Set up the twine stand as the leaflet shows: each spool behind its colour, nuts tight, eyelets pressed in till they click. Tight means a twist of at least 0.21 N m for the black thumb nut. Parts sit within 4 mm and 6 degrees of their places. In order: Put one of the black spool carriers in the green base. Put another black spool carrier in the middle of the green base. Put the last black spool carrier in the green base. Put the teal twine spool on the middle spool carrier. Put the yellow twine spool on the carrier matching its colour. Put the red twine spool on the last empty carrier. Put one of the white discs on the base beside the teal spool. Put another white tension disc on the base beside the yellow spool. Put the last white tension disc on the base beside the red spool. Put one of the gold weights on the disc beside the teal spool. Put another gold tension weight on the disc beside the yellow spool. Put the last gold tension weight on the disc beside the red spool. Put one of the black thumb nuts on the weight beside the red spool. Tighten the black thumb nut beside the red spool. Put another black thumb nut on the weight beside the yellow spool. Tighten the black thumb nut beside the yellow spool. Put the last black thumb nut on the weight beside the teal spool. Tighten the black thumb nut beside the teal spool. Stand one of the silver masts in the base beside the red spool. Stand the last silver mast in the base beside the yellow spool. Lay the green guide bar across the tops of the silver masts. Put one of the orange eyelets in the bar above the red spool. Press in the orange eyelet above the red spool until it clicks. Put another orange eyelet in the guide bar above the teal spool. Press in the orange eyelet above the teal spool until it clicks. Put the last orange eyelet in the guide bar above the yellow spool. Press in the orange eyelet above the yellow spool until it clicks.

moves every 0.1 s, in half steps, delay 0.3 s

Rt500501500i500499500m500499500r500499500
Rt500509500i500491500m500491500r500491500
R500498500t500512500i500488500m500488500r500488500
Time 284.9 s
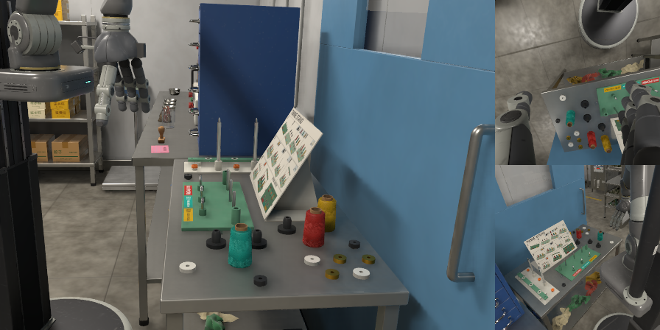C516 R428546523500600500515500599152t500408676i530590678m500590678r470590678e378419585

R500496500t500511499i500489499m500489499r500489499
Rt500508499i500490499m500490499r500490499
Rt500507500i500489500m500489500r500489500
Rt500506500i500488500m500488500r500488500
Rt500507500i500488500m500488500r500488500
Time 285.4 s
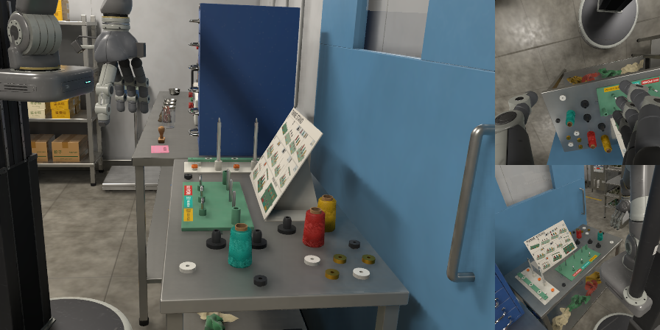C516 R428545523500600500515500599133t500420676i530577678m500577678r470577678e378418586

Rt500507499i500488500m500488500r500488500
Rt500508499i500488500m500488500r500488500
Rt500509499i500488500m500488500r500488500 B500500493
Rt500510500i500488500m500488500r500488500 B500500480
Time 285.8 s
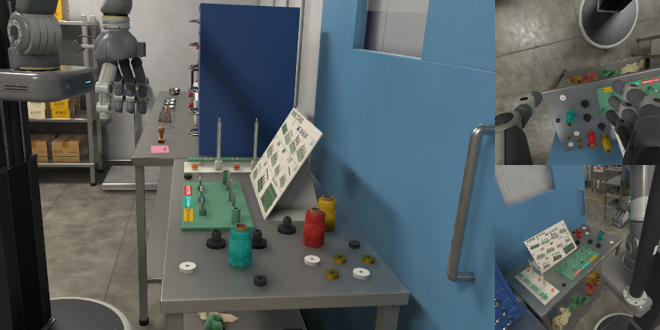C516 R428545523500600500515500599111t500428676i530562678m500562678r470562678e378418586

R499500499t500511500i500488500m500488500r500488500 B500500465
Rt500511500i500488500m500488500r500488500 B500500453
R497500497t500511500i500488500m500488500r500488500 B500500442
Rt500510500i500490500m500490500r500490500 B500500435
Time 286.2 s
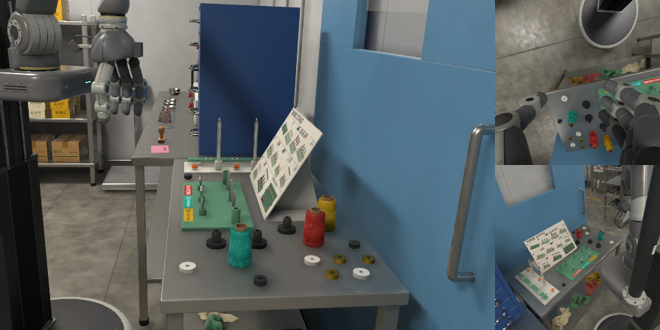C516 R425545520500600500519500598087t500437676i530548678m500548678r470548678e376418583

Rt500512500i500495500m500495500r500495500 B500500431
Rt500512500i500497500m500497500r500497500 B500500429
R500500500t500512500 B500500431
Rt500501500 B500500438
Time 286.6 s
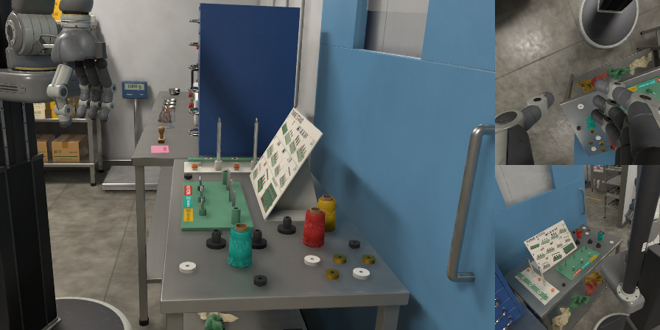C516 R406545504500600500537500593062t500449676i530535678m500535678r470535678e370419575

Rt500508498i500494499m500494499r500494499 B500500447
Rt500505500i500499500m500499500r500499500 B500500458
R501500501 B500500471
Rt500501500i500501500m500501500r500501500 B500500486
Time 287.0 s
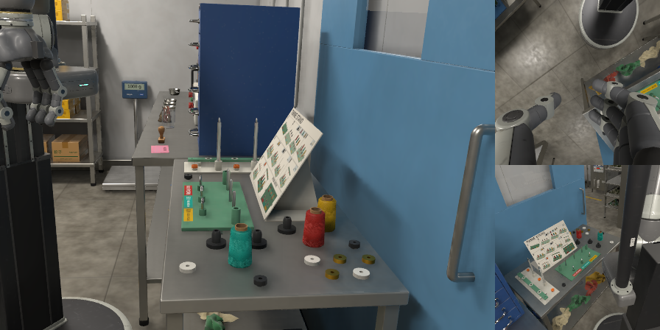C516 R383546491500600500555500583050t500459676i530533678m500533678r470533678e362419568

R504500501t500502500i500502500m500502500r500502500 B503500493
Ri500501500m500501500r500501500 B510500488
B519500475
B528499463
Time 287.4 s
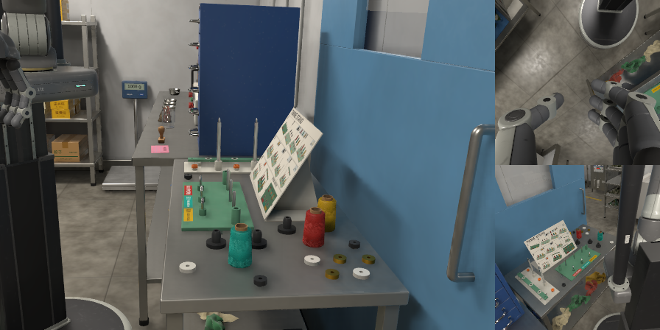C516 R374546488500600500561500579044t500464675i530531678m500531678r470531678e360419566

R499500496 B536498452
B542498444
R499500499 B547497437
B552497430
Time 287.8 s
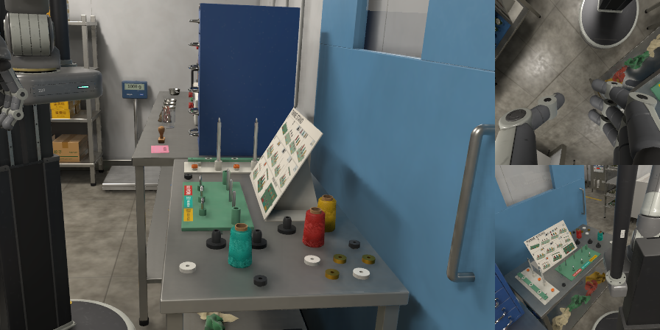C516 R370546479500600500568500573043t500465675i530532678m500532678r470532678e364419556

R499502499 B555496427
B555496425
B555496427
B553496430
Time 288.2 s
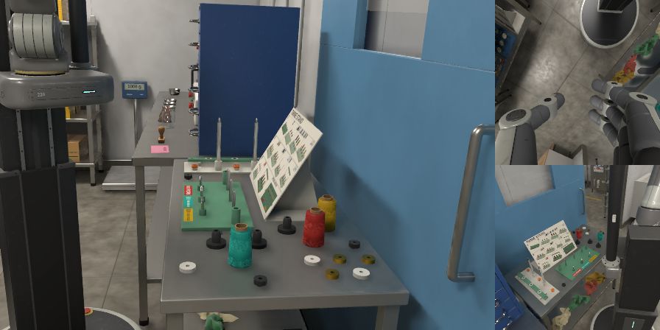C516 R358545459500600500581500558043t500465675i530532678m500532678r470532678e368418535

B550497434
B545497441
B539498448
B531498459
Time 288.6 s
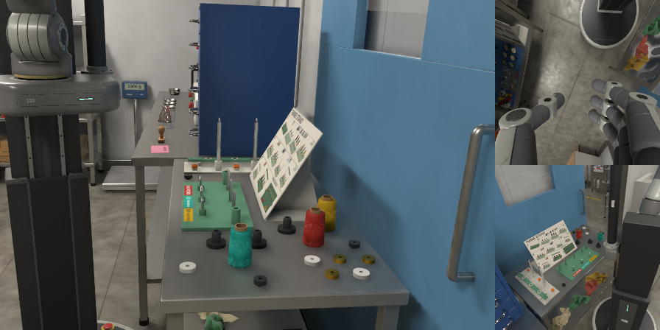C516 R340546440500600500593500538043t500465675i530532678m500532678r470532678e367419513

B523499469
R501498501 B514499481
B506499492
R503498503 B501499502
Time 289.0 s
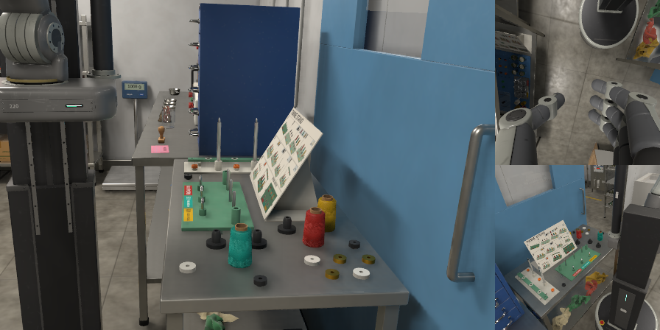C516 R326546430500600500597500523043t500465675i530532678m500532678r470532678e364419500

B499499511
B499499519
B500499527
R501500499 B500499535
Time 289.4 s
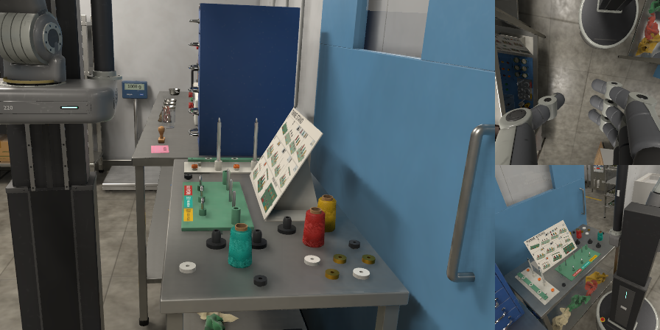C516 R326545428500600500597500522043t500465675i530532678m500532678r470532678e365418498

B500499543
B500499549
B500499556
R503500500 B500499562
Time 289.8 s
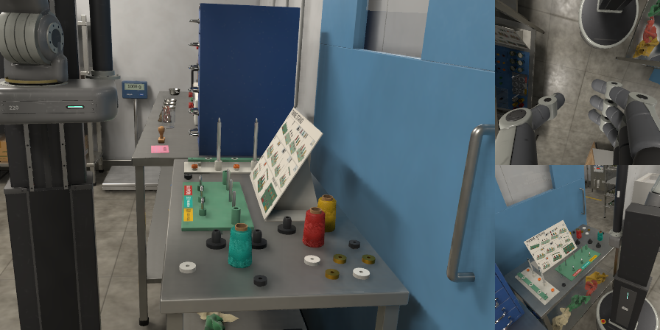C516 R338546424500600500595500531043t500465675i530532678m500532678r470532678e370419498

B500499567
B501499571
B501499574
B500499578
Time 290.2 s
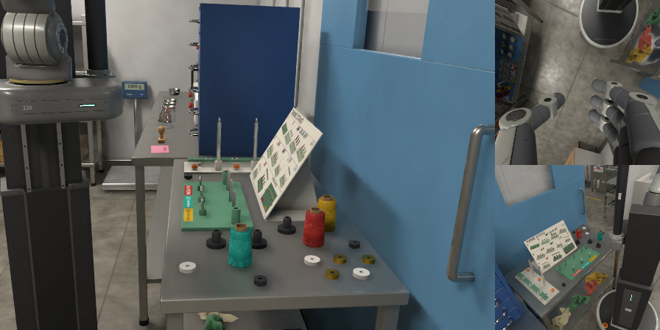C516 R361546420500600500588500548043t500465675i530532678m500532678r470532678e380418499

B500499579
B501499580
B501499581
B501499581
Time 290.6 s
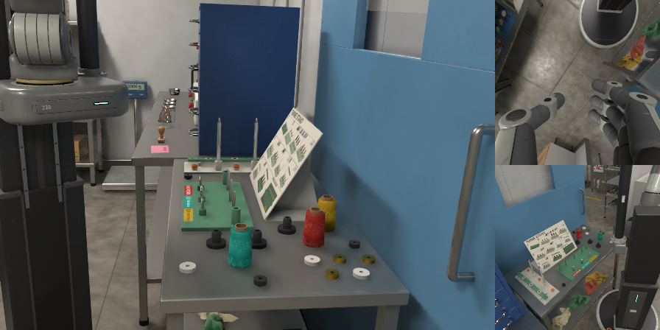C516 R392546422500600500574500567043t500465675i530532678m500532678r470532678e392419502

B501499579
B501499576
B501499573
B501499569
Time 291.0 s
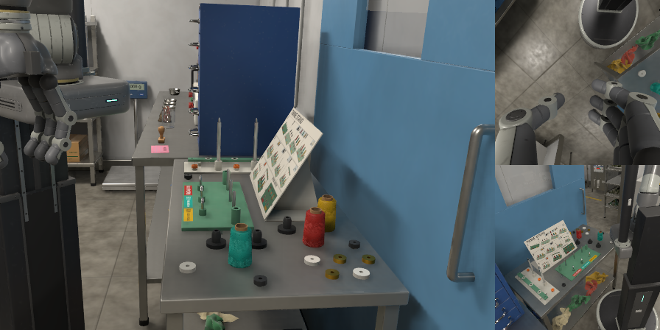C516 R423546431500600500555500583043t500465675i530532678m500532678r470532678e403419509

B501499566
B501499560
B501499554
R499500499 B501499547
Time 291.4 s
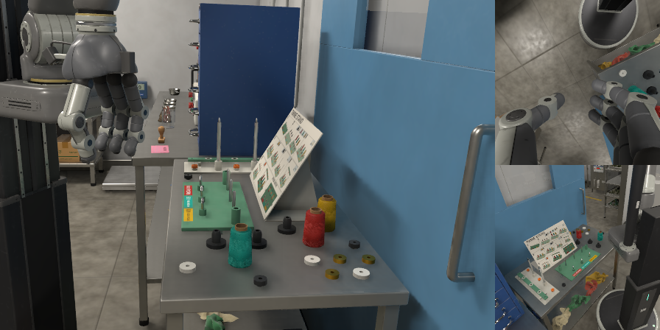C516 R448546445500600500535500594043t500465675i530532678m500532678r470532678e411418517

B501499540
R499500499 B501499533
B500499525
B500499517
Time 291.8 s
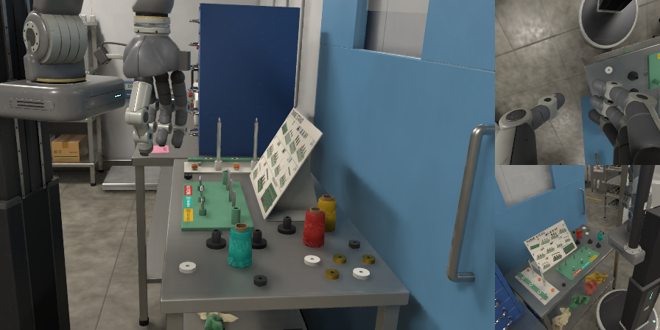C516 R464545458500600500520500598043t500465675i530532678m500532678r470532678e416418523

R499500499 B501499508
hold
hold
hold
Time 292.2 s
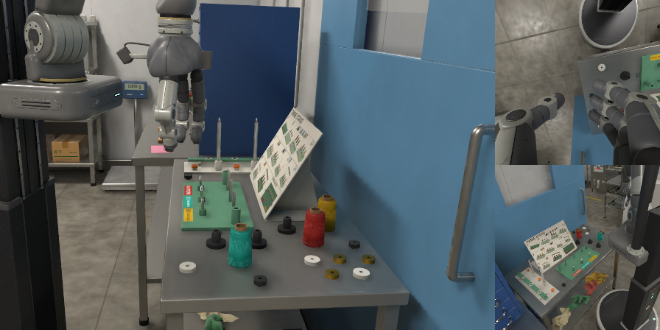C516 R469545465500600500513500599043t500465675i530532678m500532678r470532678e417419526

hold
R500504500 B500500500
R500512500e500512500
R500526500e499528501
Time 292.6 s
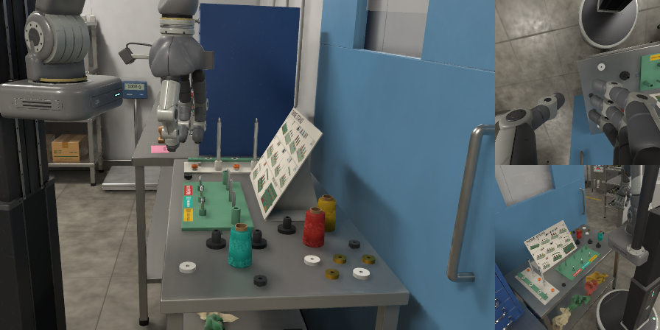C516 R470546465500600500513500599043t500465675i530532678m500532678r470532678e418419526

R500538500e499540501
R500548500e501544499
R500552500e504544496
R500546500e503542497
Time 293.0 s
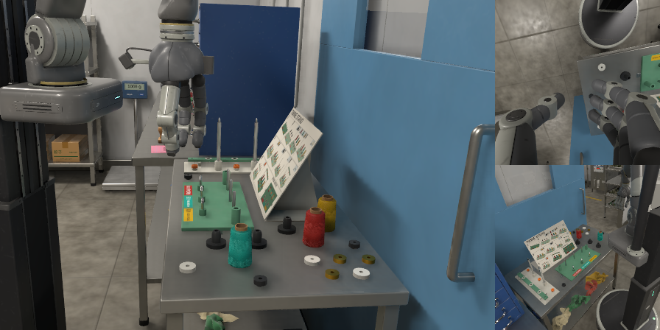C516 R470550465500600500513500599043t500465675i530532678m500532678r470532678e418424526

R500540500e500540500
R500538500e499540501
R500538500e499540501
R500542500e500540500
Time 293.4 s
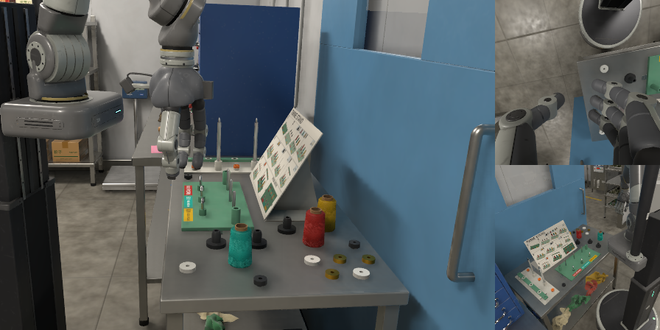C516 R470561465500600500513500599043t500465675i530532678m500532678r470532678e418434525

R500540500e500540500
R499538501e499540501
R500540500e499540501
R500540500e500540500
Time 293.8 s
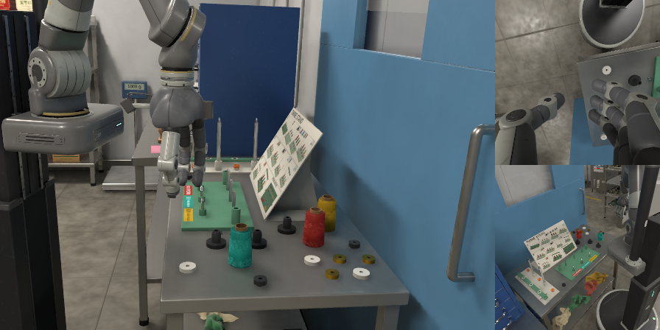C516 R470570465500600500513500599043t500465675i530532678m500532678r470532678e418443525

R500532500e497538503
R500520500e494530506
hold
R500500500
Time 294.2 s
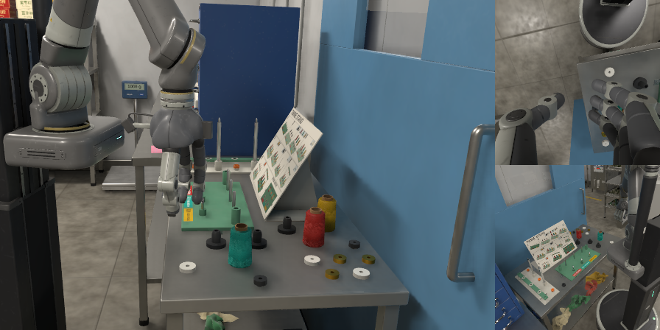C516 R470579465500600500513500599043t500465675i530532678m500532678r470532678e418451525

hold
hold
hold
R506512520
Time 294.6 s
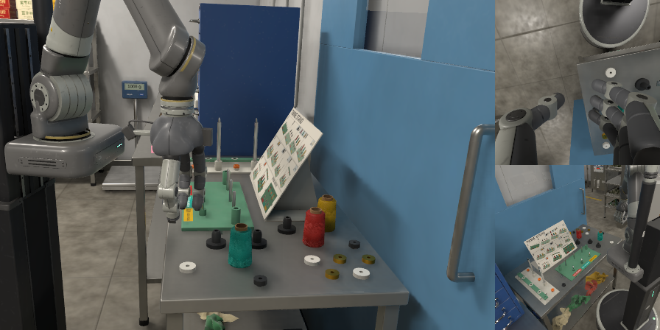C516 R470580465500600500513500599043t500465675i530532678m500532678r470532678e417453526

R511522542
R517532565500502500500
R521540578
R521546583500502500500
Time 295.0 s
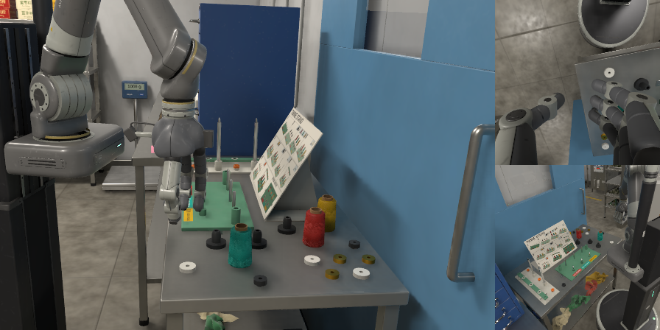C516 R471583469500600500513500599043t500465675i530532678m500532678r470532678e418453527

R521546583503504500500
R522544585503504500500
R522544585501504499500
R522544585501504499500
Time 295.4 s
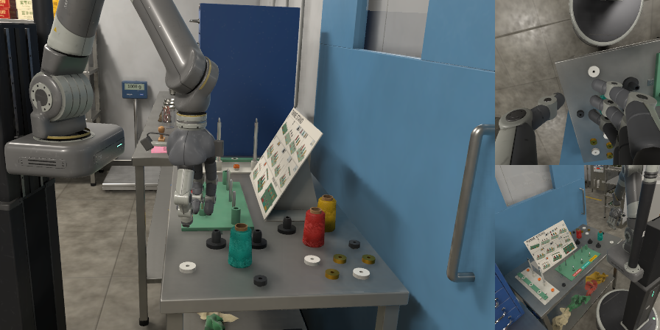C516 R476592487500600501515499599043t500465675i530532678m500532678r470532678e421453531

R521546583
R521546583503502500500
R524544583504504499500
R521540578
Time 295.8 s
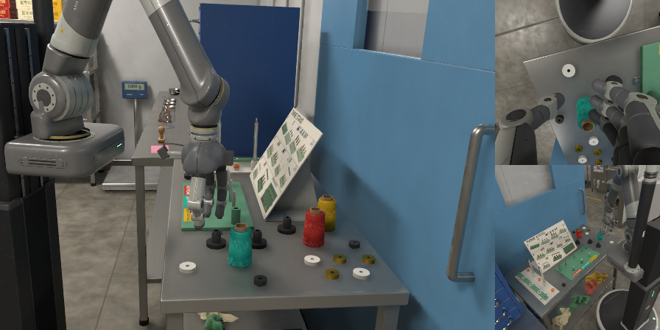C516 R480602506500600501518499598043t500465675i530532678m500532678r470532678e427455534

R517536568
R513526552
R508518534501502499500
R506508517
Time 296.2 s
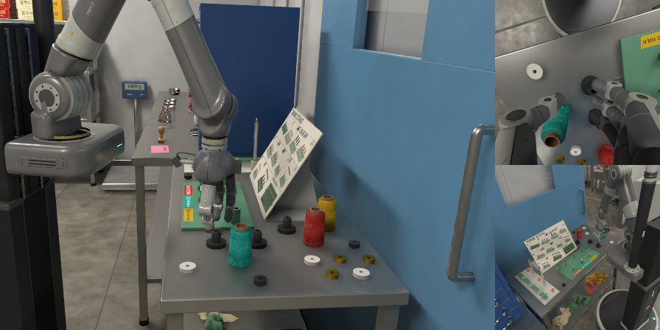C516 R485612524500600503520497598043t500465675i530532678m500532678r470532678e435459539

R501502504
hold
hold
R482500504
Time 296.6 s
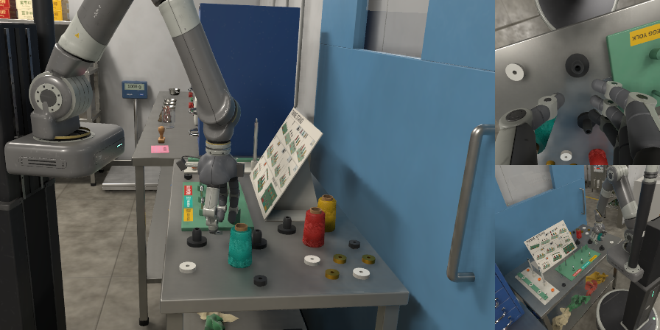C516 R486614528501600503521497598043t500465675i530532678m500532678r470532678e437460540

R463500508
R450498510
R446498511e475484511
R455500508
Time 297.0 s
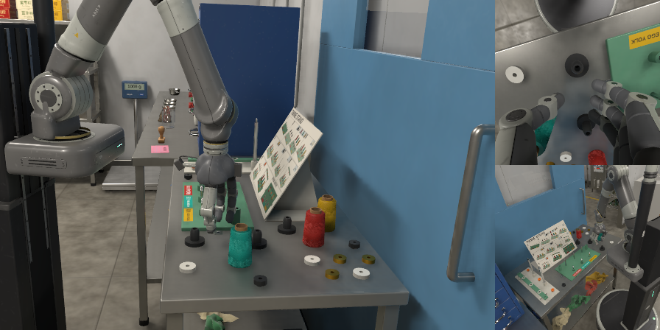C516 R482614529501600503521497598043t500465675i530532678m500532678r470532678e435459540

R469500506
R483500503
hold
hold
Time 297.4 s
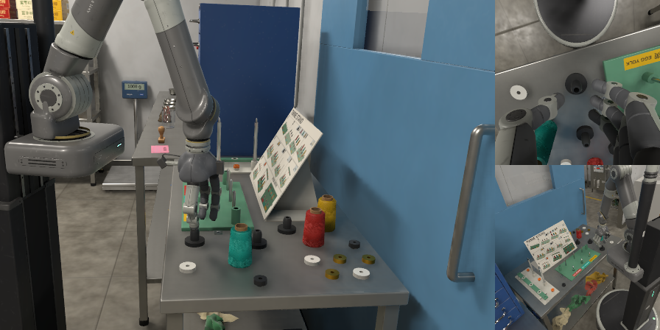C516 R472614531501600503521497598043t500465675i530532678m500532678r470532678e430456541

hold
R500524500t500503500i500496500m500496500r500496500
R500546500t500511500i500488500m500488500r500488500
R501548499
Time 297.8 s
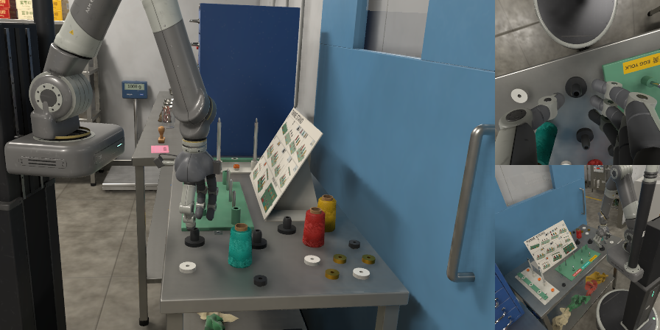C516 R472614531501600503521497598043t500465675i530532678m500532678r470532678e430456542

R501536499t500507500i500499500m500499500r500499500
R500518500i500499500m500499500r500499500
Rt500502500i500497500m500497500r500497500
R500500500t500501500i500498500m500498500r500498500
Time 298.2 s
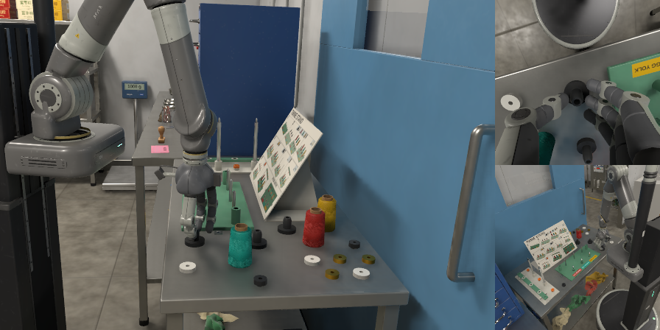C516 R472623531500600503521497598024t500475675i530523678m500523678r470523678e439461539

Rt500505499i500497499m500497499r500497499
Rt500500501i500499500m500499500r500499500
Rt500503499i500498499m500498499r500498499
R500496500t500506498i500497499m500496499r500497499
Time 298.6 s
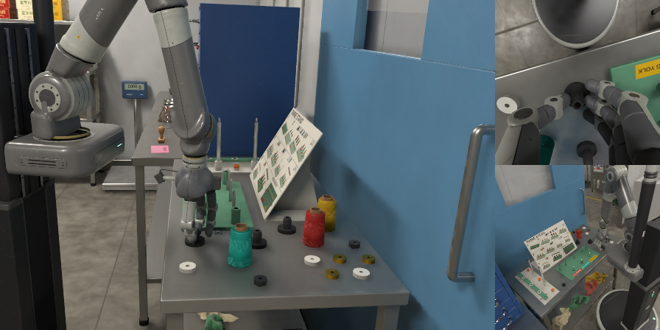C516 R472624531501600503521497598021t500477675i530521678m500521678r470521678e440462538

R500484500t500508497i500496499m500495499r500496499
R501468504500502500500
R510448518500506500500i500497499m500493498r500497499
R521434535499510501500i500498500r500498500
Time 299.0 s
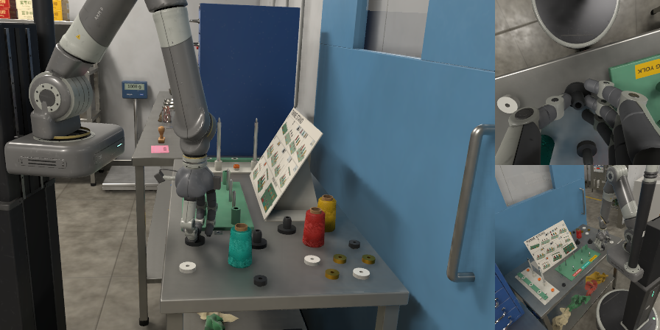C516 R472622531501600503521497598018t500479675i530518677m500521678r470518677e438461539

R532436555499514501500m500492498
R541448569500516500500
R545460576500518500500t500506499i500499500r500499500
R548468582500520500500
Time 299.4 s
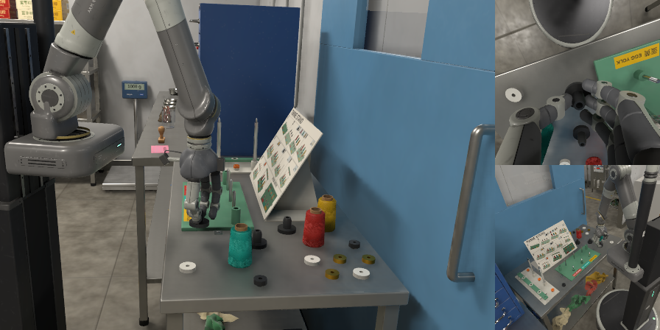C516 R476610539501600503528497596018t500480674i530516677m500521678r470516677e428454547

R549474584501520501500m500492498
R548478582501518501500i500499500r500499500
R545484576501514499500t500504499m500493498
R541490569501510499500t500502500i500501501r500501501
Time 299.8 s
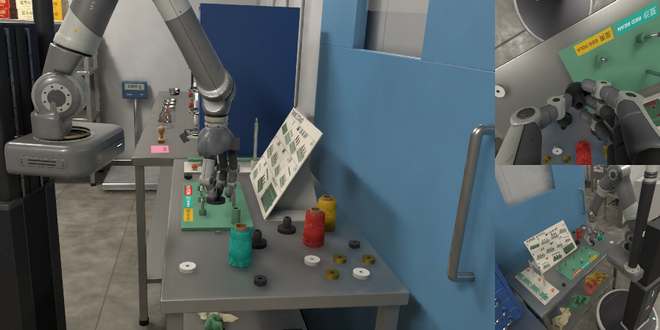C516 R486602557501600502542497591018t500481675i530515676m500522678r470515676e426454555

R531500551501508499500t500501500i500502501m500494499r500502501
R520508531t500500499i500502501r500502501
R508506514t500500499m500495499
Ri500502501m500496499r500502501
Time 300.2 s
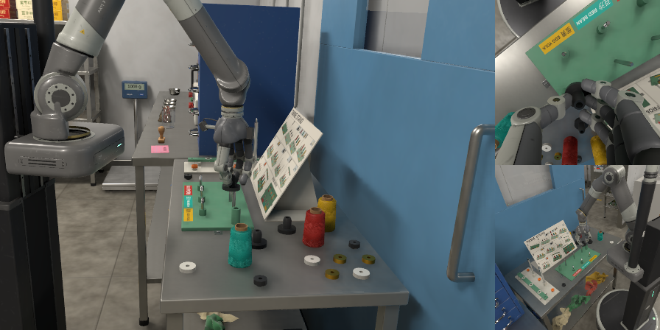C516 R495600572501600502550497587018t500480676i530515677m500521679r470515677e429456562

Rt500501500
Rm500497499
Ri500501500r500501500
R499504499504500499500
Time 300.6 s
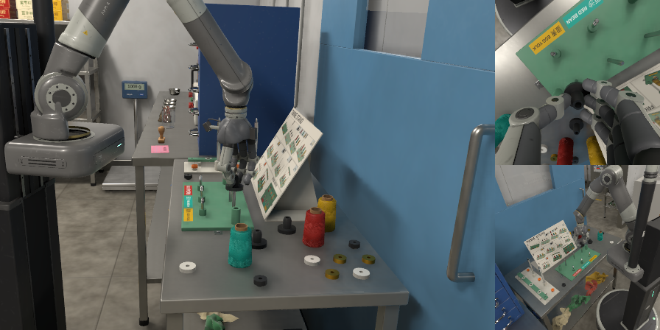C516 R496601574502600503550497586019t500478676i530517678m500520679r470517678e430457563

R499508499507500499500e504502496
R499512499506500500500t500501500m500498499
R500514500
R500520500
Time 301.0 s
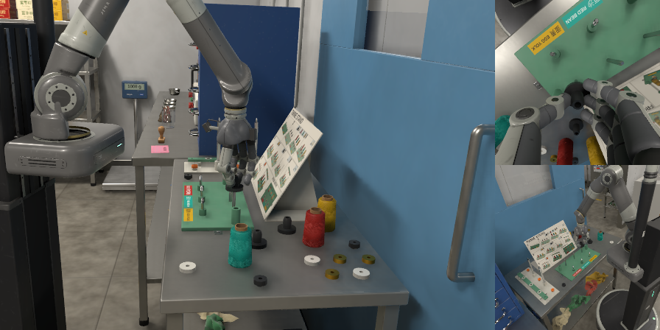C516 R496602573502600506550494586019t500477676i530518678m500520679r470518678e431457562

R500526500
R500538500
R500548500
R500552500
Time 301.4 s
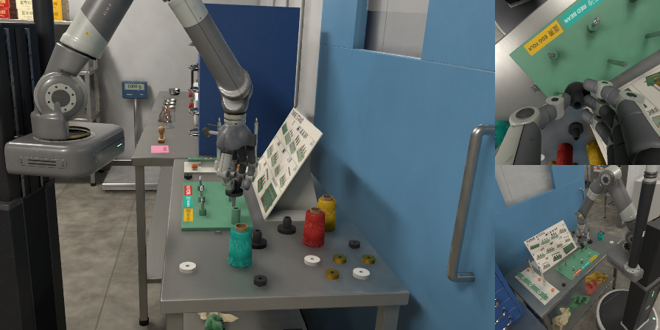C516 R496606573502600506550493586020t500477676i530518678m500520678r470518678e434459563

R500548500
R500538500
R499526499
R499512499
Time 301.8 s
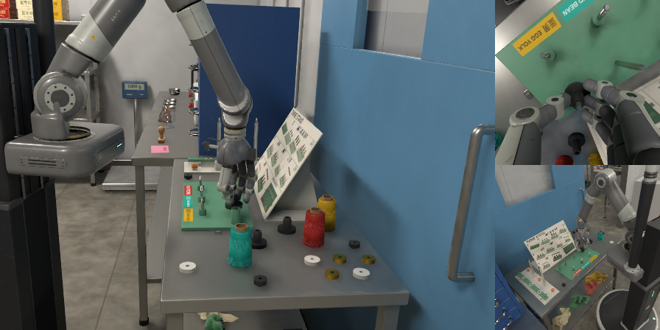C516 R496617574502600506550494586020t500477676i530518678m500520679r470518678e442464564

hold
hold
hold
R500502500m500499500
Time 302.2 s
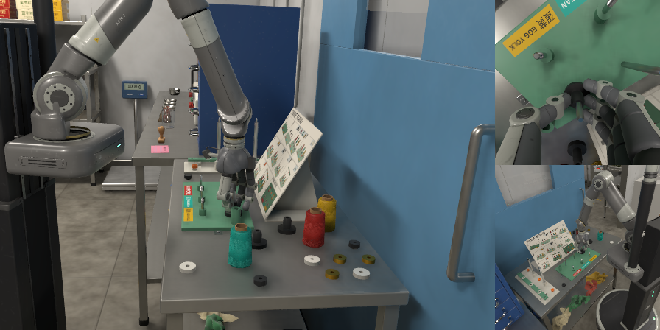C516 R496621573502600506550493586020t500477676i530518678m500520679r470518678e445466564

Rt500501500m500500501
R500500500t500498500i500502500m500502500r500502500
R500496500t500497500i500503500m500503500r500503500
R500480500t500495500i500505500m500504499r500505500
R500462497500498500500t500492500i500509500m500507500r500509500
R504440487499492499500t500490500i500512500m500510500r500512500
R510426473497484500500m500508500
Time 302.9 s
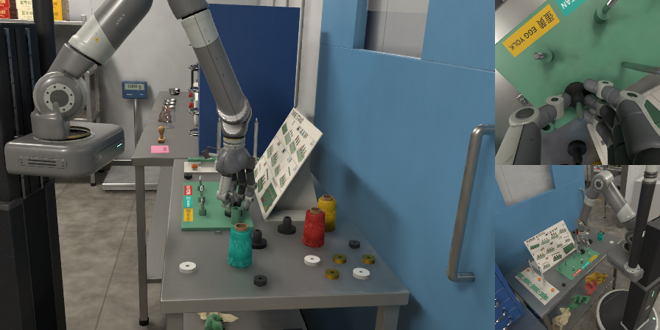C516 R496620573502600506550493586024t500476676i530520678m500523679r470520678e444465563

R519436448499478501500
R528456424499474501500
R534482410497472503500
R534502407496472501500e527514468
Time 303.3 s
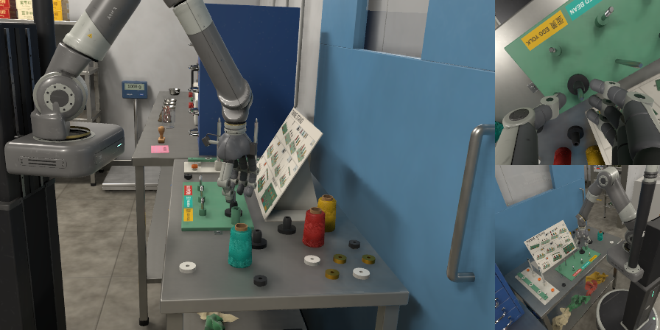C516 R497606569503600506542494590042t500466676i530531678m500532679r470531678e435459559

R534516407497472500500e534522466
R533522411497474500500
R530530417497478500500
R524538431499482499500
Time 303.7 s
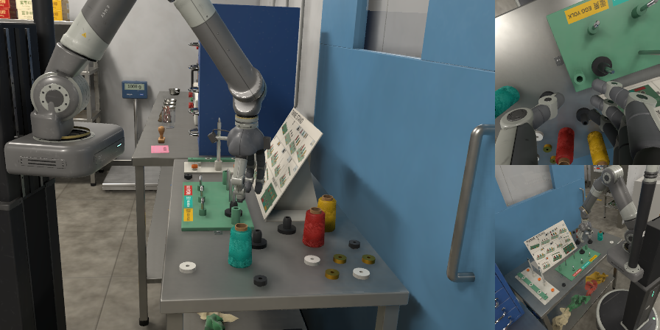C516 R505603550500600504522496597045t500465676i530533678m500533679r470533678e440461550

R514538458499488499500
R507530479499494499500
R503518494
hold
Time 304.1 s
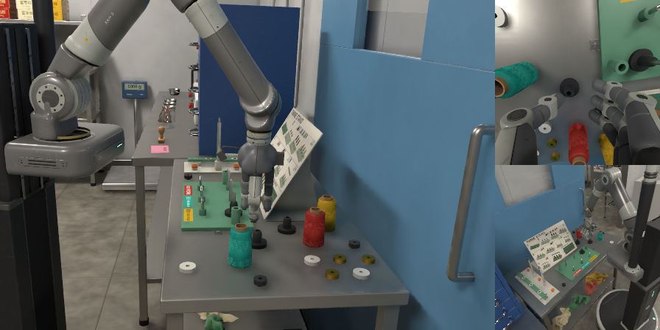C516 R511611533500600504506496600045t500465676i530533678m500533679r470533678e448468542

hold
hold
R501522499t500510500i500491500m500490500r500491500
R501544499t500513500i500488500m500487500r500488500
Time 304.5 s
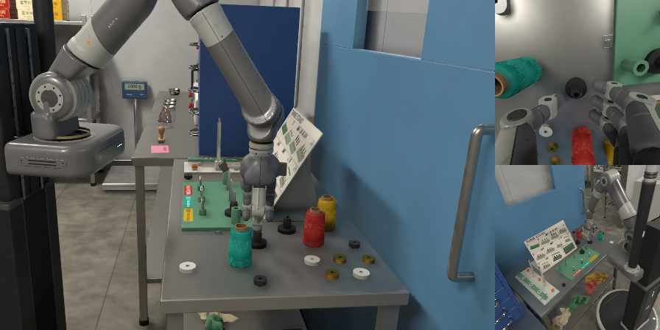C516 R511614531500600503504497600045t500465676i530533678m500533679r470533678e450469541

R501548499t500512500i500488500m500488500r500488500
R500536500t500505499i500498500m500497499r500498500
R500518500t500504500i500497500m500497500r500497500
Rt500504498i500498499m500497499r500498499
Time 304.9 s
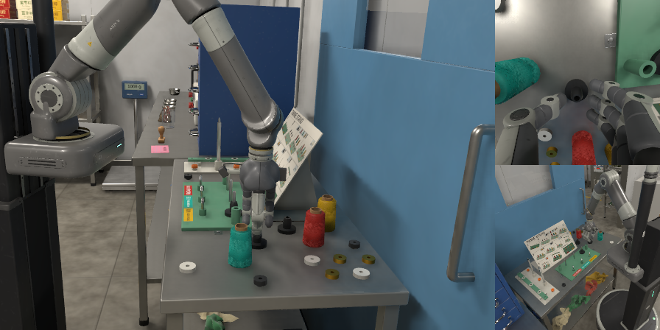C516 R512620531500600503505497600027t500474676i530524678m500524679r470524678e454473540

Rt500507498i500496499m500494499r500496499
Rt500510496i500495498m500493497r500495498
hold
Rm500492497
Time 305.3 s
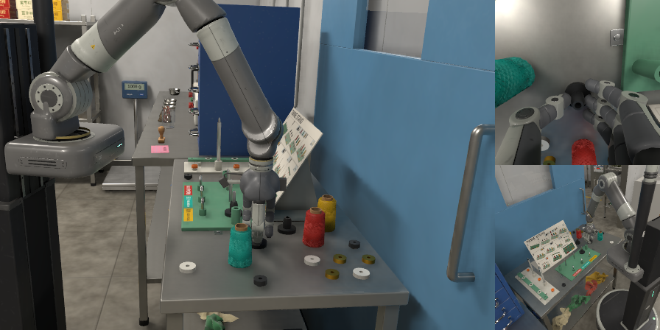C516 R512624531500600503504497600021t500477676i530520678m500522679r470520678e455474540

R500496500t500507498m500491498
R499482501
R497466506500498500500
R493446524
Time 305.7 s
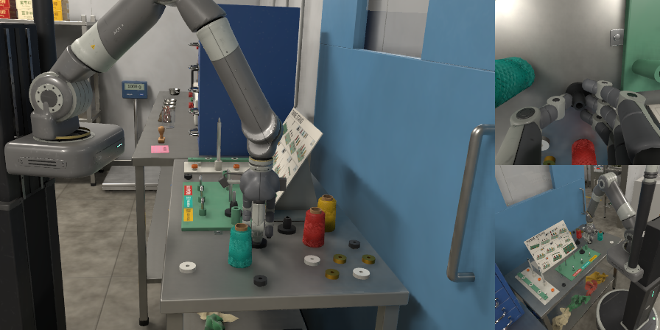C516 R512624531500600503504497600019t500480675i530516676m500522678r470516676e455474540

R489432545t500506498
R483434568t500505499i500500501m500492498r500500501
R477444582500498500500t500504499e455464548
R476456589i500501501m500493498r500501501
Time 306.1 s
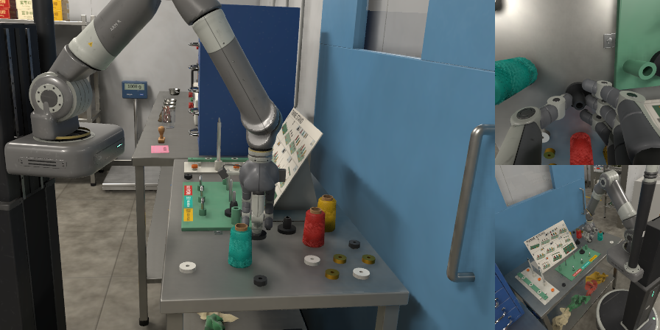C516 R511615535500600503503497600019t500480675i530516676m500522679r470516676e448467543

R476462595500498503500t500503499i500501500r500501500
R476466595t500501499i500502500m500494498r500502500
R476468595501498501500m500495498
R473472595t500501500r500502501
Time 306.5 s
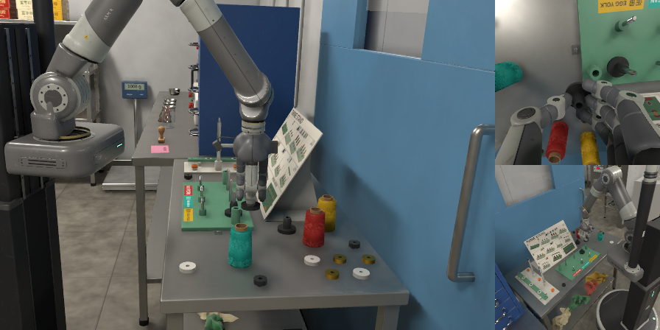C516 R506603553501600503503497600019t500480676i530516677m500522679r470516677e438460553

R473474598501498501500t500503499m500494498r500501500
R474478599501498501500t500506498i500499500m500493498r500499500
R474486596t500507498i500498500r500498499
R477504588500498500500m500493498
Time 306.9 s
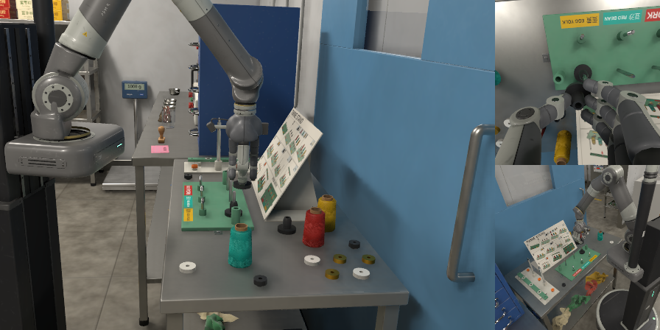C516 R500596575500600503501497600020t500478676i530518677m500521678r470518678e430457560

R480522576
R487534547501498501500t500505499m500493498
R494534520t500503499i500501500m500494498
R499520504t500502499r500501500
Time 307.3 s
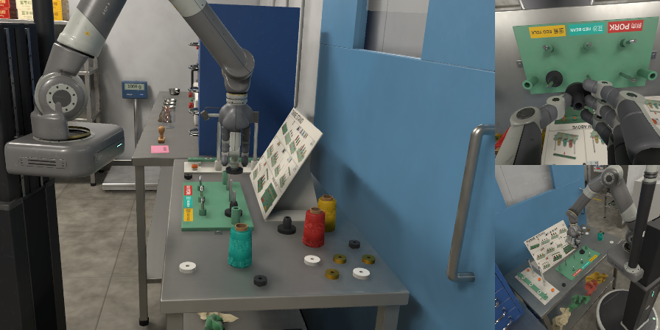C516 R494595595500600503500497600019t500479676i530517677m500522679r470517677e429457567

Rm500495499r500501501
Rt500501500i500502501r500502501
Rt500502499i500501500m500494498
Rt500503499r500499500
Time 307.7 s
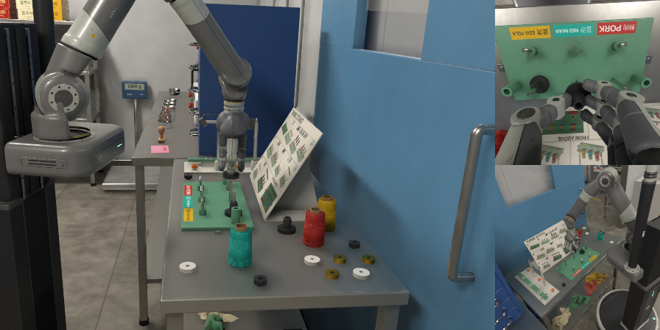C516 R493601600499600503499497600020t500478676i530517677m500521679r470517677e432459569

Rt500503499m500495498r500499500
R500502500
R500504500500500497500t500504499m500495499
R500508500
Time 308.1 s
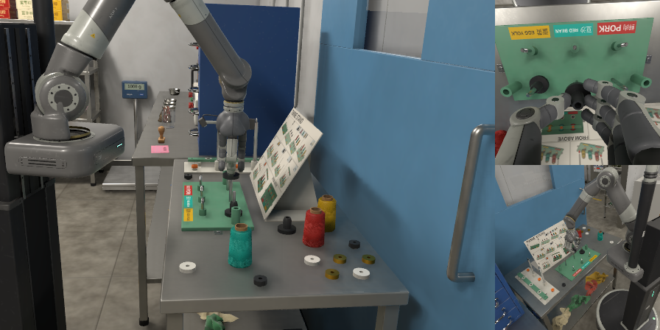C516 R493601600499600504499496600020t500478676i530518677m500521678r470518678e432459569

R500512500
R500518500
R500522500t500503499r500501500
R500532500t500502499m500495498
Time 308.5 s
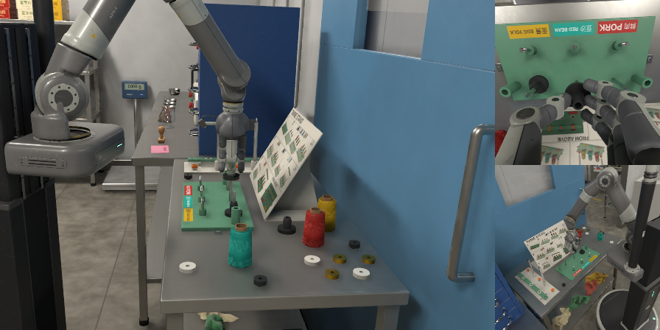C516 R493602600500600504499496600020t500478676i530518677m500521679r470517678e433460569

R500544500e524520518
R500550500
R500550500t500504499m500495498
R499544499t500506499i500499500m500494499r500499500
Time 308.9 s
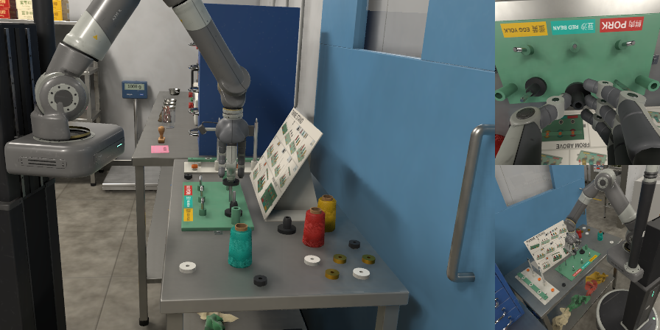C516 R493608600500600504499496600020t500478676i530518677m500521679r470518678e437463572

R499532499t500506498m500494498r500498499
R500518500m500493498
Rt500504499m500494498r500499500
R500500500t500502499r500501500
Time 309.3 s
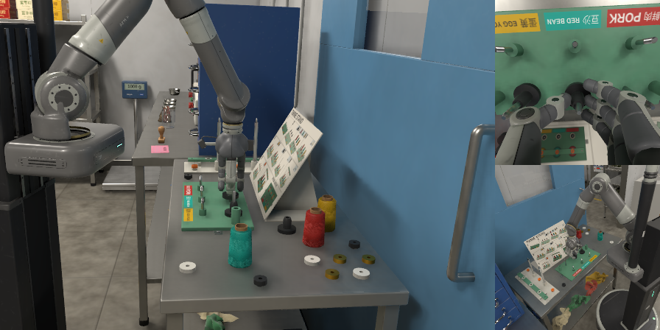C516 R493619600500600503499497600019t500479676i530518677m500521679r470518678e443468574

Ri500501501r500501501
Rm500495499
R500500500t500501500i500501500m500498499
R500502500i500499499m500501500r500499499
Rt500499500i500501499m500502500r500501499
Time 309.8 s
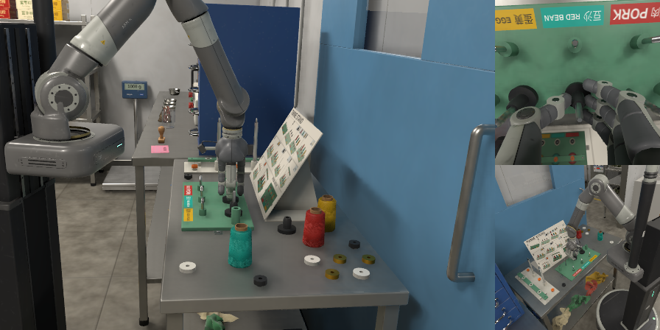C516 R493621600500600504499496600020t500478676i530518678m500521679r470518678e444468575

R500498500t500498500i500503500m500503500r500503500
R500488500t500496500i500505500m500504500r500505500
R500472500500498500500t500492500i500508501m500507500r500508501
R500450494500490500500t500489500i500512501m500509500r500512501
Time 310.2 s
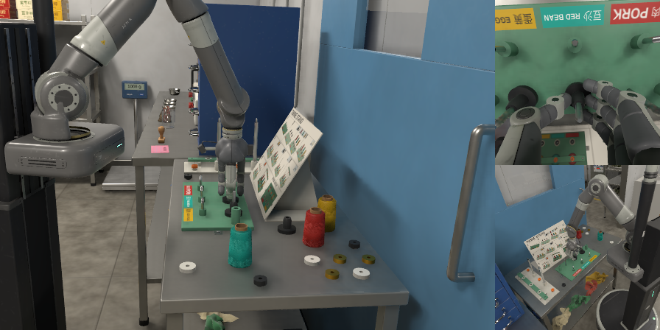C516 R493621600500600504499496600023t500477676i530519677m500524679r470519677e444468575

R503428483500478500500m500506499
R507424462500466500500
R511438435499458501500r500503500
R516462417499452501500
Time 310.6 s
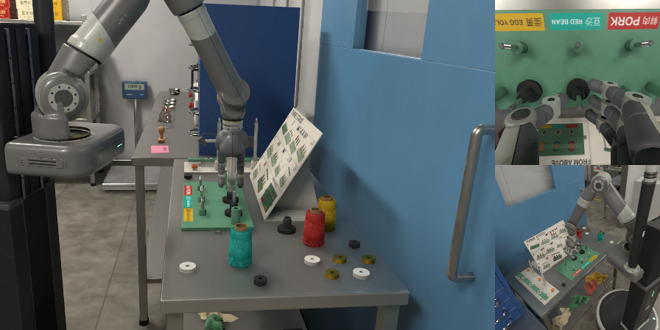C516 R493610598501600504490496599041t500468676i530530678m500532679r470529678e438463570

R521488405499448501500
R530506402499444501500
R543512410499442501500e531516458
R557512421500442500500e541524462
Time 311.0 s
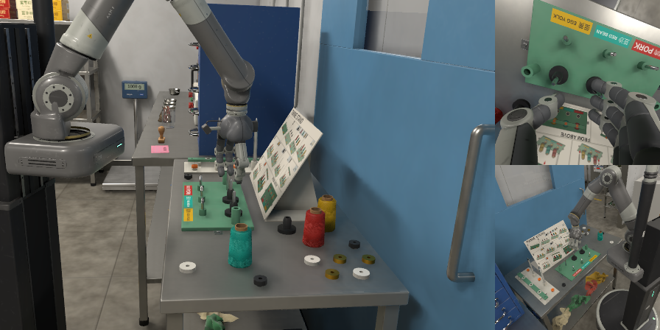C516 R497601581499600503456497590044t500465676i530532678m500533678r470532678e434458558

R572512434500444500500
R584514445499446499500
R591516458499448499500
R588520466499456499500
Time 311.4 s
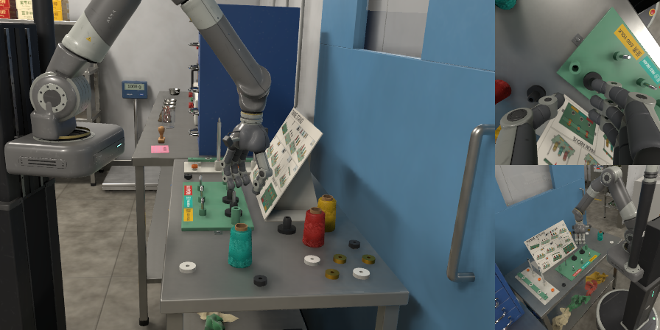C516 R509603563497600502421496562044t500465676i530532678m500533678r470532678e443464548

R578530473499464499500e554556469
R557536480499474499500e544552465
R531534489501484499500e530538468
R513524496500492497500e517522477
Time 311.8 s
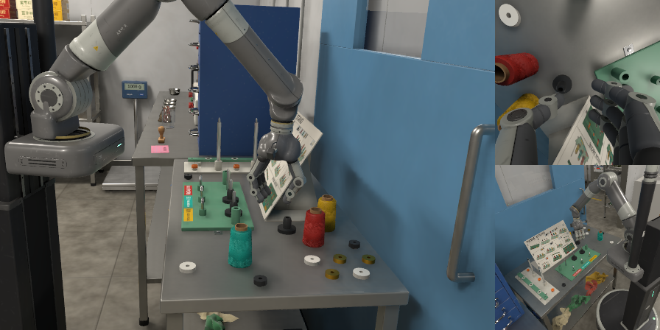C516 R528608556497600501405496531044t500465676i530532678m500533678r470532678e456475541

R503512500500496497500e504508490
Re499500499
hold
hold
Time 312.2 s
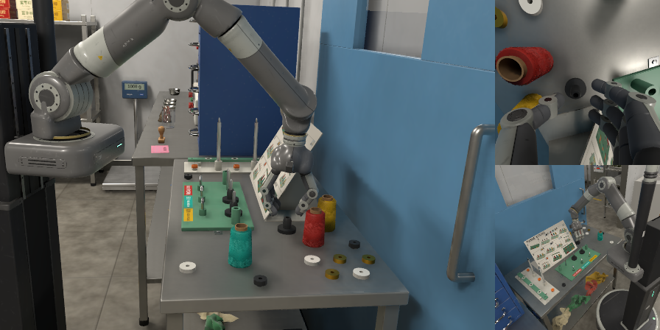C516 R533614554497600501403497522044t500465676i530532678m500533678r470532678e461481536

R500522503t500509500i500491500m500492500r500491500
R501544504t500513500i500487500m500488500r500488500
R503548503m500488500r500488500
R501536501t500504499i500498500m500499500r500498500
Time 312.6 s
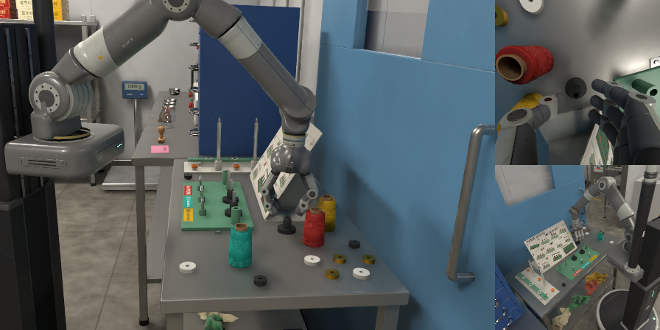C516 R533616554497600501403497522041t500467676i530531678m500531678r470531678e462482536

R499518501t500507498i500496499m500497499r500497499
Rt500510496i500494498m500495498r500495498
R500500500t500511496r500494498
Rt500508498m500494499
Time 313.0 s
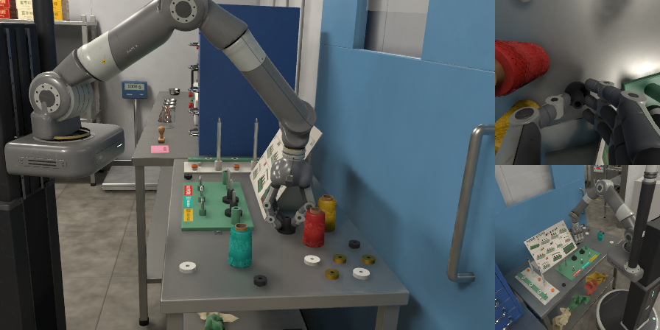C516 R533624555497600501403497523022t500477676i530521678m500523678r470522678e465487536

hold
Rt500505499m500492498r500499500
R500498500i500499500
R500484500t500504498m500493498
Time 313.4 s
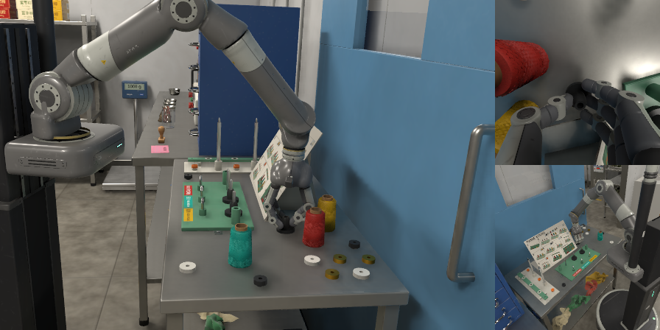C516 R533624555497600501403497523018t500482675i530515677m500523678r470516676e465487536

R500464500t500503500i500500501m500494499r500500501
R499434501500498500500t500501500i500501501r500501501
R499410501500494500500i500502501m500495499e465460484
R494398508500492503500t500500499r500502501e460456486
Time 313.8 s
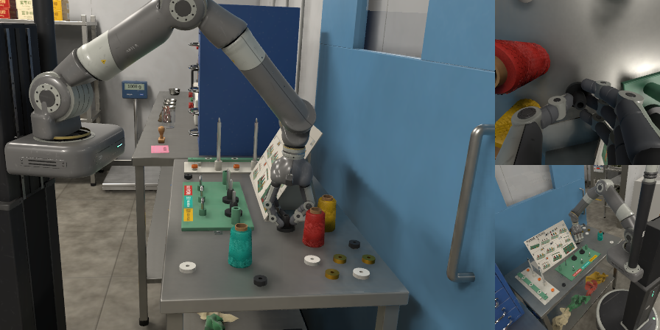C516 R533620555497600501403497523018t500481675i530515677m500523678r470516677e464485536

R489400517500492503500m500496499
R479410538500492503500t500500499i500502500
R467426561500490503500t500501500m500497499r500501500
R457454576500490503500m500497499
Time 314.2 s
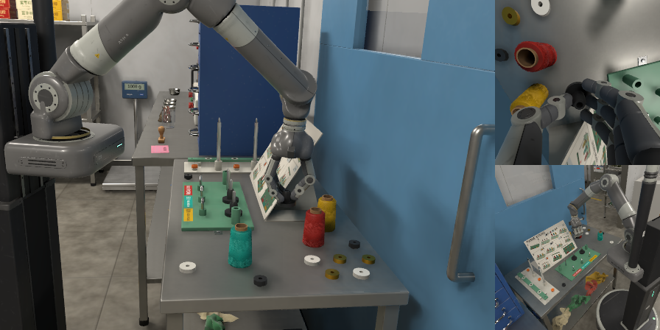C516 R532599557497600501402497517019t500479675i530516678m500522679r470517678e455474535

R452478585501490501500t500503500i500499500m500496499r500500499
R449500590503490503500t500504499r500499500
R447514589501488504500r500499500
R449522590500488503500t500503499
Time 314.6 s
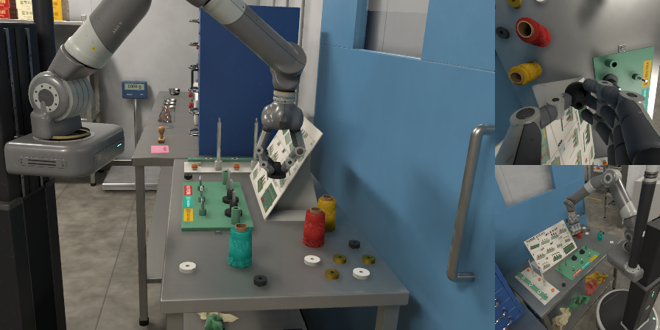C516 R523588573496600501401496510019t500479676i530517678m500522678r470518678e447467541

R449522590501490501500t500502500
R447522589501490501500t500501500i500501500r500501500
R447522589501490501500m500497499
R449522590501490501500
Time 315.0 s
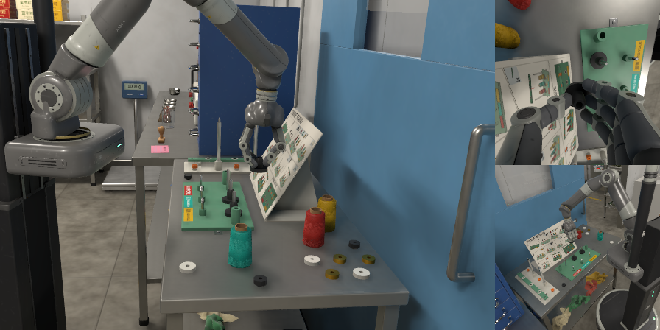C516 R511592593494600501400494501019t500480676i530516678m500522679r470517678e447466548

R449522588500492503500
R452522582501492501500t500501499
R457520576501494501500m500498499
R467514558500496500500
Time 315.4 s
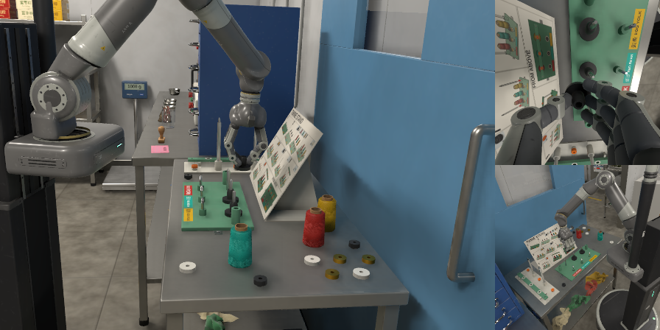C516 R499597612493600500400493494019t500479676i530517678m500522679r470518678e448468557

R479508538t500501500
R489504517t500503499m500497499
R496500504t500504499i500499500m500496499r500499500
hold
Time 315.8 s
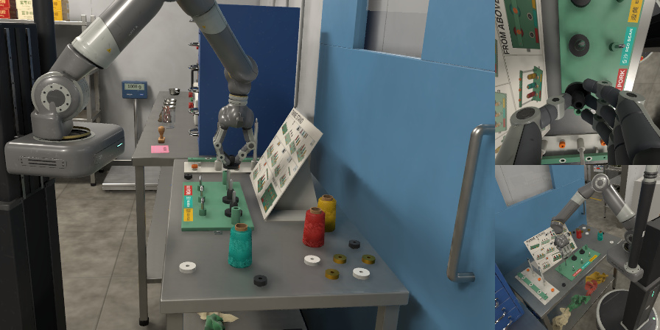C516 R491600625493600500401493491020t500479676i530517678m500522678r470518678e449470564

Rt500503499
R500500500t500502500m500497499
R497504500t500501500i500501500r500501500
R496510501500500497500
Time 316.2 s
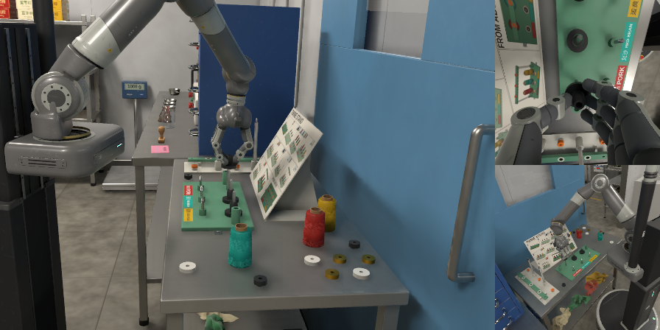C516 R491600626493600500401493491019t500480676i530517678m500522678r470517678e449470564

R496512501
R497514500499500499500
R500520500t500501499
R500526500
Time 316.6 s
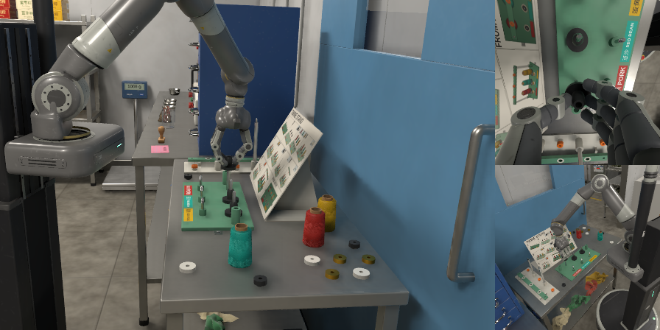C516 R490602626494600500401494491019t500479676i530517678m500522678r470518678e449470565

R500536500
R500546500
R500552500t500504499i500499500m500496499r500499500
R500550500t500505499r500498500
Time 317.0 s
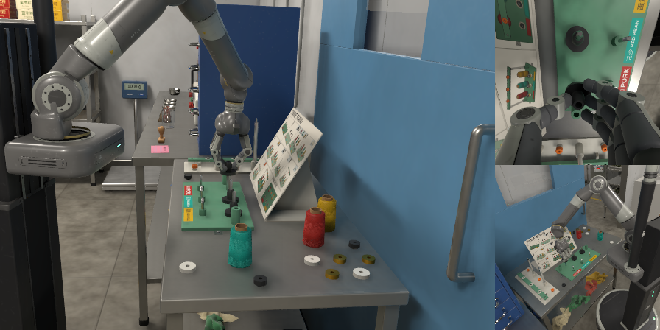C516 R490608626494600500401494491019t500479676i530517678m500522678r470518678e452473567

R500538500i500498500m500495499
R500524500i500499500m500496499
R500512500t500502499r500501500
Rt500501500i500501500m500496499
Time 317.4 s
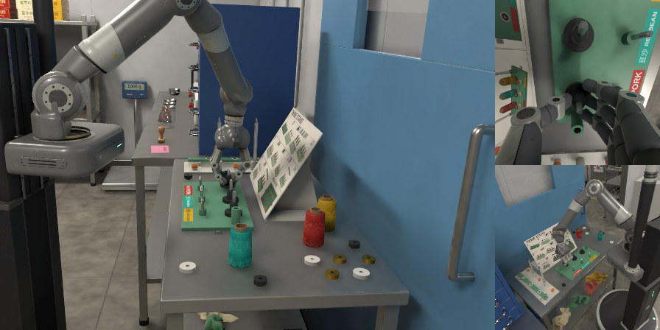C516 R490619626494600500401494491018t500480676i530516678m500522678r470517678e457479569

hold
Rm500497499
Rt500501500m500498499
Rm500499500
R500502500t500499500m500501500
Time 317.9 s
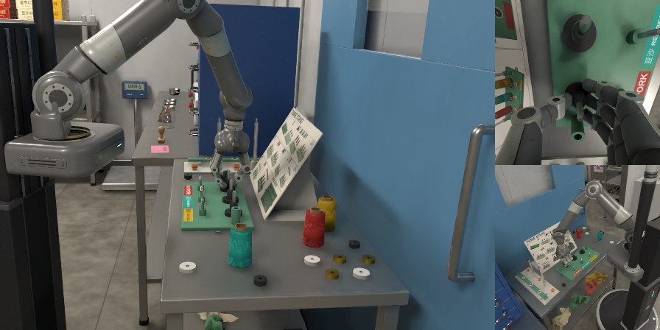C516 R490621626494600500401494491020t500479676i530517678m500523679r470518678e457479570

R500500500t500498500i500502500m500502500r500502500
R499496499t500496500i500504500m500503500r500504500
R500480497t500495500i500505500m500505500r500505500
R500462494500502500500t500488499i500513500m500511499r500512500
R501446473500508500500t500481499i500520500m500518499r500519500
R503438449500514500500t500478500i500522501m500520500r500523501
R504448425500518500500i500517500m500513500r500517500e456452456
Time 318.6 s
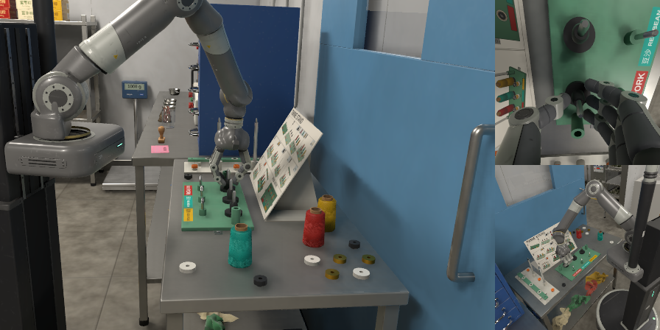C516 R490616626494600500401494492031t500473676i530523678m500528679r470524678e455477568

R506464410500522500500r500509500
R507476402500524500500
R509484398500526500500
R509490398499528499500
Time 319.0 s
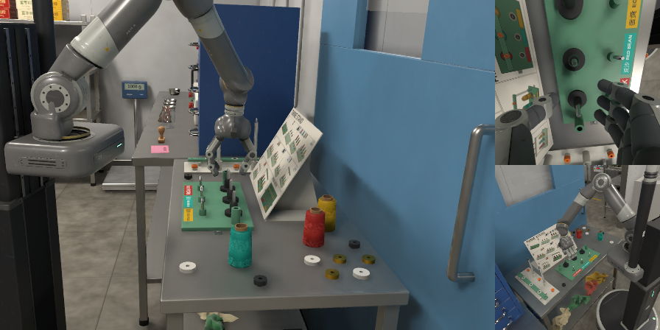C516 R491605611495600501400495505069t500453676i530545678m500546678r470546678e447467558

R507492400497530500500
R506492398499530501500
R507492397500530500500
R506494398499532499500
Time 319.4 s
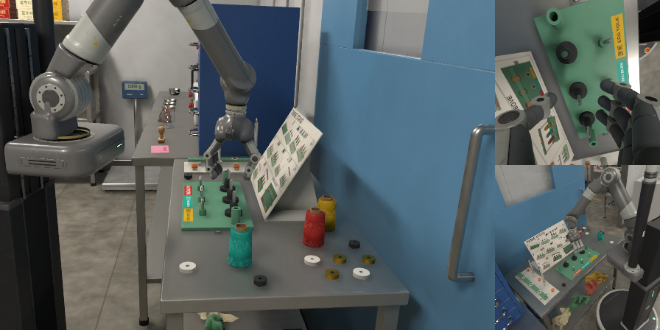C516 R493602588496600501404496526071t500452676i530546678m500547678r470546678e440461548

R507492400499532499500
R507492400497532500500
R509492398497532500500
R507494400499532499500
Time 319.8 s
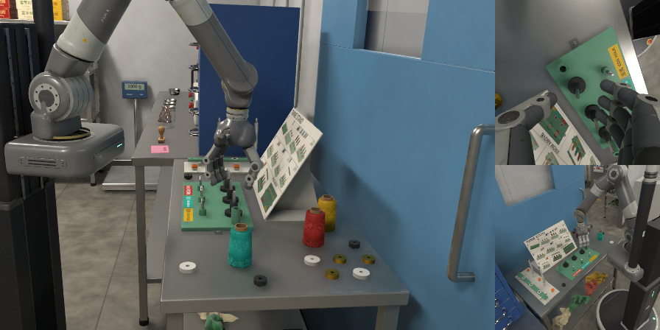C516 R495601565498600502413497549071t500452676i530547678m500547678r470546678e435458540

R507494400499530499500
R509492398499528499500
R509492398499526499500
R506496398499526501500
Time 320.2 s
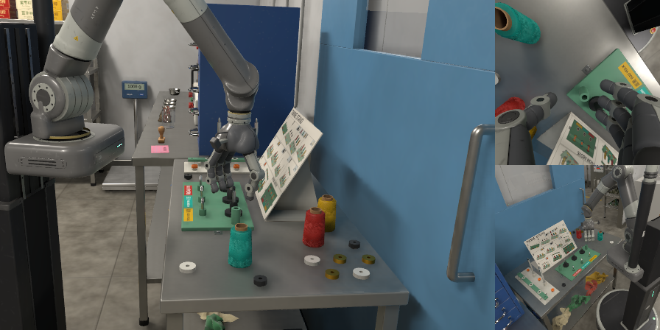C516 R497599543499600502427498569071t500452676i530547678m500547678r470546678e431458534

R506498401499524501500
R509500407497518500500
R507504417499514499500e507510479
R504510439499510499500
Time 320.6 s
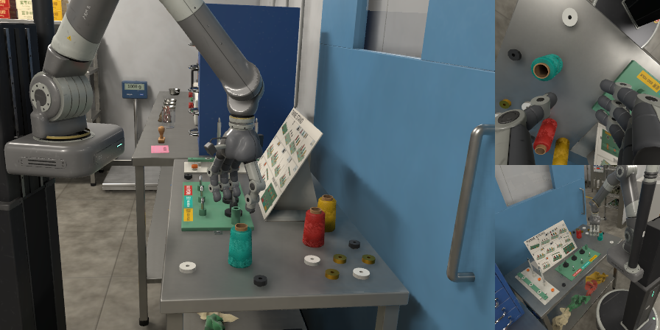C516 R499598520499600502443498582071t500452676i530547678m500547678r470546678e431459526

R503514463497508500500
R501508482
hold
hold
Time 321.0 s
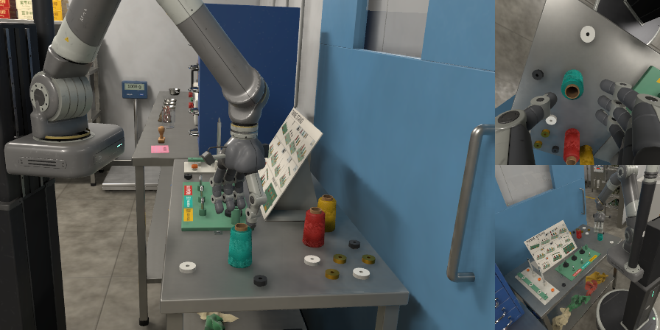C516 R501600506499600501450499587071t500452676i530547678m500547678r470546678e433461522

hold
R501518501t500504500i500496500m500496500r500496500
R501534501t500512500i500488500m500488500r500488500
R501544501t500512500i500488500m500488500r500488500
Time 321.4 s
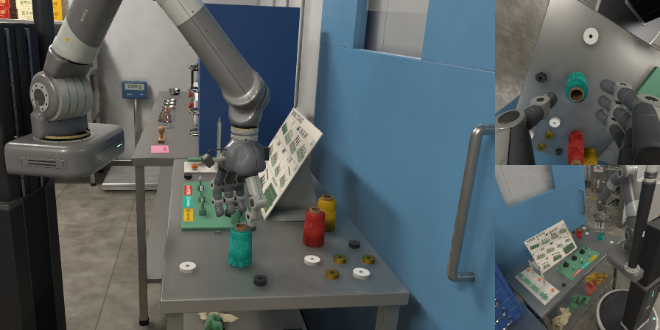C516 R501600505499600501450499587071t500452676i530547678m500547678r470546678e433461522

R501544501t500512500i500488500m500488500r500488500
R500538500t500503500i500499500m500499500r500499500
R500526500501500499500t500507498i500497499m500497499r500497499
R499514501t500510497i500496499m500495499r500495499
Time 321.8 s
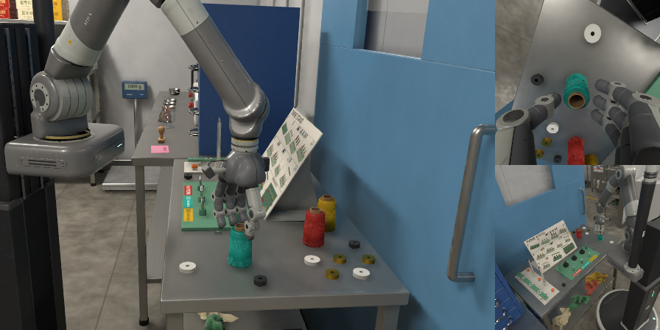C516 R501609506499600501450499587049t500463676i530535678m500535678r470534678e438465520

Rt500512497i500494499m500492499r500493499
Rt500510498m500492499
Rt500509498i500496499m500489498r500497499
Ri500497500m500488498r500497500
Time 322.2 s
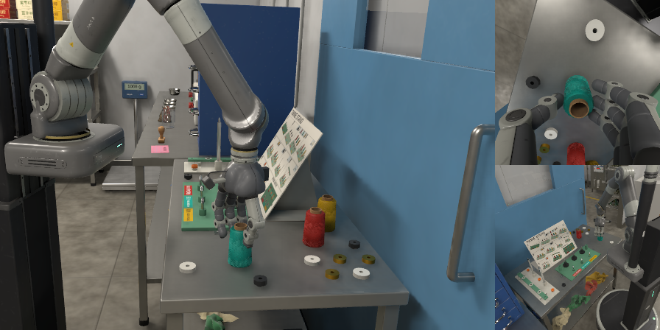C516 R501612506500600501450499587045t500467675i530530677m500535678r470529677e440467518

Rr500498500
R500500500t500509498
R500488500
R500470506
R499448524i500499500m500486497r500499500
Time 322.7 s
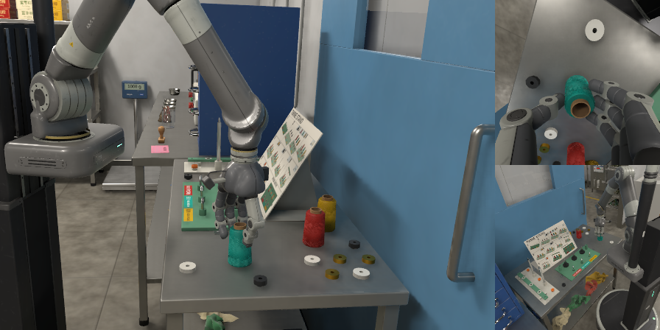C516 R501612506500600501450499587045t500468675i530526677m500536679r470525677e440467519

R496434547
R494440571
R494454585
R494466593
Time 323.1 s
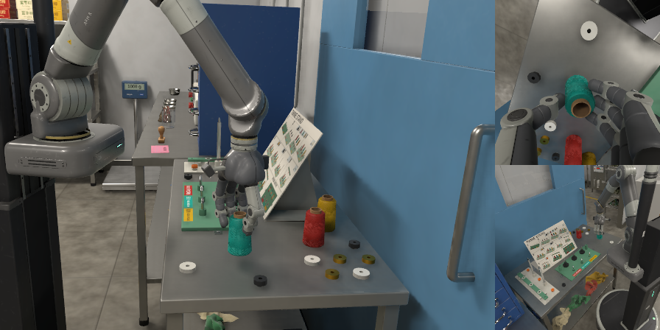C516 R500602511500600501450499587045t500468675i530526677m500536679r470525677e434461523

R494472596
R493478598503498503500
R493480598
R494482596
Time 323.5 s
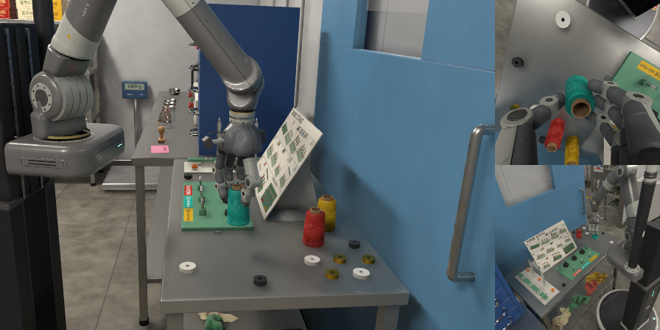C516 R499594531500600501450499587045t500468675i530525677m500536679r470525677e428456533

R493482598
R491482599501500501500
R494482599
R494482599
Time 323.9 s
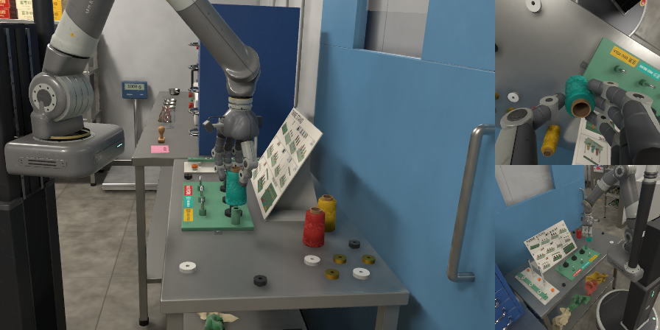C516 R497589553499600502450498586045t500468675i530525677m500536679r470525677e425454541

R493484598
R494486599
R493490598
R493500592501498501500
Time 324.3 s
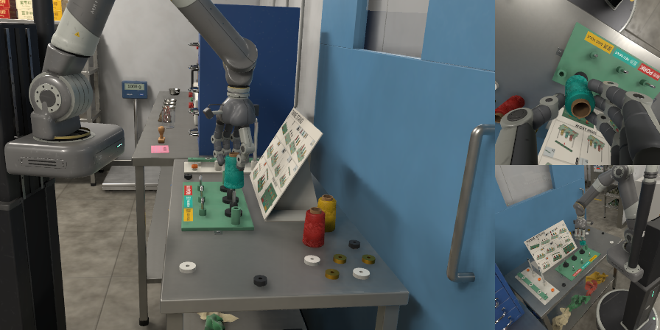C516 R495586575499600502450498586045t500468675i530525677m500536679r470525677e425453547

R494508579
R497518554503500500500
R499522527
R499516510t500508499i500499500m500485497
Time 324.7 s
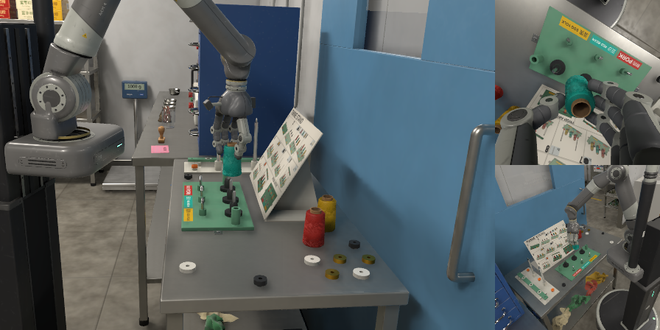C516 R493585595498600502449497586045t500468675i530525677m500536679r470525677e429455553

hold
hold
Rm500488497
Rt500506499i500501500m500489497r500501500
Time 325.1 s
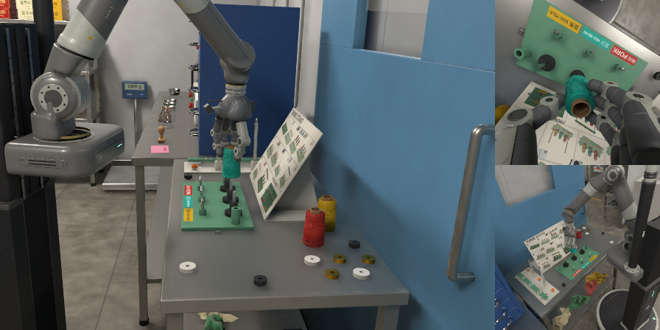C516 R493589599498600503449497586045t500468676i530525677m500536679r470525677e431457555

R500504500504500501500t500505499i500502500
R501510499t500504499m500490498r500502500
R500514497i500502500
R500514500501500501500t500506499m500489498
R499516501t500508498i500499500m500488497r500499500
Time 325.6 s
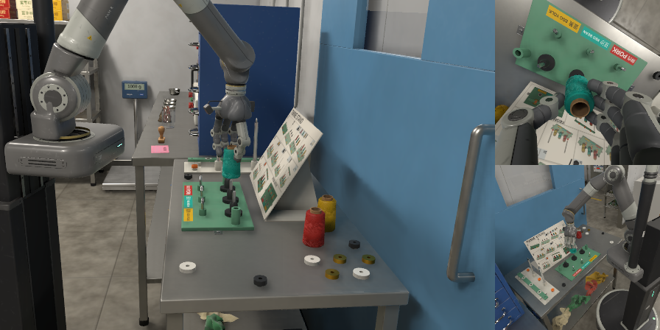C516 R493589599498600505449495586045t500467676i530526677m500536678r470525677e432457554

R500520500t500510498i500498500m500487497r500498500
R499532499
R500540500
R500544500t500508498m500489498
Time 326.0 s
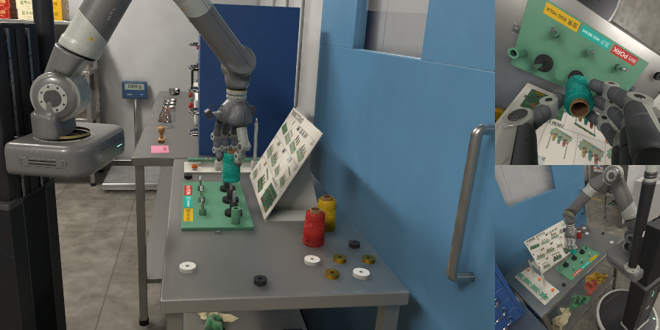C516 R493593599497600505449494586045t500467676i530527677m500535678r470526677e435459554

R500544500t500506498i500501500m500490498r500501500
R500534500t500505499i500502500r500502500
R500522500t500504499m500491498
hold
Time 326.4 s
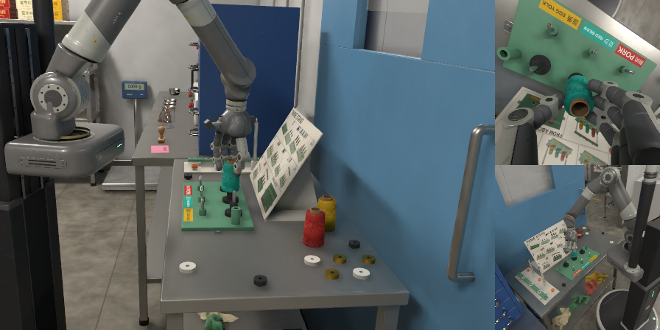C516 R493602599496600505449494586045t500467676i530525677m500536679r470524677e441463555

Rt500506498m500489497
Rt500508498i500499500m500488497r500499500
Rt500510498i500498500m500487497r500498500
R500500500t500508498m500490498
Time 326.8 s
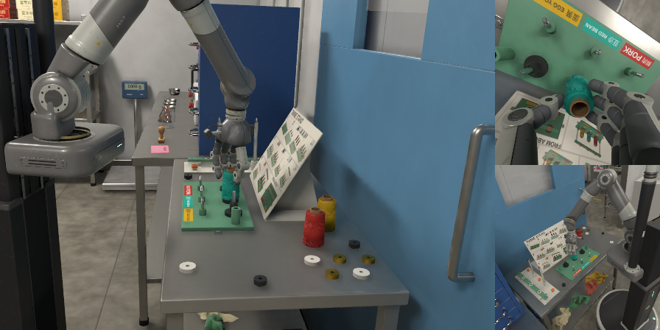C516 R493606599497600505449494586045t500467676i530527677m500535679r470526677e443464556

R500502500t500502500i500501500m500497500r500501500
Rt500499500i500502500m500501500r500502500
Rt500497500i500504500m500502500r500504500
R501496499t500496500i500505500m500503500r500505500
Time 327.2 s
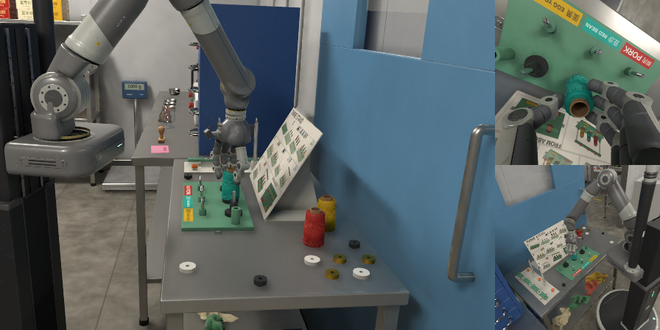C516 R493607599497600505449494586045t500467676i530525677m500536679r470525677e443464556

R500480497500502500500t500495500i500505500m500503500r500505500e483488503
R501460493500508500500t500488500i500514501m500510500r500515501
R506442472500524500500t500488500i500515501m500511500r500516501
R514436443499542501500
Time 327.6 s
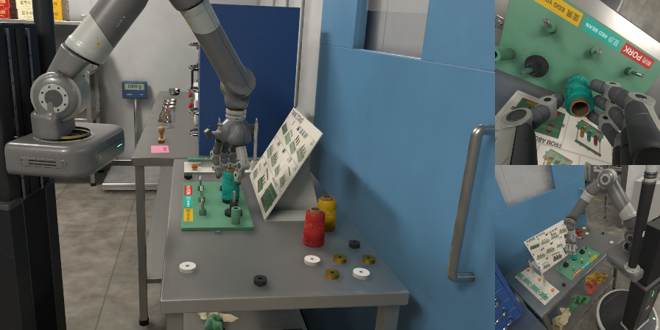C516 R493605599497600505450494586052t500463676i530531677m500539679r470530677e441463556

R520450418497556503500i500506500m500502499
R526468404497566503500i500503500m500498499
R529484401499572504500
R531492401500574503500r500501500
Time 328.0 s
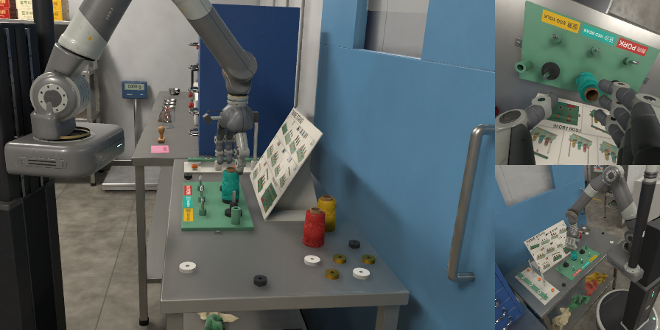C516 R496592588498600505477495597073t500453676i530545678m500549679r470545678e432457552

R537496407497576503500
R545496418497576503500
R560496432500574503500
R572496445500574503500
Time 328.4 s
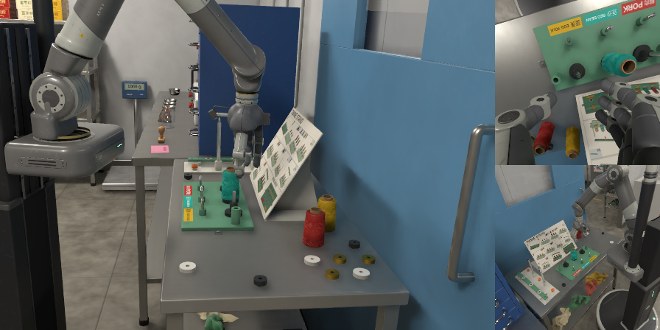C516 R504590566499600505534495594072t500452676i530546678m500547678r470546678e431456548

R584496462500576503500
R591498480500576503500
R596498497499574501500
R600498507500574500500
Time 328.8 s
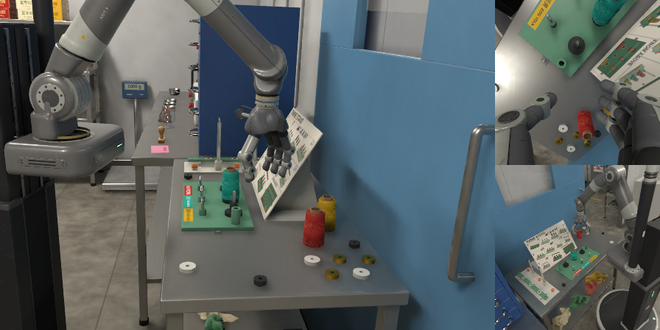C516 R519589554499600506581497558072t500452676i530546678m500547678r470546678e440462547

R602504514503572500500
R602514517503568500500
R592532516501558499500
R576544514500548497500
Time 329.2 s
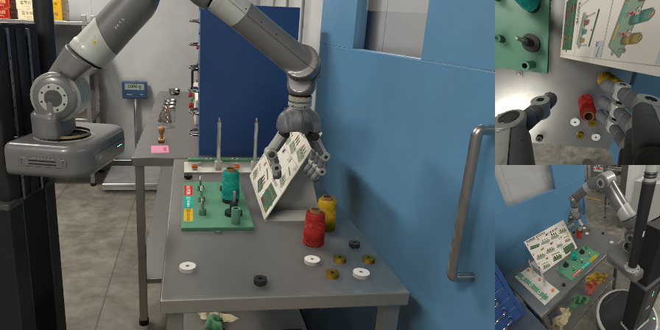C516 R541589555501600507600499504072t500452676i530546678m500547678r470546678e454473552

R545546509500532497500
R520540503500520497500
R504522501
hold
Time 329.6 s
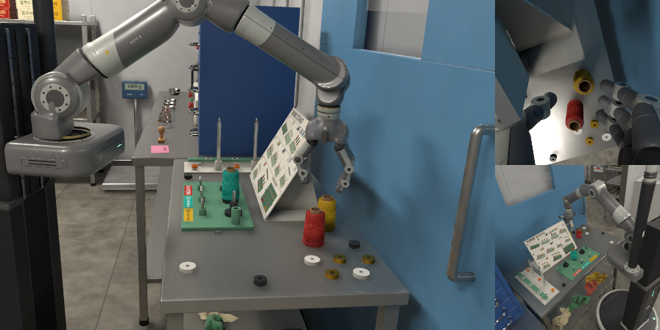C516 R558597558502600506595500468072t500452676i530546678m500547678r470546678e466487556

R500500500501500499500
R500500500
R500502500t500504500i500496500m500496500r500496500
R506516506t500512500i500488500m500488500r500488500
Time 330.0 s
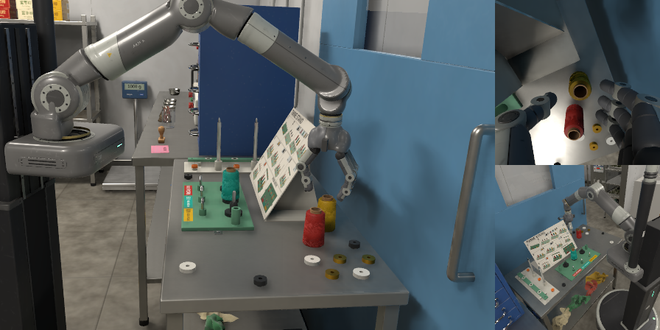C516 R558600558503600507593499464072t500452676i530546678m500547678r470546678e467489557

R511532509t500512500i500488500m500488500r500488500
R511544506t500512500i500488500m500488500r500488500
R506544503t500502499i500499500m500499500r500499500
R501536501t500506499i500497500m500497500r500497500
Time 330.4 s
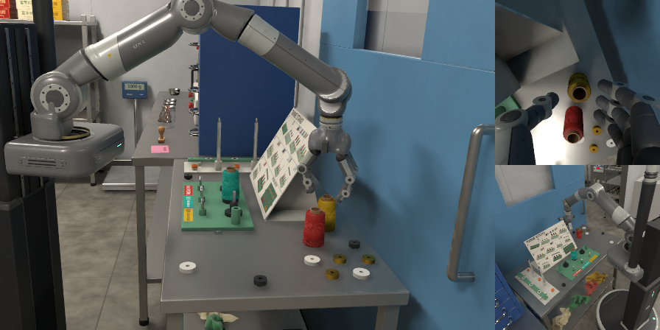C516 R560604559503600507593499464055t500460676i530537678m500538678r470537678e469491557

R500528500t500510497i500496499m500496499r500496499
R500516500t500513497i500494499m500493499r500494499
Rt500510498
Rt500510498i500496499m500490498r500496499
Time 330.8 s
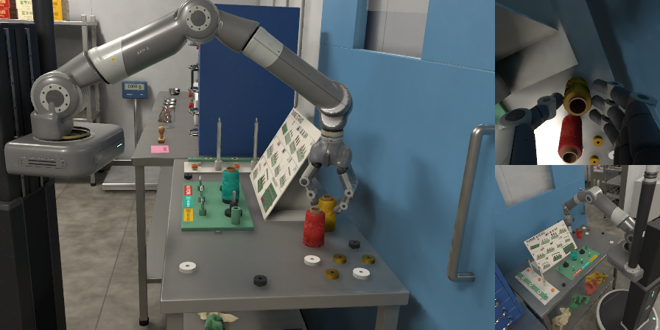C516 R561612559503600507593499464046t500465675i530532678m500535678r470532678e471496557

Rm500489498
hold
hold
R503490497
R501470493
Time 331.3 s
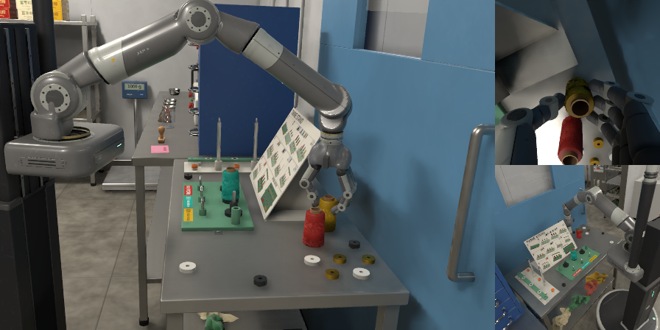C516 R561612559504600507593499464045t500468675i530527677m500536678r470527677e471496557

R497440489
R484416484i500499500m500487497r500499500
R460414489
R434430496500498500500
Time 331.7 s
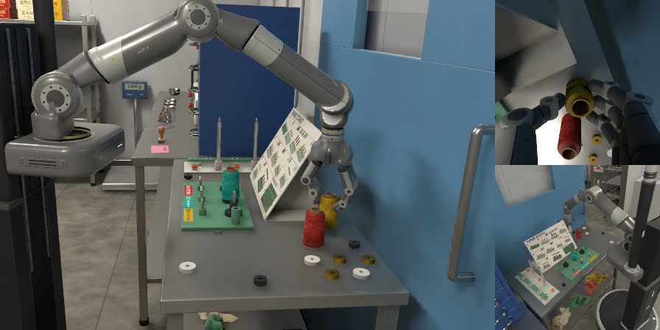C516 R561605558504600507593499464045t500468675i530526676m500537678r470526677e469492556

R414452504499496499500
R402468510
R397480512500498500500
R398486514500496500500
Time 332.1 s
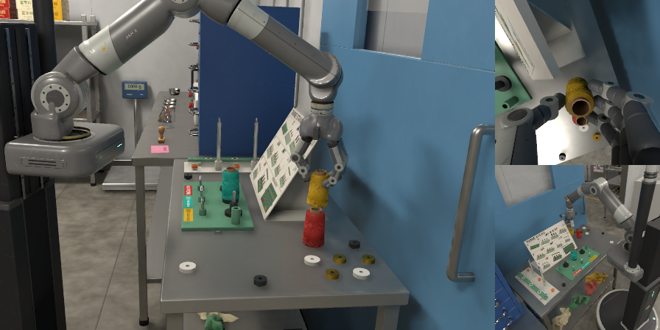C516 R548590557505600507594497465045t500468675i530526676m500537678r470526677e456475556

R400492524500496500500
R401498534500498500500
R402502541499498501500
R407504545499498501500
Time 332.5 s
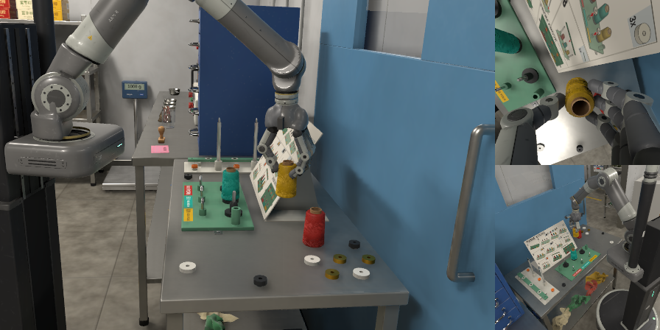C516 R525587560507600507594496467045t500468675i530526676m500537678r470526677e439461556

R415506542
R424506539
R442504530
R460504520
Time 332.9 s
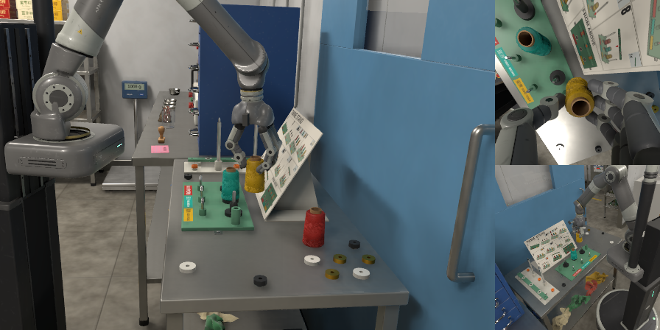C516 R504588569508600506595495468045t500468675i530526676m500537678r470526677e425454558

R480502508
hold
hold
hold
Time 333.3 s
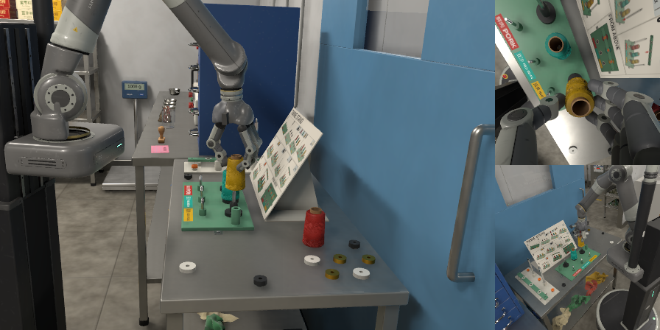C516 R495588574507600506595495468045t500468675i530526676m500537678r470526677e419451558

R499504501
R499510501
R500512500
R500512500
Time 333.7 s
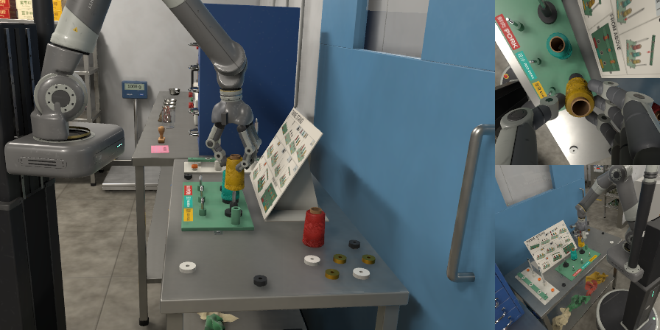C516 R495589574507600506595496468045t500468675i530526676m500537678r470526677e419452558

R500516500501500499500
R500520500
R500530500
R500542500
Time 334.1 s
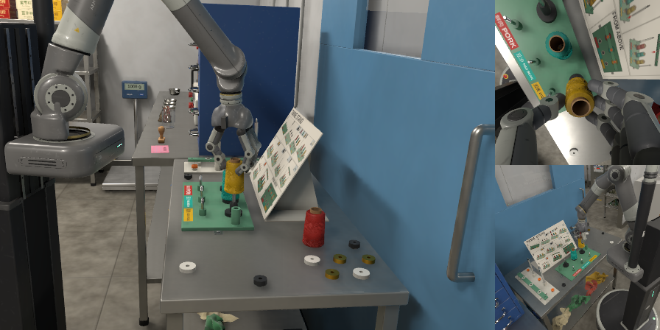C516 R495592574507600507595496468045t500468675i530526676m500537678r470526677e422452558

R500546500e532516516
R500544500
R499534501
R499522499
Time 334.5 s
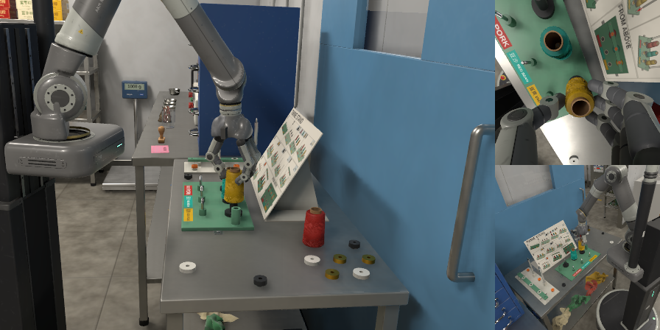C516 R495601574507600507595496468045t500468675i530526676m500537678r470526677e428455561

R499510499t500508499m500486497r500499500
hold
hold
hold
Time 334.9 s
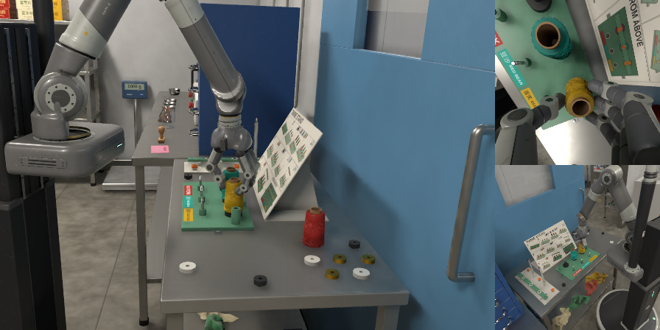C516 R495606574507600507595495468045t500468675i530526676m500536678r470525676e432457562

Rt500507499i500499500m500489498
R500502500t500502499m500496499
Rt500499500i500501500m500501500r500501500
R501496499t500498500i500503500m500502500r500503500
R501482499499498499500t500496500i500505500m500503500r500504500
R503466497499492499500t500495500i500505500m500504500r500505500
R518452484499476501500t500488500i500515501m500511500r500515501
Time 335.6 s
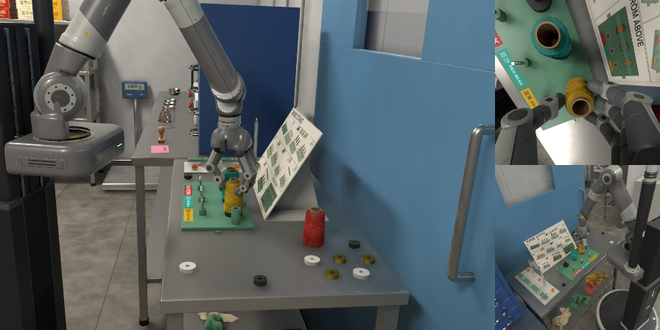C516 R495606574507599507595495468048t500467676i530526676m500538679r470526676e432457562

R543448469497460503500t500487500i500516501r500517501
R561464456497446503500i500514501m500505499r500514501
R571482449497436503500m500500499
R572496448497432503500r500503500
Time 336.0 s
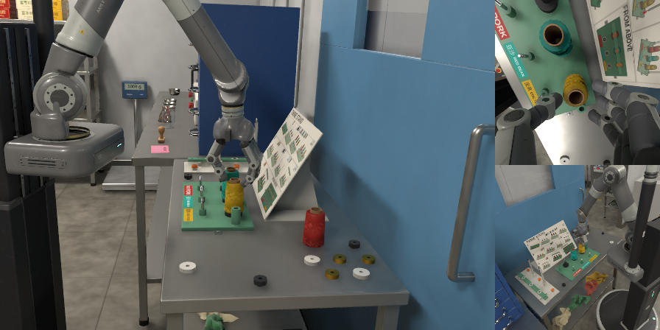C516 R499596571506600507599495485066t500458676i530539677m500547679r470538677e428455558

R569504451497432500500m500499500r500502500
R567508453496432499500
R562510455496432499500
R562512455496432499500
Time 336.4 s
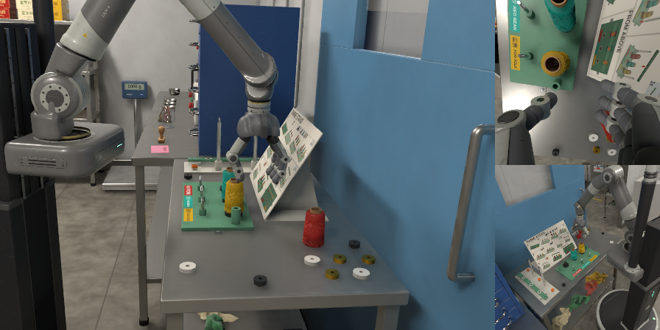C516 R515594560501600506593497536072t500452676i530546678m500547678r470546678e439461552

R565512452497432497500
R568512449497432497500
R569512448497434497500
R569512451497442497500
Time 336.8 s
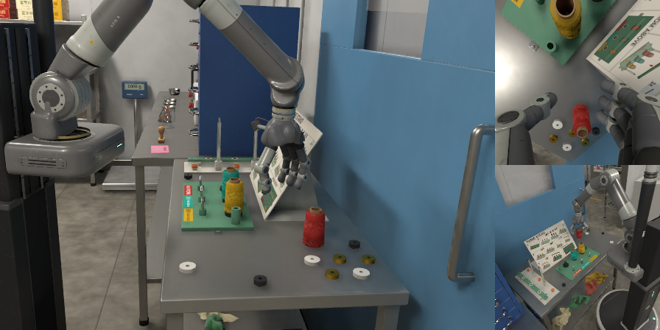C516 R529597550499600504562498578071t500452676i530546678m500547678r470546678e450469544

R562512455499454496500
R547508465499470496500
R531504477500482497500
R516502490499492499500
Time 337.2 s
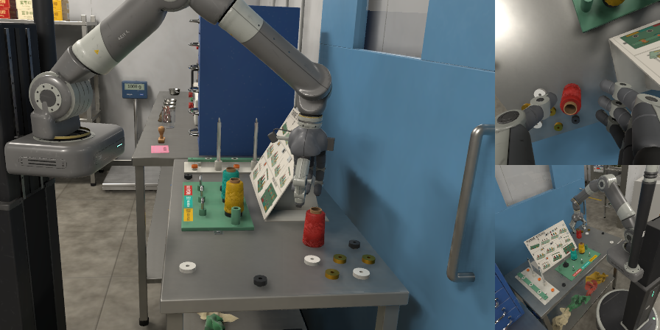C516 R544599539499600502522499598071t500452676i530546678m500547678r470546678e460480537

hold
hold
hold
hold
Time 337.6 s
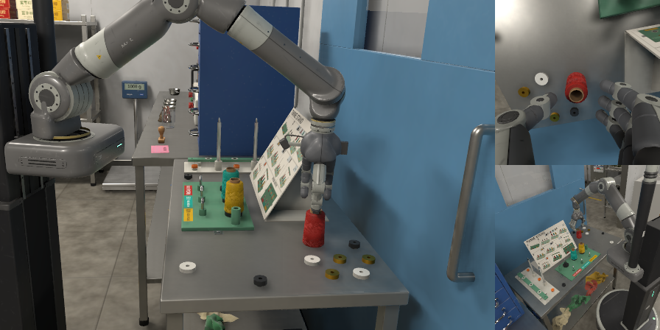C516 R549600536500600501514499599071t500452676i530546678m500547678r470546678e462483535

R501516499t500504500i500496500m500496500r500496500
R501534499t500512500i500488500m500488500r500488500
R501544499m500488500
R501546499t500512500i500488500m500488500r500488500
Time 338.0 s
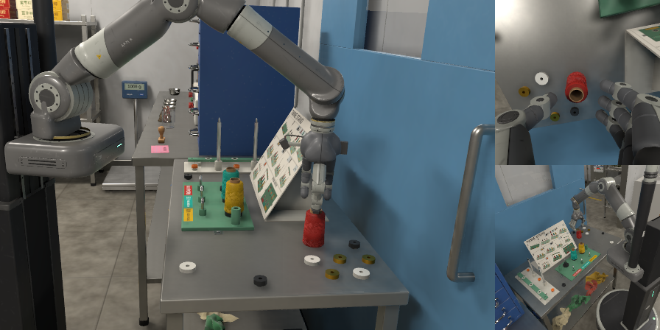C516 R549601536500600501514499599070t500452676i530546678m500546678r470546678e463484535

R500538500t500502500i500499500m500499500r500499500
R500526500t500505499i500498500m500498500r500498500
R499514501t500509498i500497499m500496499r500497499
Rt500512497i500495499m500494499r500495499
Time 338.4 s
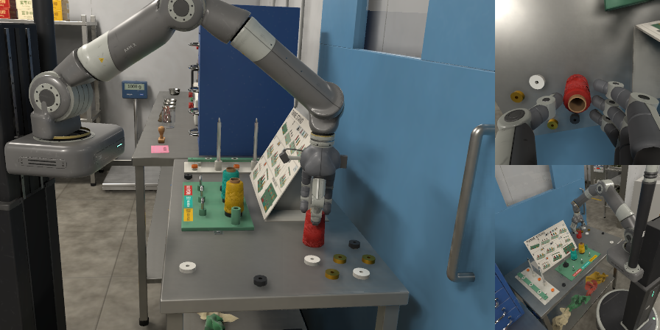C516 R549611535500600501514499599047t500464676i530533678m500534678r470533678e466488534

Rt500510498
Rt500509498i500496499m500490498r500496499
hold
Ri500497500m500488498r500497500
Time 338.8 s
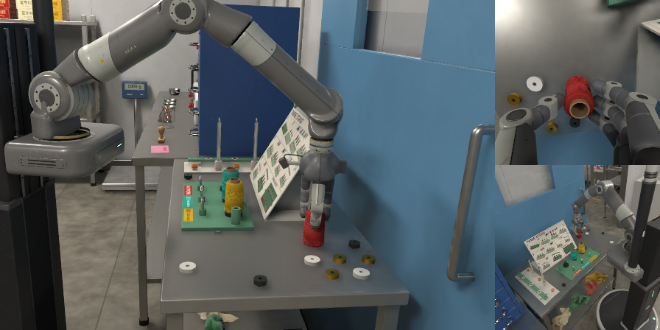C516 R549612535500600501514499599045t500468675i530530677m500536678r470530677e466489534

R500498503
R500484503
R500462500
R499430499
R499406501
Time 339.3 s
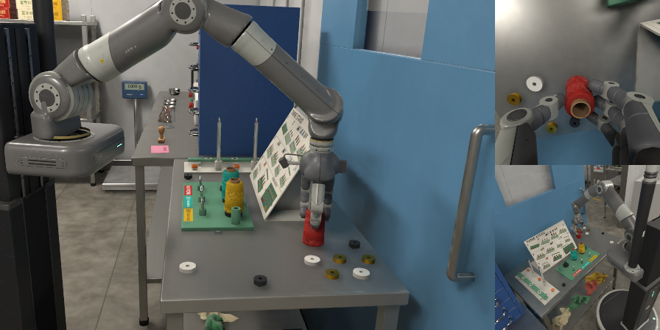C516 R549611536500600501514499599045t500468675i530526677m500536678r470527677e466488535

R493394510
R486396520501498501500
R474406540t500509498i500499500m500487497r500499500
R463422556501500501500
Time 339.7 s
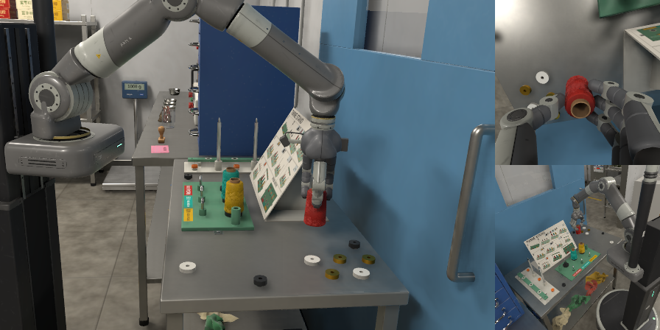C516 R548592536501600501514499599045t500468675i530526677m500537678r470526677e459479536

R453446575
R445466586501500501500
R443488590
R440502590501498501500
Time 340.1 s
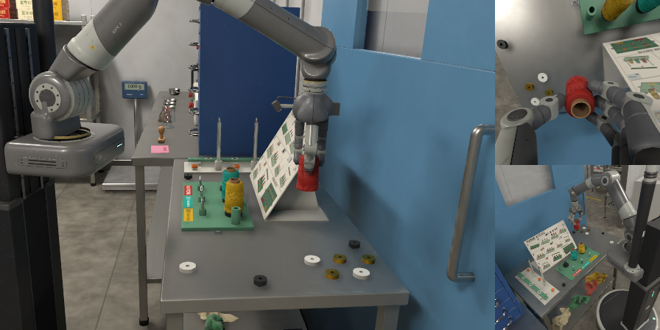C516 R540575548501600502513498599045t500468675i530525677m500537678r470526677e449468541

R442508592
R442508592
R440510590503500500500
R440510590
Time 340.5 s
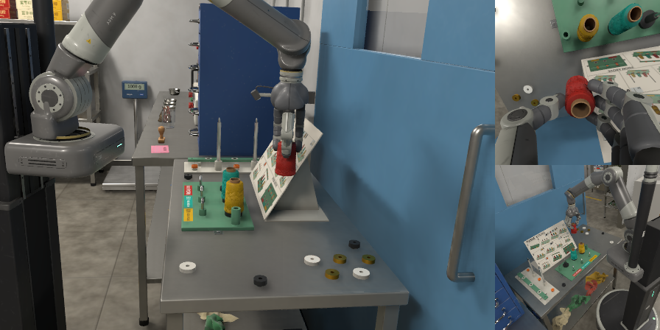C516 R527575568501600503512497599045t500468675i530525677m500537678r470526677e440462547

R442510589
R442510592501498501500
R442512592
R442510589
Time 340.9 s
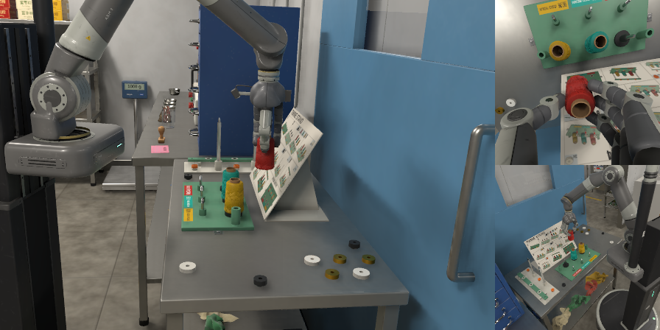C516 R514577588501600504513496599045t500468675i530525677m500537678r470525677e434458554

R442512589503500500500
R442518589
R447526580
R455532571t500508499m500486497
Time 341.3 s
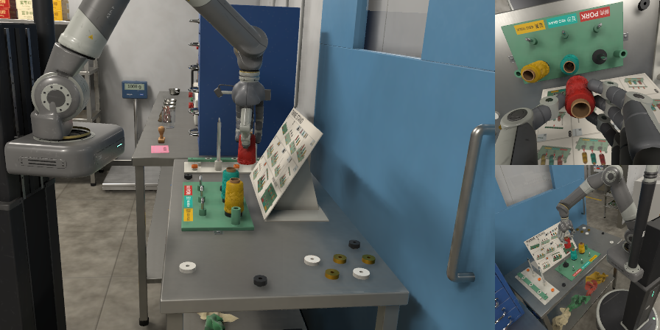C516 R500580609500600504512496599045t500468675i530525677m500537678r470525677e431457560

R469534548
R483530525
R493518510503498500500
hold
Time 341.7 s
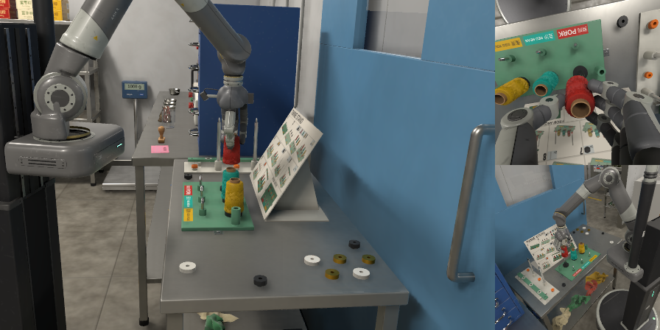C516 R491587624500600504512496599045t500468675i530525677m500536678r470525677e432459567

Ri500499500r500499500
Rt500508498
Rt500507498i500500501m500487497r500500501
R501504499497500500500m500488498
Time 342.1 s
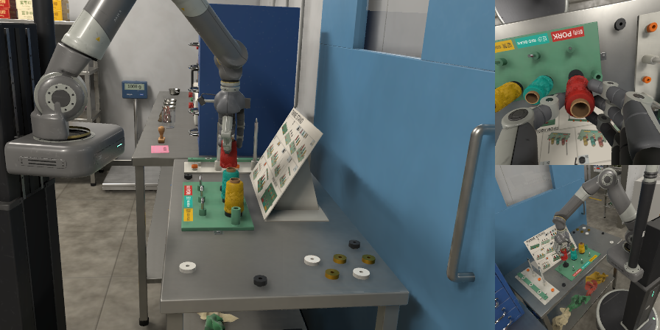C516 R490589625500600506511494599045t500468676i530525677m500536678r470525677e433459567

R501510499496500501500t500506499i500501500m500489498r500501500
R500512500496500501500t500505499i500501500r500501500
R500512500t500504499m500490498
R500514500t500504499i500502500r500502500
R499520499
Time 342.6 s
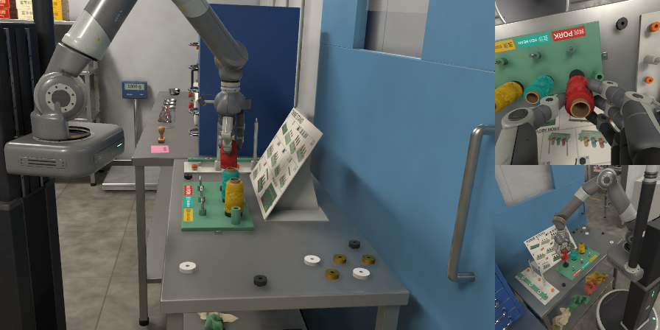C516 R490591625500600504511497599045t500468676i530525677m500537679r470526677e434460569

R499532499t500505499i500501500m500488498r500501500
R500542500t500507499i500499500m500487498r500499500
R500546500t500509498i500498500m500487497r500498500e518518518
R500544500
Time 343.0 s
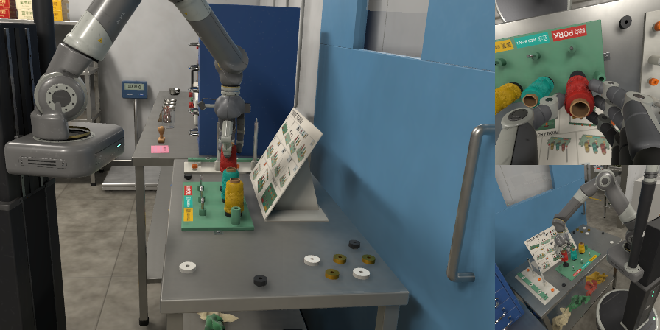C516 R490595625500600503511497599045t500467676i530527677m500536679r470527677e437462570

R500532500t500508498m500489498
R499522499t500507498m500490498
R499510499t500505499i500501500r500501500
Rt500504499i500502500m500491498r500502500
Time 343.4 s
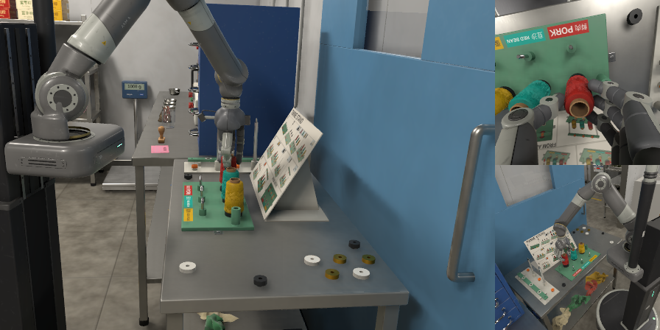C516 R490605625500600503511497599045t500467676i530525677m500536679r470526677e441466574

Rt500503499
Rm500492498
Rm500493498
R500502500t500502500m500498500
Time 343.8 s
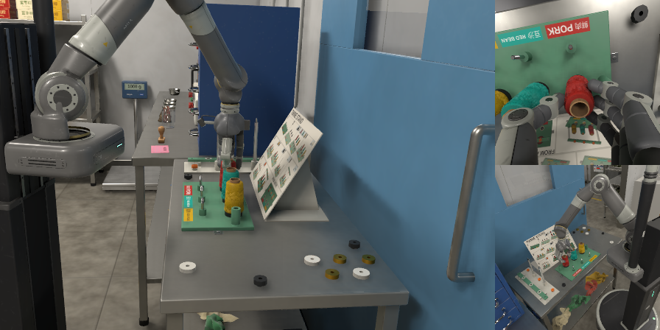C516 R490607625500600503511497599045t500467676i530526677m500536679r470527677e441467574

Rt500499500m500501500
Rt500498500i500502500m500502500r500502500
R501496499t500497500i500504500m500503500r500504500
R500478500t500496500i500505500m500504500r500505500
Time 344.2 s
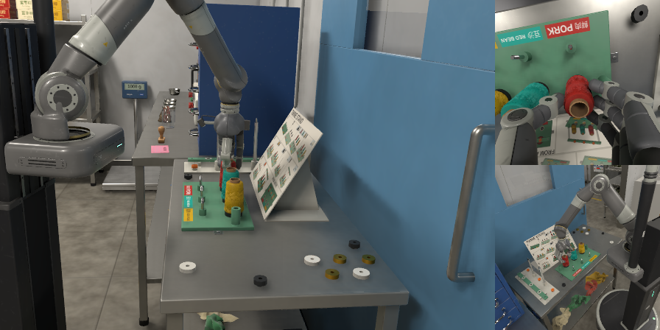C516 R490607625500600503511497599047t500466676i530527677m500536679r470527677e441467574

R500456500t500492500i500511501m500508500r500511501
R499438499m500505500
R499434499t500495500m500500499
R500444500i500503500r500503500
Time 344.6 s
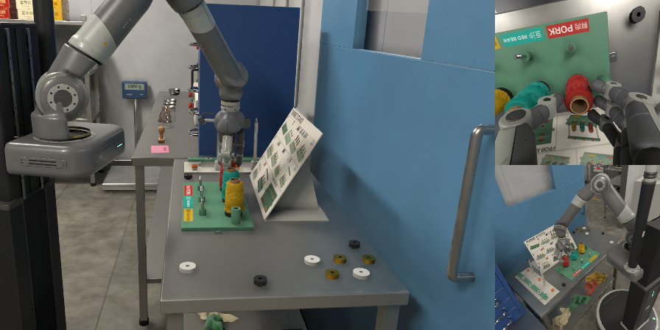C516 R490602625500600503511497599056t500462676i530533678m500541679r470533678e439464572

R501462501i500502500
R501482501
hold
hold
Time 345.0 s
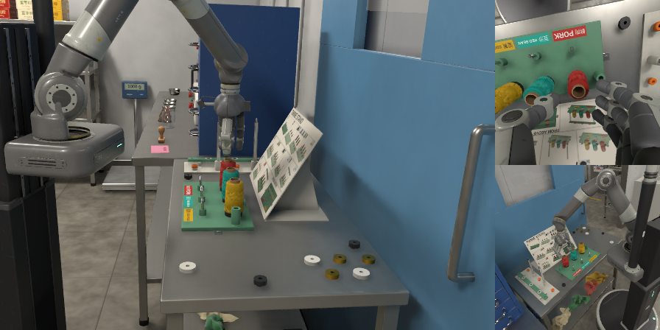C516 R490590625500600503511497599061t500457676i530540678m500542678r470540678e433460569

Ri500501500r500501500
Rt500493502i500512502m500506502r500512502
Rt500476505i500536502m500522505r500536501
Rt500460503i500559493m500533503r500564491
Rt500458498i500560485m500540498r500563483
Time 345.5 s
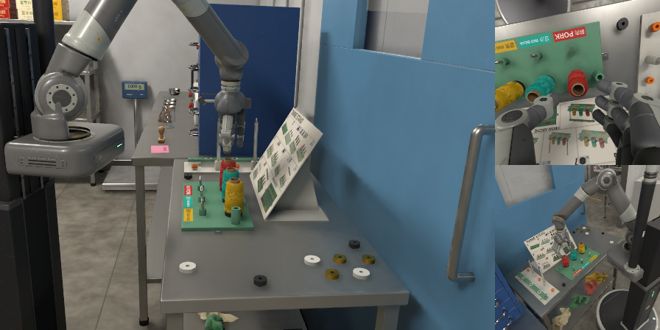C516 R490589625500600503511497599063t500456677i530543679m500542678r470543679e433460569

Rt500473496i500541484m500529496
Rt500485495i500522487r500519488
Rt500492497i500512491r500513490
Rt500496498i500509492
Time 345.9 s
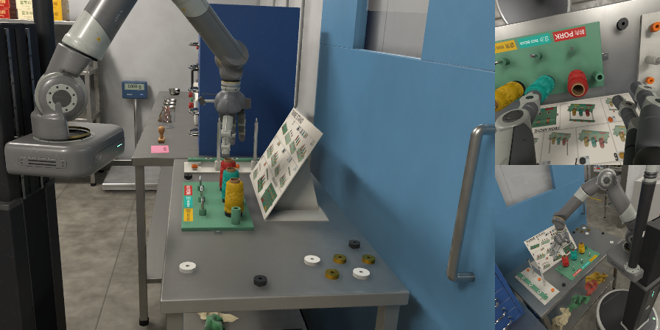C516 R490589625500600503511497599147t500414679i530610668m500585680r470612667e433460569

R500498497t500502499i500507494m500496499
R503494483500504500500t500512500i500503497m500488500r500501499
R504490465500508500500
R507496442501512501500t500510499m500490499
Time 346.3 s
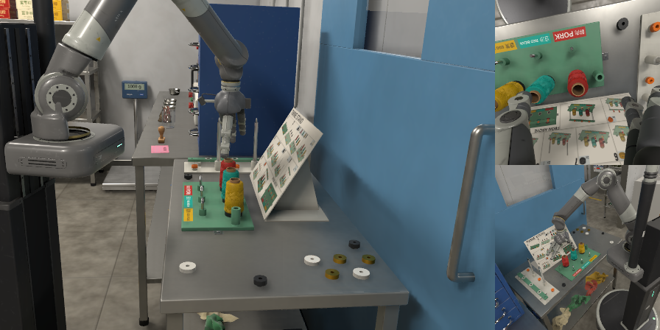C516 R490589625500600503511497599152t500409676i530621660m500589679r470625657e433460569

R509504424500516503500t500508499m500490499
R512510415499522501500t500507499m500489499
R512514415499524501500t500506500m500488500
R509516415499524501500t500507500m500487500
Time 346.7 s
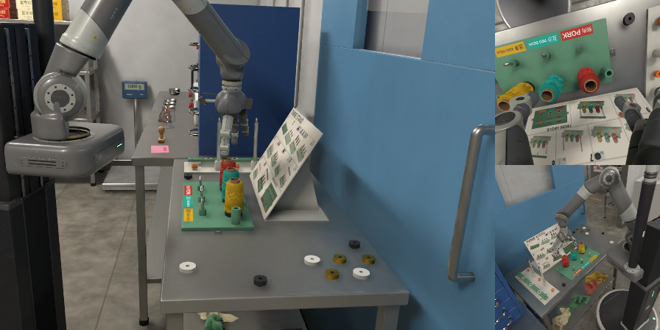C516 R491589613499600503520497598128t500422676i530624657m500574678r470623659e431457564

R510516414499526501500t500507500m500487500
R512516415501528501500t500508500m500488500
R512516415501530501500t500509500m500488499
R512518415499530501500t500509500m500488494
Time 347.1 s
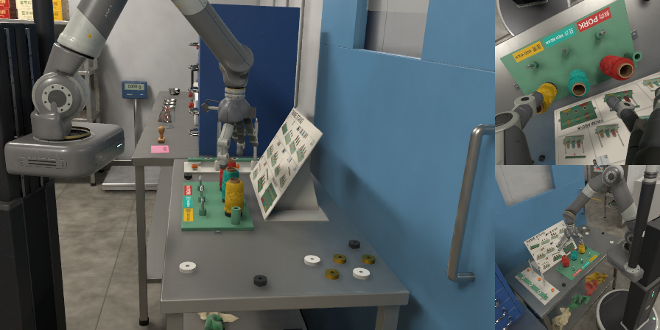C516 R494592594499600503539498592105t500430676i530625657m500558678r470623659e430456558

R510518417499532501500t500510500m500488489
R510518417500534503500t500510500m500488484
R514516415501534501500t500510500m500495493
R519518417500534500500t500510499m500496493
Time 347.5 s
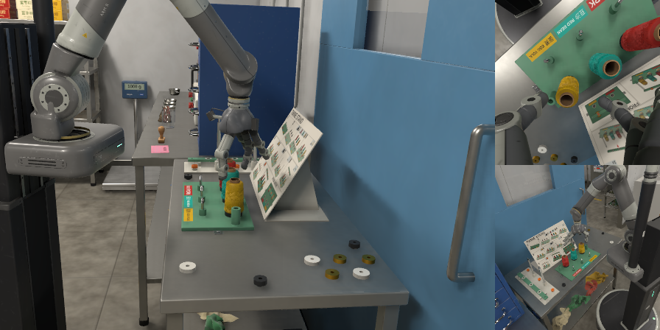C516 R497596575499600504559498580080t500439676i530625657m500542672r470623659e431456553

R523518418500536503500t500511493
R528518421500536503500t500512488
R534520424500536500500t500512484
R541520425500536500500t500509493i500499501m500497499
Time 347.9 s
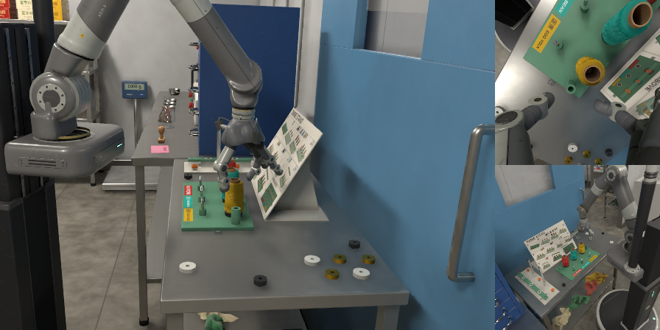C516 R501600557498600505579498561060t500451675i530625657m500534661r470623659e435458547

R545518429501536501500t500507502i500494505m500488496r500499501
R552518434501536501500t500497503i500501500m500501500r500502498
R557520435500536500500t500499495
R561520442501534499500t500499494
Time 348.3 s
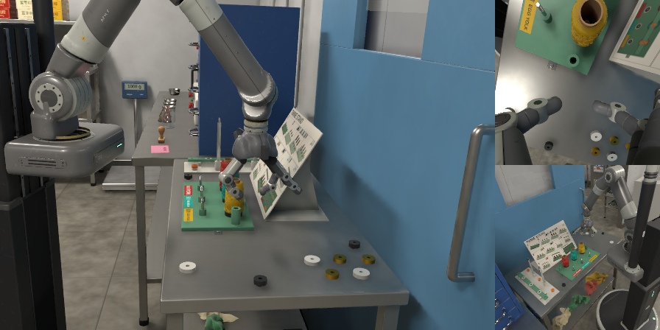C516 R510604540498600506593499536042t500464663i530623658m500530659r470622659e443464542

R565518446501534499500m500503501r500503497
R568516449501534499500
R568518452501534499500t500500499
R569518454501532499500r500504496
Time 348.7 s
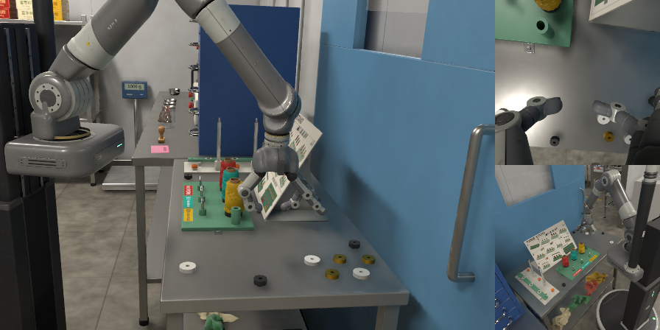C516 R524608527499600508600500510047t500464659i530625657m500534660r470622659e453473537

R571518452501530499500
R571516452501530499500
R571518452501530499500
R569518454500528497500r500503497
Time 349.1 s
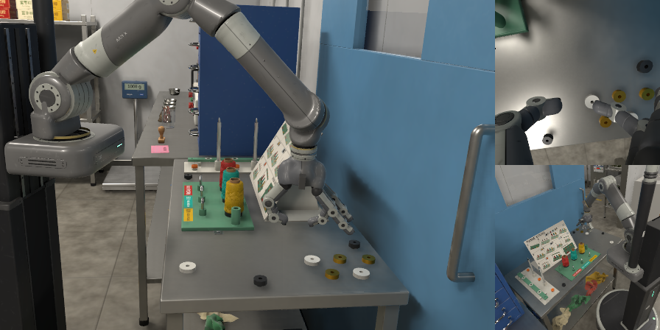C516 R540612517501600509599501484047t500464658i530625657m500534660r470622659e463485533

R569520454500524497500
R569520454500522497500
R568522455500522497500r500505496
R561524459500518497500
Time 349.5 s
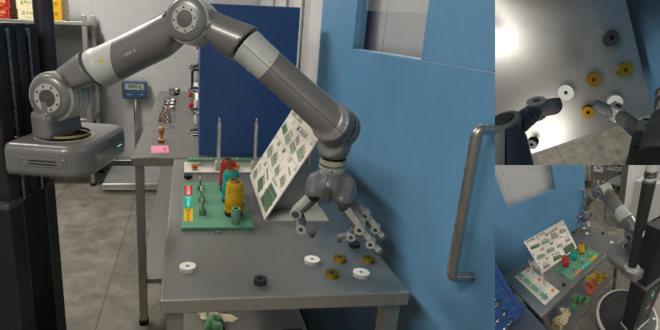C516 R555616506503600510593501463047t500464658i530625657m500534660r470621660e472500529

R552524465500514497500r500503497
R537522477500510497500
R521518487500506497500
R510510493
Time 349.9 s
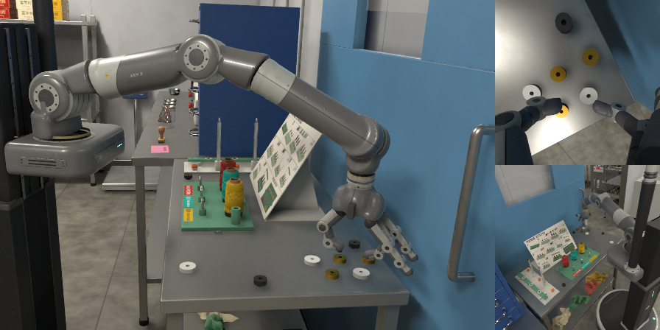C516 R569621497504599510587501451047t500464658i530625657m500534660r470625657e478522524

hold
R500500500500500500500
R500500500
hold
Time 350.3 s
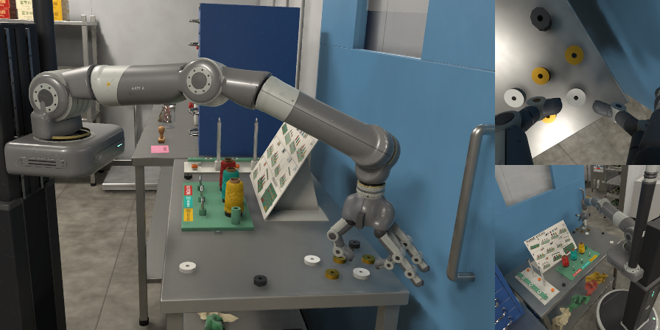C516 R572624496505599510586500448047t500464658i530625657m500534660r470625657e479529522

hold
R499518501
R497536503
R499538501
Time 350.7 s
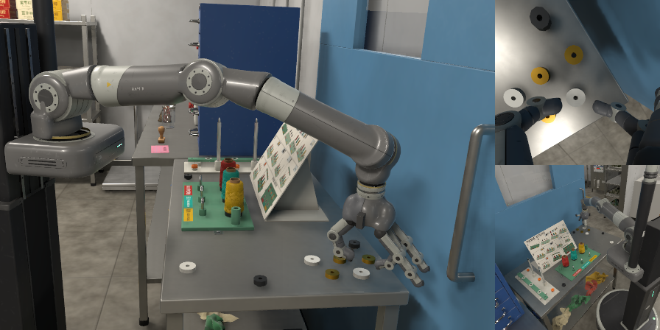C516 R572624495505599509585501448047t500464658i530625657m500534660r470625657e479529522

R500528500
R500514500
hold
R500504500
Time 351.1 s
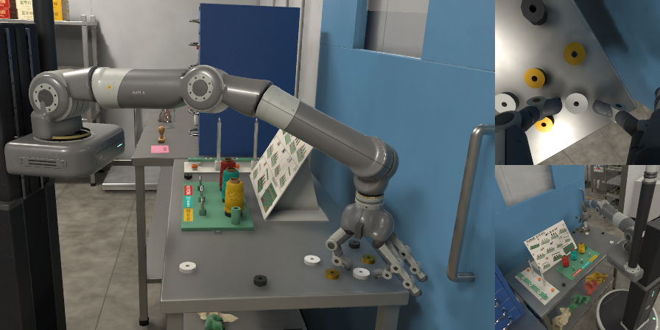C516 R572631496505599509586501448047t500464658i530625657m500534660r470625657e480533522

Rt500499500m500501501
Rt500503500m500497501
Rt500504500m500496501
Rm500496501
Rt500506501m500496501
Rm500496501
Rt500504500m500496501
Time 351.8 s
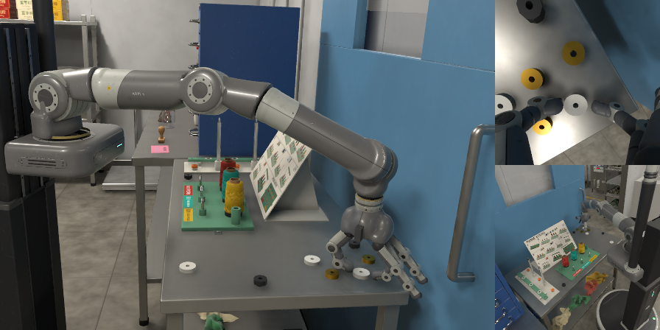C516 R572632496505599509586500448040t500467657i530625657m500530659r470625657e480534522

R499504501t500503500m500496501
Rt500499500i500499501m500499500r500499501
Rt500501499i500496504m500496499r500495504
Rt500503498i500493506m500493497r500493506
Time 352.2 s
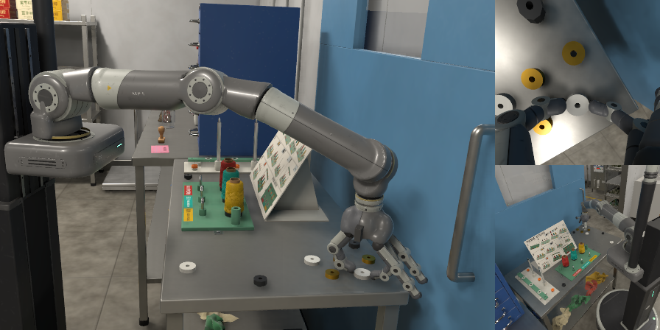C516 R572631496506599509586500448033t500471658i530625657m500527660r470625657e480534522

Ri500493506r500493506
Rt500504499i500492506m500493498r500492506
Rt500504499i500492506r500492506
Ri500492506r500492506
Ri500492505m500493498r500492505
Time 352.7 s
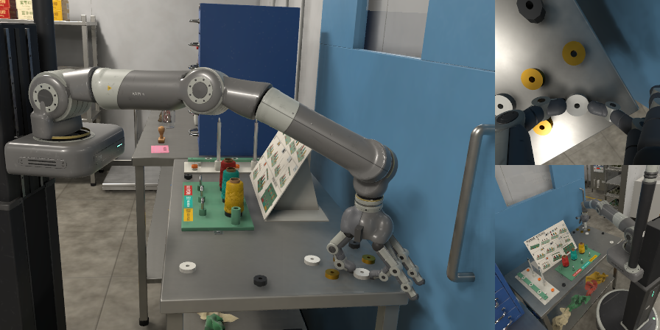C516 R572632496505599509586500448031t500471657i530618662m500526659r470618662e480534522

R499500501t500505499i500492505r500492505
R499486501500498500500i500492505r500492505
R496466504500496500500i500492504r500492505
R479446513500488500500
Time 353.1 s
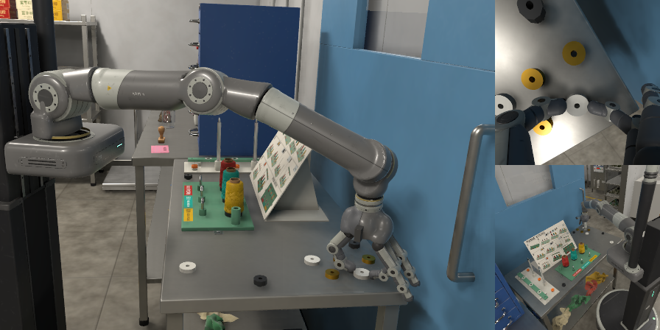C516 R572632496505599509586500448031t500471657i530608670m500525659r470608670e480533522

R460436525500482500500
R445440535500478500500i500495502m500492497r500499500
R432452542500472500500
R421462548501468501500r500499500e462396530
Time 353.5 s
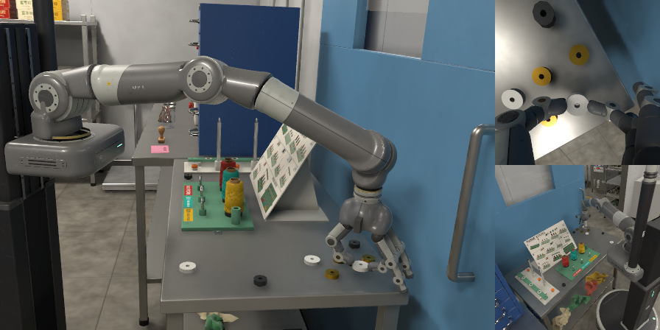C516 R568623498505599510589500454031t500472658i530599674m500526659r470600675e477517524

R416468552500466503500t500505498m500493498r500497501e459408530
R414474555500462503500
R414478555500458503500r500497501
R412478554500456503500
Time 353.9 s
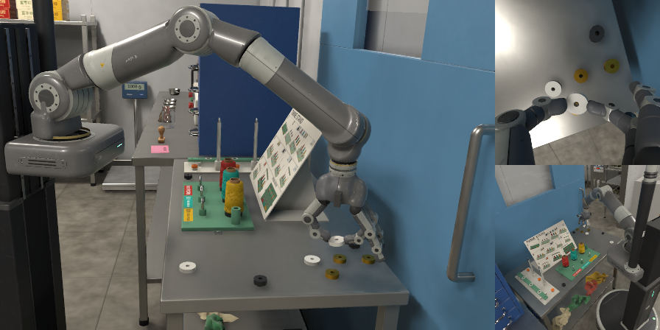C516 R553613507504599511597499474029t500472658i530595676m500524659r470598675e468493530

R412478556500456503500
R415480559500454503500
R418480562500452503500
R421478565500452503500
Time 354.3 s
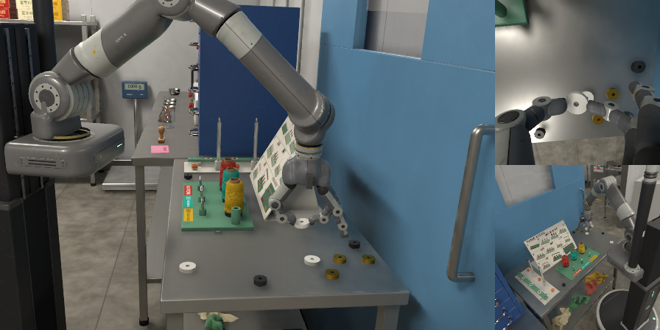C516 R533608519500599511600499506029t500472658i530595676m500524659r470595676e457477534

R423478571500452503500
R428478575500450503500
R432478576500450503500
R436478580500452503500
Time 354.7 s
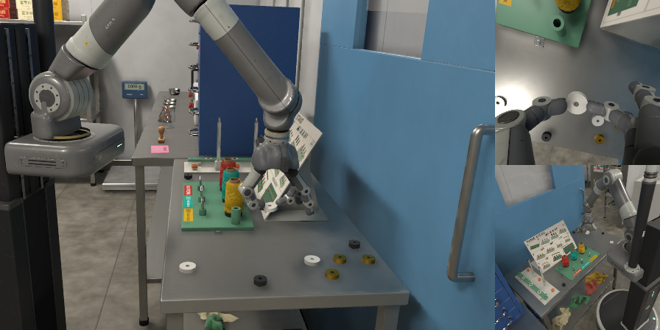C516 R515604533497599509591499542029t500472658i530595676m500524659r470595676e445465538

R440480585500452503500
R445480586500452503500
R446478588501454501500
R447478589501456501500
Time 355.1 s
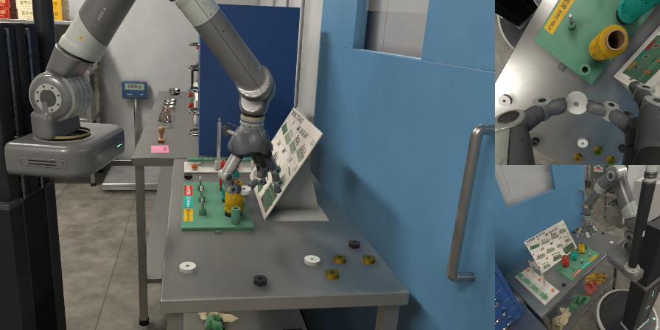C516 R499599551493600507569500573029t500472658i530595676m500524659r470595676e435458544

R447480589500458503500
R447486592500458503500
R447496592501460501500
R449514588501464501500
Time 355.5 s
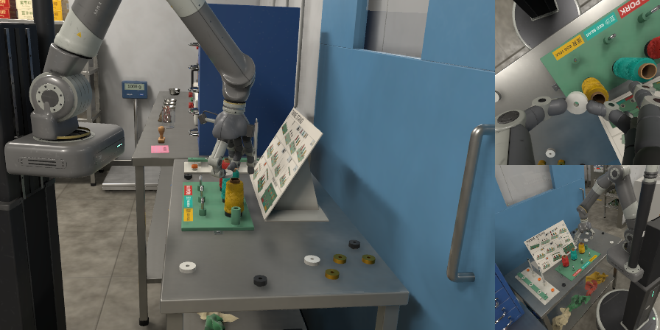C516 R487594570491599504539500592029t500472658i530595676m500524659r470595676e426454550

R455536579500468500500
R463560562500472500500
R474574542501476501500
R487568521503482500500
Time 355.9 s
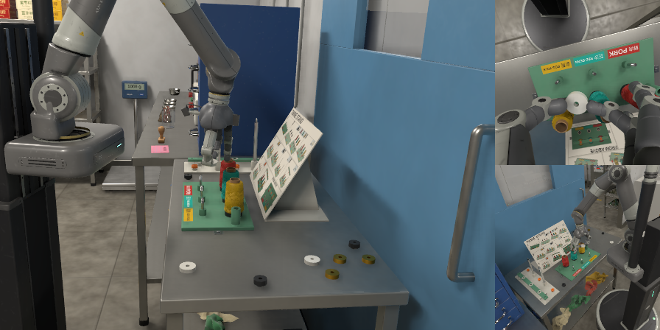C516 R475595589489599500510501599029t500472658i530595676m500524659r470595676e426454556

R496552507503488500500
R499530501501494499500
hold
hold
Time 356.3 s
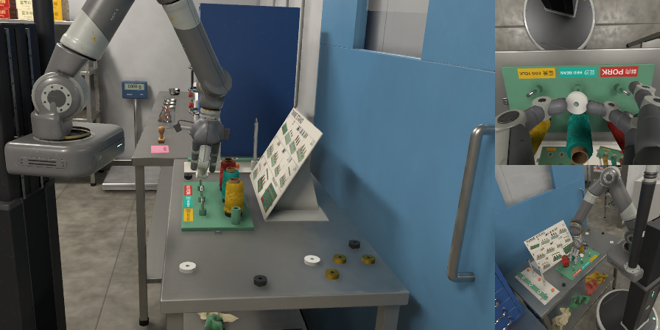C516 R470610597489599499493501600029t500472658i530595676m500524659r470595676e437461561

hold
hold
R500502500496500499500
R499504501489500497500
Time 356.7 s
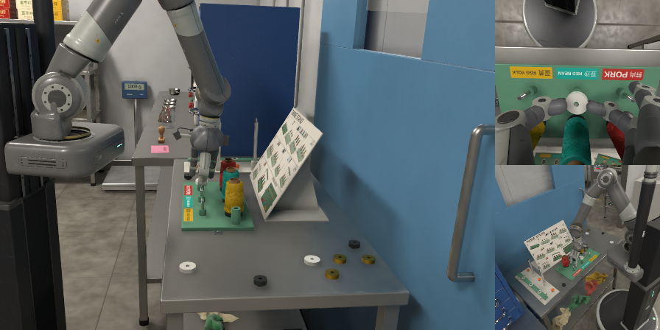C516 R470613598490599499492500600029t500472658i530595676m500524659r470595676e438461562

R499506501487500496500
R500506503487500496500
R501504501487500496500
R501504501487500496500
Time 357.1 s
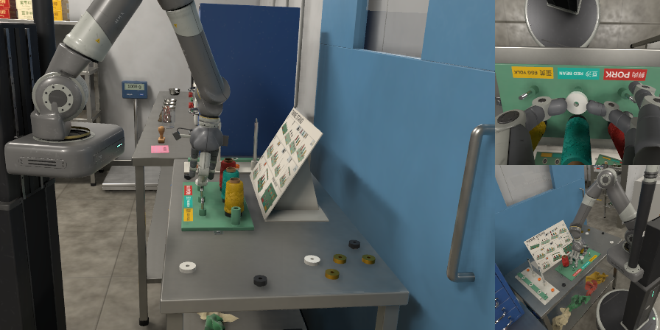C516 R470613598491599494492505600029t500472658i530595676m500524659r470595676e437462566

R500508500
R500514500
R499516499
R500518500
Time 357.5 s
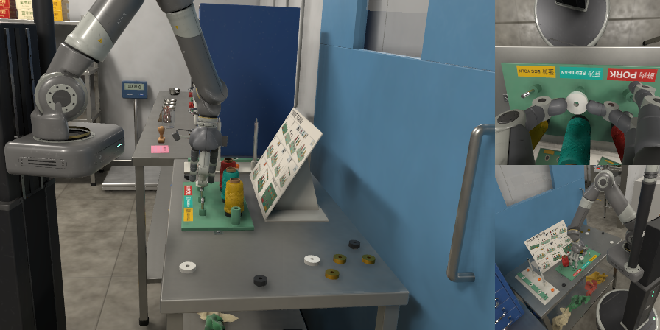C516 R470615598494599485492514599029t500472658i530595676m500524659r470595676e437463571

R500522500
R500524500
R500524500
R500518500
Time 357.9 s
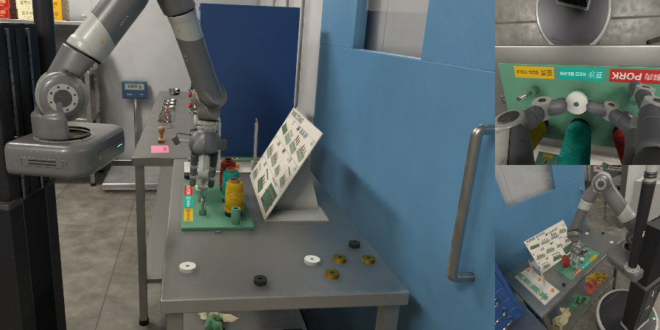C516 R470619598494599485492515599029t500472658i530595676m500524659r470595676e440465573

R499516499
hold
hold
hold
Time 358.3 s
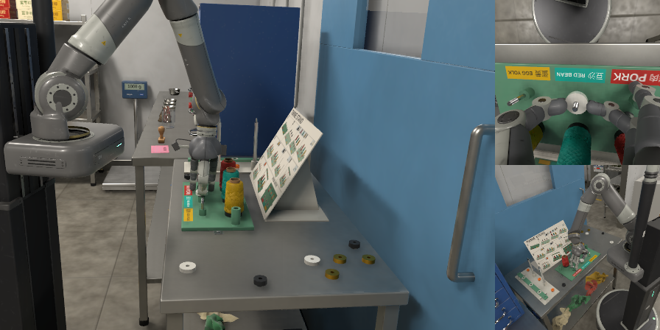C516 R470622598495599488492512599029t500472658i530595676m500524659r470596676e442466573

R500510500497500503500
R500510500504500504500
R499508499506500506500
R500504497504500504500
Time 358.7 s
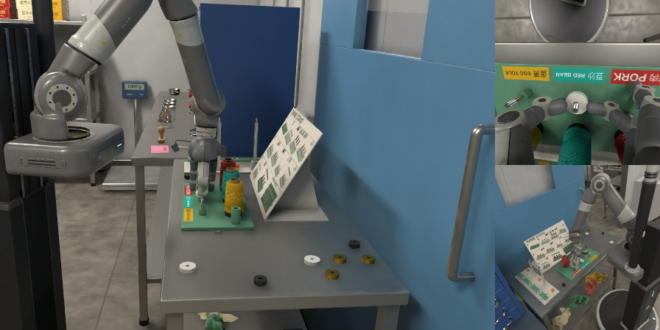C516 R470622598495599489492510599029t500472658i530595676m500524659r470595676e442466572

R499502499501500501500
hold
hold
Rt500503498m500494498
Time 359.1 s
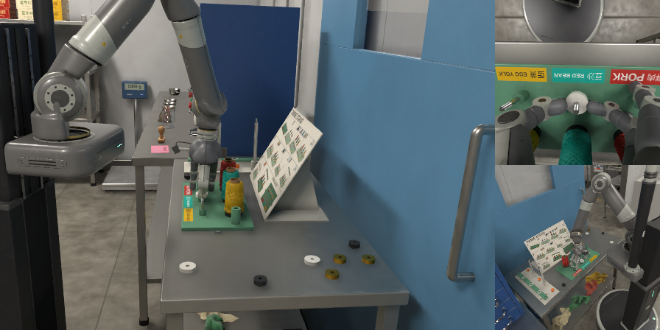C516 R470623598493600495492504600029t500472658i530595676m500524660r470595676e444466568

Rt500501499m500498499
Rt500499500m500501500
R499498499t500498500m500502500
R500482497t500496500m500504500
R500462492t500495500m500504500
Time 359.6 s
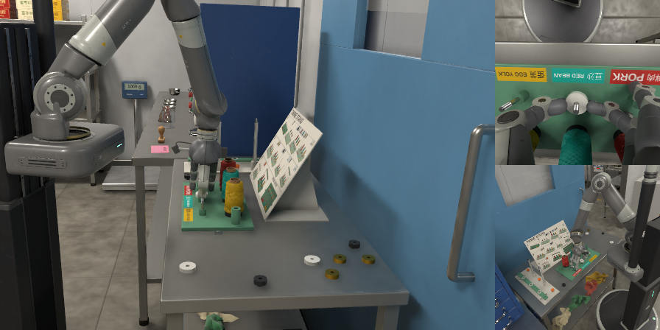C516 R470623598493600495492505600029t500472658i530595676m500524659r470595676e444467568

R499446467t500493500i500514493m500508500r500514493
R499442439501500499500i500520489r500520489
R502456414i500522486r500522486
R499474400i500515489r500516489
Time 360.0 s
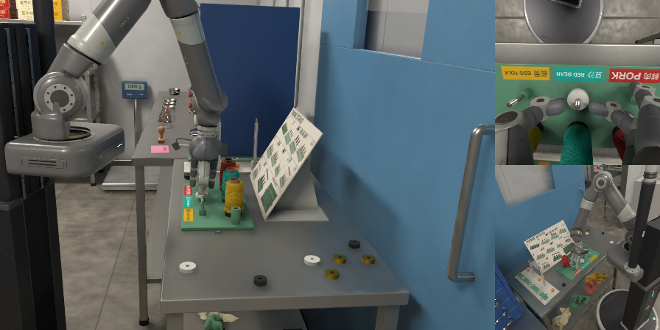C516 R470618596493600495492505600037t500468658i530595676m500529660r470595676e438462564

R499490394500502500500i500510492r500511492
R499498394501502499500i500507495r500506495
R499502391501500499500
R499504391500500497500r500503497
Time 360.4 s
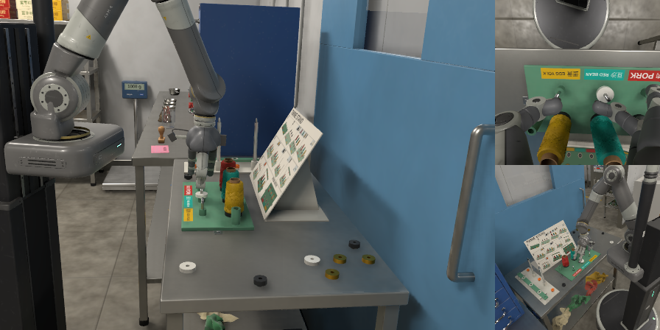C516 R470609576494600496492504600047t500464658i530619662m500534660r470620661e429455552

R499504394500500497500
R500504393i500502498
R499504391500500497500
R500504393e493502462
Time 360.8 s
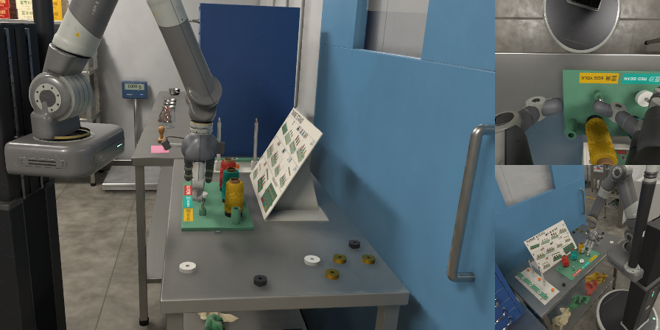C516 R471610553496600498492502600047t500464658i530623659m500534660r470622660e426454541

R499506394
R499508394500502497500
R499514394
R499522397
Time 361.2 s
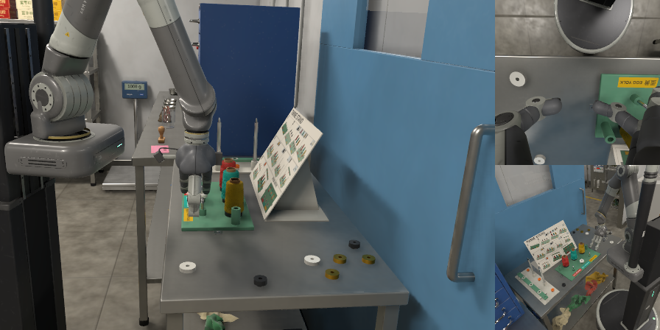C516 R471611528498600499492501600047t500464658i530623659m500534660r470622659e425455531

R500536409499500499500
R500546426500500497500
R500546455
R500538480
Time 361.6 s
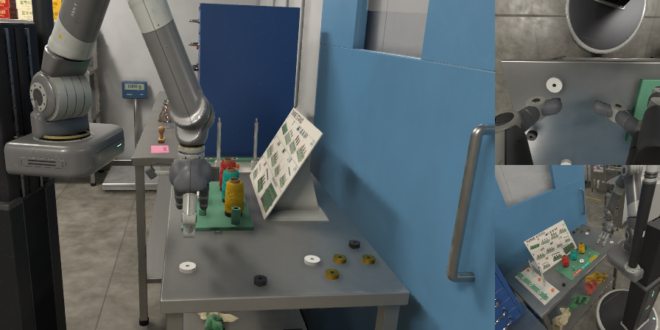C516 R471615505499600500493500600047t500464658i530623659m500534660r470622659e427460517

R500520497
hold
R499500501
hold
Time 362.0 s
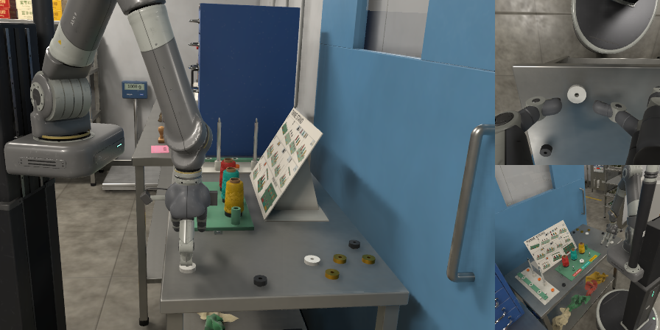C516 R471624497500600500493500600047t500464658i530623659m500534660r470622659e432465511

R500504500
R500518500
R500534503
R500536503
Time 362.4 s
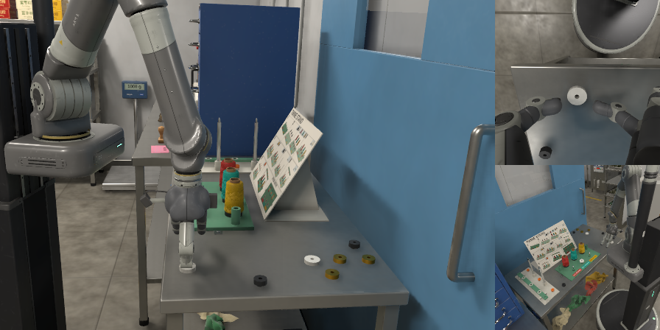C516 R471624497500600500493500600047t500464658i530623659m500534660r470622659e432465511

R500528500
R499514499
R500504500
Rm500500501
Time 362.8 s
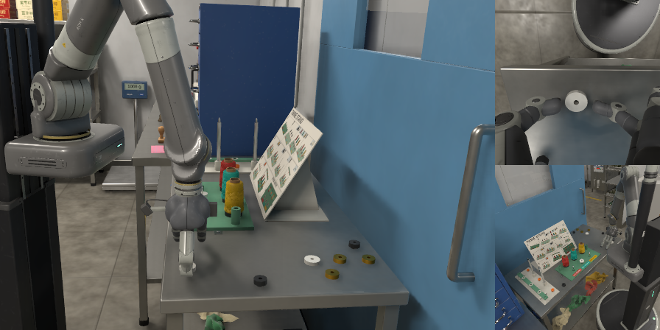C516 R471631497500600500493500600047t500464658i530623659m500534660r470622659e438470509

hold
Rt500503501i500502498m500496502r500503498
Rt500504500m500496501
Rm500496501
Rt500506500m500496501
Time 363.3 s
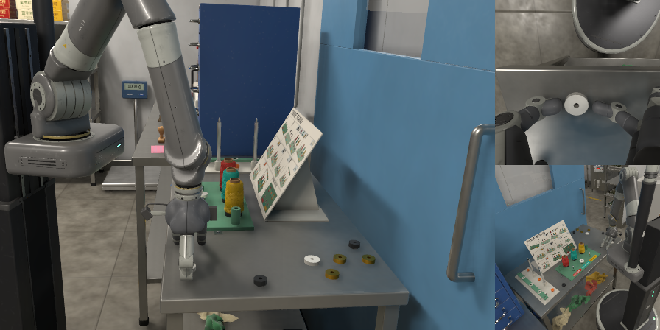C516 R471632497500600500493500600047t500464657i530623659m500534659r470622659e438470509

Rm500496501
Rm500496501
Rt500503501m500496501
Rt500503501m500499501
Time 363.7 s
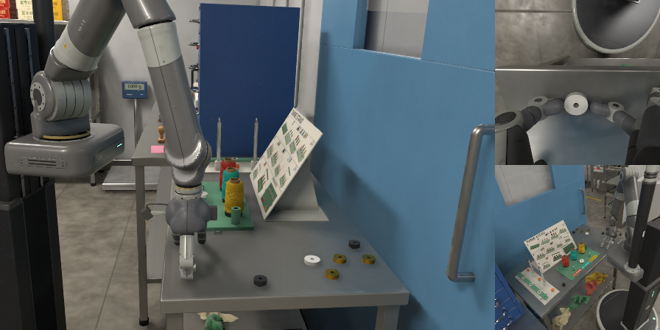C516 R471632497500600500493500600037t500468657i530622659m500529659r470624657e438470509

Rt500499500i500502498m500498500r500499501
Rt500501498i500499500m500495498r500495505
Rt500502498i500495504m500493497r500493506
Ri500492506r500493506
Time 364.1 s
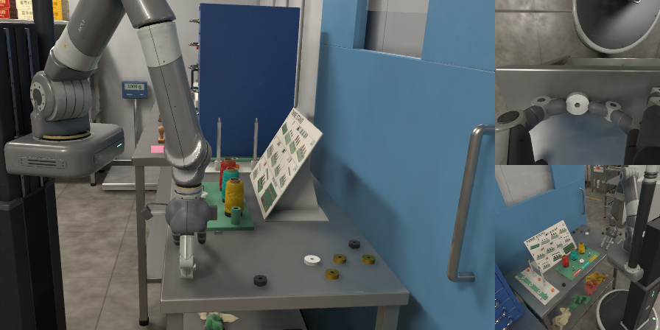C516 R471632497500600500493500600032t500471658i530622660m500527660r470624657e438470509

Rt500505499i500491507m500493498r500492506
Ri500491507r500492506
Ri500492506r500492506
R500502497t500505498i500492506m500493498r500492506
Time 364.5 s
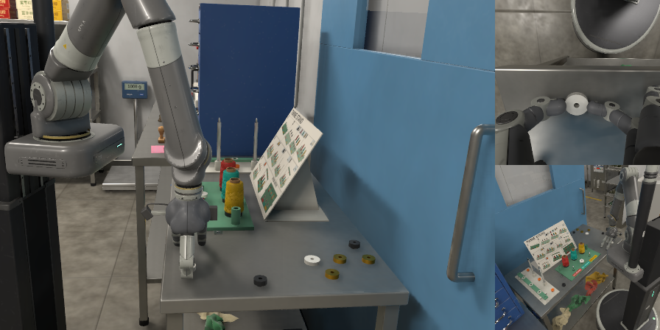C516 R471632498500600501493499600031t500471657i530617663m500524659r470619662e437470508

R500488497r500492506
R500472500494496500500
R500452523494490500500i500496503r500492505
R503438551497486500500
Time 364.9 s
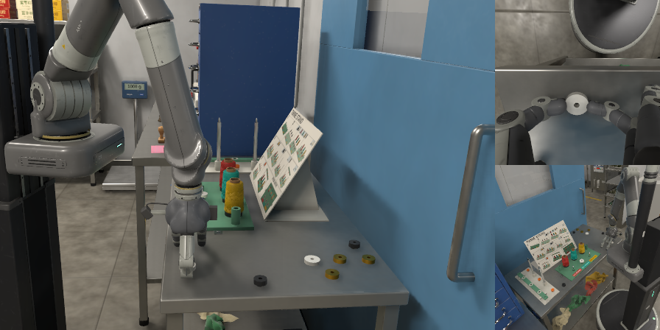C516 R471630498500600502493498600030t500471657i530612667m500525659r470613667e436470507

R503444574499480499500r500495503
R504460589500476500500r500495503
R505472596499474501500
R504480598499472501500
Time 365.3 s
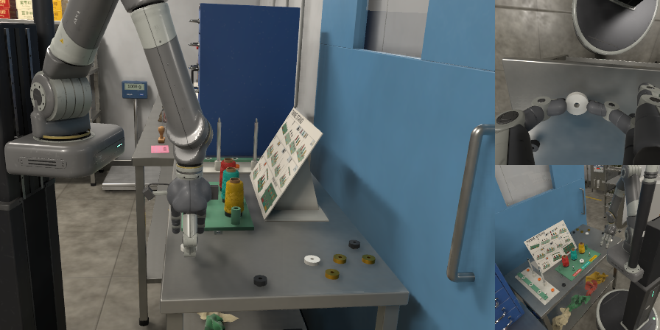C516 R471619507501600499482501598030t500471657i530608670m500525660r470605672e429461518

R504486600501470501500
R505488599501472501500
R504490600500472500500
R504490600500472500500e503494548
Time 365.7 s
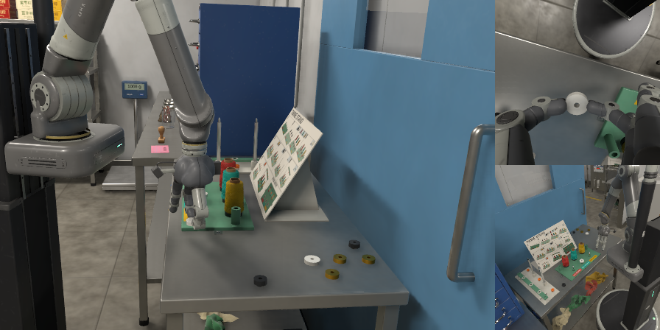C516 R472614529500600498461501592030t500471657i530608670m500525660r470601674e428456529

R504490600500472500500
R505492599500474500500
R504496592501480501500
R503502582501484501500
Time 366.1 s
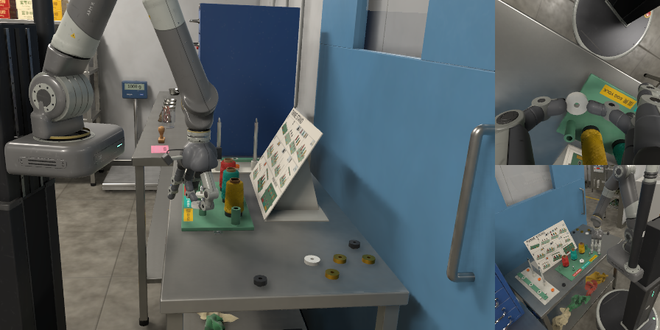C516 R473612552500600497442502582030t500471657i530608670m500525660r470601674e428455540

R503508559501488499500
R501512538501494499500
R500508517
hold
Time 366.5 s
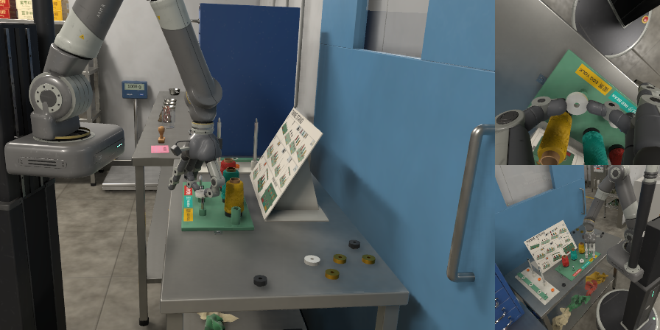C516 R473612570501600497432502573030t500471657i530608670m500525660r470601674e431456547

R500500500
hold
hold
R501504499501500501500
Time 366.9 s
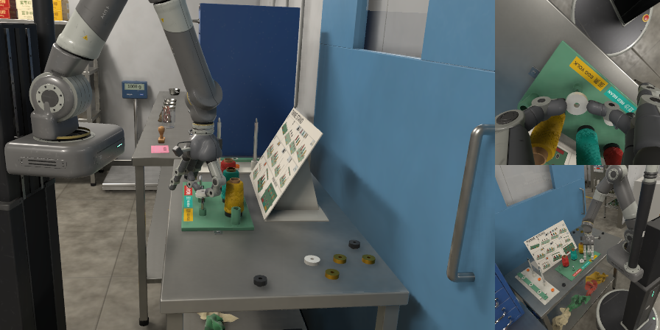C516 R473613572501600498432502573030t500471657i530608670m500525660r470601674e432457548

R501508499
R501510499501500501500
R500510500501500501500
R499510499
R499514499
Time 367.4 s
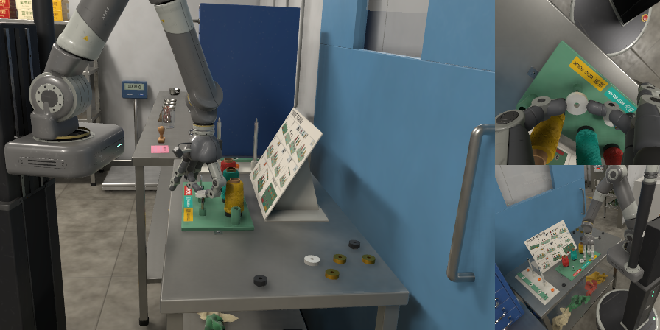C516 R473614572500600499432501573030t500471657i530608670m500525660r470601674e434458548

R500516500
R500518500
R500522500
R500524500
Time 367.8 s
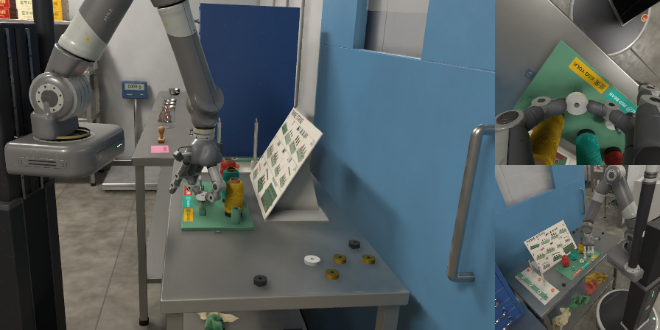C516 R473617572499600499432500573030t500471657i530608670m500525660r470601674e437460548

R500522500
R500518500
R500510500
hold
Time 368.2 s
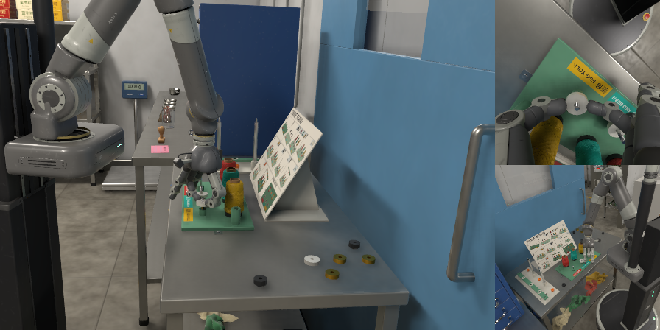C516 R473622572499600499432500573030t500471657i530608670m500525660r470601674e442463550

hold
R500500500t500504499m500494498r500499500
R500502500t500501500m500498500
R500500500t500499500m500501500r500501500
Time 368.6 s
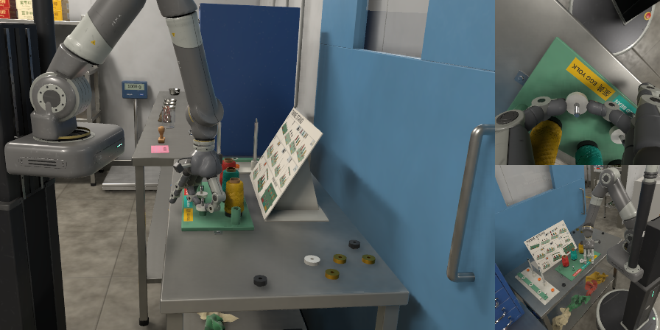C516 R473624572499600499432500573030t500471657i530608670m500525660r470601674e443463551

R500496500t500498500m500502500
R500482500t500496500m500503500
R503464494499498501500t500495500m500504500r500499500
R513448473499496501500t500494500i500508494m500507500r500508495
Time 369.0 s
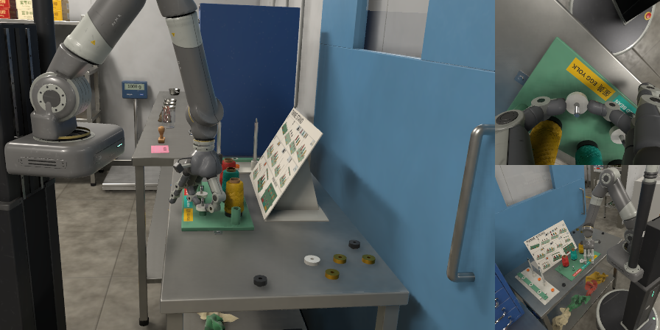C516 R473624572500600499432500573033t500470658i530608670m500526660r470602674e443463551

R526444452501496501500m500506500r500514490
R538460431501494501500i500508494r500516489
R544482417500492500500i500510492r500513490
R548500410500492500500i500509492r500510492
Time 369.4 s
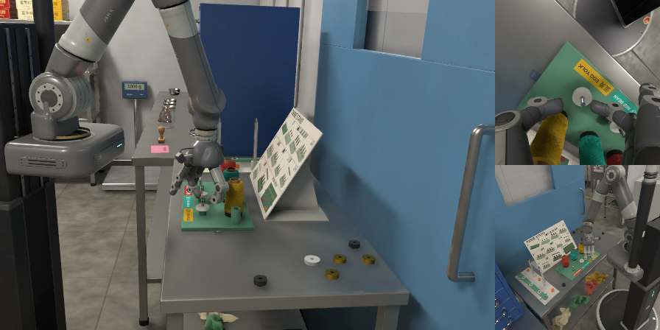C516 R476614566499600499430500571044t500465657i530613667m500532660r470609670e435458544

R550508411500492500500r500506495
R554510412500492500500i500503497
R560512418500490500500i500503497
R565512424499490499500i500503497r500502498
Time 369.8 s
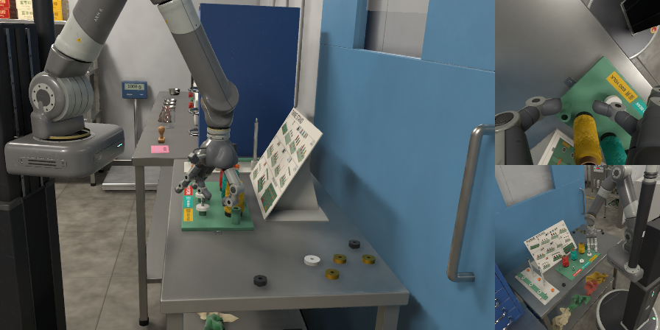C516 R487612547499600499425500566047t500464657i530621661m500534660r470622659e436460532

R571514429499490499500
R577514435500490497500i500503497
R584512442500490497500i500503497r500503497
R588512449499490499500i500506494e542546477
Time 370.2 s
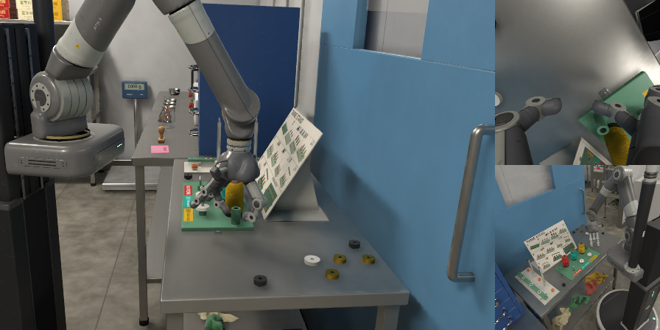C516 R502615530499600500420499560047t500464657i530619662m500534660r470623659e442468521

R591512458499492499500
R592514462499492499500
R593514463500492497500
R588518466500494497500
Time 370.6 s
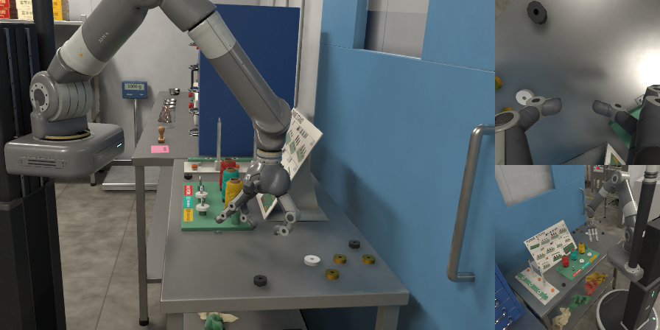C516 R521618519499600500416499554047t500464657i530618662m500534660r470623659e451479514

R576520472499496499500
R554522480499496499500
R534520489
R514512494
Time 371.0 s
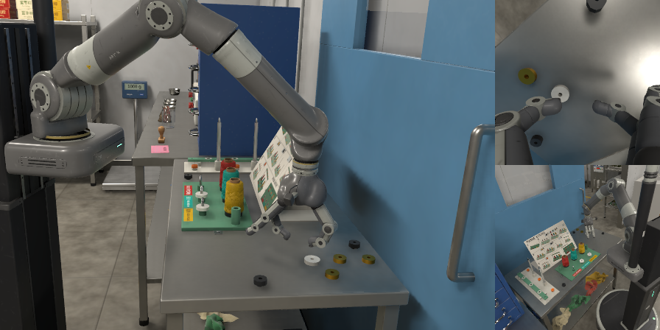C516 R540622512499600500413499550047t500464657i530619662m500534660r470623659e462493511

hold
hold
hold
R500518500
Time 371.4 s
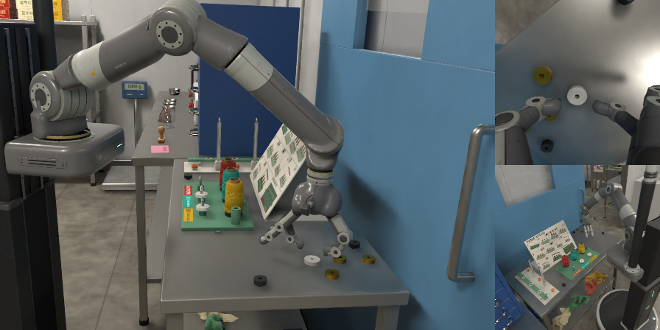C516 R545625510499600500413499549047t500464657i530619662m500534660r470622659e464498511

R497534500
R497538500
R500528500
R500514500
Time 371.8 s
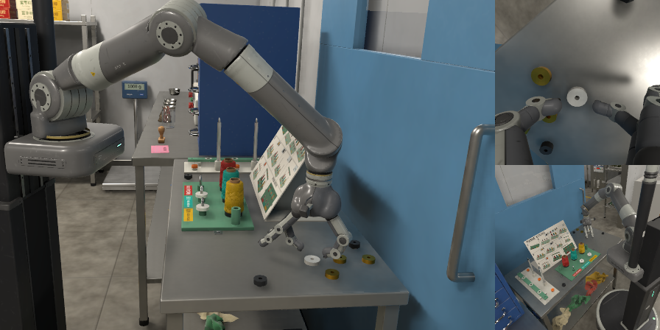C516 R544628510500600500413500549047t500464657i530619662m500534660r470622659e465500511

hold
Ri500506494
Ri500507494
Rt500503500i500506494m500496500r500502498
Rt500504500i500504496
R500504500m500496500
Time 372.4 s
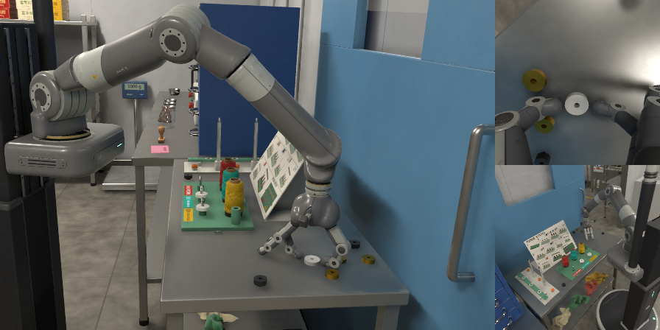C516 R544632510500600500413500549047t500464657i530620661m500534660r470622659e466502510

Rt500506501m500496501
Rm500496501
Rt500505501m500496501
Rt500504500m500495500
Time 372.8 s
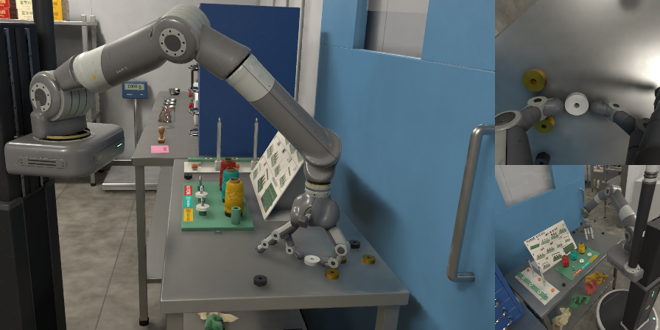C516 R545632510500600500413500549040t500467657i530625657m500530659r470622660e466502510

Rt500500499m500495500
Ri500499501m500498499
Rt500501499i500495504m500496498r500499500
Rt500504498i500493506m500494497r500495504
Ri500492506m500494498r500492506
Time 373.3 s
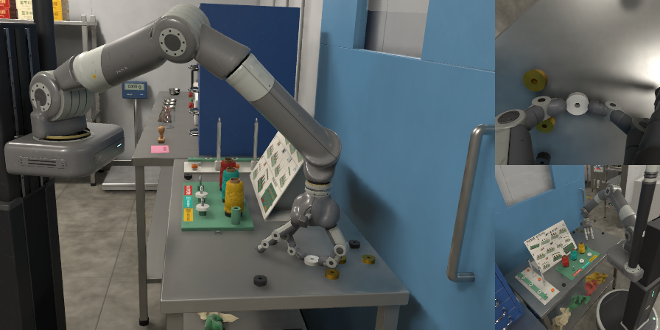C516 R544632510500600500413500549032t500470658i530625657m500525660r470622660e466502510

Rt500505499i500492506m500493498r500491507
Ri500492506r500491507
Rt500505499i500492505r500492506
R501502499i500492505m500493498
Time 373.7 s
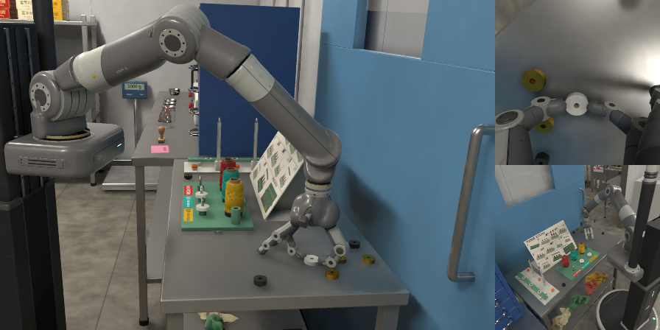C516 R544632510499600501413499549030t500471657i530617662m500524659r470617664e466503510

R501488499t500505498i500492505r500493505
R501470499i500492505
R492442503499502496500i500492505r500497502
R480416511499504496500i500493504
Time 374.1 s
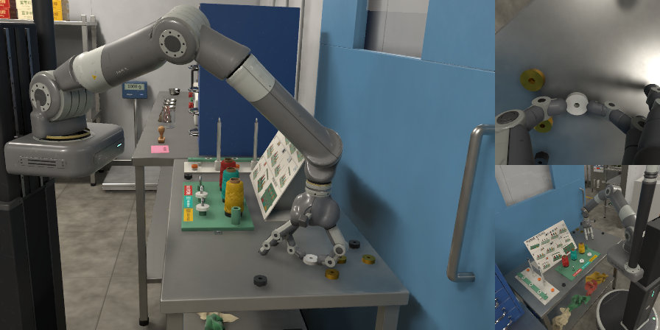C516 R544630510499600501413498549030t500471658i530611667m500524660r470611668e466502510

R462412521499506499500i500493504
R443426534499506501500i500494503
R428448541499506501500i500494503
R418464545501508501500i500495503m500492497
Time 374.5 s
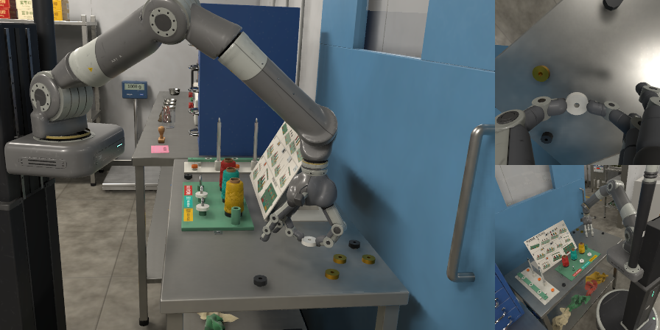C516 R540615513501600500414501551030t500471658i530602672m500524660r470605672e458488512

R414480549501508501500
R411494552500508503500
R409500554500508503500
R409502551501508501500
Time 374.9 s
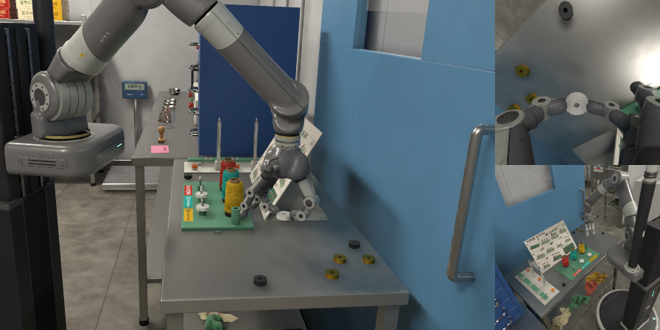C516 R522606522502600499417502556029t500471658i530596676m500524660r470605672e446472517

R411502552501510501500
R414502555500510503500
R418504562500510503500
R423504568500510500500
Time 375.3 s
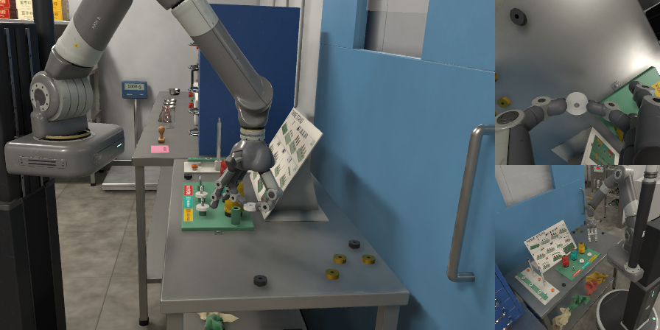C516 R502606534501600499421502562029t500471658i530595676m500524660r470605672e437463524

R431502575500510500500
R439502583501508501500
R450502589501508501500
R459504592500510503500
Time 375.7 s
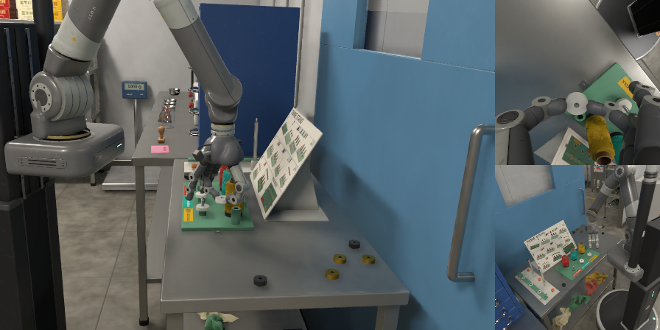C516 R484607549502600498427502568029t500471658i530595676m500524660r470605672e430456534

R467504597500510503500
R477502602500508500500
R483502602500508500500
R486502602501508501500
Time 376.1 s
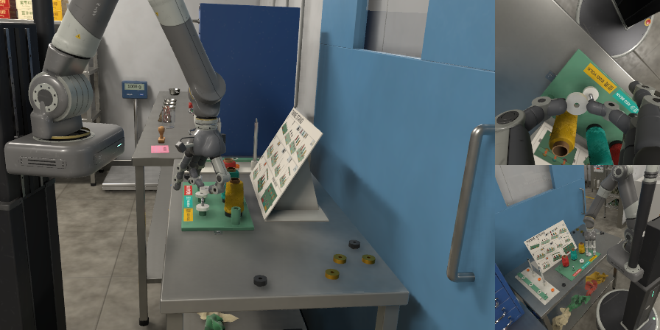C516 R475608569501600498432502573029t500471658i530595676m500524660r470605672e428455545

R488504602501508501500
R488504602501508499500
R488504602501506499500e514514557
R490504600501506501500e514518557
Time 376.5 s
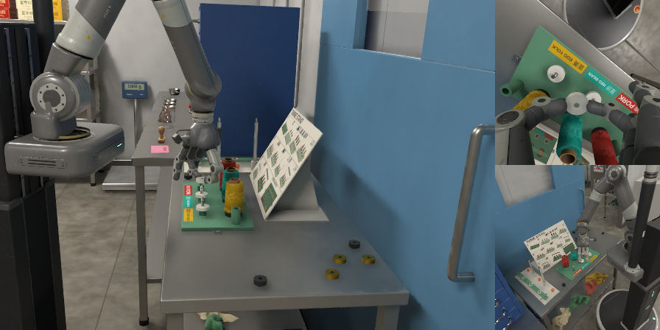C516 R471608592501600498437502577029t500471658i530595676m500524660r470605672e432457555

R490508595501504501500e518522552
R490512583501504499500
R493516561
R494516537
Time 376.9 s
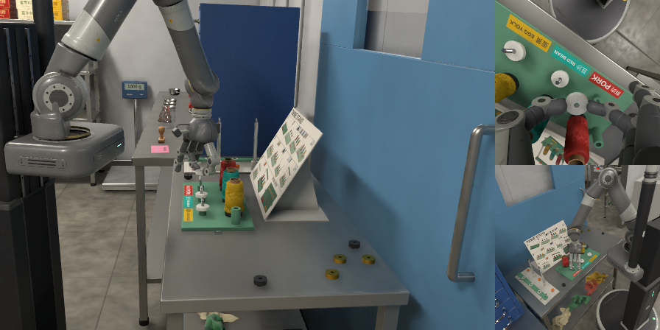C516 R468610614500600497441502580029t500471658i530595676m500524660r470605672e435461568

R499510516
hold
R500500500
hold
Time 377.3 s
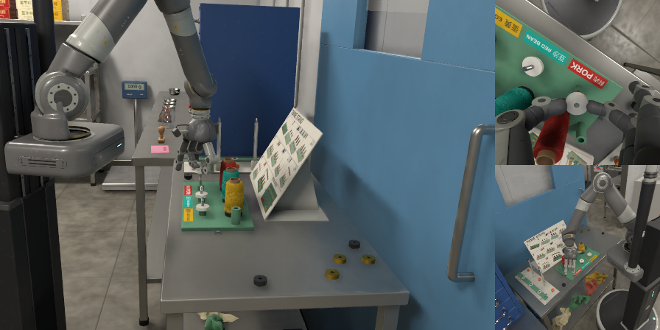C516 R467613624501600498442503581029t500471658i530595676m500524660r470605672e437464575

hold
R500502500
R500506500501502501500
R500510500
R500510500
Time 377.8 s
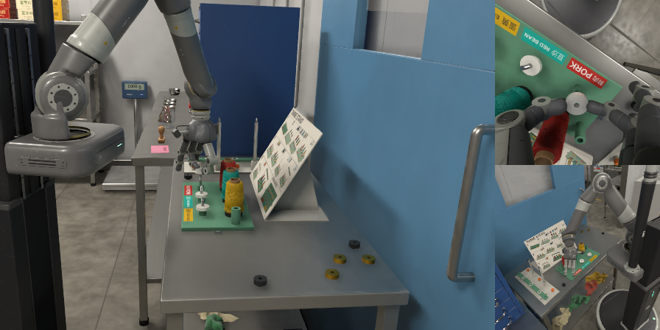C516 R467613624501600498441502581029t500471658i530595676m500524660r470605672e438464575

R500512500
R500514500
R500516500
R500518500
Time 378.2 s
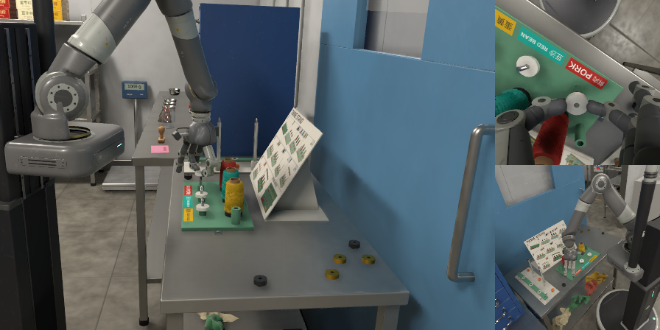C516 R467616624500600499442501582029t500471658i530595676m500524660r470605672e439465575

R500522500
R500524500
R500522500
R500520500
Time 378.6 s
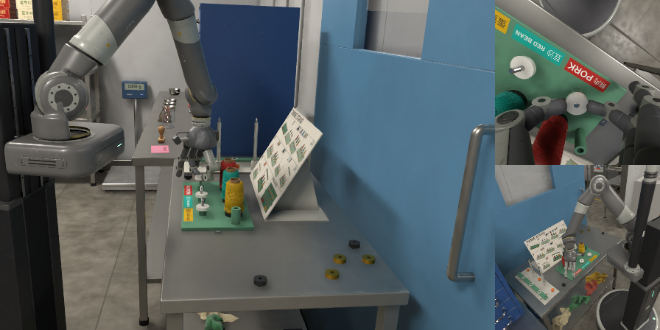C516 R467620624500600498442501582029t500471658i530595676m500524660r470605672e442468578

R500510500
R500502500
hold
hold
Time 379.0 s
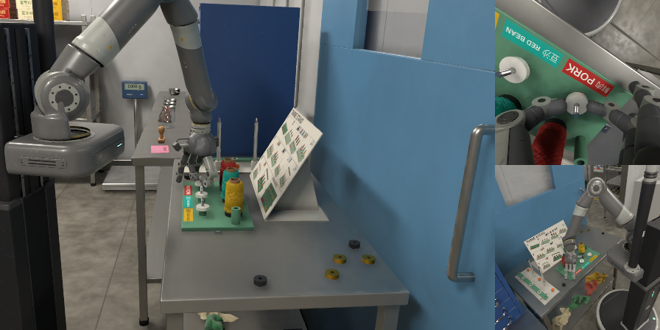C516 R467624624500600498442501582029t500471658i530595676m500524660r470605672e443470580

Rt500502499m500496498r500501499
R500502500t500500501m500499500r500501500
R500500500t500498500m500501500
R500494500t500497500m500503500r500502499
R500480500t500496500m500504500
R501460499t500493500i500508496m500508500r500506496
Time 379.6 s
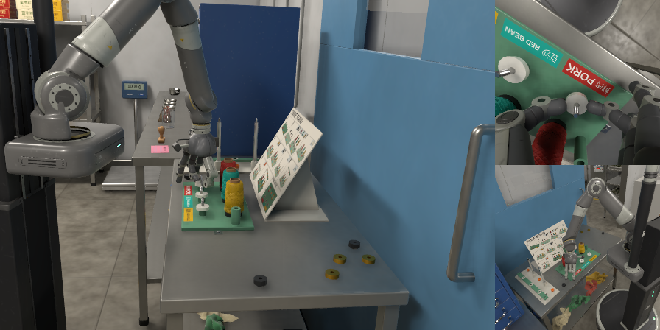C516 R467624624500600499442501582031t500471658i530595676m500525660r470604673e443470580

R507434490500498500500t500495500i500517491m500507500r500511492
R516416482500496500500i500517490r500513490
R530412468i500516489r500512490
R545422455500498500500i500514489r500509493
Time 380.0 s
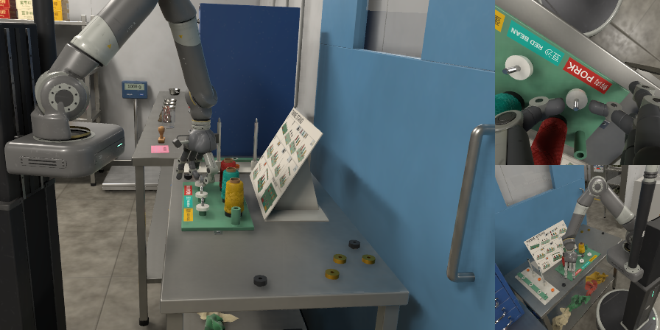C516 R467618624501600499442501581042t500466658i530599674m500531660r470608670e439465575

R560442441500496500500i500511492r500506495
R569462431500496500500i500507495
R575478425500496500500r500501499
R575488425500496500500
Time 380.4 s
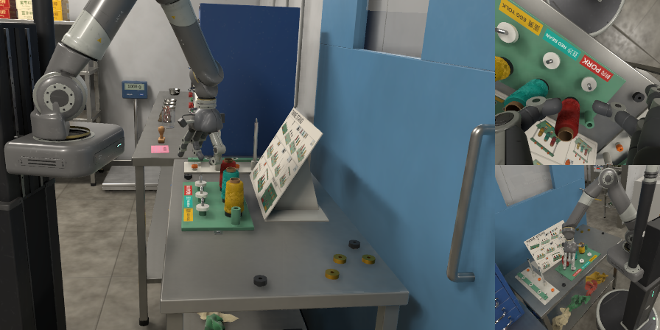C516 R475600616502600499440502580047t500464658i530620661m500534660r470622659e432458562

R575494425501496499500i500500499
R574498424501496499500
R574498424500496497500i500503497
R575498425500494497500
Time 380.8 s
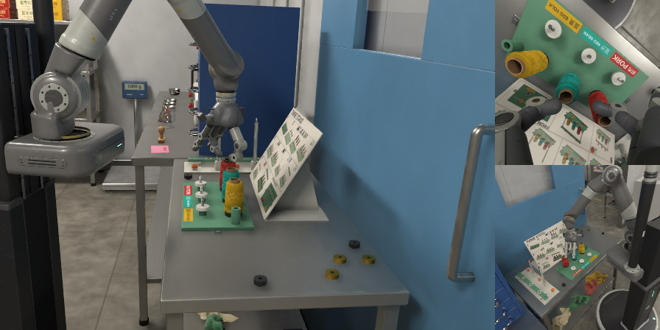C516 R492595600502600500437501577047t500464658i530623658m500534660r470624657e435458553

R575496425501494499500i500505496
R574496424503496497500i500505496
R574498424501496496500i500503497
R575498425500494497500i500500499
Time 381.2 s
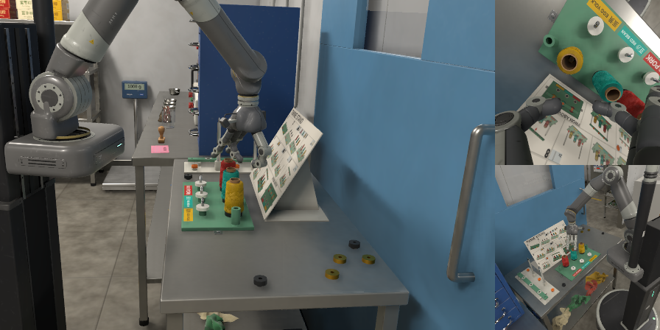C516 R509594583503600501433501575047t500464658i530622660m500534660r470624657e441462545

R575498425501494499500i500501499
R575498425503494497500i500503497
R574496424501494496500
R574496424500496497500
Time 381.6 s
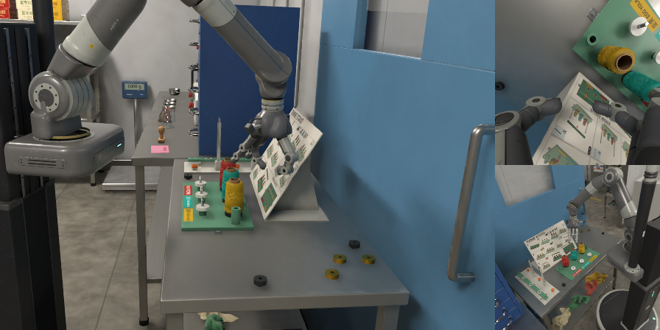C516 R526594567504600503430500572047t500464658i530622660m500534660r470624657e448468536

R574498427500496497500
R575498425500494497500
R574496424501494496500
R575498425503496497500
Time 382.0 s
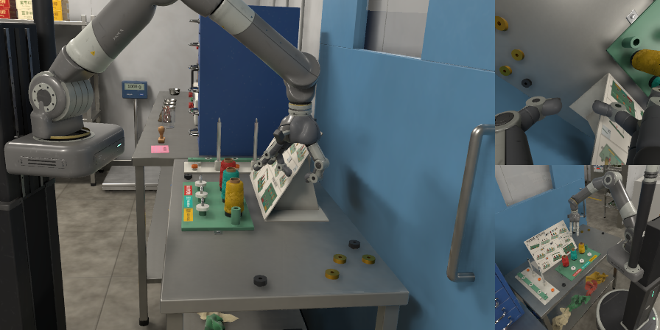C516 R543593550505600505427500569047t500464658i530622659m500534660r470624657e456477529

R574504427501496499500
R574514427500496497500
R568530432500496497500
R562546438500496497500
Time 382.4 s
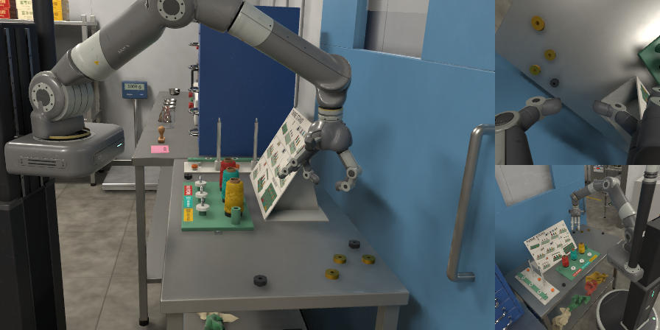C516 R559592533505600507424500566047t500464658i530622659m500534660r470624657e465491523

R554566449500496497500
R543584461500498497500
R528590475501498496500
R514588486
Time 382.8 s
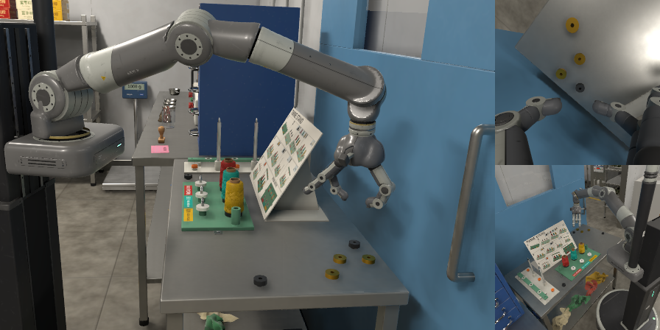C516 R574600519505600508422499563047t500464658i530622659m500534660r470624657e475514521

R507570496500498497500
R504548501e500532494
R503524500
R501508499499500499500
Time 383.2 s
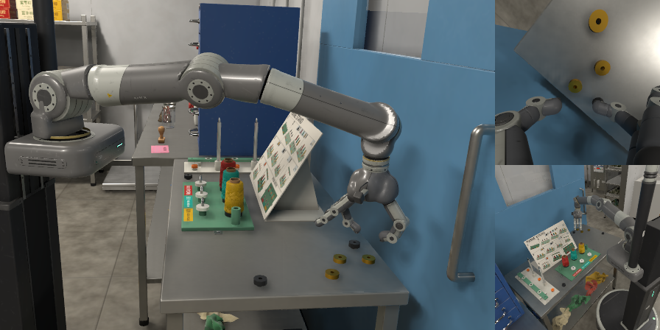C516 R579620514506599509421499561047t500464658i530622659m500534660r470624657e479532522

R500500500
hold
hold
hold
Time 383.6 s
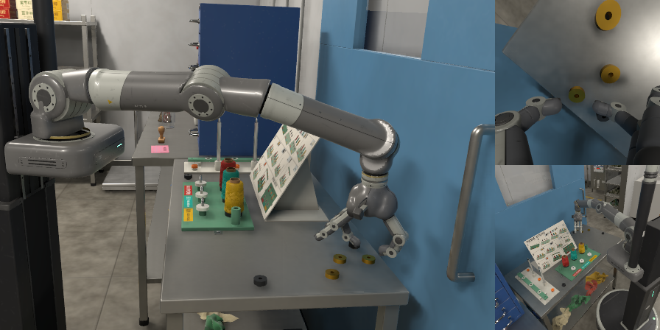C516 R579624514507599509421500561047t500464658i530622659m500534660r470624657e479534521

hold
R501518501
R501534501
R501538501
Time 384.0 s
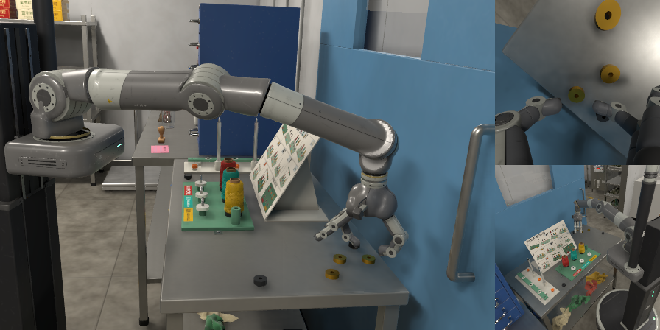C516 R579624514507599508421500561047t500464658i530622659m500534660r470624657e479533521

R501528501
R499516501
Ri500502498
Ri500503497
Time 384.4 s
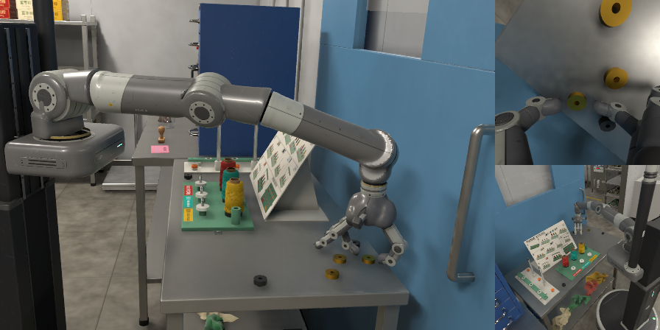C516 R580631514507599509421500561047t500464658i530622659m500534660r470624657e480539522

hold
Rt500503500m500496500
Rt500504500i500502498
Rm500496500
Rt500506500m500496500
Rm500496500
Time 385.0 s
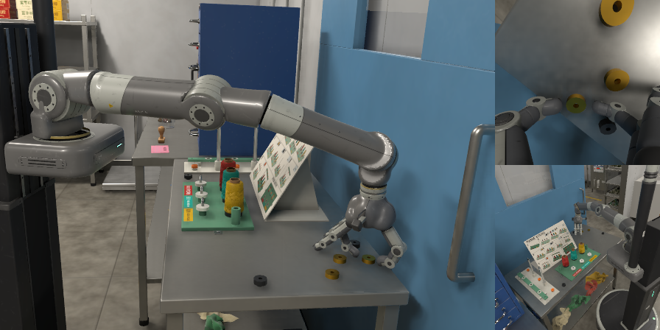C516 R579632514506599509421500561042t500465658i530622659m500531659r470624657e480540522

Rt500505500m500496500
Rm500496501
Rt500503500m500496501
Rt500503500m500496500
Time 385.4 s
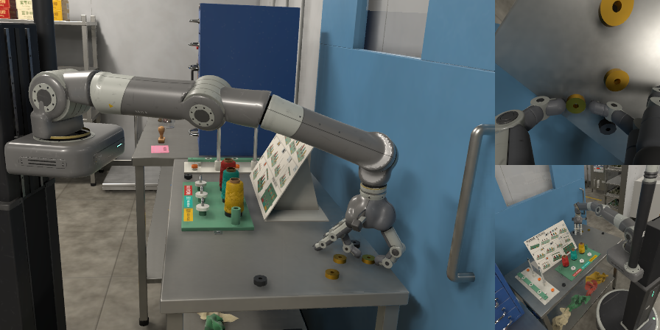C516 R579632514506599509421500561032t500471658i530622659m500526659r470624657e480540522

Rt500503500m500495500
Rt500499500m500499500
Rt500501499i500501499m500497498r500498502
Rt500502498i500497503m500494497r500493506
Rt500504498i500493506m500493497
R503504500t500505498i500490508m500492497r500492506
Rr500492506
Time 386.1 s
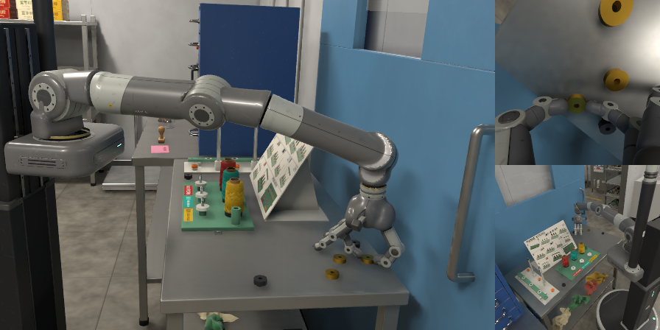C516 R579632514506599509421500561026t500473658i530622659m500522660r470624658e480540522

Ri500490508m500493498r500492506
Rr500492505
Rt500505498i500490508r500492505
R506504497i500489508r500492505
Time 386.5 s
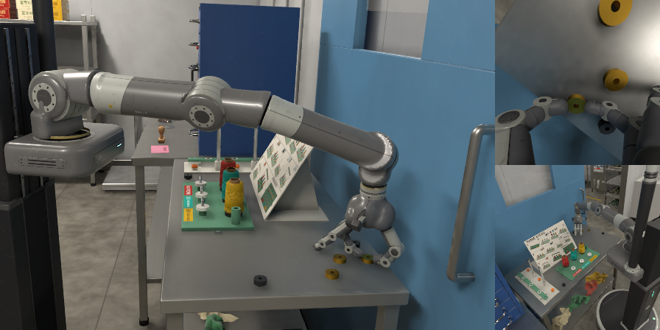C516 R579631514506599509421499561024t500473657i530621661m500521659r470614666e480541522

R503490497r500492505
R499476499
R484468501i500492505r500492504
R466466506i500493505r500494503
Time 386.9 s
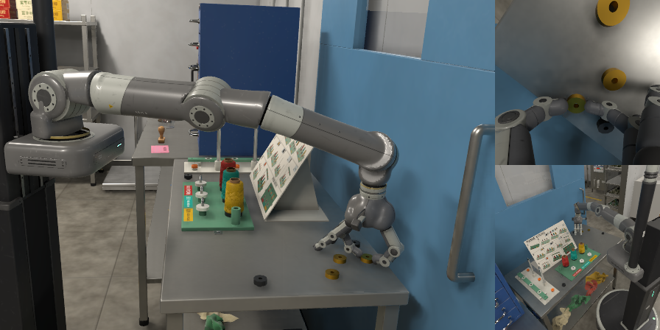C516 R579631515505599510421498561024t500473658i530617663m500521660r470609669e480539522

R456466507i500493504r500495503
R448470510i500495503r500495502
R434474513i500499500e456416462
R419476515i500498501e448420453
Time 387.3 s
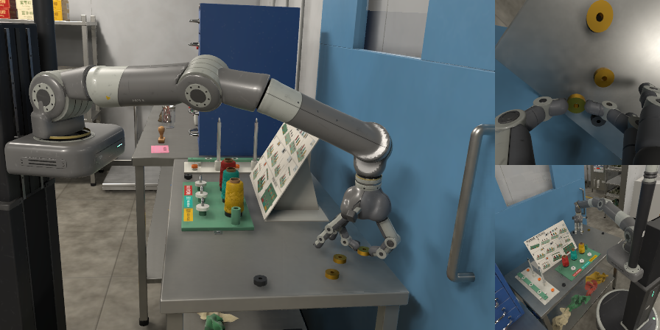C516 R574625515507599508421501561024t500473658i530607671m500521660r470599674e475520516

R409476517e445420462
R404478520e443420477
R401480522e443424486
R398480522
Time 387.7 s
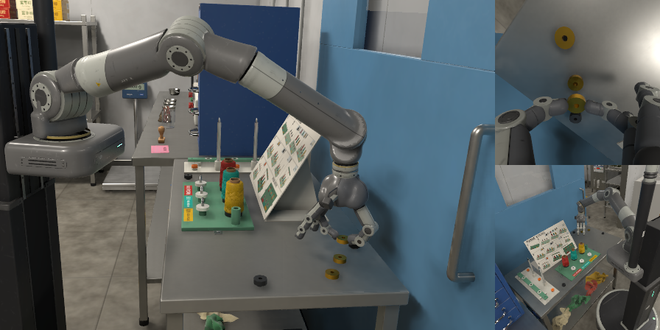C516 R558619518508599508421501561024t500473658i530602673m500521660r470595676e464501507

R400482521
R400482524500500503500
R402480529
R405480535
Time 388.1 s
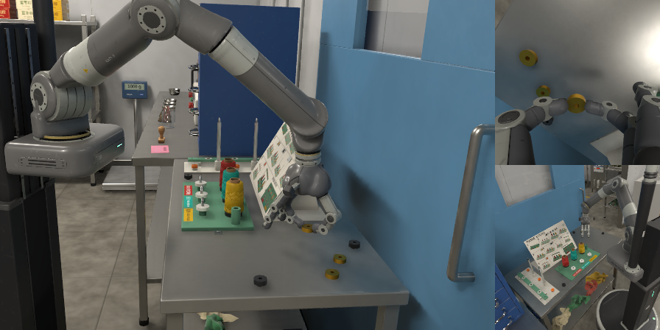C516 R536614522508599508421502561024t500473658i530601674m500521660r470595676e451484505

R409480545
R415480554
R422478563499498501500
R429478571
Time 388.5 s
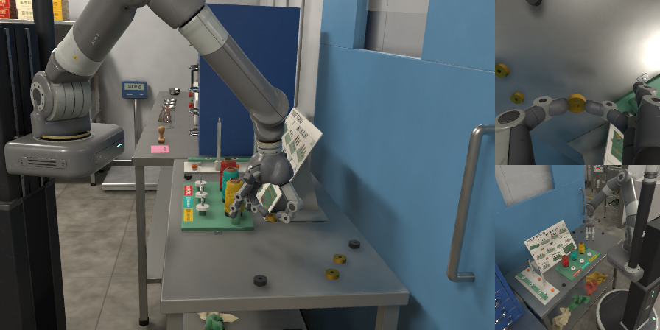C516 R515610529508599507421502561024t500473658i530601674m500521660r470595676e439471509

R438480579e470462552
R445480583e476468555
R452480588
R455480590
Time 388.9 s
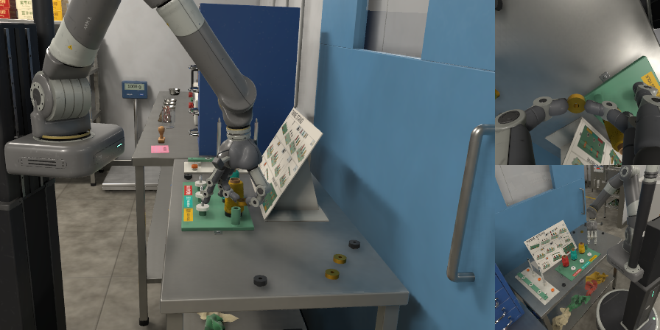C516 R498605543508599507421503561024t500473658i530601674m500521660r470595676e430460520

R456482592
R456482592
R457486593
R459492592
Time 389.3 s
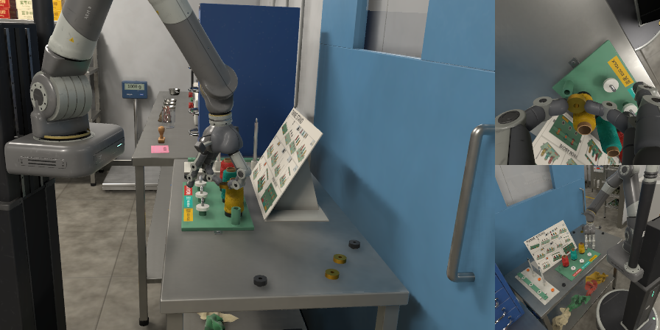C516 R487601563508599506421502561024t500473658i530601674m500521660r470595676e425455532

R457504590
R459520586
R466542571
R477558551
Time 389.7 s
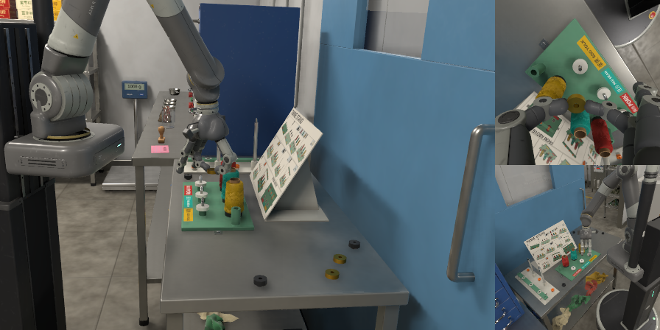C516 R477598583508599506421502561024t500473658i530601674m500521660r470595676e423453542

R489554525
R496540510
R499520501
R499506499
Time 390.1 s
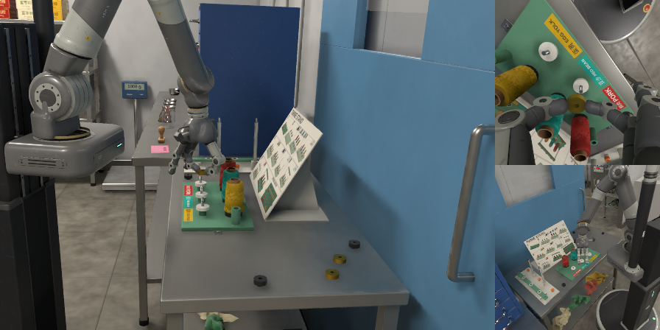C516 R470608597507600506420502561024t500473658i530601674m500521660r470595676e433457551

R500500497499500499500
hold
hold
R500502500501500501500
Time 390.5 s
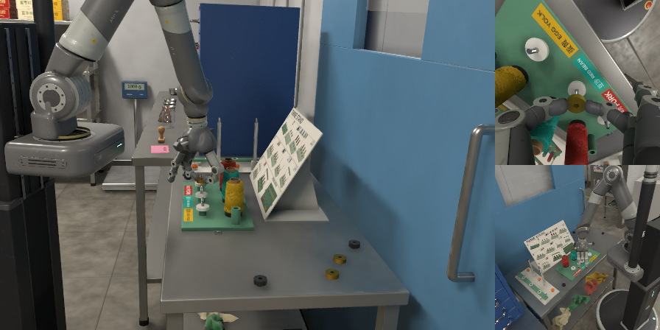C516 R470613598507599507420502561024t500473658i530601674m500521660r470595676e435458553

R500508500
R501510501501500501500
R500510503503500500500
R500510500503500500500
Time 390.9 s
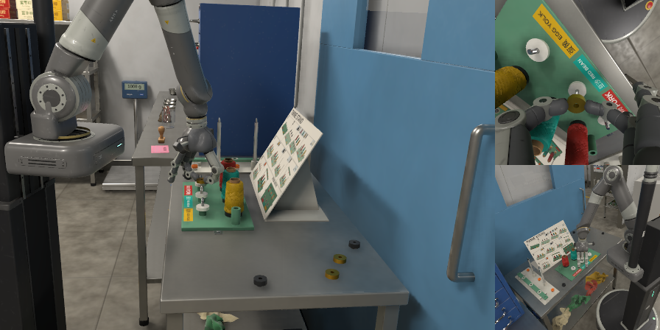C516 R470613598507600507421502561024t500473658i530601674m500521660r470595676e436459553

R499510499
R500512500
R500514500
R500514500
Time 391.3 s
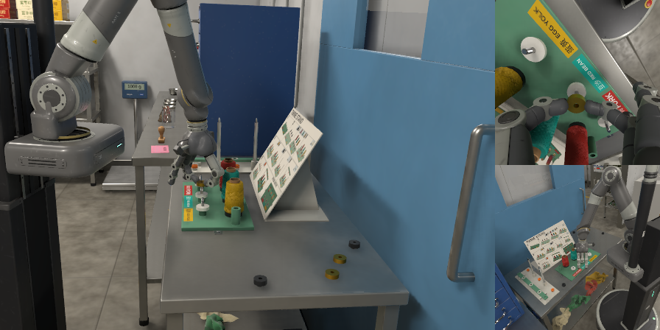C516 R470615598507599508421500561024t500473658i530601674m500521660r470595676e438460553

R499516499
R500516500
R500514500
R500508500
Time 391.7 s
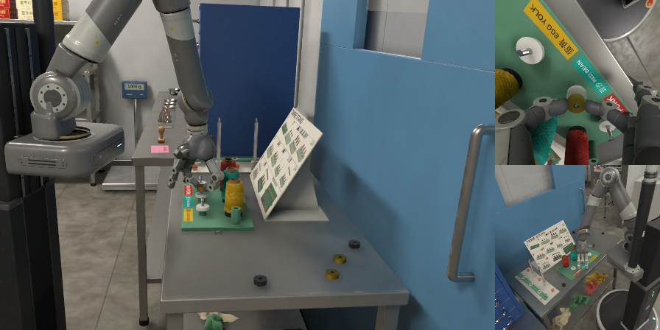C516 R470619598507599508420500561024t500473658i530601674m500521660r470595676e441462556

hold
hold
R500500500t500504499i500499500m500494498
Rt500501499m500498499
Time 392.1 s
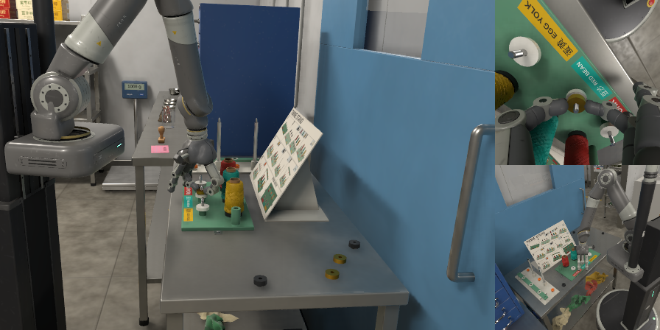C516 R470621598507599508421500561024t500473658i530601674m500521660r470595676e442463557

Rt500499500i500501500m500501500
R500494500t500498500i500501500m500502500
R500480500t500496500m500503500
R500462497t500495500m500504500
R503438489499500501500t500494500i500511493m500509500r500514493
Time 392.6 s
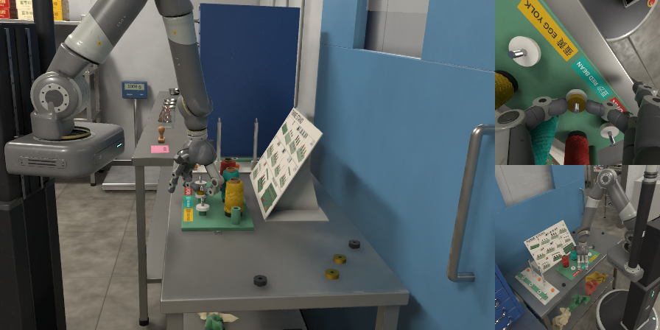C516 R470621598507599508420500561027t500472658i530601674m500523660r470595676e442463557

R509420477i500513492r500520489
R518424459i500513491r500520488e435466452
R527438439i500510492r500515489
R534462424499500504500i500506495r500511491
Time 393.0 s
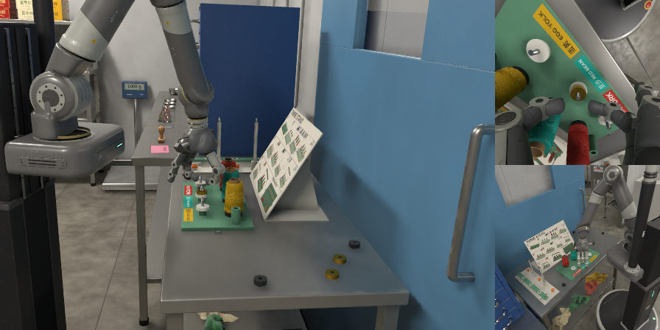C516 R471608596507599508420501561040t500467658i530609669m500530660r470606670e432457548

R540484410497502503500i500508494
R544504405
R541516405499502501500r500502498
R541520408497502503500i500506495
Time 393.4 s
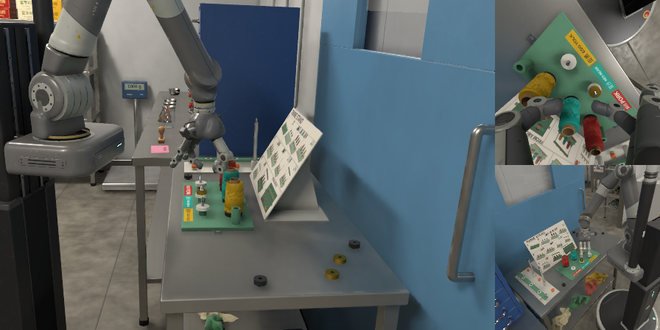C516 R478599579506600507421500561043t500465658i530616665m500532660r470622659e424453539

R541522408
R544522411497500500500
R547522414497500500500i500502498
R553522414496502501500
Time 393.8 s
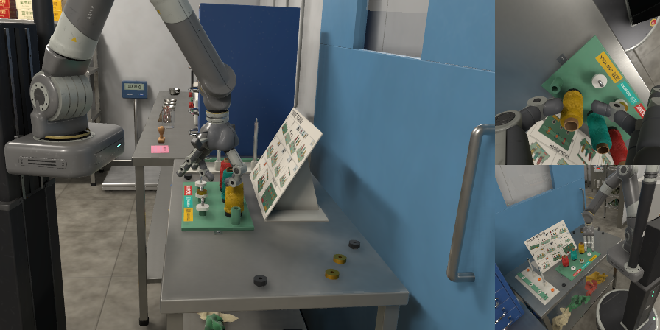C516 R488603559504600506421499561043t500465658i530623659m500532660r470624657e429457528

R555522417
R560522421497502500500i500503497
R564522422496502501500i500503497
R569524428
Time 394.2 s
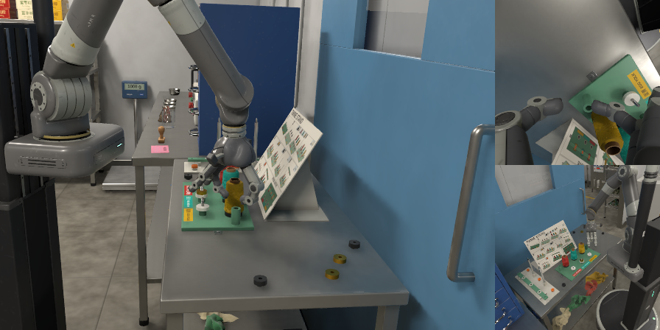C516 R499608540503600505421499562043t500465658i530622659m500532660r470624657e435464518

R572524434
R575522434496502499500
R578520437
R579522441497500500500
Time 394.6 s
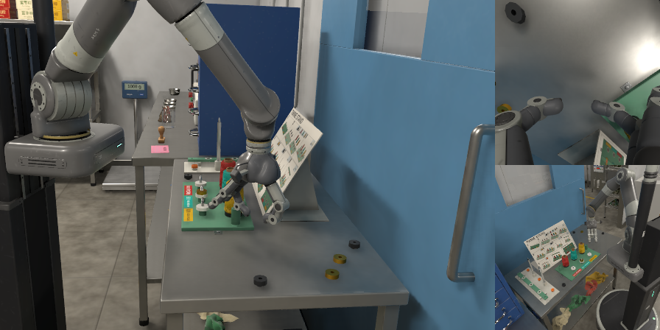C516 R515613524501600503422499562043t500465658i530622659m500532660r470624657e444475509

R579522441497500500500
R582522441497502500500
R581522442
R575522445
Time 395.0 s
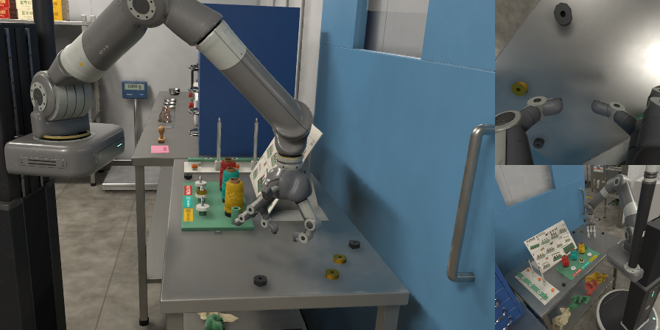C516 R532618510500600502422499563043t500465658i530622659m500532660r470624657e454488505

R568518449
R552514462496500499500
R537510475
R520504489499500499500
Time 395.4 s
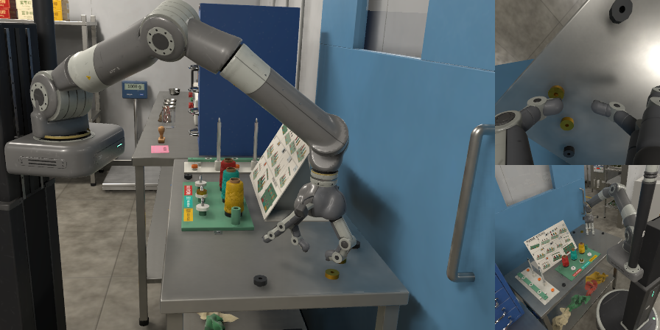C516 R549623498500600501423499563043t500465658i530622659m500532660r470624657e464504503

hold
hold
hold
R499518501
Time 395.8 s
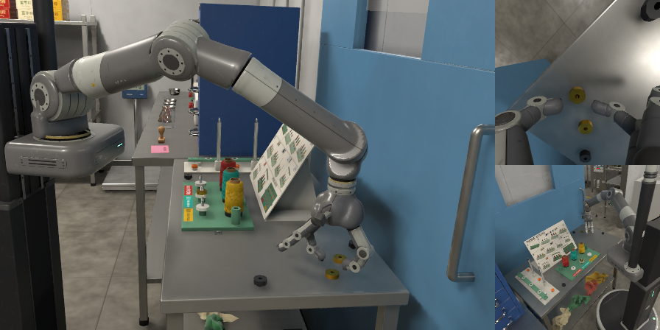C516 R554624494500600500423500563043t500465658i530622659m500532660r470624657e467510504

R497536503
R499538501
R500528500
R497516500
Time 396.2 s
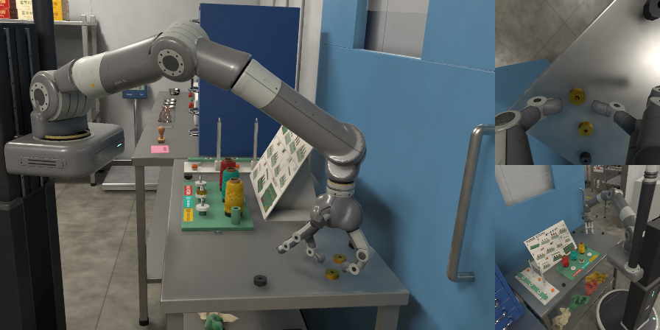C516 R554628494500600500423500563043t500465658i530622659m500532660r470624657e467512504

hold
hold
Rt500506501i500503498m500497501
Rm500496501
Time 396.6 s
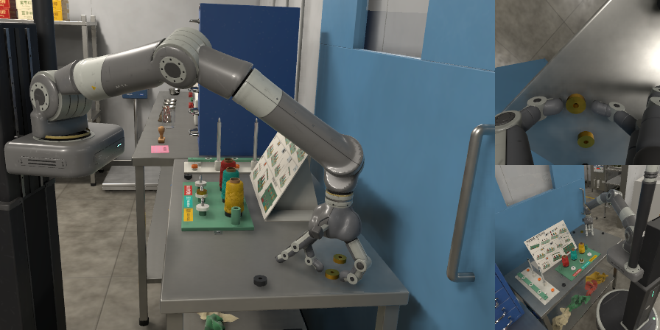C516 R554632495500600500423500563043t500465658i530622659m500531659r470624657e468514503

Rt500506500m500496501
R500504500t500504500m500495500
Rt500503500m500495500
hold
Rt500503500m500496500
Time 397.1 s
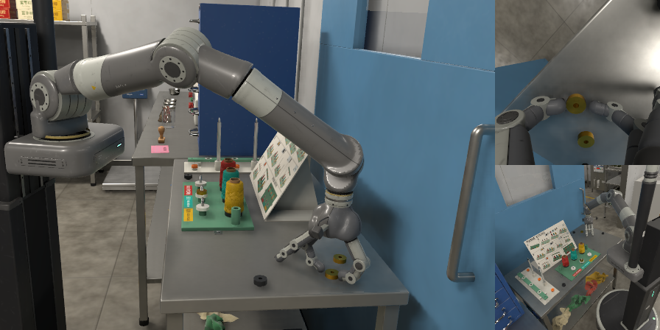C516 R554632494500600500423500563034t500471658i530624657m500528660r470624657e468514503

Rt500499500m500499500
Rt500501499i500496503m500496499r500497503
Rt500502498i500493506m500494497r500494505
Ri500492506m500494497r500493506
R500502500t500505499i500492506m500493498r500492506
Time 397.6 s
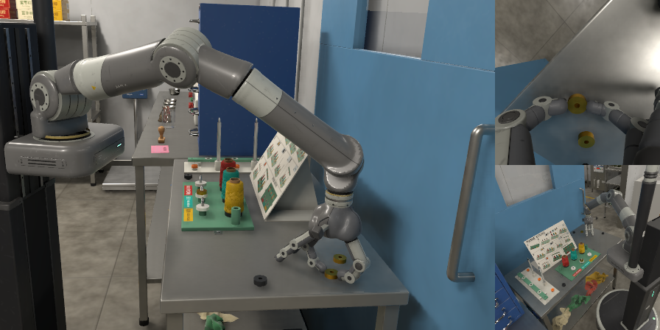C516 R554632494500600500423500563028t500472658i530624658m500524660r470624657e468514503

Ri500492506r500492506
Ri500492506r500492506
Ri500492506m500493498r500492506
R501500499t500505498m500492497r500492506
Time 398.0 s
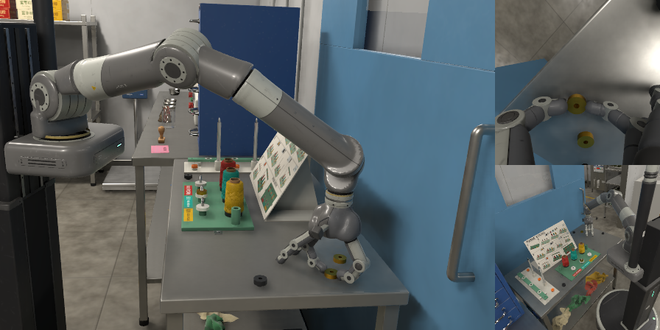C516 R553632495499600500423499563026t500473657i530618662m500522659r470618662e468515503

R497488500i500492505
R486474506i500492505r500492505
R458466520i500492505r500492505
R431462535i500492505r500492505
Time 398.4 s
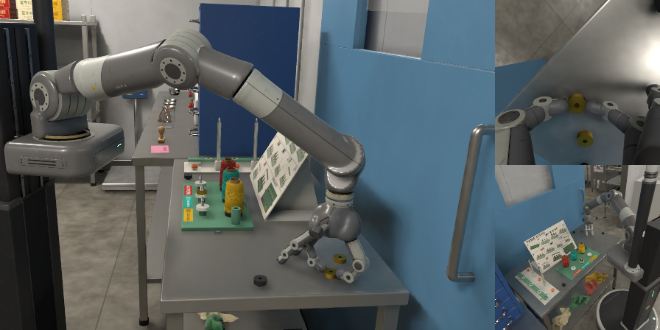C516 R553631495499600501423499563026t500473658i530613666m500522660r470613666e468514503

R415464545i500492505r500492505
R409468548500502500500i500492504r500492505
R408472549i500492504r500493503
R408474549
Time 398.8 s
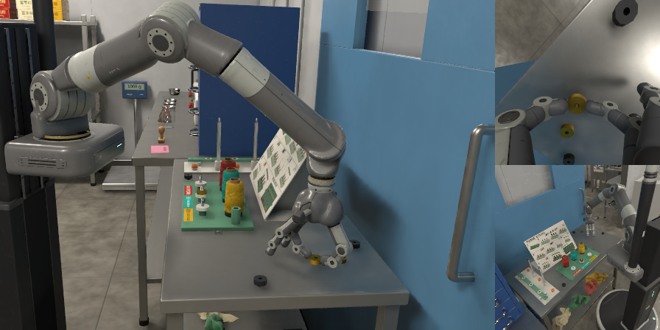C516 R540623501501600499423501563026t500473658i530603672m500522660r470603672e459496503

R409476554
R412476556t500504499i500498501m500494498r500498501
R418476562t500503500
R422476569501500501500t500501502i500529481m500501503r500529481
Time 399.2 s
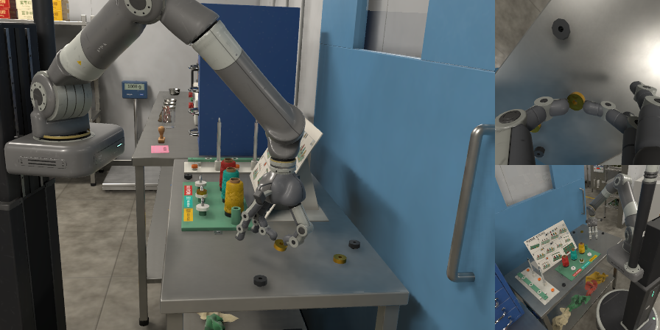C516 R519618512501600499423502564016t500477656i530596676m500516657r470596675e448479507

R431478569t500503502m500499504
R460486542t500504501
Rt500505501m500496501
R503502497t500505500m500495500r500502498
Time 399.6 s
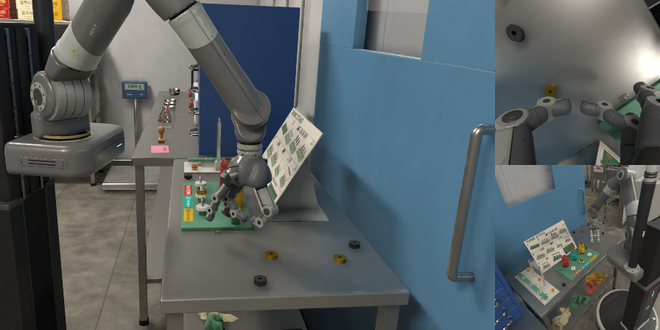C516 R501612527502600499423502564012t500479657i530616664m500515659r470617663e438467515

Rt500505500m500495500
Rt500505500m500495500
Rt500499500m500505500
R511508492t500489500m500514500
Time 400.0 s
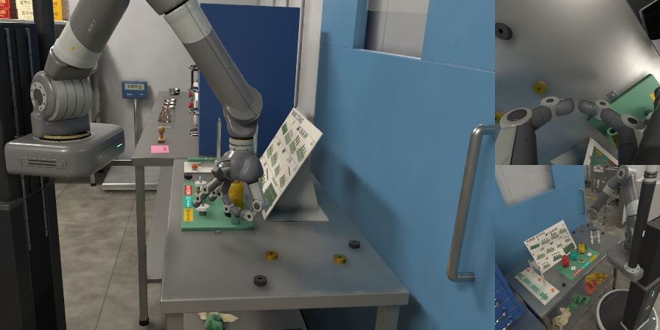C516 R500612528501600500423501564002t500484658i530624657m500510660r470624657e438467516

R526518480t500480500m500522500
R544528468500502500500t500482500m500519500
R560536458500504500500
R560538458
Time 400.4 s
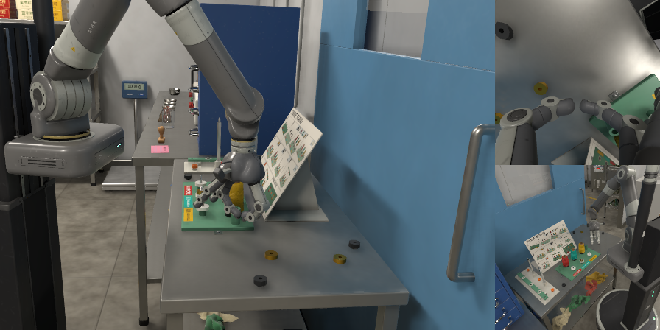C516 R503614526501600500423501564020t500478658i530624657m500521660r470625657e440469514

R555534462500502500500
R541524470
R528518480499502499500
R514510489
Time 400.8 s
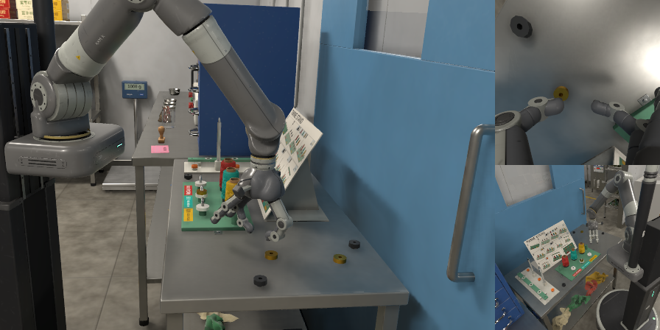C516 R515622517500600500425499566043t500466658i530624657m500532660r470625657e449480508

hold
hold
hold
R501518504
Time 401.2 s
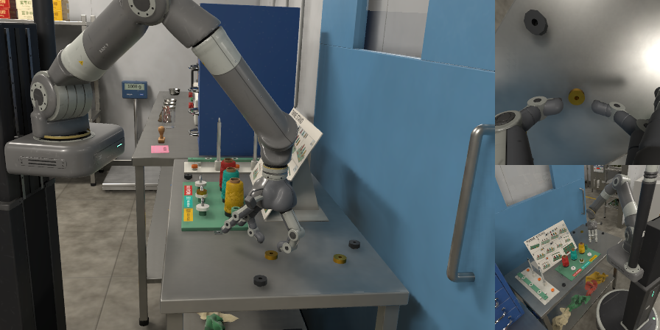C516 R519624515500600500425500567044t500465658i530624657m500532660r470625657e452483507

R503536506
R501538504
R501528501
R500514500
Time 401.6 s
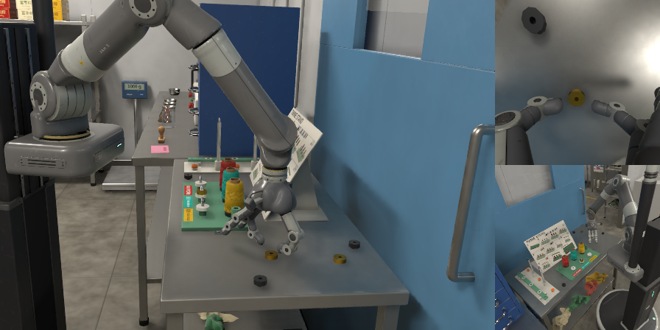C516 R520628515500600500425500567044t500465658i530624657m500532660r470625657e454486507

R500504500
hold
hold
Rt500507500m500495501
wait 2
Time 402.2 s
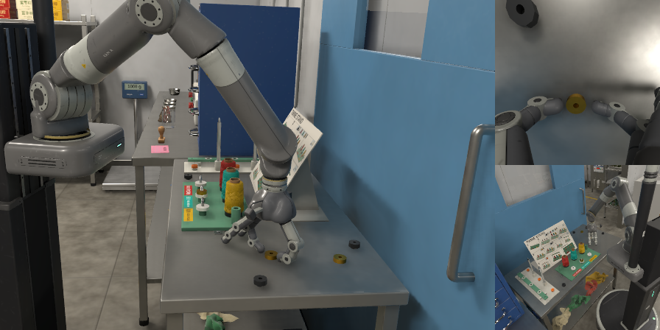C516 R520632515500600500425500567043t500466658i530624657m500532660r470625657e455488507

Rt500504500m500495500
Rm500495500
Rt500497500
Rm500496500
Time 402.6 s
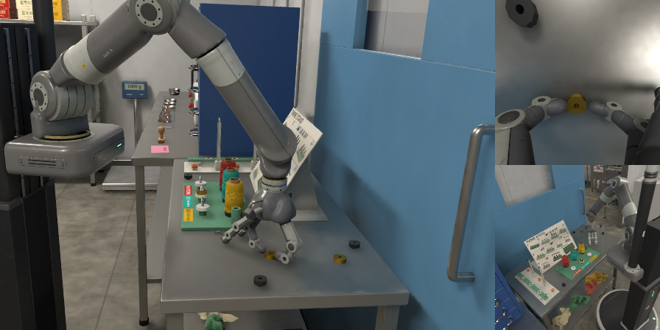C516 R520632515500600500425500567031t500472658i530624657m500527660r470625657e455488507

Rt500499500m500499500
Rt500503499i500497503m500496499r500496503
Rt500505499i500493506m500494498r500493506
Ri500493506m500494497r500492506
Rt500505499i500492506m500493498r500492506
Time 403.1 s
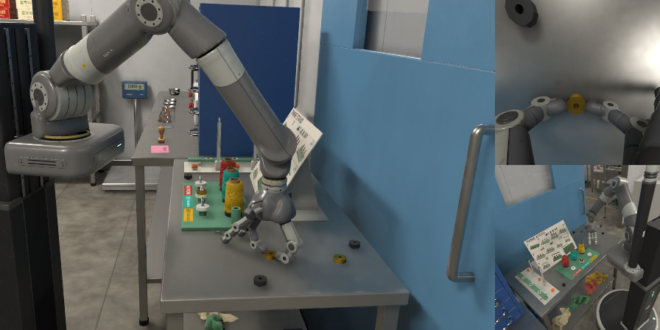C516 R520632515500600500425500567028t500471657i530624657m500523659r470624657e455488507

Rt500505499i500492506r500492506
Ri500492506r500492506
Rt500506498i500492506m500493497r500492506
R501494499i500492506r500492505
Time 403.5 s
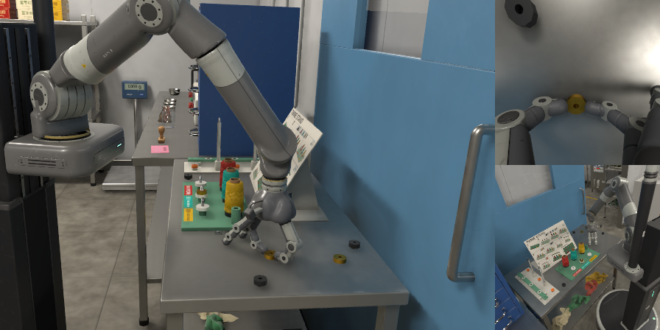C516 R520632516500600500425500567025t500473658i530619662m500521659r470618662e455488507

R501478499
R494454506i500492505m500492497r500492505
R483428520i500492505r500492505
R469420540i500492505
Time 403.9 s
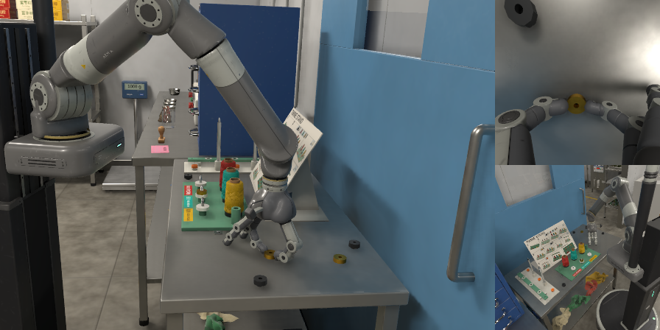C516 R520630516499600501425499567024t500474658i530613666m500521660r470612666e454487507

R455432556i500492505r500493504
R445450569499498501500i500493504r500493504
R438466576
R435478582i500498501r500494503
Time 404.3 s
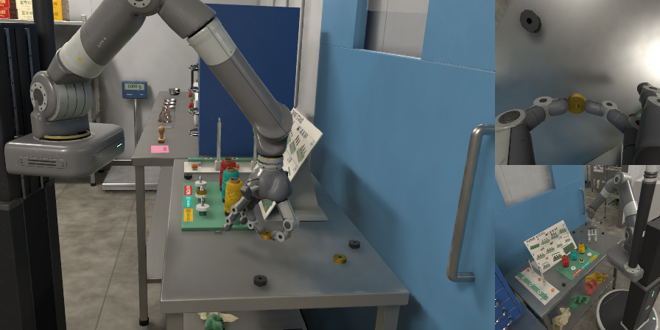C516 R515616522501600500425501567024t500474658i530604672m500521660r470604671e445474513

R433486583500500500500
R433490580
R433490580
R435494582501498501500
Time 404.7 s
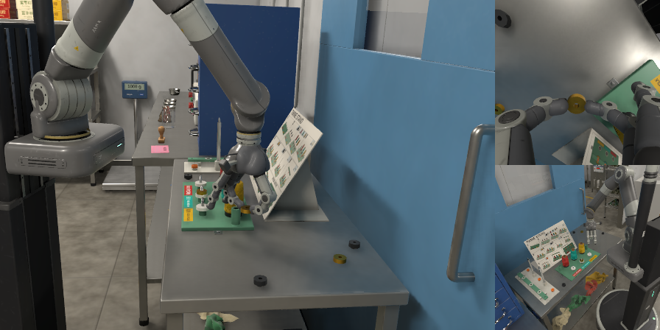C516 R501609539501600499425502566024t500473658i530599675m500521660r470597675e437463523

R435498582
R438502579
R440510573500498500500
R452520556
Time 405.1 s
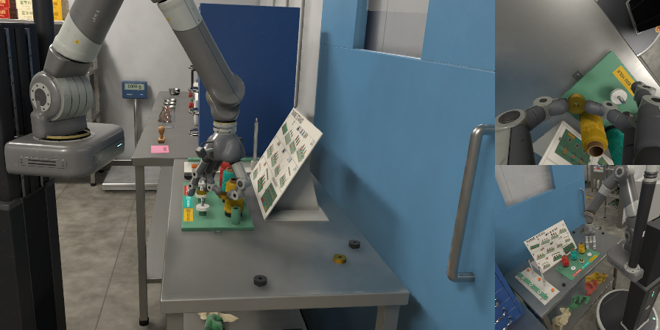C516 R485607557502600499424502565024t500473658i530599675m500521660r470595676e432458533

R472528534
R487524516
hold
hold
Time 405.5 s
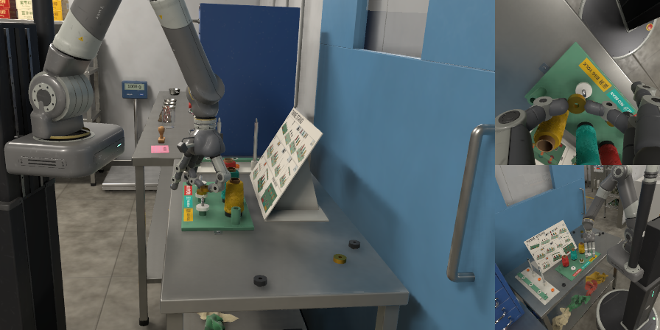C516 R474610571502600498424503565024t500474658i530599675m500521660r470595676e432457541

hold
hold
R501504499499500501500
R501508499
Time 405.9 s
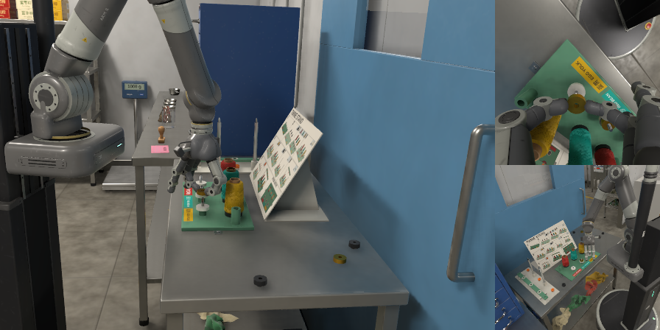C516 R473612572502600498424502565024t500473658i530599675m500521660r470595676e434458542

R501510499497500500500
R501510499497500500500
R500510500497500500500
R500512500
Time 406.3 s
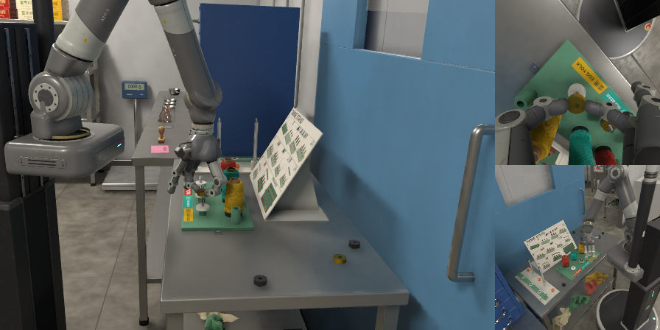C516 R473614572501600498424502565024t500473658i530599675m500521660r470595676e435459542

R499514499
R499514499
R500514500
R500516500
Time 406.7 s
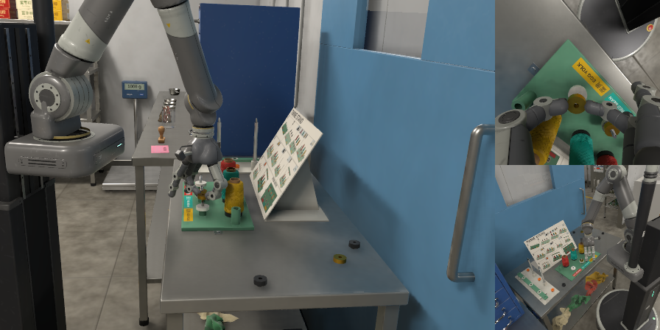C516 R473616572501600496424503565024t500473658i530599675m500521660r470595676e438460544

R500516500
R500514500
R500508500
hold
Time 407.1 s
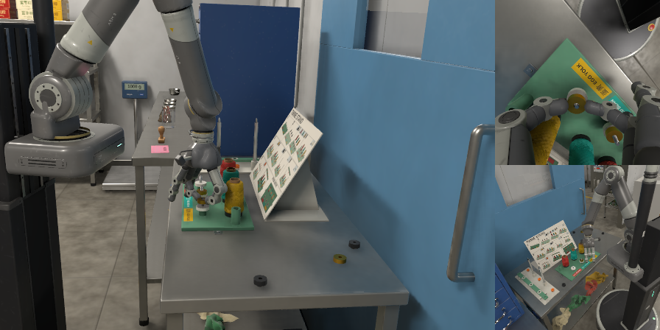C516 R473620572501600496424503565024t500474658i530599675m500521660r470595676e441462545

hold
R500500500t500504498i500499500m500494498
R500502500t500501499m500498499
R500500500t500499500i500501500m500501500
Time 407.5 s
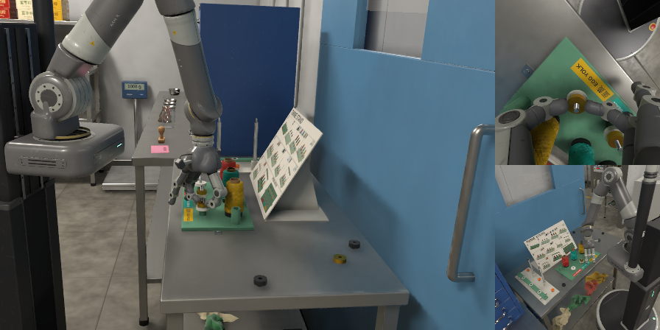C516 R473622572501600496424503565024t500474658i530599675m500521660r470595676e442463546

R500494500t500498500i500501500m500502500
R499480499t500497500m500503500
R503464494t500495500m500504500
R518448476500502500500t500494500i500512492m500508500r500514493
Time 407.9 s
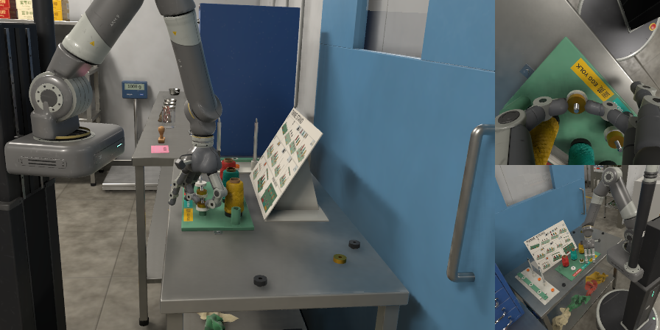C516 R473622572501600496424503565026t500473658i530599675m500522660r470595676e442463546

R534444455501502501500i500519488m500507500r500517491
R550460436501502501500i500520487m500505500r500517490
R560480424501504501500i500514489r500516489
R564496420i500507494r500513490
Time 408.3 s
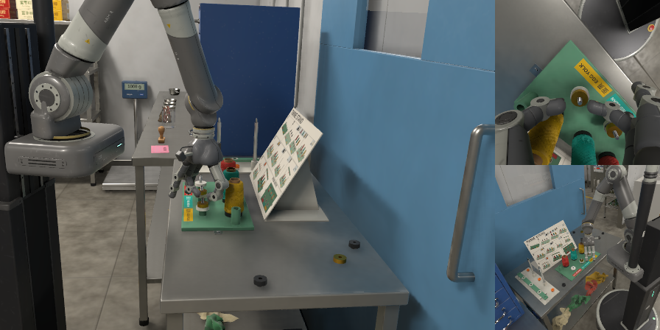C516 R476612568501600496424504565037t500468658i530604672m500528660r470602673e434458539

R567504417500504500500i500505496r500509493
R567508420i500503497
R569510425501504499500i500504496r500504496
R575510428501504499500r500502498
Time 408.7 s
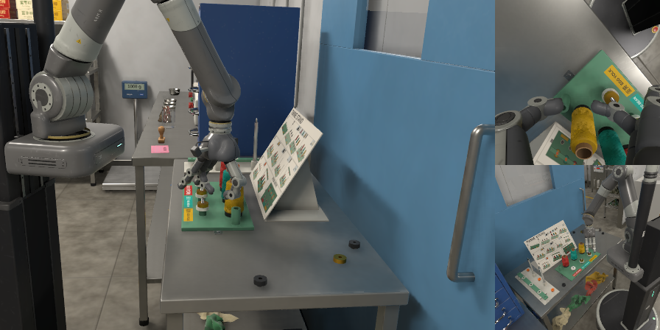C516 R489609552500600497426502567042t500466658i530619662m500532660r470622660e436461528

R579510432500504500500r500502498
R582510441499504499500r500503497
R588510446500504497500
R591510452500504497500
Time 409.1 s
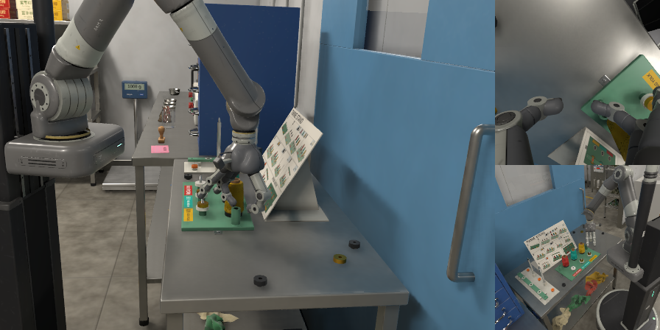C516 R505611535500600498428501569043t500466658i530624657m500532660r470622659e443469519

R593510458500504500500
R596510466500504500500
R598512471500504497500
R599514472500504497500
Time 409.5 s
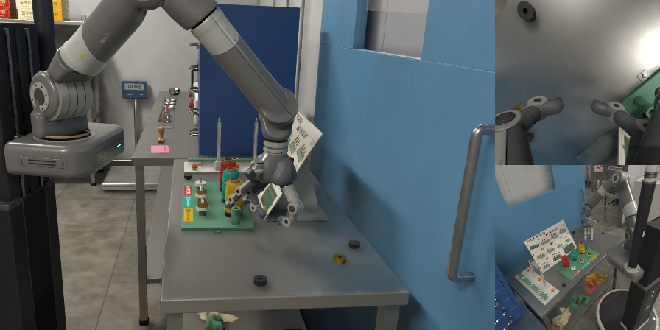C516 R525613524500600499430500571043t500466658i530624657m500532660r470622659e453481513

R596518472
R589526476500502497500
R576532480
R551532486
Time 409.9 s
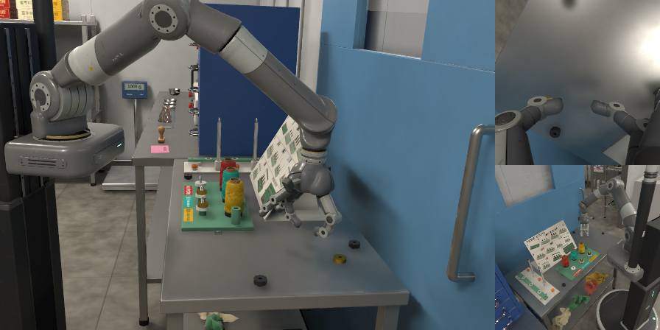C516 R547616517499600500432499573043t500466658i530624657m500532660r470622659e465498513

R527530493
R510518499
R501506501499502499500
hold
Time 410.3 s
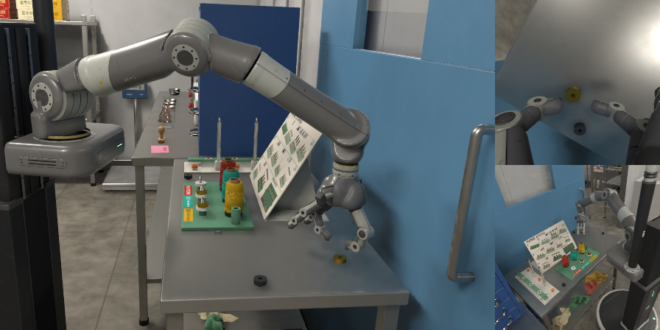C516 R561623513499600500432499574043t500466658i530624657m500532660r470622659e473512515

hold
R500518500
R499534501
R500538503
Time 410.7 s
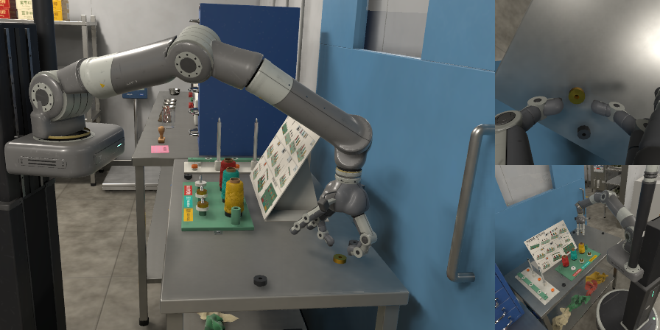C516 R562624513500600500433500574043t500466658i530624657m500532660r470622659e473512515

R500528500
R499514499
R499506499
hold
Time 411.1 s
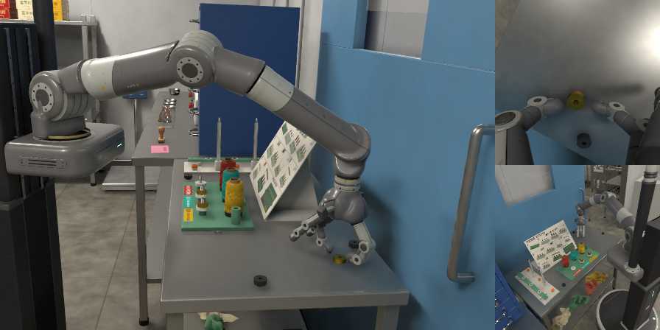C516 R562631514500600500433500574043t500466658i530624657m500532660r470622659e474517515

Rm500501501
Rt500505500m500497501r500503498
Rt500506500m500496501
Rm500495500
Rt500504500m500495500
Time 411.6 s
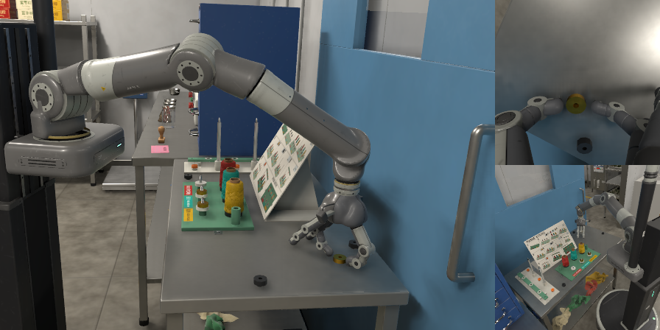C516 R562632513500600500433500574042t500466658i530624657m500531660r470623659e474517515

Rt500503500m500495500
hold
Rt500497500m500496500
Rt500499499i500499501m500498499r500499501
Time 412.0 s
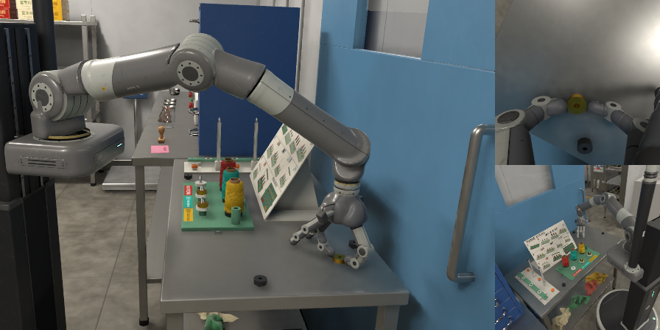C516 R562632513500600500433500574030t500472658i530624657m500525660r470624657e474517515

Rt500502499i500495505m500496498r500495505
Rt500504499i500493506m500495498r500493506
Rt500504499i500493506r500493506
Rt500505499i500492506m500494498r500492506
Ri500492506m500494498r500492506
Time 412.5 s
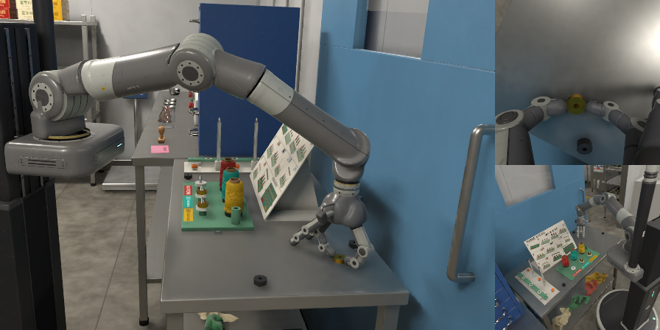C516 R562632513500600500433500574028t500472657i530622660m500523659r470622660e474517515

R501502499m500493498r500492506
Rt500505498i500492506r500492506
hold
Ri500492506r500492506
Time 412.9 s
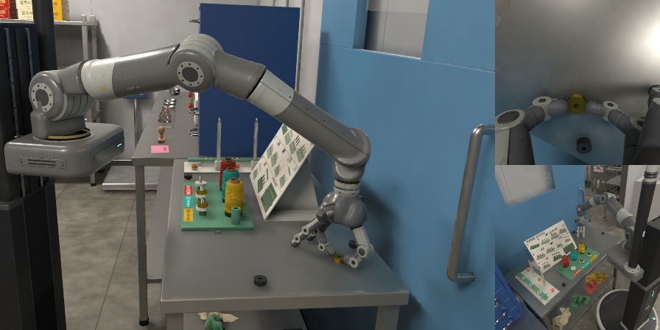C516 R562632514499600501433499574026t500473657i530618663m500522659r470618663e474517515

hold
hold
R503486497i500492506m500493497r500492506
R503466497
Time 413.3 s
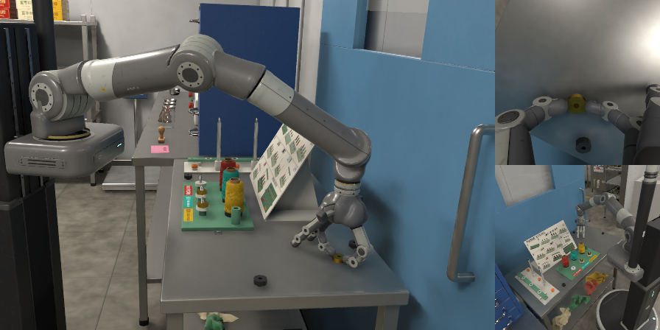C516 R561631514499600501433498574026t500473657i530616665m500522659r470616664e474518515

R499436501t500505499i500494504r500493504
R493410510i500498501m500493498r500498501
R483398520r500499500
R473404532t500505498i500498501r500496502
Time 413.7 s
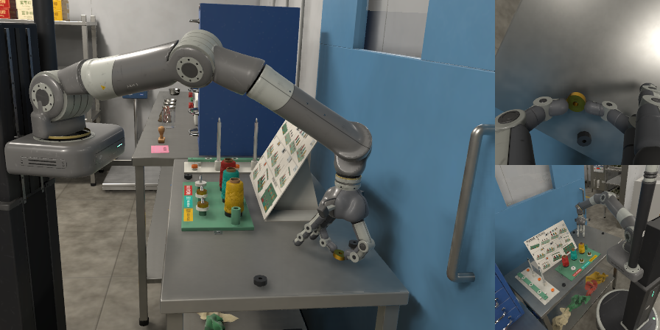C516 R561624514500600500433500574023t500474657i530608670m500520659r470608670e473512515

R460418548t500506498i500496502m500493498r500495503
R450432561r500494503
R442450569i500496502m500492497r500495502
R436466578499500501500i500496502
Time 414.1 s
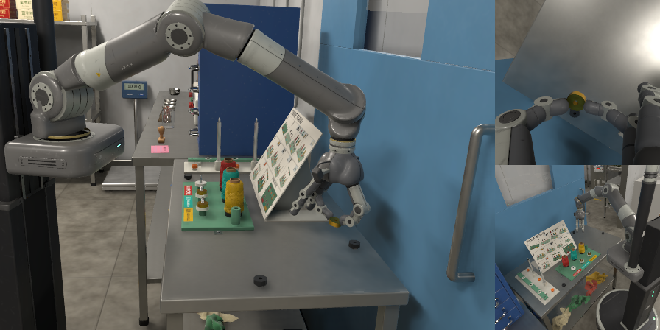C516 R556604520501600499433501574022t500474658i530605672m500520660r470604672e465494518

R433480580i500496502r500496502
R432488582t500506497i500496502r500496502
R432492582
R432492582
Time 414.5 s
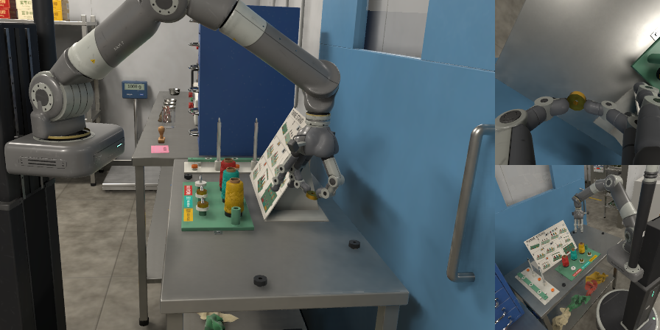C516 R542595537501600498433502574022t500475658i530600674m500520660r470598675e455479524

R432492582i500498501
R432492582
R432492579
R433492580
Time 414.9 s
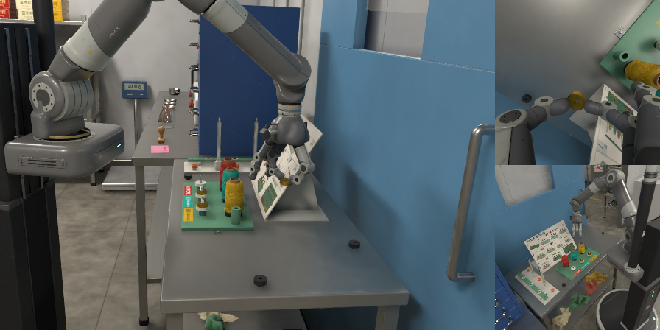C516 R526594555501600498433502574022t500475658i530598675m500520660r470595676e448469531

R433492580499500501500
R432492582
R432494582
R432492579
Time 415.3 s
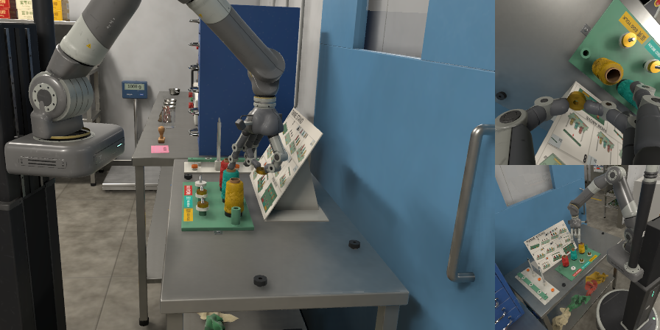C516 R511592573501600498433502574022t500475658i530597676m500520660r470595676e441462539

R432492579
R432492582
R433494583500502500500
R433496580
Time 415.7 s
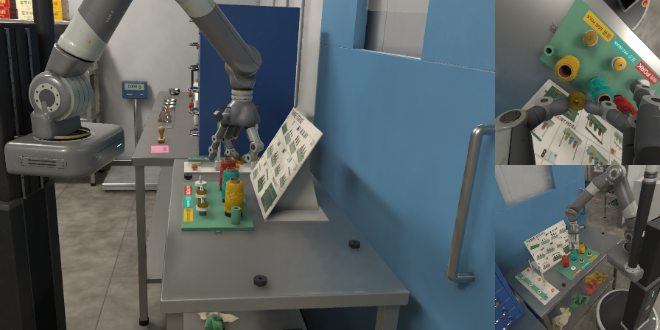C516 R495591591501600497433502574022t500475658i530597676m500520660r470595676e435458547

R432504579
R433516578
R439538572
R449558562
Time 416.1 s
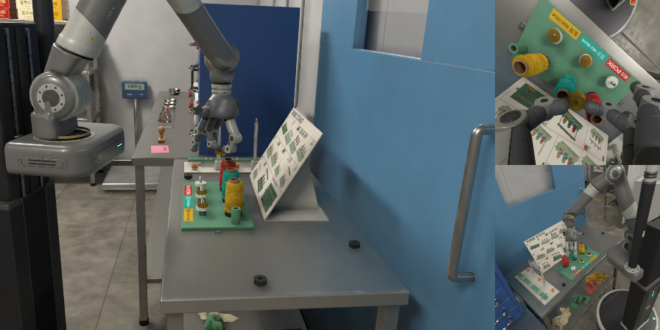C516 R480590609501600497434503575022t500475658i530597676m500520660r470595676e430456555

R463572545
R479576527
R490564513
R496544504500500500500
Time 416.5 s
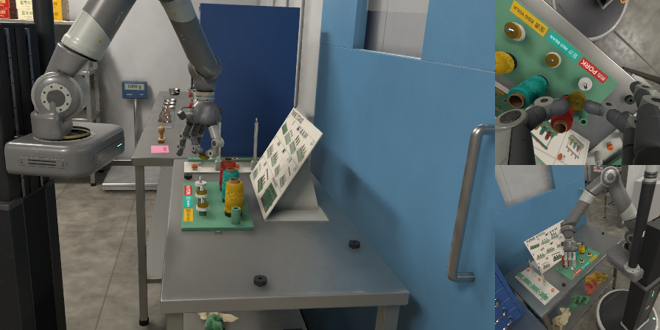C516 R469602622501600497434503575022t500475658i530597676m500520660r470595676e437461565

R499522499
hold
hold
hold
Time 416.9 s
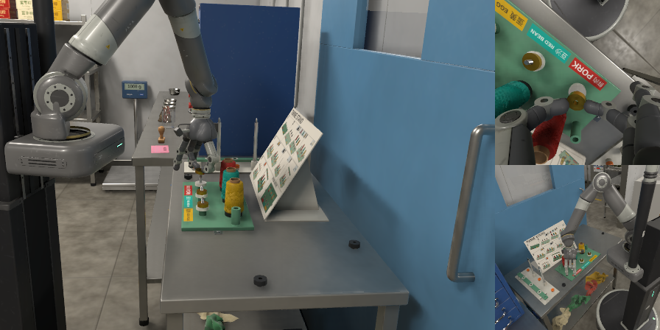C516 R467613624500600496434503575022t500475658i530597676m500520660r470595676e443466570

R500500500499500496500
R499502501496500490500
R499502501493500487500
R500500503492498489500
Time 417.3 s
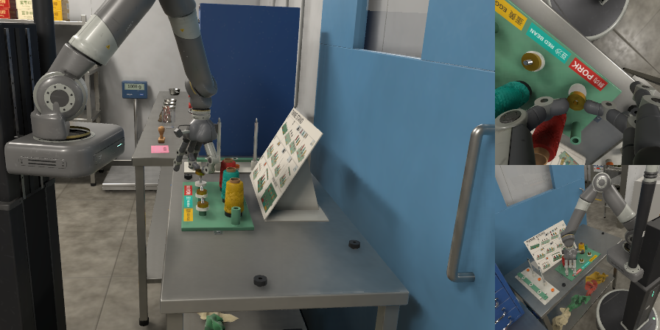C516 R467613624502600496434504575022t500475658i530597676m500520660r470595676e442466571

R500500503492498489500
R500500500493500487500
R499502501494500489500
R499502501494500489500
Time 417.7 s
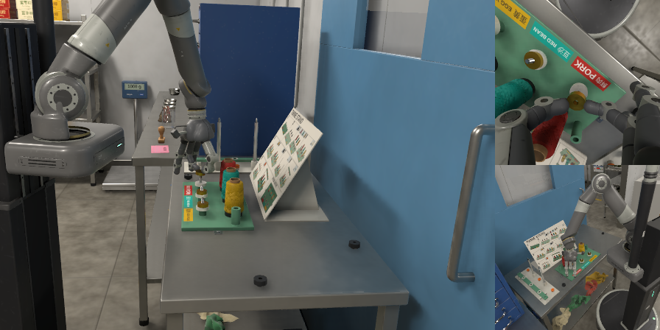C516 R467613624510599491434514574022t500475658i530597676m500520660r470595676e438465577

R500506500
R499510501
R500512500
R500512500
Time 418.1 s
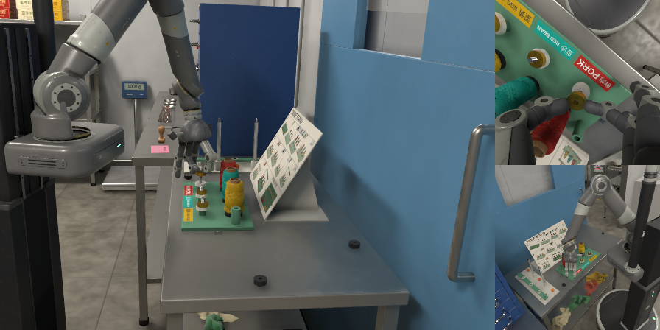C516 R467614624518598487436521574022t500475658i530597676m500520660r470595676e435465582

R500514500
R500516500
R501516499503500503500
R501514499507500504500
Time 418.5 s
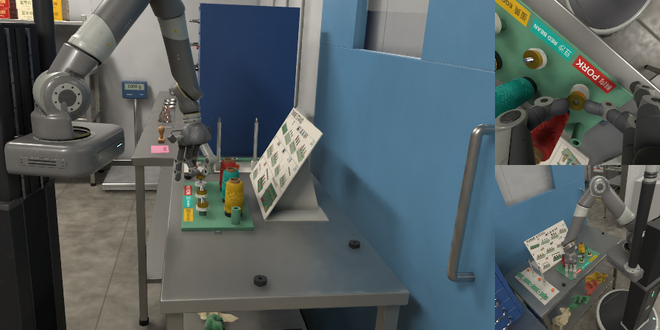C516 R467617624518598487436521574022t500475658i530597676m500520660r470595676e436467584

hold
hold
hold
R499502499t500503498m500496498
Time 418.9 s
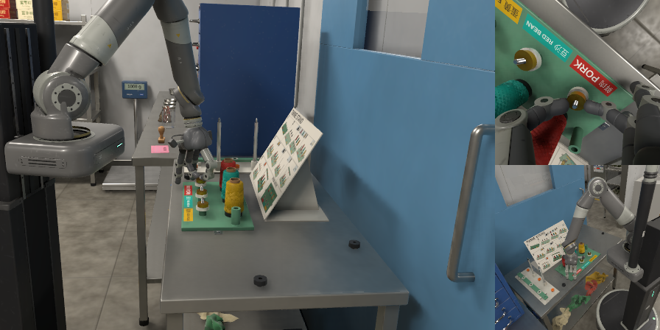C516 R467620624516598490436518574022t500475658i530597676m500520660r470595676e438468583

Rt500501500m500499500
Rt500498500m500502500
R500494500t500497500m500503500
R500478500t500495500m500504500
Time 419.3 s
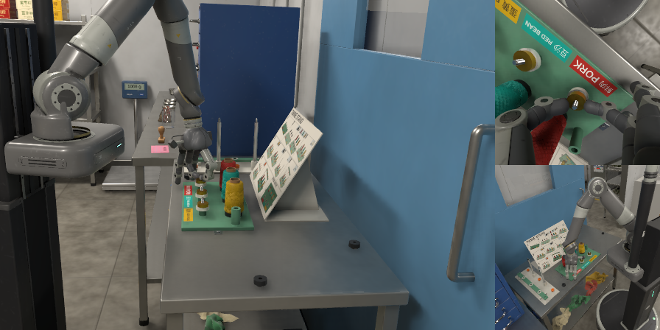C516 R467620624516598490436518574022t500475658i530597676m500520660r470595676e438468583

R496462499t500492500i500509495m500509500r500510495
R482452499t500493500i500516490m500509500r500517491
R470450496i500520487r500519489
R467464496i500516489r500515489
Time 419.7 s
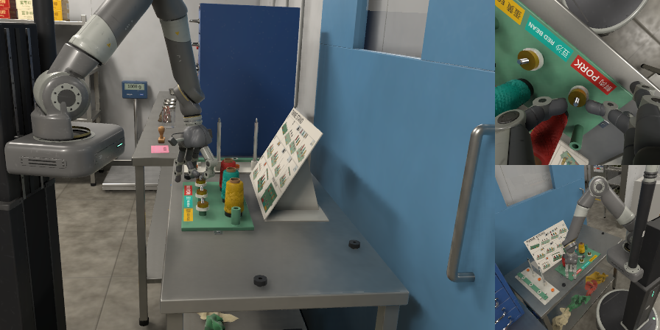C516 R467616624516598490436518574031t500470658i530598675m500525660r470597676e436465581

R472482497499500501500t500499500i500512491r500511491
R484494499i500508494r500510492
Ri500505496
hold
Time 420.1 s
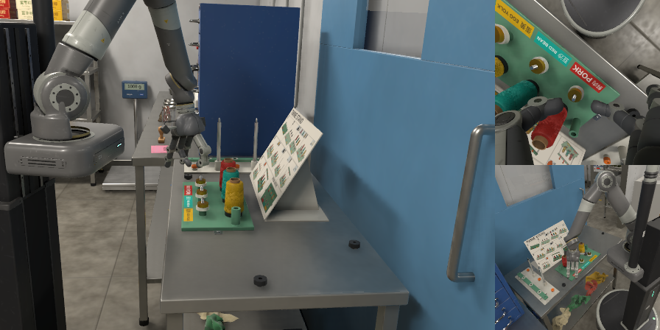C516 R460608623516598490435518574043t500466658i530619661m500532660r470617663e429460576

Rr500501499
hold
Rt500494507i500496504m500507507r500496504
Rt500477517i500485511m500525516r500486510
Rt500455519i500476516m500545518r500475516
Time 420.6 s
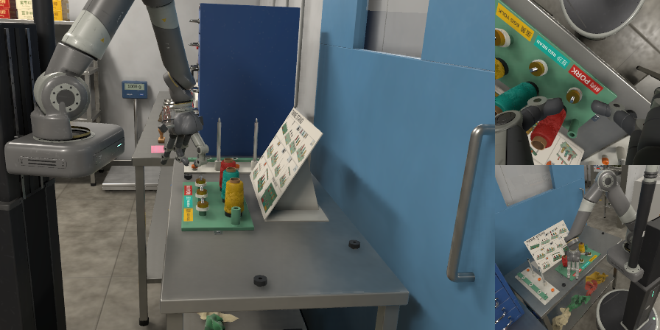C516 R460608623516598490435518574043t500465658i530624658m500532660r470624658e429460576

Rt500453511i500473515m500548509r500477514
Rt500468503m500532502r500480510
Rt500483498i500492502r500489505
Rt500491498i500498500m500505500
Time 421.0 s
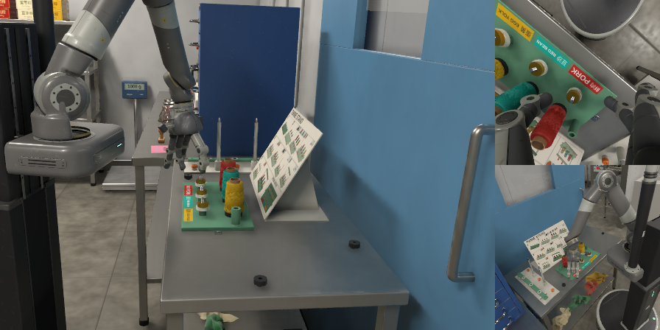C516 R460608623516598490435518574126t500426679i530599676m500576680r470602673e429460576

Rm500501500
Rt500502499i500495500m500496500r500495501
R500500503t500511499i500488500m500488499r500487500
R499500507i500488500r500488500
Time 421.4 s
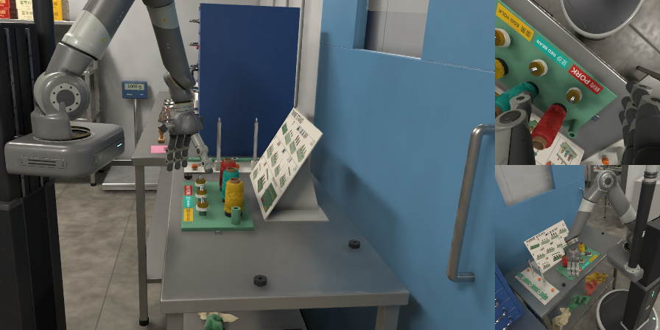C516 R460608623516598490435518574152t500408676i530591678m500591678r470591678e429460576

R499502510501498501500t500509499i500489499m500490499r500490499
R499502510t500508500i500489500m500489500r500489500
R497502511501498501500t500507500i500488500m500488500r500488500
R497502514t500507500i500488500m500488500r500488500
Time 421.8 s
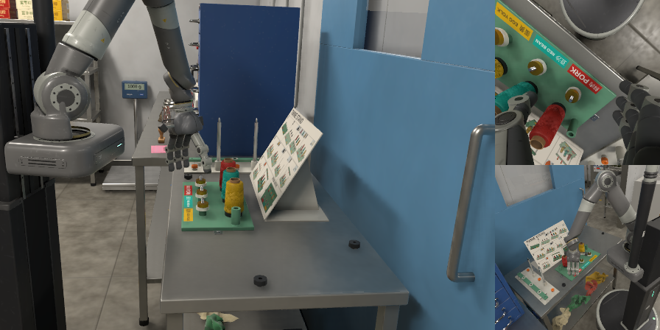C516 R460608625515598490435517574135t500419676i530577678m500578678r470577678e430460577

R497502517501498501500t500507500i500488500m500488500r500488500
R497502517501496501500t500508499i500488500m500488500r500488500
R496504518501496501500t500508499i500488500m500488500r500488500
R496504521503496503500t500509499i500488500m500488500r500488500
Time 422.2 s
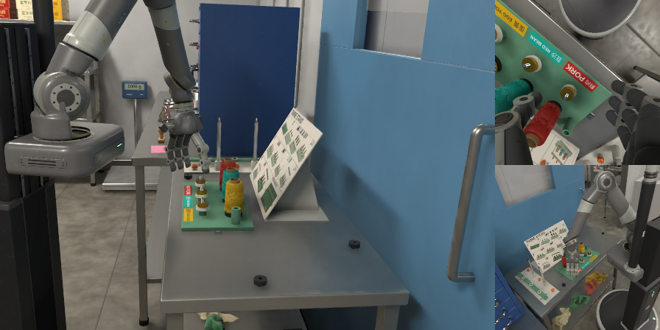C516 R459609628514599491434516573112t500427676i530562678m500563678r470563678e431461578

R496504521501494504500t500510500i500488500m500488500r500488500
R497504520501494504500t500511500i500488500m500488500r500488500
R497504523503494503500t500511500i500488500m500488500r500488500
R496504524503494503500t500511500i500489500m500489500r500489500
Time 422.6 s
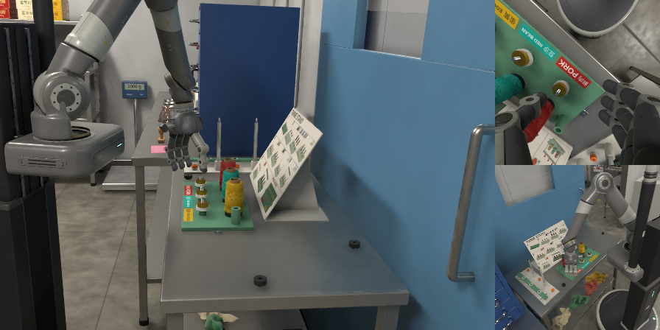C516 R458609632513599493431514571088t500437676i530548678m500548678r470548678e432463580

R494504523503494503500t500512500i500495500m500495500r500495500
R497504523504494504500t500512500i500496500m500496500r500496500
R497504523503494506500t500512500
R496504521501494504500t500507500i500499500m500499500r500499500
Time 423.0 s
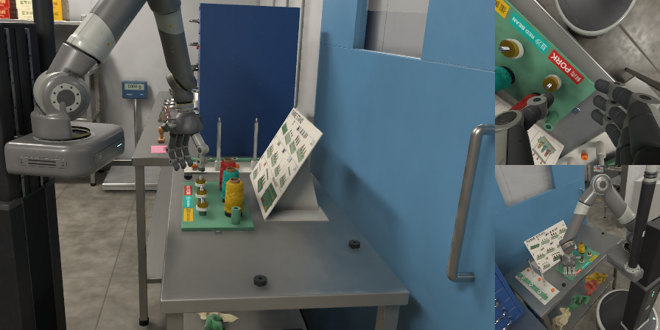C516 R457610638511599495427511568063t500450676i530535678m500536678r470536678e435465581

R494504523503492503500t500506499i500496499m500495499r500495499
R496504524503492503500t500503500i500499500m500499500r500499500
R497506523501494504500t500506499i500497499m500497499r500497499
R497506523503494506500t500515497i500494499m500494499r500494499
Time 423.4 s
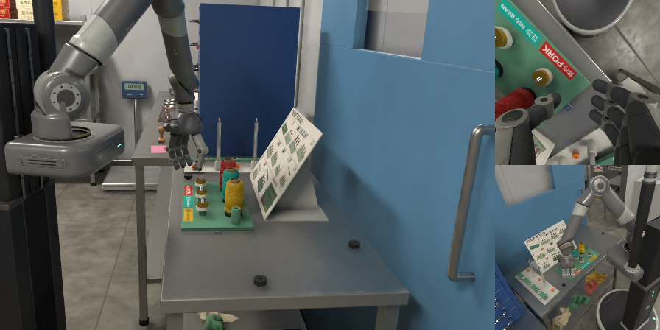C516 R456611643507600497423508564050t500460676i530533678m500534678r470534678e438467582

R494506523503492506500t500502500i500501500m500500501r500501500
R496504521503494503500i500503501m500503501r500503501
R497506523503494503500t500495502
R496506521501494504500
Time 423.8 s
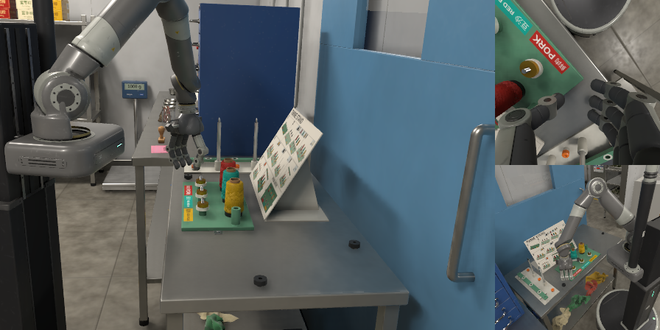C516 R455613648504600499420504560036t500469674i530529677m500529677r470529677e441470584

R497506520501494504500
R494506520
R496506518501496501500
R497506517503496503500
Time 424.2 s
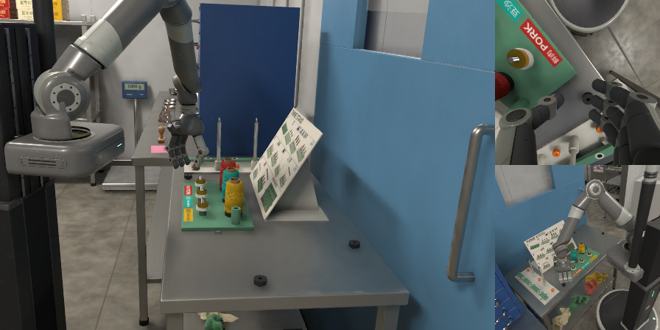C516 R454614653501600500417501556045t500464676i530533678m500533678r470533678e443473586

R497506514
R499504513501498501500
R499504513501496501500
R499506510
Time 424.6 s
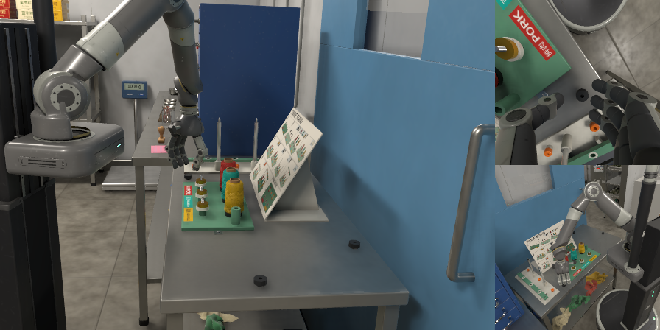C516 R453616657499600501416499554046t500464676i530533678m500533678r470533678e445475588

R499508507
R499506507500498500500
R499504507
R500504506
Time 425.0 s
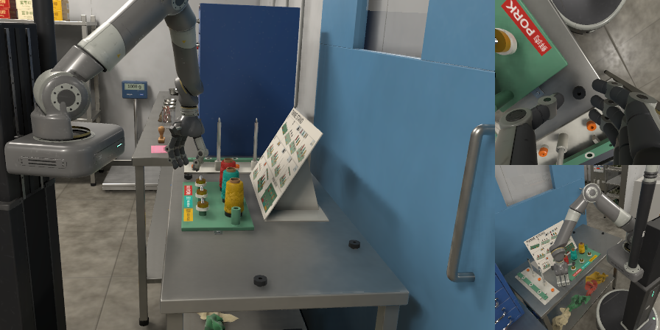C516 R453617659499600501415498553046t500464676i530533678m500533678r470533678e446477589

R500504503501500501500
R499504501
hold
hold
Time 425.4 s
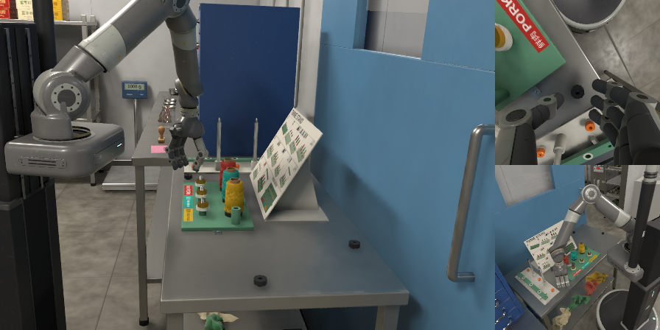C516 R453618660498600502415498552046t500464676i530533678m500533678r470533678e447478590

hold
R500518500499484501500t500509500i500491500m500491500r500491500
R500536503499472501500t500502500i500499500m500499500r500499500
R500540503500478500500t500505498i500497499m500497499r500497499
R499530501t500505500i500495500m500495500r500494500
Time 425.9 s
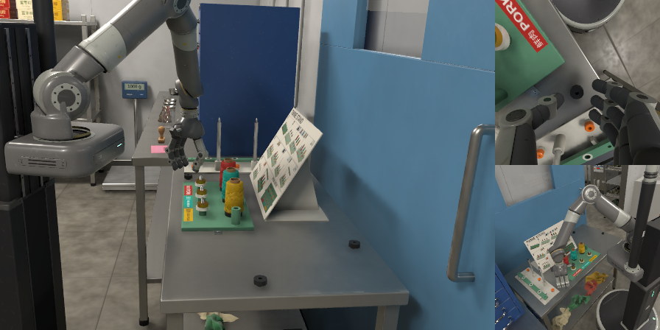C516 R452619660498600502414497550045t500464676i530533678m500533678r470533678e448480591

R499516499i500495500m500495500r500495500
Ri500496500m500496500r500496500
Rt500504500i500496500m500495500r500496500
Rt500502500i500498500m500499500r500498500
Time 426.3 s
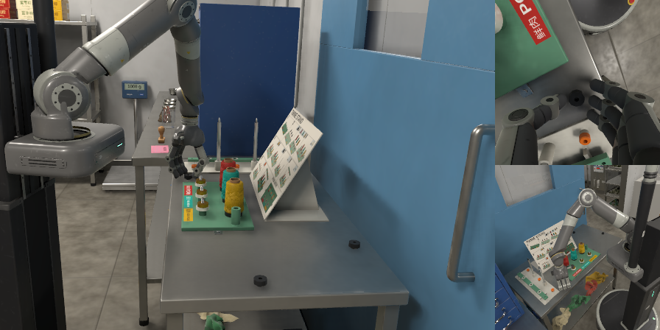C516 R452626661497600501408497539033t500471675i530527678m500527678r470527678e450485593

Rt500506498i500497499m500497499r500496499
Rt500510497i500495499m500495499r500495499
R500498500
R500486497m500494498
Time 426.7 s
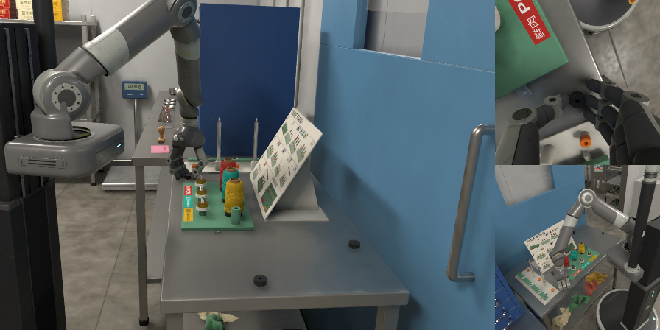C516 R452626661498600501408498539027t500474676i530523678m500524678r470523678e450484593

R504472490i500498499m500491497r500497499
R513460468500502500500t500505499i500498500
R521456442500504500500t500504499i500499500m500492498r500499500
R528458427500506500500
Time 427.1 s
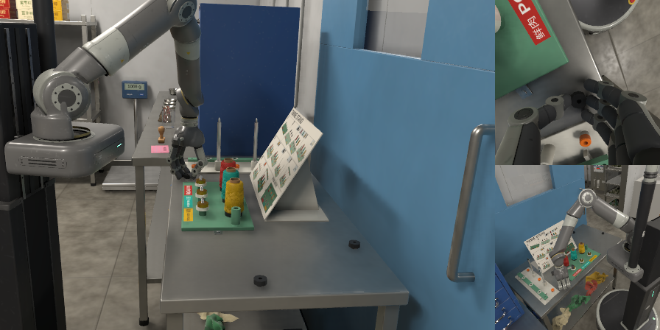C516 R453625660497600501408497539023t500478675i530518677m500525678r470518677e450482591

R530460419499508501500t500503499m500493498
R533464417497510500500t500502500i500501501m500494499r500501501
R533466417497510500500
R530472422499508501500t500501500i500502500m500495499r500502500
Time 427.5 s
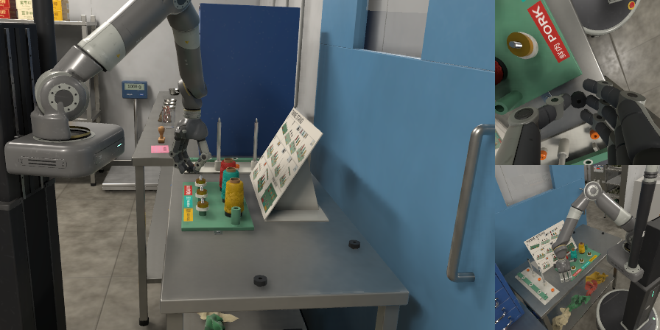C516 R458615647498600501409498542023t500478675i530517677m500525678r470517677e448473578

R526480432499506501500t500501500
R521494451t500501500i500502500m500496499r500502500
R511504469497502500500
R506506486t500501500
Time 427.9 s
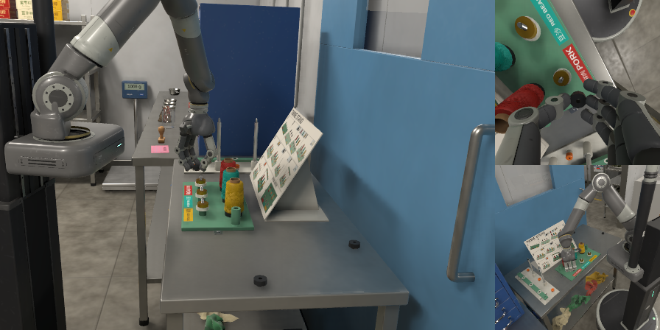C516 R465608630498600501412498548024t500476676i530519677m500524679r470518677e444466565

Rm500497499
Rt500500499
hold
hold
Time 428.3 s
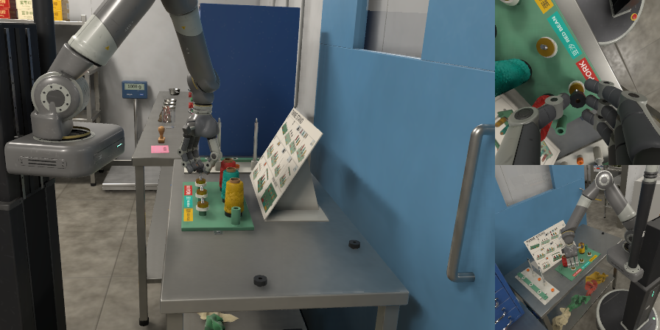C516 R467609624498600500413498549025t500476676i530520677m500524679r470520677e444465563

R501506499501500501500t500503499m500496499
R503510497504500501500t500506499i500498500m500495499r500498500
R503512497504500501500t500510497i500497499m500493498r500497499
R499510499501500501500r500496499
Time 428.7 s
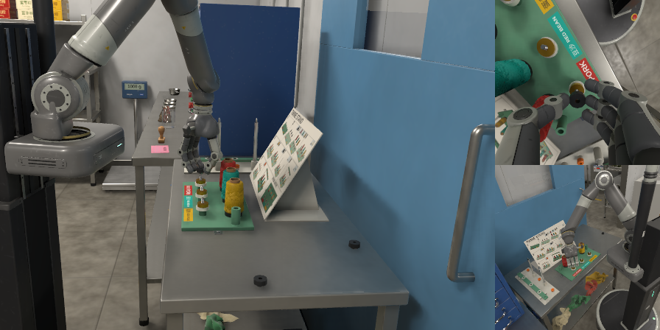C516 R467609624498600500413498549025t500475676i530520677m500523678r470520677e445466563

R499510499t500506498m500493498r500498499
R500510500t500503499i500500501m500494498r500501500
R500512500t500501500i500501501m500495499r500502501
R500512500i500502501
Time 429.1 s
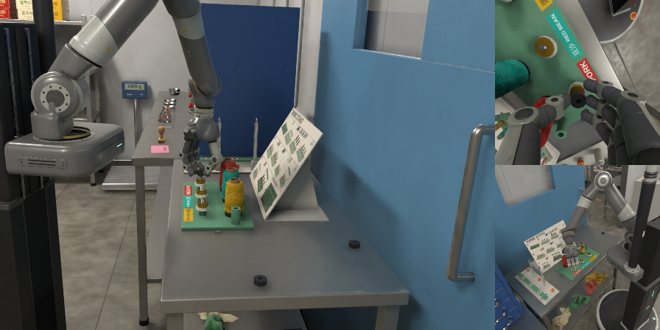C516 R467611623497600502413496549023t500478675i530518677m500524679r470517677e446467562

R500508500t500501500r500502501
Rt500501500m500496499
Ri500501500
Ri500501500m500497499r500501500
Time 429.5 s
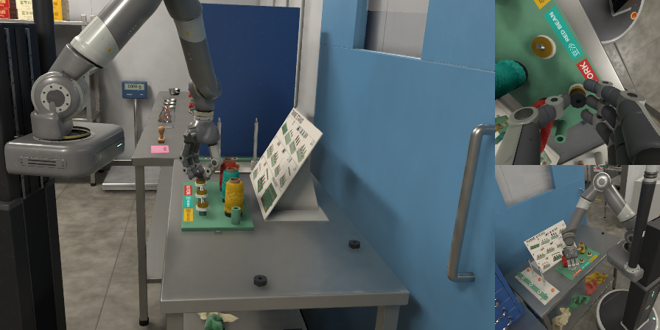C516 R468614623496600502413496549024t500477676i530518678m500524678r470518677e448468563

R500502500500504497500t500501500
R499502501500524492500t500501500m500499500
R496502501499544484500i500499500m500499500r500499500
R496500501500558483500
R496500501504564484500t500501500m500499500
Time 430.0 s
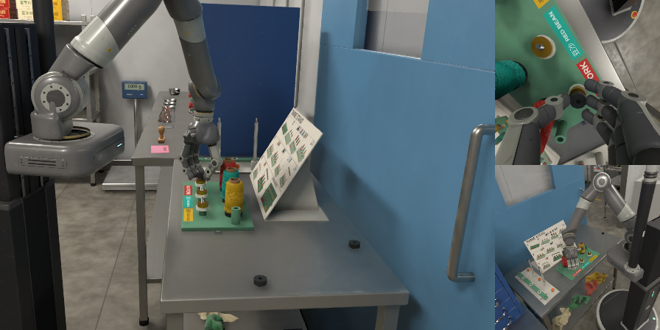C516 R468614623498600502415497553025t500476676i530520678m500524678r470520678e446467565

R496500499509568486500
R496500499510578490500
R497500500511590494500
R500500500514598497500t500502499m500498500
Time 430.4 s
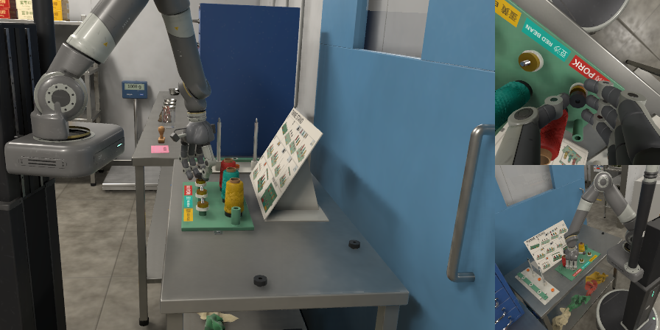C516 R467614623511599502447504584026t500475676i530519678m500524679r470519678e435462574

R500500500517604500500
R499500501517606500500t500503499
R500500503516606501500m500497499
R500500503517606503500
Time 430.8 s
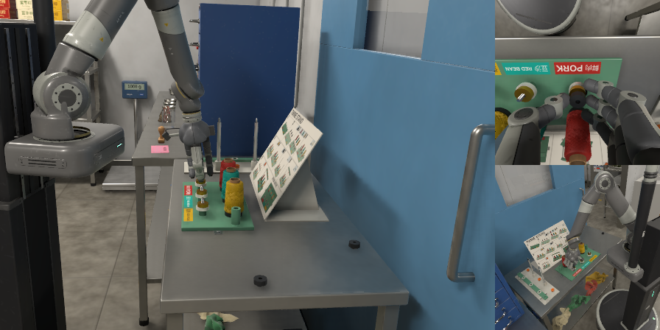C516 R467614623516599502515496599026t500475676i530519678m500525679r470519678e428461580

R501500501518606501500m500496499
R501500501517606500500t500503499
R501500501517606500500m500496499
R501502501517606500500t500504499
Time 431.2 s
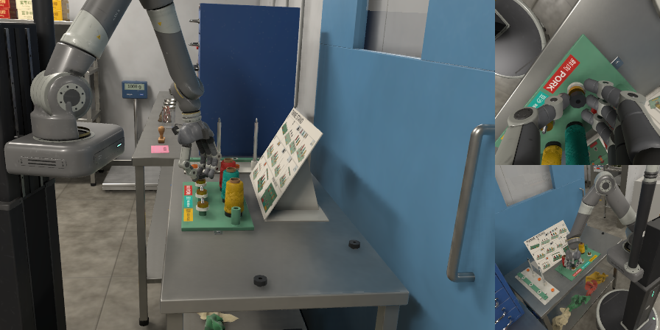C516 R467614623515599502583486555025t500476676i530519678m500524679r470519678e423460585

R503502500518606501500m500496498
R503500500518608501500
R503500500516606501500e480504520
R501500501516606501500t500505499
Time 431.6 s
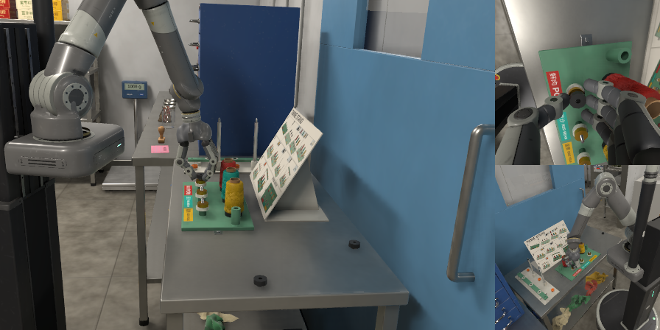C516 R467614623516599502596485475025t500476676i530519678m500524679r470519678e417460590

R503500500517608500500
R501500499517606500500
R501500499517606503500
R501500499517606503500t500506498
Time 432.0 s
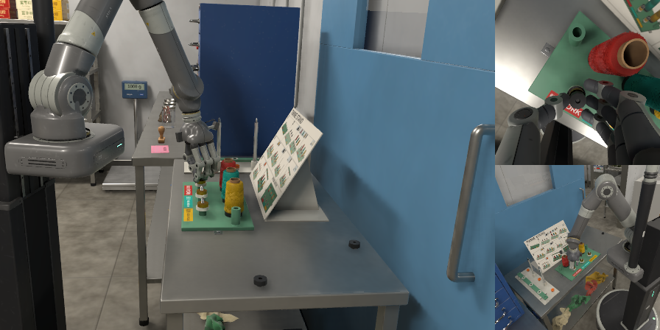C516 R467614624515599502545494411025t500475676i530519678m500524678r470519678e412461595

R501500499517606500500
R500500500511578500500m500496500
R500500500506532500500m500496500
Rt500507498
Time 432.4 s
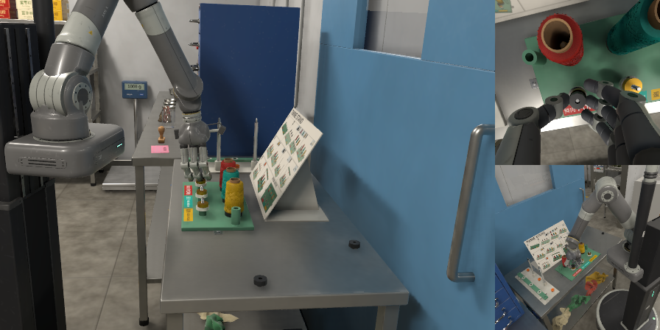C516 R467614624515599502465507406025t500475676i530519678m500523678r470519678e406463601

R500500497500500500500
hold
Ri500501500m500496500r500501500
R499498499t500498498i500509500m500504500r500509500
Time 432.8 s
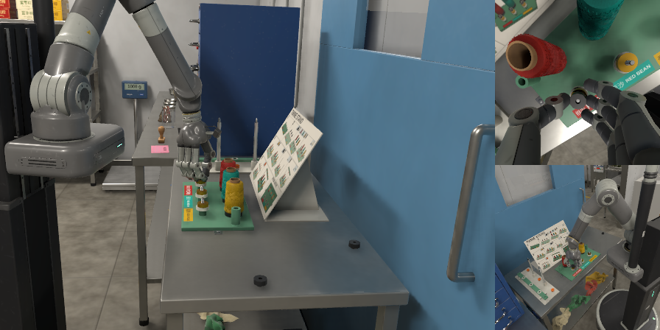C516 R467614624516599502443511418025t500476676i530519678m500524678r470519678e405464602

R499494499t500497497m500505499
R500490500499486499500t500496498i500508500m500505499r500508500
R500488500496464499500t500496499
R500490500490436499500t500496501m500501500
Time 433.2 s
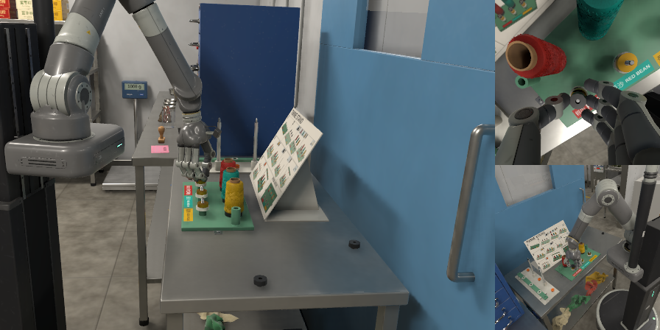C516 R467614624515599502443510418027t500475676i530523678m500525679r470523678e405463602

R501492499484412499500
R500494500484400499500
R499498499484396499500t500499501
R499500499483396500500
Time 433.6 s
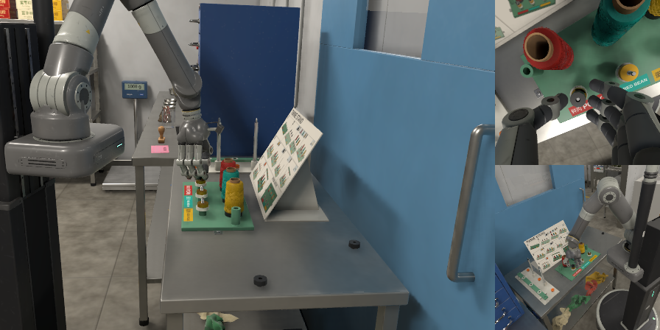C516 R467612623516599502477506403035t500471675i530529678m500529678r470528678e407461598

R500500500483396500500
R501500501484396499500
R500500500484396499500
R499500499484398499500
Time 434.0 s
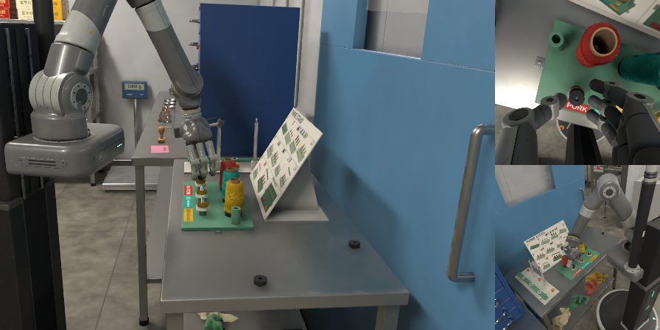C516 R467611623515599502554493416036t500469676i530529678m500529678r470528678e412460592

R500500500484398499500
R500498500484396499500
R500498500484398499500
R500500500483398497500
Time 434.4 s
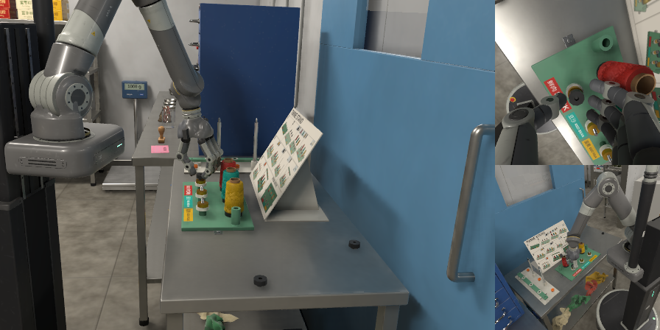C516 R467611623516599502597485482036t500469676i530529678m500529678r470528678e418459587

R500500500483396497500
R499500499483396500500
R500500497483398500500
R501500499484398499500
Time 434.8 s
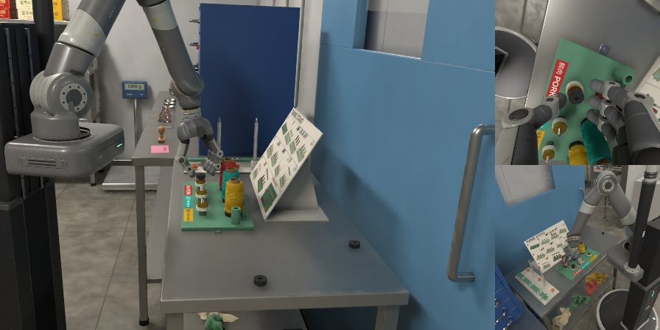C516 R467611624516599502579486560036t500469676i530529678m500529678r470528678e422459583

R500500500484396499500
R500500500483396497500
R500500500483396497500
R500500500482396499500
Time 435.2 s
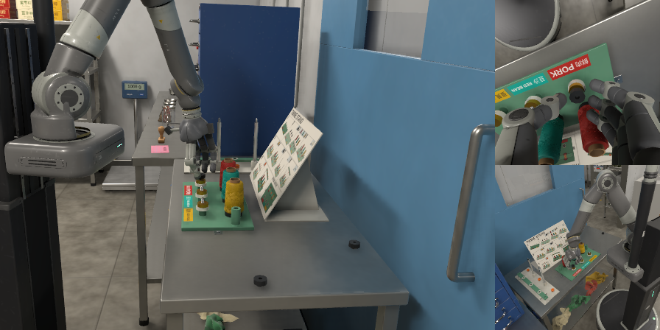C516 R467611623516599502511496599036t500469676i530529678m500529678r470528678e427459578

R500500500483398500500
R500504500484398499500
R500506500484396499500
R500510500483396497500
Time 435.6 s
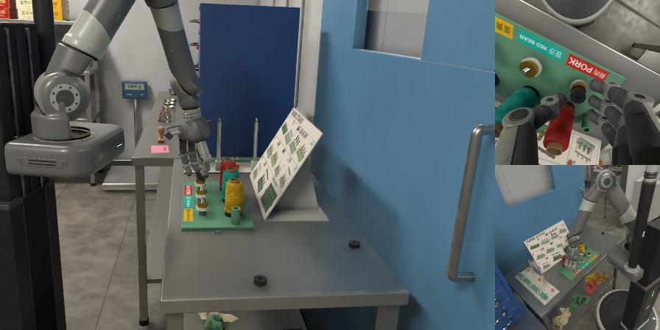C516 R467611623516599502436509576036t500469676i530529678m500529678r470528678e432460573

R501516499483398497500
R500512500487424499500
R500504500494468500500
R500500500500494500500
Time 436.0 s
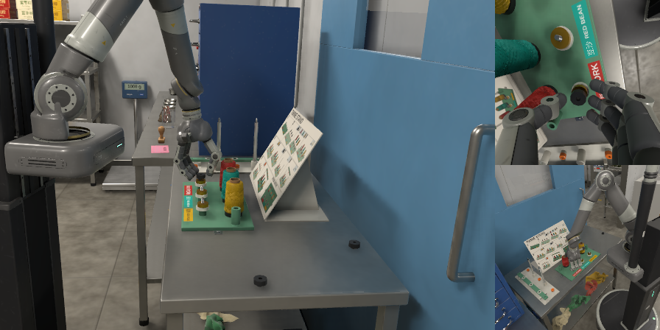C516 R467613623516599502401516505036t500469676i530529678m500529678r470528678e438463570

hold
hold
Rt500504500i500496500m500496500r500496500
hold
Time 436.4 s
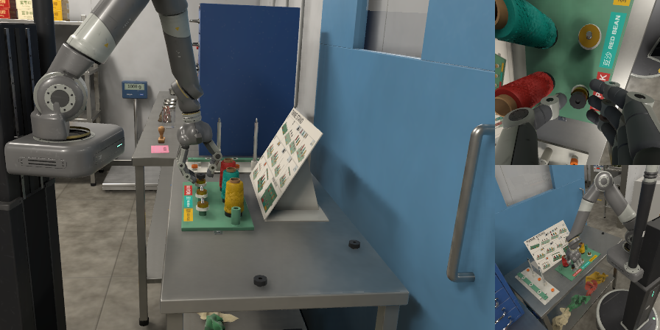C516 R467614623516599502403516480036t500469676i530529678m500529678r470528678e439464570

Rt500504500i500496500m500496500r500496500
Rt500504500i500496500m500496500r500496500
Rt500504500i500496500m500495500r500496500
Rt500505498i500498499m500497499r500498499
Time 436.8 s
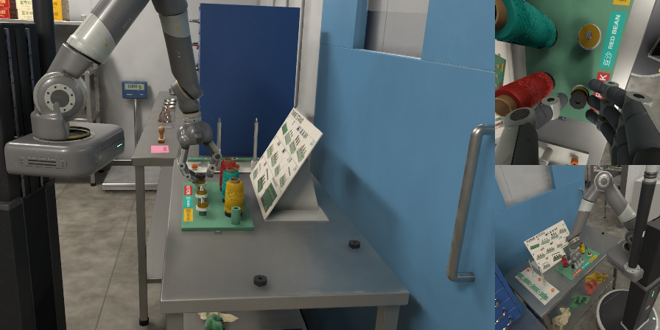C516 R467614623516599502403516480030t500472676i530526678m500526678r470525678e439464570

Rt500514495i500494498m500493498r500494498
Rt500523490i500490496m500488495r500490496
R499500501503514500500t500521491
R496500499506536500500t500521492i500493498m500484495r500493498
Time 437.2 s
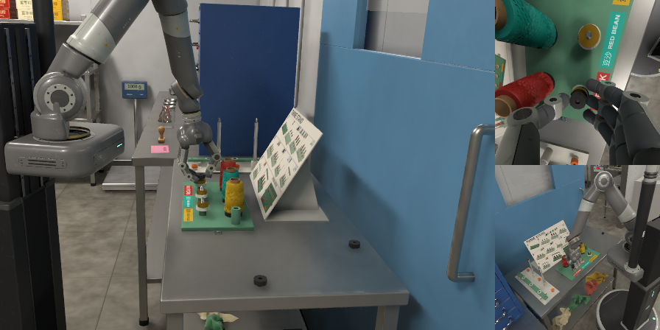C516 R467614623516599502403516480026t500475675i530522677m500524678r470521677e439464570

R494498500510562501500t500518493i500497500r500497500
R494498500514588503500t500516494i500499501m500484496r500499501
R494500500516602501500t500514495i500502501m500485496r500502501
R494500503516604501500t500511496i500503501m500488497r500503501
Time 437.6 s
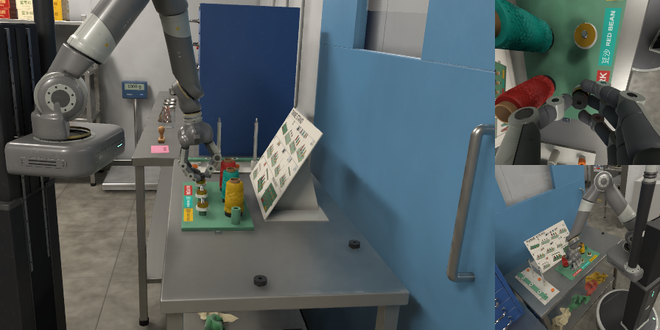C516 R468614623516599502401516500023t500479674i530512674m500526678r470512674e438463571

R494500503517604500500t500507497i500504501m500490497r500504501
R497500503517606500500t500506498i500504502m500491498r500504502
R499500504517606503500t500504499i500504502r500504502
R499500504518606501500m500490497r500503501
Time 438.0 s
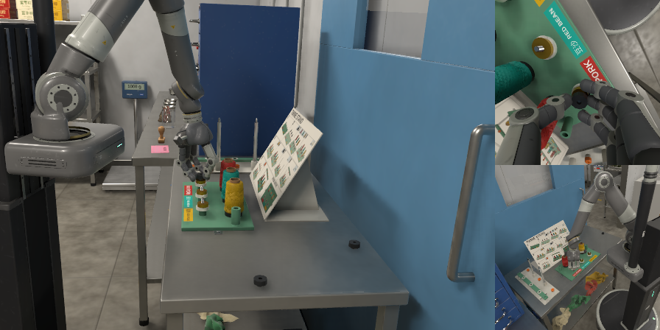C516 R467614623515599502429510570023t500479675i530513675m500526678r470513675e433462576

R499500504518604501500
R500500506518604501500t500504499i500501500m500491497
R501500504517606500500
R501500504516606501500m500492498
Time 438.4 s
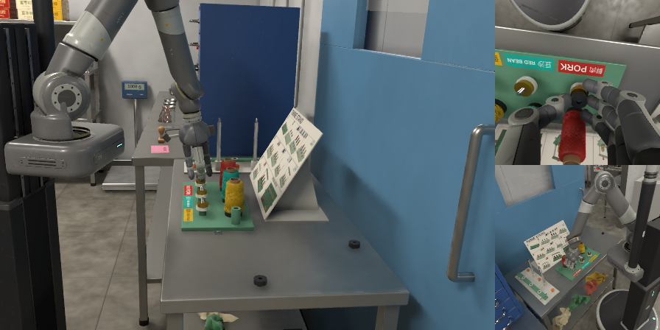C516 R467614623516599502502498600023t500478675i530517677m500525679r470517677e428461580

R503502503518606501500t500505499
R503502503518606501500
R504500501517604500500m500492497
R504502501517604500500
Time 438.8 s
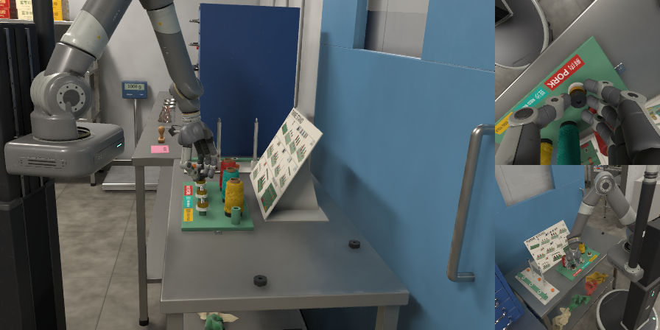C516 R467614623515599501574488567023t500478675i530518677m500524679r470518677e423460585

R504502501517606500500
R504502499517606500500
R504502499517606500500
R504502499517606500500
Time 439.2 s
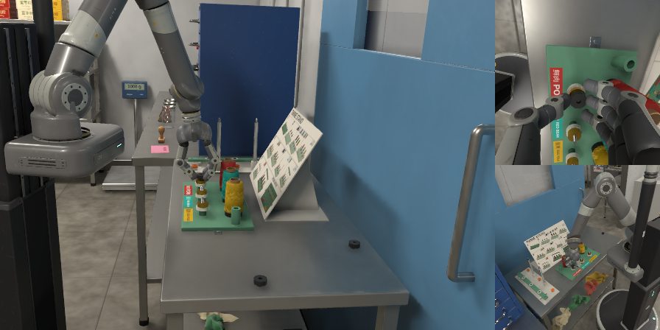C516 R466614623515599502599485492023t500478675i530518677m500524679r470518677e419461590

R504502499517606500500
R503502497516606501500
R501502499516606501500
R501502499516606501500
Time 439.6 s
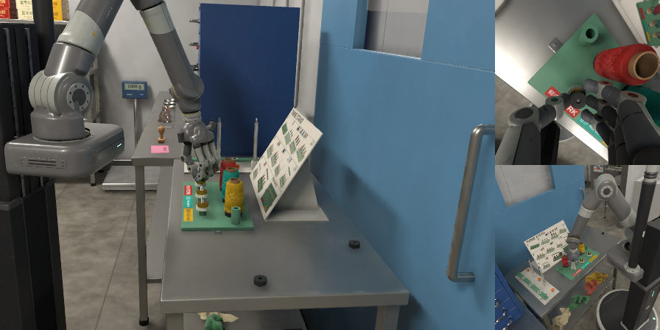C516 R467614624515599502561493421023t500477675i530518677m500524678r470518677e413461595

R501502499516606501500m500494498
R501502499516606501500
R501502499511576500500
R501500499504532499500
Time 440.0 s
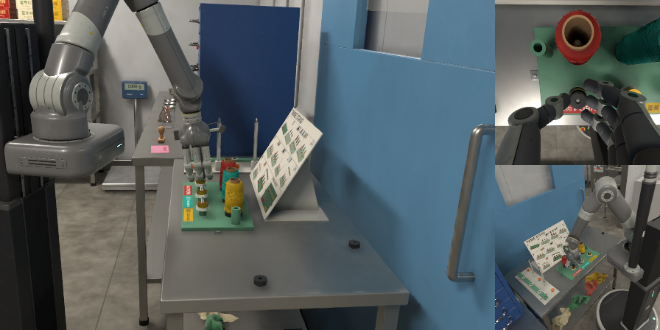C516 R467614624515599502485504401023t500476676i530518677m500523677r470518677e407463601

Rt500509497i500499500m500493499r500499500
hold
Rm500494499
R500498497t500504499m500497500
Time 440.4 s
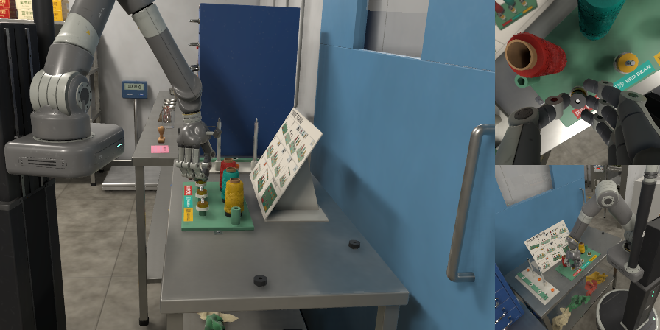C516 R467614624515599502443510418024t500476676i530518677m500523677r470518677e404465604

R500496497t500499500i500501500m500500499r500501500
R500492497499486499500t500498500i500503500m500501500r500503500
R500488500496464499500t500497500i500504500m500503500r500504500
R500488500492438500500t500496500i500505500m500504500r500505500
R500490500486412500500t500495499i500507500m500505500r500507500
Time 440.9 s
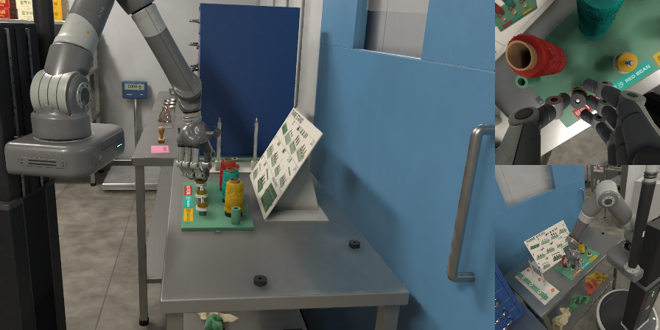C516 R467614623516599501445510417026t500475676i530518677m500524677r470518677e403464603

R500496500484398499500t500496500i500507501m500503500r500507501
R500498500484396499500m500501501
R499500499483398497500t500499500r500503501e528492472
R500500500483398497500
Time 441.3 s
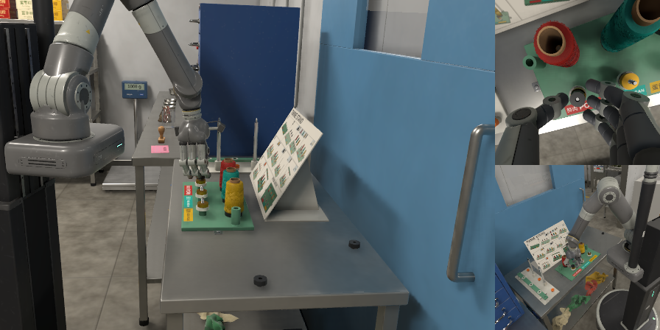C516 R467612623515599502496502400034t500471676i530524677m500528677r470524677e408461597

R500498500484396499500i500501500
R500498500483396500500
R500500500483398500500
R500500500484398499500
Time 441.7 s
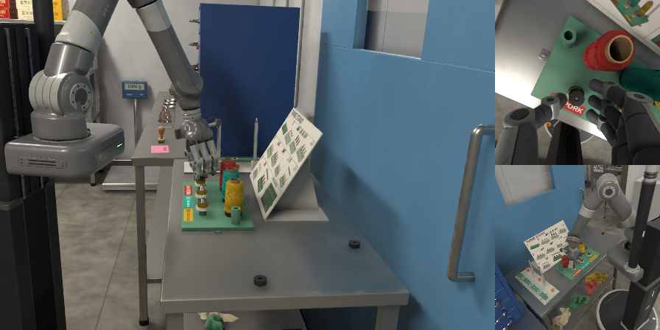C516 R467612623516599502569490429036t500469676i530528678m500529678r470528678e413459591

R500500500484398499500
R499500499484396499500
R500500500484396499500
R501500499483398500500
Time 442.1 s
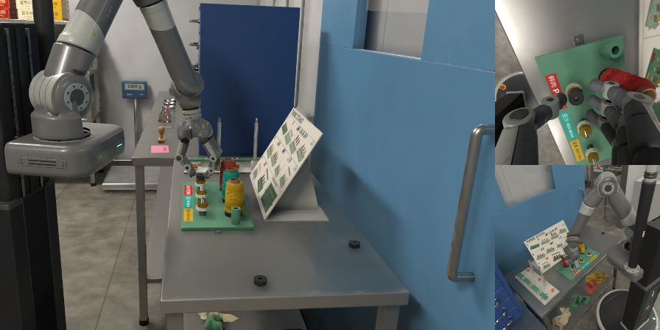C516 R467612623516599502599484502036t500469676i530528678m500529678r470528678e419459587

R500500500482398499500
R500500500484398499500
R500500500484396499500
R501500499484396499500
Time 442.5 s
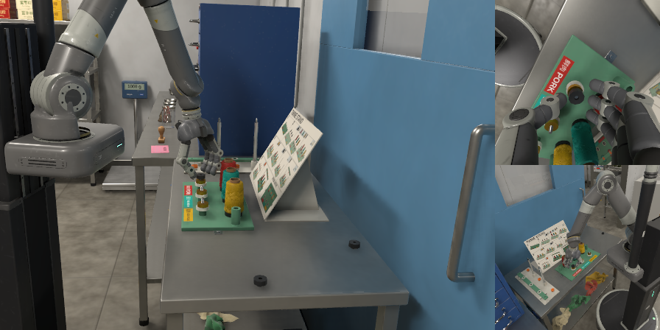C516 R467612623516599502566488575036t500469676i530528678m500529678r470528678e424459582

R500500500482396499500
R499500499482398499500
R500500500484396499500
R500500500484396499500
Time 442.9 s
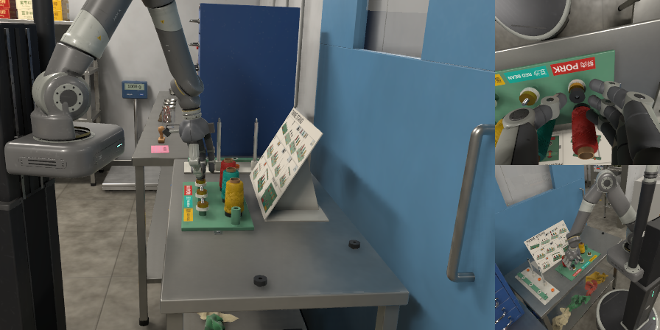C516 R467612623516599502491499600036t500469676i530528678m500529678r470528678e429460577

R500502500484398499500
R500506500484398499500
R500512500483396497500
R500516500483396497500
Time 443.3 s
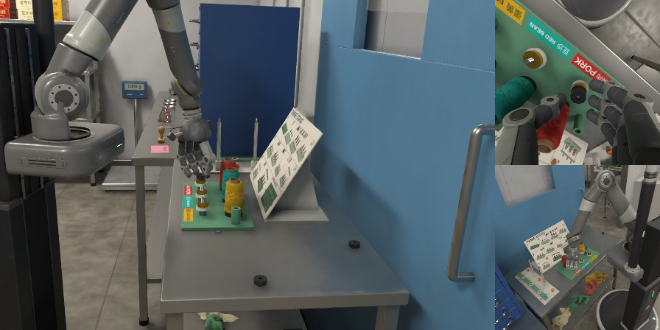C516 R467612623516599502422511561036t500469676i530528678m500529678r470528678e434461572

R500512500487424499500
R500504500494468500500
hold
hold
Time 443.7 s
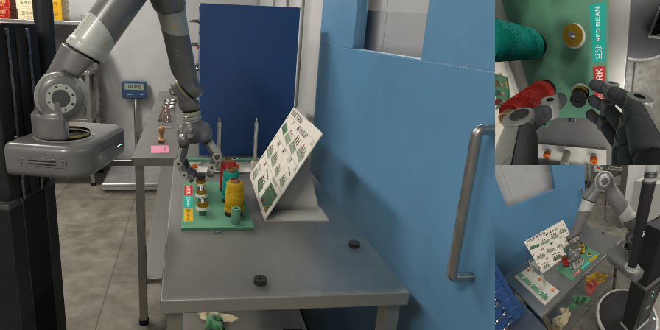C516 R467614624516599502402516488036t500469676i530528678m500529678r470528678e439464570

Rt500501500m500499500
Rt500505500i500496500m500494500r500496500
hold
Rt500505500i500496500m500494500r500496500
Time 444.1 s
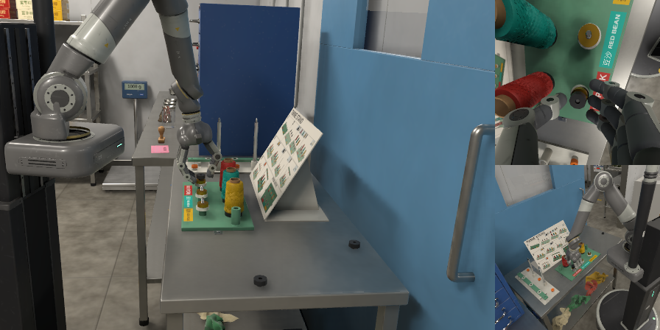C516 R467615624516599502403516481036t500469676i530528678m500529678r470528678e439464570

Rt500504500i500496500m500499500r500496500
Rt500503499i500499500m500497499r500499500
Rt500512495i500495498m500492497r500495498
Rt500520492i500491497m500487496r500491497
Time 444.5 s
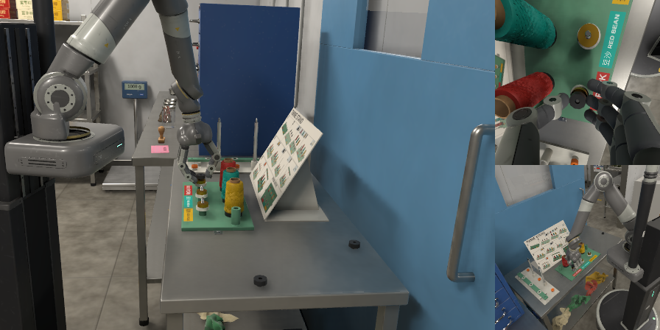C516 R467614624516599502403516481027t500474676i530524678m500524679r470523678e439464570

Rt500521492i500491497m500487496r500491497
R499500499503514500500i500493498m500485495r500493498
R497500497506536500500t500518493m500483495
R496500499510562501500t500514495i500499500m500486496r500499500
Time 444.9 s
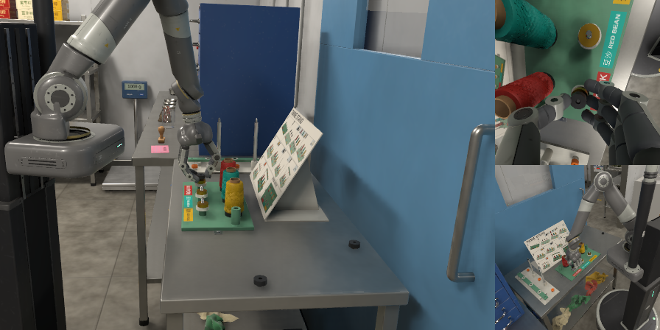C516 R467615624516599502403516481023t500478675i530516675m500525678r470516675e440464570

R496500499514588500500t500511496i500502501m500487497r500502501
R496500499517602500500t500509497i500504502m500489497r500503502
R496500501517606500500t500507498i500504502r500504502
R497500500517606503500t500506498i500504501m500491497r500504501
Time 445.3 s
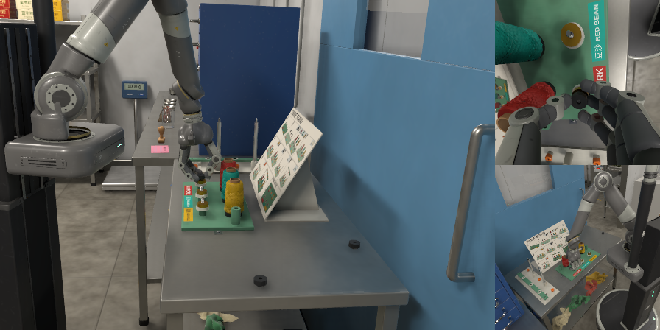C516 R468615623516599502405515526023t500479675i530513675m500525679r470513675e437463572

R499500501517604503500t500505499i500503501m500491498
R499500501516606501500t500504499m500492498r500503501
R500500503517606500500t500503499m500491497
R500500503518604501500i500501500
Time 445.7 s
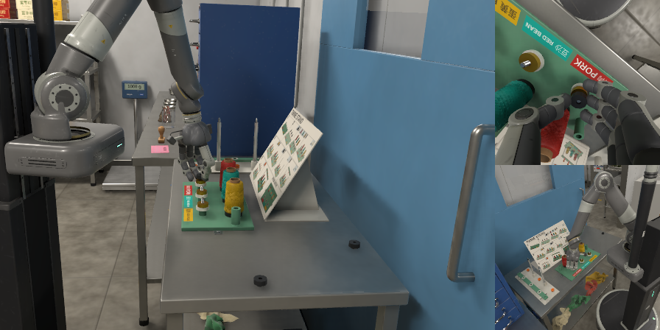C516 R467615623515599502453506588023t500478675i530518677m500525679r470517676e432462577

R500500503518604501500
R500500503518604501500t500505499m500492498
R501500501517606500500t500506499m500491498r500499500
R501502501516604501500t500508498i500499500m500491497r500499499
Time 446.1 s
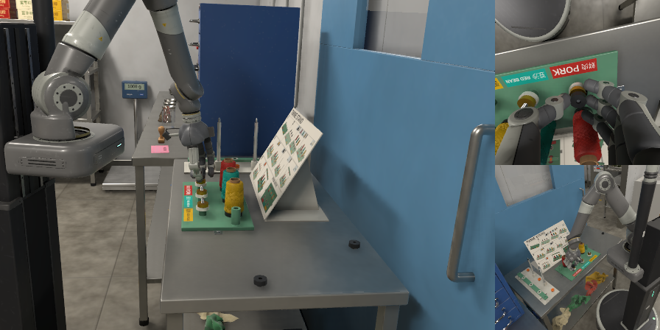C516 R467615623516599502532493595023t500477675i530519677m500524679r470519677e427461582

R501502501518604501500t500507498
R504502501518604501500
R504500501517604500500t500505499
R504502501517604500500
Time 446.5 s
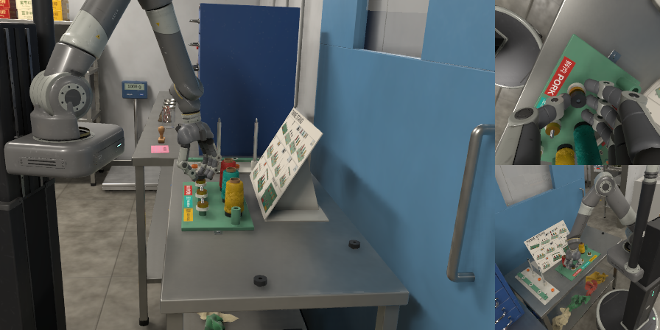C516 R467615623515599502590485540023t500478675i530519677m500524679r470518677e422460586

R504502501517604500500i500501500m500491497
R504500499517604500500
R504502499517606500500
R504502499516606501500
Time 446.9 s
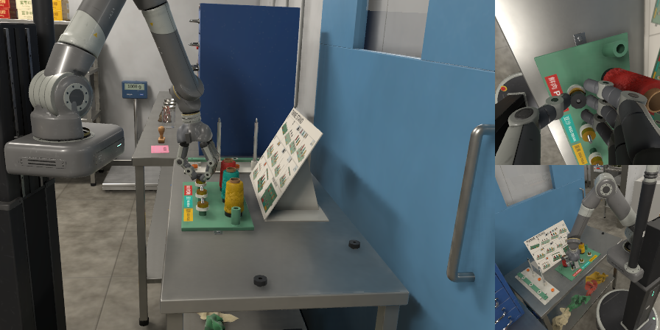C516 R466615624515599502591487461023t500477675i530519677m500524679r470518676e417461591

R504502499516604501500
R503502497516604501500
R503502497516606501500
R501502499516606501500
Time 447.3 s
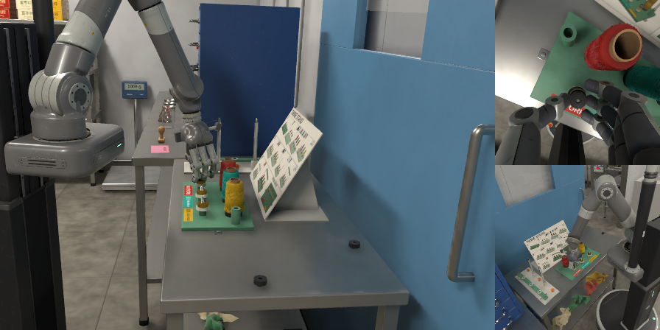C516 R467615624515599502535497406023t500477676i530520677m500523678r470518676e412462596

R501502499516604501500
R501502499511576500500m500493499r500501501
R501502499504534499500m500494499
hold
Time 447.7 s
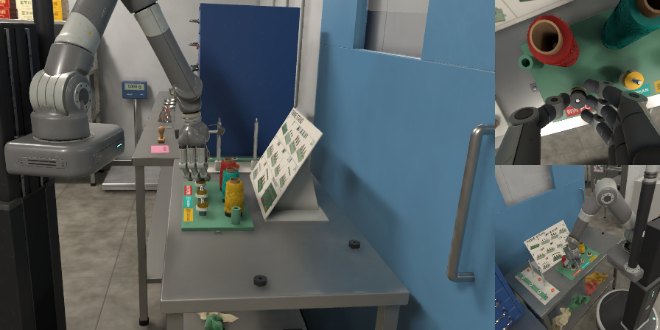C516 R467615624515599502456509411023t500476676i530520677m500522678r470518676e406464602

Rt500506498
Rm500495499
R501498499t500503499m500497499
R501494499t500499500m500500501
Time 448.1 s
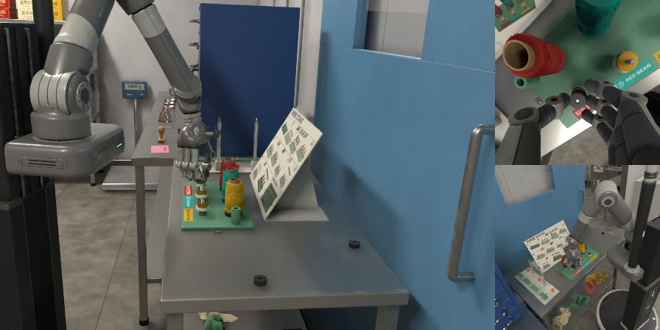C516 R467615624516599501443510419024t500476676i530520677m500523678r470519677e404465604

R501492499499484499500t500498500i500502500m500501500r500502500
R501488499496462499500t500497500i500504500m500502500r500503500
R500488497490436499500t500496500i500505500m500503499r500505500
R499492499484412499500t500495499i500506500m500505499r500507500
R499496501484398499500t500496500i500505501m500503500
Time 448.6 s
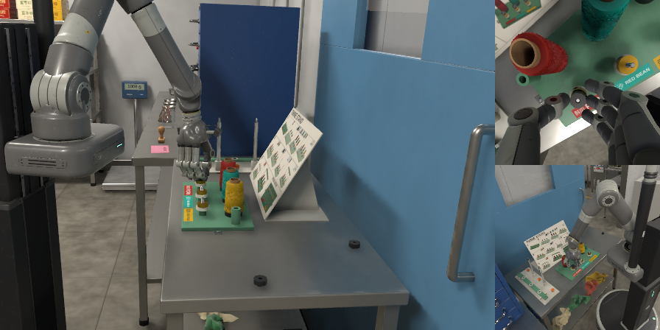C516 R467613624516599502455509411027t500474676i530521677m500525679r470521677e404463602

R500498500484394499500r500504501
R501500499483394500500t500499500i500502501
R500500500482396499500
R500498500483396497500r500501500
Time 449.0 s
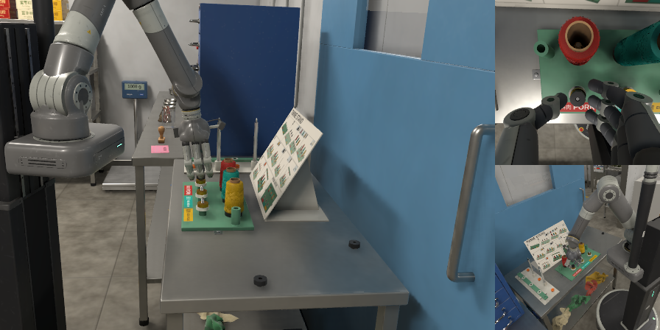C516 R467612623516599502528498404036t500470676i530527678m500529678r470527678e409461596

R499498499484396499500i500501500
R500500497483396500500
R500502500483396500500
R500500503484394499500
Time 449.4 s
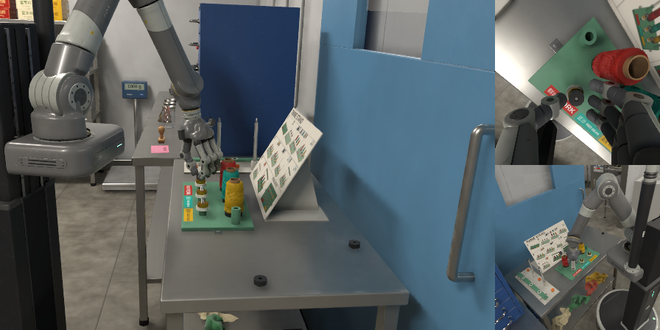C516 R467612623516599502588486455036t500469676i530528678m500529678r470528678e414459591

R500498500484394499500
R500500497483396497500
R500500500483396497500
R500500500483396500500
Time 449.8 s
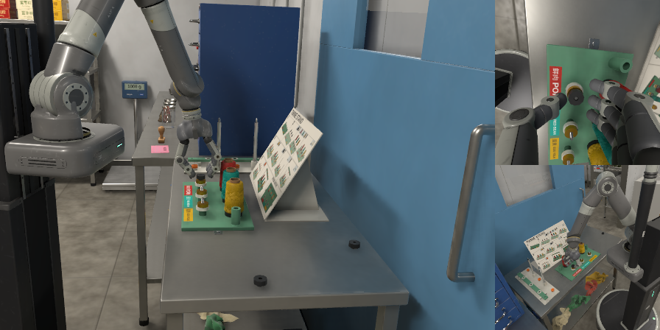C516 R467612623516599502592484536036t500469676i530529678m500529678r470529678e419459586

R501500499483396500500
R501500499482396499500
R499500501483394497500
R499500501484394499500
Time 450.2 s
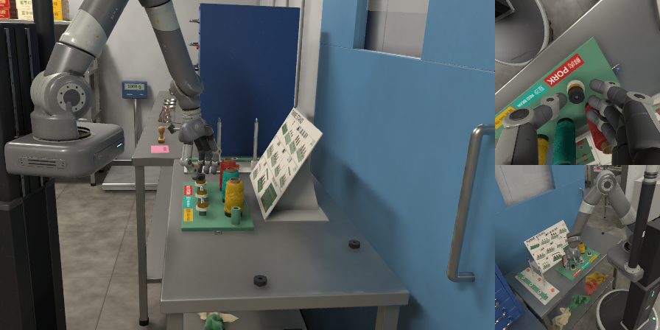C516 R467612623516599502536492593036t500469676i530529678m500529678r470529678e425459581

R500500497483396500500
R501500499482396499500
R500500500483396497500
R499502501484396499500
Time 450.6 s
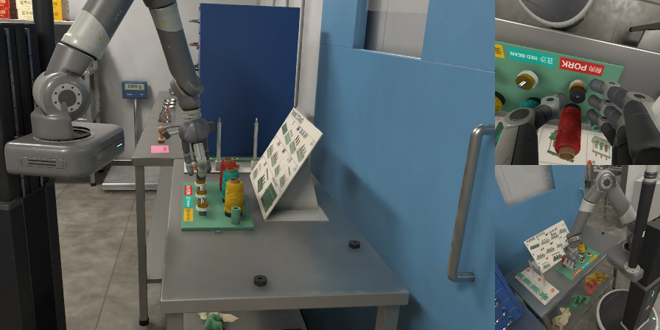C516 R467612623516599502456505590036t500469676i530529678m500529678r470529678e430460576

R500506500484394499500
R501512499483394497500
R500516500483396497500
R499512501487424499500
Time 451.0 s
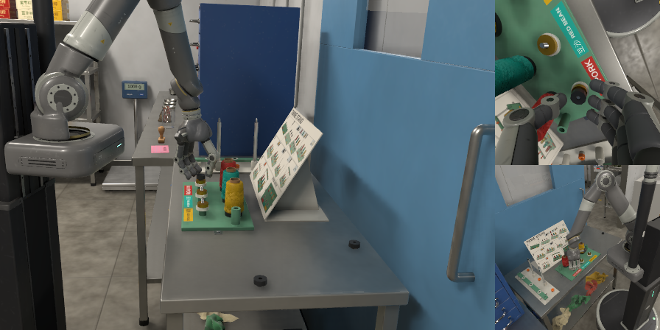C516 R467612623516599502405515528036t500469676i530529678m500529678r470529678e435462572

R500504500494468500500
R500500500
hold
Rt500501500i500499500m500498500r500499500
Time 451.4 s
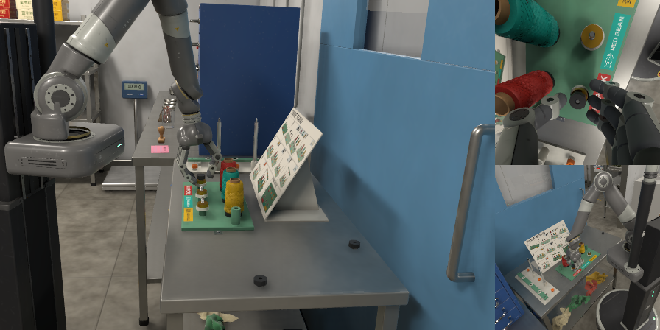C516 R467615623516599502405516473036t500469676i530529678m500529678r470529678e439464571

Rt500509500i500491500m500490500r500491500
Rt500512500i500488500m500488500r500488500
Rt500502500i500499500m500499500r500499500
Rt500506497i500500499m500497498r500500499
Rt500515493i500496497m500491496r500496497
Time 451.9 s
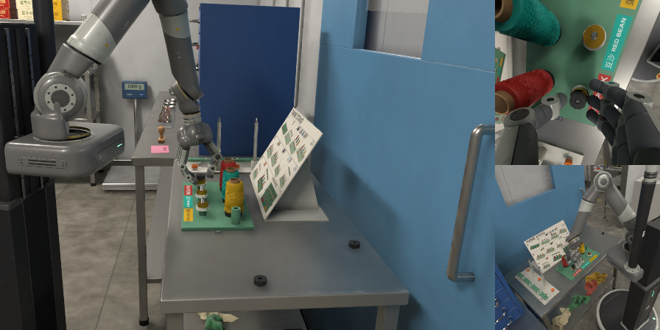C516 R467615623516599502405516473028t500473676i530524678m500524679r470524678e439464571

Rt500523489i500490496m500486495r500489496
R499498499504526501500m500486495
R496500499511568500500t500522491i500492498m500482494r500492498
R496500499516594501500m500481494
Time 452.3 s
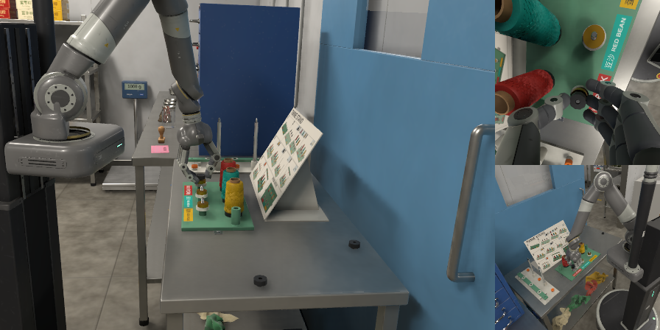C516 R467615624516599502405516473024t500477675i530519676m500524678r470519676e439464571

R496498499516604501500m500480494
R494498500517606500500
R496498501517606500500t500521491i500498500m500479493r500498500
R496498504518606501500m500478493
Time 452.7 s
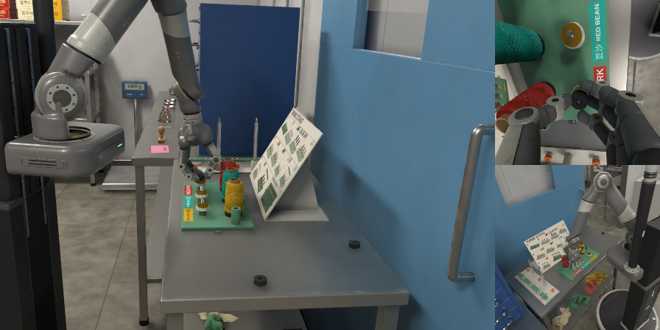C516 R468615623515599502405514527022t500479674i530510674m500525678r470510674e436463574

R496498504518606501500t500521491
R497498506516606501500
R499498507516606501500m500477492
R500498508518606501500m500476492
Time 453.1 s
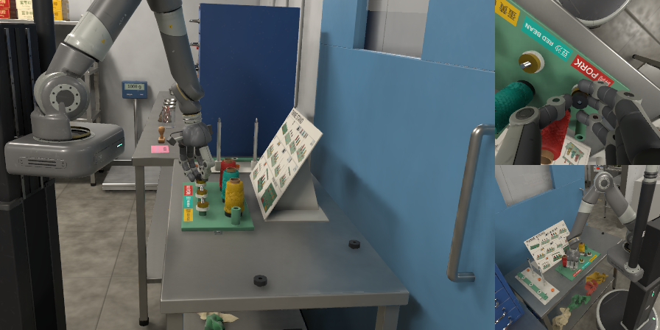C516 R467615623516599502455505589022t500481674i530508674m500526679r470508674e431461578

R501498507520606500500t500519492
R503498508517606500500m500476491
R506498508517606500500
R507498507520606500500t500518493m500475490
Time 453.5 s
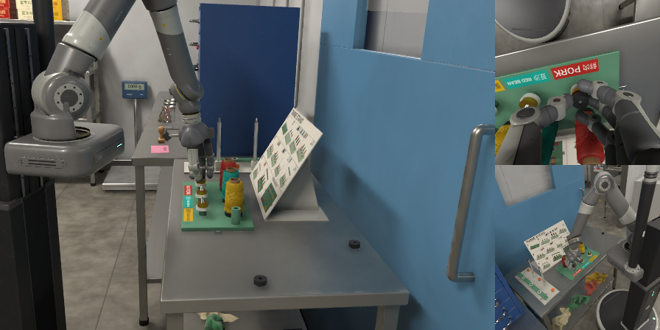C516 R466615622515599501534493594021t500482674i530508674m500526680r470508674e426461583

R508498506518606499500
R510498504518608499500
R508498503518608499500
R511498500517606500500
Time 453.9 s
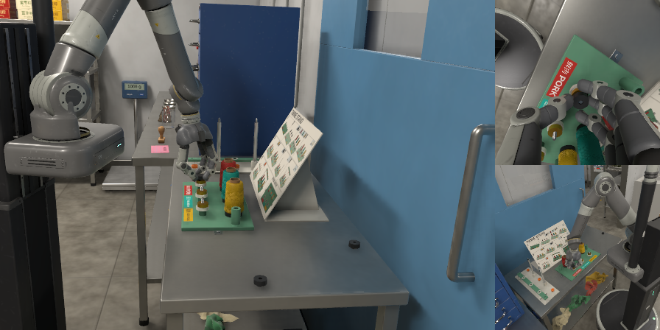C516 R466615623515599501591486539021t500482673i530508674m500527680r470508674e421461588

R510498499516606501500
R510498496514602503500
R510498496513594504500t500517493m500474490
R508498494510584504500t500518493
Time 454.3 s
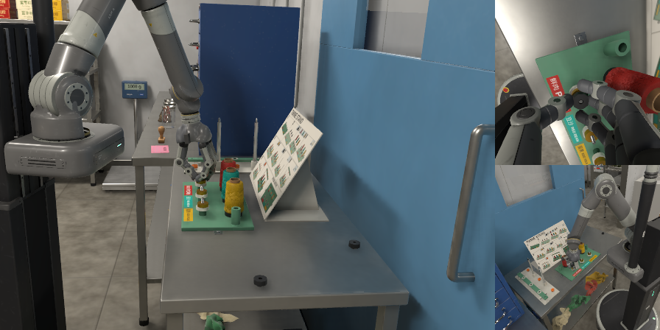C516 R466615624514599502590488459021t500482674i530508674m500526680r470508674e416461593

R507498493508574503500m500475490
R507500493507568501500
R506500492504564501500
R504500493504562501500
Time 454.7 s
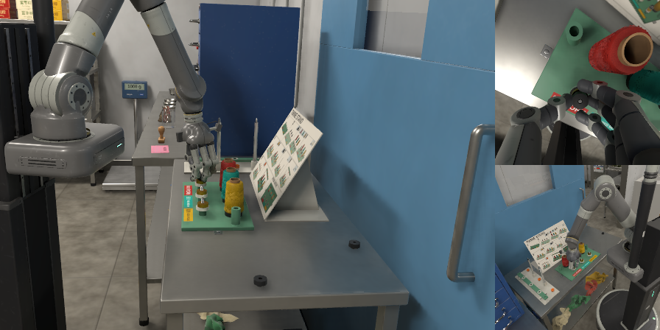C516 R466615624511599502545497411021t500481674i530508674m500526680r470508674e414462596

R504500493506562500500
R503500492506560500500
R501500493506558500500
R501500493507556501500
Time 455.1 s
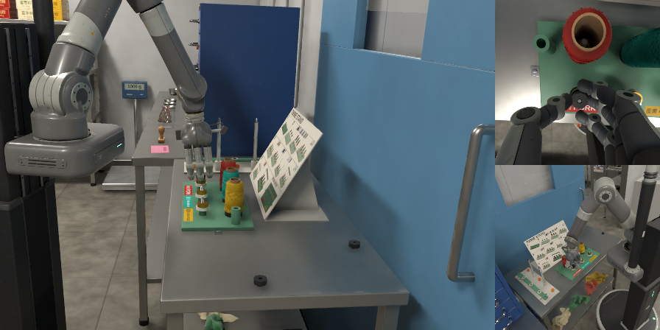C516 R467615624511599501501501400022t500480675i530508674m500525679r470508674e410464600

R506500492506554500500
R507500490503540500500m500477491
R507500490503520500500
hold
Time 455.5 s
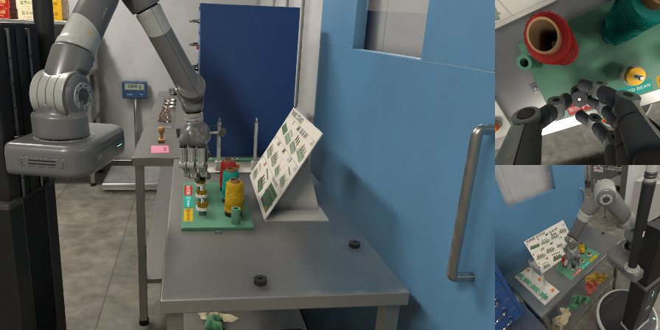C516 R466615625511599502461506408022t500479675i530508674m500525679r470508674e407465603

R507500487500504500500
Rt500521491
hold
Rt500511496m500488497
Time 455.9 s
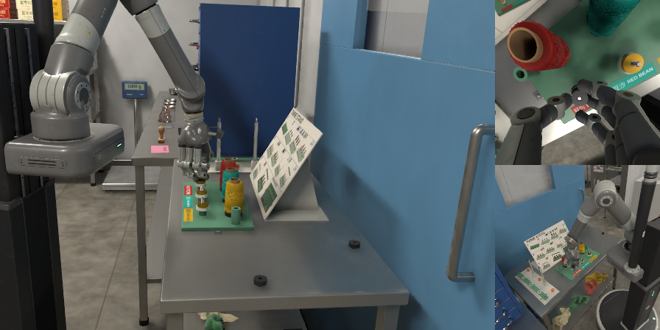C516 R466615625511599502451507413021t500479675i530508674m500524679r470508674e406465604

Rt500499500m500499500
Rt500498500i500502500m500501500r500502500
Rt500498500i500503500m500503500r500503500
R503490494t500498499i500505500m500504499r500505500
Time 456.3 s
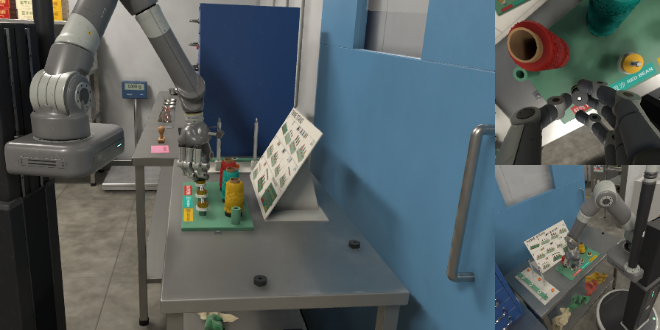C516 R466615625511599502450507413023t500478676i530508674m500525679r470508674e406465604

R499472499500498500500t500494500i500512502m500507500r500513502
R500448494500488500500t500488499i500519503m500510499r500519503
R506424486499476501500t500490500i500518503m500505500r500518503
R513416468499466501500t500494500i500513503
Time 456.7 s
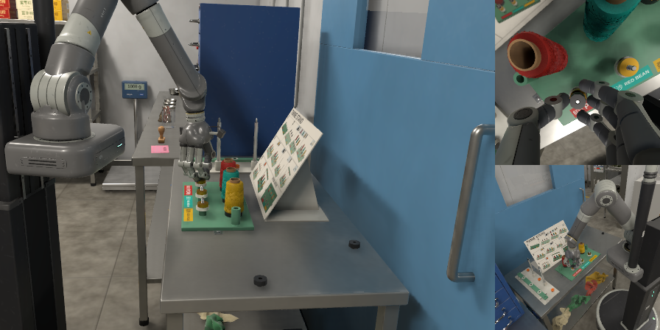C516 R467612623511599502450507414032t500474676i530514674m500529678r470514674e405463602

R523424446499458501500r500507502
R531442427499452501500i500503501
R537464412499446501500
R538484408497444503500i500501500r500501500
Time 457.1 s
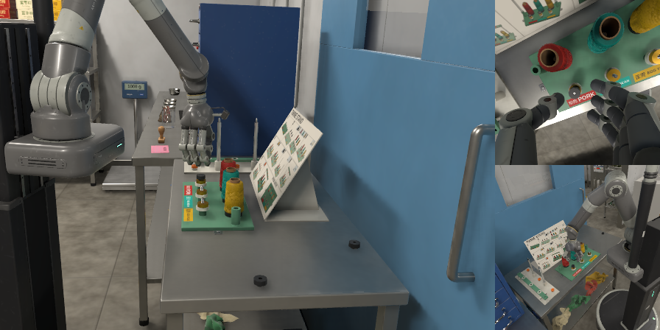C516 R470595617510599504473507404046t500465676i530532678m500534678r470531677e402454586

R538500408497442503500
R538508411497440503500
R536510414497440500500
R536510417497440500500
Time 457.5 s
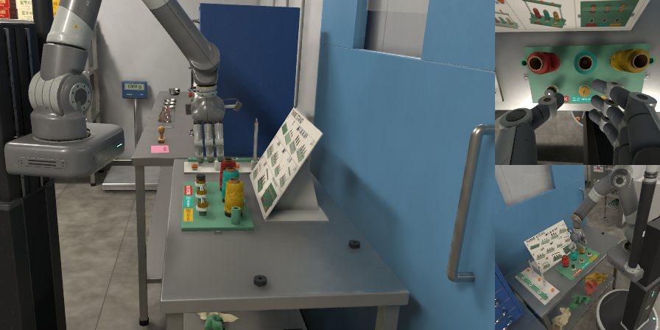C516 R478591597506600506516505401046t500465676i530533678m500534678r470533678e408451573

R536512417497438500500
R541512417497434500500
R545512415497432500500
R551512418497430500500e555520485
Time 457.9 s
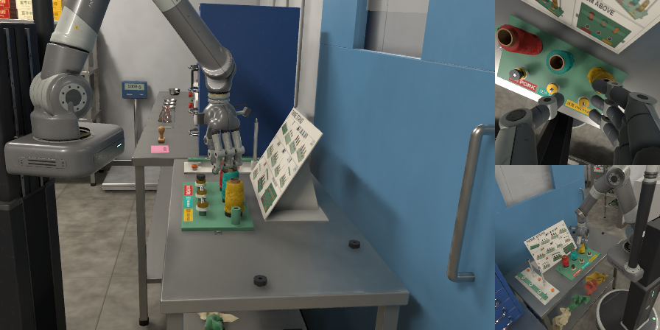C516 R487593578503600507559504419046t500465676i530533678m500534678r470533678e417452569

R560512424496428499500
R568512429497426497500
R574514435499426499500
R581514442497428497500
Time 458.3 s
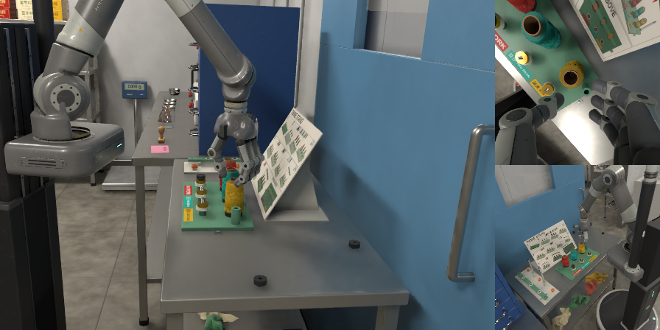C516 R498596560499600505592503461046t500465676i530533678m500534678r470533678e429457564

R588514452499428496500
R592512459499428496500
R593512463499430496500
R596512469499430496500
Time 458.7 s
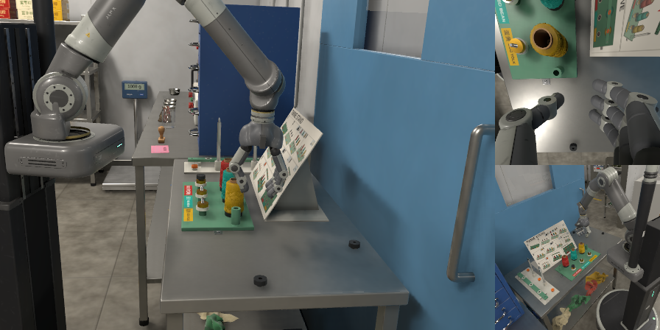C516 R516599548498600503599501517046t500465676i530533678m500534678r470534678e444465557

R598512473499432496500
R599512475501436496500
R599514475501440496500
R598518473500442494500
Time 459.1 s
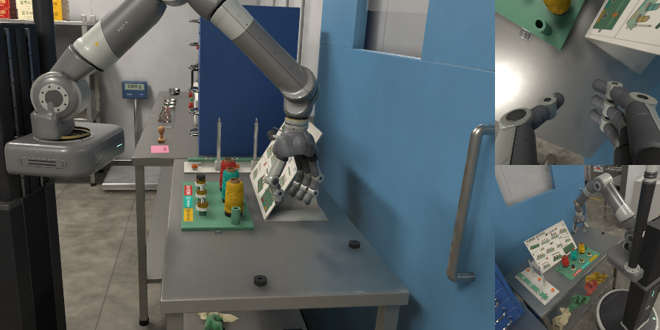C516 R538602541498600502575500566046t500465676i530533678m500534678r470534678e458477550

R592524476501448496500
R588528478501454496500
R578538479500460497500
R568550483500464497500
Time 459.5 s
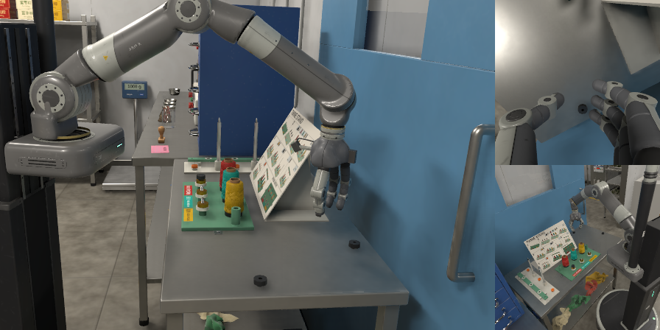C516 R560605535499600502540498592046t500465676i530533678m500534678r470534678e471495542

R545552489501474496500
R523544494501484496500
R508524500499492496500
hold
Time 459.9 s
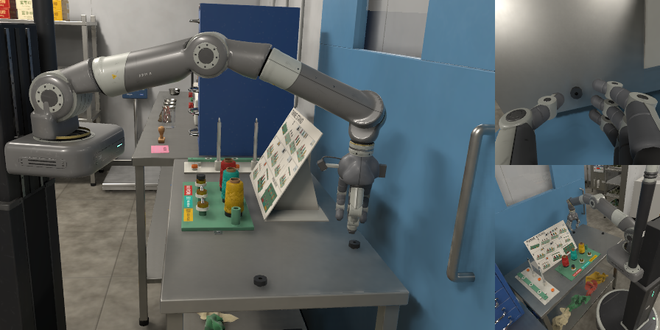C516 R574616531499600503514497599046t500465676i530533678m500534678r470534678e480518538

R501500501
hold
R500500500500498500500t500502500i500498500m500498500r500498500
R500512500500488500500t500510500i500490500m500489500r500490500
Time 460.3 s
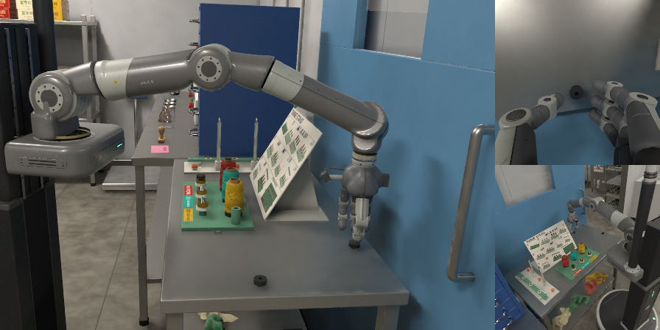C516 R575619531500600502510498599046t500465676i530533678m500534678r470534678e481521538

R499530499500476500500t500502500i500499500m500498500r500499500
R499538499500478500500t500501500i500499500m500498500r500499500
R500534500500488500500t500505500i500495500m500494500r500495500
R499522501t500505500i500495500m500494500r500495500
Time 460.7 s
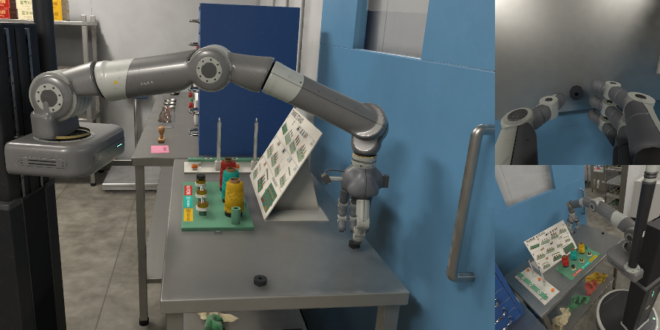C516 R575622531500600502501498600034t500470676i530528678m500528678r470528678e481523538

Rt500505500i500495500m500494500r500495500
Rt500501500i500499500m500499500r500499500
Rt500504499i500498499m500497499r500498499
Rt500507498i500497499m500495498r500497499
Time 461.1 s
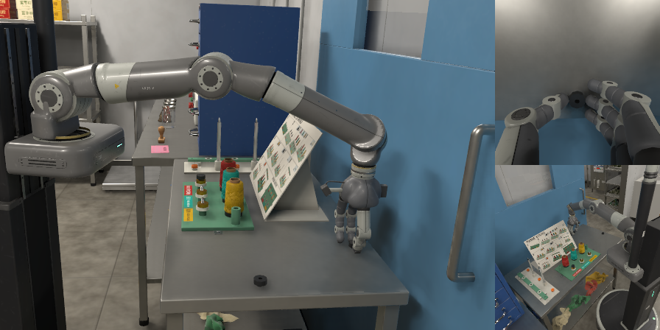C516 R575626531500600502495498600028t500473676i530525678m500524679r470525678e482526538

Rt500509497i500496499m500494498r500496499
hold
R497492503t500508498i500497499m500492498r500497499
R493476504501498499500
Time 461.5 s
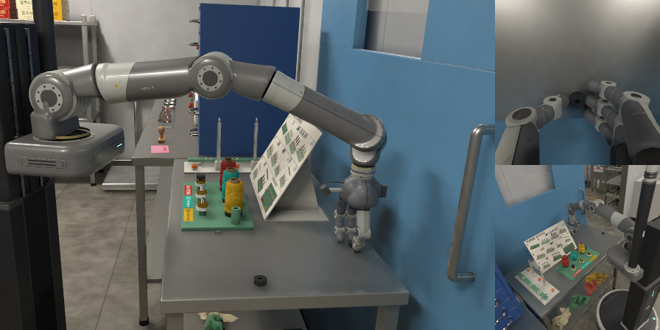C516 R575627531500600502495498600026t500475675i530522677m500524678r470522677e482526538

R477464508501494499500
R453462515500492500500i500498500m500490497r500498500e477410508
R436462524499488501500
R424462531501484501500
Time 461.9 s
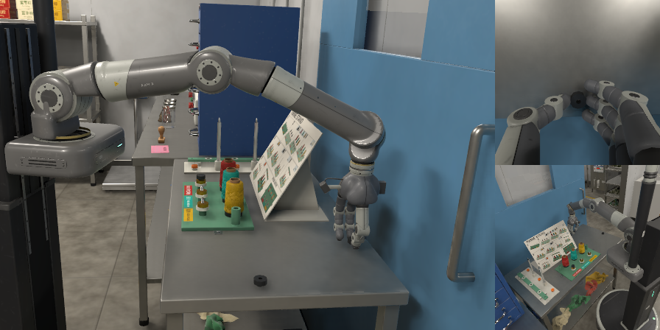C516 R572623532500600503493497600025t500477675i530519677m500525679r470520676e480518538

R416462535501480501500
R412464534499478501500
R411466538500476503500
R411466538500474503500
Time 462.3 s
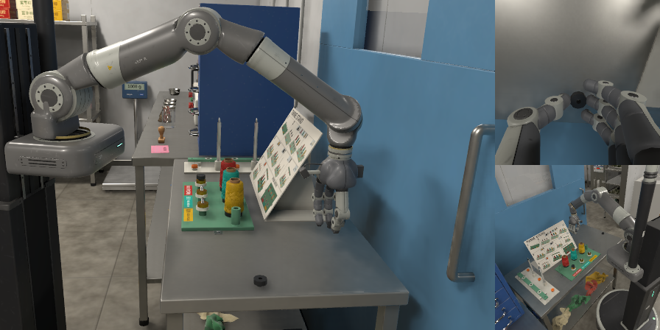C516 R556614538500600503481497598025t500477675i530518677m500525679r470518677e471495539

R411466535500472503500
R411466535501472501500
R412466537501472501500
R411466535500470503500
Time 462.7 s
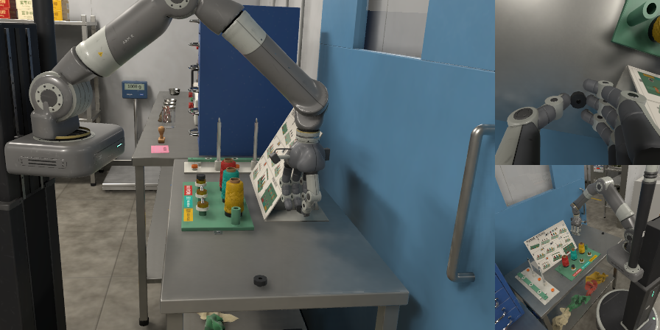C516 R536607546500600502462498593025t500477675i530518677m500525679r470518677e458477541

R412468537500470503500
R412468537500470503500e436454515
R412466534500470503500e433456518
R412466537500472503500m500489497
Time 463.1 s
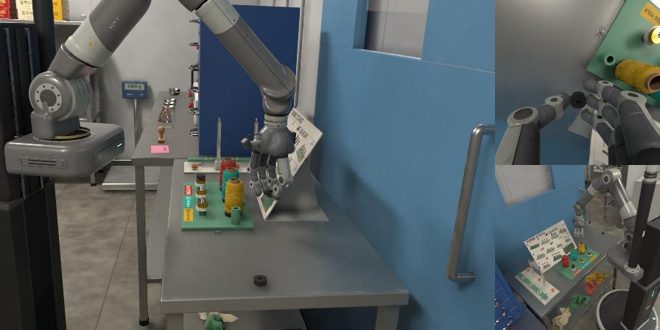C516 R516600554500600502443498582025t500477675i530518677m500525679r470518677e444464542

R411470538500474503500
R411480538500474503500
R411492538501474501500
R415516537501478501500
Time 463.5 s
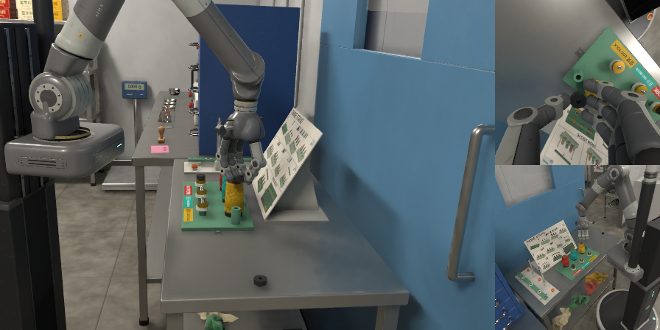C516 R496593562499600502426498567025t500476675i530518677m500525679r470518677e428454546

R426542531500480503500
R449564523500482503500
R472570511501486501500
R487556504501492501500
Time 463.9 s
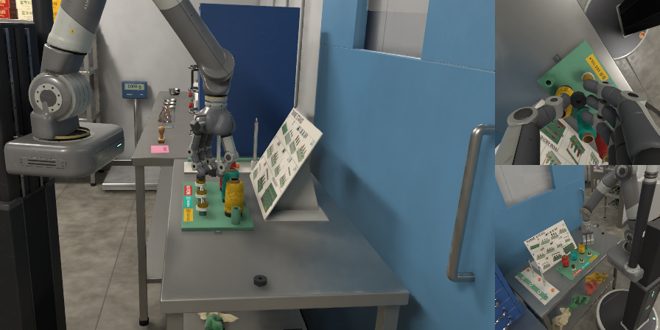C516 R477596569498600501415498553025t500476675i530518677m500525679r470518677e419451548

R496536501500496500500
R500516500
hold
hold
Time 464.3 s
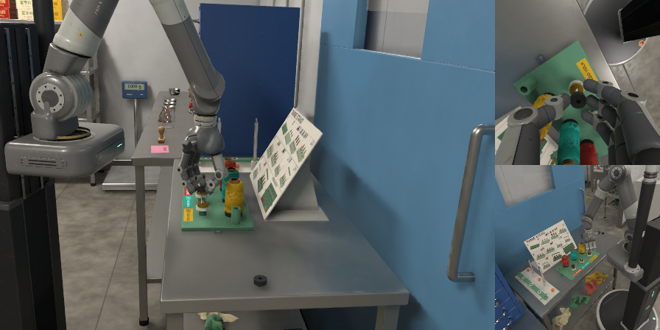C516 R473608571497600501412497547025t500476675i530518677m500525679r470518677e428455549

R501502499503500506500
R504508499504500510500
R504512499
R501510499
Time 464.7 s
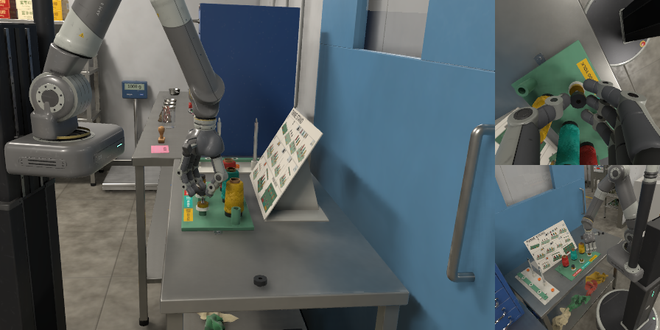C516 R473609571496600502412495547025t500476675i530518677m500525679r470518677e430455548

R499510501
R500512500
R501512499
R500510500
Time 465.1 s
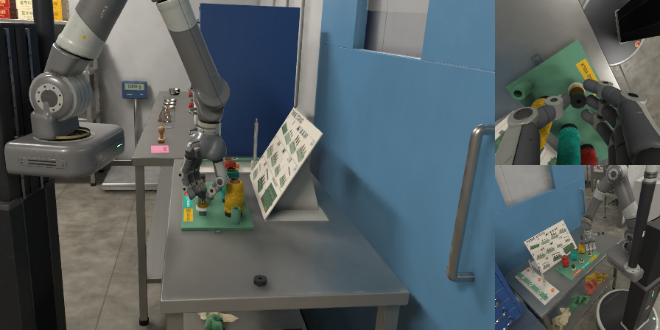C516 R474612571493600503412493547025t500476675i530518677m500525679r470518677e433457547

R500506500
hold
Rt500505499m500488496
hold
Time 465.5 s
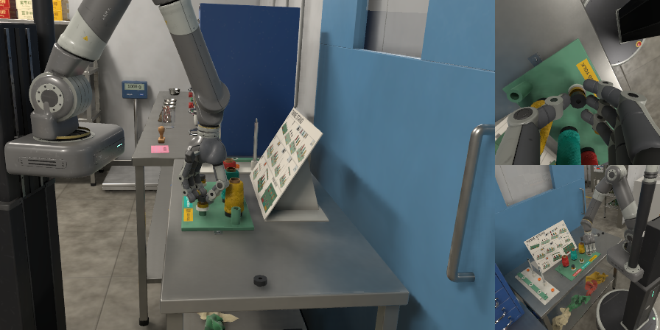C516 R474614571493600503412493547025t500476675i530518677m500525679r470518677e435458547

R500502500499502499500t500507498i500499500r500499500
R497502500497520489500t500509498i500498500m500487496r500498500
R496502501496540479500
R493502501499558479500t500507498m500488497
R496502501506574480500t500507498i500501500m500489497r500501500
R497502500509586483500t500506498i500502500m500491498r500502500
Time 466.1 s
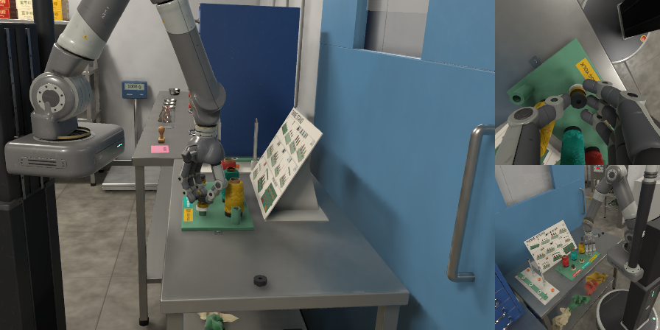C516 R473614571502600502420500560025t500477676i530516677m500524678r470517677e432456551

R497502500511598489500t500504498
R500502500516606496500t500504499i500502501m500492498r500502501
R501502499517610500500t500505499m500491498
R501502499516610501500t500509497i500499500m500489497r500499500
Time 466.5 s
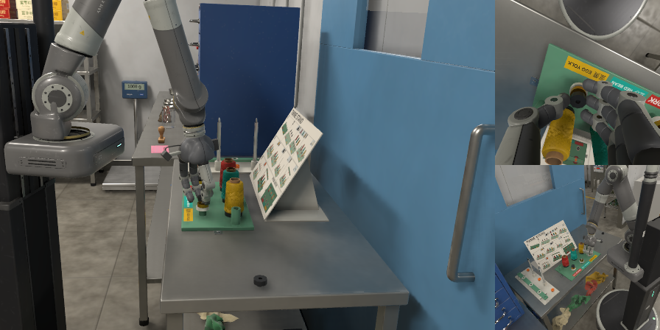C516 R473614571515599502472502596025t500475676i530517677m500524678r470518677e426454559

R500502500516610501500i500498499
R503502500518610501500t500508498r500498499e496502527
R503502500518610501500t500506499m500489497
R503502500518610501500m500488496
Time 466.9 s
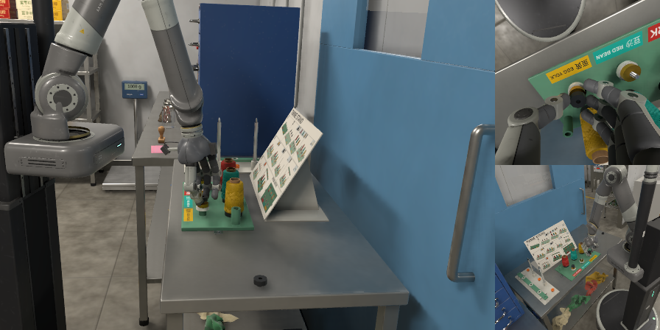C516 R473614571516599502553490585025t500476675i530518677m500524679r470518677e424454564

R503502500518612501500
R504502499518610501500
R504502499517610500500t500505499i500500501m500489497r500501501
R503502497516610501500m500488497
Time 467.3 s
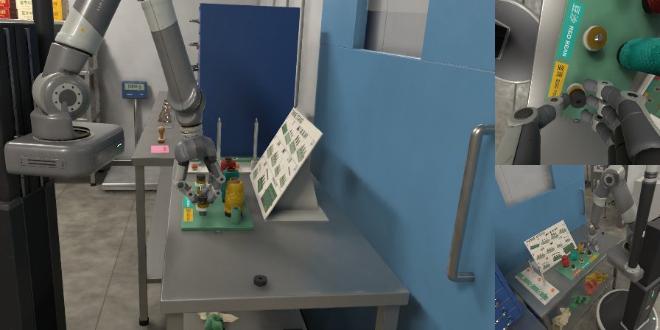C516 R472614571515599502598485515025t500477675i530517676m500525679r470517676e423455570

R503502497517610503500m500489497
R503502497517610500500t500504499i500501500m500491497
R500502497517610500500t500504499r500501500
R500502497516610501500t500504499i500502500m500493498
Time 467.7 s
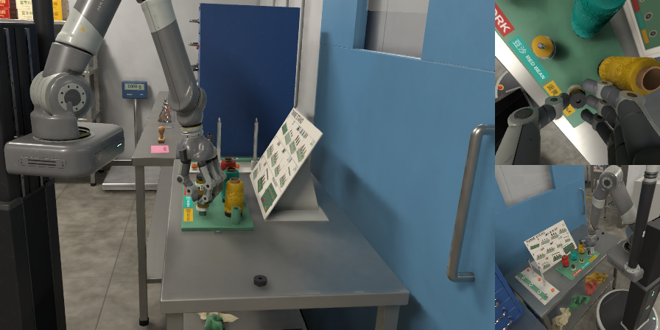C516 R473614571515599502576490436025t500476676i530517677m500524679r470518677e421456577

R500502497517610503500
R499502499518610501500t500506498e489518551
R500502500518612501500t500508497i500499499m500492498r500499499
R500502500516612501500t500510497
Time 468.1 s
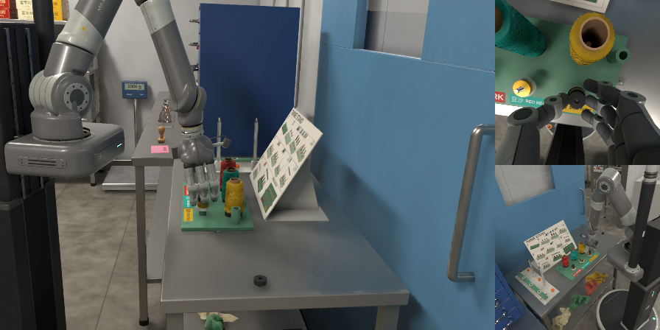C516 R473614571515599502502502400025t500474676i530519677m500523678r470519677e419458585

R500502500517610503500t500511496i500498499r500498499
R500502500516600501500t500513496i500498500m500491498r500498500
R501500499508558500500t500514496i500498500
R500500500504518499500i500498500r500498500
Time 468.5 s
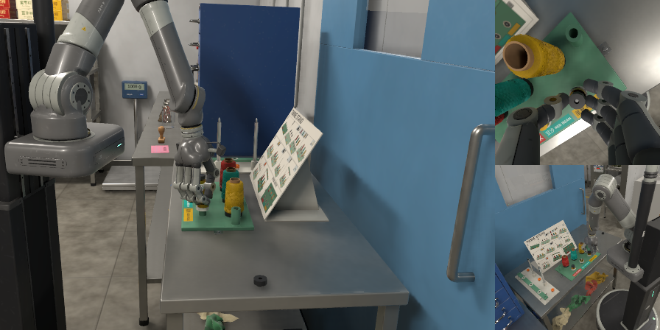C516 R473614571515599502427513433025t500474676i530518676m500522678r470518676e415463596

Rt500512496r500499500
Rt500510497i500501500m500491498r500501500
R500500500t500506498m500494499
R500496500t500502499i500501500m500498500r500501500
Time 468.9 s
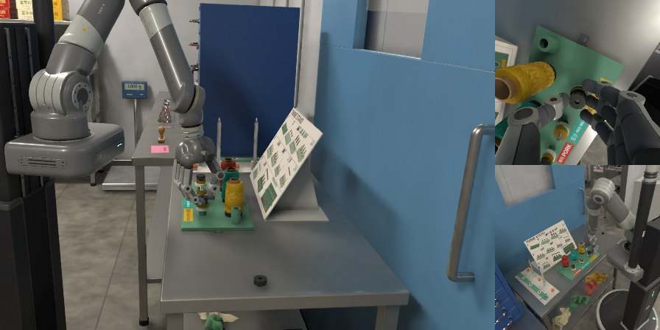C516 R473614571515599502412515455025t500475676i530516676m500523678r470516676e414464599

R500492500500496500500t500499500m500501500
R500490500496478499500t500498500i500502500m500502500r500502500
R500488500493452499500t500497500i500503500m500503500r500503500
R500490500489426497500t500496499i500506500m500504499r500506500
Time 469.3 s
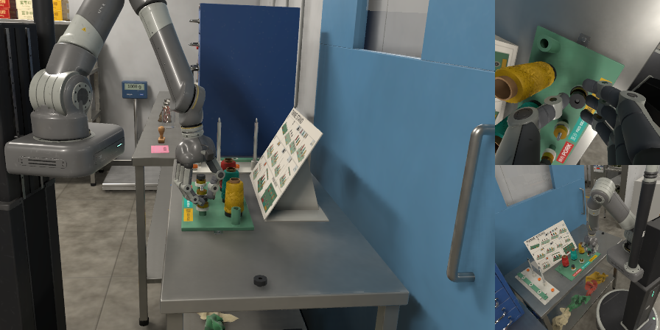C516 R473613571515599502413514453027t500473677i530517676m500524678r470517677e414464599

R501494499486406497500i500509501m500504500r500509501
R500498500484398499500i500508501m500502500r500508501
R500498500484398499500i500506501
R500500500483398497500r500503501
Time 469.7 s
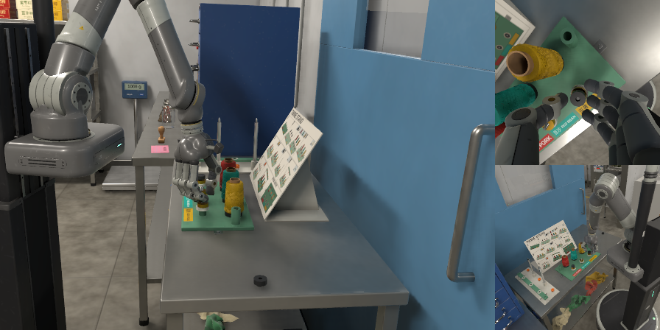C516 R473611571516599502449510414034t500470676i530522677m500528678r470522677e414459590

R499500499483398497500
R499500499484398499500
R500500500484398499500
R500500500484398499500
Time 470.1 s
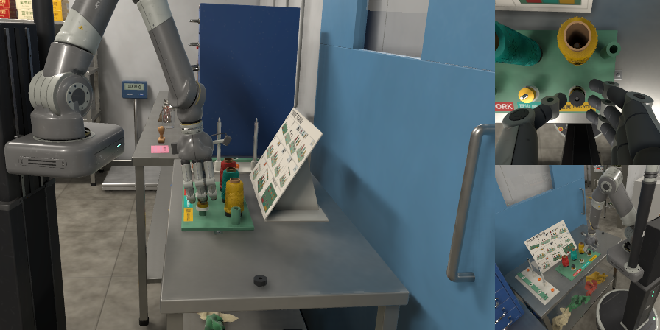C516 R473611571516599502526498404036t500469676i530528678m500528678r470528678e417456580

R500500500483398500500
R501498499483400497500
R500498500484400499500
R499500499484398499500
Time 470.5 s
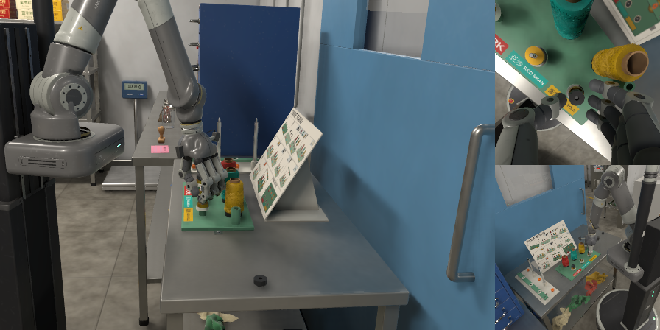C516 R473611571516599502587487453036t500469676i530528678m500528678r470528678e419454573

R500500500484398499500
R500500500484398499500
R500500500484400499500
R500500500483400497500
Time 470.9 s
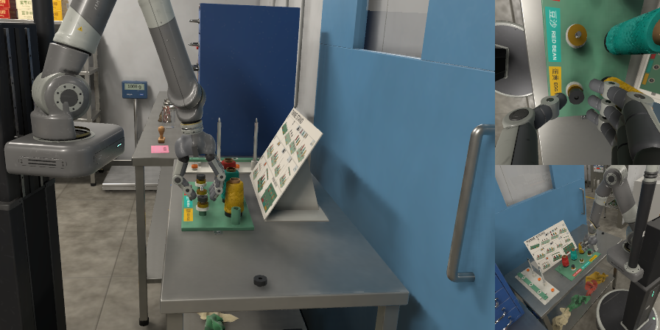C516 R473611571516599502594484530036t500469676i530528678m500528678r470528678e421453567

R500500500483398497500e503500489
R500500500484400499500
R500500500484400499500
R500500497484398499500
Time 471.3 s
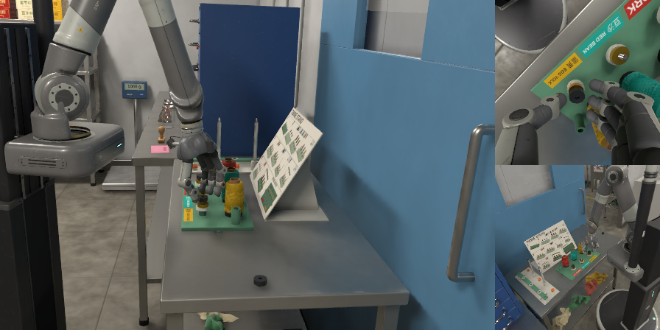C516 R473611571516599502543491590036t500469676i530528678m500528678r470528678e422453563

R499502499483398497500
R500504500483398497500
R499508501483400500500
R500512500484400499500
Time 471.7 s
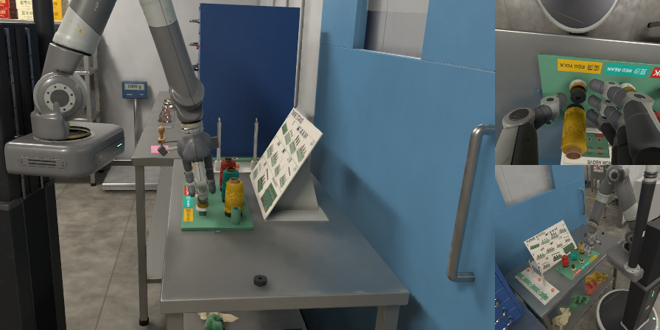C516 R473611571516599502466503594036t500469676i530528678m500528678r470528678e423453558

R501514499486408497500
R500510500490446499500
hold
hold
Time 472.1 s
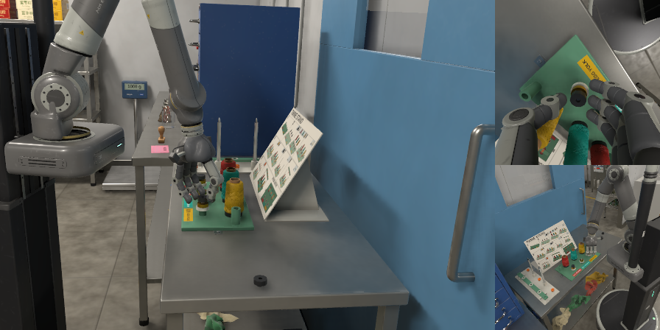C516 R473614571516599502411513543036t500469676i530528678m500528678r470528678e427454555

hold
Rt500505500i500496500m500495500r500495500
hold
Rm500495500r500495500
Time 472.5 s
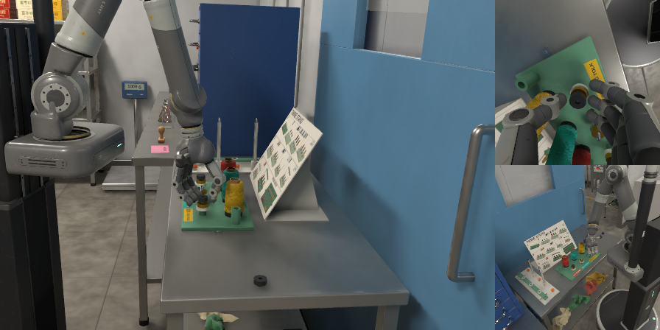C516 R473614571516599502408514537036t500469676i530528678m500528678r470528678e428454555

Rt500505500i500496500m500500499r500496500
Rt500505499i500499500m500497499r500497499
Rt500514494i500494498m500491497r500493497
Rt500522491i500490497m500485496r500489496
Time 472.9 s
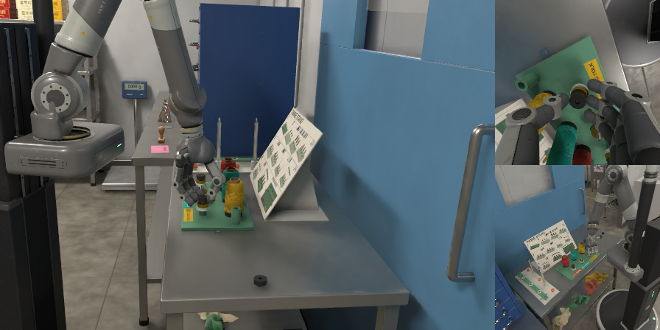C516 R473614571516599502408514537028t500474676i530524678m500525678r470523678e427454555

Rt500522491i500490497
R497498500503504500500i500493498m500483495r500493498
R496498501506524500500
R496498501507548501500t500516494i500500501m500485496r500500501
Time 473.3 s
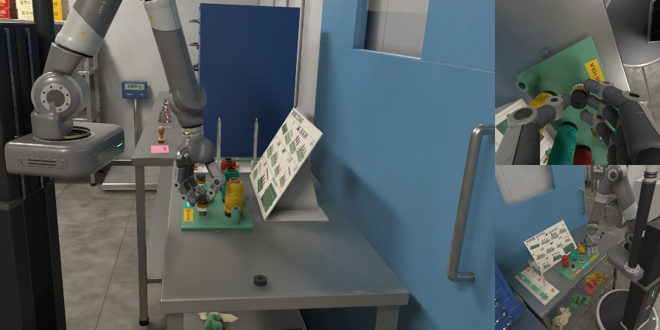C516 R473614571516599502408514538025t500478675i530515675m500526678r470513675e428455555

R496498501510576501500t500513495i500502501m500487496r500502501
R497498503514596500500t500511496i500504501m500488497r500504501
R497498503516602501500t500508497i500504501m500489497r500504501
R497500503517602503500t500507498i500504501r500504501
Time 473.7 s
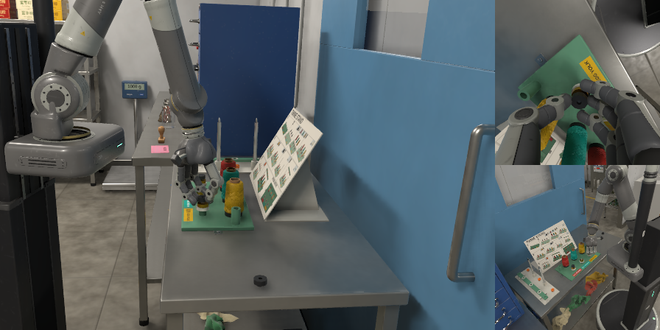C516 R473614571515599502427510568025t500478675i530513675m500526678r470511675e427454557

R499500504518604501500t500506498m500488497e493500524
R500498503517604500500
R501500504516604501500t500507498m500487496
R500502503517604503500t500508497i500499500r500499500
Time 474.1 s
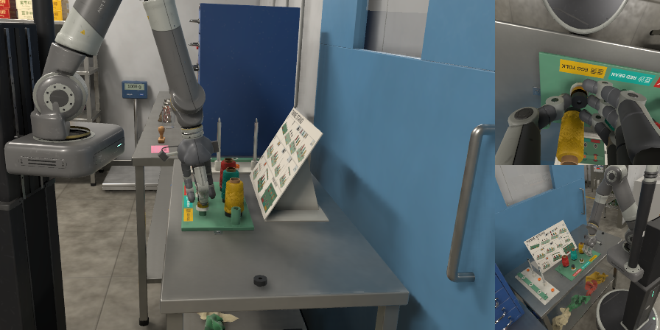C516 R473614571516599502497498600025t500478675i530517676m500526679r470515676e426454561

R500500503518604501500
R501500504518604501500
R501500504517604503500t500508498
R503500503516604501500
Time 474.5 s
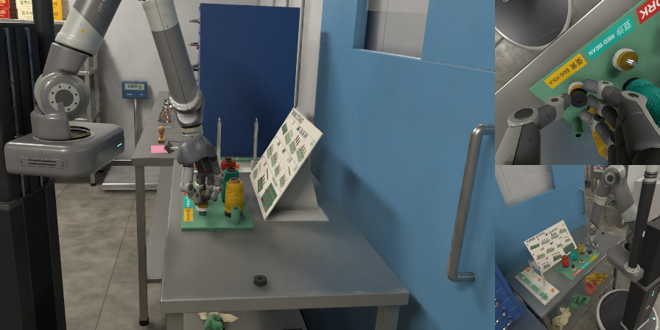C516 R473614571516599502569488571023t500478674i530517676m500525679r470515676e424454566

R504500504517604500500
R506502503517604500500
R506502500517604500500
R506500500517602500500t500508498
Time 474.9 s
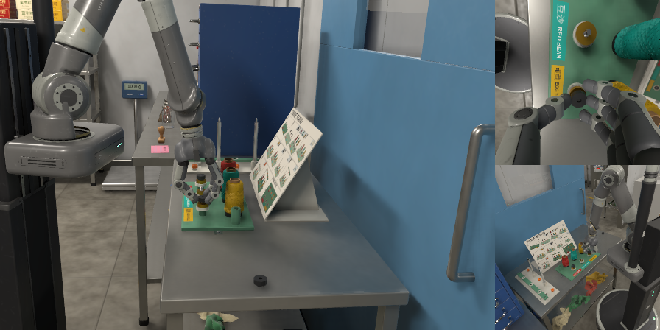C516 R472614571515599502599485499023t500478674i530517676m500525679r470515676e423455571

R506502500517604500500m500490497
R506502500516604501500t500508498i500501500r500501500
R504502499516604501500t500508498e489512545
R506502497516604501500r500501501
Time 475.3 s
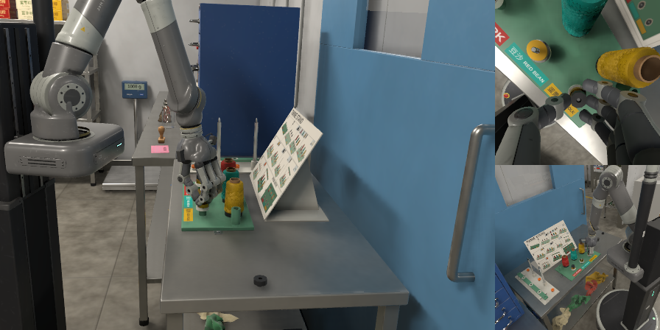C516 R472614571515599503568491427023t500477675i530517676m500524678r470515676e421456576

R506502497516604501500t500508498m500492498
R503502497516604501500
R503502497516606501500
R503502497516604501500m500493498
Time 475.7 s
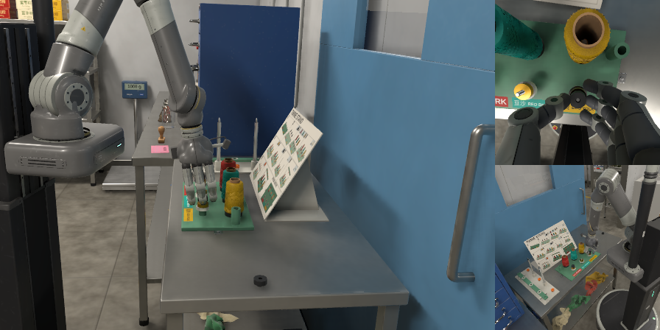C516 R473614571515599503496503400023t500476676i530518676m500523678r470516677e419459586

R503502497516604501500t500508497i500501501m500494499r500501500
R503502497514594500500
R503502497508556500500m500495499
Rt500507498i500501500
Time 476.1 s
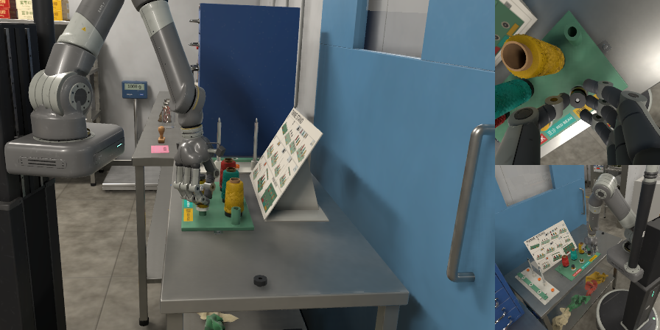C516 R473614572515599502426513434024t500475676i530518676m500522677r470516677e416462595

R501500496501504499500
hold
Rt500508497m500494499
Rt500506498m500496499
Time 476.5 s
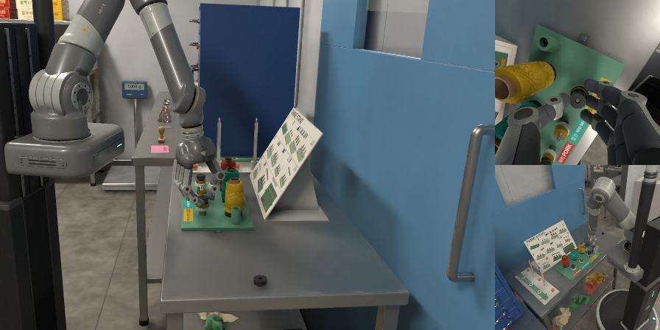C516 R473614571516599502412515455024t500475676i530519677m500523677r470517677e415464598

R501498499t500502500m500499500
R500494497499494499500t500499500i500501500m500501500r500501500
R500490497496476499500t500497500i500503500m500502500r500503500
R501488499492452500500t500496500i500504500m500503500r500504500
R500490500489426500500t500495500i500505500m500504500r500506500
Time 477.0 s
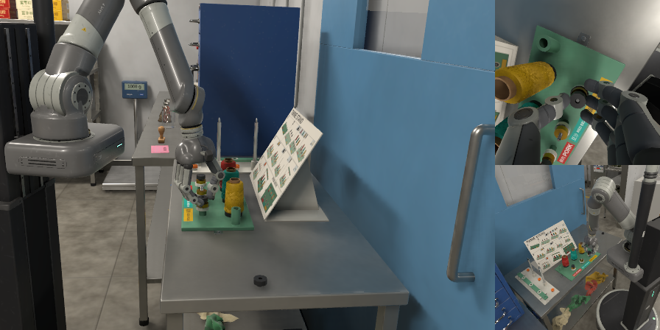C516 R473614571516599502412515455025t500475676i530519677m500524678r470517677e414463597

R500494500484406499500i500505501m500504500r500508501
R500496500484398499500i500505501m500501500r500507501e507482459
R500498500484398499500r500505501
R500500500484398499500
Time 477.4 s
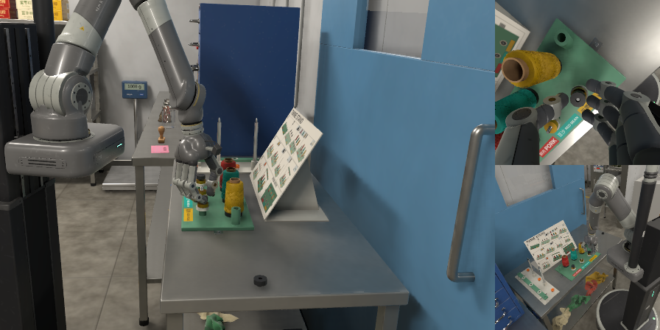C516 R473612571516599502441511420033t500471676i530524677m500527678r470522677e415459590

R500500500484398499500m500500501
R500500500484398499500i500501500m500501500
R500500500483398497500
R500500500484398499500
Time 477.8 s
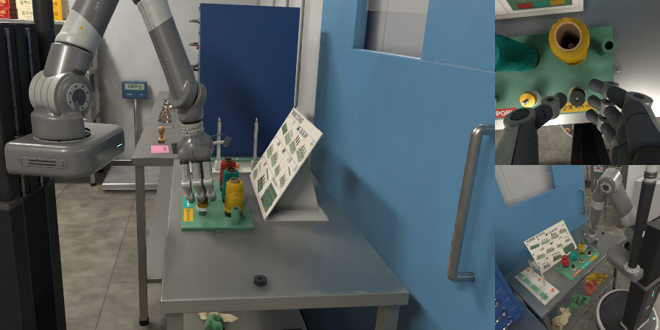C516 R473612571516599502516499401035t500469676i530528678m500528678r470528678e417456580

R499500499484400499500
R499500499484400499500
R500498500484398499500
R500498500484398499500
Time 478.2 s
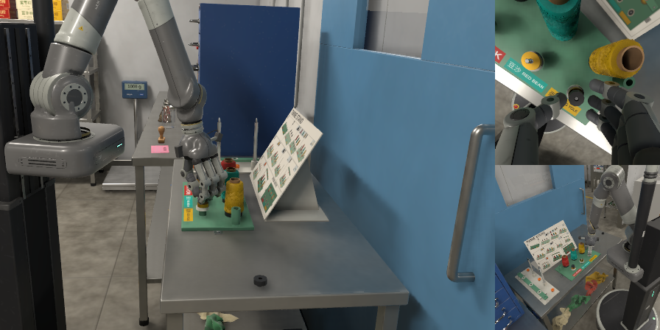C516 R473612571516599502582488443036t500469676i530528678m500529678r470528678e419454573

R500500500484400499500
R500500500484400499500
R500500500484398499500
R500500500483398497500
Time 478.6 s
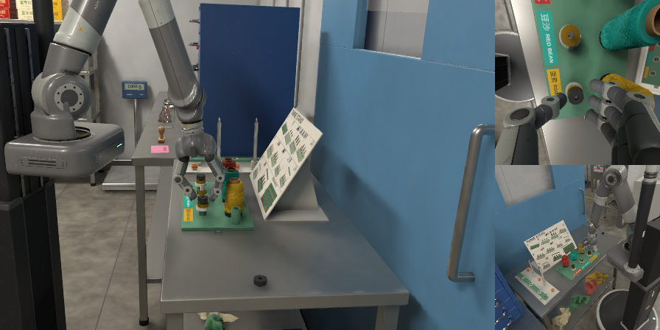C516 R473611571516599502597484520036t500469676i530528678m500529678r470528678e421453567

R500500500483400497500e504500487
R500500500484400499500
R500500500484398499500
R500500497484398499500
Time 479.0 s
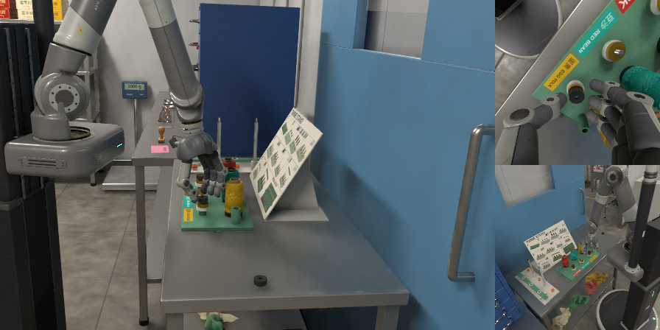C516 R473611571516599502552490585036t500469676i530528678m500529678r470528678e422453562

R499502499483400497500
R500504500483400497500
R500508500483398500500e513504490
R500512500484398499500
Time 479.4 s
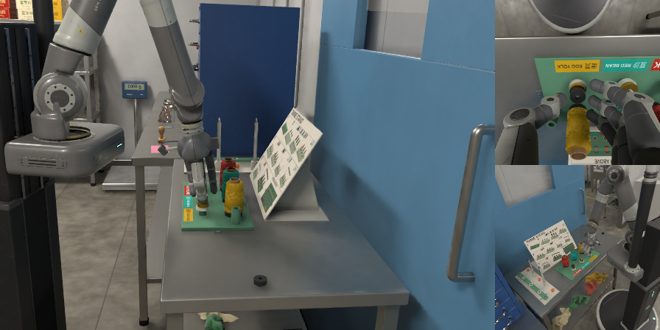C516 R473611571516599502476502597036t500469676i530528678m500529678r470528678e424453558

R500514500486408497500
R500510500490448499500
R499504501497486500500
hold
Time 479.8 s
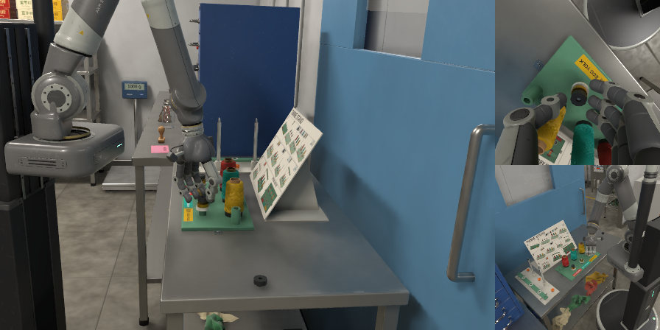C516 R473614571516599502415512551036t500469676i530528678m500529678r470528678e427454555

R500498500
Rt500506499i500495500m500496500r500495500
R500500500500500500500
Rm500496500
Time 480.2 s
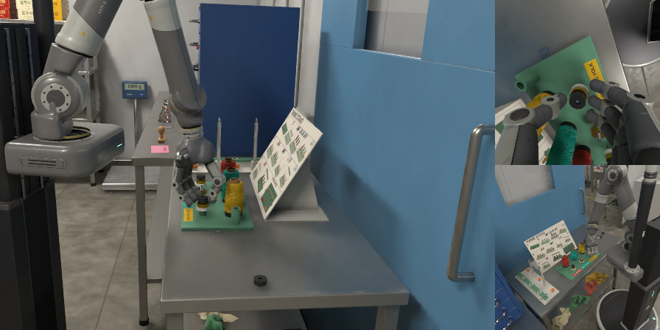C516 R473615571516599502408514538036t500469676i530528678m500529678r470528678e428455556

Rt500504500i500496500m500496500r500496500
Rm500496500
Rt500505498i500498499m500498499r500498499
Rt500515495i500494498m500494498r500494498
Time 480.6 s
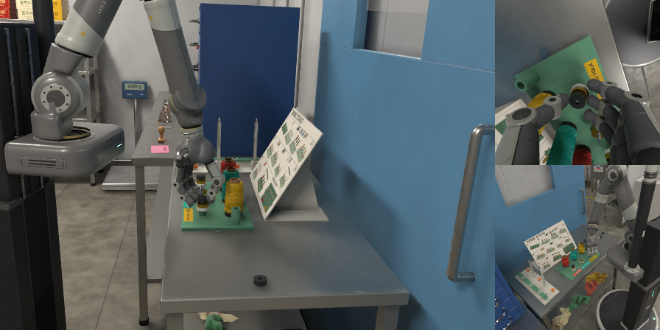C516 R473615571516599502408514538026t500475676i530523678m500524678r470522678e428455556

Rt500522491i500491497m500490497r500491497
R500498500500504500500t500519493m500490497
R497498500503524500500i500494498m500487496r500494498
R496498501508548500500t500513495i500499500m500489497r500499500
R496498501513574501500t500509497i500502501m500491498r500502501
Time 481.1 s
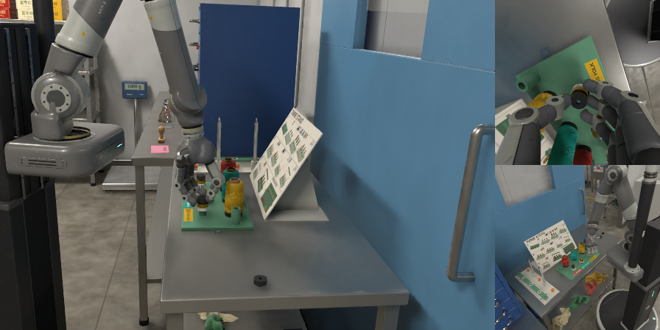C516 R474614571516599502409514539023t500479675i530514675m500525678r470514675e428455556

R496500501516596501500t500506498i500504502m500492498r500504502
R497500503516604501500t500504499i500505502m500493499r500505502
R499498504516604501500t500502500m500495499
R500500503517604503500t500501500i500504501r500503501
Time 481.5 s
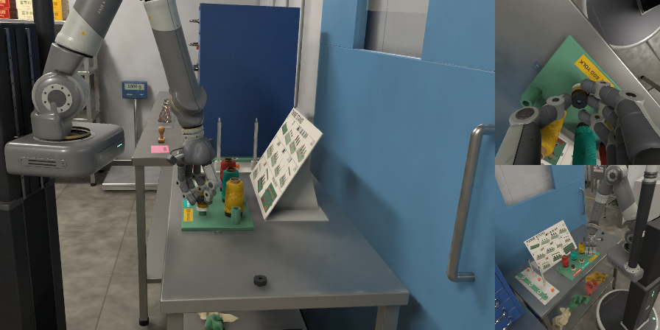C516 R473615571516599502442508581023t500479675i530515676m500525678r470514676e427455558

R500500503518604501500m500496499r500503501
R499502501518604501500t500501500m500497499
R499502501517604503500i500502500
R501502501517604503500t500502499i500501500m500497499
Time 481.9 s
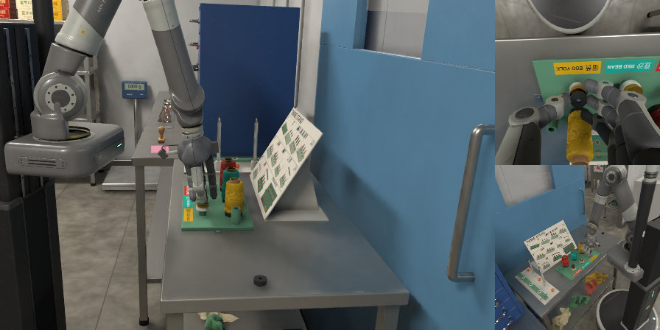C516 R473614571516599502517495598024t500477676i530519677m500524678r470518677e426454562

R501500501516602501500m500496499
R501500501516602501500t500504499i500499500
R501502501517602500500t500506498i500498500m500495498r500499499e494502525
R501500501517602500500t500508497i500497499m500494498r500498499
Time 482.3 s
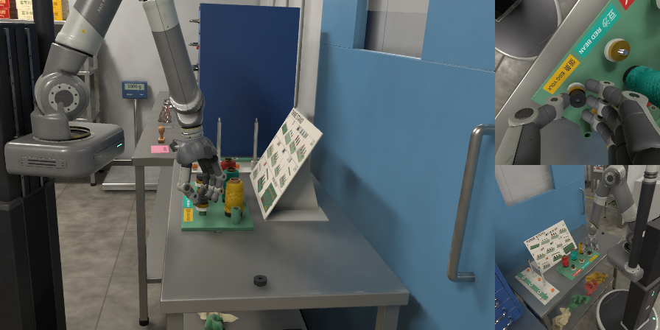C516 R473614571516599502582486555025t500476676i530520677m500524678r470519678e424455566

R503500500517602503500
R503500500517602503500t500508498r500498500
R504500501516604501500t500508498i500499500m500493498
R503500500517604500500t500509497i500499500
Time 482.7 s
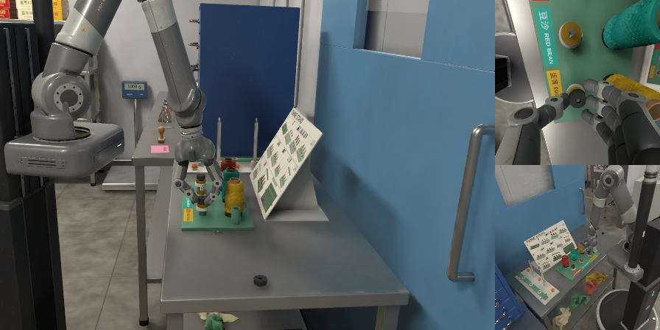C516 R473615571515599502597486478024t500477675i530518677m500524678r470518677e423456572

R504500499517602500500
R504500499516602501500t500508498m500494499
R504500499516602501500t500507498i500501501m500495499r500501500
R504500499516602501500t500506498m500496499e489514545
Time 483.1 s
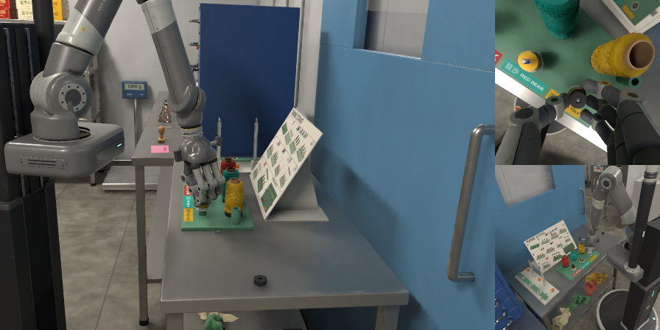C516 R473615571516599503552494415023t500477676i530517676m500523678r470517677e421457578

R503500497516604501500t500505498m500496499
R503500497516602501500t500504498i500501500m500497499r500502500
R503500497516602501500t500504499i500502500m500498500
R503500497516602501500
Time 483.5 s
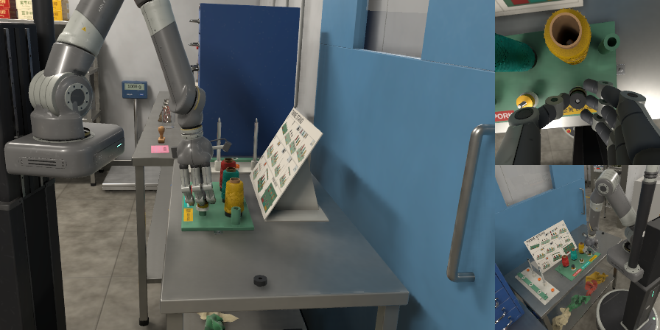C516 R473615571516599502475506403024t500476676i530518677m500523678r470517677e418459588

R501498499516594501500t500507498i500499500m500497499r500499500
R500500497508556500500t500508498m500495499
R500500497503516500500
hold
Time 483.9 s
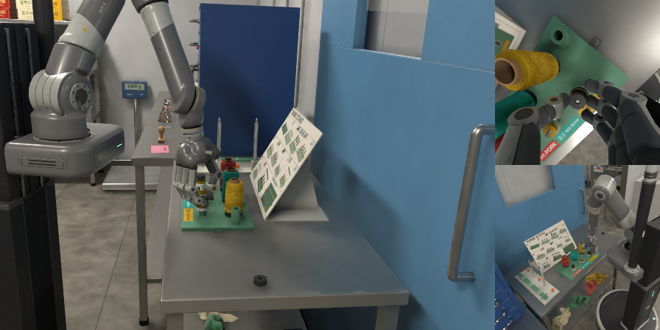C516 R473615571516599502415514449025t500476676i530520677m500524678r470519677e416463596

Rt500505498m500495499
Rt500503499i500501500m500497499
R499496499t500501500i500501500m500499500
R499492499499494499500t500499500m500501500r500501500
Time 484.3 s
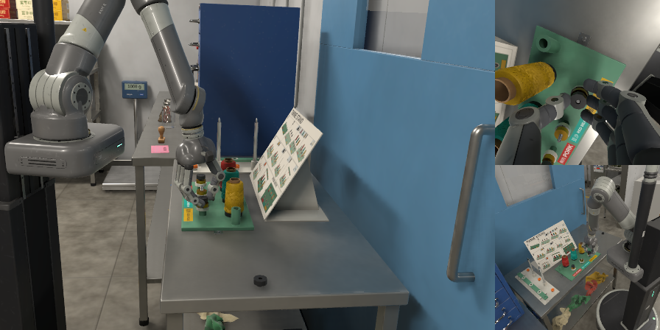C516 R473615571516599502412515456024t500476676i530518677m500524678r470518677e416464597

R499488499496474499500t500498500i500502500m500502500r500503500
R499488499493450499500t500497500i500504500m500503500r500504500
R500492500487422499500t500494500i500507500m500506500r500507500
R500494500484400499500i500507501m500503500r500507501
R500496500482392499500i500506501m500501500r500506501
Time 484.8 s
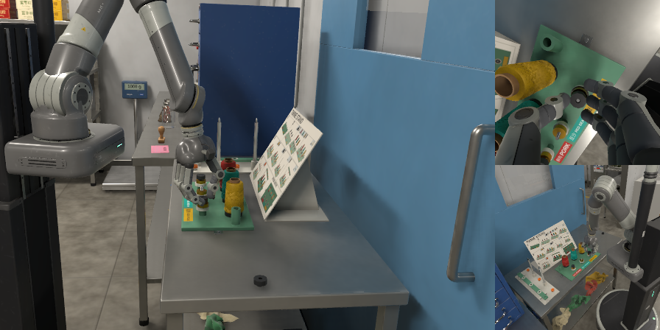C516 R473613571516599502419514443028t500475676i530519677m500526678r470519677e414461593

R501498499482392499500m500499500r500504501
R500500500483392497500t500499499e513488462
R500500500484392499500
R500500500483392500500r500501500
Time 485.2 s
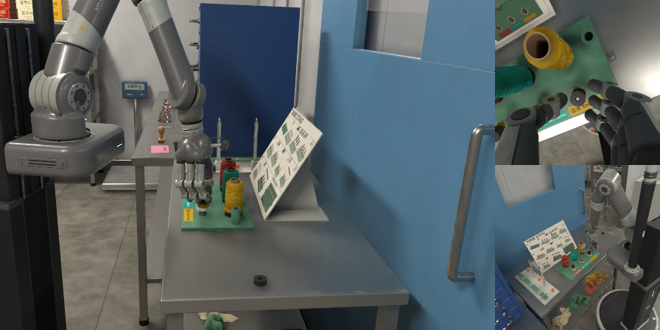C516 R473612571516599502481505402036t500470677i530527678m500529678r470526678e416457584

R500500500482392499500
R500500500483392497500
R499498499484392499500
R499500499484392499500
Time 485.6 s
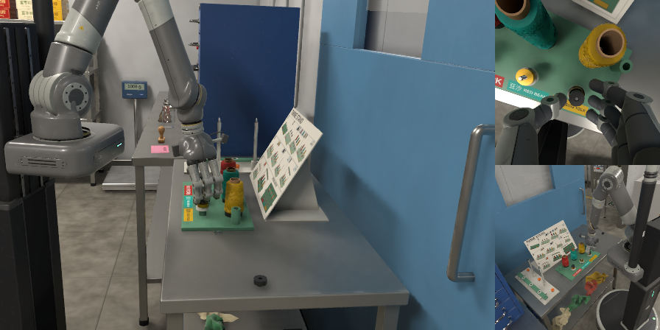C516 R473612571516599502561492421036t500469676i530528678m500529678r470528678e419455576

R500500500483394497500
R500500500482394499500
R500500500482392499500
R501500499483392497500
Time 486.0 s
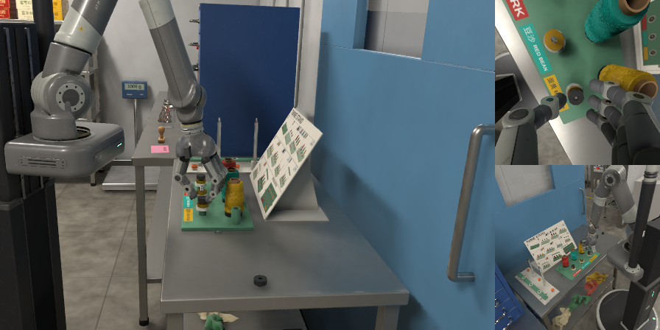C516 R473612571516599502599484494036t500469676i530528678m500529678r470528678e421454568

R500500500484394499500
R500498500483394500500
R500498500482394499500
R500500500483394497500
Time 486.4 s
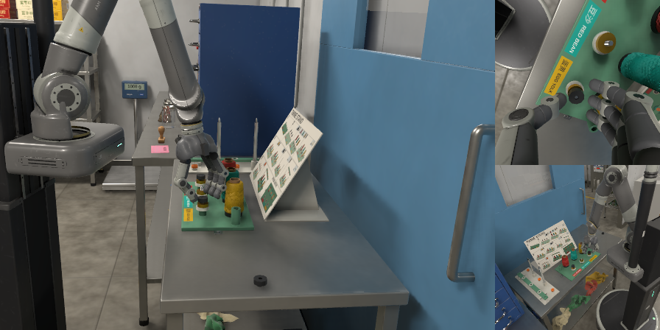C516 R473612571516599502569487572036t500469676i530528678m500529678r470528678e423453563

R500500500483392497500
R499500499482392499500
R500502500482394499500e506502486
R500504500483394497500
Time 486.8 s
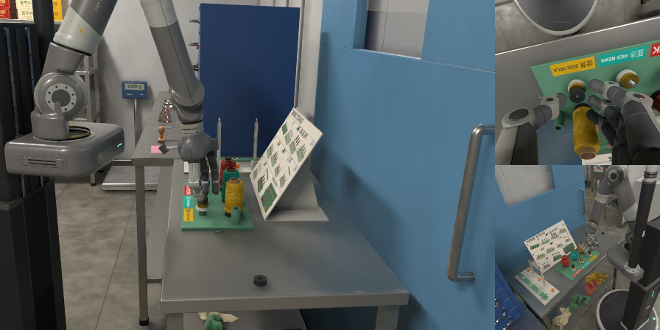C516 R473612571516599502492499600036t500469676i530528678m500529678r470528678e424453558

R500508500484394499500
R500512500483392500500
R501514499484402499500
R500510500492444497500
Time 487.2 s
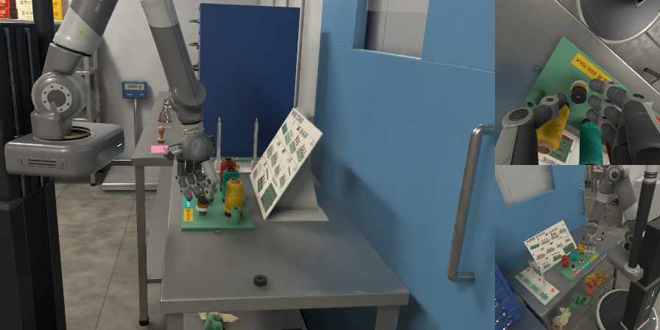C516 R473612571516599502421512560036t500469676i530528678m500529678r470528678e426454554

hold
R499500499500500500500
R500500500
hold
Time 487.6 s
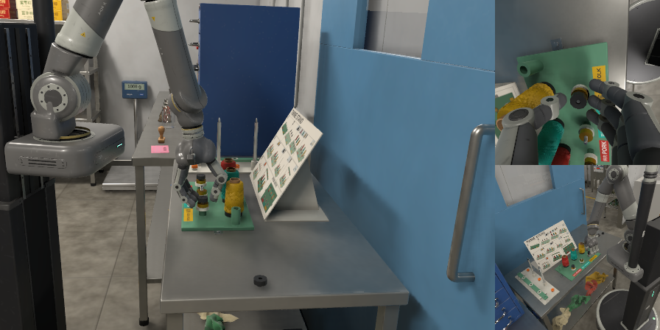C516 R473615571516599502401516506036t500469676i530528678m500529678r470528678e429455553

Rt500505500i500495500m500495500r500495500
Rt500512500i500488500m500488500r500488500
Rm500488500
Rt500501499i500500499m500499499r500500499
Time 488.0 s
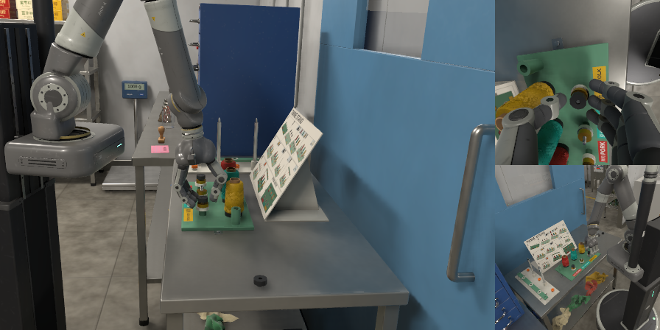C516 R473615571516599502401516507036t500469676i530528678m500529678r470528678e429455553

Rt500508496i500499498m500495497r500500498
Rt500518492i500495497m500490495r500495497
R500500500500510500500t500523490i500491496m500486495r500491496
R499498499507550501500t500520491
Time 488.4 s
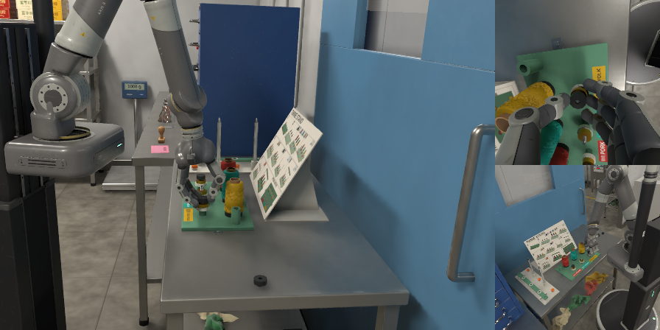C516 R473615571516599502401516507026t500475676i530519678m500524679r470520678e429455553

R497498500516590501500t500521491i500493498m500481494r500493498e491498525
R496500501517606500500
R496498501516608501500m500480494
R497498503517608503500i500498500r500498500
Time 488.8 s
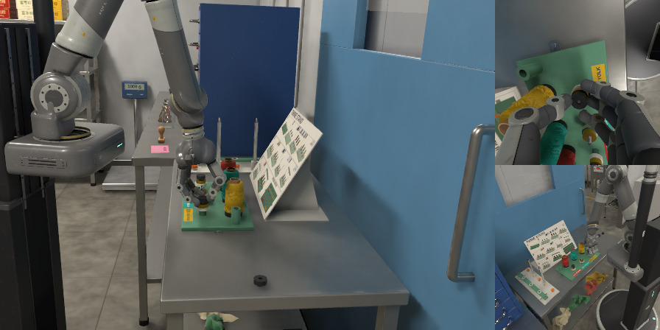C516 R474615571515599502407514533023t500479674i530512674m500526678r470512674e428455555

R499498504518608501500t500521491m500479494
R497498506517608500500i500498500m500478493
R500498506517608500500r500499500
R501498507518608501500t500520492m500477492r500499500
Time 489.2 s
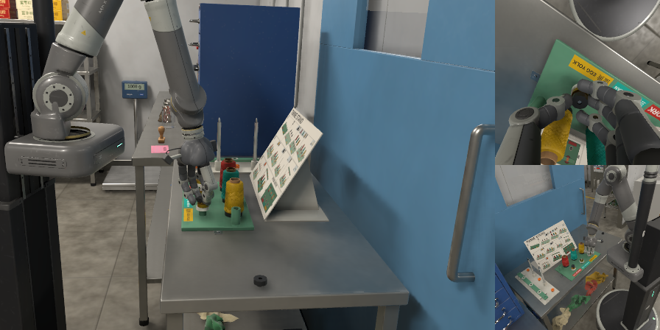C516 R473615570515599502462504592022t500480674i530508673m500526679r470508673e427455560

R504498507518608501500
R504498507518608501500
R507498507517608500500m500475491
R508498506517608500500t500518493
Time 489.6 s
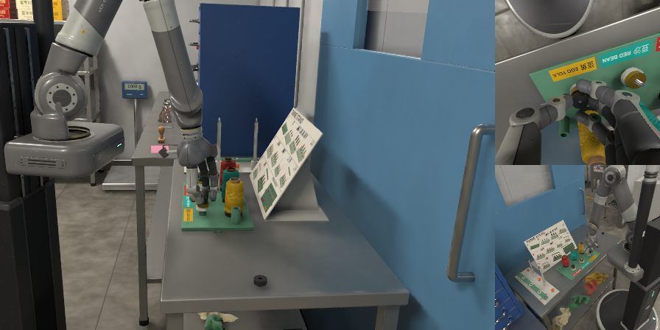C516 R472615570515599502542492590021t500482674i530506673m500526680r470507673e426455564

R510498504518608499500
R511498503518608499500m500475490
R510498501518608499500
R511498500517608500500e490506535
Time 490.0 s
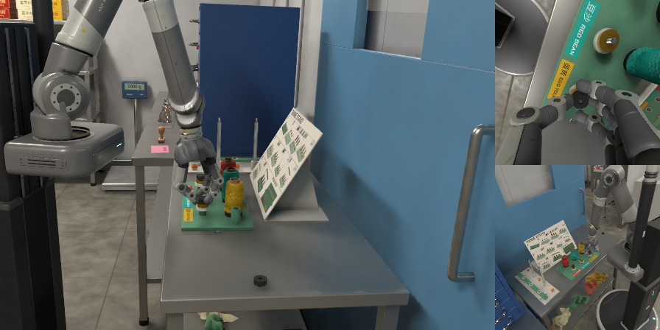C516 R472615571514599501595486528021t500482673i530506673m500527680r470507673e424455569

R511498497514606503500e489510548
R511498497513598504500
R510498493510588504500
R508498494508578503500
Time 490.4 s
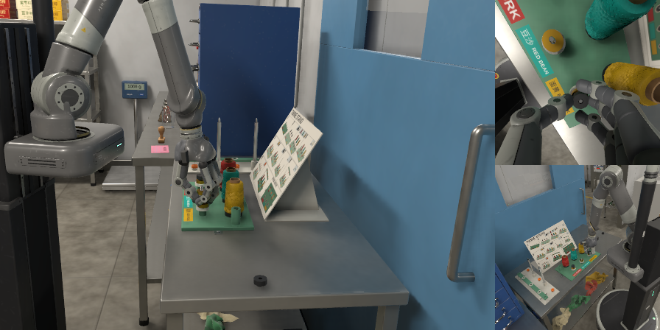C516 R472615572514599502585489448021t500482674i530506673m500526680r470507673e422457577

R507500493507570501500
R507500493506564500500
R504500493506560500500
R504500493506560500500
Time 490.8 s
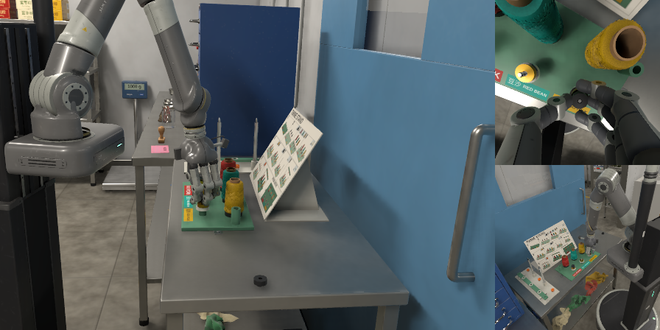C516 R473615572511599502538498407021t500481675i530506673m500525679r470507673e421459584

R503500492506560500500e491514534
R501500493504558501500e491514534
R501500493504554501500
R501500493506552500500
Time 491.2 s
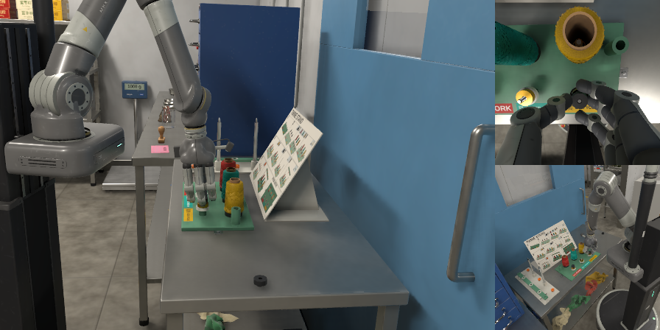C516 R473615572511599502494503400022t500480675i530506673m500525679r470507673e419461591

R501500493506548500500
R501500493503530500500
hold
hold
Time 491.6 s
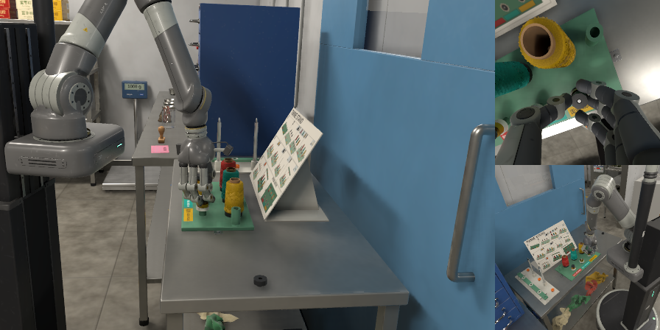C516 R473615572511599502457506410022t500479675i530506673m500525679r470507673e418463595

Rt500514494m500484494
R499502493t500504499m500495499
R499500493t500499500i500501500m500501500r500501500
R501496493t500498500i500503500m500502500r500503500
R506484489500500500500t500498499i500504500m500504500r500504500
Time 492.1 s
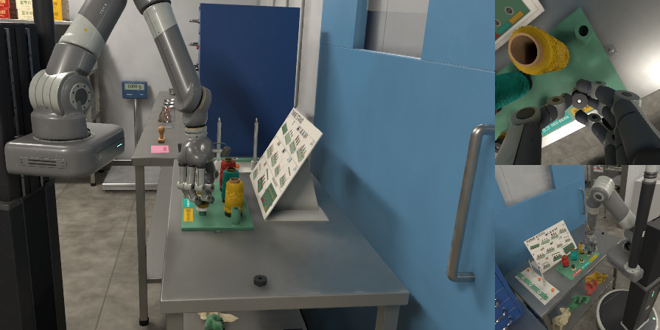C516 R473615572511599501451507413024t500479675i530506673m500526679r470507673e417463596

R509472480500492500500t500497499i500506501m500504500r500506501
R516476456501472501500t500488499i500520503m500511499r500519503
R527488434500454503500t500489500i500521504m500506499r500520504
R536498425499444501500i500518503m500502499r500517503
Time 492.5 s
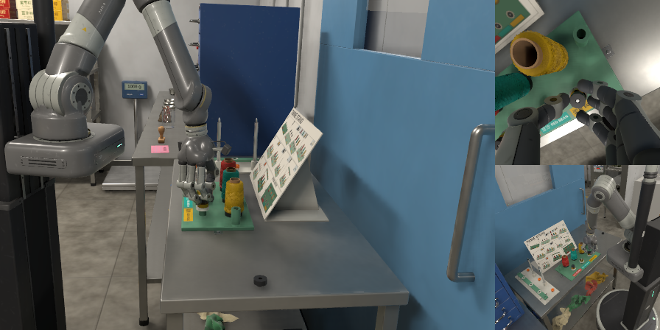C516 R474612570511599502453507412031t500475675i530510673m500529679r470511673e416461593

R531502429499440501500r500509502e555504451
R528502432497434503500i500505501
R528506432497430503500r500502501
R528508432499428501500
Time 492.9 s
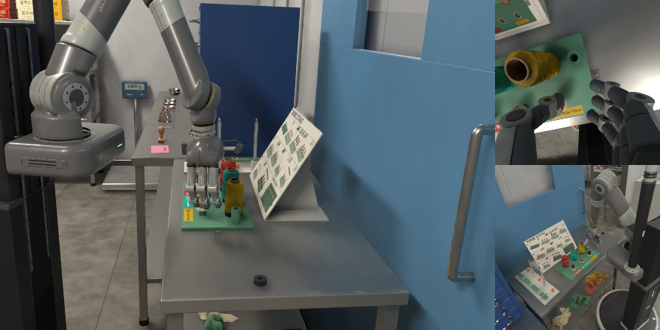C516 R481610555508600505491506401046t500464675i530531677m500534678r470531677e427460581

R527506436497426500500r500501500
R526506438497426500500
R526506441497426500500
R526506441497426500500
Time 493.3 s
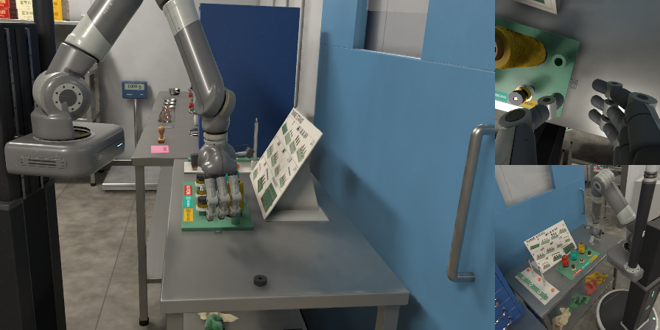C516 R487612540504600506546504411046t500464676i530533678m500534678r470533678e438462570

R526506441496426499500
R524506442496428499500
R524506442497428497500e521514456
R526506441497428497500
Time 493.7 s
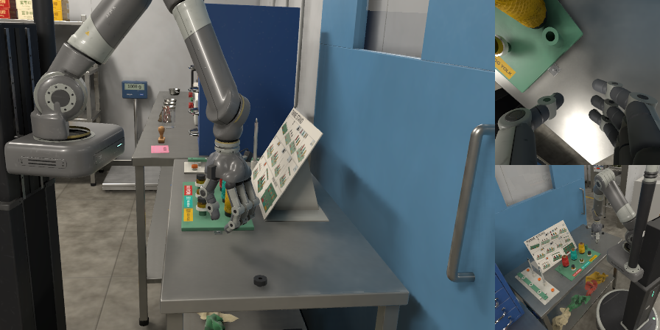C516 R493613527500600505587502451046t500464676i530533678m500534678r470533678e445465558

R526508441497426497500
R526508438497426497500
R527506434497428497500
R528506432499426496500
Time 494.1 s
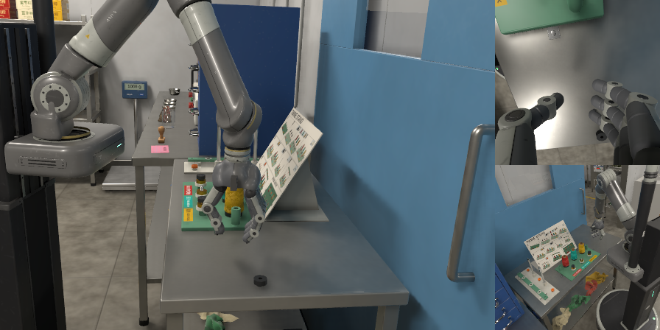C516 R499615514499600503600500506046t500464676i530533678m500534678r470533678e449468547

R530508428500426497500
R531510424500430497500
R534508421499436496500
R528508429500448497500
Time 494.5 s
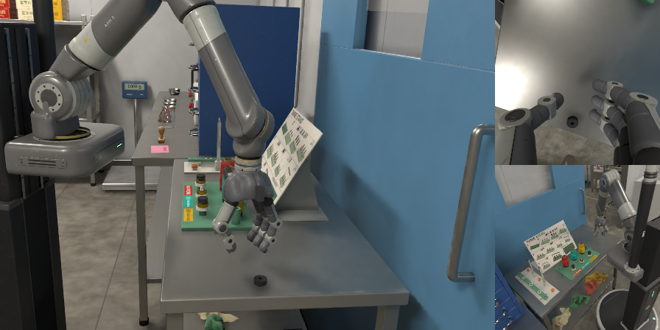C516 R505617499500600502581499559046t500464676i530533678m500534678r470533678e452472533

R521506448500464497500e507522462
R514504469500480497500e506514480
R506500489
hold
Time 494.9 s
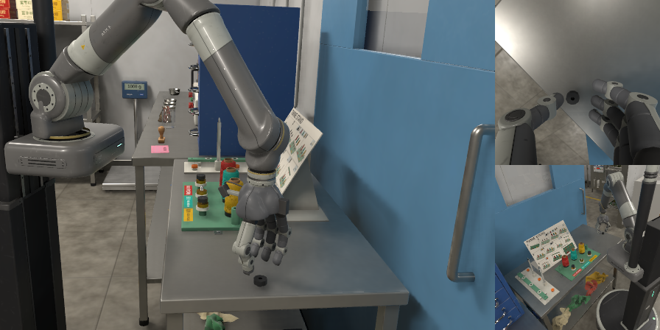C516 R512618483500600502551498586046t500464676i530533678m500534678r470533678e454478521

hold
hold
R500508500500514500500t500507500i500493500m500493500r500493500
R500518500500530500500t500511500i500488500m500488500r500488500
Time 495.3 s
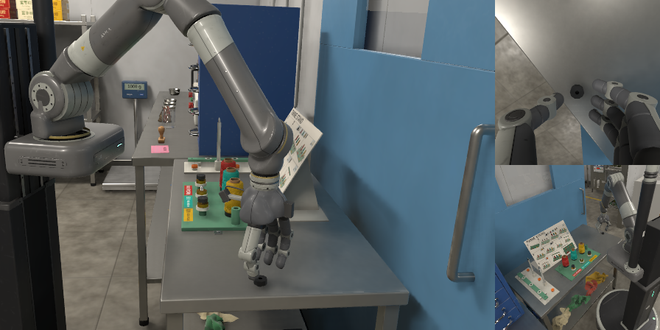C516 R512618482501600502548497588046t500464676i530533678m500534678r470533678e455479520

R500524503500536500500t500511500m500489500
R500524503500536500500t500502500i500499500m500499500r500499500
R499524501499524499500t500502500i500498500m500497500r500498500
R500526500499510499500t500501500m500499500
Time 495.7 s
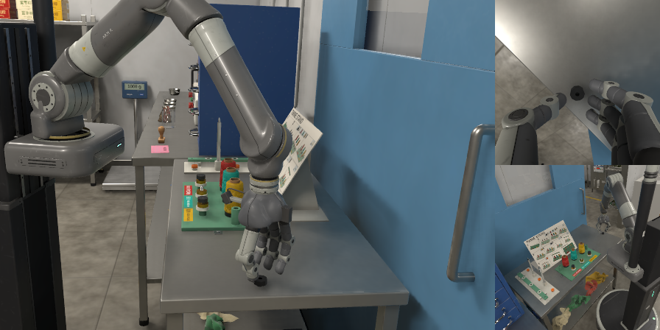C516 R512622482501600502563497577029t500472676i530524678m500524678r470524678e457481521

R500516500t500506499i500496499m500496499r500496499
R500504500t500501500i500499500m500499500r500499500
Rt500503499i500499499m500497499r500499499
Rt500505498i500498499m500495498r500498499
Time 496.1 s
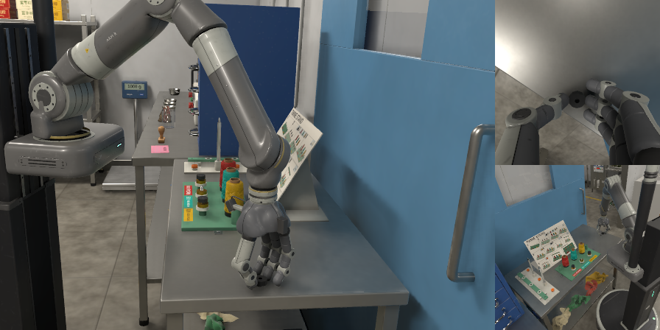C516 R512626482502600501572498570025t500474675i530522678m500523678r470522678e459484521

Rt500507498i500497499m500494498r500497499
hold
R500498500i500498500m500493499r500498500
R499486504500498500500t500506498i500498500m500493498r500498500
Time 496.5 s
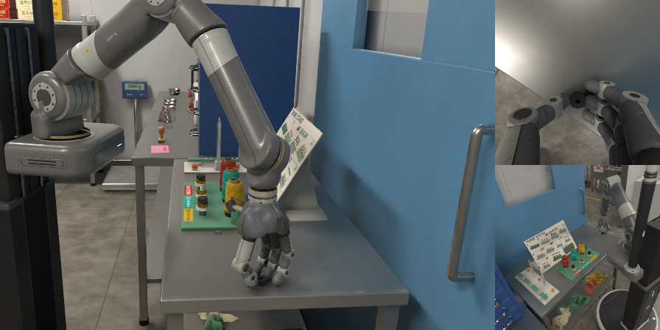C516 R512627482502600501572498570024t500476675i530520677m500523678r470520677e459484521

R490474513500494500500m500491498
R473468538500486500500i500498500r500498500
R456470564501478501500
R446472579501470501500
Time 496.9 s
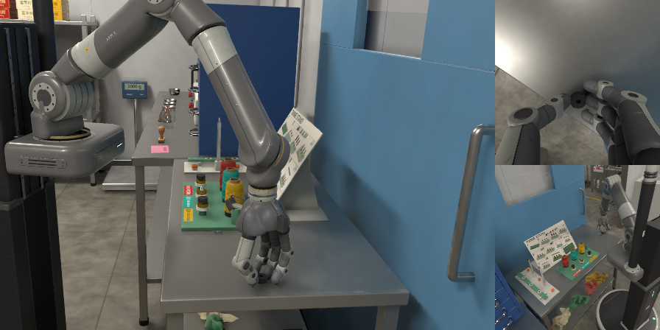C516 R511624483502600502570497571023t500477675i530518677m500524678r470518677e457481522

R442478580500466500500t500505499m500492498
R440482582500462500500t500504499i500501500m500493498r500501500
R442484583501458501500t500503500
R443484585501454501500t500502500m500494498e459464532
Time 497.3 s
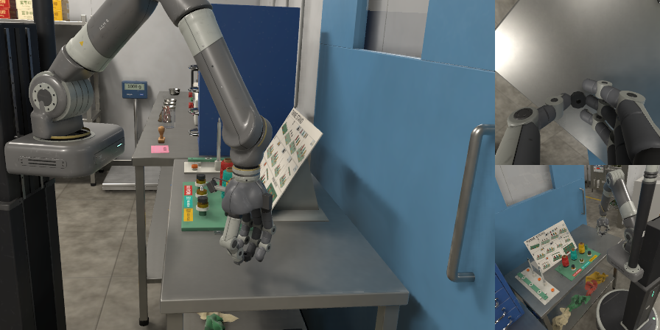C516 R500618499502600502553497585023t500477675i530516677m500524679r470516677e448470528

R446484585501452501500t500502500i500502501r500502501
R450484589501452501500t500502500
R455484590501450501500t500501500m500495499
R460484593501448501500i500501500r500501500
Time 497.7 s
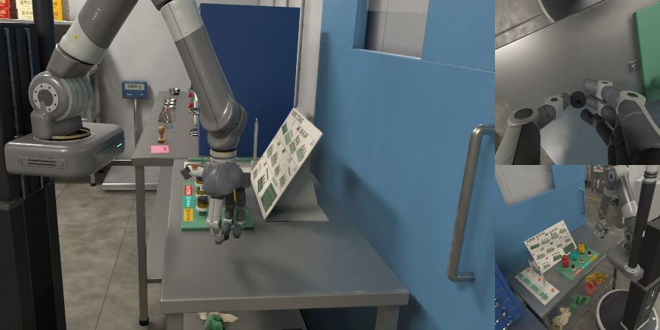C516 R487614518501600503521497598024t500476676i530517677m500523678r470518677e438461535

R466484596501448501500i500501500m500496499r500501500
R471484596501450501500t500501499
R477484599501450501500i500501500m500497499r500501500
R483484599501450501500
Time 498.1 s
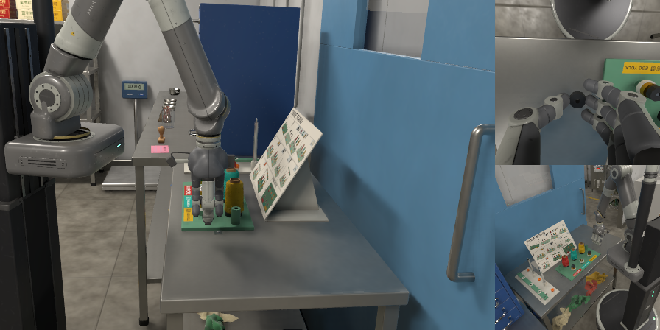C516 R478611539500600503481497598024t500475676i530519678m500523679r470519678e429455542

R486484602501452501500t500502499m500496499
R491484602501454501500t500505499i500499500m500495499r500499500
R494486602501456501500t500507498i500497499m500493498r500497499
R494488602501460501500t500508498
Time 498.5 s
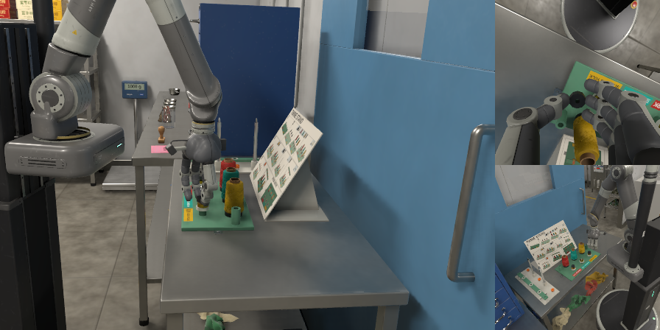C516 R473607561498600503446497584025t500475676i530520678m500523678r470520678e425453549

R494492602501464501500t500506499e508506537
R496502595501468501500t500504499m500494498e515510538
R496510583501476501500t500502499i500501500m500494498r500501500
R497520557503484500500t500501500i500502501m500495499r500502501
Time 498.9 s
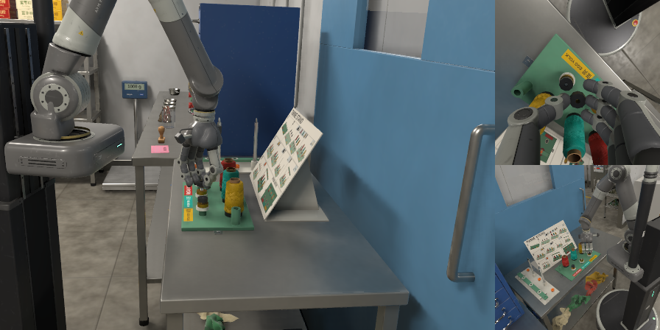C516 R471604584497600502422496563023t500477675i530517677m500523679r470517677e425453556

R499524530501490499500t500501500
R500516511t500501500m500496499
R500504503
Ri500501500r500501500
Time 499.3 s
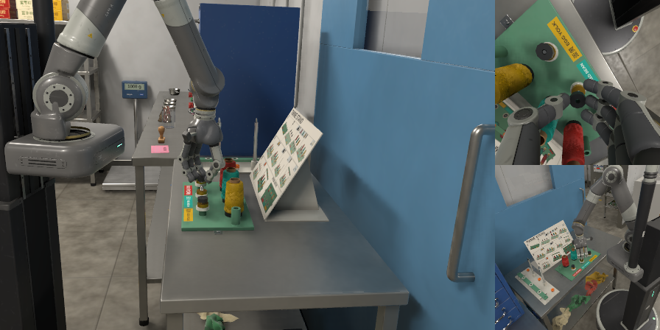C516 R470608597496600501414496551024t500475676i530519677m500523679r470519677e430457563

Rt500501499
Rm500497499
R500504500501498499500
R500508497503498497500t500502499m500496499
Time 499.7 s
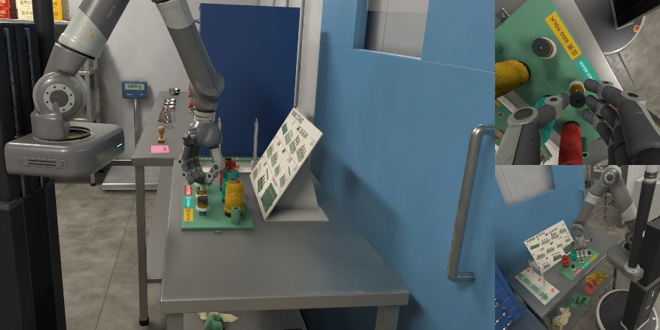C516 R470609597496600502414496551025t500475676i530519678m500523679r470519678e430457563

R500510497t500505499i500499500m500495499r500499500
R499512499t500506498i500498499m500494498r500498499
R500512500t500507498
R500512500t500505499
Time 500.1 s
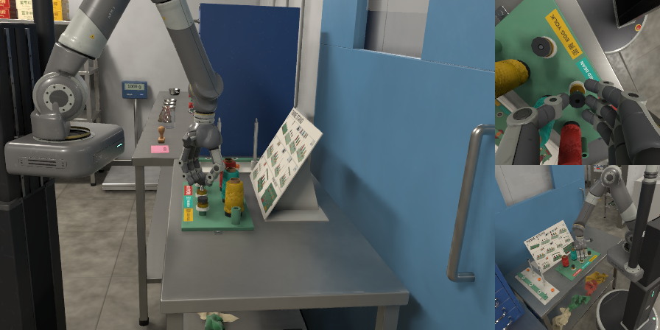C516 R471610597498600503413496550024t500475676i530520678m500523679r470520678e431457563

R500512500t500504499
R499512499
Rt500503499m500494498
R500502500i500500501m500495499r500500501
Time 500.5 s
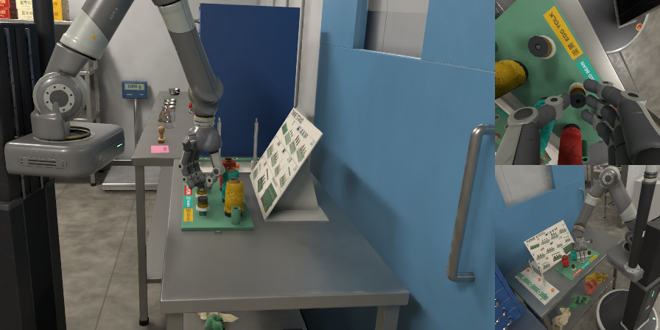C516 R471613597497600503414496550024t500476675i530518677m500523679r470518677e433459564

hold
Rm500494498
R500502500500504500500
R499502501499522493500m500494499
R496502501497544486500
R496502501500562483500
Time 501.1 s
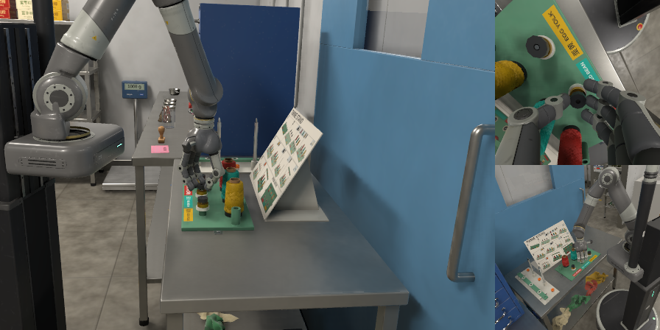C516 R470614597498600503414496550023t500476675i530518678m500523678r470518678e434459564

R497502500504572484500
R497502500509578486500
R499502501511590489500
R500502500514600494500
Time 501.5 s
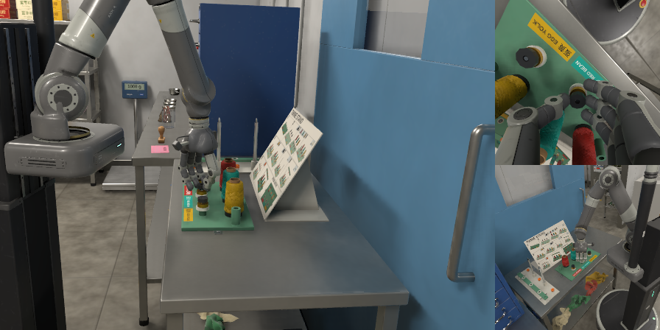C516 R470614597508600502438503578024t500476675i530518678m500523678r470518678e426457571

R500502500516602499500
R501502499516604501500
R501502501516604501500m500494498
R501502501516604501500m500494498e483504531
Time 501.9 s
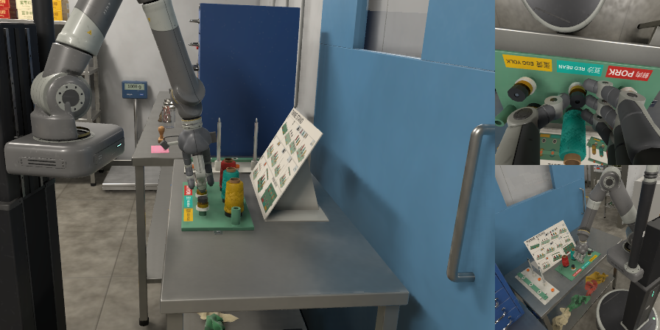C516 R470614597516599503503497600024t500476675i530518678m500523679r470518678e420456578

R501500499516604501500t500502500
R503502500518604501500
R503502500518602501500
R501500499516602501500
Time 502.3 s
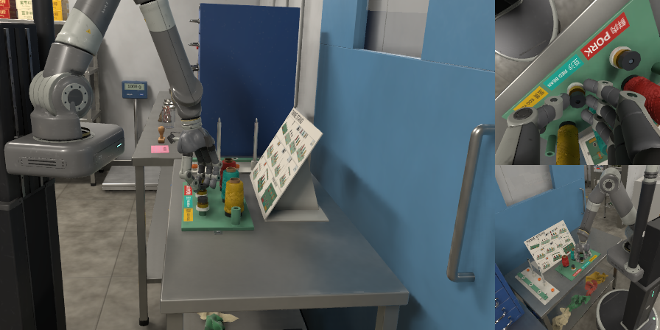C516 R470614597516599502573487567024t500476675i530518678m500523679r470518678e417457584

R500500500516602501500e477508537
R500502500517602500500i500501500r500501500
R501502499517602500500m500495499
R501500499516602501500
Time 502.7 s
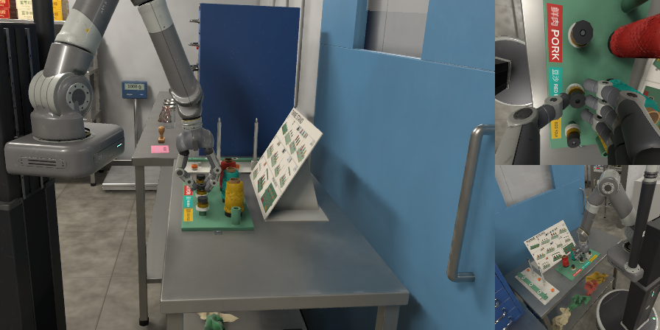C516 R470614597515599502599485493024t500475676i530518678m500523679r470518678e413458590

R500500500516602501500
R500502500516602501500m500496498
R500502500516602501500
R500502500516602501500e470524547
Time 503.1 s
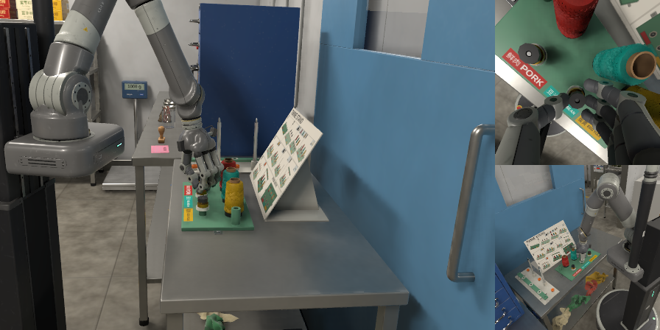C516 R470614597516599502563491423024t500475676i530519678m500522679r470519678e408461597

R500500500517600500500t500505499i500499500r500499500
R500500500517600500500t500506498m500495499
R500500500517602503500i500499499r500499499e469534548
R501500501516590501500m500496499
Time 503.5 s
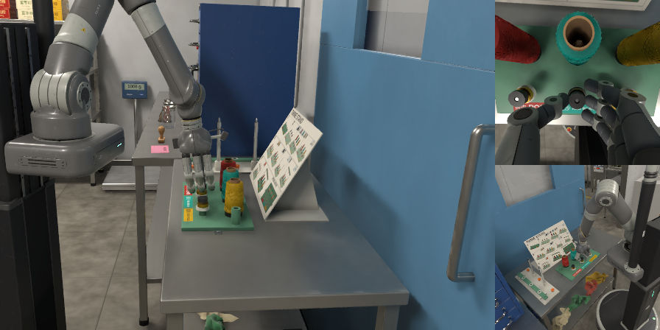C516 R470614597516599502489503401024t500474676i530519678m500522678r470519678e402466606

R501500501508550500500t500505499
Rt500505498m500495499
Rt500507498i500499500m500494499r500499500
hold
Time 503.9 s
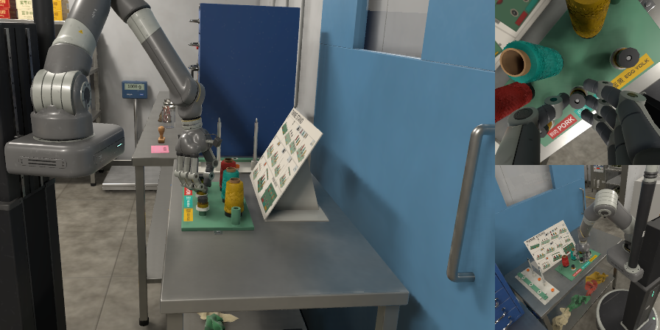C516 R470614597516599502428513431024t500475676i530518677m500523678r470518677e396472614

Rt500504498m500496499
R501496499t500501500i500501500m500499500r500501500
R500492500500494500500t500499500i500502500m500501500r500502500
R500490500496474499500t500497500i500504500m500502500r500504500
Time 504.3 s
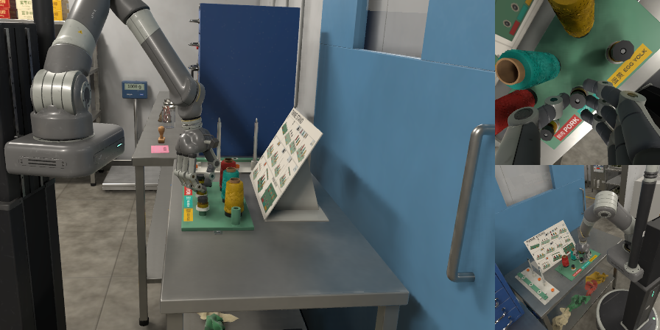C516 R470614597516599502427513433024t500475676i530517677m500523678r470517677e396472614

R501488499492450497500t500496500i500504500m500503499r500504500
R499490499487424499500t500494500i500507500m500505500r500507500
R499494499484404499500t500496500i500507501r500507501
R500498500484398499500i500506501m500502500r500506501
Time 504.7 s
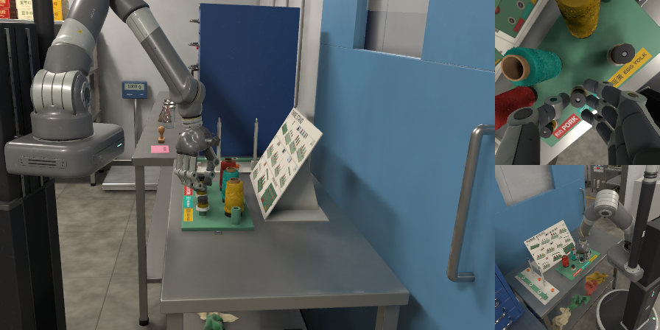C516 R470612597516599502438512423028t500474676i530520677m500525678r470520677e397468611

R500500500484398499500
R500500500484396499500
R500498500483398497500i500501500
R500498500483398497500r500501500
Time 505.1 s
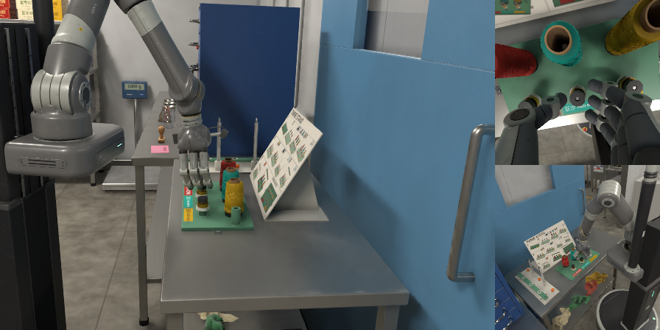C516 R470611597516599502506501400036t500469676i530527678m500529678r470527678e403462600

R500500500483398500500
R500500500483398500500
R500500500484398499500
R499500499484398499500
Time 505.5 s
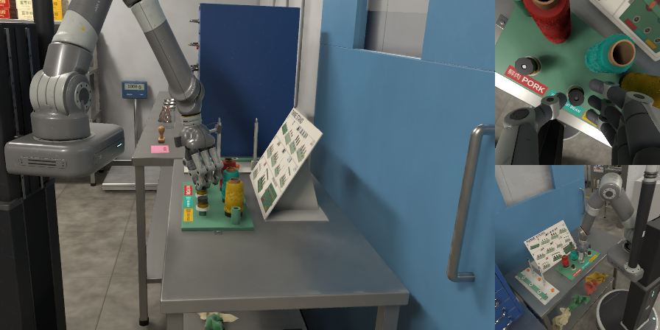C516 R470611597516599502575489435036t500469676i530528678m500529678r470528678e409458591

R499500499484398499500e513494479
R500500500483398497500
R500500500483398497500
R501500499483400500500
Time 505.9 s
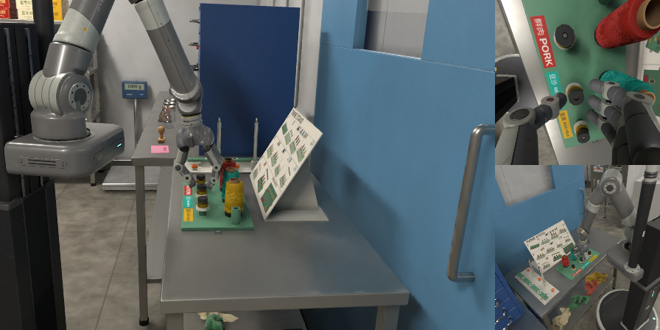C516 R470611597516599502598484511036t500469676i530528678m500529678r470528678e413456585

R501498499483400500500
R500498500484398499500
R500500500484398499500
R500500500484398499500
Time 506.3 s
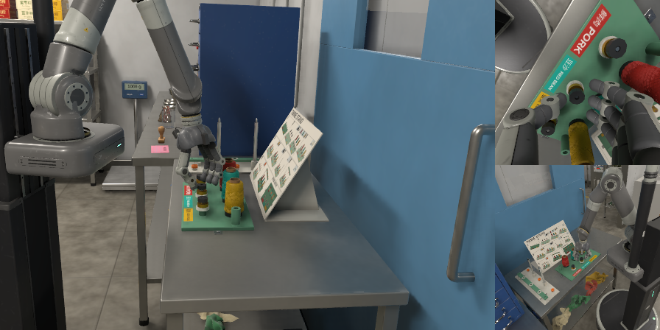C516 R470611597516599502560489579036t500469676i530528678m500529678r470528678e416455580

R500500500483398497500
R499500499483398497500
R500502500484400499500
R500504500484400499500
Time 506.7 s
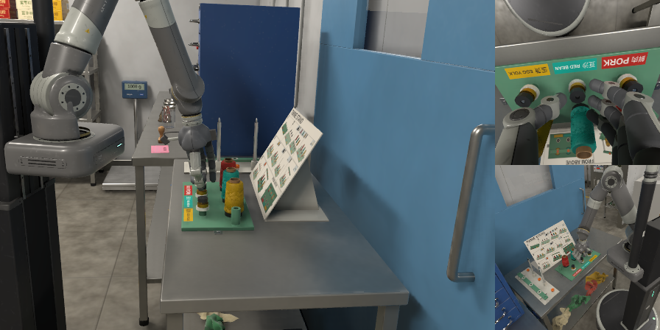C516 R470611597516599502485500599036t500469676i530528678m500529678r470528678e419455575

R500508500484398499500
R500514500484398499500
R500514500486412497500
R500508500493452499500
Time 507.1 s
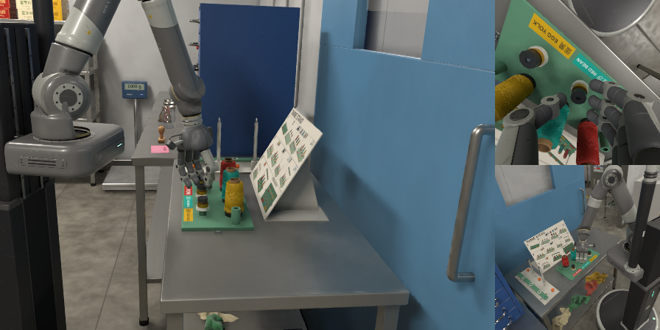C516 R470612597516599502419512558036t500469676i530528678m500529678r470528678e423455570

R500502500497486500500
hold
R500500500
Rt500506499i500496500m500496500r500496500
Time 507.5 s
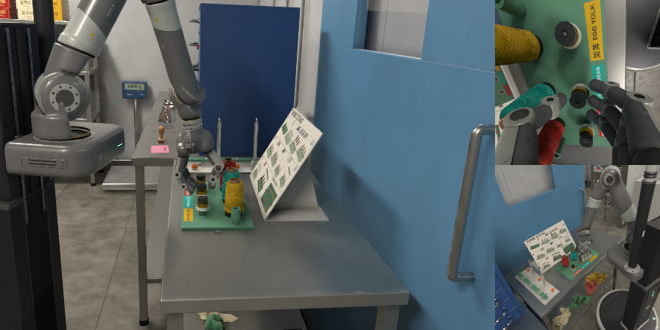C516 R470614597516599502402516509036t500469676i530528678m500529678r470528678e427456569

hold
Ri500496500m500496500r500496500
Rt500504500i500496500m500496500r500496500
Rm500500501r500496500
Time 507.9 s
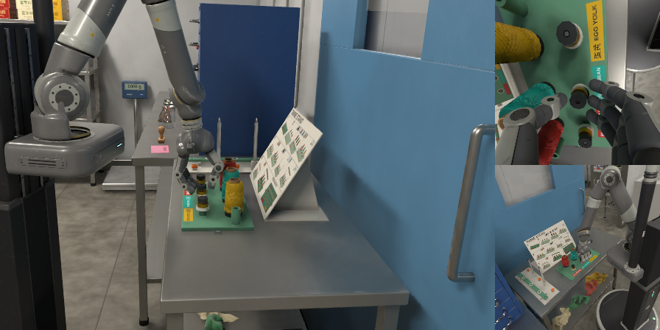C516 R470614597516599502402516509030t500472676i530526678m500526678r470526678e427456569

Rt500506498i500498499m500497499r500498499
Rt500515494i500494498m500492497r500494498
Rt500522490i500490496m500487495r500491496
R499500499500506500500t500520491i500492497m500488496r500492497e494500508
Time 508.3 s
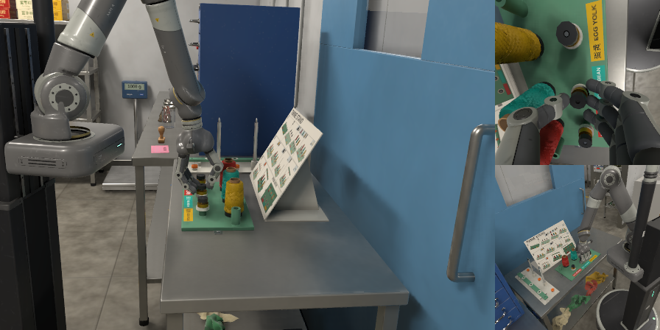C516 R470614597516599502402516509027t500475676i530522678m500525678r470522678e427456569

R496500499504526501500t500519493i500494499m500486496r500494499e490498513
R494498500508552500500t500517494i500498500r500498500
R494498500513578501500t500516494
R494500500516596501500t500514495i500501501m500487497r500501501
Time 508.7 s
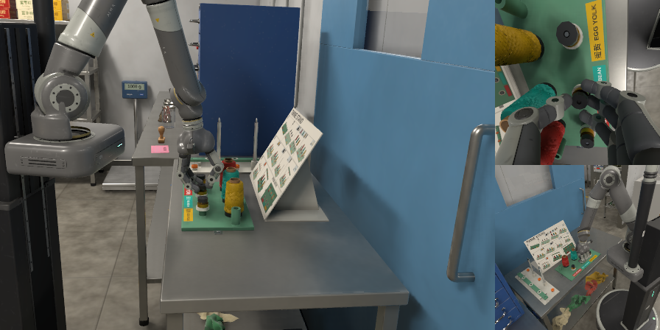C516 R471614597515599502403515518023t500479674i530513674m500526678r470513674e426456571

R496500501516604501500t500511496i500503501m500490497r500503501
R496500504516604501500t500508497i500504501m500491497r500504501
R496500504516604501500t500506498i500504501m500492498r500504501
R499500504518604501500t500505498i500504501m500491497r500503501
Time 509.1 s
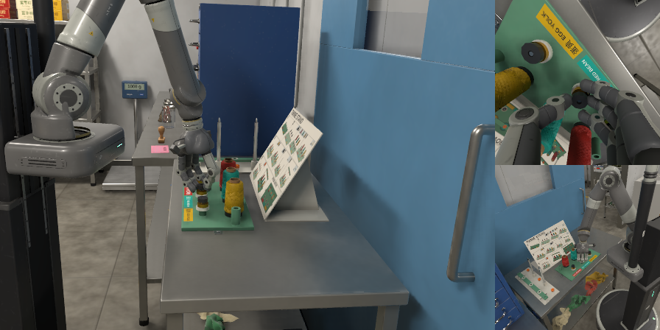C516 R470614597516599502436509576023t500479675i530513675m500526678r470513675e423456575

R499500504518604501500i500502501
R500500503517604503500t500508497m500491497
R501502504517604503500t500510497i500498500m500490497r500499500
R501502504517604500500
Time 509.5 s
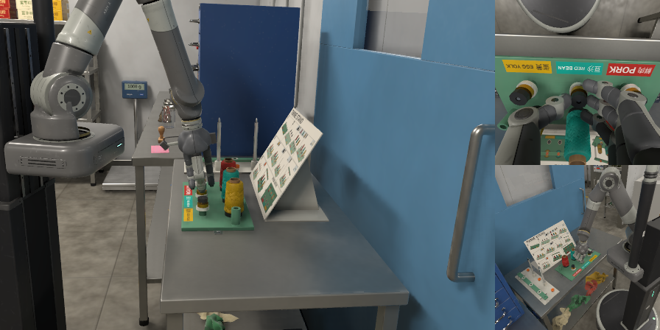C516 R470614597516599502510496599023t500478674i530517676m500525678r470517676e420456579

R501500504517604500500i500498499
R504500504517604500500m500489497
R506500503517606500500t500507498i500501500e483508531
R506500503517606500500t500506499r500501500
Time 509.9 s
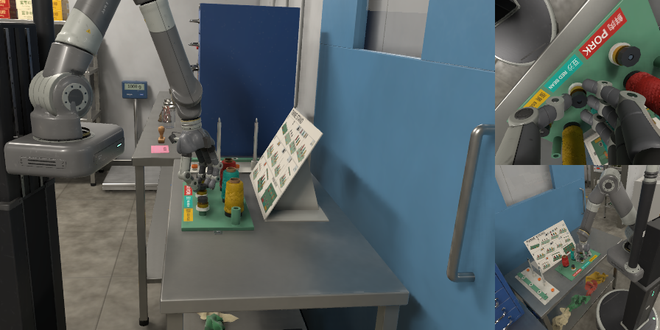C516 R469614597515599502578487561023t500480674i530516676m500526679r470517676e417457584

R507502501517604500500t500505499m500490496
R506502500517604500500
R506500500517604500500t500505499i500501500r500501500e477512534
R504502499517604500500m500491497
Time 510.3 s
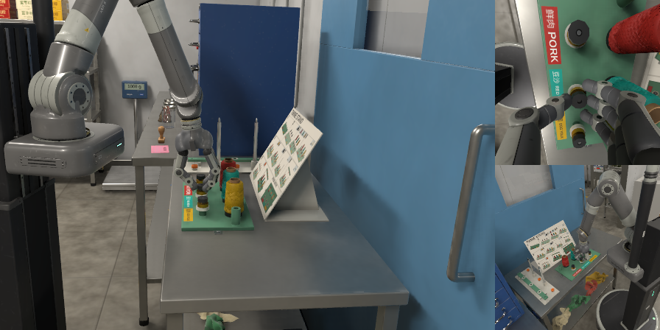C516 R469614597515599502598486485023t500479674i530516676m500525679r470517676e413459590

R504502499516604499500t500506498
R504502496514606500500t500507498
R503502497516606501500t500508498i500499500m500491497r500499500
R501502496516604501500t500509497m500491497e472524545
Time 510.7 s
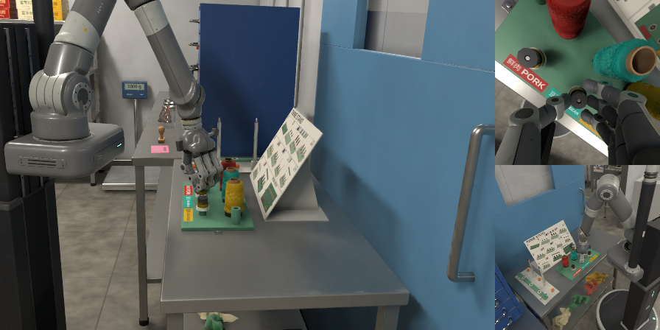C516 R470614598515599502557493418023t500478675i530517676m500524678r470518676e408461597

R501502496516604501500t500510497i500498500m500490497r500498500
R501502496517604500500
R500502497517604500500t500510497m500491498
R500502497516592501500t500509497i500501500m500492498r500501500e472534545
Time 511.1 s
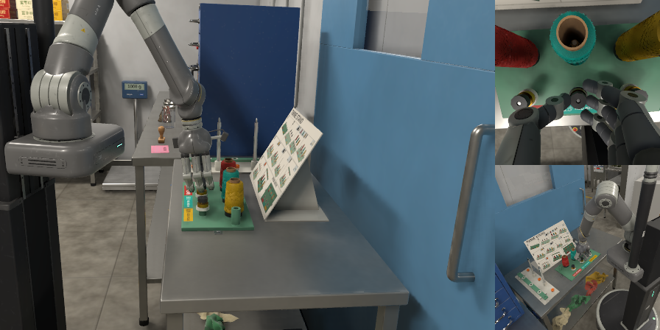C516 R470614598515599502481505402023t500477675i530516676m500524677r470517676e402467607

R500502497507552501500t500508497m500493498
Rt500508498i500502501m500494499
Rt500507498r500501501
R500500497501502499500t500508498
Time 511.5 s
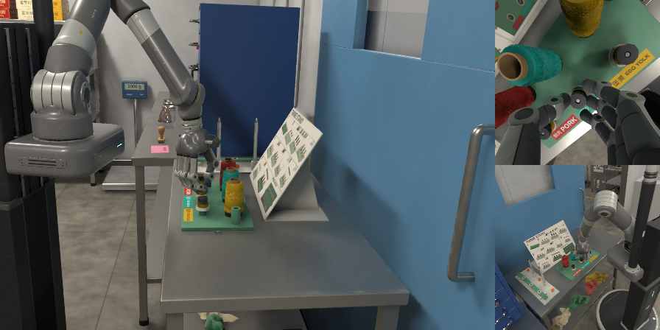C516 R470614598516599502428513432023t500477676i530516676m500523677r470517676e396473615

hold
Rt500507498i500501500m500495499r500501500
Rt500504499m500496500
R499498499t500501500i500500499m500499500r500500499
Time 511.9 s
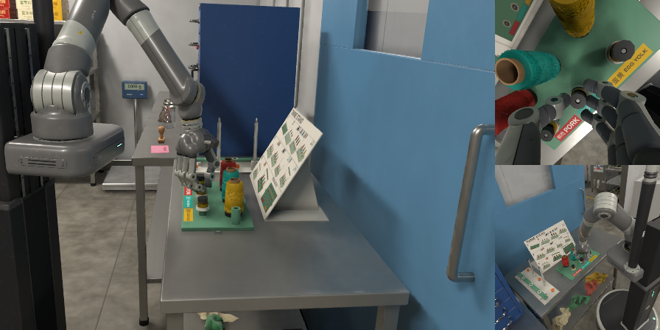C516 R470614598516599502427513433024t500476676i530518677m500523677r470518677e396473615

R499494499499492499500t500499500i500501500m500501500r500501500
R500490497496474499500t500498499i500502500m500502499r500502500
R501488499492450500500t500497500i500504501m500504500r500504501
R500490500489422500500t500495500i500508501m500506500r500508501
R500494500484404499500t500495500i500508501m500503501r500508501
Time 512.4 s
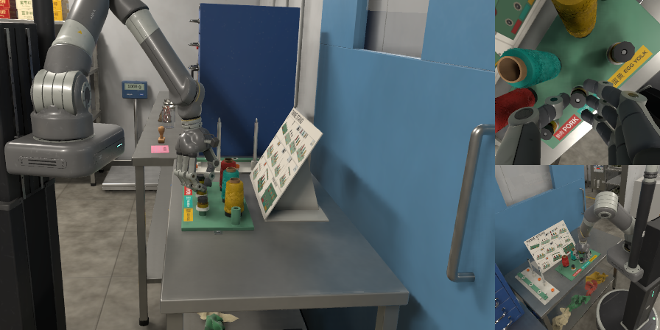C516 R470613597516599502434512426027t500475676i530519677m500525677r470519677e396471614

R499496499483400497500
R500498500484398499500
R500500500484398499500i500502500
R500500500484398499500r500501500
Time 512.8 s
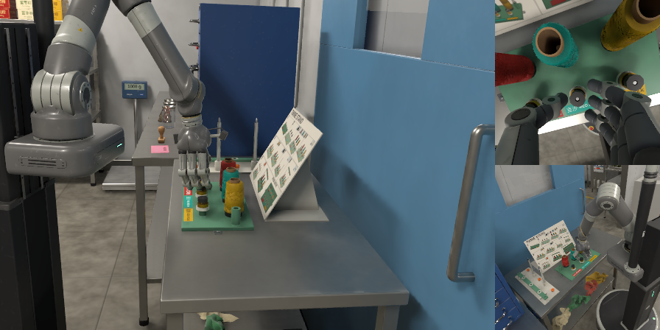C516 R470612597516599502496503400036t500470676i530527678m500529678r470527678e401464604

R500500500483398497500
R500500500483398497500
R500500500483398500500
R500498500483398500500
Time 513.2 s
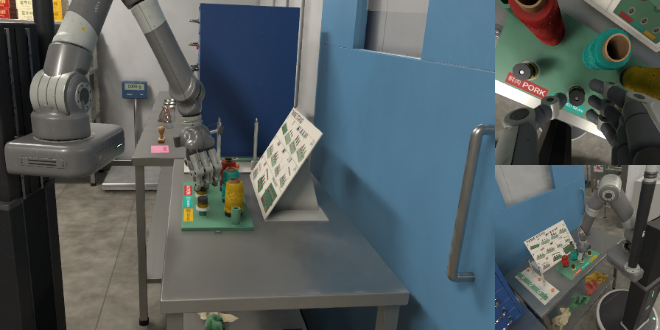C516 R470612597516599502568490428036t500469676i530528678m500529678r470528678e407459594

R500498500484398499500
R499500499484398499500
R500500497484398499500
R500500500484400499500
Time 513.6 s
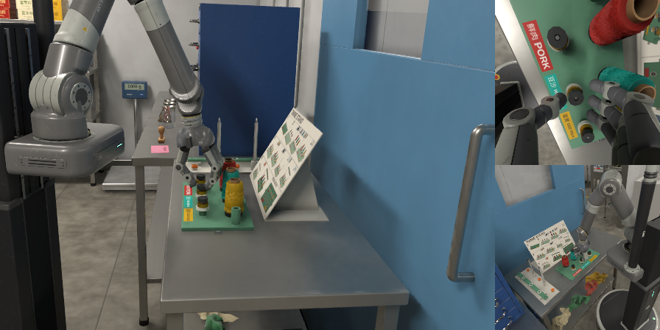C516 R470612597516599502599484500036t500469676i530528678m500529678r470528678e412457587

R500500500483400497500e510498484
R500500500483398497500
R499500501483398500500
R501500499483398500500
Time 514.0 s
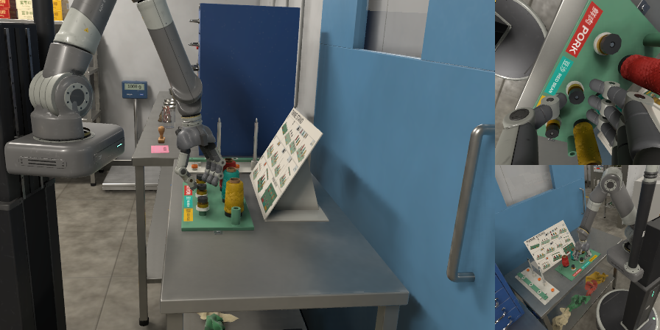C516 R470612597516599502568487572036t500469676i530528678m500529678r470528678e415456581

R501500499484398499500
R500500500484400499500
R499500499483398497500
R500500500483398497500
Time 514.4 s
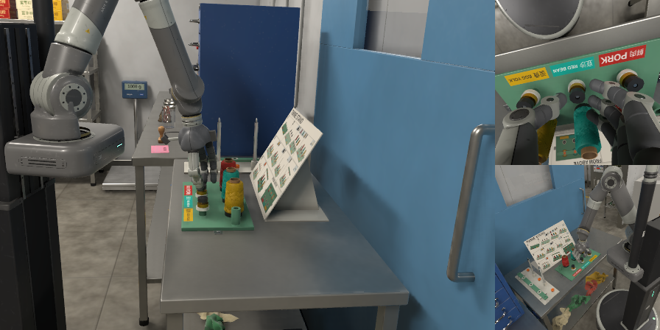C516 R470612597516599502495499600036t500469676i530528678m500529678r470528678e419455576

R500504500484398499500
R500508500484398499500e518504490
R500514500484398499500
R499514501484412499500
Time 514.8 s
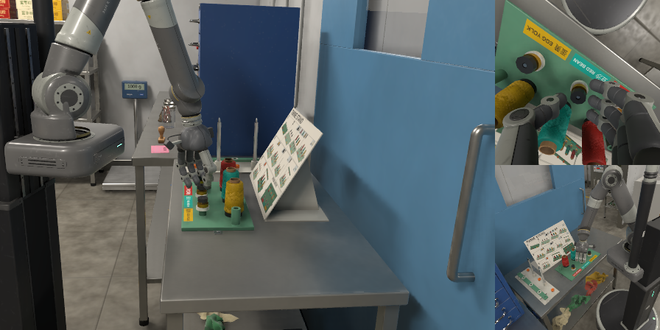C516 R470612597516599502425511566036t500469676i530528678m500529678r470528678e422455572

R501508499493452499500
R500502500499486499500
R499500499
hold
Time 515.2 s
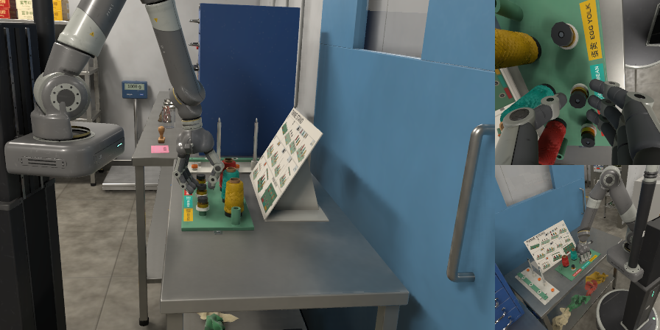C516 R470614597516599502402515509036t500469676i530528678m500529678r470528678e426456571

Rt500506500i500496500m500495500r500495500
hold
Ri500496500m500495500r500495500
Rt500504500i500496500m500495500r500496500
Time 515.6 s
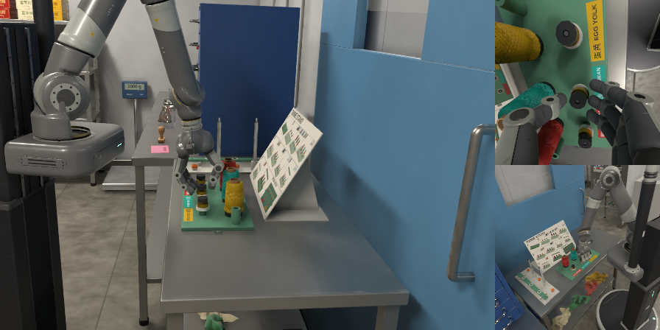C516 R470615597516599502402516509034t500470676i530528678m500528678r470527678e426456571

Rt500502499i500499500m500499499r500499500
Rt500512496i500496499m500494498r500495499
R500500500501508501500t500520492i500492497m500489496r500492497
R500500500504528501500t500520492i500492497m500488496r500491497
R497500500507552501500t500518493i500493498m500487496
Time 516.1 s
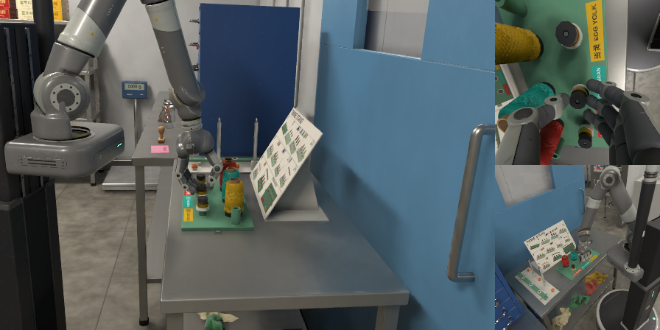C516 R470614597516599502402516509026t500475676i530523678m500525678r470522678e426456571

R494498500513578501500t500514495i500498500
R494498500516596501500t500512496i500500501m500489497r500501500
R496500501516602501500t500510497i500503501m500490498r500502501
R497500503516604501500t500507497i500503501m500491498r500503501
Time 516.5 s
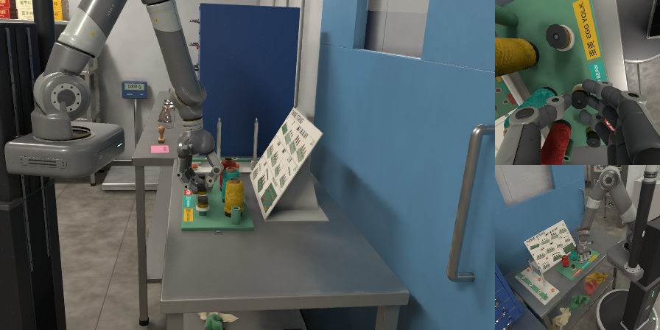C516 R471615597516599502408514537023t500479675i530515675m500525678r470514675e425456572

R497500503516604501500t500505498i500504501m500492498r500504501
R499500504518604501500t500504499r500504501
R499500504518604501500m500491497
R500500503516604501500t500506498m500491497r500500501e480504528
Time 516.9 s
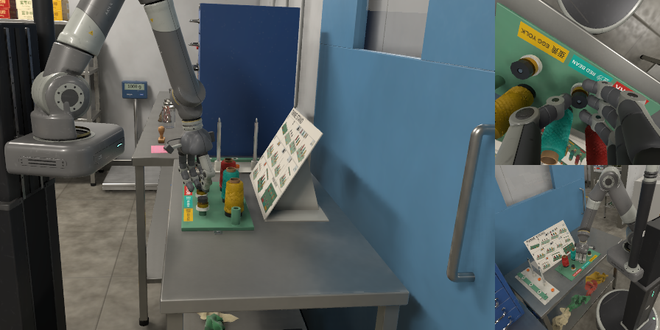C516 R470615597516599502462505592024t500479675i530517676m500526679r470515676e422457577

R500500503516604501500t500508498i500499500m500490497r500499500
R501500504517604500500
R503500503518604501500t500507498
R503500503518604501500t500506498m500491497
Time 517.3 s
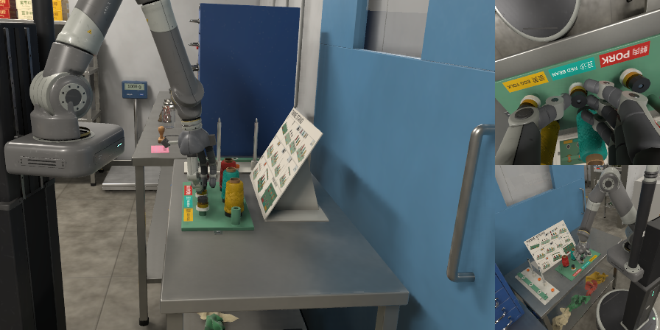C516 R470615597515599501539493592023t500478675i530519677m500525679r470518677e418457582

R504502501517604500500t500505499i500501500e483506531
R504502501517604500500r500501500
R504500501517606500500t500504499
R506500500517606500500
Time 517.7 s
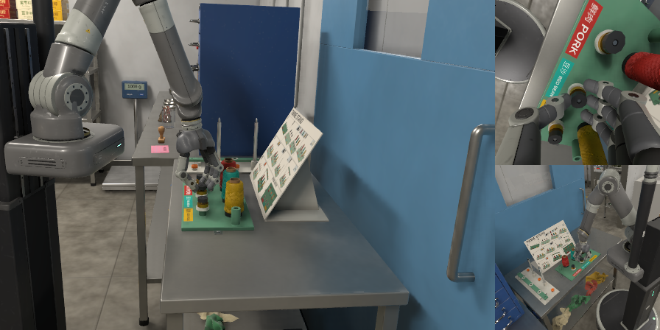C516 R469615597515599502593485535023t500479675i530518676m500525679r470517677e415458587

R504502499516604499500t500505499
R504502499516604499500t500507498r500499500
R503502497516604501500t500509498i500499500m500491497
R503502497516604501500e473520544
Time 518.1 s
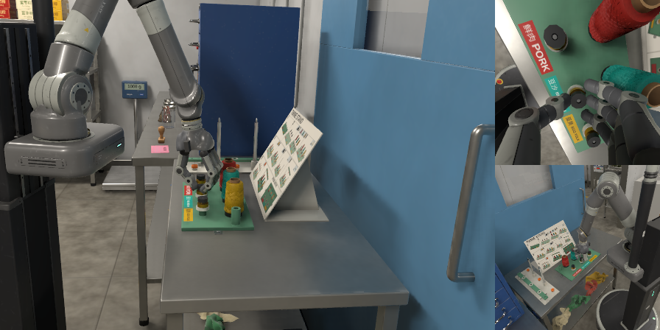C516 R469615598515599502589487456023t500477675i530519677m500524679r470518677e411460594

R503502497517606500500
R501502496517604500500t500508498
R501502496516604501500t500507498i500501500m500493498r500501500e469530551
R500502497516606501500t500506498m500494498
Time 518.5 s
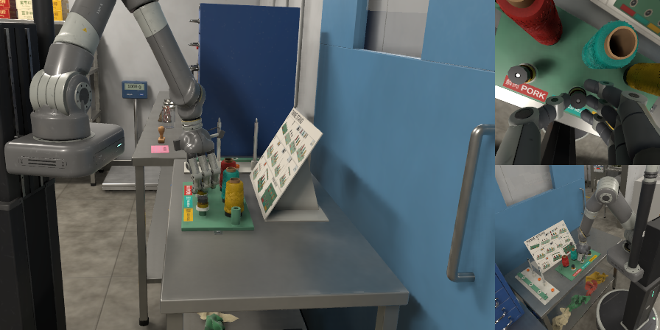C516 R470615598515599502530497405023t500477676i530519677m500524678r470517677e405464602

R501502499516604501500t500505498i500502501m500495499r500502501
R500502497516590501500m500495499
R500502497508552500500t500506498
Rt500507498
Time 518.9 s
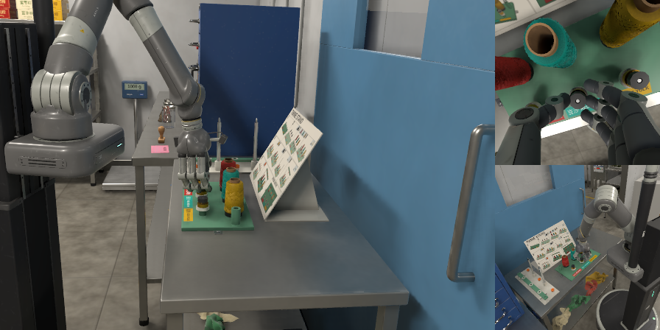C516 R470615598516599502452509413023t500476676i530519677m500523678r470518677e398470613

R501500499
R501500499500500500500
hold
hold
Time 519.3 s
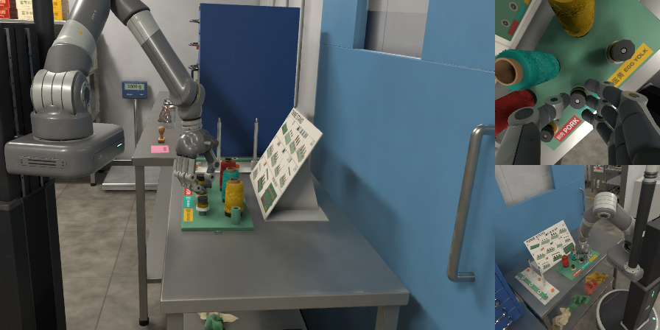C516 R470615597516599502427513433024t500476676i530520677m500523677r470519677e396473615

R500496497t500504499m500497500
R500492497500496500500t500501500m500499500
R501490499496478499500t500499500i500501500m500501500r500501500
R500488500493452499500t500498500i500503500m500502500r500503500
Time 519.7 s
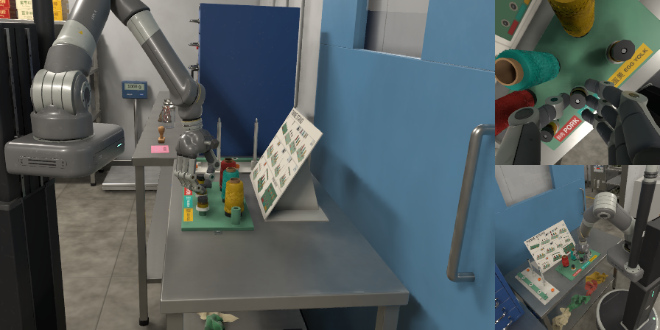C516 R470615597515599502427513433024t500476676i530520677m500523678r470519677e396472615

R499490501490424499500t500496499i500504500m500503499r500504500
R499492499484402499500t500494499i500506500m500505499r500507500
R501496499483394497500m500504500e524472456
R500498500483392497500t500497500i500504501m500502501r500505501
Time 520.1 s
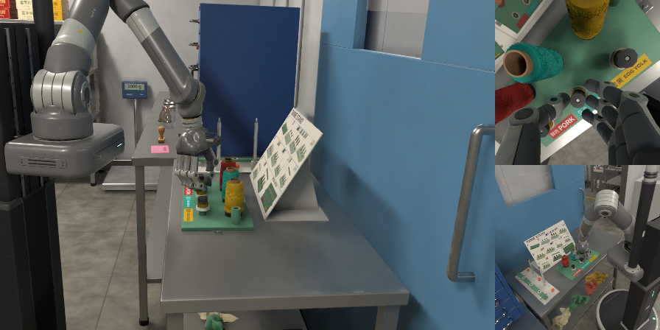C516 R470613597516599502447510415028t500474677i530522677m500525678r470521677e398468609

R500500500482392499500
R500500500482392499500
R500500500483392500500i500501500r500501500
R500500500483392500500
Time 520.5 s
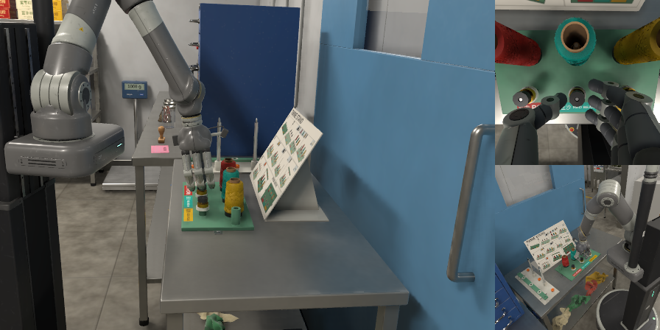C516 R470612597516599502526497404036t500469676i530527678m500529678r470527678e404462600

R500500500484392499500
R499498499484392499500
R499498499482394499500
R500500500482394499500
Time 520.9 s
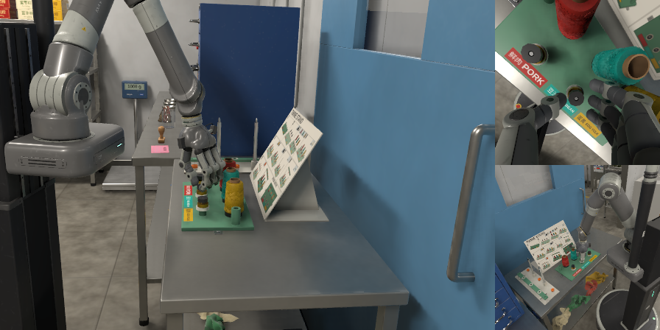C516 R470612597516599502589486457036t500469676i530528678m500529678r470528678e410458590

R501500501484392499500
R501500499484392499500
R499500499482394499500
R499500501482394499500e510498484
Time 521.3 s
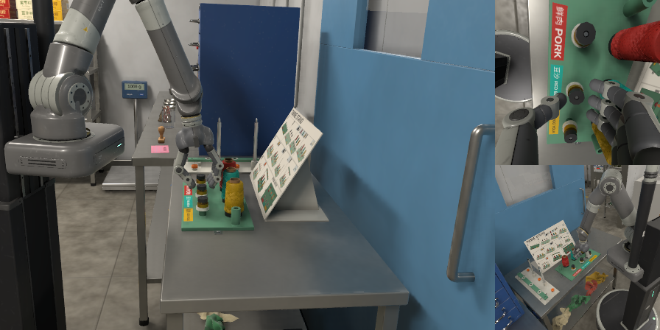C516 R470612598516599502591485540036t500469676i530529678m500529678r470529678e415456583

R500500500483392500500
R501500499484394499500
R501500499483394497500
R497500500482392499500
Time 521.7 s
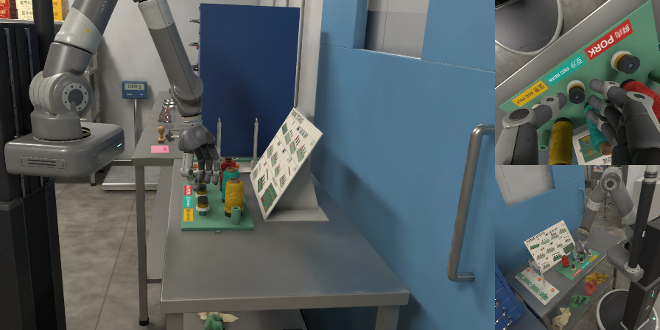C516 R470612598516599502530494595036t500469676i530529678m500529678r470529678e418456578

R497500500482392499500
R501500499484392499500
R501502499484394499500e516502484
R500508500483394497500
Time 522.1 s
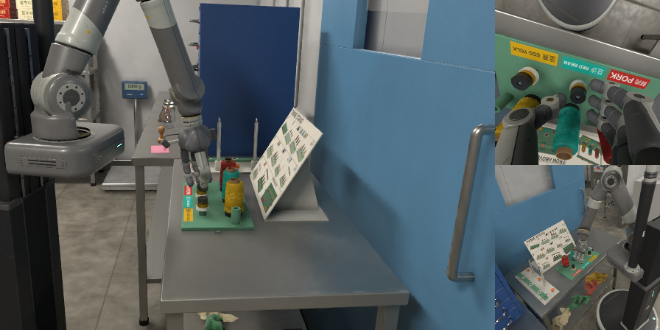C516 R470612597516599501449507586036t500469676i530529678m500529678r470529678e421455573

R499514501482392499500
R500514500484400499500
R501508499490440499500
R500504500497482500500
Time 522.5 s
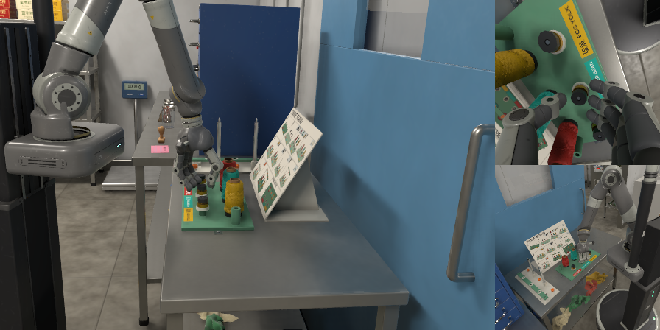C516 R470613597516599502403515518036t500469676i530529678m500529678r470529678e426456570

R499500501500498500500
hold
Rt500504500i500495500m500495500r500495500
Rt500512500i500488500m500487500r500488500
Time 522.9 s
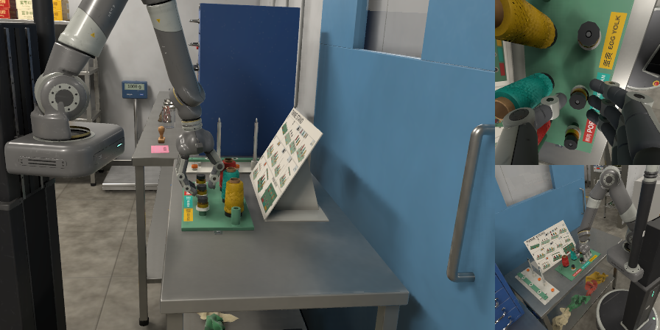C516 R470615597516599502403516480036t500469676i530529678m500529678r470529678e428457569

Rt500509500i500492500m500492500r500492500
Rt500506498i500497499m500497499r500497499
Rt500514494i500496497m500492496r500496497
Rt500523489i500491496m500486494r500491496
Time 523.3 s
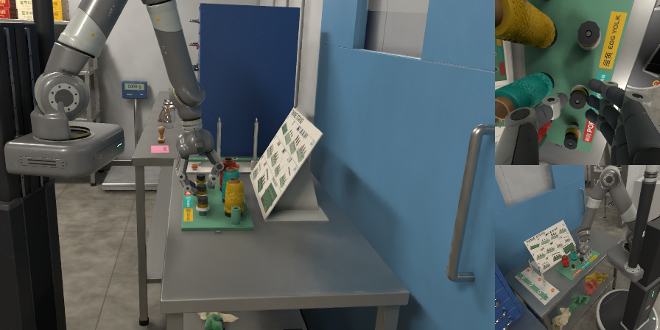C516 R470615597516599502403516480026t500474676i530522678m500524679r470522678e427457569

R500500500501508501500t500521491i500492497r500492497
R497500500507544501500t500520491m500485495
R496500499514584500500m500483494
R494498500517602500500t500522491i500496499m500480494r500496499
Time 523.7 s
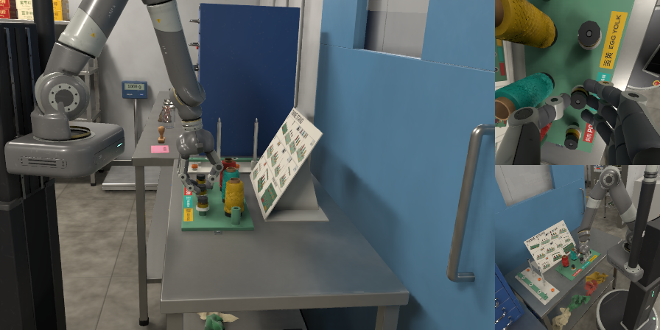C516 R470615597516599502403516481023t500478675i530515675m500525678r470515675e428457569

R494498500516604501500
R496500501516604501500
R494500503517606500500t500522491i500498500m500478494r500498500
R496498504517604500500m500478493
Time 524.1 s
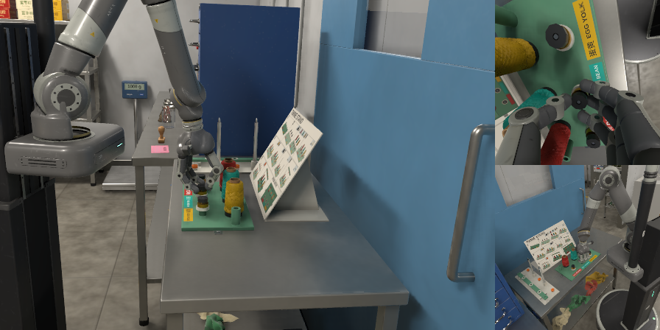C516 R471615597516599502410513543023t500479674i530510674m500525678r470510674e425457573

R497498506517604503500
R497500506517604503500e482502527
R500500506517604500500t500520491m500477492
R501498507517604500500
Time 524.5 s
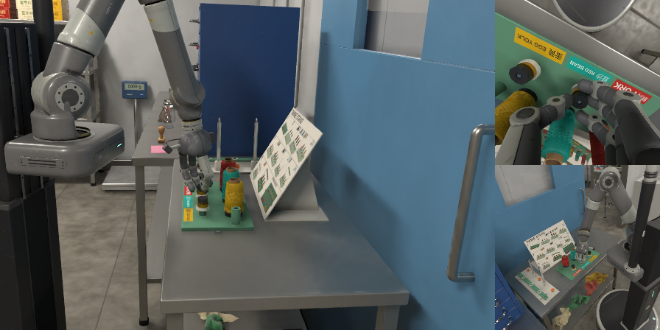C516 R470615596516599502469503595022t500481674i530508674m500526679r470508674e422457577

R503498508517604500500t500519492m500476491
R504498507517606500500
R506498508517606500500
R508498506518604499500
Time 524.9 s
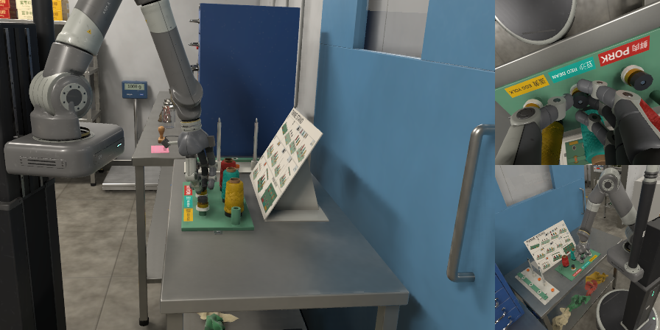C516 R469615596515599501546492588021t500482674i530508674m500527680r470508674e418457583

R510498504518604499500
R508498503518604499500
R510498501518604499500
R510498499516606501500t500517493m500474490e479512538
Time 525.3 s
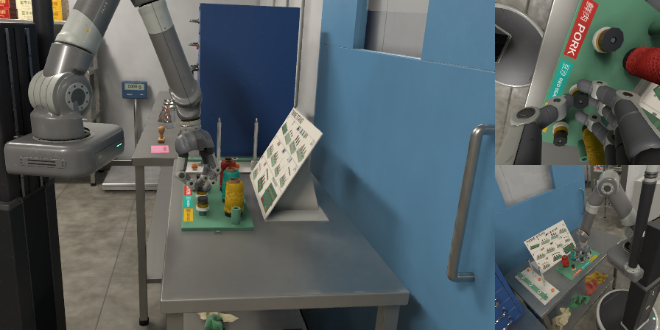C516 R469615597515599501595485527021t500482674i530508674m500527680r470508674e415459589

R511498497514604503500e476518547
R510498496513596504500m500475490e477520542
R508498494511588503500e482520538
R508500494508580503500
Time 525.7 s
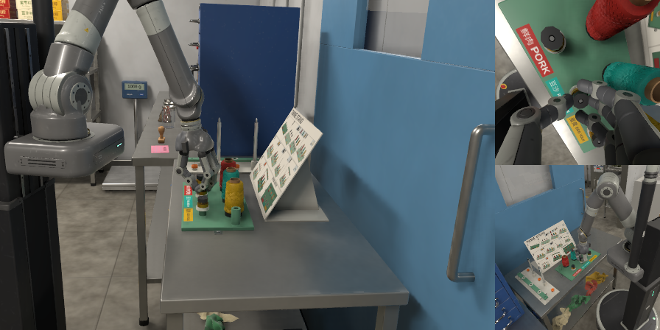C516 R469615598513599502586489449021t500482674i530508674m500526680r470508674e410461596

R508500494507572501500t500519492
R506500494507566501500m500477491
R504500493506562500500
R504500493506560500500
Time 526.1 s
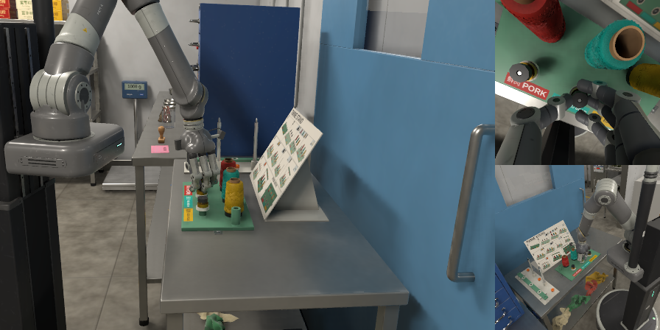C516 R469615598511599502539497408021t500480675i530508674m500525679r470508674e406465604

R504500493506560500500
R504500493506560500500
R504500493506558500500
R509500492506554500500t500521491e487522527
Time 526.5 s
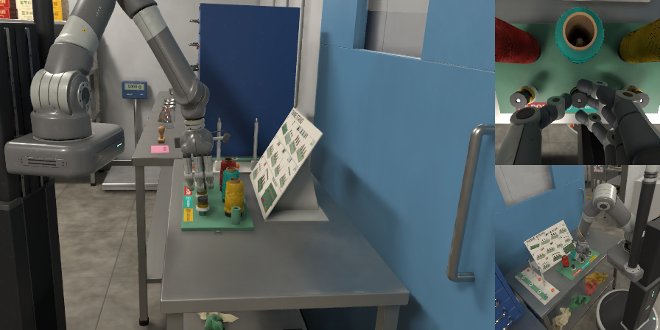C516 R470615598511599502496502400022t500479675i530508674m500525679r470508674e402468609

R510500490506548500500e489522525
R509500489503530500500t500523489m500482495e494512514
hold
hold
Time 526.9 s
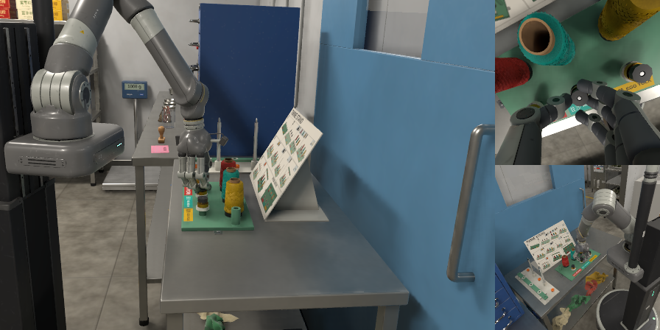C516 R469615599510599502457506410021t500480675i530508674m500524678r470508674e398472615

Rm500481494
Rt500517493m500485496
Rt500506498m500495499
Rt500499500i500501500m500501500r500501500
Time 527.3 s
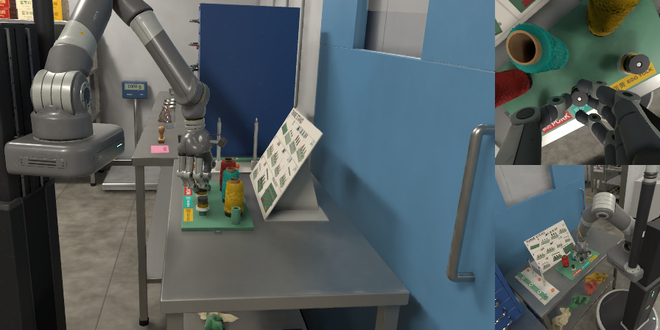C516 R469615599510599502450507414022t500480675i530508674m500525679r470508674e398473615

Rt500498500i500502500m500502500r500502500
R504496493t500498499i500504500m500504500r500504500
R501480496500496500500t500498499i500505500m500505500r500505500
R500462503500488500500t500491500i500516503m500507500r500516503
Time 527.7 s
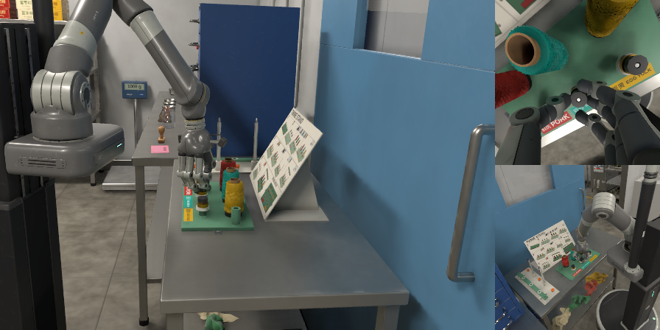C516 R470615598511599501450507414026t500476676i530508674m500526679r470508674e399473615

R503450525500466500500i500517503m500503499r500517503
R506446548499442501500t500494500i500515503r500515503
R507452555497430503500t500497500i500508502m500499499r500508502
R507460555497426503500i500504501m500499500r500504501
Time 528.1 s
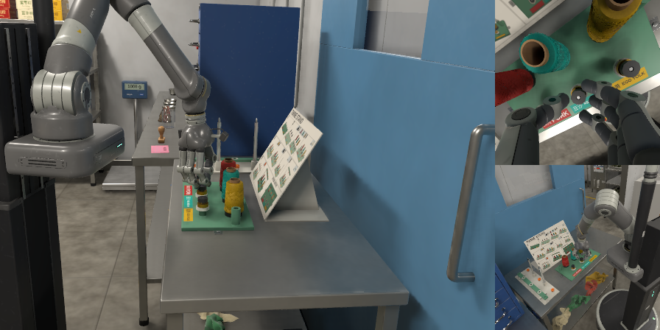C516 R470608600511599503461507408039t500470675i530522676m500532679r470521676e395468610

R507466555499426501500i500502501r500502501
R507470552499428501500
R507474550499428501500
R507476550497426500500
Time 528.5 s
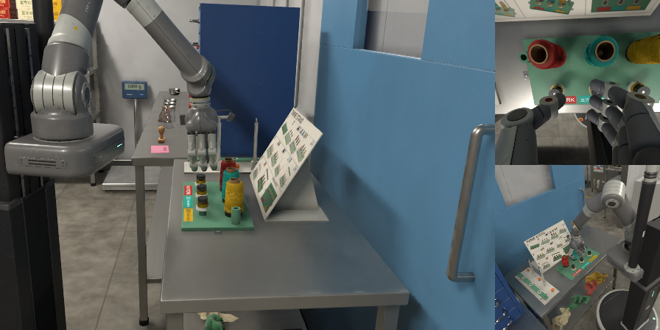C516 R472598612507600506516504401040t500467675i530529678m500531678r470529678e395462602

R507476547497426500500e513496493
R506478545497428500500
R506480545497428500500
R506480545499428499500
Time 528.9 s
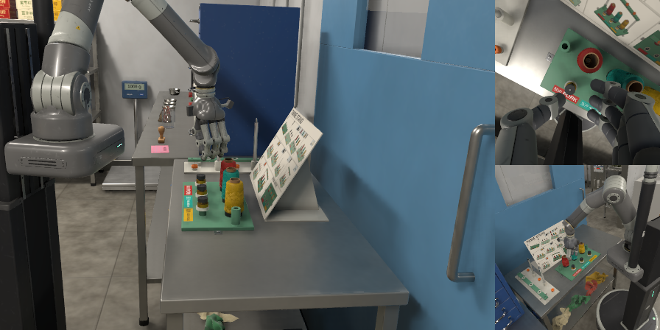C516 R473592623503600506567502426040t500467675i530530678m500531678r470530678e398460598

R504480544499428499500
R504480544499426499500
R506480542499426499500
R506480542499428499500
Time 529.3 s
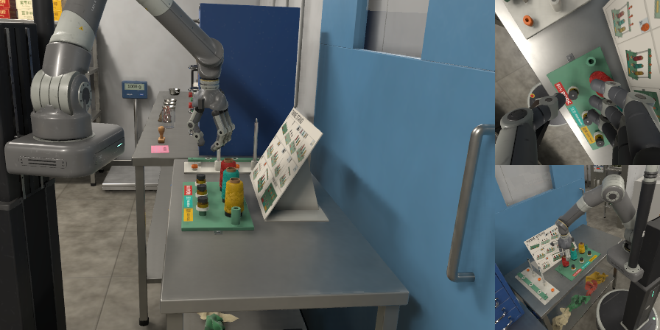C516 R474588633501600505596500474040t500467675i530530678m500531678r470530678e401459597

R506480542500428497500e511504503
R504480544500426497500
R504480544500426497500
R506480542501428499500
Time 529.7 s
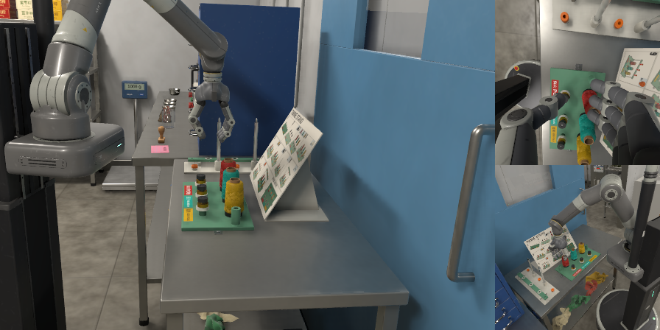C516 R475583643500600504595499530040t500467675i530530678m500531678r470530678e405460596

R507480544501428499500
R506480545500426497500
R504478547501426496500
R506478548503426497500e517510509
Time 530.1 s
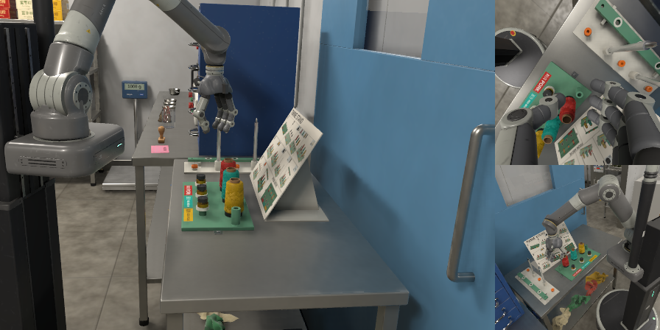C516 R476579653500600504564497577040t500467675i530530678m500531678r470530678e409461597

R507478550503428500500e518514513
R506478554503428500500e523518514
R507478558503426497500
R507478561504428499500
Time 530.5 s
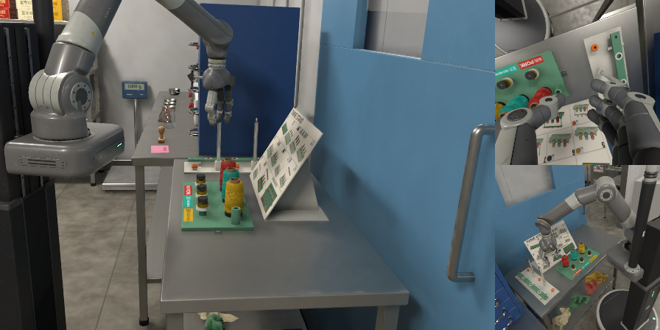C516 R477574664499600505511495599040t500467675i530530678m500531678r470530678e413463599

R507484564503432500500
R510492564503438500500
R507506550503452500500
R504518530503470500500
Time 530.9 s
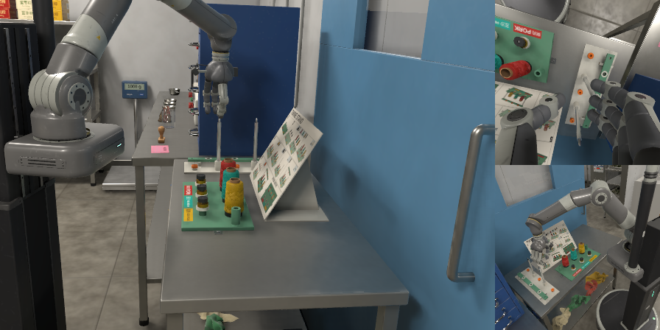C516 R478569677497600505457494590040t500467675i530530678m500531678r470530678e420469603

R500514514503486500500
R500504503501496499500
hold
hold
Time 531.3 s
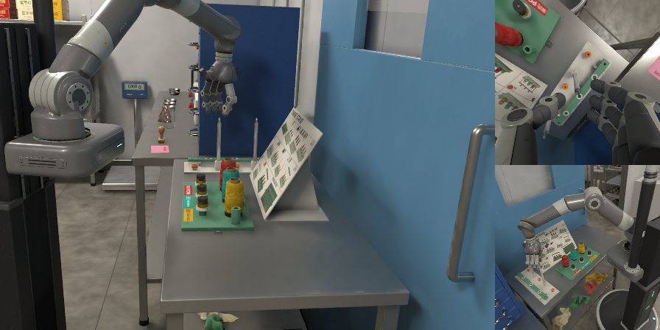C516 R479572685495600505435492576040t500467675i530530678m500531678r470530678e424475607

R500520500t500503501i500496500m500495500r500496500
R500544500t500504500
R500560500t500504500i500496500r500496500
R500564500e506518517
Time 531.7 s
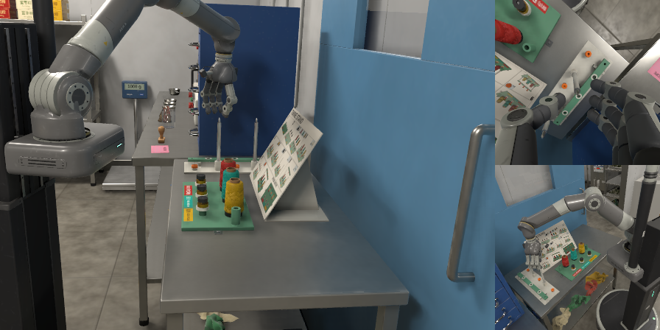C516 R479573685495600506435493576039t500467676i530529678m500530678r470529678e424475607

R500564500t500506498i500497499m500497499r500497499e506520517
R499562501t500502500i500499500m500499500r500499500e508520514
R500552500e508516511
R500538497t500499501i500501500m500501500r500501500e506512508
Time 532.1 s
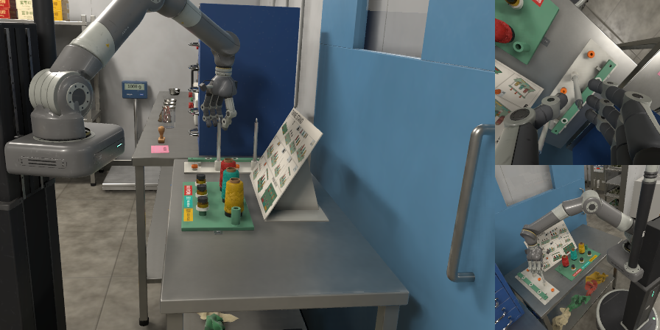C516 R479588685495600505435493576030t500472675i530525678m500525678r470525678e426479611

R499518499
hold
hold
hold
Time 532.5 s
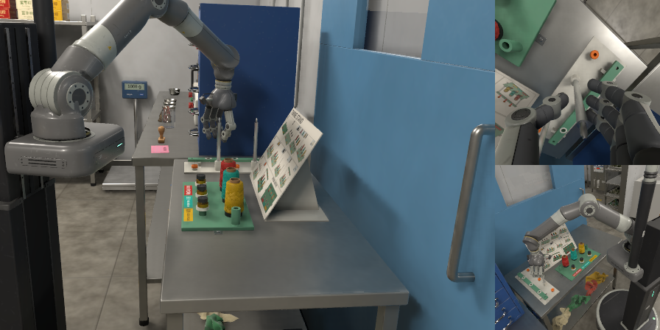C516 R479596685495600506435493576030t500472676i530525678m500525678r470525678e427482613

Rt500505501i500499500m500497501r500499500
Rt500512496m500493498
R501500499t500513496m500493498
Rt500513495m500493497
R500500500t500510496m500493497
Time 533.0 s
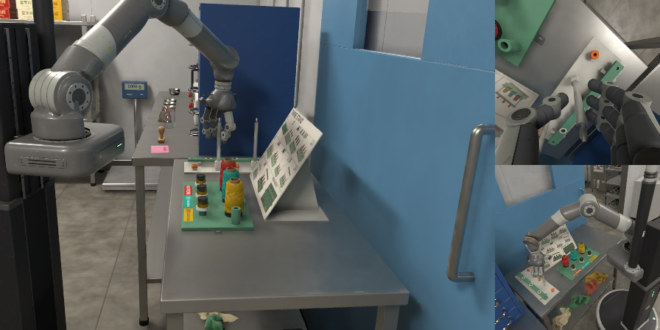C516 R479596685495600506435493576027t500474676i530525678m500524678r470525678e427482613

Rt500509497m500493498
Rt500509497m500493497
hold
Rm500492497
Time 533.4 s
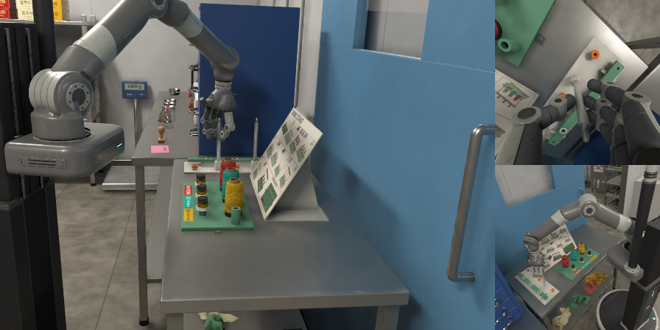C516 R479596685495600506435493576009t500486672i530525678m500519676r470525678e427482613

Rm500491497
hold
hold
R500480500
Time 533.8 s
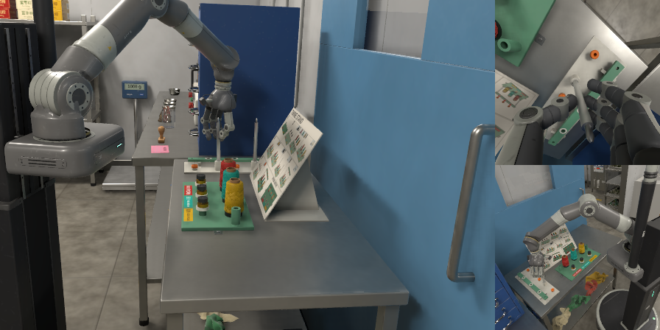C516 R479596685495600506435493576009t500488672i530525678m500520676r470525678e427482613

R499460499
R500450497
R503450492
R510454462
R516458428501500501500
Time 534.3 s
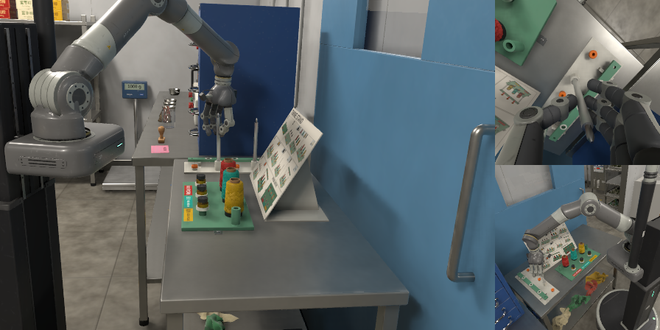C516 R479589685495600506435492576009t500488672i530525678m500520676r470525678e426479611

R519466405
R520474398500498503500
R521482397500498503500e493462445
R523486395e492466449
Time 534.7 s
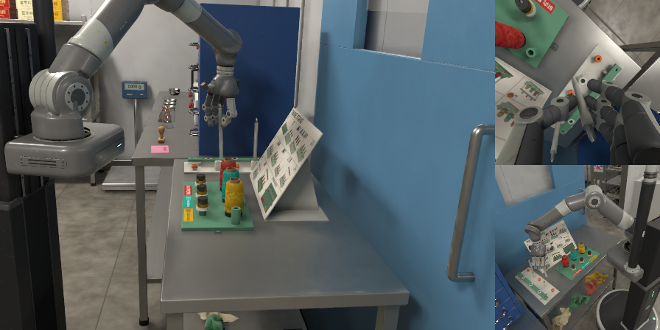C516 R482580672495600507435491576009t500488672i530525678m500520676r470525678e425470600

R521492400501500501500e496472450
R519500411
R510518445499500501500
R504528479
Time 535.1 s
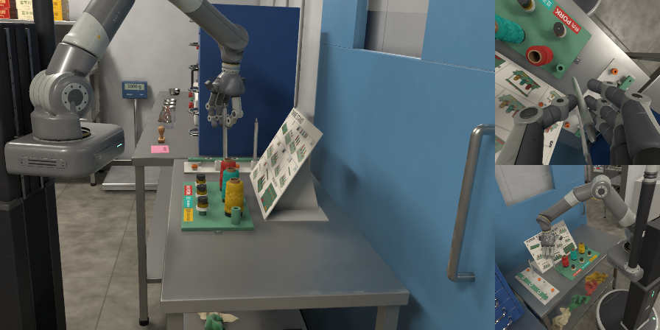C516 R487577649494599509435490575009t500488672i530525678m500520676r470525678e424462588

R501522496
hold
hold
hold
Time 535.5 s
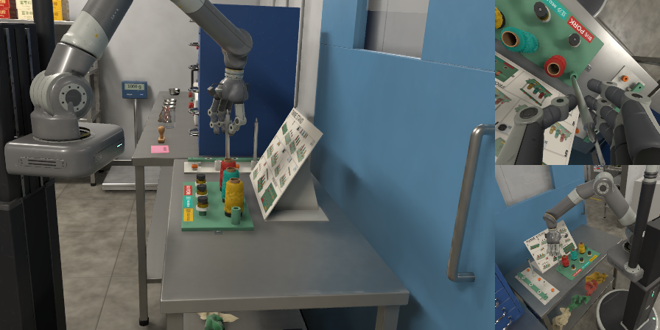C516 R489582642493599508435490575009t500488672i530525678m500520676r470525678e425462586

hold
hold
R500498500
hold
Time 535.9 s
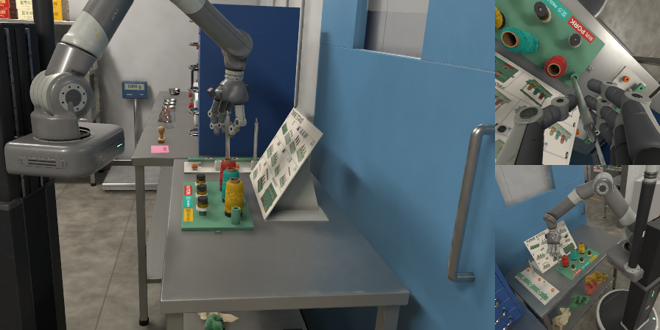C516 R489582641493599508435490575009t500488672i530525678m500520676r470525678e425462586

R500500500
R497504500503500503500
R497508500506500503500
R499510499
R499508499
R500508500
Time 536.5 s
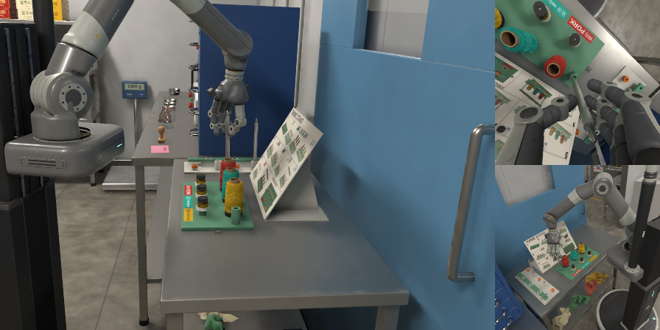C516 R489582642492599509435488575009t500488672i530525678m500520676r470525678e426462585

R500508500
hold
R500500500
hold
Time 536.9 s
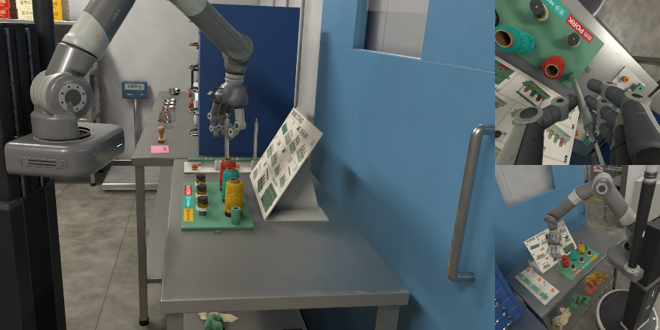C516 R489585641492599510435487575009t500488672i530525678m500520676r470525678e427462586

hold
R500516500
R500532500
R500538500
R499536499
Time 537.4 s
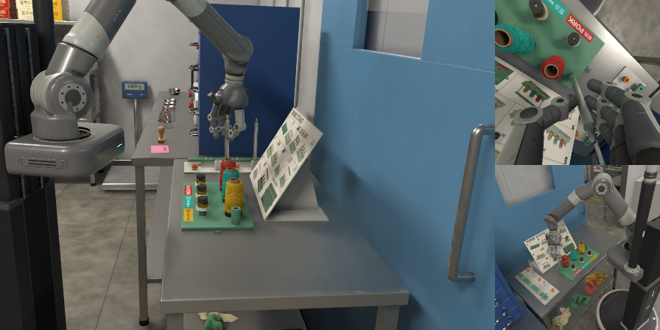C516 R489585642492599510435487575009t500488672i530525678m500520676r470525678e428463586

R499528499
R500520497
R501510499
R500502500
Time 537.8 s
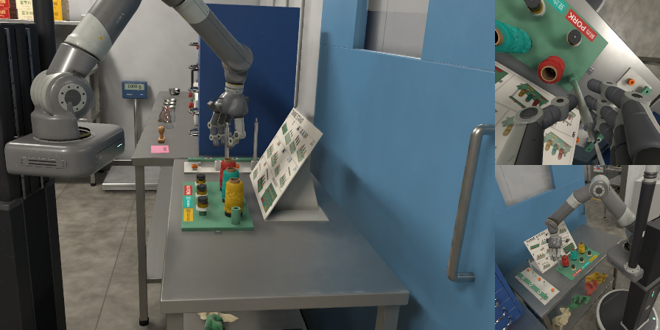C516 R488594642492599510435487575009t500488672i530525678m500520676r470525678e431466588

hold
hold
Rt500505498m500493498
Rt500502499m500498499
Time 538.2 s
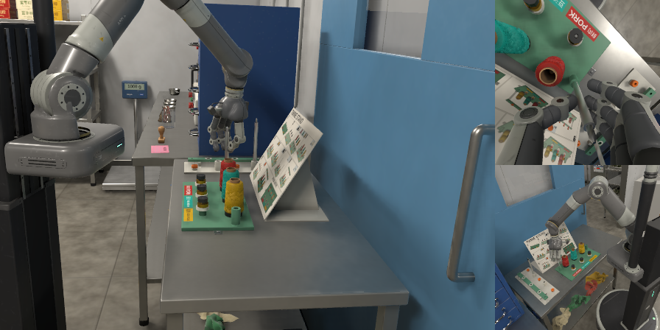C516 R489596641492599510435487575009t500488672i530525678m500520676r470525678e431466589

Rt500499500i500501500m500501500r500501500
Rt500498500i500503500m500502500r500503500
Rt500496500i500504500m500503500r500504500
Rt500495500i500505500m500504500r500505500
Rt500485502i500506500m500508501r500506500
Rt500485503i500503500m500505501r500503500
Rt500487503i500501500m500504501r500501500
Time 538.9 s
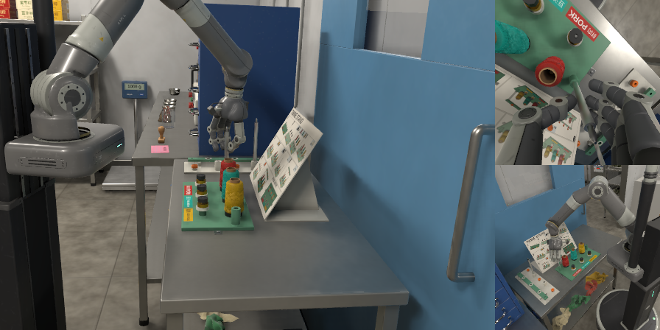C516 R489596641492599510435487575016t500485672i530528678m500524677r470528678e431466589

Rt500492502i500499500r500499500
R500496500t500495501
R500482500
R503464506
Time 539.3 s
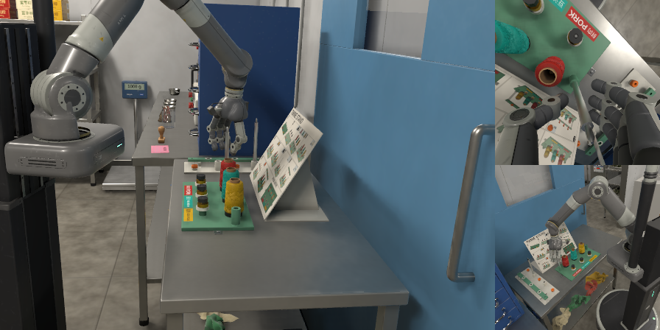C516 R489596641492599510435487575036t500470675i530531678m500530678r470531678e431466589

R514450528e490498510
R528444554497498500500
R539448574
R545458579497500497500
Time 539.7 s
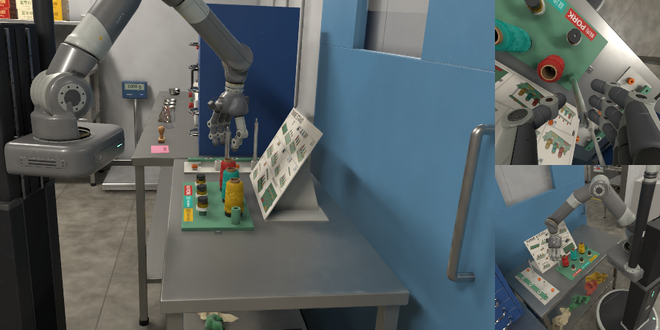C516 R490588644492599511435487575038t500468675i530531678m500530678r470531678e429465588

R546464584
R545466585499500499500
R545472582499500499500
R544476581499500496500
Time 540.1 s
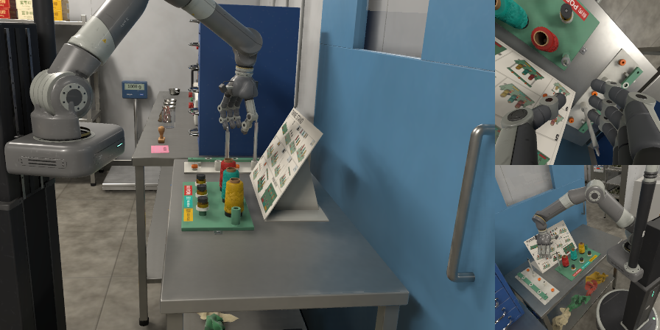C516 R499578661493599508434489574039t500468675i530531678m500530678r470531678e433472597

R538480572
R532486561
R531490551
R525498542
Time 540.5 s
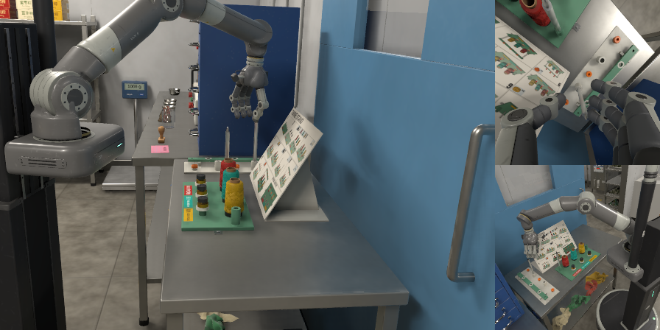C516 R508572679495600506434492575039t500468675i530531678m500530678r470531678e441488608

R518506533499500499500
R510508516
R504504504
hold
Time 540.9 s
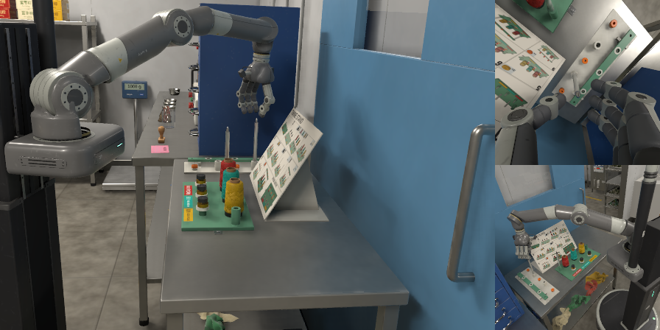C516 R513571689495600506434492575039t500468675i530531678m500530678r470531678e447505615

hold
R500522500t500503500i500497500m500497500r500497500
R500546500t500504500i500496500m500496500r500496500
R500558500i500496500r500496500
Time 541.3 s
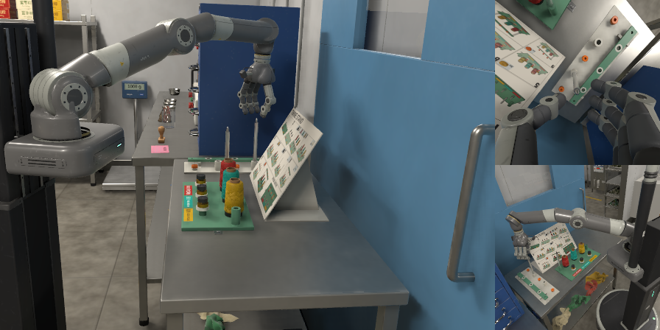C516 R514572689496600506434493575039t500468675i530531678m500530678r470531678e447507615

R500562500t500501500i500499500m500500501r500499500
R499564499503500500500t500505499i500498500m500498500r500498500
R500564500t500501500i500499500m500499500r500499500
R500552500t500505499i500497500m500497499r500497500e497512508
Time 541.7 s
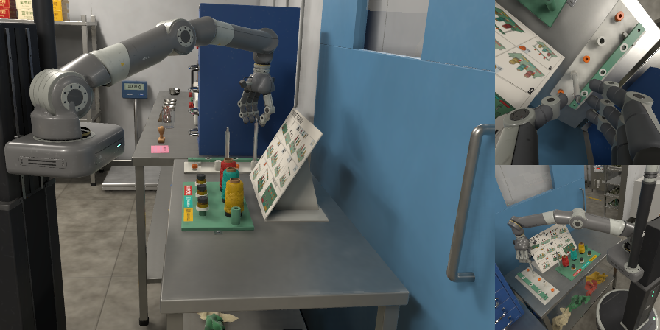C516 R514584690495600506434493575032t500471675i530527678m500527678r470527678e447508616

R500538500t500500501i500499500m500499500r500499500e497510508
R500520500t500504499i500498499m500497499r500498499
Rt500498501i500501500m500501500r500501500
hold
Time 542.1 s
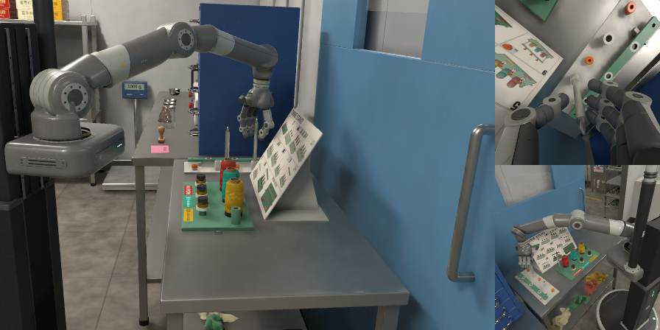C516 R514596690495600506434492575027t500474675i530525678m500525678r470525678e448510617

hold
Rt500504502i500500501m500497501r500500501
Rt500512496m500493498
Rt500513496m500493498
Rt500513495i500499500m500493498r500499500
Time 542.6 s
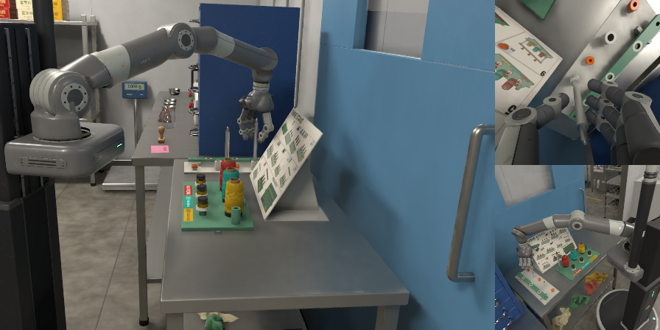C516 R514596690495600507434492575029t500473676i530525678m500526678r470525678e448510617

Rt500511496m500493497
Rt500510497m500493498
Rt500510496
Rm500492497
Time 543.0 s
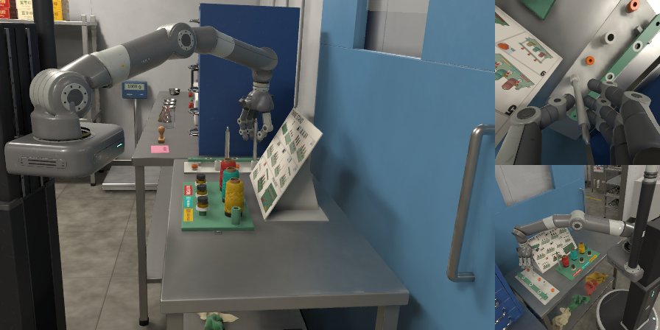C516 R514596690495600507434492575010t500485673i530525678m500519676r470525678e448510617

hold
hold
R499480499
R499460499
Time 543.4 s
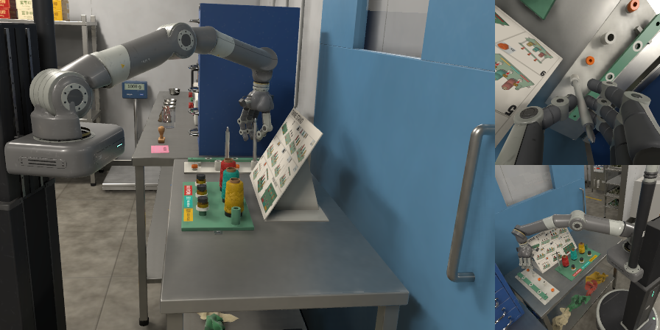C516 R514597690495600507434492575009t500488672i530525678m500520676r470525678e448510617

R499446499
R500444492
R497444463
R490446431
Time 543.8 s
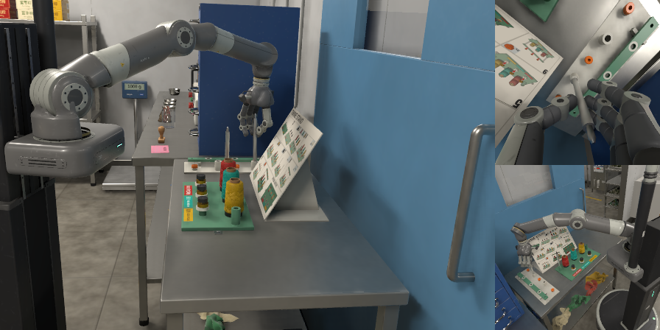C516 R514589689495600507434492575009t500488672i530525678m500520676r470525678e447507616

R486454409501502501500
R486466398
R488478394500504503500
R485480394e473432445
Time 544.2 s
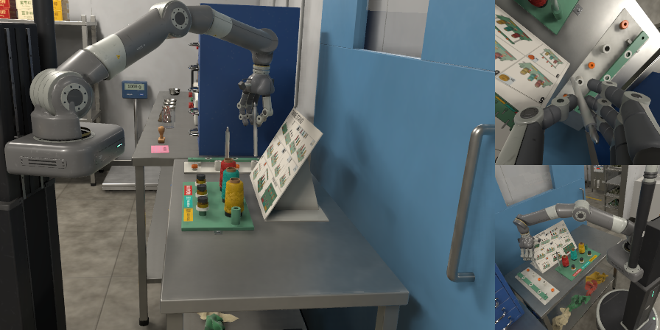C516 R512578676496600508434491575009t500489672i530525678m500521676r470525678e443489607

R486482392500502503500e472440446
R486484392500504503500
R488484391500504503500
R486484392500504503500
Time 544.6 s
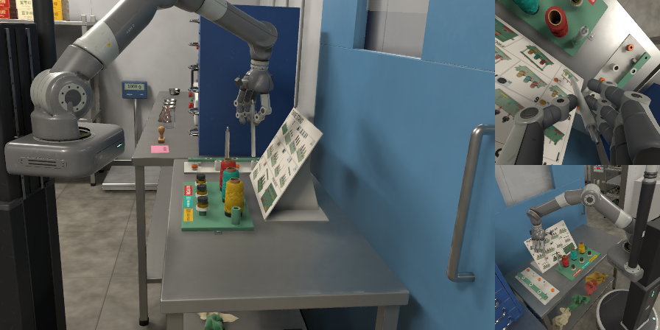C516 R509574653495599509436490576008t500489672i530525678m500521676r470525678e437472593

R486484392500504503500
R486484392500504503500
R488484394500504503500
R488484394500502503500e473474459
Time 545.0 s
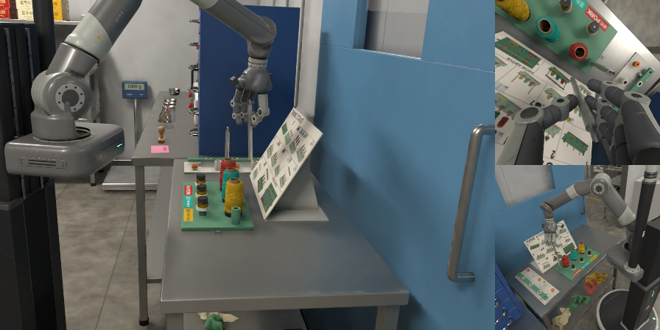C516 R507570629494599510439488578008t500489672i530525678m500521676r470525678e431462579

R488484394501502504500
R486484392501504504500
R488484391500504503500
R488486391500504503500
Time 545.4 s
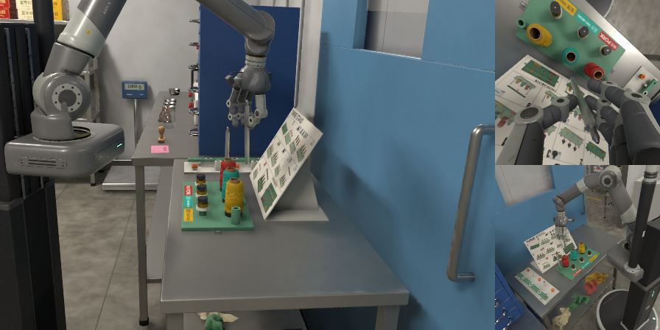C516 R504567605493599512441486579008t500489672i530525678m500521676r470525678e425455569

R488490394500504503500
R488496394
R488512394500502503500
R488532402500504503500
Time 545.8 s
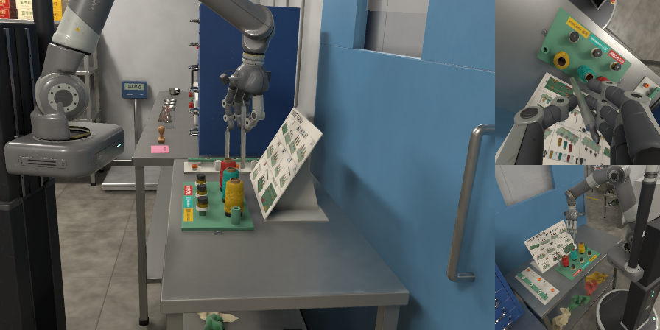C516 R501564581492599514444484581008t500489672i530525678m500521676r470525678e419452559

R493556425e523508494
R494572452500502500500e534514503
R496566479
R499546493
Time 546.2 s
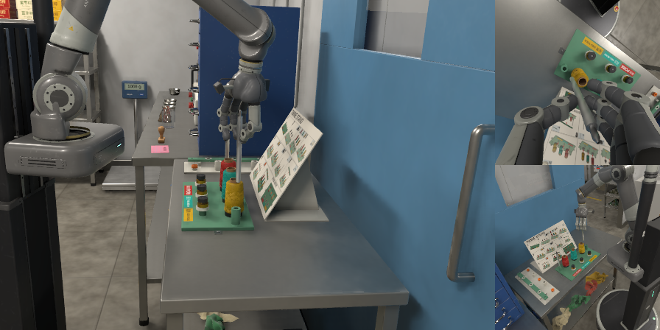C516 R499571560491599514445483582008t500489672i530525678m500521676r470525678e421452555

R499524499
hold
hold
R500498500
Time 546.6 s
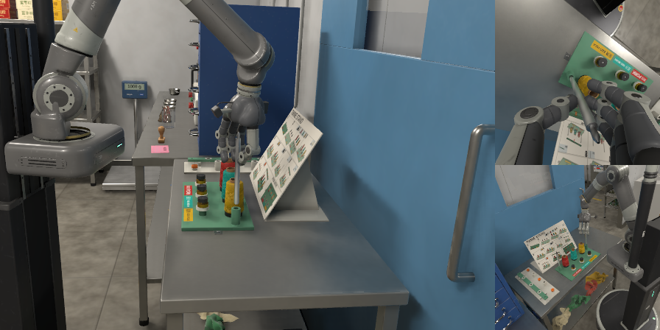C516 R499582557491599514446483582008t500489672i530525678m500521676r470525678e427454556

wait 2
R499502499
R499506496503500500500
R500508497
R499510499
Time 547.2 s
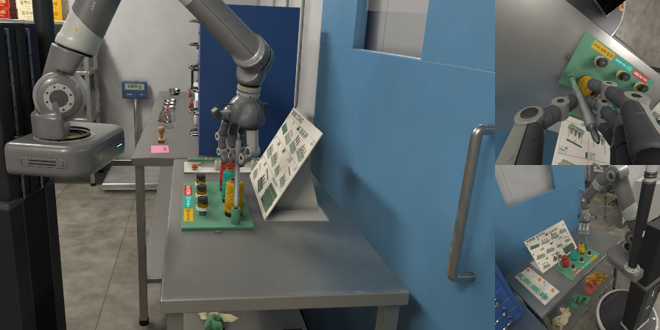C516 R499582557491599514446483582008t500489672i530525678m500521676r470525678e427454556

R499510501
R500508500
hold
hold
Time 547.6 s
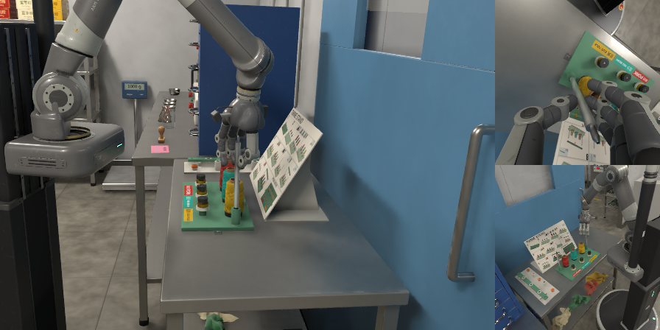C516 R498584556491598516446482582008t500489672i530525678m500521676r470525678e428455555

hold
R500516500
R500532500
R500538500
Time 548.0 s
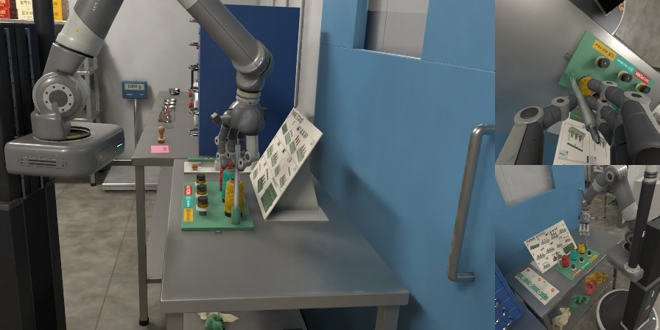C516 R498585556491598515446482582008t500489672i530525678m500521676r470525678e428455555

R500536500
R499528499
R500520500
R500510500
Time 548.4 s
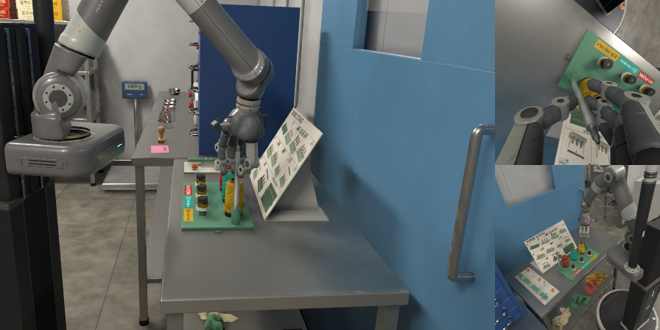C516 R498592557491598515446482582008t500489672i530525678m500521676r470525678e433458556

hold
hold
R500500500
Rt500505498m500493498
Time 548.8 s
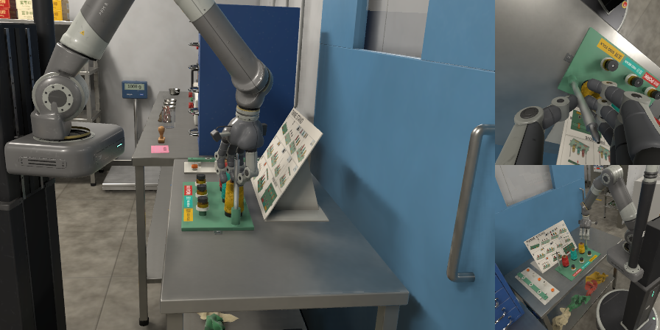C516 R498596556491598516446482582008t500489672i530525678m500521676r470525678e435458556

Rt500502499m500498499
Rt500499500i500501500m500501500r500501500
Rt500498500i500503500m500502500r500503500
Rt500496500i500504500m500503500r500504500
Rt500495500i500505500m500504500r500505500
Rt500481503i500511500m500513501r500511500
Rt500478503i500510500m500512501
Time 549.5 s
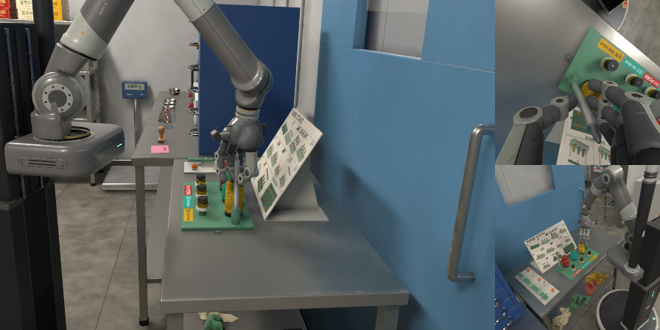C516 R498596556491598516446482582013t500487672i530527678m500524677r470527678e435458556

Rt500481503i500505500m500508501r500506500
Rt500488502r500501500
hold
hold
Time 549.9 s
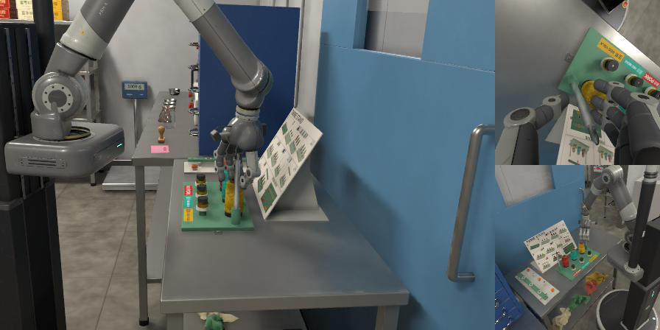C516 R498596556491598515446482582044t500468675i530537678m500535678r470537678e435458556

R500496500t500498500m500501500
R501482501
R503466508
R515458538500502500500
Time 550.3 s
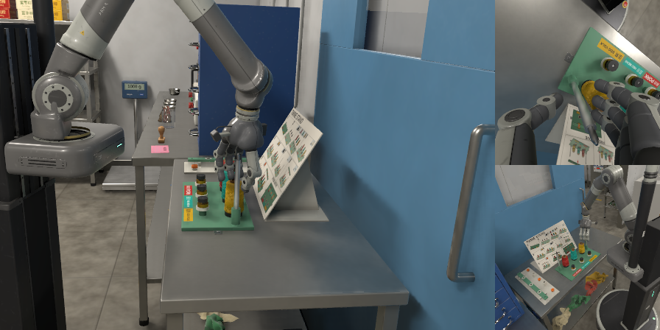C516 R498596556491598515446482582050t500462676i530536678m500536678r470537678e435458556

R531462568497504500500
R538474586497506500500e504506538
R539486593499506499500e514514542
R541494595499506499500
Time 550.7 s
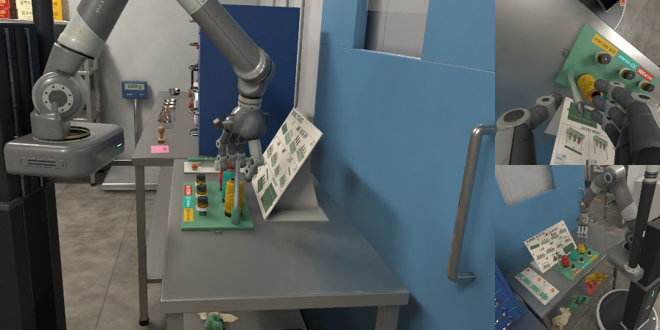C516 R502587564492599515447483583052t500461676i530536678m500536678r470537678e431457558

R544498595499508499500
R544500595499508499500
R542500596499508499500
R542500596499508499500e524530550
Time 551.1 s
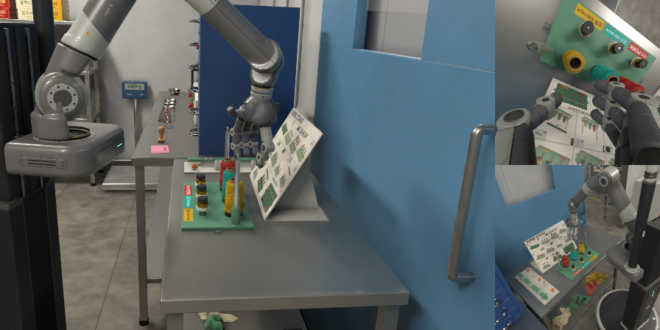C516 R511585585493599514451485586052t500461676i530536678m500537678r470537678e435461568

R539500596499508499500e521532552
R535500598500508497500e518534550
R528500599500508497500
R520500602497510497500
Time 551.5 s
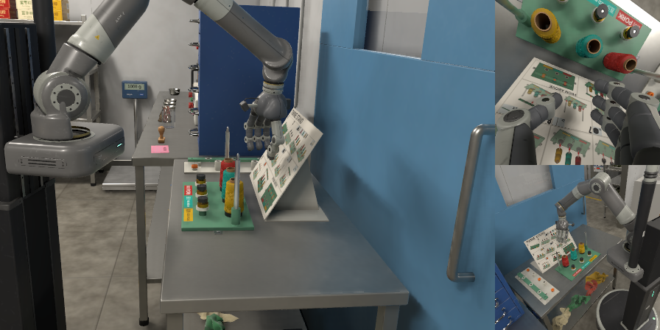C516 R520585607494599512457486589052t500461676i530536678m500537678r470537678e441468579

R511500605497510497500
R500500605499510499500
R490500603499510499500
R480500602497510497500e486526554
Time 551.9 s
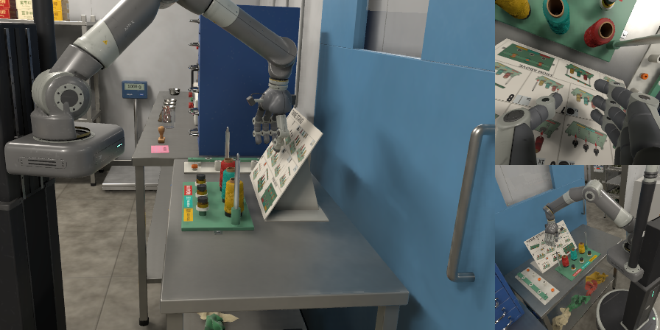C516 R525585630496599510464489592052t500461676i530536678m500537678r470536678e444476590

R470500600497508497500e479524552
R462500597499508499500e477520548
R457500593499510499500e477520545
R455500593499510499500e476522544
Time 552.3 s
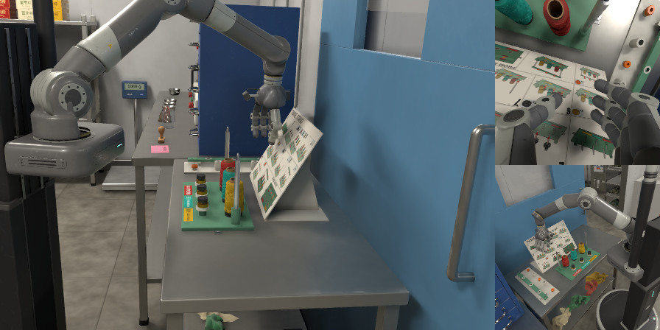C516 R520586653497600508470492595052t500461676i530536678m500537678r470537678e441482601

R455502593499508499500e477528545
R455500593499508499500e479532544
R456504592499508499500e482538544
R455514590500506500500e486546545
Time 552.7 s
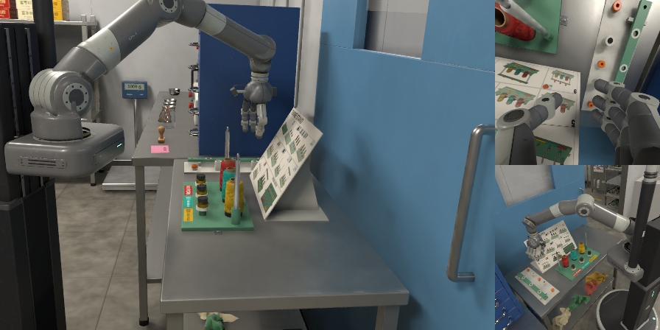C516 R510586674498600507478493597052t500461676i530536678m500537678r470537678e436488612

R456528589499506501500
R460548582497508500500
R467564569499506499500
R477576548501504499500
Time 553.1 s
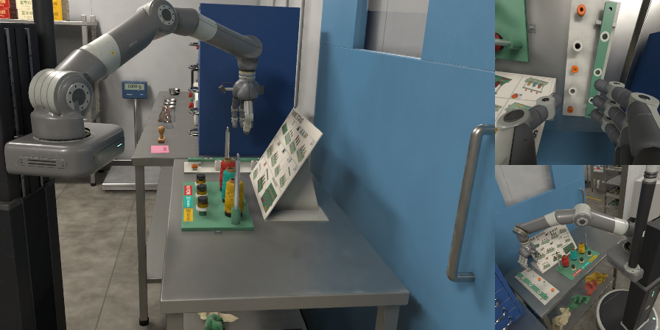C516 R500589694499600505483495598052t500461676i530536678m500537678r470537678e433499622

R486578528503504500500
R494562511
R499542504500502500500
R500520500
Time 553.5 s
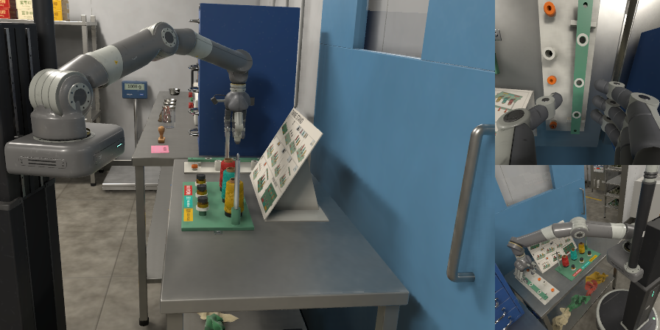C516 R494605706499600503487497599052t500461676i530536678m500537678r470536678e433514629

hold
hold
hold
R501518499t500504500i500496500m500496500r500496500
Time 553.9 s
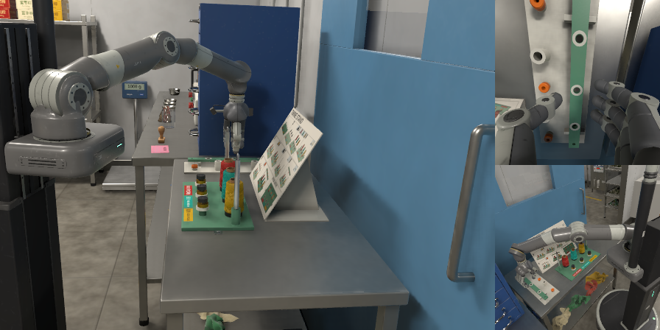C516 R494611706499600503488497599052t500461676i530536678m500537678r470536678e434518630

R501534499t500503500i500498500m500499500r500498500
R500544500t500503500i500497500m500497500r500497500
R500544500501500499500t500504499i500497499r500497499
R501538499t500509498i500494499m500495499r500494499
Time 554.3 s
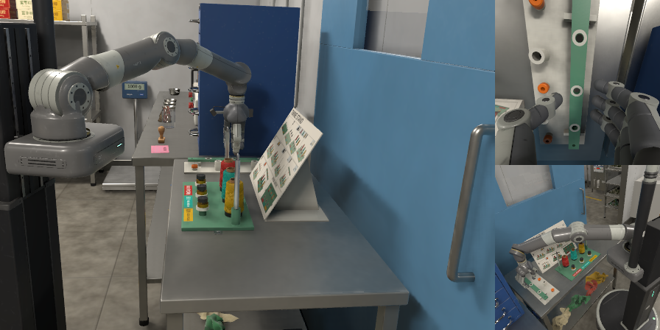C516 R494614706499600503488497599048t500463676i530534678m500535678r470534678e434520630

R500526500t500502500i500498500m500499500r500498500
R500514500t500498500i500501500r500501500
Rt500496501
R500498500i500502500
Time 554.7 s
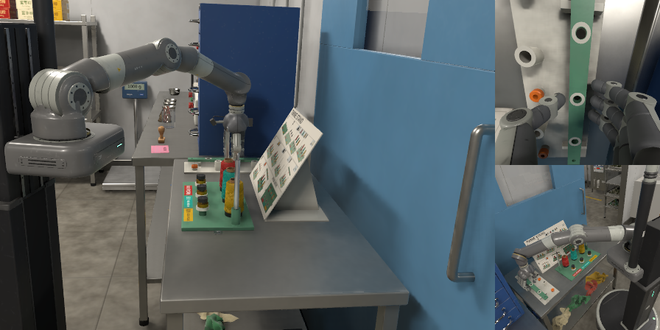C516 R494623706500600503488496599039t500469675i530530678m500532677r470530678e435524631

hold
Rt500507501i500496501m500496501r500496501
Rt500506501i500496501
Rt500506501i500496501
Rt500508500i500495500m500495500r500495500
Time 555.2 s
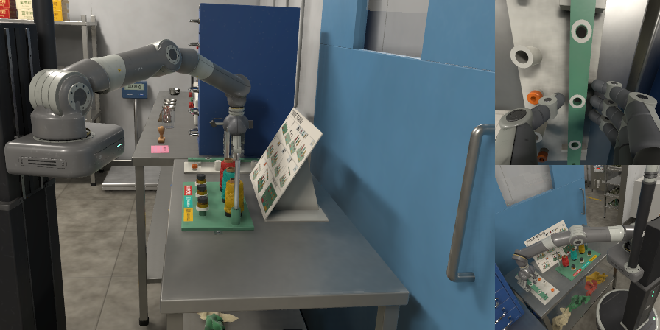C516 R494623706500600504488496599042t500466676i530532678m500532678r470532678e435524631

Rt500508500i500494500m500495500r500495500
Rt500509500i500494500m500495500r500494500
Rt500509499i500494499m500494499r500494499
Rt500509499i500493499m500494499r500494499
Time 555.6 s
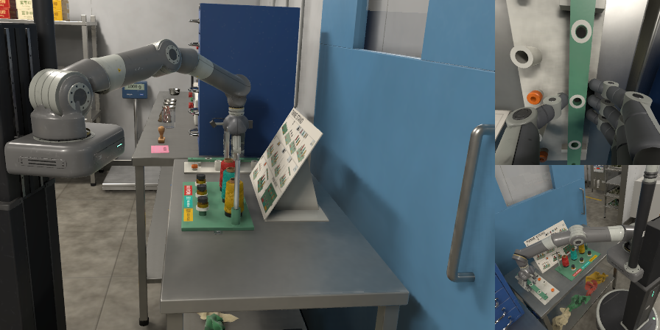C516 R494623706500600504488496599028t500475677i530526679m500526679r470526679e435524631

Rt500510498m500494499r500493499
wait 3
R500484500r500494498
R500464500500502500500
R500432500500508500500
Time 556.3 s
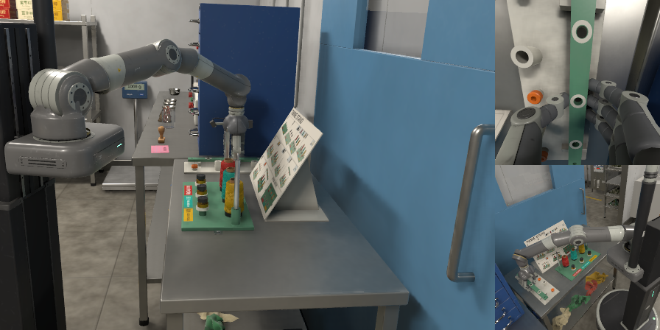C516 R494623706500600504488496599025t500476678i530524680m500525679r470525680e435524631

R500408497500516500500
R501394499500520500500
R499392499500524500500e484458496
R499392499500528500500
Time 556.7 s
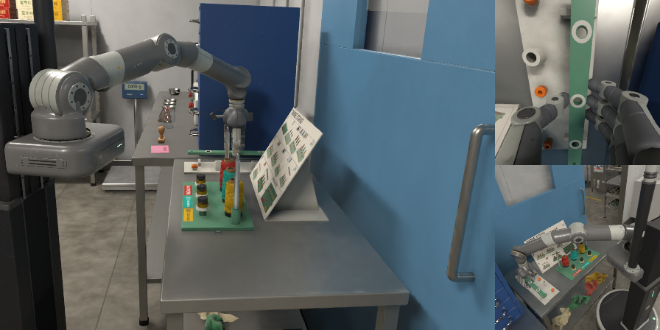C516 R494610706500600504495496600025t500476678i530524680m500524679r470524679e433516629

R497390497500530500500
R500392483499530501500
R500398469499532501500
R499410450500534500500
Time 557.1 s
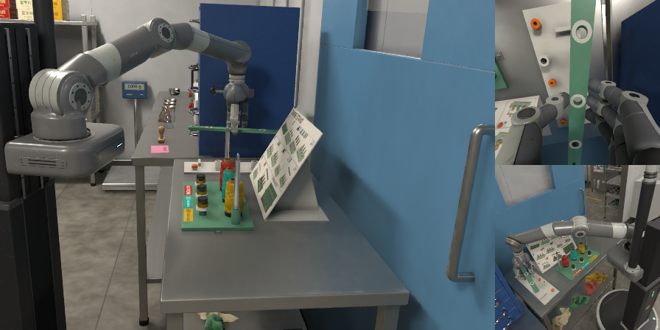C516 R494586706501600504515496599025t500476678i530524680m500524679r470524679e430507628

R496422431500536500500
R496444411499538501500e456414462
R497466401499538501500e455422460
R497486395499538501500
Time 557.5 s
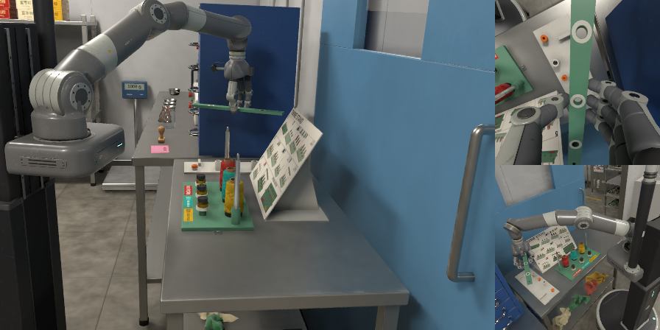C516 R494567696502600504541495591025t500476678i530524680m500524679r470524679e424490621

R497496393499538501500
R497502393497538500500
R496504394497538500500
R496506394499536501500e472460460
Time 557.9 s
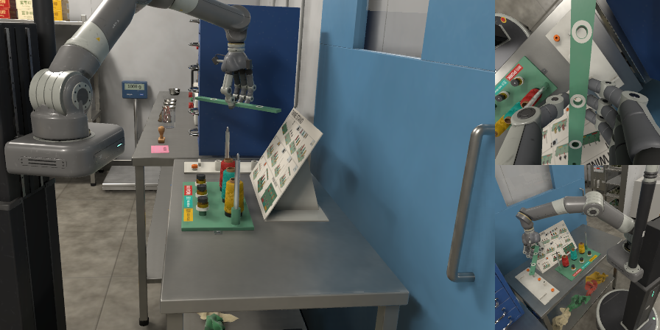C516 R494563673502600504566495575025t500476678i530524680m500524679r470524679e415474611

R496504394499536501500
R497504395497536500500
R497506395497534500500
R496506394499532501500
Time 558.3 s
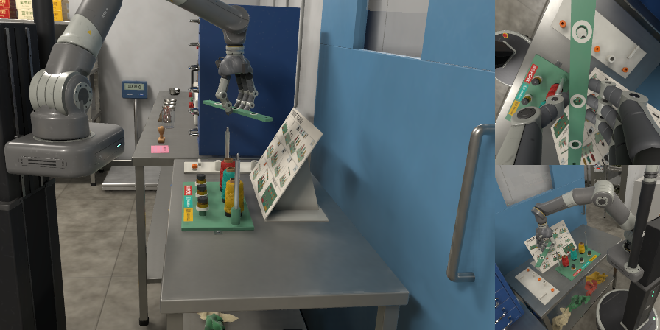C516 R493564649503600503584496553025t500476678i530524680m500524679r470524679e409464601

R497504393500530500500e485476462
R499506394499528499500e486480463
R496508397497526500500e493482462
R496512402499520501500e497484466
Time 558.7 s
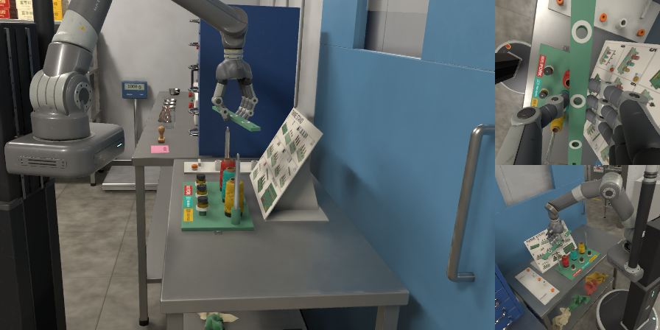C516 R493566626504600502595496530025t500476678i530524680m500524679r470524679e406457591

R497516412499516501500
R499520439497512500500
R499522467499508499500
R500514489
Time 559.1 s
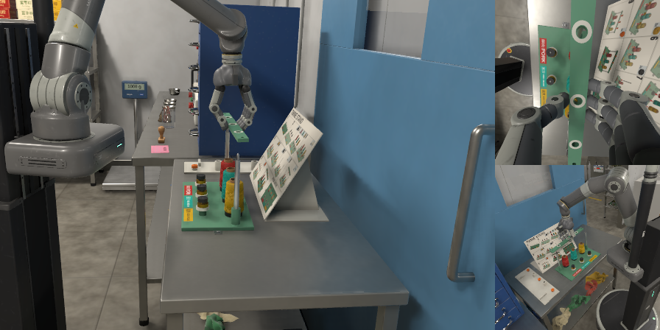C516 R492569604504600501599496514025t500476678i530524680m500524679r470524679e405453583

hold
hold
hold
R500500500500500503500
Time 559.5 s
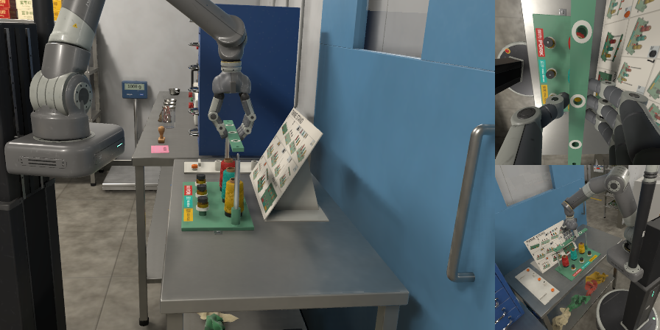C516 R492572600504600501599496511025t500476678i530524680m500524679r470524679e406454583

R500502500499500504500
R501504501499500504500
R500504503500498506500
R500506500
R500510497500500500500
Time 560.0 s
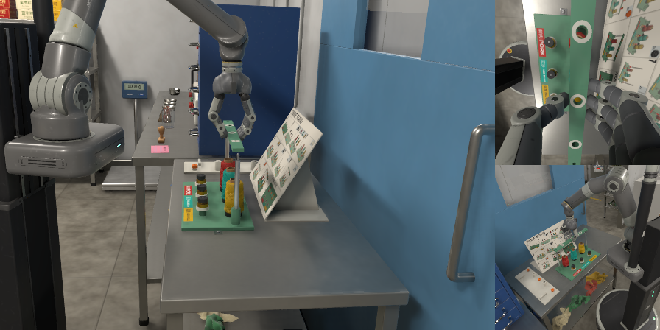C516 R492573600502600500599498511025t500476678i530524680m500524679r470524679e407455585

R499512499
R499510501
R500510500
R500510500
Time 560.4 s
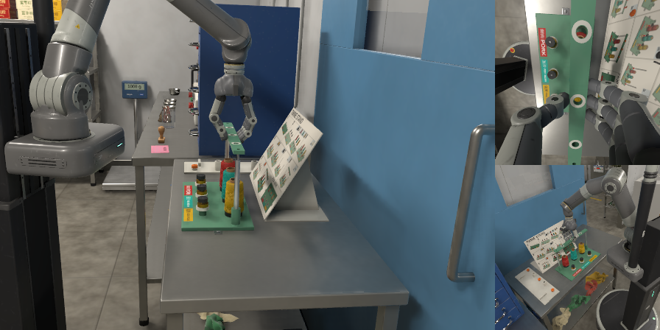C516 R492575600500600500599500511025t500476678i530524680m500524679r470524679e409456586

R500510500
R500510500
hold
hold
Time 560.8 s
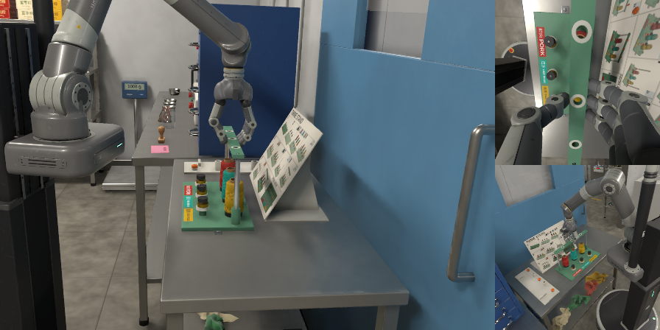C516 R492578600500600500599500511025t500476678i530524680m500524679r470524679e410456587

hold
R500500500t500508498i500496499m500496499r500496499
R500498500t500503500i500498500m500499500r500499500
R499482499t500499500i500501500m500501500r500501500
R494464503500502500500t500498500i500502500m500502500r500502500
R479450521t500497499i500504499m500504499r500503499
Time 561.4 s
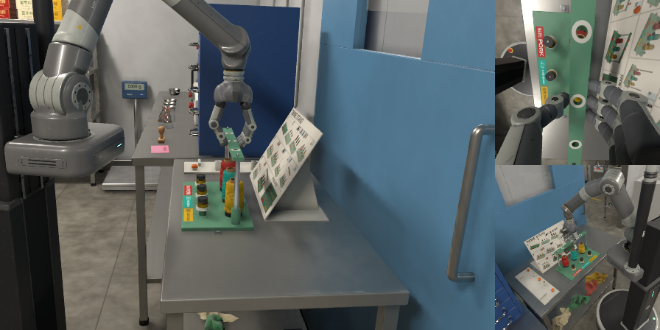C516 R493579600500600500599500511026t500475678i530524680m500524679r470524679e410457588

R459454544500504500500t500492498i500506499m500507499r500507499
R442478561500506500500t500489498i500509499m500510499r500510499
R433506569500508500500t500492498i500505499m500505499r500505499e459494501
R431522572499508499500t500496499m500501500
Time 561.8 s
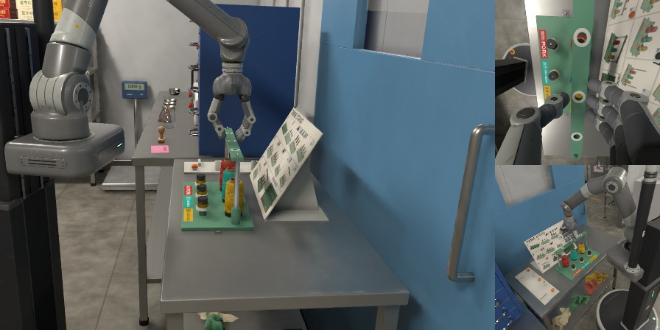C516 R489571603501600501600499510031t500473678i530527679m500527679r470527679e404453582

R433530572499508499500t500500499m500499500
R439534575500508500500e486504517
R445534578500510500500e496506518
R452534582501510499500e497512528
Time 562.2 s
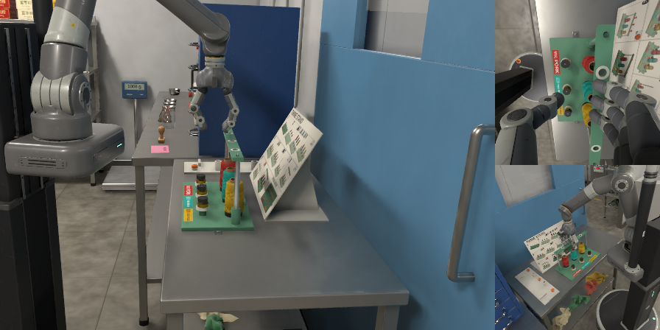C516 R474572618502600500600498504046t500464676i530533678m500533678r470533678e396452584

R459534586501510499500
R467534589501510499500
R476534592501510499500e497532559
R484534595501510499500e506536557
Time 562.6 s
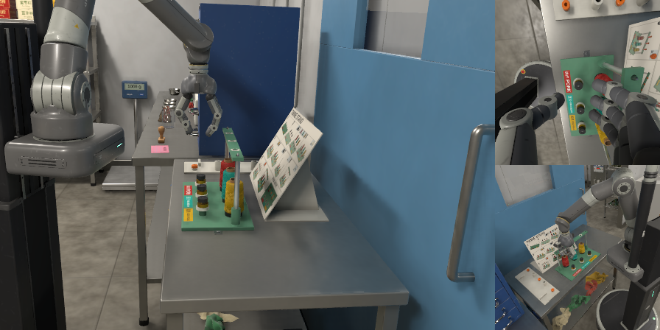C516 R463580636503600499600497496044t500465676i530533678m500533678r470533678e394456592

R491534596503510497500
R494540593503508497500
R497546591501508499500
R498556583501508499500
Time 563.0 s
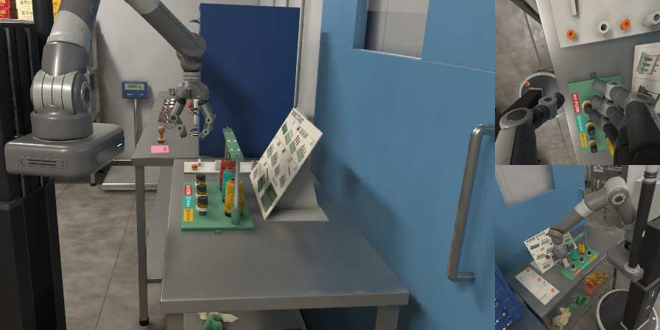C516 R457588657504600499599496488044t500465676i530533678m500533678r470533678e394464606

R501566572501508499500
R498574552504506499500
R500574534504504499500
R503560517
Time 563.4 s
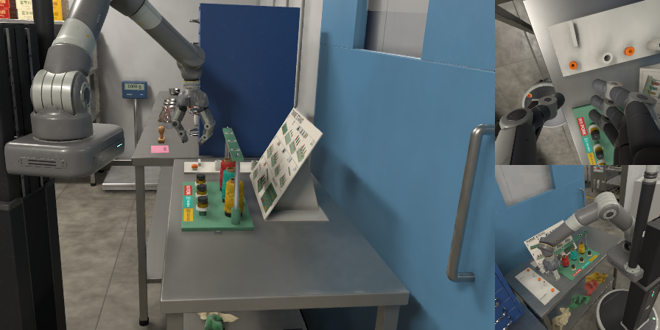C516 R456600676505600498598495482044t500465676i530533678m500533678r470533678e395478621

R503540506501502499500
R503518500
R500504500
hold
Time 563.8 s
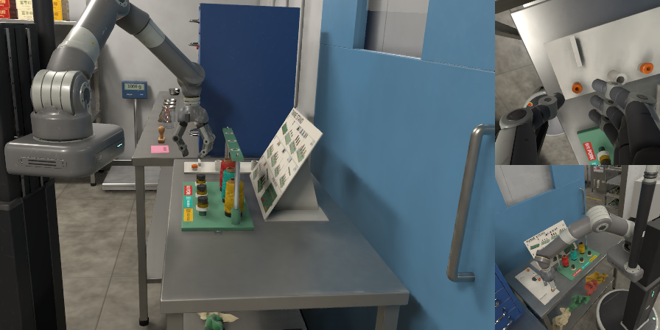C516 R456614683505600498598495478044t500465676i530533678m500533678r470533678e397487628

hold
R501518499t500504500i500495500m500495500r500496500
R501538499t500512500i500488500m500488500r500488500
R501540499t500512500i500488500m500488500
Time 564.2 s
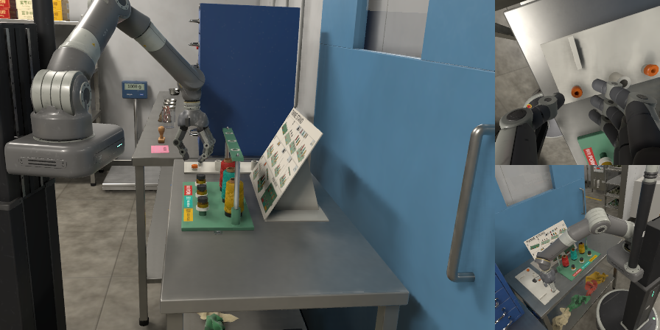C516 R456616683506600498597494478044t500465676i530533678m500533678r470533678e397487628

R501530499t500501500i500499500m500499500r500499500
R499514499t500504499i500497499m500497499r500498500
Rt500504500i500497500m500496500r500497500
R500500500t500504499i500497499m500497499r500498499
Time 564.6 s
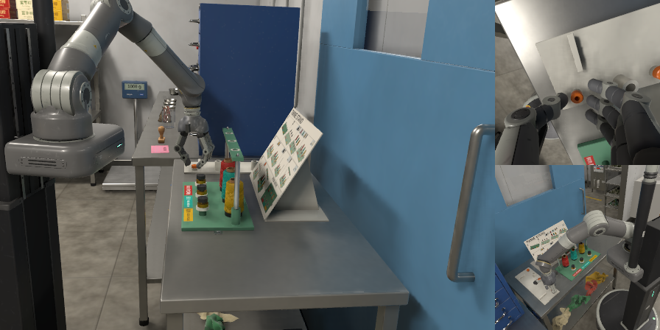C516 R456623683506600498597494478024t500475676i530523678m500523678r470523678e398492630

Rt500506498i500497499m500497499r500497499
Rt500508497i500496499m500495498r500497499
hold
R500498497i500497499m500494498r500497499
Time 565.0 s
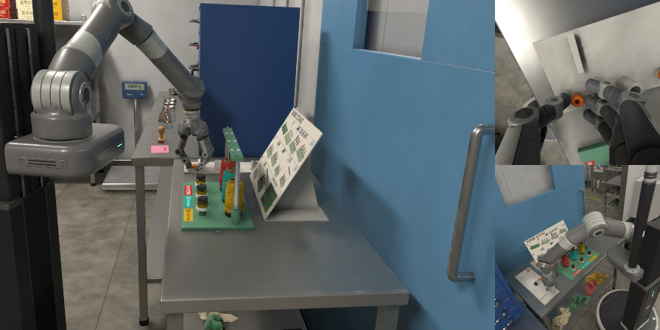C516 R456624683506600499597494478021t500477676i530521678m500522678r470522678e399492630

R501486499t500506498m500493498e490494499
R500470500
R500446500500498500500i500499500r500499500
R500426497500496500500
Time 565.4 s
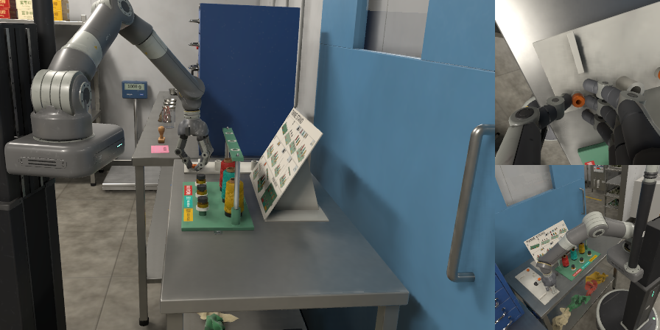C516 R456624683505600499597494478019t500479675i530517677m500522678r470519677e398491630

R501410496500494500500
R504404493500492500500m500492498
R511404483500490500500
R516406470497490500500
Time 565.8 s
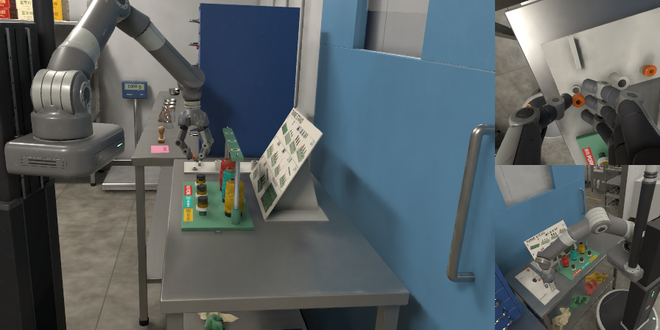C516 R456610683506600499598494480019t500479675i530516676m500522678r470518676e396483625

R524412456497490500500
R531422446500488500500
R537436435499488501500e507460451
R543448427499488501500
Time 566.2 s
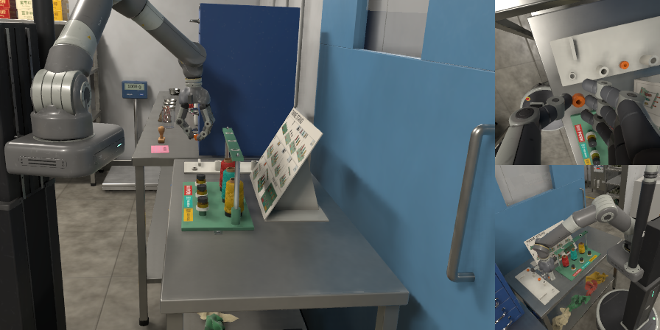C516 R459589678506600500599494487019t500479675i530516676m500522678r470518676e395471614

R544460422497488500500
R547468417497488500500
R548474415500490500500
R548476415500490500500
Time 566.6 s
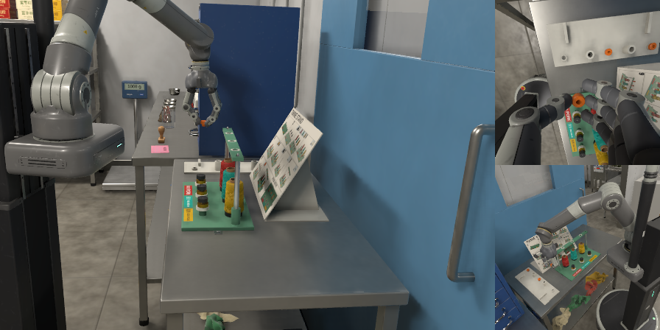C516 R468576663506600501600494497019t500479675i530516676m500522678r470518676e398462602

R548480412497490500500
R548484415497492500500
R544494422500492500500
R538504431500494500500
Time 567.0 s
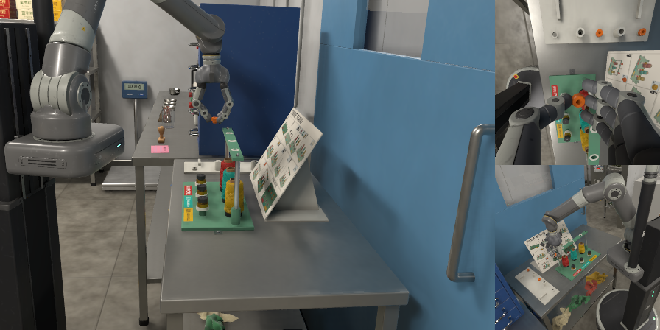C516 R479570644506600501600493506019t500479675i530516676m500522678r470518676e402457591

R528514452
R514522475499498499500e508506509
R504516490
hold
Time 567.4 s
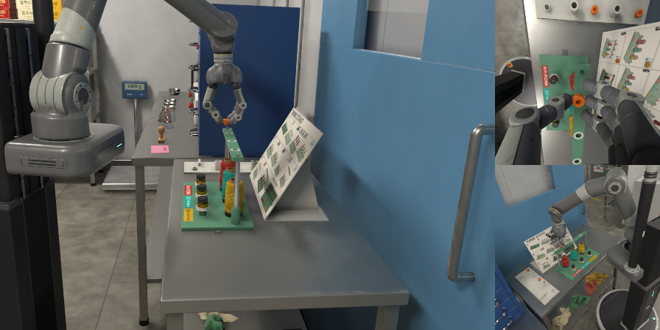C516 R488570628506600502599494511019t500479675i530516676m500522678r470518676e407455586

hold
hold
hold
R499506501500500497500
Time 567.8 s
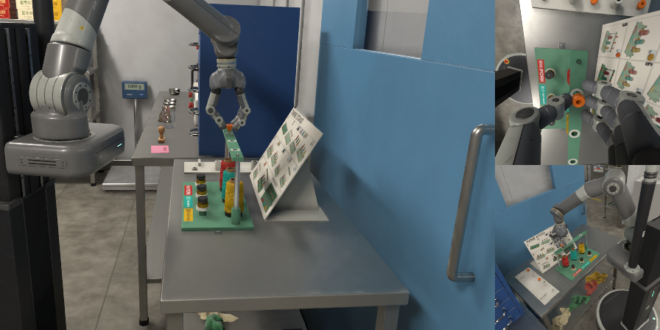C516 R489572626507600501599493512019t500479675i530516676m500522678r470518676e407456587

R497512500500500494500
R497512500
R499508501
R500508500t500505499m500491497r500499500
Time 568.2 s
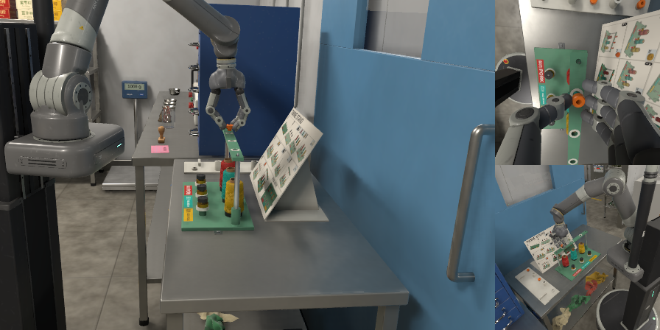C516 R489573626508600501599492512019t500479675i530516676m500522678r470518676e406456588

R500508500
hold
hold
Rt500505499i500499500m500493498
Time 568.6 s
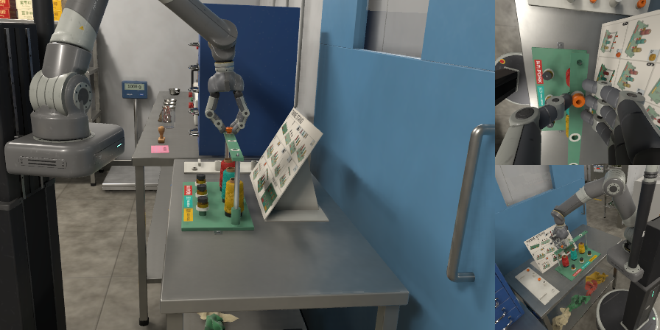C516 R489575626509600501599491511019t500479675i530516676m500522678r470517676e406456588

R499502499t500502499m500498499
Rt500499500i500501500m500501500r500501500
R500496500t500498500i500503500m500502500r500503500
R500484500500500503500t500496500i500504500m500503500r500504500
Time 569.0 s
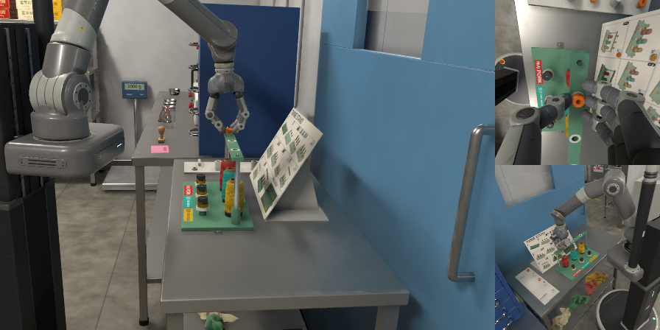C516 R489576626509600501599491512019t500479675i530516676m500522678r470517676e406456588

R497472500500500506500t500495500i500505500m500504500r500505500
R483476497499500507500t500493500i500509501m500505500r500507501
R473490496499500507500i500508501m500503500r500507501
R472504497499500507500t500496500i500506501
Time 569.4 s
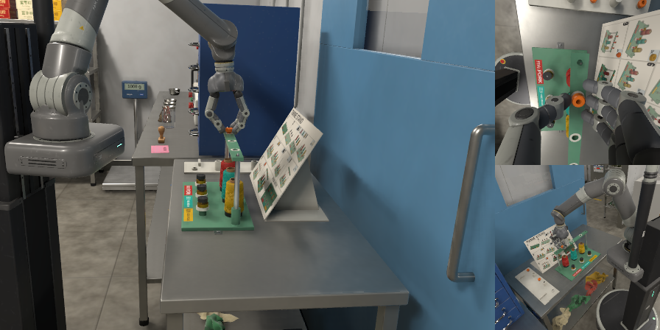C516 R489573626508600501599492512025t500476675i530518676m500525678r470520676e406455587

R477512497500500506500i500504501r500503501
R490512499r500502501
R497512500500500503500
R500514500
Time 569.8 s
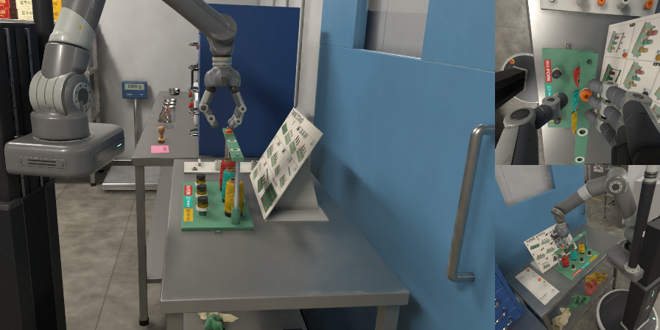C516 R483572626503600500599497512034t500471675i530527677m500528678r470527677e405454585

R501518499
R501520499m500503502
R501522499
Rm500505504
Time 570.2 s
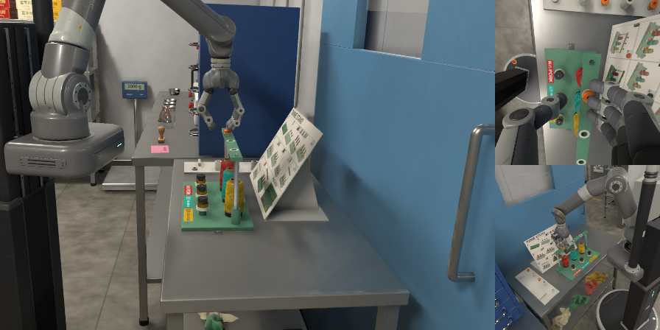C516 R483573626503600501599497512033t500470675i530528678m500526676r470528678e405454585

Rm500507505
Rm500508505
Rm500509506
Rm500510506
Rm500511506
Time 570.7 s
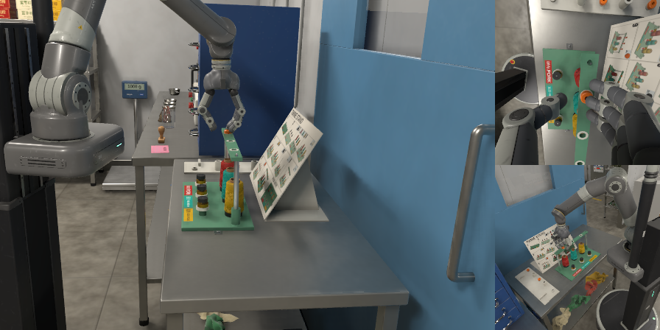C516 R484573626504600501599496512031t500470675i530528678m500524675r470528678e406455586

R496518499t500497500i500502500m500515506r500502500
R499506499m500516506
R499490501m500516505r500502500
R504478521499494504500m500512503
R511470545500484503500m500502500
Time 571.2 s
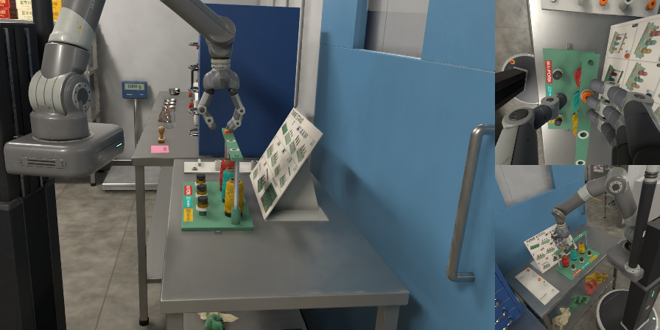C516 R483572626504600501599496512038t500468675i530529678m500530679r470529678e405454585

R517484571500472500500m500493497e514522542
R520508591500464500500m500491497
R521522600500458500500
R522528599501454499500
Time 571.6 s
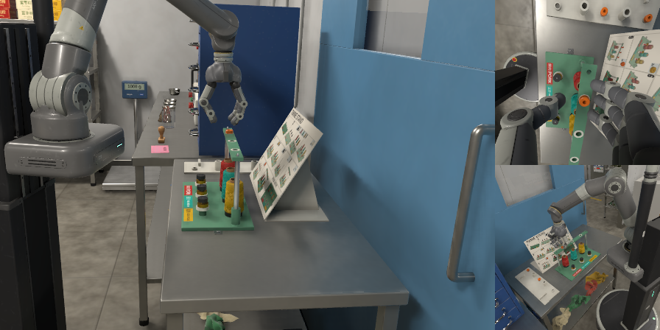C516 R485568635502600501597498524047t500467675i530530678m500538681r470530678e407457590

R522530596503450497500m500498499
R522534596503446497500
R521542595503444497500
R520552588504446499500
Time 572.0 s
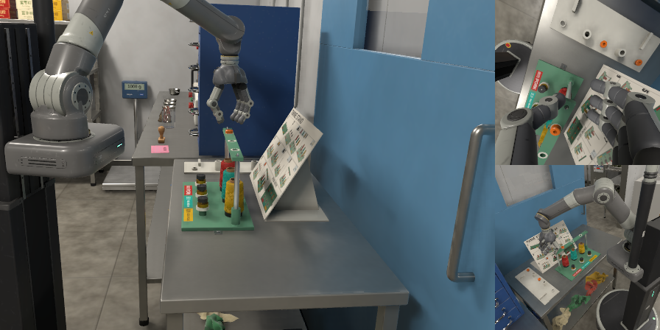C516 R490574657502600501583498556041t500467675i530530678m500531678r470530678e415467603

R518564578504446499500
R517574568506448497500e537564540
R514586557506452497500e534562534
R510592541504454499500
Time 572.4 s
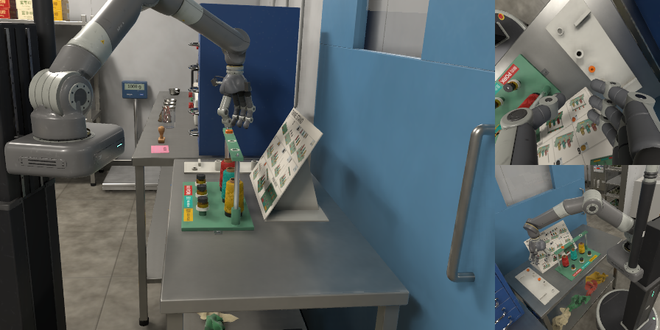C516 R494585677501600503553497585040t500467675i530530678m500530678r470530678e425481613

R508592525503462497500
R506586514503470497500
R500566506504478499500
R503544500504488499500
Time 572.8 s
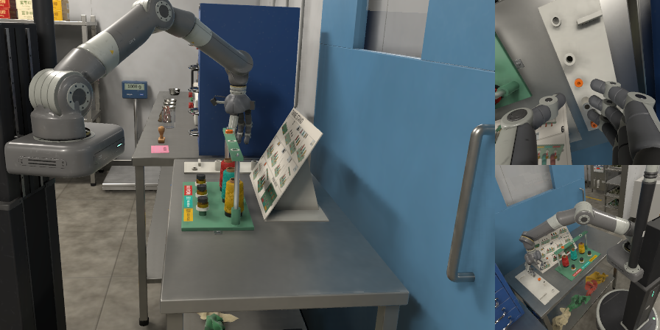C516 R496605687500600504521496598040t500467675i530530678m500530678r470530678e433495620

R501520499
R499506499501498499500
hold
hold
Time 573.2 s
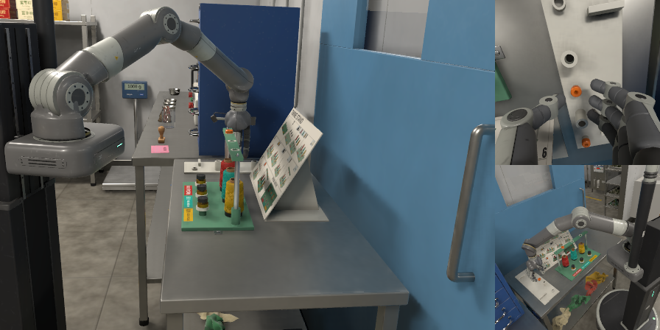C516 R496616688500600506510494599040t500467675i530530678m500530678r470530678e436500621

R501518499t500503500i500496500m500497500r500496500
R500538500t500511500i500489500m500489500r500489500
R500540500t500508500i500494500m500493500r500493500
R500528500t500503500i500499500m500499500r500498500
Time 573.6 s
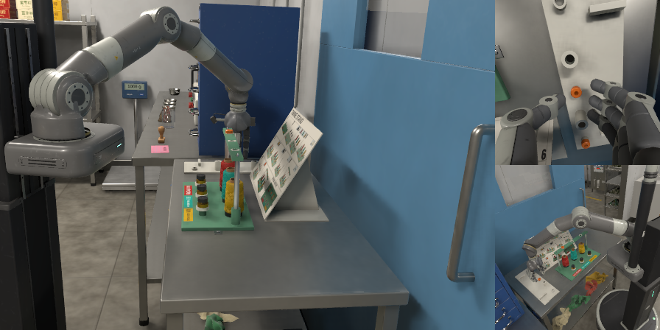C516 R496617688500600506509494599039t500467675i530530678m500530678r470530678e436500621

R499516499t500502500i500497500m500498500r500497500
Rt500501500i500499500m500499500r500498500
Rt500505499i500497499m500497499r500496499
Rt500508498i500496499m500496499r500496499
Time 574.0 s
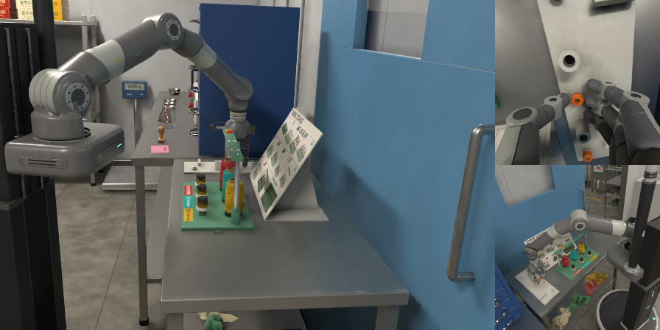C516 R496624688500600506509494599026t500474675i530524678m500524678r470523678e437504622

Rt500509497i500495499m500495499r500495498
Rm500495499
R500496500t500506498i500497499m500494498r500497499
R500484500m500493498
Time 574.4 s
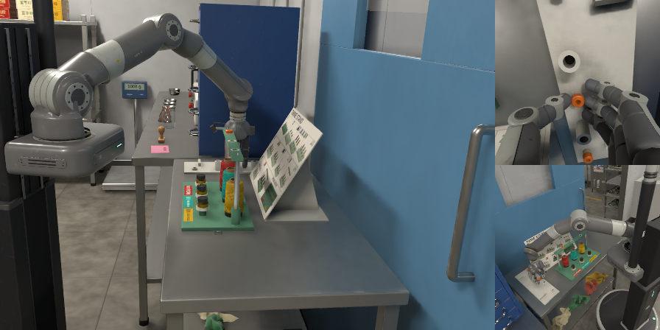C516 R496624688500600506510494599020t500479675i530519677m500522678r470518677e437504622

R501466499500502500500i500499500
R503440494500510500500
R503420489500516500500e477456489
R507406476500522500500m500492498
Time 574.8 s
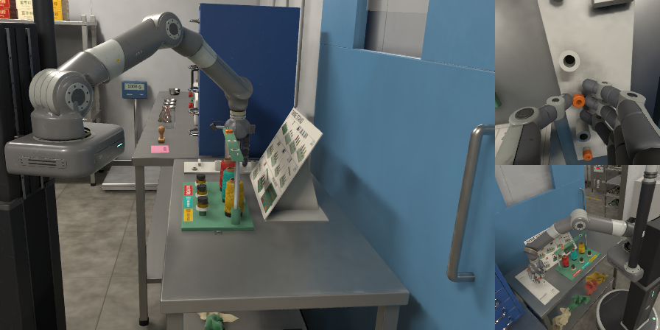C516 R496620688501600506510494599019t500480674i530516676m500522678r470515676e437502621

R511406460500528500500
R520414443499532501500t500505499
R523424429499536501500
R528438418499538499500
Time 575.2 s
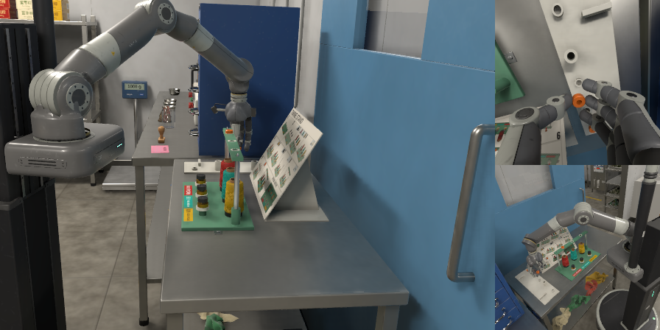C516 R498601682502600507527493596019t500480674i530516677m500522678r470515676e431489616

R529450410499540499500
R526456404499542501500
R521460402499542501500e480458466
R512460401499542499500e473458467
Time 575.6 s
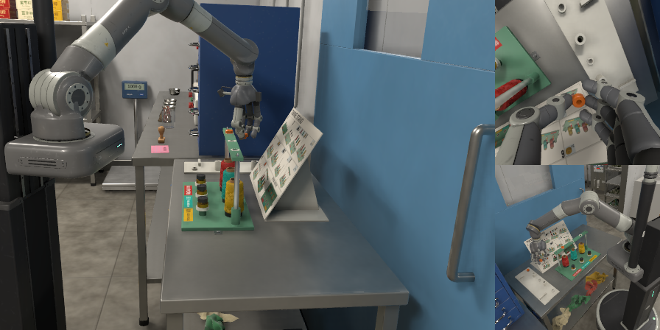C516 R504587665505600506553492584019t500480675i530516677m500522678r470515676e428477607

R502458402499542499500e470458462
R490458402499542501500e468458459
R483460404499542501500
R473460405497540500500
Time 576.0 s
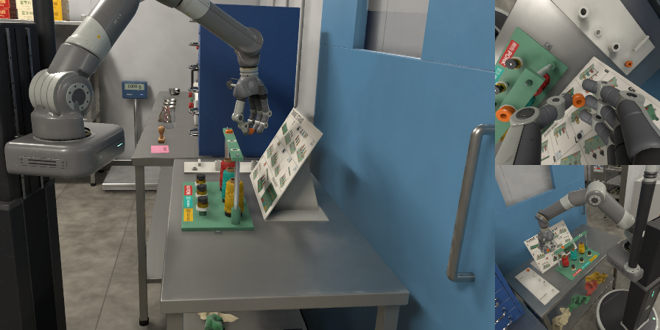C516 R507578643507600505578492563019t500480675i530516677m500522678r470515676e423467598

R466462407497536500500
R461466407497534500500
R458474407497532500500
R459494414497528500500
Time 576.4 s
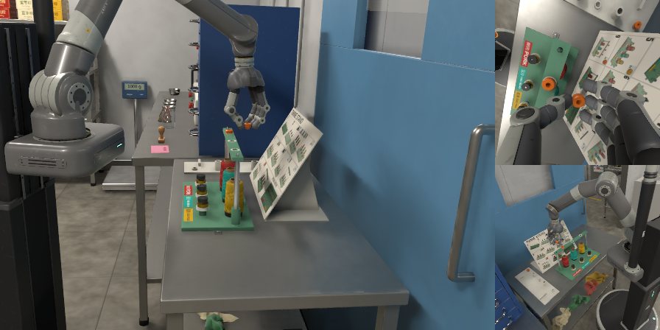C516 R502569622508600503593491536019t500480675i530516677m500522678r470515676e413457586

R466516426497522500500i500499499m500491497r500499500
R479532456499514501500
R490534482499508501500
R496522496
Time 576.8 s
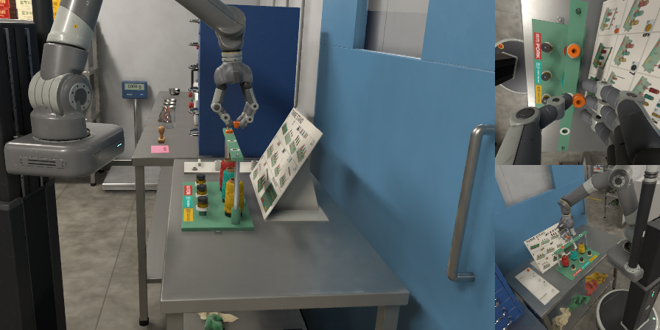C516 R493567603509600501598491515019t500480675i530516677m500522678r470515676e406450574

hold
R499500499
hold
hold
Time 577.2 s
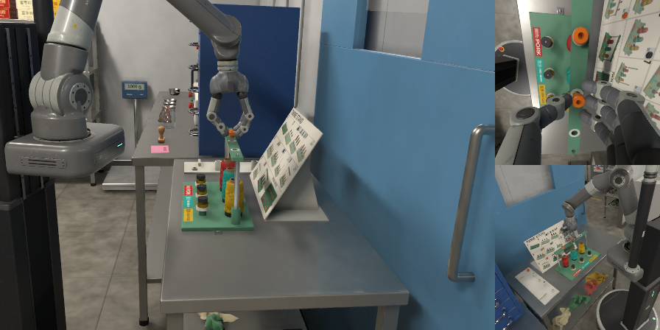C516 R492572600509600500599491512019t500480675i530515676m500522678r470514676e406451574

R500504500499500499500
R500506500500500497500
R500508500501500496500
R499508499503500494500
R499508499
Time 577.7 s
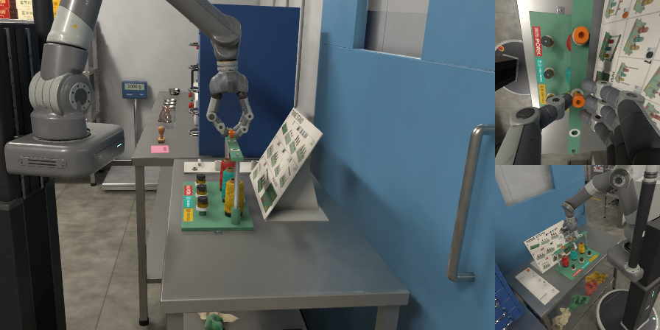C516 R492573600509600499599491512019t500480675i530515676m500522678r470514676e406451575

R500506500
R500508500
R500508500
hold
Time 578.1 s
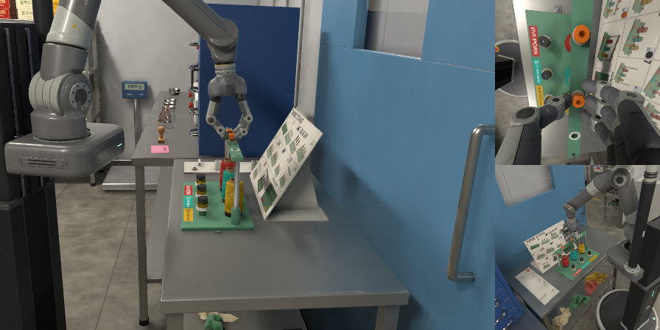C516 R492575600512599501599488511019t500480675i530515676m500522678r470514676e406451574

hold
hold
Rt500503499m500495499
R500502500t500499500m500499500
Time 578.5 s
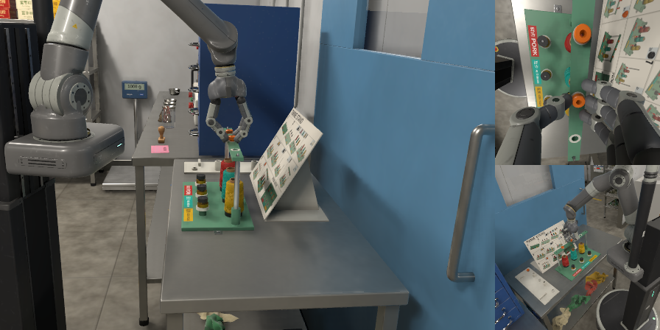C516 R492576600512599501599488512019t500480675i530515676m500522678r470514676e406451575

R500500500t500498500i500502500m500502500r500502500
R500496500t500497500i500503500m500503500r500503500
R500484500500500503500t500496500i500505500m500504500r500505500
R499472499500500508500t500493500i500508501m500506500r500510501e497500500
R486476497500500511500i500509502m500503500r500510502
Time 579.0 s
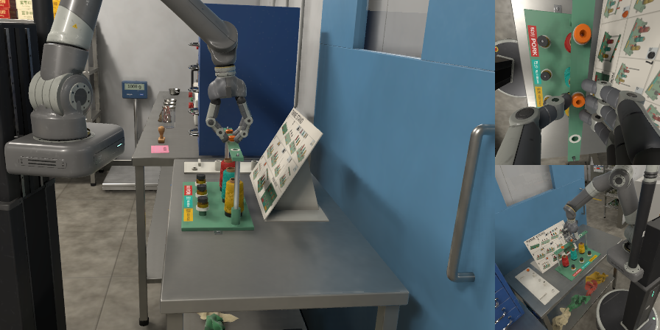C516 R492576600512599501599488512022t500478675i530516676m500524678r470515676e406451575

R472488500499500510500t500495501i500507502
R470502499500500508500i500505501r500505501
R477510497500500508500
R490512499t500499500
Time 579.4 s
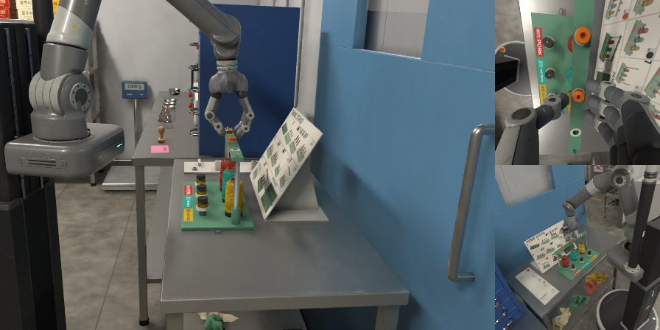C516 R490571600506600500599494512033t500472675i530524677m500528678r470525677e405450573

R500512500t500499500
R500514500
R501516499m500502501
R501518499m500503502
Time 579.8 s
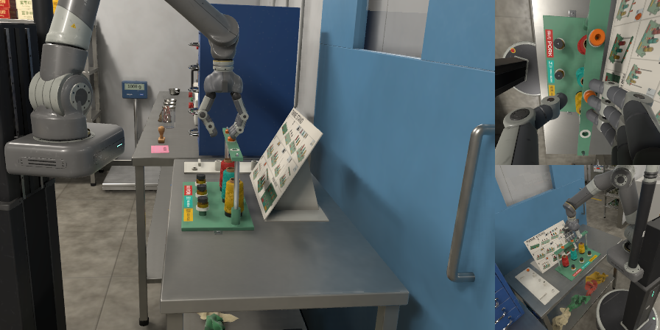C516 R486572600502600500599497512034t500470676i530528678m500527677r470528678e405450573

R501520499m500505503
Rm500506504
Rm500507505
Rm500509505
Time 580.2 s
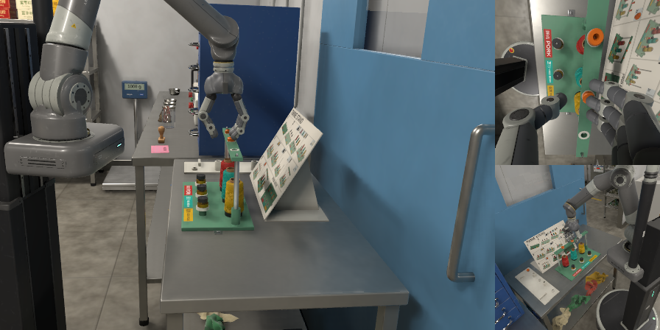C516 R487573600503600500599497512032t500470676i530528678m500525675r470528678e406451574

Rm500510506
Rm500511506
Rm500512506
R497516500t500498500i500503500m500515506r500502500
R497506500m500516506
R499494499m500516505
R499482499m500513504
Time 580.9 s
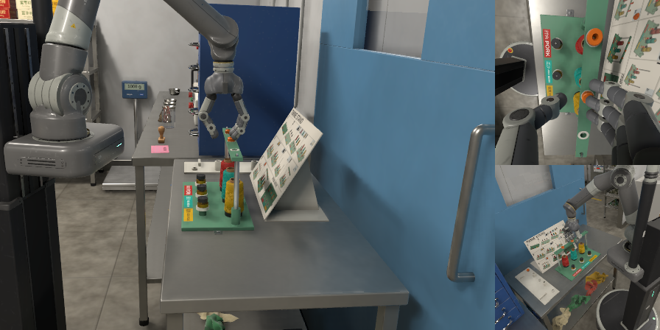C516 R487573600504600501599496512032t500469676i530528678m500525676r470528678e405450573

R496470496
R475470489m500494498
R456476482m500490496
R460486483
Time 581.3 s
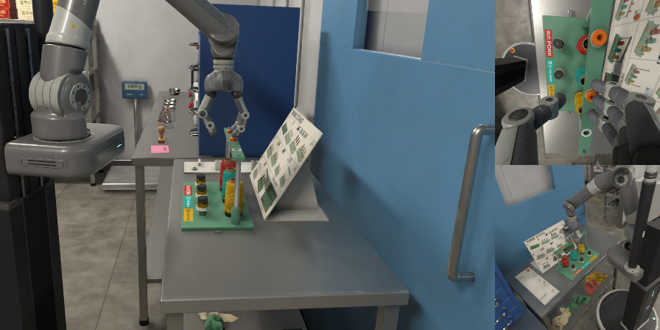C516 R486570600502600500599498512049t500468676i530531678m500541682r470530678e404450571

R473496487m500495498
R486502494
R494500500
hold
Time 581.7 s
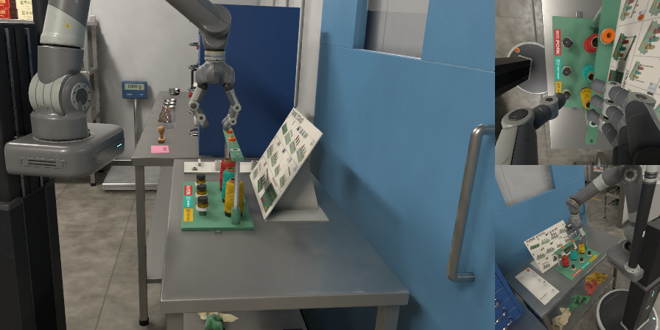C516 R478565596502600501599498511041t500468676i530531678m500532678r470530678e398447561

hold
hold
B497500506
B493500517
B488500529
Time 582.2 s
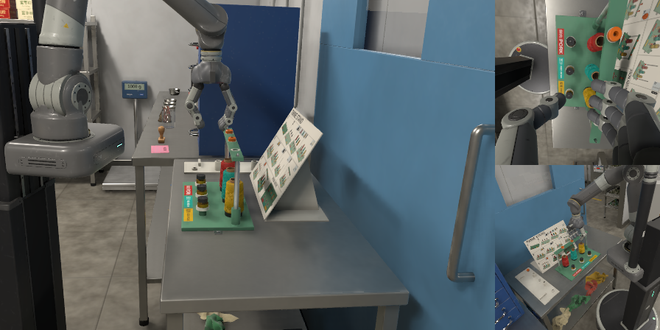C516 R477566596502600500599498512040t500468676i530531678m500531678r470530678e398447560

B484499540
R499500501 B479499551
B476499558
B473498565
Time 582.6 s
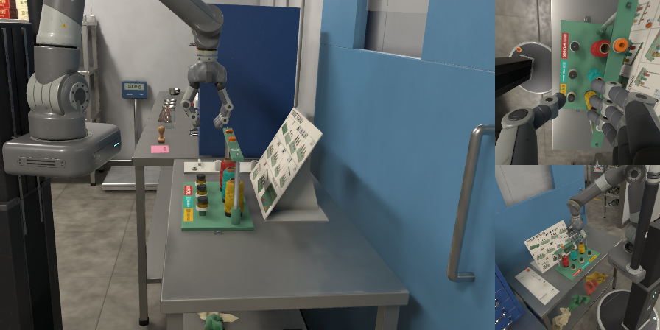C516 R470566603502600500598498518040t500468676i530531678m500531678r470530678e392447563

B470498572
R497500500 B468498574
R497498500 B468498576
B468498577
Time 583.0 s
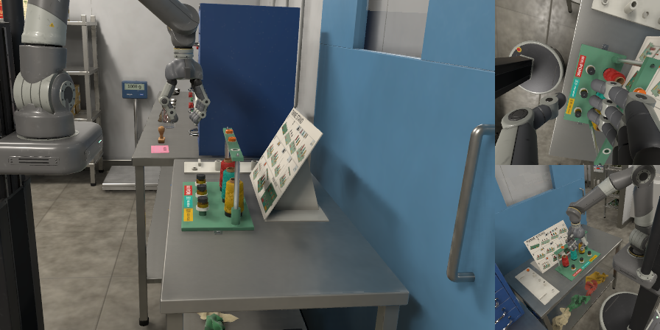C516 R448566621502600501593498536040t500468676i530531678m500531678r470530678e378447567

B468498575
B470498571
B473498566
B476498558
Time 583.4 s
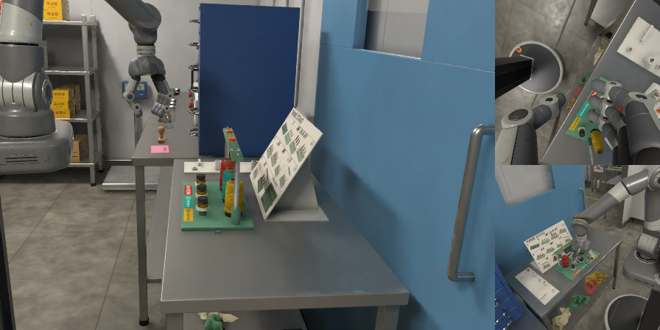C516 R415565637502600501583498556040t500468676i530531678m500531678r470530678e359447568

B479499548
B483499537
R504500499 B488499528
B493499517
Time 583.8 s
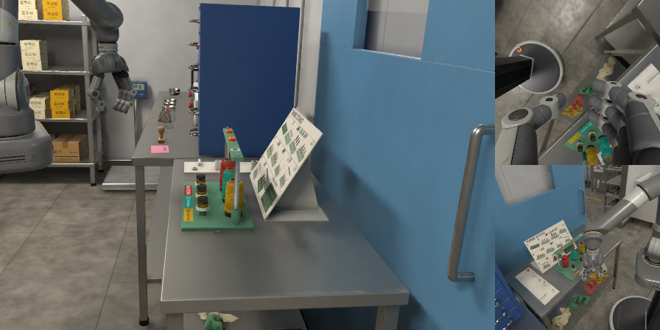C516 R385565644502600501570498571040t500468676i530531678m500531678r470530678e345447566

R504502499 B498499507
B505499508
B512500519
R500500503 B520500533
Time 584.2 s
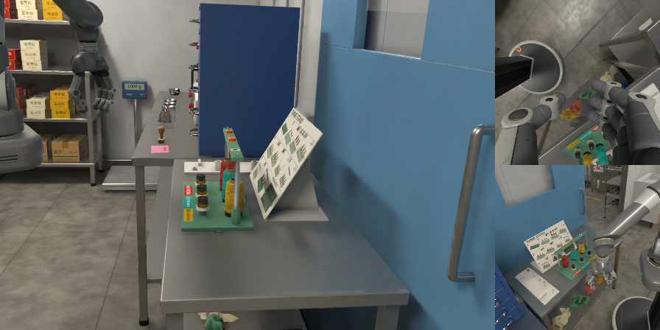C516 R374565645502600501565498576040t500468676i530531678m500531678r470530678e341447565

B526500544
B532501554
B537502564
R499500501 B541502570
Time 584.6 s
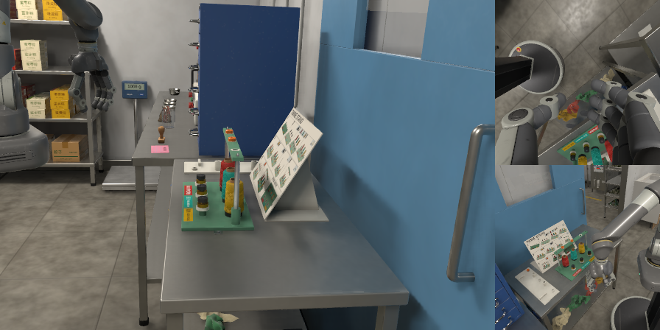C516 R372565652501600502559498580040t500468676i530531678m500531678r470530678e345447571

B544503574
B546503577
B546503577
B545503575
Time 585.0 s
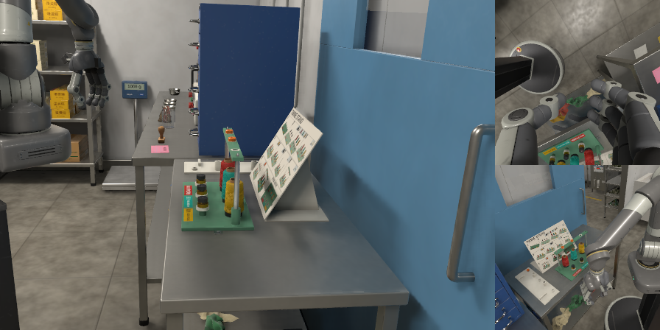C516 R362565669501600502543498590040t500468676i530531678m500531678r470530678e352447585

B543503572
B539503566
B534502558
R499500499 B529502548
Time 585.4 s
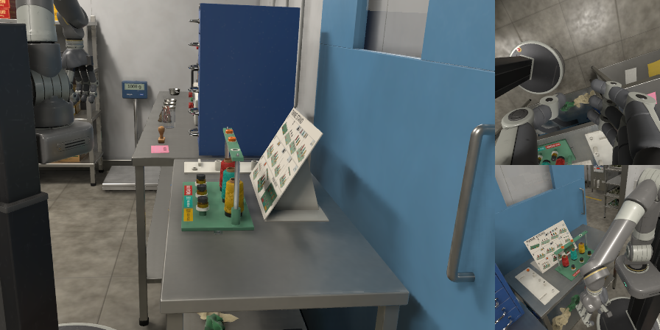C516 R346565687500600502521498598040t500468676i530531678m500531678r470530678e356447603

B523501538
R501500499 B516501525
B508501513
R503498497 B503501500
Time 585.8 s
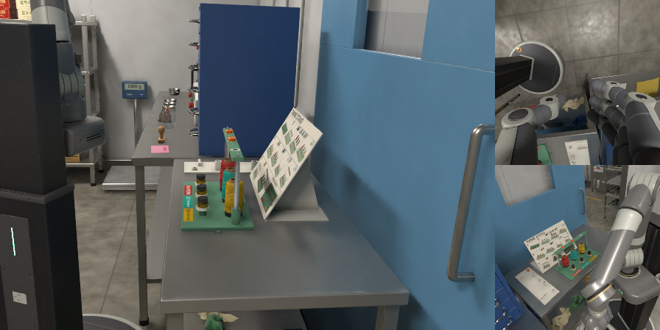C516 R332566697500600502504498600040t500468676i530531678m500531678r470530678e356447615

R501498499 B500501487
B499501474
R501500501 B500501463
R503500500 B500501452
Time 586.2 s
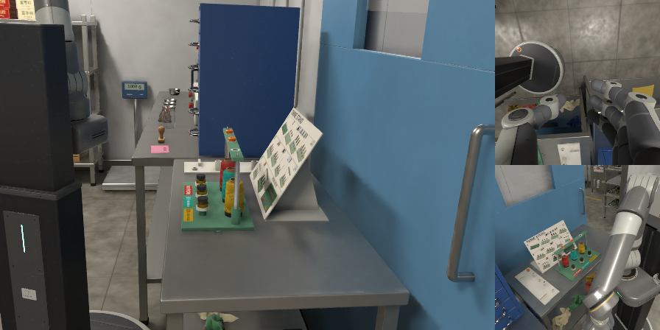C516 R330565699500600502501498600040t500468676i530531678m500531678r470530678e356447617

R504500501500502500500 B500501442
R503500500 B500501435
B500501430
B500501427
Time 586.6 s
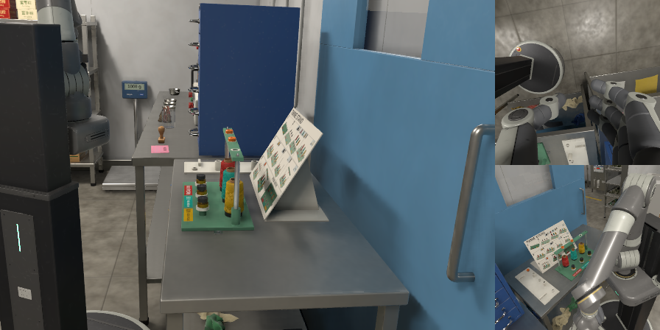C516 R345566703501600502514498599040t500468676i530531678m500531678r470530678e360447617

B500501426
B500501427
B500501431
B501501437
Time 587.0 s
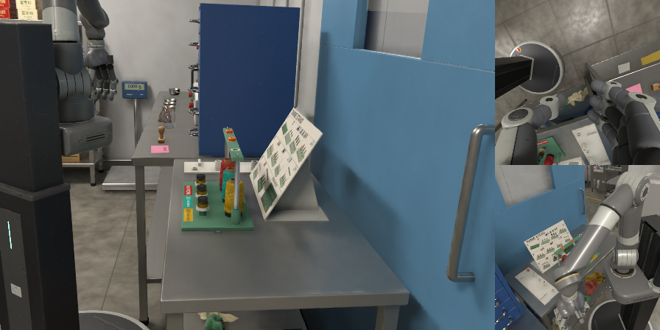C516 R370566704501600502535498593040t500468676i530531678m500531678r470530678e366447617

B501501445
B500501455
B500501466
R497500500 B501501478
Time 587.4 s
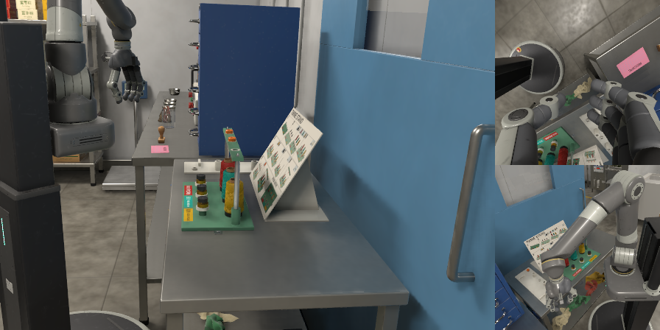C516 R393566700501600501554498584040t500468676i530531678m500531678r470530678e372447616

hold
R499500501
hold
hold
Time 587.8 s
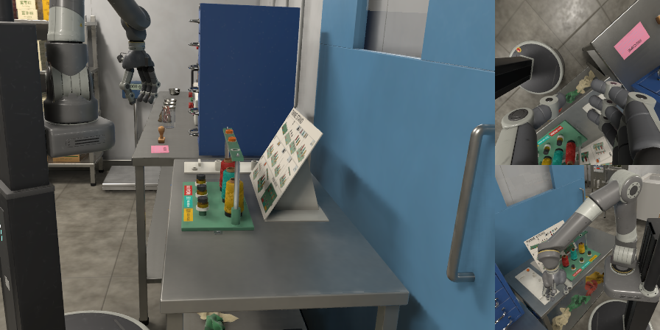C516 R403566696501600501561498579040t500468676i530531678m500531678r470530678e374447615

hold
R524510499500502500500 B500500500
R551520497500506500500
R579528497500510500500
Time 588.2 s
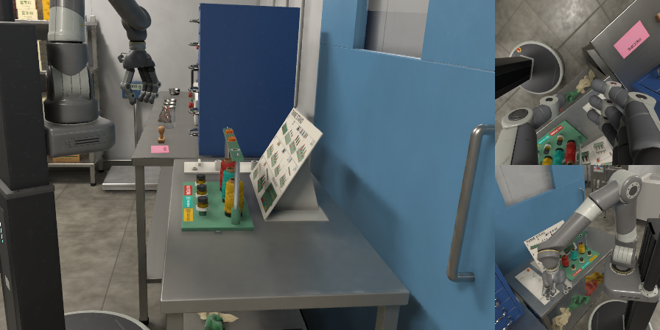C516 R403566696501600501561498579040t500468676i530531678m500531678r470530678e374447615

R595534496500512500500
R600538496501514499500
R600538496501516499500
R602538495501518499500
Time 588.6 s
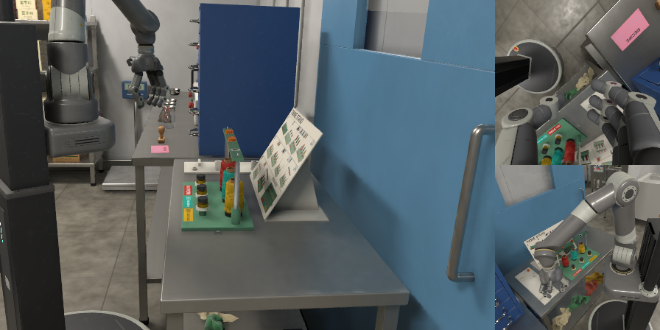C516 R416570696501600501566499575040t500468676i530531678m500531678r470530678e374449625

R602538495503518497500
R602538495503520497500
R599536495503520497500e541538564
R600536496503520497500
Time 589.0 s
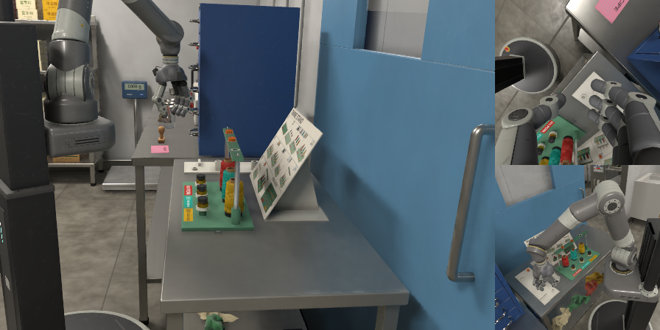C516 R439579695502600501575498567040t500468676i530531678m500531678r470530678e379455641

R600538496501522499500
R600538496501522499500
R600538496503522497500
R600536496503522497500
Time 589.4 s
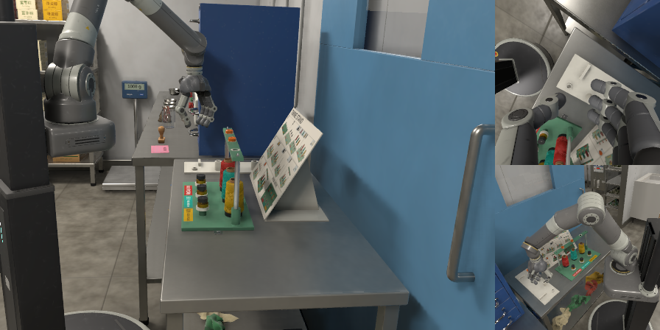C516 R461588695503600501584497554039t500468676i530531678m500531678r470530678e390465655

R599536497503522497500
R599538497501522496500
R599538497501520496500
R602536497503520497500e566570519
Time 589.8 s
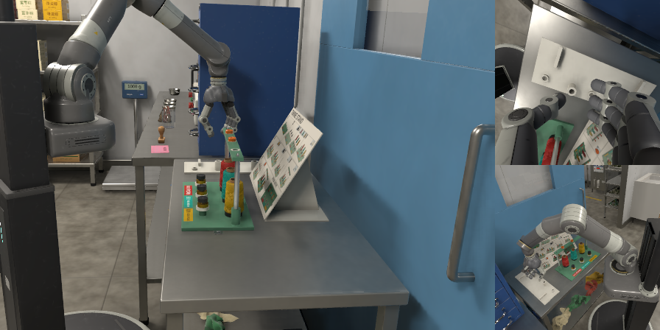C516 R484596694503600501592497539039t500468676i530531678m500531678r470530678e405477663

R600536496503518497500
R599538497500516497500
R598536499501516499500
R595534499503514497500
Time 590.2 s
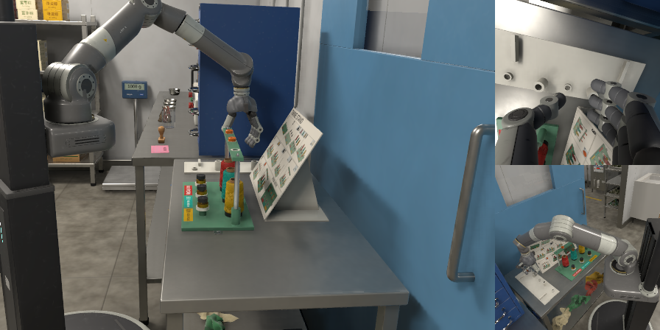C516 R506605693504600501597496524039t500468676i530531678m500531678r470530678e421493668

R586532499503510497500
R565524500503508497500
R545514500
R521504501
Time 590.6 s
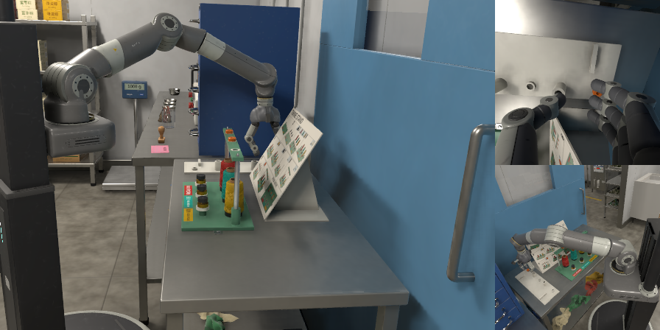C516 R528613692505600500599495513039t500468676i530531678m500531678r470530678e437512665

hold
R500498503
hold
R500500500
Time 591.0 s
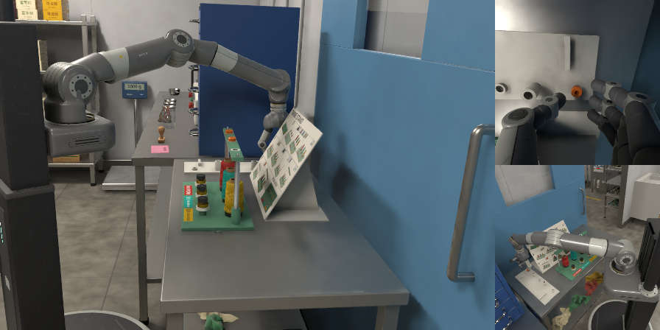C516 R536616692505600501599495511039t500468676i530531678m500531678r470530678e442517663

R500502500t500504500i500497500m500496500r500496500
R500518500t500511500i500489500m500489500r500489500
R500536500499502499500t500504500i500497500m500497500r500497500
R500540500t500504499i500499500m500498500r500498500
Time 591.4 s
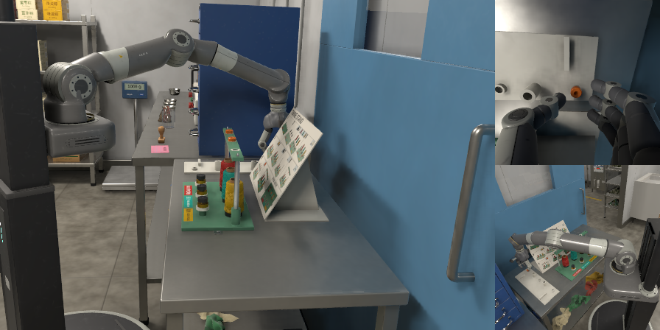C516 R536616692506600501599494511039t500468676i530531678m500530678r470530678e442517663

R499530501500500500500t500503500i500497500m500497500r500497500
R500514500t500505500m500495500r500495500
Rm500495500
Rt500501500i500501500m500499500r500499500
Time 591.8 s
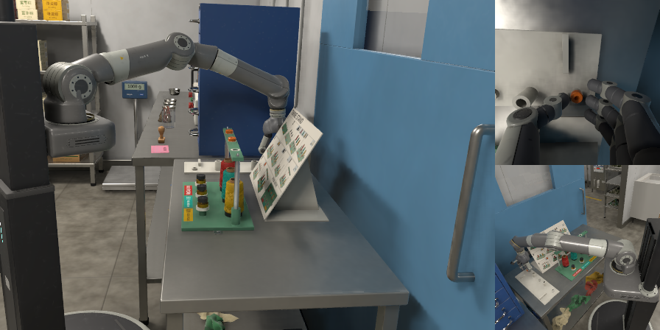C516 R536623692506600500599494510027t500474676i530526678m500525678r470525678e443521663

Rt500503498i500500499m500498499r500499499
Rt500507497i500498499m500496498r500497499
Rt500508497i500496499m500495498
R500498500r500497499
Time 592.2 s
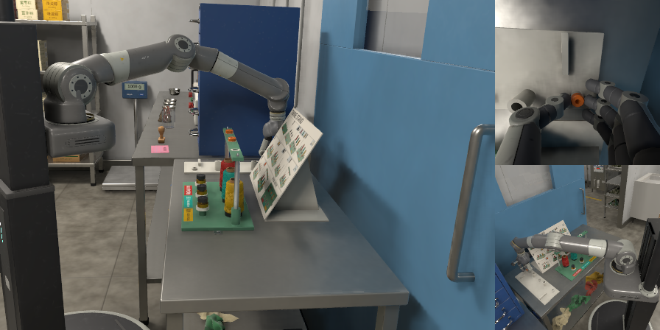C516 R536624692506600500599494510022t500477676i530523678m500522679r470520678e443522663

R500484500t500507498i500497500m500493498
R500466500r500498499
R500440500
R500416500i500499500m500492498
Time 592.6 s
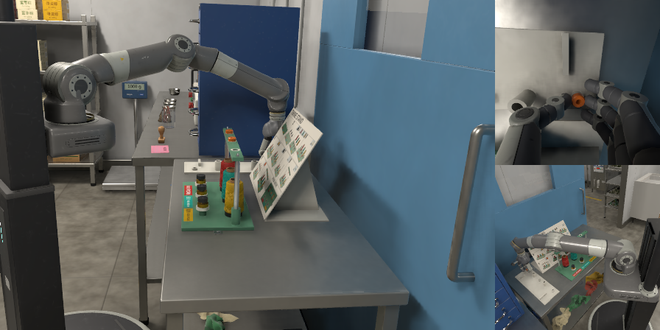C516 R536624692506600500599494510020t500479675i530519677m500522678r470517677e443521663

R500400500m500491498r500499500
R500394500500500500500e486456494
R500390500e487460493
R499392499
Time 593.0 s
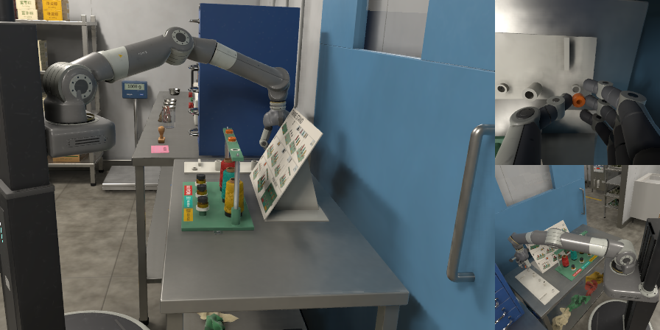C516 R536609693506600501599494510019t500480675i530518677m500523678r470516676e441512662

R500392497
R499392493500500500500
R494396480
R487402465
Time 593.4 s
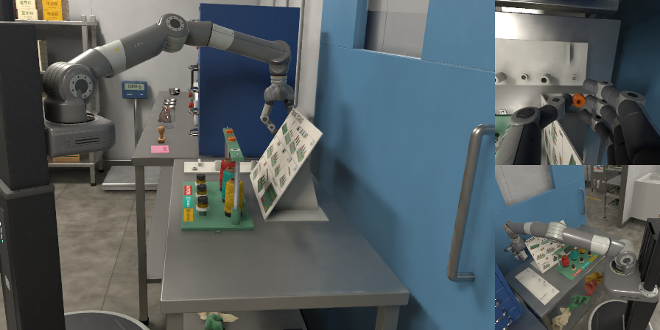C516 R535585692507600501599493510019t500480675i530517677m500523679r470515676e438502659

R480420443
R472438424
R466464409500500500500e452432477
R463488401e452438477
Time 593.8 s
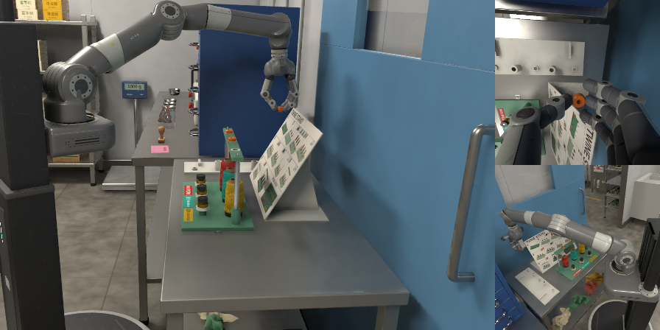C516 R534562687508600501599492510019t500480675i530517677m500523679r470515676e433490654

R463506398e459444473
R463514398e465450470
R463518398e468458467
R465518400500500500500e473462465
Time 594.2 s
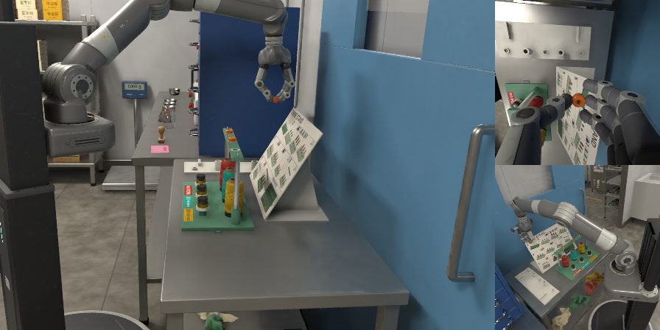C516 R527556666508600502599492510019t500480675i530517677m500523679r470515676e423475648

R463518401
R462518399
R463516398
R465516400499500499500t500505499m500490497
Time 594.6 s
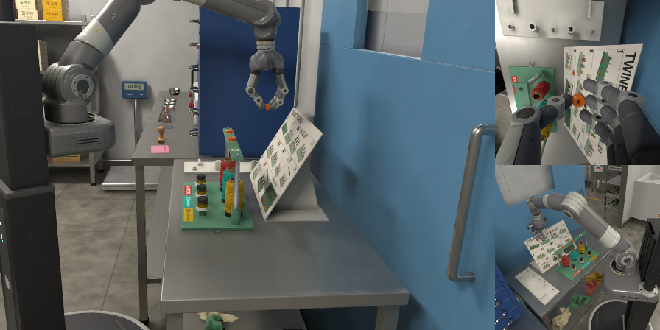C516 R519560644508600503599491510019t500480675i530517677m500523679r470515676e417466640

R465518400
R463518401
R463518401e493486467
R465518400m500492497e497488469
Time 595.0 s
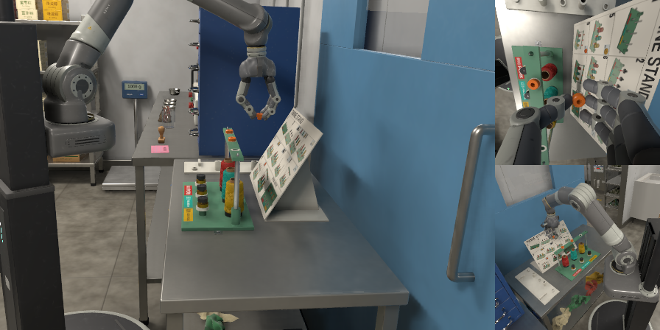C516 R511564621509600503599490511019t500480675i530517677m500522679r470515676e413459630

R463516401500500500500t500504499r500500501e499488465
R465516400i500501500
R466516404t500503499r500501500
R469516415m500494498r500501500
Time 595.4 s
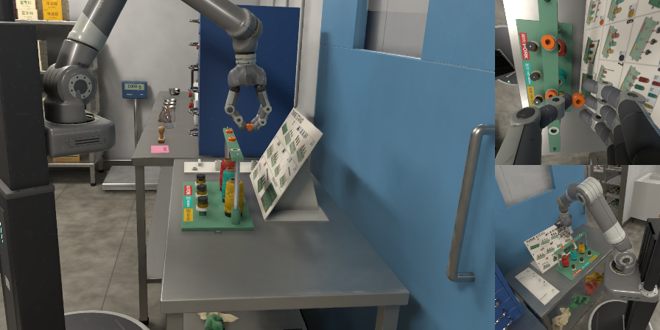C516 R503568599509600503599490511019t500479675i530517677m500522679r470515676e412456622

R476512436t500503499
R483508458
R493502479t500504499m500493498
hold
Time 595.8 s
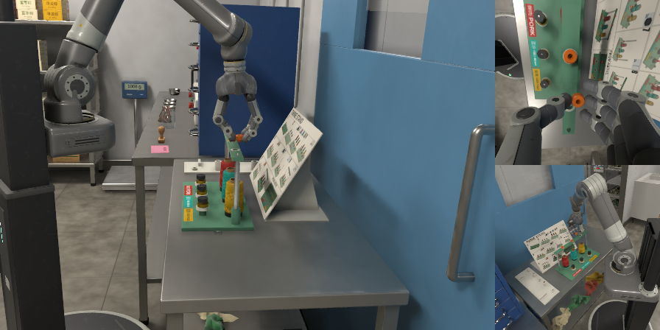C516 R496571578509600503599490511020t500478676i530518677m500522678r470516677e413455615

R500500500
hold
hold
hold
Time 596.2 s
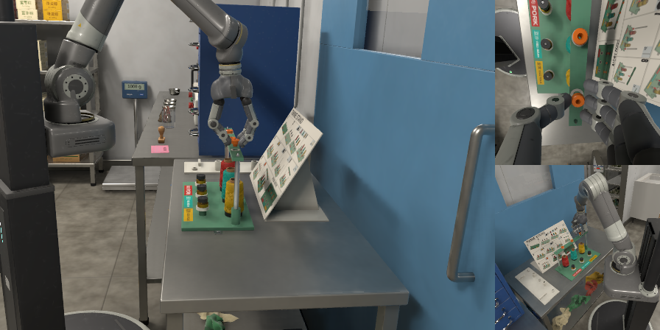C516 R495572574509600503599490511020t500478676i530518677m500522678r470516677e413455614

R501506499
R501512499m500494498
R500512497
R499510499
R500508500
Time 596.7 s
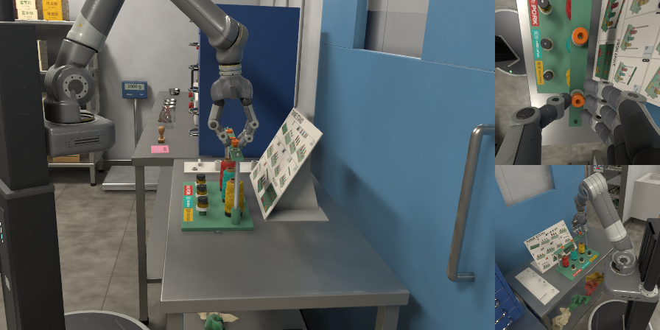C516 R495573574509600503599490510020t500478676i530518677m500522678r470516677e414455615

R501506501
R501504501
hold
R497500500501500499500
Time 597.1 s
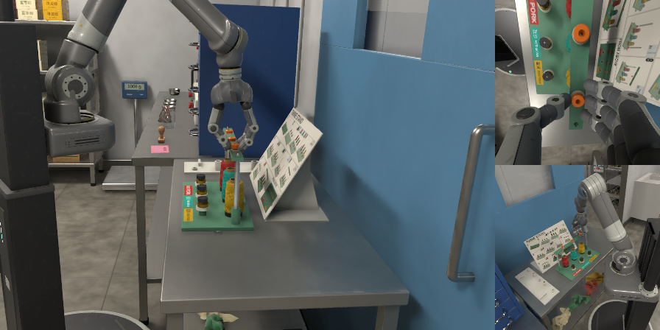C516 R495575574509600503599491511020t500478676i530518677m500522678r470516677e415456615

R500500500
hold
hold
hold
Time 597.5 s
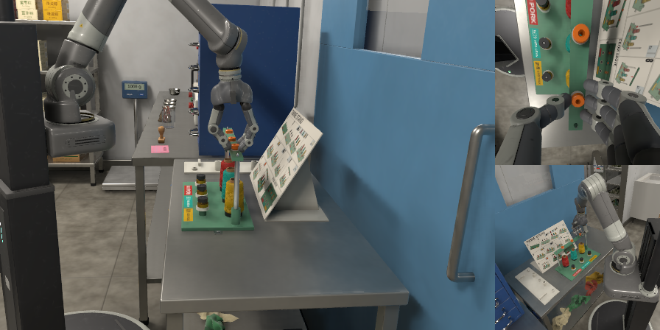C516 R495575574510599503599490511020t500478676i530518677m500522678r470516677e415456614

hold
R500502500t500502499m500497499
Rt500501500m500499500
Rt500498500i500502500m500501500r500502500
R499496499t500497500i500503500m500503500r500504500
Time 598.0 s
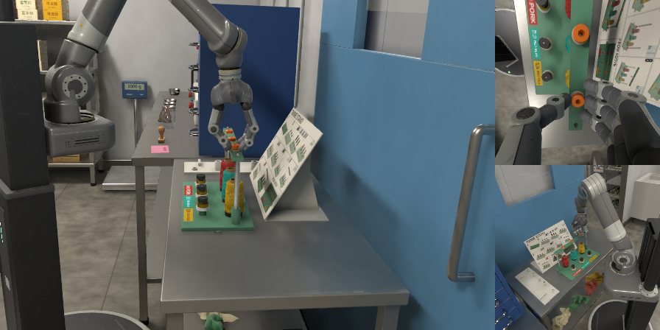C516 R495575574510599503599490511020t500478676i530518677m500522678r470516677e415456614

R499484499499500504500t500496500i500505500m500504500r500505500
R497472500497500506500t500492500i500508501m500507500r500509501
R484478501499500507500m500504500r500508501
R470492499499500507500t500495500r500507501
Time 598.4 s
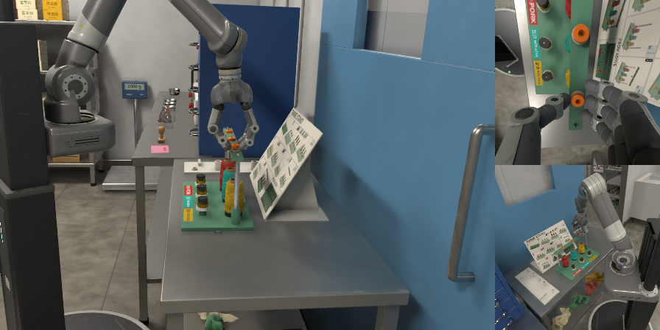C516 R495574574509600503599491511026t500476676i530521677m500525678r470519677e415456615

R469504497497500508500
R477512500i500501500
R492512500499500504500i500501500
R497512500
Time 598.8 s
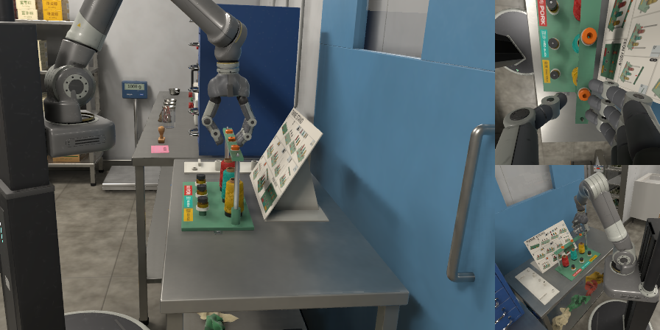C516 R490572573504600501599496511036t500469676i530527678m500529679r470527678e412454614

R501516501
R501518501m500501501
R501520501
R500520500m500503502e518512513
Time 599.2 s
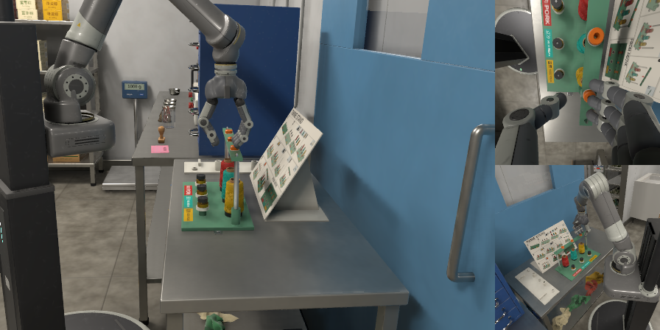C516 R489573574503600500599497511034t500469676i530528678m500527677r470528678e412454615

R500520500m500505503
Rm500506504
Rm500507505
Rm500508506
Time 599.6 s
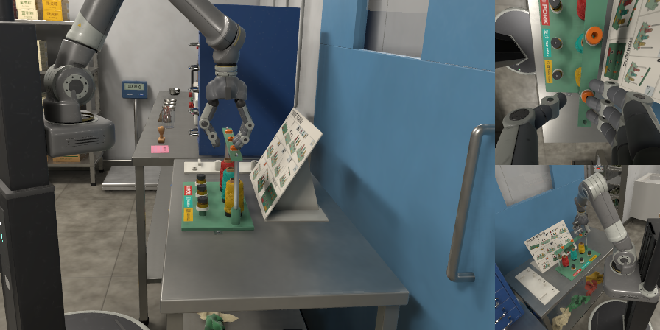C516 R490573574504600500599496511032t500469676i530528678m500525675r470528678e413455616

Rm500509506
Rm500510506
R497518500t500496499i500505500m500516506r500505500
R497506500t500488499i500513500m500527505r500513500
R499492501t500480500i500520500m500538504r500520500
R501478501t500482500i500518500m500535501r500518500
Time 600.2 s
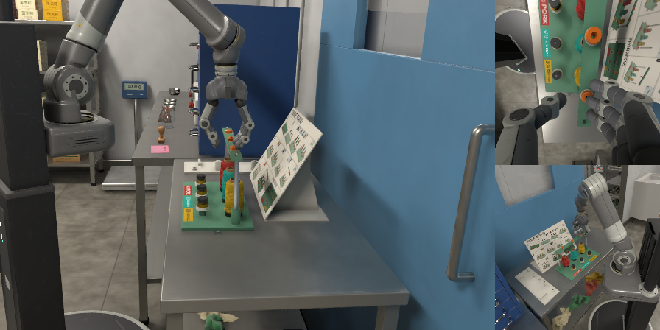C516 R490573573504600500599496511032t500469676i530528678m500525676r470528678e413455616

R501460501m500519498r500511500
R500438500i500505500m500497498
R501422499m500488499
R504420501m500489499
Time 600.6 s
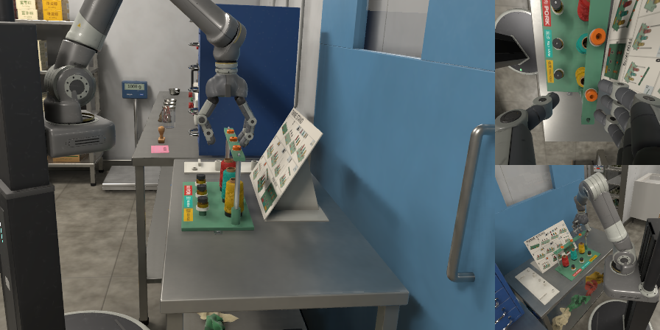C516 R490569574503600500599497511087t500451676i530548678m500561680r470548678e410454615

R504430501
R504448501
R503464500m500499500
R503482500
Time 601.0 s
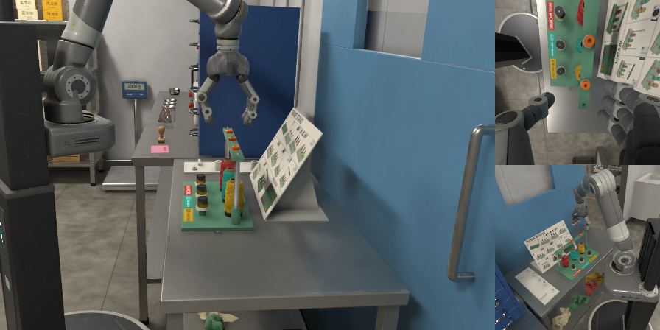C516 R490553574503600500599497511081t500448676i530550678m500552678r470550678e402450611

hold
hold
hold
hold
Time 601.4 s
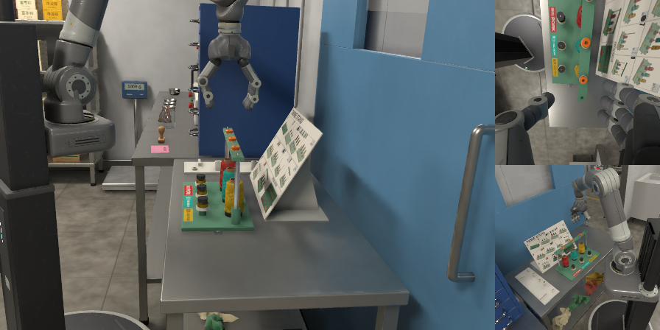C516 R490546574502600500599498511080t500448676i530550678m500551678r470550678e401450610

hold
hold
hold
hold
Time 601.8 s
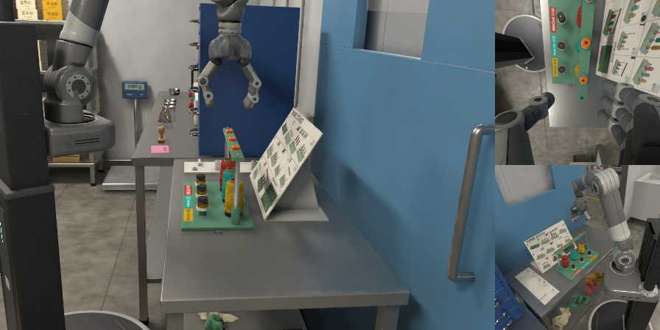C516 R490546574502600500599498511080t500448676i530550678m500551678r470550678e401450610

hold
hold
hold
hold
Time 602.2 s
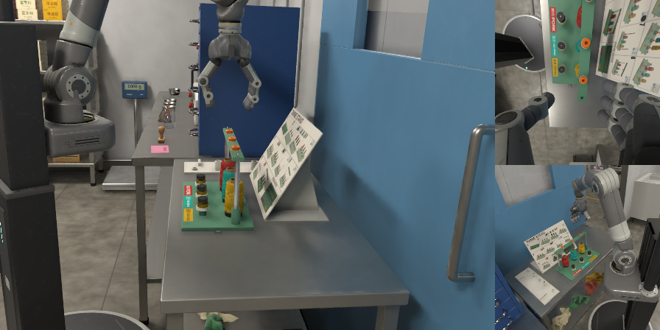C516 R490546574502600500599498511080t500448676i530550678m500551678r470550678e401450610

hold
hold
hold
hold
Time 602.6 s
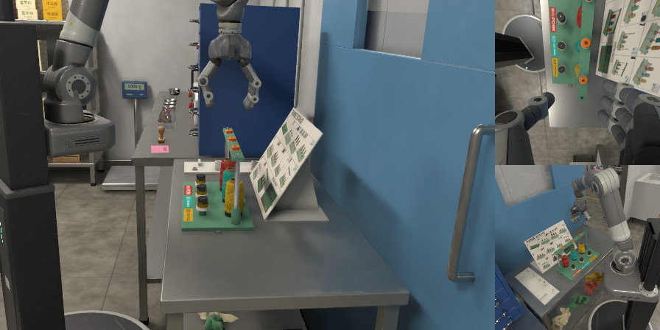C516 R490546574502600500599498511080t500448676i530550678m500551678r470550678e401450610

done
